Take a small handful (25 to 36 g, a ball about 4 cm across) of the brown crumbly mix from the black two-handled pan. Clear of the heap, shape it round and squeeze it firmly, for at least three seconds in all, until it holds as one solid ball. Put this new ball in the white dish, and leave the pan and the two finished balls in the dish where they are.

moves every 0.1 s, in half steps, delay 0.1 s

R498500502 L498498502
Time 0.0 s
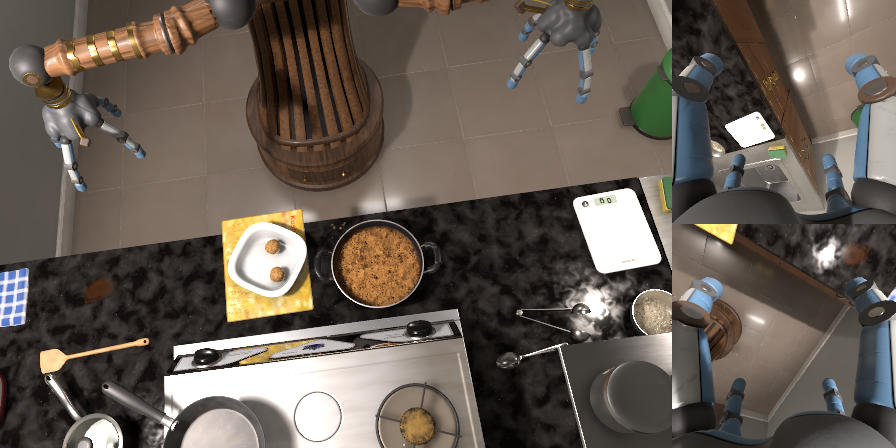C568 R328789419502599490402504520196t500390679i609500679m500609679r391500679e423721464 L601781457496599488454509588195t500610679i610500679m500390679r390500679e500720467

Li503500499r497500499
Li513500495r487500495
Li523500489r477500489
Li529500483r471500483
Li523500484r477500484
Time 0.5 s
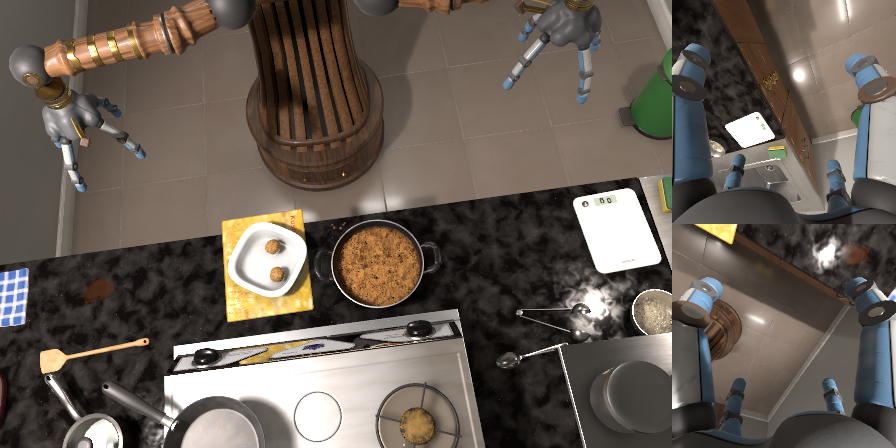C568 R328789419502599490402503520196t500390679i609500679m500609679r391500679e423721464 L601781457496599488454509588195t500610679i627500672m500390679r373500672e500720467

Li513500490r487500490
Li506500495r494500495
Li505500496
Li503500497m500501500
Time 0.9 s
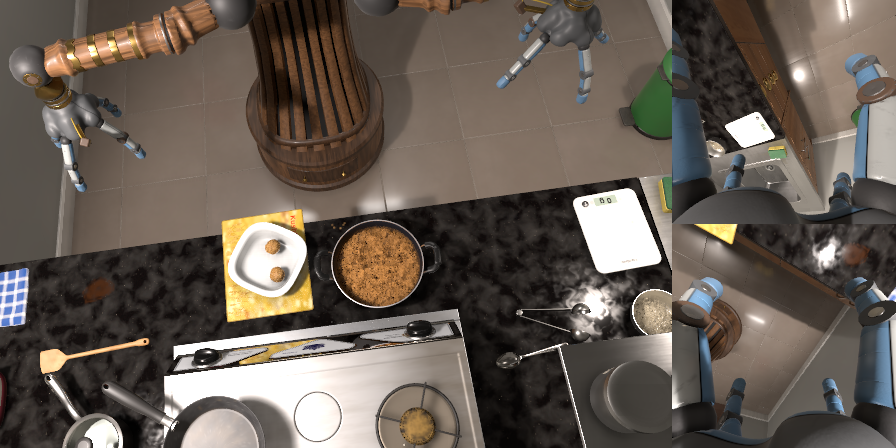C568 R328789419502599490402504520196t500390679i609500679m500609679r391500679e423721464 L601781457496599488454509588195t500610679i644500660m500390679r356500659e500720467

L495486484494492502500t500494500m500506500
L494468456486480505500t500488500m500512500
L492456440482472507500t500488500m500511500
L490456436482470509500t500491500m500511500e498458500
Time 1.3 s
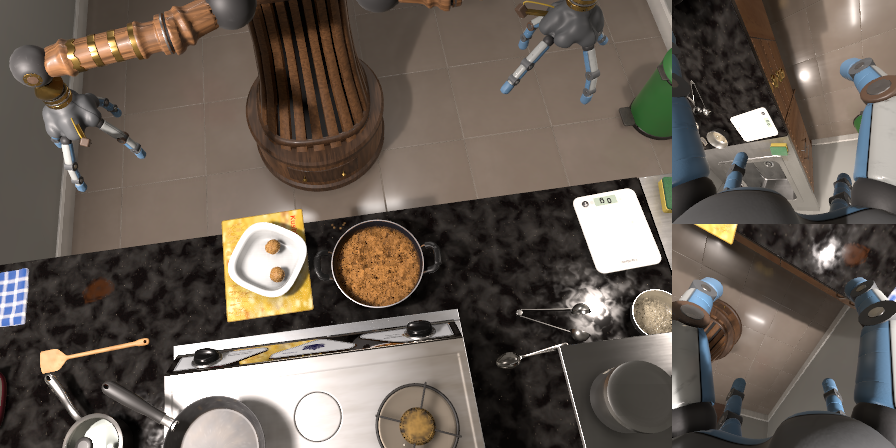C568 R328789419502599490402503520196t500390679i609500679m500609679r391500679e423721464 L600777450495598482445513582181t500600679i646500657m500400679r356500659e500717466

L490456434480472509500t500494500m500511500e498454502
L492456436480472509500t500495500m500511500e496460502
L492454436480470509500t500495500m500511500e492466502
L492452436478470507500t500493500m500511500e486464503
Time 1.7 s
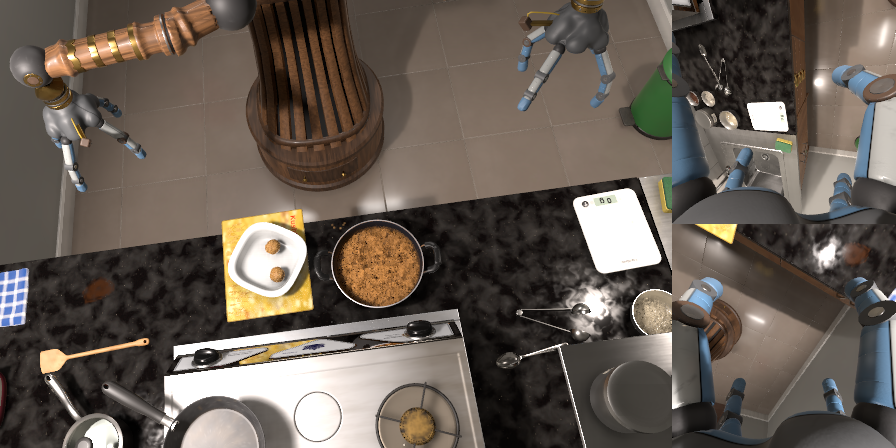C568 R328789419502599490402503520196t500390679i609500679m500609679r391500679e423722464 L599767434494594467426518565159t500592679i646500657m500413679r356500659e499708467

L488458436478472507500t500492500m500511500
L490458434480472507500t500492500m500511500
L490456434480472507500t500492500m500512500
L490458436480472509500t500492500m500512500e482478503
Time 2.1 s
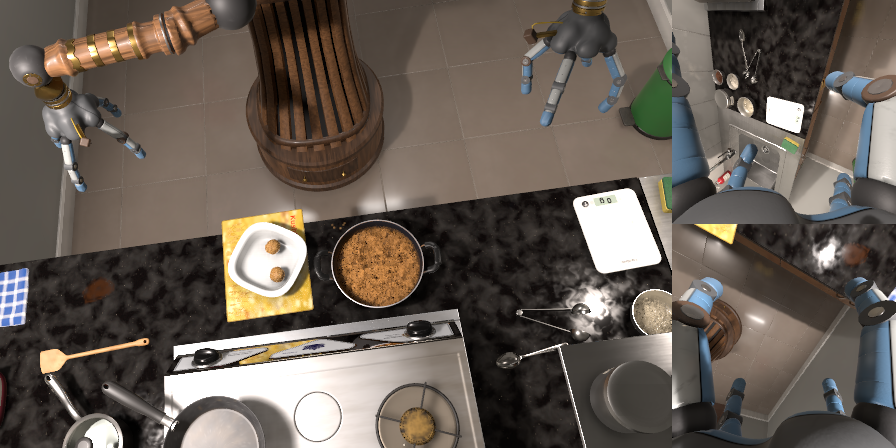C568 R328789419502599490402504520196t500390679i609500679m500609679r391500679e423722464 L597759421498589454414522546139t500583679i646500657m500424679r356500659e496700467

L490456436480470509500t500492500m500512500e480472505
L490456436480470507500t500492500m500512500
L488458436480470507500t500492500m500512500
L488458434480470507500t500489500m500513500
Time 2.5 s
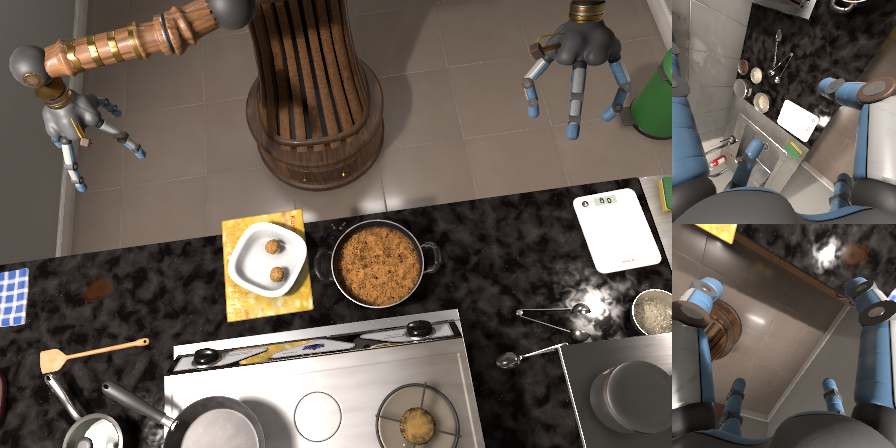C568 R328789419502599490402503520196t500390679i609500679m500609679r391500679e423722464 L596750405503582442405520523115t500573679i646500657m500439679r356500659e491694468

L488458434478472507500t500488500m500513500e474490503
L488458434478472507500t500488500m500512500e476490503
L490456436480470507500t500487500m500506500e474496503
L490458434480470505500t500487500m500504500e472502503
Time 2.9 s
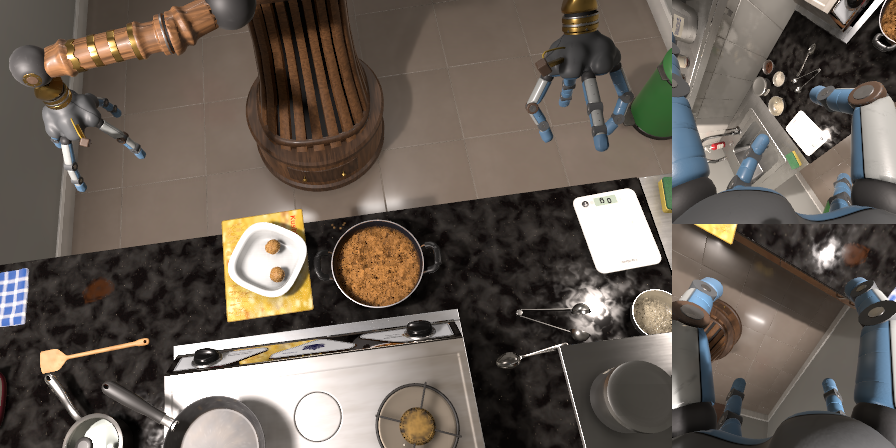C568 R328789419502599490402504520196t500390679i609500679m500609679r391500679e423721464 L594739388514572432401514495083t500557679i646500657m500455679r356500659e486691469

L490458434480470505500t500487500
L488458434480470507500t500496499i499500501m500507498r499500499
L488458434480470507500t500490496i494500505m500518493r502500502
L490458434480470505500t500497499i500500501m500503499r499500499e486506501
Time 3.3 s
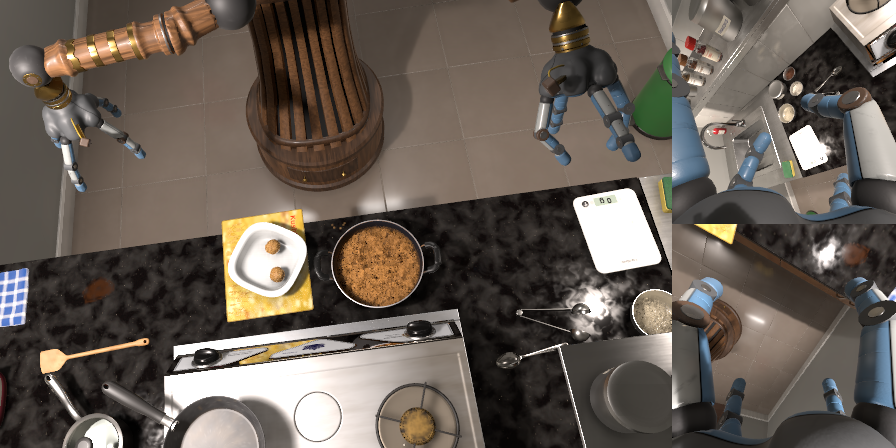C568 R328789419502599490402504520196t500390679i609500679m500609679r391500679e423721464 L592730372526563427405505471065t500545679i646500658m500461678r356500659e480690470

L492468452484478503500t500498501i501500499m500494502r497500497e494508498
L495484482r497500497
R500498504 Lr497500497
Lr496500496
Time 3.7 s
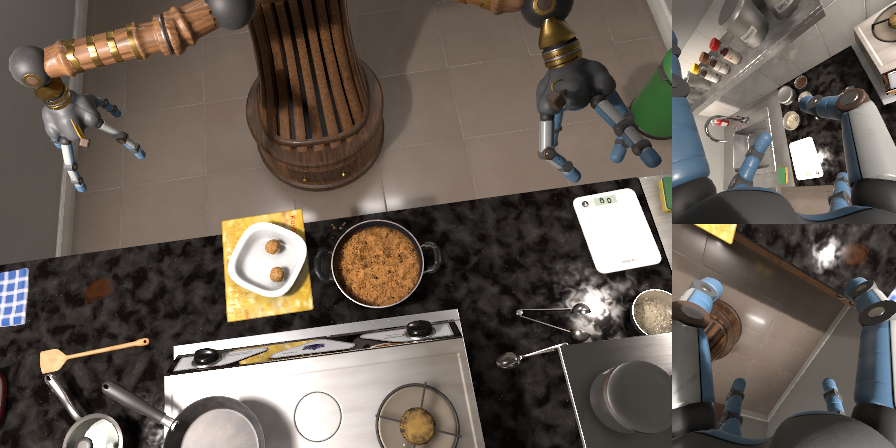C568 R327789419502599490402504520196t500390679i609500679m500609679r391500679e423721464 L591724363534558426409500458063t500542679i645500658m500459679r357500660e478690470

L500500504
R500498502 L500500502500500500500
hold
R500504502 L500502504
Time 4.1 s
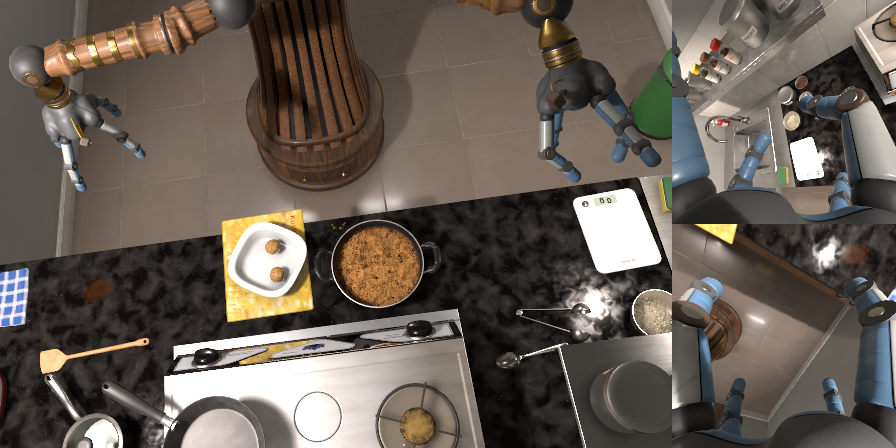C568 R328789419502599490402504520196t500390679i609500679m500609679r391500679e423721464 L591724363534557425409500459064t500542679i645500658m500458679r357500660e477691470

R500510502e496516498 L498510504e506518498
R500518502e496524498 L498518504e508528498
R498526502e496532498 L500526504e508536498
R498532502e496536498 L500530502e508540498
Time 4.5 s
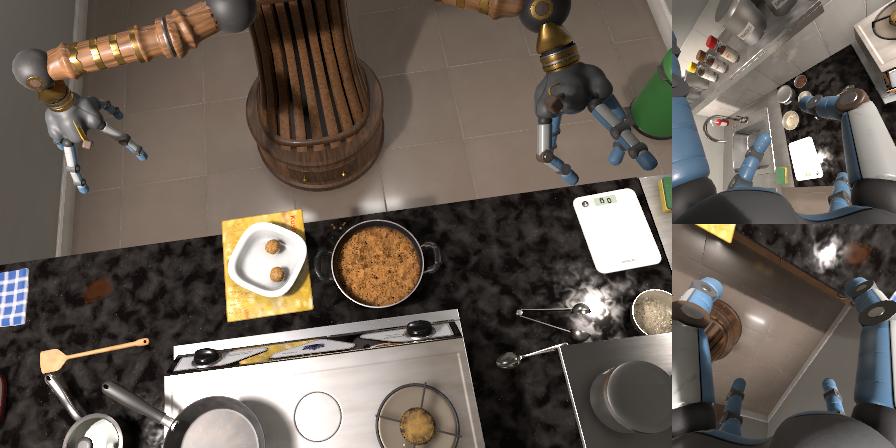C568 R328792419502599490402504520196t500390679i609500679m500609679r391500679e423724465 L591728363534557426409500459064t500542679i645500658m500458679r357500660e477693470

R500538504e498542498 L500538502e508546498
R500544504e498548500 L500544504e508552498
R500550502e498552500 L500550504e506556496
R500542502e496544498 L498542504e506548496
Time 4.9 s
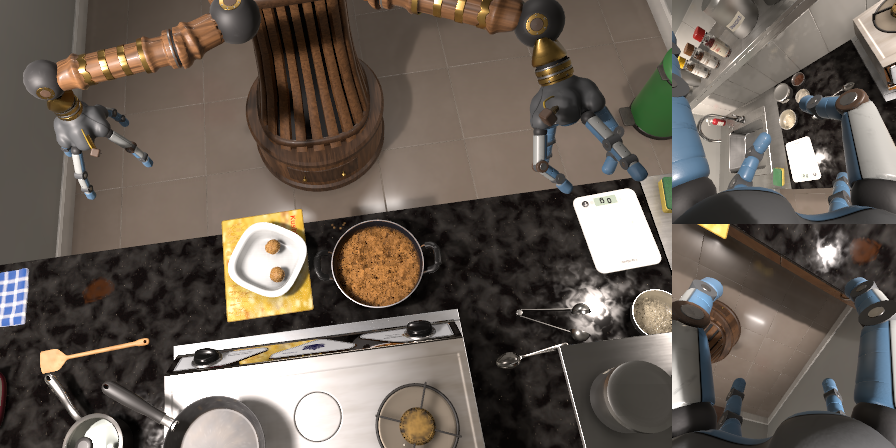C568 R328802419502599490402504520196t500390679i609500679m500609679r391500679e423733465 L591738363534557426409500459064t500542679i645500658m500458679r357500660e478702470

R500536502e496538498 L498534504e506542498
R498532504e498538498 L498530504e508540498
R498534504e496540498 L500534504e508542498
R500534502e496538498 L500534502e508542498
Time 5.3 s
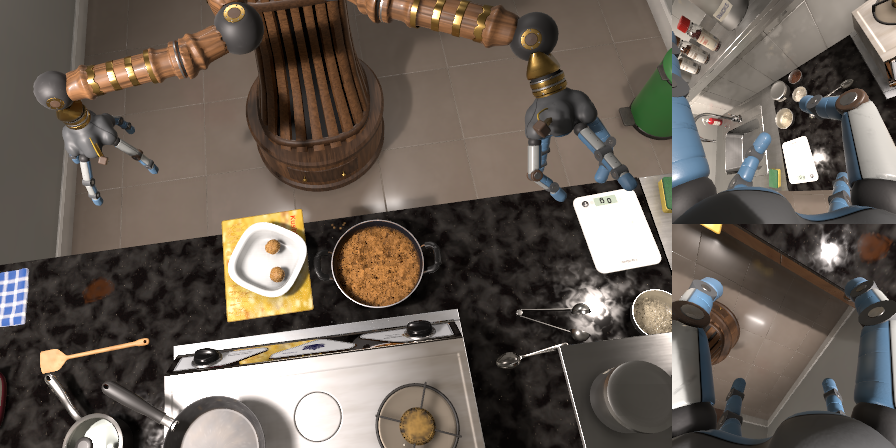C568 R327810419502599490402504520196t500390679i609500679m500609679r391500679e423741465 L591746363534557425409500459064t500542679i645500658m500458679r357500660e477711470

R500536502e498538498 L500534502e508542498
R500534502e498540498 L500532502e508542498
R500534502e498540498 L500532504e508544498
R500534502e498540498 L498534504e508544498
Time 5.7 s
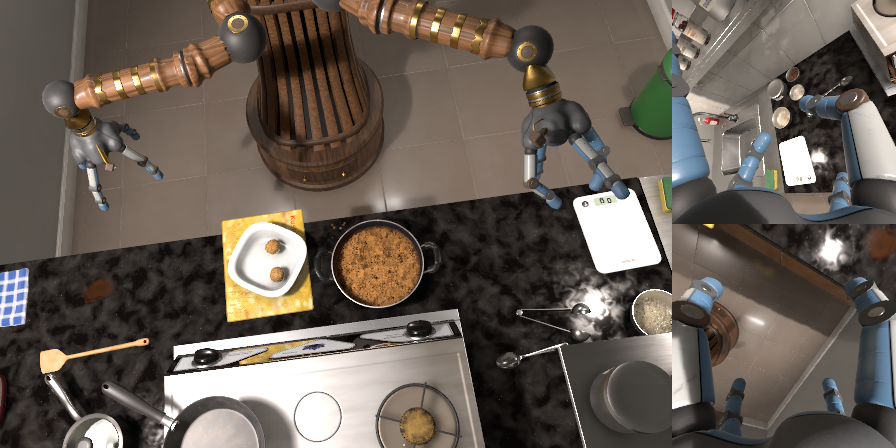C568 R328819419502599490402504520196t500390679i609500679m500609679r391500679e423749465 L591754363534557425409500459064t500542679i645500658m500458679r357500660e477719470

R500538502e496544498 L498538504e506548498
R498538502e496544498 L500538502e508548498
R498542502e496544498 L500540502e508548498
R500540502e498544498 L500538504e508548498
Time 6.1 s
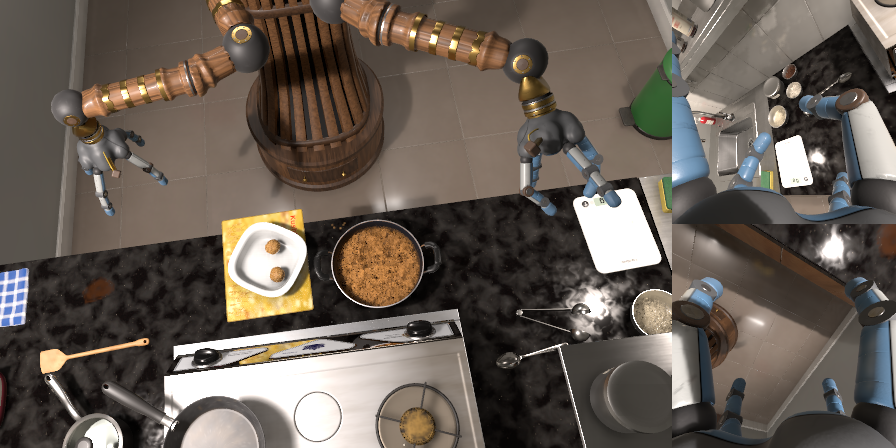C568 R327828419502599490402504520196t500390679i609500679m500609679r391500679e423758465 L591763363534557425409500459064t500542679i645500658m500458679r357500660e477728470

R500540502e498546500 L498540504e506550498
R500540504e498546500 L500542502e506550498
R500536504e498542498 L500536502e508544498
R500536502e498542498 L500536504e508544498
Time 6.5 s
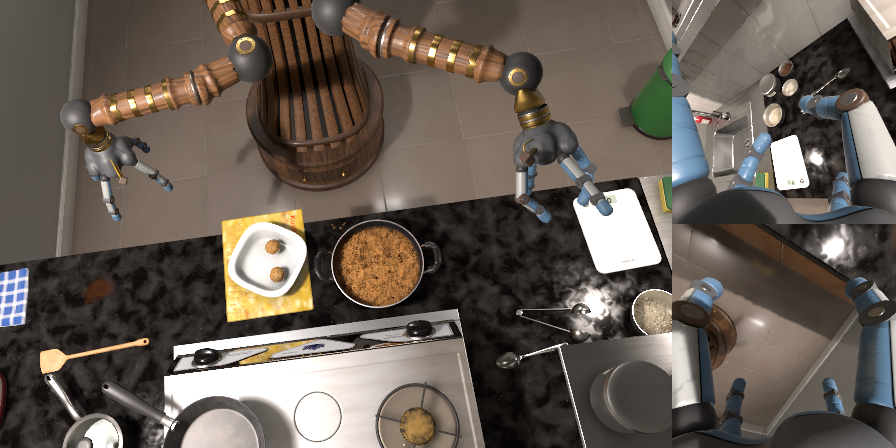C568 R328837419502599490402504520196t500390679i609500679m500609679r391500679e423768465 L591773363534557426409500459064t500542679i645500658m500458679r357500660e477737470

R500540502e496544498 L498538504e506548498
R498542502e496546498 L498540502e506548498
R498540502e496544498 L500538502e508548498
R500538502e498544498 L500538504e508548498
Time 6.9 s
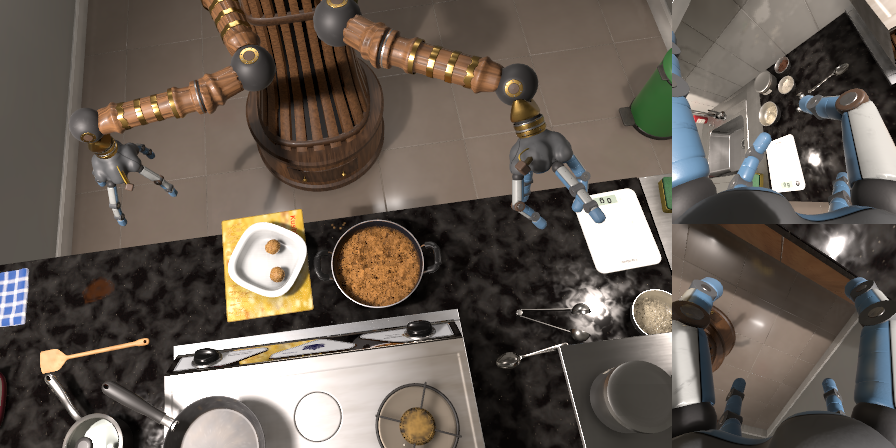C568 R327846419502599490402504520196t500390679i609500679m500609679r391500679e423777464 L591782363534557425409500459064t500542679i645500658m500458679r357500660e477746470

R500542502e498548500 L500542504e506550498
R500540502e498544500 L500540502e506548498
R500536502e498540498 L500534502e506544498
R500534502e498540498 L498532502e506542498
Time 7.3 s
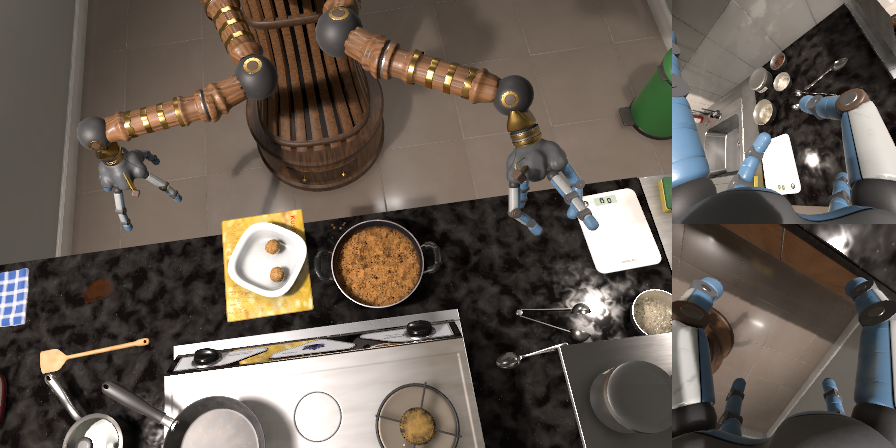C568 R328855419502599490402504520196t500390679i609500679m500609679r391500679e423786465 L591791363534557425409500459064t500542679i645500658m500458679r357500660e477755470

R500534502e498540498 L498534504e506542498
R500536502e498540498 L500536504e506544498
R500534502e498540498 L500534502e508542498
R498530502e498540498 L500530502e508540498
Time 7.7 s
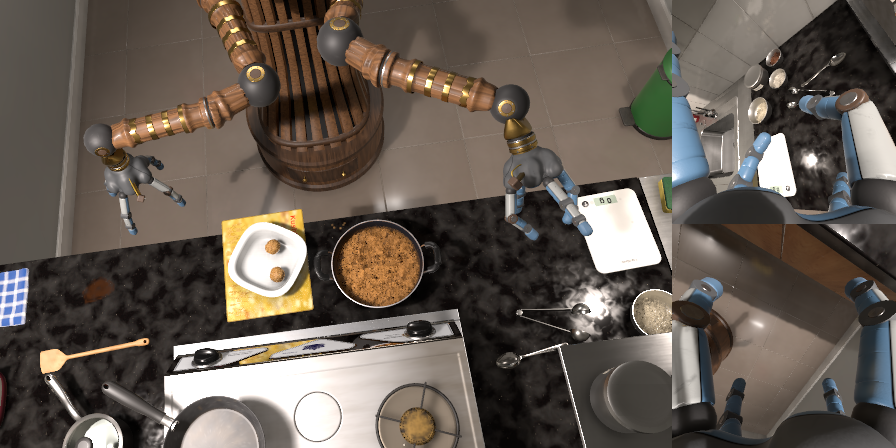C568 R328862419502599490402504520196t500390679i609500679m500609679r391500679e423794465 L591798363534557425409500459064t500542679i645500658m500458679r357500660e477764470

R498524502e496534498 L500524502e508538500
R500518502e498526498 L500516504e508530500
R500510502 L498510504
hold
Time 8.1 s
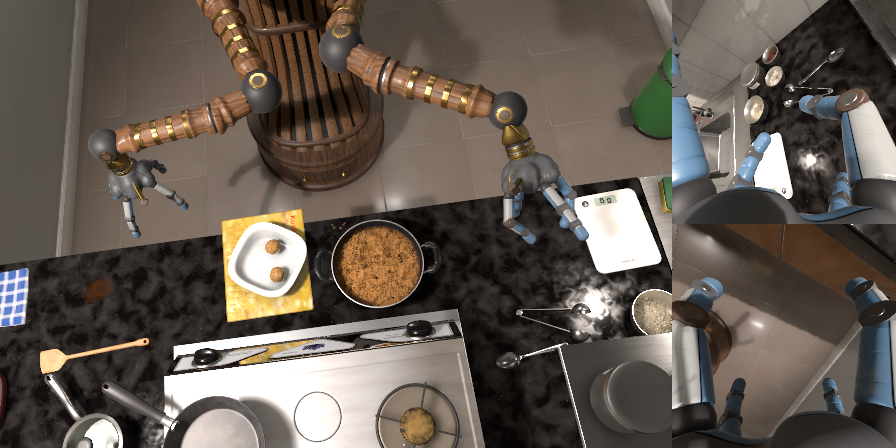C568 R328868419502599490402504520196t500390679i609500679m500609679r391500679e423801464 L591804363534557426409500459064t500542679i645500658m500458679r357500660e478770470

hold
L500500502
hold
R500500502
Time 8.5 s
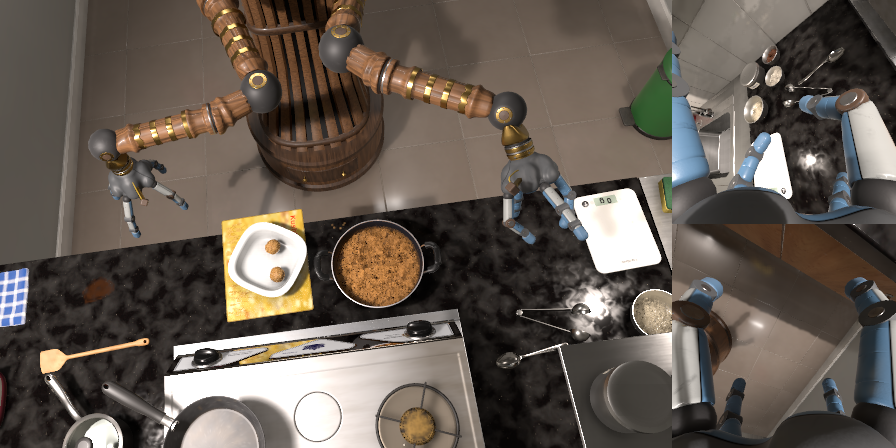C568 R327869419502599490402504520196t500390679i609500679m500609679r391500679e423801464 L591804363534557425409500459064t500542679i645500658m500458679r357500660e478771470

L502502492498500498500t500501500m500499500
L508514460490500496500
L515526431482502493500
L517532419480502491500e547556484
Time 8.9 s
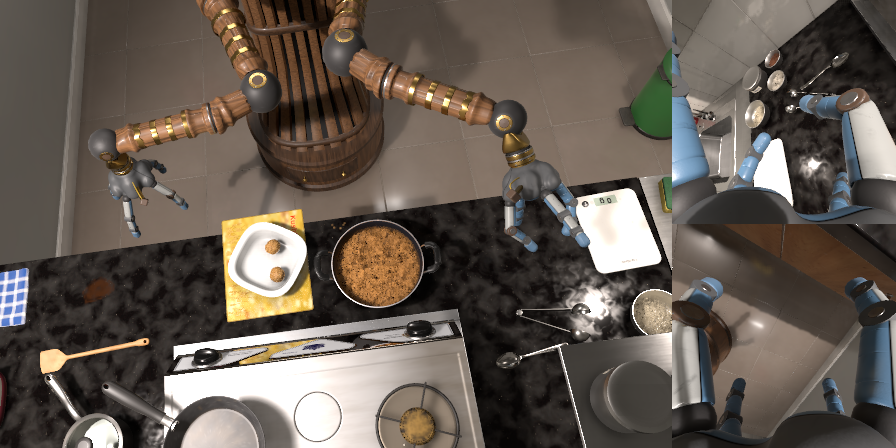C568 R327869419502599490402504520196t500390679i609500679m500609679r391500679e423801464 L592806357535553423409500459065t500542679i645500658m500458679r357500660e480773469

L517534421478502491500e550554488
L515532423478502491500e556560490
L515530423478502491500
L515532421476502491500
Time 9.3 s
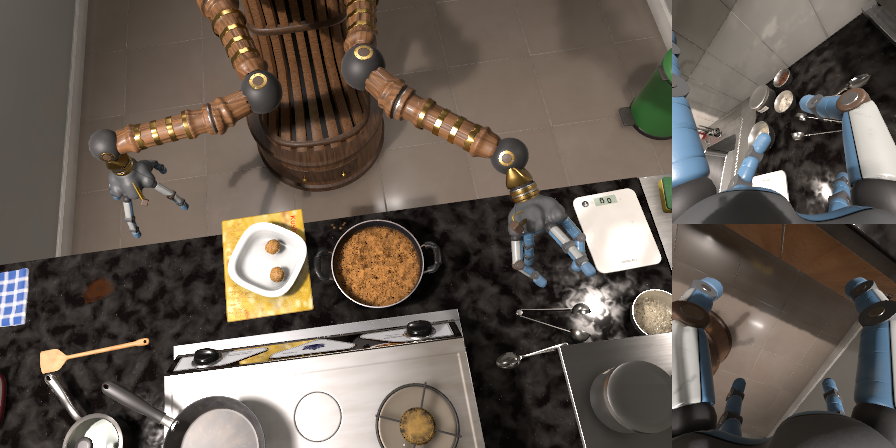C568 R328869419502599490402504520196t500390679i609500679m500609679r391500679e423801464 L596813341537541416408500460066t500543679i646500658m500457679r357500660e490784467

L515534427478502491500
L512530442482502493500
L508522454484502493500
L506518458486502493500
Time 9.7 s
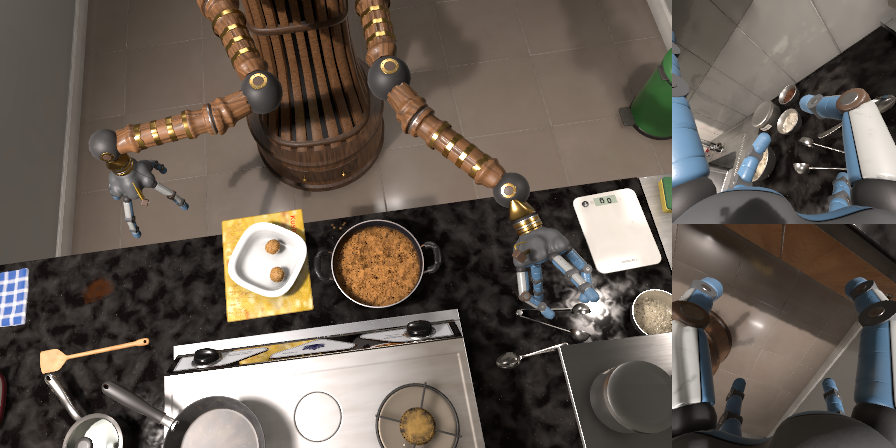C568 R328869419502599490402504520196t500390679i609500679m500609679r391500679e423801464 L600820324538527411408500460066t500543679i646500658m500457679r357500660e506797467

L503512474490502496500
hold
hold
hold
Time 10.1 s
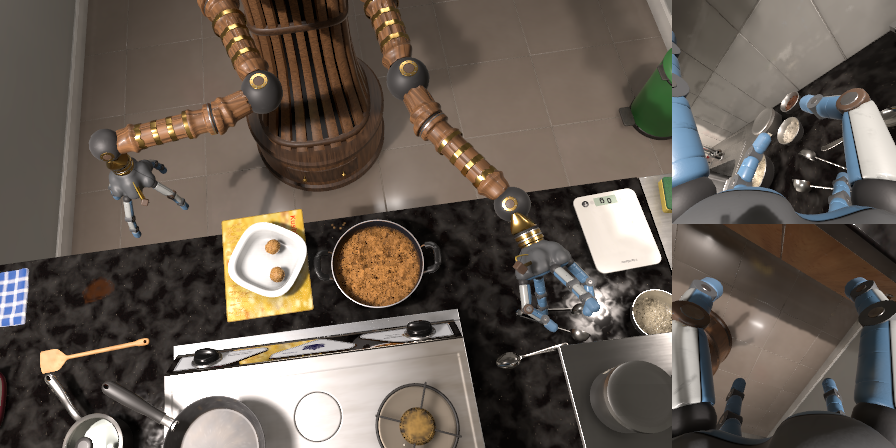C568 R328869419502599490402504520196t500390679i609500679m500609679r391500679e423801464 L601823317538520410408500461066t500543679i646500658m500457679r357500660e517802469

hold
hold
hold
L496498512
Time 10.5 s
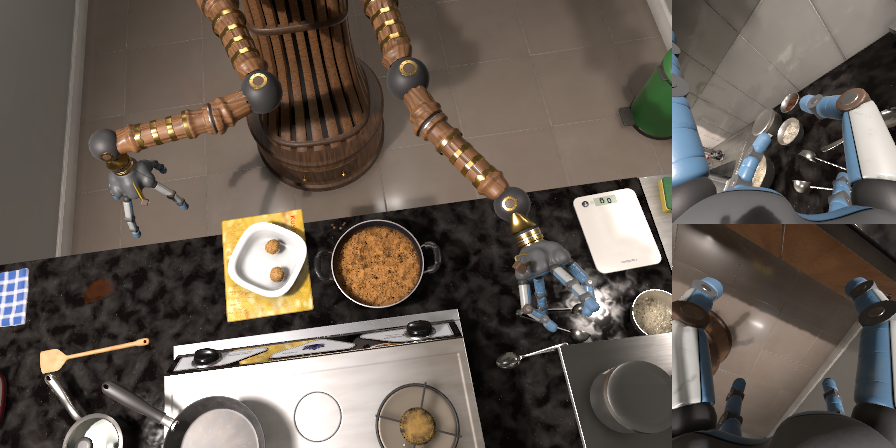C568 R328869419502599490402504520196t500390679i609500679m500609679r391500679e423801464 L601822317538520410408500461066t500543679i646500658m500457679r357500660e518802469

L497498514
hold
hold
hold
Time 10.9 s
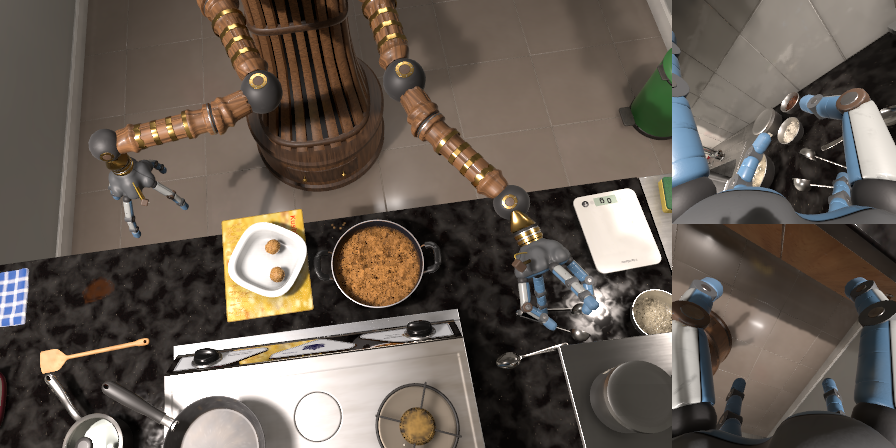C568 R328869419502599490402504520196t500390679i609500679m500609679r391500679e423801464 L601822318538519409408500461066t500543679i646500658m500457679r357500660e515802469

L498512504t500499500m500501500
L500526500
L502534498
L502530502
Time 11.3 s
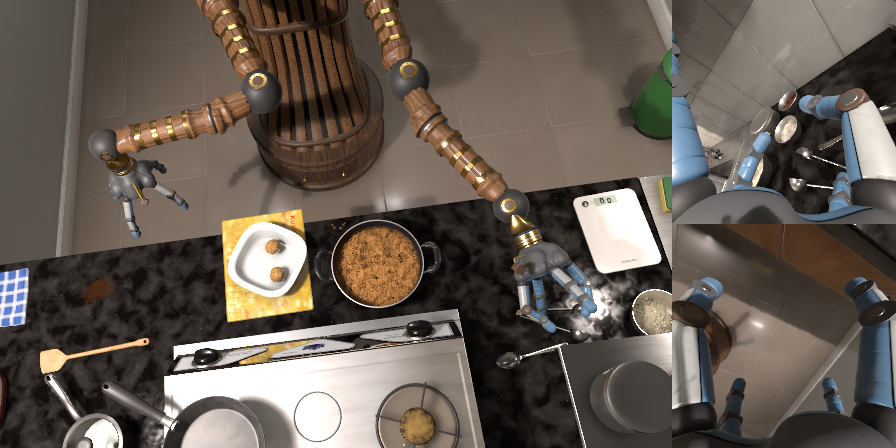C568 R327869419502599490402504520196t500390679i609500679m500609679r391500679e423801464 L602827317538520410408500461064t500542679i646500658m500458679r357500660e518804469

L503516514502500500500
L501504528504500502500r497500497
R498500502 L498502540506500502500
L492502546508500504500r495500495e443490486
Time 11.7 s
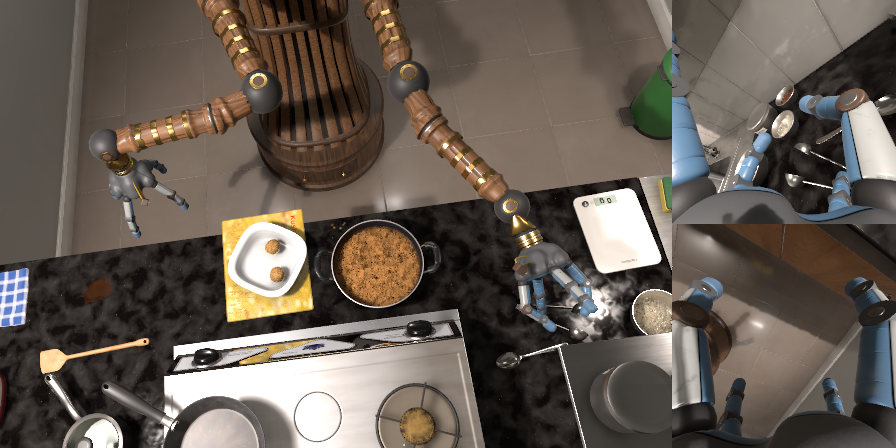C568 R328869419502599490402503520196t500390679i609500679m500609679r391500679e423801464 L603830320538522410408500461064t500542679i646500658m500458679r358500661e518806470

L488504552512498506500
L486504559514496505500r495500495
L482506563516496505500r494499494
L478506565516496507500r493499493
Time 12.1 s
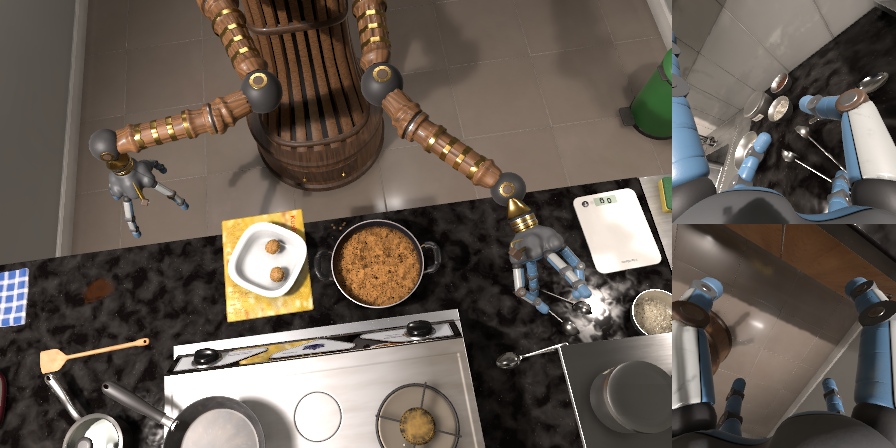C568 R328869419502599490402504520196t500390679i609500679m500609679r391500679e423801464 L600831329538529412408500461064t500542679i646500658m500458679r359500662e501803467

L475508567516496507500r492500492
L475508567516496507500r491500491e448470500
L474508565518498507500r490500490
L472510565518498507500r490500489
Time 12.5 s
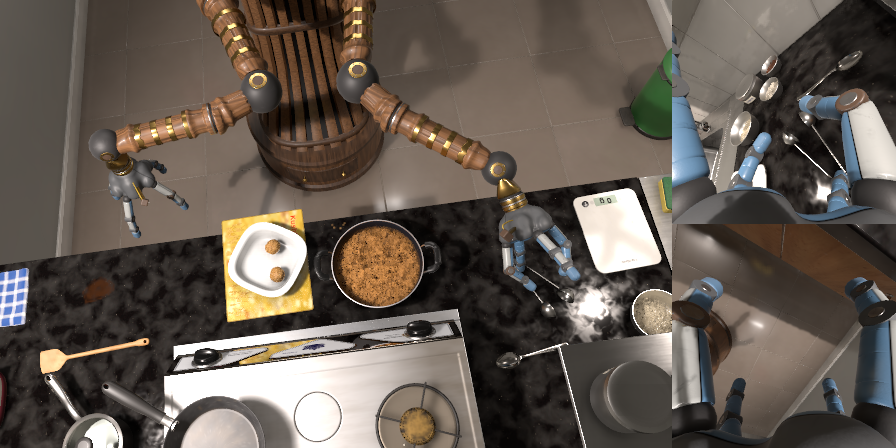C568 R327869419502599490402504520196t500390679i609500679m500609679r391500679e423801464 L595833345538541417409500459064t500542679i646500658m500458679r360500663e486798467

L472510565516496507500r489500489
L472510561516496507500r489501488
L474512559516498507500r489501488e466476507
L476512557514498507500r489501487e470476507
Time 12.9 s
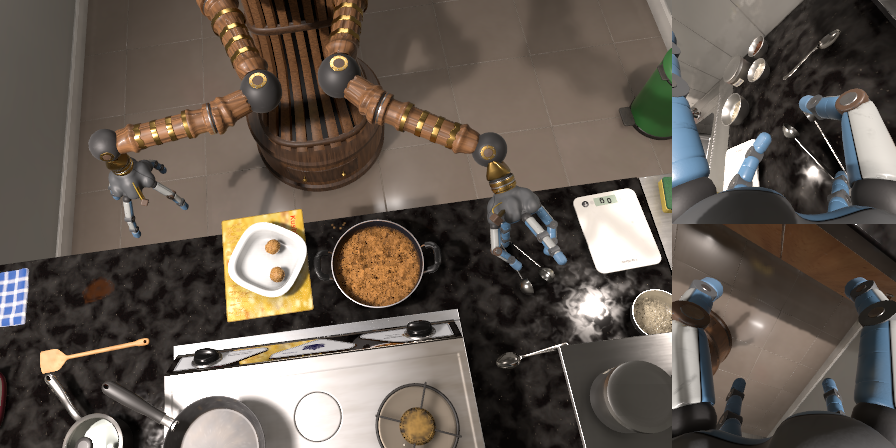C568 R327869419502599490402504520196t500390679i609500679m500609679r391500679e423801464 L589835358537551422410500457064t500542679i646500658m500458679r359500662e475793468

L478510551512498506500r489500487
L480510543510498506500r488500486
L485510537508498504500r488500485
L489508526508498504500r487500485
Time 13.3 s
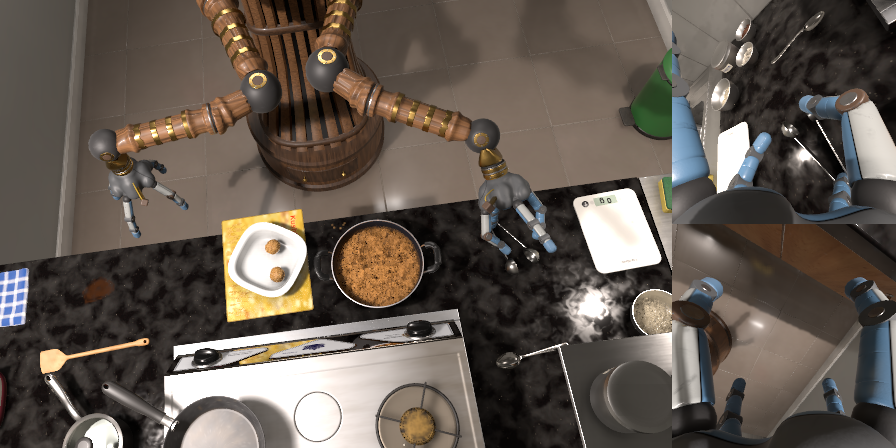C568 R327869419502599490402504520196t500390679i609500679m500609679r391500679e423801464 L584837369535559428410500456064t500542679i646500658m500458679r356500659e467789469

L500504508r487500484
L508496488506500504500r489500486
L513482479514498507500r490499486
L513472483522496511500r492499488
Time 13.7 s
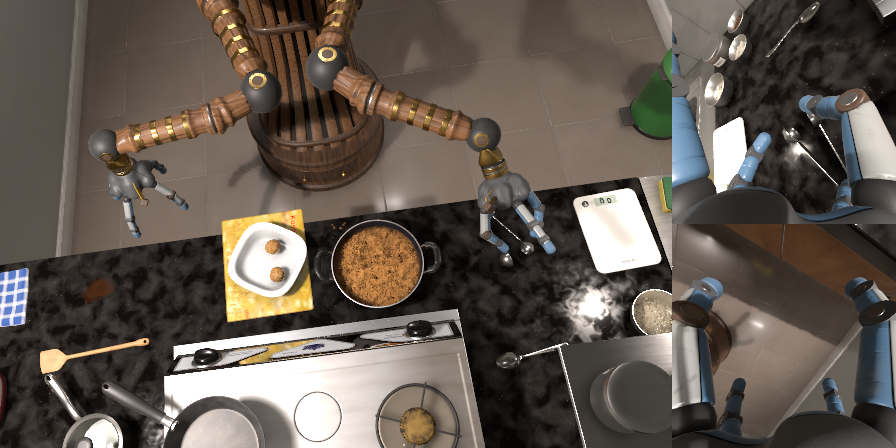C568 R327869419502599490402504520196t500390679i609500679m500609679r391500679e423801464 L584838370534565432411500455064t500542679i646500658m500458679r347500651e468787469

L508486496527498513500r494499490e564472492
L502508502527498513500r504500504e562486492
L500522504527498513500r508500509
L498526506527500515500r508501508
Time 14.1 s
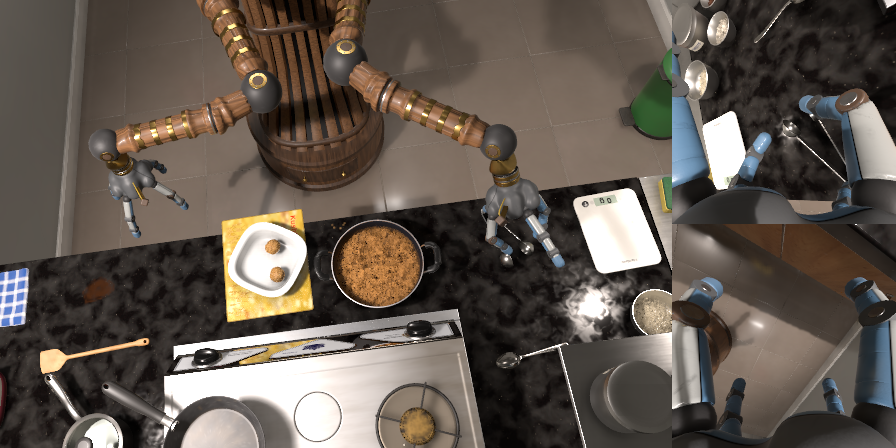C568 R327869419502599490402504520196t500390679i609500679m500609679r391500679e423801464 L585837368529578445412500453064t500542679i646500658m500458679r346499649e479781468

L498528510527500515500r502500502
L498524512525498513500r501500501
L498514510514498507500
L498504506504500504500
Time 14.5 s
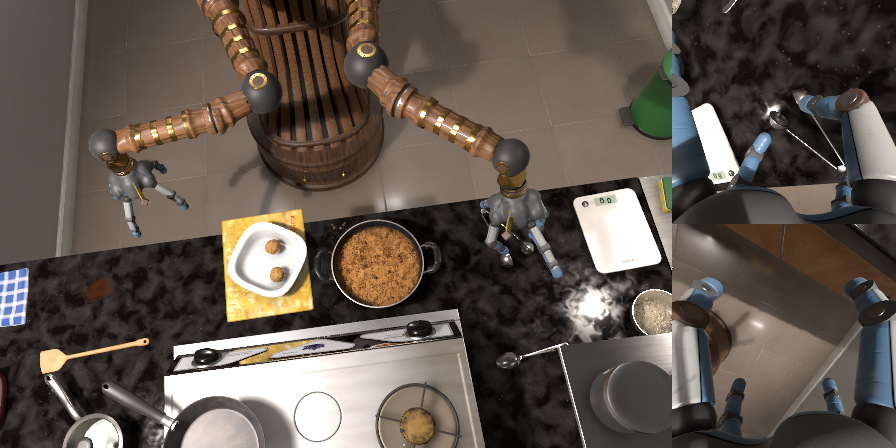C568 R328869419502599490402504520196t500390679i609500679m500609679r391500679e423801464 L585844371521591464412501452064t500542679i646500658m500458679r353500656e492783467

Lr501500501
hold
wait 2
L500496500
L500496498
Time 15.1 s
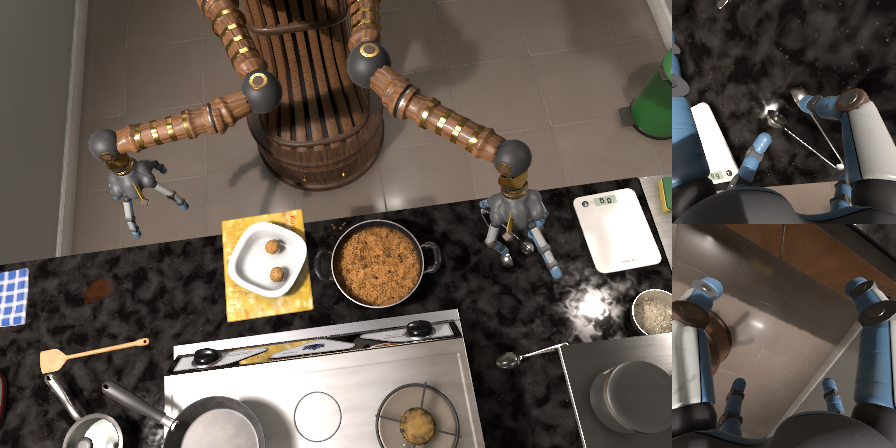C568 R328869419502599490402504520196t500390679i609500679m500609679r391500679e423801464 L584845371519591464412500452064t500542679i646500658m500458679r354500657e493783467

hold
L500498502
hold
hold
L496510508510500506500
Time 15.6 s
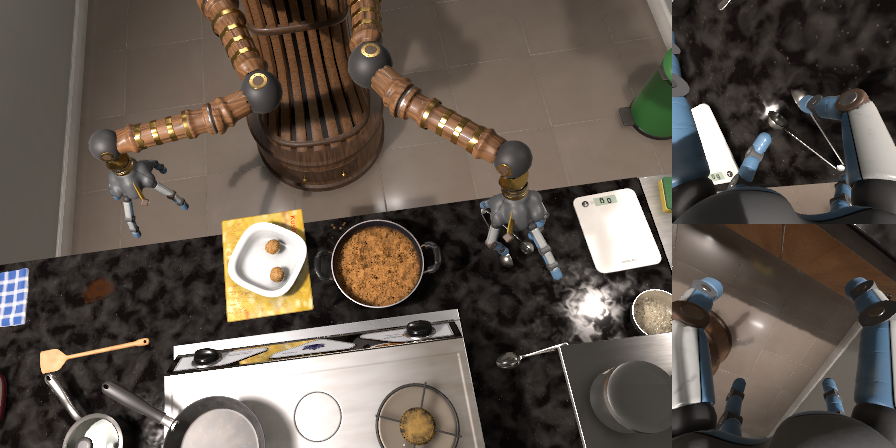C568 R328869419502599490402504520196t500390679i609500679m500609679r391500679e423801464 L585844370519591464412500452064t500542679i646500658m500458679r354500657e494783467

L493524514518498509500
L493530518522498511500
L493528518523498513500
L493528518523498513500
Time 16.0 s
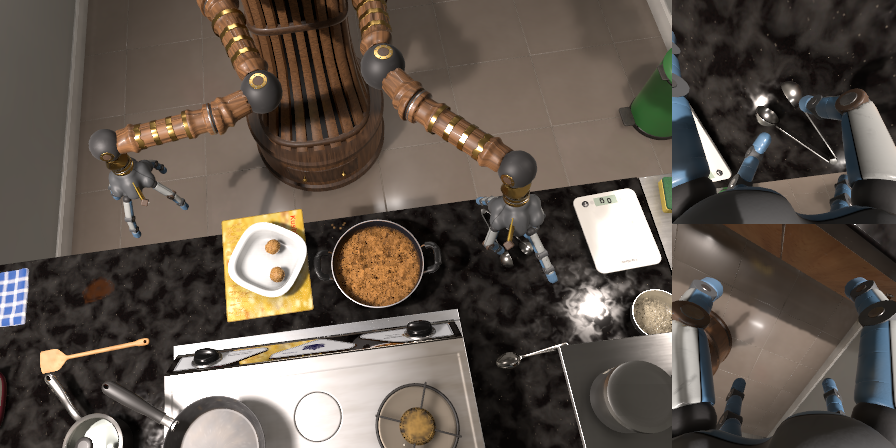C568 R328869419502599490402504520196t500390679i609500679m500609679r391500679e423801464 L583850373513597478413500451064t500542679i646500658m500458679r354500657e502785467

L493530518521498513500
L495538514
L496546508502500504500
L496536504
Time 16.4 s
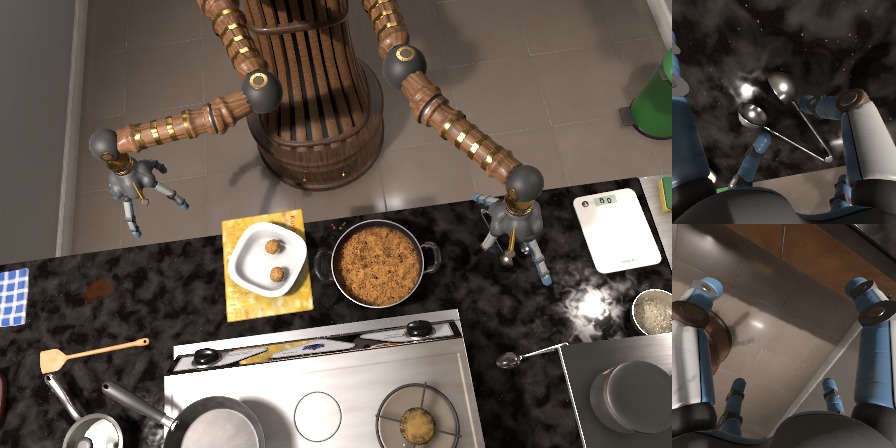C568 R328869419502599490402503520196t500390679i609500679m500609679r391500679e423801464 L582857376507599489414500450064t500542679i646500658m500458679r354500657e515789469

L500516504500500500500
L498508504e520504503
L496510504
hold
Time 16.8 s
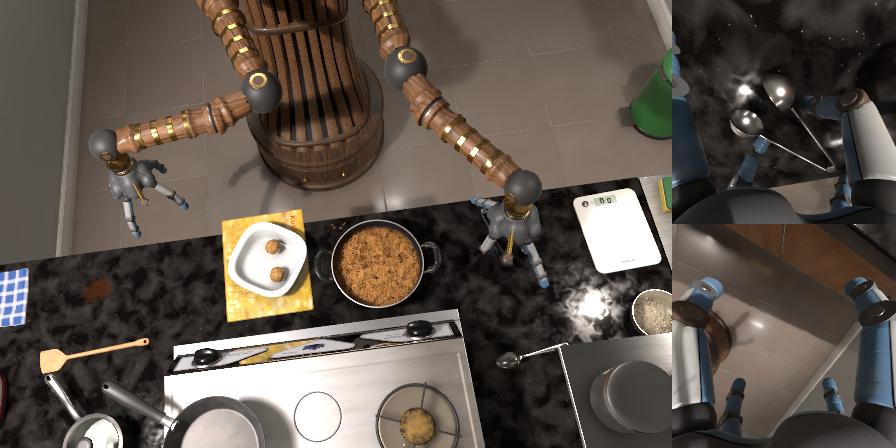C568 R328869419502599490402504520196t500390679i609500679m500609679r391500679e423801464 L582862376506599490414500450063t500542679i646500658m500458679r354500657e516792469

hold
L498510504
Lt500501500
L498508504
L498496504
L498484502t500498501m500502501
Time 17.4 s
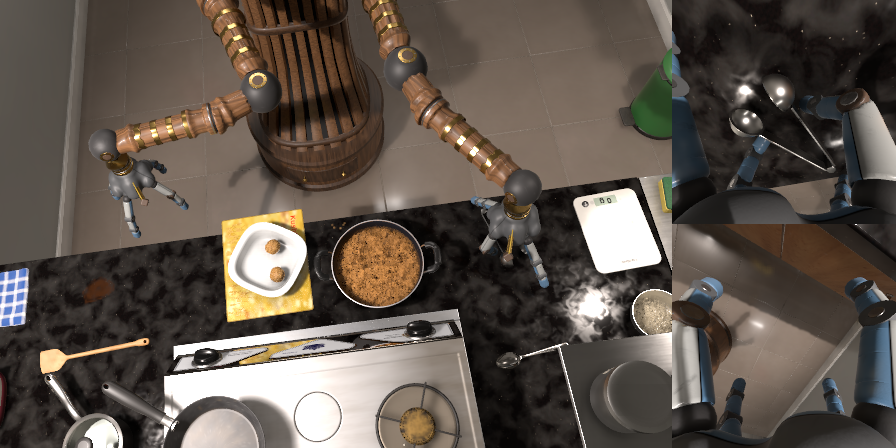C568 R327869419502599490402504520196t500390679i609500679m500609679r391500679e423801464 L582862376506599489414500450064t500542678i646500658m500459678r354500657e516791469

L498482502t500496500m500504500
Lt500495500m500505500
L496494506t500495500m500506500
Lt500495500m500505500
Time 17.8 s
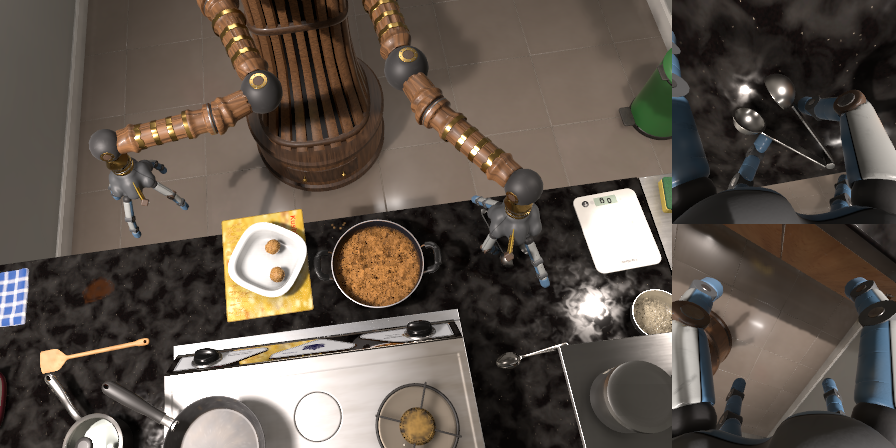C568 R328869419502599490402504520196t500390679i609500679m500609679r391500679e423801464 L582861376506599490414500450057t500538679i646500658m500462679r354500657e516790469

Lt500499499m500502499
Lt500491495i497500503m500515493r502500502
Lt500482491i493500506m500527486r506500505
L498496504t500476488i492500506m500534481r509500508
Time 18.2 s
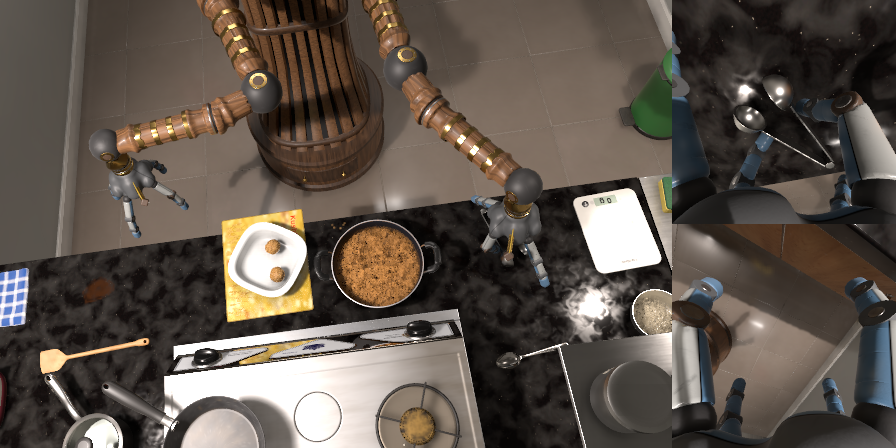C568 R328869419502599490402504520196t500390679i609500679m500609679r391500679e423801464 L582860376506599490414500450049t500534678i645500658m500466678r354500658e516790469

Lt500484492i492500506m500522488r508500507
Lt500489495i492500506m500511496r508500506
Lt500489495i492500505m500509497r508500506
Lt500487494i492500505m500512496r506500504
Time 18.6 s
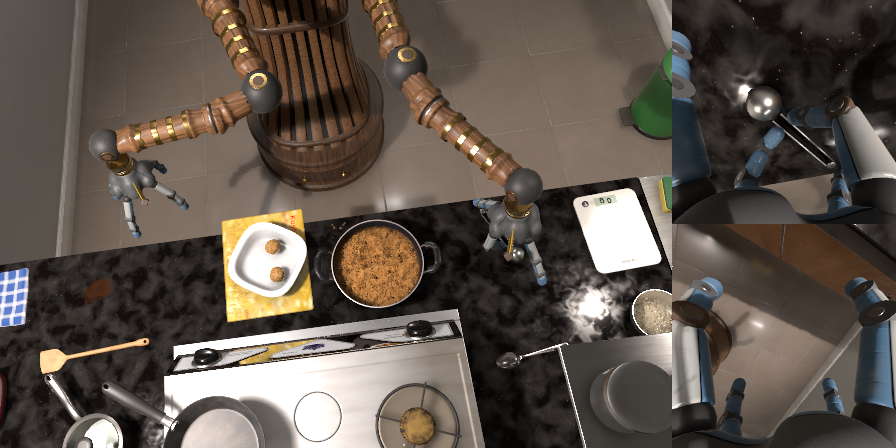C568 R328869419502599490402504520196t500390679i609500679m500609679r391500679e423801464 L582860376506599490414500450013t500519672i636500666m500487669r364500666e516790469

Lt500483492i492500505m500517493
Lt500482493i492500505m500520491
Lt500482491i491500505m499522488
Lt500482490i492500504m499526484r499500500
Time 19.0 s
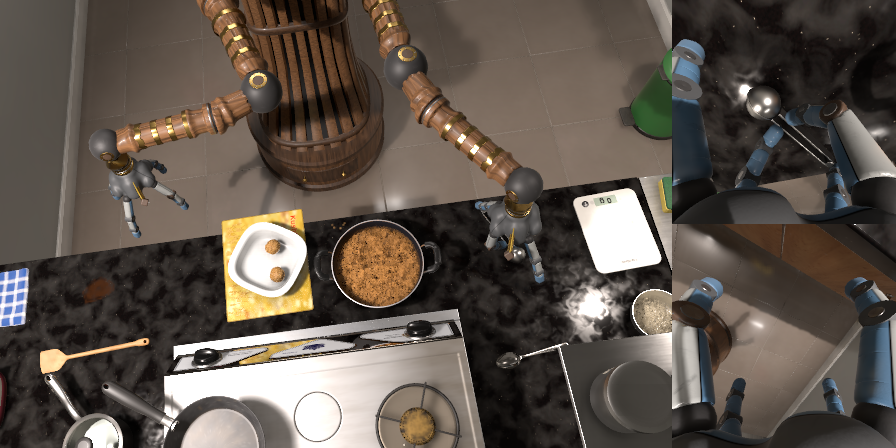C568 R328869419502599490402504520196t500390679i609500679m500609679r391500679e423801464 L582860376506599490414500450012t500516674i626500672m500485674r371500671e516790469

Lt500483490i493500503m500528482
hold
Lm500529481r501501500
Lt500483489r503501502
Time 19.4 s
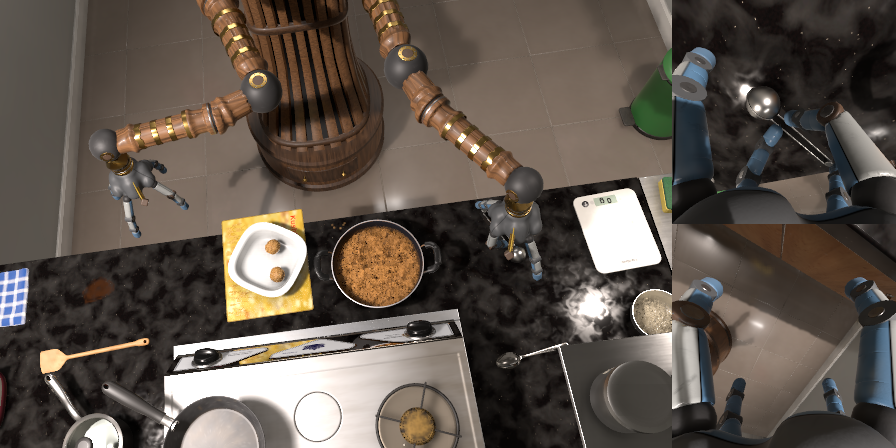C568 R328869419502599490402504520196t500390679i609500679m500609679r391500679e423801464 L582859376506599489414500450011t500514675i616500676m500484676r371499671e516790469

Lr504500502
Lm500529480r505500503
Lr503500502
Lr504500502
hold
Lr502500501
Lr504500502
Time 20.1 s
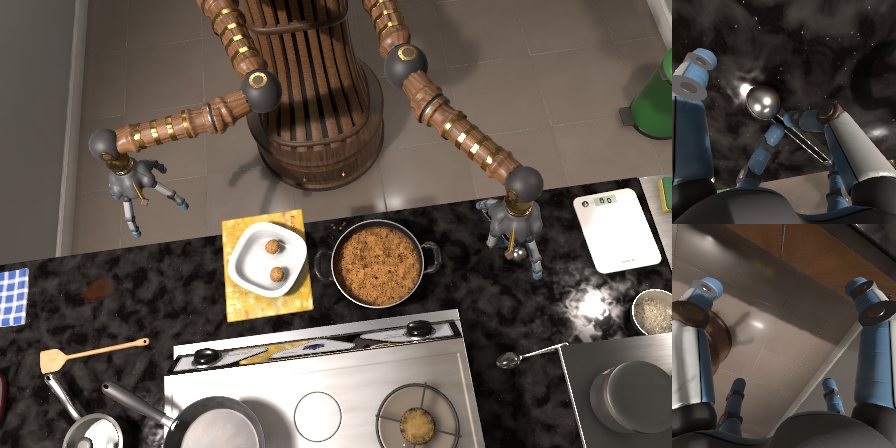C568 R328869419502599490402504520196t500390679i609500679m500609679r391500679e423801464 L582859376507599490414500450005t500513674i616500677m501488674r374500673e516790469

hold
hold
L494502502m500526481r506500503
L494492502
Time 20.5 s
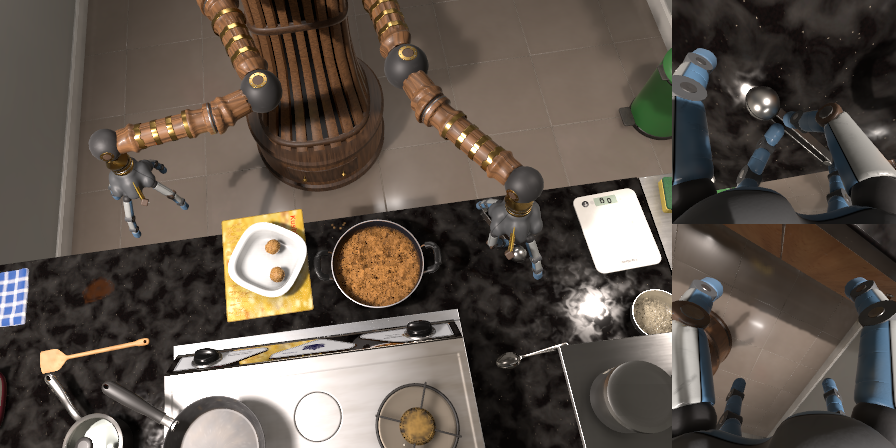C568 R328869419502599490402504520196t500390679i609500679m500609679r391500679e423801464 L582859376507599490414501450005t500512674i616500677m501487674r375500673e516790469

L496474502t500487491m499528480r506500503
L498450504
L494432508
L492428510t500487491m499527479r506500503
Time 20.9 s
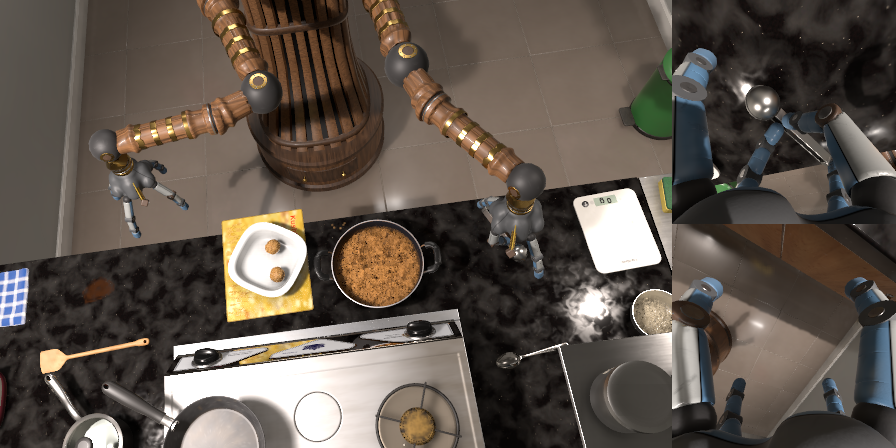C568 R328869419502599490402503520196t500390679i609500679m500609679r391500679e423801464 L582852376506599490414500450004t500510673i616500677m501487676r377500674e516787469

L492452508
L496484506
hold
hold
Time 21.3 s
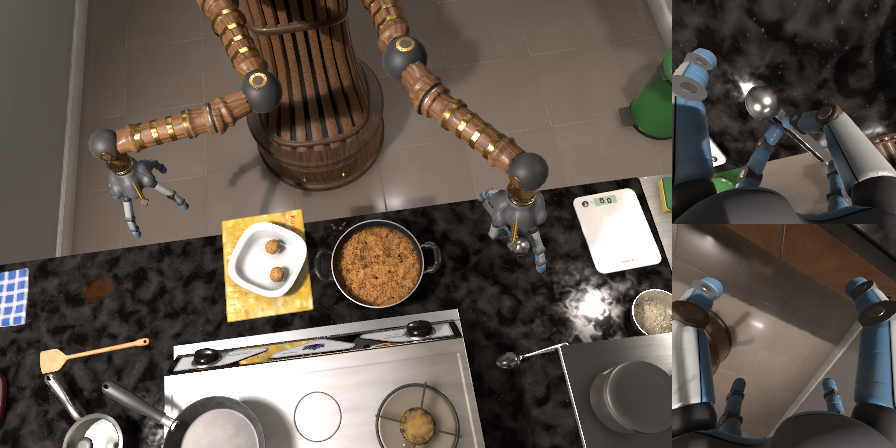C568 R328869419502599490402504520196t500390679i609500679m500609679r391500679e423801464 L581844377506599489414500450004t500510673i616500677m501487676r377500674e515782469

hold
hold
L496496506
L494496506
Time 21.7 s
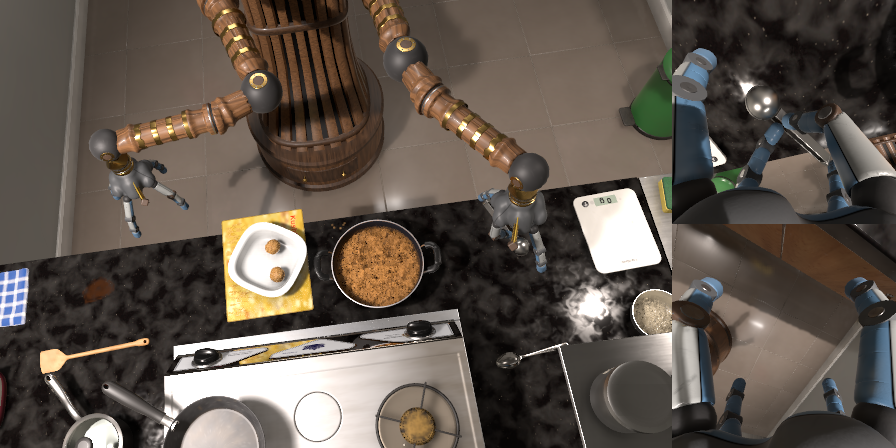C568 R328869419502599490402504520196t500390679i609500679m500609679r391500679e423801464 L581844377506599490414500450004t500510673i616500677m501487676r377500674e516782469

hold
hold
hold
L488510502506500490500
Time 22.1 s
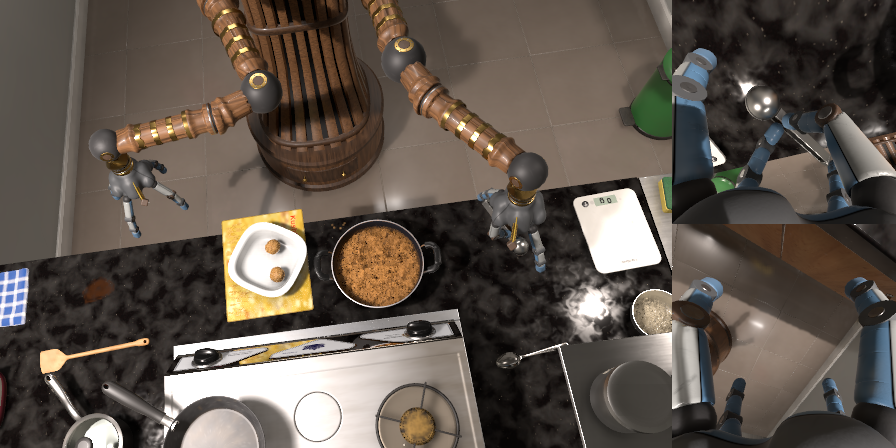C568 R328869419502599490402504520196t500390679i609500679m500609679r391500679e423801464 L580844377506599490414500450004t500510673i616500677m501487676r377500674e515782469

L476522501511500480500
L466528499515500475500
L468528501515500475500
L470528499515500477500
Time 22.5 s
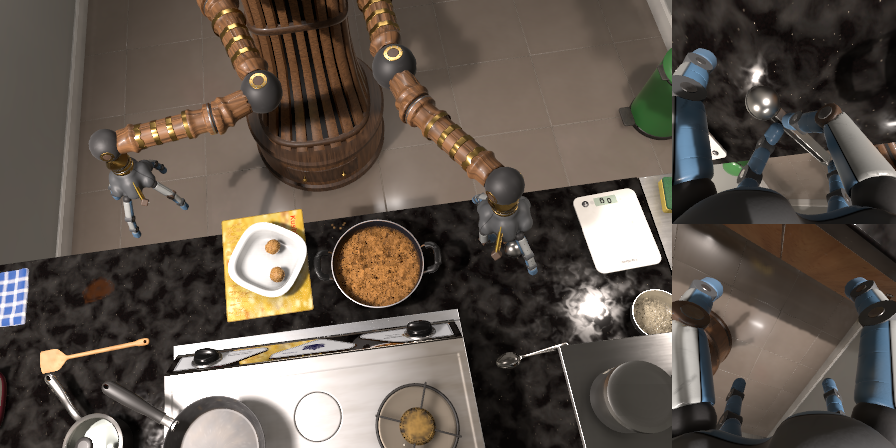C568 R328869419502599490402504520196t500390679i609500679m500609679r391500679e423801464 L576849376520598498415517450004t500510673i616500677m501487676r377500674e509787468

L474528501513498477500
L482526505507500486500
L490522504
Re496504498 L498518506e520506501
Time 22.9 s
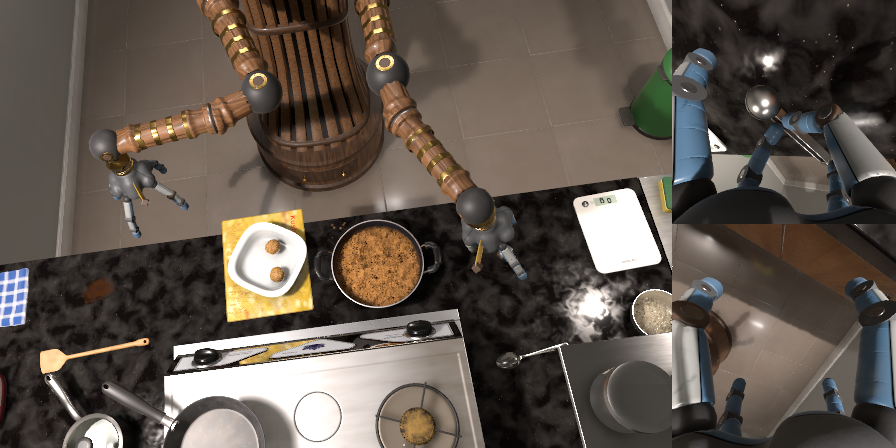C568 R328869419502599490402504520196t500390679i609500679m500609679r391500679e423801464 L572855376532594506418531452004t500510673i616500677m501487676r377500674e505793467

L500520508t500488492m499527479r504500502
Lt500495496i507500497m499518487r498500499
L498502506t500509502i517500491m499499497r491500495
Lt500518506i522500487m499485503r481500487
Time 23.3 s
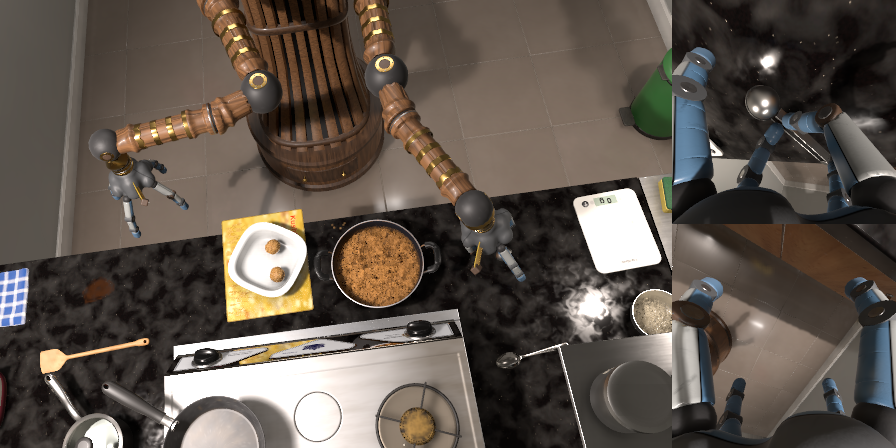C568 R327869419502599490402504520196t500390679i609500679m500609679r391500679e423801464 L572859376532594506418531452004t500511673i620500675m501487676r376500673e504795467

Lt500519506m499482504r480500485
Lt500516505i515500488m500482505r486500489
Lt500509502m500489502
Lr497500498
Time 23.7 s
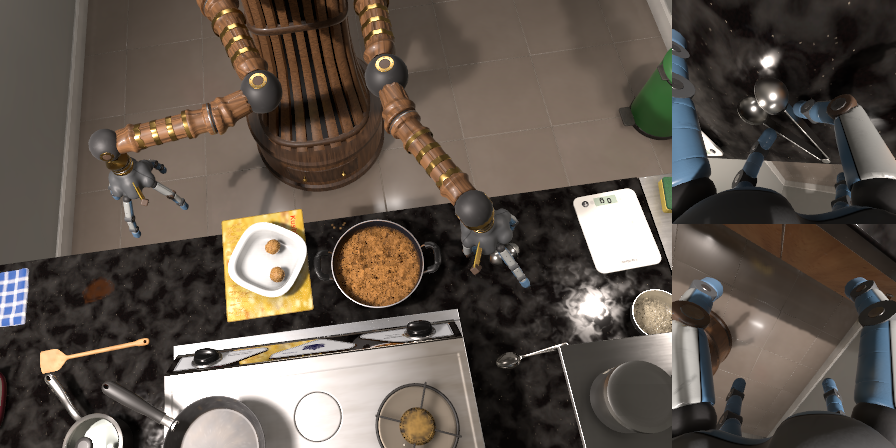C568 R327869419502599490402504520196t500390679i609500679m500609679r391500679e423801464 L572859376532594506418531452045t500533680i642500661m500469679r356500659e504795467

Lt500499500m500499500
Lt500490496i498500502m500512496r503500503
Lt500481492i495500504m500524489r505500505
Lt500475487i492500506m500535481r508500507
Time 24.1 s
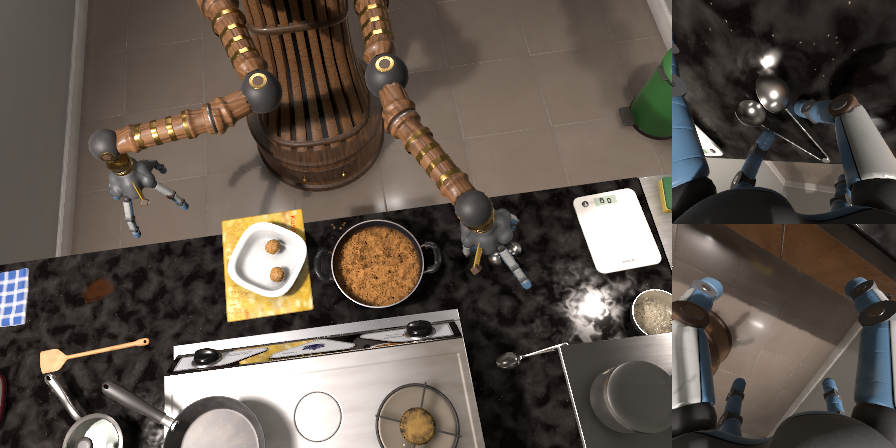C568 R327869419502599490402504520196t500390679i609500679m500609679r391500679e423801464 L572859376532594506418531452040t500530678i645500658m500470678r355500659e504795467

Lt500483491i492500506m500525486r509500507
Lt500495498i492500506m500506498r508500506
Lt500500501i495500503m500501501
L500496506496500506500i501500499m500501499r498500498
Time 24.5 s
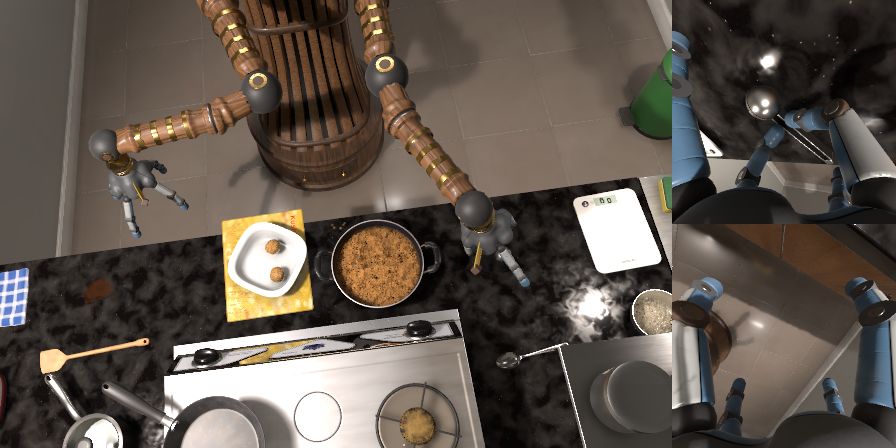C568 R328869419502599490402504520196t500390679i609500679m500609679r391500679e423801464 L572859376532594506418531452009t500515672i635500665m500487671r365500667e504795467

L500496506494500512500t500501499i505500496m500500498r494500496
L502496506495502516500t500501499m500499498
L502496506493502516500t500503500m500499499r497500498
L502496506493500516500t500503500m500498500
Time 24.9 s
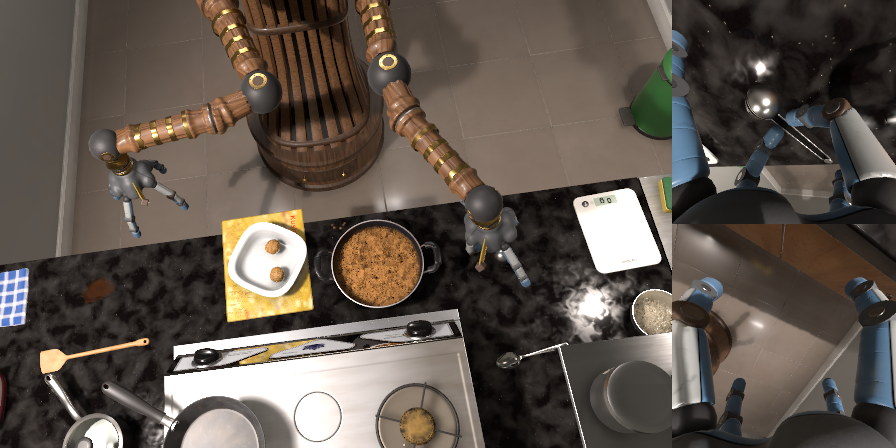C568 R328869419502599490402504520196t500390679i609500679m500609679r391500679e423801464 L573859376523597502415522452013t500517672i638500663m500485671r360500663e506793467

L500496506495500514500t500508501i502500499m500492502r499500499
L502498508495502514500t500518504i504500498m500481506r497500497
L500500506493502516500t500521506i504500497m500476507r495500496
L502498506493500516500t500516505i504500497m500480506r495500496
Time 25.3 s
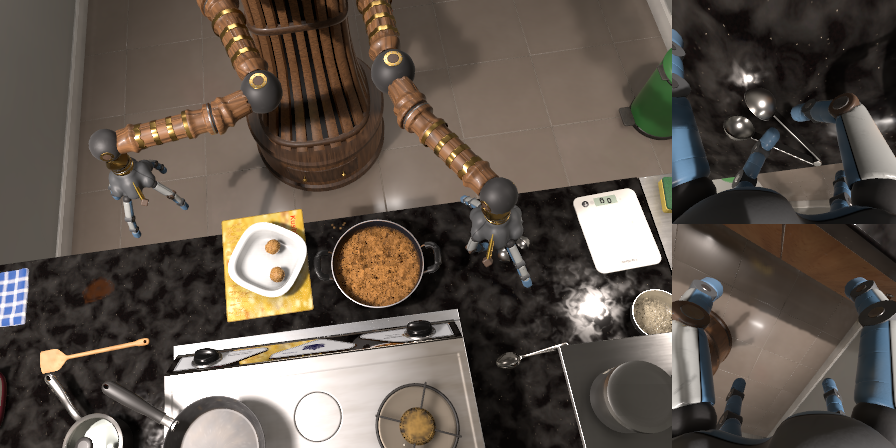C568 R328869419502599490402504520196t500390679i609500679m500609679r391500679e423801464 L573859376512599497413509452038t500531675i642500660m500473674r359500662e508791467

L502496506495500514500t500509502m500487503
L500496504496502508500t500504501r499500499
Lm500495501
Lm500496501r499500499
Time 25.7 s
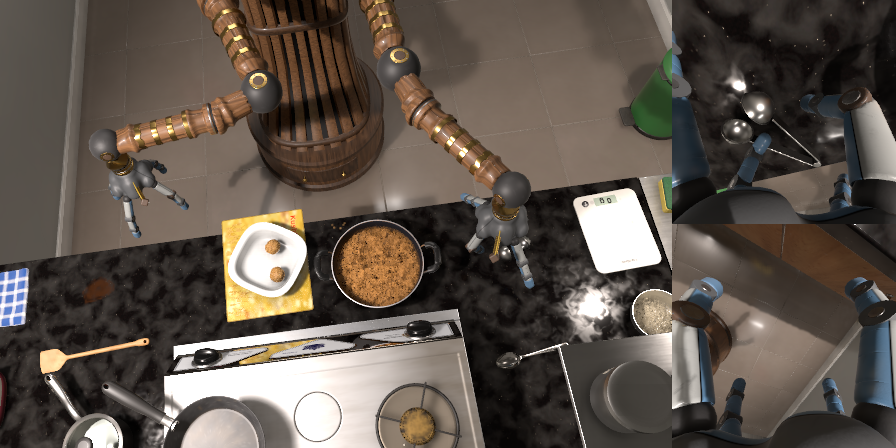C568 R328869419502599490402504520196t500390679i609500679m500609679r391500679e423801464 L573859376504600494412500452067t500544679i646500658m500458678r356500659e511790468

Lm500496501r497500497
Lr497500497
hold
L500498506r497500497
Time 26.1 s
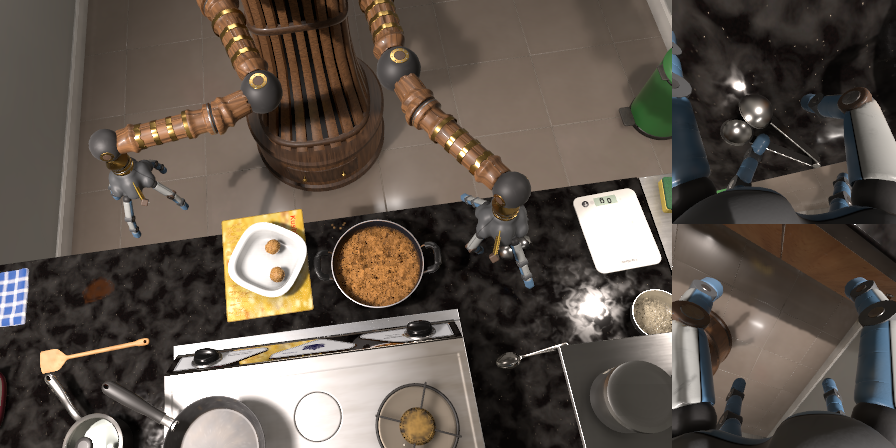C568 R328869419502599490402504520196t500390679i609500679m500609679r391500679e423801464 L573859376504600494412500452070t500544679i646500658m500455679r356500660e512790468

L502500506m501498501
Lm501499501
hold
hold
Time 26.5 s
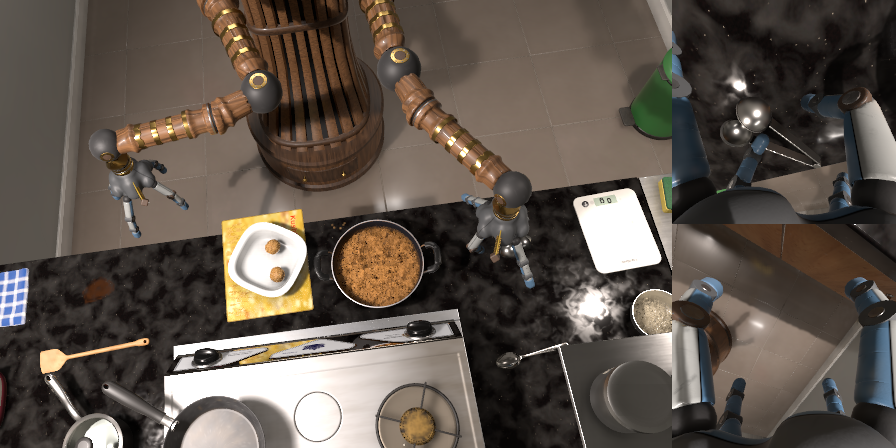C568 R328869419502599490402504520196t500390679i609500679m500609679r391500679e423801464 L573859377504600494412500452071t500544679i646500658m501454679r357500660e512790468

hold
L496498506500504500500t500495500m500507499r497500497
L496500508502508502500t500489500m499513499
L496500510502508502500t500488500m499513499
L496502510500508500500t500488500m499512500r497500497
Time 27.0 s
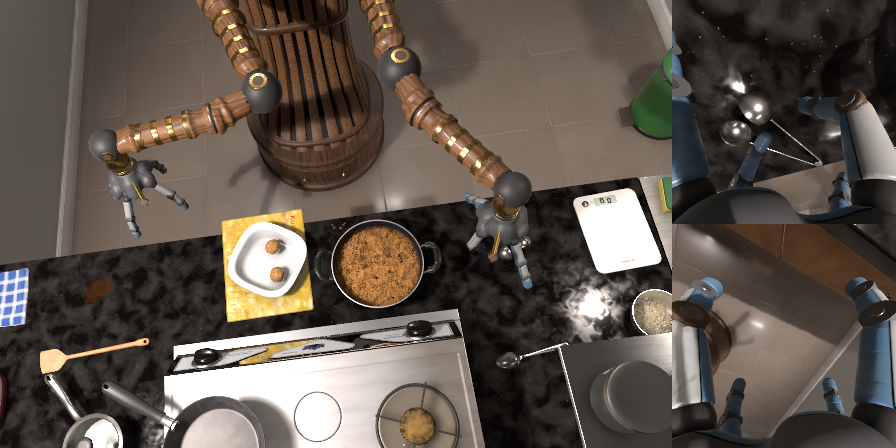C568 R328869419502599490402504520196t500390679i609500679m500609679r391500679e423801464 L573859377503600494411500455060t500539679i646500658m501460679r357500660e512790468

L494500508500508500500t500488500m500511500
L496500510502508500500t500497499m500504499r497500497
L496500508t500489495i495500504m500516493r499500499
L496500504500502500500t500498500i501500500m500502500r496500496
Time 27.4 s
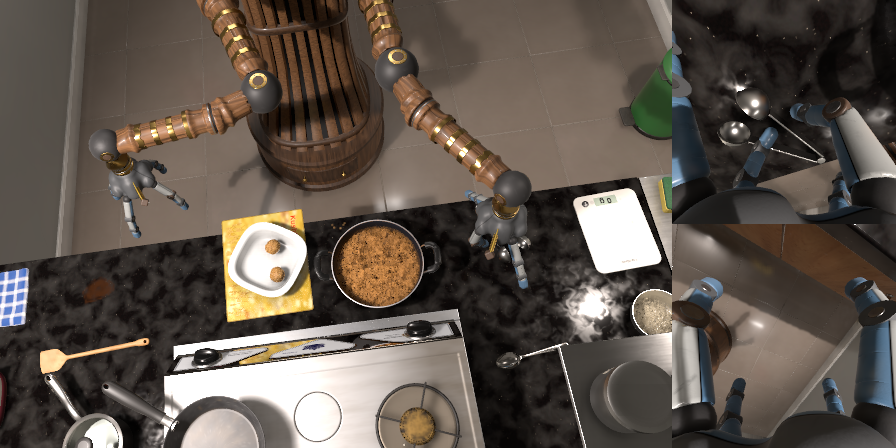C568 R328869419502599490402504520196t500390679i609500679m500609679r391500679e423801464 L573860378502600495408500461033t500526678i645500658m500474678r358500661e510790468

Lt500498499i501500500m500503499r496500496
L498498504t500491495i497500503m500513493r499500499
L498500506t500501501i501500499m500498502r495500496
Lt500499500i500500499m500502499r496500496
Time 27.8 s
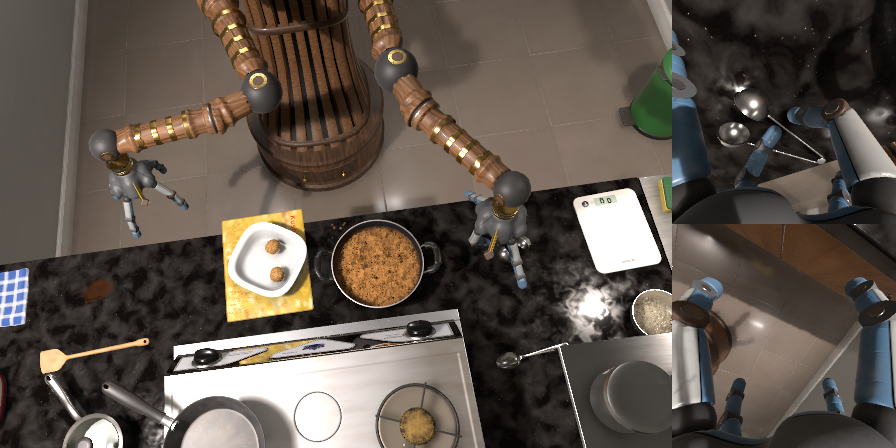C568 R328869419502599490402504520196t500390679i609500679m500609679r391500679e423801464 L572860378502600495408500462013t500517674i644500660m500485673r360500663e510790468

L498500504t500493497i499500501m500511494r499500499
Lt500503502i504500497m500496503r496500496
L498498504t500500501i503500497m500500501r496500496
Lt500495498i499500500m500507497r499500499
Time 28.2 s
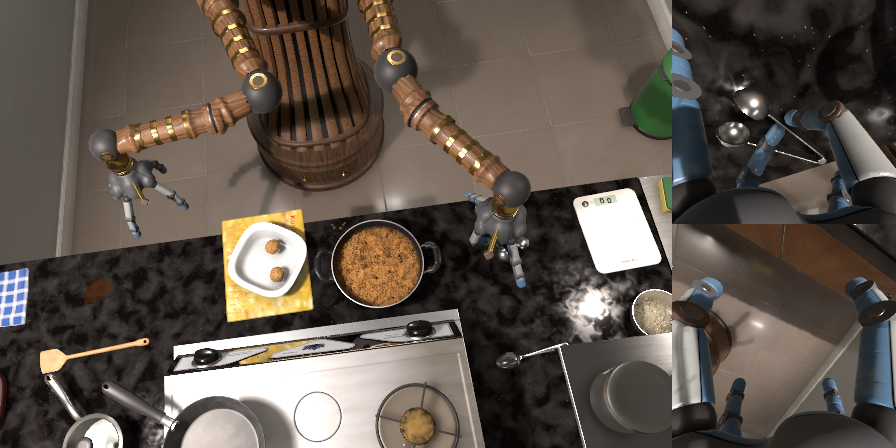C568 R328869419502599490402504520196t500390679i609500679m500609679r391500679e423801464 L572861378502600495408500462013t500518676i642500661m500486674r360500663e510791468

Lt500504502i504500496m500494503r494500495
Lt500506503i505500496r493500494
Lt500504504i508500493m500492506
L498498504t500498501i505500495m500501502
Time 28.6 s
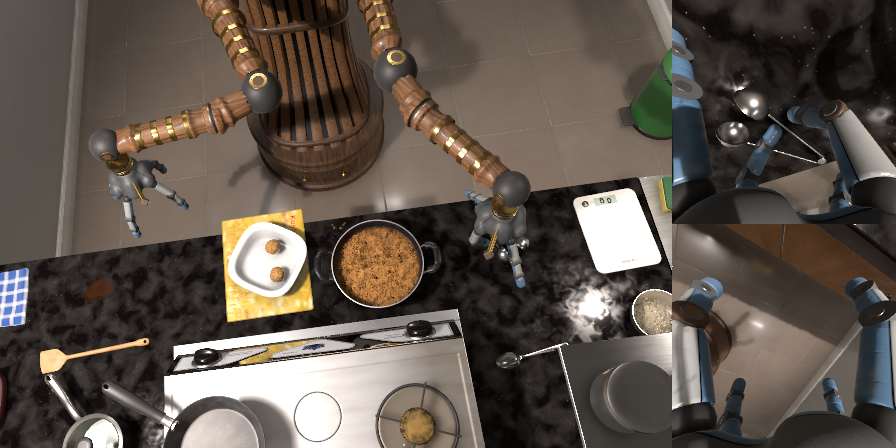C568 R328869419502599490402504520196t500390679i609500679m500609679r391500679e423801464 L572861378502600495408500462021t500521678i642500661m500480678r356500659e510791468

Lt500495500
Lt500495500m500505500
Lt500495500m500505500
Lt500495500m500505500
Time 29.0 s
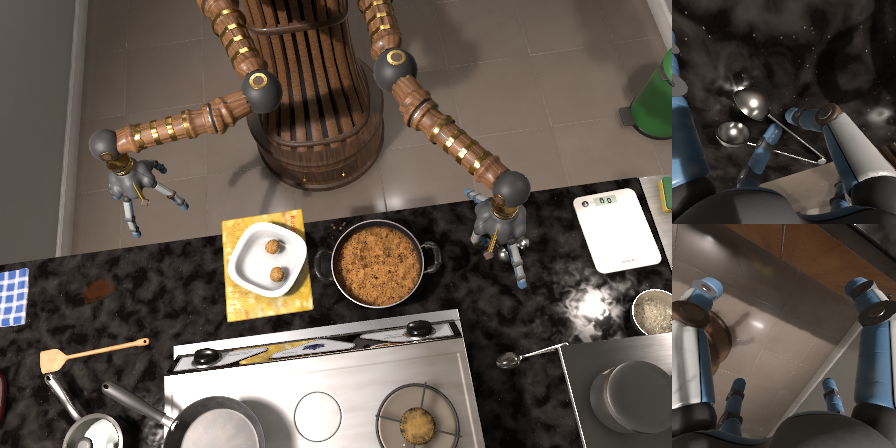C568 R328869419502599490402504520196t500390679i609500679m500609679r391500679e423801464 L572861378502600495408500462013t500516679i646500658m500484679r354500658e510791468

Lt500495500m500506500
Lt500495500m500506500
Lt500495500m500506499
Lm500504499
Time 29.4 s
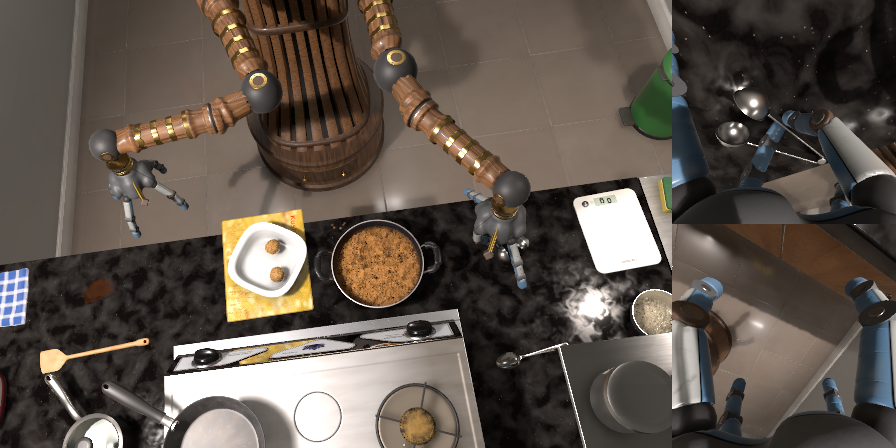C568 R328869419502599490402504520196t500390679i609500679m500609679r391500679e423801464 L572861379502600495408500462001t500510679i646500657m500489680r354500658e510791468

Lt500491494i497500503m500515490r502500501
Lt500482487i495500505m500528480r505500504
Lt500476481i492500506m500537470r509500507
Lt500477483i492500506m500535472r507500506
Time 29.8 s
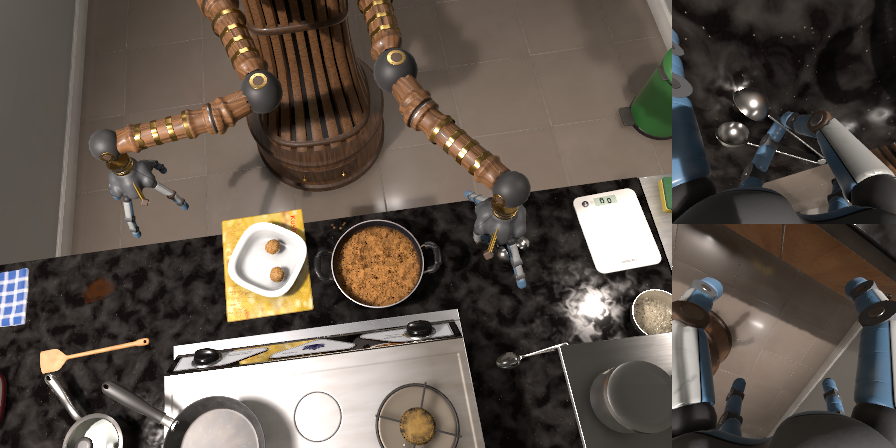C568 R328869419502599490402504520196t500390679i609500679m500609679r391500679e423801464 L572861378502600495408500462000t500508678i643500660m500492678r361500664e510791468

Lt500477483i492500506r505500504
L498498504i492500505r503500502
Li492500505
Li492500505r502500502
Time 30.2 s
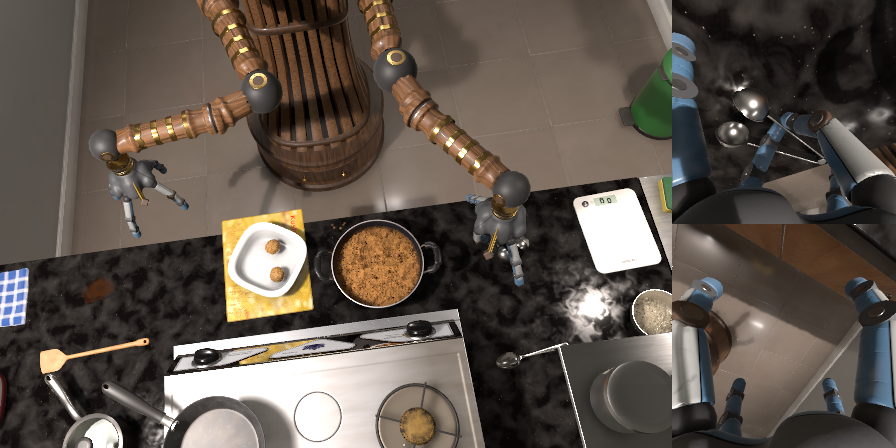C568 R328869419502599490402504520196t500390679i609500679m500609679r391500679e423801464 L572861379502600495408500462000t500508677i632500668m500492678r369500670e510791468

L498498506i492500505r503500502
Li492500505r502500501
Li491500504
L500490504i492500504e524496501
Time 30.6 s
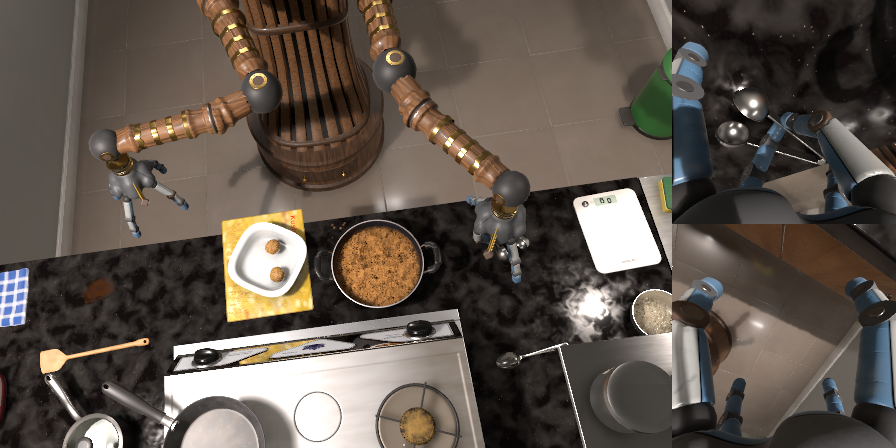C568 R328869419502599490402504520196t500390679i609500679m500609679r391500679e423801464 L572861379502600495408500462000t500508677i623500674m500492678r374500673e509791467

L500480504e526488501
L498470504
L496468504
L496478504
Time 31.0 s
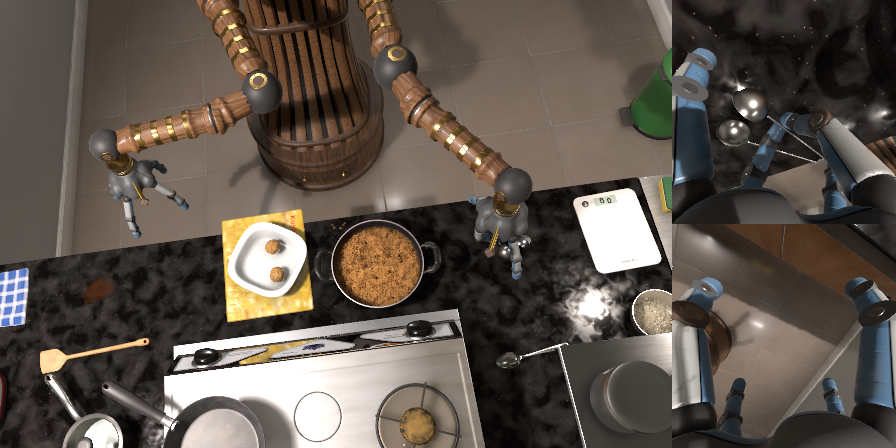C568 R328869419502599490402504520196t500390679i609500679m500609679r391500679e423801464 L573857379502600495408500462000t500507677i616500677m500492678r377500675e509788468

hold
hold
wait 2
L492462504
L482426505
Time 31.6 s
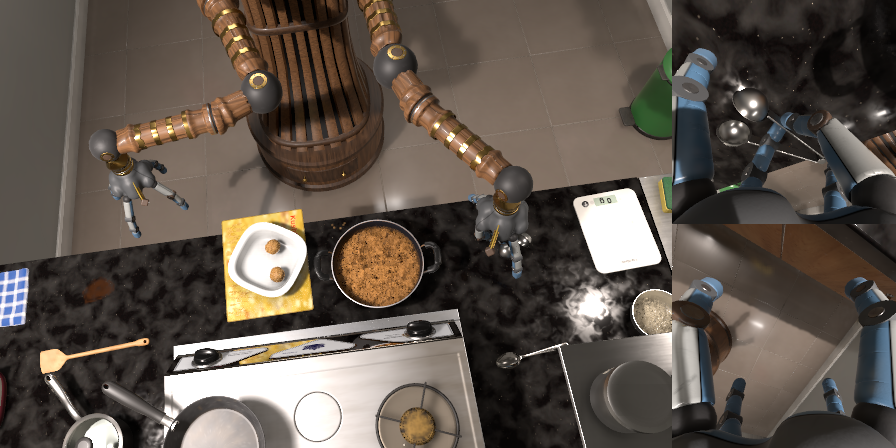C568 R328869419502599490402504520196t500390679i609500679m500609679r391500679e423801464 L572855379502600495408500462000t500507677i616500677m500492678r377500675e509787468

L466410505492500498500
L452418504486500499500e430456499
L448438498e450468504
L452460494498500498500e478484501
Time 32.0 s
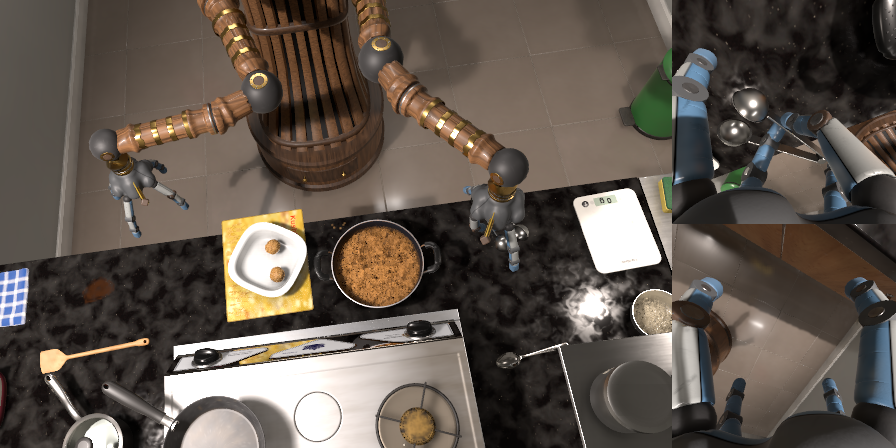C568 R328869419502599490402503520196t500390679i609500679m500609679r391500679e423801464 L566839379503599489408498462000t500507677i616500677m500492678r377500675e498777468

L456472492
L454474492
L438480490
L419490487
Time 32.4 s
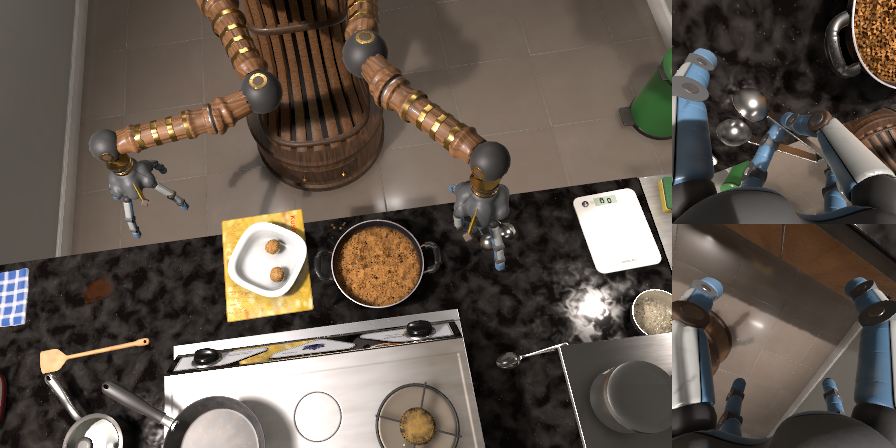C568 R328869419502600490402504520196t500390679i609500679m500609679r391500679e423801464 L556831376503599488408498462000t500507677i616500677m500492678r377500675e491774468

L409494483e464502501
L409496483e466500503
L411494485e470504501
L413496485e472508503
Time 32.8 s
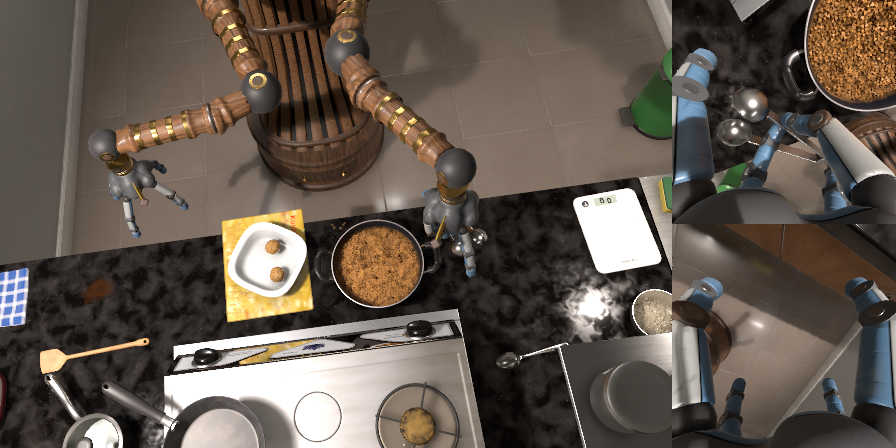C568 R327869419502599490402504520196t500390679i609500679m500609679r391500679e423801464 L537830372503599488408499462000t500507677i616500677m500492678r377500675e480773469

L413494483e478508503
L413496485e482508501
L422498493e480508501
L432502499e478508503
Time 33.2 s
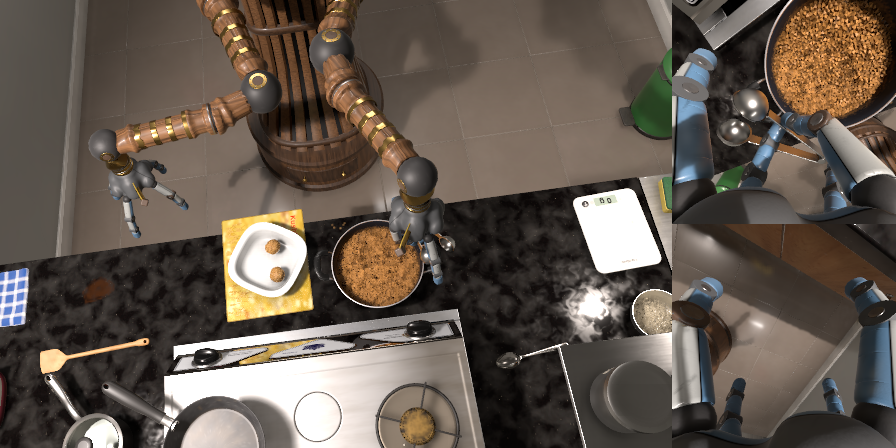C568 R327869419502599490402504520196t500390679i609500679m500609679r391500679e423801464 L517829368504599488408499461000t500507677i616500677m500492678r377500675e471773471

L438502500e480510503
L440504500e484508503
L446510500
L454516500
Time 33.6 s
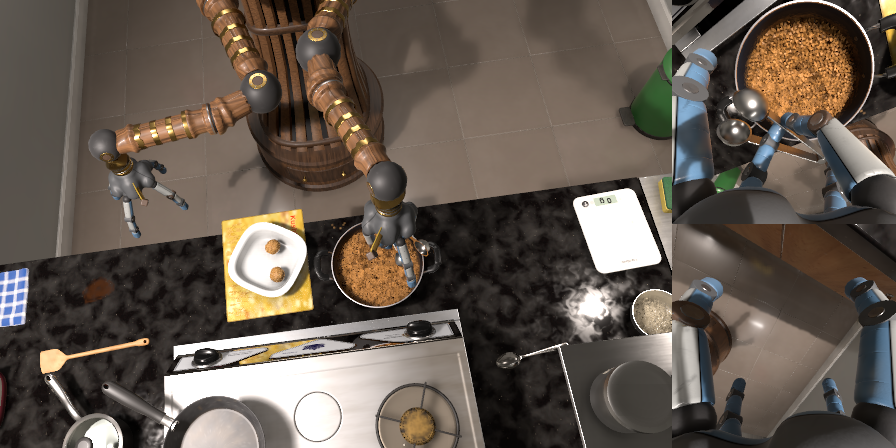C568 R327869419502599490402504520196t500390679i609500679m500609679r391500679e423801464 L502830367504599488408499462000t500507677i616500677m500492678r377500675e463774473

L456520500
L460520500
L476510501
hold
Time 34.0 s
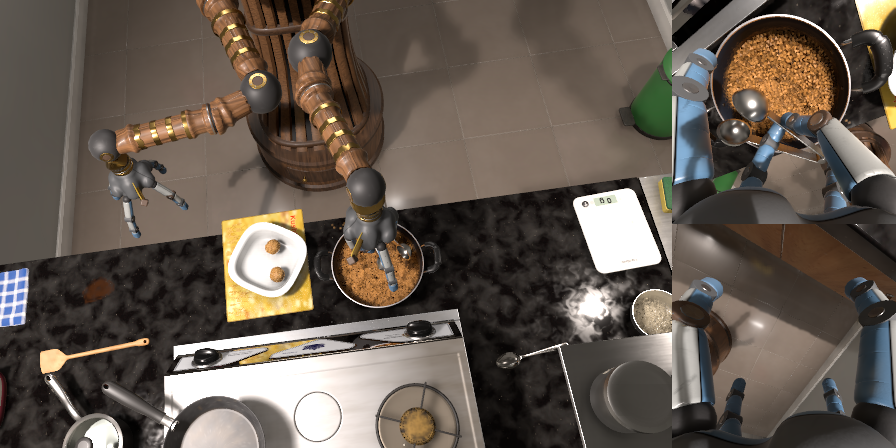C568 R327869419502599490402504520196t500390679i609500679m500609679r391500679e423801464 L492835366504599488408499462000t500507677i616500677m500492678r377500675e458777474

hold
hold
hold
hold
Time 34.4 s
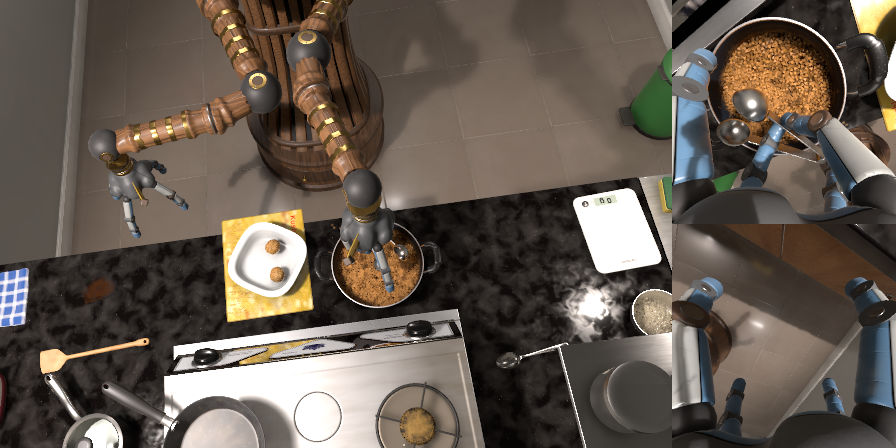C568 R327869419502599490402504520196t500390679i609500679m500609679r391500679e423801464 L491835366503599488408499462000t500507677i616500677m500492678r377500675e457777474

L502498502
L504498502
hold
hold
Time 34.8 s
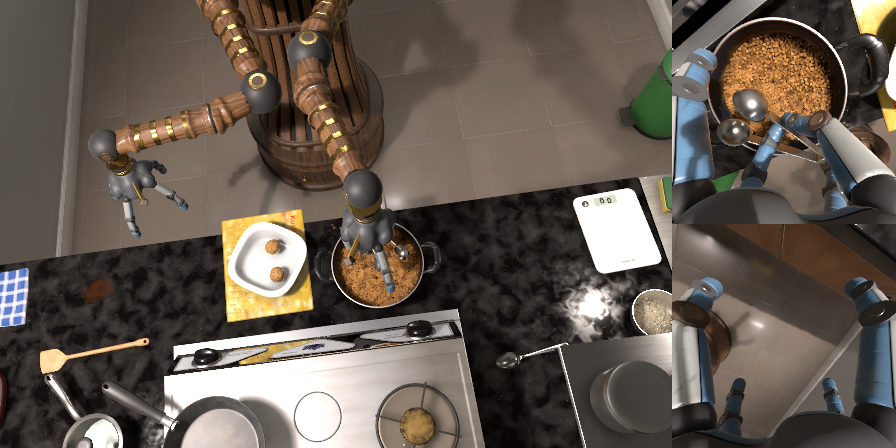C568 R327869419502599490402504520196t500390679i609500679m500609679r391500679e423801464 L492835365503599488408499462000t500507677i616500677m500492678r377500675e458777474

hold
L494508502504500498500
L488520502508500494500
L486526503510500492500
L488524502510500492500
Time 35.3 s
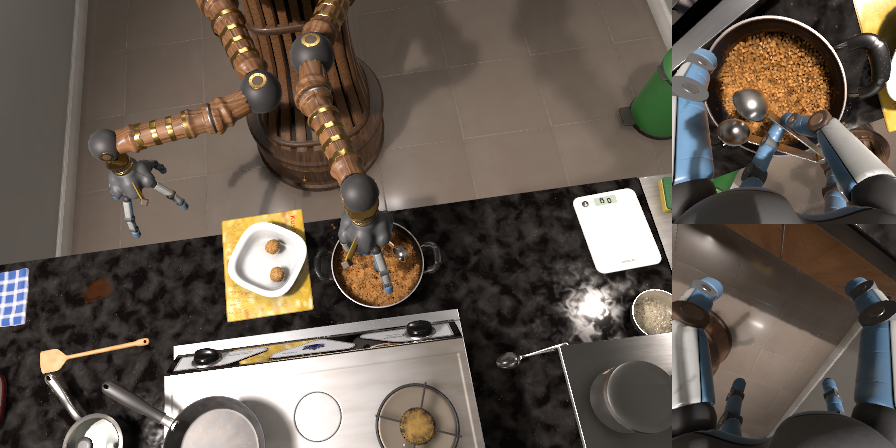C568 R327869419502599490402504520196t500390679i609500679m500609679r391500679e423801464 L490838365506599491408502462000t500507677i616500677m500492678r377500675e460779473

L494524502506500496500
L498526504
L502524506
L502522504
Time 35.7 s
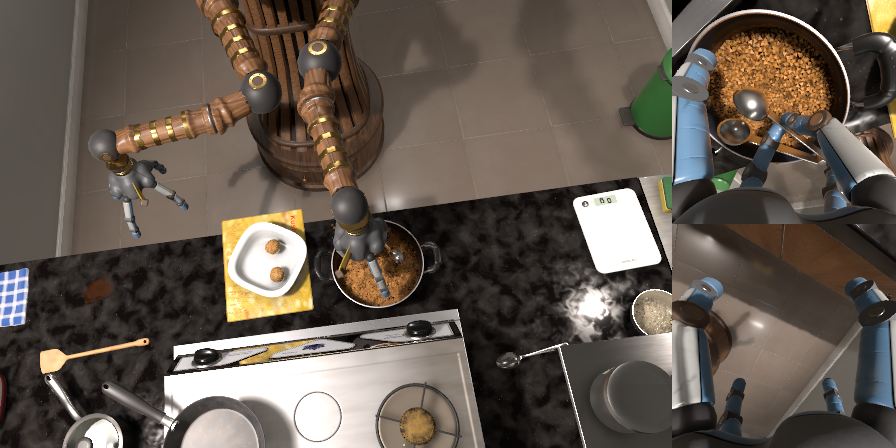C568 R327869419502599490402504520196t500390679i609500679m500609679r391500679e423801464 L488844365510599497408508462000t500507677i616500677m500492678r377500675e463783471

L502520504
L502518504
L502514504
L502512504e514504493
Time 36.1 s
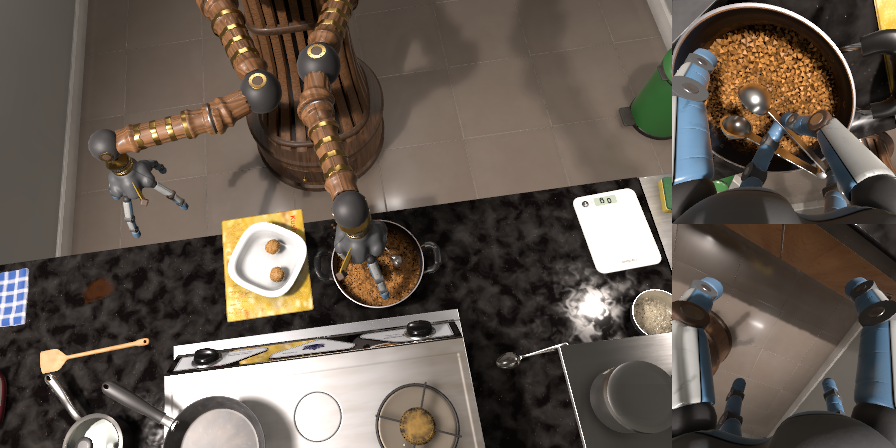C568 R327869419502599490402504520196t500390679i609500679m500609679r391500679e423801464 L488849365509600497408507462000t500507677i616500677m500492678r376501674e463786471

L502512504
L502514504
L502514504
hold
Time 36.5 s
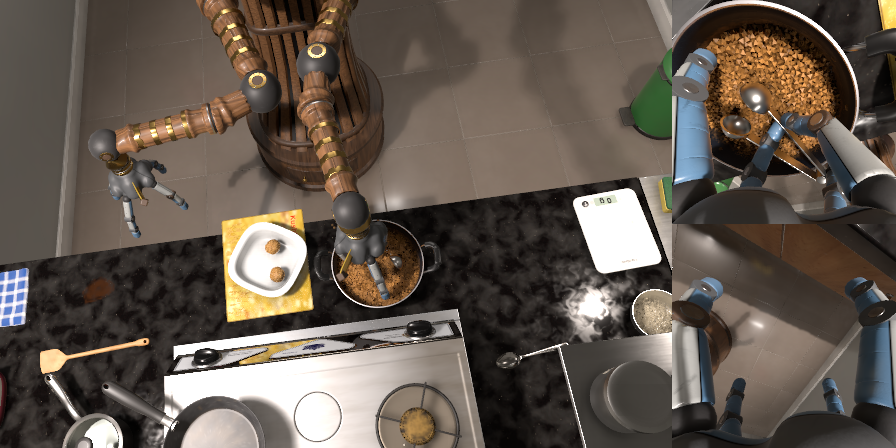C568 R327869419502599490402504520196t500390679i609500679m500609679r391500679e423801464 L488850365509600496408507462000t500507677i616500677m500492678r376501674e462786471

hold
hold
Lt500478485m499536472
hold
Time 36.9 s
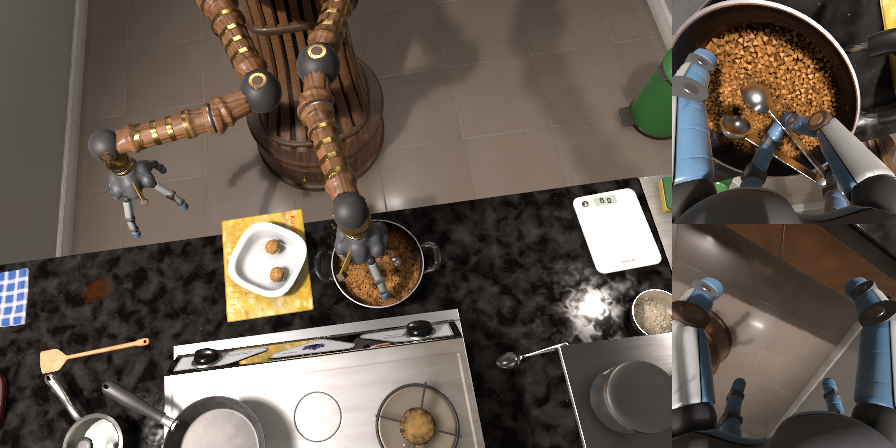C568 R327869419502599490402504520196t500390679i609500679m500609679r391500679e423801464 L488850365510599496408507462000t500507677i616500677m501492678r376501674e462786471

hold
hold
hold
hold
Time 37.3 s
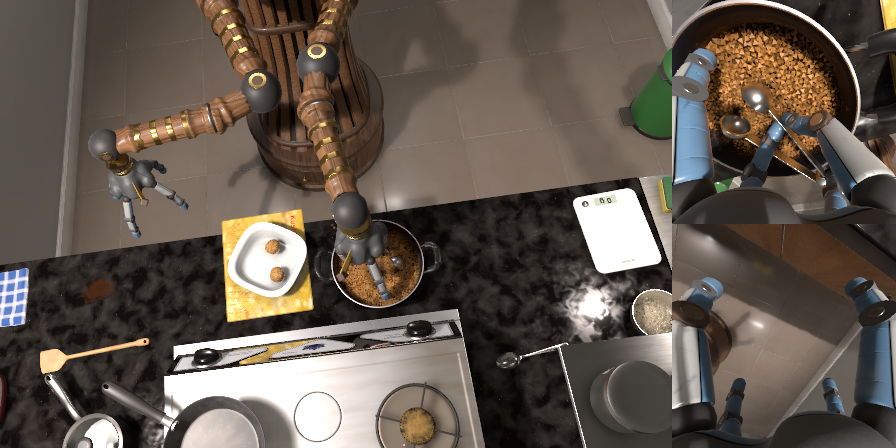C568 R327869419502599490402504520196t500390679i609500679m500609679r391500679e423801464 L488851365510599496408507462000t500507677i616500677m501492678r376501674e462786471

hold
hold
hold
hold
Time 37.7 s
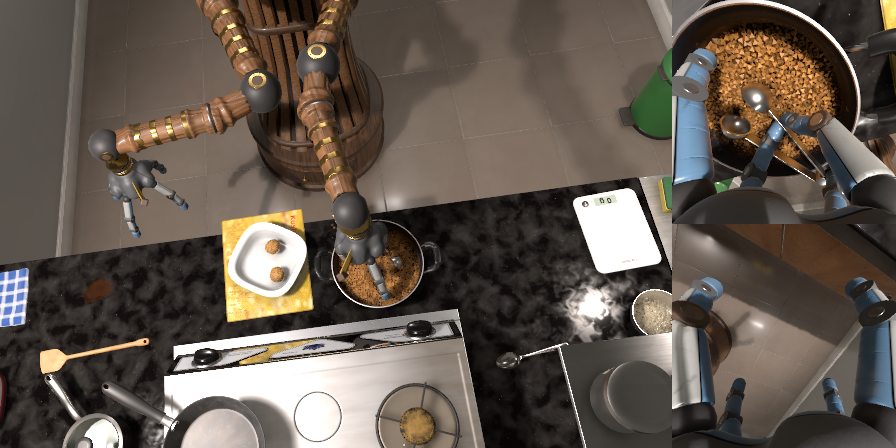C568 R327869419502599490402504520196t500390679i609500679m500609679r391500679e423801464 L488851365510599496408507462000t500507677i616500677m501492678r376501674e462786471

hold
hold
hold
hold
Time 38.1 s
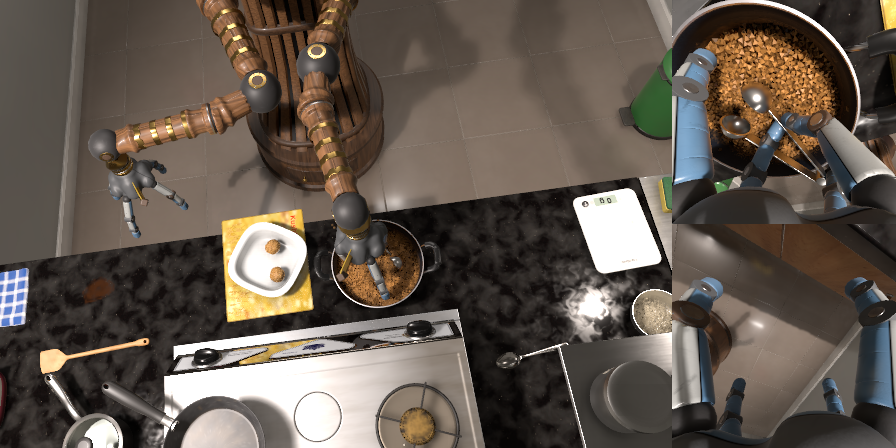C568 R327869419502599490402504520196t500390679i609500679m500609679r391500679e423801464 L488851365510599496408507462000t500507677i616500677m501492678r376501674e462786471

hold
hold
hold
hold
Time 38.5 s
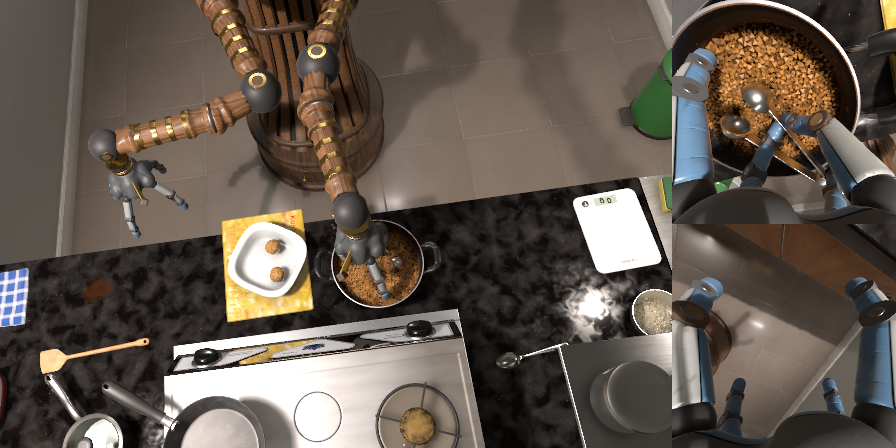C568 R327869419502599490402504520196t500390679i609500679m500609679r391500679e423801464 L488851365510599496408507462000t500507677i616500677m501492678r376501674e462786471

hold
hold
hold
hold
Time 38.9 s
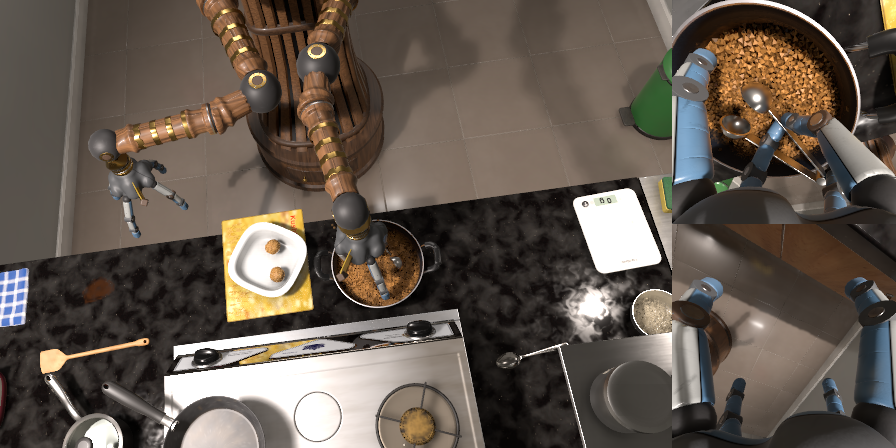C568 R327869419502599490402504520196t500390679i609500679m500609679r391500679e423801464 L488851365510599496408507462000t500507677i616500677m501492678r376501674e462786471

hold
hold
hold
hold
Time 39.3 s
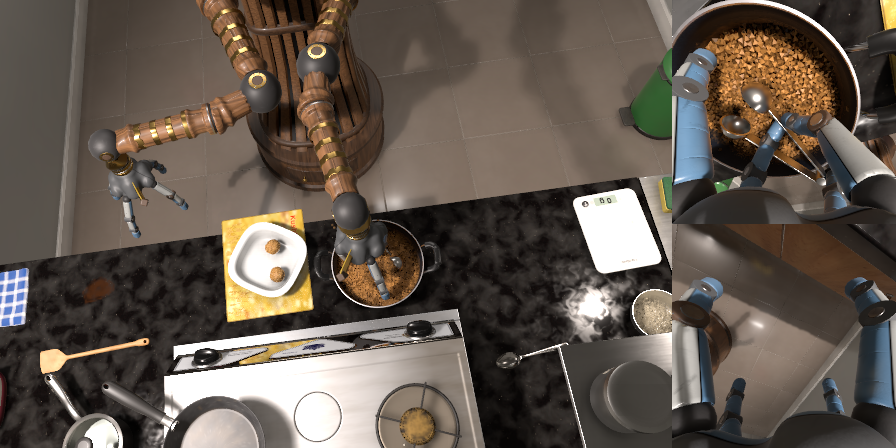C568 R327869419502599490402504520196t500390679i609500679m500609679r391500679e423801464 L488851365510599496408507462000t500507677i616500677m501492678r376501674e462786471

hold
hold
Lt501478484m498536471
hold
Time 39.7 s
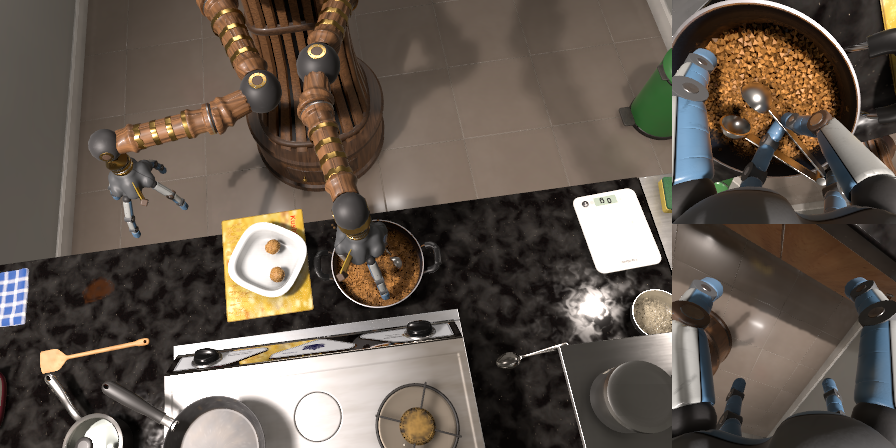C568 R327869419502599490402504520196t500390679i609500679m500609679r391500679e423801464 L488851365510599496408507462000t500507677i616500677m501492678r376501674e462786471

hold
hold
hold
hold
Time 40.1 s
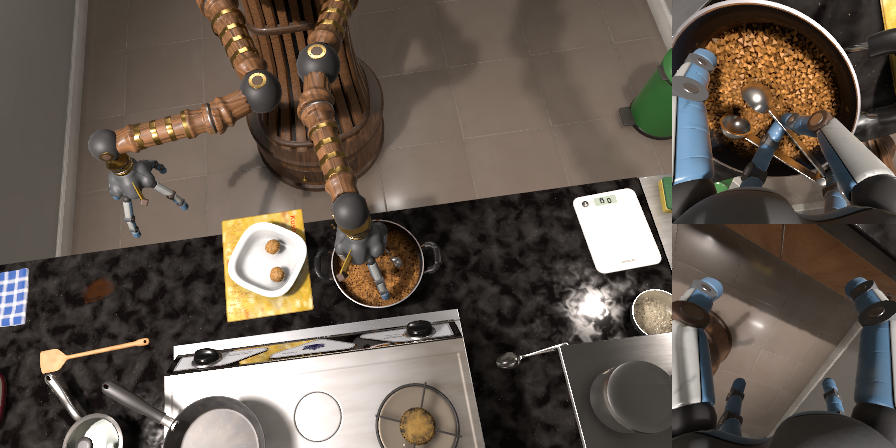C568 R327869419502599490402504520196t500390679i609500679m500609679r391500679e423801464 L488851365510599496408507462000t500507677i616500677m500492678r376501674e462786471

hold
hold
hold
hold
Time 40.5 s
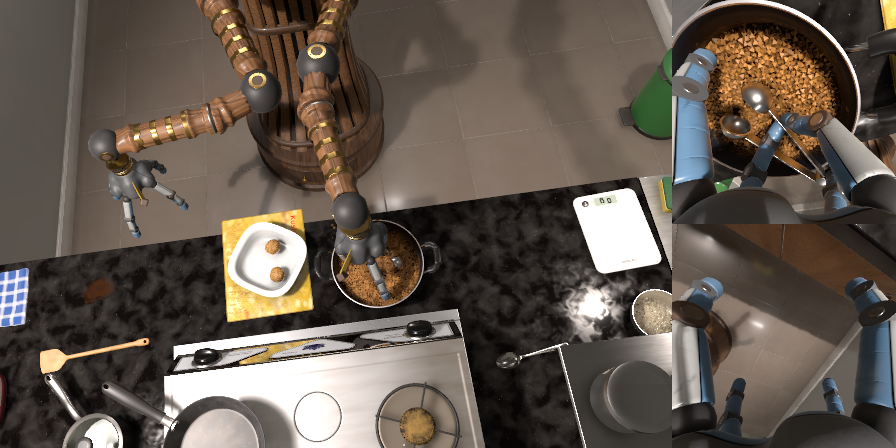C568 R327869419502599490402504520196t500390679i609500679m500609679r391500679e423801464 L488851365510599496408507462000t500507677i616500677m500492678r376501674e462786471

hold
hold
hold
hold
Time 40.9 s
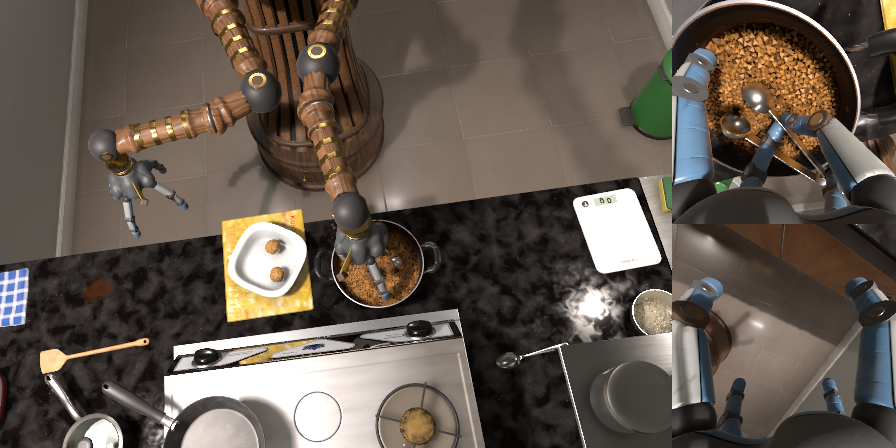C568 R327869419502599490402504520196t500390679i609500679m500609679r391500679e423801464 L488851365510599496408507462000t500507677i616500677m500492678r376501674e462786471

R510472500500510496500t500505500i495500500m500495500r505500500 L500500504t501489493m499520487r500499500
R520444497500520492500t500511500i489500500m500489500r511500500 L500494504t500499500m500501500r499500500
R524434497498524490500t500511500i489500500m500489500r511500500 L502490504t500501500m500499500
R524436497498522490500t500509500i489500500m500489500r511500500 L502490504t500501499m500499499
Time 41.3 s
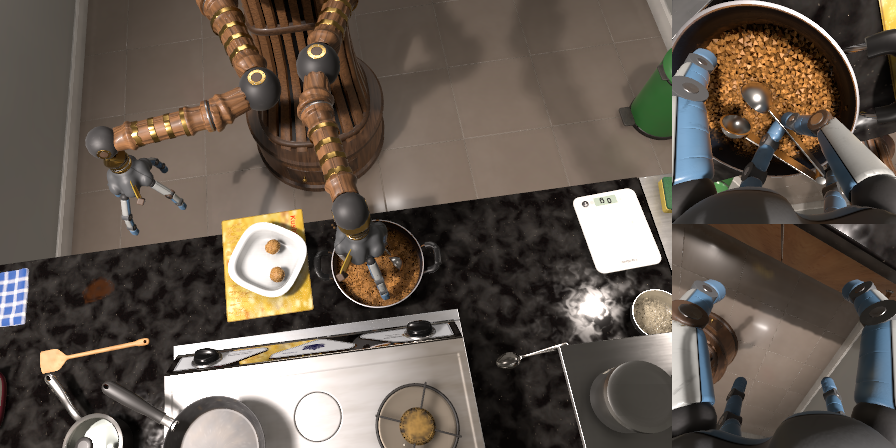C568 R329865419503599490403506525193t500394679i606500679m500606679r394500679e424797464 L488850365510599497408507462000t500508678i616500677m500491678r378501675e462786471

R522436497500522490500t500506500i489500500m500489500r511500500 L500488504t500502499m500499499r499500500
R522436497500522490500t500505500i489500500m500489500r511500500 L500484504t500502499i502500499m500498499
R522438497500524490500t500506500i489500500m500489500r511500500 L502480504t500510501i515500492m500491500r489500493
R522438497500524488500t500507500i489500500m500489500r511500500 L502476506t500510501i517500491m500488500r491500494
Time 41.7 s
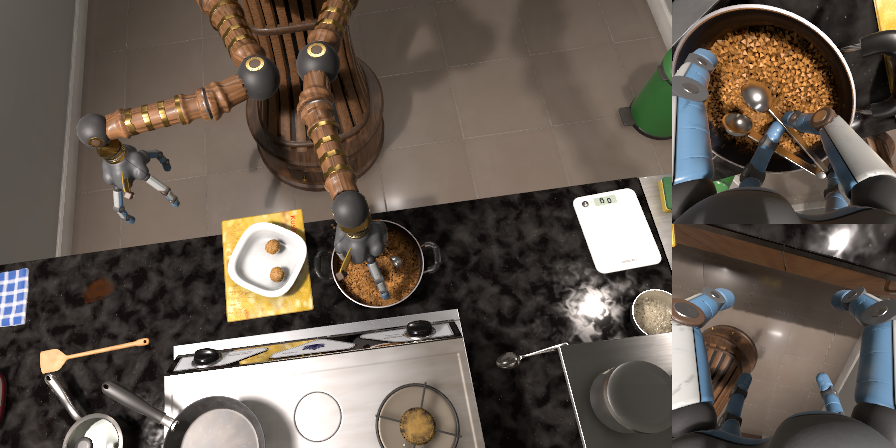C568 R334849418509599487411514544163t500407679i589500679m500589679r411500679e425786465 L488848365509599496408507462003t500511677i616500677m500488679r375501674e462785471

R522438497500522488500t500508500i489500500m500489500r511500500e496436508 L502466506t500508501i517500490m500491500r485499489
R522442497500520490500t500508500i489500500m500489500r511500500e498432512 L500460504i516500489m500496501r492499494
R514462499500512494500t500509500i489500500m500489500r511500500e500462508 L502472504i513500490r495500496
Rt500509500i489500500m500489500r511500500 Lr495500496e526510491
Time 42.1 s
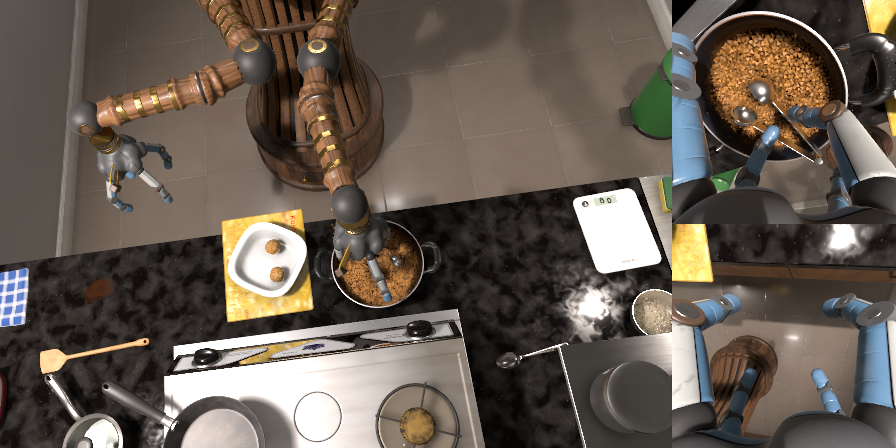C568 R339836416515598485422521559141t500416679i576500679m500576679r424500679e425772468 L488841365509599496408507462023t500521678i637500665m500478678r363500666e464781471

Rt500509500i488500500m500488500r512500500 Li504500496r495500496
R502496500500500500500t500509500i488500500m500488500r512500500 L502498504t500503501m500497500r495500496e516516495
R510474502500508496500t500510500i488500500m500488500r512500500 L510472512492500506500t500509501i502500498m500492500r495500495
R518454501498516494500t500511500i487500500m500487500r513500500 L519452519484500513500t500514500i503500497m500486500r496500496
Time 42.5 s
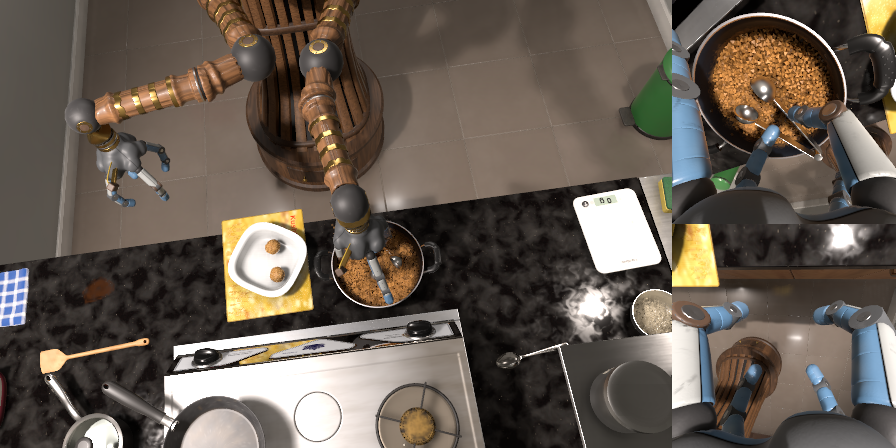C568 R340834416516598485423522560115t500428679i562500679m500562679r438500679e425771468 L489839365509599496408507462024t500522679i643500660m500478679r358500662e464783471

R532454493498520492500t500512500i487500500m500487500r513500500 L539446523486500511500t500517500i503500497m500483500r496500496
R551466478500520490500t500512500i487500500m500487500r513500500 L563456524t500516500i505500496m500483500r497500497e518472497
R561476468500520492500t500513500i487500500m500487500r513500500 L585478521502498500500i503500497e542482490
R563478468500520492500t500513499i487500499m500487499r513500499 L595494520502494500500i505500496e546496486
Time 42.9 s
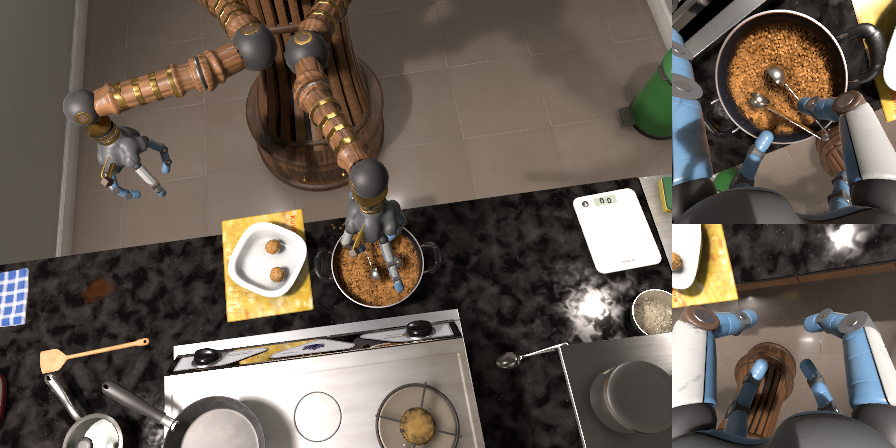C568 R347826414519596481434527570086t500442679i547500679m500547679r453500679e428765471 L496829369503599488408498462060t500540679i642500661m500461679r359500662e457777474

R561476470498520492500t500513499i487500499m500487499r513500499 L597502522502494498500r497500497e544504486
R559476472498518492500t500513500i487500500m500487500r513500500 L595500524502494498500r497500497e550502486
R559476472498518490500t500512500i488500500m500488500r512500500 L593498524500494500500i501500499r494500494
R559478472498520490500t500512500i488500500m500488500r512500500 L595498524500494500500
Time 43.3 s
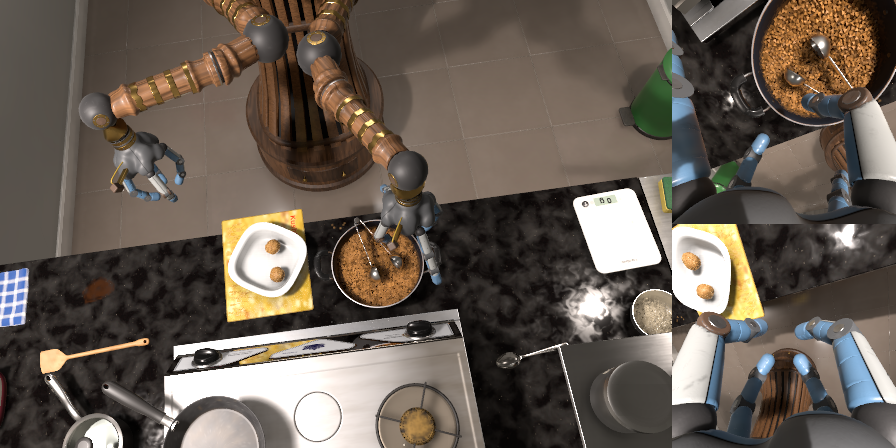C568 R359822407521595478446530578058t500457679i534500679m500534679r466500679e434763476 L515829372504599489409499459071t500545679i645500658m500455679r361500663e465776472

R561484474500518492500t500512500i488500500m500488500r512500500 L595500522502494498500
R565494476500516492500t500512500i494500500m500494500r506500500 L595502522502494498500e565504486
R569502477498514492500t500512500i495500499m500495499r505500499 L595502522500494500500e566500490
R567502479498514494500t500503499i492500497m500492497r508500497 L595498522500492500500e570502491
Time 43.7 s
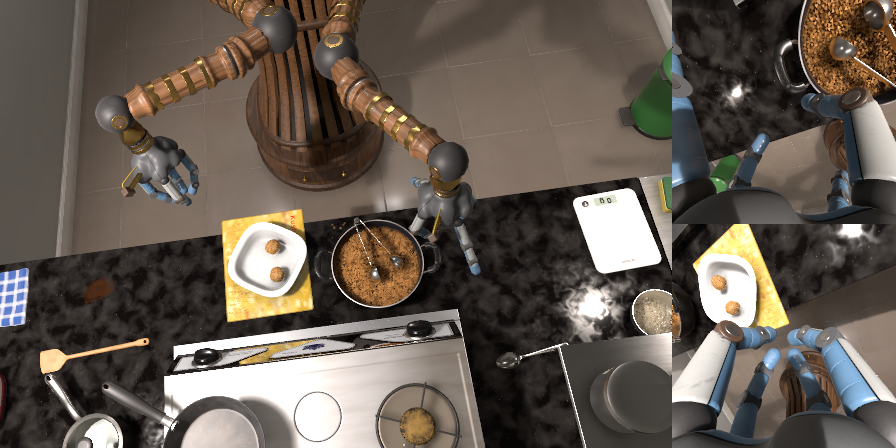C568 R375818399525594475461533586025t500474679i519500680m500519680r481500680e440762481 L539829378504599490411499454071t500545679i646500658m500455679r360500663e476776469

R565500480498514494500t500500499i498500500m500498500r502500500 L593498522500492500500e572504493
R567502479498514492500t500504500 L591500523500494500500e574504495
R567504479498516492500t500510496i489500494m500489494r511500494 L565500518
R565502480500516494500t500500501i501500500m500501500r499500500 L524498509
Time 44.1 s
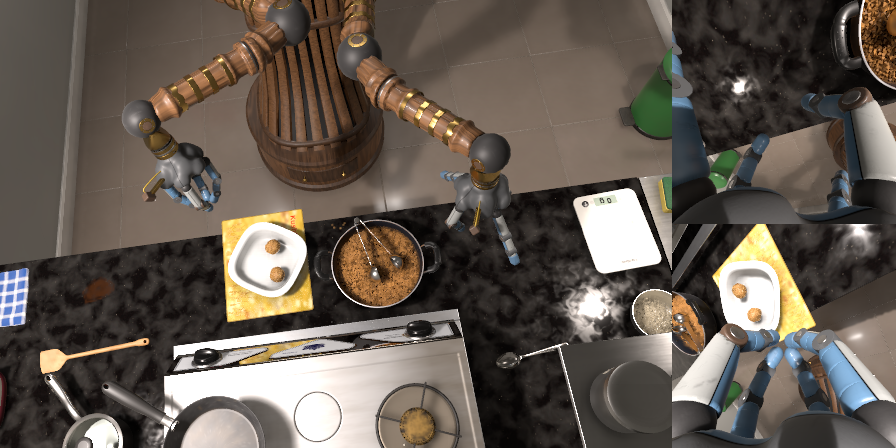C568 R390819394526592471473536589017t500479678i515500679m500515679r485500679e447763487 L560830383504599491414499450071t500545679i646500658m500455679r360500663e490776468

R563502480500514494500t500500501
R563502478498514492500t500505498i493501496m500493496r507501496
R565502478498514492500t500500501i502500501m500502501r498500501
R567500479498514494500t500500501
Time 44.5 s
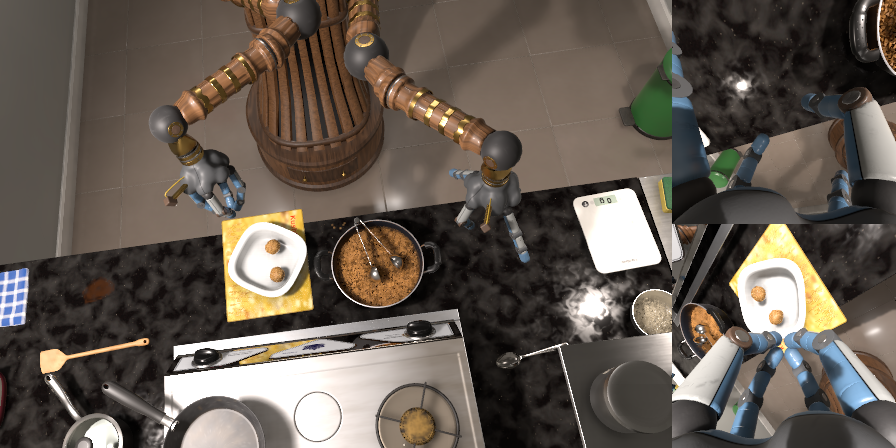C568 R405819389527591468485537592010t500484678i513500677m500514677r487500677e453764492 L563830383504599491414499449071t500545679i646500658m500455679r360500663e492776468

R567500479498514494500
R565502480498516492500
R563502478498516492500
R565502480500514494500
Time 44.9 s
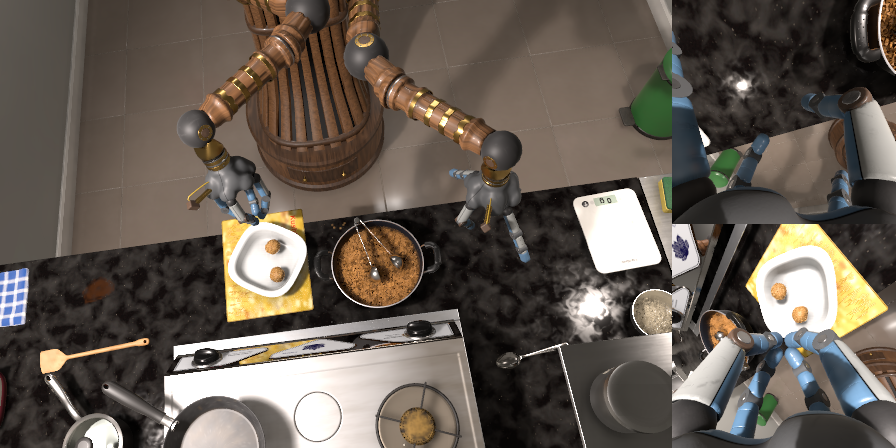C568 R419820384527589465496538592012t500484679i515500678m500515678r485500678e458766497 L563830383504599491414499449071t500545679i646500658m500455679r360500663e492776468

R565502480500514494500
R565502478498514492500e511504514
R567502479498514492500e507490514
R565500480498516494500e502484510
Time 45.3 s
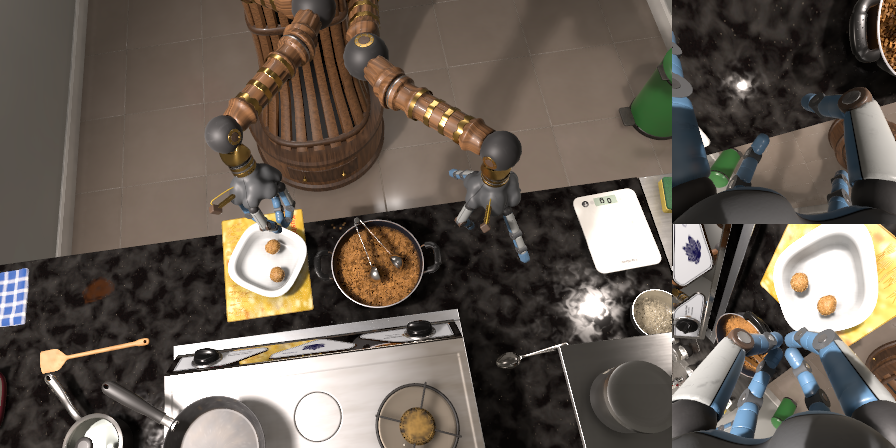C568 R436821378528588461510538592012t500484679i516500679m500516679r484500679e461767501 L563830383504599491414499449071t500545679i646500658m500455679r360500663e492776468

R565500480498516494500e504496508
R567500479498514492500e502500504
R565502480498514492500e502504502
R563500480498514494500e500502498
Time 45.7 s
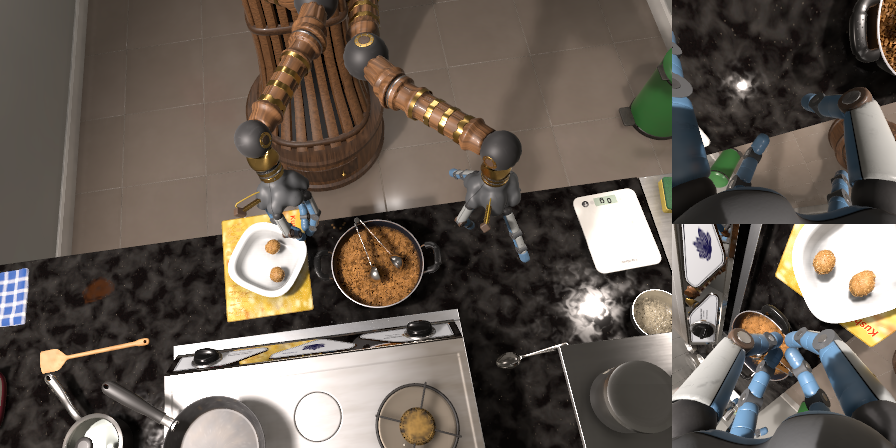C568 R451822373527586457523537590012t500484679i516500679m500516679r484500679e462764504 L563830383504599491414499449071t500545679i646500658m500455679r360500663e492776468

R544498486498510496500e498500496
R516498495e496500494
hold
hold
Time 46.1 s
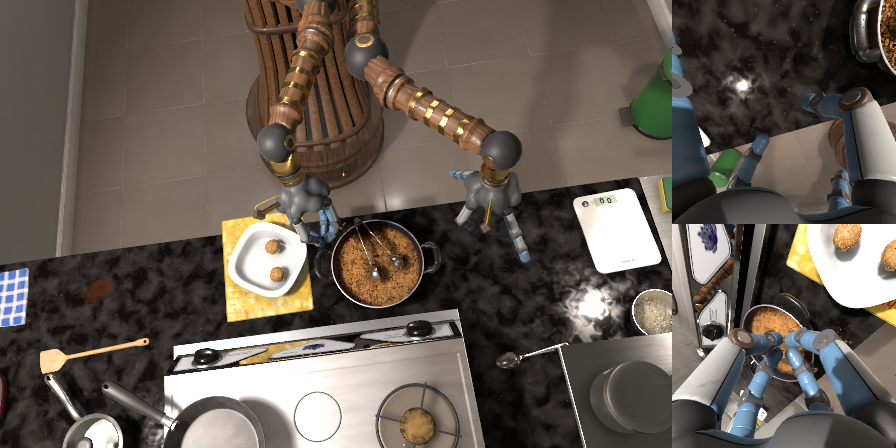C568 R461822370526585455530537588012t500484679i516500679m500516679r484500679e463763505 L563830383504599491414499449071t500545679i646500658m500455679r360500663e492776468

hold
hold
hold
R496496504 L496496502
hold
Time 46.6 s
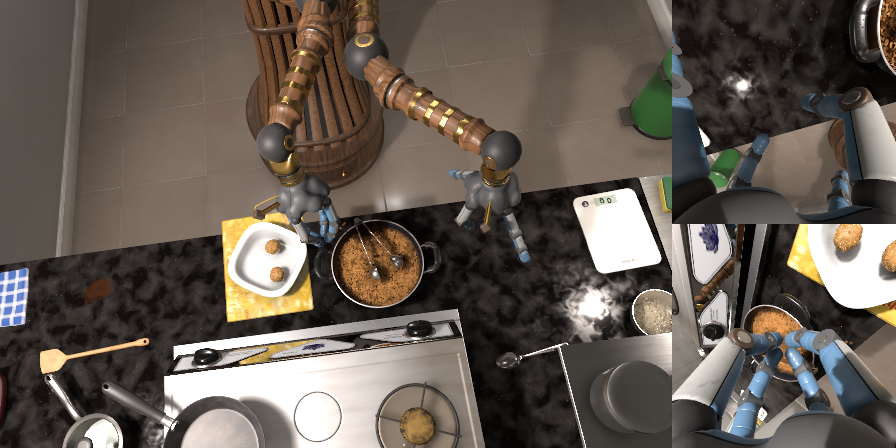C568 R461822369527585455530537588012t500484679i516500679m500516679r484500679e463763505 L563830383504599491414499449071t500545679i646500658m500455679r360500663e492776468

hold
hold
hold
hold
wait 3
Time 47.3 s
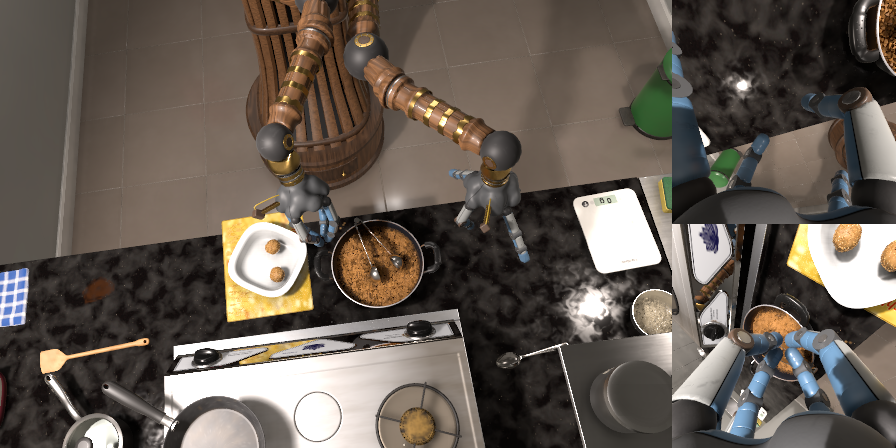C568 R461822370527585455530537588012t500484679i516500679m500516679r484500679e463763505 L563830383504599491414499449071t500545679i646500658m500455679r360500663e492776468

R526512489502500502500 L522498507
R555526476506500502500 L550498512
R569534469508500504500 L563500516
R567532469506498504500 L561500516
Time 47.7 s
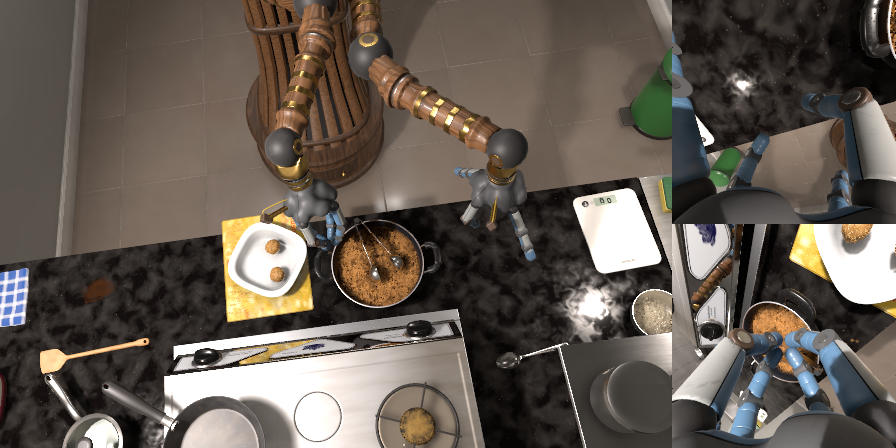C568 R467825367526586457530536589012t500484679i516500679m500516679r484500679e462766502 L569830384505599491414499449071t500545679i646500658m500455679r360500663e496776468

R563530470504498504500 L557496516
R561528472504498502500 L555494516
R557526474504498502500 L551496514e562498510
R551524476504498502500 L546498512
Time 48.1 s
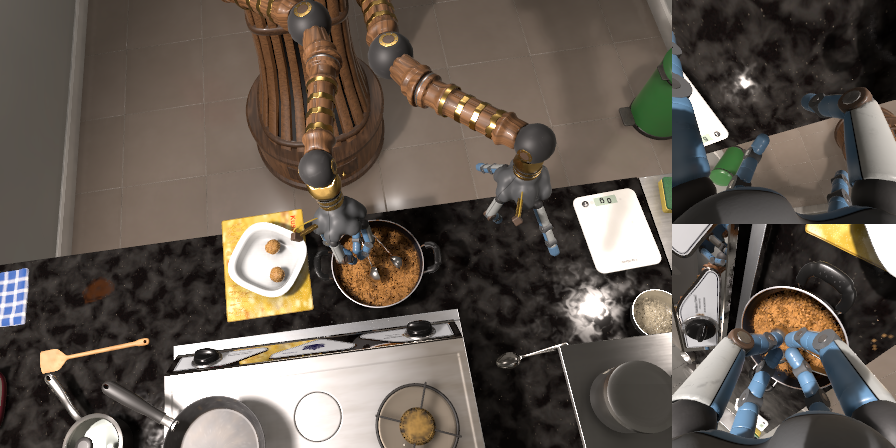C568 R482832360523590462528532591012t500484679i516500679m500516679r484500679e456775492 L582830387504599491414499449071t500545679i646500658m500455679r360500663e507777469

R543530484504500500500 L534496509
R530544495 L516496507
R516548505
R502534508
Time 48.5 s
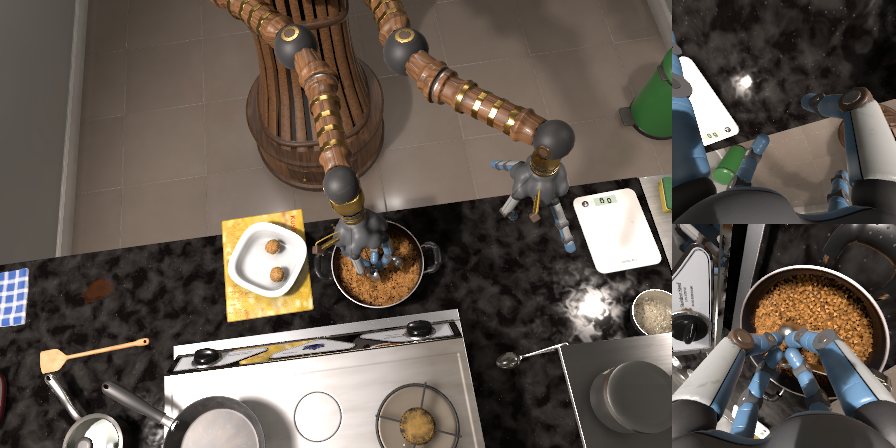C568 R493840356521591465527529592012t500484679i516500679m500516679r484500679e448782482 L590830389504600491414499449071t500545679i646500658m500455679r360500663e515776470

R494522506
R492518504
R492520504
R492522504
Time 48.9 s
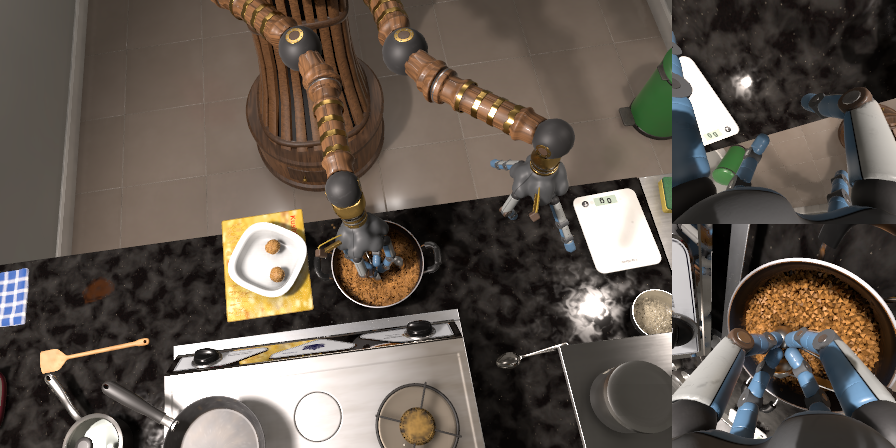C568 R493846357522591464527530592013t500484679i516500679m500516679r484500679e450785484 L590830389504599491414499449071t500545679i646500658m500455679r360500663e515776470

R490524504
R490526504m502500500
R492508504
R498470506t500502499m505501501
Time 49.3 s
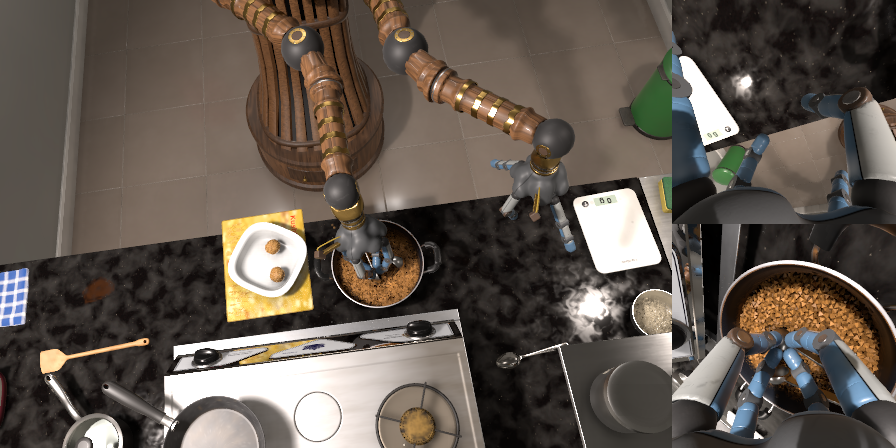C568 R492850357522591464527530591014t500482680i516500679m496515678r484500679e451786485 L590830389504599491414499449071t500545679i646500658m500455679r360500663e515776470

R510452510m506502501 L498498502
R531458517m505501500
R545476526m501500500
R549486528m498500500
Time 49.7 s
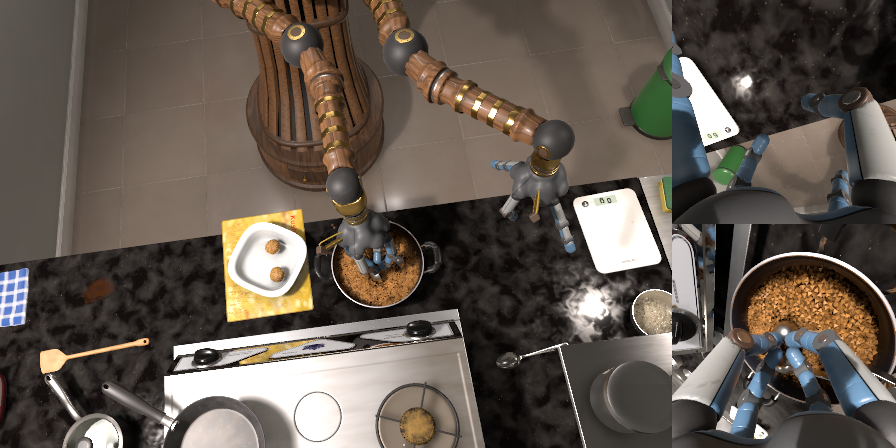C568 R495843358522591464527529592013t500484679i516500679m502517679r484500679e451783485 L590830389504599491414499449071t500545679i646500658m500455679r360500663e515776470

R537494521
R514510511 L496498502
R500520506
R500520508
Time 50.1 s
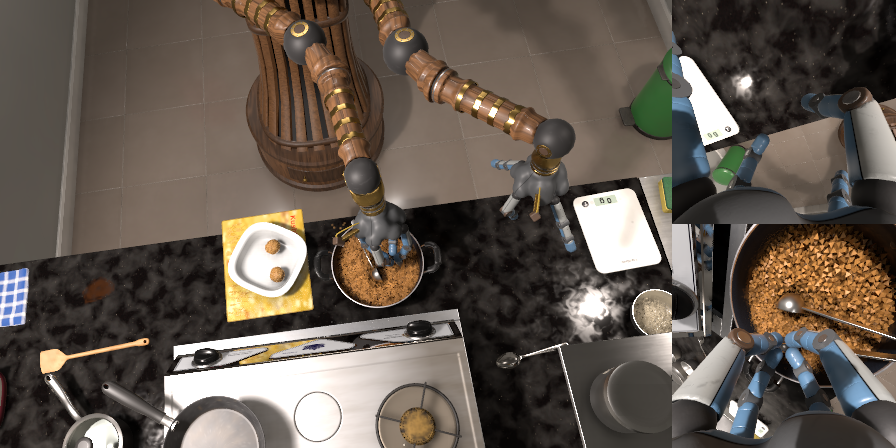C568 R504843362521591464527530592013t500484679i516500679m500516679r484500679e453783487 L590830389504599491414499449071t500545679i646500658m500455679r360500663e515776470

R500520510m501501501
R500520510
R500520510m501503502
R500522510
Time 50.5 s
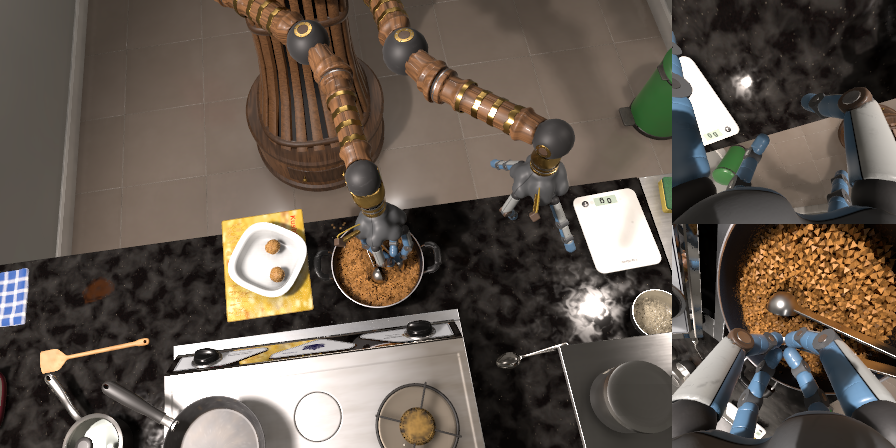C568 R504847364522591464527529592009t500484679i516500679m499512677r484500679e455785489 L590830389504599491414499449071t500545679i646500658m500455679r360500663e515776470

R500524510m502507504
R502526512m502509504
R500518510m503511505r500502500
R498496504m503511505r500503500
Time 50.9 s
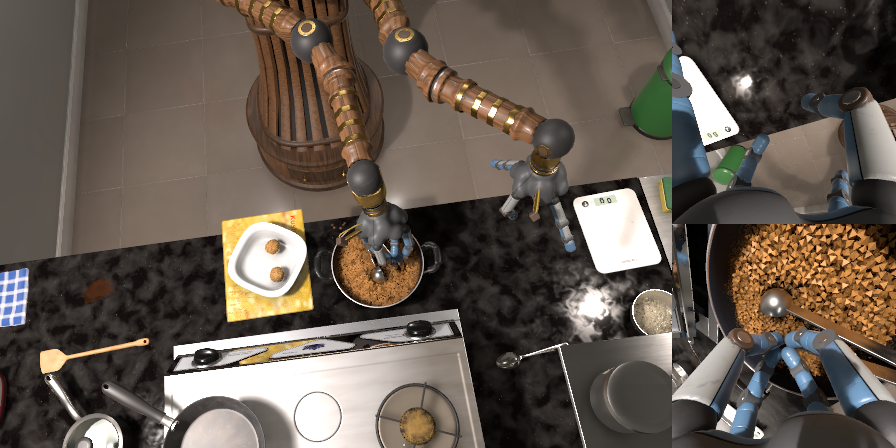C568 R505850365522590464527530591007t500484679i516499678m499511676r483498679e457787491 L590830389504599491414499449071t500545679i646500658m500455679r360500663e515776470

R496476498i501502501m500502501
R494464496m499498499r501504500
R493462486496500498500r501501500
R495478466488498492500m499497499r500499500
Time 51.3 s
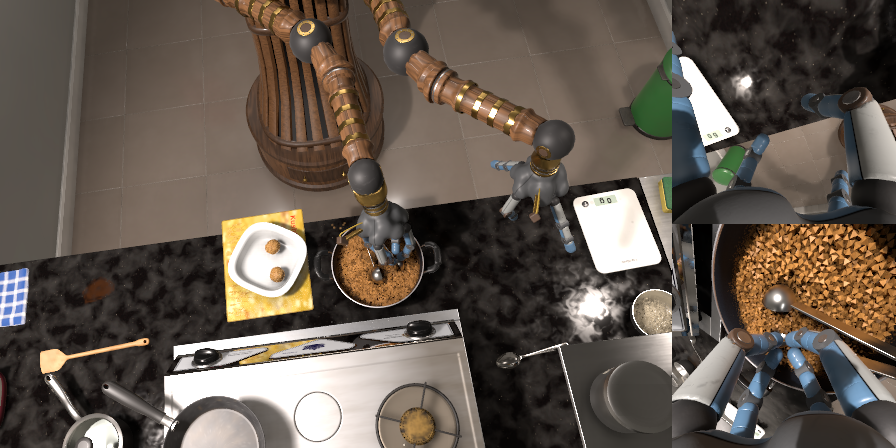C568 R505847364522591464527530592016t500484679i517500679m501519680r483501679e456785490 L590830389504599491414499449071t500545679i646500658m500455679r360500663e515776470

R494494446482500489500
R494500438480500489500
R496500450484500491500
R495500476492500492500
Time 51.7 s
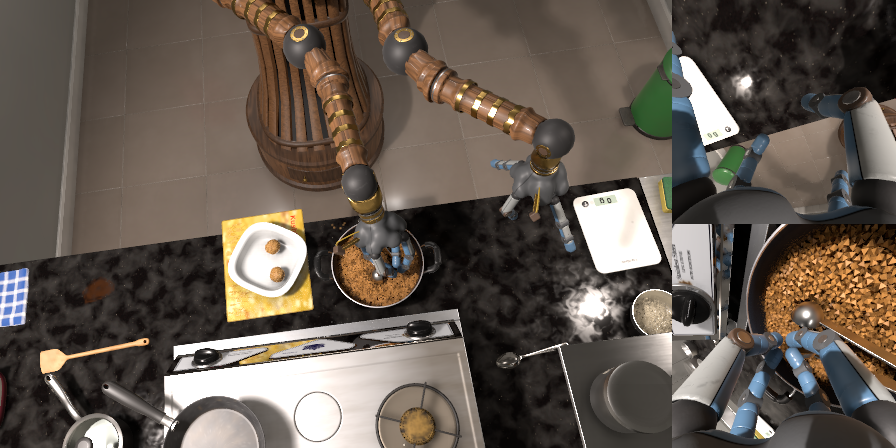C568 R505844353527585454529538588013t500484679i517501679m500517679r484500679e452786485 L590830389504599491414499449071t500545679i646500658m500455679r360500663e515776470

R498498498496500496500
hold
hold
hold
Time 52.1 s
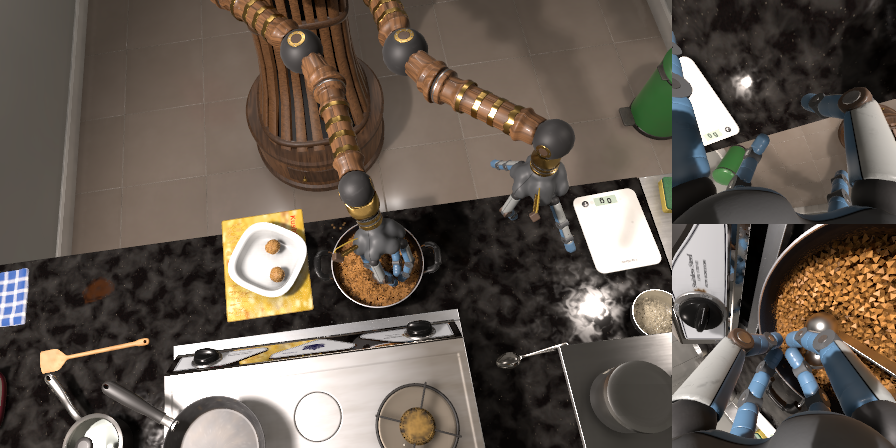C568 R506844350530582451530540586013t500484679i517501679m500516679r483500679e451787484 L590830389504599491414499449071t500545679i646500658m500455679r360500663e515776470

hold
R494498504 L494498502
R494498506
hold
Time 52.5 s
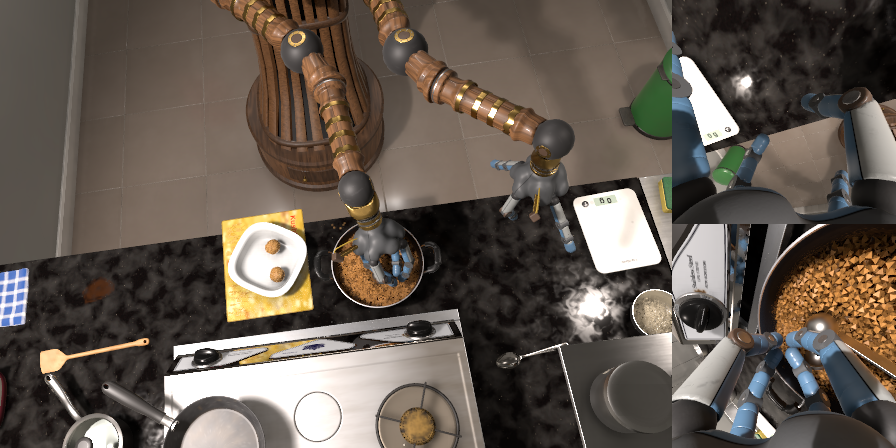C568 R505844349529582451530540586013t500484679i517501679m500516679r483500679e451787484 L590830389504599491414499449071t500545679i646500658m500455679r360500663e515776470

R496498504
hold
hold
hold
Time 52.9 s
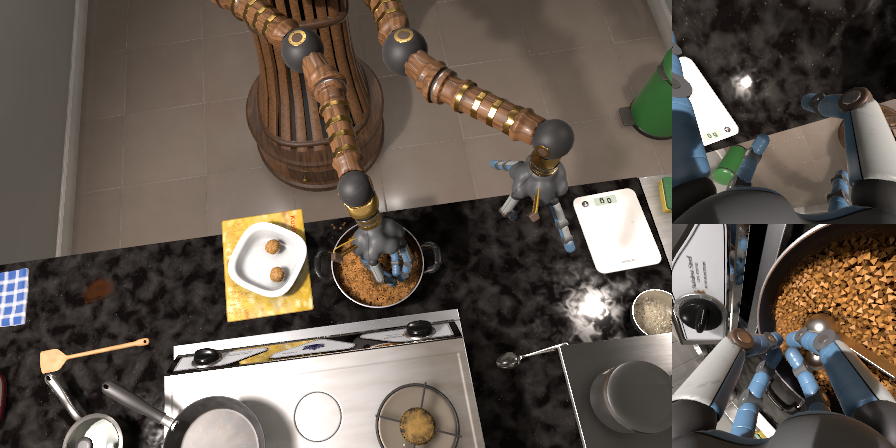C568 R505845350530582451530540586013t500484679i517501679m500516679r483500679e451787484 L590830389504599491414499449071t500545679i646500658m500455679r360500663e514776470

hold
hold
hold
hold
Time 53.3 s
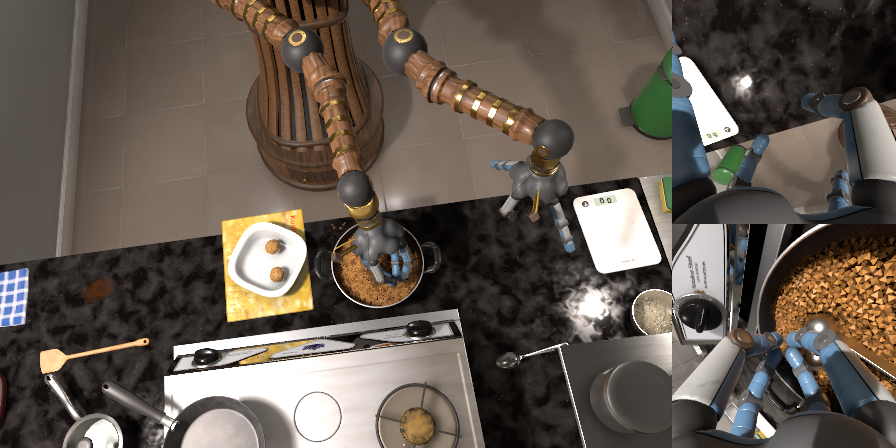C568 R505845350530582451530540586013t500484679i517501679m500516679r483500679e451787484 L590830389504599491414499449071t500545679i646500658m500455679r360500663e514776470

hold
R479496517508500504500
R461496529516500509500
R453496534518500511500
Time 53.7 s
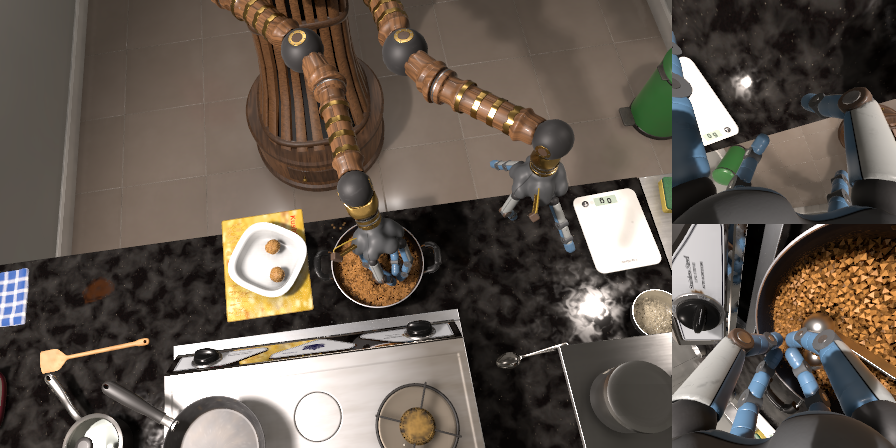C568 R504845351529584453530539587013t500484679i516500679m500516679r483500679e451787484 L590830389504599491414499449071t500545679i646500658m500455679r360500663e514776470

R455500532518500511500i501499500
R467508521512500508500
R480520511
R490526504i502500501
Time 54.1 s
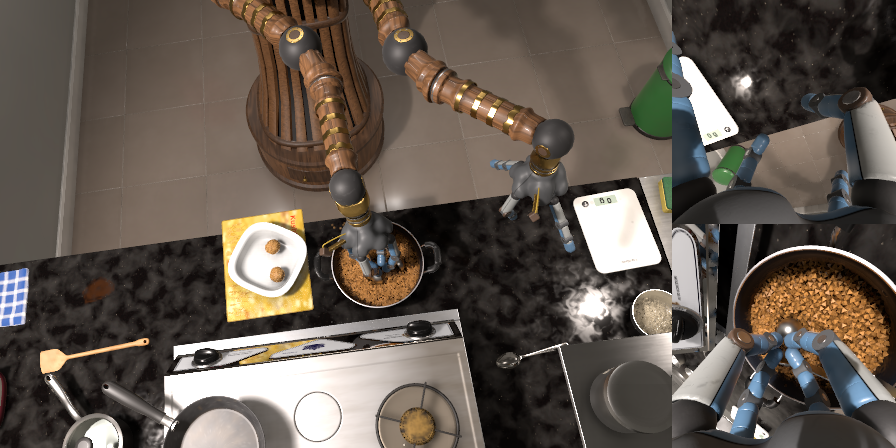C568 R496845356523590463527531591013t500484679i515500678m500516679r483500679e450784484 L590830389504599491414499449071t500545679i646500658m500455679r360500663e515776470

R492526504
R492528504i505502503
R492530506t500499500i503501501
R489526514i500501500
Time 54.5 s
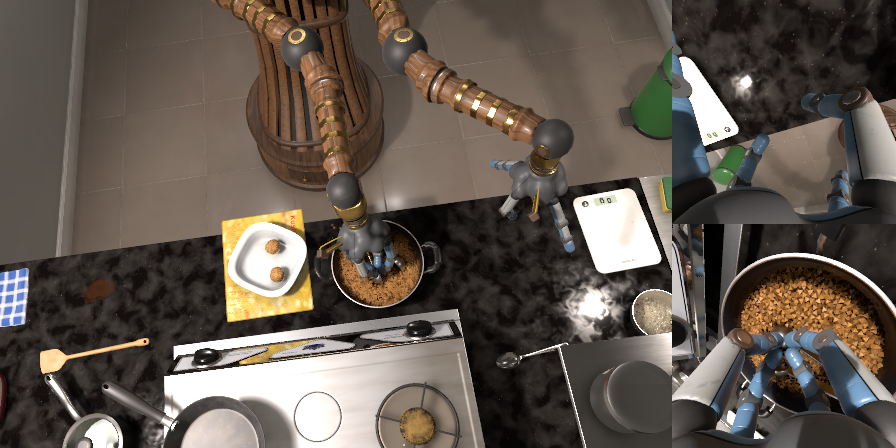C568 R494849357522590463527530591012t500484678i516499679m500516679r483500679e451786485 L590830389504599491414499449071t500545679i646500658m500455679r360500663e515776470

R485518523t500499501
R495514524m504501500
R511512518t500502500r503499499
R516510501t500504499m505503501
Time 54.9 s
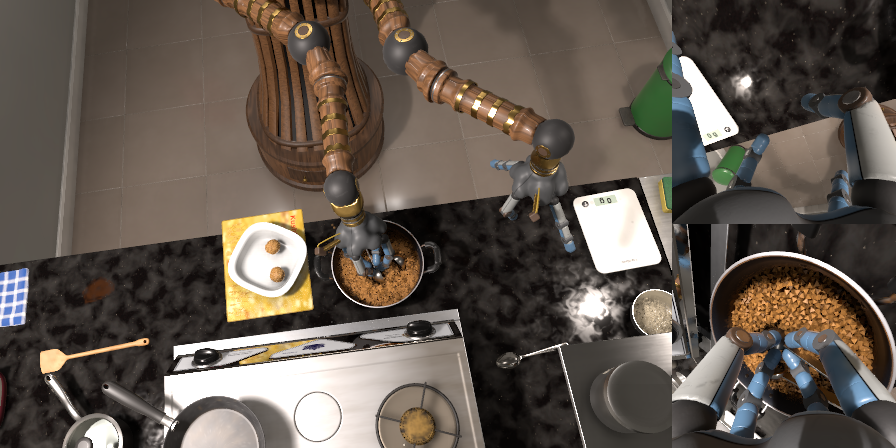C568 R492852359523590463527530591013t500481680i515500678m497514678r480501680e456786489 L590830389504599491414499449071t500545679i646500658m500455679r360500663e515776470

R514510487t500505498m505504501r505499498
R497508482m505504501
R479508485t500504498m505503501r506497498 L498498502
R474508501
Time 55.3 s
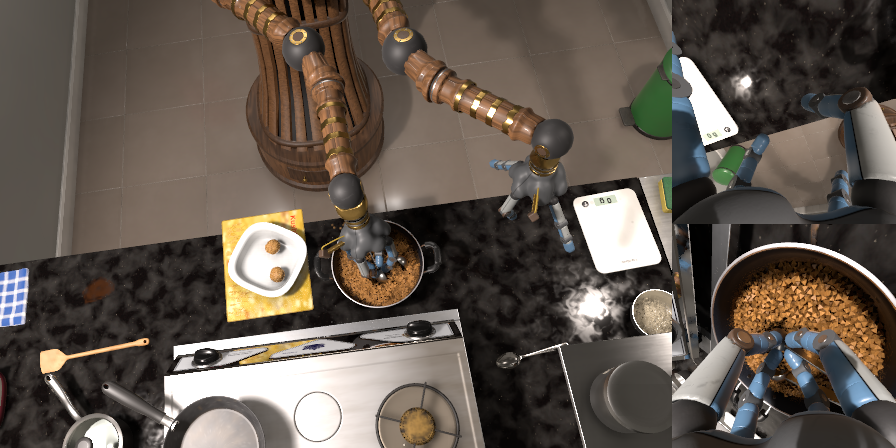C568 R494852358522591464527530592013t500483680i516500679m498515678r481503680e451788485 L589830389504599491414499449071t500545679i646500658m500455679r360500663e515776470

R479506519m506502500r507494497 L496498502
R495506524
R509508518t500503498i501500500r508493496
R514508503m507503501
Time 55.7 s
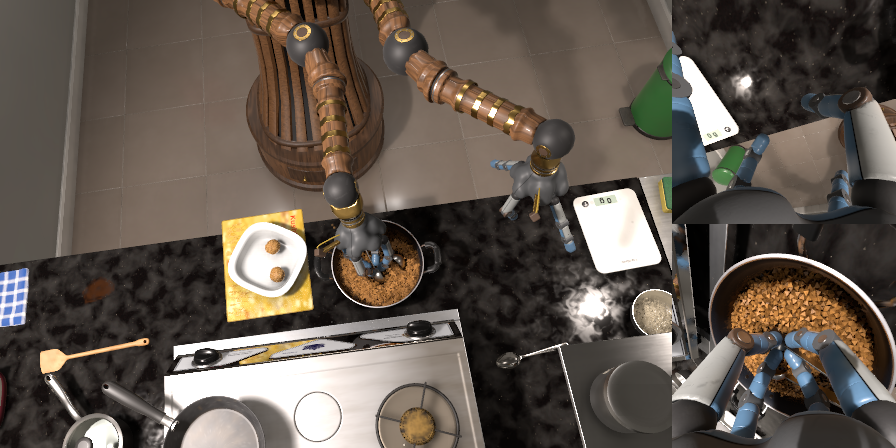C568 R492852359523591464527529592013t500483680i516500679m498516678r481503680e455786488 L590830389504599491414499449071t500545679i646500658m500455679r360500663e515776470

R514508491r508493496 L500496504
R500508490t500504498r508493496
R486508495 L500498504
R486506497t500504498r508494495
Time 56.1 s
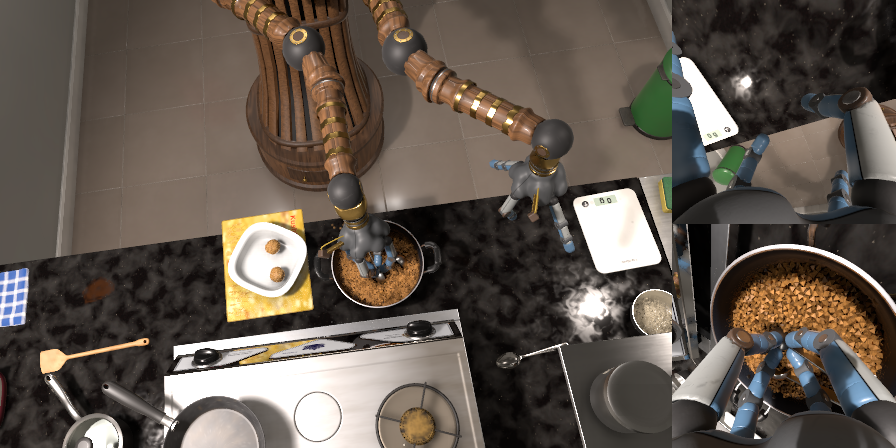C568 R494852358522591465527529592015t500483679i516500679m502517679r483501679e452787485 L590830389504599491414499449071t500545679i646500658m500455679r360500663e515776470

Rm503501500
R492508500 L496498502
Rm502500500r508494496 L496498502500500498500
Rm502499500
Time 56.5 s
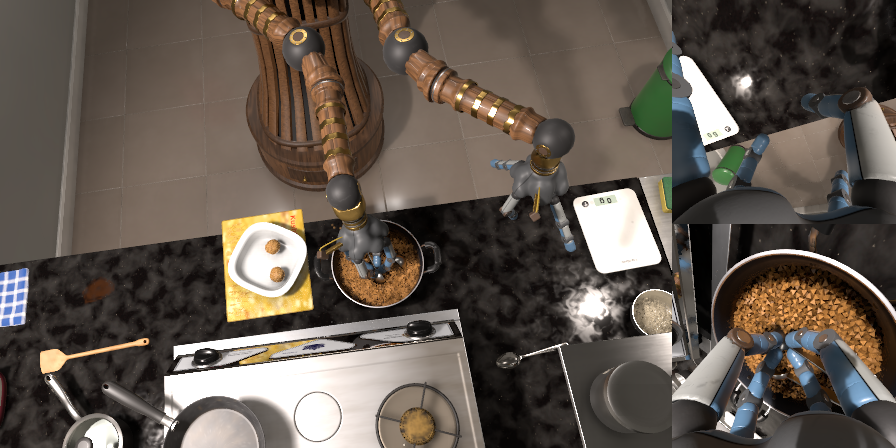C568 R493852358523591465527529592015t500484679i516500679m502518679r483500678e452787485 L590830389504599491414499449071t500545679i646500658m500455679r360500663e515776470

hold
R492508500m502499500
Rr508494497 L496498502
Rm502498500 L496498502
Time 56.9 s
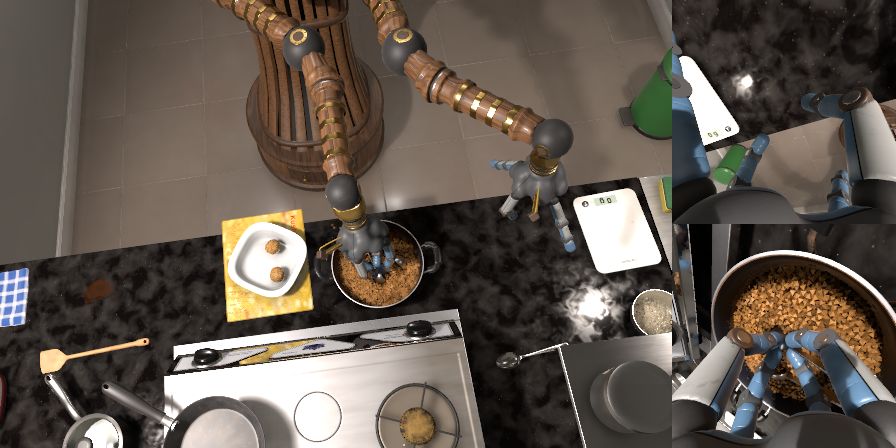C568 R493852358523591465527529592015t500484679i516500678m501518680r483500679e452787485 L590830389505599491414500449071t500545679i646500658m500455679r360500663e514776470

Rm501498499
hold
Rt500503499r508496496
hold
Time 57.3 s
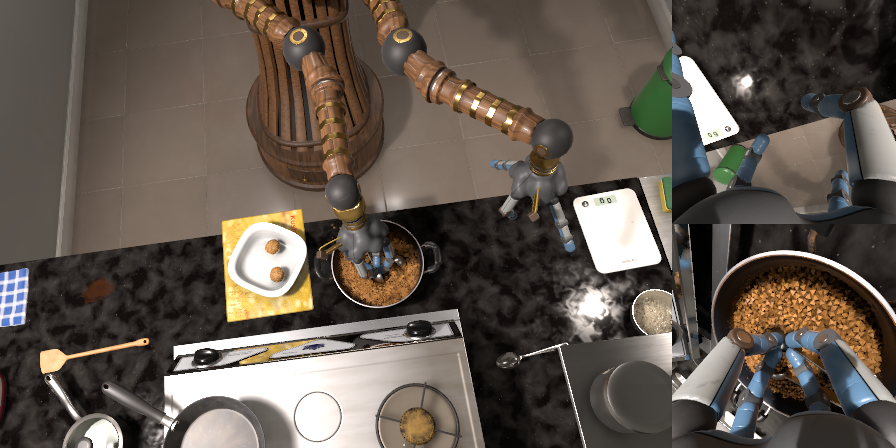C568 R493852358523591464527529592012t500485678i516500678m501517679r484499679e452787485 L590830389505599491414500449071t500545679i646500658m500455679r360500663e514776470

hold
Rm500499499
R492508500t500502500
Rt500501500
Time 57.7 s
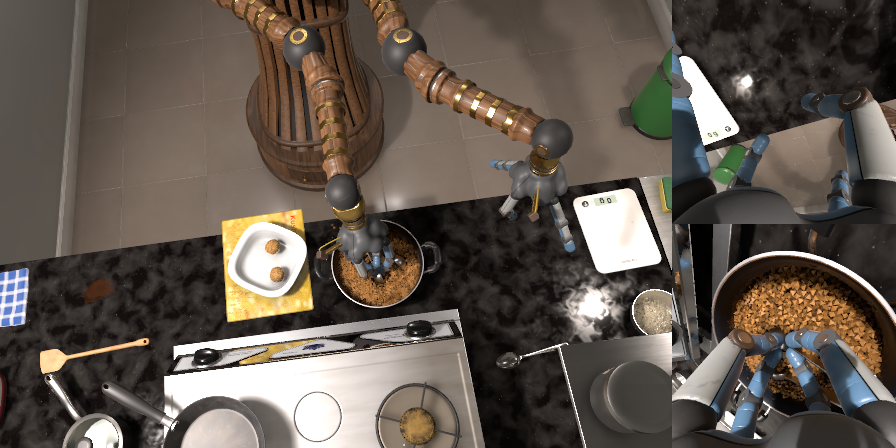C568 R493852358523591464527529592012t500485678i516500678m501517679r484499679e452787485 L590830389505599491414500449071t500545679i646500658m500455679r360500663e514776470

Rr507497497
Rr507497496
Rt500500499m501499499
hold
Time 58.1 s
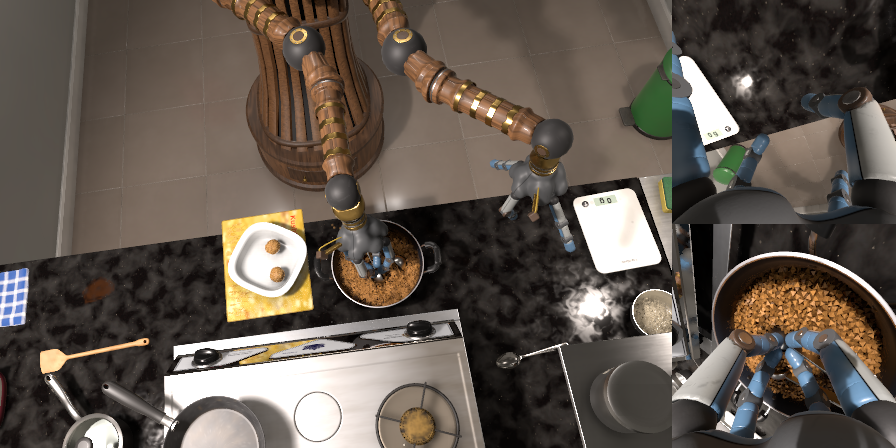C568 R493852358523591464527530592011t500485679i516500678m500516679r484499679e452787485 L590830389505599491414500449071t500545679i646500658m500455679r360500663e514776470

Rt500499500r507498497
hold
Rr506498497
hold
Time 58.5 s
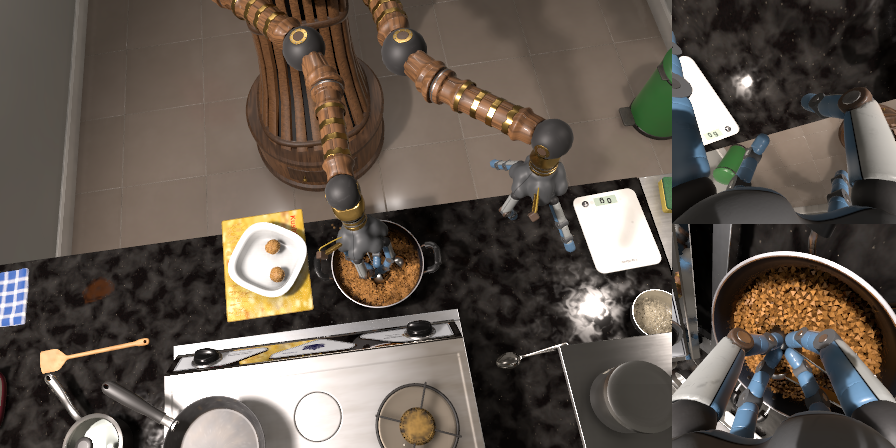C568 R493852358523591464527529592011t500485678i516500678m500516679r484499679e452787485 L590830389505599491414500449071t500545679i646500658m500455679r360500663e514776470

Rt500499501m501500500
hold
Rr506498497
Rt500498501
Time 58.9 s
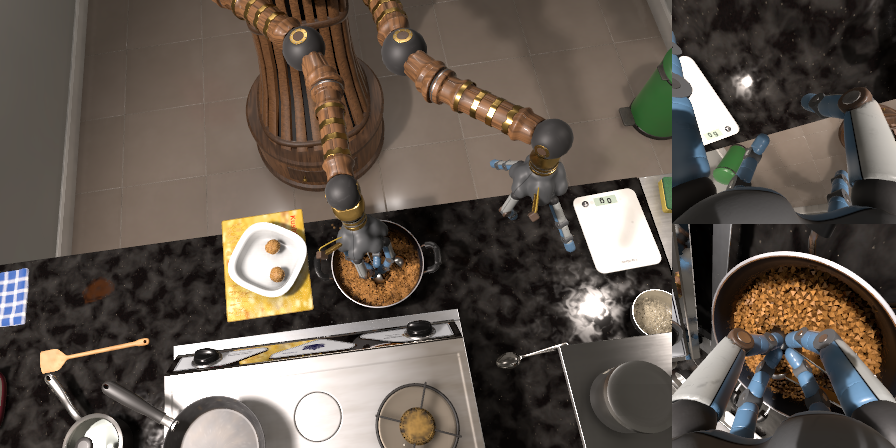C568 R493852358523591464527529592011t500485678i516500678m500516679r484499679e452787485 L590830389505599491414500449071t500545679i646500658m500455679r360500663e514776470

hold
hold
Rt500498501r506499497
Rm500501499
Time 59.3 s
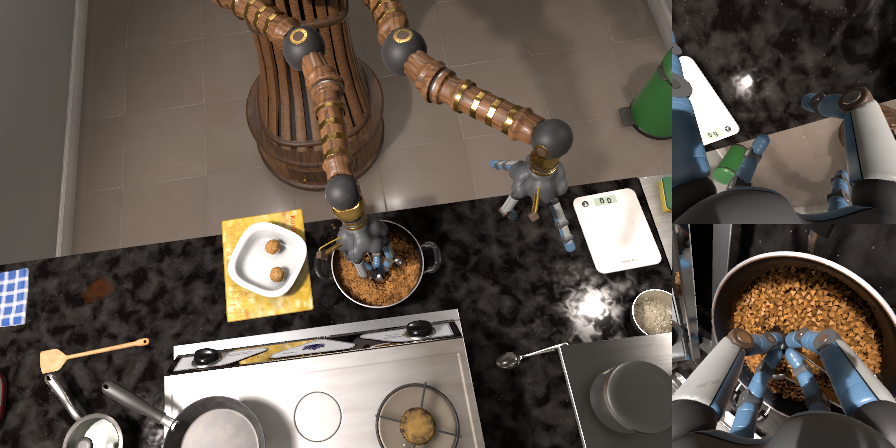C568 R493852358523591464527529592012t500484679i516500678m500516679r484499679e452787485 L590830389505599491414500449071t500545679i646500658m500455679r360500663e514776470

Rm500501499
Rm501501500
Rt500498501
hold
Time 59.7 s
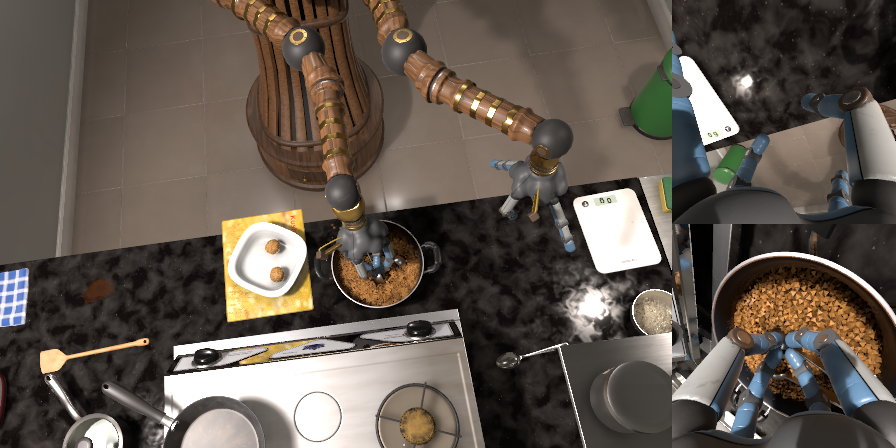C568 R493852358523591464527529592013t500484679i516500678m500516678r484500679e452787485 L590830389505599491414500449071t500545679i646500658m500455679r360500663e514776470

hold
Rt500499501r505498498
Rm501501501
hold
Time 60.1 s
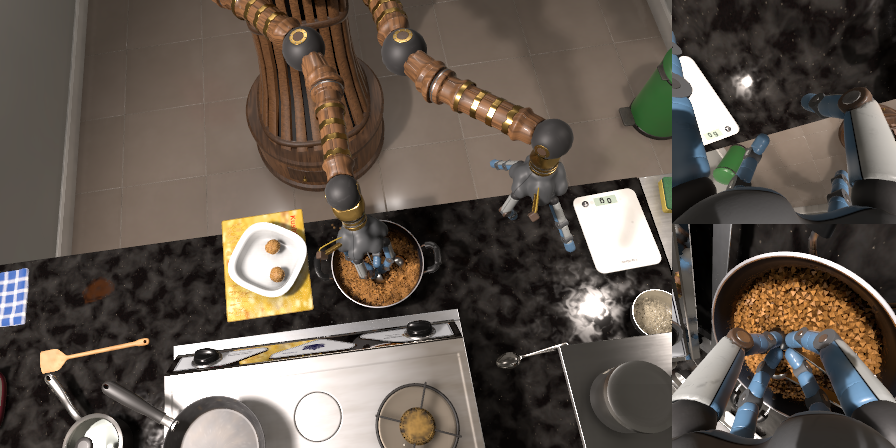C568 R493852358523591464527529592014t500483679i516500678m500516678r484500679e452787485 L590830389505599491414500449071t500545679i646500658m500455679r360500663e514776470

hold
Rt500501500
hold
hold
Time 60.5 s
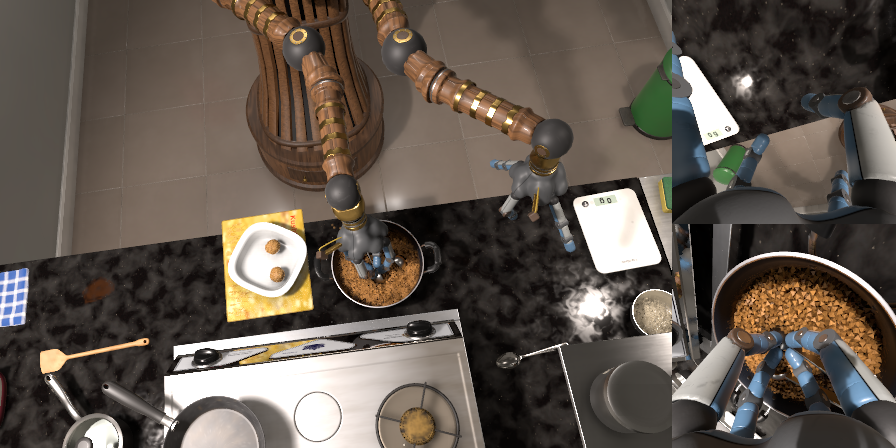C568 R493852358523591464527529592014t500483680i516500678m500516679r484500679e452787485 L590830389505599491414500449071t500545679i646500658m500455679r360500663e514776470

Rm501500500
hold
Rt500501499
hold
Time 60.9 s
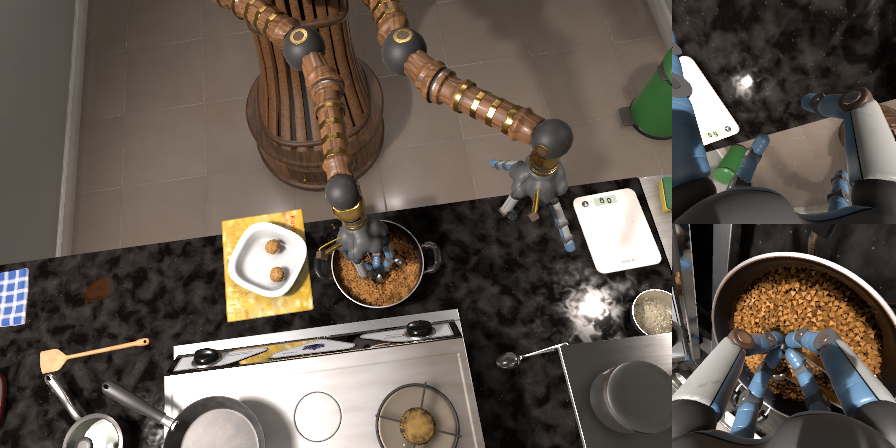C568 R493852358523591464527530592014t500483680i516500678m500516679r484500679e452787485 L590830389505599491414500449071t500545679i646500658m500455679r360500663e514776470

hold
Rt500501499
hold
hold
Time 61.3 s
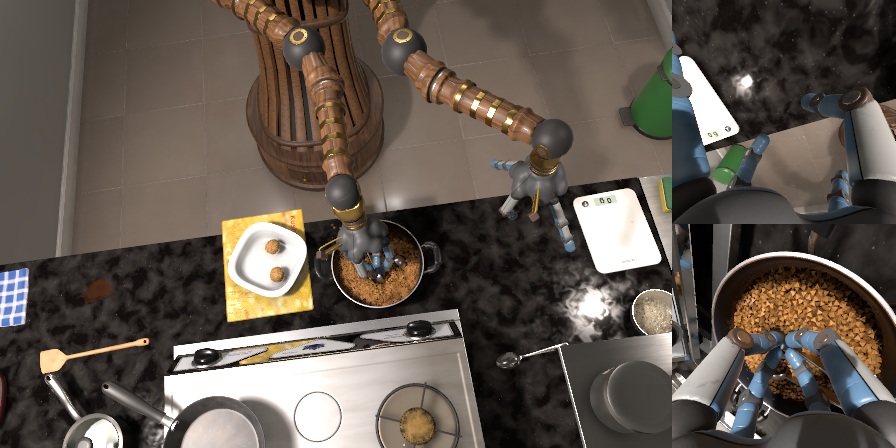C568 R493852358523591464527530592014t500483679i516500678m500516679r484500679e452787485 L590830389505599491414500449071t500545679i646500658m500455679r360500663e514776470

Rt500502499
hold
hold
hold
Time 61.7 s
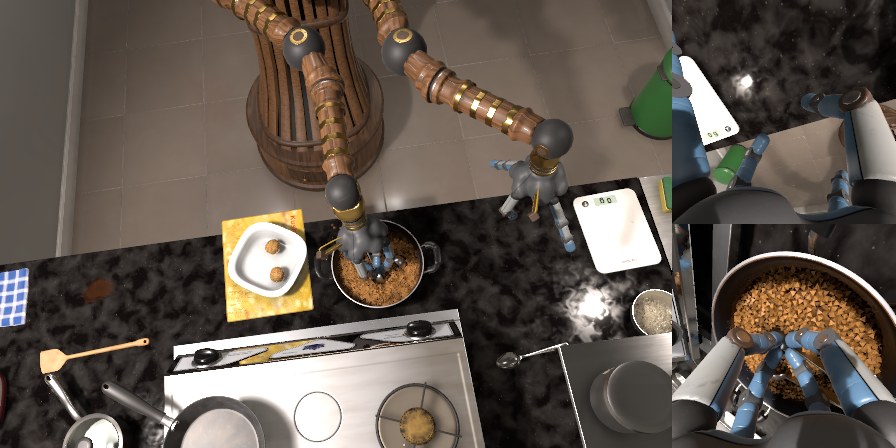C568 R493852358523591464527529592013t500483679i516500678m500516679r484500679e452787485 L590830389505599491414500449071t500545679i646500658m500455679r360500663e514776470

Rm502501500
Rr506497497
hold
hold
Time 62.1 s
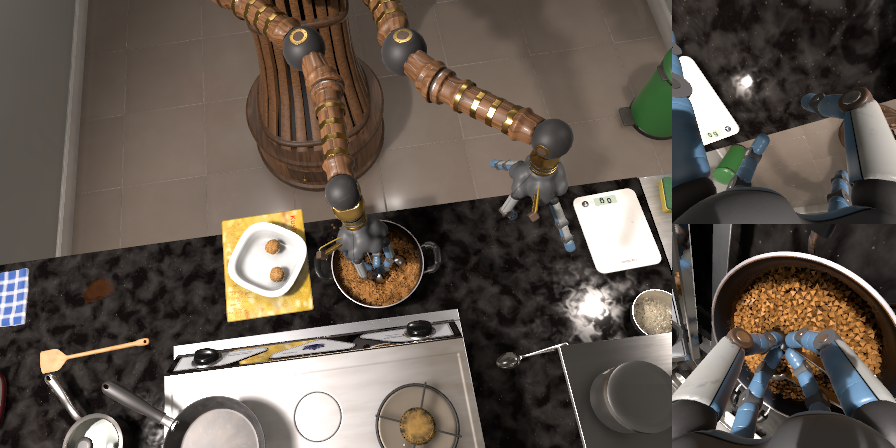C568 R493852358523591464527529592013t500483679i516500678m500516679r484500679e452787485 L590830389505599491414500449071t500545679i646500658m500455679r360500663e514776470

hold
hold
hold
hold
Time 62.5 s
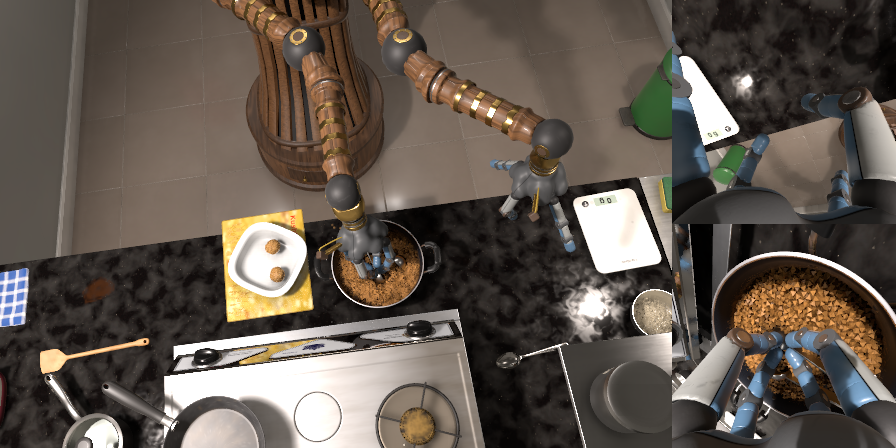C568 R493852358523591464527529592013t500483679i516500678m500516679r484500679e452787485 L590830389505599491414500449071t500545679i646500658m500455679r360500663e514776470

hold
hold
Rt500502499r505497497
hold
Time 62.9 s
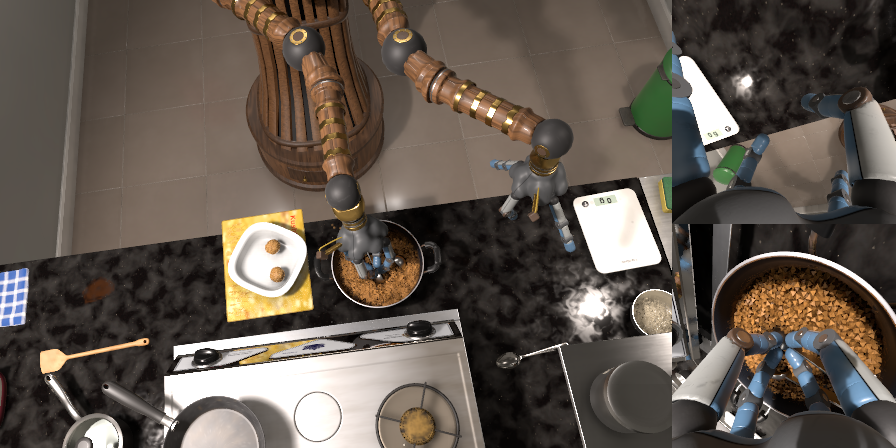C568 R493852358523591464527529592013t500483679i516500678m500516679r484500679e452787485 L590830389505599491414500449071t500545679i646500658m500455679r360500663e514776470

hold
Rt500502500
Rr505498498
hold
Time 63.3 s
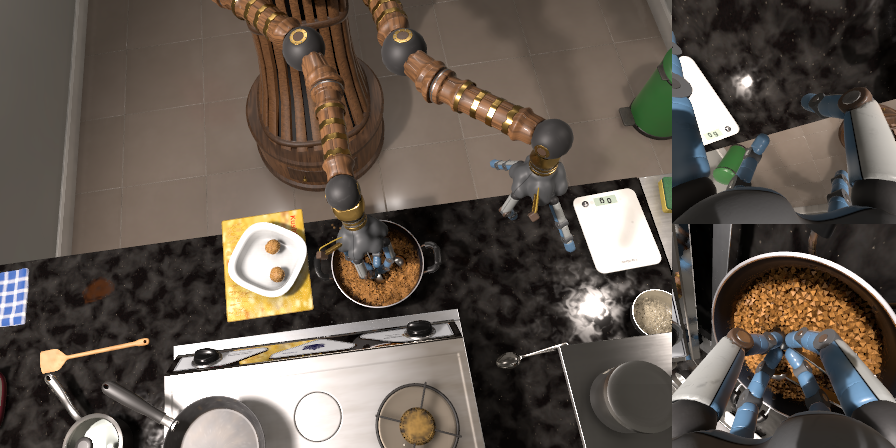C568 R493852358523591464527529592013t500484679i516500678m500516679r484500678e452787485 L590830389505599491414500449071t500545679i646500658m500455679r360500663e514776470

Rm502500500
hold
hold
hold
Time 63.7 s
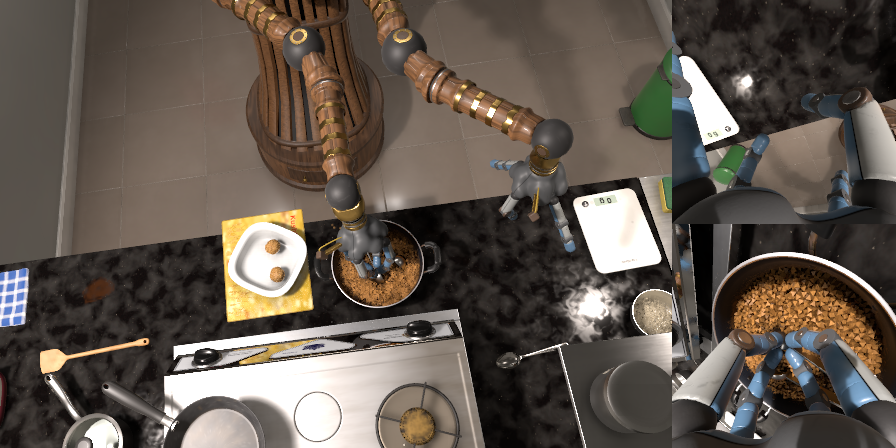C568 R493852358523591464527530592013t500484679i516500678m500517679r484500679e452787485 L590830389505599491414500449071t500545679i646500658m500455679r360500663e514776470

Rr505497498
Rt500501499
hold
Rm502499500
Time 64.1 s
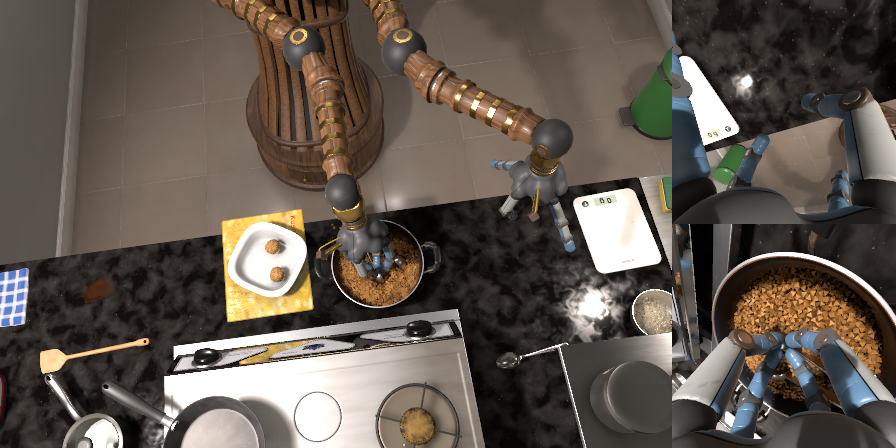C568 R493852358523591464527530592013t500484679i516500678m500517679r484500679e452787485 L590830389505599491414500449071t500545679i646500658m500455679r360500663e514776470

hold
hold
hold
hold
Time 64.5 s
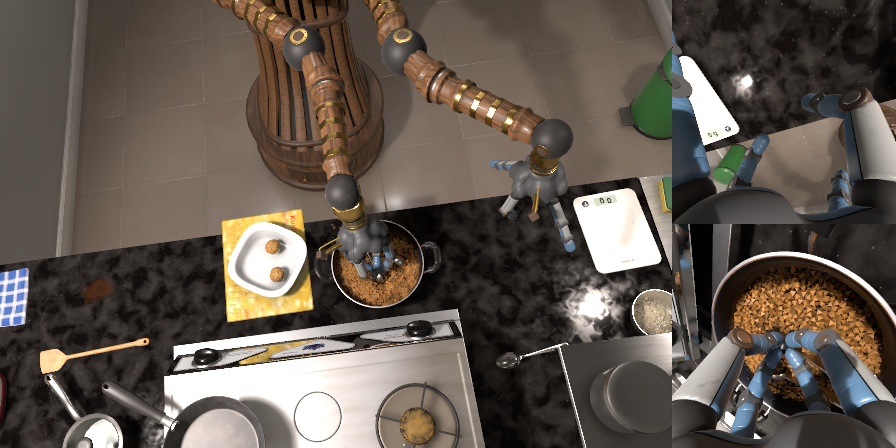C568 R493852358523591464527529592013t500484679i516500678m500516679r484500679e452787485 L590830389505599491414500449071t500545679i646500658m500455679r360500663e514776470

hold
hold
hold
Rr505498498
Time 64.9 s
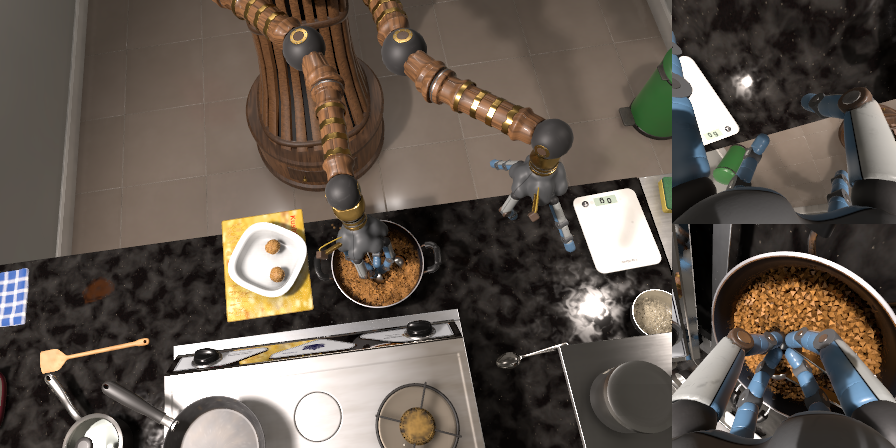C568 R493852358523591464527530592013t500484679i516500678m500516679r484500679e452787485 L590830389505599491414500449071t500545679i646500658m500455679r360500663e514776470

R494504502t500502499m502500499
R496480506
R503456514
R519458521t500500499r503499499
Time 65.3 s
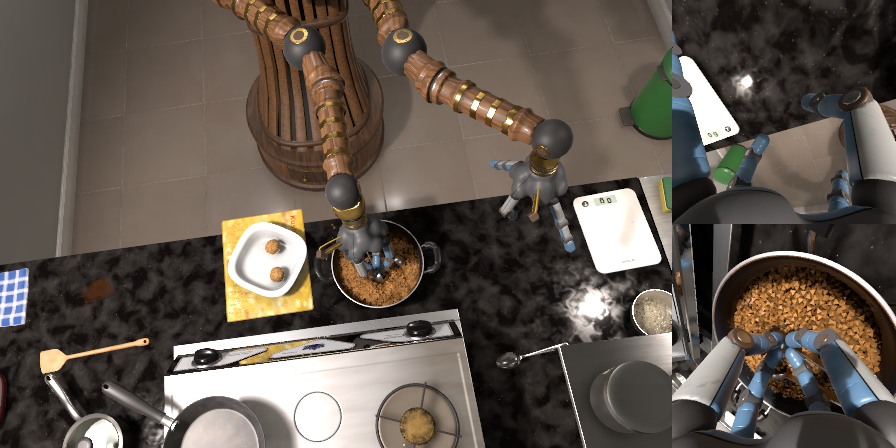C568 R493851358522591464527529592012t500485678i516500679m501516678r485499678e452786486 L590830389505599491414500449071t500545679i646500658m500455679r360500663e514776470

R537476527t500499500m499500500r498501501
R545490526t500499501m498500501r497502502
R543496524r497502501 L496498502
R531508519
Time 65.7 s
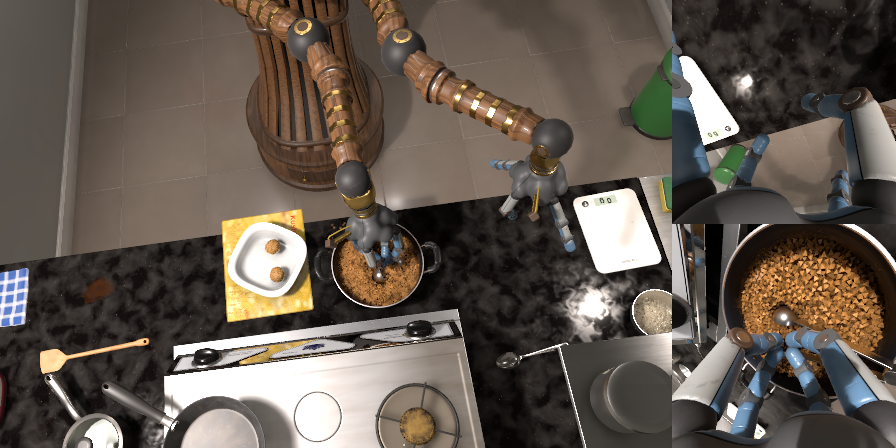C568 R500845363522591464527530592012t500484678i516500679m501516678r486499678e456784489 L590830389505599491414499449071t500545679i646500658m500455679r360500663e514776470

R517518513 L496498502
R504522510r499500500
R500520508
R498520508
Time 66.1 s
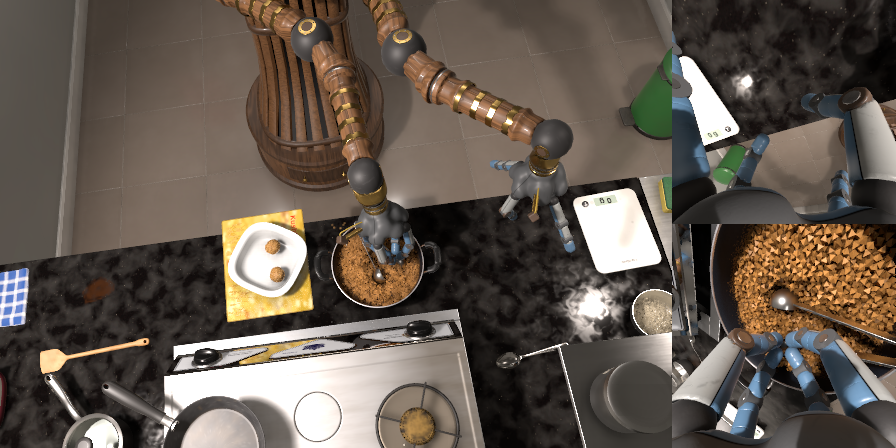C568 R505849365522591464527530592012t500484679i516500679m500516679r484500679e457786491 L590830389505599491414500449071t500545679i646500658m500455679r360500663e514776470

R498522508
R502518508
R504514508m500501500
R496512502r501504501
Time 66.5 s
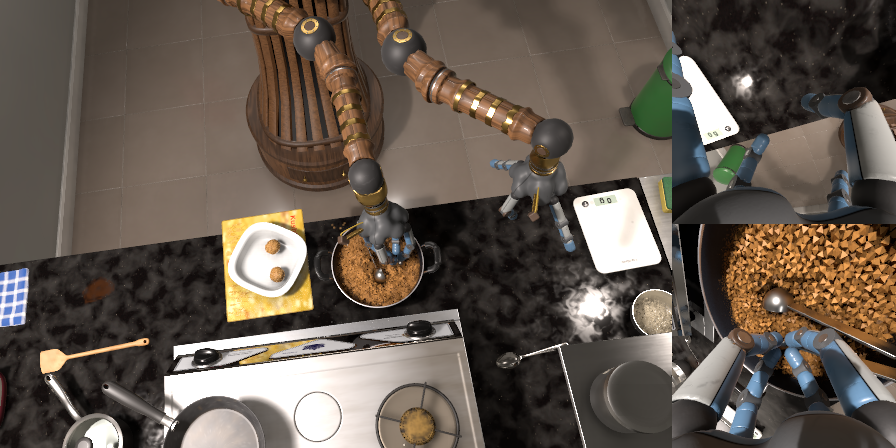C568 R506851366522590463527530591012t500484679i516499679m500515679r483497679e459787492 L590830389505599491414500449071t500545679i646500658m500455679r360500663e514776470

R488510496
R492510500r501505501
R502510510i500501501r502504500
R502510508502500502500r502505499
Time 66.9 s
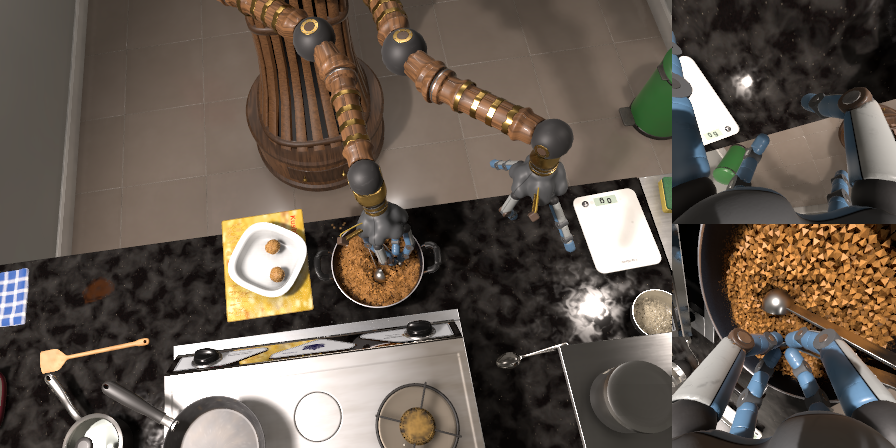C568 R506852366523590463527530591013t500484679i516500679m500516679r482498680e459787492 L590830389505599491414500449071t500545679i646500658m500455679r360500663e514776470

R496508502
R492508500r502505499
Rr502505499
hold
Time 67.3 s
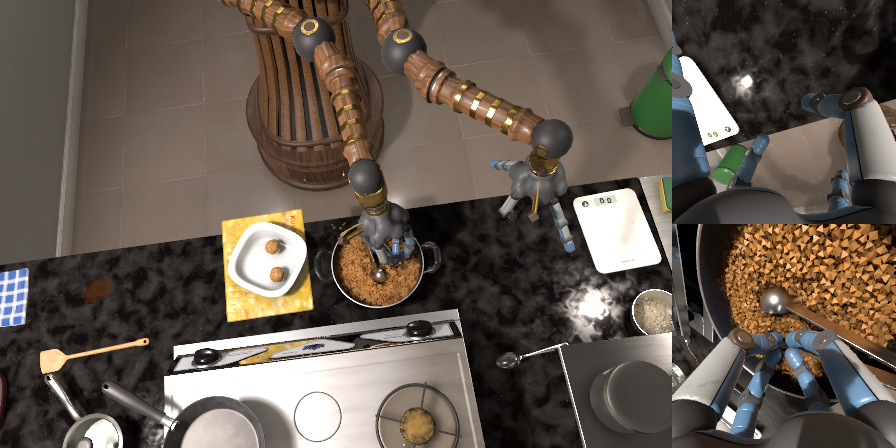C568 R506852366522590464527530592012t500484679i516500679m500516679r483499679e458787492 L590830389505599491414500449071t500545679i646500658m500455679r360500663e514776470

Rr503505499
Rm501501501
Ri500500499
hold
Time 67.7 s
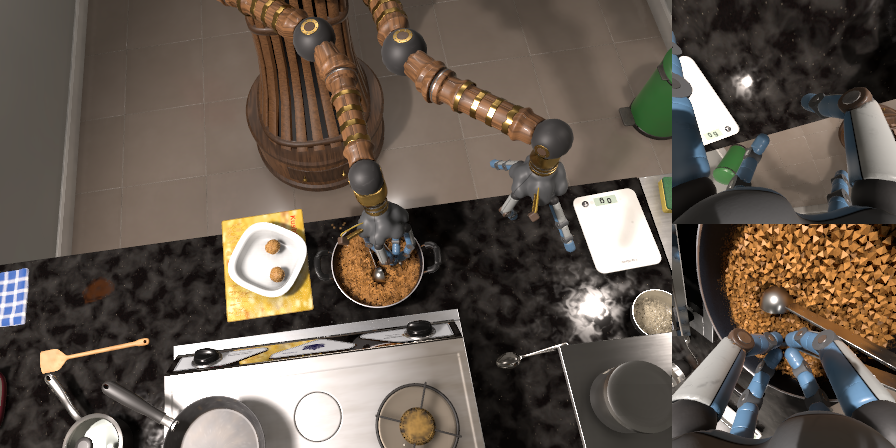C568 R506852366522590464527530592013t500484679i516500679m500516679r483500679e458787492 L590830389505599491414500449071t500545679i646500658m500455679r360500663e514776470

Rr504504499
Rm500501500
hold
hold
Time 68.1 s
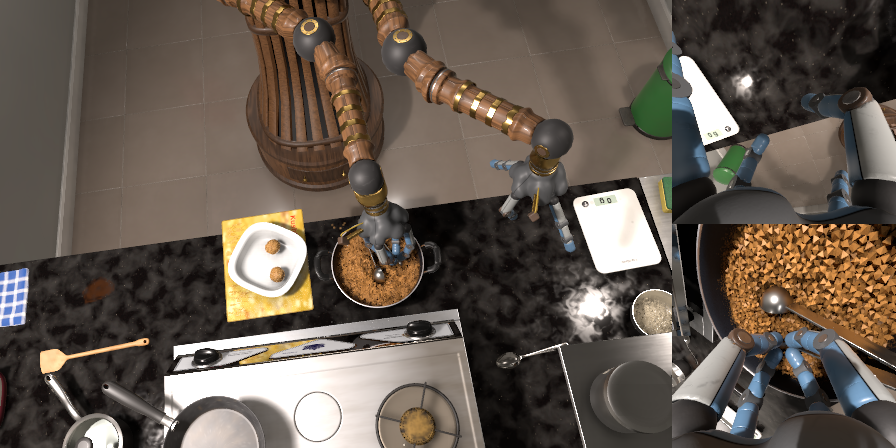C568 R506852366522590464527530592013t500484679i516500678m500516679r483500679e458787492 L590830389505599491414500449071t500545679i646500658m500455679r360500663e514776470

Rr504503498
hold
hold
hold
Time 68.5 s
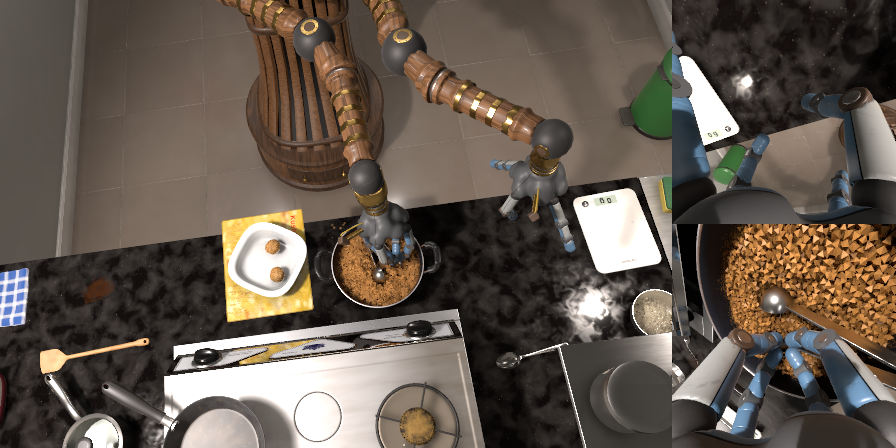C568 R506852366522590464527530592013t500484679i516500678m500516679r483500679e458787492 L590830389505599491414500449071t500545679i646500658m500455679r360500663e514776470

Ri500501501
Rr504503498
hold
hold
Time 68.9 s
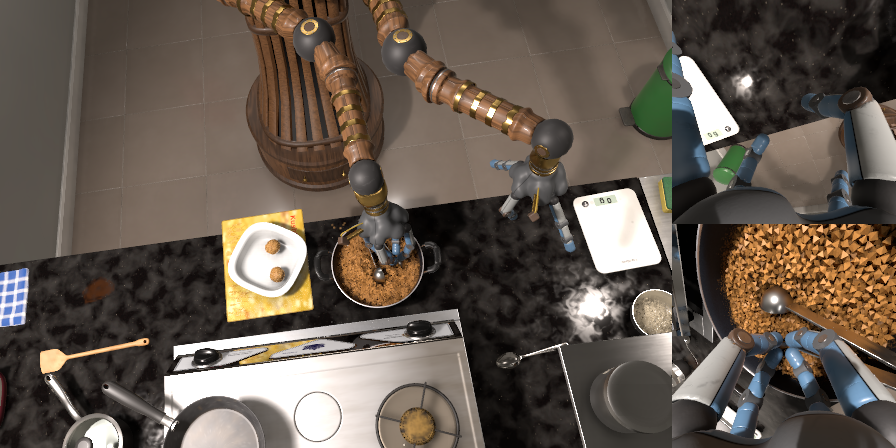C568 R506852366522591464527530592013t500484679i516500679m500516679r483500679e458787492 L590830389505599491414500449071t500545679i646500658m500455679r360500663e514776470

hold
hold
hold
hold
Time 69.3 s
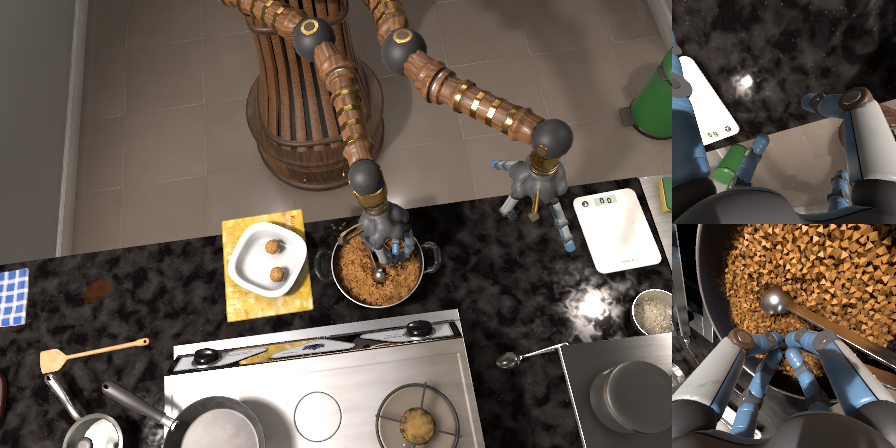C568 R506852366522590464527530592013t500484679i516500679m500516679r483500679e458787492 L590830389505599491414500449071t500545679i646500658m500455679r360500663e514776470

Ri501501499
hold
Rr505502498
hold
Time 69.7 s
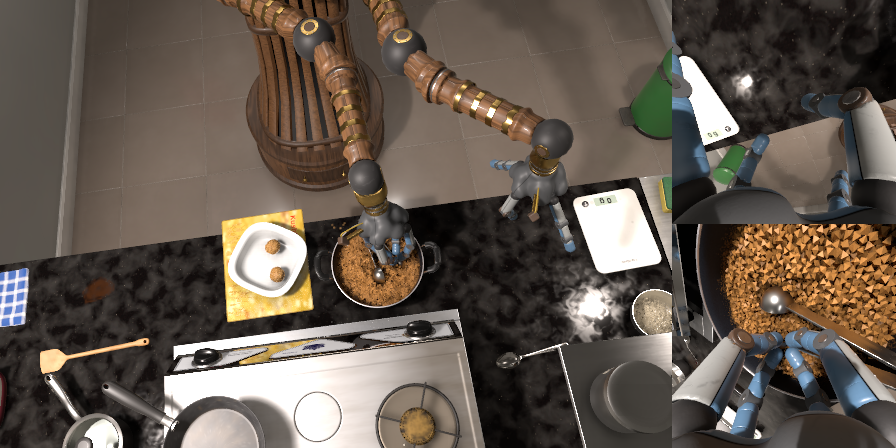C568 R506852366522590464527530592013t500484679i516500679m500516679r484500679e458787492 L590830389505599491414500449071t500545679i646500658m500455679r360500663e514776470

hold
hold
hold
Ri500501501
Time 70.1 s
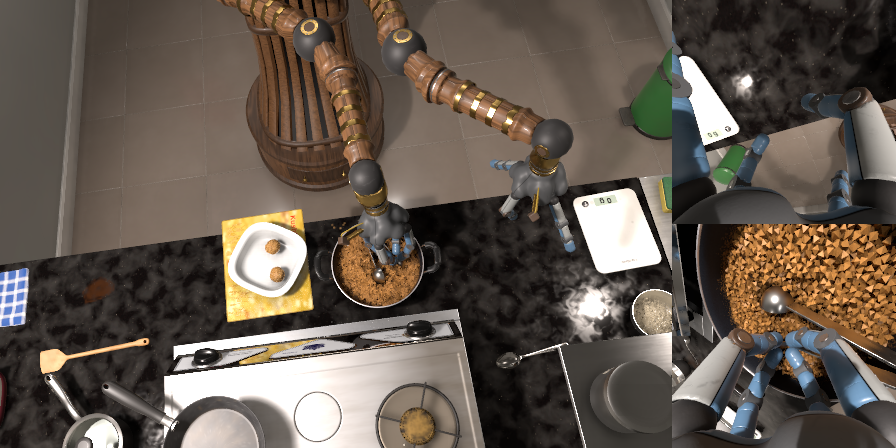C568 R506852366522591464527530592013t500484679i517500678m500516679r484500679e458787492 L590830389505599491414500449071t500545679i646500658m500455679r360500663e514776470

hold
hold
hold
Rt500500499i500501500
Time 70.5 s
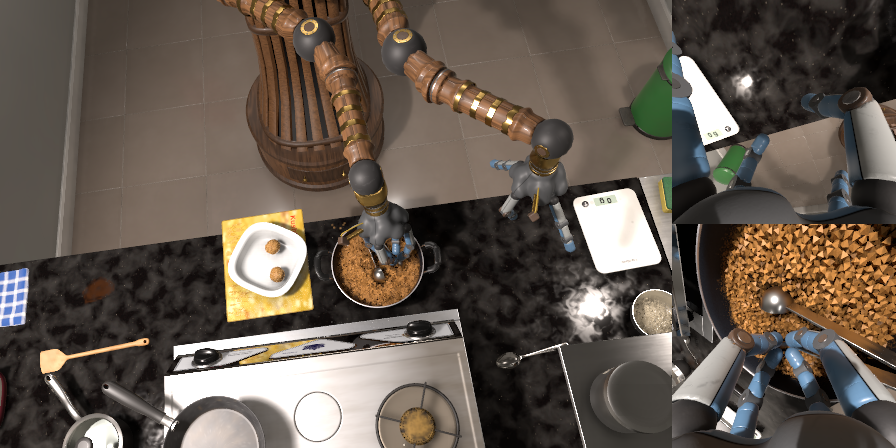C568 R506852366522591464527530592013t500484679i516500679m500516679r484500679e458787492 L590830389505599491414500449071t500545679i646500658m500455679r360500663e514776470

Rr504502497
hold
Rm499501500
Rt500500501r504502498
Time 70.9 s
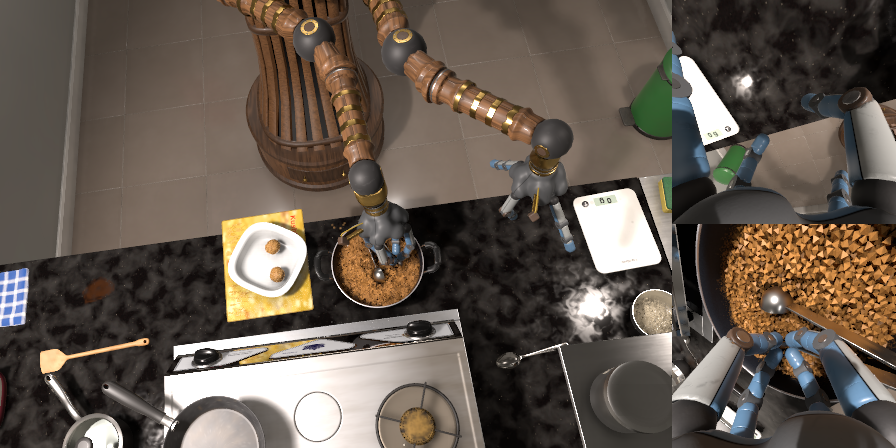C568 R506852366522591464527530592013t500484678i516500679m500516679r484500678e458787492 L590830389505599491414500449071t500545679i646500658m500455679r360500663e514776470

hold
hold
Rm501501501r503501500
hold
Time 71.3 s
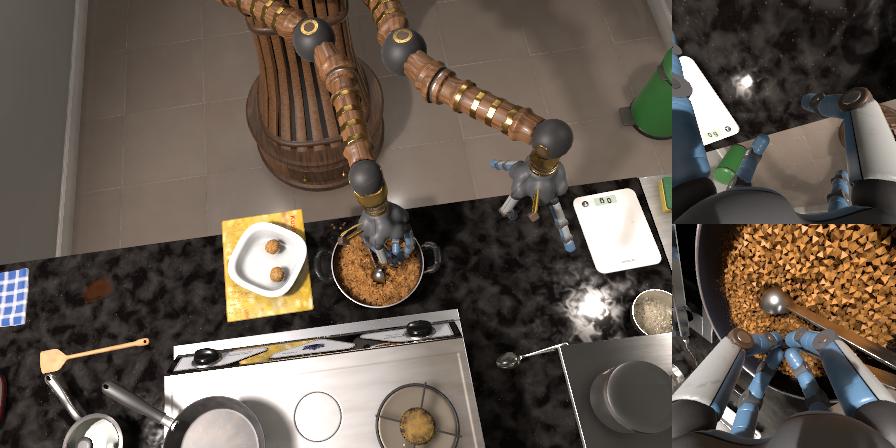C568 R506852366522591464527530592013t500483679i516500679m499516678r484501678e458787492 L590830389505599491414500449071t500545679i646500658m500455679r360500663e514776470

Ri500502500
Rr503500500
Rr502500500
Rt500501499
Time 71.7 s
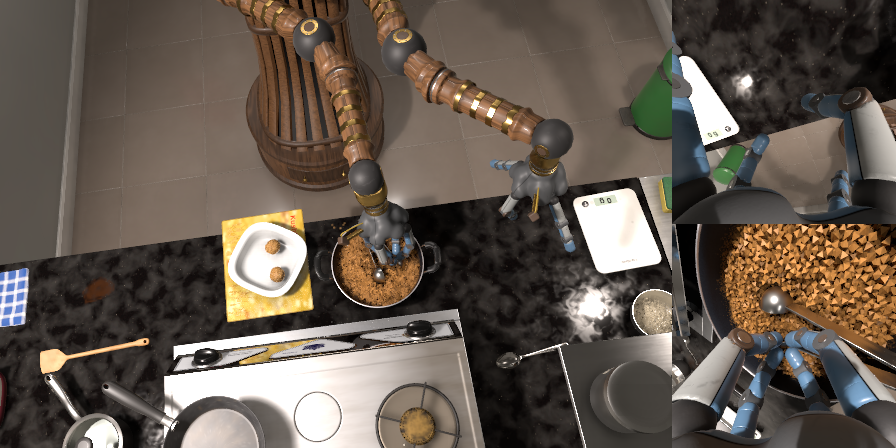C568 R506852366522591464527530592013t500483679i516500679m500516679r485501678e458787492 L590830389505599491414500449071t500545679i646500658m500455679r360500663e514776470

R496508502
hold
Rr501500499
hold
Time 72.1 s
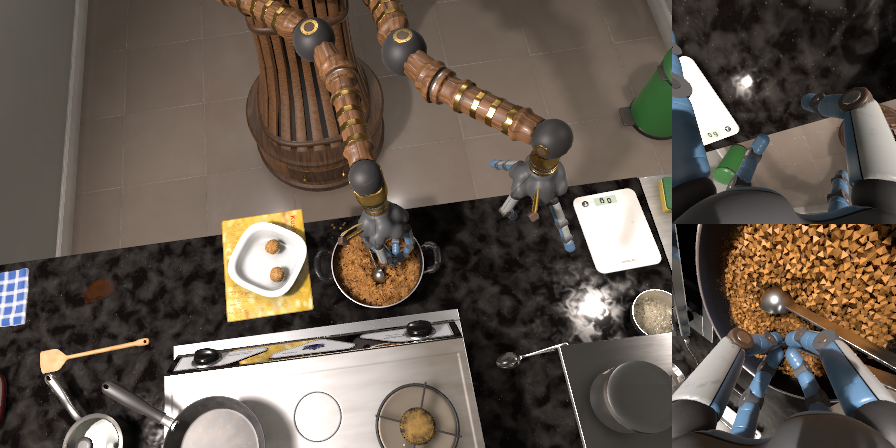C568 R506852366522591464527530592013t500484679i516500679m500516679r485501679e458787492 L590830389505599491414500449071t500545679i646500658m500455679r360500663e514776470

Rm501500500
Rr501499500
hold
Ri500502499r500499500
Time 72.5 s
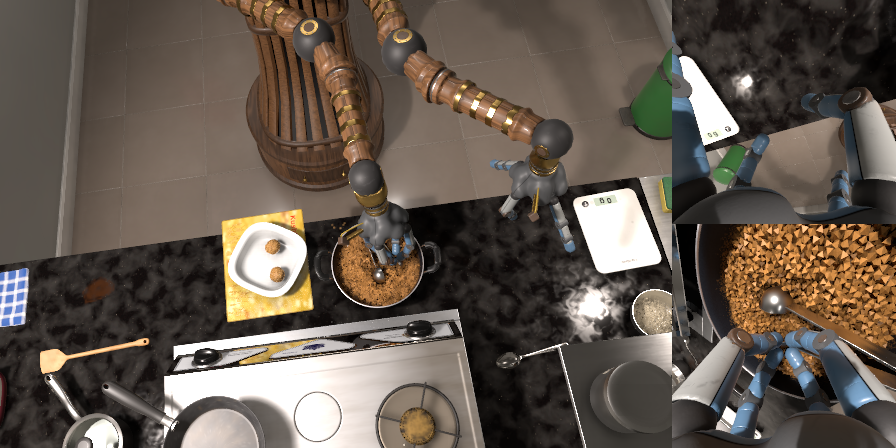C568 R506852366522591464527530592013t500484679i516500679m500516679r485501678e458787492 L590830389505599491414500449071t500545679i646500658m500455679r360500663e514776470

hold
Rm500501500
Rr500499501
hold
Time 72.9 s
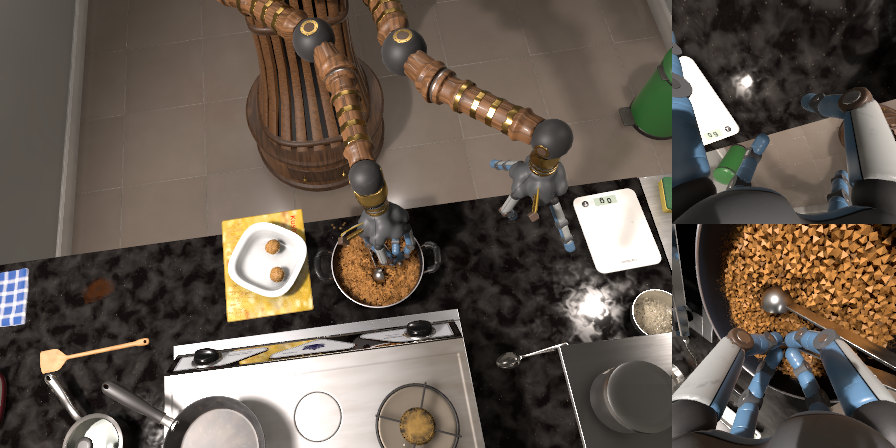C568 R506852366522591464527530592012t500484679i516500678m500516679r484500678e458788492 L590830389505599491414500449071t500545679i646500658m500455679r360500663e514776470

Ri501502500
Ri501502501m500501501r499499501
hold
hold
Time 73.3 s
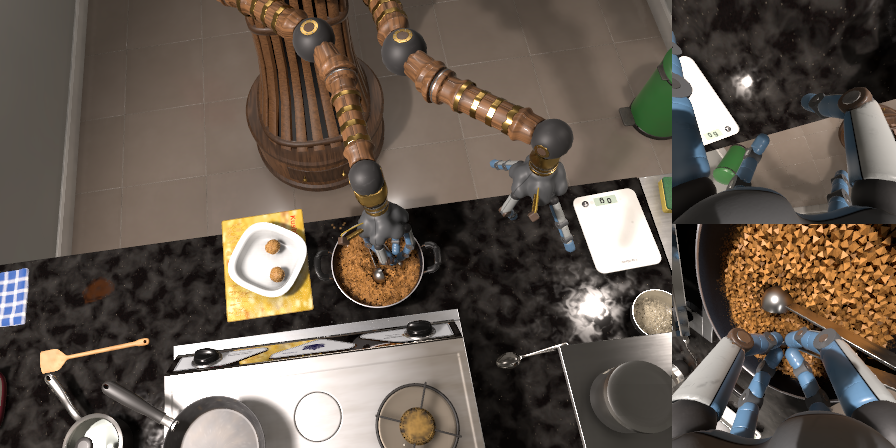C568 R506852366522591464527530592013t500484679i516500678m500516679r485500678e458787492 L590830389505599491414500449071t500545679i646500658m500455679r360500663e514776470

hold
hold
Rt500500501r499499501
hold
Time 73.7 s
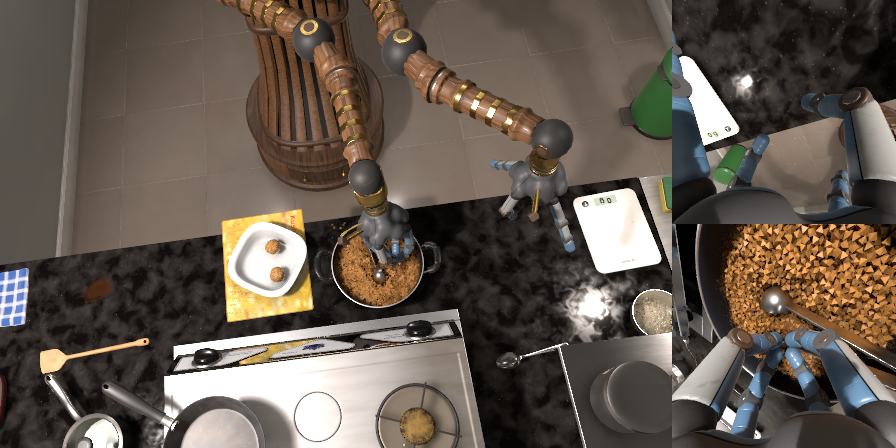C568 R506852366522591464527530592013t500484679i516500679m500516679r484500679e458787492 L590830389505599491414500449071t500545679i646500658m500455679r360500663e514776470

hold
hold
Rt500500499i501503500
Rr498499501
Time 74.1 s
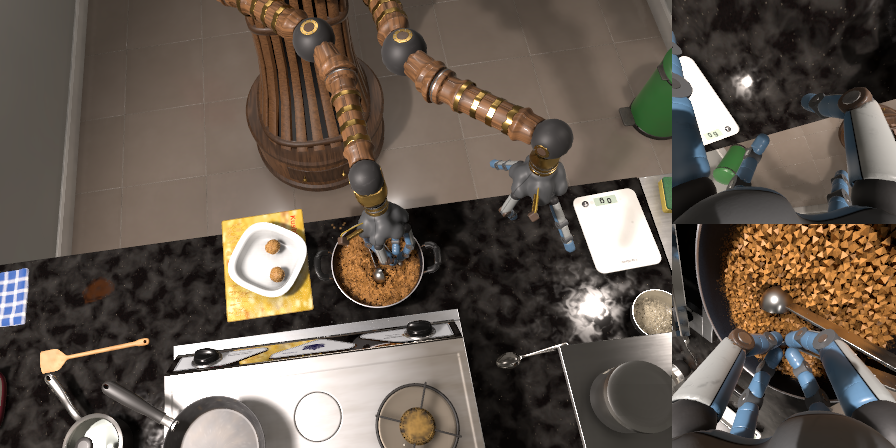C568 R506852366522591464527530592013t500483680i516500679m500516679r484500679e458787492 L590830389505599491414500449071t500545679i646500658m500455679r360500663e514776470

hold
hold
hold
Rt500501500
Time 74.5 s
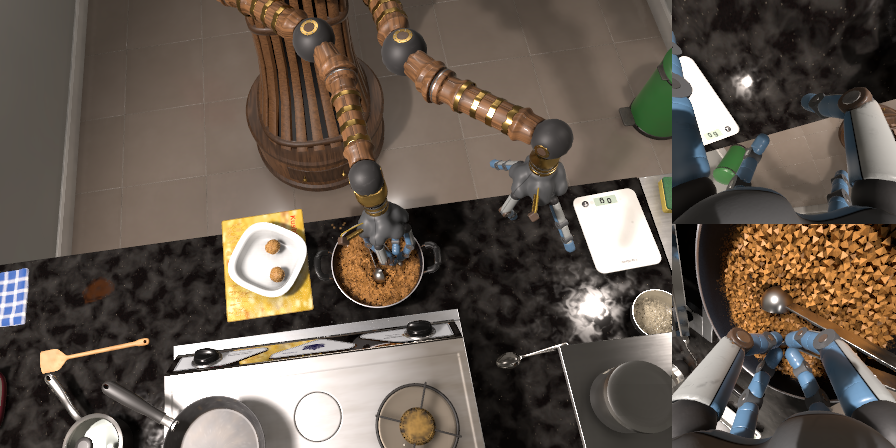C568 R506852366522591464527530592014t500483679i516500679m500516679r484500679e458787492 L590830389505599491414500449071t500545679i646500658m500455679r360500663e514776470

Ri501503501
hold
hold
Rt500501499
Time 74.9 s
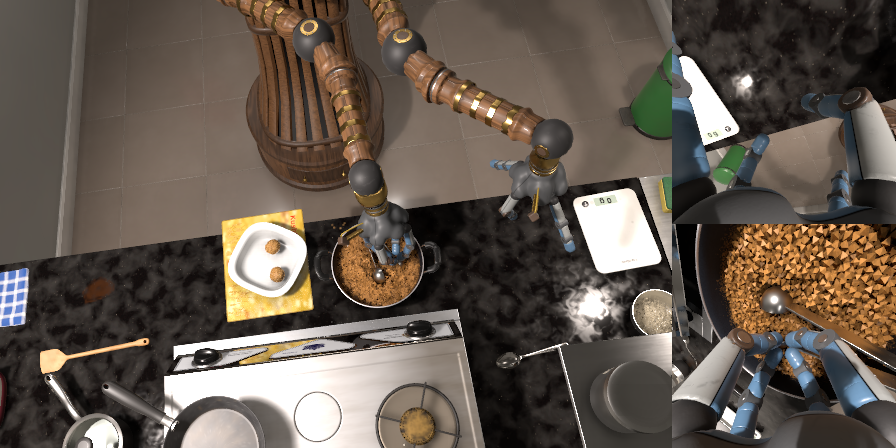C568 R506852366522591464527530592013t500484679i516500679m500516679r484500679e458787492 L590830389505599491414500449071t500545679i646500658m500455679r360500663e514776470

hold
Ri501502500
Rm500501500
Rr498500502
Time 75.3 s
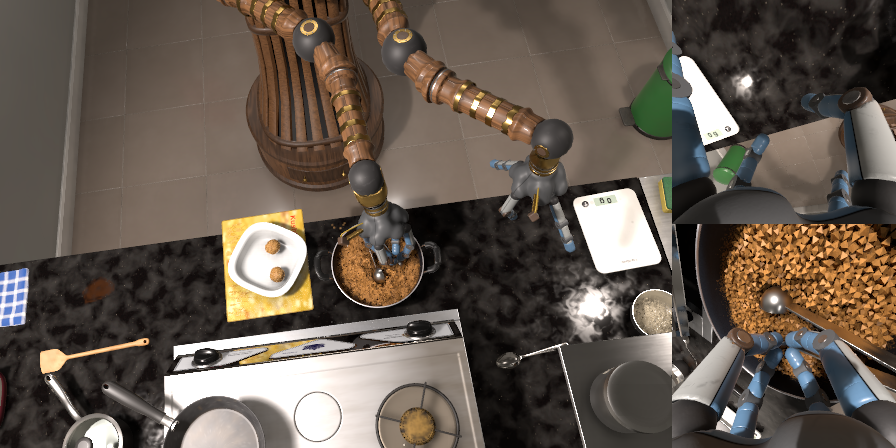C568 R506852366522591464527530592013t500484678i516500679m500516679r484500679e458787492 L590830389505599491414500449071t500545679i646500658m500455679r360500663e514776470

hold
hold
hold
hold
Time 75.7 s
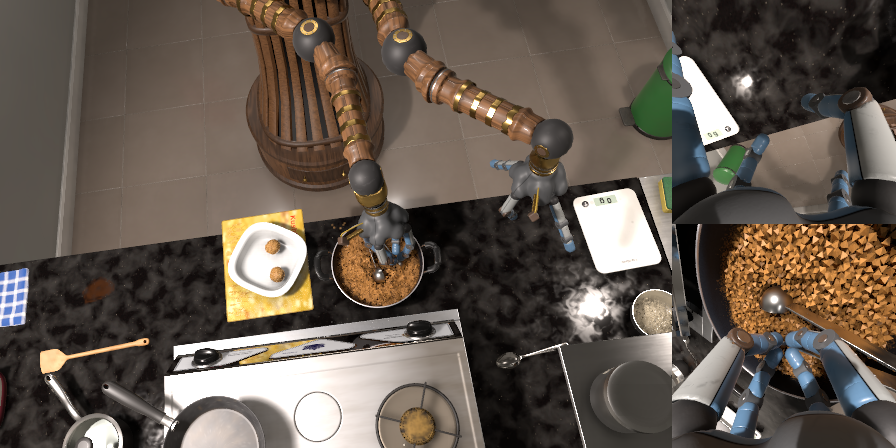C568 R506852366522591464527530592013t500484678i516500679m500516679r484500679e458787492 L590830389505599491414500449071t500545679i646500658m500455679r360500663e514776470

hold
Rt500500501
hold
Rr497500501
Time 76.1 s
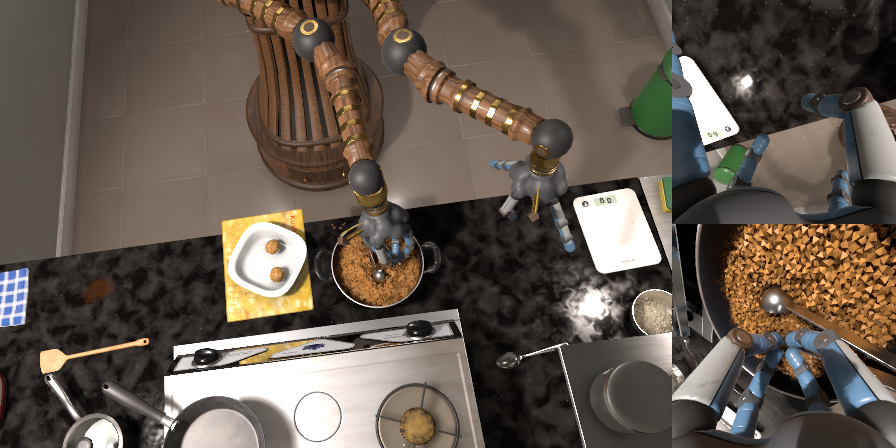C568 R506852366522591464527530592013t500484678i516500679m500516679r484500679e458787492 L590830389505599491414500449071t500545679i646500658m500455679r360500663e514776470

hold
hold
hold
Rt500500499
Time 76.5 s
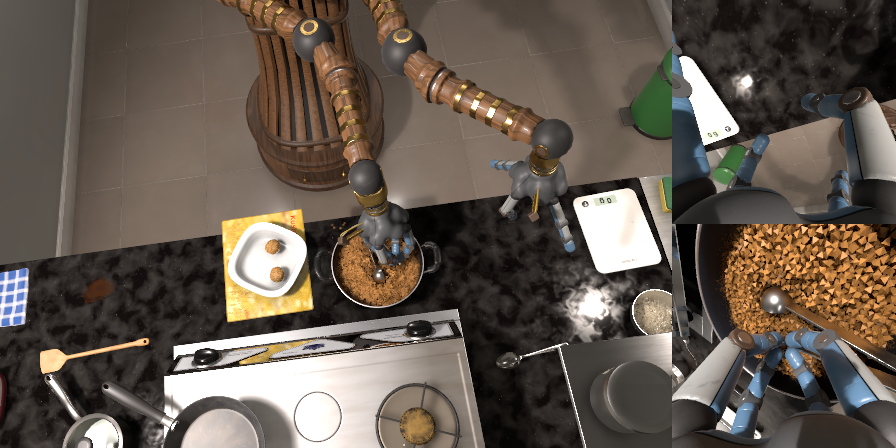C568 R506852366522591464527530592013t500484679i516500679m500516679r484500679e458788492 L590830389505599491414500449071t500545679i646500658m500455679r360500663e514776470

hold
hold
Ri501501501m501500501
hold
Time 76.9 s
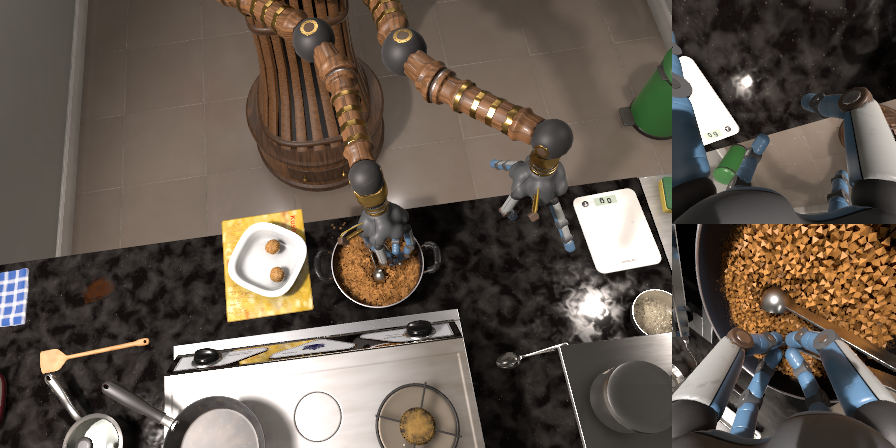C568 R506852366522591464527530592013t500484679i516500679m500516679r484500679e458788492 L590830389505599491414500449071t500545679i646500658m500455679r360500663e514776470

hold
hold
Rm500501500r498500501
hold
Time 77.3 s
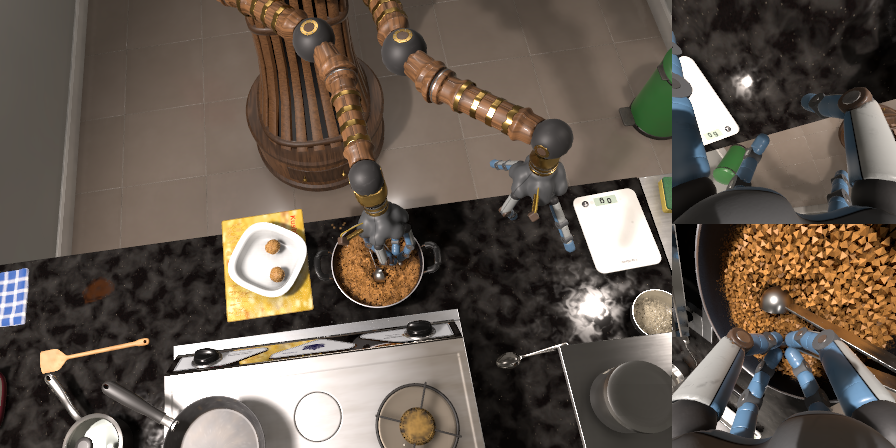C568 R506852366522591464527530592013t500484679i516500679m500516679r483500679e458788492 L590830389505599491414500449071t500545679i646500658m500455679r360500663e514776470

Ri501501500r499500501
hold
hold
Rm500502500
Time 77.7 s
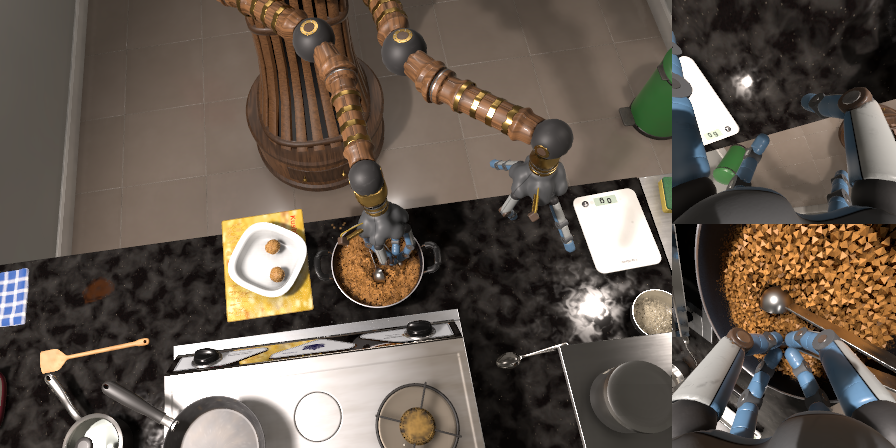C568 R506852366522591464527530592013t500484679i516500679m500516679r483500679e458788492 L590830389505599491414500449071t500545679i646500658m500455679r360500663e514776470

hold
Rt500500501
Rr499501502
hold
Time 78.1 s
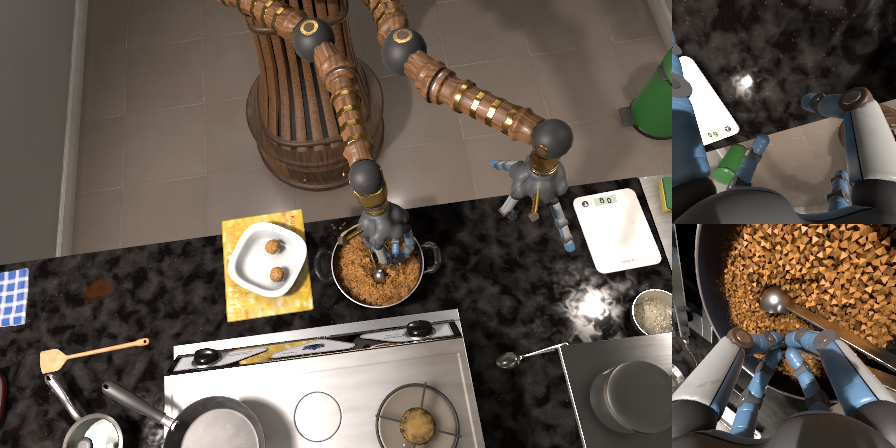C568 R506852366522591464527530592013t500483679i516500679m500516678r484500679e458788492 L590830389505599491414500449071t500545679i646500658m500455679r360500663e514776470

Rt500501500m501501501
hold
Rt500501499
hold
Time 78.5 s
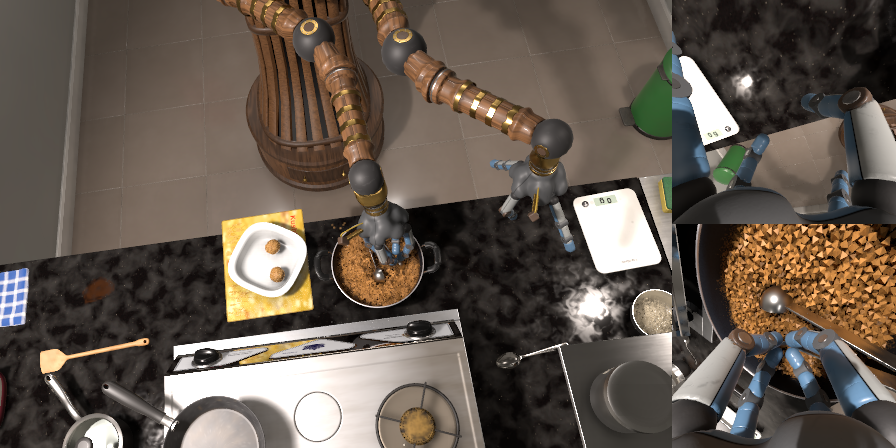C568 R506852366522591464527530592014t500484680i516500679m500517679r484500679e458787492 L590830389505599491414500449071t500545679i646500658m500455679r360500663e514776470

Rr498501501
hold
Ri500502500
Rr498501501
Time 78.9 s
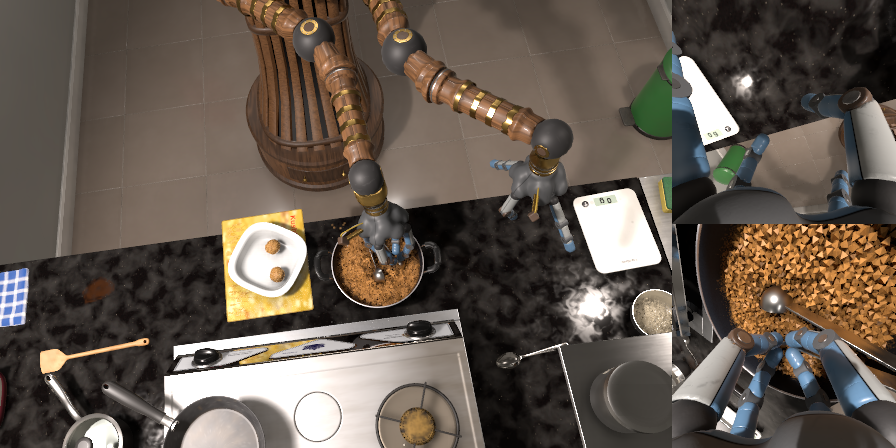C568 R506852366522591464527530592013t500484679i516500679m500517679r484500679e458787492 L590830389505599491414500449071t500545679i646500658m500455679r360500663e514776470

Rm500500501r498500501
Rr498500500
hold
hold
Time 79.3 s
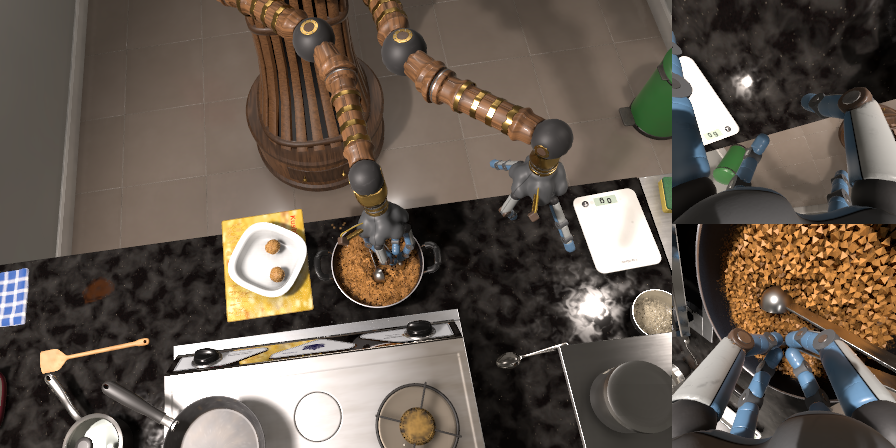C568 R506852366522591464527530592013t500484679i516500679m500516679r484500679e458787492 L590830389505599491414500449071t500545679i646500658m500455679r360500663e514776470

Rt500500499i501501500m500501500
hold
hold
hold
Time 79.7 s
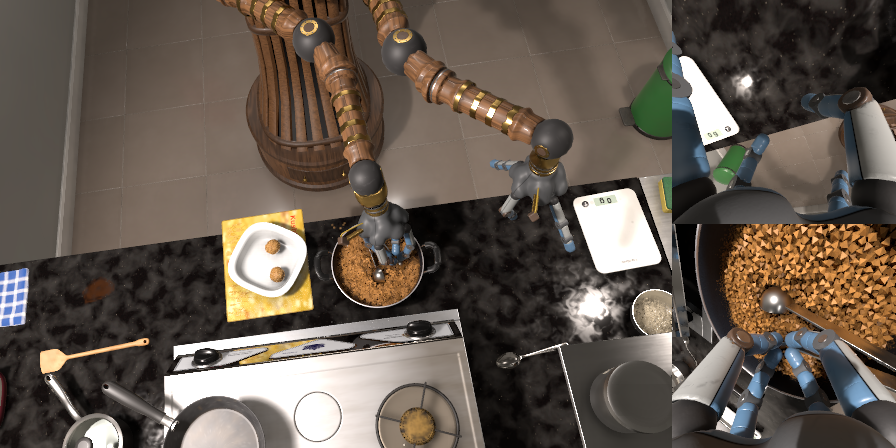C568 R506852366522591464527530592012t500484678i516500679m500516679r483500679e458788492 L590830389505599491414500449071t500545679i646500658m500455679r360500663e514776470

Rt500500501r499501501
R494494504 Lt500499500
R490462508
R482430511m500501500
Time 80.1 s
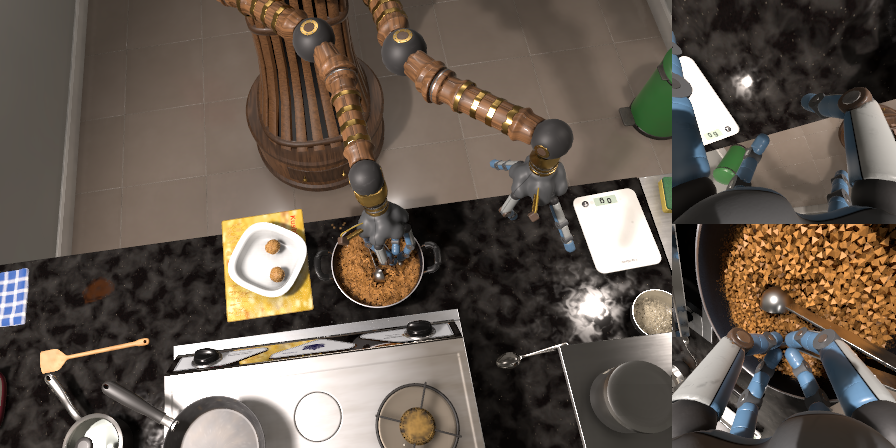C568 R506852366522591464527530592013t500484679i516500679m500516679r483500679e458787492 L590830389505599491414500449071t500545679i646500658m500455679r360500663e514776470

R464416511i500499500r501500500
R446426508502502496500t500496500i504499500m500504500r497499500
R440452506509504482500t500490500i509499500m500509500r492499500
R442472508515506471500t500485500i515500500m500514500r486500500 L482498499
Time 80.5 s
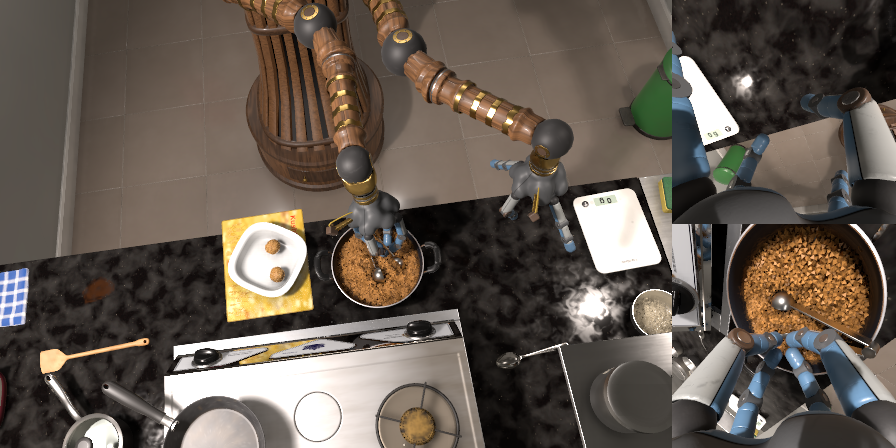C568 R499836368523590464528529592015t500483679i517500679m500517679r482500679e460777496 L590830389505599491414499449070t500544679i646500658m500455679r360500663e514776470

R442480508517506467500t500483500i518500500m500518500r483500500 L444498492
R442478510517506467500t500483500i519500500m500519500r481500500 L411496487498502498500e430500489
R438476508517508467500t500484500i517500500m500518500r482500500 L401494486
R440478510517508467500r488500500 L401494486
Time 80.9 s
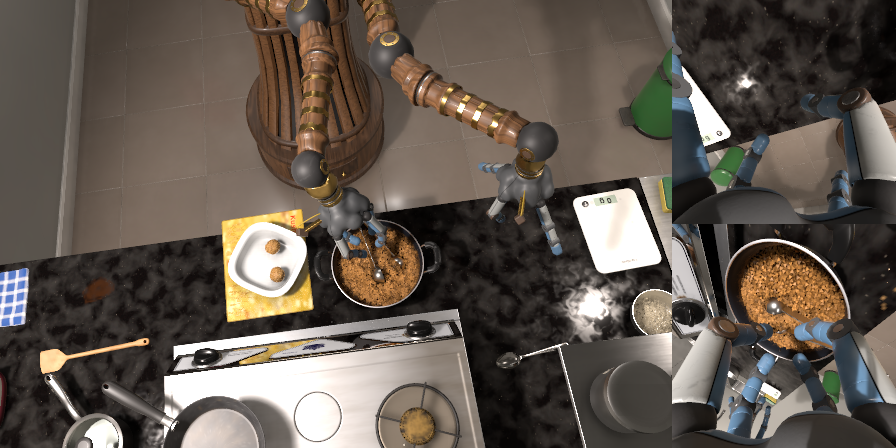C568 R487831369543586473537511592053t500463679i536500678m500535679r465500679e456768494 L580830387505599490414499450070t500544679i646500658m500455679r360500663e503776468

R442480510517506467500 L405496488500502498500
R446480510517506467500 L405498488498502498500e434502501
R444480510517506467500 L405496486e438500506
R442480512517506467500 L403494486498502498500e444502504
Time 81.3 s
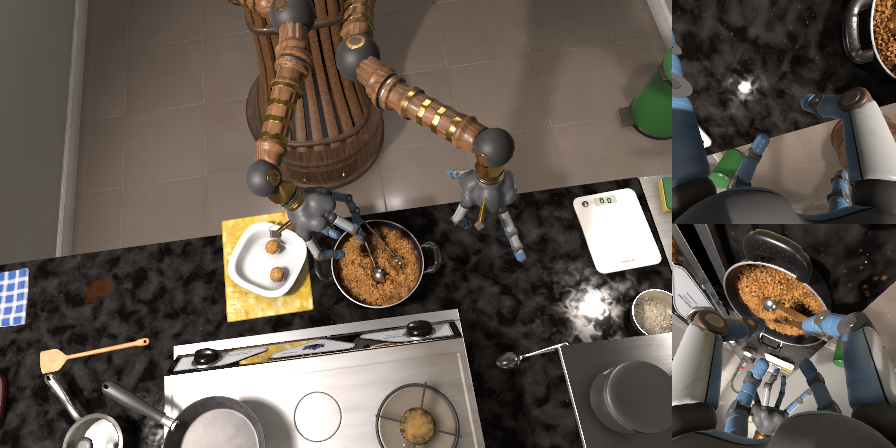C568 R476826371562576480542489590075t500453679i547500679m500547679r453500679e448760489 L559829383506599488413499451070t500544679i646500658m500455679r360500663e484776468

R442480510517506465500 L403496486
R442482510517506465500 L403496486
R444480510517506467500 L405496486500502500500
R444482512517506467500 L405496486498502498500e454504510
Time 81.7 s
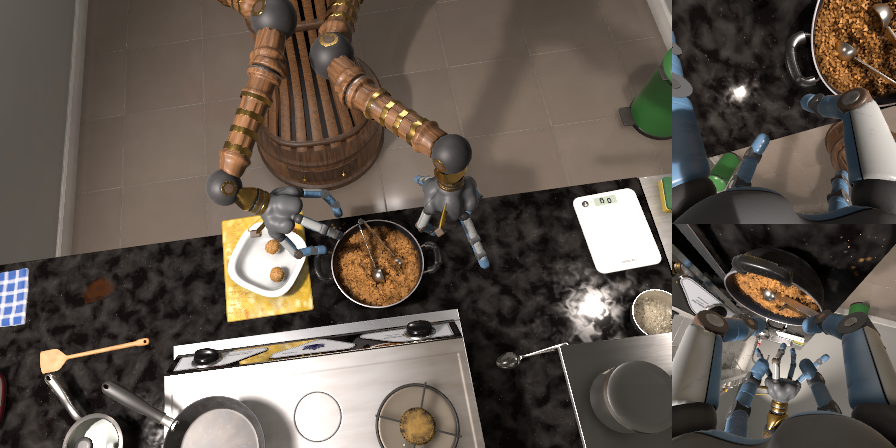C568 R464822373579560485541467585075t500453679i547500679m500547679r453500679e438755482 L537828379507599487413500451070t500544679i646500658m500455679r360500663e470777470

R444482512517506467500 L405496486498502498500e454504514
R446482512517506467500 L403496488e462506511
R446484512517506467500 L405498488498502500500e466508509
R448484512515506465500 L411504483e472508511
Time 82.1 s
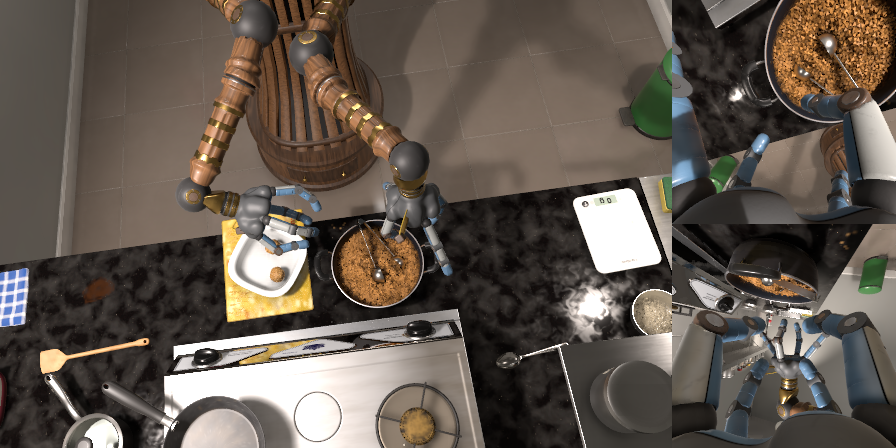C568 R452817375591540487535447577075t500453679i547500679m500547679r453500679e427753476 L516828375508599486412500452070t500544679i646500658m500455679r360500663e457777474

R448482512515506465500 L423526479
R458484510513504471500 L441546476
R478492507507502486500 L461560481
R496498504 L480554491
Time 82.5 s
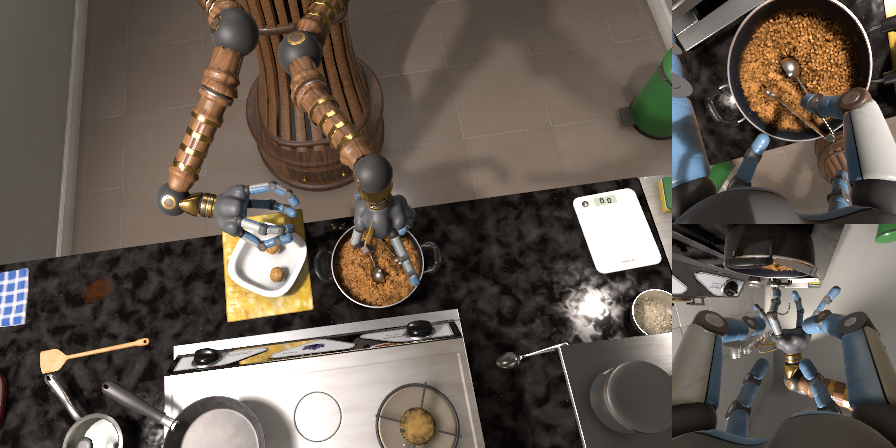C568 R441813377597519485524431569075t500453679i547500679m500547679r453500679e417753471 L499834370508599485412501453070t500544679i646500658m500455679r360500663e452781475

L494528498
hold
L500496504
hold
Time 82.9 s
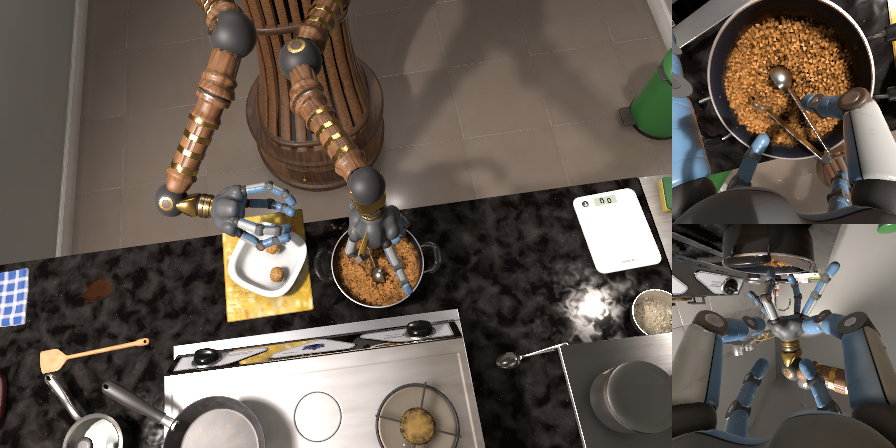C568 R441813377597517485523430568075t500453679i547500679m500547679r453500679e416753471 L497841368508599485412500453070t500544679i646500658m500455679r360500663e451785475

hold
R502498502
R504498502 L504498502
R508498502 L506498504
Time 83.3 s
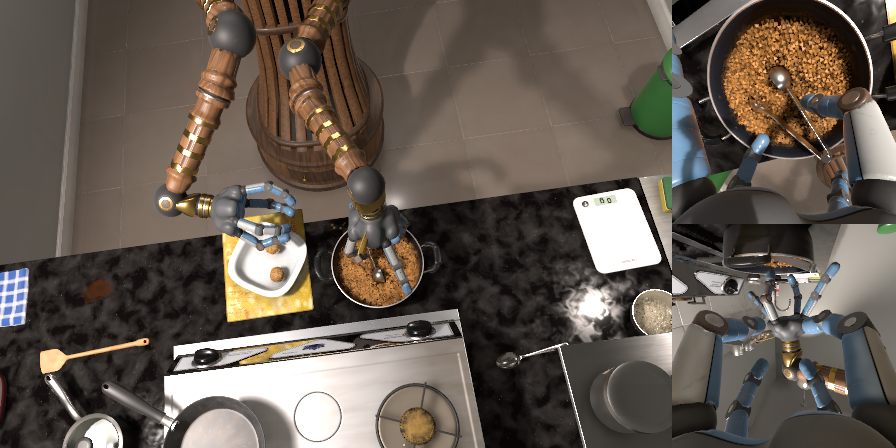C568 R440813377597517485523430568075t500453679i547500679m500547679r453500679e416753470 L496841368508599485412500453070t500544679i646500658m500455679r360500663e451785475

hold
hold
hold
hold
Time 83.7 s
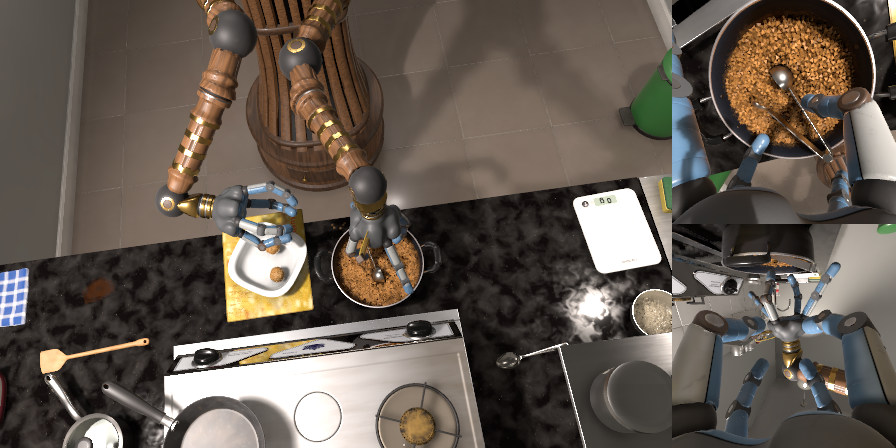C568 R441813377597517486523430568075t500453679i547500679m500547679r453500679e417753471 L497841368508599485412500453070t500544679i646500658m500455679r360500663e451785475

hold
hold
L500502502t500499500m500501500
L496522506496494502500e496512500
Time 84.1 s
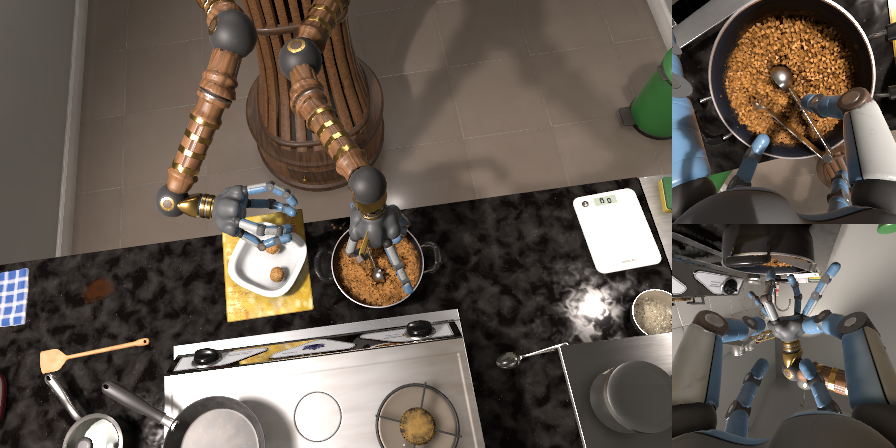C568 R441813377597517485523430568075t500453679i547500679m500547679r453500679e417753471 L497841368508599485412500453070t500544679i646500658m500455679r360500663e451785475

L490540508494488504500t500493498i498500502m500510497r495500496e482518509
L492536506494490502500t500497500i500500499m500502500r494500495
L498522504498496500500t500495498i499500500m500506498
L502516504t500488496i497500503m500517494r501500500
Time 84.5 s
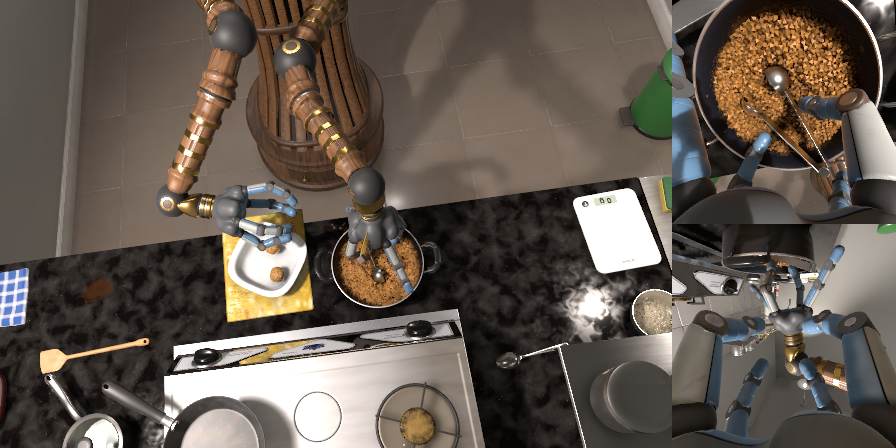C568 R441813377597517485523430568075t500453679i547500679m500547679r453500679e417753471 L495848369507598482415497448060t500540678i645500658m500460678r357500661e447788477

L502516504t500498500i503500497m500502500r499500499
Lt500494499i502500498m500508498r502500501
L500502502t500508503i504500496m499490504r497500497
Lt500508503m499490504
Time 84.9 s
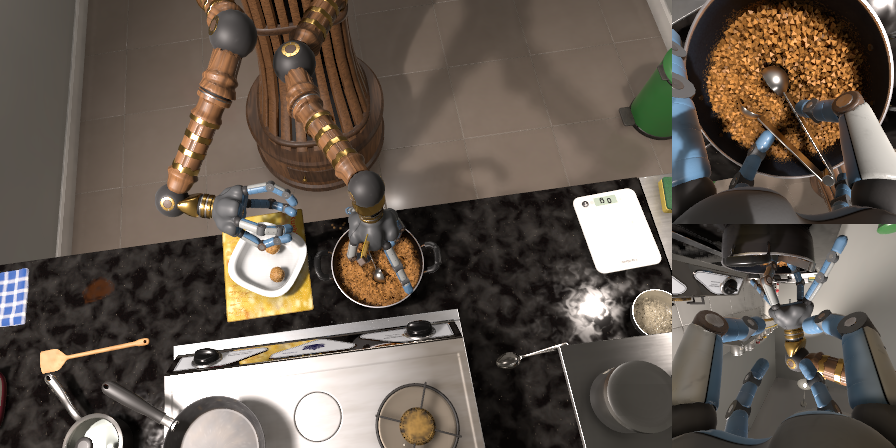C568 R441813377597517485523430568075t500453679i547500679m500547679r453500679e417753471 L496851369507598482415497447048t500534677i643500660m500466676r356500659e446790477

Lt500509502m499489504
Lt500502500m500496501
Lm500500499
Lt500498500m500502499
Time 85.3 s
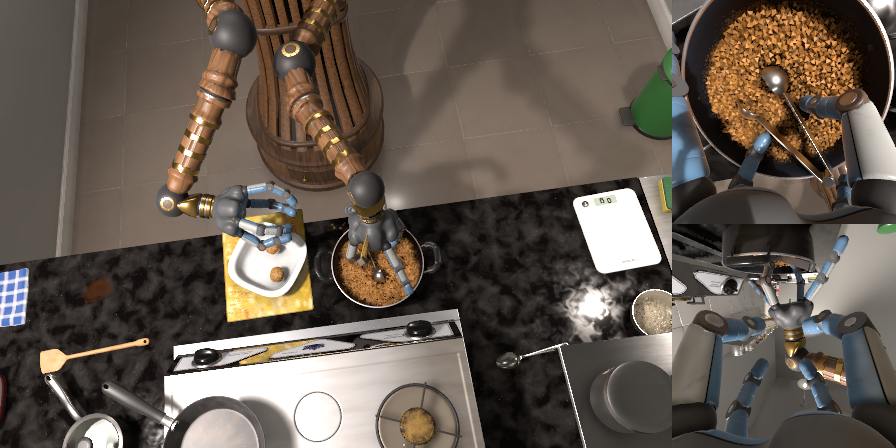C568 R441813377597517485523430568075t500453679i547500679m500547679r453500679e417753471 L495851369507598482415497448065t500542679i646500657m500457680r354500657e447790477

Lt500499500
Lm500501500
hold
hold
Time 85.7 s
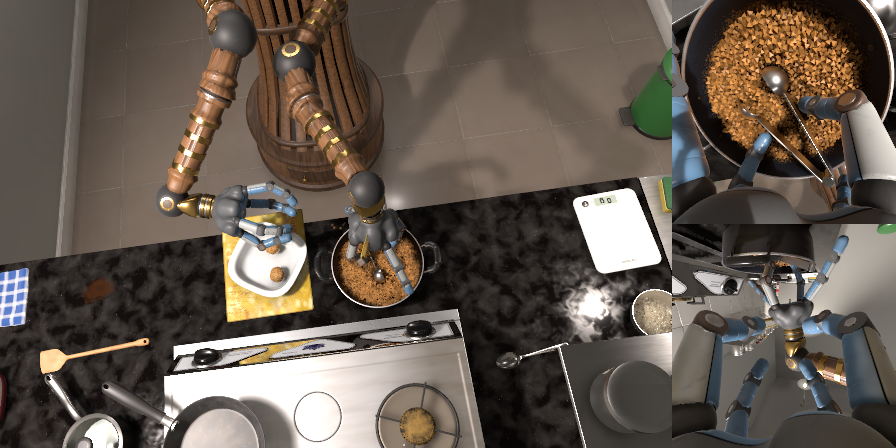C568 R441813377597517485523430568075t500453679i547500679m500547679r453500679e417753471 L496851369507598482415497448062t500540679i646500657m500459679r354500657e447790477

hold
hold
hold
hold
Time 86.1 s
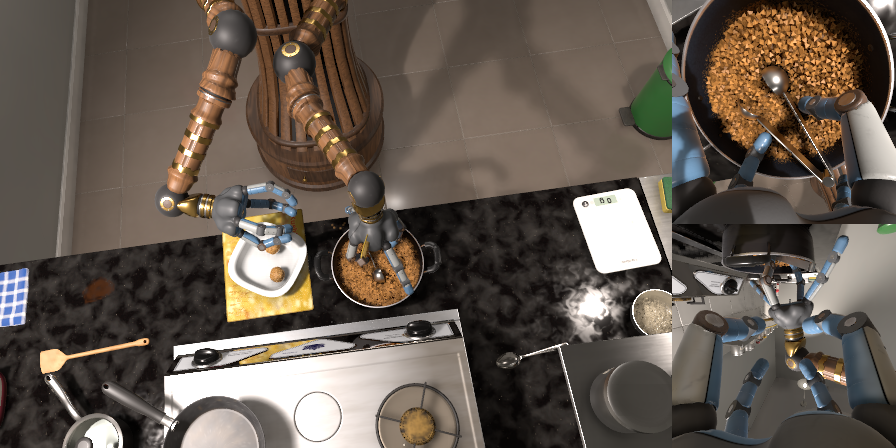C568 R441813377597517485523430568075t500453679i547500679m500547679r453500679e417753471 L496851369507598482415497448062t500540679i646500657m500459679r354500657e447790477

hold
L500500504t500498500m500502500
Lt500495500m500505500
L500502504t500495500
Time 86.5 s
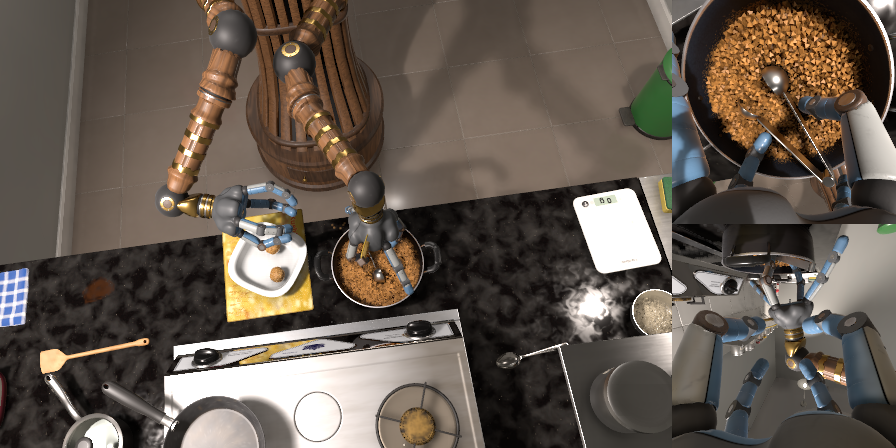C568 R441813377597517485523430568075t500453679i547500679m500547679r453500679e417753471 L496851369507598482415497448061t500540679i646500657m500460679r354500657e446790477

L500502504t500495500m500505500
L500502504t500495500m500505500
L500502502t500495500m500505500
L500502502t500494500m500505500
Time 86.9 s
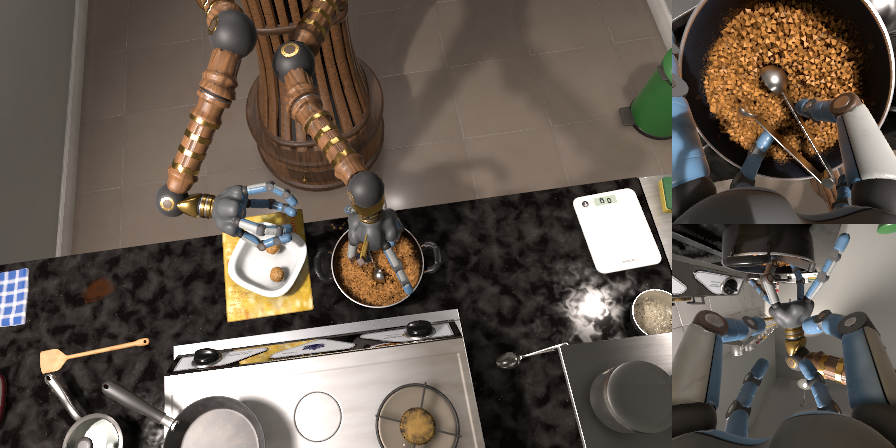C568 R441813377597517485523430568075t500453679i547500679m500547679r453500679e417753471 L495852369507598482415497448049t500534679i646500657m500465679r354500657e446790477

L500502504t500497500m500500499
L500504504t500489495i497500503m500516493r503500503
L500504504502502498500t500479489i493500506m500530485r505500505
Lt500473485i492500506m500539478r508500506
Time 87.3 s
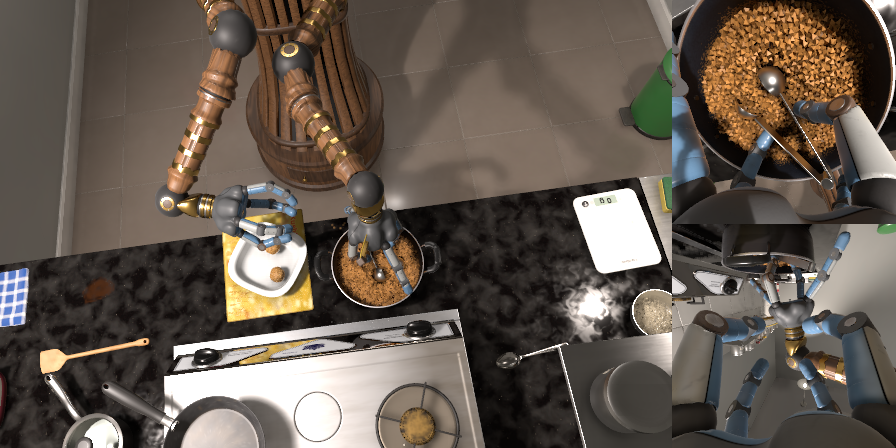C568 R441813377597517485523430568075t500453679i547500679m500547679r453500679e417753471 L495852369507598482415497448043t500530679i646500658m500467679r355500658e446790477

L500502502502500496500t500477487i492500506m500533480r508500506
Li492500506m500525484r508500506
L498502504i492500505r508500505
L500502504500502500500t500487493i492500505m499517491r508500505
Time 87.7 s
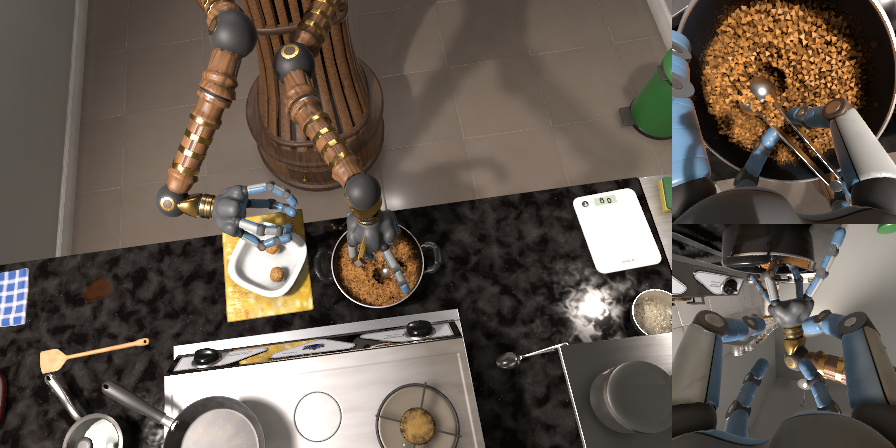C568 R441813377597517485523430568075t500453679i547500679m500547679r453500679e417753471 L495853369510598484414500448019t500521675i636500665m501482673r364500665e446791477

Lt500493497i492500505m499509496r508500505
Li492500505r508500505
Lt500489495i492500505m499514493r508500505
Lt500486492i491500504m499518490r509500504
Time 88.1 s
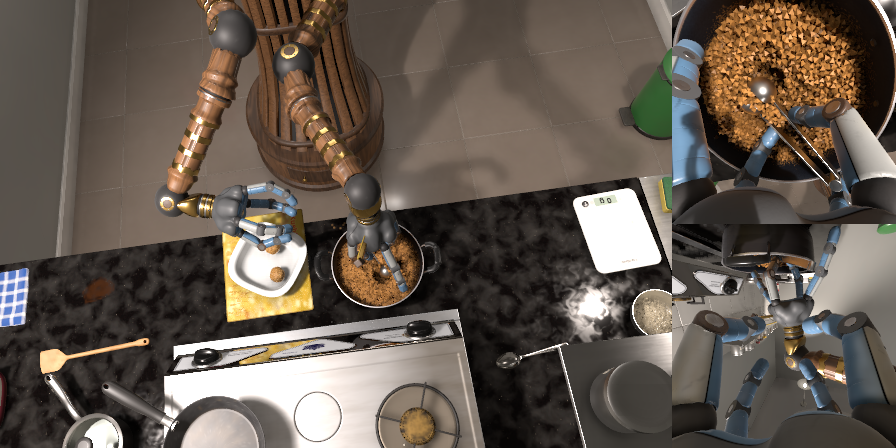C568 R441813377597517485523430568075t500453679i547500679m500547679r453500679e417753471 L495853369509598484414500449022t500522676i626500672m501481674r374500671e446792477

Lt500483490i492500504m499521487r508500504
L500498504t500481489m499525485r506500503
L500492504t500480488m499526483
L502484502
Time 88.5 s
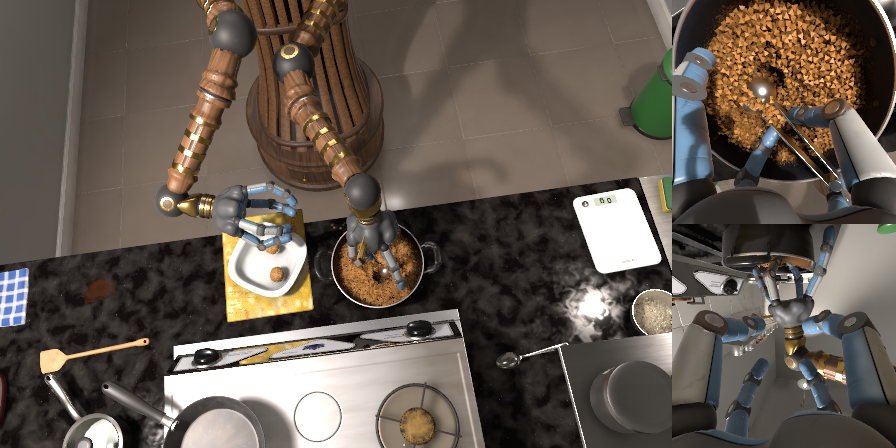C568 R441813377597517485523430568075t500453679i547500679m500547679r453500679e417753471 L495853369509598484414500449019t500520676i616500677m501482674r383500676e446792477

L502478502t500485492i498500501m500519489r502500501
L502468504t500491496i496500501m500511495r504500501
L500460504t500494497i497500501m500508497r503500501
L500448502t500491496i500500499m500511495r500499500e518474493
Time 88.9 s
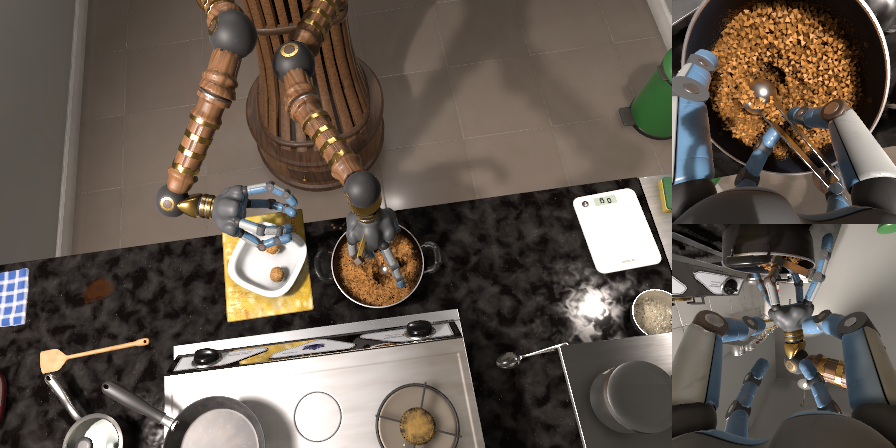C568 R441813377597517485523430568075t500453679i547500679m500547679r453500679e417753471 L495850370509598484414500449019t500520676i615500678m500482674r385500677e446790477

L500442502t500488493i502500499m500516491r498500499e520470493
L502442502t500485492i503500499m500520488r498500499e524472491
L502444502t500483490m500523486e522478495
L502450504t500481489m500526483r499500500e520480495
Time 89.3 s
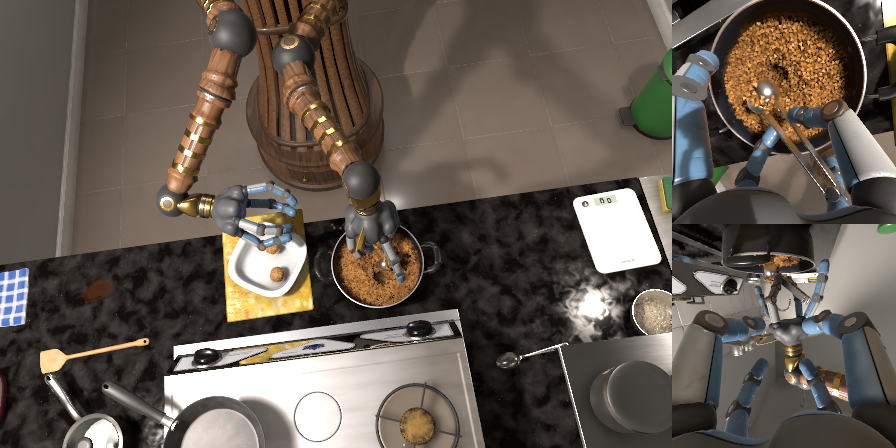C568 R441813377597517485523430568075t500453679i547500679m500547679r453500679e417753471 L495838369509598484414500449020t500520677i614500677m500481676r386500677e447783477

L500462504t500479487m500529480r499500500e518484495
L500478502m500528481e520494491
L500492502e514502495
Le512502496
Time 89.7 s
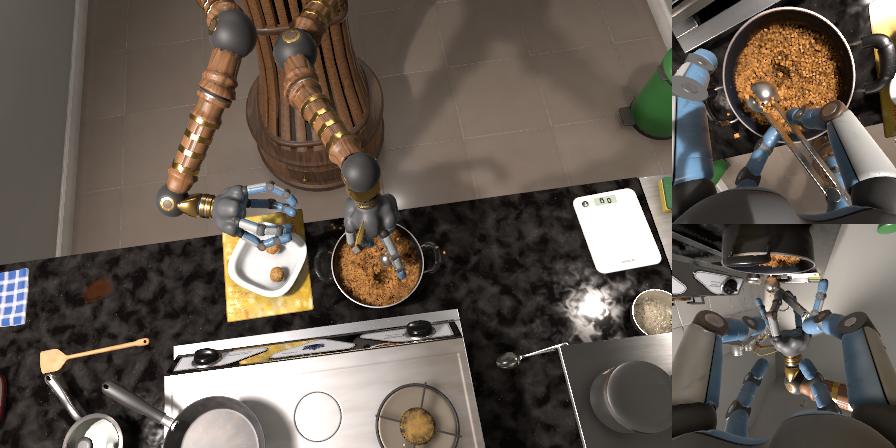C568 R441813377597517485523430568075t500453679i547500679m500547679r453500679e417753471 L495830370509598484414500449015t500518676i615500677m500483675r385500677e449779477

hold
hold
hold
hold
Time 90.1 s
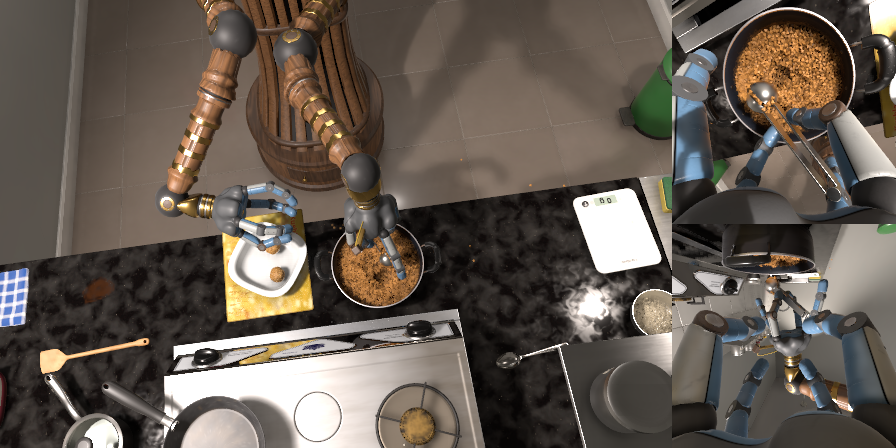C568 R441813377597517485523430568075t500453679i547500679m500547679r453500679e417753471 L495830369509598484414500449015t500518676i615500677m500483675r385500677e449779477

hold
hold
hold
hold
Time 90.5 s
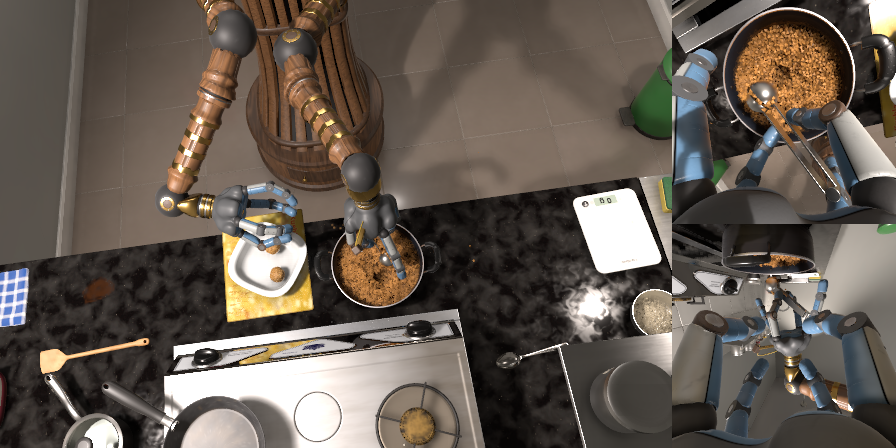C568 R441813377597517485523430568075t500453679i547500679m500547679r453500679e417753471 L495830369509598484414500449015t500518676i615500677m500483675r385500677e449779477

hold
hold
hold
hold
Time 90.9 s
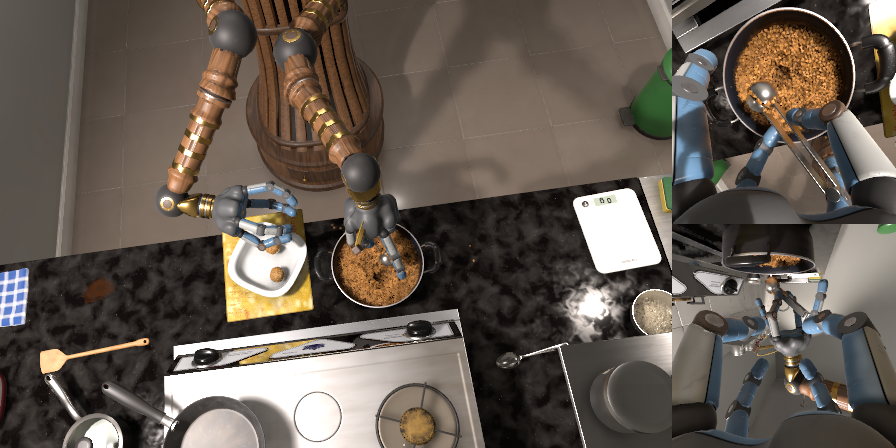C568 R441813377597517485523430568075t500453679i547500679m500547679r453500679e417753471 L495830369509598484414500449015t500518676i615500677m500483675r385500677e449779477

hold
hold
hold
hold
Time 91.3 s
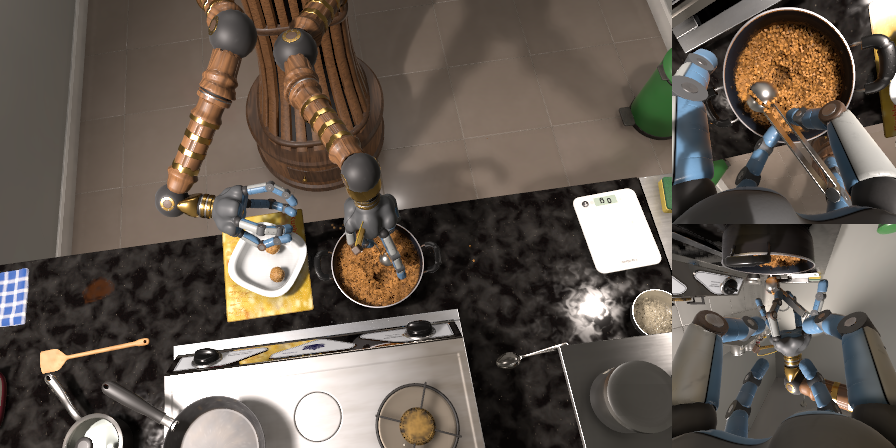C568 R441813377597517485523430568075t500453679i547500679m500547679r453500679e417753471 L495830369509598484414500449015t500518676i615500677m500483675r385500677e449779477

hold
hold
hold
hold
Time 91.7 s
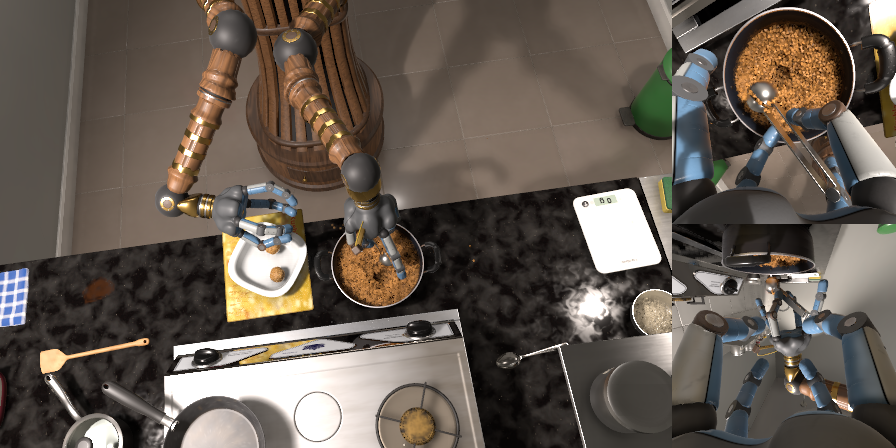C568 R441813377597517485523430568075t500453679i547500679m500547679r453500679e417753471 L495830369509598484414500449015t500518676i615500677m500483675r385500677e449779477

hold
hold
hold
hold
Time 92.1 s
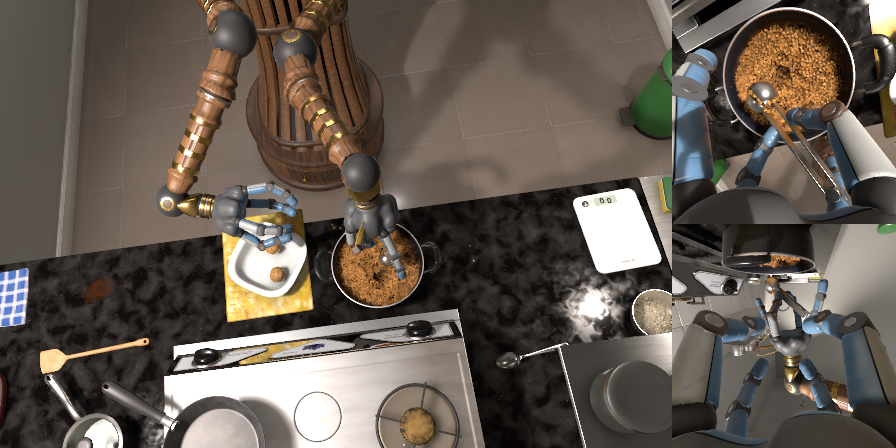C568 R441813377597517485523430568075t500453679i547500679m500547679r453500679e417753471 L495830369509598484414500449015t500518676i615500677m500483675r385500677e449779477

hold
hold
hold
hold
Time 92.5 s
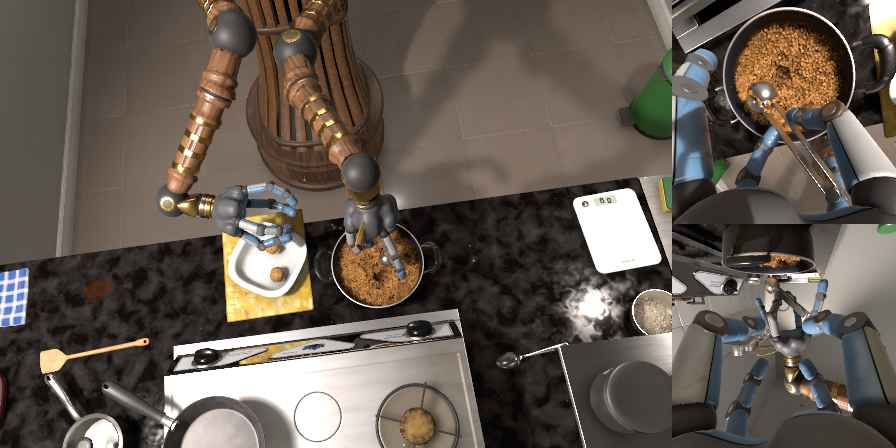C568 R441813377597517485523430568075t500453679i547500679m500547679r453500679e417753471 L495830369509598484414500449015t500518676i615500677m500483675r385500677e449779477

hold
hold
hold
hold
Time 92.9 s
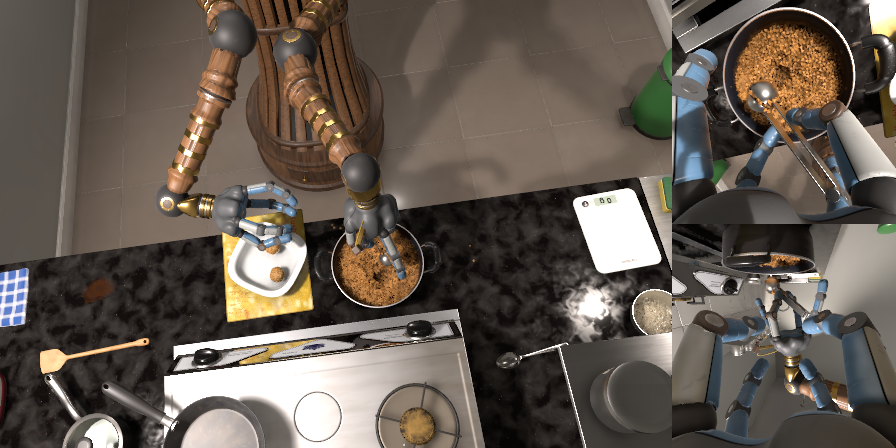C568 R441813377597517485523430568075t500453679i547500679m500547679r453500679e417753471 L495830369509598484414500449015t500518676i615500677m500483675r385500677e449779477

hold
hold
hold
hold
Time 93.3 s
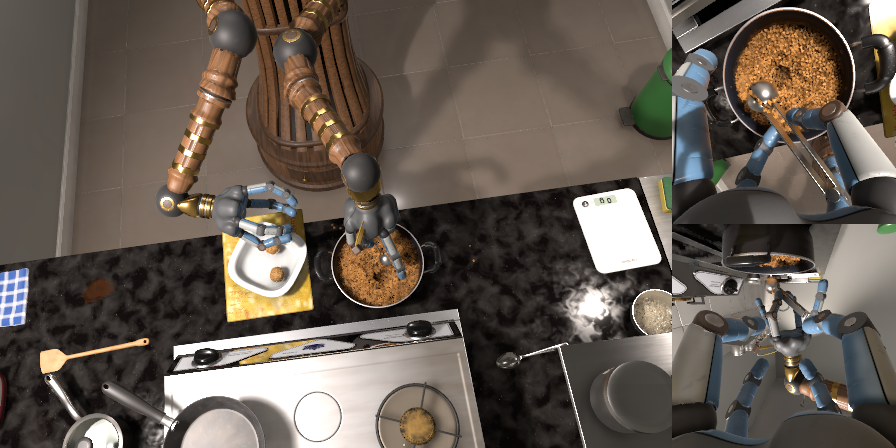C568 R441813377597517485523430568075t500453679i547500679m500547679r453500679e417753471 L495830369509598484414500449015t500518676i615500677m500483675r385500677e449779477

hold
hold
hold
hold
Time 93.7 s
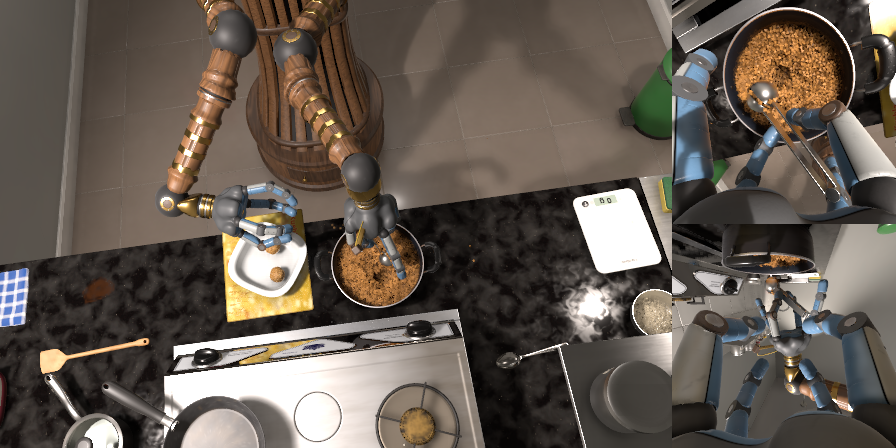C568 R441813377597517485523430568075t500453679i547500679m500547679r453500679e417753471 L495830369509598484414500449015t500518676i615500677m500483675r385500677e449779477

hold
hold
hold
hold
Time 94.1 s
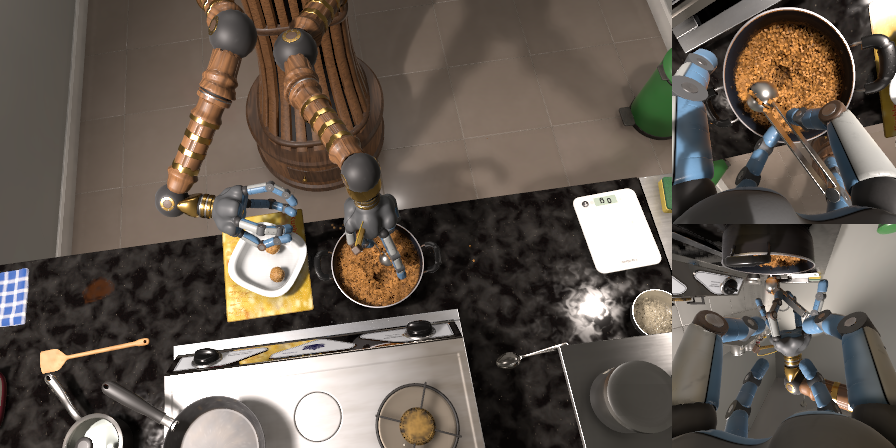C568 R441813377597517485523430568075t500453679i547500679m500547679r453500679e417753471 L495830369509598484414500449015t500518676i615500677m500483675r385500677e449779477

hold
hold
hold
hold
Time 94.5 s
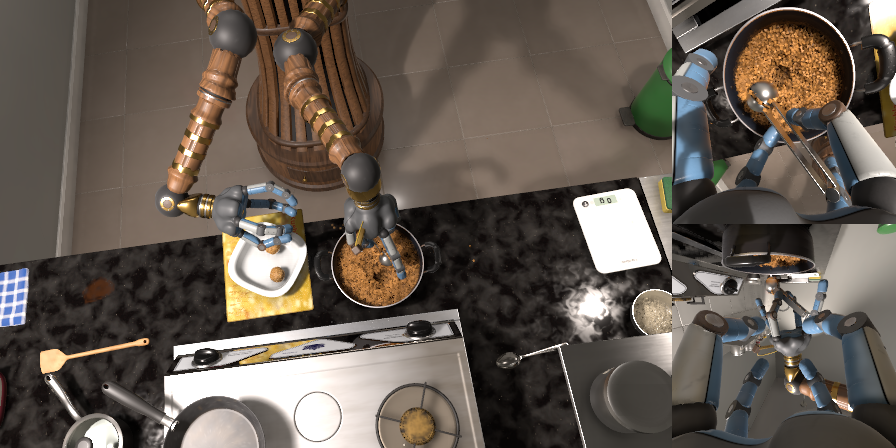C568 R441813377597517485523430568075t500453679i547500679m500547679r453500679e417753471 L495830369509598484414500449015t500518676i615500677m500483675r385500677e449779477

hold
hold
hold
hold
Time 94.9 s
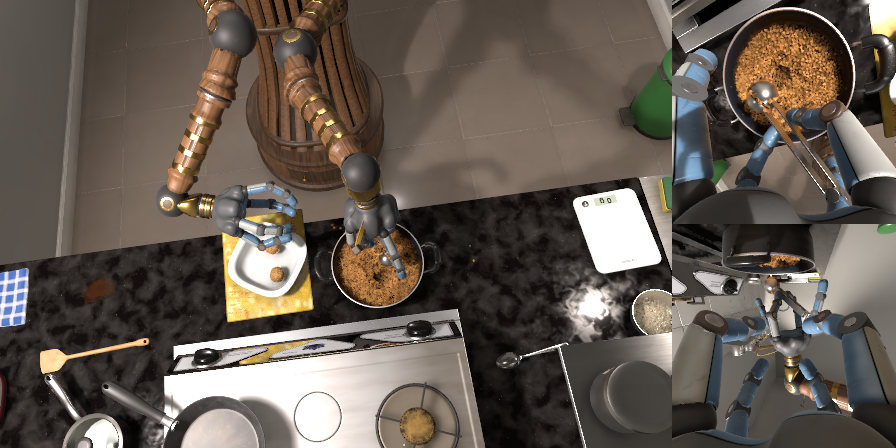C568 R441813377597517485523430568075t500453679i547500679m500547679r453500679e417753471 L495830369509598484414500449015t500518676i615500677m500483675r385500677e449779477

hold
hold
hold
hold
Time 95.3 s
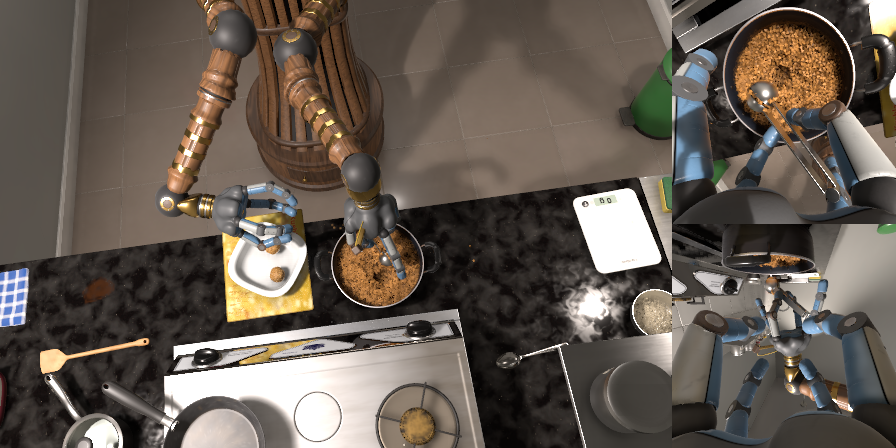C568 R441813377597517485523430568075t500453679i547500679m500547679r453500679e417753471 L495830369509598484414500449015t500518676i615500677m500483675r385500677e449779477

hold
hold
hold
hold
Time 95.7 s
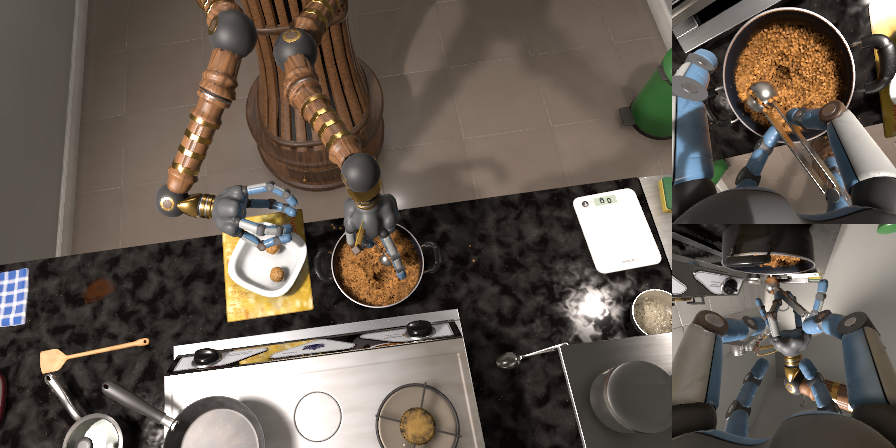C568 R441813377597517485523430568075t500453679i547500679m500547679r453500679e417753471 L495830369509598484414500449015t500518676i615500677m500483675r385500677e449779477

hold
hold
hold
hold
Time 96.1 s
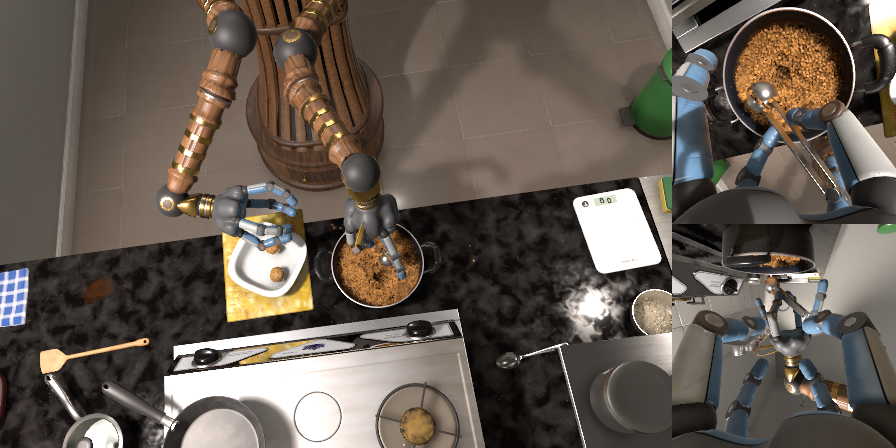C568 R441813377597517485523430568075t500453679i547500679m500547679r453500679e417753471 L495830369509598484414500449015t500518676i615500677m500483675r385500677e449779477

hold
hold
hold
hold
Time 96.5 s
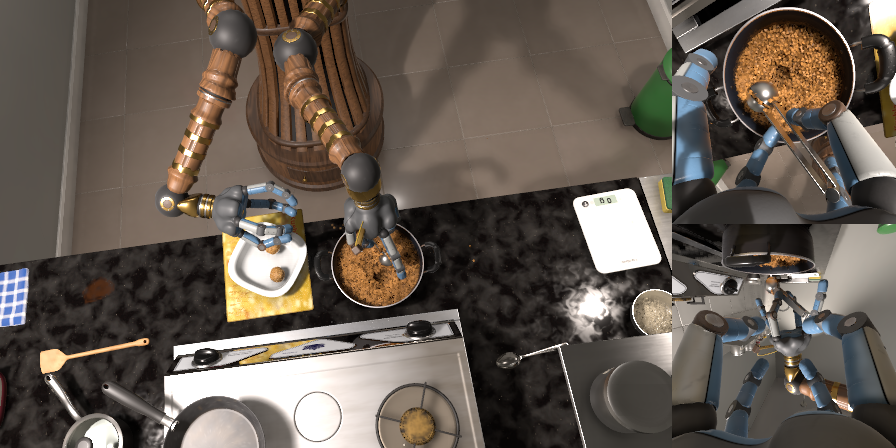C568 R441813377597517485523430568075t500453679i547500679m500547679r453500679e417753471 L495830369509598484414500449015t500518676i615500677m500483675r385500677e449779477

hold
hold
hold
hold
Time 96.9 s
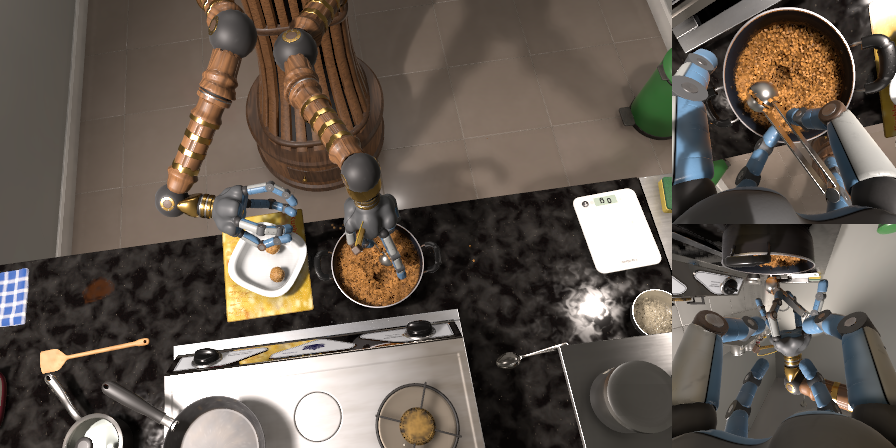C568 R441813377597517485523430568075t500453679i547500679m500547679r453500679e417753471 L495830369509598484414500449015t500518676i615500677m500483675r385500677e449779477

hold
hold
hold
hold
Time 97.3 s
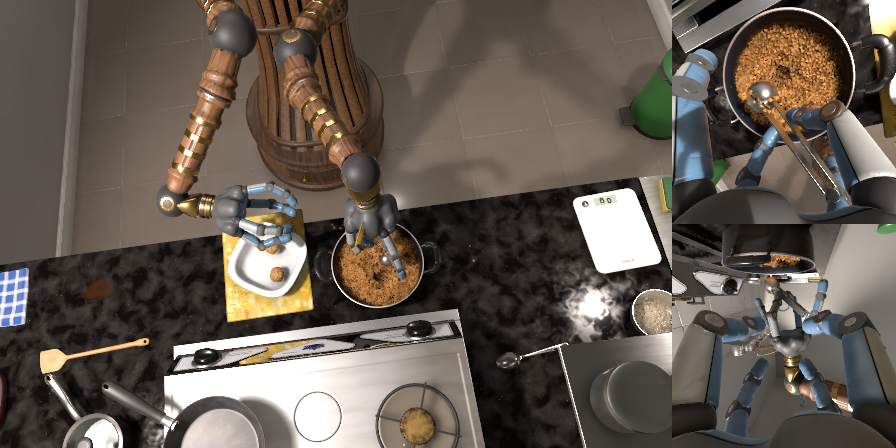C568 R441813377597517485523430568075t500453679i547500679m500547679r453500679e417753471 L495830369509598484414500449015t500518676i615500677m500483675r385500677e449779477

hold
hold
hold
hold
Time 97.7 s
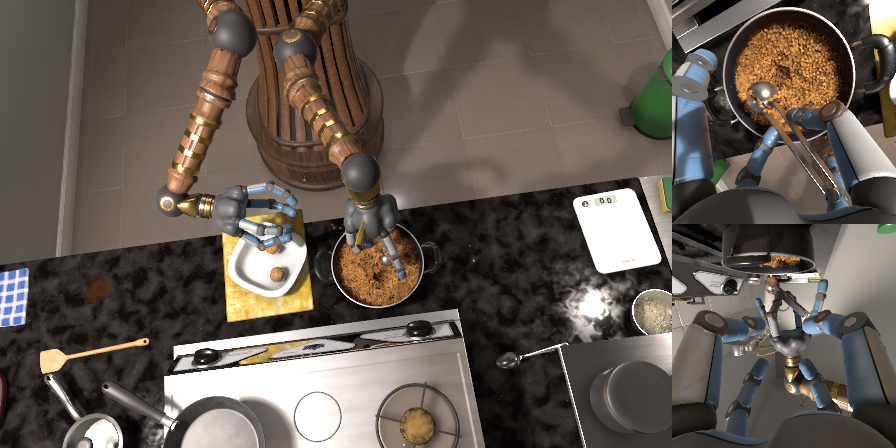C568 R441813377597517485523430568075t500453679i547500679m500547679r453500679e417753471 L495830369509598484414500449015t500518676i615500677m500483675r385500677e449779477

hold
hold
hold
hold
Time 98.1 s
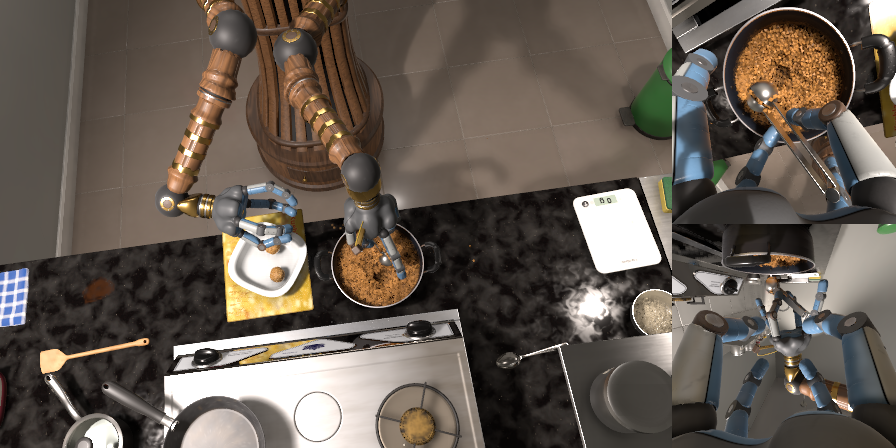C568 R441813377597517485523430568075t500453679i547500679m500547679r453500679e417753471 L495830369509598484414500449015t500518676i615500677m500483675r385500677e449779477

hold
hold
hold
hold
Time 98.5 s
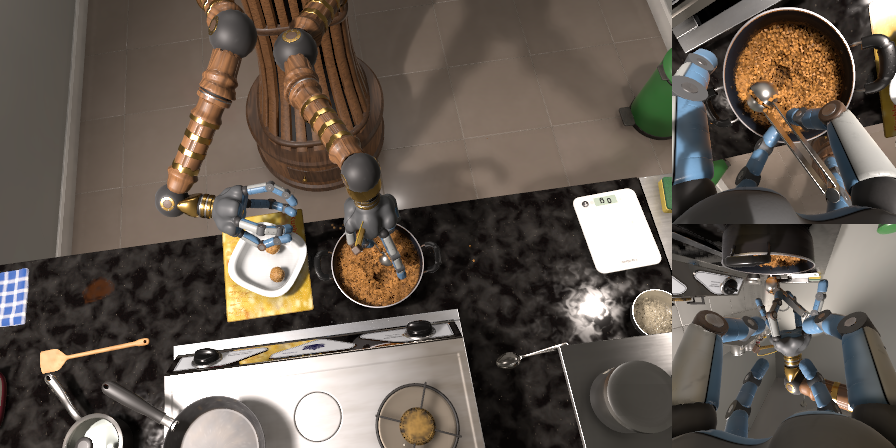C568 R441813377597517485523430568075t500453679i547500679m500547679r453500679e417753471 L495830369509598484414500449015t500518676i615500677m500483675r385500677e449779477

hold
hold
hold
hold
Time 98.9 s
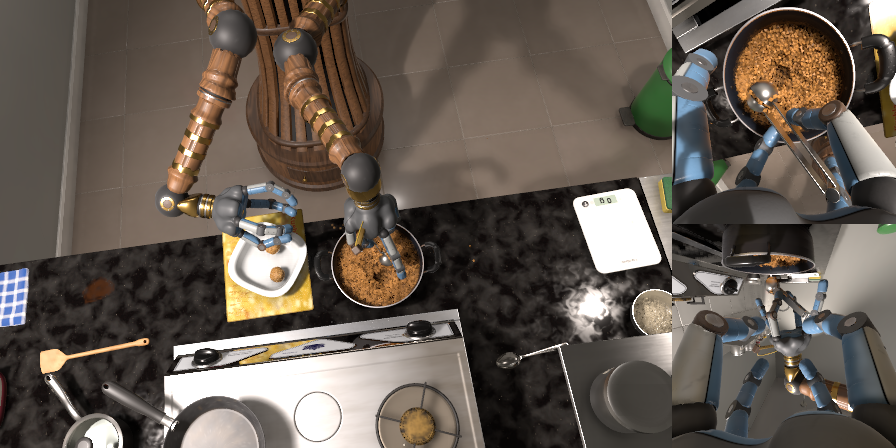C568 R441813377597517485523430568075t500453679i547500679m500547679r453500679e417753471 L495830369509598484414500449015t500518676i615500677m500483675r385500677e449779477

hold
hold
hold
hold
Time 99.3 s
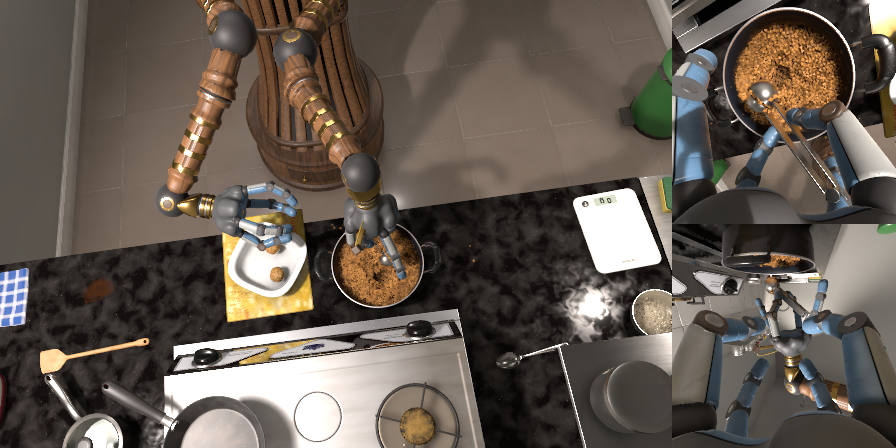C568 R441813377597517485523430568075t500453679i547500679m500547679r453500679e417753471 L495830369509598484414500449015t500518676i615500677m500483675r385500677e449779477

hold
hold
hold
hold
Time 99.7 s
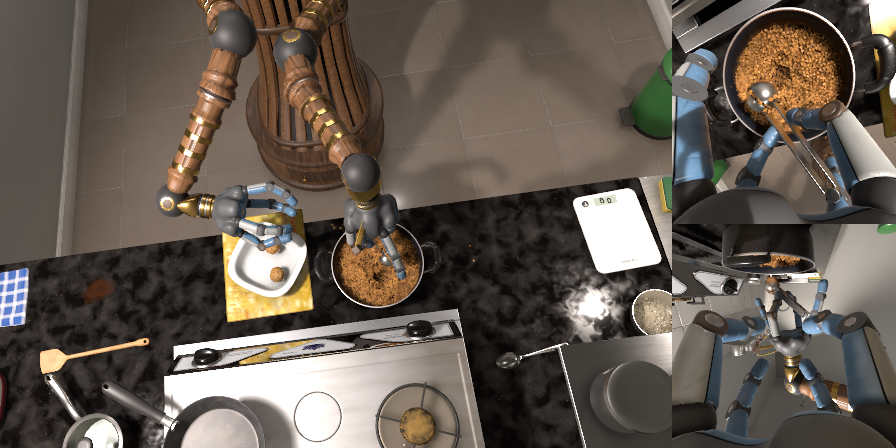C568 R441813377597517485523430568075t500453679i547500679m500547679r453500679e417753471 L495830369509598484414500449015t500518676i615500677m500483675r385500677e449779477

hold
hold
hold
hold
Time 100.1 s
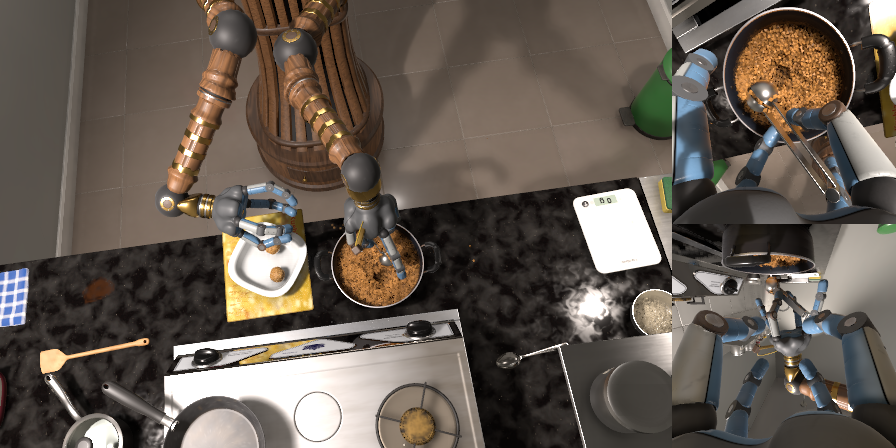C568 R441813377597517485523430568075t500453679i547500679m500547679r453500679e417753471 L495830369509598484414500449015t500518676i615500677m500483675r385500677e449779477

hold
hold
hold
hold
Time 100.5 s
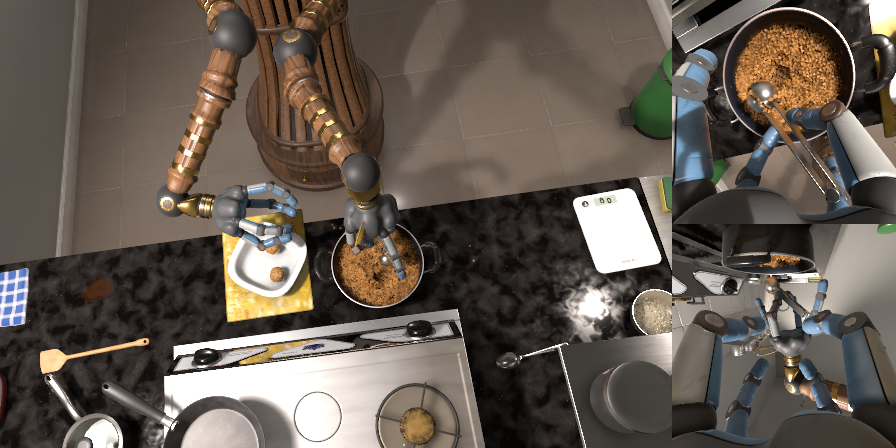C568 R441813377597517485523430568075t500453679i547500679m500547679r453500679e417753471 L495830369509598484414500449015t500518676i615500677m500483675r385500677e449779477

hold
hold
hold
hold
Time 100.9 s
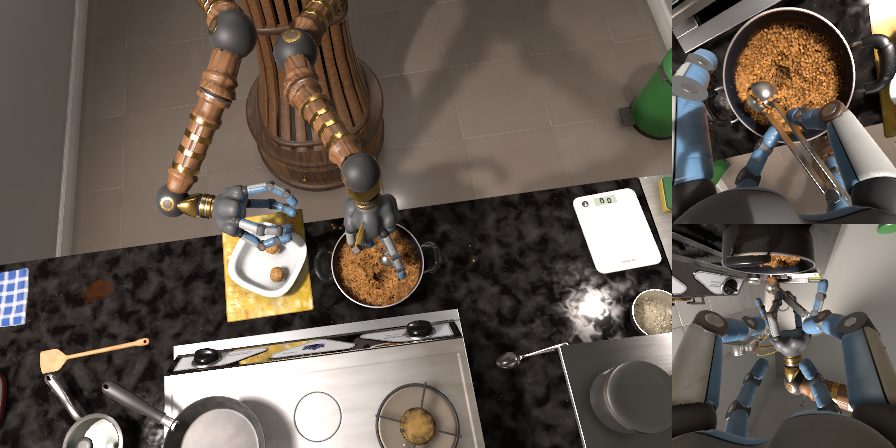C568 R441813377597517485523430568075t500453679i547500679m500547679r453500679e417753471 L495830369509598484414500449015t500518676i615500677m500483675r385500677e449779477

hold
hold
hold
hold
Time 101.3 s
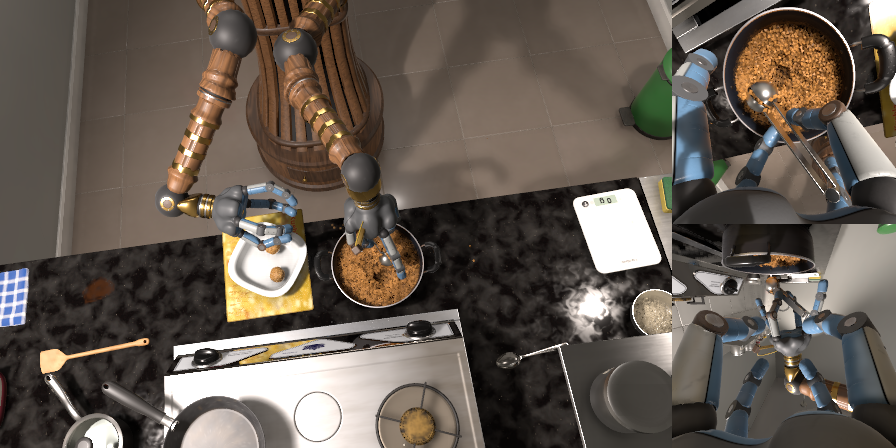C568 R441813377597517485523430568075t500453679i547500679m500547679r453500679e417753471 L495830369509598484414500449015t500518676i615500677m500483675r385500677e449779477

hold
hold
hold
hold
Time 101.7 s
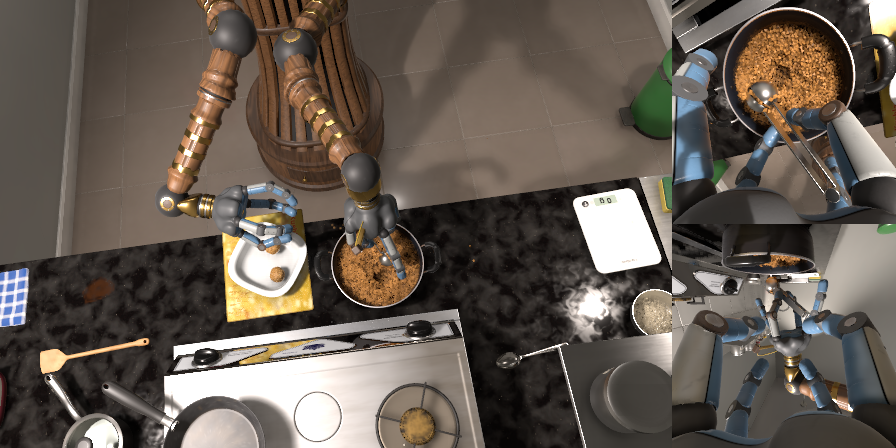C568 R441813377597517485523430568075t500453679i547500679m500547679r453500679e417753471 L495830369509598484414500449015t500518676i615500677m500483675r385500677e449779477

hold
hold
hold
hold
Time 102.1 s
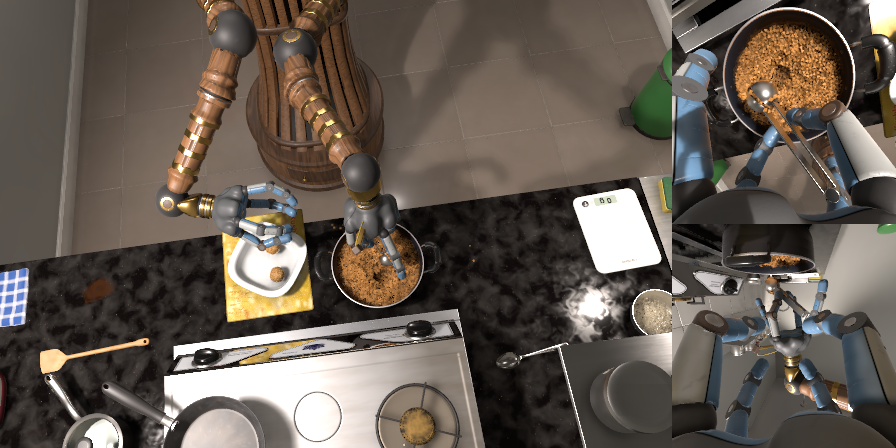C568 R441813377597517485523430568075t500453679i547500679m500547679r453500679e417753471 L495830369509598484414500449015t500518676i615500677m500483675r385500677e449779477

Rt500502500i499500500m500498500r502500500 L504488512496512500500
Rt500503499i497500499m500496499r505500499 L507478518492526502500
R500496504t500509497i489500497m500488497r513500496 L507472522490532504500
Rt500502500i499500500m500498500r503500500 L511474520492532504500
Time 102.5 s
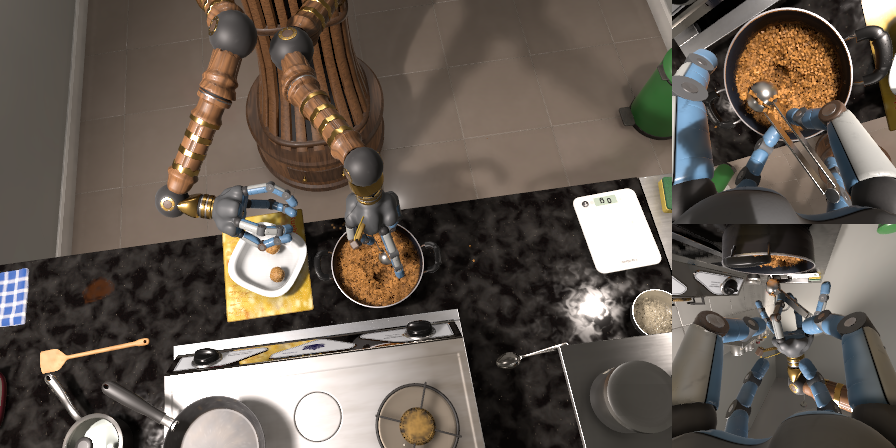C568 R441813377597517486523430568072t500454679i546500678m500546679r455500679e417753471 L495828371507598480409498458015t500518676i615500677m500483675r385500677e446777478

Rt500498501m500502501r497500501 L511478518492530504500
L513478516492530504500
Ri502500501 L511476516492530504500e512502492
L511476516492530506500e518502489
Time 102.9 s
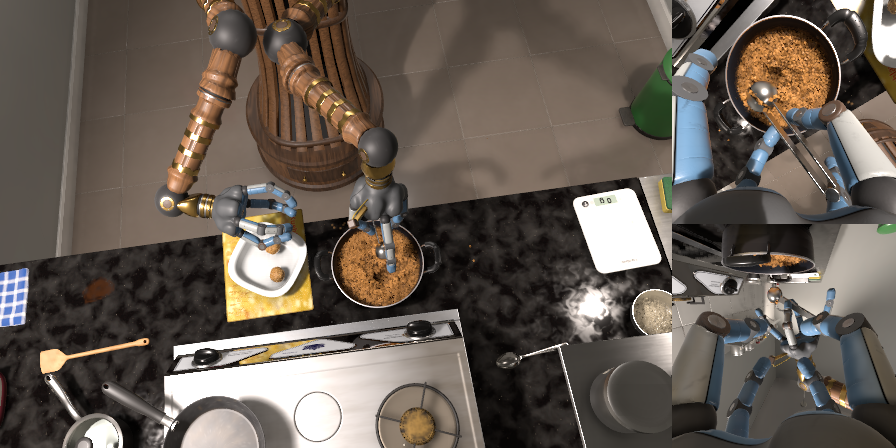C568 R441813377597517486523430568069t500456679i544500678m500544679r457500679e417753471 L497823374498596473402492481015t500518676i615500677m500483675r385500677e443773481

L511478514492530506500e520506489
L513476514492530504500e524502487
L512486512492532504500e526492489
L512492510492532506500
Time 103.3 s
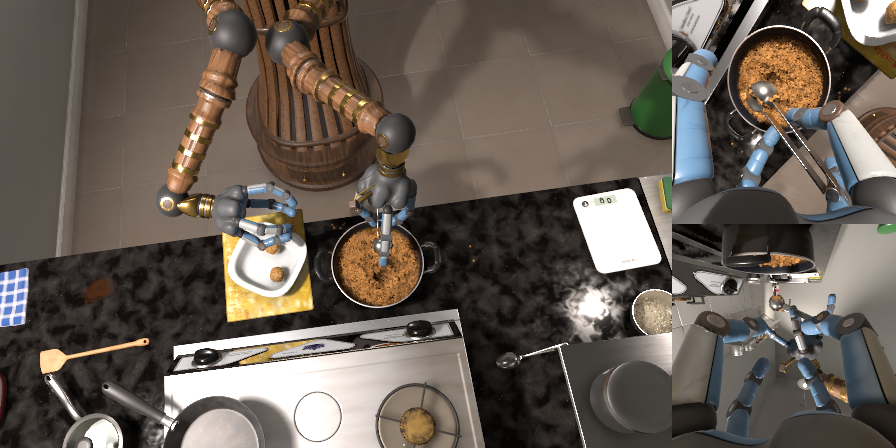C568 R441813377597517485523430568070t500455679i545500679m500544679r456500679e417753471 L499818377487594469401488506015t500518676i615500677m500483675r385500677e445774480

L510496508492532506500
L510496508490532506500
L512496508490534506500
L510496506492534504500
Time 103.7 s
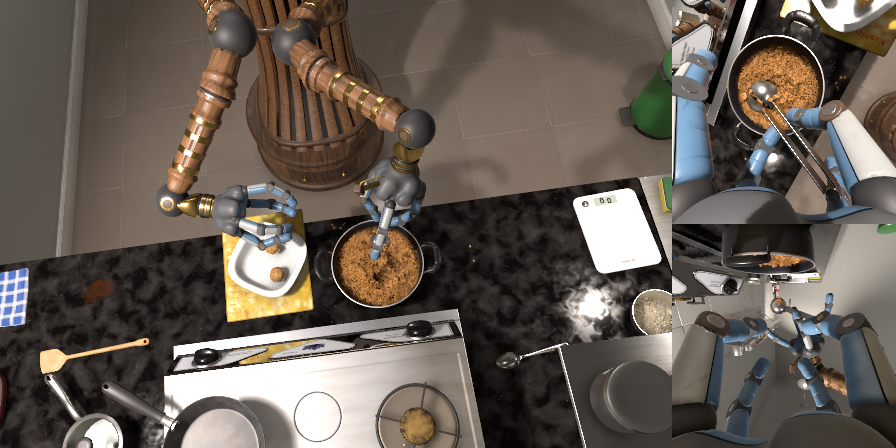C568 R441813377597517485523430568070t500455679i545500679m500544679r456500679e417753471 L501817378475591467406486531015t500518676i615500677m500483675r385500677e449771478

L510498504492532504500
R504498502 L508498502490532506500e545494484
R524500499500496496500 L510496504490532506500
R544502496500490494500 L508494502490532506500
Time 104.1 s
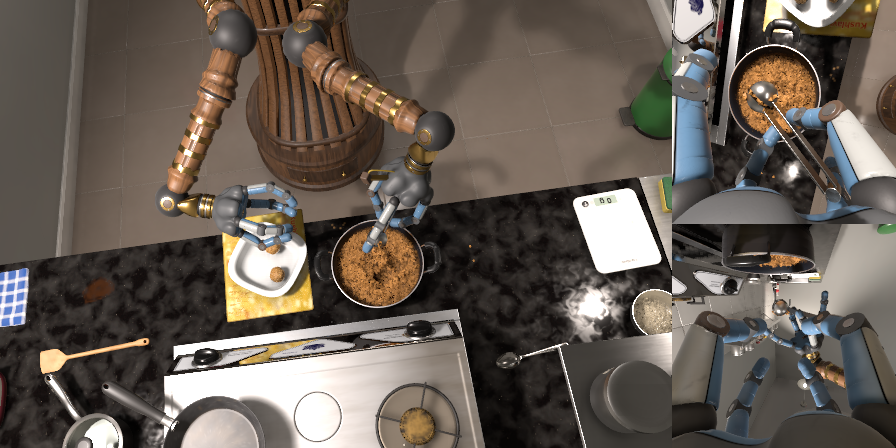C568 R442813377597517485523430568070t500455679i545500679m500544679r456500679e417753471 L503817378464588469418485555015t500518676i615500677m500483675r385500677e457770475

R552504492500488492500 L508496500492532506500
R552504492500490492500 L508498498492534506500
R552504494500490492500 L506498498490534506500
R552504496500490492500 L506496500490532504500e558492488
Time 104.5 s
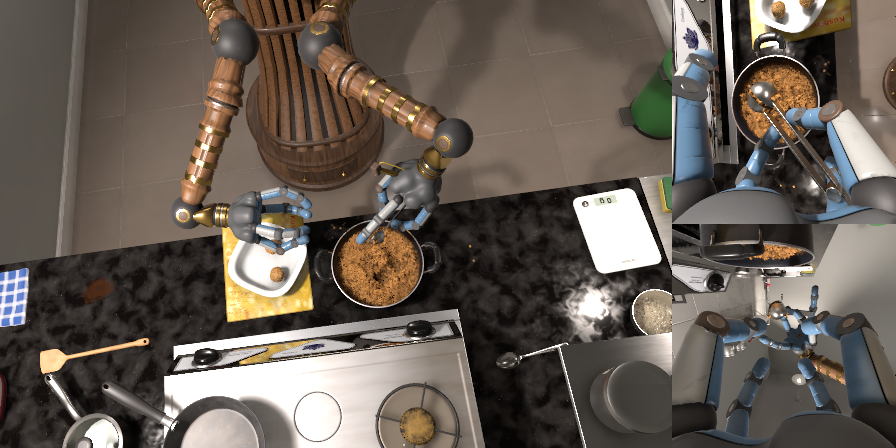C568 R453814375599512493513429570070t500455679i545500679m500544679r456500679e417758468 L504817378452584474436487575015t500518676i615500677m500483675r385500677e467770472

R552502494500490492500 L504496498490532504500e562484492
R552502494500490492500e503556486 L502492496490532506500
R552502494498490492500e507564486 L502494496490532506500
R554504494498490492500e499562484 L502496494490532506500
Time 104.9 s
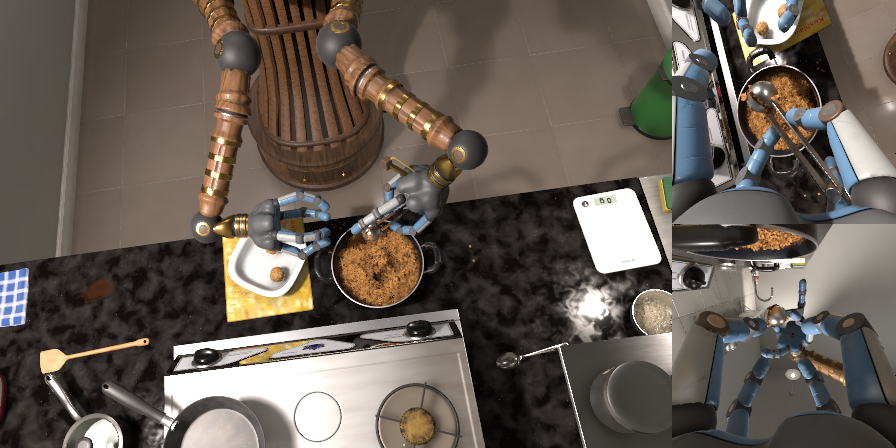C568 R464815374600506502503429570070t500455679i545500679m500545679r456500679e417767466 L504816377444581482457491590015t500518676i615500677m500483675r385500677e478768471

R554504494500492492500e491558482 L500496494490532504500
R552504494500492492500 L498494494490534504500
R558500502 L494494494490534506500
R562498508500500498500 L496494496492530506500
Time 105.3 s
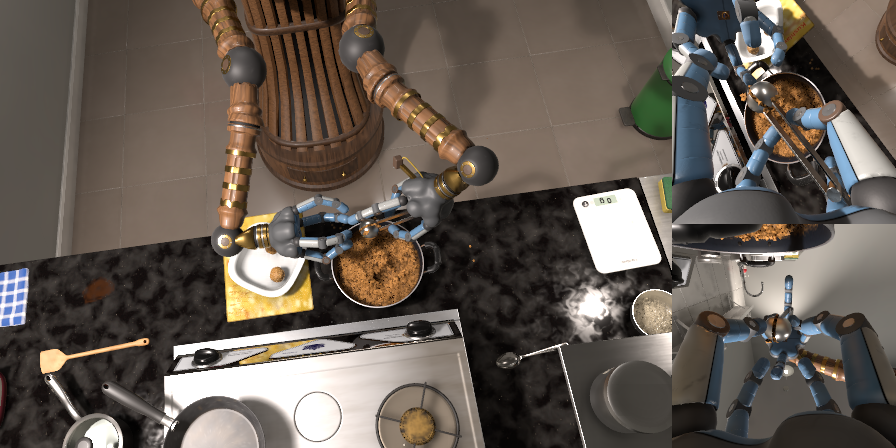C568 R477816372599501511493429571070t500455679i545500679m500545679r456500679e417777463 L504816375438578492482496598015t500518676i615500677m500483675r385500677e492770469

R556496510 L498494500494516504500
R540498508
R516498505 L494498506498500502500
hold
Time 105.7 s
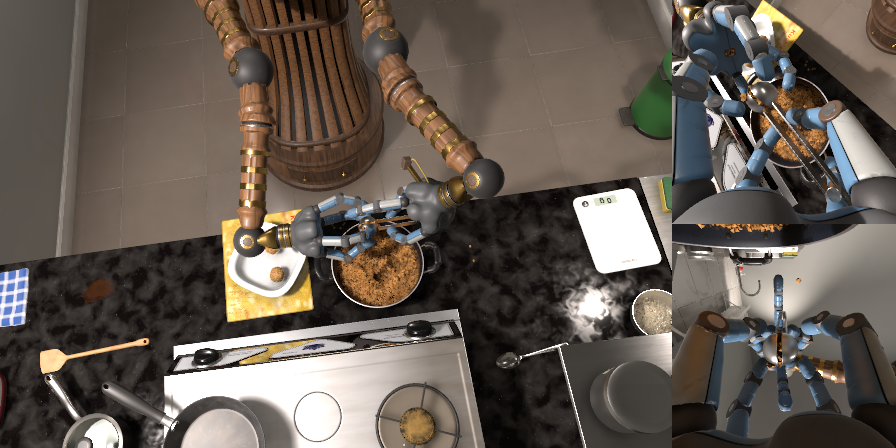C568 R489816373599500511492429570070t500455679i545500679m500545679r456500679e421779465 L504815374435576498497499600015t500518676i615500677m500483675r385500677e503773469

hold
hold
hold
hold
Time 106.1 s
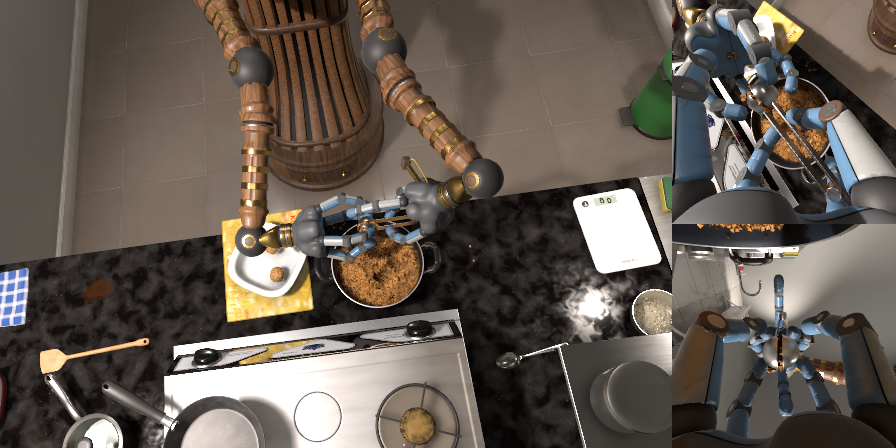C568 R490816373599500511493429570070t500455679i545500679m500545679r456500679e422779465 L504815374434575498497500600015t500518676i615500677m500483675r385500677e503773469

R496496504
R494496504
hold
R496498504
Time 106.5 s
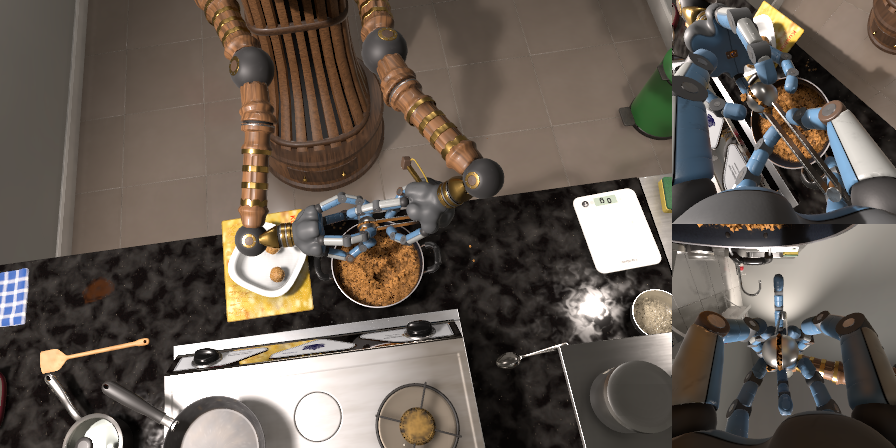C568 R489816373599500511493429571070t500455679i545500679m500545679r456500679e422778465 L504815374434575498497500600015t500518676i615500677m500483675r385500677e503773469

hold
hold
hold
hold
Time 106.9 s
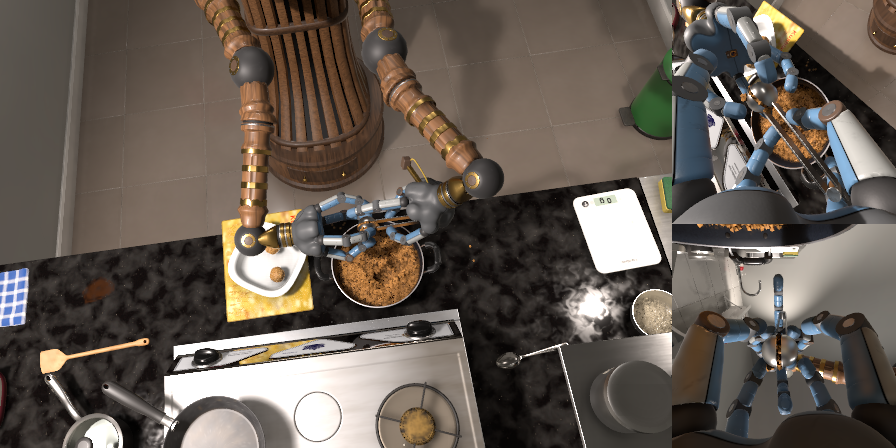C568 R489816374599500511493429571070t500455679i545500679m500545679r456500679e422778465 L504815374434575498497500600015t500518676i615500677m500483675r385500677e503773469

hold
hold
hold
hold
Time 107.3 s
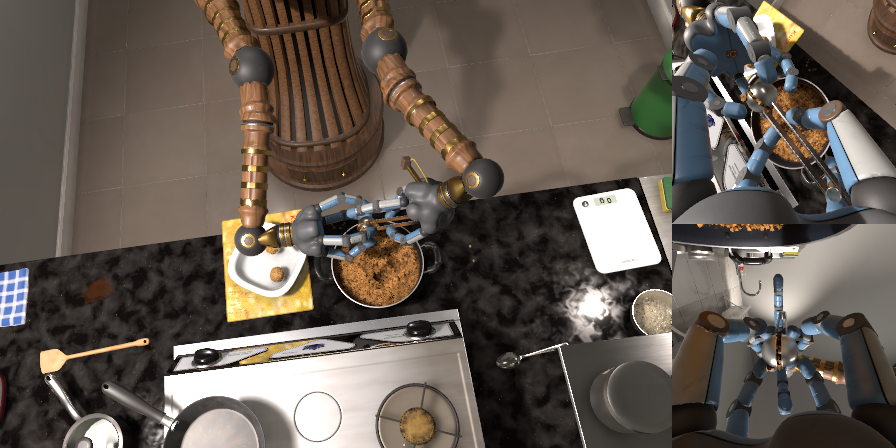C568 R489816374599500511493429571070t500455679i545500679m500545679r456500679e422778465 L504815374434575498497500600015t500518676i615500677m500483675r385500677e503773469

hold
hold
hold
hold
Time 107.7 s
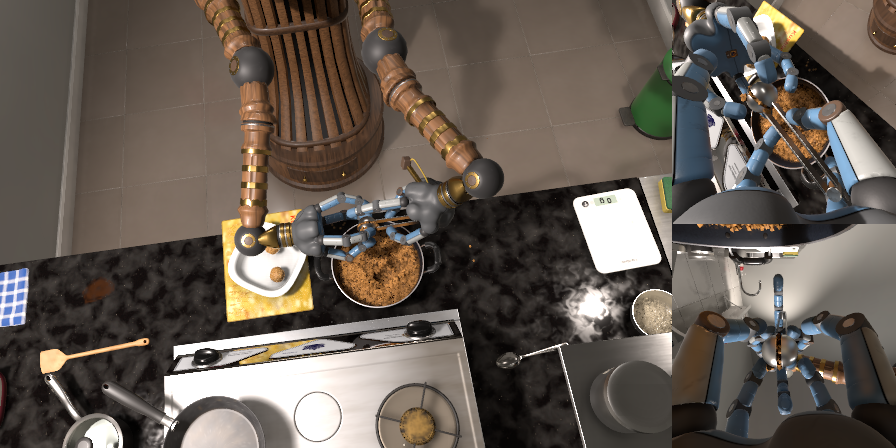C568 R489816374599500511493429570070t500455679i545500679m500545679r456500679e422778465 L504815374434575498497500600015t500518676i615500677m500483675r385500677e503773469

hold
hold
hold
hold
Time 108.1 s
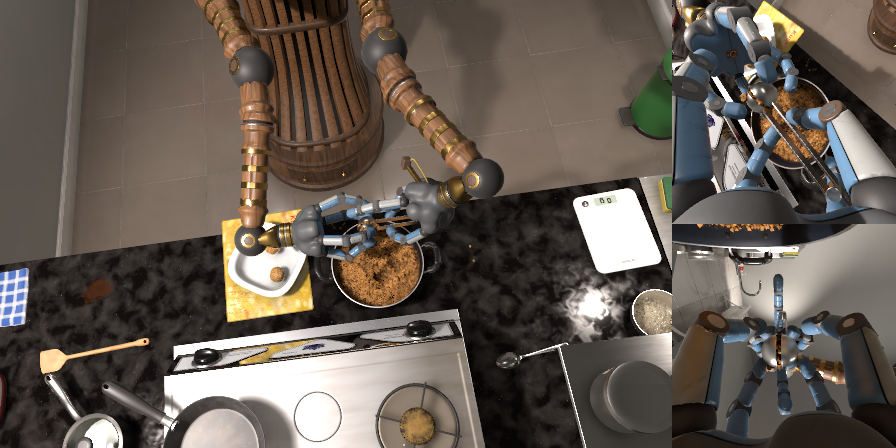C568 R489816374599500511493429570070t500455679i545500679m500545679r456500679e422778465 L504815374434575498497500600015t500518676i615500677m500483675r385500677e503773469

hold
hold
hold
hold
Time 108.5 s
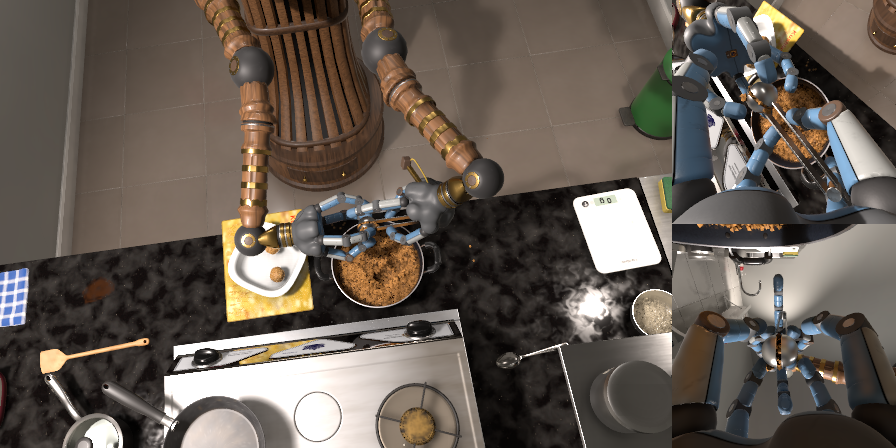C568 R489816374599500511493429570070t500455679i545500679m500545679r456500679e422778465 L504815374434575498497500600015t500518676i615500677m500483675r385500677e503773469

hold
hold
hold
hold
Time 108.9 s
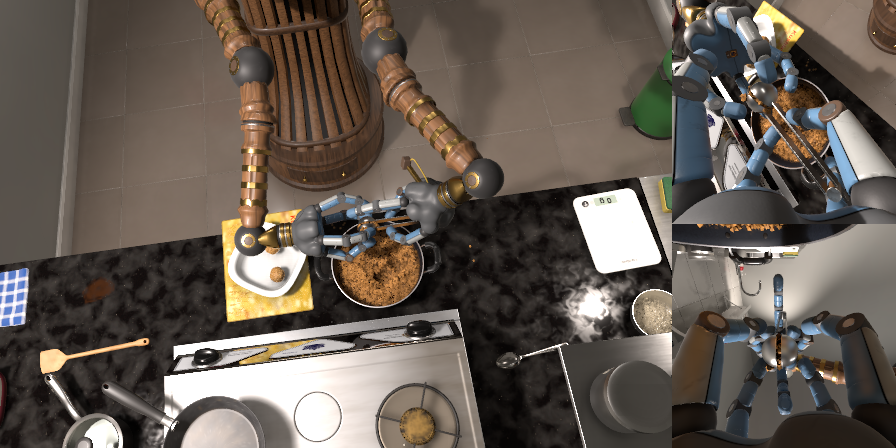C568 R489816374599500511493429570070t500455679i545500679m500545679r456500679e422778465 L504815374434575498497500600015t500518676i615500677m500483675r385500677e503773469

hold
hold
hold
hold
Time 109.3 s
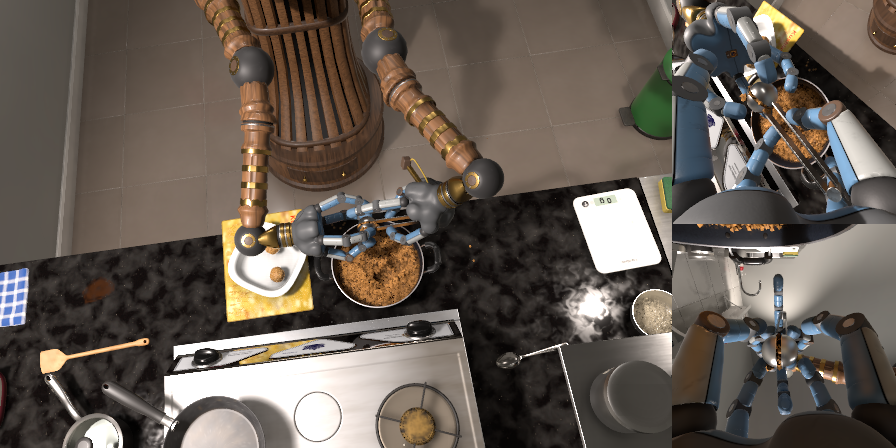C568 R489816374599500511493429570070t500455679i545500679m500545679r456500679e422778465 L504815374434575498497500600015t500518676i615500677m499483675r385500677e503773469

hold
hold
hold
Lm502528481
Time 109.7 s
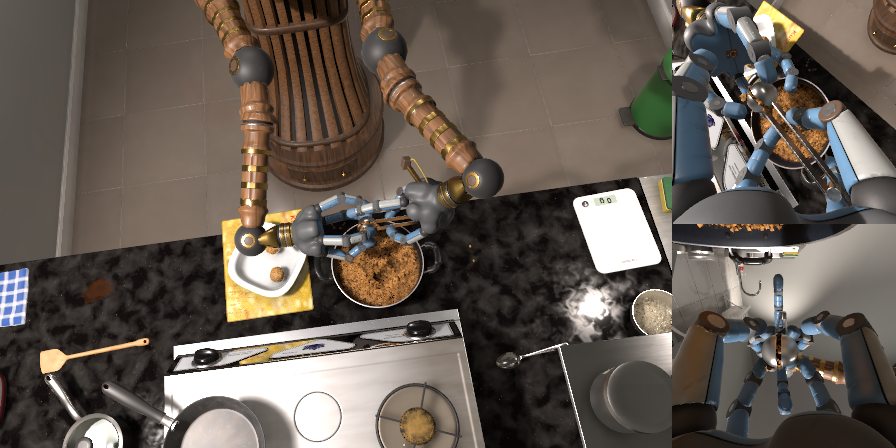C568 R489816374599500511493429570070t500455679i545500679m500545679r456500679e422778465 L504815374434575498497500600015t500518676i615500677m499483675r385500677e503773469

hold
hold
hold
hold
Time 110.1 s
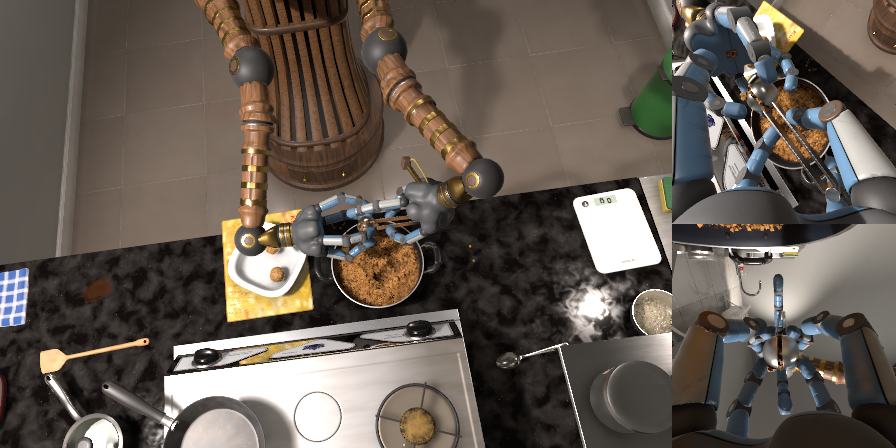C568 R489816374599500511493429570070t500455679i545500679m500545679r456500679e422778465 L504815374434575498497500600015t500518676i615500677m500483675r385500677e503773469

hold
hold
hold
hold
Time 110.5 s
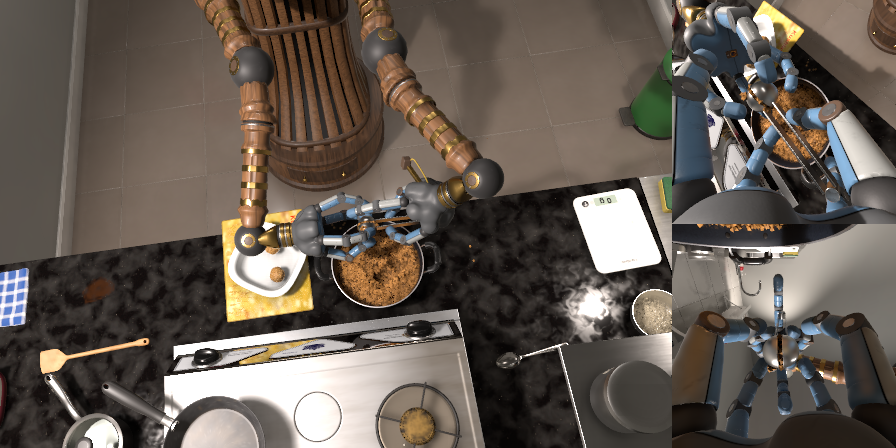C568 R489816374599500511493429570070t500455679i545500679m500545679r456500679e422778465 L504815374434575498497500600015t500518676i615500677m500483675r385500677e503773469

hold
hold
hold
hold
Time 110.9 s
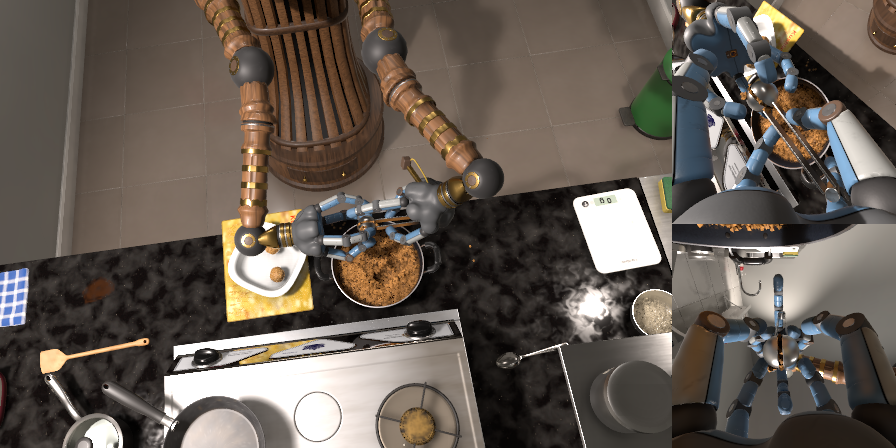C568 R489816374599500511493429570070t500455679i545500679m500545679r456500679e422778465 L504815374434575498497500600015t500518676i615500677m501483675r385500677e503773469

hold
R500496500t500502500i498500500m500498500r502500500
R502494498t500505500i495500500m500495500r505500500 Lm500527481
hold
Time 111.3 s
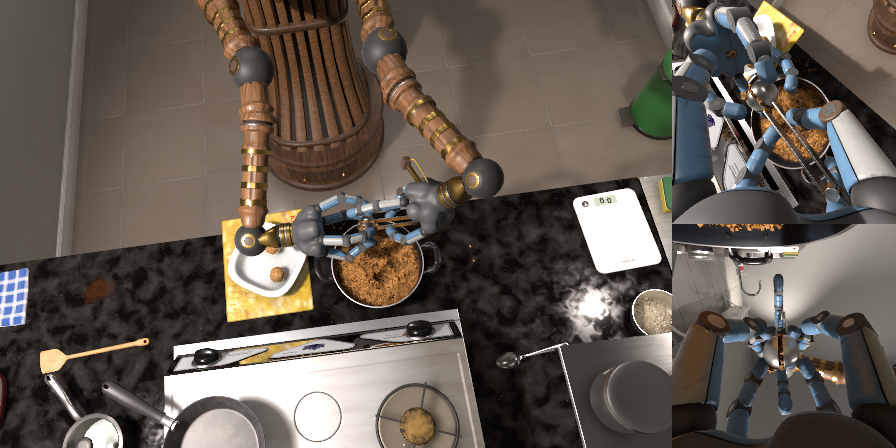C568 R490815373599500511493429571070t500455679i545500679m500544679r456500679e422778465 L504815374434575498497500600015t500518676i615500677m501483675r385500677e503773469

R498498502t500505500i495500500m500495500r505500500
Rt500505500i495500500m500495500r505500500
Rt500505500i495500500m500495500r505500500
Rt500505500i495500500m500495500r505500500
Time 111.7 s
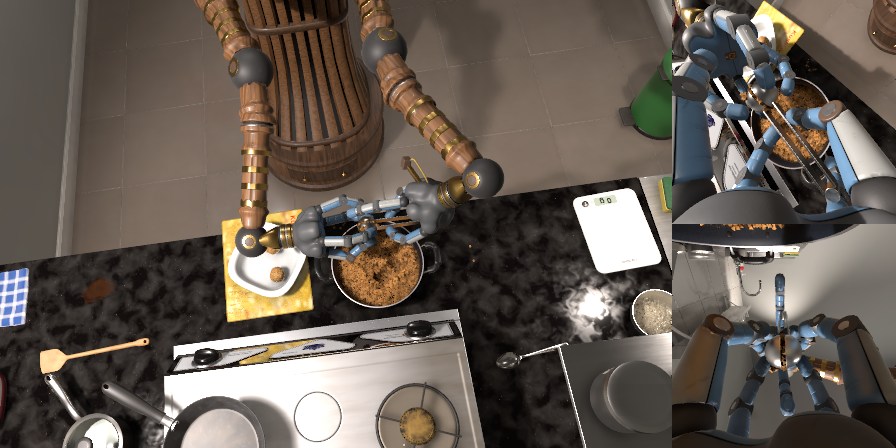C568 R490815373599500511493429571057t500462679i539500679m500538679r462500679e421779465 L504815374434575498497500600015t500518676i615500677m500483675r385500677e503773469

Rt500505500i495500500m500495500r505500500
Rt500505500i495500500m500495500r505500500
Rt500505500i495500500m500495500r505500500
Rt500500499i495500500m500499500r501500500
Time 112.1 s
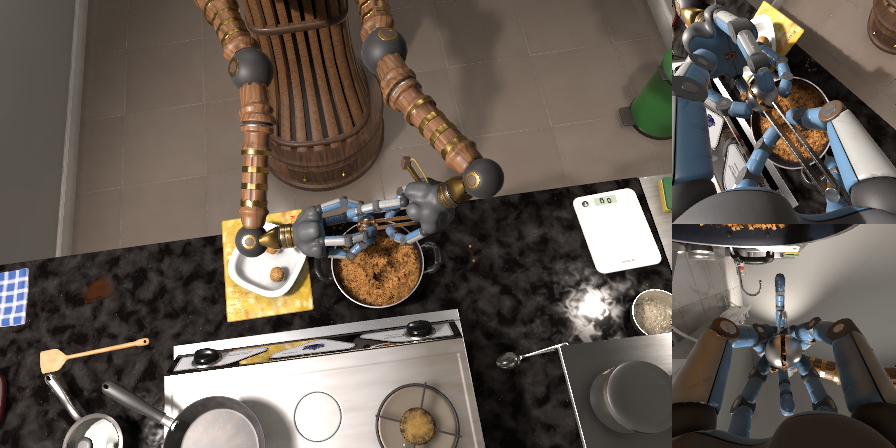C568 R490815373599500511493429570046t500468679i533500679m500533679r467500679e421779465 L504815374434575498497500600015t500518676i615500677m500483675r385500677e503773469

Rt500505498i494500497m500493497r507500497
Rt500515493i480500490m500479490r521500490
Rt500524488i469500481m500467481r534500481
Rt500526486i465500479m500464478r537500478
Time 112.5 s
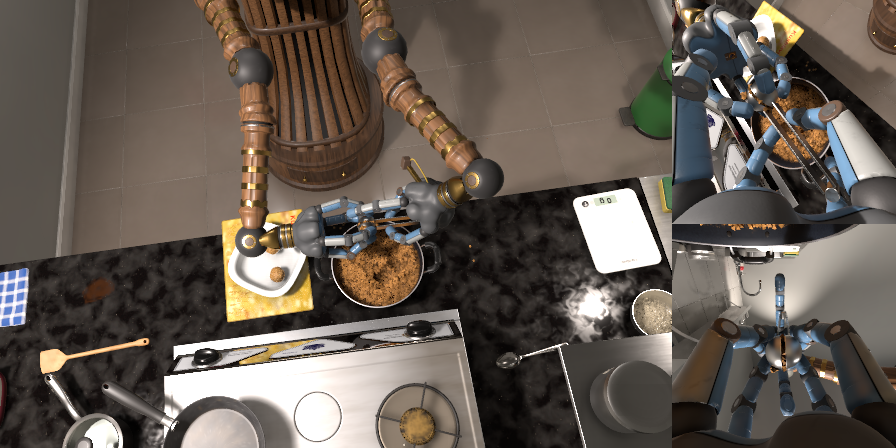C568 R490815373599500511493429571041t500470678i530500678m500531679r469500679e421779465 L504815374434575498497500600014t500517676i615500677m501484675r385500677e503773469

hold
hold
hold
R496498504
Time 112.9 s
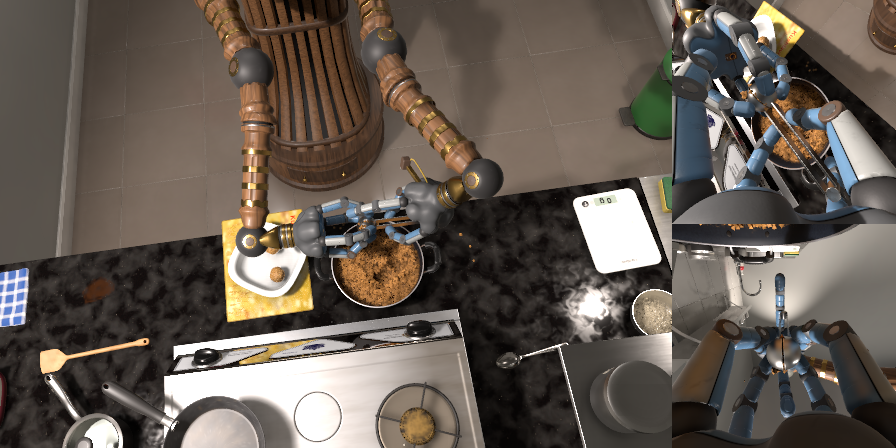C568 R490815373599500510493429570038t500472678i527499677m500529678r471502678e421779465 L504815374434575498497500600013t500517676i615500677m501485674r385500677e502773469

hold
Lm499526482
hold
hold
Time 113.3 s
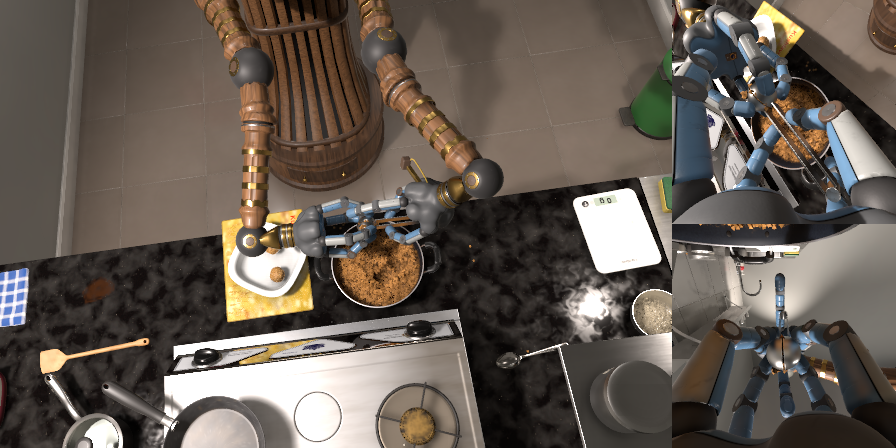C568 R490815373599500510493429570038t500472678i527499677m499529678r471502678e422779465 L504815374434575498497500600013t500517676i615500677m501485674r385500677e502773469

hold
hold
R498498502
hold
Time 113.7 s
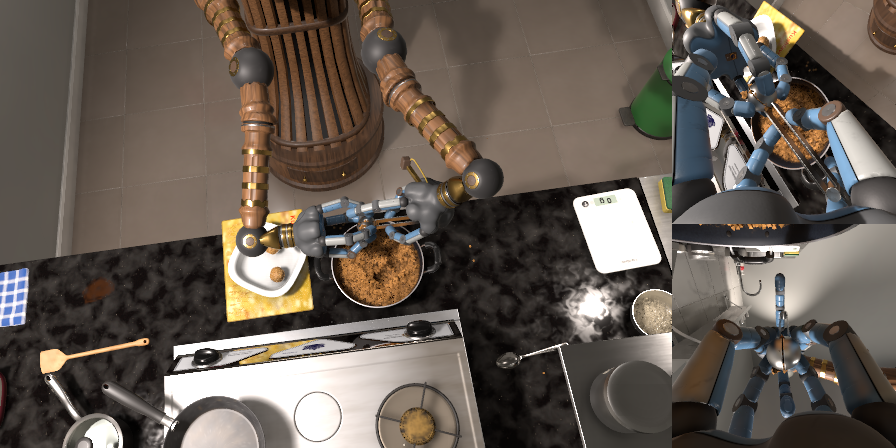C568 R490815373599500510493429570038t500472678i527499677m499529678r471502678e422779465 L504815374434575498497500600013t500517676i615500677m501485674r385500677e502773469

R496498504
hold
Re496524494
hold
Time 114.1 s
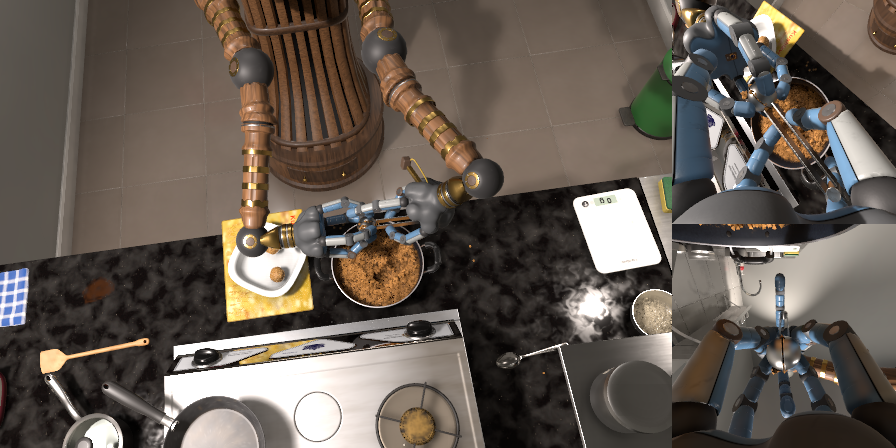C568 R490815373599500510493429570038t500472678i527499677m499529678r471502678e422779465 L504815374434575498497500600013t500517676i615500677m500485674r385500677e502773469

R498498504
Re496524494
hold
hold
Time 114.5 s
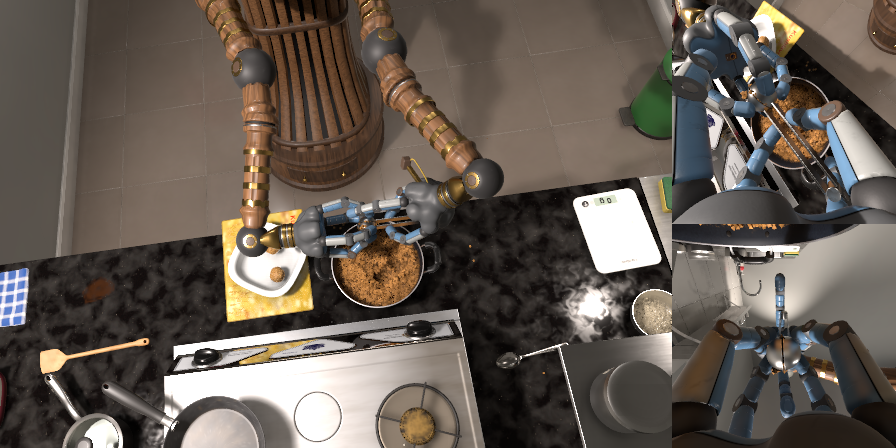C568 R490815373599500510493429570038t500472678i527499677m499529678r471502678e423780465 L504815374434575498497500600013t500517676i615500677m500485674r385500677e502773469

hold
hold
hold
hold
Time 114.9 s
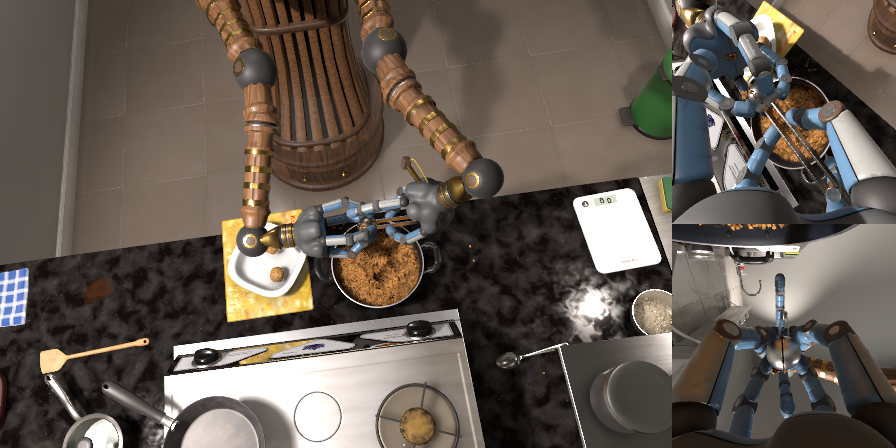C568 R490815373599500510493429570038t500472678i527499677m499529678r471502678e423781465 L504815374434575498497500600013t500517676i615500677m500485674r385500677e503773469

hold
hold
hold
hold
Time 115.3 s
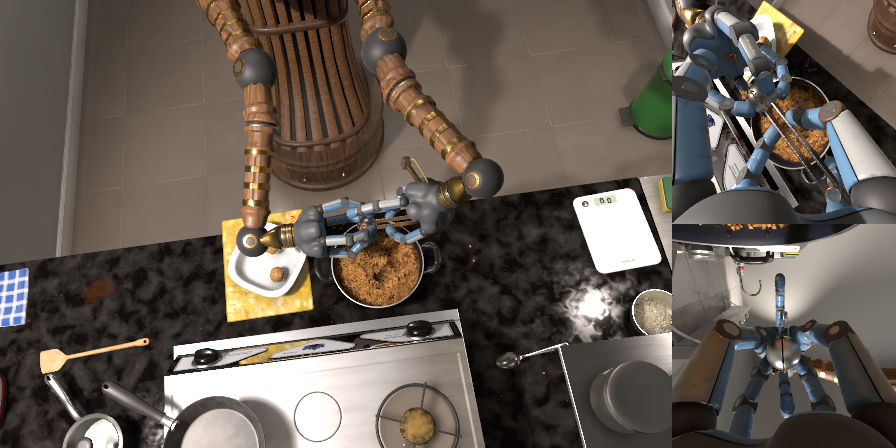C568 R490815373599500510493429570038t500472678i527499677m499529678r471502678e423781465 L504815374434575498497500600013t500517676i615500677m500485674r385500677e503773469

Lt500481488m498525483
hold
hold
hold
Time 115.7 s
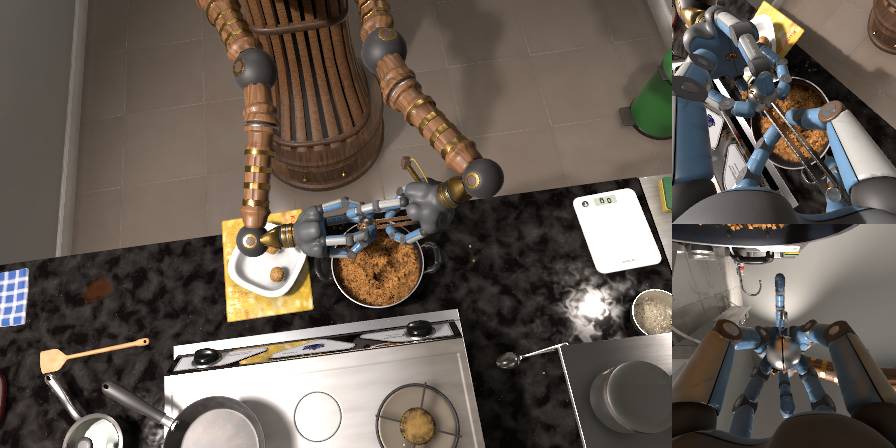C568 R490815373599500510493429570038t500472678i527499677m499529678r471502678e423781465 L504815374434575498497500600013t500517676i615500677m500485674r385500677e503773469

hold
hold
hold
hold
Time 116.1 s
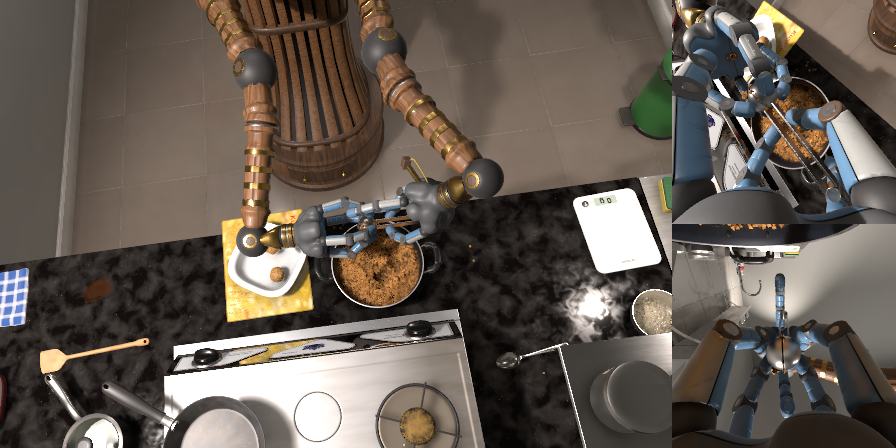C568 R490815373599500510493429570038t500472678i527499677m499529678r471502678e423781465 L504815374434575498497500600013t500517676i615500677m500485674r385500677e502773469

hold
hold
hold
hold
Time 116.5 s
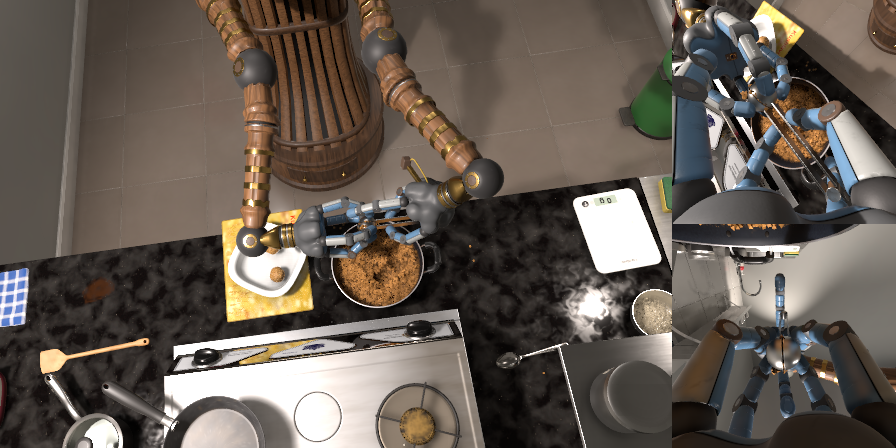C568 R490815373599500510493429570038t500472678i527499677m499529678r471502678e423781465 L504815374434575498497500600013t500517676i615500677m500485674r385500677e502773469

hold
hold
hold
hold
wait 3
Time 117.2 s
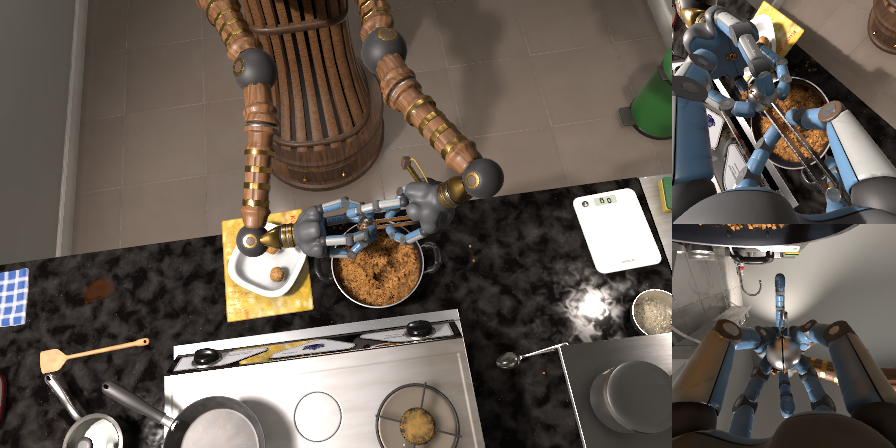C568 R490815373599500510493429570038t500472678i527499677m499529678r471502678e423781465 L504815374434575498497500600013t500517676i615500677m500485674r385500677e502773469

hold
hold
hold
hold
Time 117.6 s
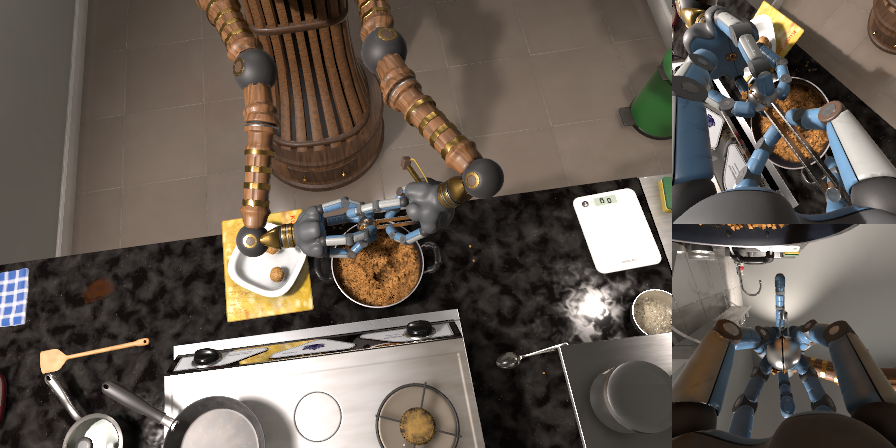C568 R490815373599500510493429570038t500472678i527499677m499529678r471502678e423781465 L504815374434575498497500600013t500517676i615500677m500485674r385500677e502773469

hold
hold
hold
hold
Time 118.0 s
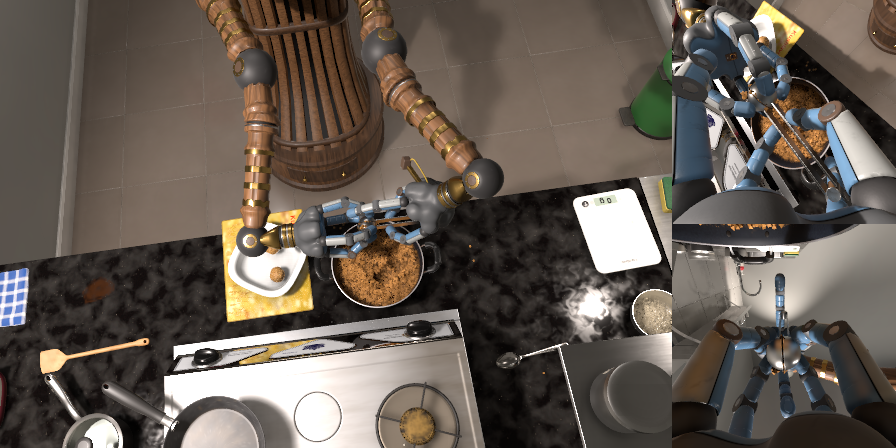C568 R490815373599500510493429570038t500472678i527499677m499529678r471502678e423781465 L504815374434575498497500600013t500517676i615500677m500485674r385500677e502773469

hold
hold
hold
hold
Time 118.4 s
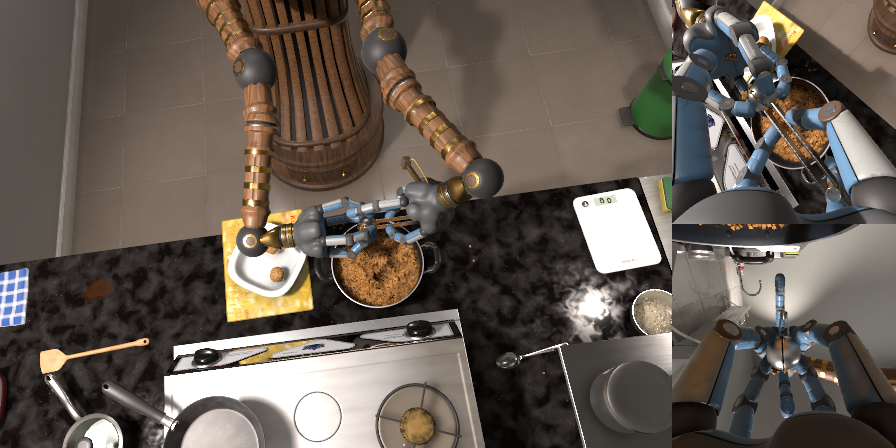C568 R490815373599500510493429570038t500472678i527499677m499529678r471502678e423781465 L504815374434575498497500600013t500517676i615500677m500485674r385500677e502773469

hold
hold
hold
hold
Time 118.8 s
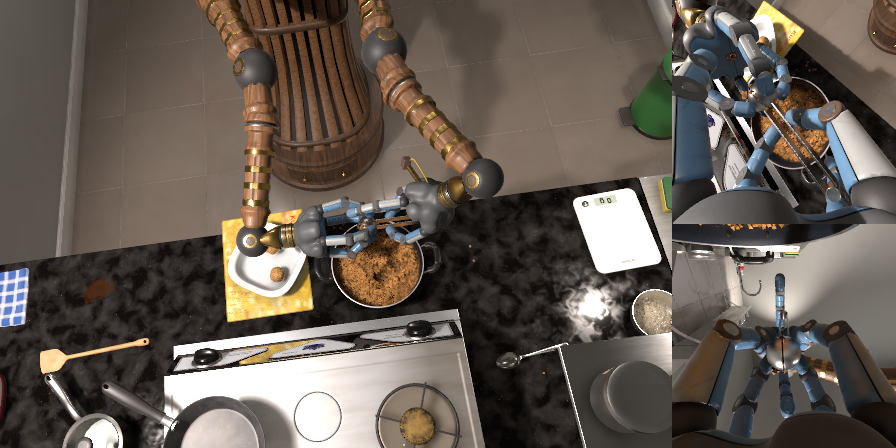C568 R490815373599500510493429570038t500472678i527499677m499529678r471502678e423781465 L504815374434575498497500600013t500517676i615500677m500485674r385500677e502773469

hold
hold
hold
hold
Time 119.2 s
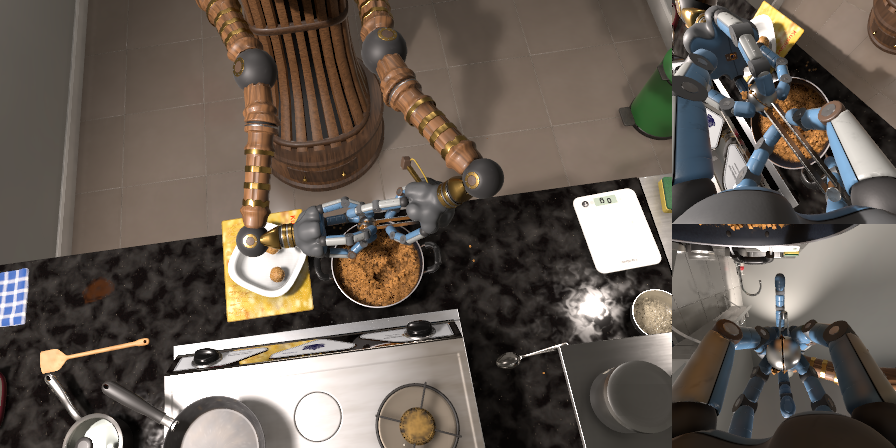C568 R490815373599500510493429570038t500472678i527499677m499529678r471502678e423781465 L504815374434575498497500600013t500517676i615500677m500485674r385500677e502773469

hold
hold
hold
hold
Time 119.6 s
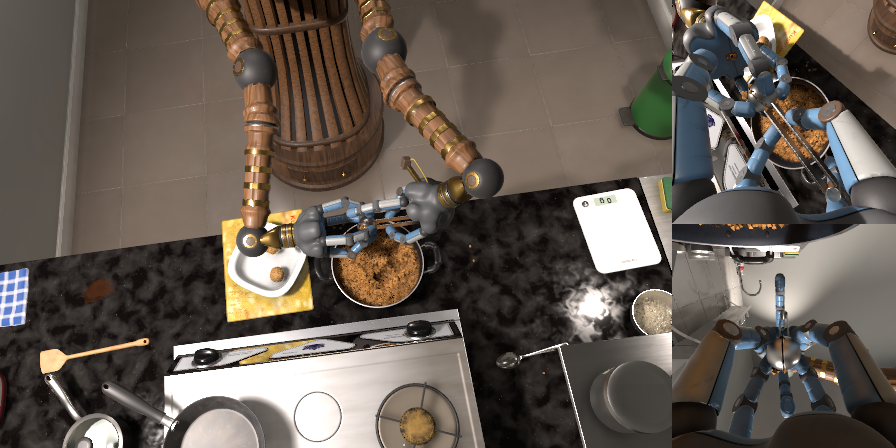C568 R490815373599500510493429570038t500472678i527499677m499529678r471502678e423781465 L504815374434575498497500600013t500517676i615500677m500485674r385500677e502773469

hold
hold
hold
hold
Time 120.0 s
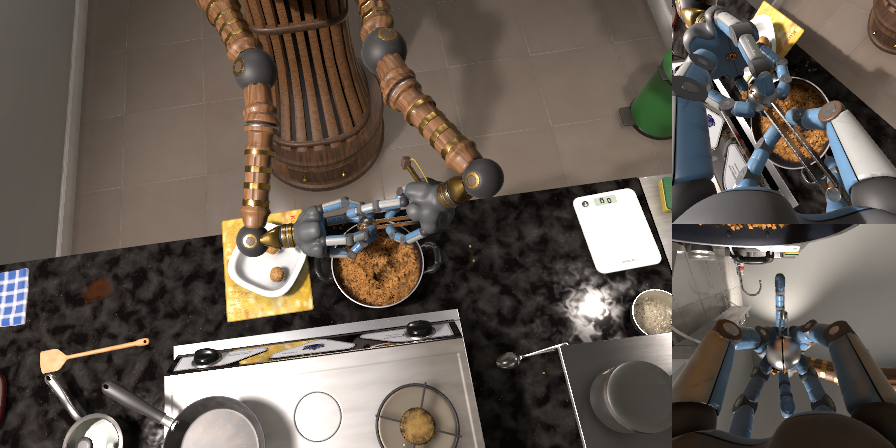C568 R490815373599500510493429570038t500472678i527499677m499529678r471502678e423781465 L504815374434575498497500600013t500517676i615500677m500485674r385500677e502773469

hold
hold
hold
hold
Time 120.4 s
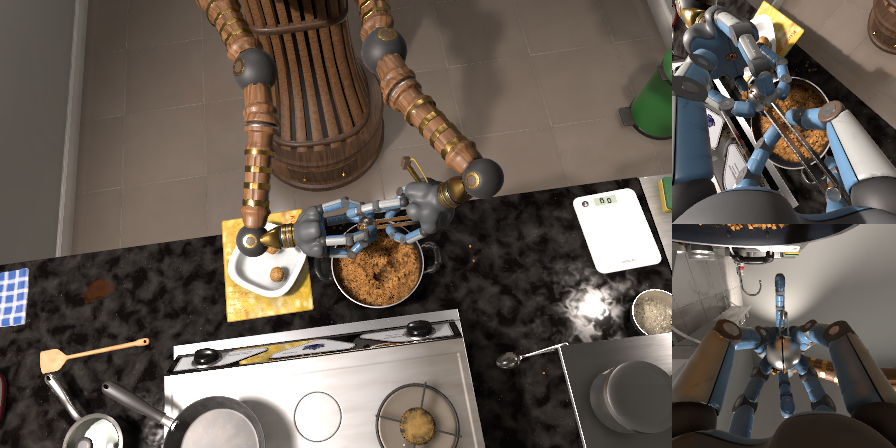C568 R490815373599500510493429570038t500472678i527499677m499529678r471502678e423781465 L504815374434575498497500600013t500517676i615500677m500485674r385500677e502773469

hold
hold
hold
hold
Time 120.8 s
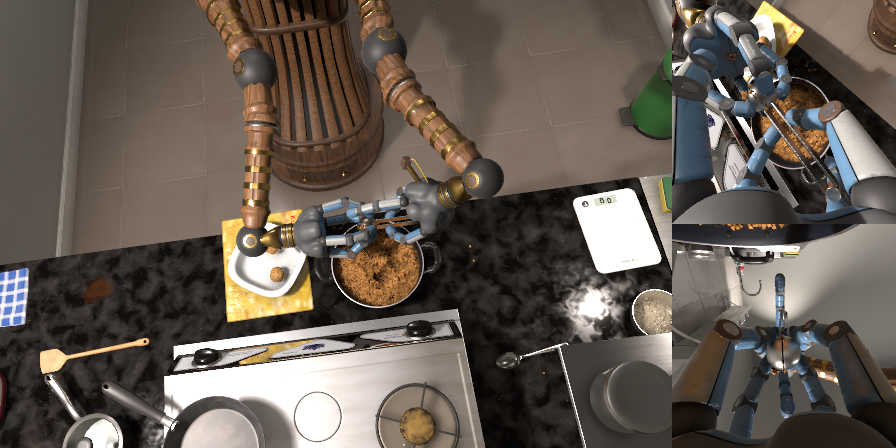C568 R490815373599500510493429570038t500472678i527499677m499529678r471502678e423781465 L504815374434575498497500600013t500517676i615500677m500485674r385500677e502773469

hold
hold
hold
hold
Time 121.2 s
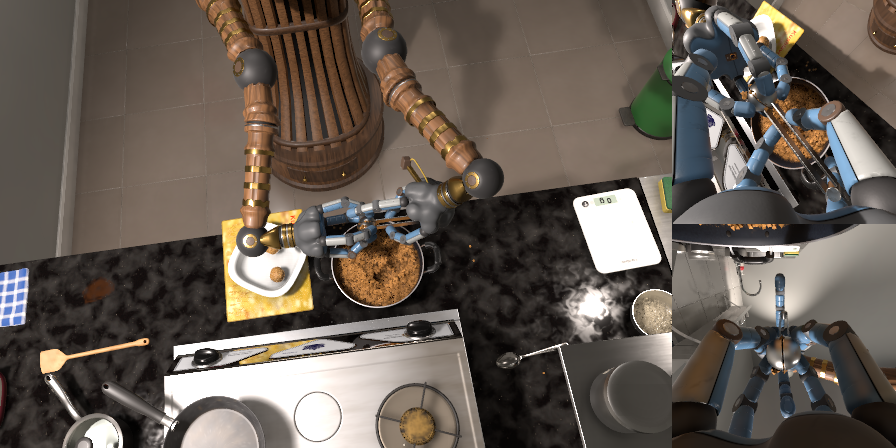C568 R490815373599500510493429570038t500472678i527499677m499529678r471502678e423781465 L504815374434575498497500600013t500517676i615500677m500485674r385500677e502773469

hold
hold
hold
hold
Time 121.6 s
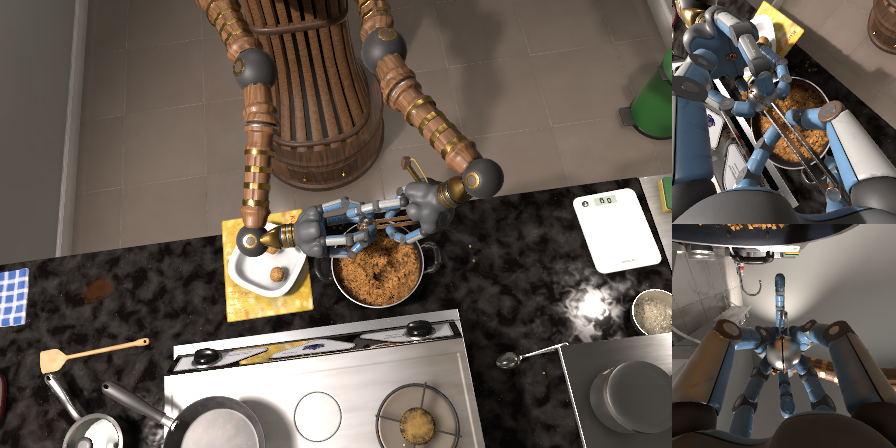C568 R490815373599500510493429570038t500472678i527499677m499529678r471502678e423781465 L504815374434575498497500600013t500517676i615500677m500485674r385500677e502773469

hold
hold
hold
hold
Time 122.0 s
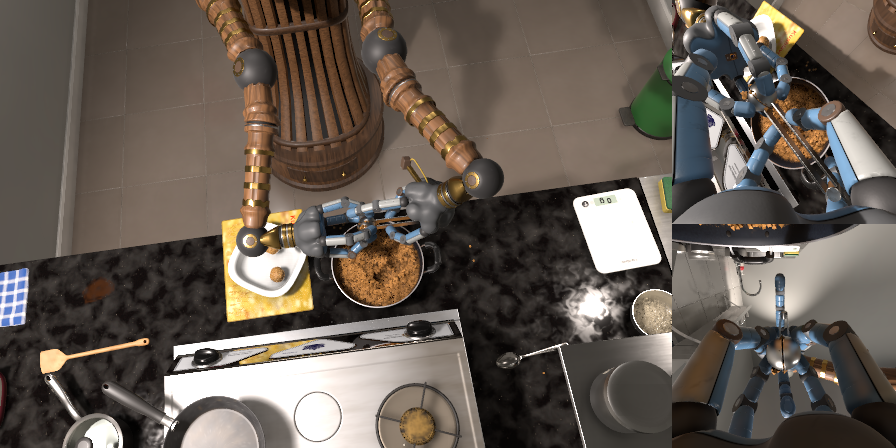C568 R490815373599500510493429570038t500472678i527499677m499529678r471502678e423781465 L504815374434575498497500600013t500517676i615500677m500485674r385500677e502773469

hold
hold
hold
Lt501480487m497525482
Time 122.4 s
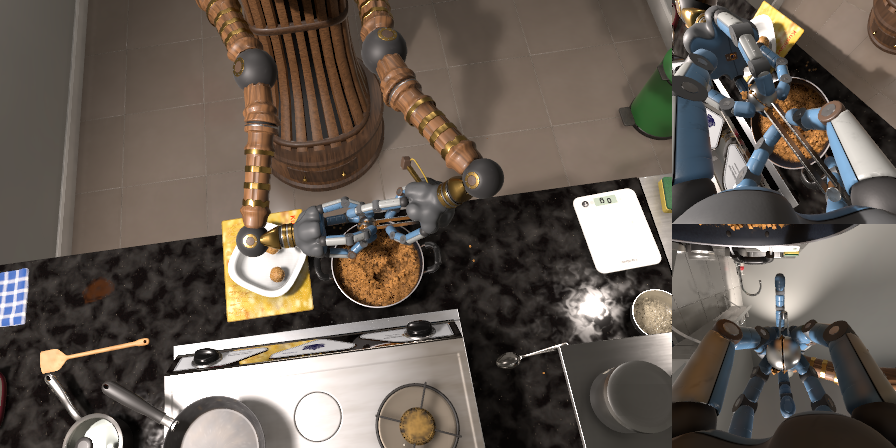C568 R490815373599500510493429570038t500472678i527499677m499529678r471502678e423781465 L504815374434575498497500600013t500517676i615500677m500485674r385500677e502773469

hold
hold
hold
hold
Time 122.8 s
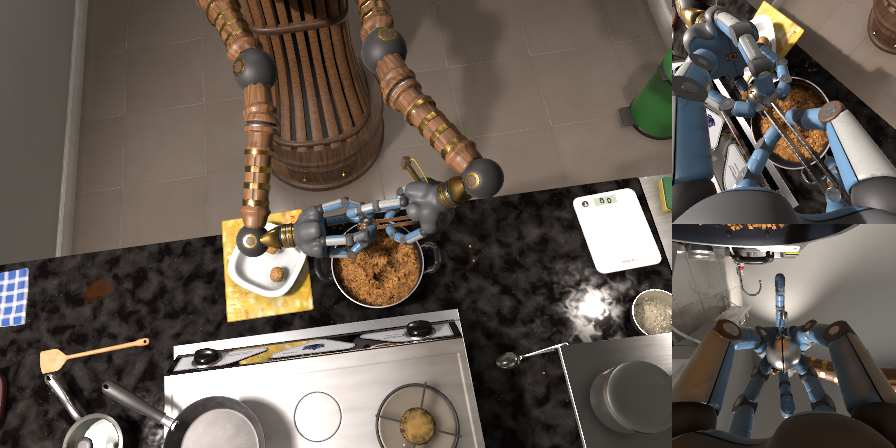C568 R491815373599500510493429570038t500472678i527499677m499529678r471502678e423781465 L504815374434575498497500600013t500517676i615500677m500485674r385500677e502773469

hold
hold
hold
hold
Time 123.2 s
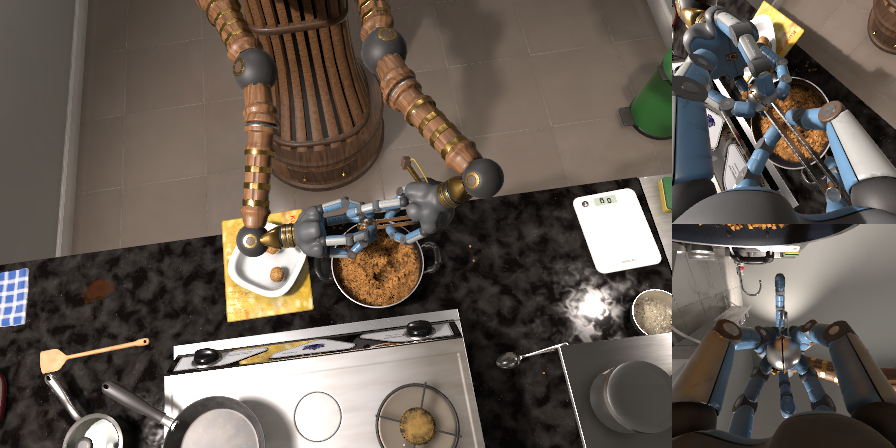C568 R491815373599500510493429570038t500472678i527499677m499529678r471502678e423781465 L504815374434575498497500600013t500517676i615500677m500485674r385500677e502773469

hold
hold
hold
hold
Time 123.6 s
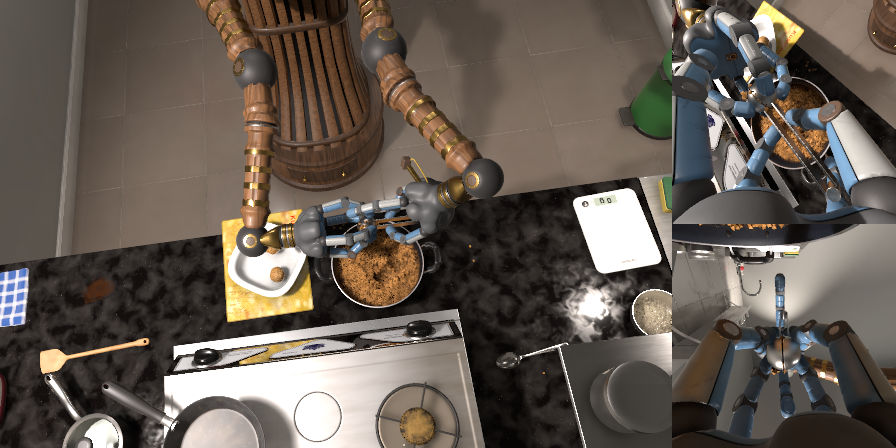C568 R491815373599500510493429570038t500472678i527499677m499529678r471502678e423781465 L504815374434575498497500600013t500517676i615500677m500485674r385500677e502773469

hold
hold
hold
hold
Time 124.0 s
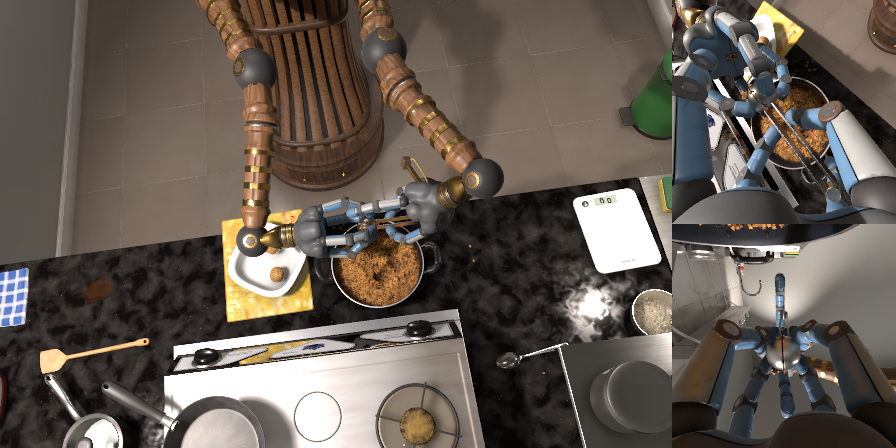C568 R491815373599500510493429570038t500472678i527499677m499529678r471502678e423781465 L504815374434575498497500600013t500517676i615500677m500485674r385500677e502773469

hold
hold
hold
hold
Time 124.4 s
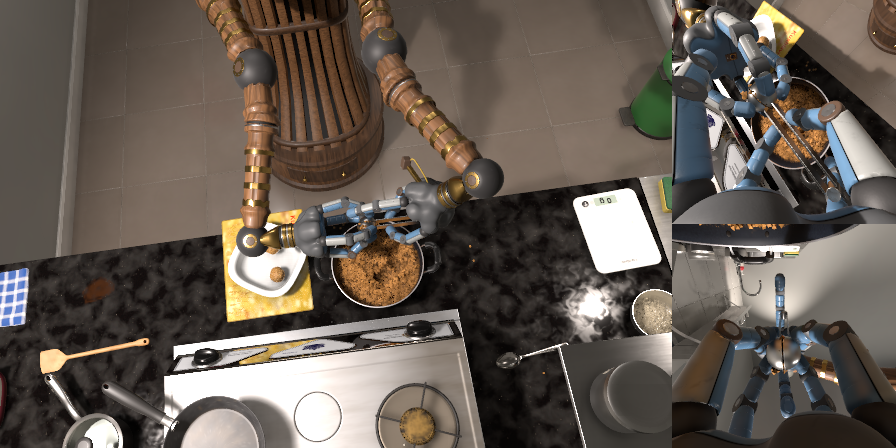C568 R491815373599500510493429570038t500472678i527499677m499529678r471502678e423781465 L504815374434575498497500600013t500517676i615500677m500485674r385500677e502773469

hold
hold
hold
hold
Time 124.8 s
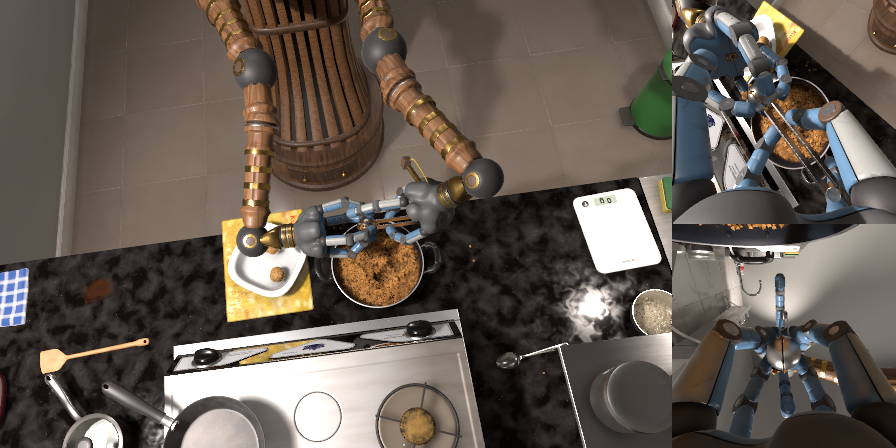C568 R491815373599500510493429570038t500472678i527499677m499529678r471502678e423781465 L504815374434575498497500600013t500517676i615500677m500485674r385500677e502773469

hold
hold
hold
hold
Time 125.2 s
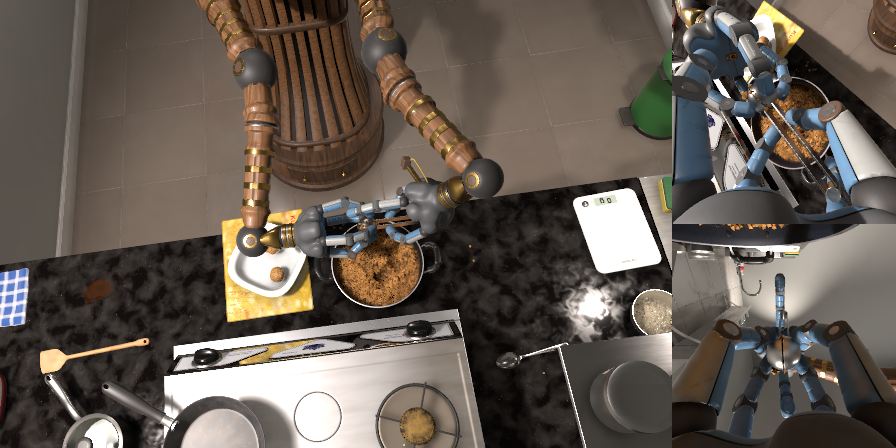C568 R491815373599500510493429570038t500472678i527499677m499529678r471502678e423781465 L504815374434575498497500600013t500517676i615500677m500485674r385500677e502773469

hold
hold
hold
hold
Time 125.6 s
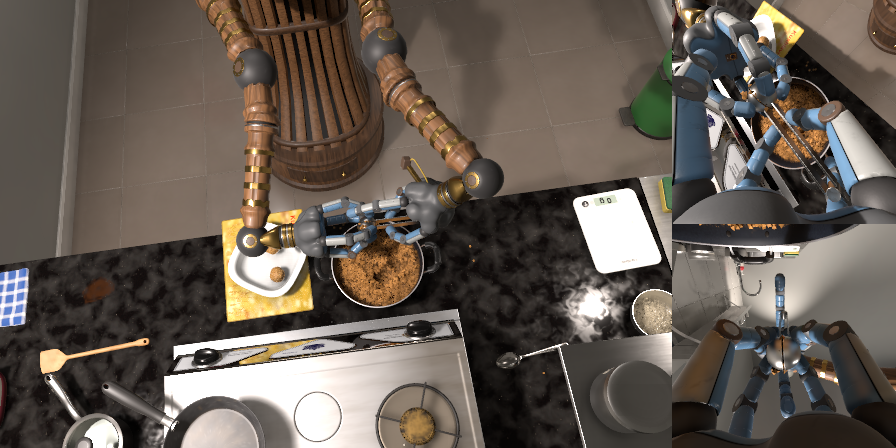C568 R491815373599500510493429570038t500472678i527499677m499529678r471502678e423781465 L504815374434575498497500600013t500517676i615500677m500485674r385500677e502773469

hold
hold
hold
hold
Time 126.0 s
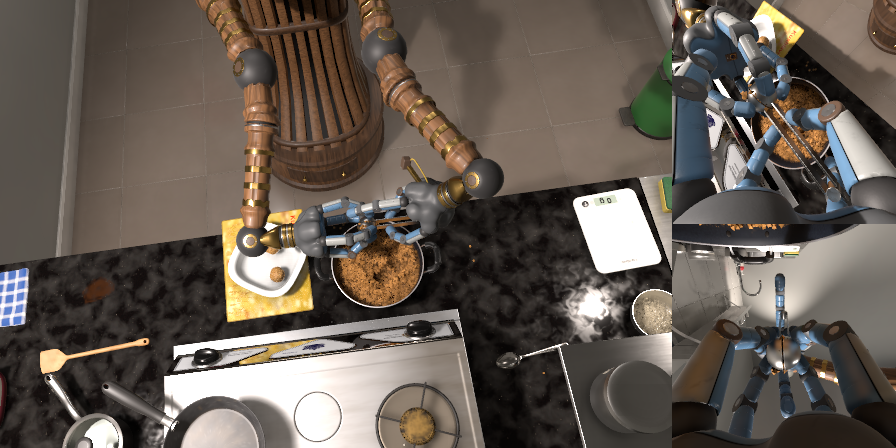C568 R491815373599500510493429570038t500472678i527499677m499529678r471502678e423781465 L504815374434575498497500600013t500517676i615500677m500485674r385500677e502773469

Ri468501480
Rt500517490i476501486m501473485r527498484
Rt500503497i493501496m501491495r509498495
Rt500492500i508501501m501506500r494499500
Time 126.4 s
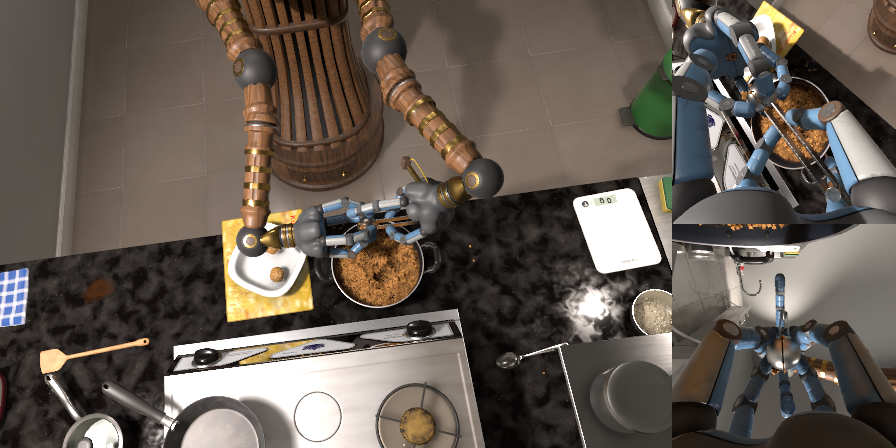C568 R491815373599500510493429570038t500472678i527499677m499529678r470501678e423781465 L504815374434575498497500600013t500517676i615500677m500485674r385500677e502773469

Rt500491501i510501502m501509501r492499501
Rt500492501i510501502m500510502r492500501
Rt500496501i506500501m500506502
Rt500499500i502500500m500501500r498500500 Lt501480487m502527482
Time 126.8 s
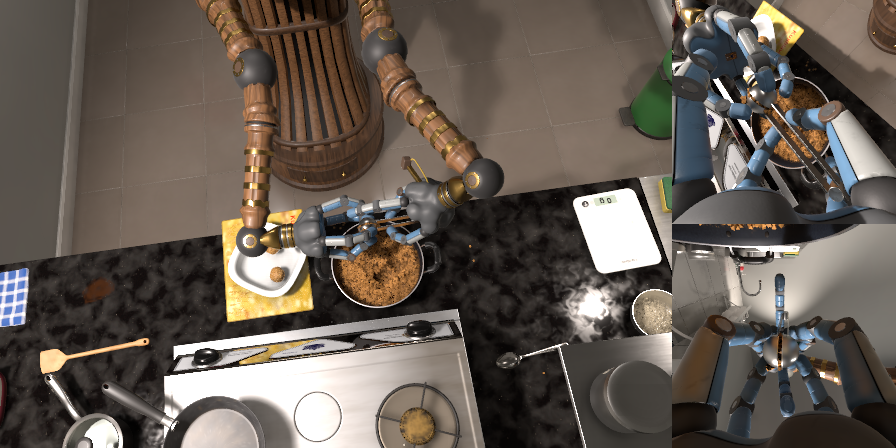C568 R490815373599500511493429570052t500464678i535500678m500535678r465500678e423781465 L504815374434575498497500600014t500517676i615500677m498483675r385500677e503773469

Rt500501500m500499500r501500500
Ri499500500r501500500
R496496502
hold
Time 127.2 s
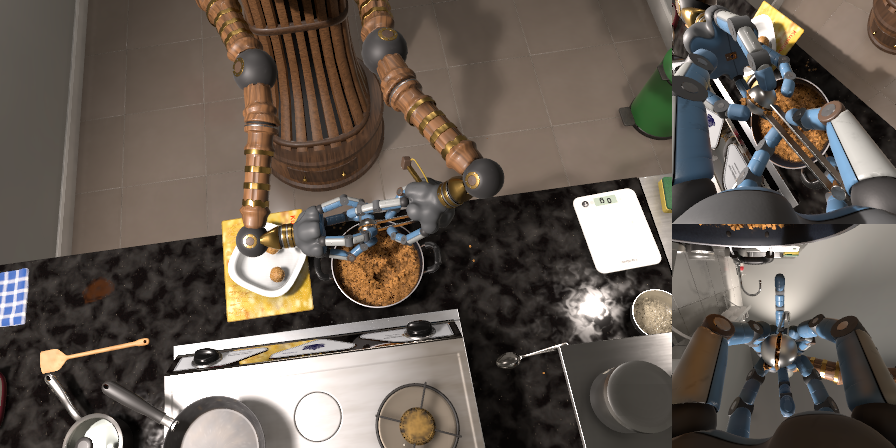C568 R490815373599500511493429570057t500462679i538500679m500538679r462500679e423781465 L504815374434575498497500600014t500517676i615500677m497483675r385500677e503773469

R496498504
R496498504
Lm503527481
hold
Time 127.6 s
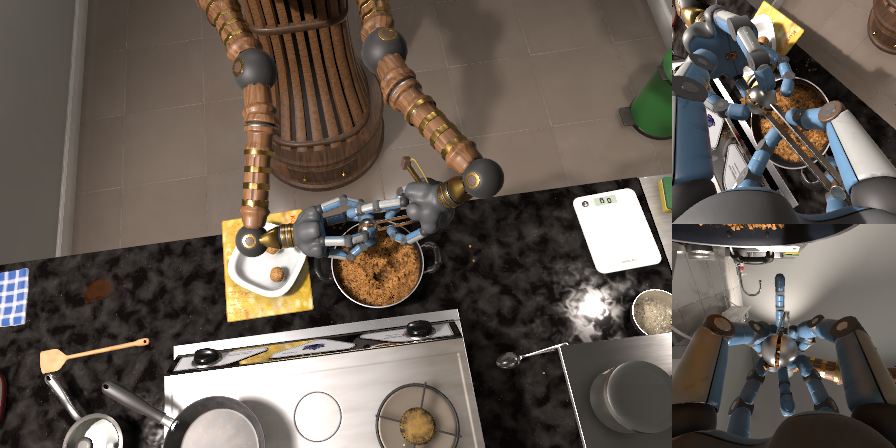C568 R490815373599500511493429570057t500462679i538500679m500538679r462500679e423781465 L504815374434575498497500600014t500517676i615500677m497483675r385500677e503773469

hold
hold
Lm504527481
hold
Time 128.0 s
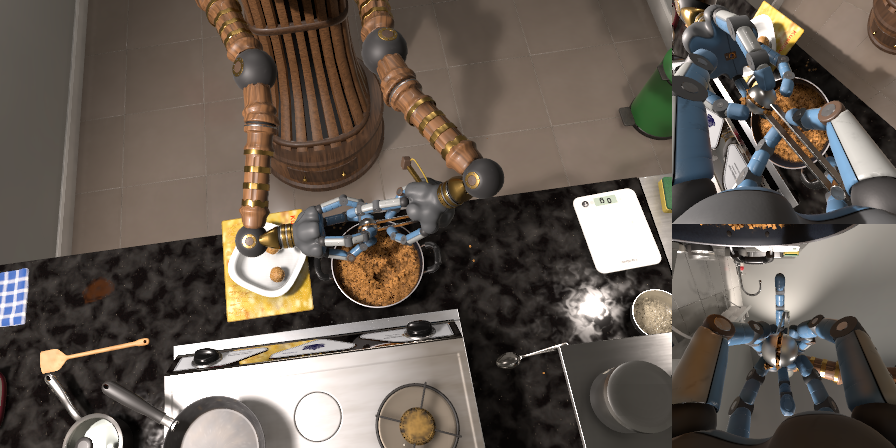C568 R490815373599500511493429570057t500462679i538500679m500538679r462500679e423781465 L504815374434575498497500600014t500517676i615500677m497483675r385500677e503773469

hold
hold
hold
hold
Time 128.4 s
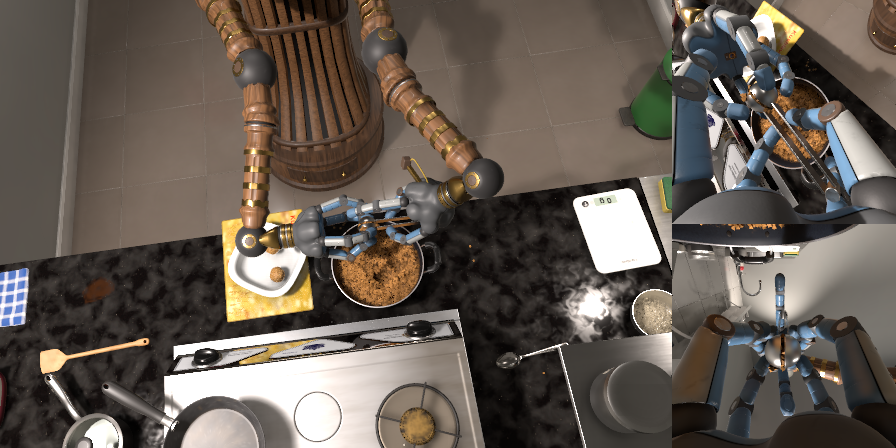C568 R490815373599500511493429570056t500462679i538500679m500538679r462500679e423781465 L504815374434575498497500600014t500517676i615500677m500483675r385500677e503773469

hold
hold
hold
hold
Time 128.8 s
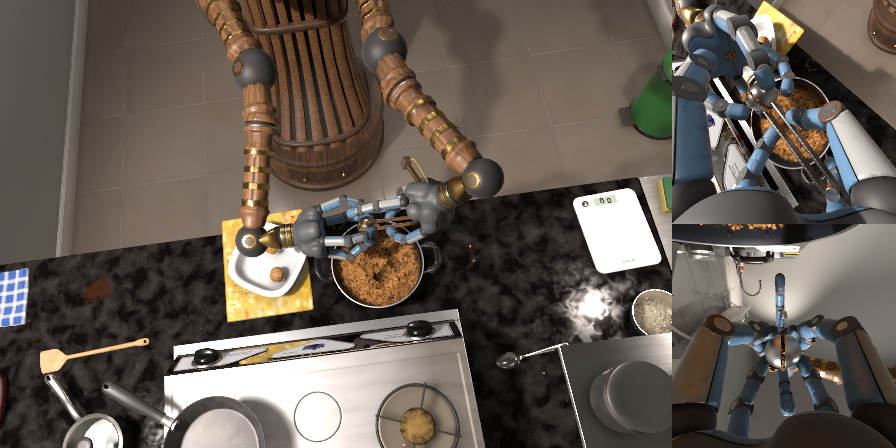C568 R490815373599500511493429570056t500462679i538500679m500538679r462500679e423781465 L504815374434575498497500600014t500517676i615500677m500483675r385500677e503773469

hold
hold
hold
hold
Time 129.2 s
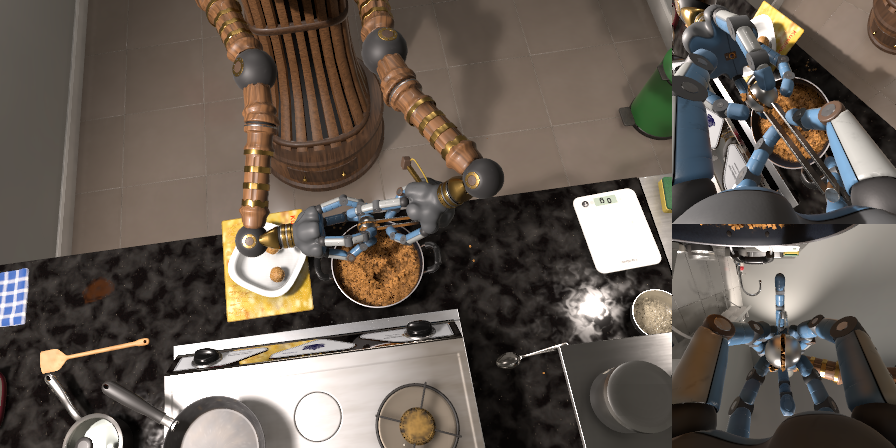C568 R490815373599500511493429570056t500462679i538500679m500538679r462500679e423781465 L504815374434575498497500600014t500517676i615500677m500483675r385500677e503773469

hold
hold
hold
hold
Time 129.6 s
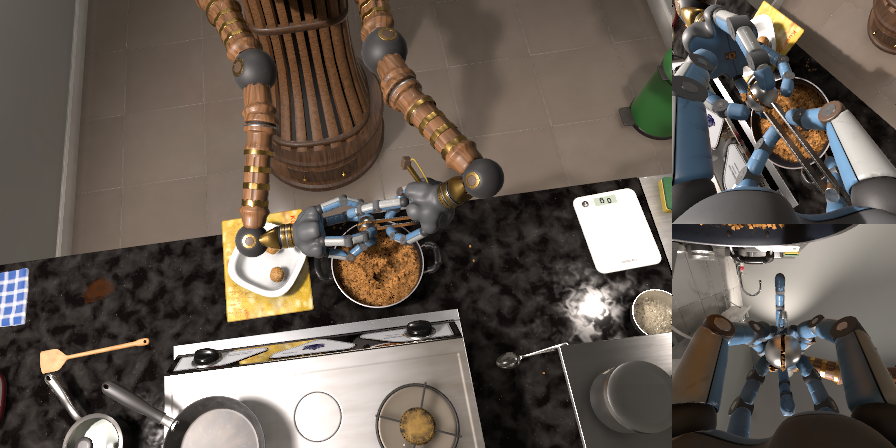C568 R490815373599500511493429570056t500462679i538500679m500538679r462500679e423781465 L504815374434575498497500600014t500517676i615500677m500483675r385500677e503773469

hold
hold
hold
hold
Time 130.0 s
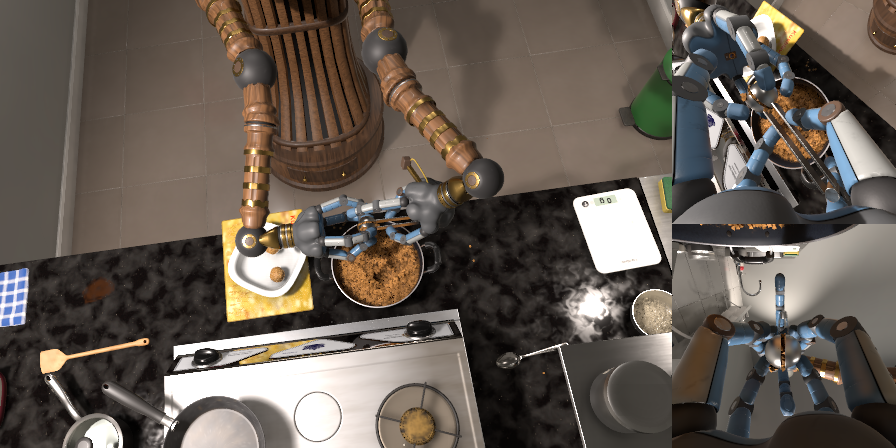C568 R490815373599500511493429570056t500462679i538500679m500538679r462500679e423781465 L504815374434575498497500600014t500517676i615500677m500483675r385500677e503773469

hold
hold
hold
Lt500481488m502528481
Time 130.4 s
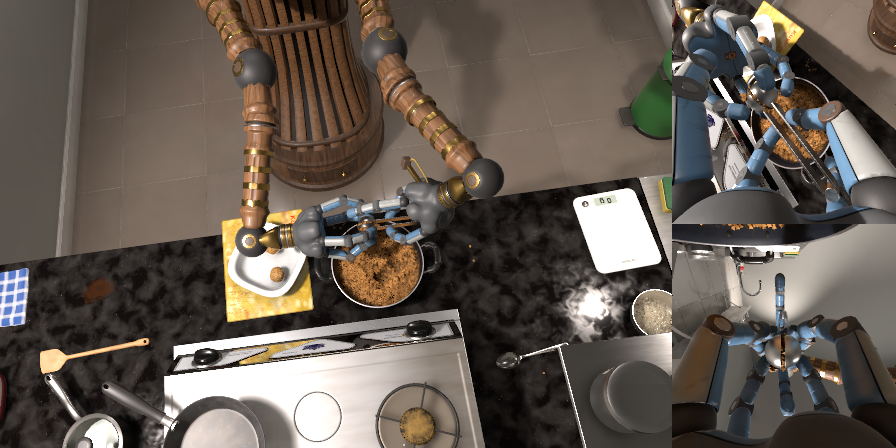C568 R490815373599500511493429570056t500462679i538500679m500538679r462500679e423781465 L504815374434575498497500600014t500517676i615500677m500483675r385500677e503773469

hold
hold
hold
hold
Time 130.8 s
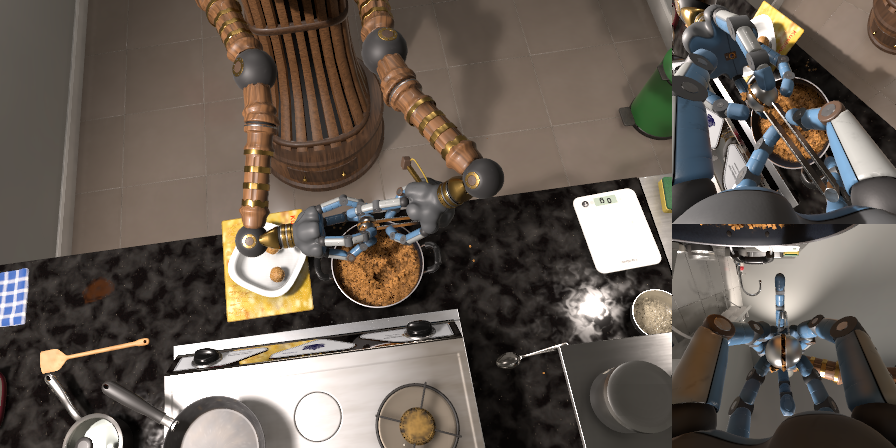C568 R490815373599500511493429570056t500462679i538500679m500538679r462500679e423781465 L504815374434575498497500600014t500517676i615500677m500483675r385500677e503773469

hold
hold
hold
hold
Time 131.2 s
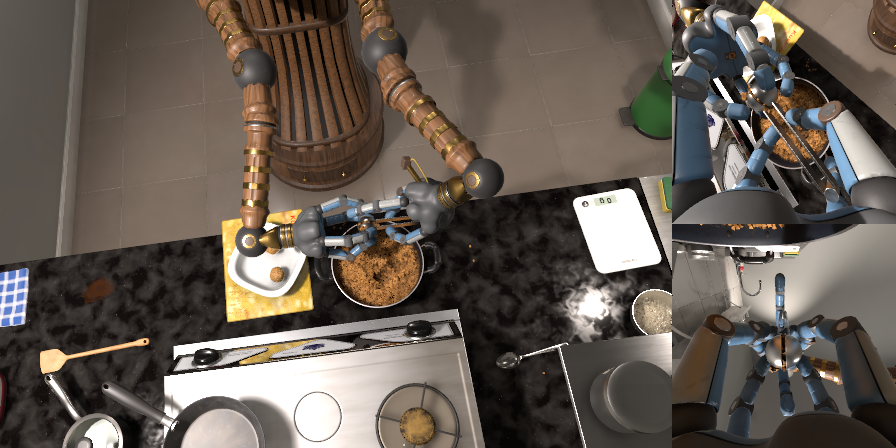C568 R490815373599500511493429570056t500462679i538500679m500538679r462500679e423781465 L504815374434575498497500600014t500517676i615500677m500483675r385500677e503773469

hold
hold
hold
hold
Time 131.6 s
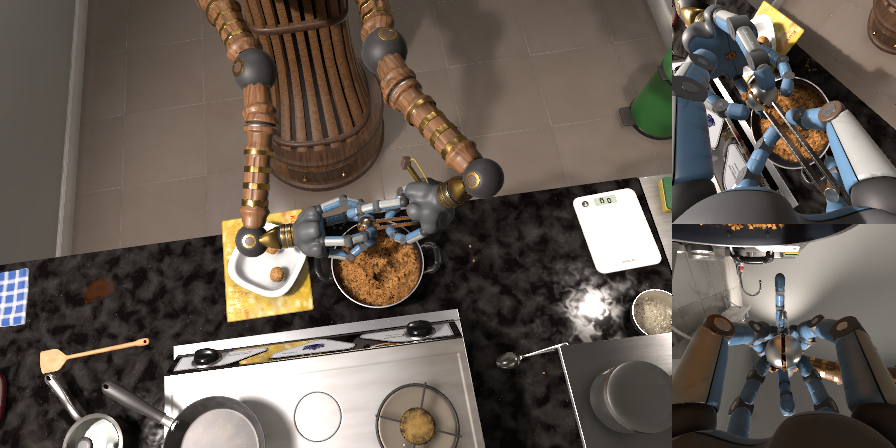C568 R490815373599500511493429570056t500462679i538500679m500538679r462500679e423781465 L504815374434575498497500600014t500517676i615500677m500483675r385500677e503773469

hold
hold
hold
hold
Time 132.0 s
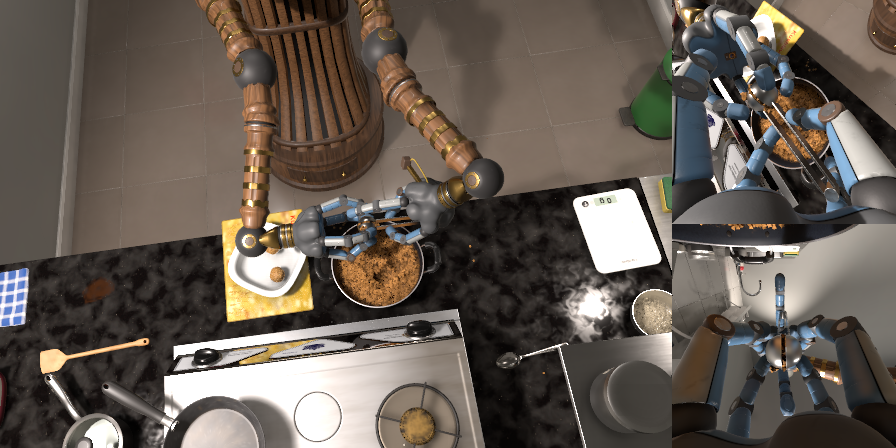C568 R490815373599500511493429570056t500462679i538500679m500538679r462500679e423781465 L504815374434575498497500600014t500517676i615500677m500483675r385500677e503773469

Lt500483490m501525483
Lt500486492m501521487
Lt500489494m501517490
Lt500490494m501515491
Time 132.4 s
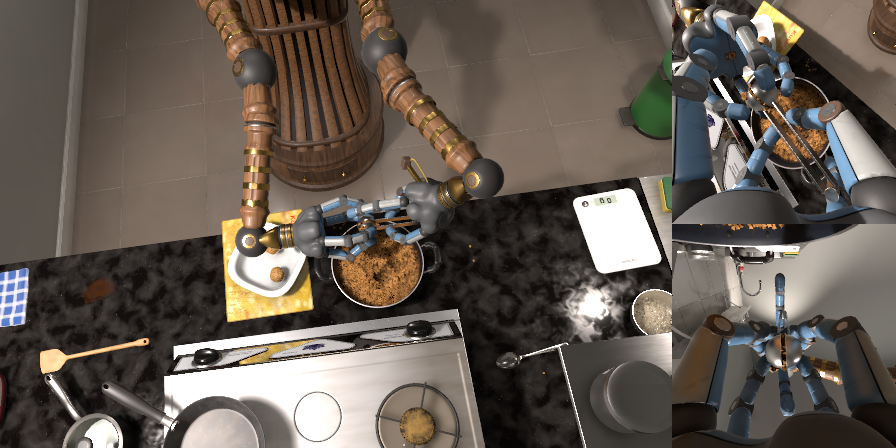C568 R490815373599500511493429570056t500462679i538500679m500538679r462500679e423781465 L504815374434575498497500600015t500518676i615500677m500483675r385500677e503773469

Lt500491495m501513492
Lt500491495m501512493
Lt500492496m501511494
hold
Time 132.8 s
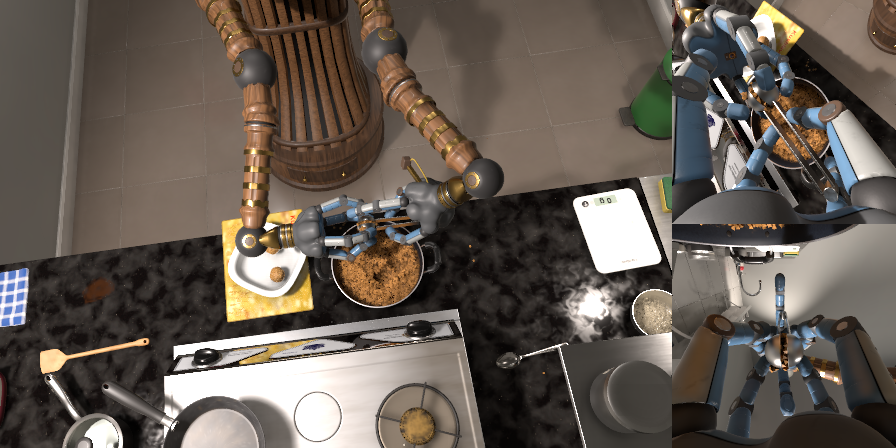C568 R490815373599500511493429570056t500462679i538500679m500538679r462500679e423781465 L504815374434575498497500600017t500519677i615500677m500482676r385500677e503773469

Lt500492496
Lm501511494
Lm500510494
hold
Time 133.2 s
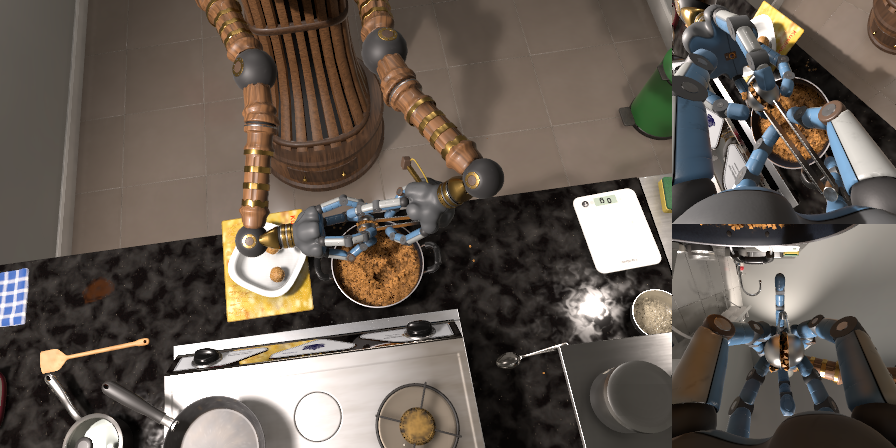C568 R490815373599500511493429570056t500462679i538500679m500538679r462500679e423781465 L504815374434575498497500600018t500519678i615500677m501482676r385500677e503773469

hold
Lt500493496
L496498506
L492498508
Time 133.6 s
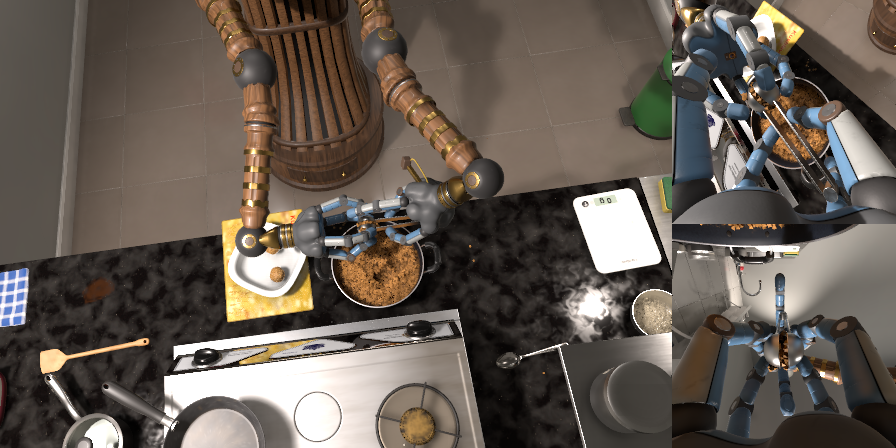C568 R490815373599500511493429570056t500462679i538500679m500538679r462500679e423781465 L504815374434575498497500600019t500519678i615500677m500481676r385500677e503773469

hold
hold
hold
hold
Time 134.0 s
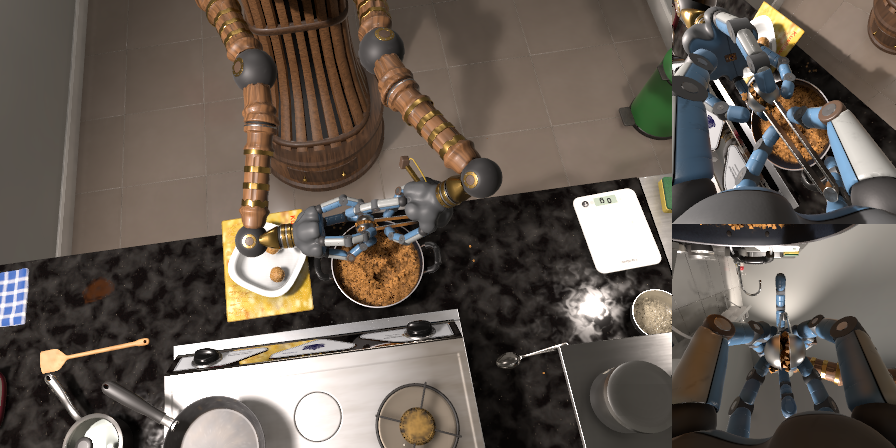C568 R490815373599500511493429570056t500462679i538500679m500538679r462500679e423781465 L503815374434575498497500600019t500520678i615500677m500481676r385500677e501773469

hold
hold
hold
hold
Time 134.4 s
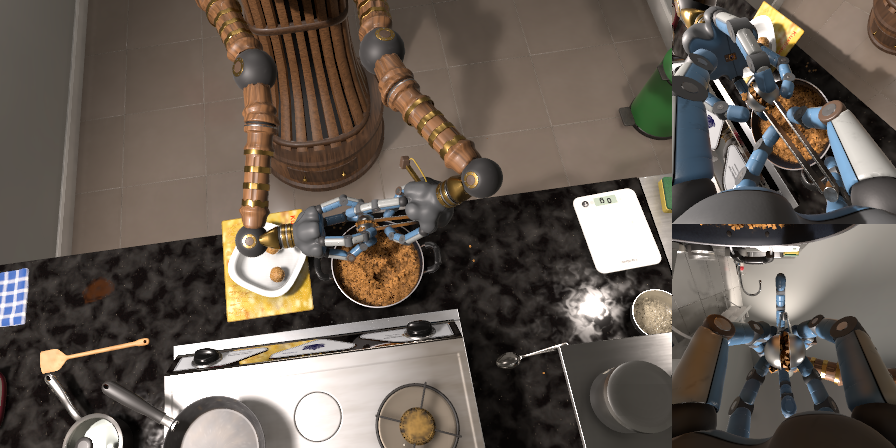C568 R490815373599500511493429570056t500462679i538500679m500538679r462500679e423781465 L503815374434575498497500600019t500520678i615500677m500481676r385500677e501773469

hold
hold
hold
hold
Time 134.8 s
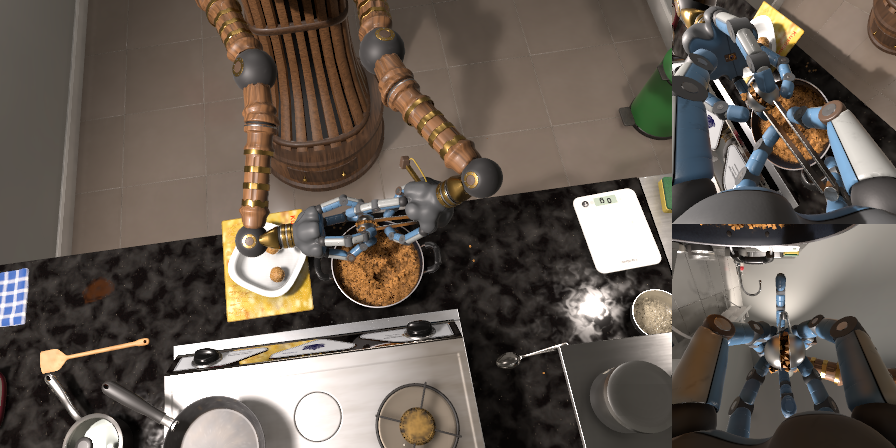C568 R490815373599500511493429570056t500462679i538500679m500538679r462500679e423781465 L503815374434575498497500600019t500520678i615500677m500481676r385500677e501773469

hold
hold
hold
hold
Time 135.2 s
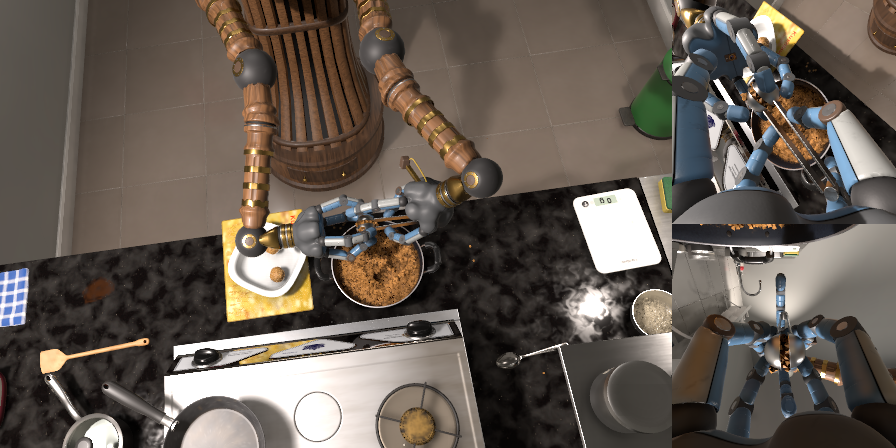C568 R490815373599500511493429570056t500462679i538500679m500538679r462500679e423781465 L503815374434575498497500600019t500520678i615500677m500481676r385500677e501773469

hold
hold
hold
hold
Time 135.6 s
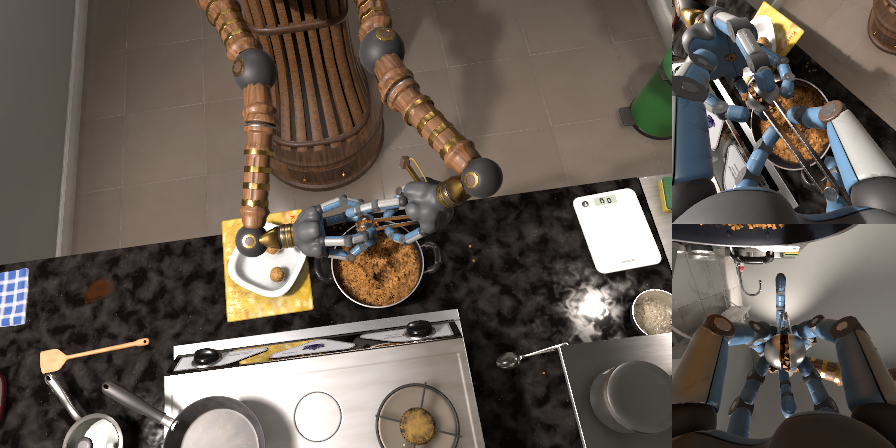C568 R490815373599500511493429570056t500462679i538500679m500538679r462500679e423781465 L503815374434575498497500600019t500520678i615500677m500481676r385500677e501773469

hold
hold
hold
hold
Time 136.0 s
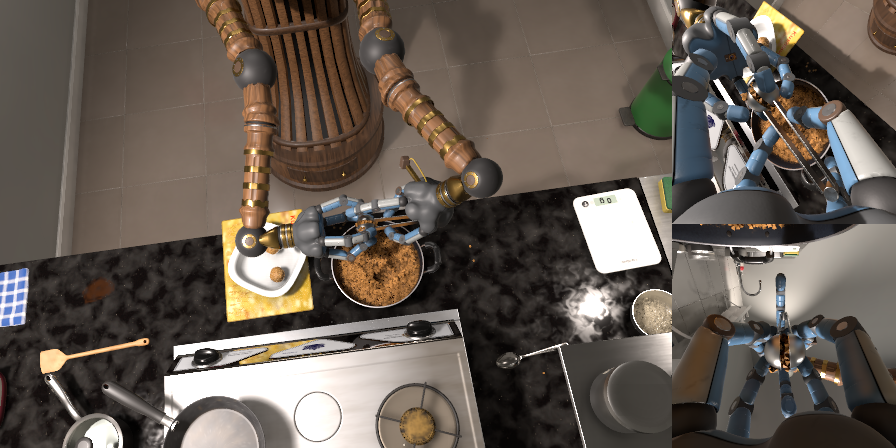C568 R490815373599500511493429570056t500462679i538500679m500538679r462500679e423781465 L503815374434575498497500600019t500520678i615500677m500481676r385500677e501773469

hold
Lt500492495m500510495
hold
hold
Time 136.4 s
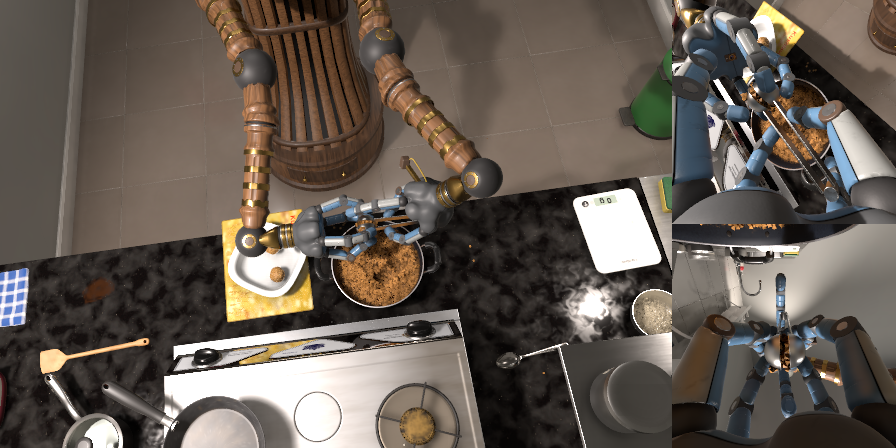C568 R490815373599500511493429570056t500462679i538500679m500538679r462500679e423781465 L503815374434575498497500600019t500520677i615500677m500481676r385500677e501773469

hold
hold
hold
hold
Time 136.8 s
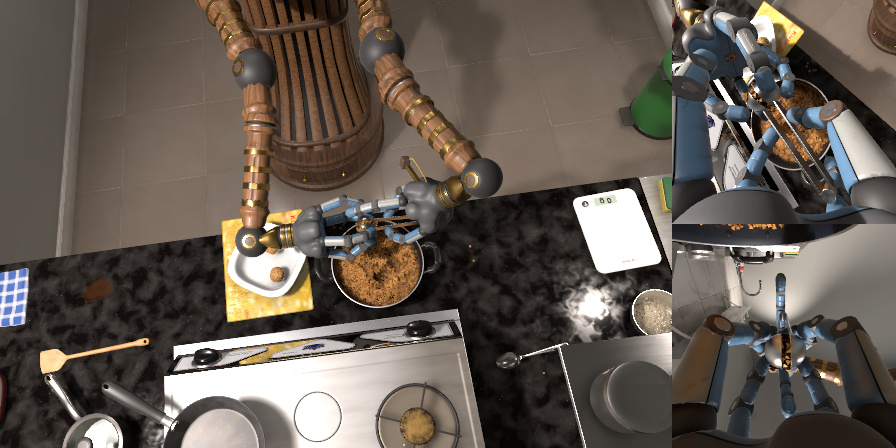C568 R490815373599500511493429570056t500462679i538500679m500538679r462500679e423781465 L503815374434575498497500600019t500519677i615500677m500481677r385500677e501773469

hold
hold
hold
hold
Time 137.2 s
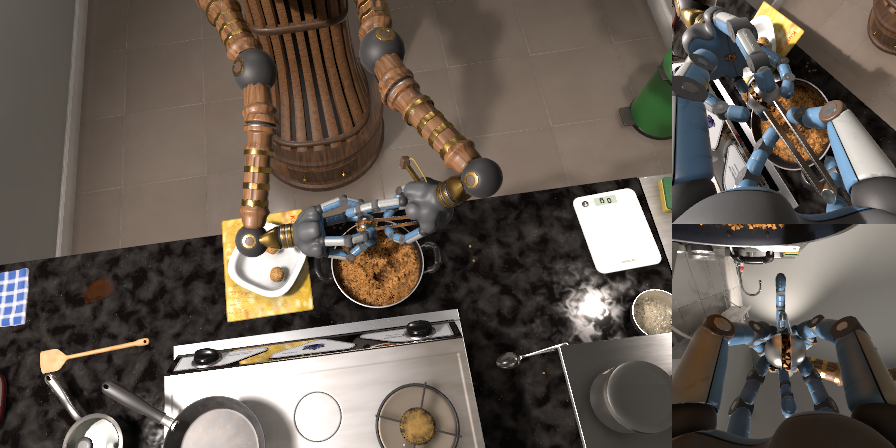C568 R490815373599500511493429570056t500462679i538500679m500538679r462500679e423781465 L503815374434575498497500600019t500519677i615500677m500481677r385500677e501773469

hold
hold
hold
hold
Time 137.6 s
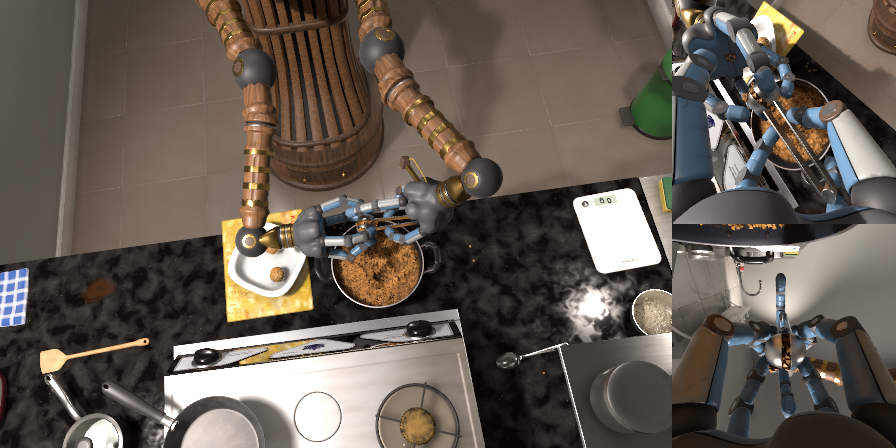C568 R490815373599500511493429570056t500462679i538500679m500538679r462500679e423781465 L503815374434575498497500600019t500519677i615500677m500481677r385500677e501773469

hold
hold
hold
Lt500493497m501512494
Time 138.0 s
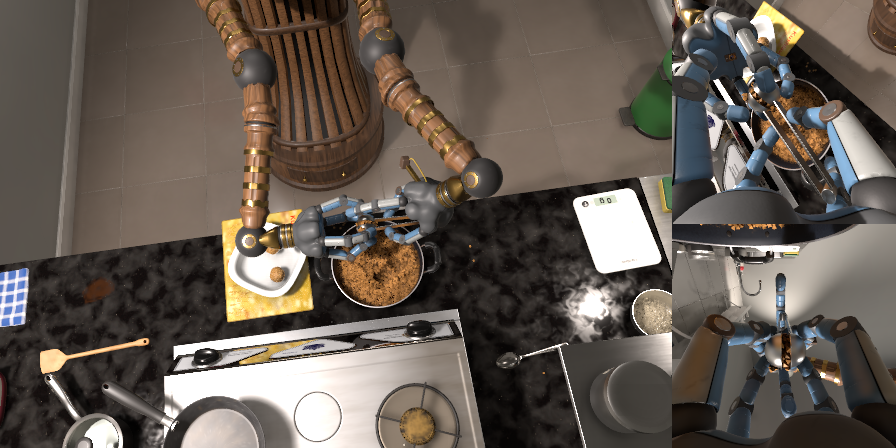C568 R490815373599500511493429570056t500462679i538500679m500538679r462500679e423781465 L503815374434575498497500600019t500519677i615500677m500481677r385500677e501773469

hold
hold
hold
hold
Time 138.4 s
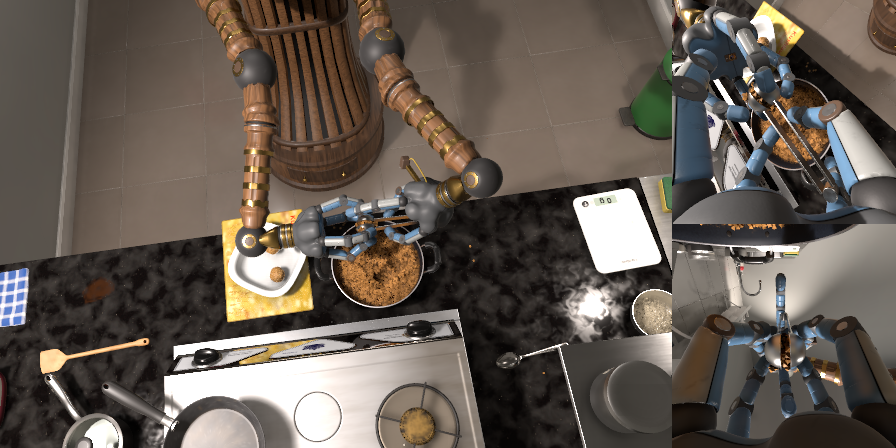C568 R490815373599500511493429570056t500462679i538500679m500538679r462500679e423781465 L503815374434575498497500600019t500520678i615500677m500481677r385500677e501773469

hold
hold
hold
hold
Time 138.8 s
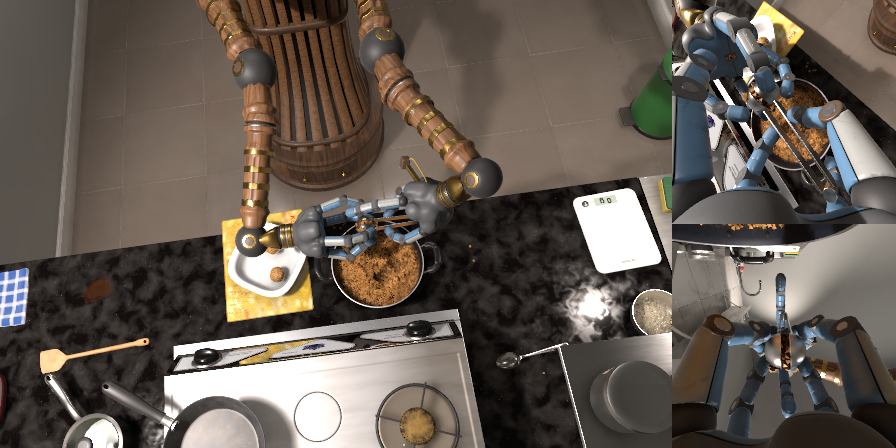C568 R490815373599500511493429570056t500462679i538500679m500538679r462500679e423781465 L503815374434575498497500600019t500520678i615500677m500481677r385500677e501773469

hold
hold
hold
hold
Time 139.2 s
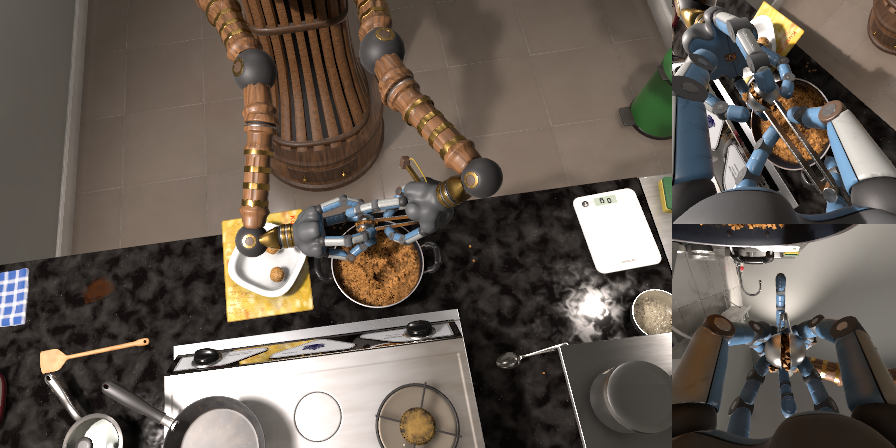C568 R490815373599500511493429570056t500462679i538500679m500538679r462500679e423781465 L503815374434575498497500600019t500520678i615500677m500481677r385500677e501773469

hold
hold
hold
hold
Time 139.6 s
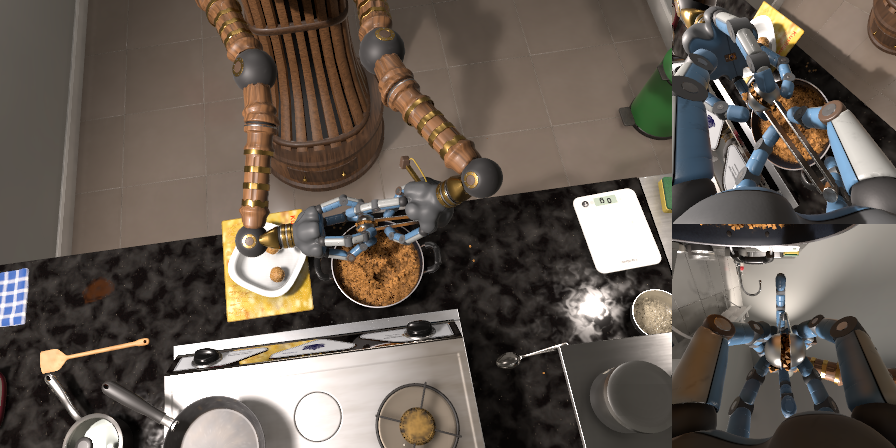C568 R490815373599500511493429570056t500462679i538500679m500538679r462500679e423781465 L503815374434575498497500600019t500520678i615500677m500481677r385500677e501773469

hold
hold
hold
hold
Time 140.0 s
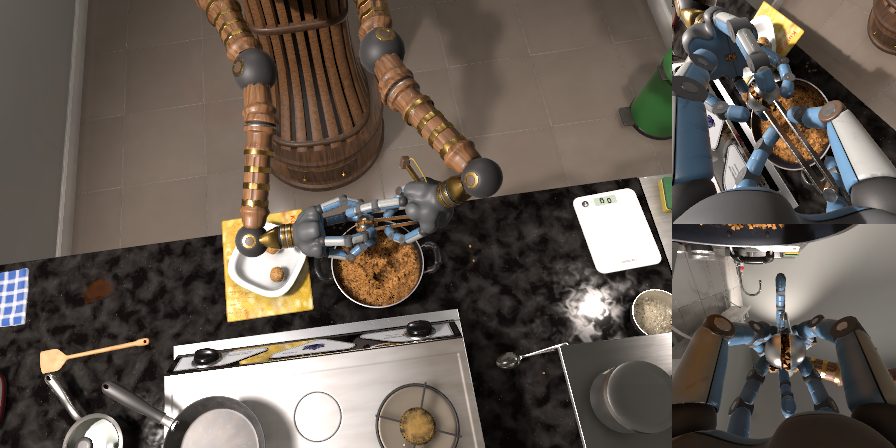C568 R490815373599500511493429570056t500462679i538500679m500538679r462500679e423781465 L503815374434575498497500600019t500520678i615500677m500481677r385500677e501773469

hold
hold
hold
hold
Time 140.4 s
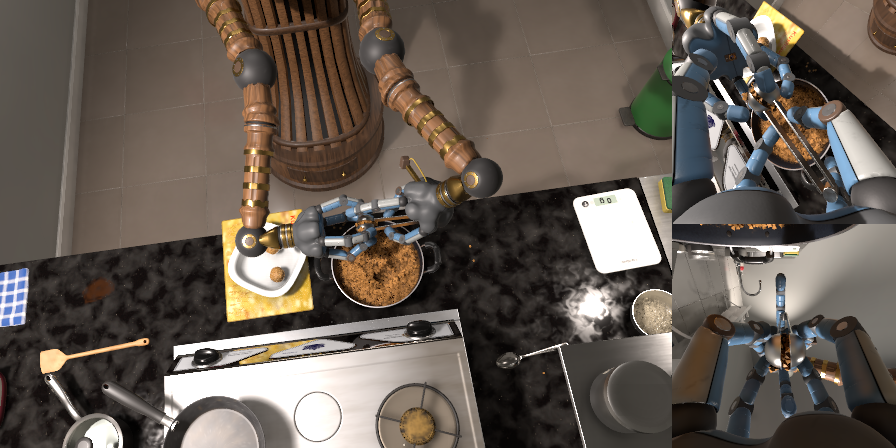C568 R490815373599500511493429570056t500462679i538500679m500538679r462500679e423781465 L503815374434575498497500600019t500520678i615500677m500481677r385500677e501773469

hold
hold
hold
hold
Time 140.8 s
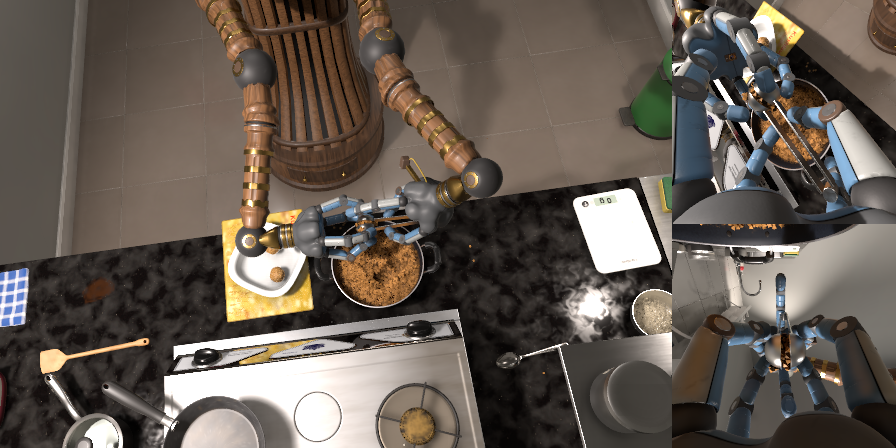C568 R490815373599500511493429570056t500462679i538500679m500538679r462500679e423781465 L503815374434575498497500600019t500520678i615500677m500481677r385500677e501773469

hold
hold
hold
hold
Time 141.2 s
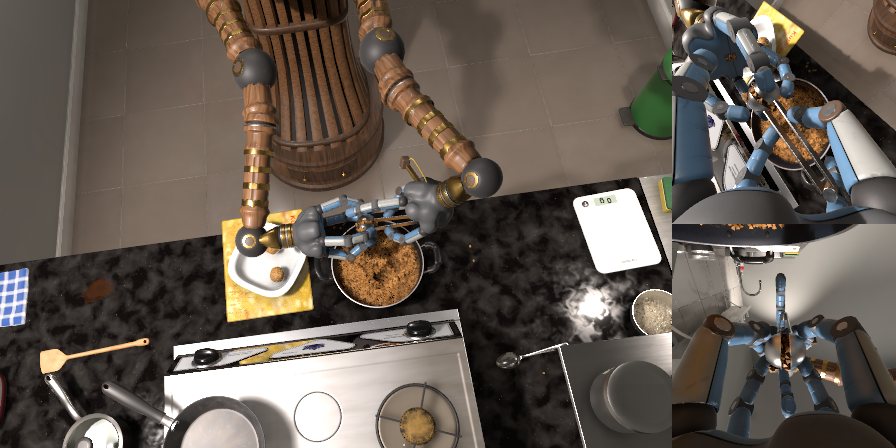C568 R490815373599500511493429570056t500462679i538500679m500538679r462500679e423781465 L503815374434575498497500600019t500520678i615500677m500481677r385500677e501773469

hold
hold
hold
hold
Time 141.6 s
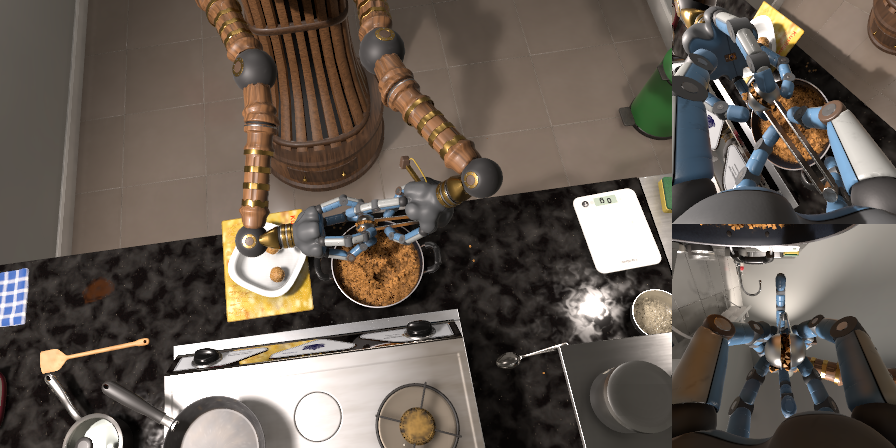C568 R490815373599500511493429570056t500462679i538500679m500538679r462500679e423781465 L503815374434575498497500600019t500520678i615500677m500481677r385500677e501773469

hold
hold
hold
hold
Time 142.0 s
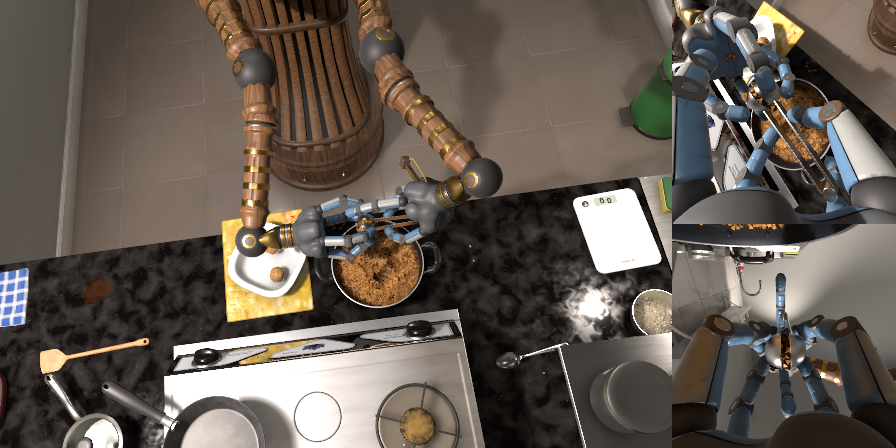C568 R490815373599500511493429570056t500462679i538500679m500538679r462500679e423781465 L503815374434575498497500600019t500520678i615500677m500481677r385500677e501773469

hold
hold
hold
hold
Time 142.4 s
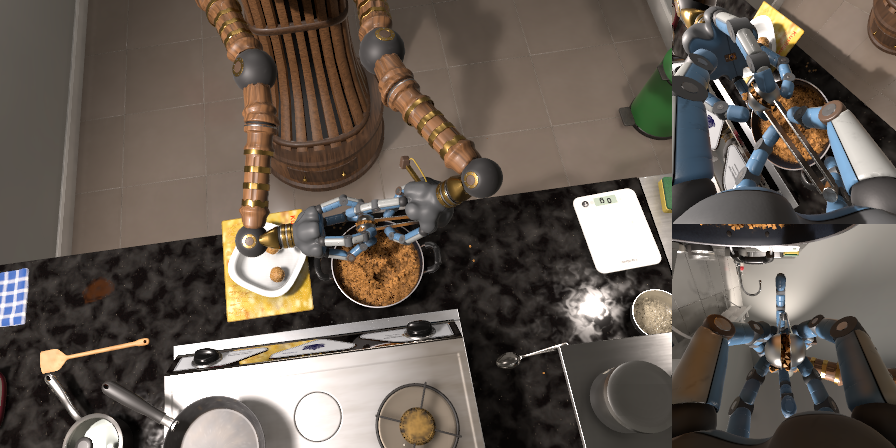C568 R490815373599500511493429570056t500462679i538500679m500538679r462500679e423781465 L503815374434575498497500600019t500520678i615500677m500481677r385500677e501773469

hold
hold
hold
hold
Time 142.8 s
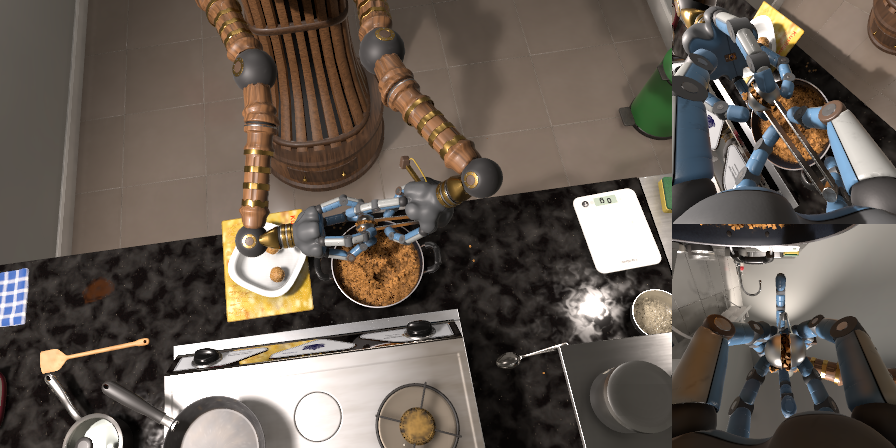C568 R490815373599500511493429570056t500462679i538500679m500538679r462500679e423781465 L503815374434575498497500600019t500520678i615500677m500481677r385500677e501773469

hold
hold
hold
hold
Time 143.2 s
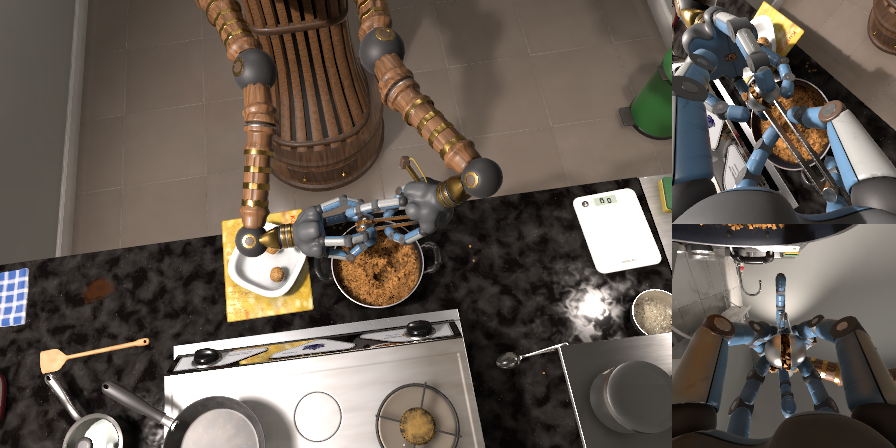C568 R490815373599500511493429570056t500462679i538500679m500538679r462500679e423781465 L503815374434575498497500600019t500520678i615500677m500481677r385500677e501773469

hold
hold
hold
hold
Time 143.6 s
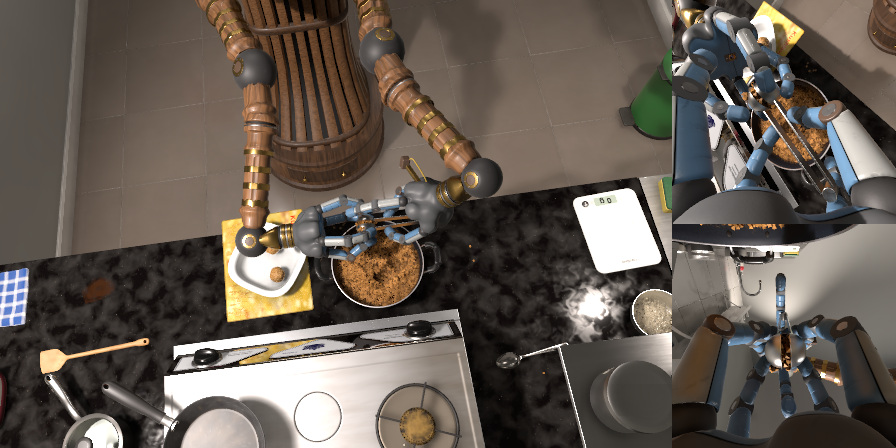C568 R490815373599500511493429570056t500462679i538500679m500538679r462500679e423781465 L503815374434575498497500600019t500520678i615500677m500481677r385500677e501773469

hold
hold
hold
hold
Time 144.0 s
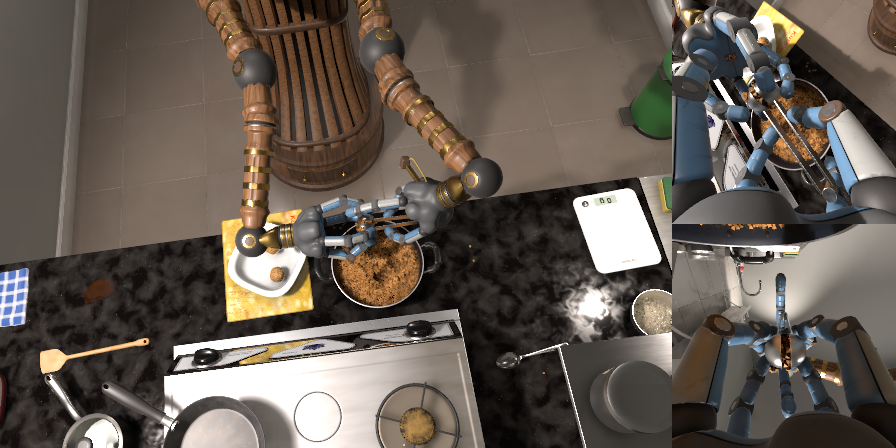C568 R490815373599500511493429570056t500462679i538500679m500538679r462500679e423781465 L503815374434575498497500600019t500520678i615500677m500481677r385500677e501773469

hold
hold
hold
hold
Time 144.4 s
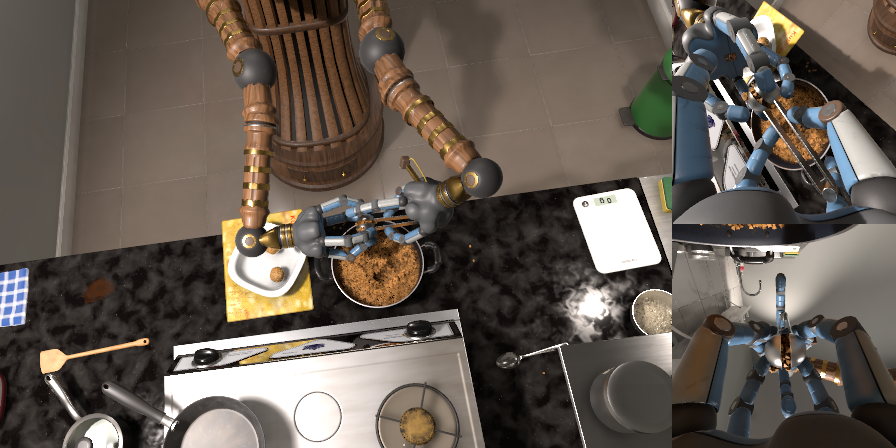C568 R490815373599500511493429570056t500462679i538500679m500538679r462500679e423781465 L503815374434575498497500600019t500520678i615500677m500481677r385500677e501773469

hold
hold
hold
hold
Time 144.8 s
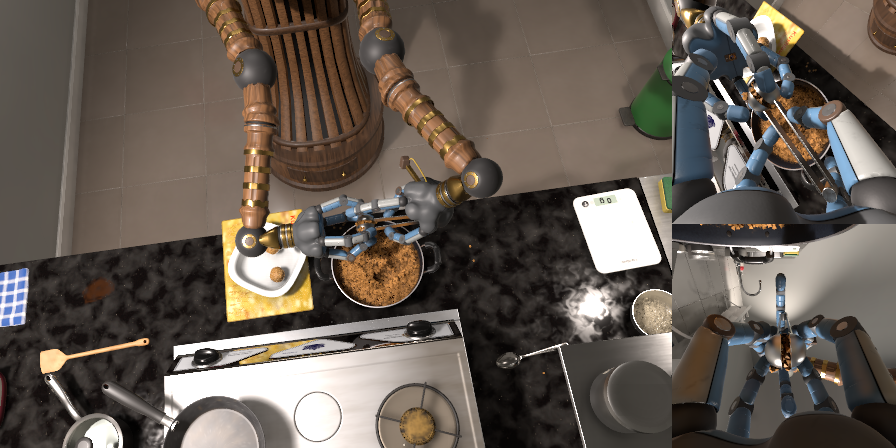C568 R490815373599500511493429570056t500462679i538500679m500538679r462500679e423781465 L503815374434575498497500600019t500520678i615500677m500481677r385500677e501773469

hold
hold
hold
hold
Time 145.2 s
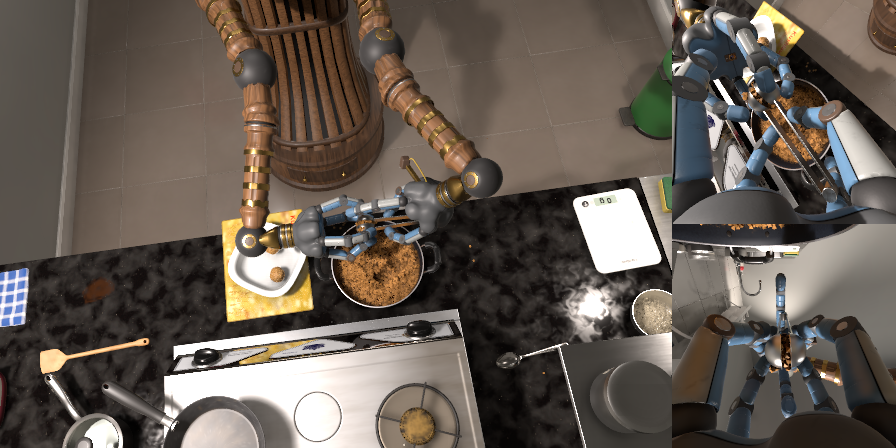C568 R490815373599500511493429570056t500462679i538500679m500538679r462500679e423781465 L503815374434575498497500600019t500520678i615500677m500481677r385500677e501773469

hold
hold
hold
hold
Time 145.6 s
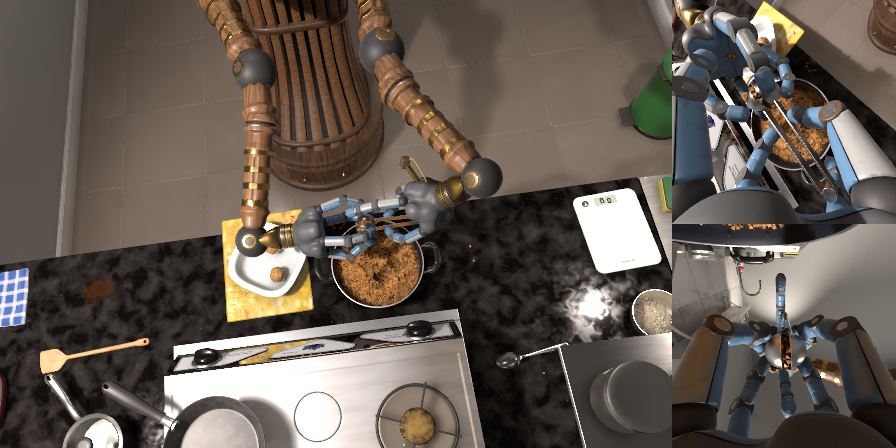C568 R490815373599500511493429570056t500462679i538500679m500538679r462500679e423781465 L503815374434575498497500600019t500520678i615500677m500481677r385500677e501773469

hold
Rt500497500i503500500m500503500r497500500 Lt500493497m500509495
R496498504 Lt500494497m499508496
Ri503500500m500503500 Lt500495498m499507497
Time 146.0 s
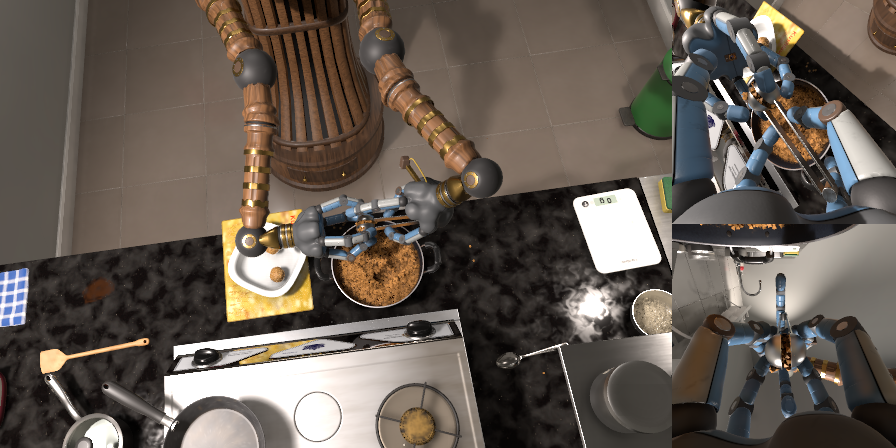C568 R490815373599500511493429570057t500461679i538500679m500538679r462500679e423781465 L503815374434575498497500600019t500520678i615500677m500481677r385500677e501773469

Lm500506497
hold
Lt500495497
R496498506 Li501500500m501506497r499500499
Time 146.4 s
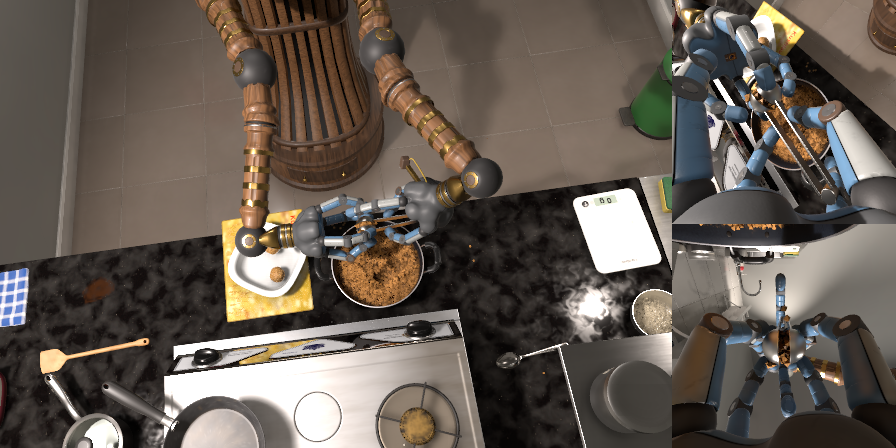C568 R490815373599500511493429570063t500459679i541500679m500541679r459500679e423781465 L503815374434575498497500600021t500520678i615500677m499480677r385500677e501773469

Lt500496498i502500499r498500499
Li502500499r497500499
R498496504 Li502500499r497500499
Li502500499m501506497
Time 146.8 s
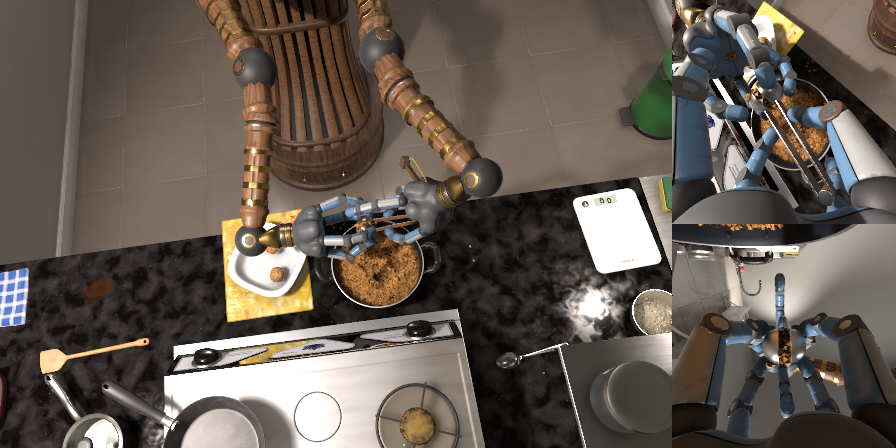C568 R490815373599500511493429571063t500459679i541500679m500541679r459500679e423780466 L503815374434575498497500600021t500521678i617500676m499480678r383500676e501773469

Li502500499r499500499
R496498504 Li502500499
hold
hold
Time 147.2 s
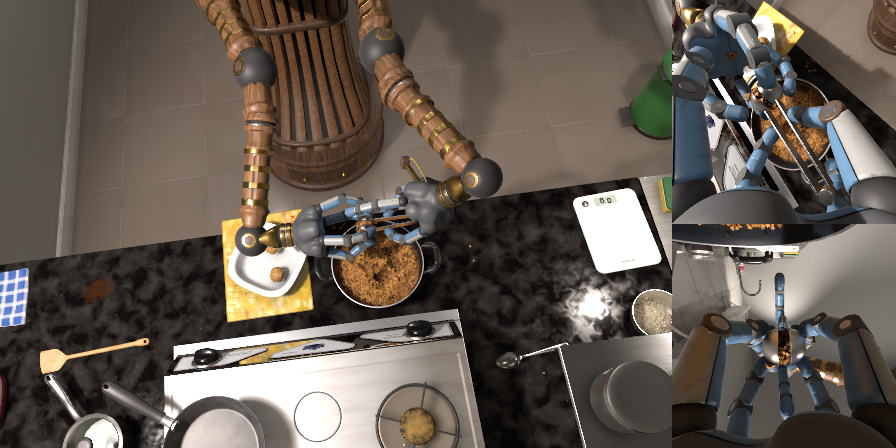C568 R490815373599500511493429571063t500459679i541500679m500541679r459500679e424780466 L503815374434575498497500600021t500521678i619500675m500480678r381500675e501773469

hold
Lr499500500
hold
hold
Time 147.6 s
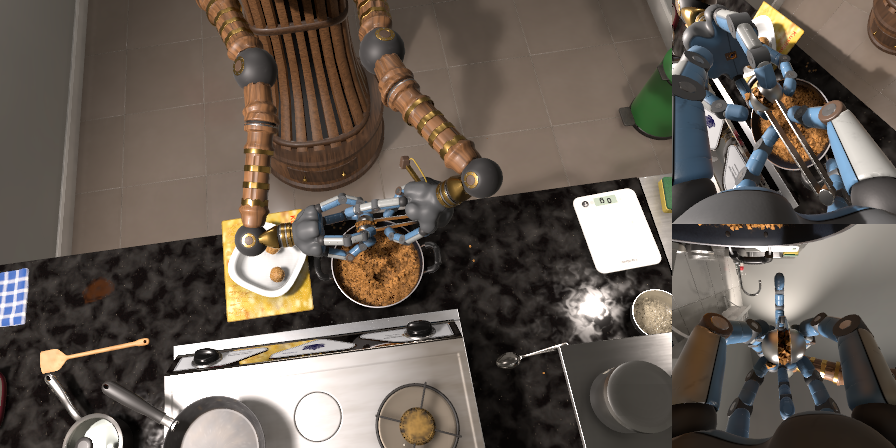C568 R490815373599500511493429571063t500459679i541500679m500541679r459500679e424780466 L503815374434575498497500600021t500521678i620500675m500480678r380500675e501773469

hold
hold
hold
hold
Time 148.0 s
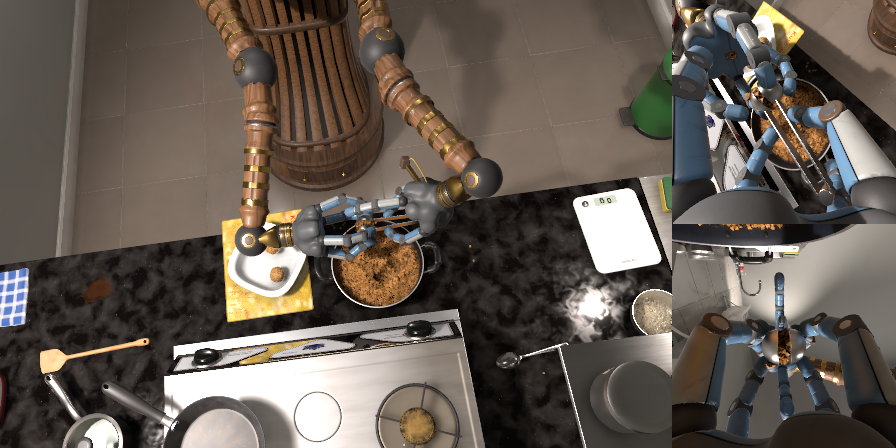C568 R490815373599500511493429571063t500459679i541500679m500541679r459500679e424780466 L503815374434575498497500600021t500521678i620500675m500480678r380500675e501773469

hold
hold
hold
hold
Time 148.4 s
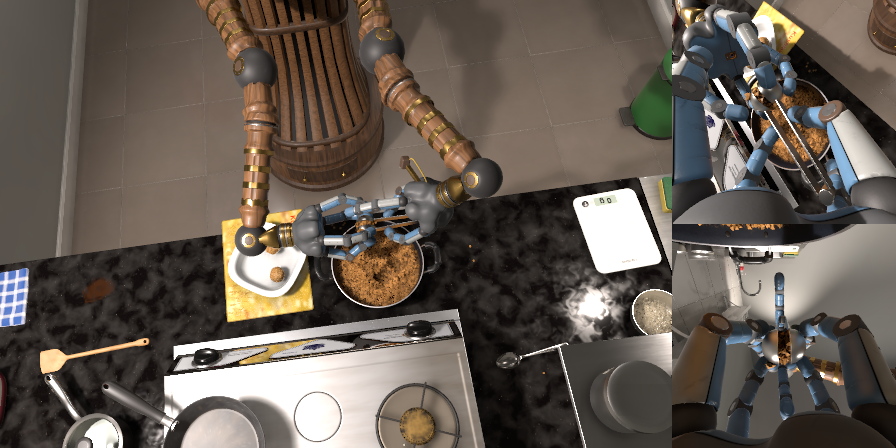C568 R490815373599500511493429571063t500459679i541500679m500541679r459500679e424780466 L503815374434575498497500600021t500521678i620500675m500480678r380500675e501773469

hold
hold
hold
hold
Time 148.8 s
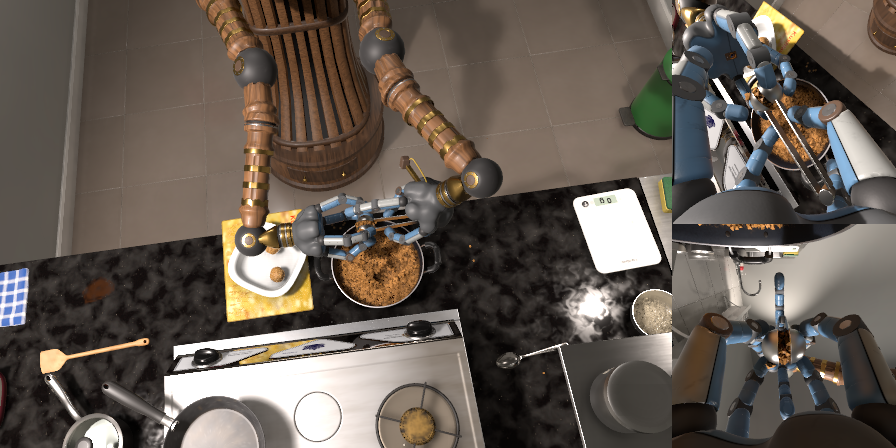C568 R490815373599500511493429571063t500459679i541500679m500541679r459500679e424780466 L503815374434575498497500600021t500521678i620500675m500480678r380500675e501773469

hold
hold
hold
hold
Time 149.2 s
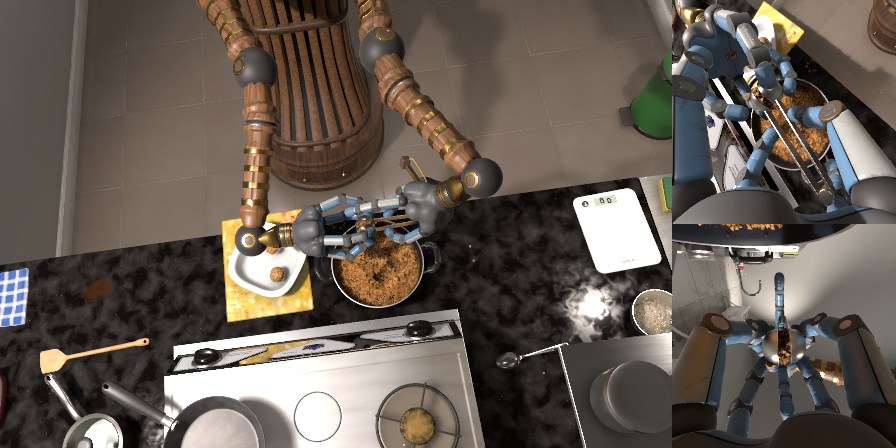C568 R490815373599500511493429571063t500459679i541500679m500541679r459500679e424780466 L503815374434575498497500600021t500521678i620500675m500480678r380500675e501773469

hold
hold
hold
hold
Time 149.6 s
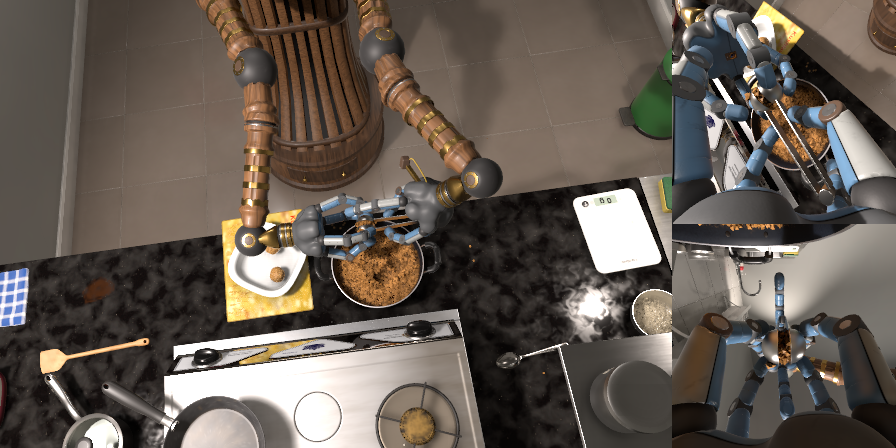C568 R490815373599500511493429571063t500459679i541500679m500541679r459500679e424780466 L503815374434575498497500600021t500521678i620500675m500480678r380500675e501773469

hold
hold
hold
hold
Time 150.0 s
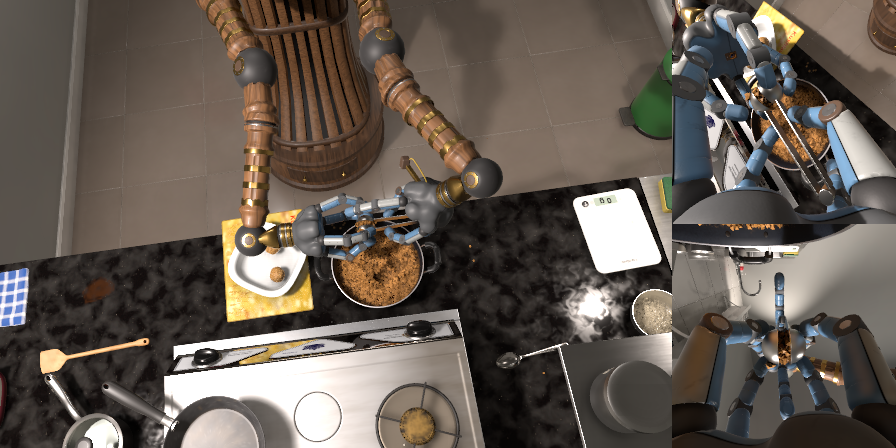C568 R490815373599500511493429571063t500459679i541500679m500541679r459500679e424780466 L503815374434575498497500600021t500521678i620500675m500480678r380500675e501773469

hold
hold
hold
hold
hold
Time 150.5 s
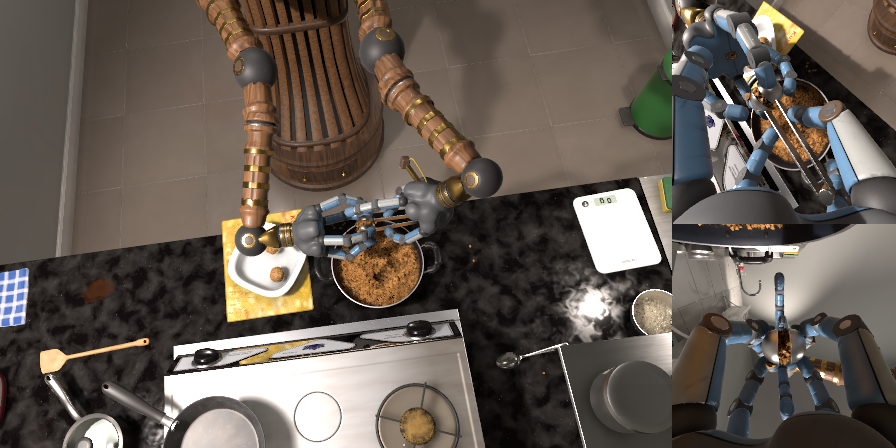C568 R490815373599500511493429571063t500459679i541500679m500541679r459500679e424780466 L503815374434575498497500600021t500521678i620500675m500480678r380500675e501773469

hold
hold
hold
hold
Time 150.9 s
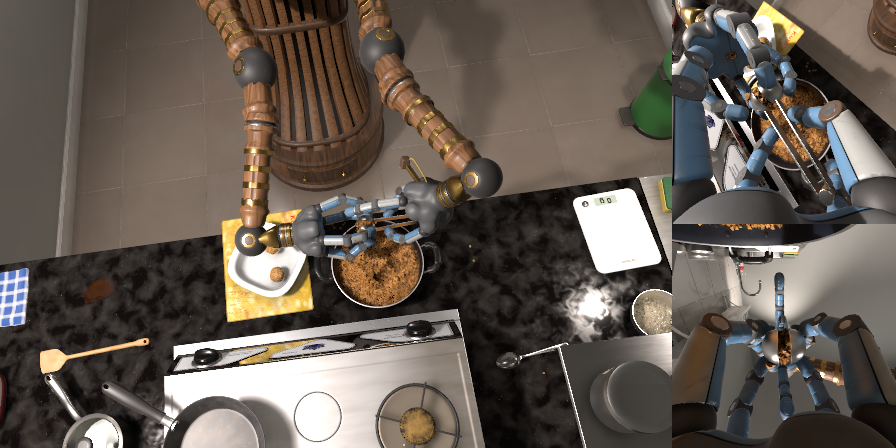C568 R490815373599500511493429571063t500459679i541500679m500541679r459500679e424780466 L503815374434575498497500600021t500521678i620500675m500480678r380500675e501773469

hold
hold
hold
hold
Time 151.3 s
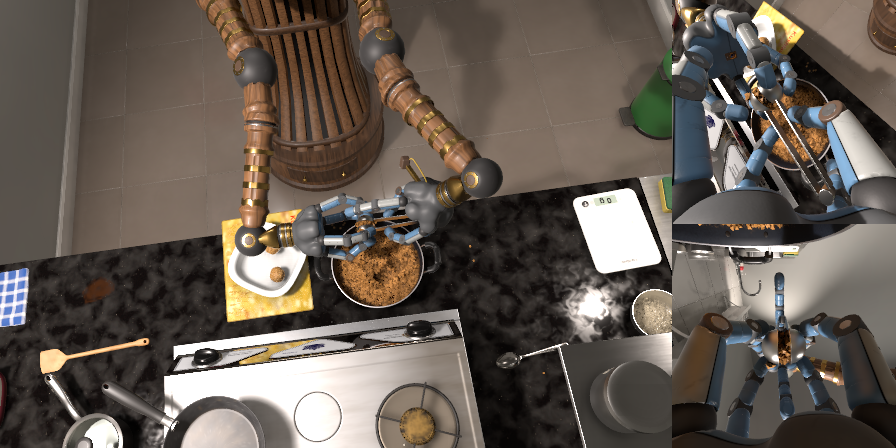C568 R490815373599500511493429571063t500459679i541500679m500541679r459500679e424780466 L503815374434575498497500600021t500521678i620500675m500480678r380500675e501773469

hold
hold
hold
hold
hold
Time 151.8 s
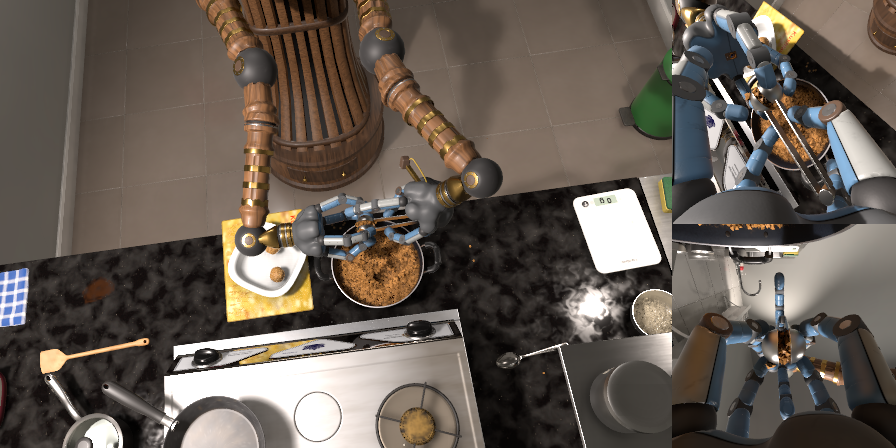C568 R490815373599500511493429571063t500459679i541500679m500541679r459500679e424780466 L503815374434575498497500600021t500521678i620500675m500480678r380500675e501773469

hold
hold
hold
hold
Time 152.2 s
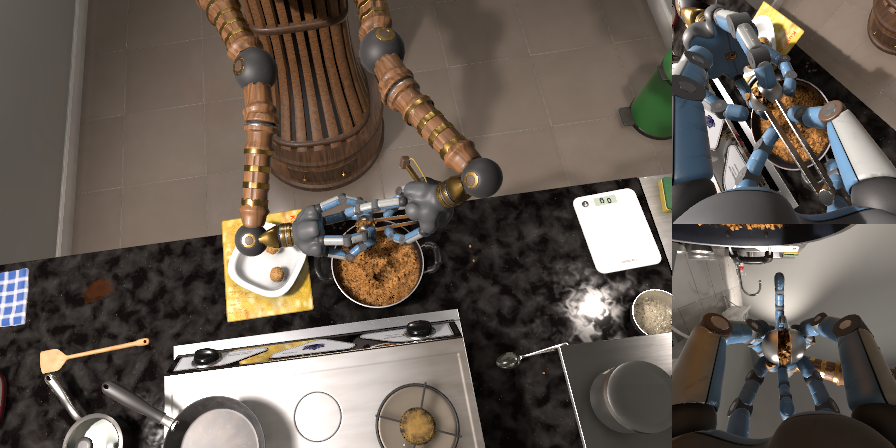C568 R490815373599500511493429571063t500459679i541500679m500541679r459500679e424780466 L503815374434575498497500600021t500521678i620500675m500480678r380500675e501773469

hold
hold
hold
hold
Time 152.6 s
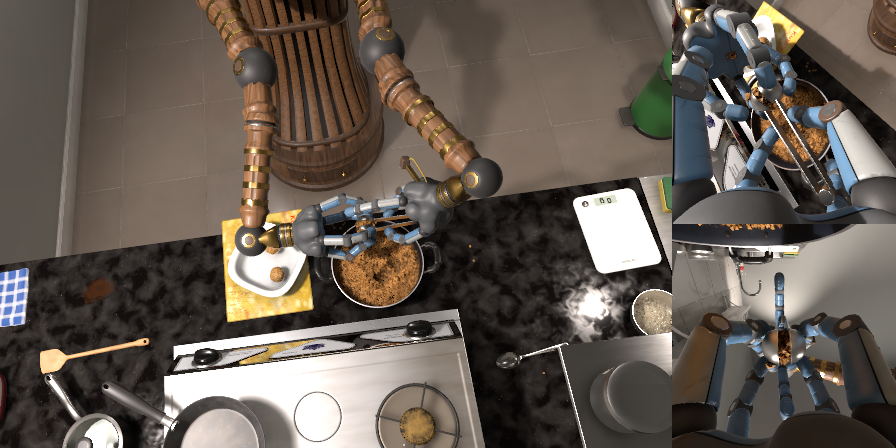C568 R490815373599500511493429571063t500459679i542500679m500541679r459500679e424780466 L503815374434575498497500600021t500521678i620500675m500480678r380500675e501773469

hold
hold
hold
hold
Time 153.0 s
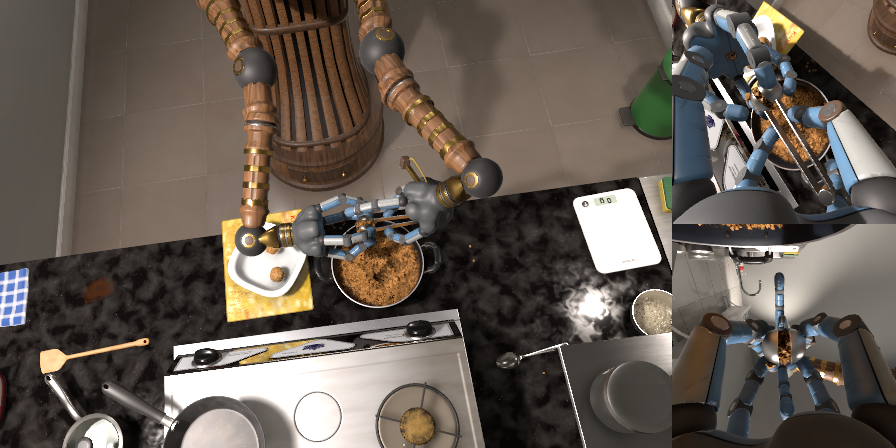C568 R490815373599500511493429571063t500459679i542500679m500541679r459500679e424780466 L503815374434575498497500600021t500521678i620500675m500480678r380500675e501773469

hold
hold
hold
hold
hold
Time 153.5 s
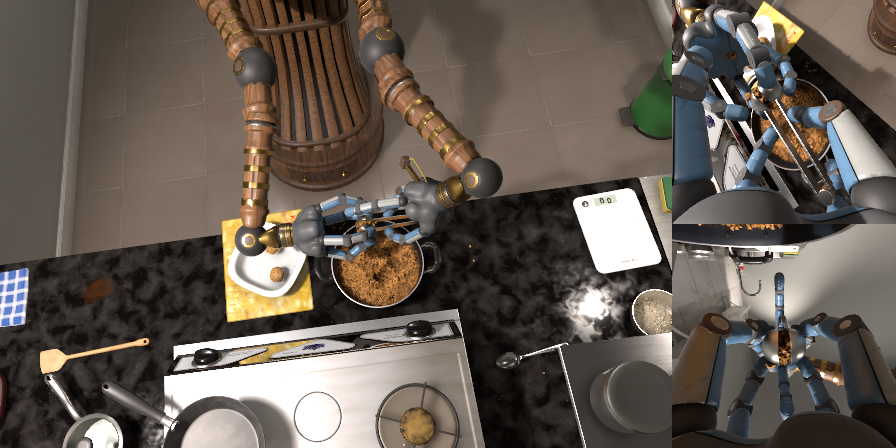C568 R490815373599500511493429570063t500459679i542500679m500541679r459500679e424780466 L503815374434575498497500600021t500521678i620500675m500480678r380500675e501773469

hold
hold
hold
hold
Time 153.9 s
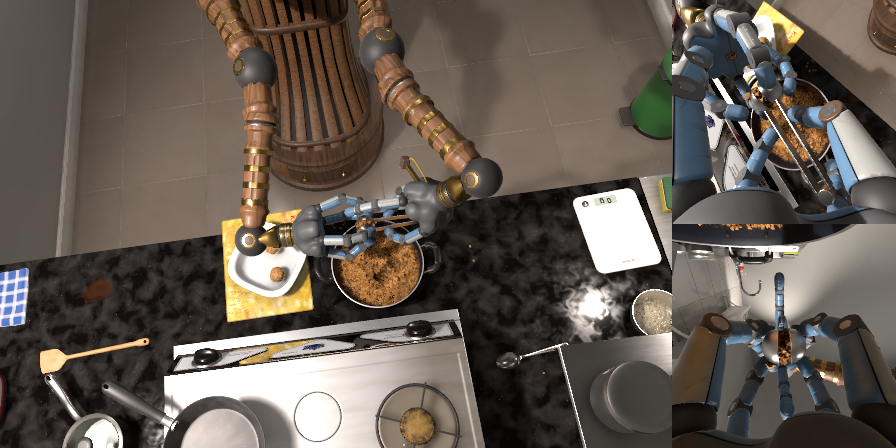C568 R490815373599500511493429571063t500459679i542500679m500541679r459500679e424780466 L503815374434575498497500600021t500521678i620500675m500480678r380500675e501773469

hold
hold
hold
hold
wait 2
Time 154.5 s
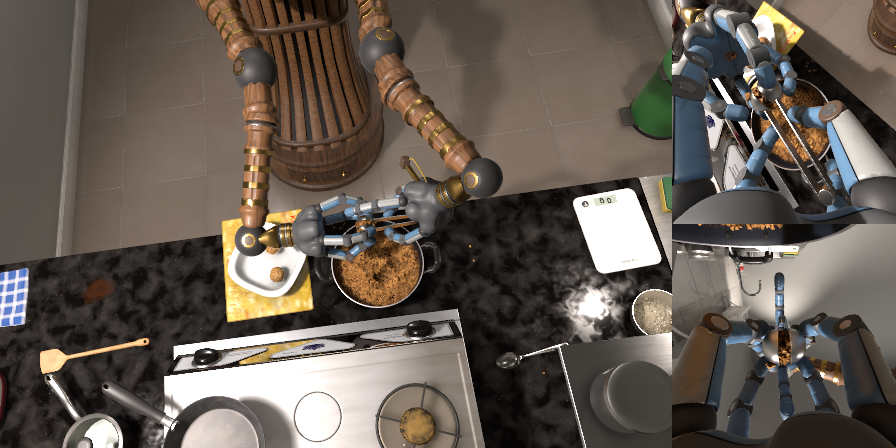C568 R490815373599500511493429571063t500459679i542500679m500541679r459500679e424780466 L503815374434575498497500600021t500521678i620500675m500480678r380500675e501773469

hold
hold
hold
hold
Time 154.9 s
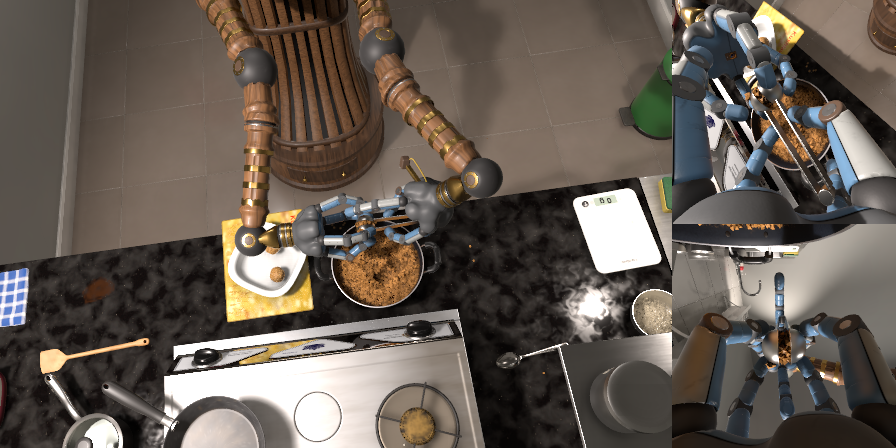C568 R490815373599500511493429571063t500459679i542500679m500541679r459500679e424780466 L503815374434575498497500600021t500521678i620500675m500480678r380500675e501773469

hold
hold
hold
hold
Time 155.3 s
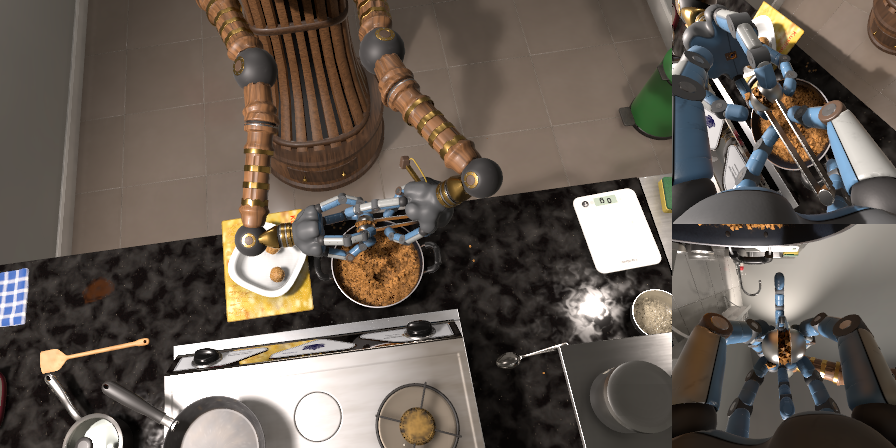C568 R490815373599500511493429570063t500459679i542500679m500541679r459500679e424780466 L503815374434575498497500600021t500521678i620500675m500480678r380500675e501773469

hold
hold
hold
R498498502 Lt500490495i505500498m501514492r496500498
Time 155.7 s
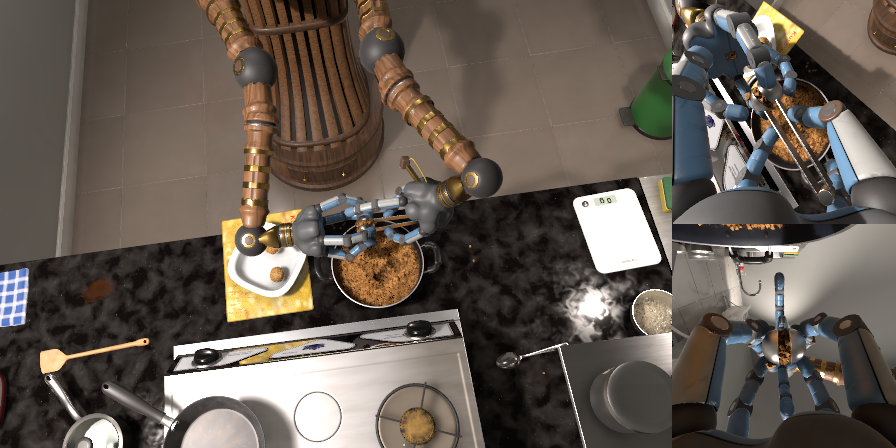C568 R490815373599500511493429570063t500459679i542500679m500541679r459500679e424780466 L503815374434575498497500600021t500521678i620500675m500480678r380500675e501773469

R500500502 Lt500482489m501526483
Lt500476485i501500500m501533477r499500500
R500500504 Li497500501m500531478r504500502
Rt500503500i497500500m500497500r503500500
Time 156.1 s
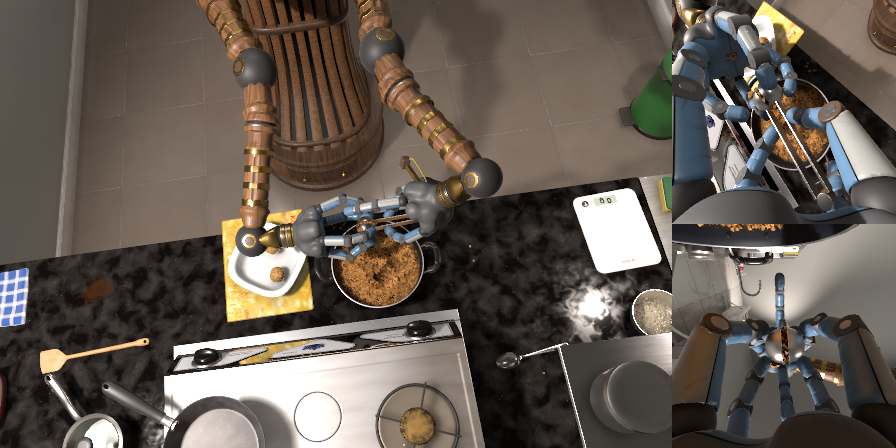C568 R490816373599500511493429570063t500459679i541500679m500541679r459500679e423781466 L503815374434575498497500600015t500518677i624500673m501483676r376500674e501773469

Rt500505500i495500500m500495500r505500500 Li496500502
Rt500505500i495500500m500495500 Li495500502r503500501
Rt500505500i494500500m500495500r505500500 Lr504500501
Rt500505500i494500500m500495500r505500500
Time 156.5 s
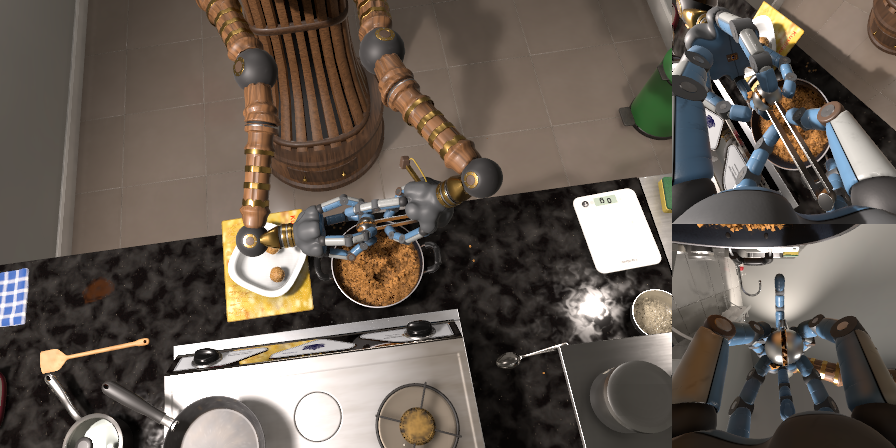C568 R490816373599500511493429570055t500463679i538500679m500537679r463500679e424781466 L503815374434575498497500600014t500517677i619500676m500483675r381500676e501773469

Rt500501500i499500500m500495500r505500500
Rt500499500m500494500r505500500
Rm500494500r505500500
Rm500494500r505500500
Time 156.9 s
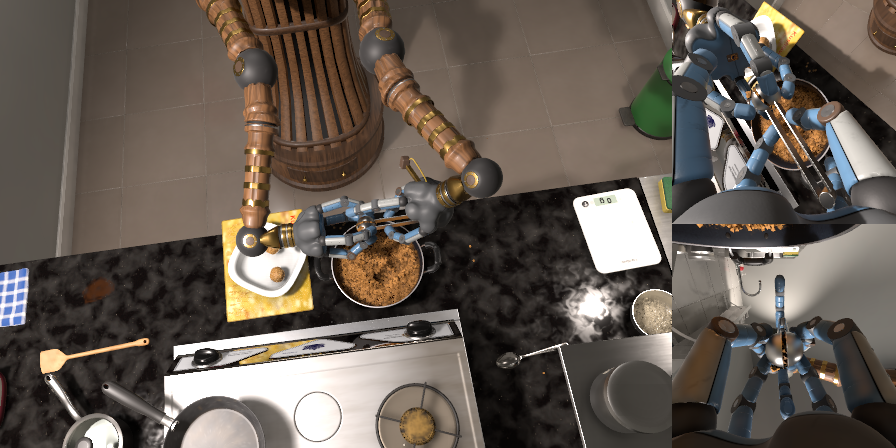C568 R490816373599500511493429571047t500465679i536500680m500531679r469500679e424781466 L503815374434575498497500600014t500517677i616500677m501483675r385500677e501773469

Rm500494500r505500500
Rm500494500r506500500
Rm500494500r506500500
Rm500498499r503500499
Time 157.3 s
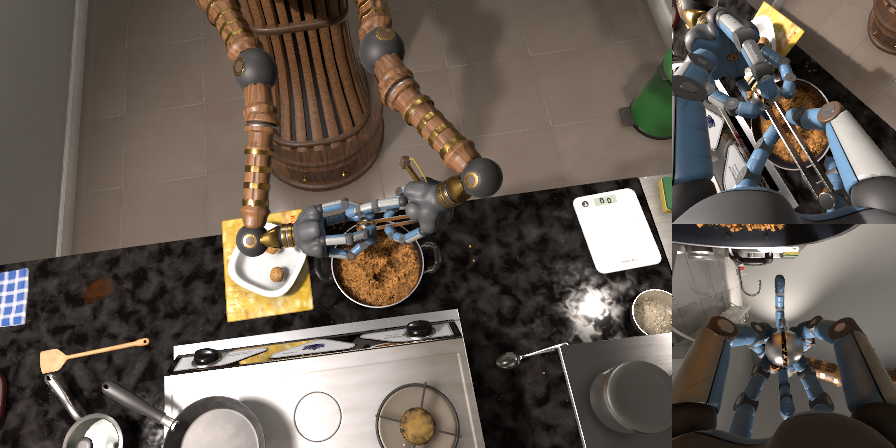C568 R490816373599500511493429571042t500464679i536500680m500526679r473500679e424781466 L503815374434575498497500600014t500517677i616500677m500483675r385500677e501773469

Rt500511496i484500494m500486493r513500493
Rt500521490i470500485m500474483r526500484
Rt500527486i461500478m500464475r536500476 L498498506
hold
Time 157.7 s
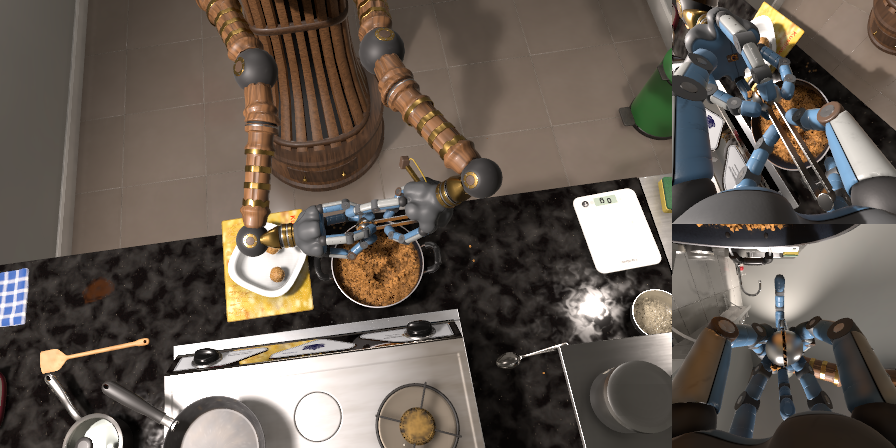C568 R490816373599500511493429571034t500467678i534500679m499521678r478501678e424781466 L503815374434575498497500600013t500516676i616500677m501484675r385500677e501773469

Rr532498478
Rm503470479
hold
hold
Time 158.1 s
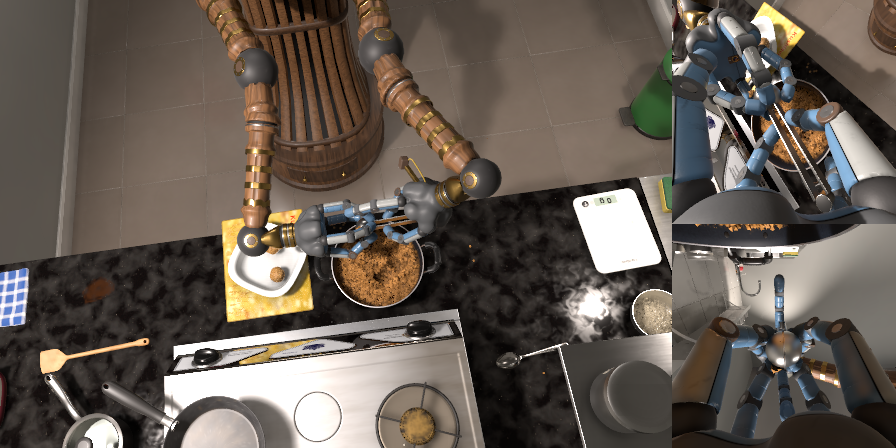C568 R491816373599500511493430571029t500469678i531498678m496517676r483503676e424781466 L503815374434575498497500600012t500516676i616500677m501484675r385500677e501773469

hold
Ri471499482m502475482r523498483 Lm496529479
hold
hold
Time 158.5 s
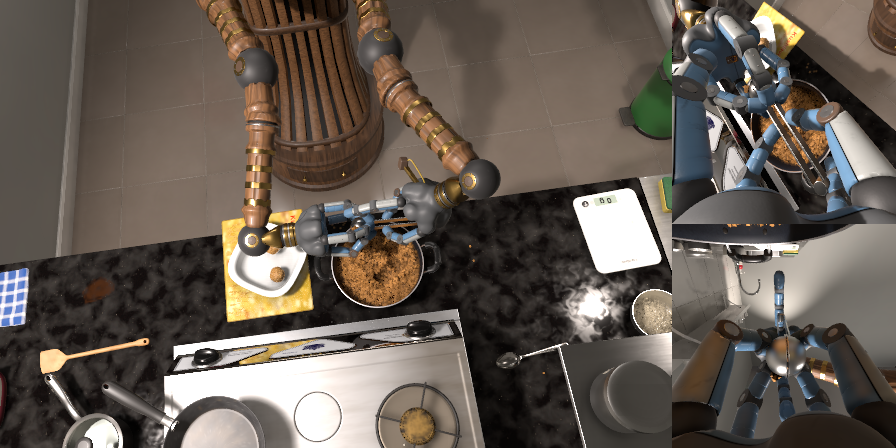C568 R491815374599500511492430571012t500478674i522502674m501510672r491500671e424781466 L502816374434575498497500600012t500516676i616500677m502484675r385500677e500773469

hold
hold
hold
hold
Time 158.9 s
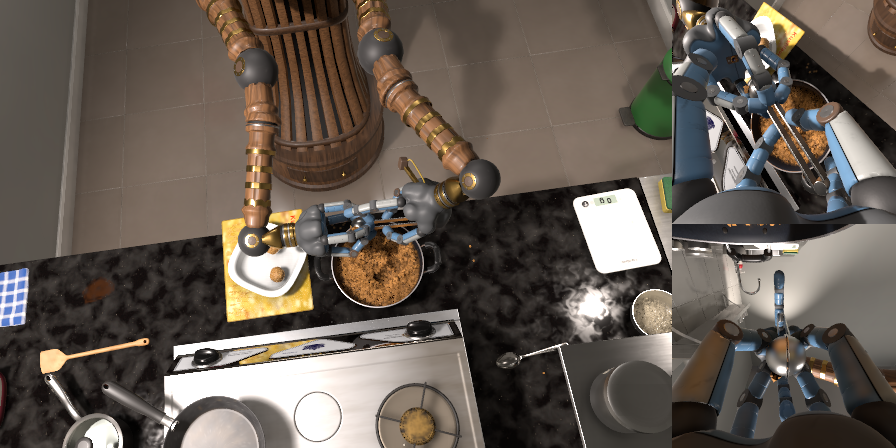C568 R491815374599499511492430571012t500478674i522502674m501509672r491500671e424781466 L502816374434575498497500600012t500516676i616500677m501484675r385500677e500773469

hold
L506490506
hold
hold
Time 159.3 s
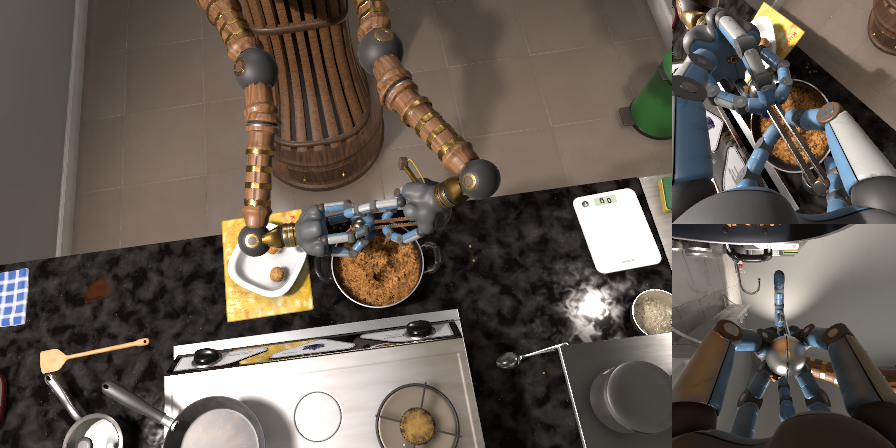C568 R491815374599499511492430571012t500478674i522502674m501509672r491500671e424781466 L502816374434575498497500600012t500516676i616500677m501484675r385500677e500773469

R488504500
hold
hold
hold
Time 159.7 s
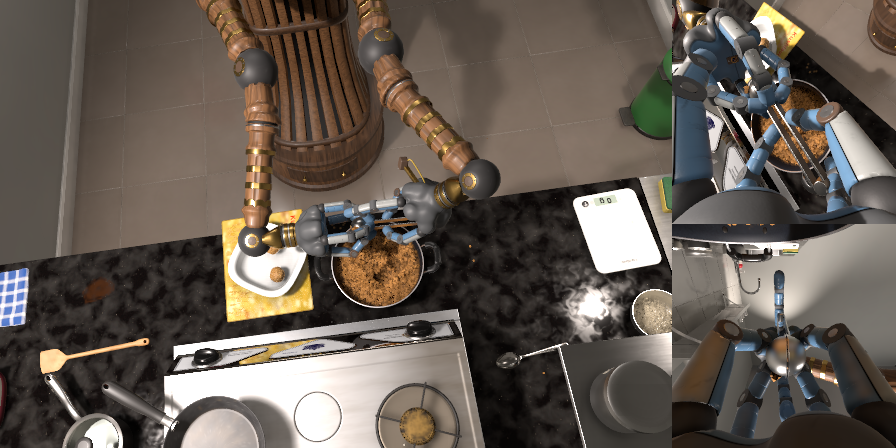C568 R491815373599499511491430571012t500478674i522502674m500509672r491500671e424781466 L502816374434575498497500600012t500516676i616500677m501484675r385500677e501773469

hold
hold
hold
hold
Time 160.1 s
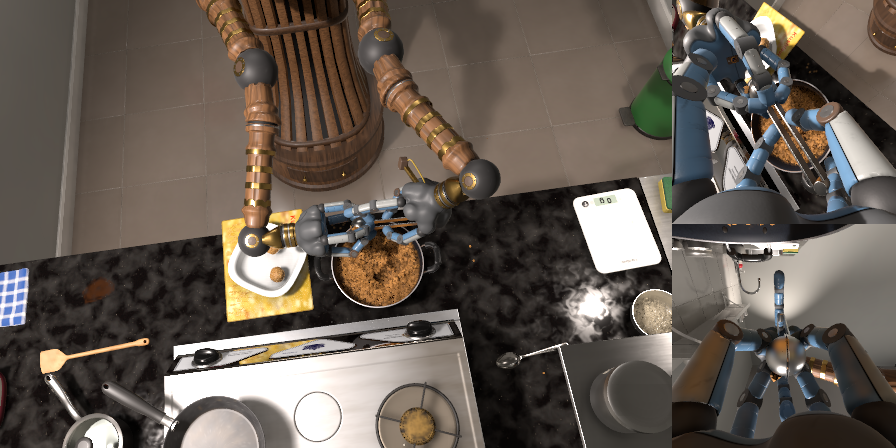C568 R491815373599499511491430571012t500478674i522502674m500509672r491500671e424781466 L502816374434575498497500600012t500516676i616500677m501484675r385500677e501773469

hold
hold
hold
hold
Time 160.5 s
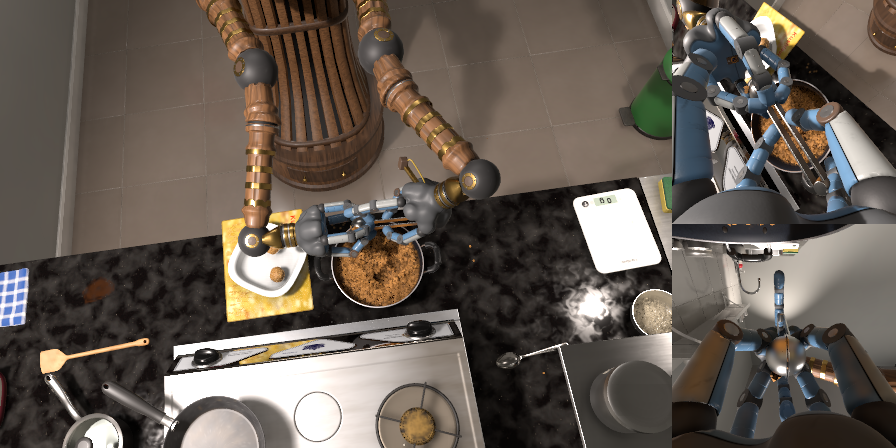C568 R491815373599499511491430571012t500478674i522502674m500509672r491500671e424781466 L502816374434575498497500600012t500516676i616500677m501484675r385500677e501773469

hold
hold
hold
hold
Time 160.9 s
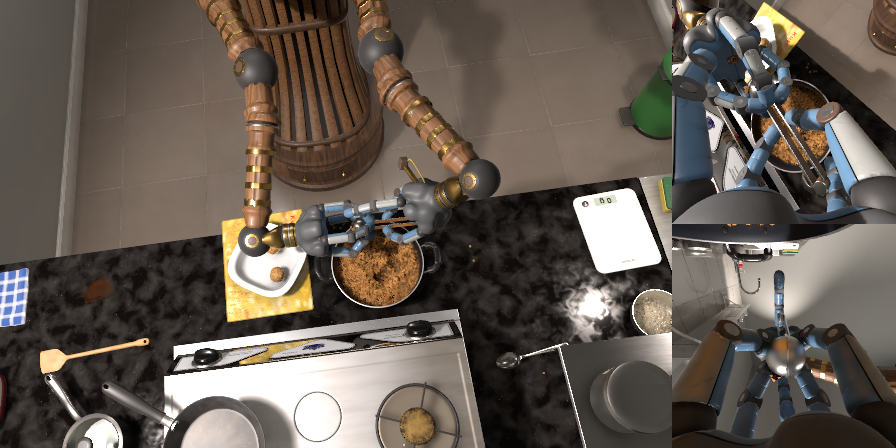C568 R491815373599499511491430571012t500478674i521502674m500509672r491499671e424781466 L502816374434575498497500600012t500516676i616500677m501484675r385500677e501773469

hold
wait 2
R488504500
Lt501480487m497529479
hold
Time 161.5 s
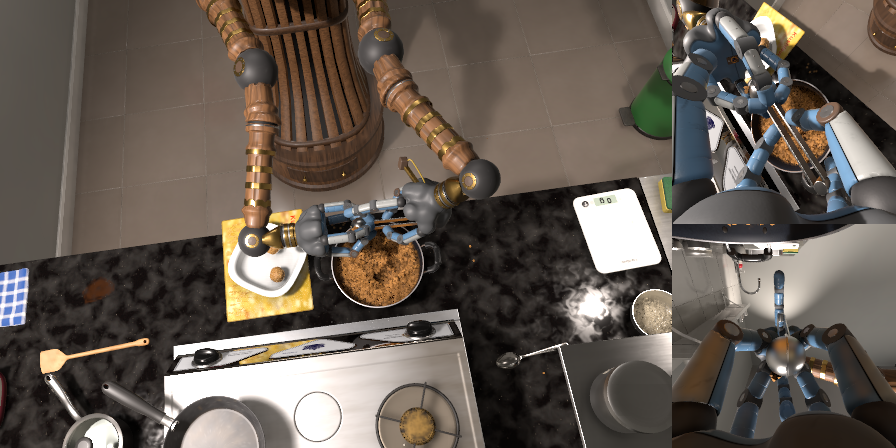C568 R491815373599499511491430571012t500478674i521502674m500509672r491499671e424781466 L502816374434575498497500600012t500516676i616500677m500484675r385500677e501773469

hold
hold
hold
hold
hold
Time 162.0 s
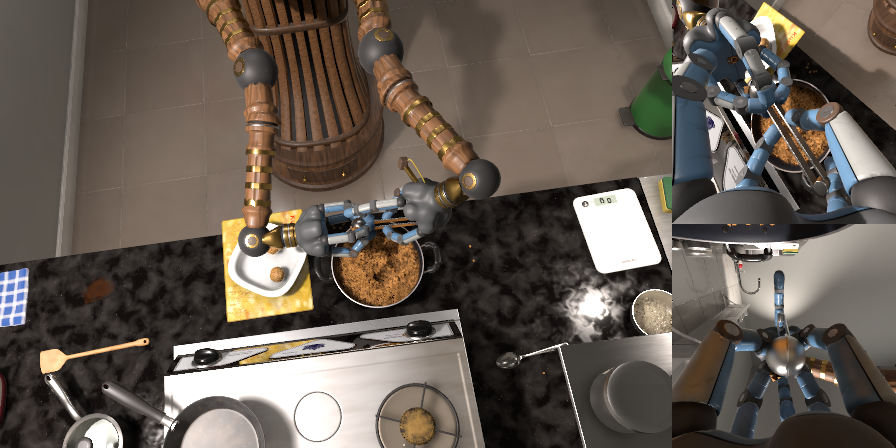C568 R491815373599499511491430571012t500478674i521502674m500509672r491499671e424781466 L502816374434575498497500600012t500516676i616500677m500484675r385500677e501773469

hold
hold
hold
hold
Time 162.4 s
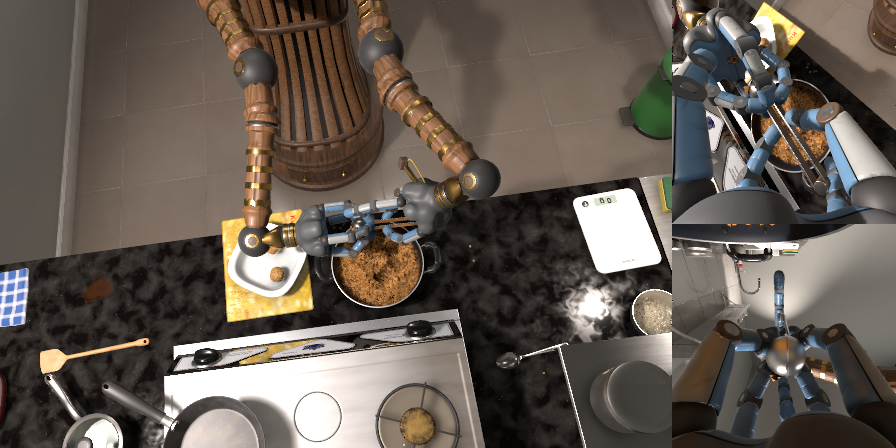C568 R491815373599499511491430571012t500478674i521502674m500509672r491499671e424781466 L502816374434575498497500600012t500516676i616500677m500484675r385500677e501773469

hold
hold
hold
hold
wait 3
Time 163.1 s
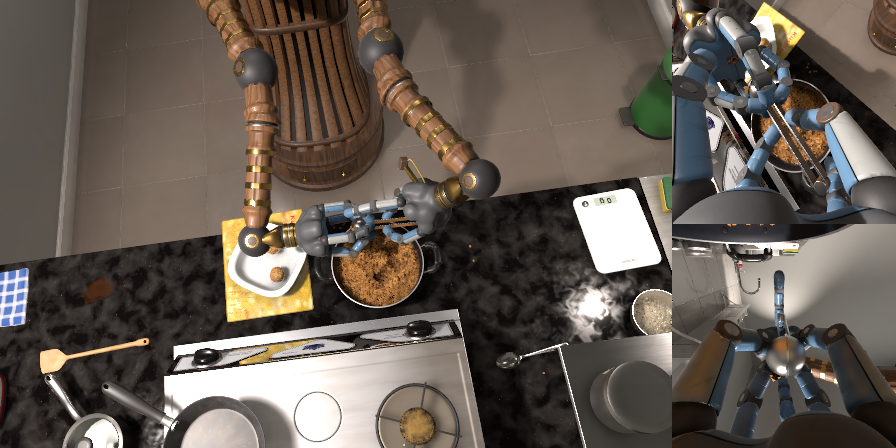C568 R491815373599499511491430571012t500478674i521502674m500509672r491499671e424781466 L502816374434575498497500600012t500516676i616500677m500484675r385500677e501773469

hold
hold
hold
hold
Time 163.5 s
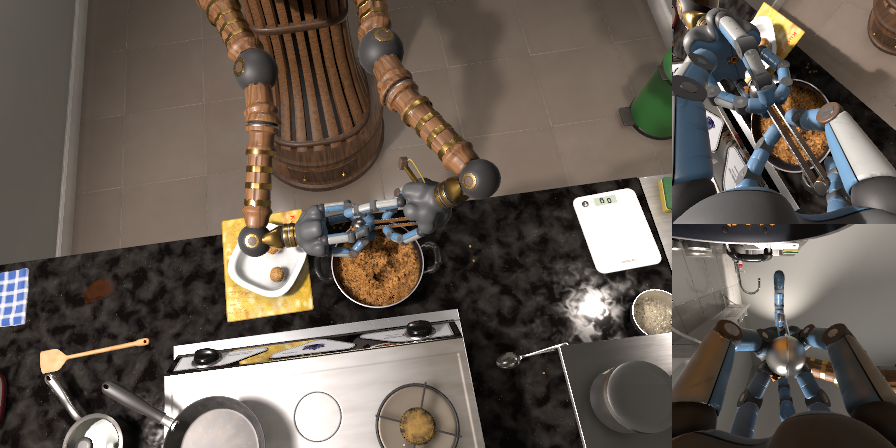C568 R491815373599499511491430571012t500478674i521502674m500509672r491499671e424781466 L502816374434575498497500600012t500516676i616500677m500484675r385500677e501773469

hold
hold
hold
hold
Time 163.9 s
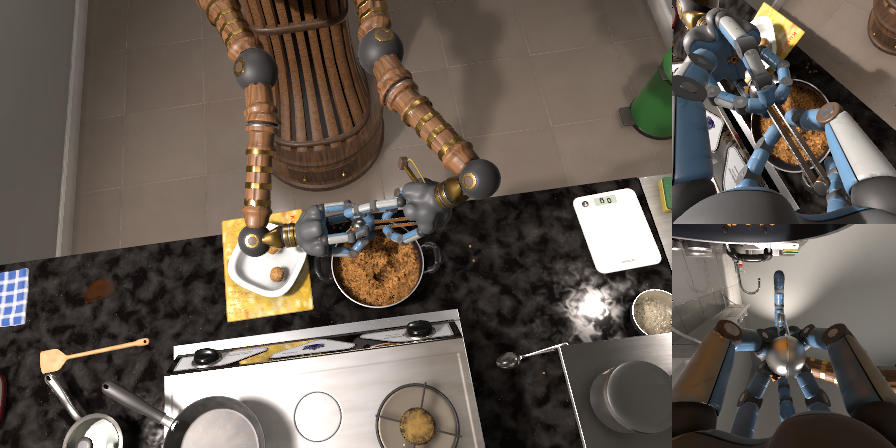C568 R491815373599499511491430571012t500478674i521502674m500509672r491499671e424781466 L502816374434575498497500600012t500516676i616500677m500484675r385500677e501773469

hold
hold
hold
hold
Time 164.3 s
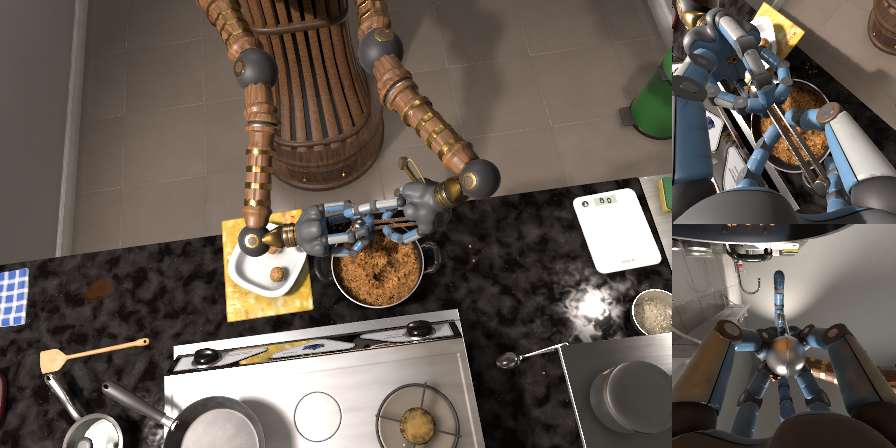C568 R491815373599499511491430571012t500478674i521502674m500509672r491499671e424781466 L502816374434575498497500600012t500516676i616500677m500484675r385500677e501773469

hold
Lt501480487m496529479
hold
hold
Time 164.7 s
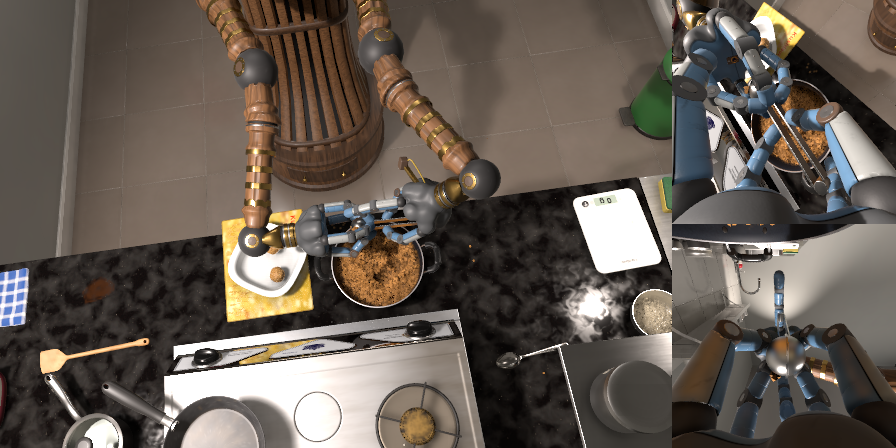C568 R491815373599499511491430571012t500478674i521502674m500509672r491499671e424781466 L502816374434575498497500600012t500516676i616500677m500484675r385500677e501773469

hold
hold
hold
hold
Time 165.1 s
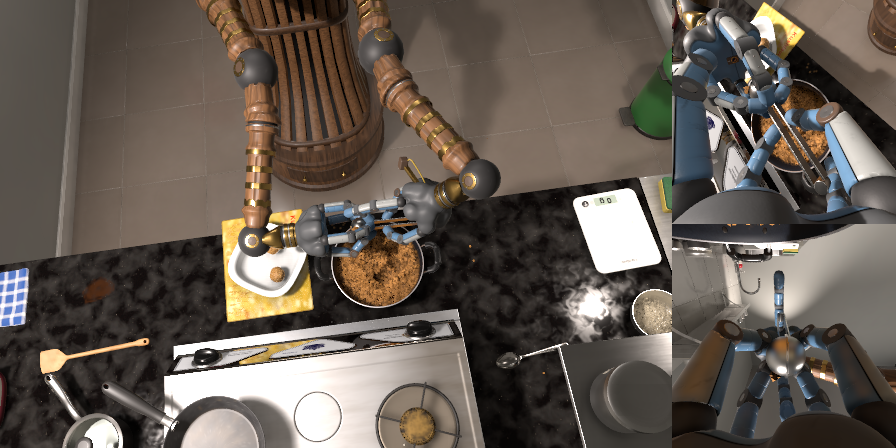C568 R491815373599499511491430571012t500478674i521502674m500509672r491499671e424781466 L502816374434575498497500600012t500516677i616500677m500484675r385500677e501773469

hold
hold
hold
hold
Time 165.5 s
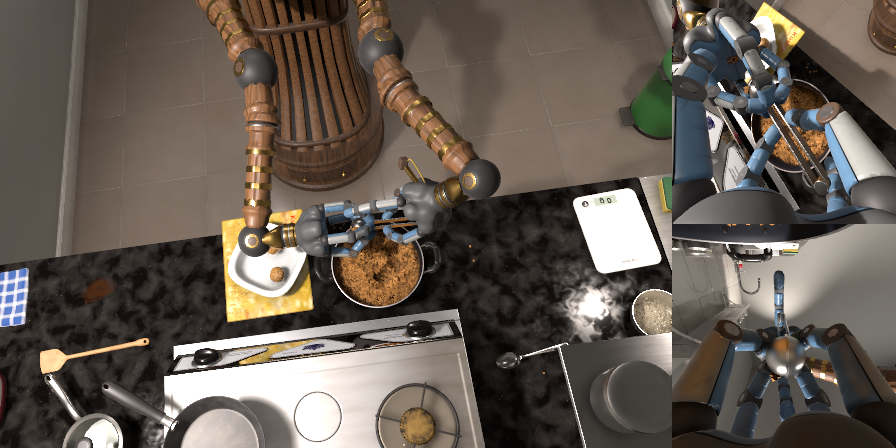C568 R491815373599499511491430571012t500478674i521502674m500509672r491499671e424781466 L502816374434575498497500600012t500516677i616500677m500485675r385500677e501773469

hold
hold
hold
hold
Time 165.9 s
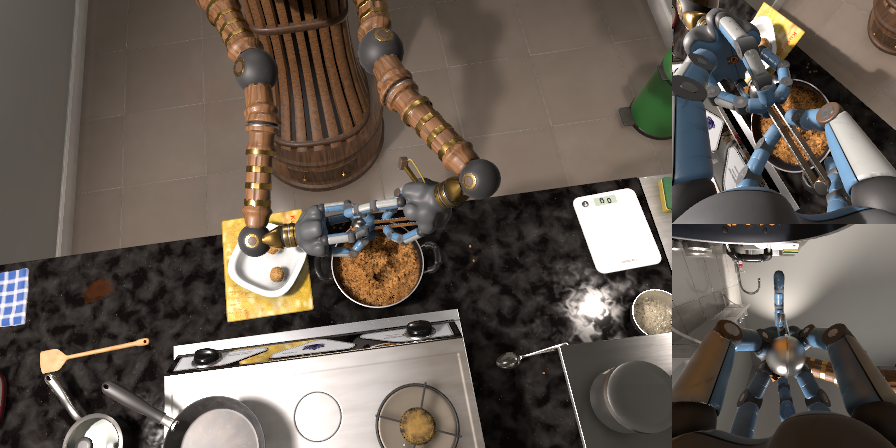C568 R491815373599499511491430571012t500478674i521502674m500509672r491499671e424781466 L502816374434575498497500600012t500516677i616500677m500485675r385500677e501773469

hold
hold
hold
hold
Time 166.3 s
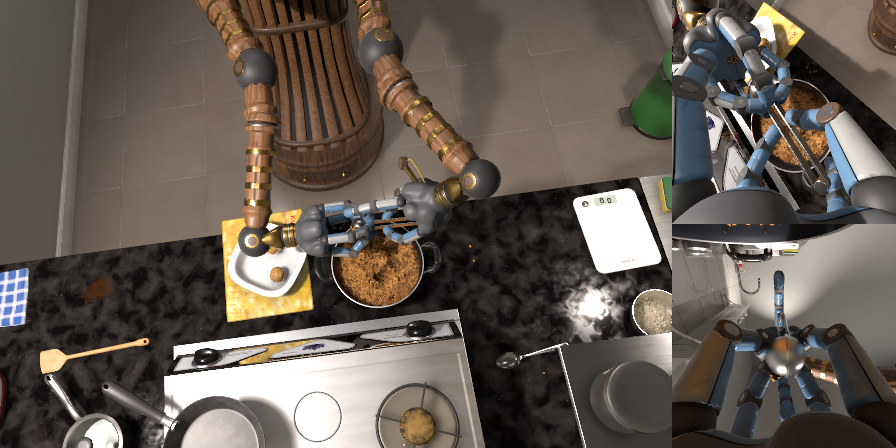C568 R491815373599499511491430571012t500478674i521502674m500509672r491499671e424781466 L502816374434575498497500600012t500516677i616500677m500485675r385500677e501773469

hold
hold
hold
hold
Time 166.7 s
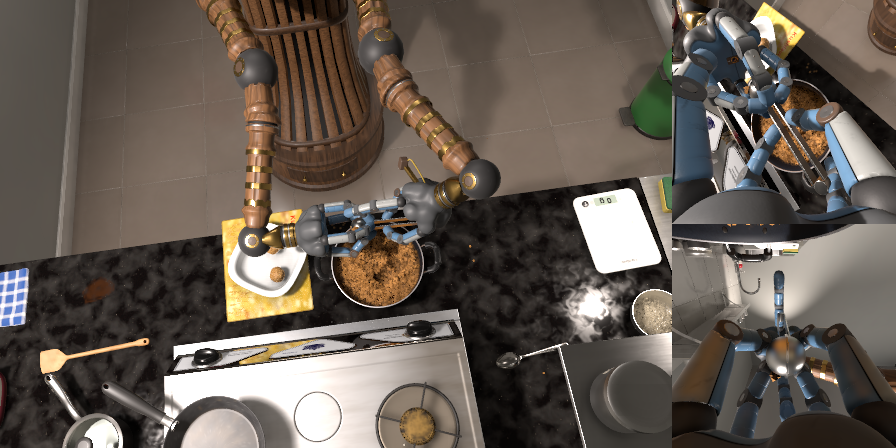C568 R491815373599499511491430571012t500478674i521502674m500509672r491499671e424781466 L502816374434575498497500600012t500516677i616500677m500485675r385500677e501773469

hold
hold
hold
hold
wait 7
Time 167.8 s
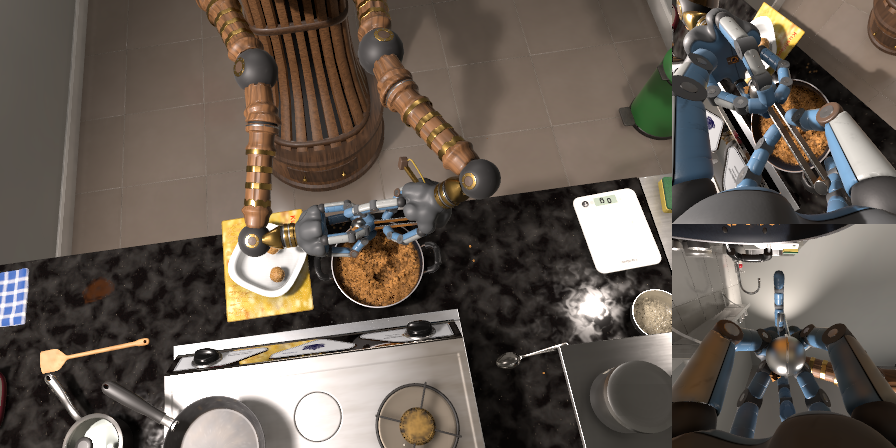C568 R491815373599499511491430571012t500478674i521502674m500509672r491499671e424781466 L502816374434575498497500600012t500516677i616500677m500485675r385500677e501773469

hold
hold
hold
hold
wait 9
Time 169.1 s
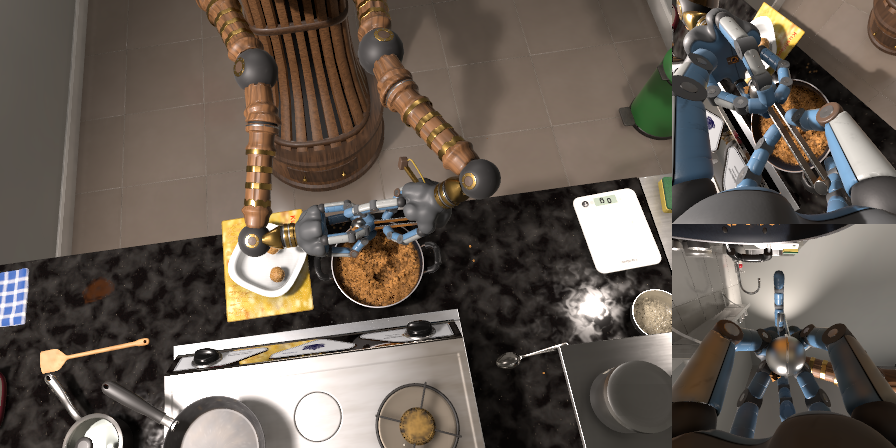C568 R491815373599499511491430571012t500478674i521502674m500509672r491499671e424781466 L502816374434575498497500600012t500516677i616500677m500485675r385500677e501773469

Rt500508496i487499493m500488493r511500493
Rt500499500i499500500m500499500r501500500
Ri501500500m500501500r499500500
Rt500499499i501500499m500501499r499500499
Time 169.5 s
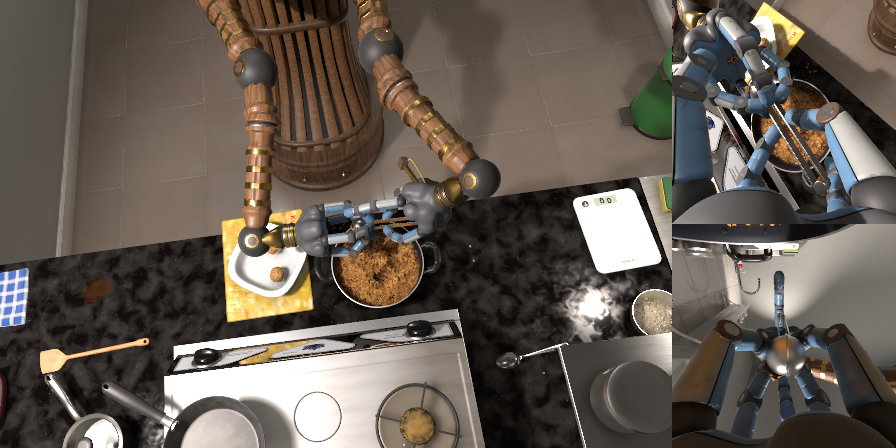C568 R491815373599499511491430571013t500477674i522503675m500509672r491499671e424781466 L502816374434575498497500600012t500516677i616500677m500485675r385500677e501773469

Rt500499499i501499498m500502499r499500499
Rt500499499i500499498m500502499r498500499
Rt500489502i510498501m500516503r483501504
Rt500482503i516497502m500528505r471501505
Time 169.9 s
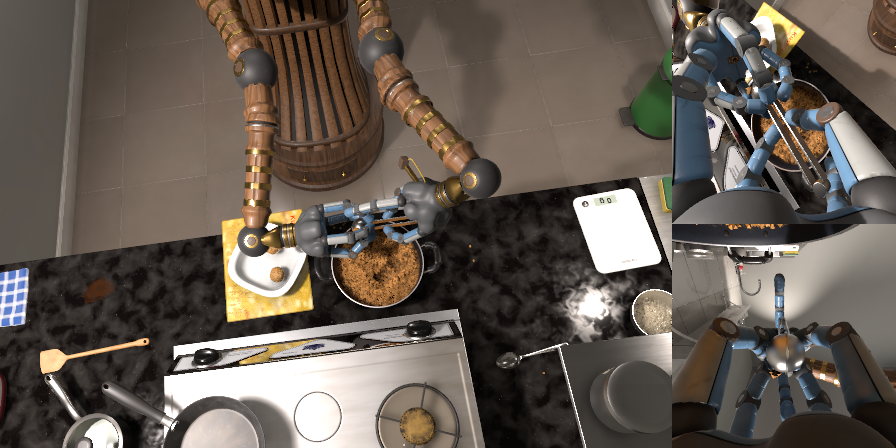C568 R491816373599500511492430571021t500473675i527503675m500513673r487499672e424781466 L503815374434575498497500600012t500516677i616500677m500485675r385500677e501773469

Rt500480503i518496503m500531505r468501505
Rt500488502i508498502m500516503r484500503 Lt501480486m500528480
Rt500499501i501500501m500504501r496500502 Lt501479486m503528480
Rt500505501i498500501m500498501
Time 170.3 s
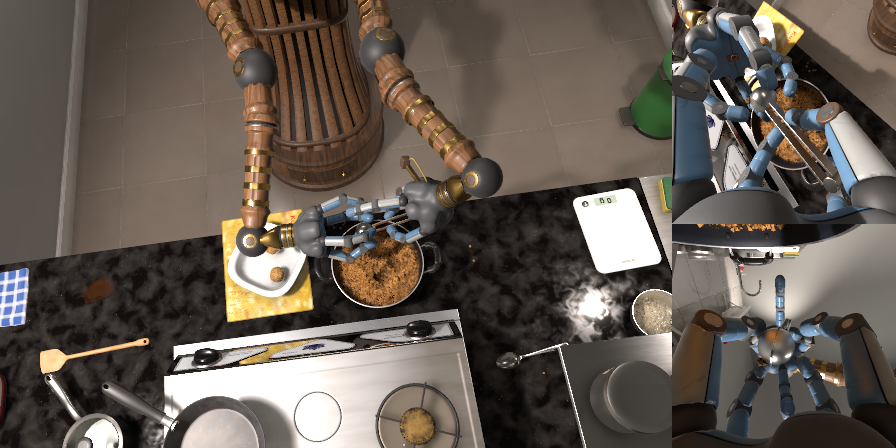C568 R490816373599500511493429571071t500452678i543500678m500543678r457500678e424781466 L503815374434575498497500600011t500516676i616500677m495485675r385500677e501773469

Rt500507501 Lm505528480
Rt500505500
R496498504r501500500
hold
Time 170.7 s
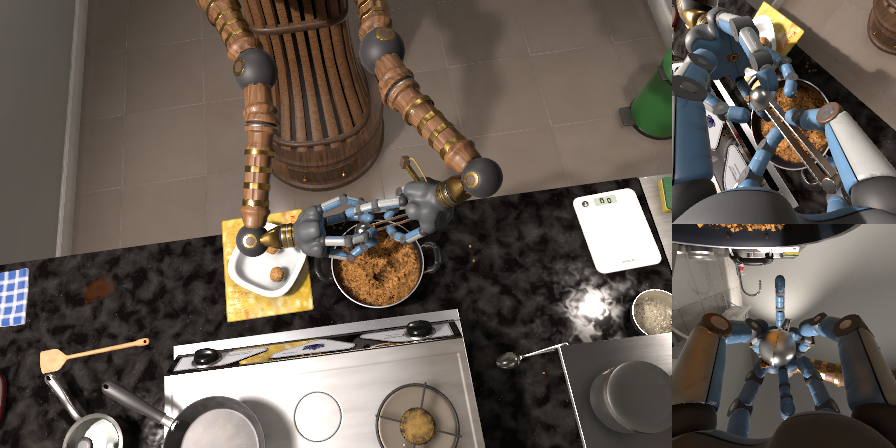C568 R490816373599500511493429570063t500458679i541500679m500541679r459500679e424781466 L503815374434575498497500600011t500516676i616500677m496485675r385500677e501773469

R496496502
hold
R494498504
R492498504
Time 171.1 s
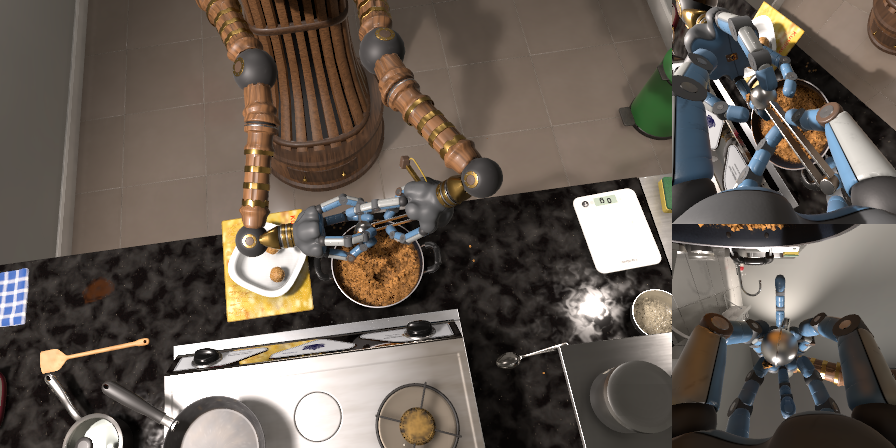C568 R490816373599500511493429571062t500459679i541500679m500541679r459500679e423781465 L503815374434575498497500600011t500516676i616500677m497485675r385500677e501773469

R490498502 Lm504528480
R488498502
R488498502
R488498502
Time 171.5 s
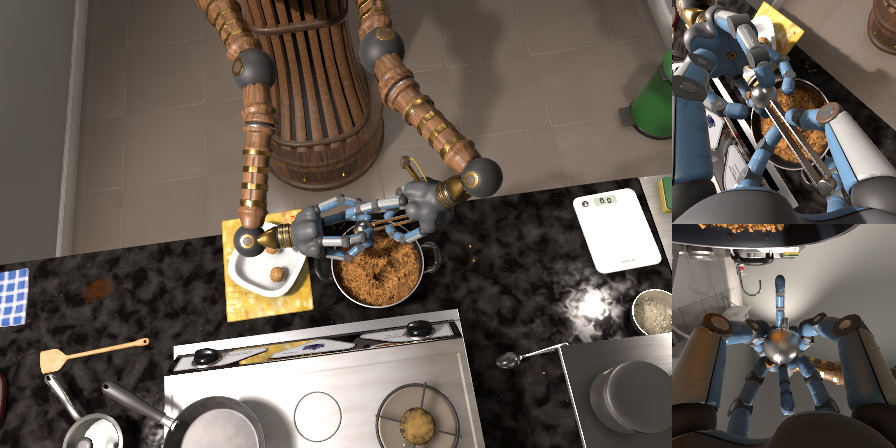C568 R488816373599500511493429571062t500459679i541500679m500541679r459500679e423781465 L503815374434575498497500600011t500516676i616500677m499485675r385500677e501773469

R490498502
hold
hold
hold
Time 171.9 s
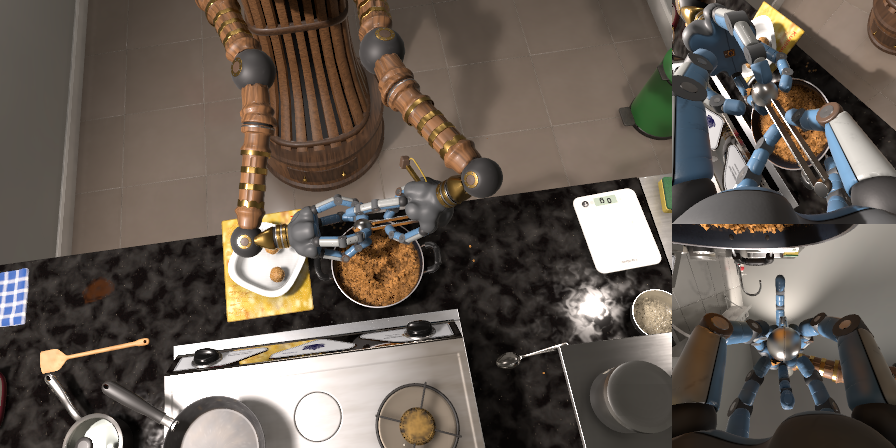C568 R487816373599500511493429571062t500459679i541500679m500541679r459500679e422780465 L503815374434575498497500600011t500516676i616500677m500485675r385500677e501773469

hold
hold
R474498501t500495500i505500500m500505500r495500500
R446496498t500494500i506500500m500507500r493500500
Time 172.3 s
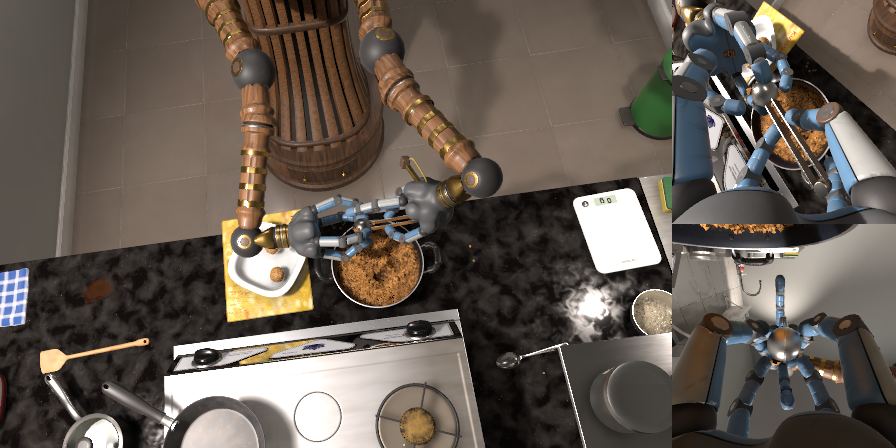C568 R487816373599500511493429571062t500459679i541500679m500541679r459500679e422780465 L503815374434575498497500600011t500516676i616500677m500485675r385500677e501773469

R422494495m500506500r494500500
R410492493
R404492494t500499500
R404492494500500500500 L492498506
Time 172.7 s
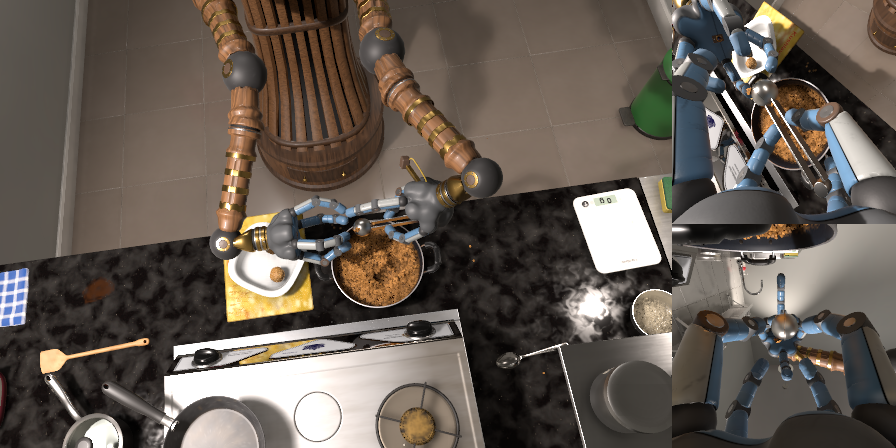C568 R472815371599500510493429570074t500453679i547500679m500547679r453500679e416779462 L503815374434575498497500600011t500516676i616500677m500485675r385500677e501773469

R404492494502506504500 L464500505502496494500
R406494496502514510500 L434502504502492488500
R404492498502516512500 L416502503501492484500e412492503
R406490498504516512500 L418502503503490484500e422494507
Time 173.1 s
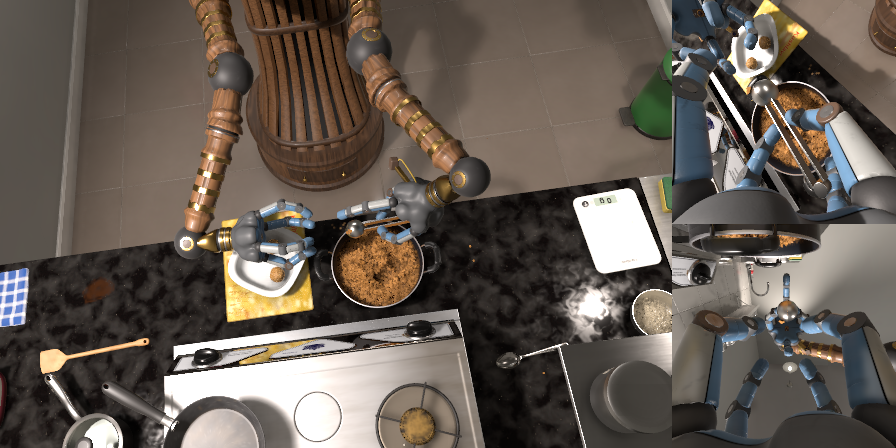C568 R451814369600504504500428570075t500453679i547500679m500547679r453500679e409775461 L497816374437578497494499600011t500516676i616500677m500485675r385500677e490772469

R408494495504518512500 L422502503503490484500e428500509
R412494493502518512500 L424506501503492484500e436504512
R410494495503516514500 L424504501503492484500m500528481
R410492495505516514500 L424502501503490484500
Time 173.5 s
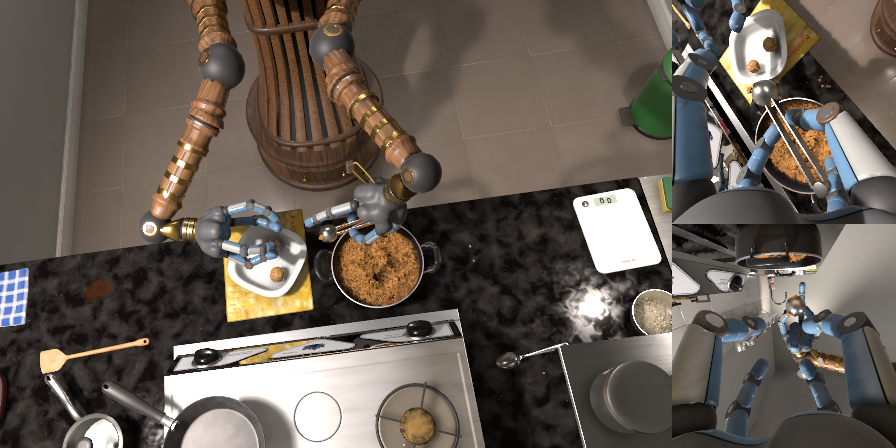C568 R430813367599513491516427567075t500453679i547500679m500547679r453500679e406768461 L479817374448585494486498599011t500516676i616500677m500485675r385500677e470770472

R410492495504518512500 L424504503501490486500
R410492495502518512500 L424504503501490486500
R410490495502516512500 L424504501501490486500e460508512
R412492495504516512500 L424504501501492486500e468506509
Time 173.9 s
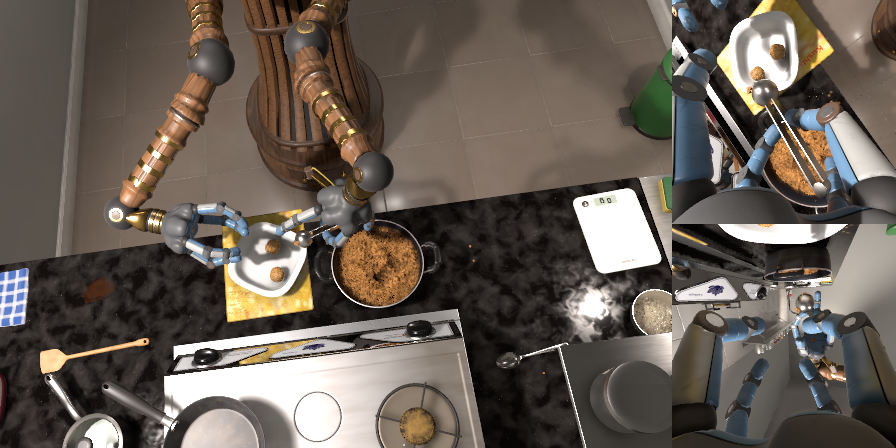C568 R409812364595522478531428561075t500453679i547500679m500547679r453500679e401764461 L462819373458591493478498598011t500516676i616500677m500485675r385500677e455771476

R414494495505518514500 L426504501501492486500e474510507
R412492495503518514500 L426506501501490486500e478512505
R414492495502518512500 L426504503501490486500e484510503
R412492493504518512500 L426506503501490486500
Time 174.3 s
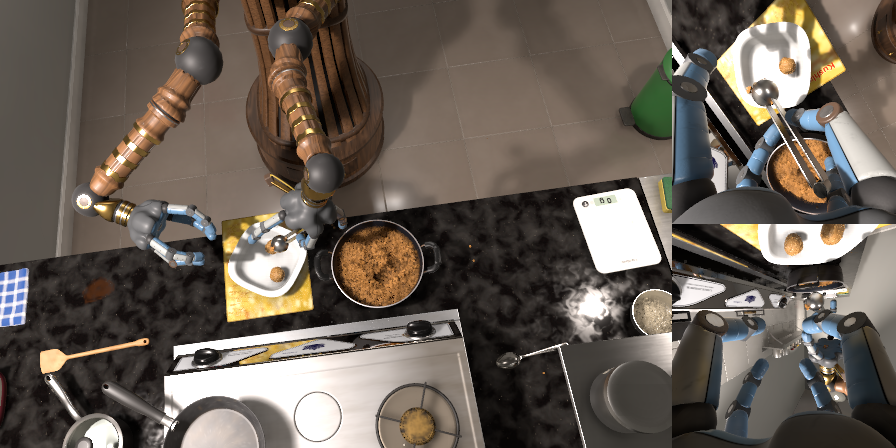C568 R391812362590531468544429555075t500453679i547500679m500547679r453500679e395761460 L448820372468594492472498596011t500516676i616500677m500485675r385500677e446772479

R412492493504518512500e466510491 L434518504501490484500
R414490495503518514500 L444530504503488482500
R414492495503518514500 L446538504503488482500
R414492495502518512500 L452538506501488484500
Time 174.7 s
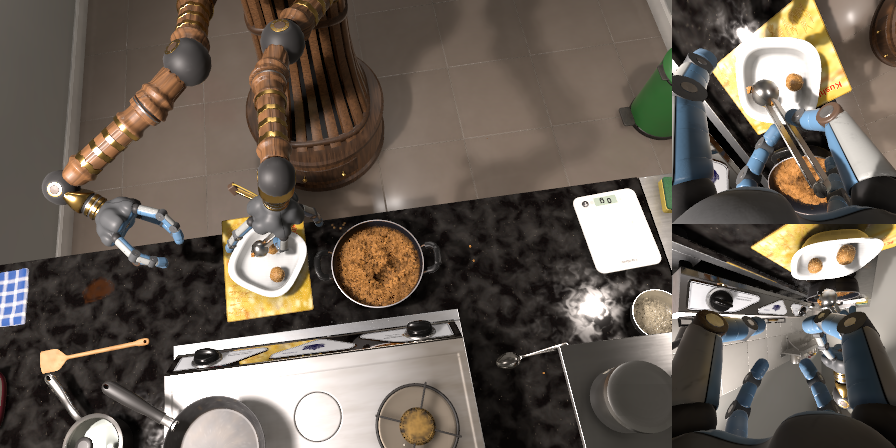C568 R370811360581540458557432546075t500453679i547500679m500547679r453500679e388760459 L432824372481598493464500593011t500516676i616500677m500485675r385500677e442775481

R412492495502518512500 L466534505500494490500
R420492495502518512500 L484530505500498498500
R452494498502512508500 L496530504
L496530504
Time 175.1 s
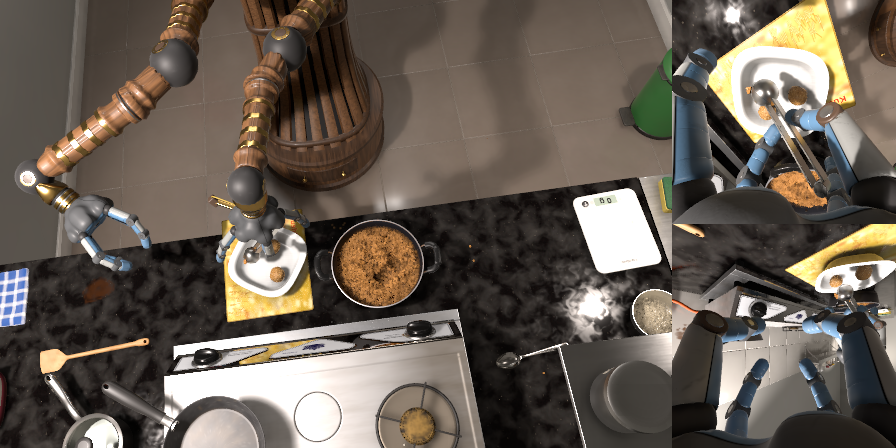C568 R347810357569549447570438535075t500453679i547500679m500547679r453500679e381760459 L423833372493600494458503591011t500516676i616500677m500485675r385500677e443780479

L498518506
hold
hold
hold
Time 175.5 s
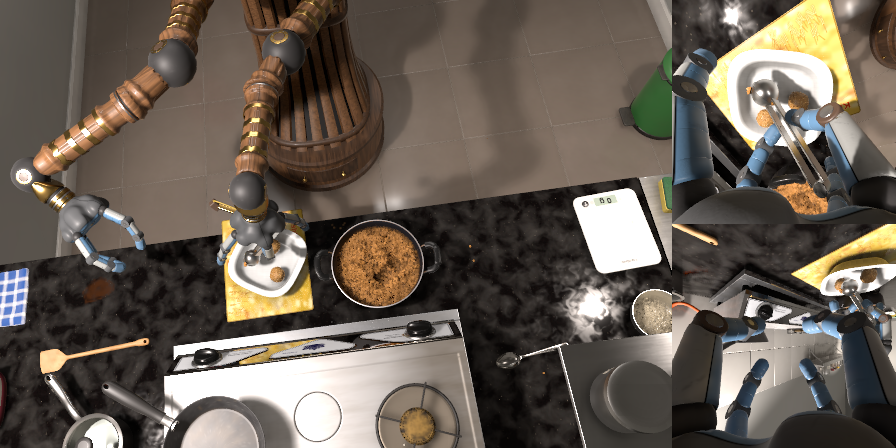C568 R346810357568550446572439533075t500453679i547500679m500547679r453500679e380760459 L422838372492599494458502591011t500516676i616500677m500485675r385500677e441782480

hold
hold
hold
R506496502
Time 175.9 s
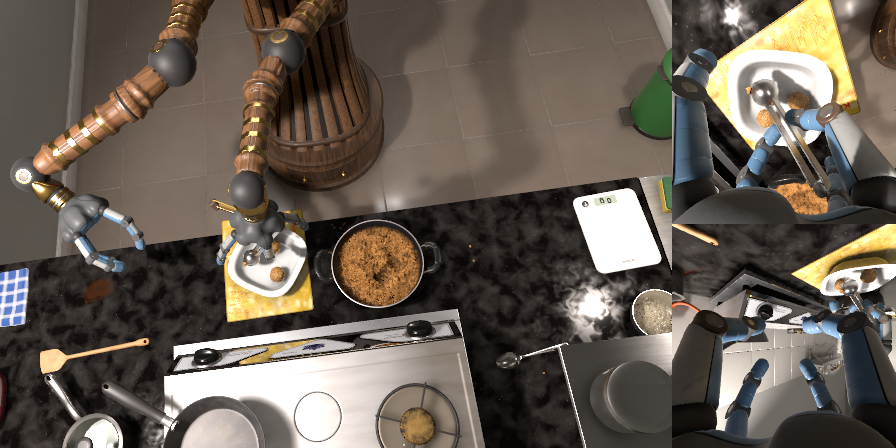C568 R346810357568550446572439533075t500453679i547500679m500547679r453500679e380760459 L422838372492599494458502591011t500516676i616500677m500485675r385500677e441782480

hold
hold
L502498506
L502510504
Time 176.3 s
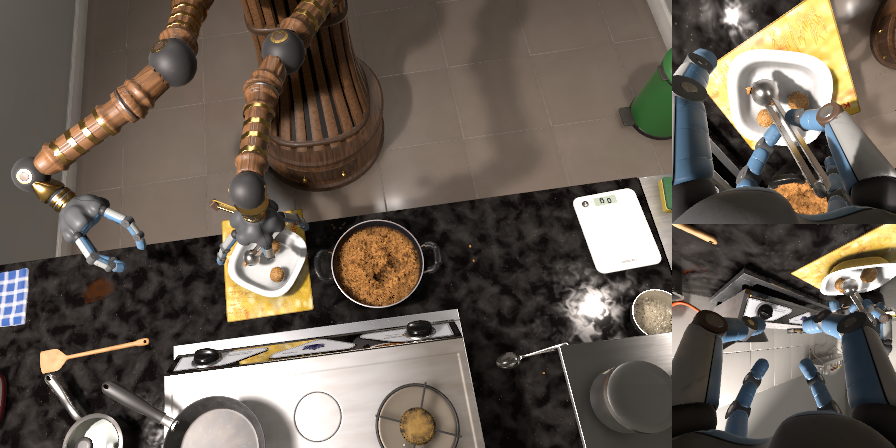C568 R346810357568550446572439533075t500453679i547500679m500547679r453500679e381760459 L422838372492599494458502591011t500516676i616500677m500485675r385500677e441782480

L504522504
L504526504
L502524506
L502516506
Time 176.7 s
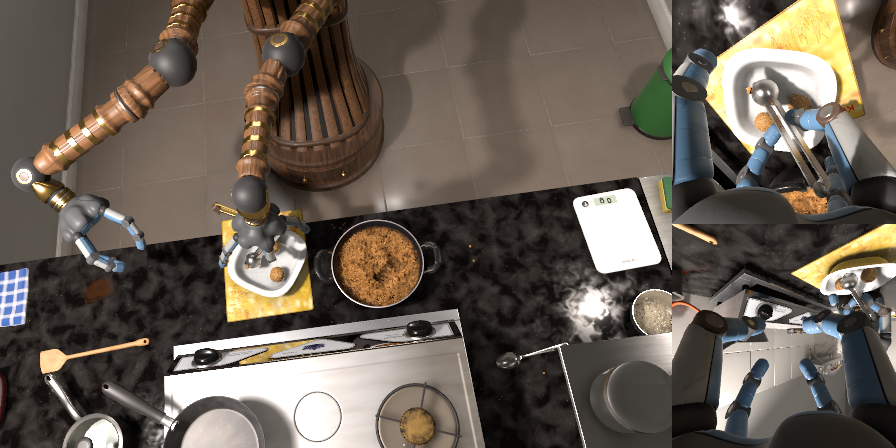C568 R346810357568550446572439533075t500453679i547500679m500547679r453500679e381760459 L422843372492599494458502591011t500516676i616500677m500485675r385500677e441785480

L502510506
L504508506m499527481
L504508506t500481488m499525484r500500501
L504504504t500485491i499500501m499519489
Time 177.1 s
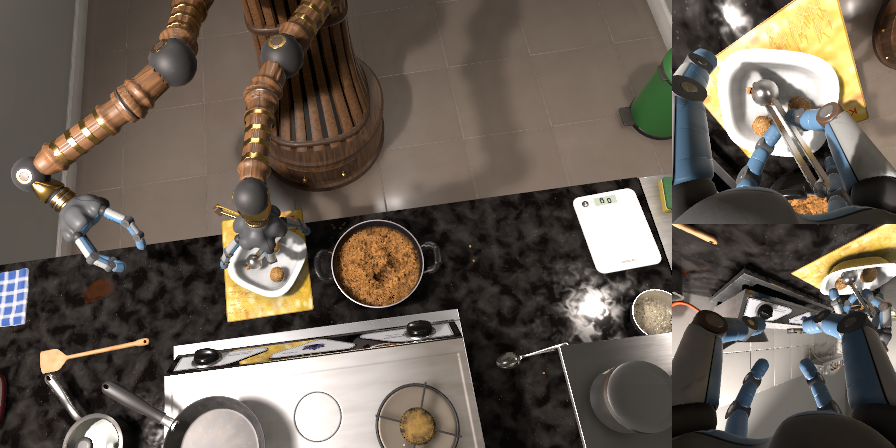C568 R346810357568550446572439533075t500453679i547500679m500547679r453500679e381760459 L422846372492599494458502591011t500516676i616500677m500485675r385500677e439787480

L502500504t500488493m499515492
L496492502496500504500t500490494m499512494
L490486500494500508500t500492495m500509495
R502498504 L486482499494500510500t500494497m500507496
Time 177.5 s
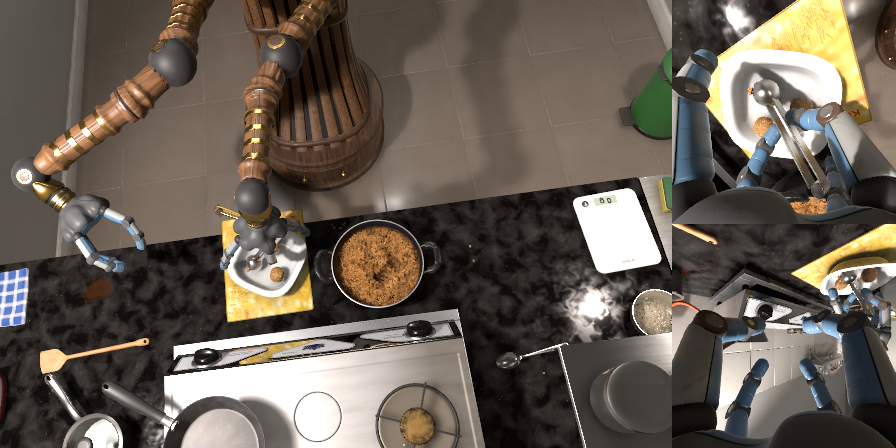C568 R346810357568550446572439533075t500453679i547500679m500547679r453500679e381760459 L421846371490599492458503591013t500516677i615500678m499484677r384500677e439787481

L488484498494500508500t500496498m500505497e506488500
L496490500496500504500t500497499m500504498
L500492504498500502500t500498499i501500499m500503499
L502496504i503500499r498500499
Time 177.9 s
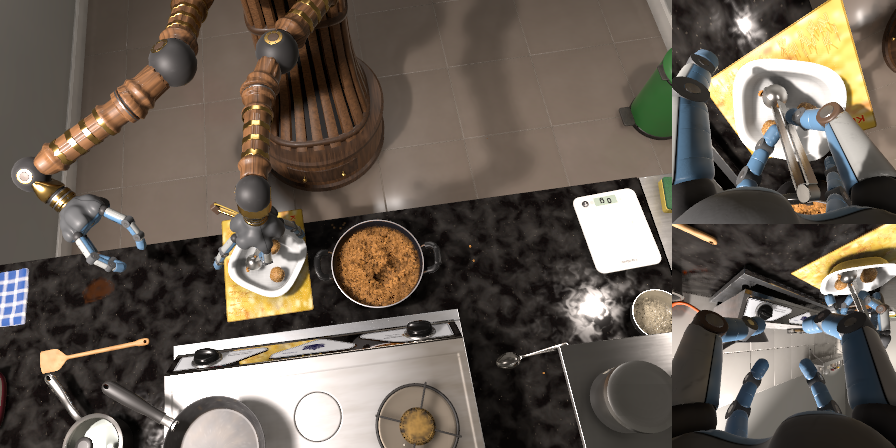C568 R346810357568550446572439533075t500453679i547500679m500547679r453500679e381760459 L418843370485598489458503591014t500516677i615500678m499483677r385500677e437785482

Li505500497m501502499r495500497
Lt500499500i508500496m501501500r492500496
Li510500494m501500500r489500494
Lt500501500i512500494m500499500r489500494
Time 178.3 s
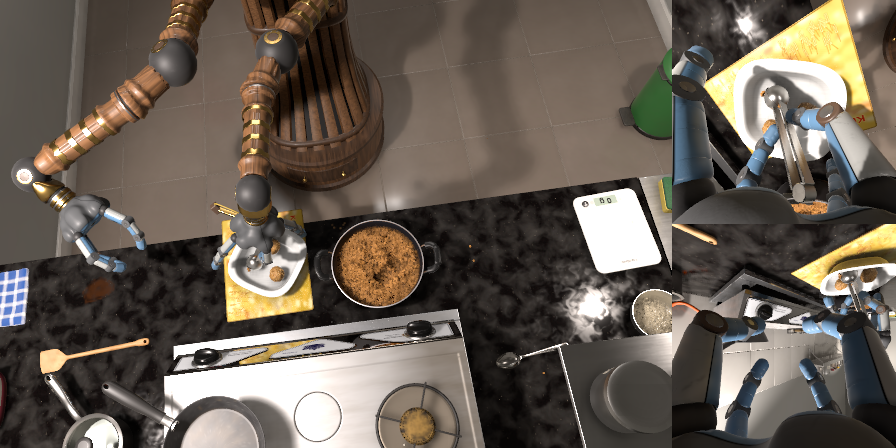C568 R346810357568550446572439533075t500453679i547500679m500547679r453500679e381760459 L418843370485598489458504591015t500517678i621500674m500482678r379500674e436785482

Li511500493m500499500r489500493
Lt500501500i510500494r490500494
Lt500499500i507500495m500502499r492500494
Lt500496498i502500499m500508496r499500499
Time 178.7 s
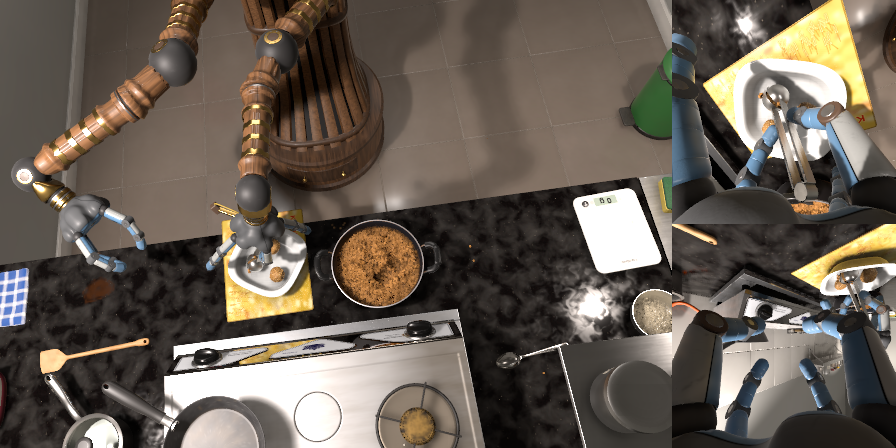C568 R346810357568550446572439533075t500453679i547500679m500547679r453500679e381760459 L418843370485598489458504591020t500519678i635500666m500480678r365500666e436785482

Lt500494498i494500504m500510496r504500503
Lt500495498i492500505m500508496r508500505
Lt500497499i492500505m500505498r508500505
Lt500499499i494500504m500502499
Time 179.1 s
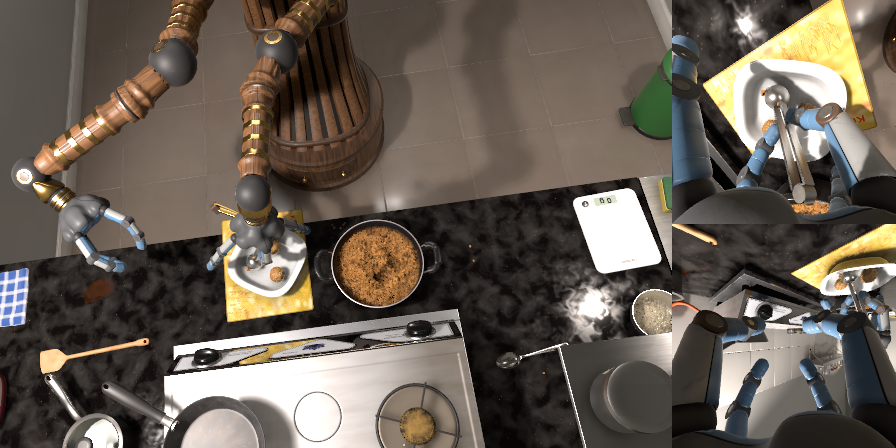C568 R346810357568550446572439533075t500453679i547500679m500547679r453500679e381760459 L418843370485598489458503591014t500517678i630500669m500483677r369500669e436785482

Li497500502m500501500r503500502
Lt500501500i502500499m501500500r498500499
Li506500496r495500497
Li508500494m500499500r492500495
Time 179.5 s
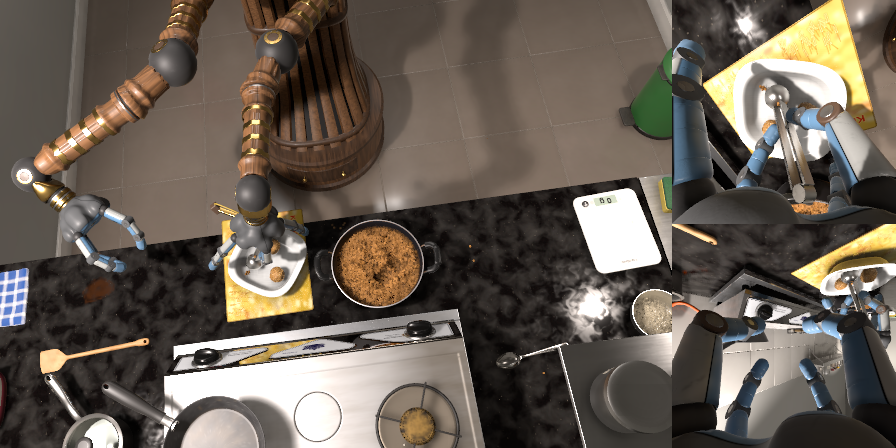C568 R346810357568550446572439533075t500453679i547500679m500547679r453500679e381760459 L418843370485598489458503591016t500518678i628500671m500482678r372500671e436785482

Li508500494r492500494
Li507500495r493500495
Li505500496m500502499r495500496
Lt500498499i502500499m500504498r499500499
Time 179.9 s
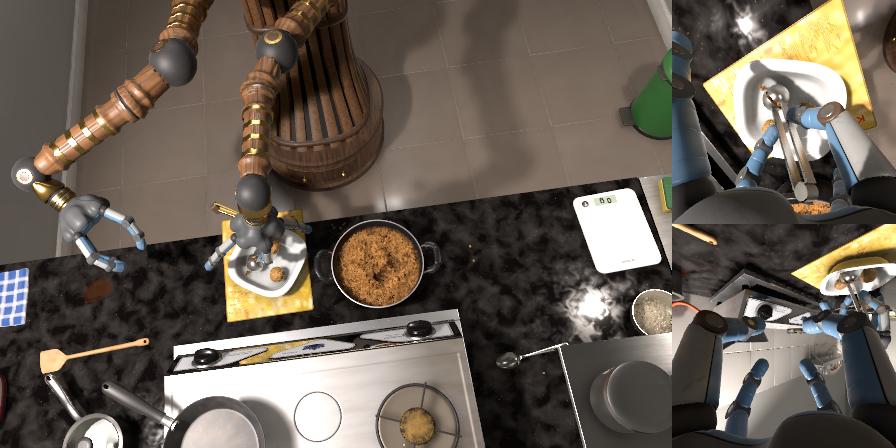C568 R346810357568550446572439533075t500453679i547500679m500547679r453500679e381760459 L418843370485598489458504591019t500519678i637500665m500480678r363500665e436785482

Li498500502m500505498r502500502
Li496500503m500504498r504500503
Lt500499500i498500501m500501500r501500501
Lt500501500i502500498m500498500r498500498
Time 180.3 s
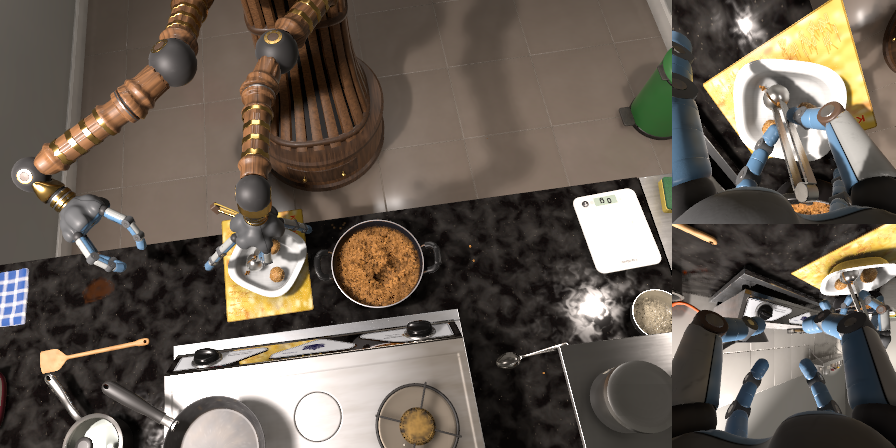C568 R346810357568550446572439533075t500453679i547500679m500547679r453500679e381760459 L418843370485598489458503591018t500519678i635500666m500481678r364500666e436785482

Lt500502500m500497500
Lt500502500m500497500
Lt500502500m500498500
Lm500499500
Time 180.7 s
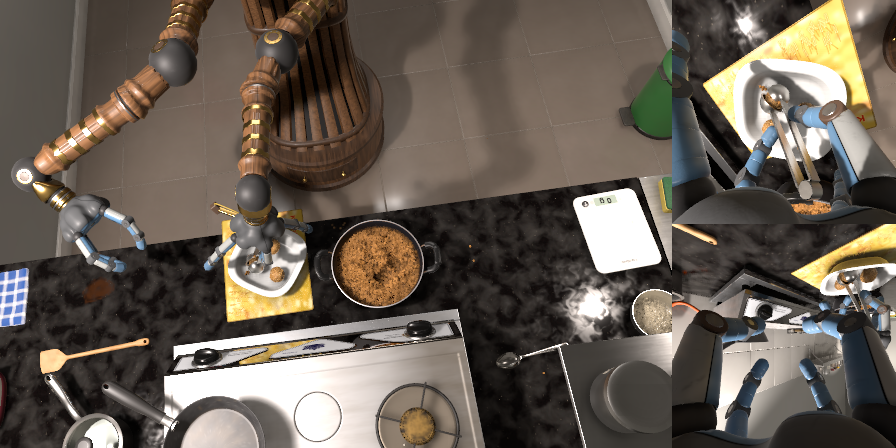C568 R346810357568550446572439533075t500453679i547500679m500547679r453500679e381760459 L418843370485598489458504591025t500522679i638500664m500477678r362500664e436785482

hold
Lt500500499
hold
hold
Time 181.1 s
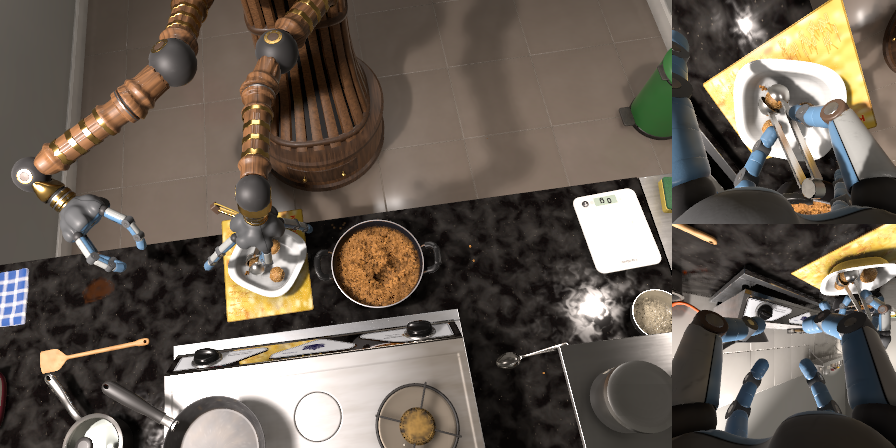C568 R346810357568550446572439533075t500453679i547500679m500547679r453500679e381760459 L418843370485598489458504591028t500523678i638500664m500476679r361500663e436785482

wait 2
Lt500498500m500502499
L504498504
L506498504
L506498504
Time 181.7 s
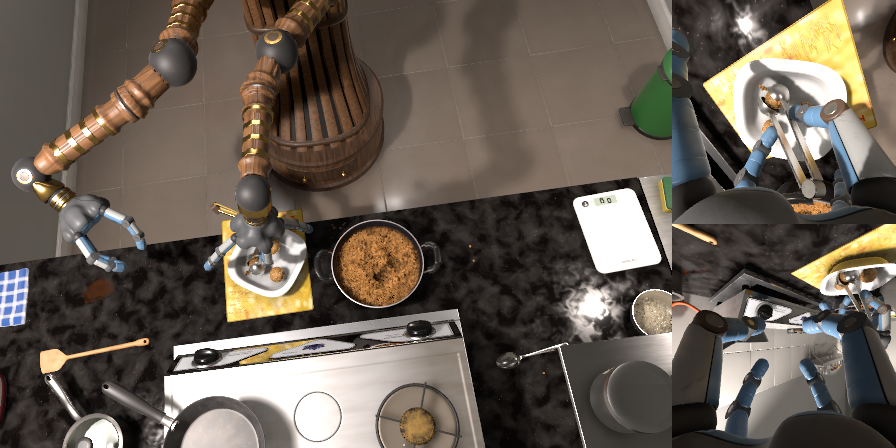C568 R346810357568550446572439533075t500453679i547500679m500547679r453500679e381760459 L419843370485598489458504591027t500523679i638500664m500476679r361500663e436785482

Lm501502499
Lt500499499
hold
Lt500498499
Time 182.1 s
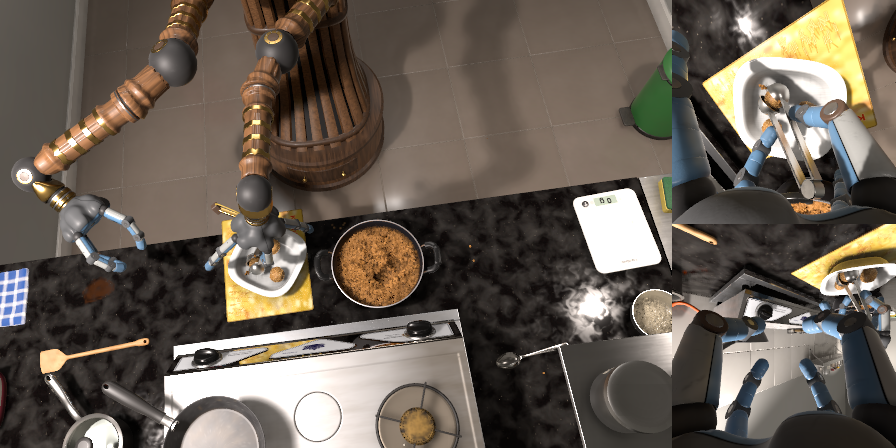C568 R346810357568550446572439533075t500453679i547500679m500547679r453500679e381760459 L419843370485598489458503591027t500523678i638500664m500476678r361500663e437785482

Lt500504499i502500498m500497499r498500499
L500496504500500502500t500507499i505500496m500494499r496500497
L500496504502500504500t500508500i506500496m500493500r495500496
L500496504t500506500m500494500r496500496
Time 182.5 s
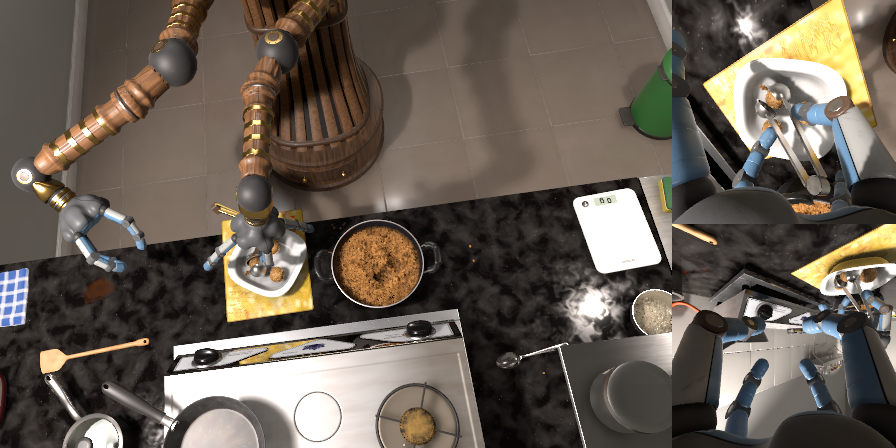C568 R346810357568550446572439533075t500453679i547500679m500547679r453500679e381760459 L419843370484598489458503591034t500527678i640500662m500473678r359500662e437785482

L500496504502502504500i503500498m500497500r496500497
Lt500495498i499500500m500508497r500501500
Lt500486495i496500503m500520492r506500505
L500498506500500502500t500478490i493500505m500531484r508500506
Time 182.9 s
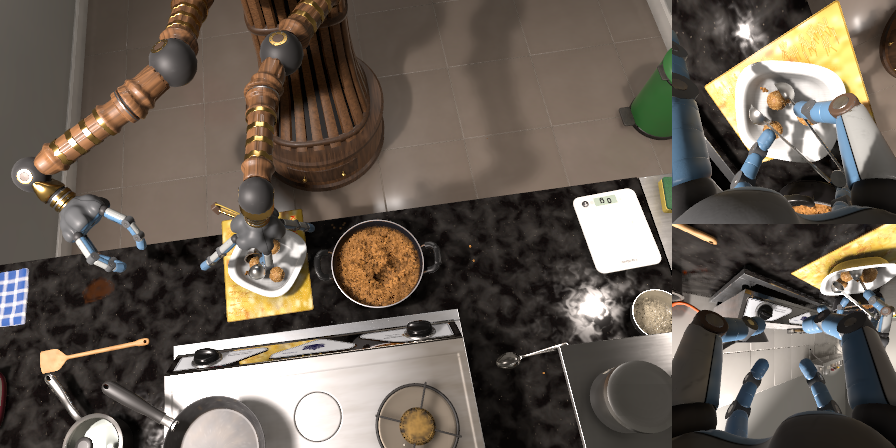C568 R346810357568550446572439533075t500453679i547500679m500547679r453500679e381760459 L418843370482598491458501591038t500529677i643500660m500472677r355500659e440784480

Lt500481490i494500505m500527484r508500506
Lt500511506i510500491m500484508r494500495
Li512500489
Li510500491
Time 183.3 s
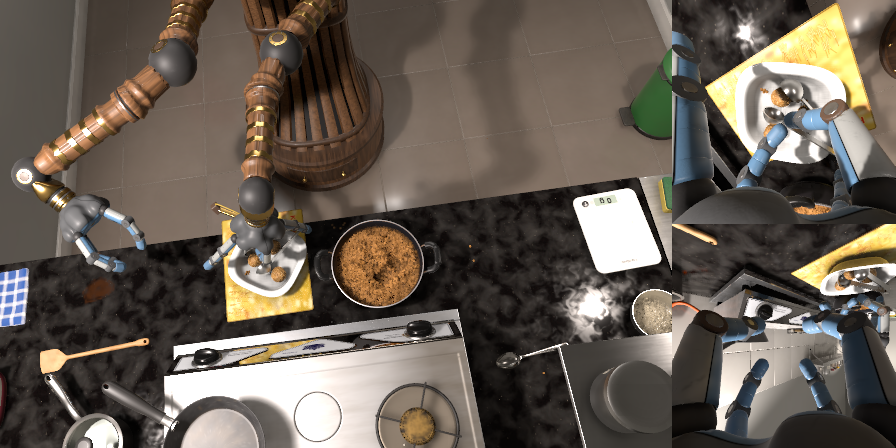C568 R346810357568550446572439533075t500453679i547500679m500547679r453500679e381760459 L418843370481598491458500591014t500520674i638500664m500486671r359500662e440784481

hold
Li503500497
hold
L506498506500498500500t500493500i506500495m500502501
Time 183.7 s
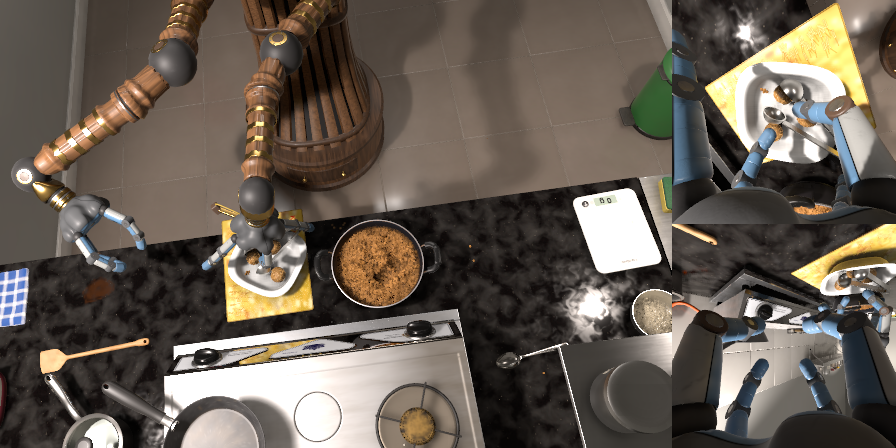C568 R346810357568550446572439533075t500453679i547500679m500547679r453500679e381760459 L418843370481598491458500591039t500529679i639500663m500470678r354500658e440784480

L518500511504488496500t500490500m500508500
L531500517508480494500t500495500m500509500
L535500519508478494500t500493496i502500498m500512495r502500502
L535502519508476494500t500497500i501500499m500502500r499500500
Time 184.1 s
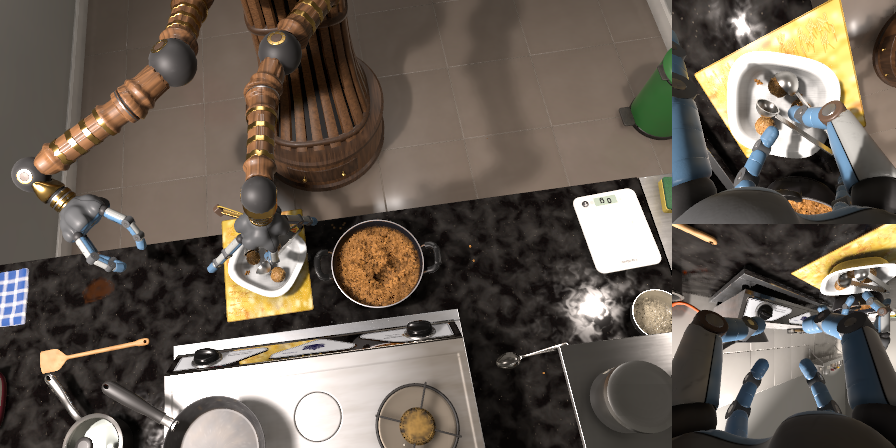C568 R346810357568550446572439533075t500453679i547500679m500547679r453500679e381760459 L421843371484598493451499587026t500521679i645500659m500476679r354500658e439784481

L533502519510476494500t500499500m500501500
L535500519510476494500t500493496i498500502m500512494r503500502
L537500519510478492500t500500501i501500499m500500501r501500500
L533504517508480494500t500497499i499500500m500504498r499500499
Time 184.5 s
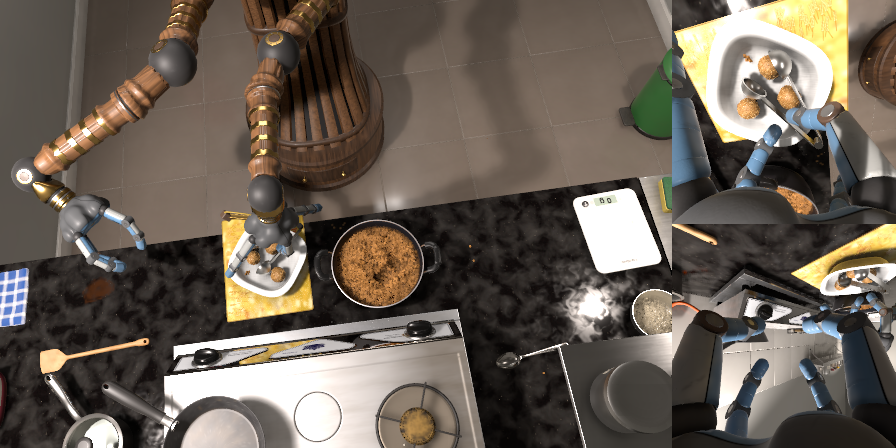C568 R346810357568550446572439533075t500453679i547500679m500547679r453500679e381760459 L430844375490599497434495575010t500515676i645500659m500486675r358500661e438785481

L520512511504488496500t500491495i497500502m500512493r499500499
L506518506t500500501i502500498m500499501r495500495
L502512504t500495498i502500498m500507497r498500498
L502504504500500500500t500508505i507500494m500490507r494500495
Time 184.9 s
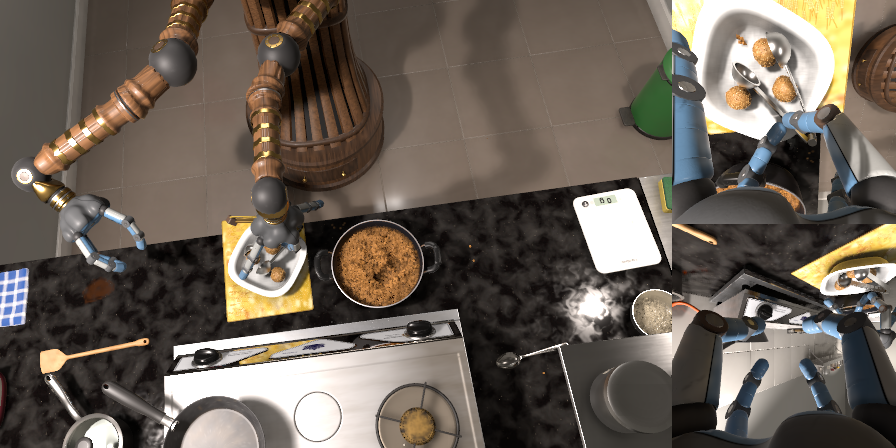C568 R346810357568550446572439533075t500453679i547500679m500547679r453500679e381760459 L433847376493600500428495570003t500512676i640500663m500489674r360500663e437787481

Li505500496r495500496
hold
L502502504t500502501i504500497r497500497
L502518502m500499500
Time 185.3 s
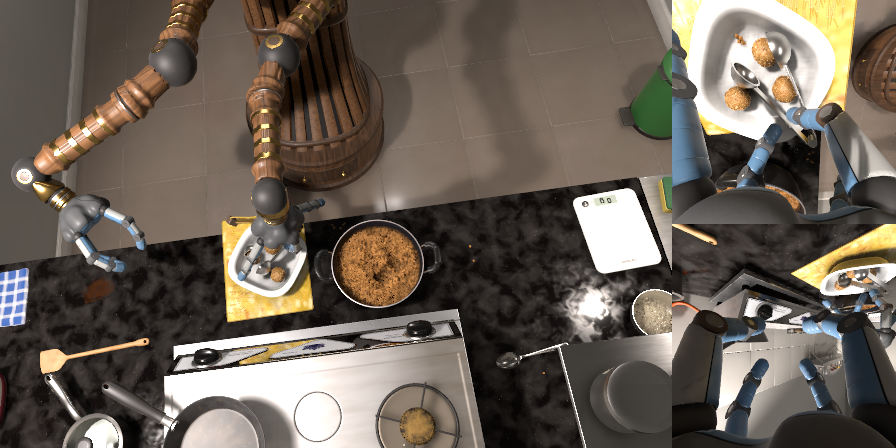C568 R346810357568550446572439533075t500453679i547500679m500547679r453500679e381760459 L433847376493600500428495570016t500518679i644500659m500482679r356500659e437788481

L500532502
L500528504
L502518504e512504494
Le516500491
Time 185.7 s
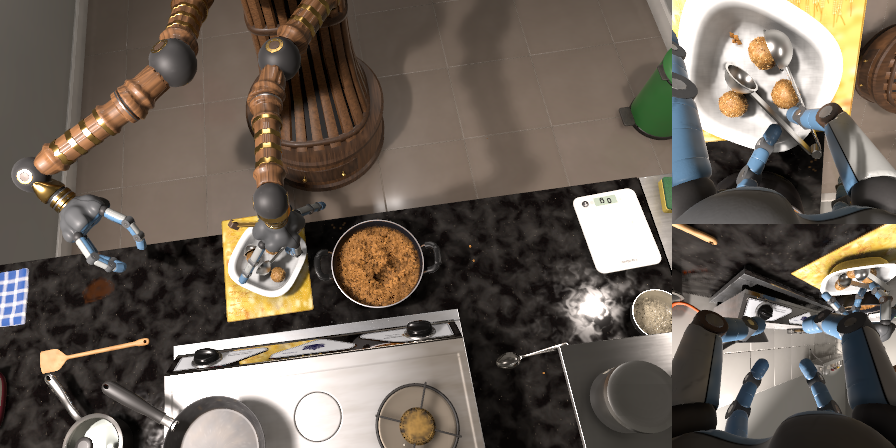C568 R346810357568550446572439533075t500453679i547500679m500547679r453500679e381760459 L433853376493600500428495570017t500518679i645500659m500482679r354500658e437791481

L502500504
hold
Lt500497500m500503500
Lt500495500m500505500
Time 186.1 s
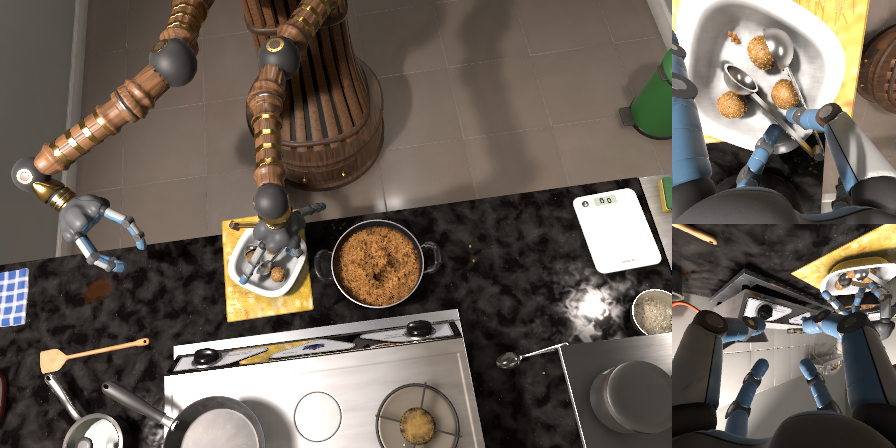C568 R346810357568550446572439533075t500453679i547500679m500547679r453500679e381760459 L433854376493600500428495570017t500518679i645500659m500482679r354500657e437791481

Lt500495500
Lt500495500m500505500
Lt500495500m500505500
Lt500495500m500505500
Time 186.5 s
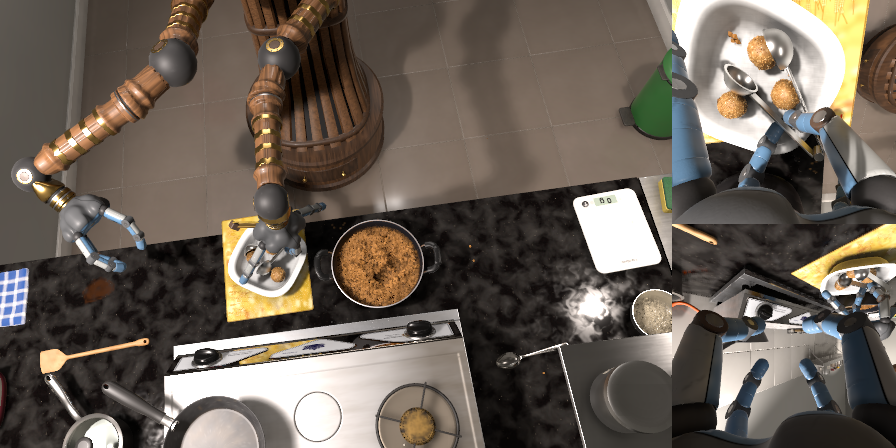C568 R346810357568550446572439533075t500453679i547500679m500547679r453500679e381760459 L433854376493600500428495570005t500512679i645500659m500487679r354500657e437791481

Lm500502499
Lt500493495i499500500m500512492r503500502
Lt500484488i496500503m500525482r507500506
Lt500477482i493500506m500535472r508500506
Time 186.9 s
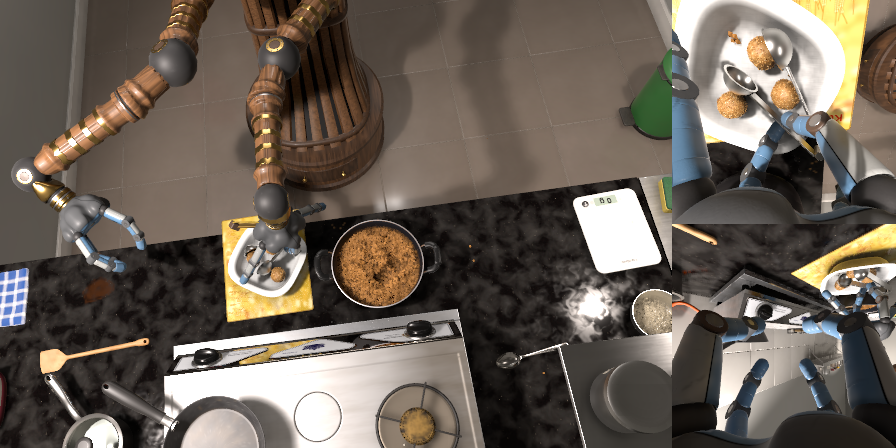C568 R346810357568550446572439533075t500453679i547500679m500547679r453500679e381760459 L433854376493600500428495570000t500508678i643500661m500490678r356500659e437791481

Li493500505m500533474r508500506
Li494500504r508500506
Li495500504r508500505
Li492500505r508500505
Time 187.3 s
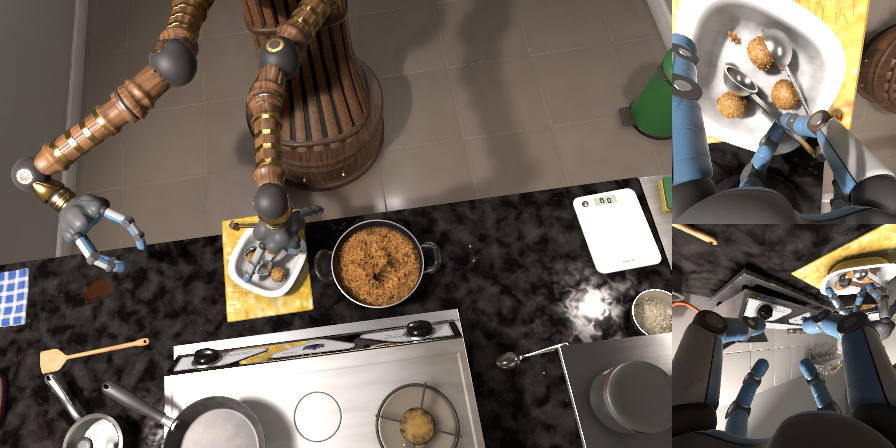C568 R346810357568550446572439533075t500453679i547500679m500547679r453500679e381760459 L433854376493600500428495570000t500507677i633500668m500491677r366500666e437791482

L502498504i492500505r508500505
Li495500503r508500505
Li495500502r508500504
Li496500502r508500504
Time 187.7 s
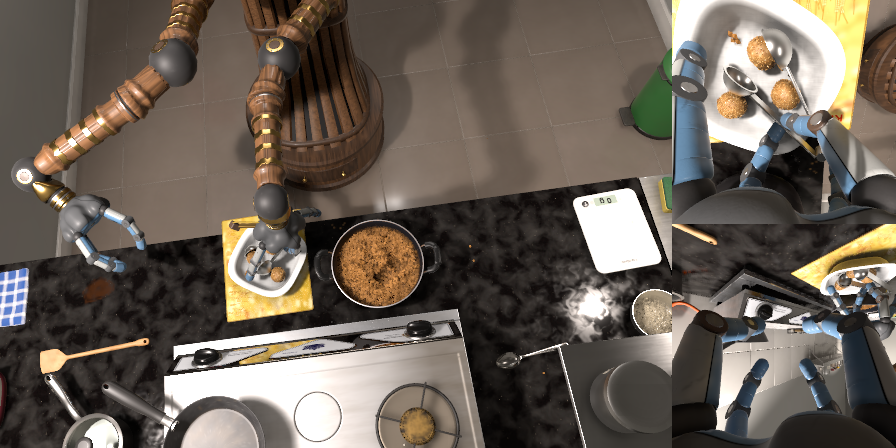C568 R346810357568550446572439533075t500453679i547500679m500547679r453500679e381760459 L433854376493600500428495570000t500507677i625500673m500491677r375500672e437791482

Li496500502r507500504
L502494504i495500502r505500503
L502490504
L502486504
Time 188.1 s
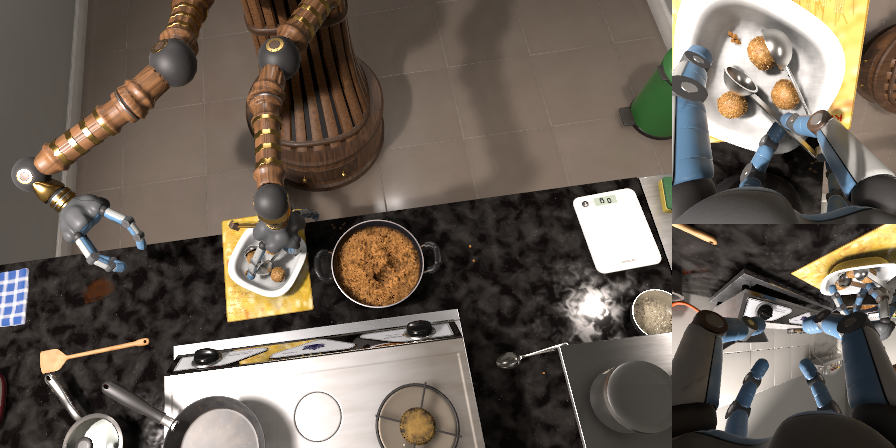C568 R346810357568550446572439533075t500453679i547500679m500547679r453500679e381760459 L433854376493600500428495570000t500507677i619500676m500491677r383500677e437791482

L502484504i497500501
L502484504
L502484504
L502484504
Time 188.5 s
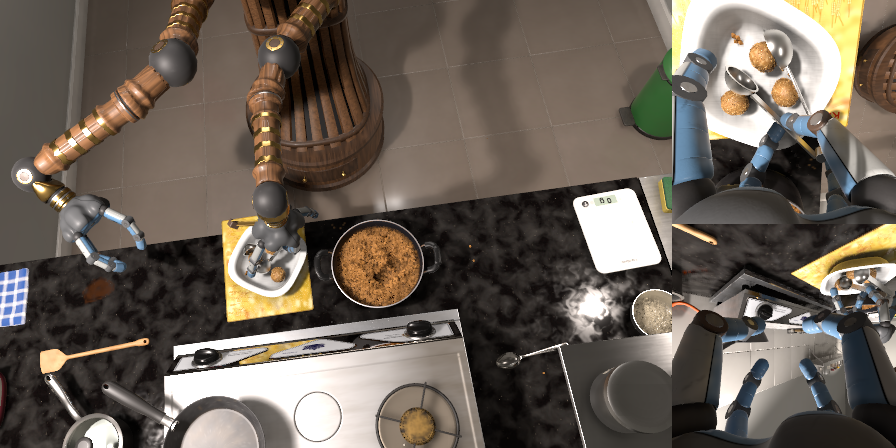C568 R346810357568550446572439533075t500453679i547500679m500547679r453500679e381760459 L433851376493600500428495570000t500507677i616500677m500491677r384500677e437789481

L502486504
L502490504
hold
hold
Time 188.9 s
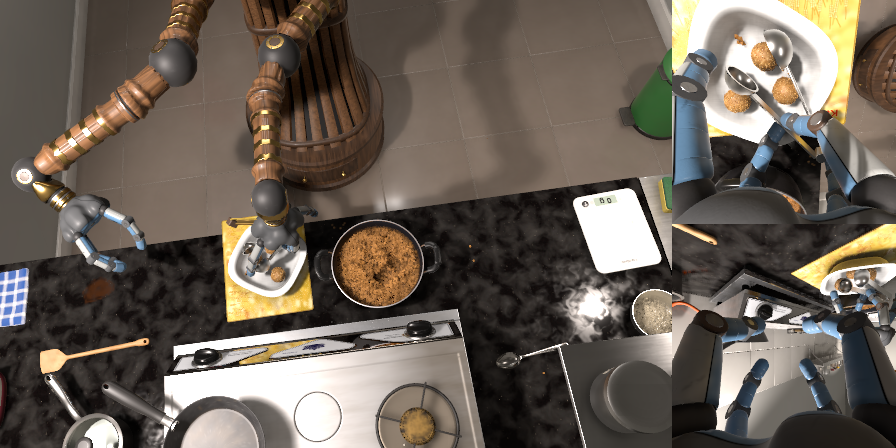C568 R346810357568550446572439533075t500453679i547500679m500547679r453500679e381760459 L433849376493600500428495570000t500507677i616500677m500491677r384500677e437788481

hold
L502488504
L502478504
L502466506
L502456506
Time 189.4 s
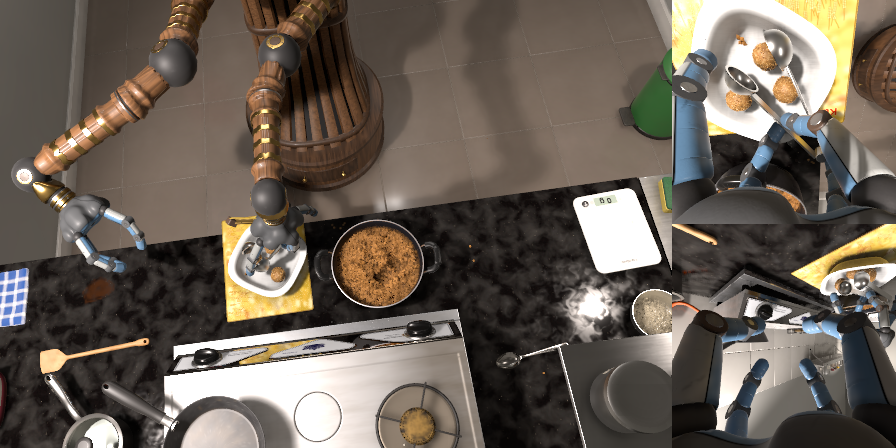C568 R346810357568550446572439533075t500453679i547500679m500547679r453500679e381760459 L433847376493600500428495570000t500507677i616500677m500491677r384500677e438787481

L504446504
L510440506500498502500
L520436507500484502500
L536434509500472500500e522466493
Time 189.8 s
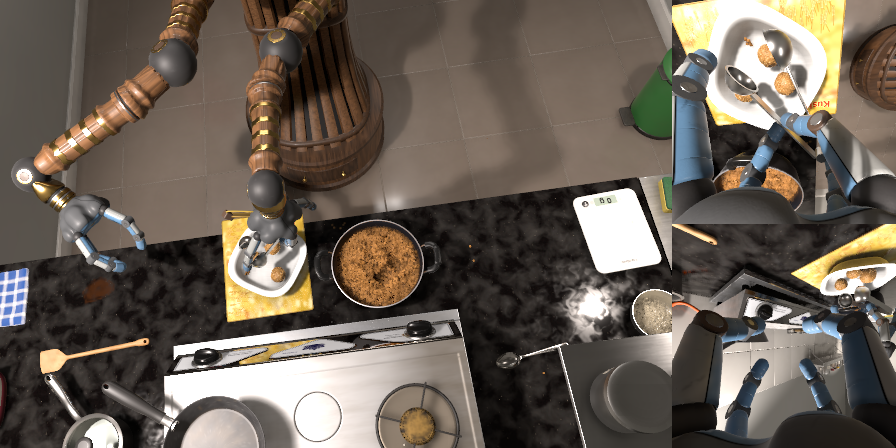C568 R346810357568550446572439533075t500453679i547500679m500547679r453500679e381760459 L433836376493600500428495569000t500507677i616500677m500491677r384500677e440782481

L552442512502466500500e520470497
L566452511502464502500e522478495
L580466511502466500500e524486491
L588472509500466500500
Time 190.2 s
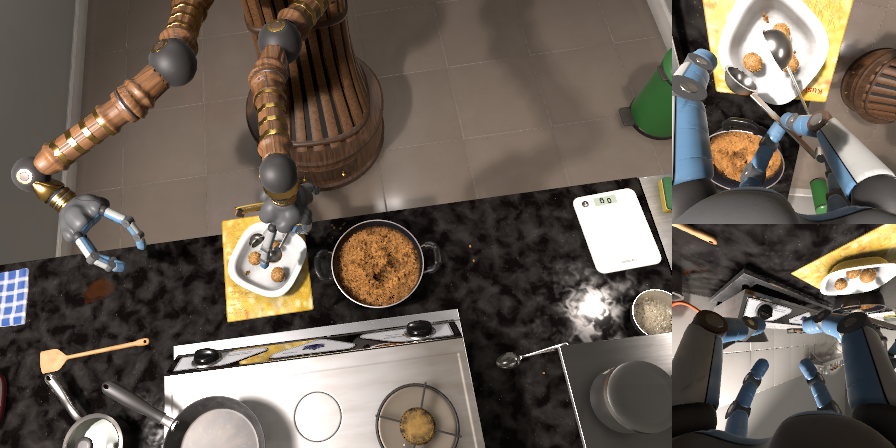C568 R346810357568550446572439533075t500453679i547500679m500547679r453500679e381760459 L444823378493600498413494549000t500507677i616500677m500491677r384500677e440775482

L592478509500466500500
L592484509502466500500
L592490509502466500500e535498485
L592496511502466500500e535500483
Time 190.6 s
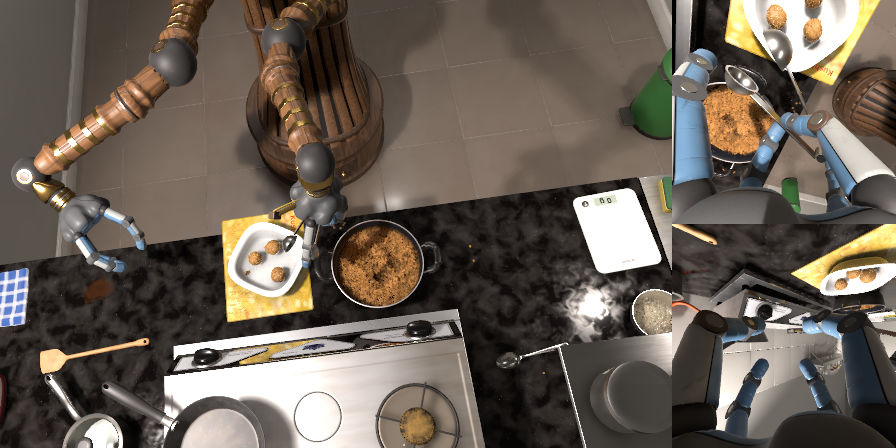C568 R346810357568550446572439533075t500453679i547500679m500547679r453500679e381760459 L463819379493600497403494525000t500507677i616500677m500491677r384500677e444773480

L594498510502464500500e537502485
L594500508500464498500
L594500508500466498500
L592502511502466500500
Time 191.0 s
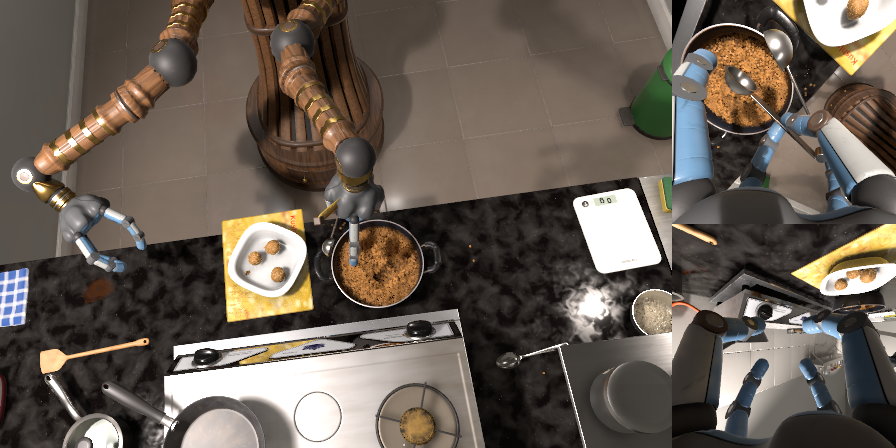C568 R346810357568550446572439533075t500453679i547500679m500547679r453500679e381760459 L484819381494600496400494497000t500507677i616500677m500491677r384500677e449773478

L592502511502466500500e549502482
L592502509500466500500
L592502509500466500500
L594504508500466500500
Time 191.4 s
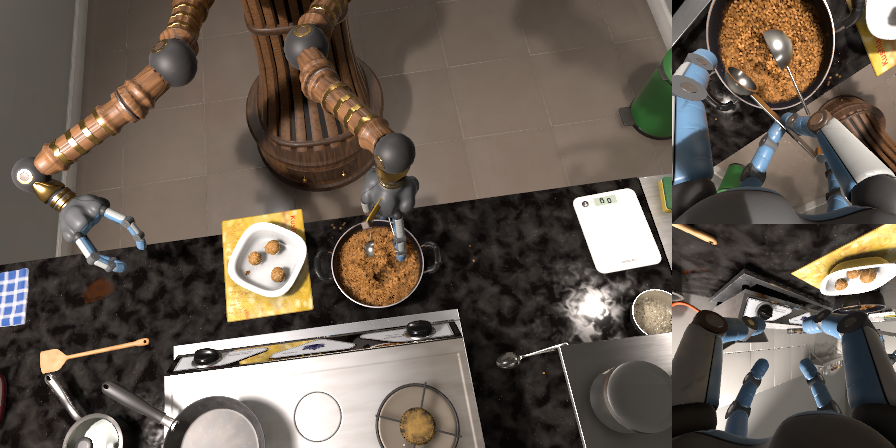C568 R346810357568550446572439533075t500453679i547500679m500547679r453500679e381760459 L504819382494600495405493471000t500507677i616500677m500491677r384500677e458773474

L592504509500466500500e561504482
L592504509500466498500e561502484
L592504507500466498500e565506486
L592506507500466500500e570510487
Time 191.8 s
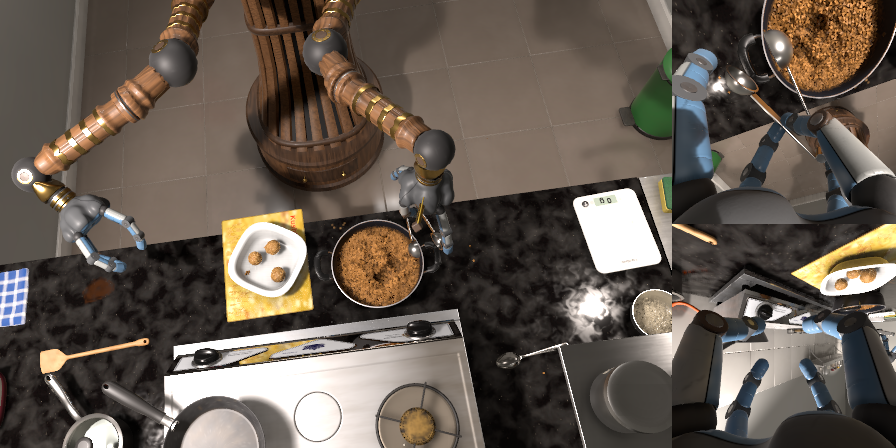C568 R346810357568550446572439533075t500453679i547500679m500547679r453500679e381760459 L525821384496600495416494447000t500507677i616500677m500491677r384500677e469774471

L592510507498466500500e570508487
L592512507498466500500
L590512507500466500500
L590514507500466500500
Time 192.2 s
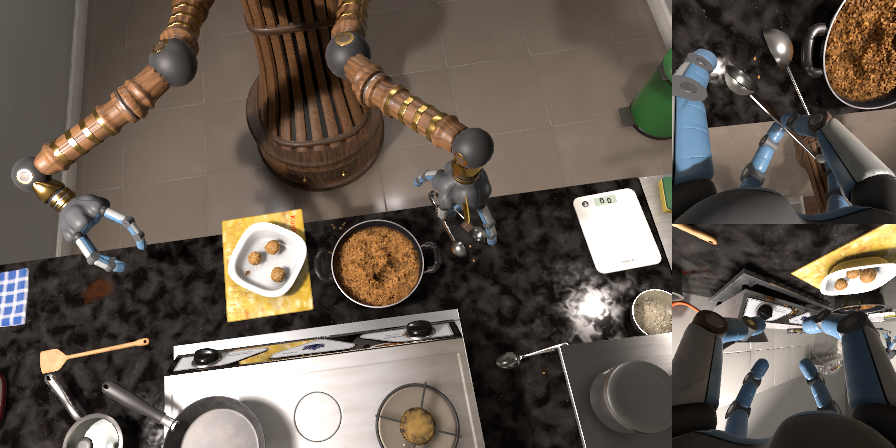C568 R346810357568550446572439533075t500453679i547500679m500547679r453500679e381760459 L545823384497600495433494426000t500507677i616500677m500491677r384500677e484775469

L590518507500466500500
L590522505498466500500e588510501
L586524503498466500500m501532476r501500500e592508505
L582524503498466500500
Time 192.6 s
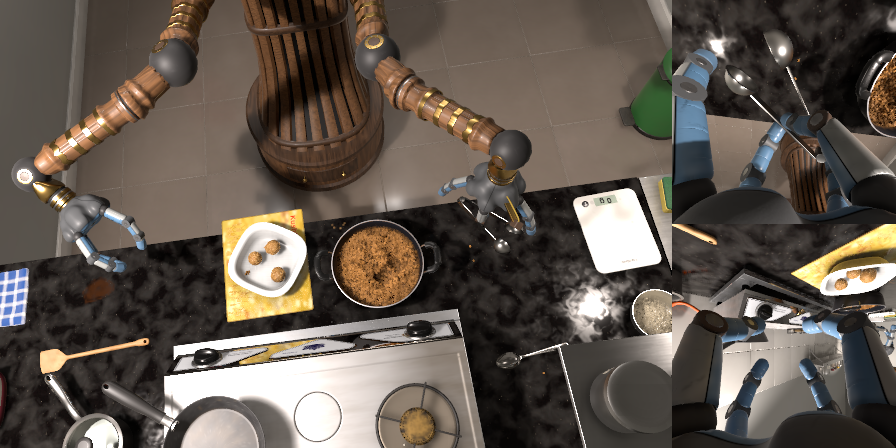C568 R346810357568550446572439533075t500453679i547500679m500547679r453500679e381760459 L566828385498600495455495411000t500507677i616500677m500491677r384500677e501777468

L574530501498464498500
L564536498498464498500
R500498502 L548542498500466500500
L534546501498470500500
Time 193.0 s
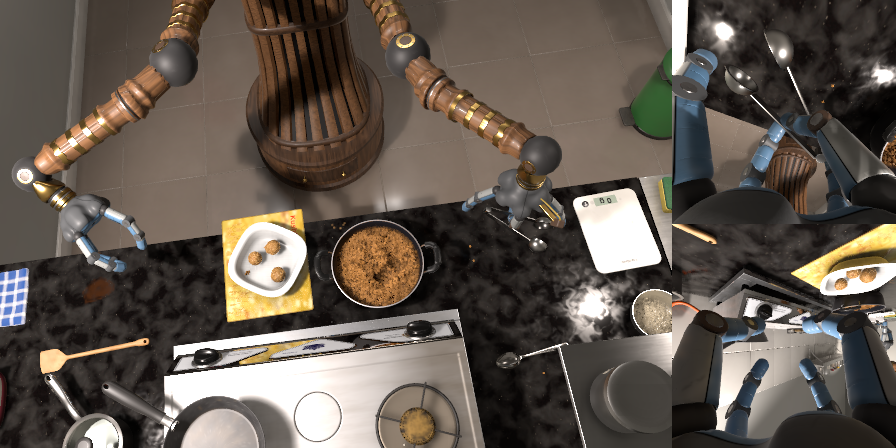C568 R346810357568550446572439533075t500453679i547500679m500547679r453500679e381760459 L582835384500600495481496402000t500507677i616500677m500491677r385500677e519780470

L516544501498482500500
L502540502
L498534504
L496524504
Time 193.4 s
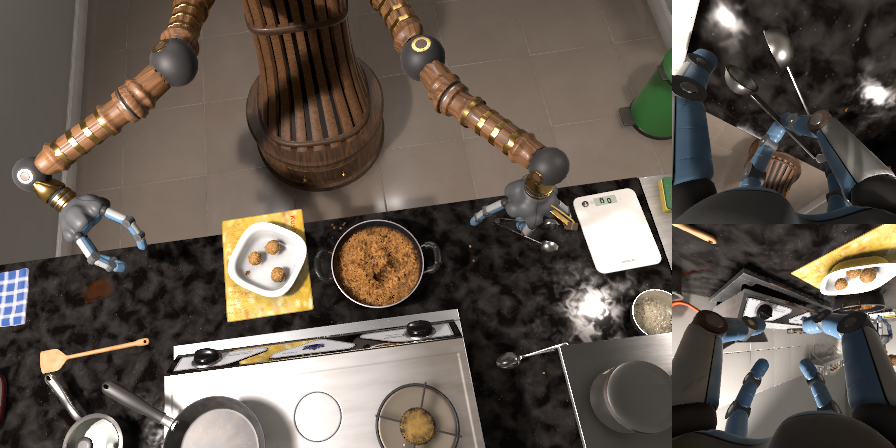C568 R347810357568550446572439533075t500453679i547500679m500547679r453500679e381760459 L588845384500600496496496400000t500507677i616500677m500491677r385500677e526786472

L496512506
hold
hold
L498496504
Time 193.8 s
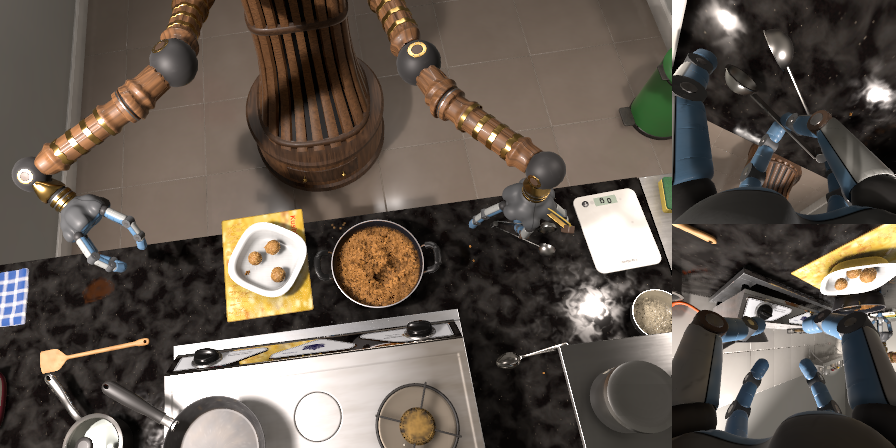C568 R347810357568550446572439533075t500453679i547500679m500547679r453500679e381760459 L587849384500600496496496400000t500507677i616500677m500491677r385500677e524788471

hold
L498500504
L498514504
L498530506
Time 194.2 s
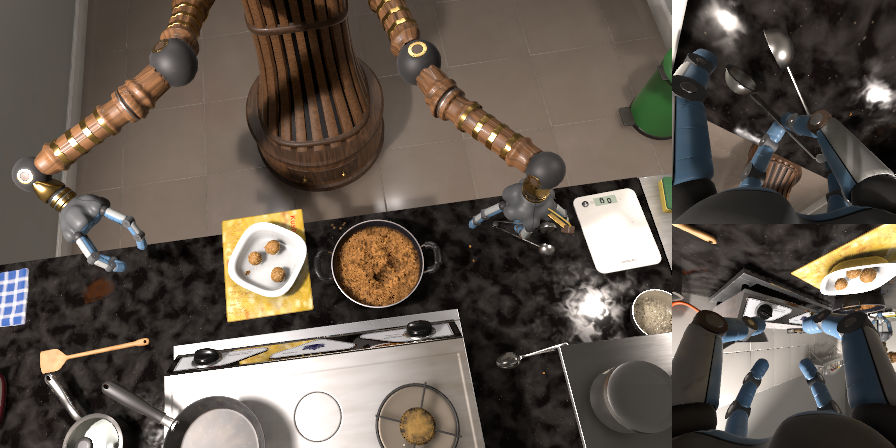C568 R347810357568550446572439533075t500453679i547500679m500547679r453500679e381760459 L587849384500600496496496400000t500507677i616500677m500491677r385500677e524788471

L498532506
L498526504
L498522504e510510506
L498518506
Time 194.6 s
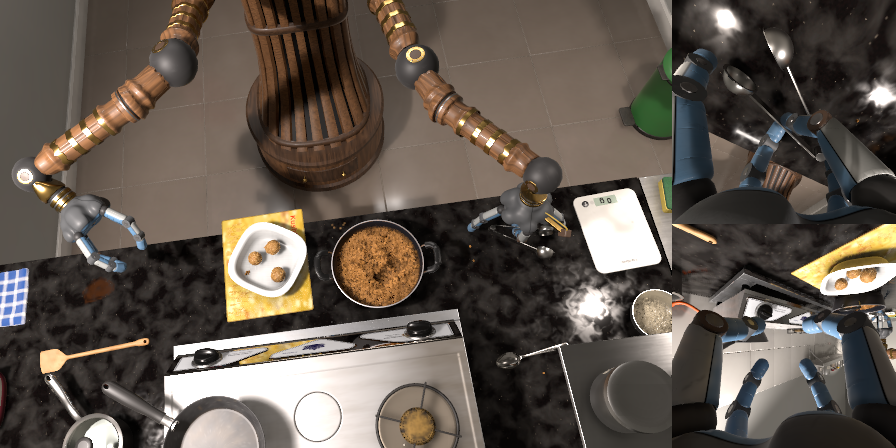C568 R347810357568550446572439533075t500453679i547500679m500547679r453500679e381760459 L587856384500600496496496400000t500507677i616500677m500491677r385500677e523792470

L498514504
L500512504
L500508504
L498504506t500483488m499524483
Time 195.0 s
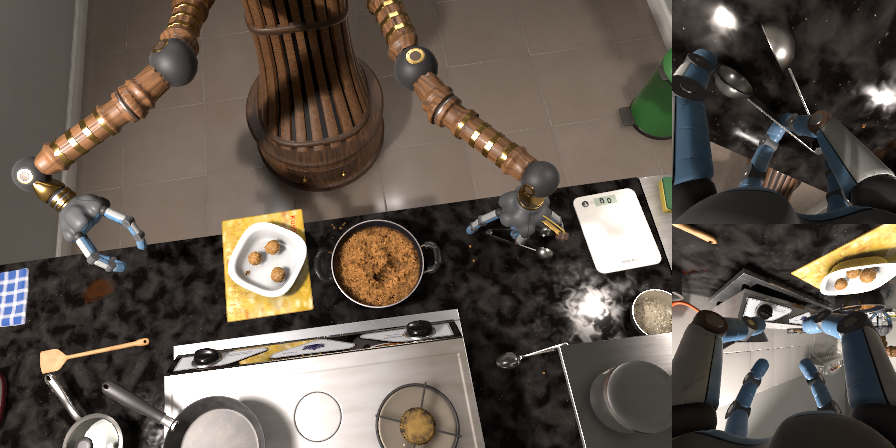C568 R346810357568550446572439533075t500453679i547500679m500547679r453500679e381760459 L587860384501600496496496400000t500507677i616500677m501492677r385500677e523793470

L498502506t500494496m500508495
Lt500501500m500499500
Lt500502500m500498500
Lt500502500m500498500
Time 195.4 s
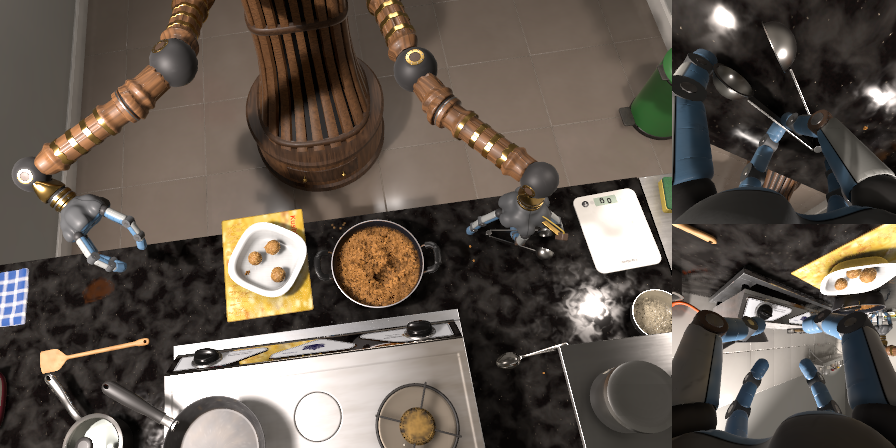C568 R346810357568550446572439533075t500453679i547500679m500547679r453500679e381760459 L587861384501600495496495400000t500508677i616500677m501491678r385500677e522794470

Lt500501499m500499499
Lt500503499m500498499
hold
Lt500501500
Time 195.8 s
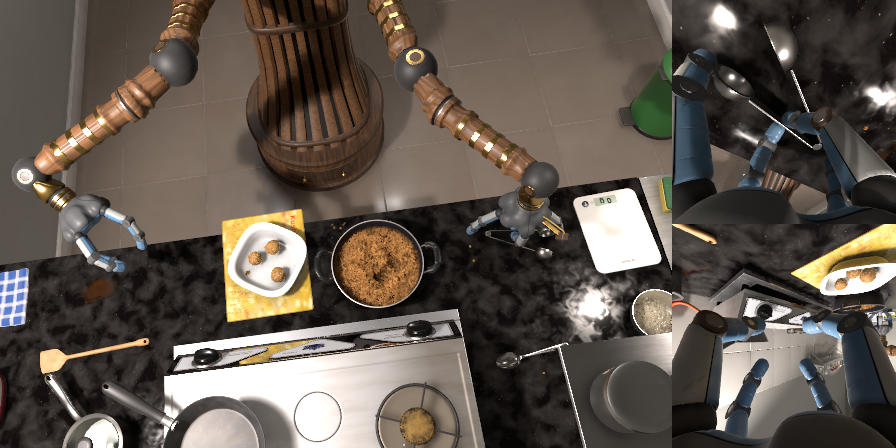C568 R347810357568550446572439533075t500453679i547500679m500547679r453500679e381760459 L587861384501600495496495400003t500511677i616500677m501488677r385500677e522794470

Lt500502501i514500493m500498501r486500493
L498496504t500503502i517500491m499497502r483500491
L498488504t500504502i521500488r479500488
L498478504i518500488r482500488
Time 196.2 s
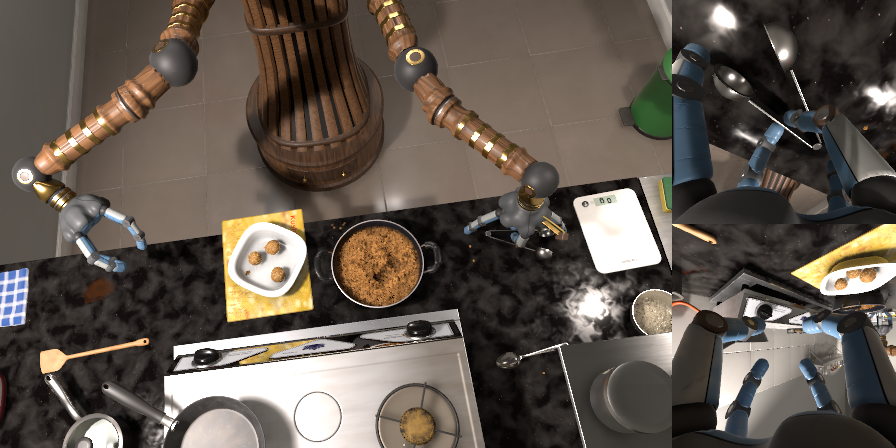C568 R347810357568550446572439533075t500453679i547500679m500547679r453500679e381760459 L587861384501600495496495400008t500514677i626500672m501486678r374500672e523794470

L498464506i512500490m500499500r487500490
L498454506i507500494m500499500r493500494
L496446508i505500496r497500497
L498446512r495500496
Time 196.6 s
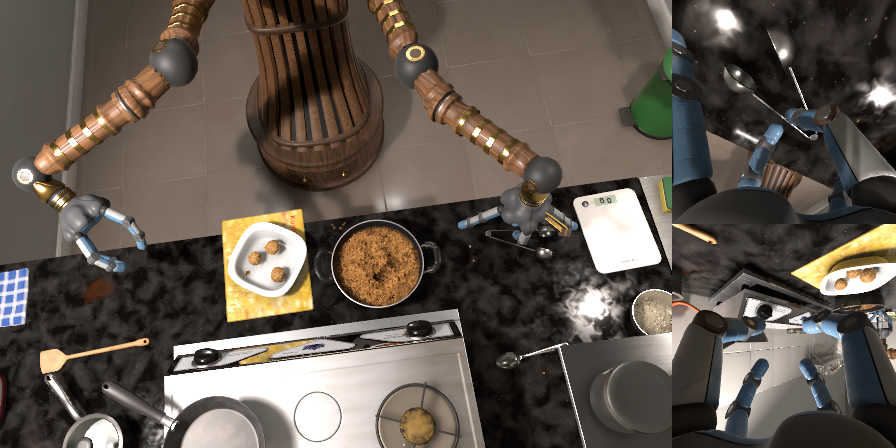C568 R347810357568550446572439533075t500453679i547500679m500547679r453500679e381760459 L587854384501600495496495400012t500516679i641500662m500484678r358500661e523790470

L498464510
hold
Lr499500499
hold
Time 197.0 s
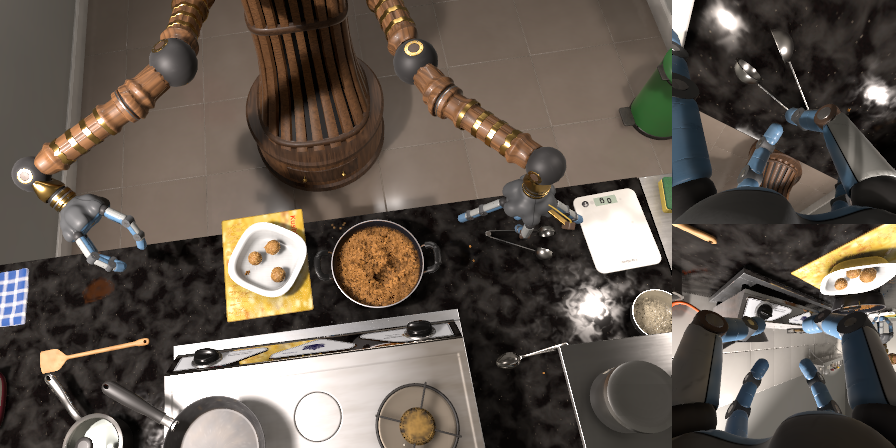C568 R346810357568550446572439533075t500453679i547500679m500547679r453500679e381760459 L587846385501600495496495400013t500516679i644500659m500484679r354500658e522787470

hold
hold
L494498504
L494498504
hold
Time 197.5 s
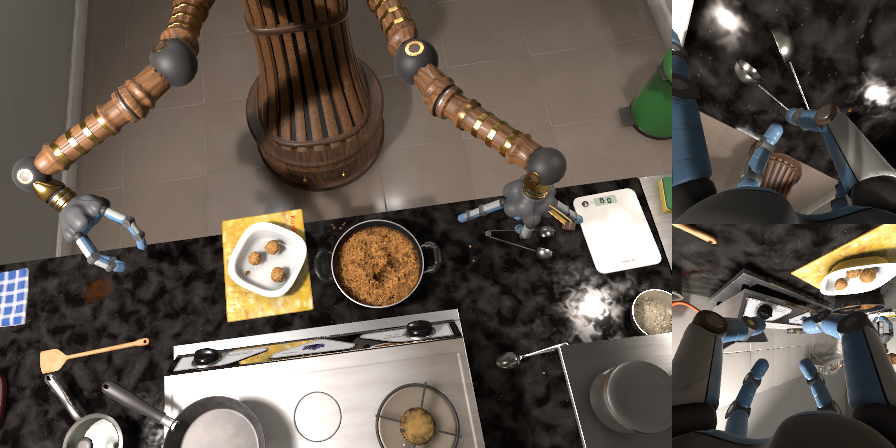C568 R347810357568550446572439533075t500453679i547500679m500547679r453500679e381760459 L587847385500600495496495400013t500516679i644500659m500484679r354500657e522787470

L498498506
hold
hold
Lt500504502i501500499m500496502r502500502
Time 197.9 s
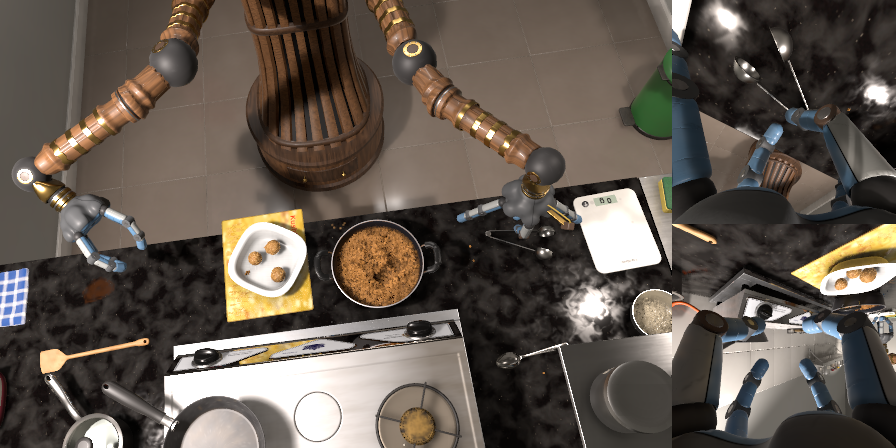C568 R347810357568550446572439533075t500453679i547500679m500547679r453500679e381760459 L587847385501600495496495400013t500516679i644500659m500484679r354500657e521787470

Lt500524507i494500505m500475507r509500507
Lt500555509i481500513m500445509r522500515
Lt500574502i473500516m500426503r530500518
Lt500559496m500432494r527500514
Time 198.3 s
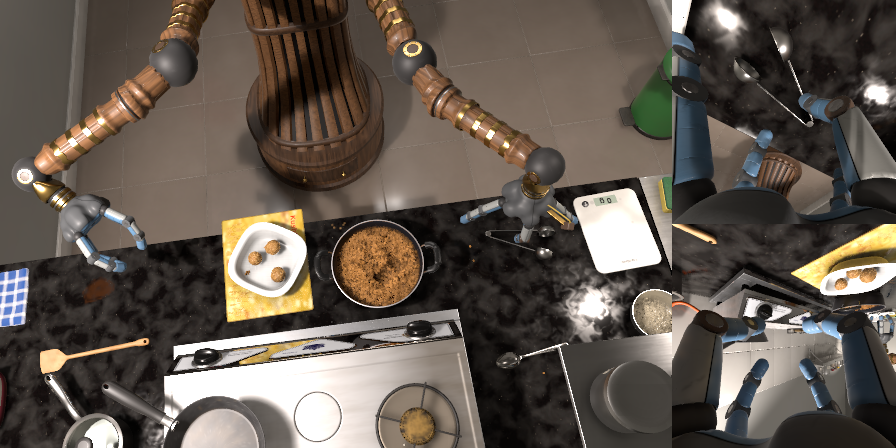C568 R347810357568550446572439533075t500453679i547500679m500547679r453500679e381760459 L586847385501600495496495400088t500556688i630500670m500448688r368500668e521787470

Lt500540491i487500505m500455491
Lt500519493i493500502m500478493
Lt500510496
hold
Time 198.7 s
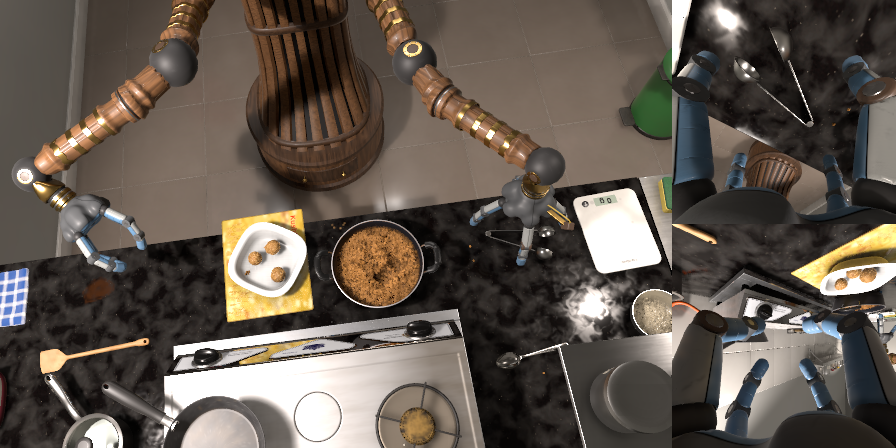C568 R347810357568550446572439533075t500453679i547500679m500547679r453500679e381760459 L586847385501600495496495400195t500608680i612500678m500392680r390500679e521787470

Lt500501500
L500498504498500500500t500491500i496500500m500503499r504500500
L502494504490506496500t500487500i490500500m500509500r509500500
L502492504484514493500i488500500m500511500r512500500e445500486
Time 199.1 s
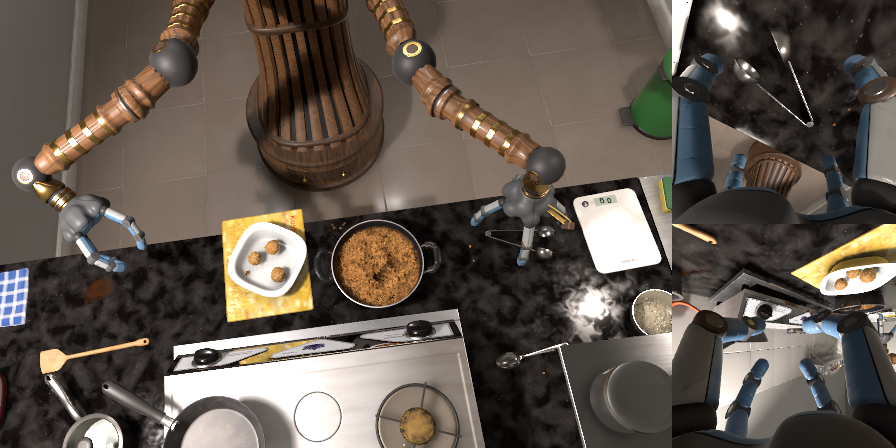C568 R347810357568550446572439533075t500453679i547500679m500547679r453500679e381760459 L587847385501600494495494400192t500605679i608500679m500393679r393500679e521787470

L502490502482518493500t500492500i489500500m500511500r511500500e448498492
L504490504482518493500t500495500i489500500m500511500r511500500e458500494
L506494504482516491500t500495500i489500500m500510500r511500500
L506494504482516491500t500495500i489500500m500511500r511500500
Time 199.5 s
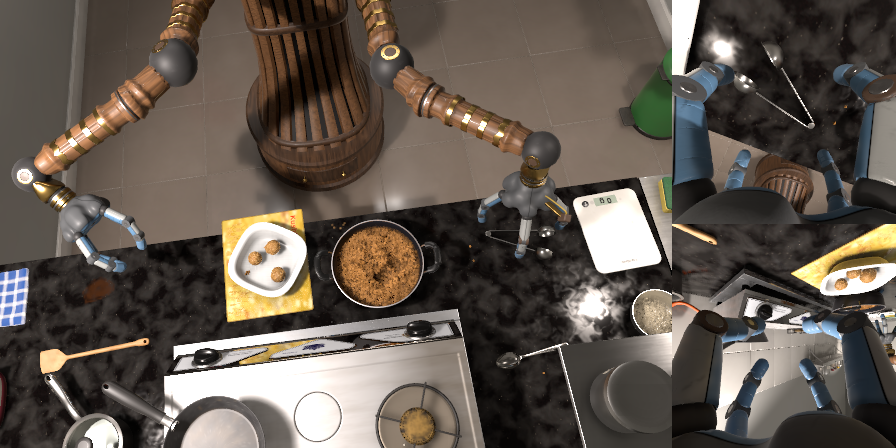C568 R346810357568550446572439533075t500453679i547500679m500547679r453500679e381760459 L588845384504598479481480404167t500594679i593500679m500407679r408500679e508786468

L504494504482516493500t500494500i489500500m500511500r511500500
L504494504482516493500t500493500i489500500m500511500r511500500
L504496504482516491500t500492500i489500500m500511500r511500500
L502500502482516493500t500492500i489500500m500511500r511500500
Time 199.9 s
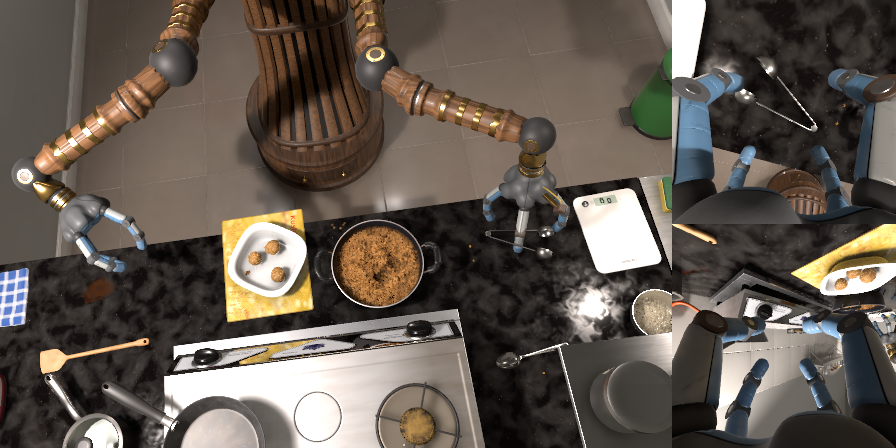C568 R346810357568550446572439533075t500453679i547500679m500547679r453500679e381760459 L589844384507593464468468411146t500586679i579500679m500420679r421500679e498786467

L500502502482516493500t500491500i496500500m500504500r505500500
L500504504482516493500t500491500i495500500m500505500r505500500
L500504504482516493500t500491500m500504500
L498504504482518493500t500502500m500502500e488504500
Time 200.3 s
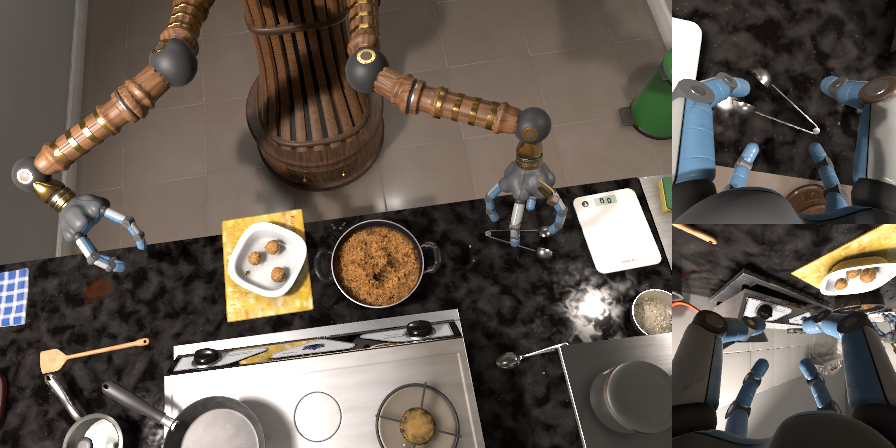C568 R346810357568550446572439533075t500453679i547500679m500547679r453500679e381760459 L589844384507587451455459421127t500575679i571500679m500428679r429500679e493787467

L496506506482518493500t500494499i485500498m500515498r514500498
L498504506482516493500t500497500i499500500m500501500r501500500
L498506506482516493500i502500500
L496508504482516493500t500499500
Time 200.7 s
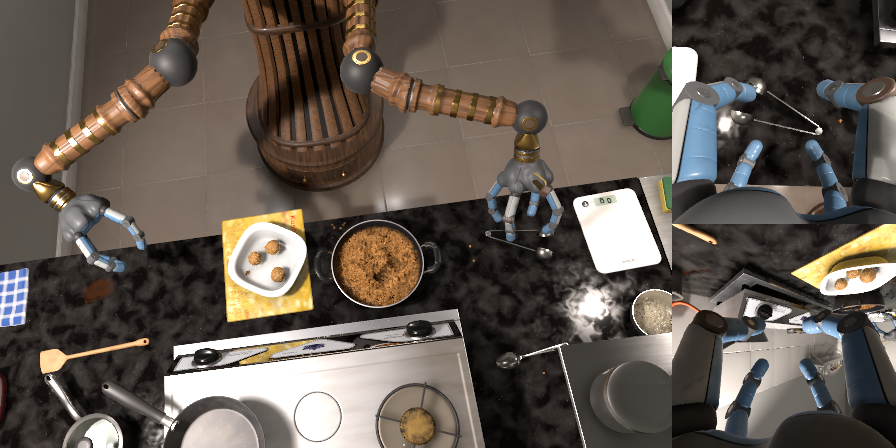C568 R346810357568550446572439533075t500453679i547500679m500547679r453500679e381760459 L589845384504579438442452435114t500570679i564500679m500436679r436500679e489788467

L496508504482516495500t500499500
L494508506482518495500
L494508508482518493500
L496508506484514495500
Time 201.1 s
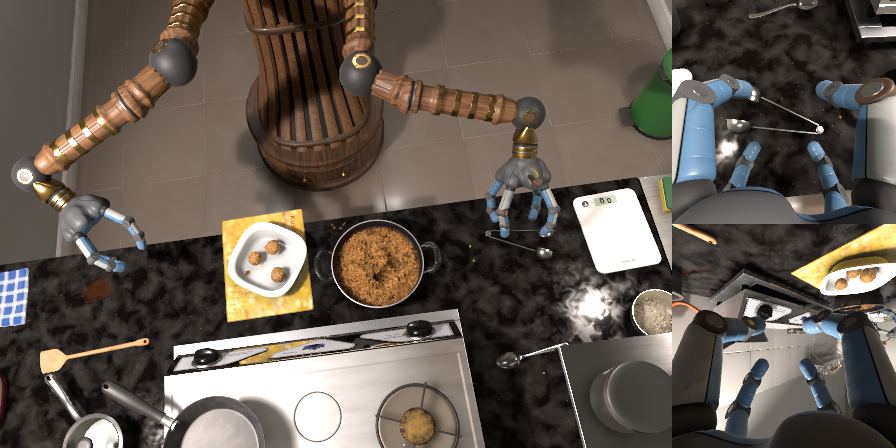C568 R346810357568550446572439533075t500453679i547500679m500547679r453500679e381760459 L587847384499569428431447450118t500569679i568500679m500431679r432500679e488791466

L498510504490508498500
L500512500
L500512500
L500510500
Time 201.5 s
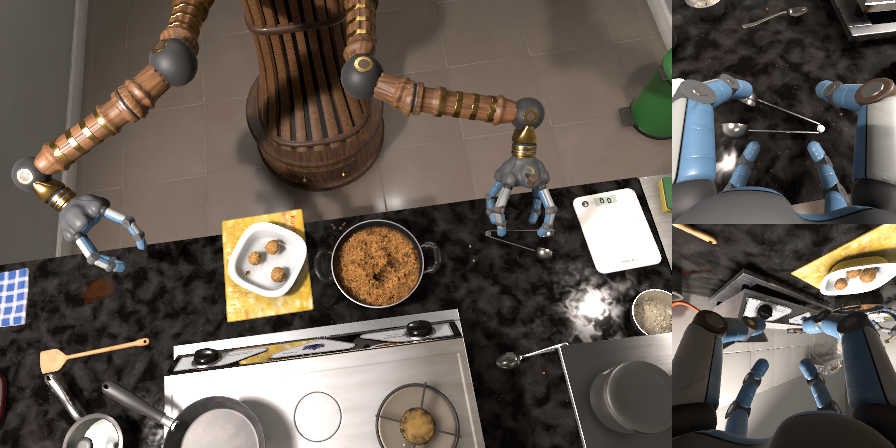C568 R346810357568550446572439533075t500453679i547500679m500547679r453500679e381760459 L587849384497565424428446457118t500569679i568500679m500431679r432500679e489793466

L500510500
L500508500e506506500
L500504500e506500500
hold
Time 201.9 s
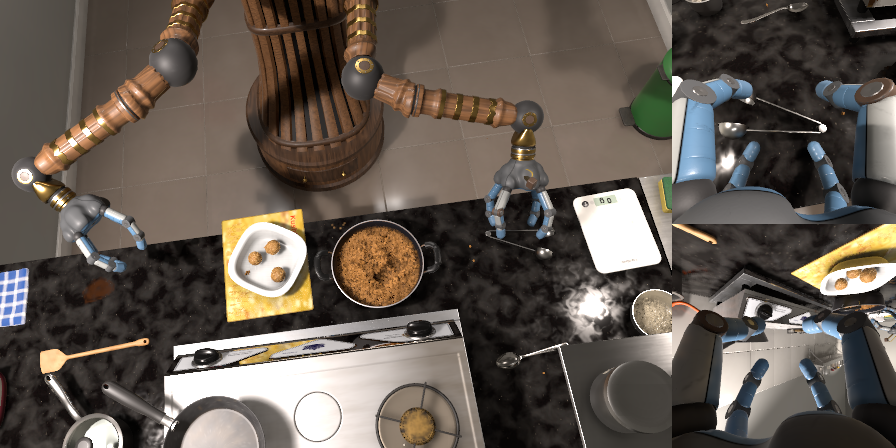C568 R346810357568550446572439533075t500453679i547500679m500547679r453500679e381760459 L587852384497565424428446457118t500569679i568500679m500431679r432500679e489795466

hold
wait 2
L502498502
L502498500
hold
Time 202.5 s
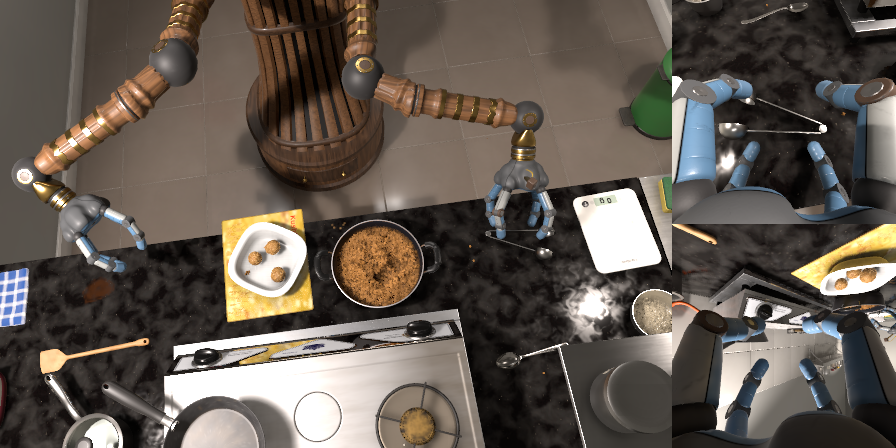C568 R346810357568550446572439533075t500453679i547500679m500547679r453500679e381760459 L587852384497565424428446457118t500569679i568500679m500431679r432500679e490794466

hold
L500498500500500498500
L498500496500500494500
L496500490500500490500
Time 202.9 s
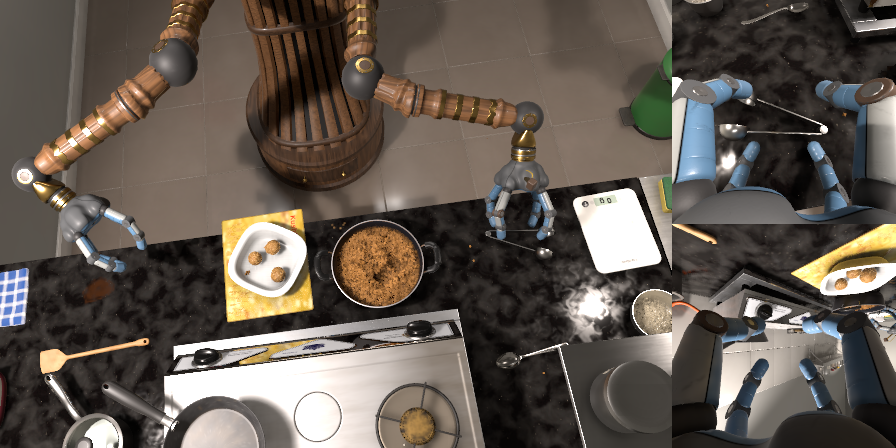C568 R346810357568550446572439533075t500453679i547500679m500547679r453500679e381760459 L587852383498565424427447457118t500569679i568500679m500431679r432500679e490794466

L495500486500500492500
L497500486498500496500
L503500482
L509500476496500500500
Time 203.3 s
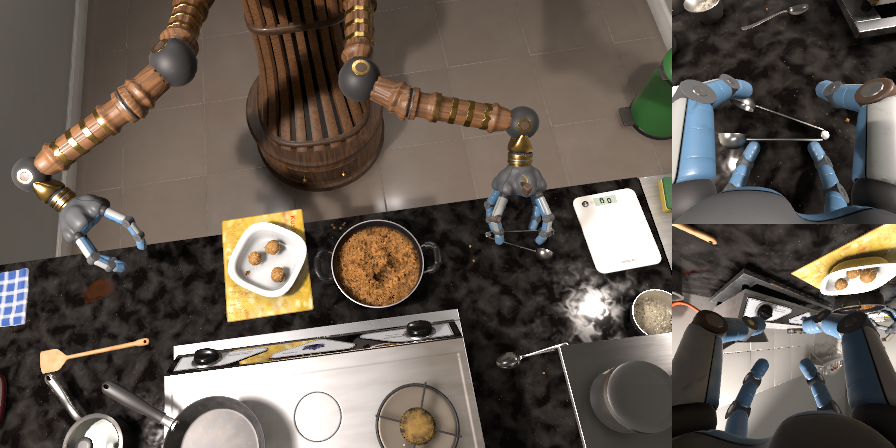C568 R346810357568550446572439533075t500453679i547500679m500547679r453500679e381760459 L586852380500564423425450457118t500569679i568500679m500431679r432500679e488796466

L511498466492500500500
L512498457490500500500
L516496447490500500500
L518496441488500500500e546506500
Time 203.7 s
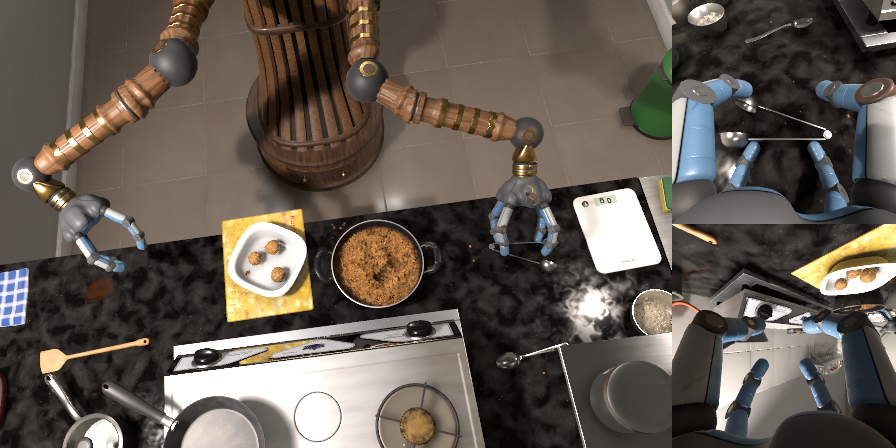C568 R346810357568550446572439533075t500453679i547500679m500547679r453500679e381760459 L589852371500560420425447460118t500569679i568500679m500431679r432500679e492798466

L518496437488500500500
L520494435488500498500
L520496435486500499500
L520496437486500501500
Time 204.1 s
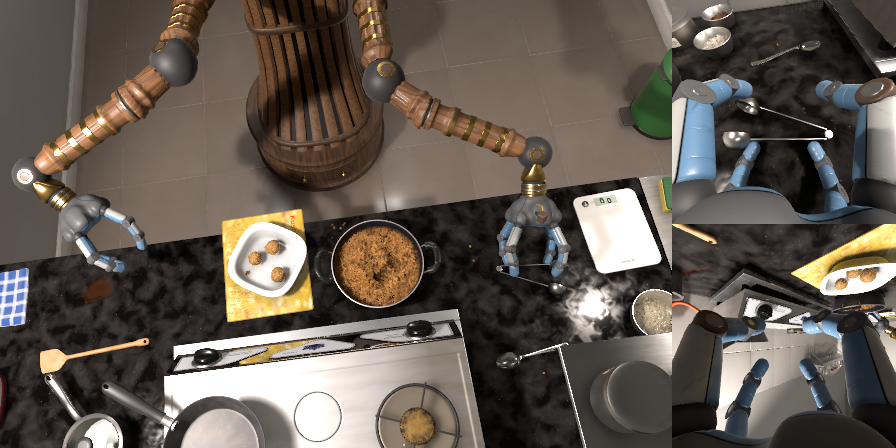C568 R346810357568550446572439533075t500453679i547500679m500547679r453500679e381760459 L593852355499554416425444465118t500569679i568500679m500431679r432500679e502799467

L520496437486500501500m500500499
L518496441486500501500
L516496447488500500500
L514494453490500498500m501500500
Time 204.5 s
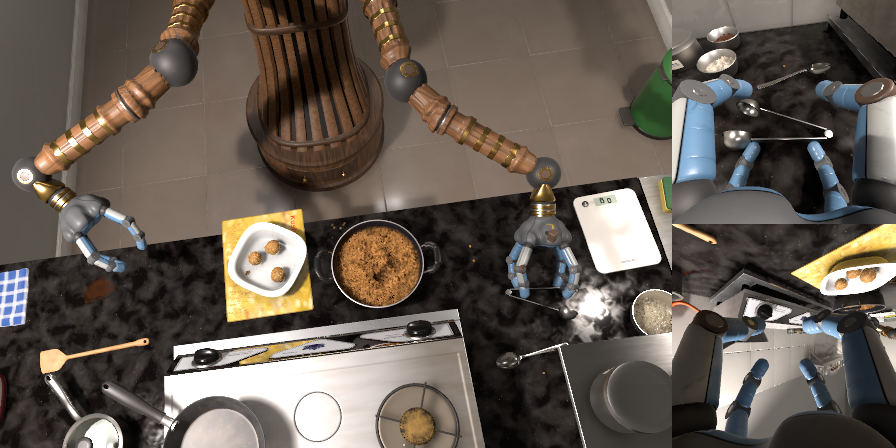C568 R347810357568550446572439533075t500453679i547500679m500547679r453500679e381760459 L598852341498547412425441470118t500569679i568500679m499431679r432500679e517803469

L511494466492500498500
L507496476492500500500m501501500
L505494484
L504494492496500500500
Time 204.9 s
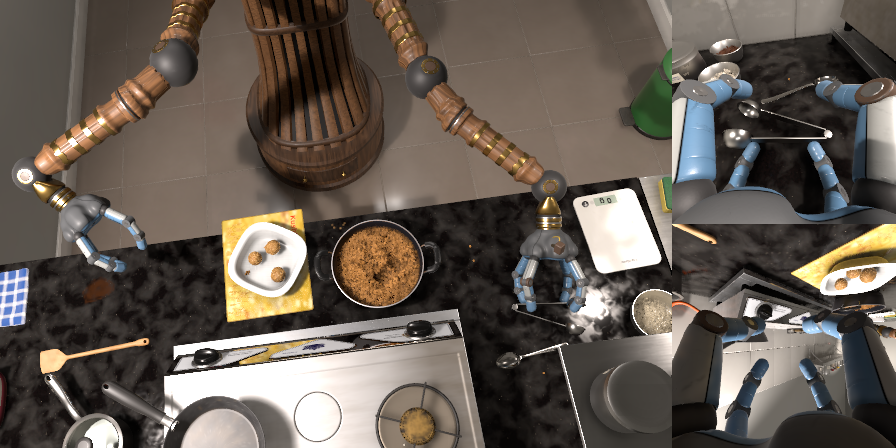C568 R347810357568550446572439533075t500453679i547500679m500547679r453500679e381760459 L600852333498542409425439473118t500569679i568500679m500431679r432500679e530806473

L500496498496500498500
hold
hold
L496496506
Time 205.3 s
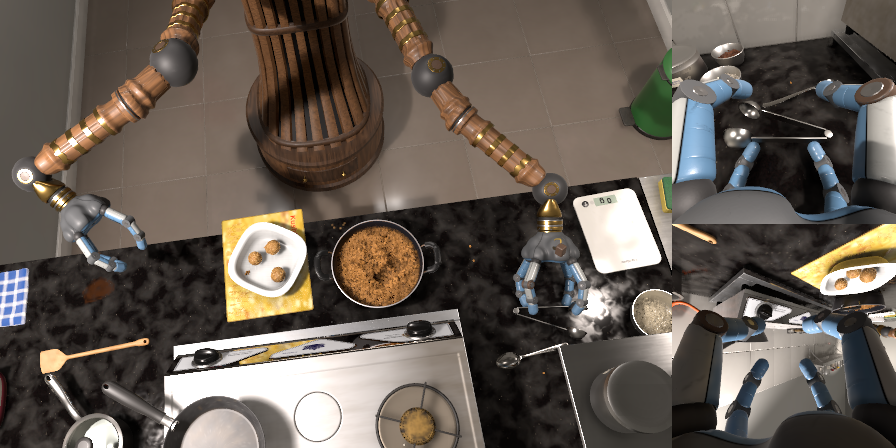C568 R347810357568550446572439533075t500453679i547500679m500547679r453500679e381760459 L601851331498541409425439474118t500569679i568500679m500431679r432500679e534807475

Lm500501501
hold
hold
hold
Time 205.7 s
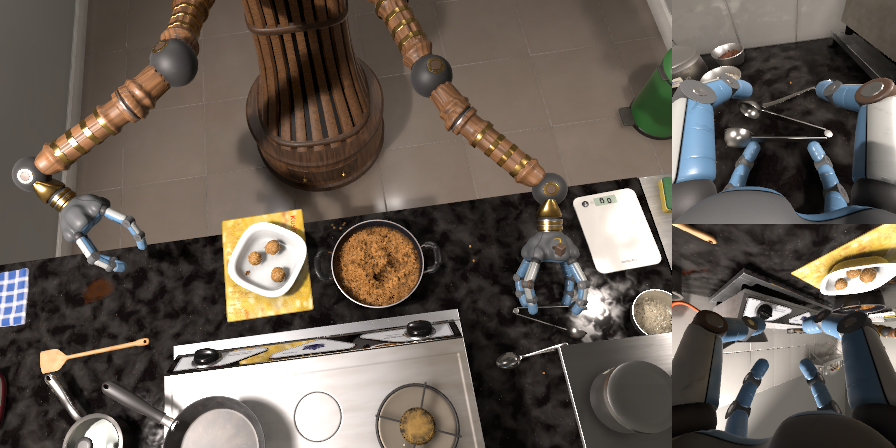C568 R347810357568550446572439533075t500453679i547500679m500547679r453500679e381760459 L601851331498541409425439474118t500569679i568500679m500431679r432500679e533807474

hold
L496496506
Lm500500499
L496496506
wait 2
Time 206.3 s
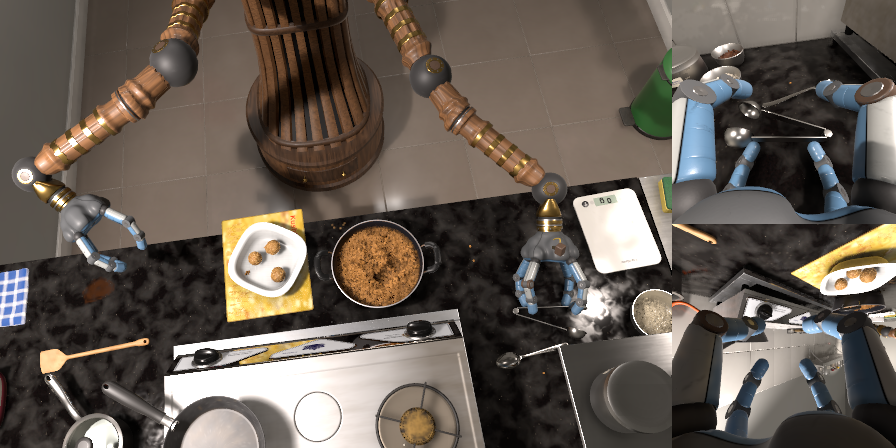C568 R347810357568550446572439533075t500453679i547500679m500547679r453500679e381760459 L600851332498541409425439474118t500569679i568500679m500431679r432500679e533807474

L497496518m500501500
L495494534e461488487
L490484548
L488474558t500501500i502500500m500498500r498500500
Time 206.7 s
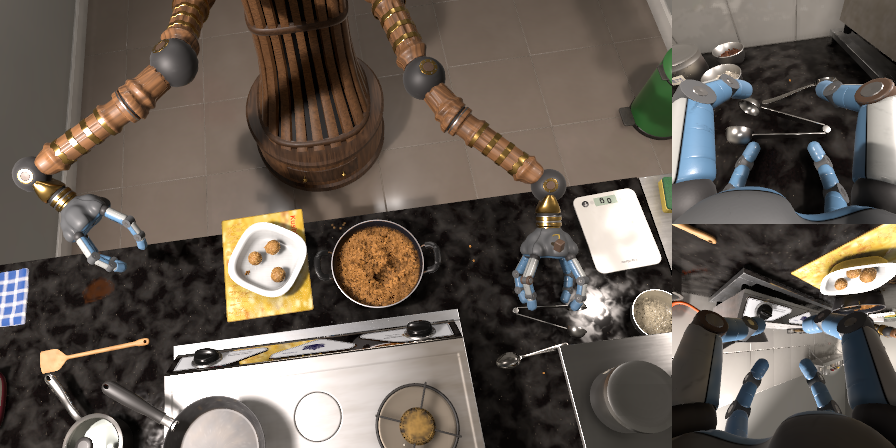C568 R347810357568550446572439533075t500453679i547500679m500547679r453500679e381760459 L600851335498540409425439474118t500569679i568500679m500431679r432500679e527805472

L486460565506496502500t500507500i507500500m500493500r492500500
L486444565512492504500t500513500i513500500m500487500r487500500
L484432559514490505500t500514500i514500500m500486500r486500500
L486428553514490505500e452444496
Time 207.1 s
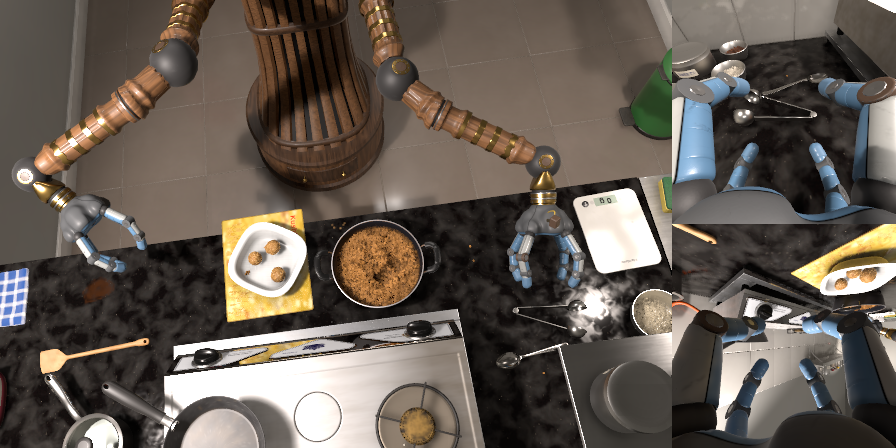C568 R347810357568550446572439533075t500453679i547500679m500547679r453500679e381760459 L598844347500542409426439472126t500573679i572500679m500428679r427500679e509797467

L486428551514490503500
L486428551514490503500
L486430549514490505500
L488430548514490505500
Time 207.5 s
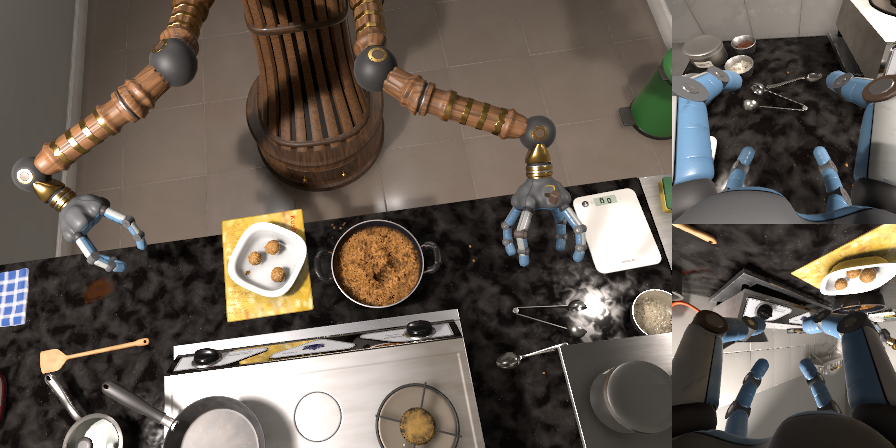C568 R346810357568550446572439533075t500453679i547500679m500547679r453500679e381760459 L594828360506552415431441459149t500584679i584500679m500416679r416500679e496785467

L490440542510494504500
L491456534e482472507
L497476520
L498490508
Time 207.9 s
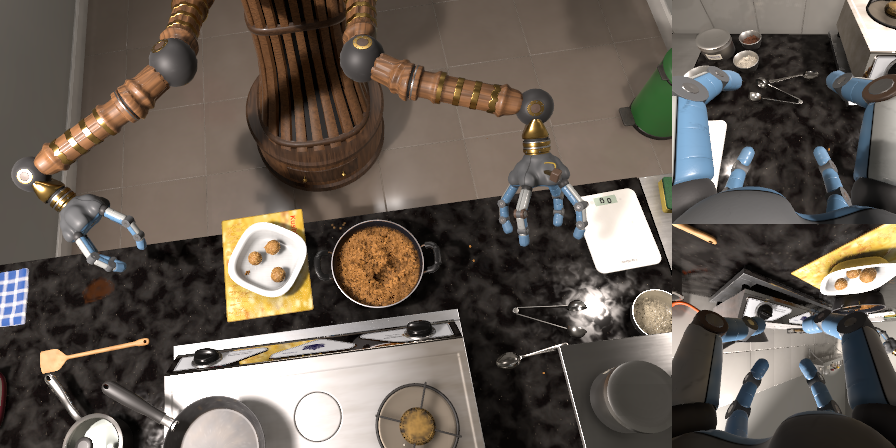C568 R346810357568550446572439533075t500453679i547500679m500547679r453500679e381760459 L592816368509557419435442452149t500585679i584500679m500416679r416500679e489776468

hold
hold
hold
hold
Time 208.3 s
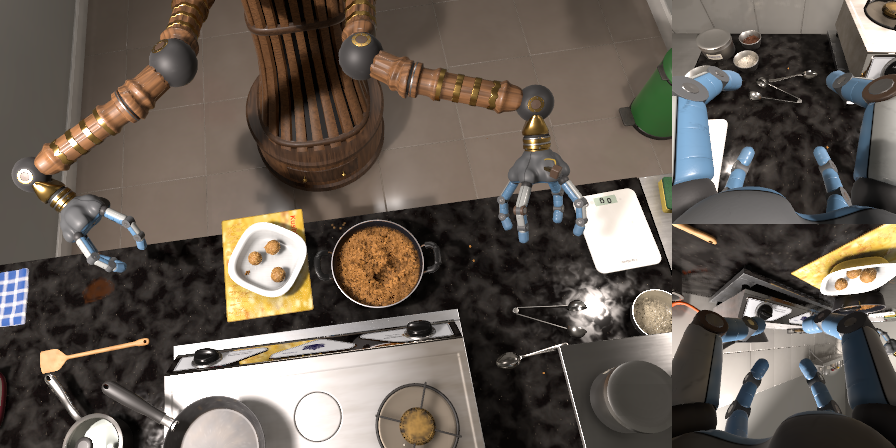C568 R346810357568550446572439533075t500453679i547500679m500547679r453500679e380760459 L591814369509558419435442451149t500585679i584500679m500416679r416500679e489775468

L502498502
L504498500
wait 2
L500498504
hold
L494498504500502498500t500492500i496500500m500505500r504500500
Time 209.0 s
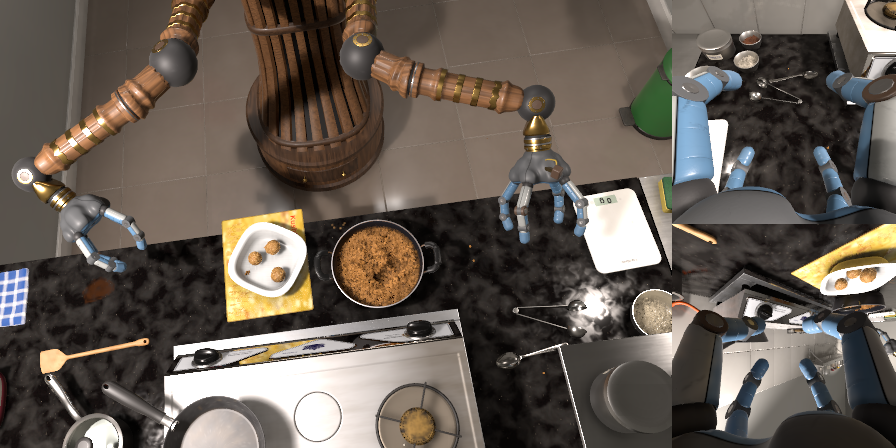C568 R346810357568550446572439533075t500453679i547500679m500547679r453500679e381760459 L592814369509558419435442451149t500585679i584500679m500416679r416500679e490775468

L478496505504506498500t500486500i490500500m500510500r509500500
L460496504508512498500t500487500i488500500m500512500r511500500
L442494504508514498500t500493500i488500500m500512500r511500500
L428496507508514498500i488500500m500512500r512500500e464494503
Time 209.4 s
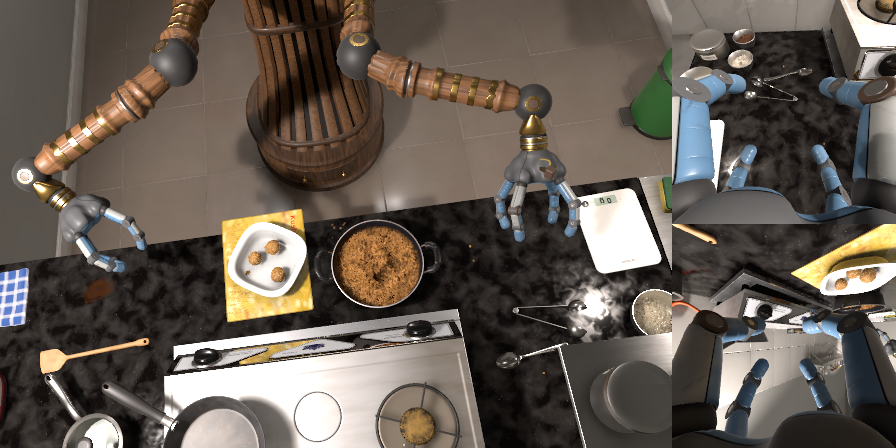C568 R347810357568550446572439533075t500453679i547500679m500547679r453500679e381760459 L588814369507559420432444453132t500574679i578500679m500422679r421500679e487775468

L414494507508514498500t500498500i488500500m500512500r512500500e452492506
L408494507508514498500t500493500i488500500m500512500r512500500e446496508
L406496508508514498500t500488500i488500500m500512500r512500500e442500510
L406498508508514498500t500488500i488500500m500512500r512500500e442500512
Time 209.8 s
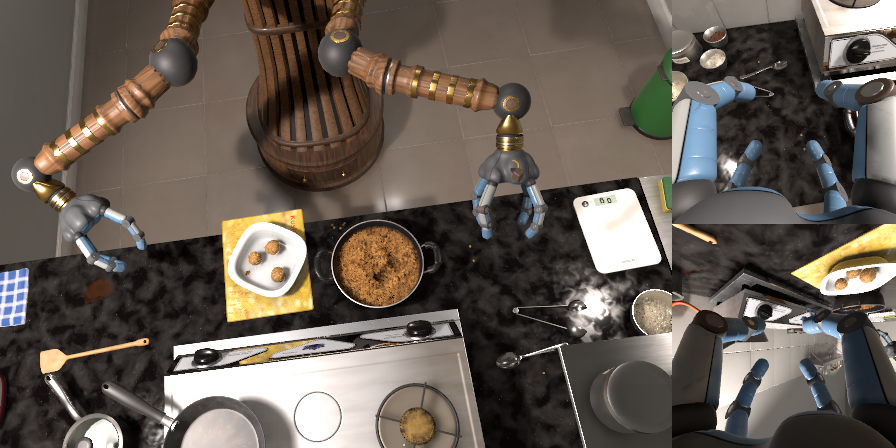C568 R346810357568550446572439533075t500453679i547500679m500547679r453500679e381760459 L568813371499564423426448458110t500568679i562500679m500438679r437500679e475773470

L406496506508514498500t500488500i488500500m500512500r513500500e448500512
L406496506510516498500t500487500i488500500m500512500r513500500e450500514
L406496506510516498500t500487500i487500500m500512500r513500500e454500514
L406498506508514498500t500487500i487500500m500512500r513500500e453502516
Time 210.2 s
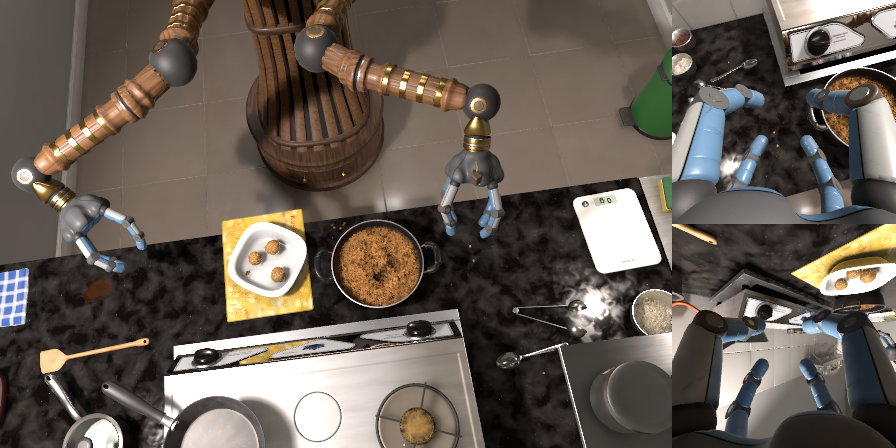C568 R346810357568550446572439533075t500453679i547500679m500547679r453500679e381760459 L547813371492569428420453463080t500552679i548500679m500453679r452500679e461772473

L406498504508514498500t500487500i489500500m500511500r512500500e453504518
L406498504508514498500t500494500i494500500m500505500r506500500e455504518
L406498504508514498500t500494500i496500500m500504500r504500500e459500518
L408500501508514498500t500496498i493500497m500506498r507500497
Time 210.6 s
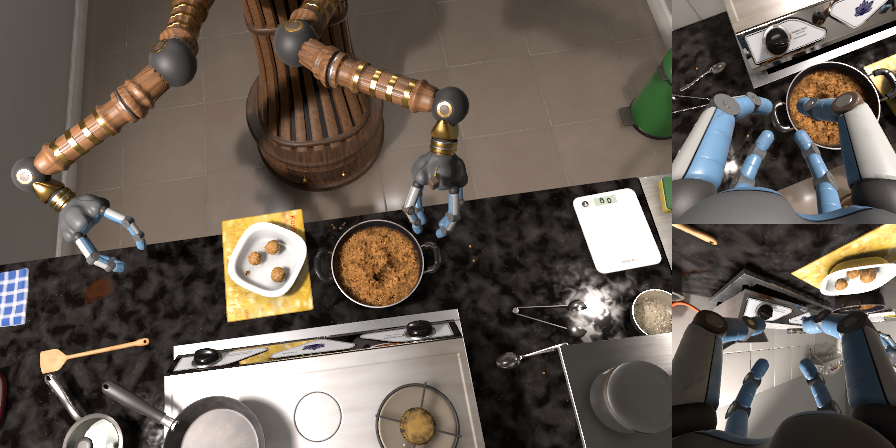C568 R346810357568550446572439533075t500453679i547500679m500547679r453500679e381760459 L525813372487573433415457469052t500536679i535500679m500465679r466500679e449772478

L408500501508514498500t500498500i499500500m500501500r501500500
L408502501510514498500t500499500m500501500
L406502502508516498500m500499501r498500501e469504517
L406504502508516498500i501500500e471502517
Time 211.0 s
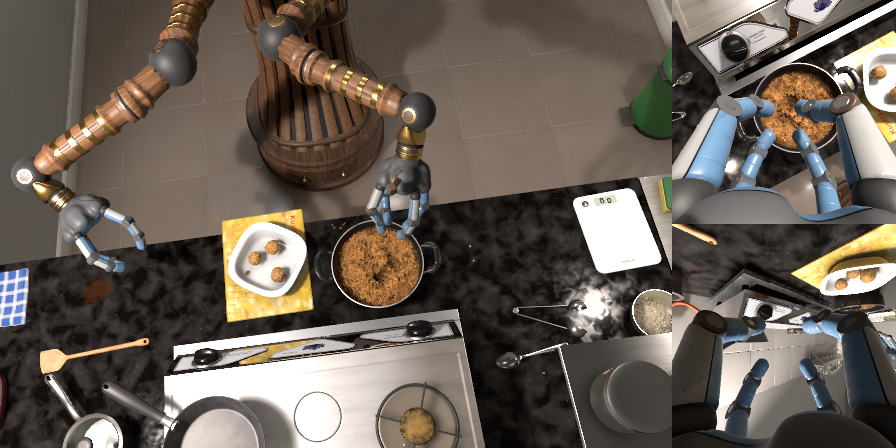C568 R346810357568550446572439533075t500453679i547500679m500547679r453500679e381760459 L504814372482578440411460476046t500534679i532500679m500468678r468500679e439772483

L406504502508514498500e473508515
L408506501508514498500e475510515
L406508500508514498500e478508513
L406508500508514498500e482506511
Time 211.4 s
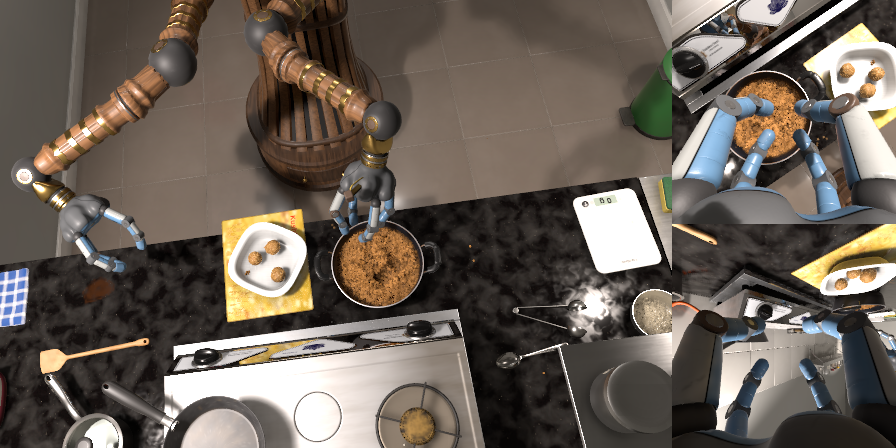C568 R346810357568550446572439533075t500453679i547500679m500547679r453500679e381760459 L482815372477582447408464484046t500533679i532500679m500467679r468500679e431773488

L408508501508514500500
L408510501508514500500
L408512501506514498500
L408512503506514498500e486510509
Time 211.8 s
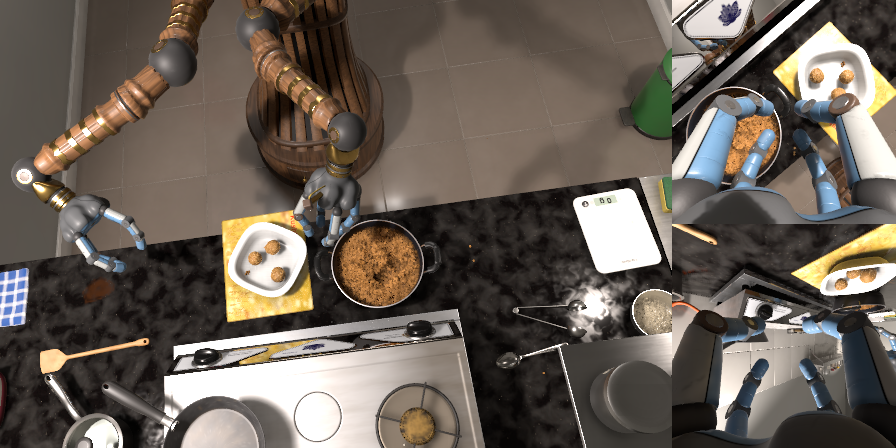C568 R346810357568550446572439533075t500453679i547500679m500547679r453500679e381760459 L463817372474585454407466490046t500533679i533500679m500467679r468500679e425774491

L406514504508514498500e492508504
L410520503508514498500e496514500
L412528505506516498500e496516500
L414534505506516498500e500516496
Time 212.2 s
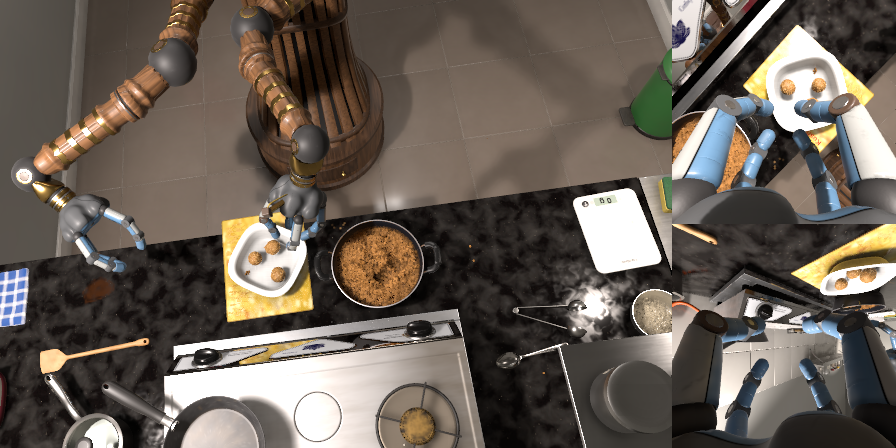C568 R346810357568550446572439533075t500453679i547500679m500547679r453500679e381760459 L440822372471588463405469499046t500533679i533500679m500467679r468500679e422776494

L420538503508514500500
L432542503506510500500
L448546502502506500500
L458548502
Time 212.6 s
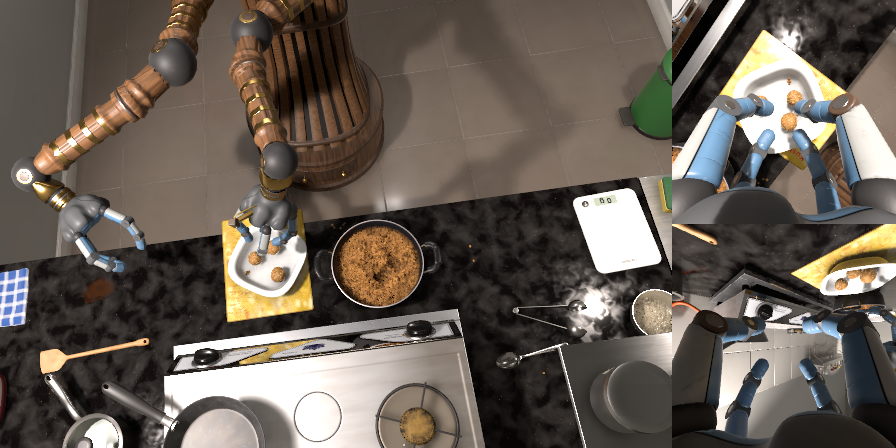C568 R346810357568550446572439533075t500453679i547500679m500547679r453500679e381760459 L423830372470591471405470507046t500533679i533500679m500467679r468500679e421780494

L472546501
L480542501
L488532500
L494520502
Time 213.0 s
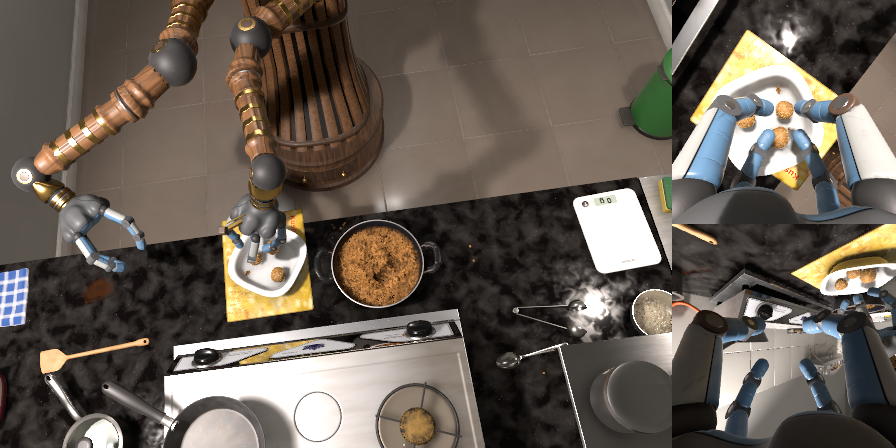C568 R346810357568550446572439533075t500453679i547500679m500547679r453500679e381760459 L414842372469591472405471508046t500533679i533500679m500467679r468500679e419787495

L498508504
L500500504
hold
hold
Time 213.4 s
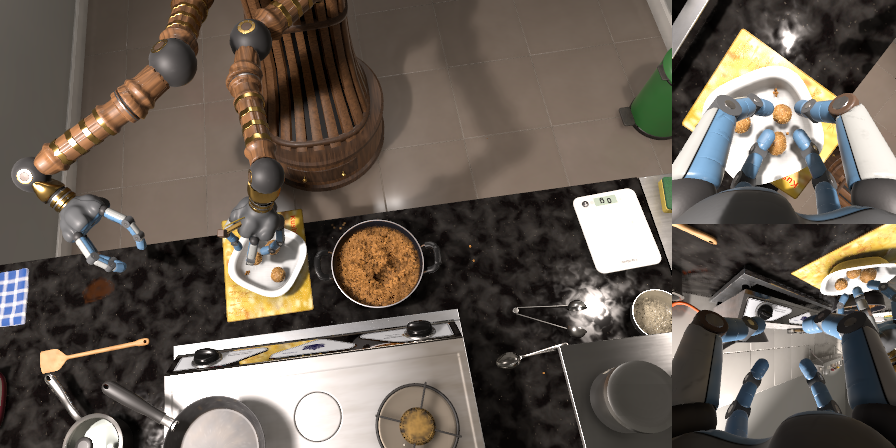C568 R346810357568550446572439533075t500453679i547500679m500547679r453500679e381760459 L413845372469591472405470508046t500533679i533500679m500467679r468500679e418789495

hold
hold
L504498502
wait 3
L500518496502512498500e529508473
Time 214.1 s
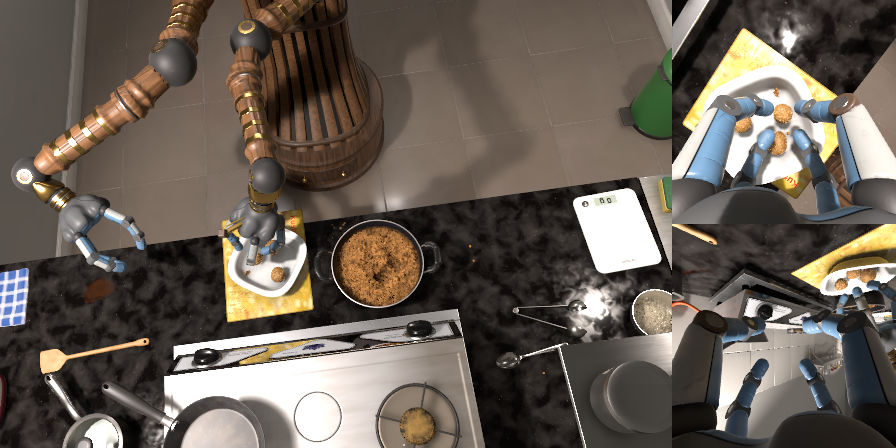C568 R346810357568550446572439533075t500453679i547500679m500547679r453500679e381760459 L413845371469591472405470508046t500533679i533500679m500467679r468500679e418789495

L496540490504524494500m500501500r501500500e547516460
L498544492504522494500t500497499i495500498m500505498r505500498
L498534498504514498500t500498500i499500500m500501500r501500500
L500524504t500497499i496500499m500504498r504500498
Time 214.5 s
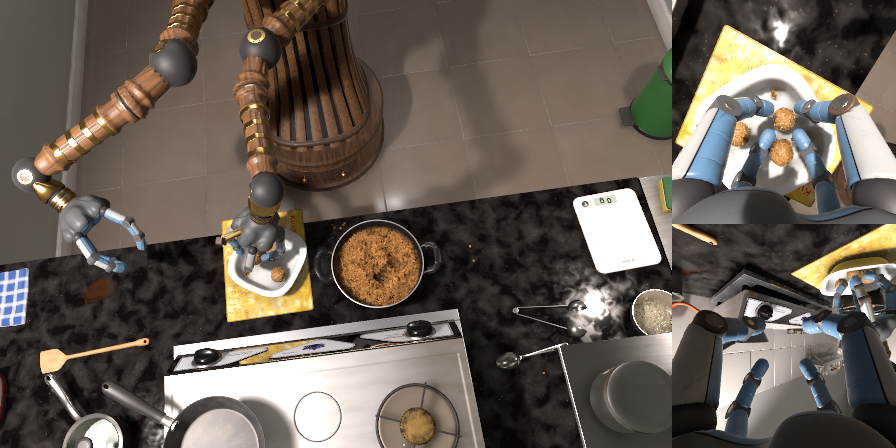C568 R346810357568550446572439533075t500453679i547500679m500547679r453500679e381760459 L412853370469593479406474521042t500532678i531500678m500470678r470500678e424791490

L502520506500502500500t500500501i501500501m500499501r498500501
L502514504
L502508502m500498501r498500501
L502504502
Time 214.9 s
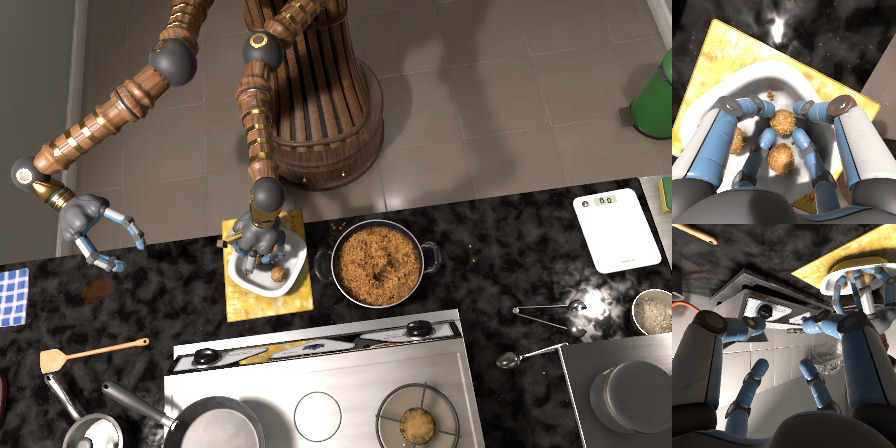C568 R346810357568550446572439533075t500453679i547500679m500547679r453500679e381760459 L412857370469593480406474522042t500531679i530500679m500469679r469500679e425794489

Lt500501500
Lt500497500i498500500m500503500r503500500
Lt500492500i492500500m500509500r508500500
Lt500497500i497500500m500503500r503500500
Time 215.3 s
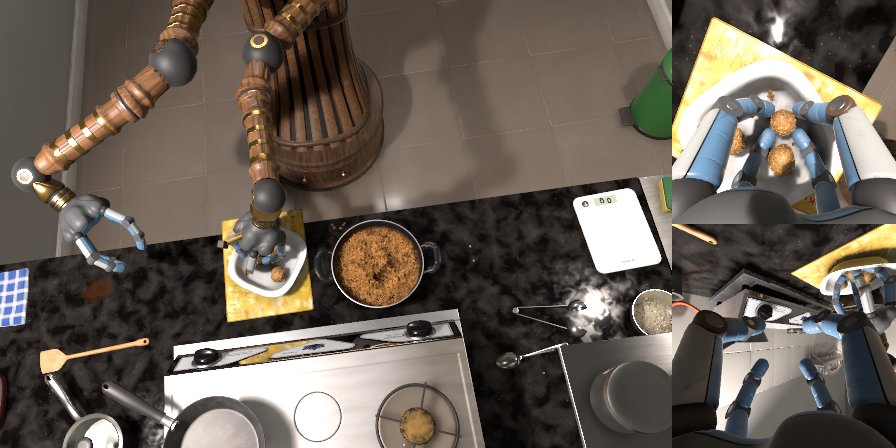C568 R346810357568550446572439533075t500453679i547500679m500547679r453500679e381760459 L412858370469593480406474522041t500530679i531500679m500469679r469500679e425794489

Lt500497499i494500498m500505498r506500498
Lt500498498m500504497
L504492502t500496498i495500498m500506498r505500498
L504486502t500496499
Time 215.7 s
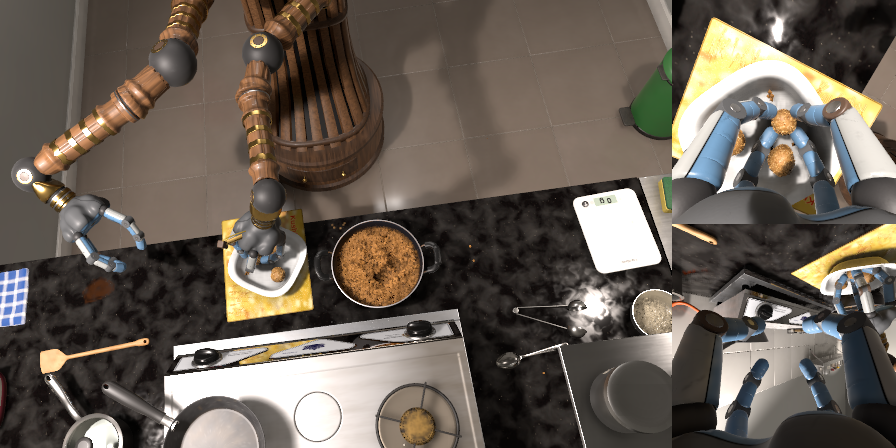C568 R346810357568550446572439533075t500453679i547500679m500547679r453500679e381760459 L412858370469593480406474522032t500525678i526500678m500474678r474500679e425794489

L502476504
L502466504r505500498
L504454504
L508446504
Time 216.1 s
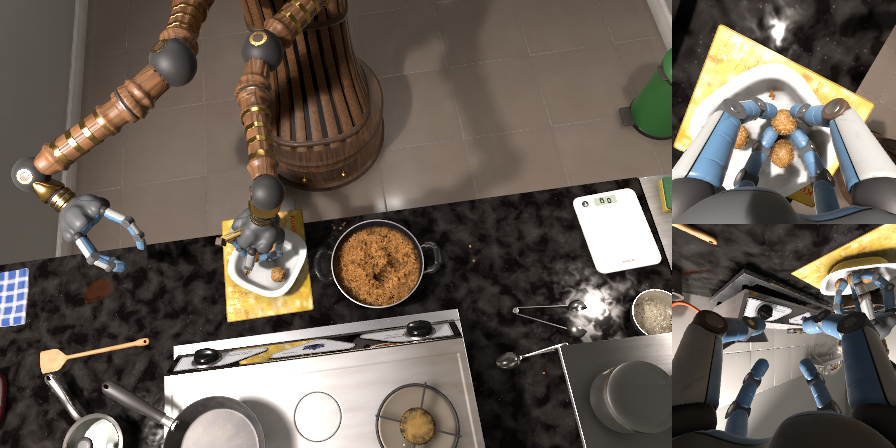C568 R346810357568550446572439533075t500453679i547500679m500547679r453500679e381760459 L412852370469593480406474522031t500525679i526500679m500474679r474500679e425792489

L510440504e518470489
L512440504e520468487
L508462504e518480489
hold
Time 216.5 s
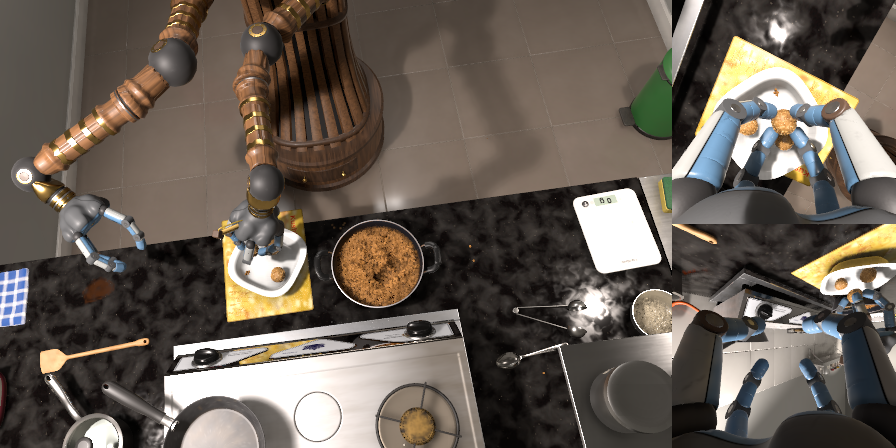C568 R346810357568550446572439533075t500453679i547500679m500547679r453500679e381759459 L414840370469593479406474522031t500525679i526500679m500474679r474500679e426785489

hold
hold
L514488505496492504500
L528476509492486510500
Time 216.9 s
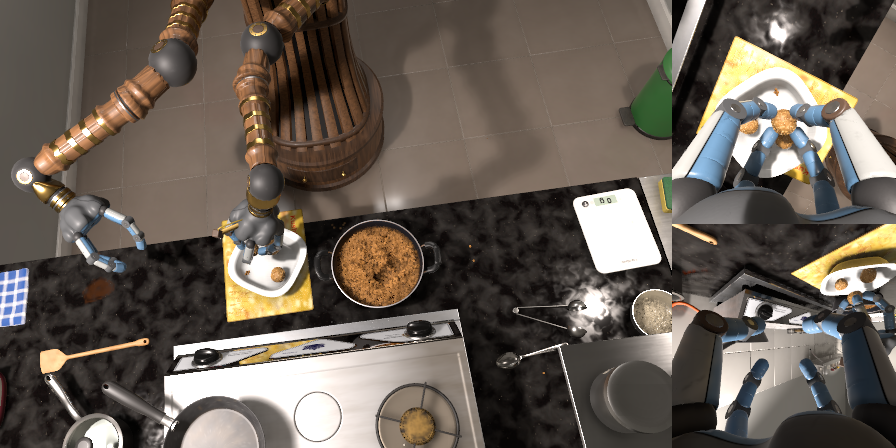C568 R346810357568550446572439533075t500453679i547500679m500547679r453500679e381760459 L414840370469593480406474522031t500525679i526500679m500474679r474500679e427784489

L541466512490484510500
L551460514490482510500
L569454513492482510500
L583454515492484508500e500478504
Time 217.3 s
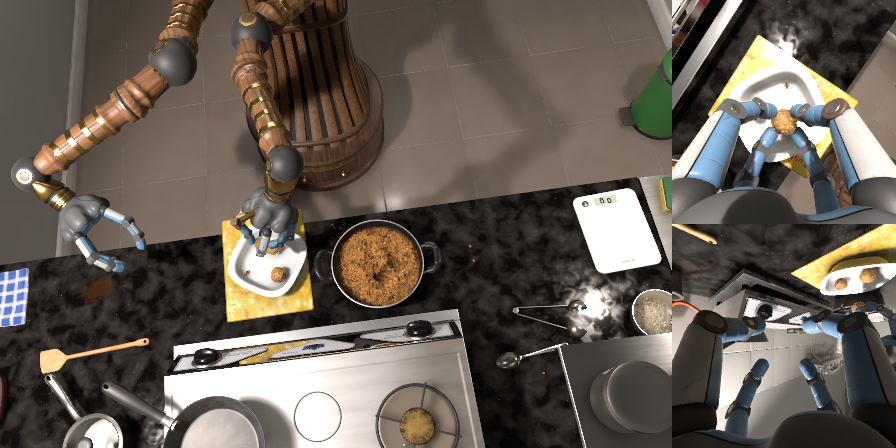C568 R346810357568550446572439533075t500453679i547500679m500547679r453500679e381760459 L424832372465588468407466511031t500525679i526500679m500474679r474500679e420782494

L593464515490482508500e502480502
L595472514490482508500e506486498
L597478514492484506500e512492492
L597482514490484506500e514492489
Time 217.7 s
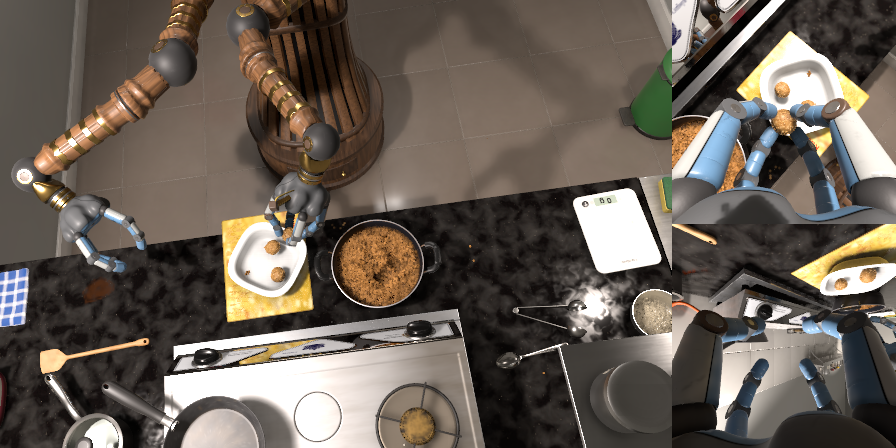C568 R346810357568550446572439533075t500453679i547500679m500547679r453500679e381760459 L444824374464582457408460502031t500525679i526500679m500474679r474500679e419777496

L597486512490482506500e516496487
L599488512490482506500e519498483
L599492512490482506500e521502481
L599498514488482506500e523504479
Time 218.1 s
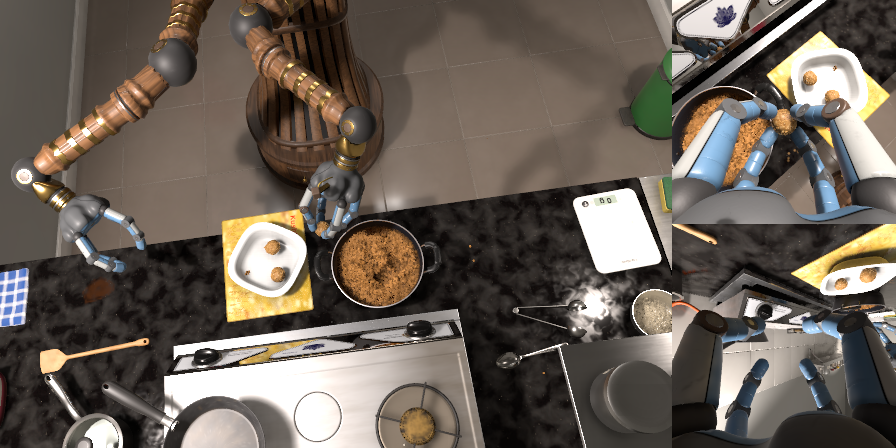C568 R346810357568550446572439533075t500453679i547500679m500547679r453500679e381760459 L463822376465577447410456494031t500525679i526500679m500474679r474500679e421774495

L599500512488484504500e525504479
L599500512490482502500e527506477
L599502512496482502500e531506475
L597502512500482500500e539504471
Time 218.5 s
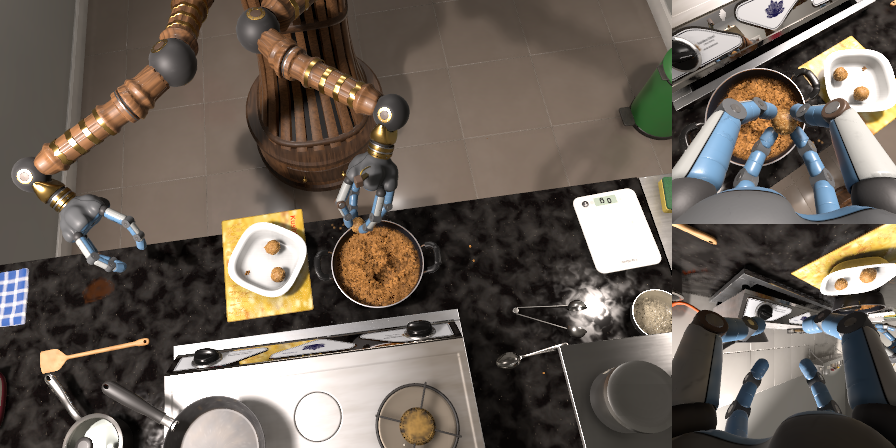C568 R346810357568550446572439533075t500453679i547500679m500547679r453500679e381760459 L487821379471571436414451485031t500525679i526500679m500474679r474500679e426774491

L596502510500482498500e541504470
L596500510500482498500
L597500512500482498500
L597502512500482498500
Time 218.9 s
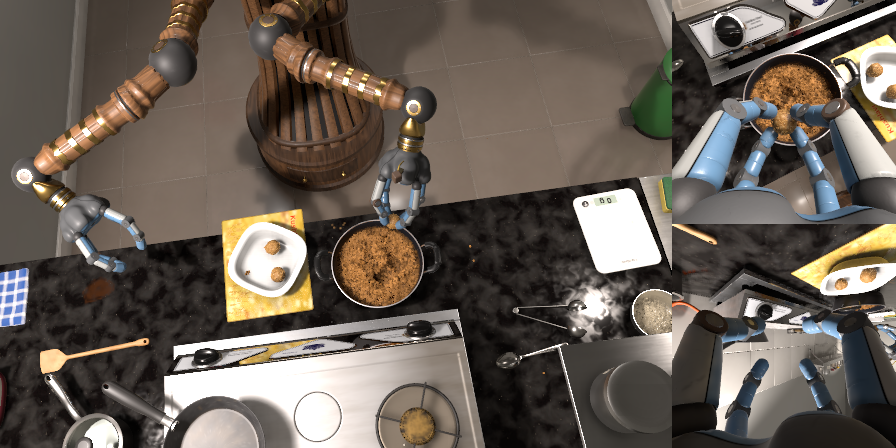C568 R346810357568550446572439533075t500453679i547500679m500547679r453500679e381760459 L509822381481571432417452473031t500525679i526500679m500474679r474500679e434774485

L598502510500482500500e547506472
L598502508498482500500e551502472
L596502510498484498500e549506474
L595502512500484498500e551510474
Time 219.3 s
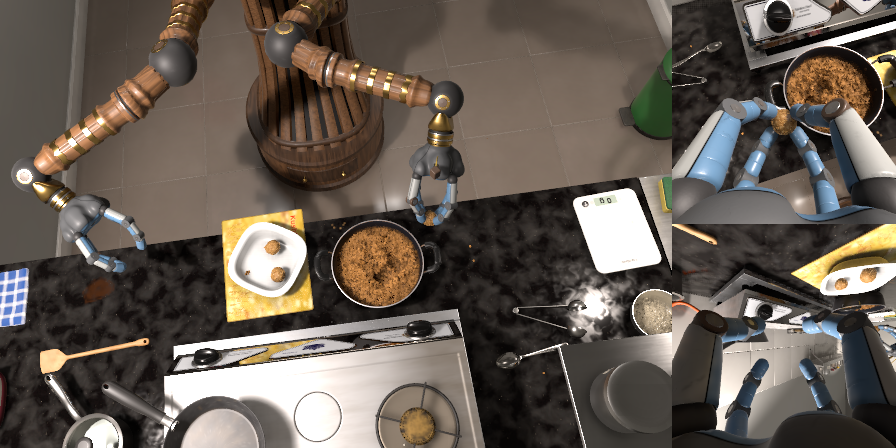C568 R346810357568550446572439533075t500453679i547500679m500547679r453500679e381760459 L531823382490571430421452463031t500525679i526500679m500474679r474500679e444775480

L596502510500482500500i496501499e555512474
L596504510500482500500e555512476
L596506510500482498500e553514478
L596506510500482498500e553514480
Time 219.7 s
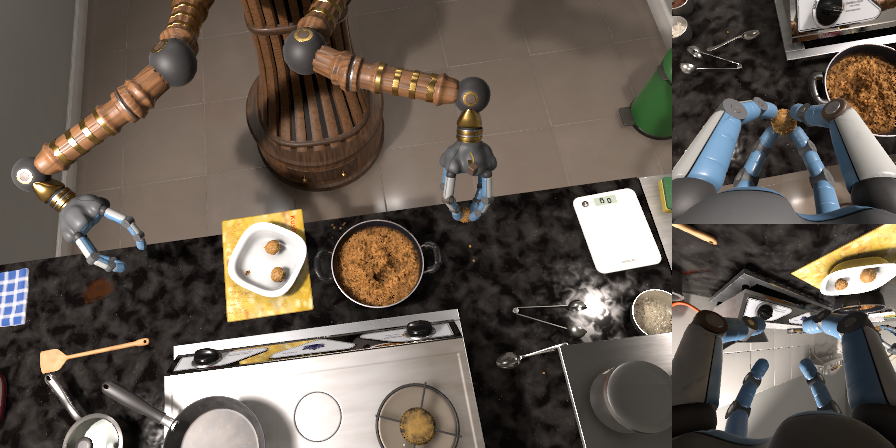C568 R346810357568550446572439533075t500453679i547500679m500547679r453500679e381760459 L552824384499571430426452452031t500525679i526500679m500474679r474500679e456776475

L597508512500482498500e557516480
L596510510502482498500e559514482
L596510510506482500500
L596510510508482500500
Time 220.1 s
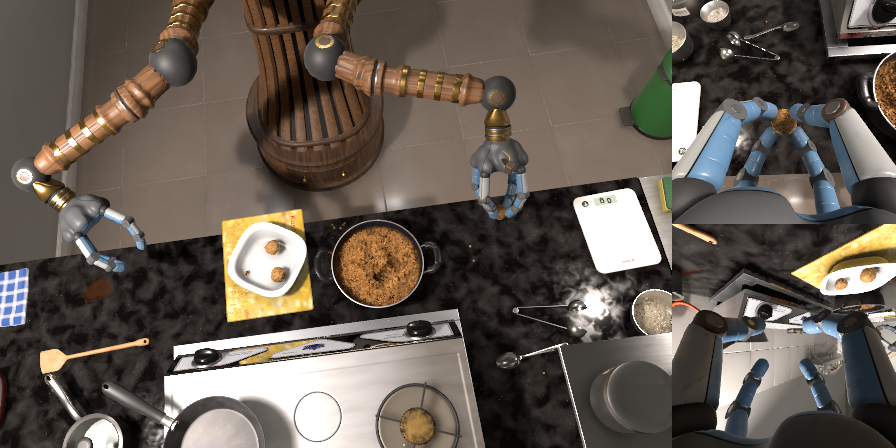C568 R346810357568550446572439533075t500453679i547500679m500547679r453500679e380760459 L574826386509573432433454442031t500525679i526500679m500474679r474500679e468778471

L596510508508482500500
L594512508508482500500e574512489
L594514508508482502500
L594514508506482502500
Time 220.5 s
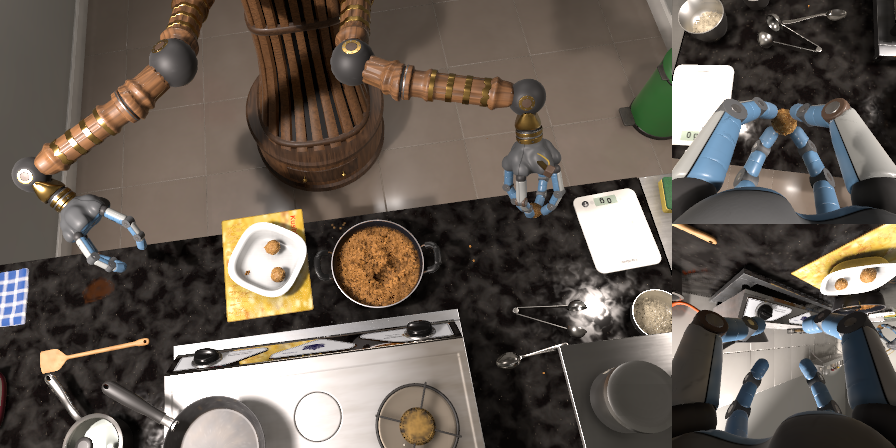C568 R346810357568550446572439533075t500453679i547500679m500547679r453500679e381760459 L596830388517577439442458430031t500525679i526500679m500474679r474500679e484780468

L594514508506482500500
L594516508508482502500e588520501
L592518509508484502500i495501498r504499499e596514504
L594518508506486502500e602516510
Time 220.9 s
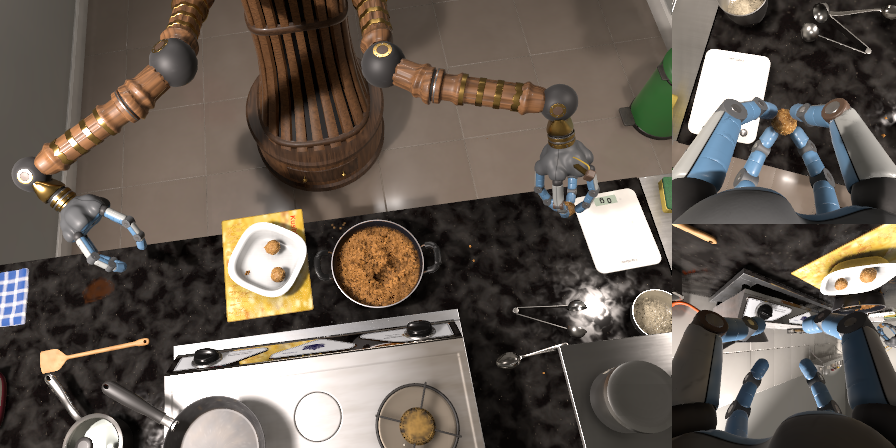C568 R346810357568550446572439533075t500453679i547500679m500547679r453500679e381760459 L617834390523582447453462420031t500525679i526500679m500474679r474500679e502783467

L594520506506492502500e613518518
L592520507506498502500
L586524509506502502500
L578526507506502504500
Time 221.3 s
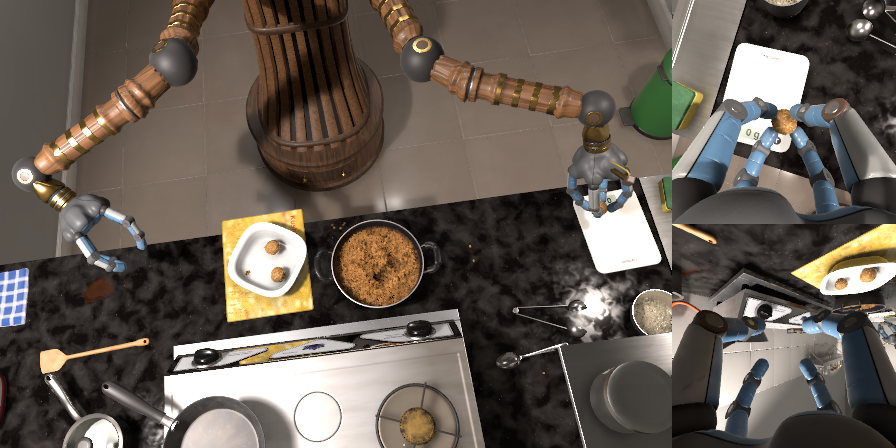C568 R347810357568550446572439533075t500453679i547500679m500547679r453500679e381759459 L638839391524586454458467416031t500525679i526500679m500474679r474500679e526786472

L566526505504502502500
L554528504502502500500
L536528501
L522528501
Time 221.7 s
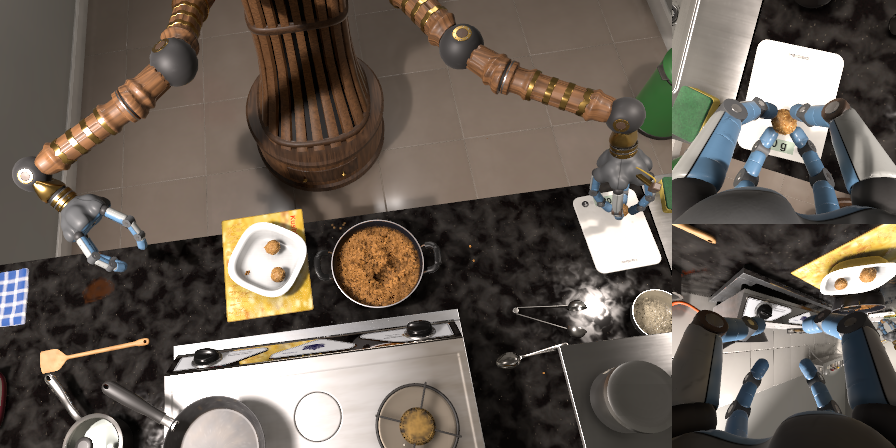C568 R347810357568550446572439533075t500453679i547500679m500547679r453500679e381759459 L653846392522588458458470414031t500525679i526500679m500474679r474500679e551790482

L510524500
L504518502t500496498i495500498r504501498
L500514504
L496512504
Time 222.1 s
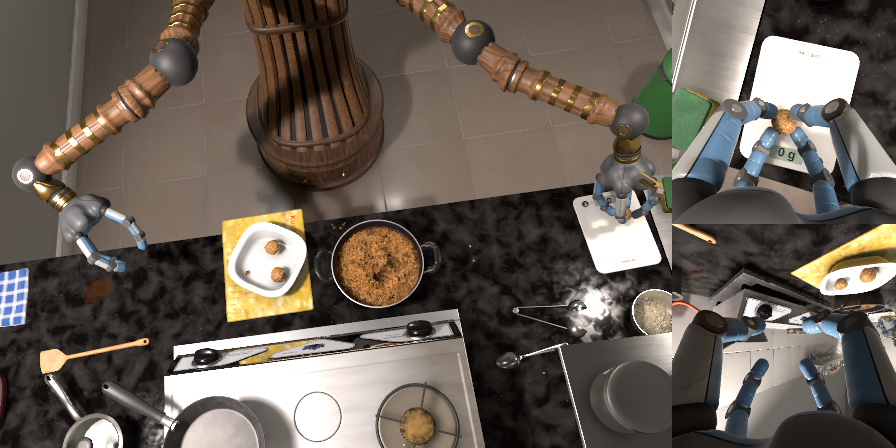C568 R347810357568550446572439533075t500453679i547500679m500547679r453500679e380760459 L656852392522588457457469415031t500525679i526500679m500474679r474500679e559793488

L494508502
L494504504t500497499i497500499m500503499r503500499
Lt500499500i499500500m500501500r501500500
Lt500501500i501500500m500499500r499500500
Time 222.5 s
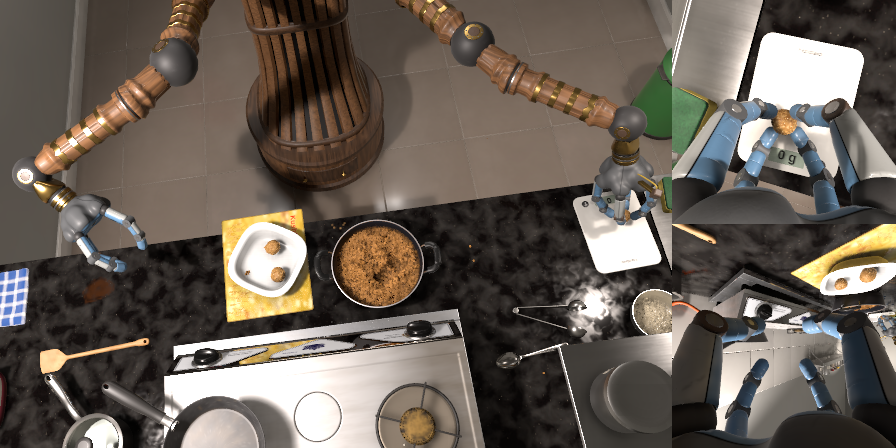C568 R347810357568550446572439533075t500453679i547500679m500547679r453500679e381760459 L656854392522588457457469415031t500525679i526500679m500474679r474500679e559794487

Lt500501500i501500500r499500500
Lt500502500i502500500m500498500r498500500
Lt500503500i503500500m500497500r497500500
Lt500507500i506500500m500494500r494500500
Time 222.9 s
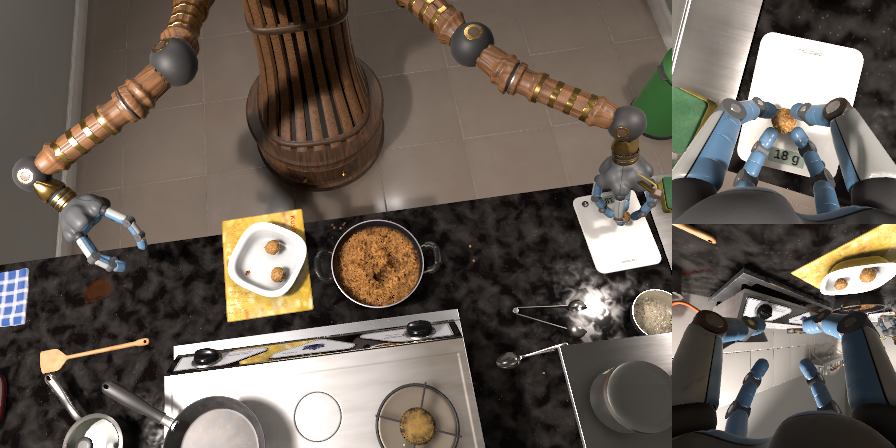C568 R347810357568550446572439533075t500453679i547500679m500547679r453500679e381759459 L656854392522588457457469415035t500527679i528500679m500472679r472500679e559794487

Li506500500
hold
Lt500502500
hold
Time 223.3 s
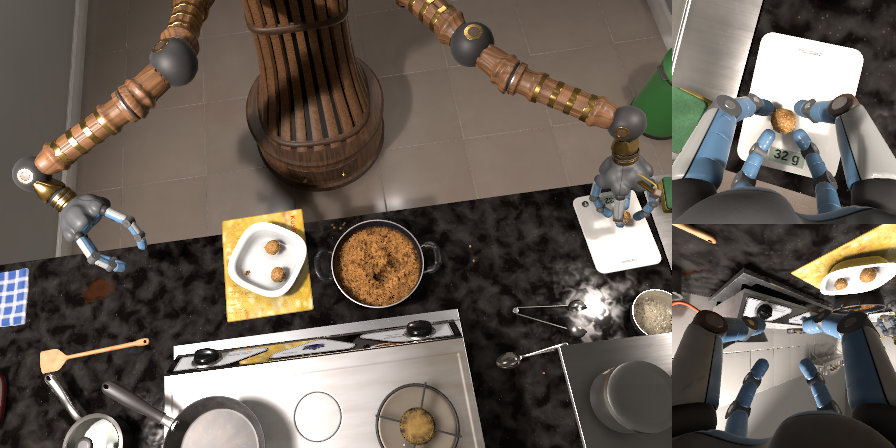C568 R347810357568550446572439533075t500453679i547500679m500547679r453500679e381760459 L656854392522588457457469415046t500533679i534500679m500467679r467500679e559794487

hold
L496496504r500500499
L496490504
L496484504
hold
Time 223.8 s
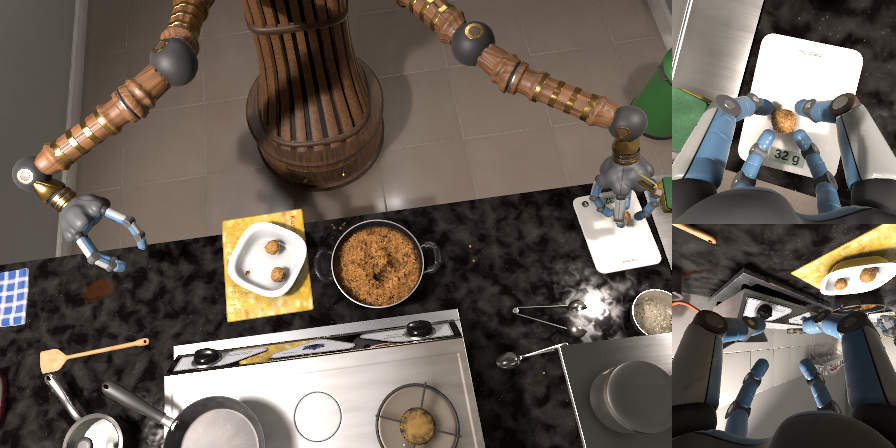C568 R347810357568550446572439533075t500453679i547500679m500547679r453500679e381760459 L656853391522588457457469415048t500534679i534500679m500467679r467500679e559794488

L494494506
hold
hold
hold
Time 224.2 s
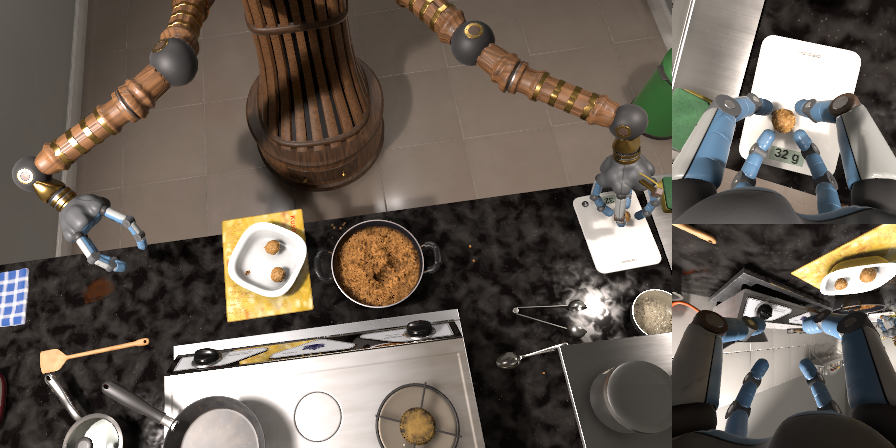C568 R347810357568550446572439533075t500453679i547500679m500547679r453500679e381760459 L656853392522588457457469415048t500534679i534500679m500467679r467500678e559793488

hold
L494504504
L494510504t500496499i496500499m500504499r502500500
Lt500491499i490500499m500510499r508500500
Lt500488500i487500500m500513500r511500501
L496496506t500490500i489500500m500507500r511500500
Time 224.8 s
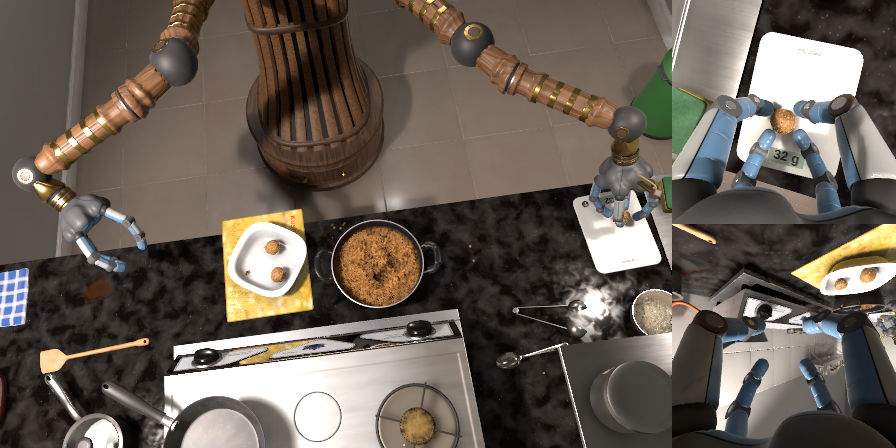C568 R347810357568550446572439533075t500453679i547500679m500547679r453500679e381760459 L656855391522588457457469415040t500530679i531500679m500470679r469500679e559794487

Lt500498499i496500498m500504498r504500498
Lm500504497
L496498504
L496490504m500502498
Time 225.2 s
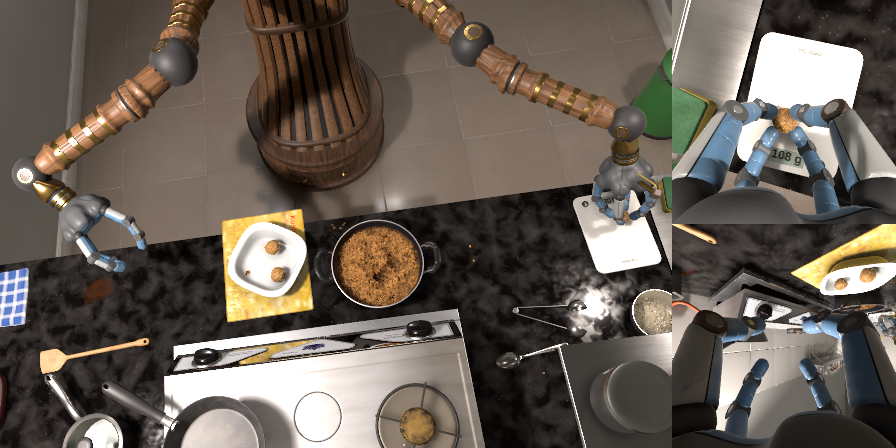C568 R347810357568550446572439533075t500453679i547500679m500547679r453500679e381760459 L656855392522588457457469415029t500525679i525500679m500476679r474500679e559794487

L494482504
L492472506t500498499i497500499m501502499
L488464506i498500499m500502499r502499499
L478456507m500502500
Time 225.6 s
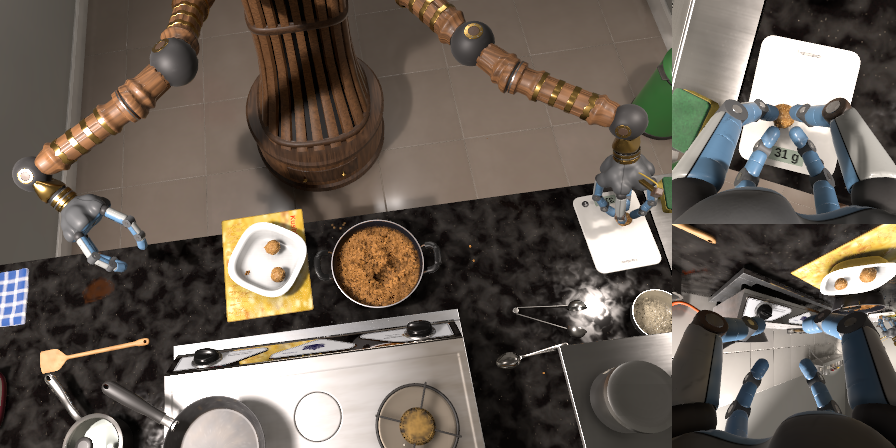C568 R347810357568550446572439533075t500453679i547500679m500547679r453500679e381760459 L656852392522588457457469415026t500524678i523500677m500478677r476500677e558793487

L470456505t500501502i501500502m500498502r499500502e467478477
L478472505t500498501i499500502m500501502r501500502
L490488504500500500500t500497501
Lt500498500i499500500m500500501
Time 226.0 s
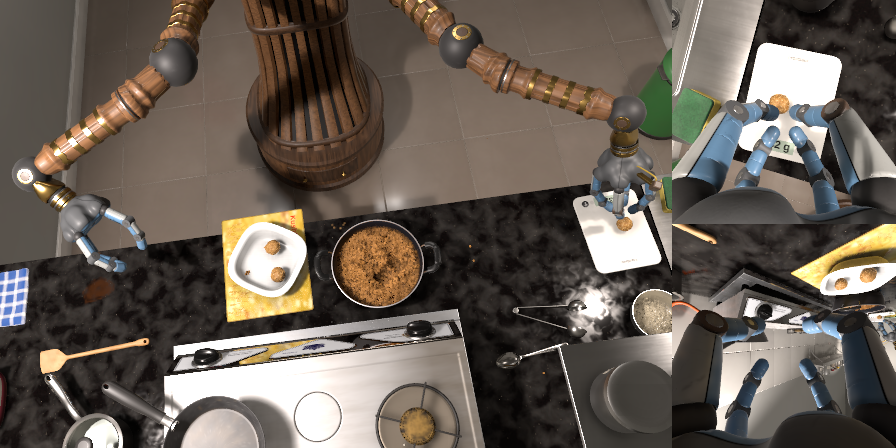C568 R346810357568550446572439533075t500453679i547500679m500547679r453500679e381760459 L651844392522587457457469415026t500524679i523500679m500478679r476500679e550789482

Lt500497499i495500498m500505498r505500498
Lt500499500i498500500m500501500r502500500
Lt500498499i497500498m500504498r503500498
L496496504t500498499i497500499m500503499r503500499
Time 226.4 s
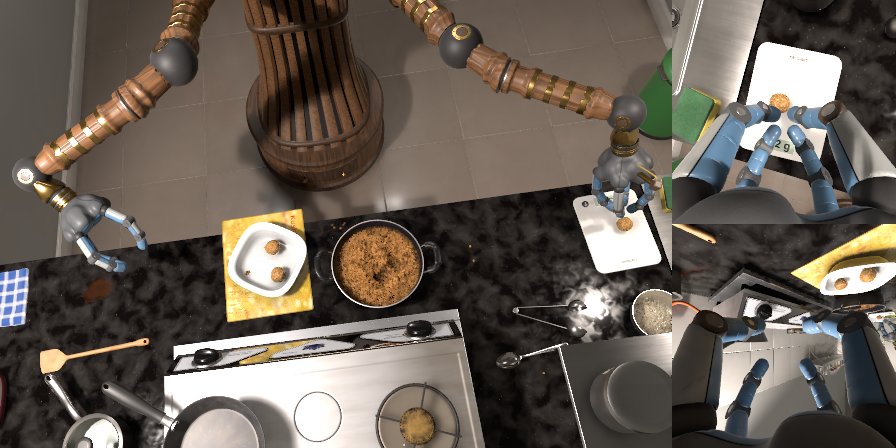C568 R347810357568550446572439533075t500453679i547500679m500547679r453500679e381760459 L652844392522588457457469415019t500520678i519500678m500481678r480500678e550789482

Lt500500501i501500501m500499501r500500501
L498498502500498500500t500505501i506500501m500494501r495500501
L502502498498490500500t500511501i512500501m500488501r489500501
L506508492494480500500t500512500i513500500m500487500r487500500
L506510488494474500500
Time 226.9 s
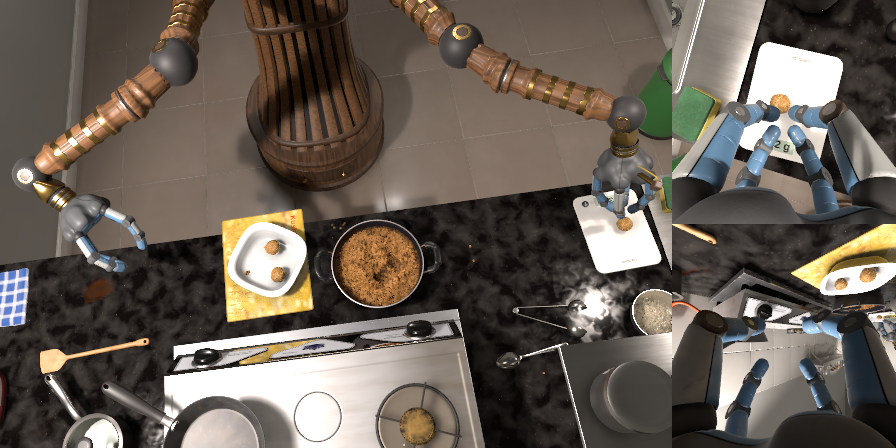C568 R347810357568550446572439533075t500453679i547500679m500547679r453500679e381760459 L652844392523587457460468414027t500524679i523500678m500477678r477500678e551789482

L508510488494474500500t500504500
L508510490494474498500
L508510492494476498500
L506516494496486500500
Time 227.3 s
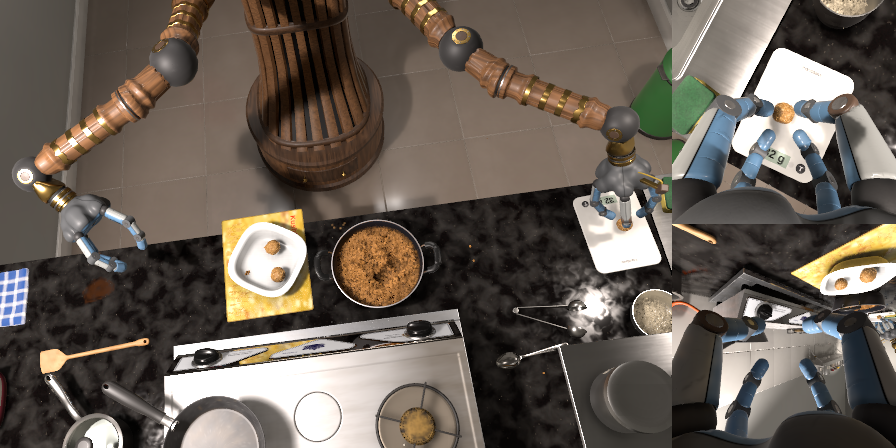C568 R347810357568550446572439533075t500453679i547500679m500547679r453500679e381760459 L655847388531586459478464409045t500532679i532500678m500468678r467500678e551792482

L504524498498496500500
L500524500
L496516502
hold
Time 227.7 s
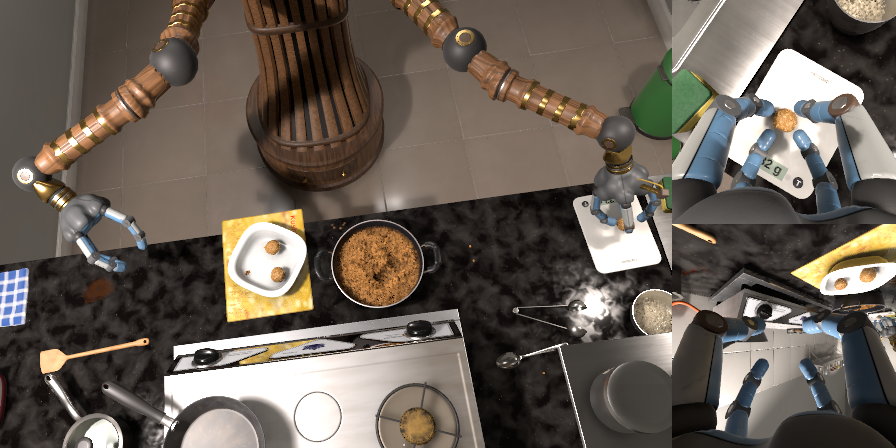C568 R347810357568550446572439533075t500453679i547500679m500547679r453500679e381759459 L657853387533585459484463409045t500533679i533500678m500468678r467500678e554795484

L494498504
L494496504
hold
hold
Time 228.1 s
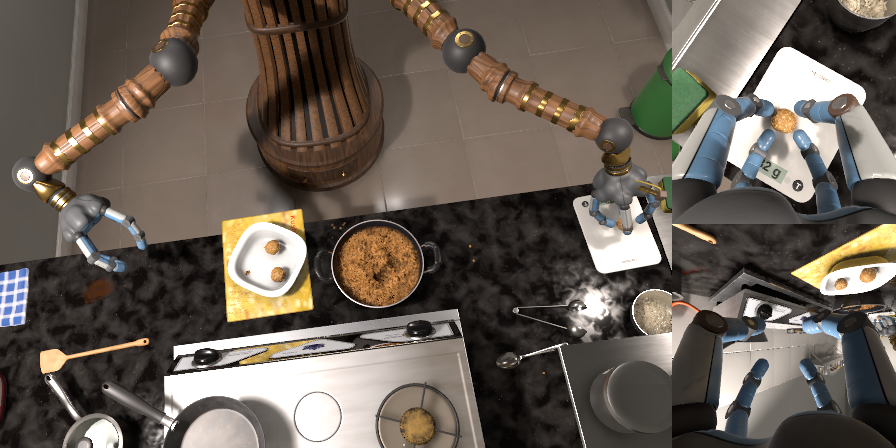C568 R347810357568550446572439533075t500453679i547500679m500547679r453500679e381759459 L656854386533585459484463409045t500533679i533500678m500468678r467500678e553796484

hold
L496498504t500496500i496500500m500503500r504500500
L496502504t500497499i496500499m500504499r504500499
L496504504t500498500i499500500m500501500r501500500
L496504504t500499500i499500500m500501500r501500500
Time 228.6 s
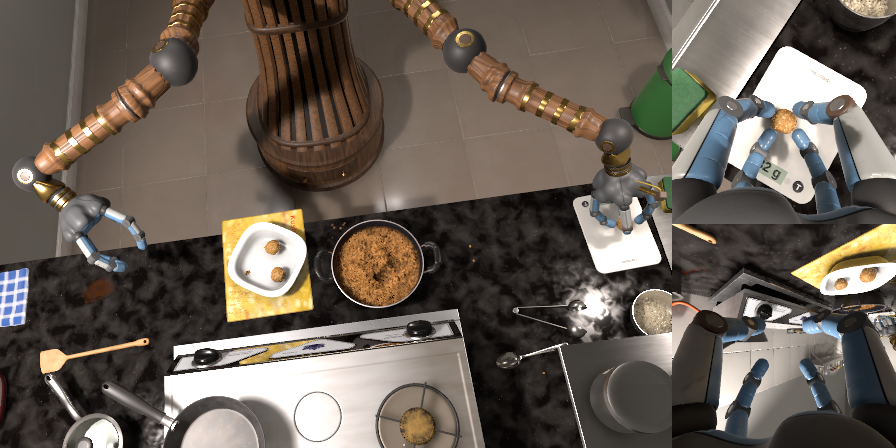C568 R347810357568550446572439533075t500453679i547500679m500547679r453500679e381759459 L656855386533585459484463409040t500530678i530500678m500470678r470500678e554796484

Lt500496498i496500498m500504498r505500498
Lt500499500i500500501m500500501r500500501
L496496506t500497499i497500499m500504499r503500499
Lt500501501i501500501m500499501r499500501
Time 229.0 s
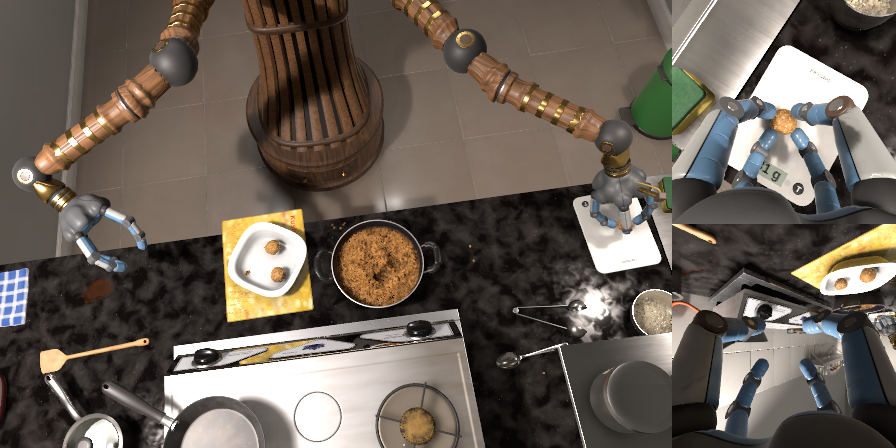C568 R347810357568550446572439533075t500453679i547500679m500547679r453500679e381759459 L657855386533585459484463409036t500528678i528500678m500472678r472500678e554796484

L496498506t500497501i495500501m500504501r505500501
Lt500497501i492500501m500503501r508500501
Lt500496500i496500500m500504500r504500500
Lt500498499m500502499
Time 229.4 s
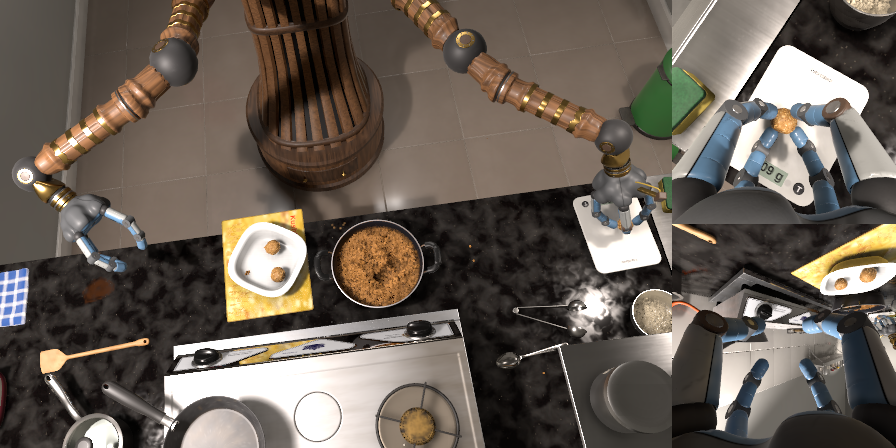C568 R347810357568550446572439533075t500453679i547500679m500547679r453500679e381759459 L657855386533585459484463409033t500526679i525500680m500474680r475500680e554796484

Lt500496497i494500496m500507496r506500496
Li493500496r507500496
hold
Li494500497
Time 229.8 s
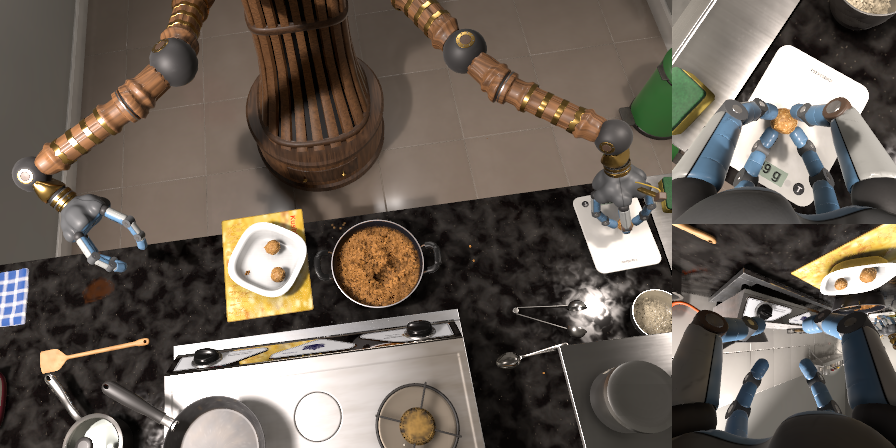C568 R347810357568550446572439533075t500453679i547500679m500547679r453500679e381760459 L657856386533585459484463409031t500525678i525500679m500475678r475500679e554797484

Lm500506498
hold
hold
hold
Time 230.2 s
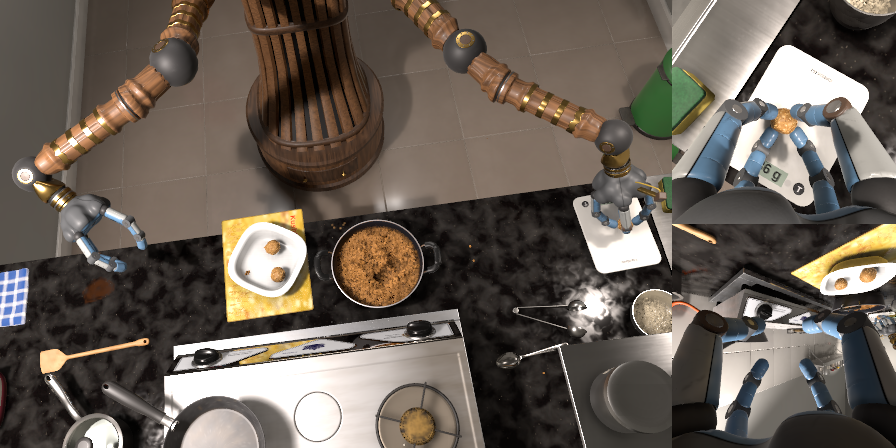C568 R347810357568550446572439533075t500453679i547500679m500547679r453500679e381759459 L657855386533585459484463409031t500525678i525500679m500474679r475500679e554797484

hold
L494492506
L490486508
L480484511502502502500
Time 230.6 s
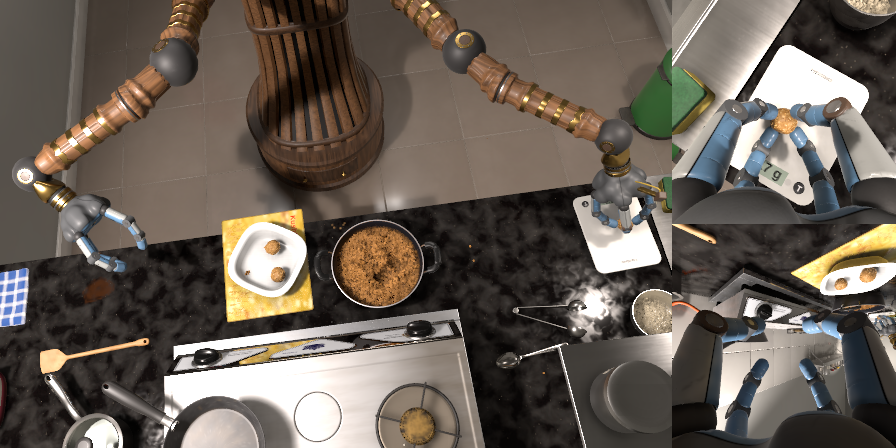C568 R347810357568550446572439533075t500453679i547500679m500547679r453500679e381759459 L657855387533585459484463409031t500525678i525500679m500474679r475500679e554796484

L468484513504506504500
L461484516508510506500
L454486514512514508500
L470492511
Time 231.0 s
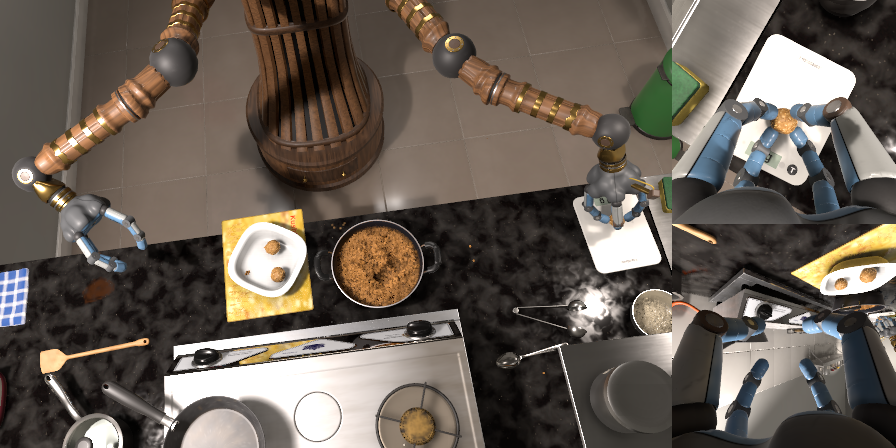C568 R347810357568550446572439533075t500453679i547500679m500547679r453500679e381759459 L650852389528588461479466408031t500525678i525500679m500474679r475500679e547795480

L486496507
L496498504
hold
Re494508496 L496496504500502500500t500496499m499506497r506501497e510494506
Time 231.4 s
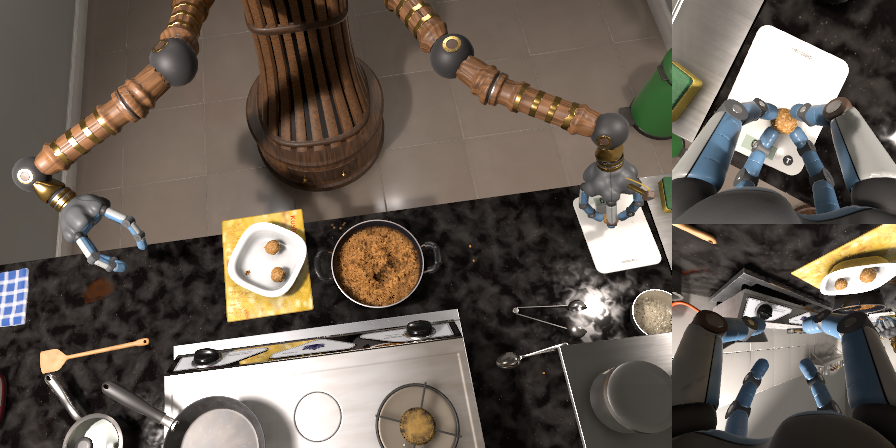C568 R347810357568550446572439533075t500453679i547500679m500547679r453500679e381759459 L647852389526589462478468408031t500525678i525500679m500474679r475500679e545794479

L482494505496508498500
L468490503492516494500
L450488502490518492500
L436484502490518494500
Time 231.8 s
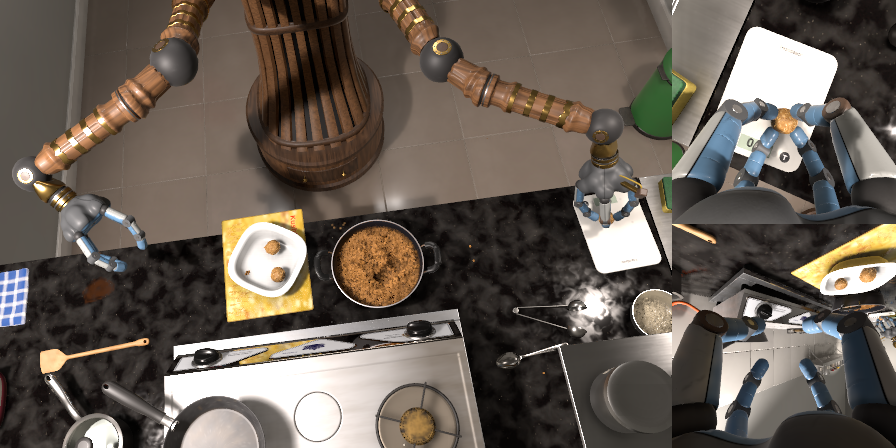C568 R347810357568550446572439533075t500453679i547500679m500547679r453500679e381759459 L643851389525586456469464412031t500526679i525500679m500475679r475500679e538793476

L420480501490518494500
L408476501490518494500e399486476
L402476500490518496500
L402476500490518496500
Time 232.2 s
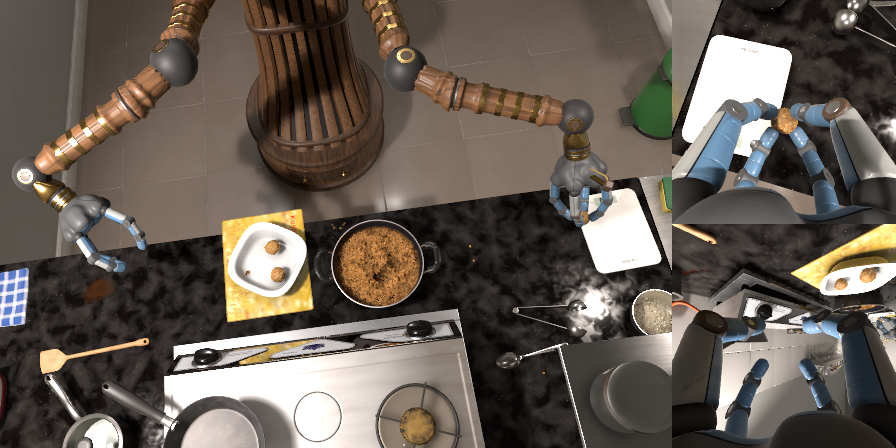C568 R347810357568550446572439533075t500453679i547500679m500547679r453500679e381760459 L625847389522581445455458421031t500526679i525500679m500475679r475500679e516791469

L404472500490518496500
L406472500490518498500
L408472497490518498500e432486499
L408472497490518498500e432480503
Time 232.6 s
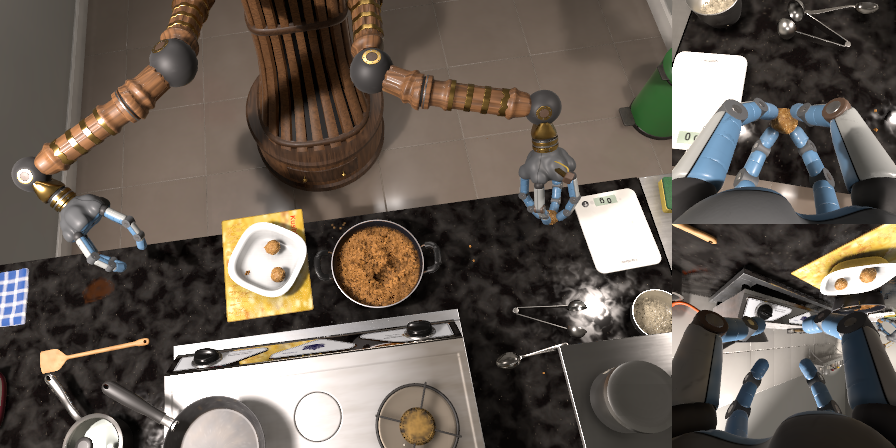C568 R346810357568550446572439533075t500453679i547500679m500547679r453500679e381760459 L603841388516575436444453432031t500526679i525500679m500475679r475500679e495788467

L406470500492520500500
L406470500494520502500
L408468495498520502500
L408472495500518502500e448484510
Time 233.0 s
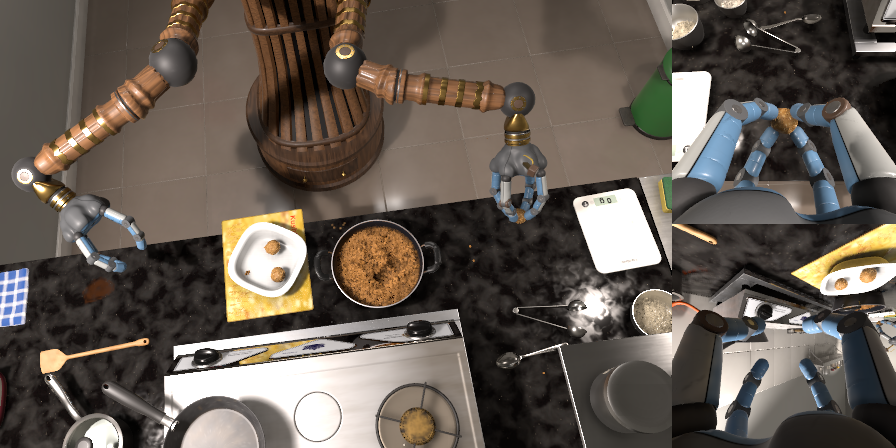C568 R346810357568550446572439533075t500453679i547500679m500547679r453500679e381760459 L582834387507571429434450443031t500526679i525500679m500475679r475500679e479784468

L408474495500518502500e448482512
L406476496500520500500e452490512
L406482496502520500500e452490514
L406486496502518502500
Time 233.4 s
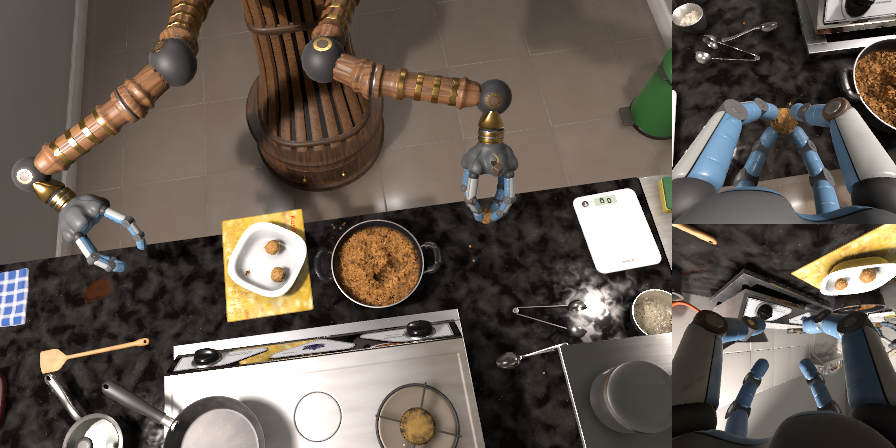C568 R346810357568550446572439533075t500453679i547500679m500547679r453500679e381760459 L561829386498570429427450453031t500526679i525500679m500475679r475500679e466780471

L404486496500520502500
L404490496500520502500
L406492494500518502500e455498518
L406492494500518500500e459496518
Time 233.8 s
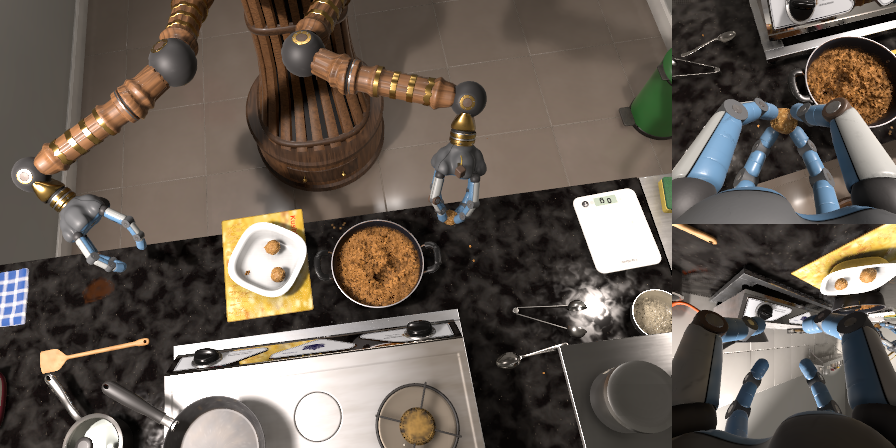C568 R346810357568550446572439533075t500453679i547500679m500547679r453500679e381760459 L539827384487571430421450464031t500526679i525500679m500475679r475500679e454778475

L406492496500520500500e459494520
L406494496500520502500
L406496494500518502500
L406496492502518500500
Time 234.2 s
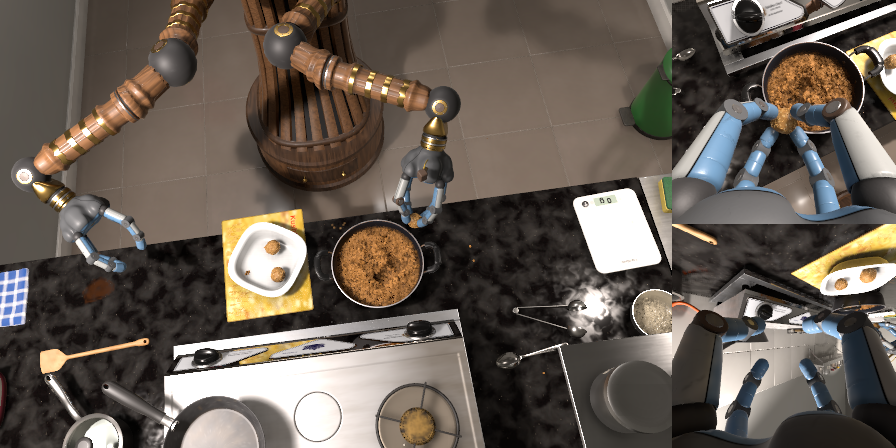C568 R346810357568550446572439533075t500453679i547500679m500547679r453500679e381760459 L517826382478570433417450475031t500526679i525500679m500475679r475500679e443777480

L406496492504520500500e469504517
L406498492508520498500t500495498i495501498m499505498r506500498e473498517
L406498490510518496500e473502517
L406498490510518496500e477504515
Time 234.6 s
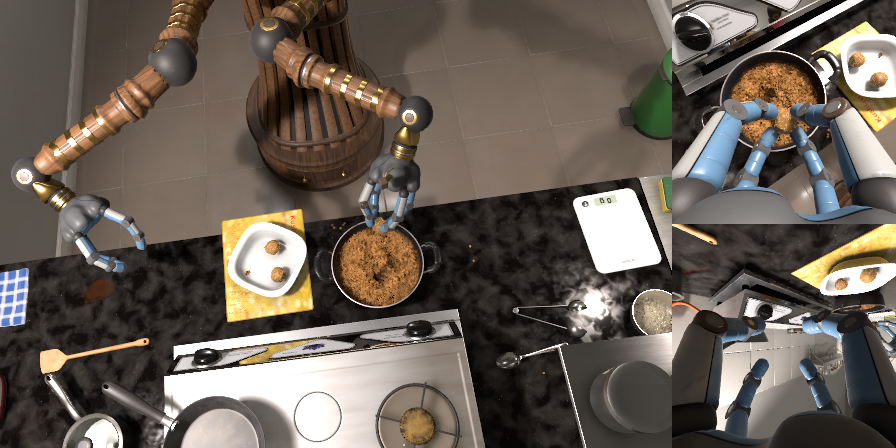C568 R346810357568550446572439533075t500453679i547500679m500547679r453500679e381760459 L495826380470574440413452486031t500525679i525500679m500475679r475500679e434777485

L404500490512520494500e480506513
L406500490512520494500e484506511
L404500490510518494500
L406500490510518494500
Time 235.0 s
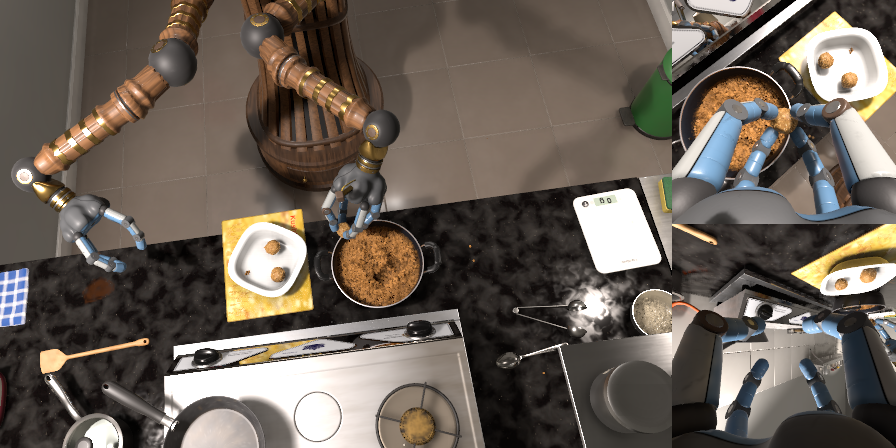C568 R346810357568550446572439533075t500453679i547500679m500547679r453500679e381760459 L476826377466580450410457493031t500525679i525500679m500475679r475500679e428777489

L404502490510518494500
L406506490510518492500e494506504
L405510488508518492500
L405514488508520492500
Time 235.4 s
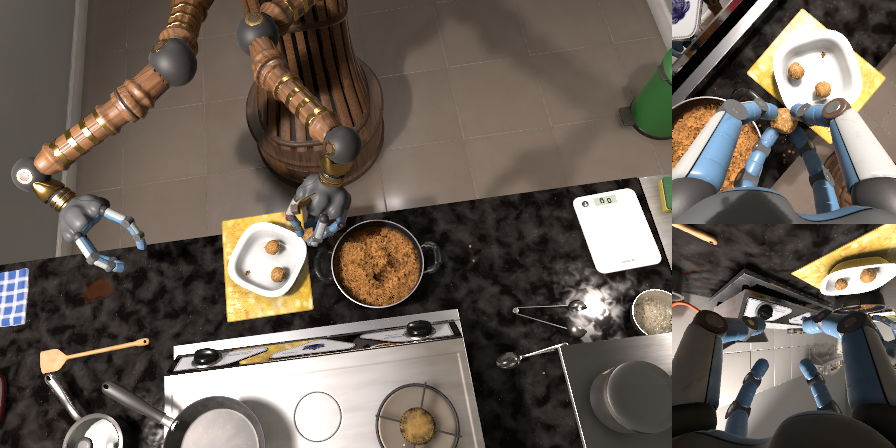C568 R346810357568550446572439533075t500453679i547500679m500547679r453500679e381760459 L451828374465586463407464504031t500525679i525500679m500475679r475500679e425779491

L407524487508520492500
L409530487508518492500e515520483
L415534487506518492500e517518485
L424536489506516492500
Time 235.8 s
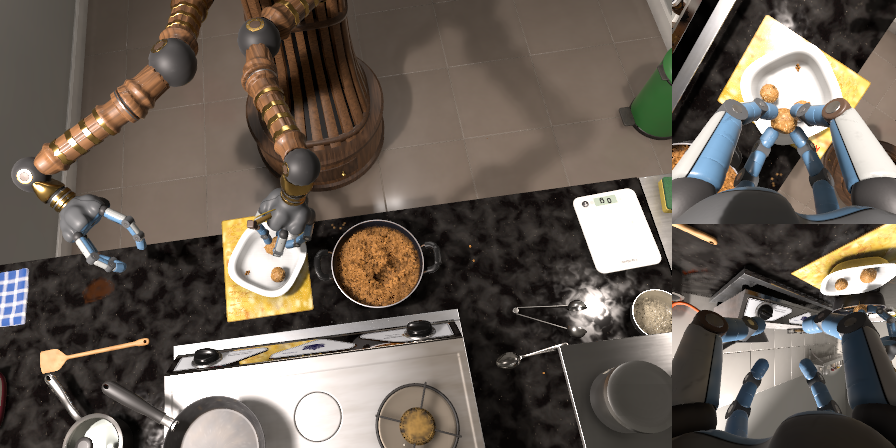C568 R346810357568550446572439533075t500453679i547500679m500547679r453500679e381760459 L433834371467591473406470514031t500525679i525500679m500475679r475500679e425782490

L436542492504510496500
L448544494500506500500
L462542495498502502500
L474542499
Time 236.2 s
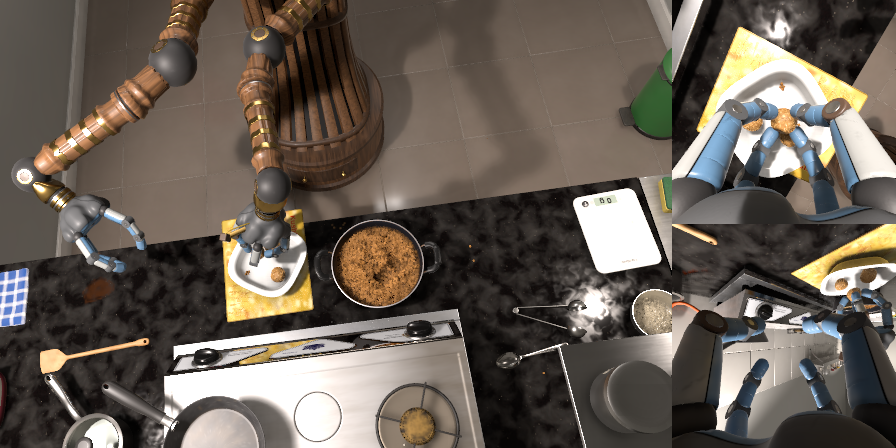C568 R346810357568550446572439533075t500453679i547500679m500547679r453500679e381759459 L416844369469593480406474522031t500525679i525500679m500475679r475500679e428787488

L484538501
L490534500
L494528502
L498522502
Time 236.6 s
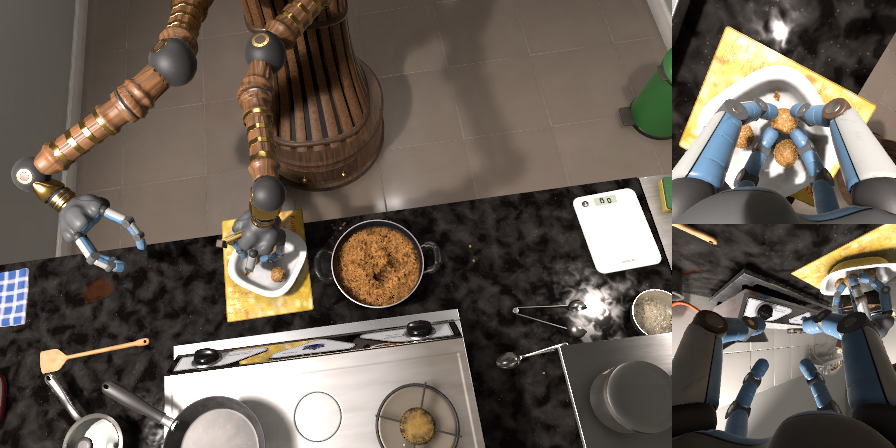C568 R346810357568550446572439533075t500453679i547500679m500547679r453500679e381759459 L412853368469593479406473521031t500525679i525500679m500475679r475500679e427792488

L500518504e508508492
L502514504
L502508504
L502506502
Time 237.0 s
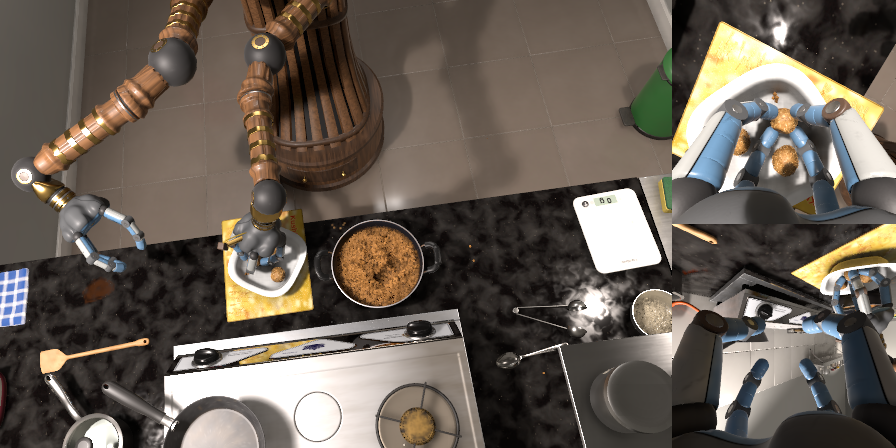C568 R346810357568550446572439533075t500453679i547500679m500547679r453500679e381759459 L412857368469593479406473521031t500525679i525500679m500475679r475500679e427794488

L502502502
hold
hold
Lt500496498i497500499m500504498r505500498
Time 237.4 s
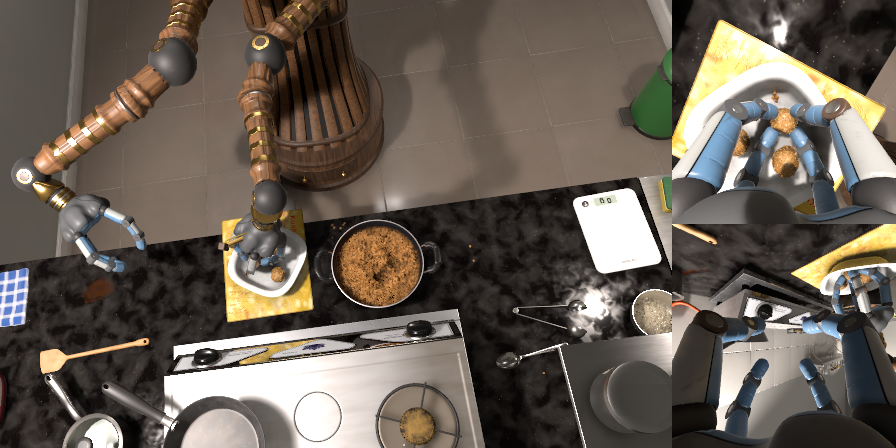C568 R346810357568550446572439533075t500453679i547500679m500547679r453500679e381759459 L412858368469593479406473521031t500525679i525500679m500475679r475500679e427795488

Lt500499499i499500499m500501499r502500499
Lt500501500i501500500m500499500r499500500
Lt500501500i501500500m500499500r498500500
Lt500502500i502500500m500498500r498500500
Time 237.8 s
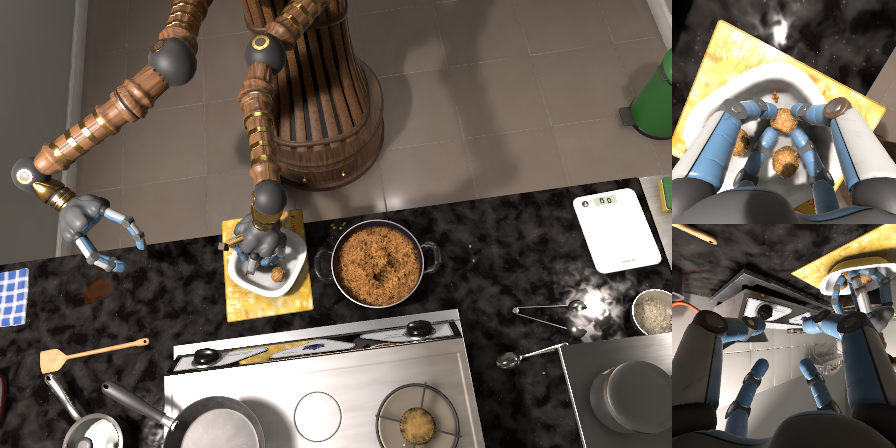C568 R346810357568550446572439533075t500453679i547500679m500547679r453500679e381759459 L412858368469593479406473521033t500527679i526500679m500474679r474500679e427795488

Lt500503500i502500500m500497500r497500500
Lt500505500i505500500m500495500r495500500
Lm500496500
Lt500502500
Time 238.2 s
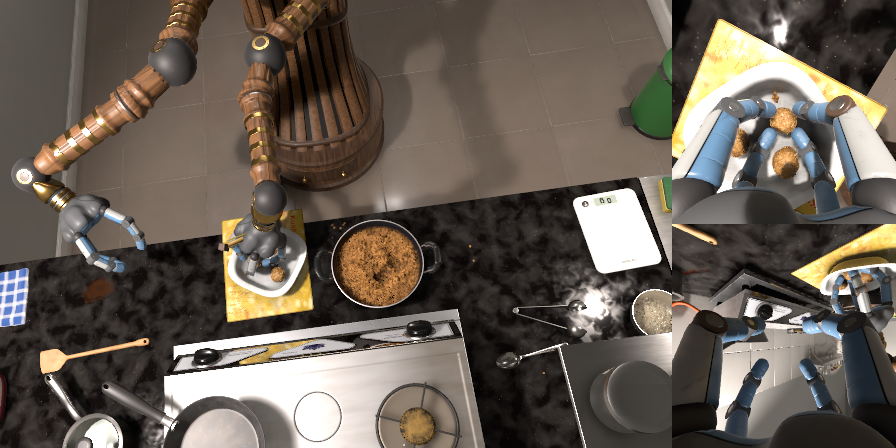C568 R346810357568550446572439533075t500453679i547500679m500547679r453500679e381759459 L412858368469593479406473521041t500531679i529500679m500470679r470500679e427795488

hold
L502494504
L502486504
L502476502
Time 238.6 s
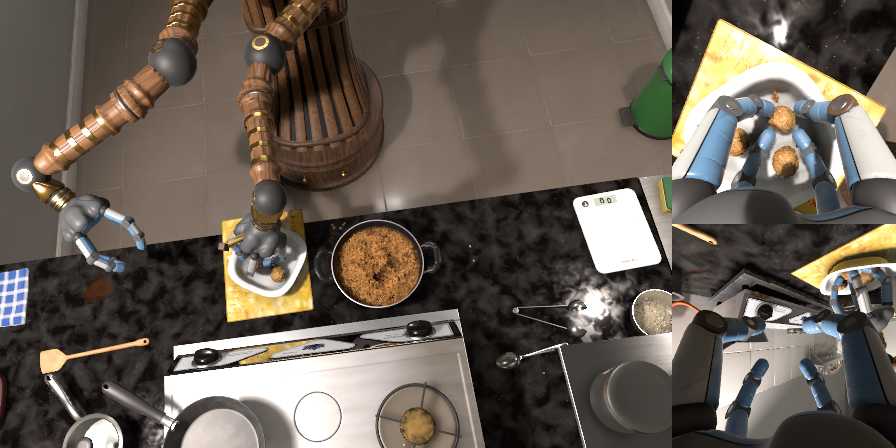C568 R346810357568550446572439533075t500453679i547500679m500547679r453500679e381759459 L412858368469593479406473521044t500532679i532500679m500468679r468500679e427795488

L502460502
L502448504
L504432506
L508426508
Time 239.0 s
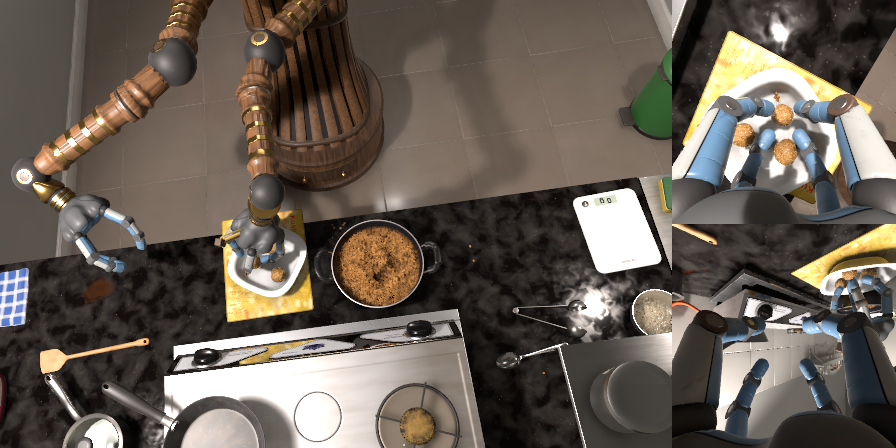C568 R346810357568550446572439533075t500453679i547500679m500547679r453500679e381759459 L412848368469593479406473521044t500532679i532500679m500468679r468500679e427791488

L508452506
Le518510487
Le517530485
Le517532485
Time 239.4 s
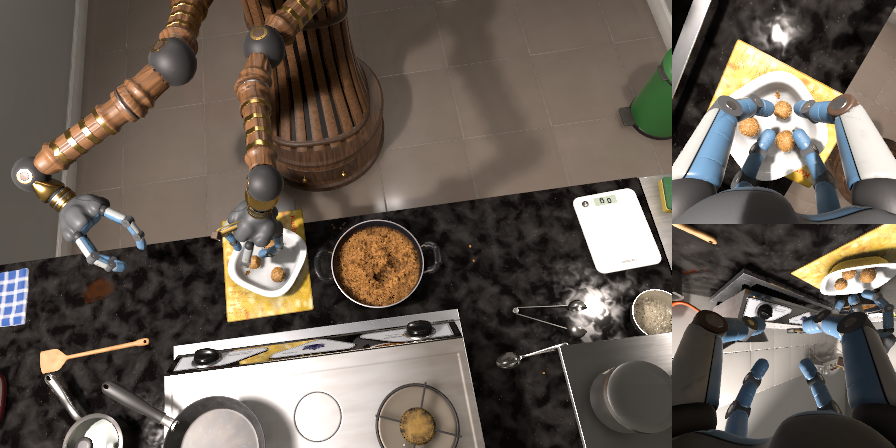C568 R346810357568550446572439533075t500453679i547500679m500547679r453500679e381759459 L413840369469593479406473521044t500532679i532500679m500468679r468500679e427788488

L502498504500500500500e517530485
L506492508498498502500t500503500i504500500m500496500r496500500e510530490
L517480515496494504500t500509500i509500500m500491500r491500500
L525466521494490506500t500514500i514500500m500486500r486500500
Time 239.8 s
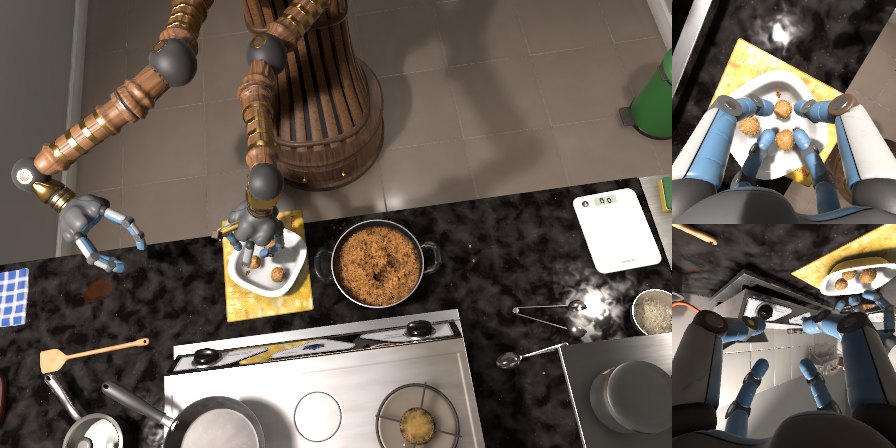C568 R346810357568550446572439533075t500453679i547500679m500547679r453500679e381760459 L414839369469592478406473520047t500534679i533500679m500467679r467500679e428794487

L527458525492488506500t500517500i517500500m500483500r483500500
L529460525492488506500t500514500i516500500m500485500r484500500
L529464527494488506500i510500500m500490500r490500500
L529468529494488504500
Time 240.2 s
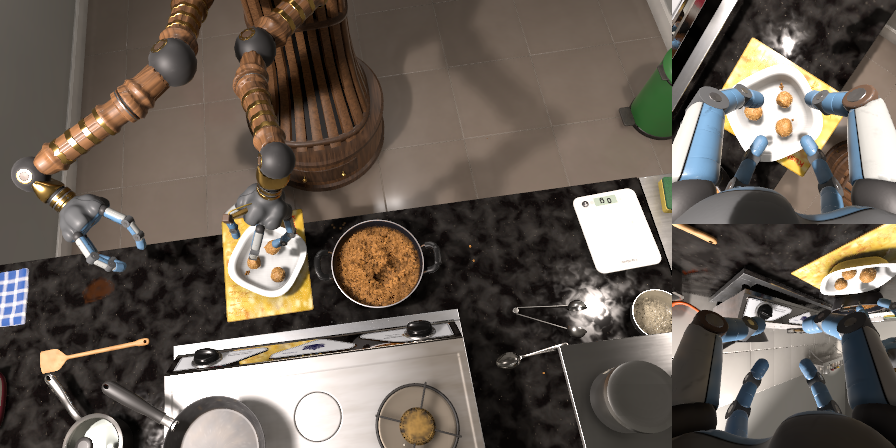C568 R346810357568550446572439533075t500453679i547500679m500547679r453500679e381760459 L419831374466589469406469514084t500553679i552500679m500449679r448500679e420795493

L531468531492488504500
L531468531492488506500
L529468533494488506500
L531470535494488504500
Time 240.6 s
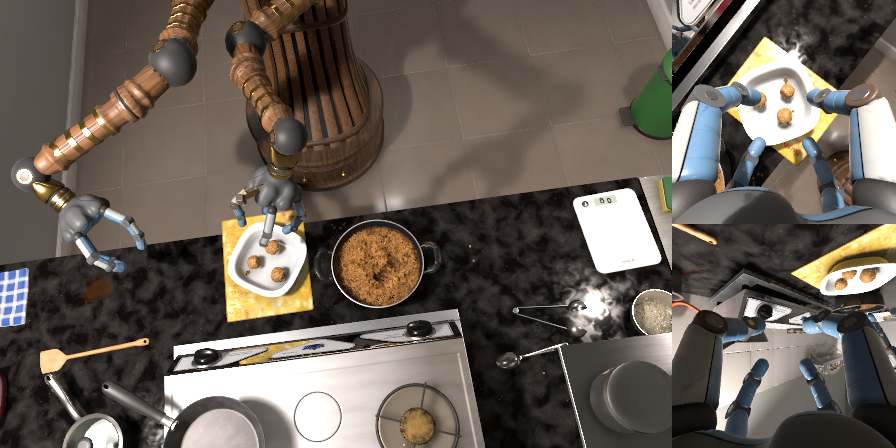C568 R346810357568550446572439533075t500453679i547500679m500547679r453500679e381760459 L426823380465585460407465507089t500554679i554500679m500446679r446500679e413795500

L531472535494490504500
L533472539494488506500
L542468550490482508500
Re496508496 L546468560486478511500e473532533
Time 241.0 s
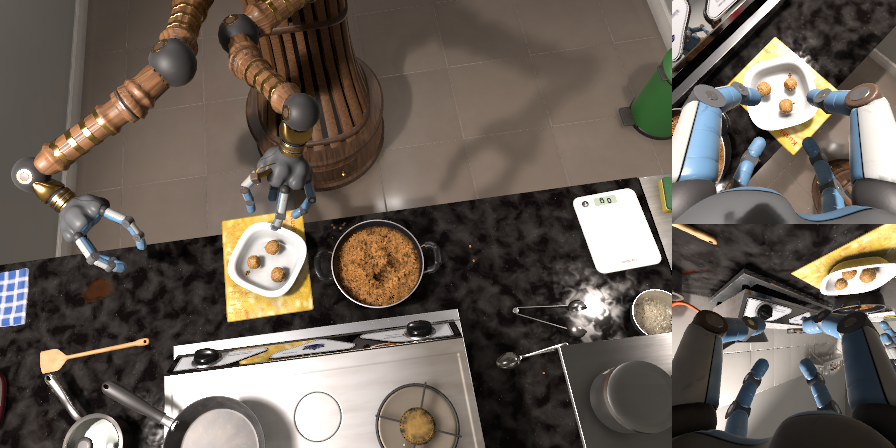C568 R346810357568550446572439533075t500453679i547500679m500547679r453500679e381760459 L433817388465581452408460500089t500554679i554500679m500446679r446500679e408795505

L542474558486476513500e477540531
L536484547486476513500e479532531
L525492537486476513500e479538535
L517494525488480510500e481534533
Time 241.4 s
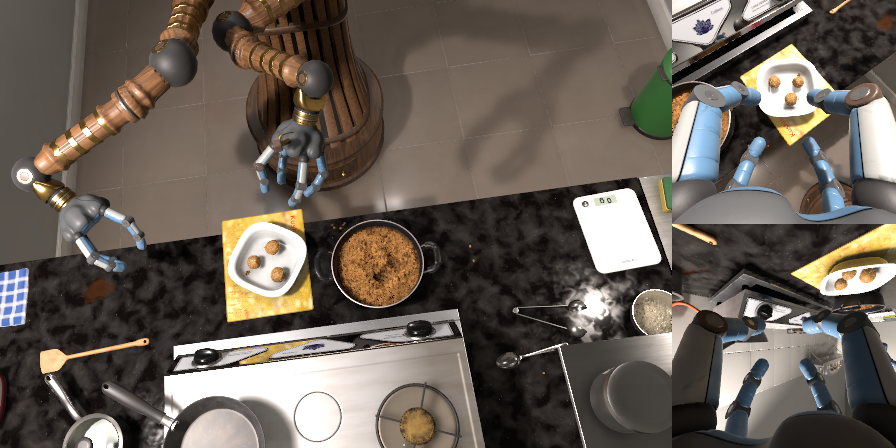C568 R346810357568550446572439533075t500453679i547500679m500547679r453500679e381761459 L441811399468571437414451489089t500554679i554500679m500446679r446500679e401801514

L511498514494490504500
L504500506498496500500
hold
L502498502
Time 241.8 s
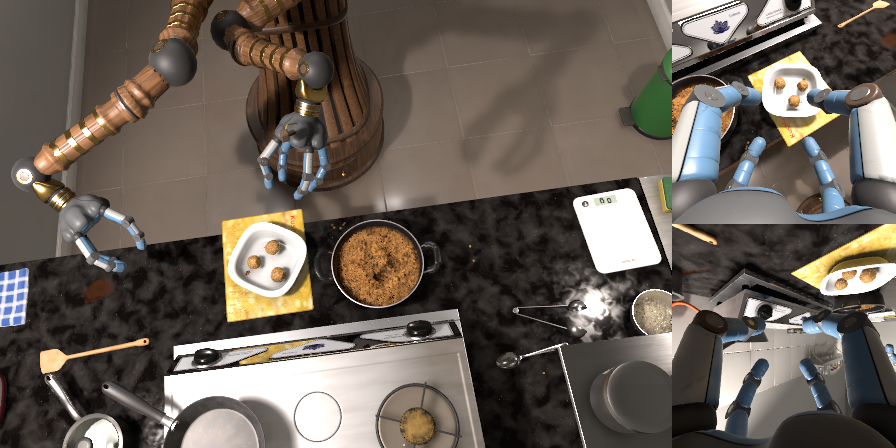C568 R346810357568550446572439533075t500453679i547500679m500547679r453500679e381760458 L443811401471567432416448485089t500554679i554500679m500446679r446500679e399806519

hold
hold
hold
hold
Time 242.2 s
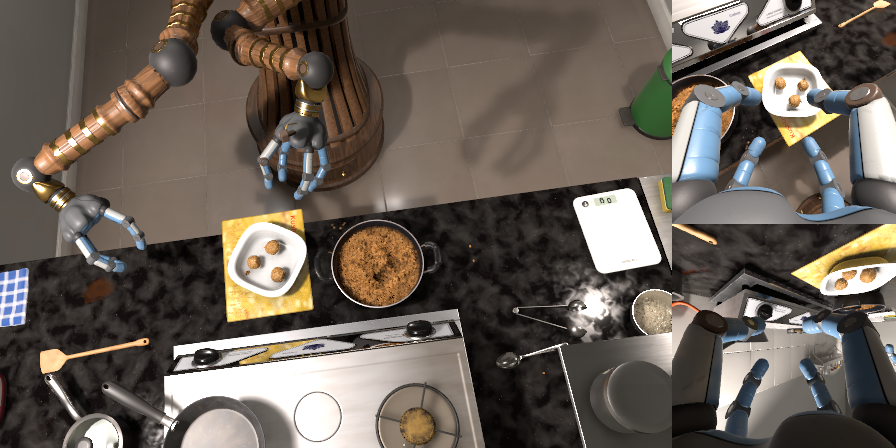C568 R346810357568550446572439533075t500453679i547500679m500547679r453500679e381760458 L443811401471567432416448485089t500554679i554500679m500446679r446500679e399806519

hold
hold
hold
hold
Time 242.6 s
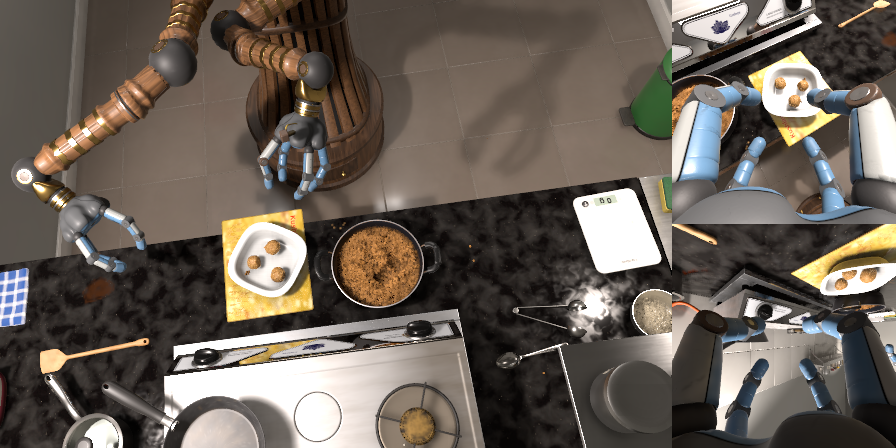C568 R346810357568550446572439533075t500453679i547500679m500547679r453500679e381760458 L443811401471567432416448485089t500554679i554500679m500446679r446500679e399806519

done
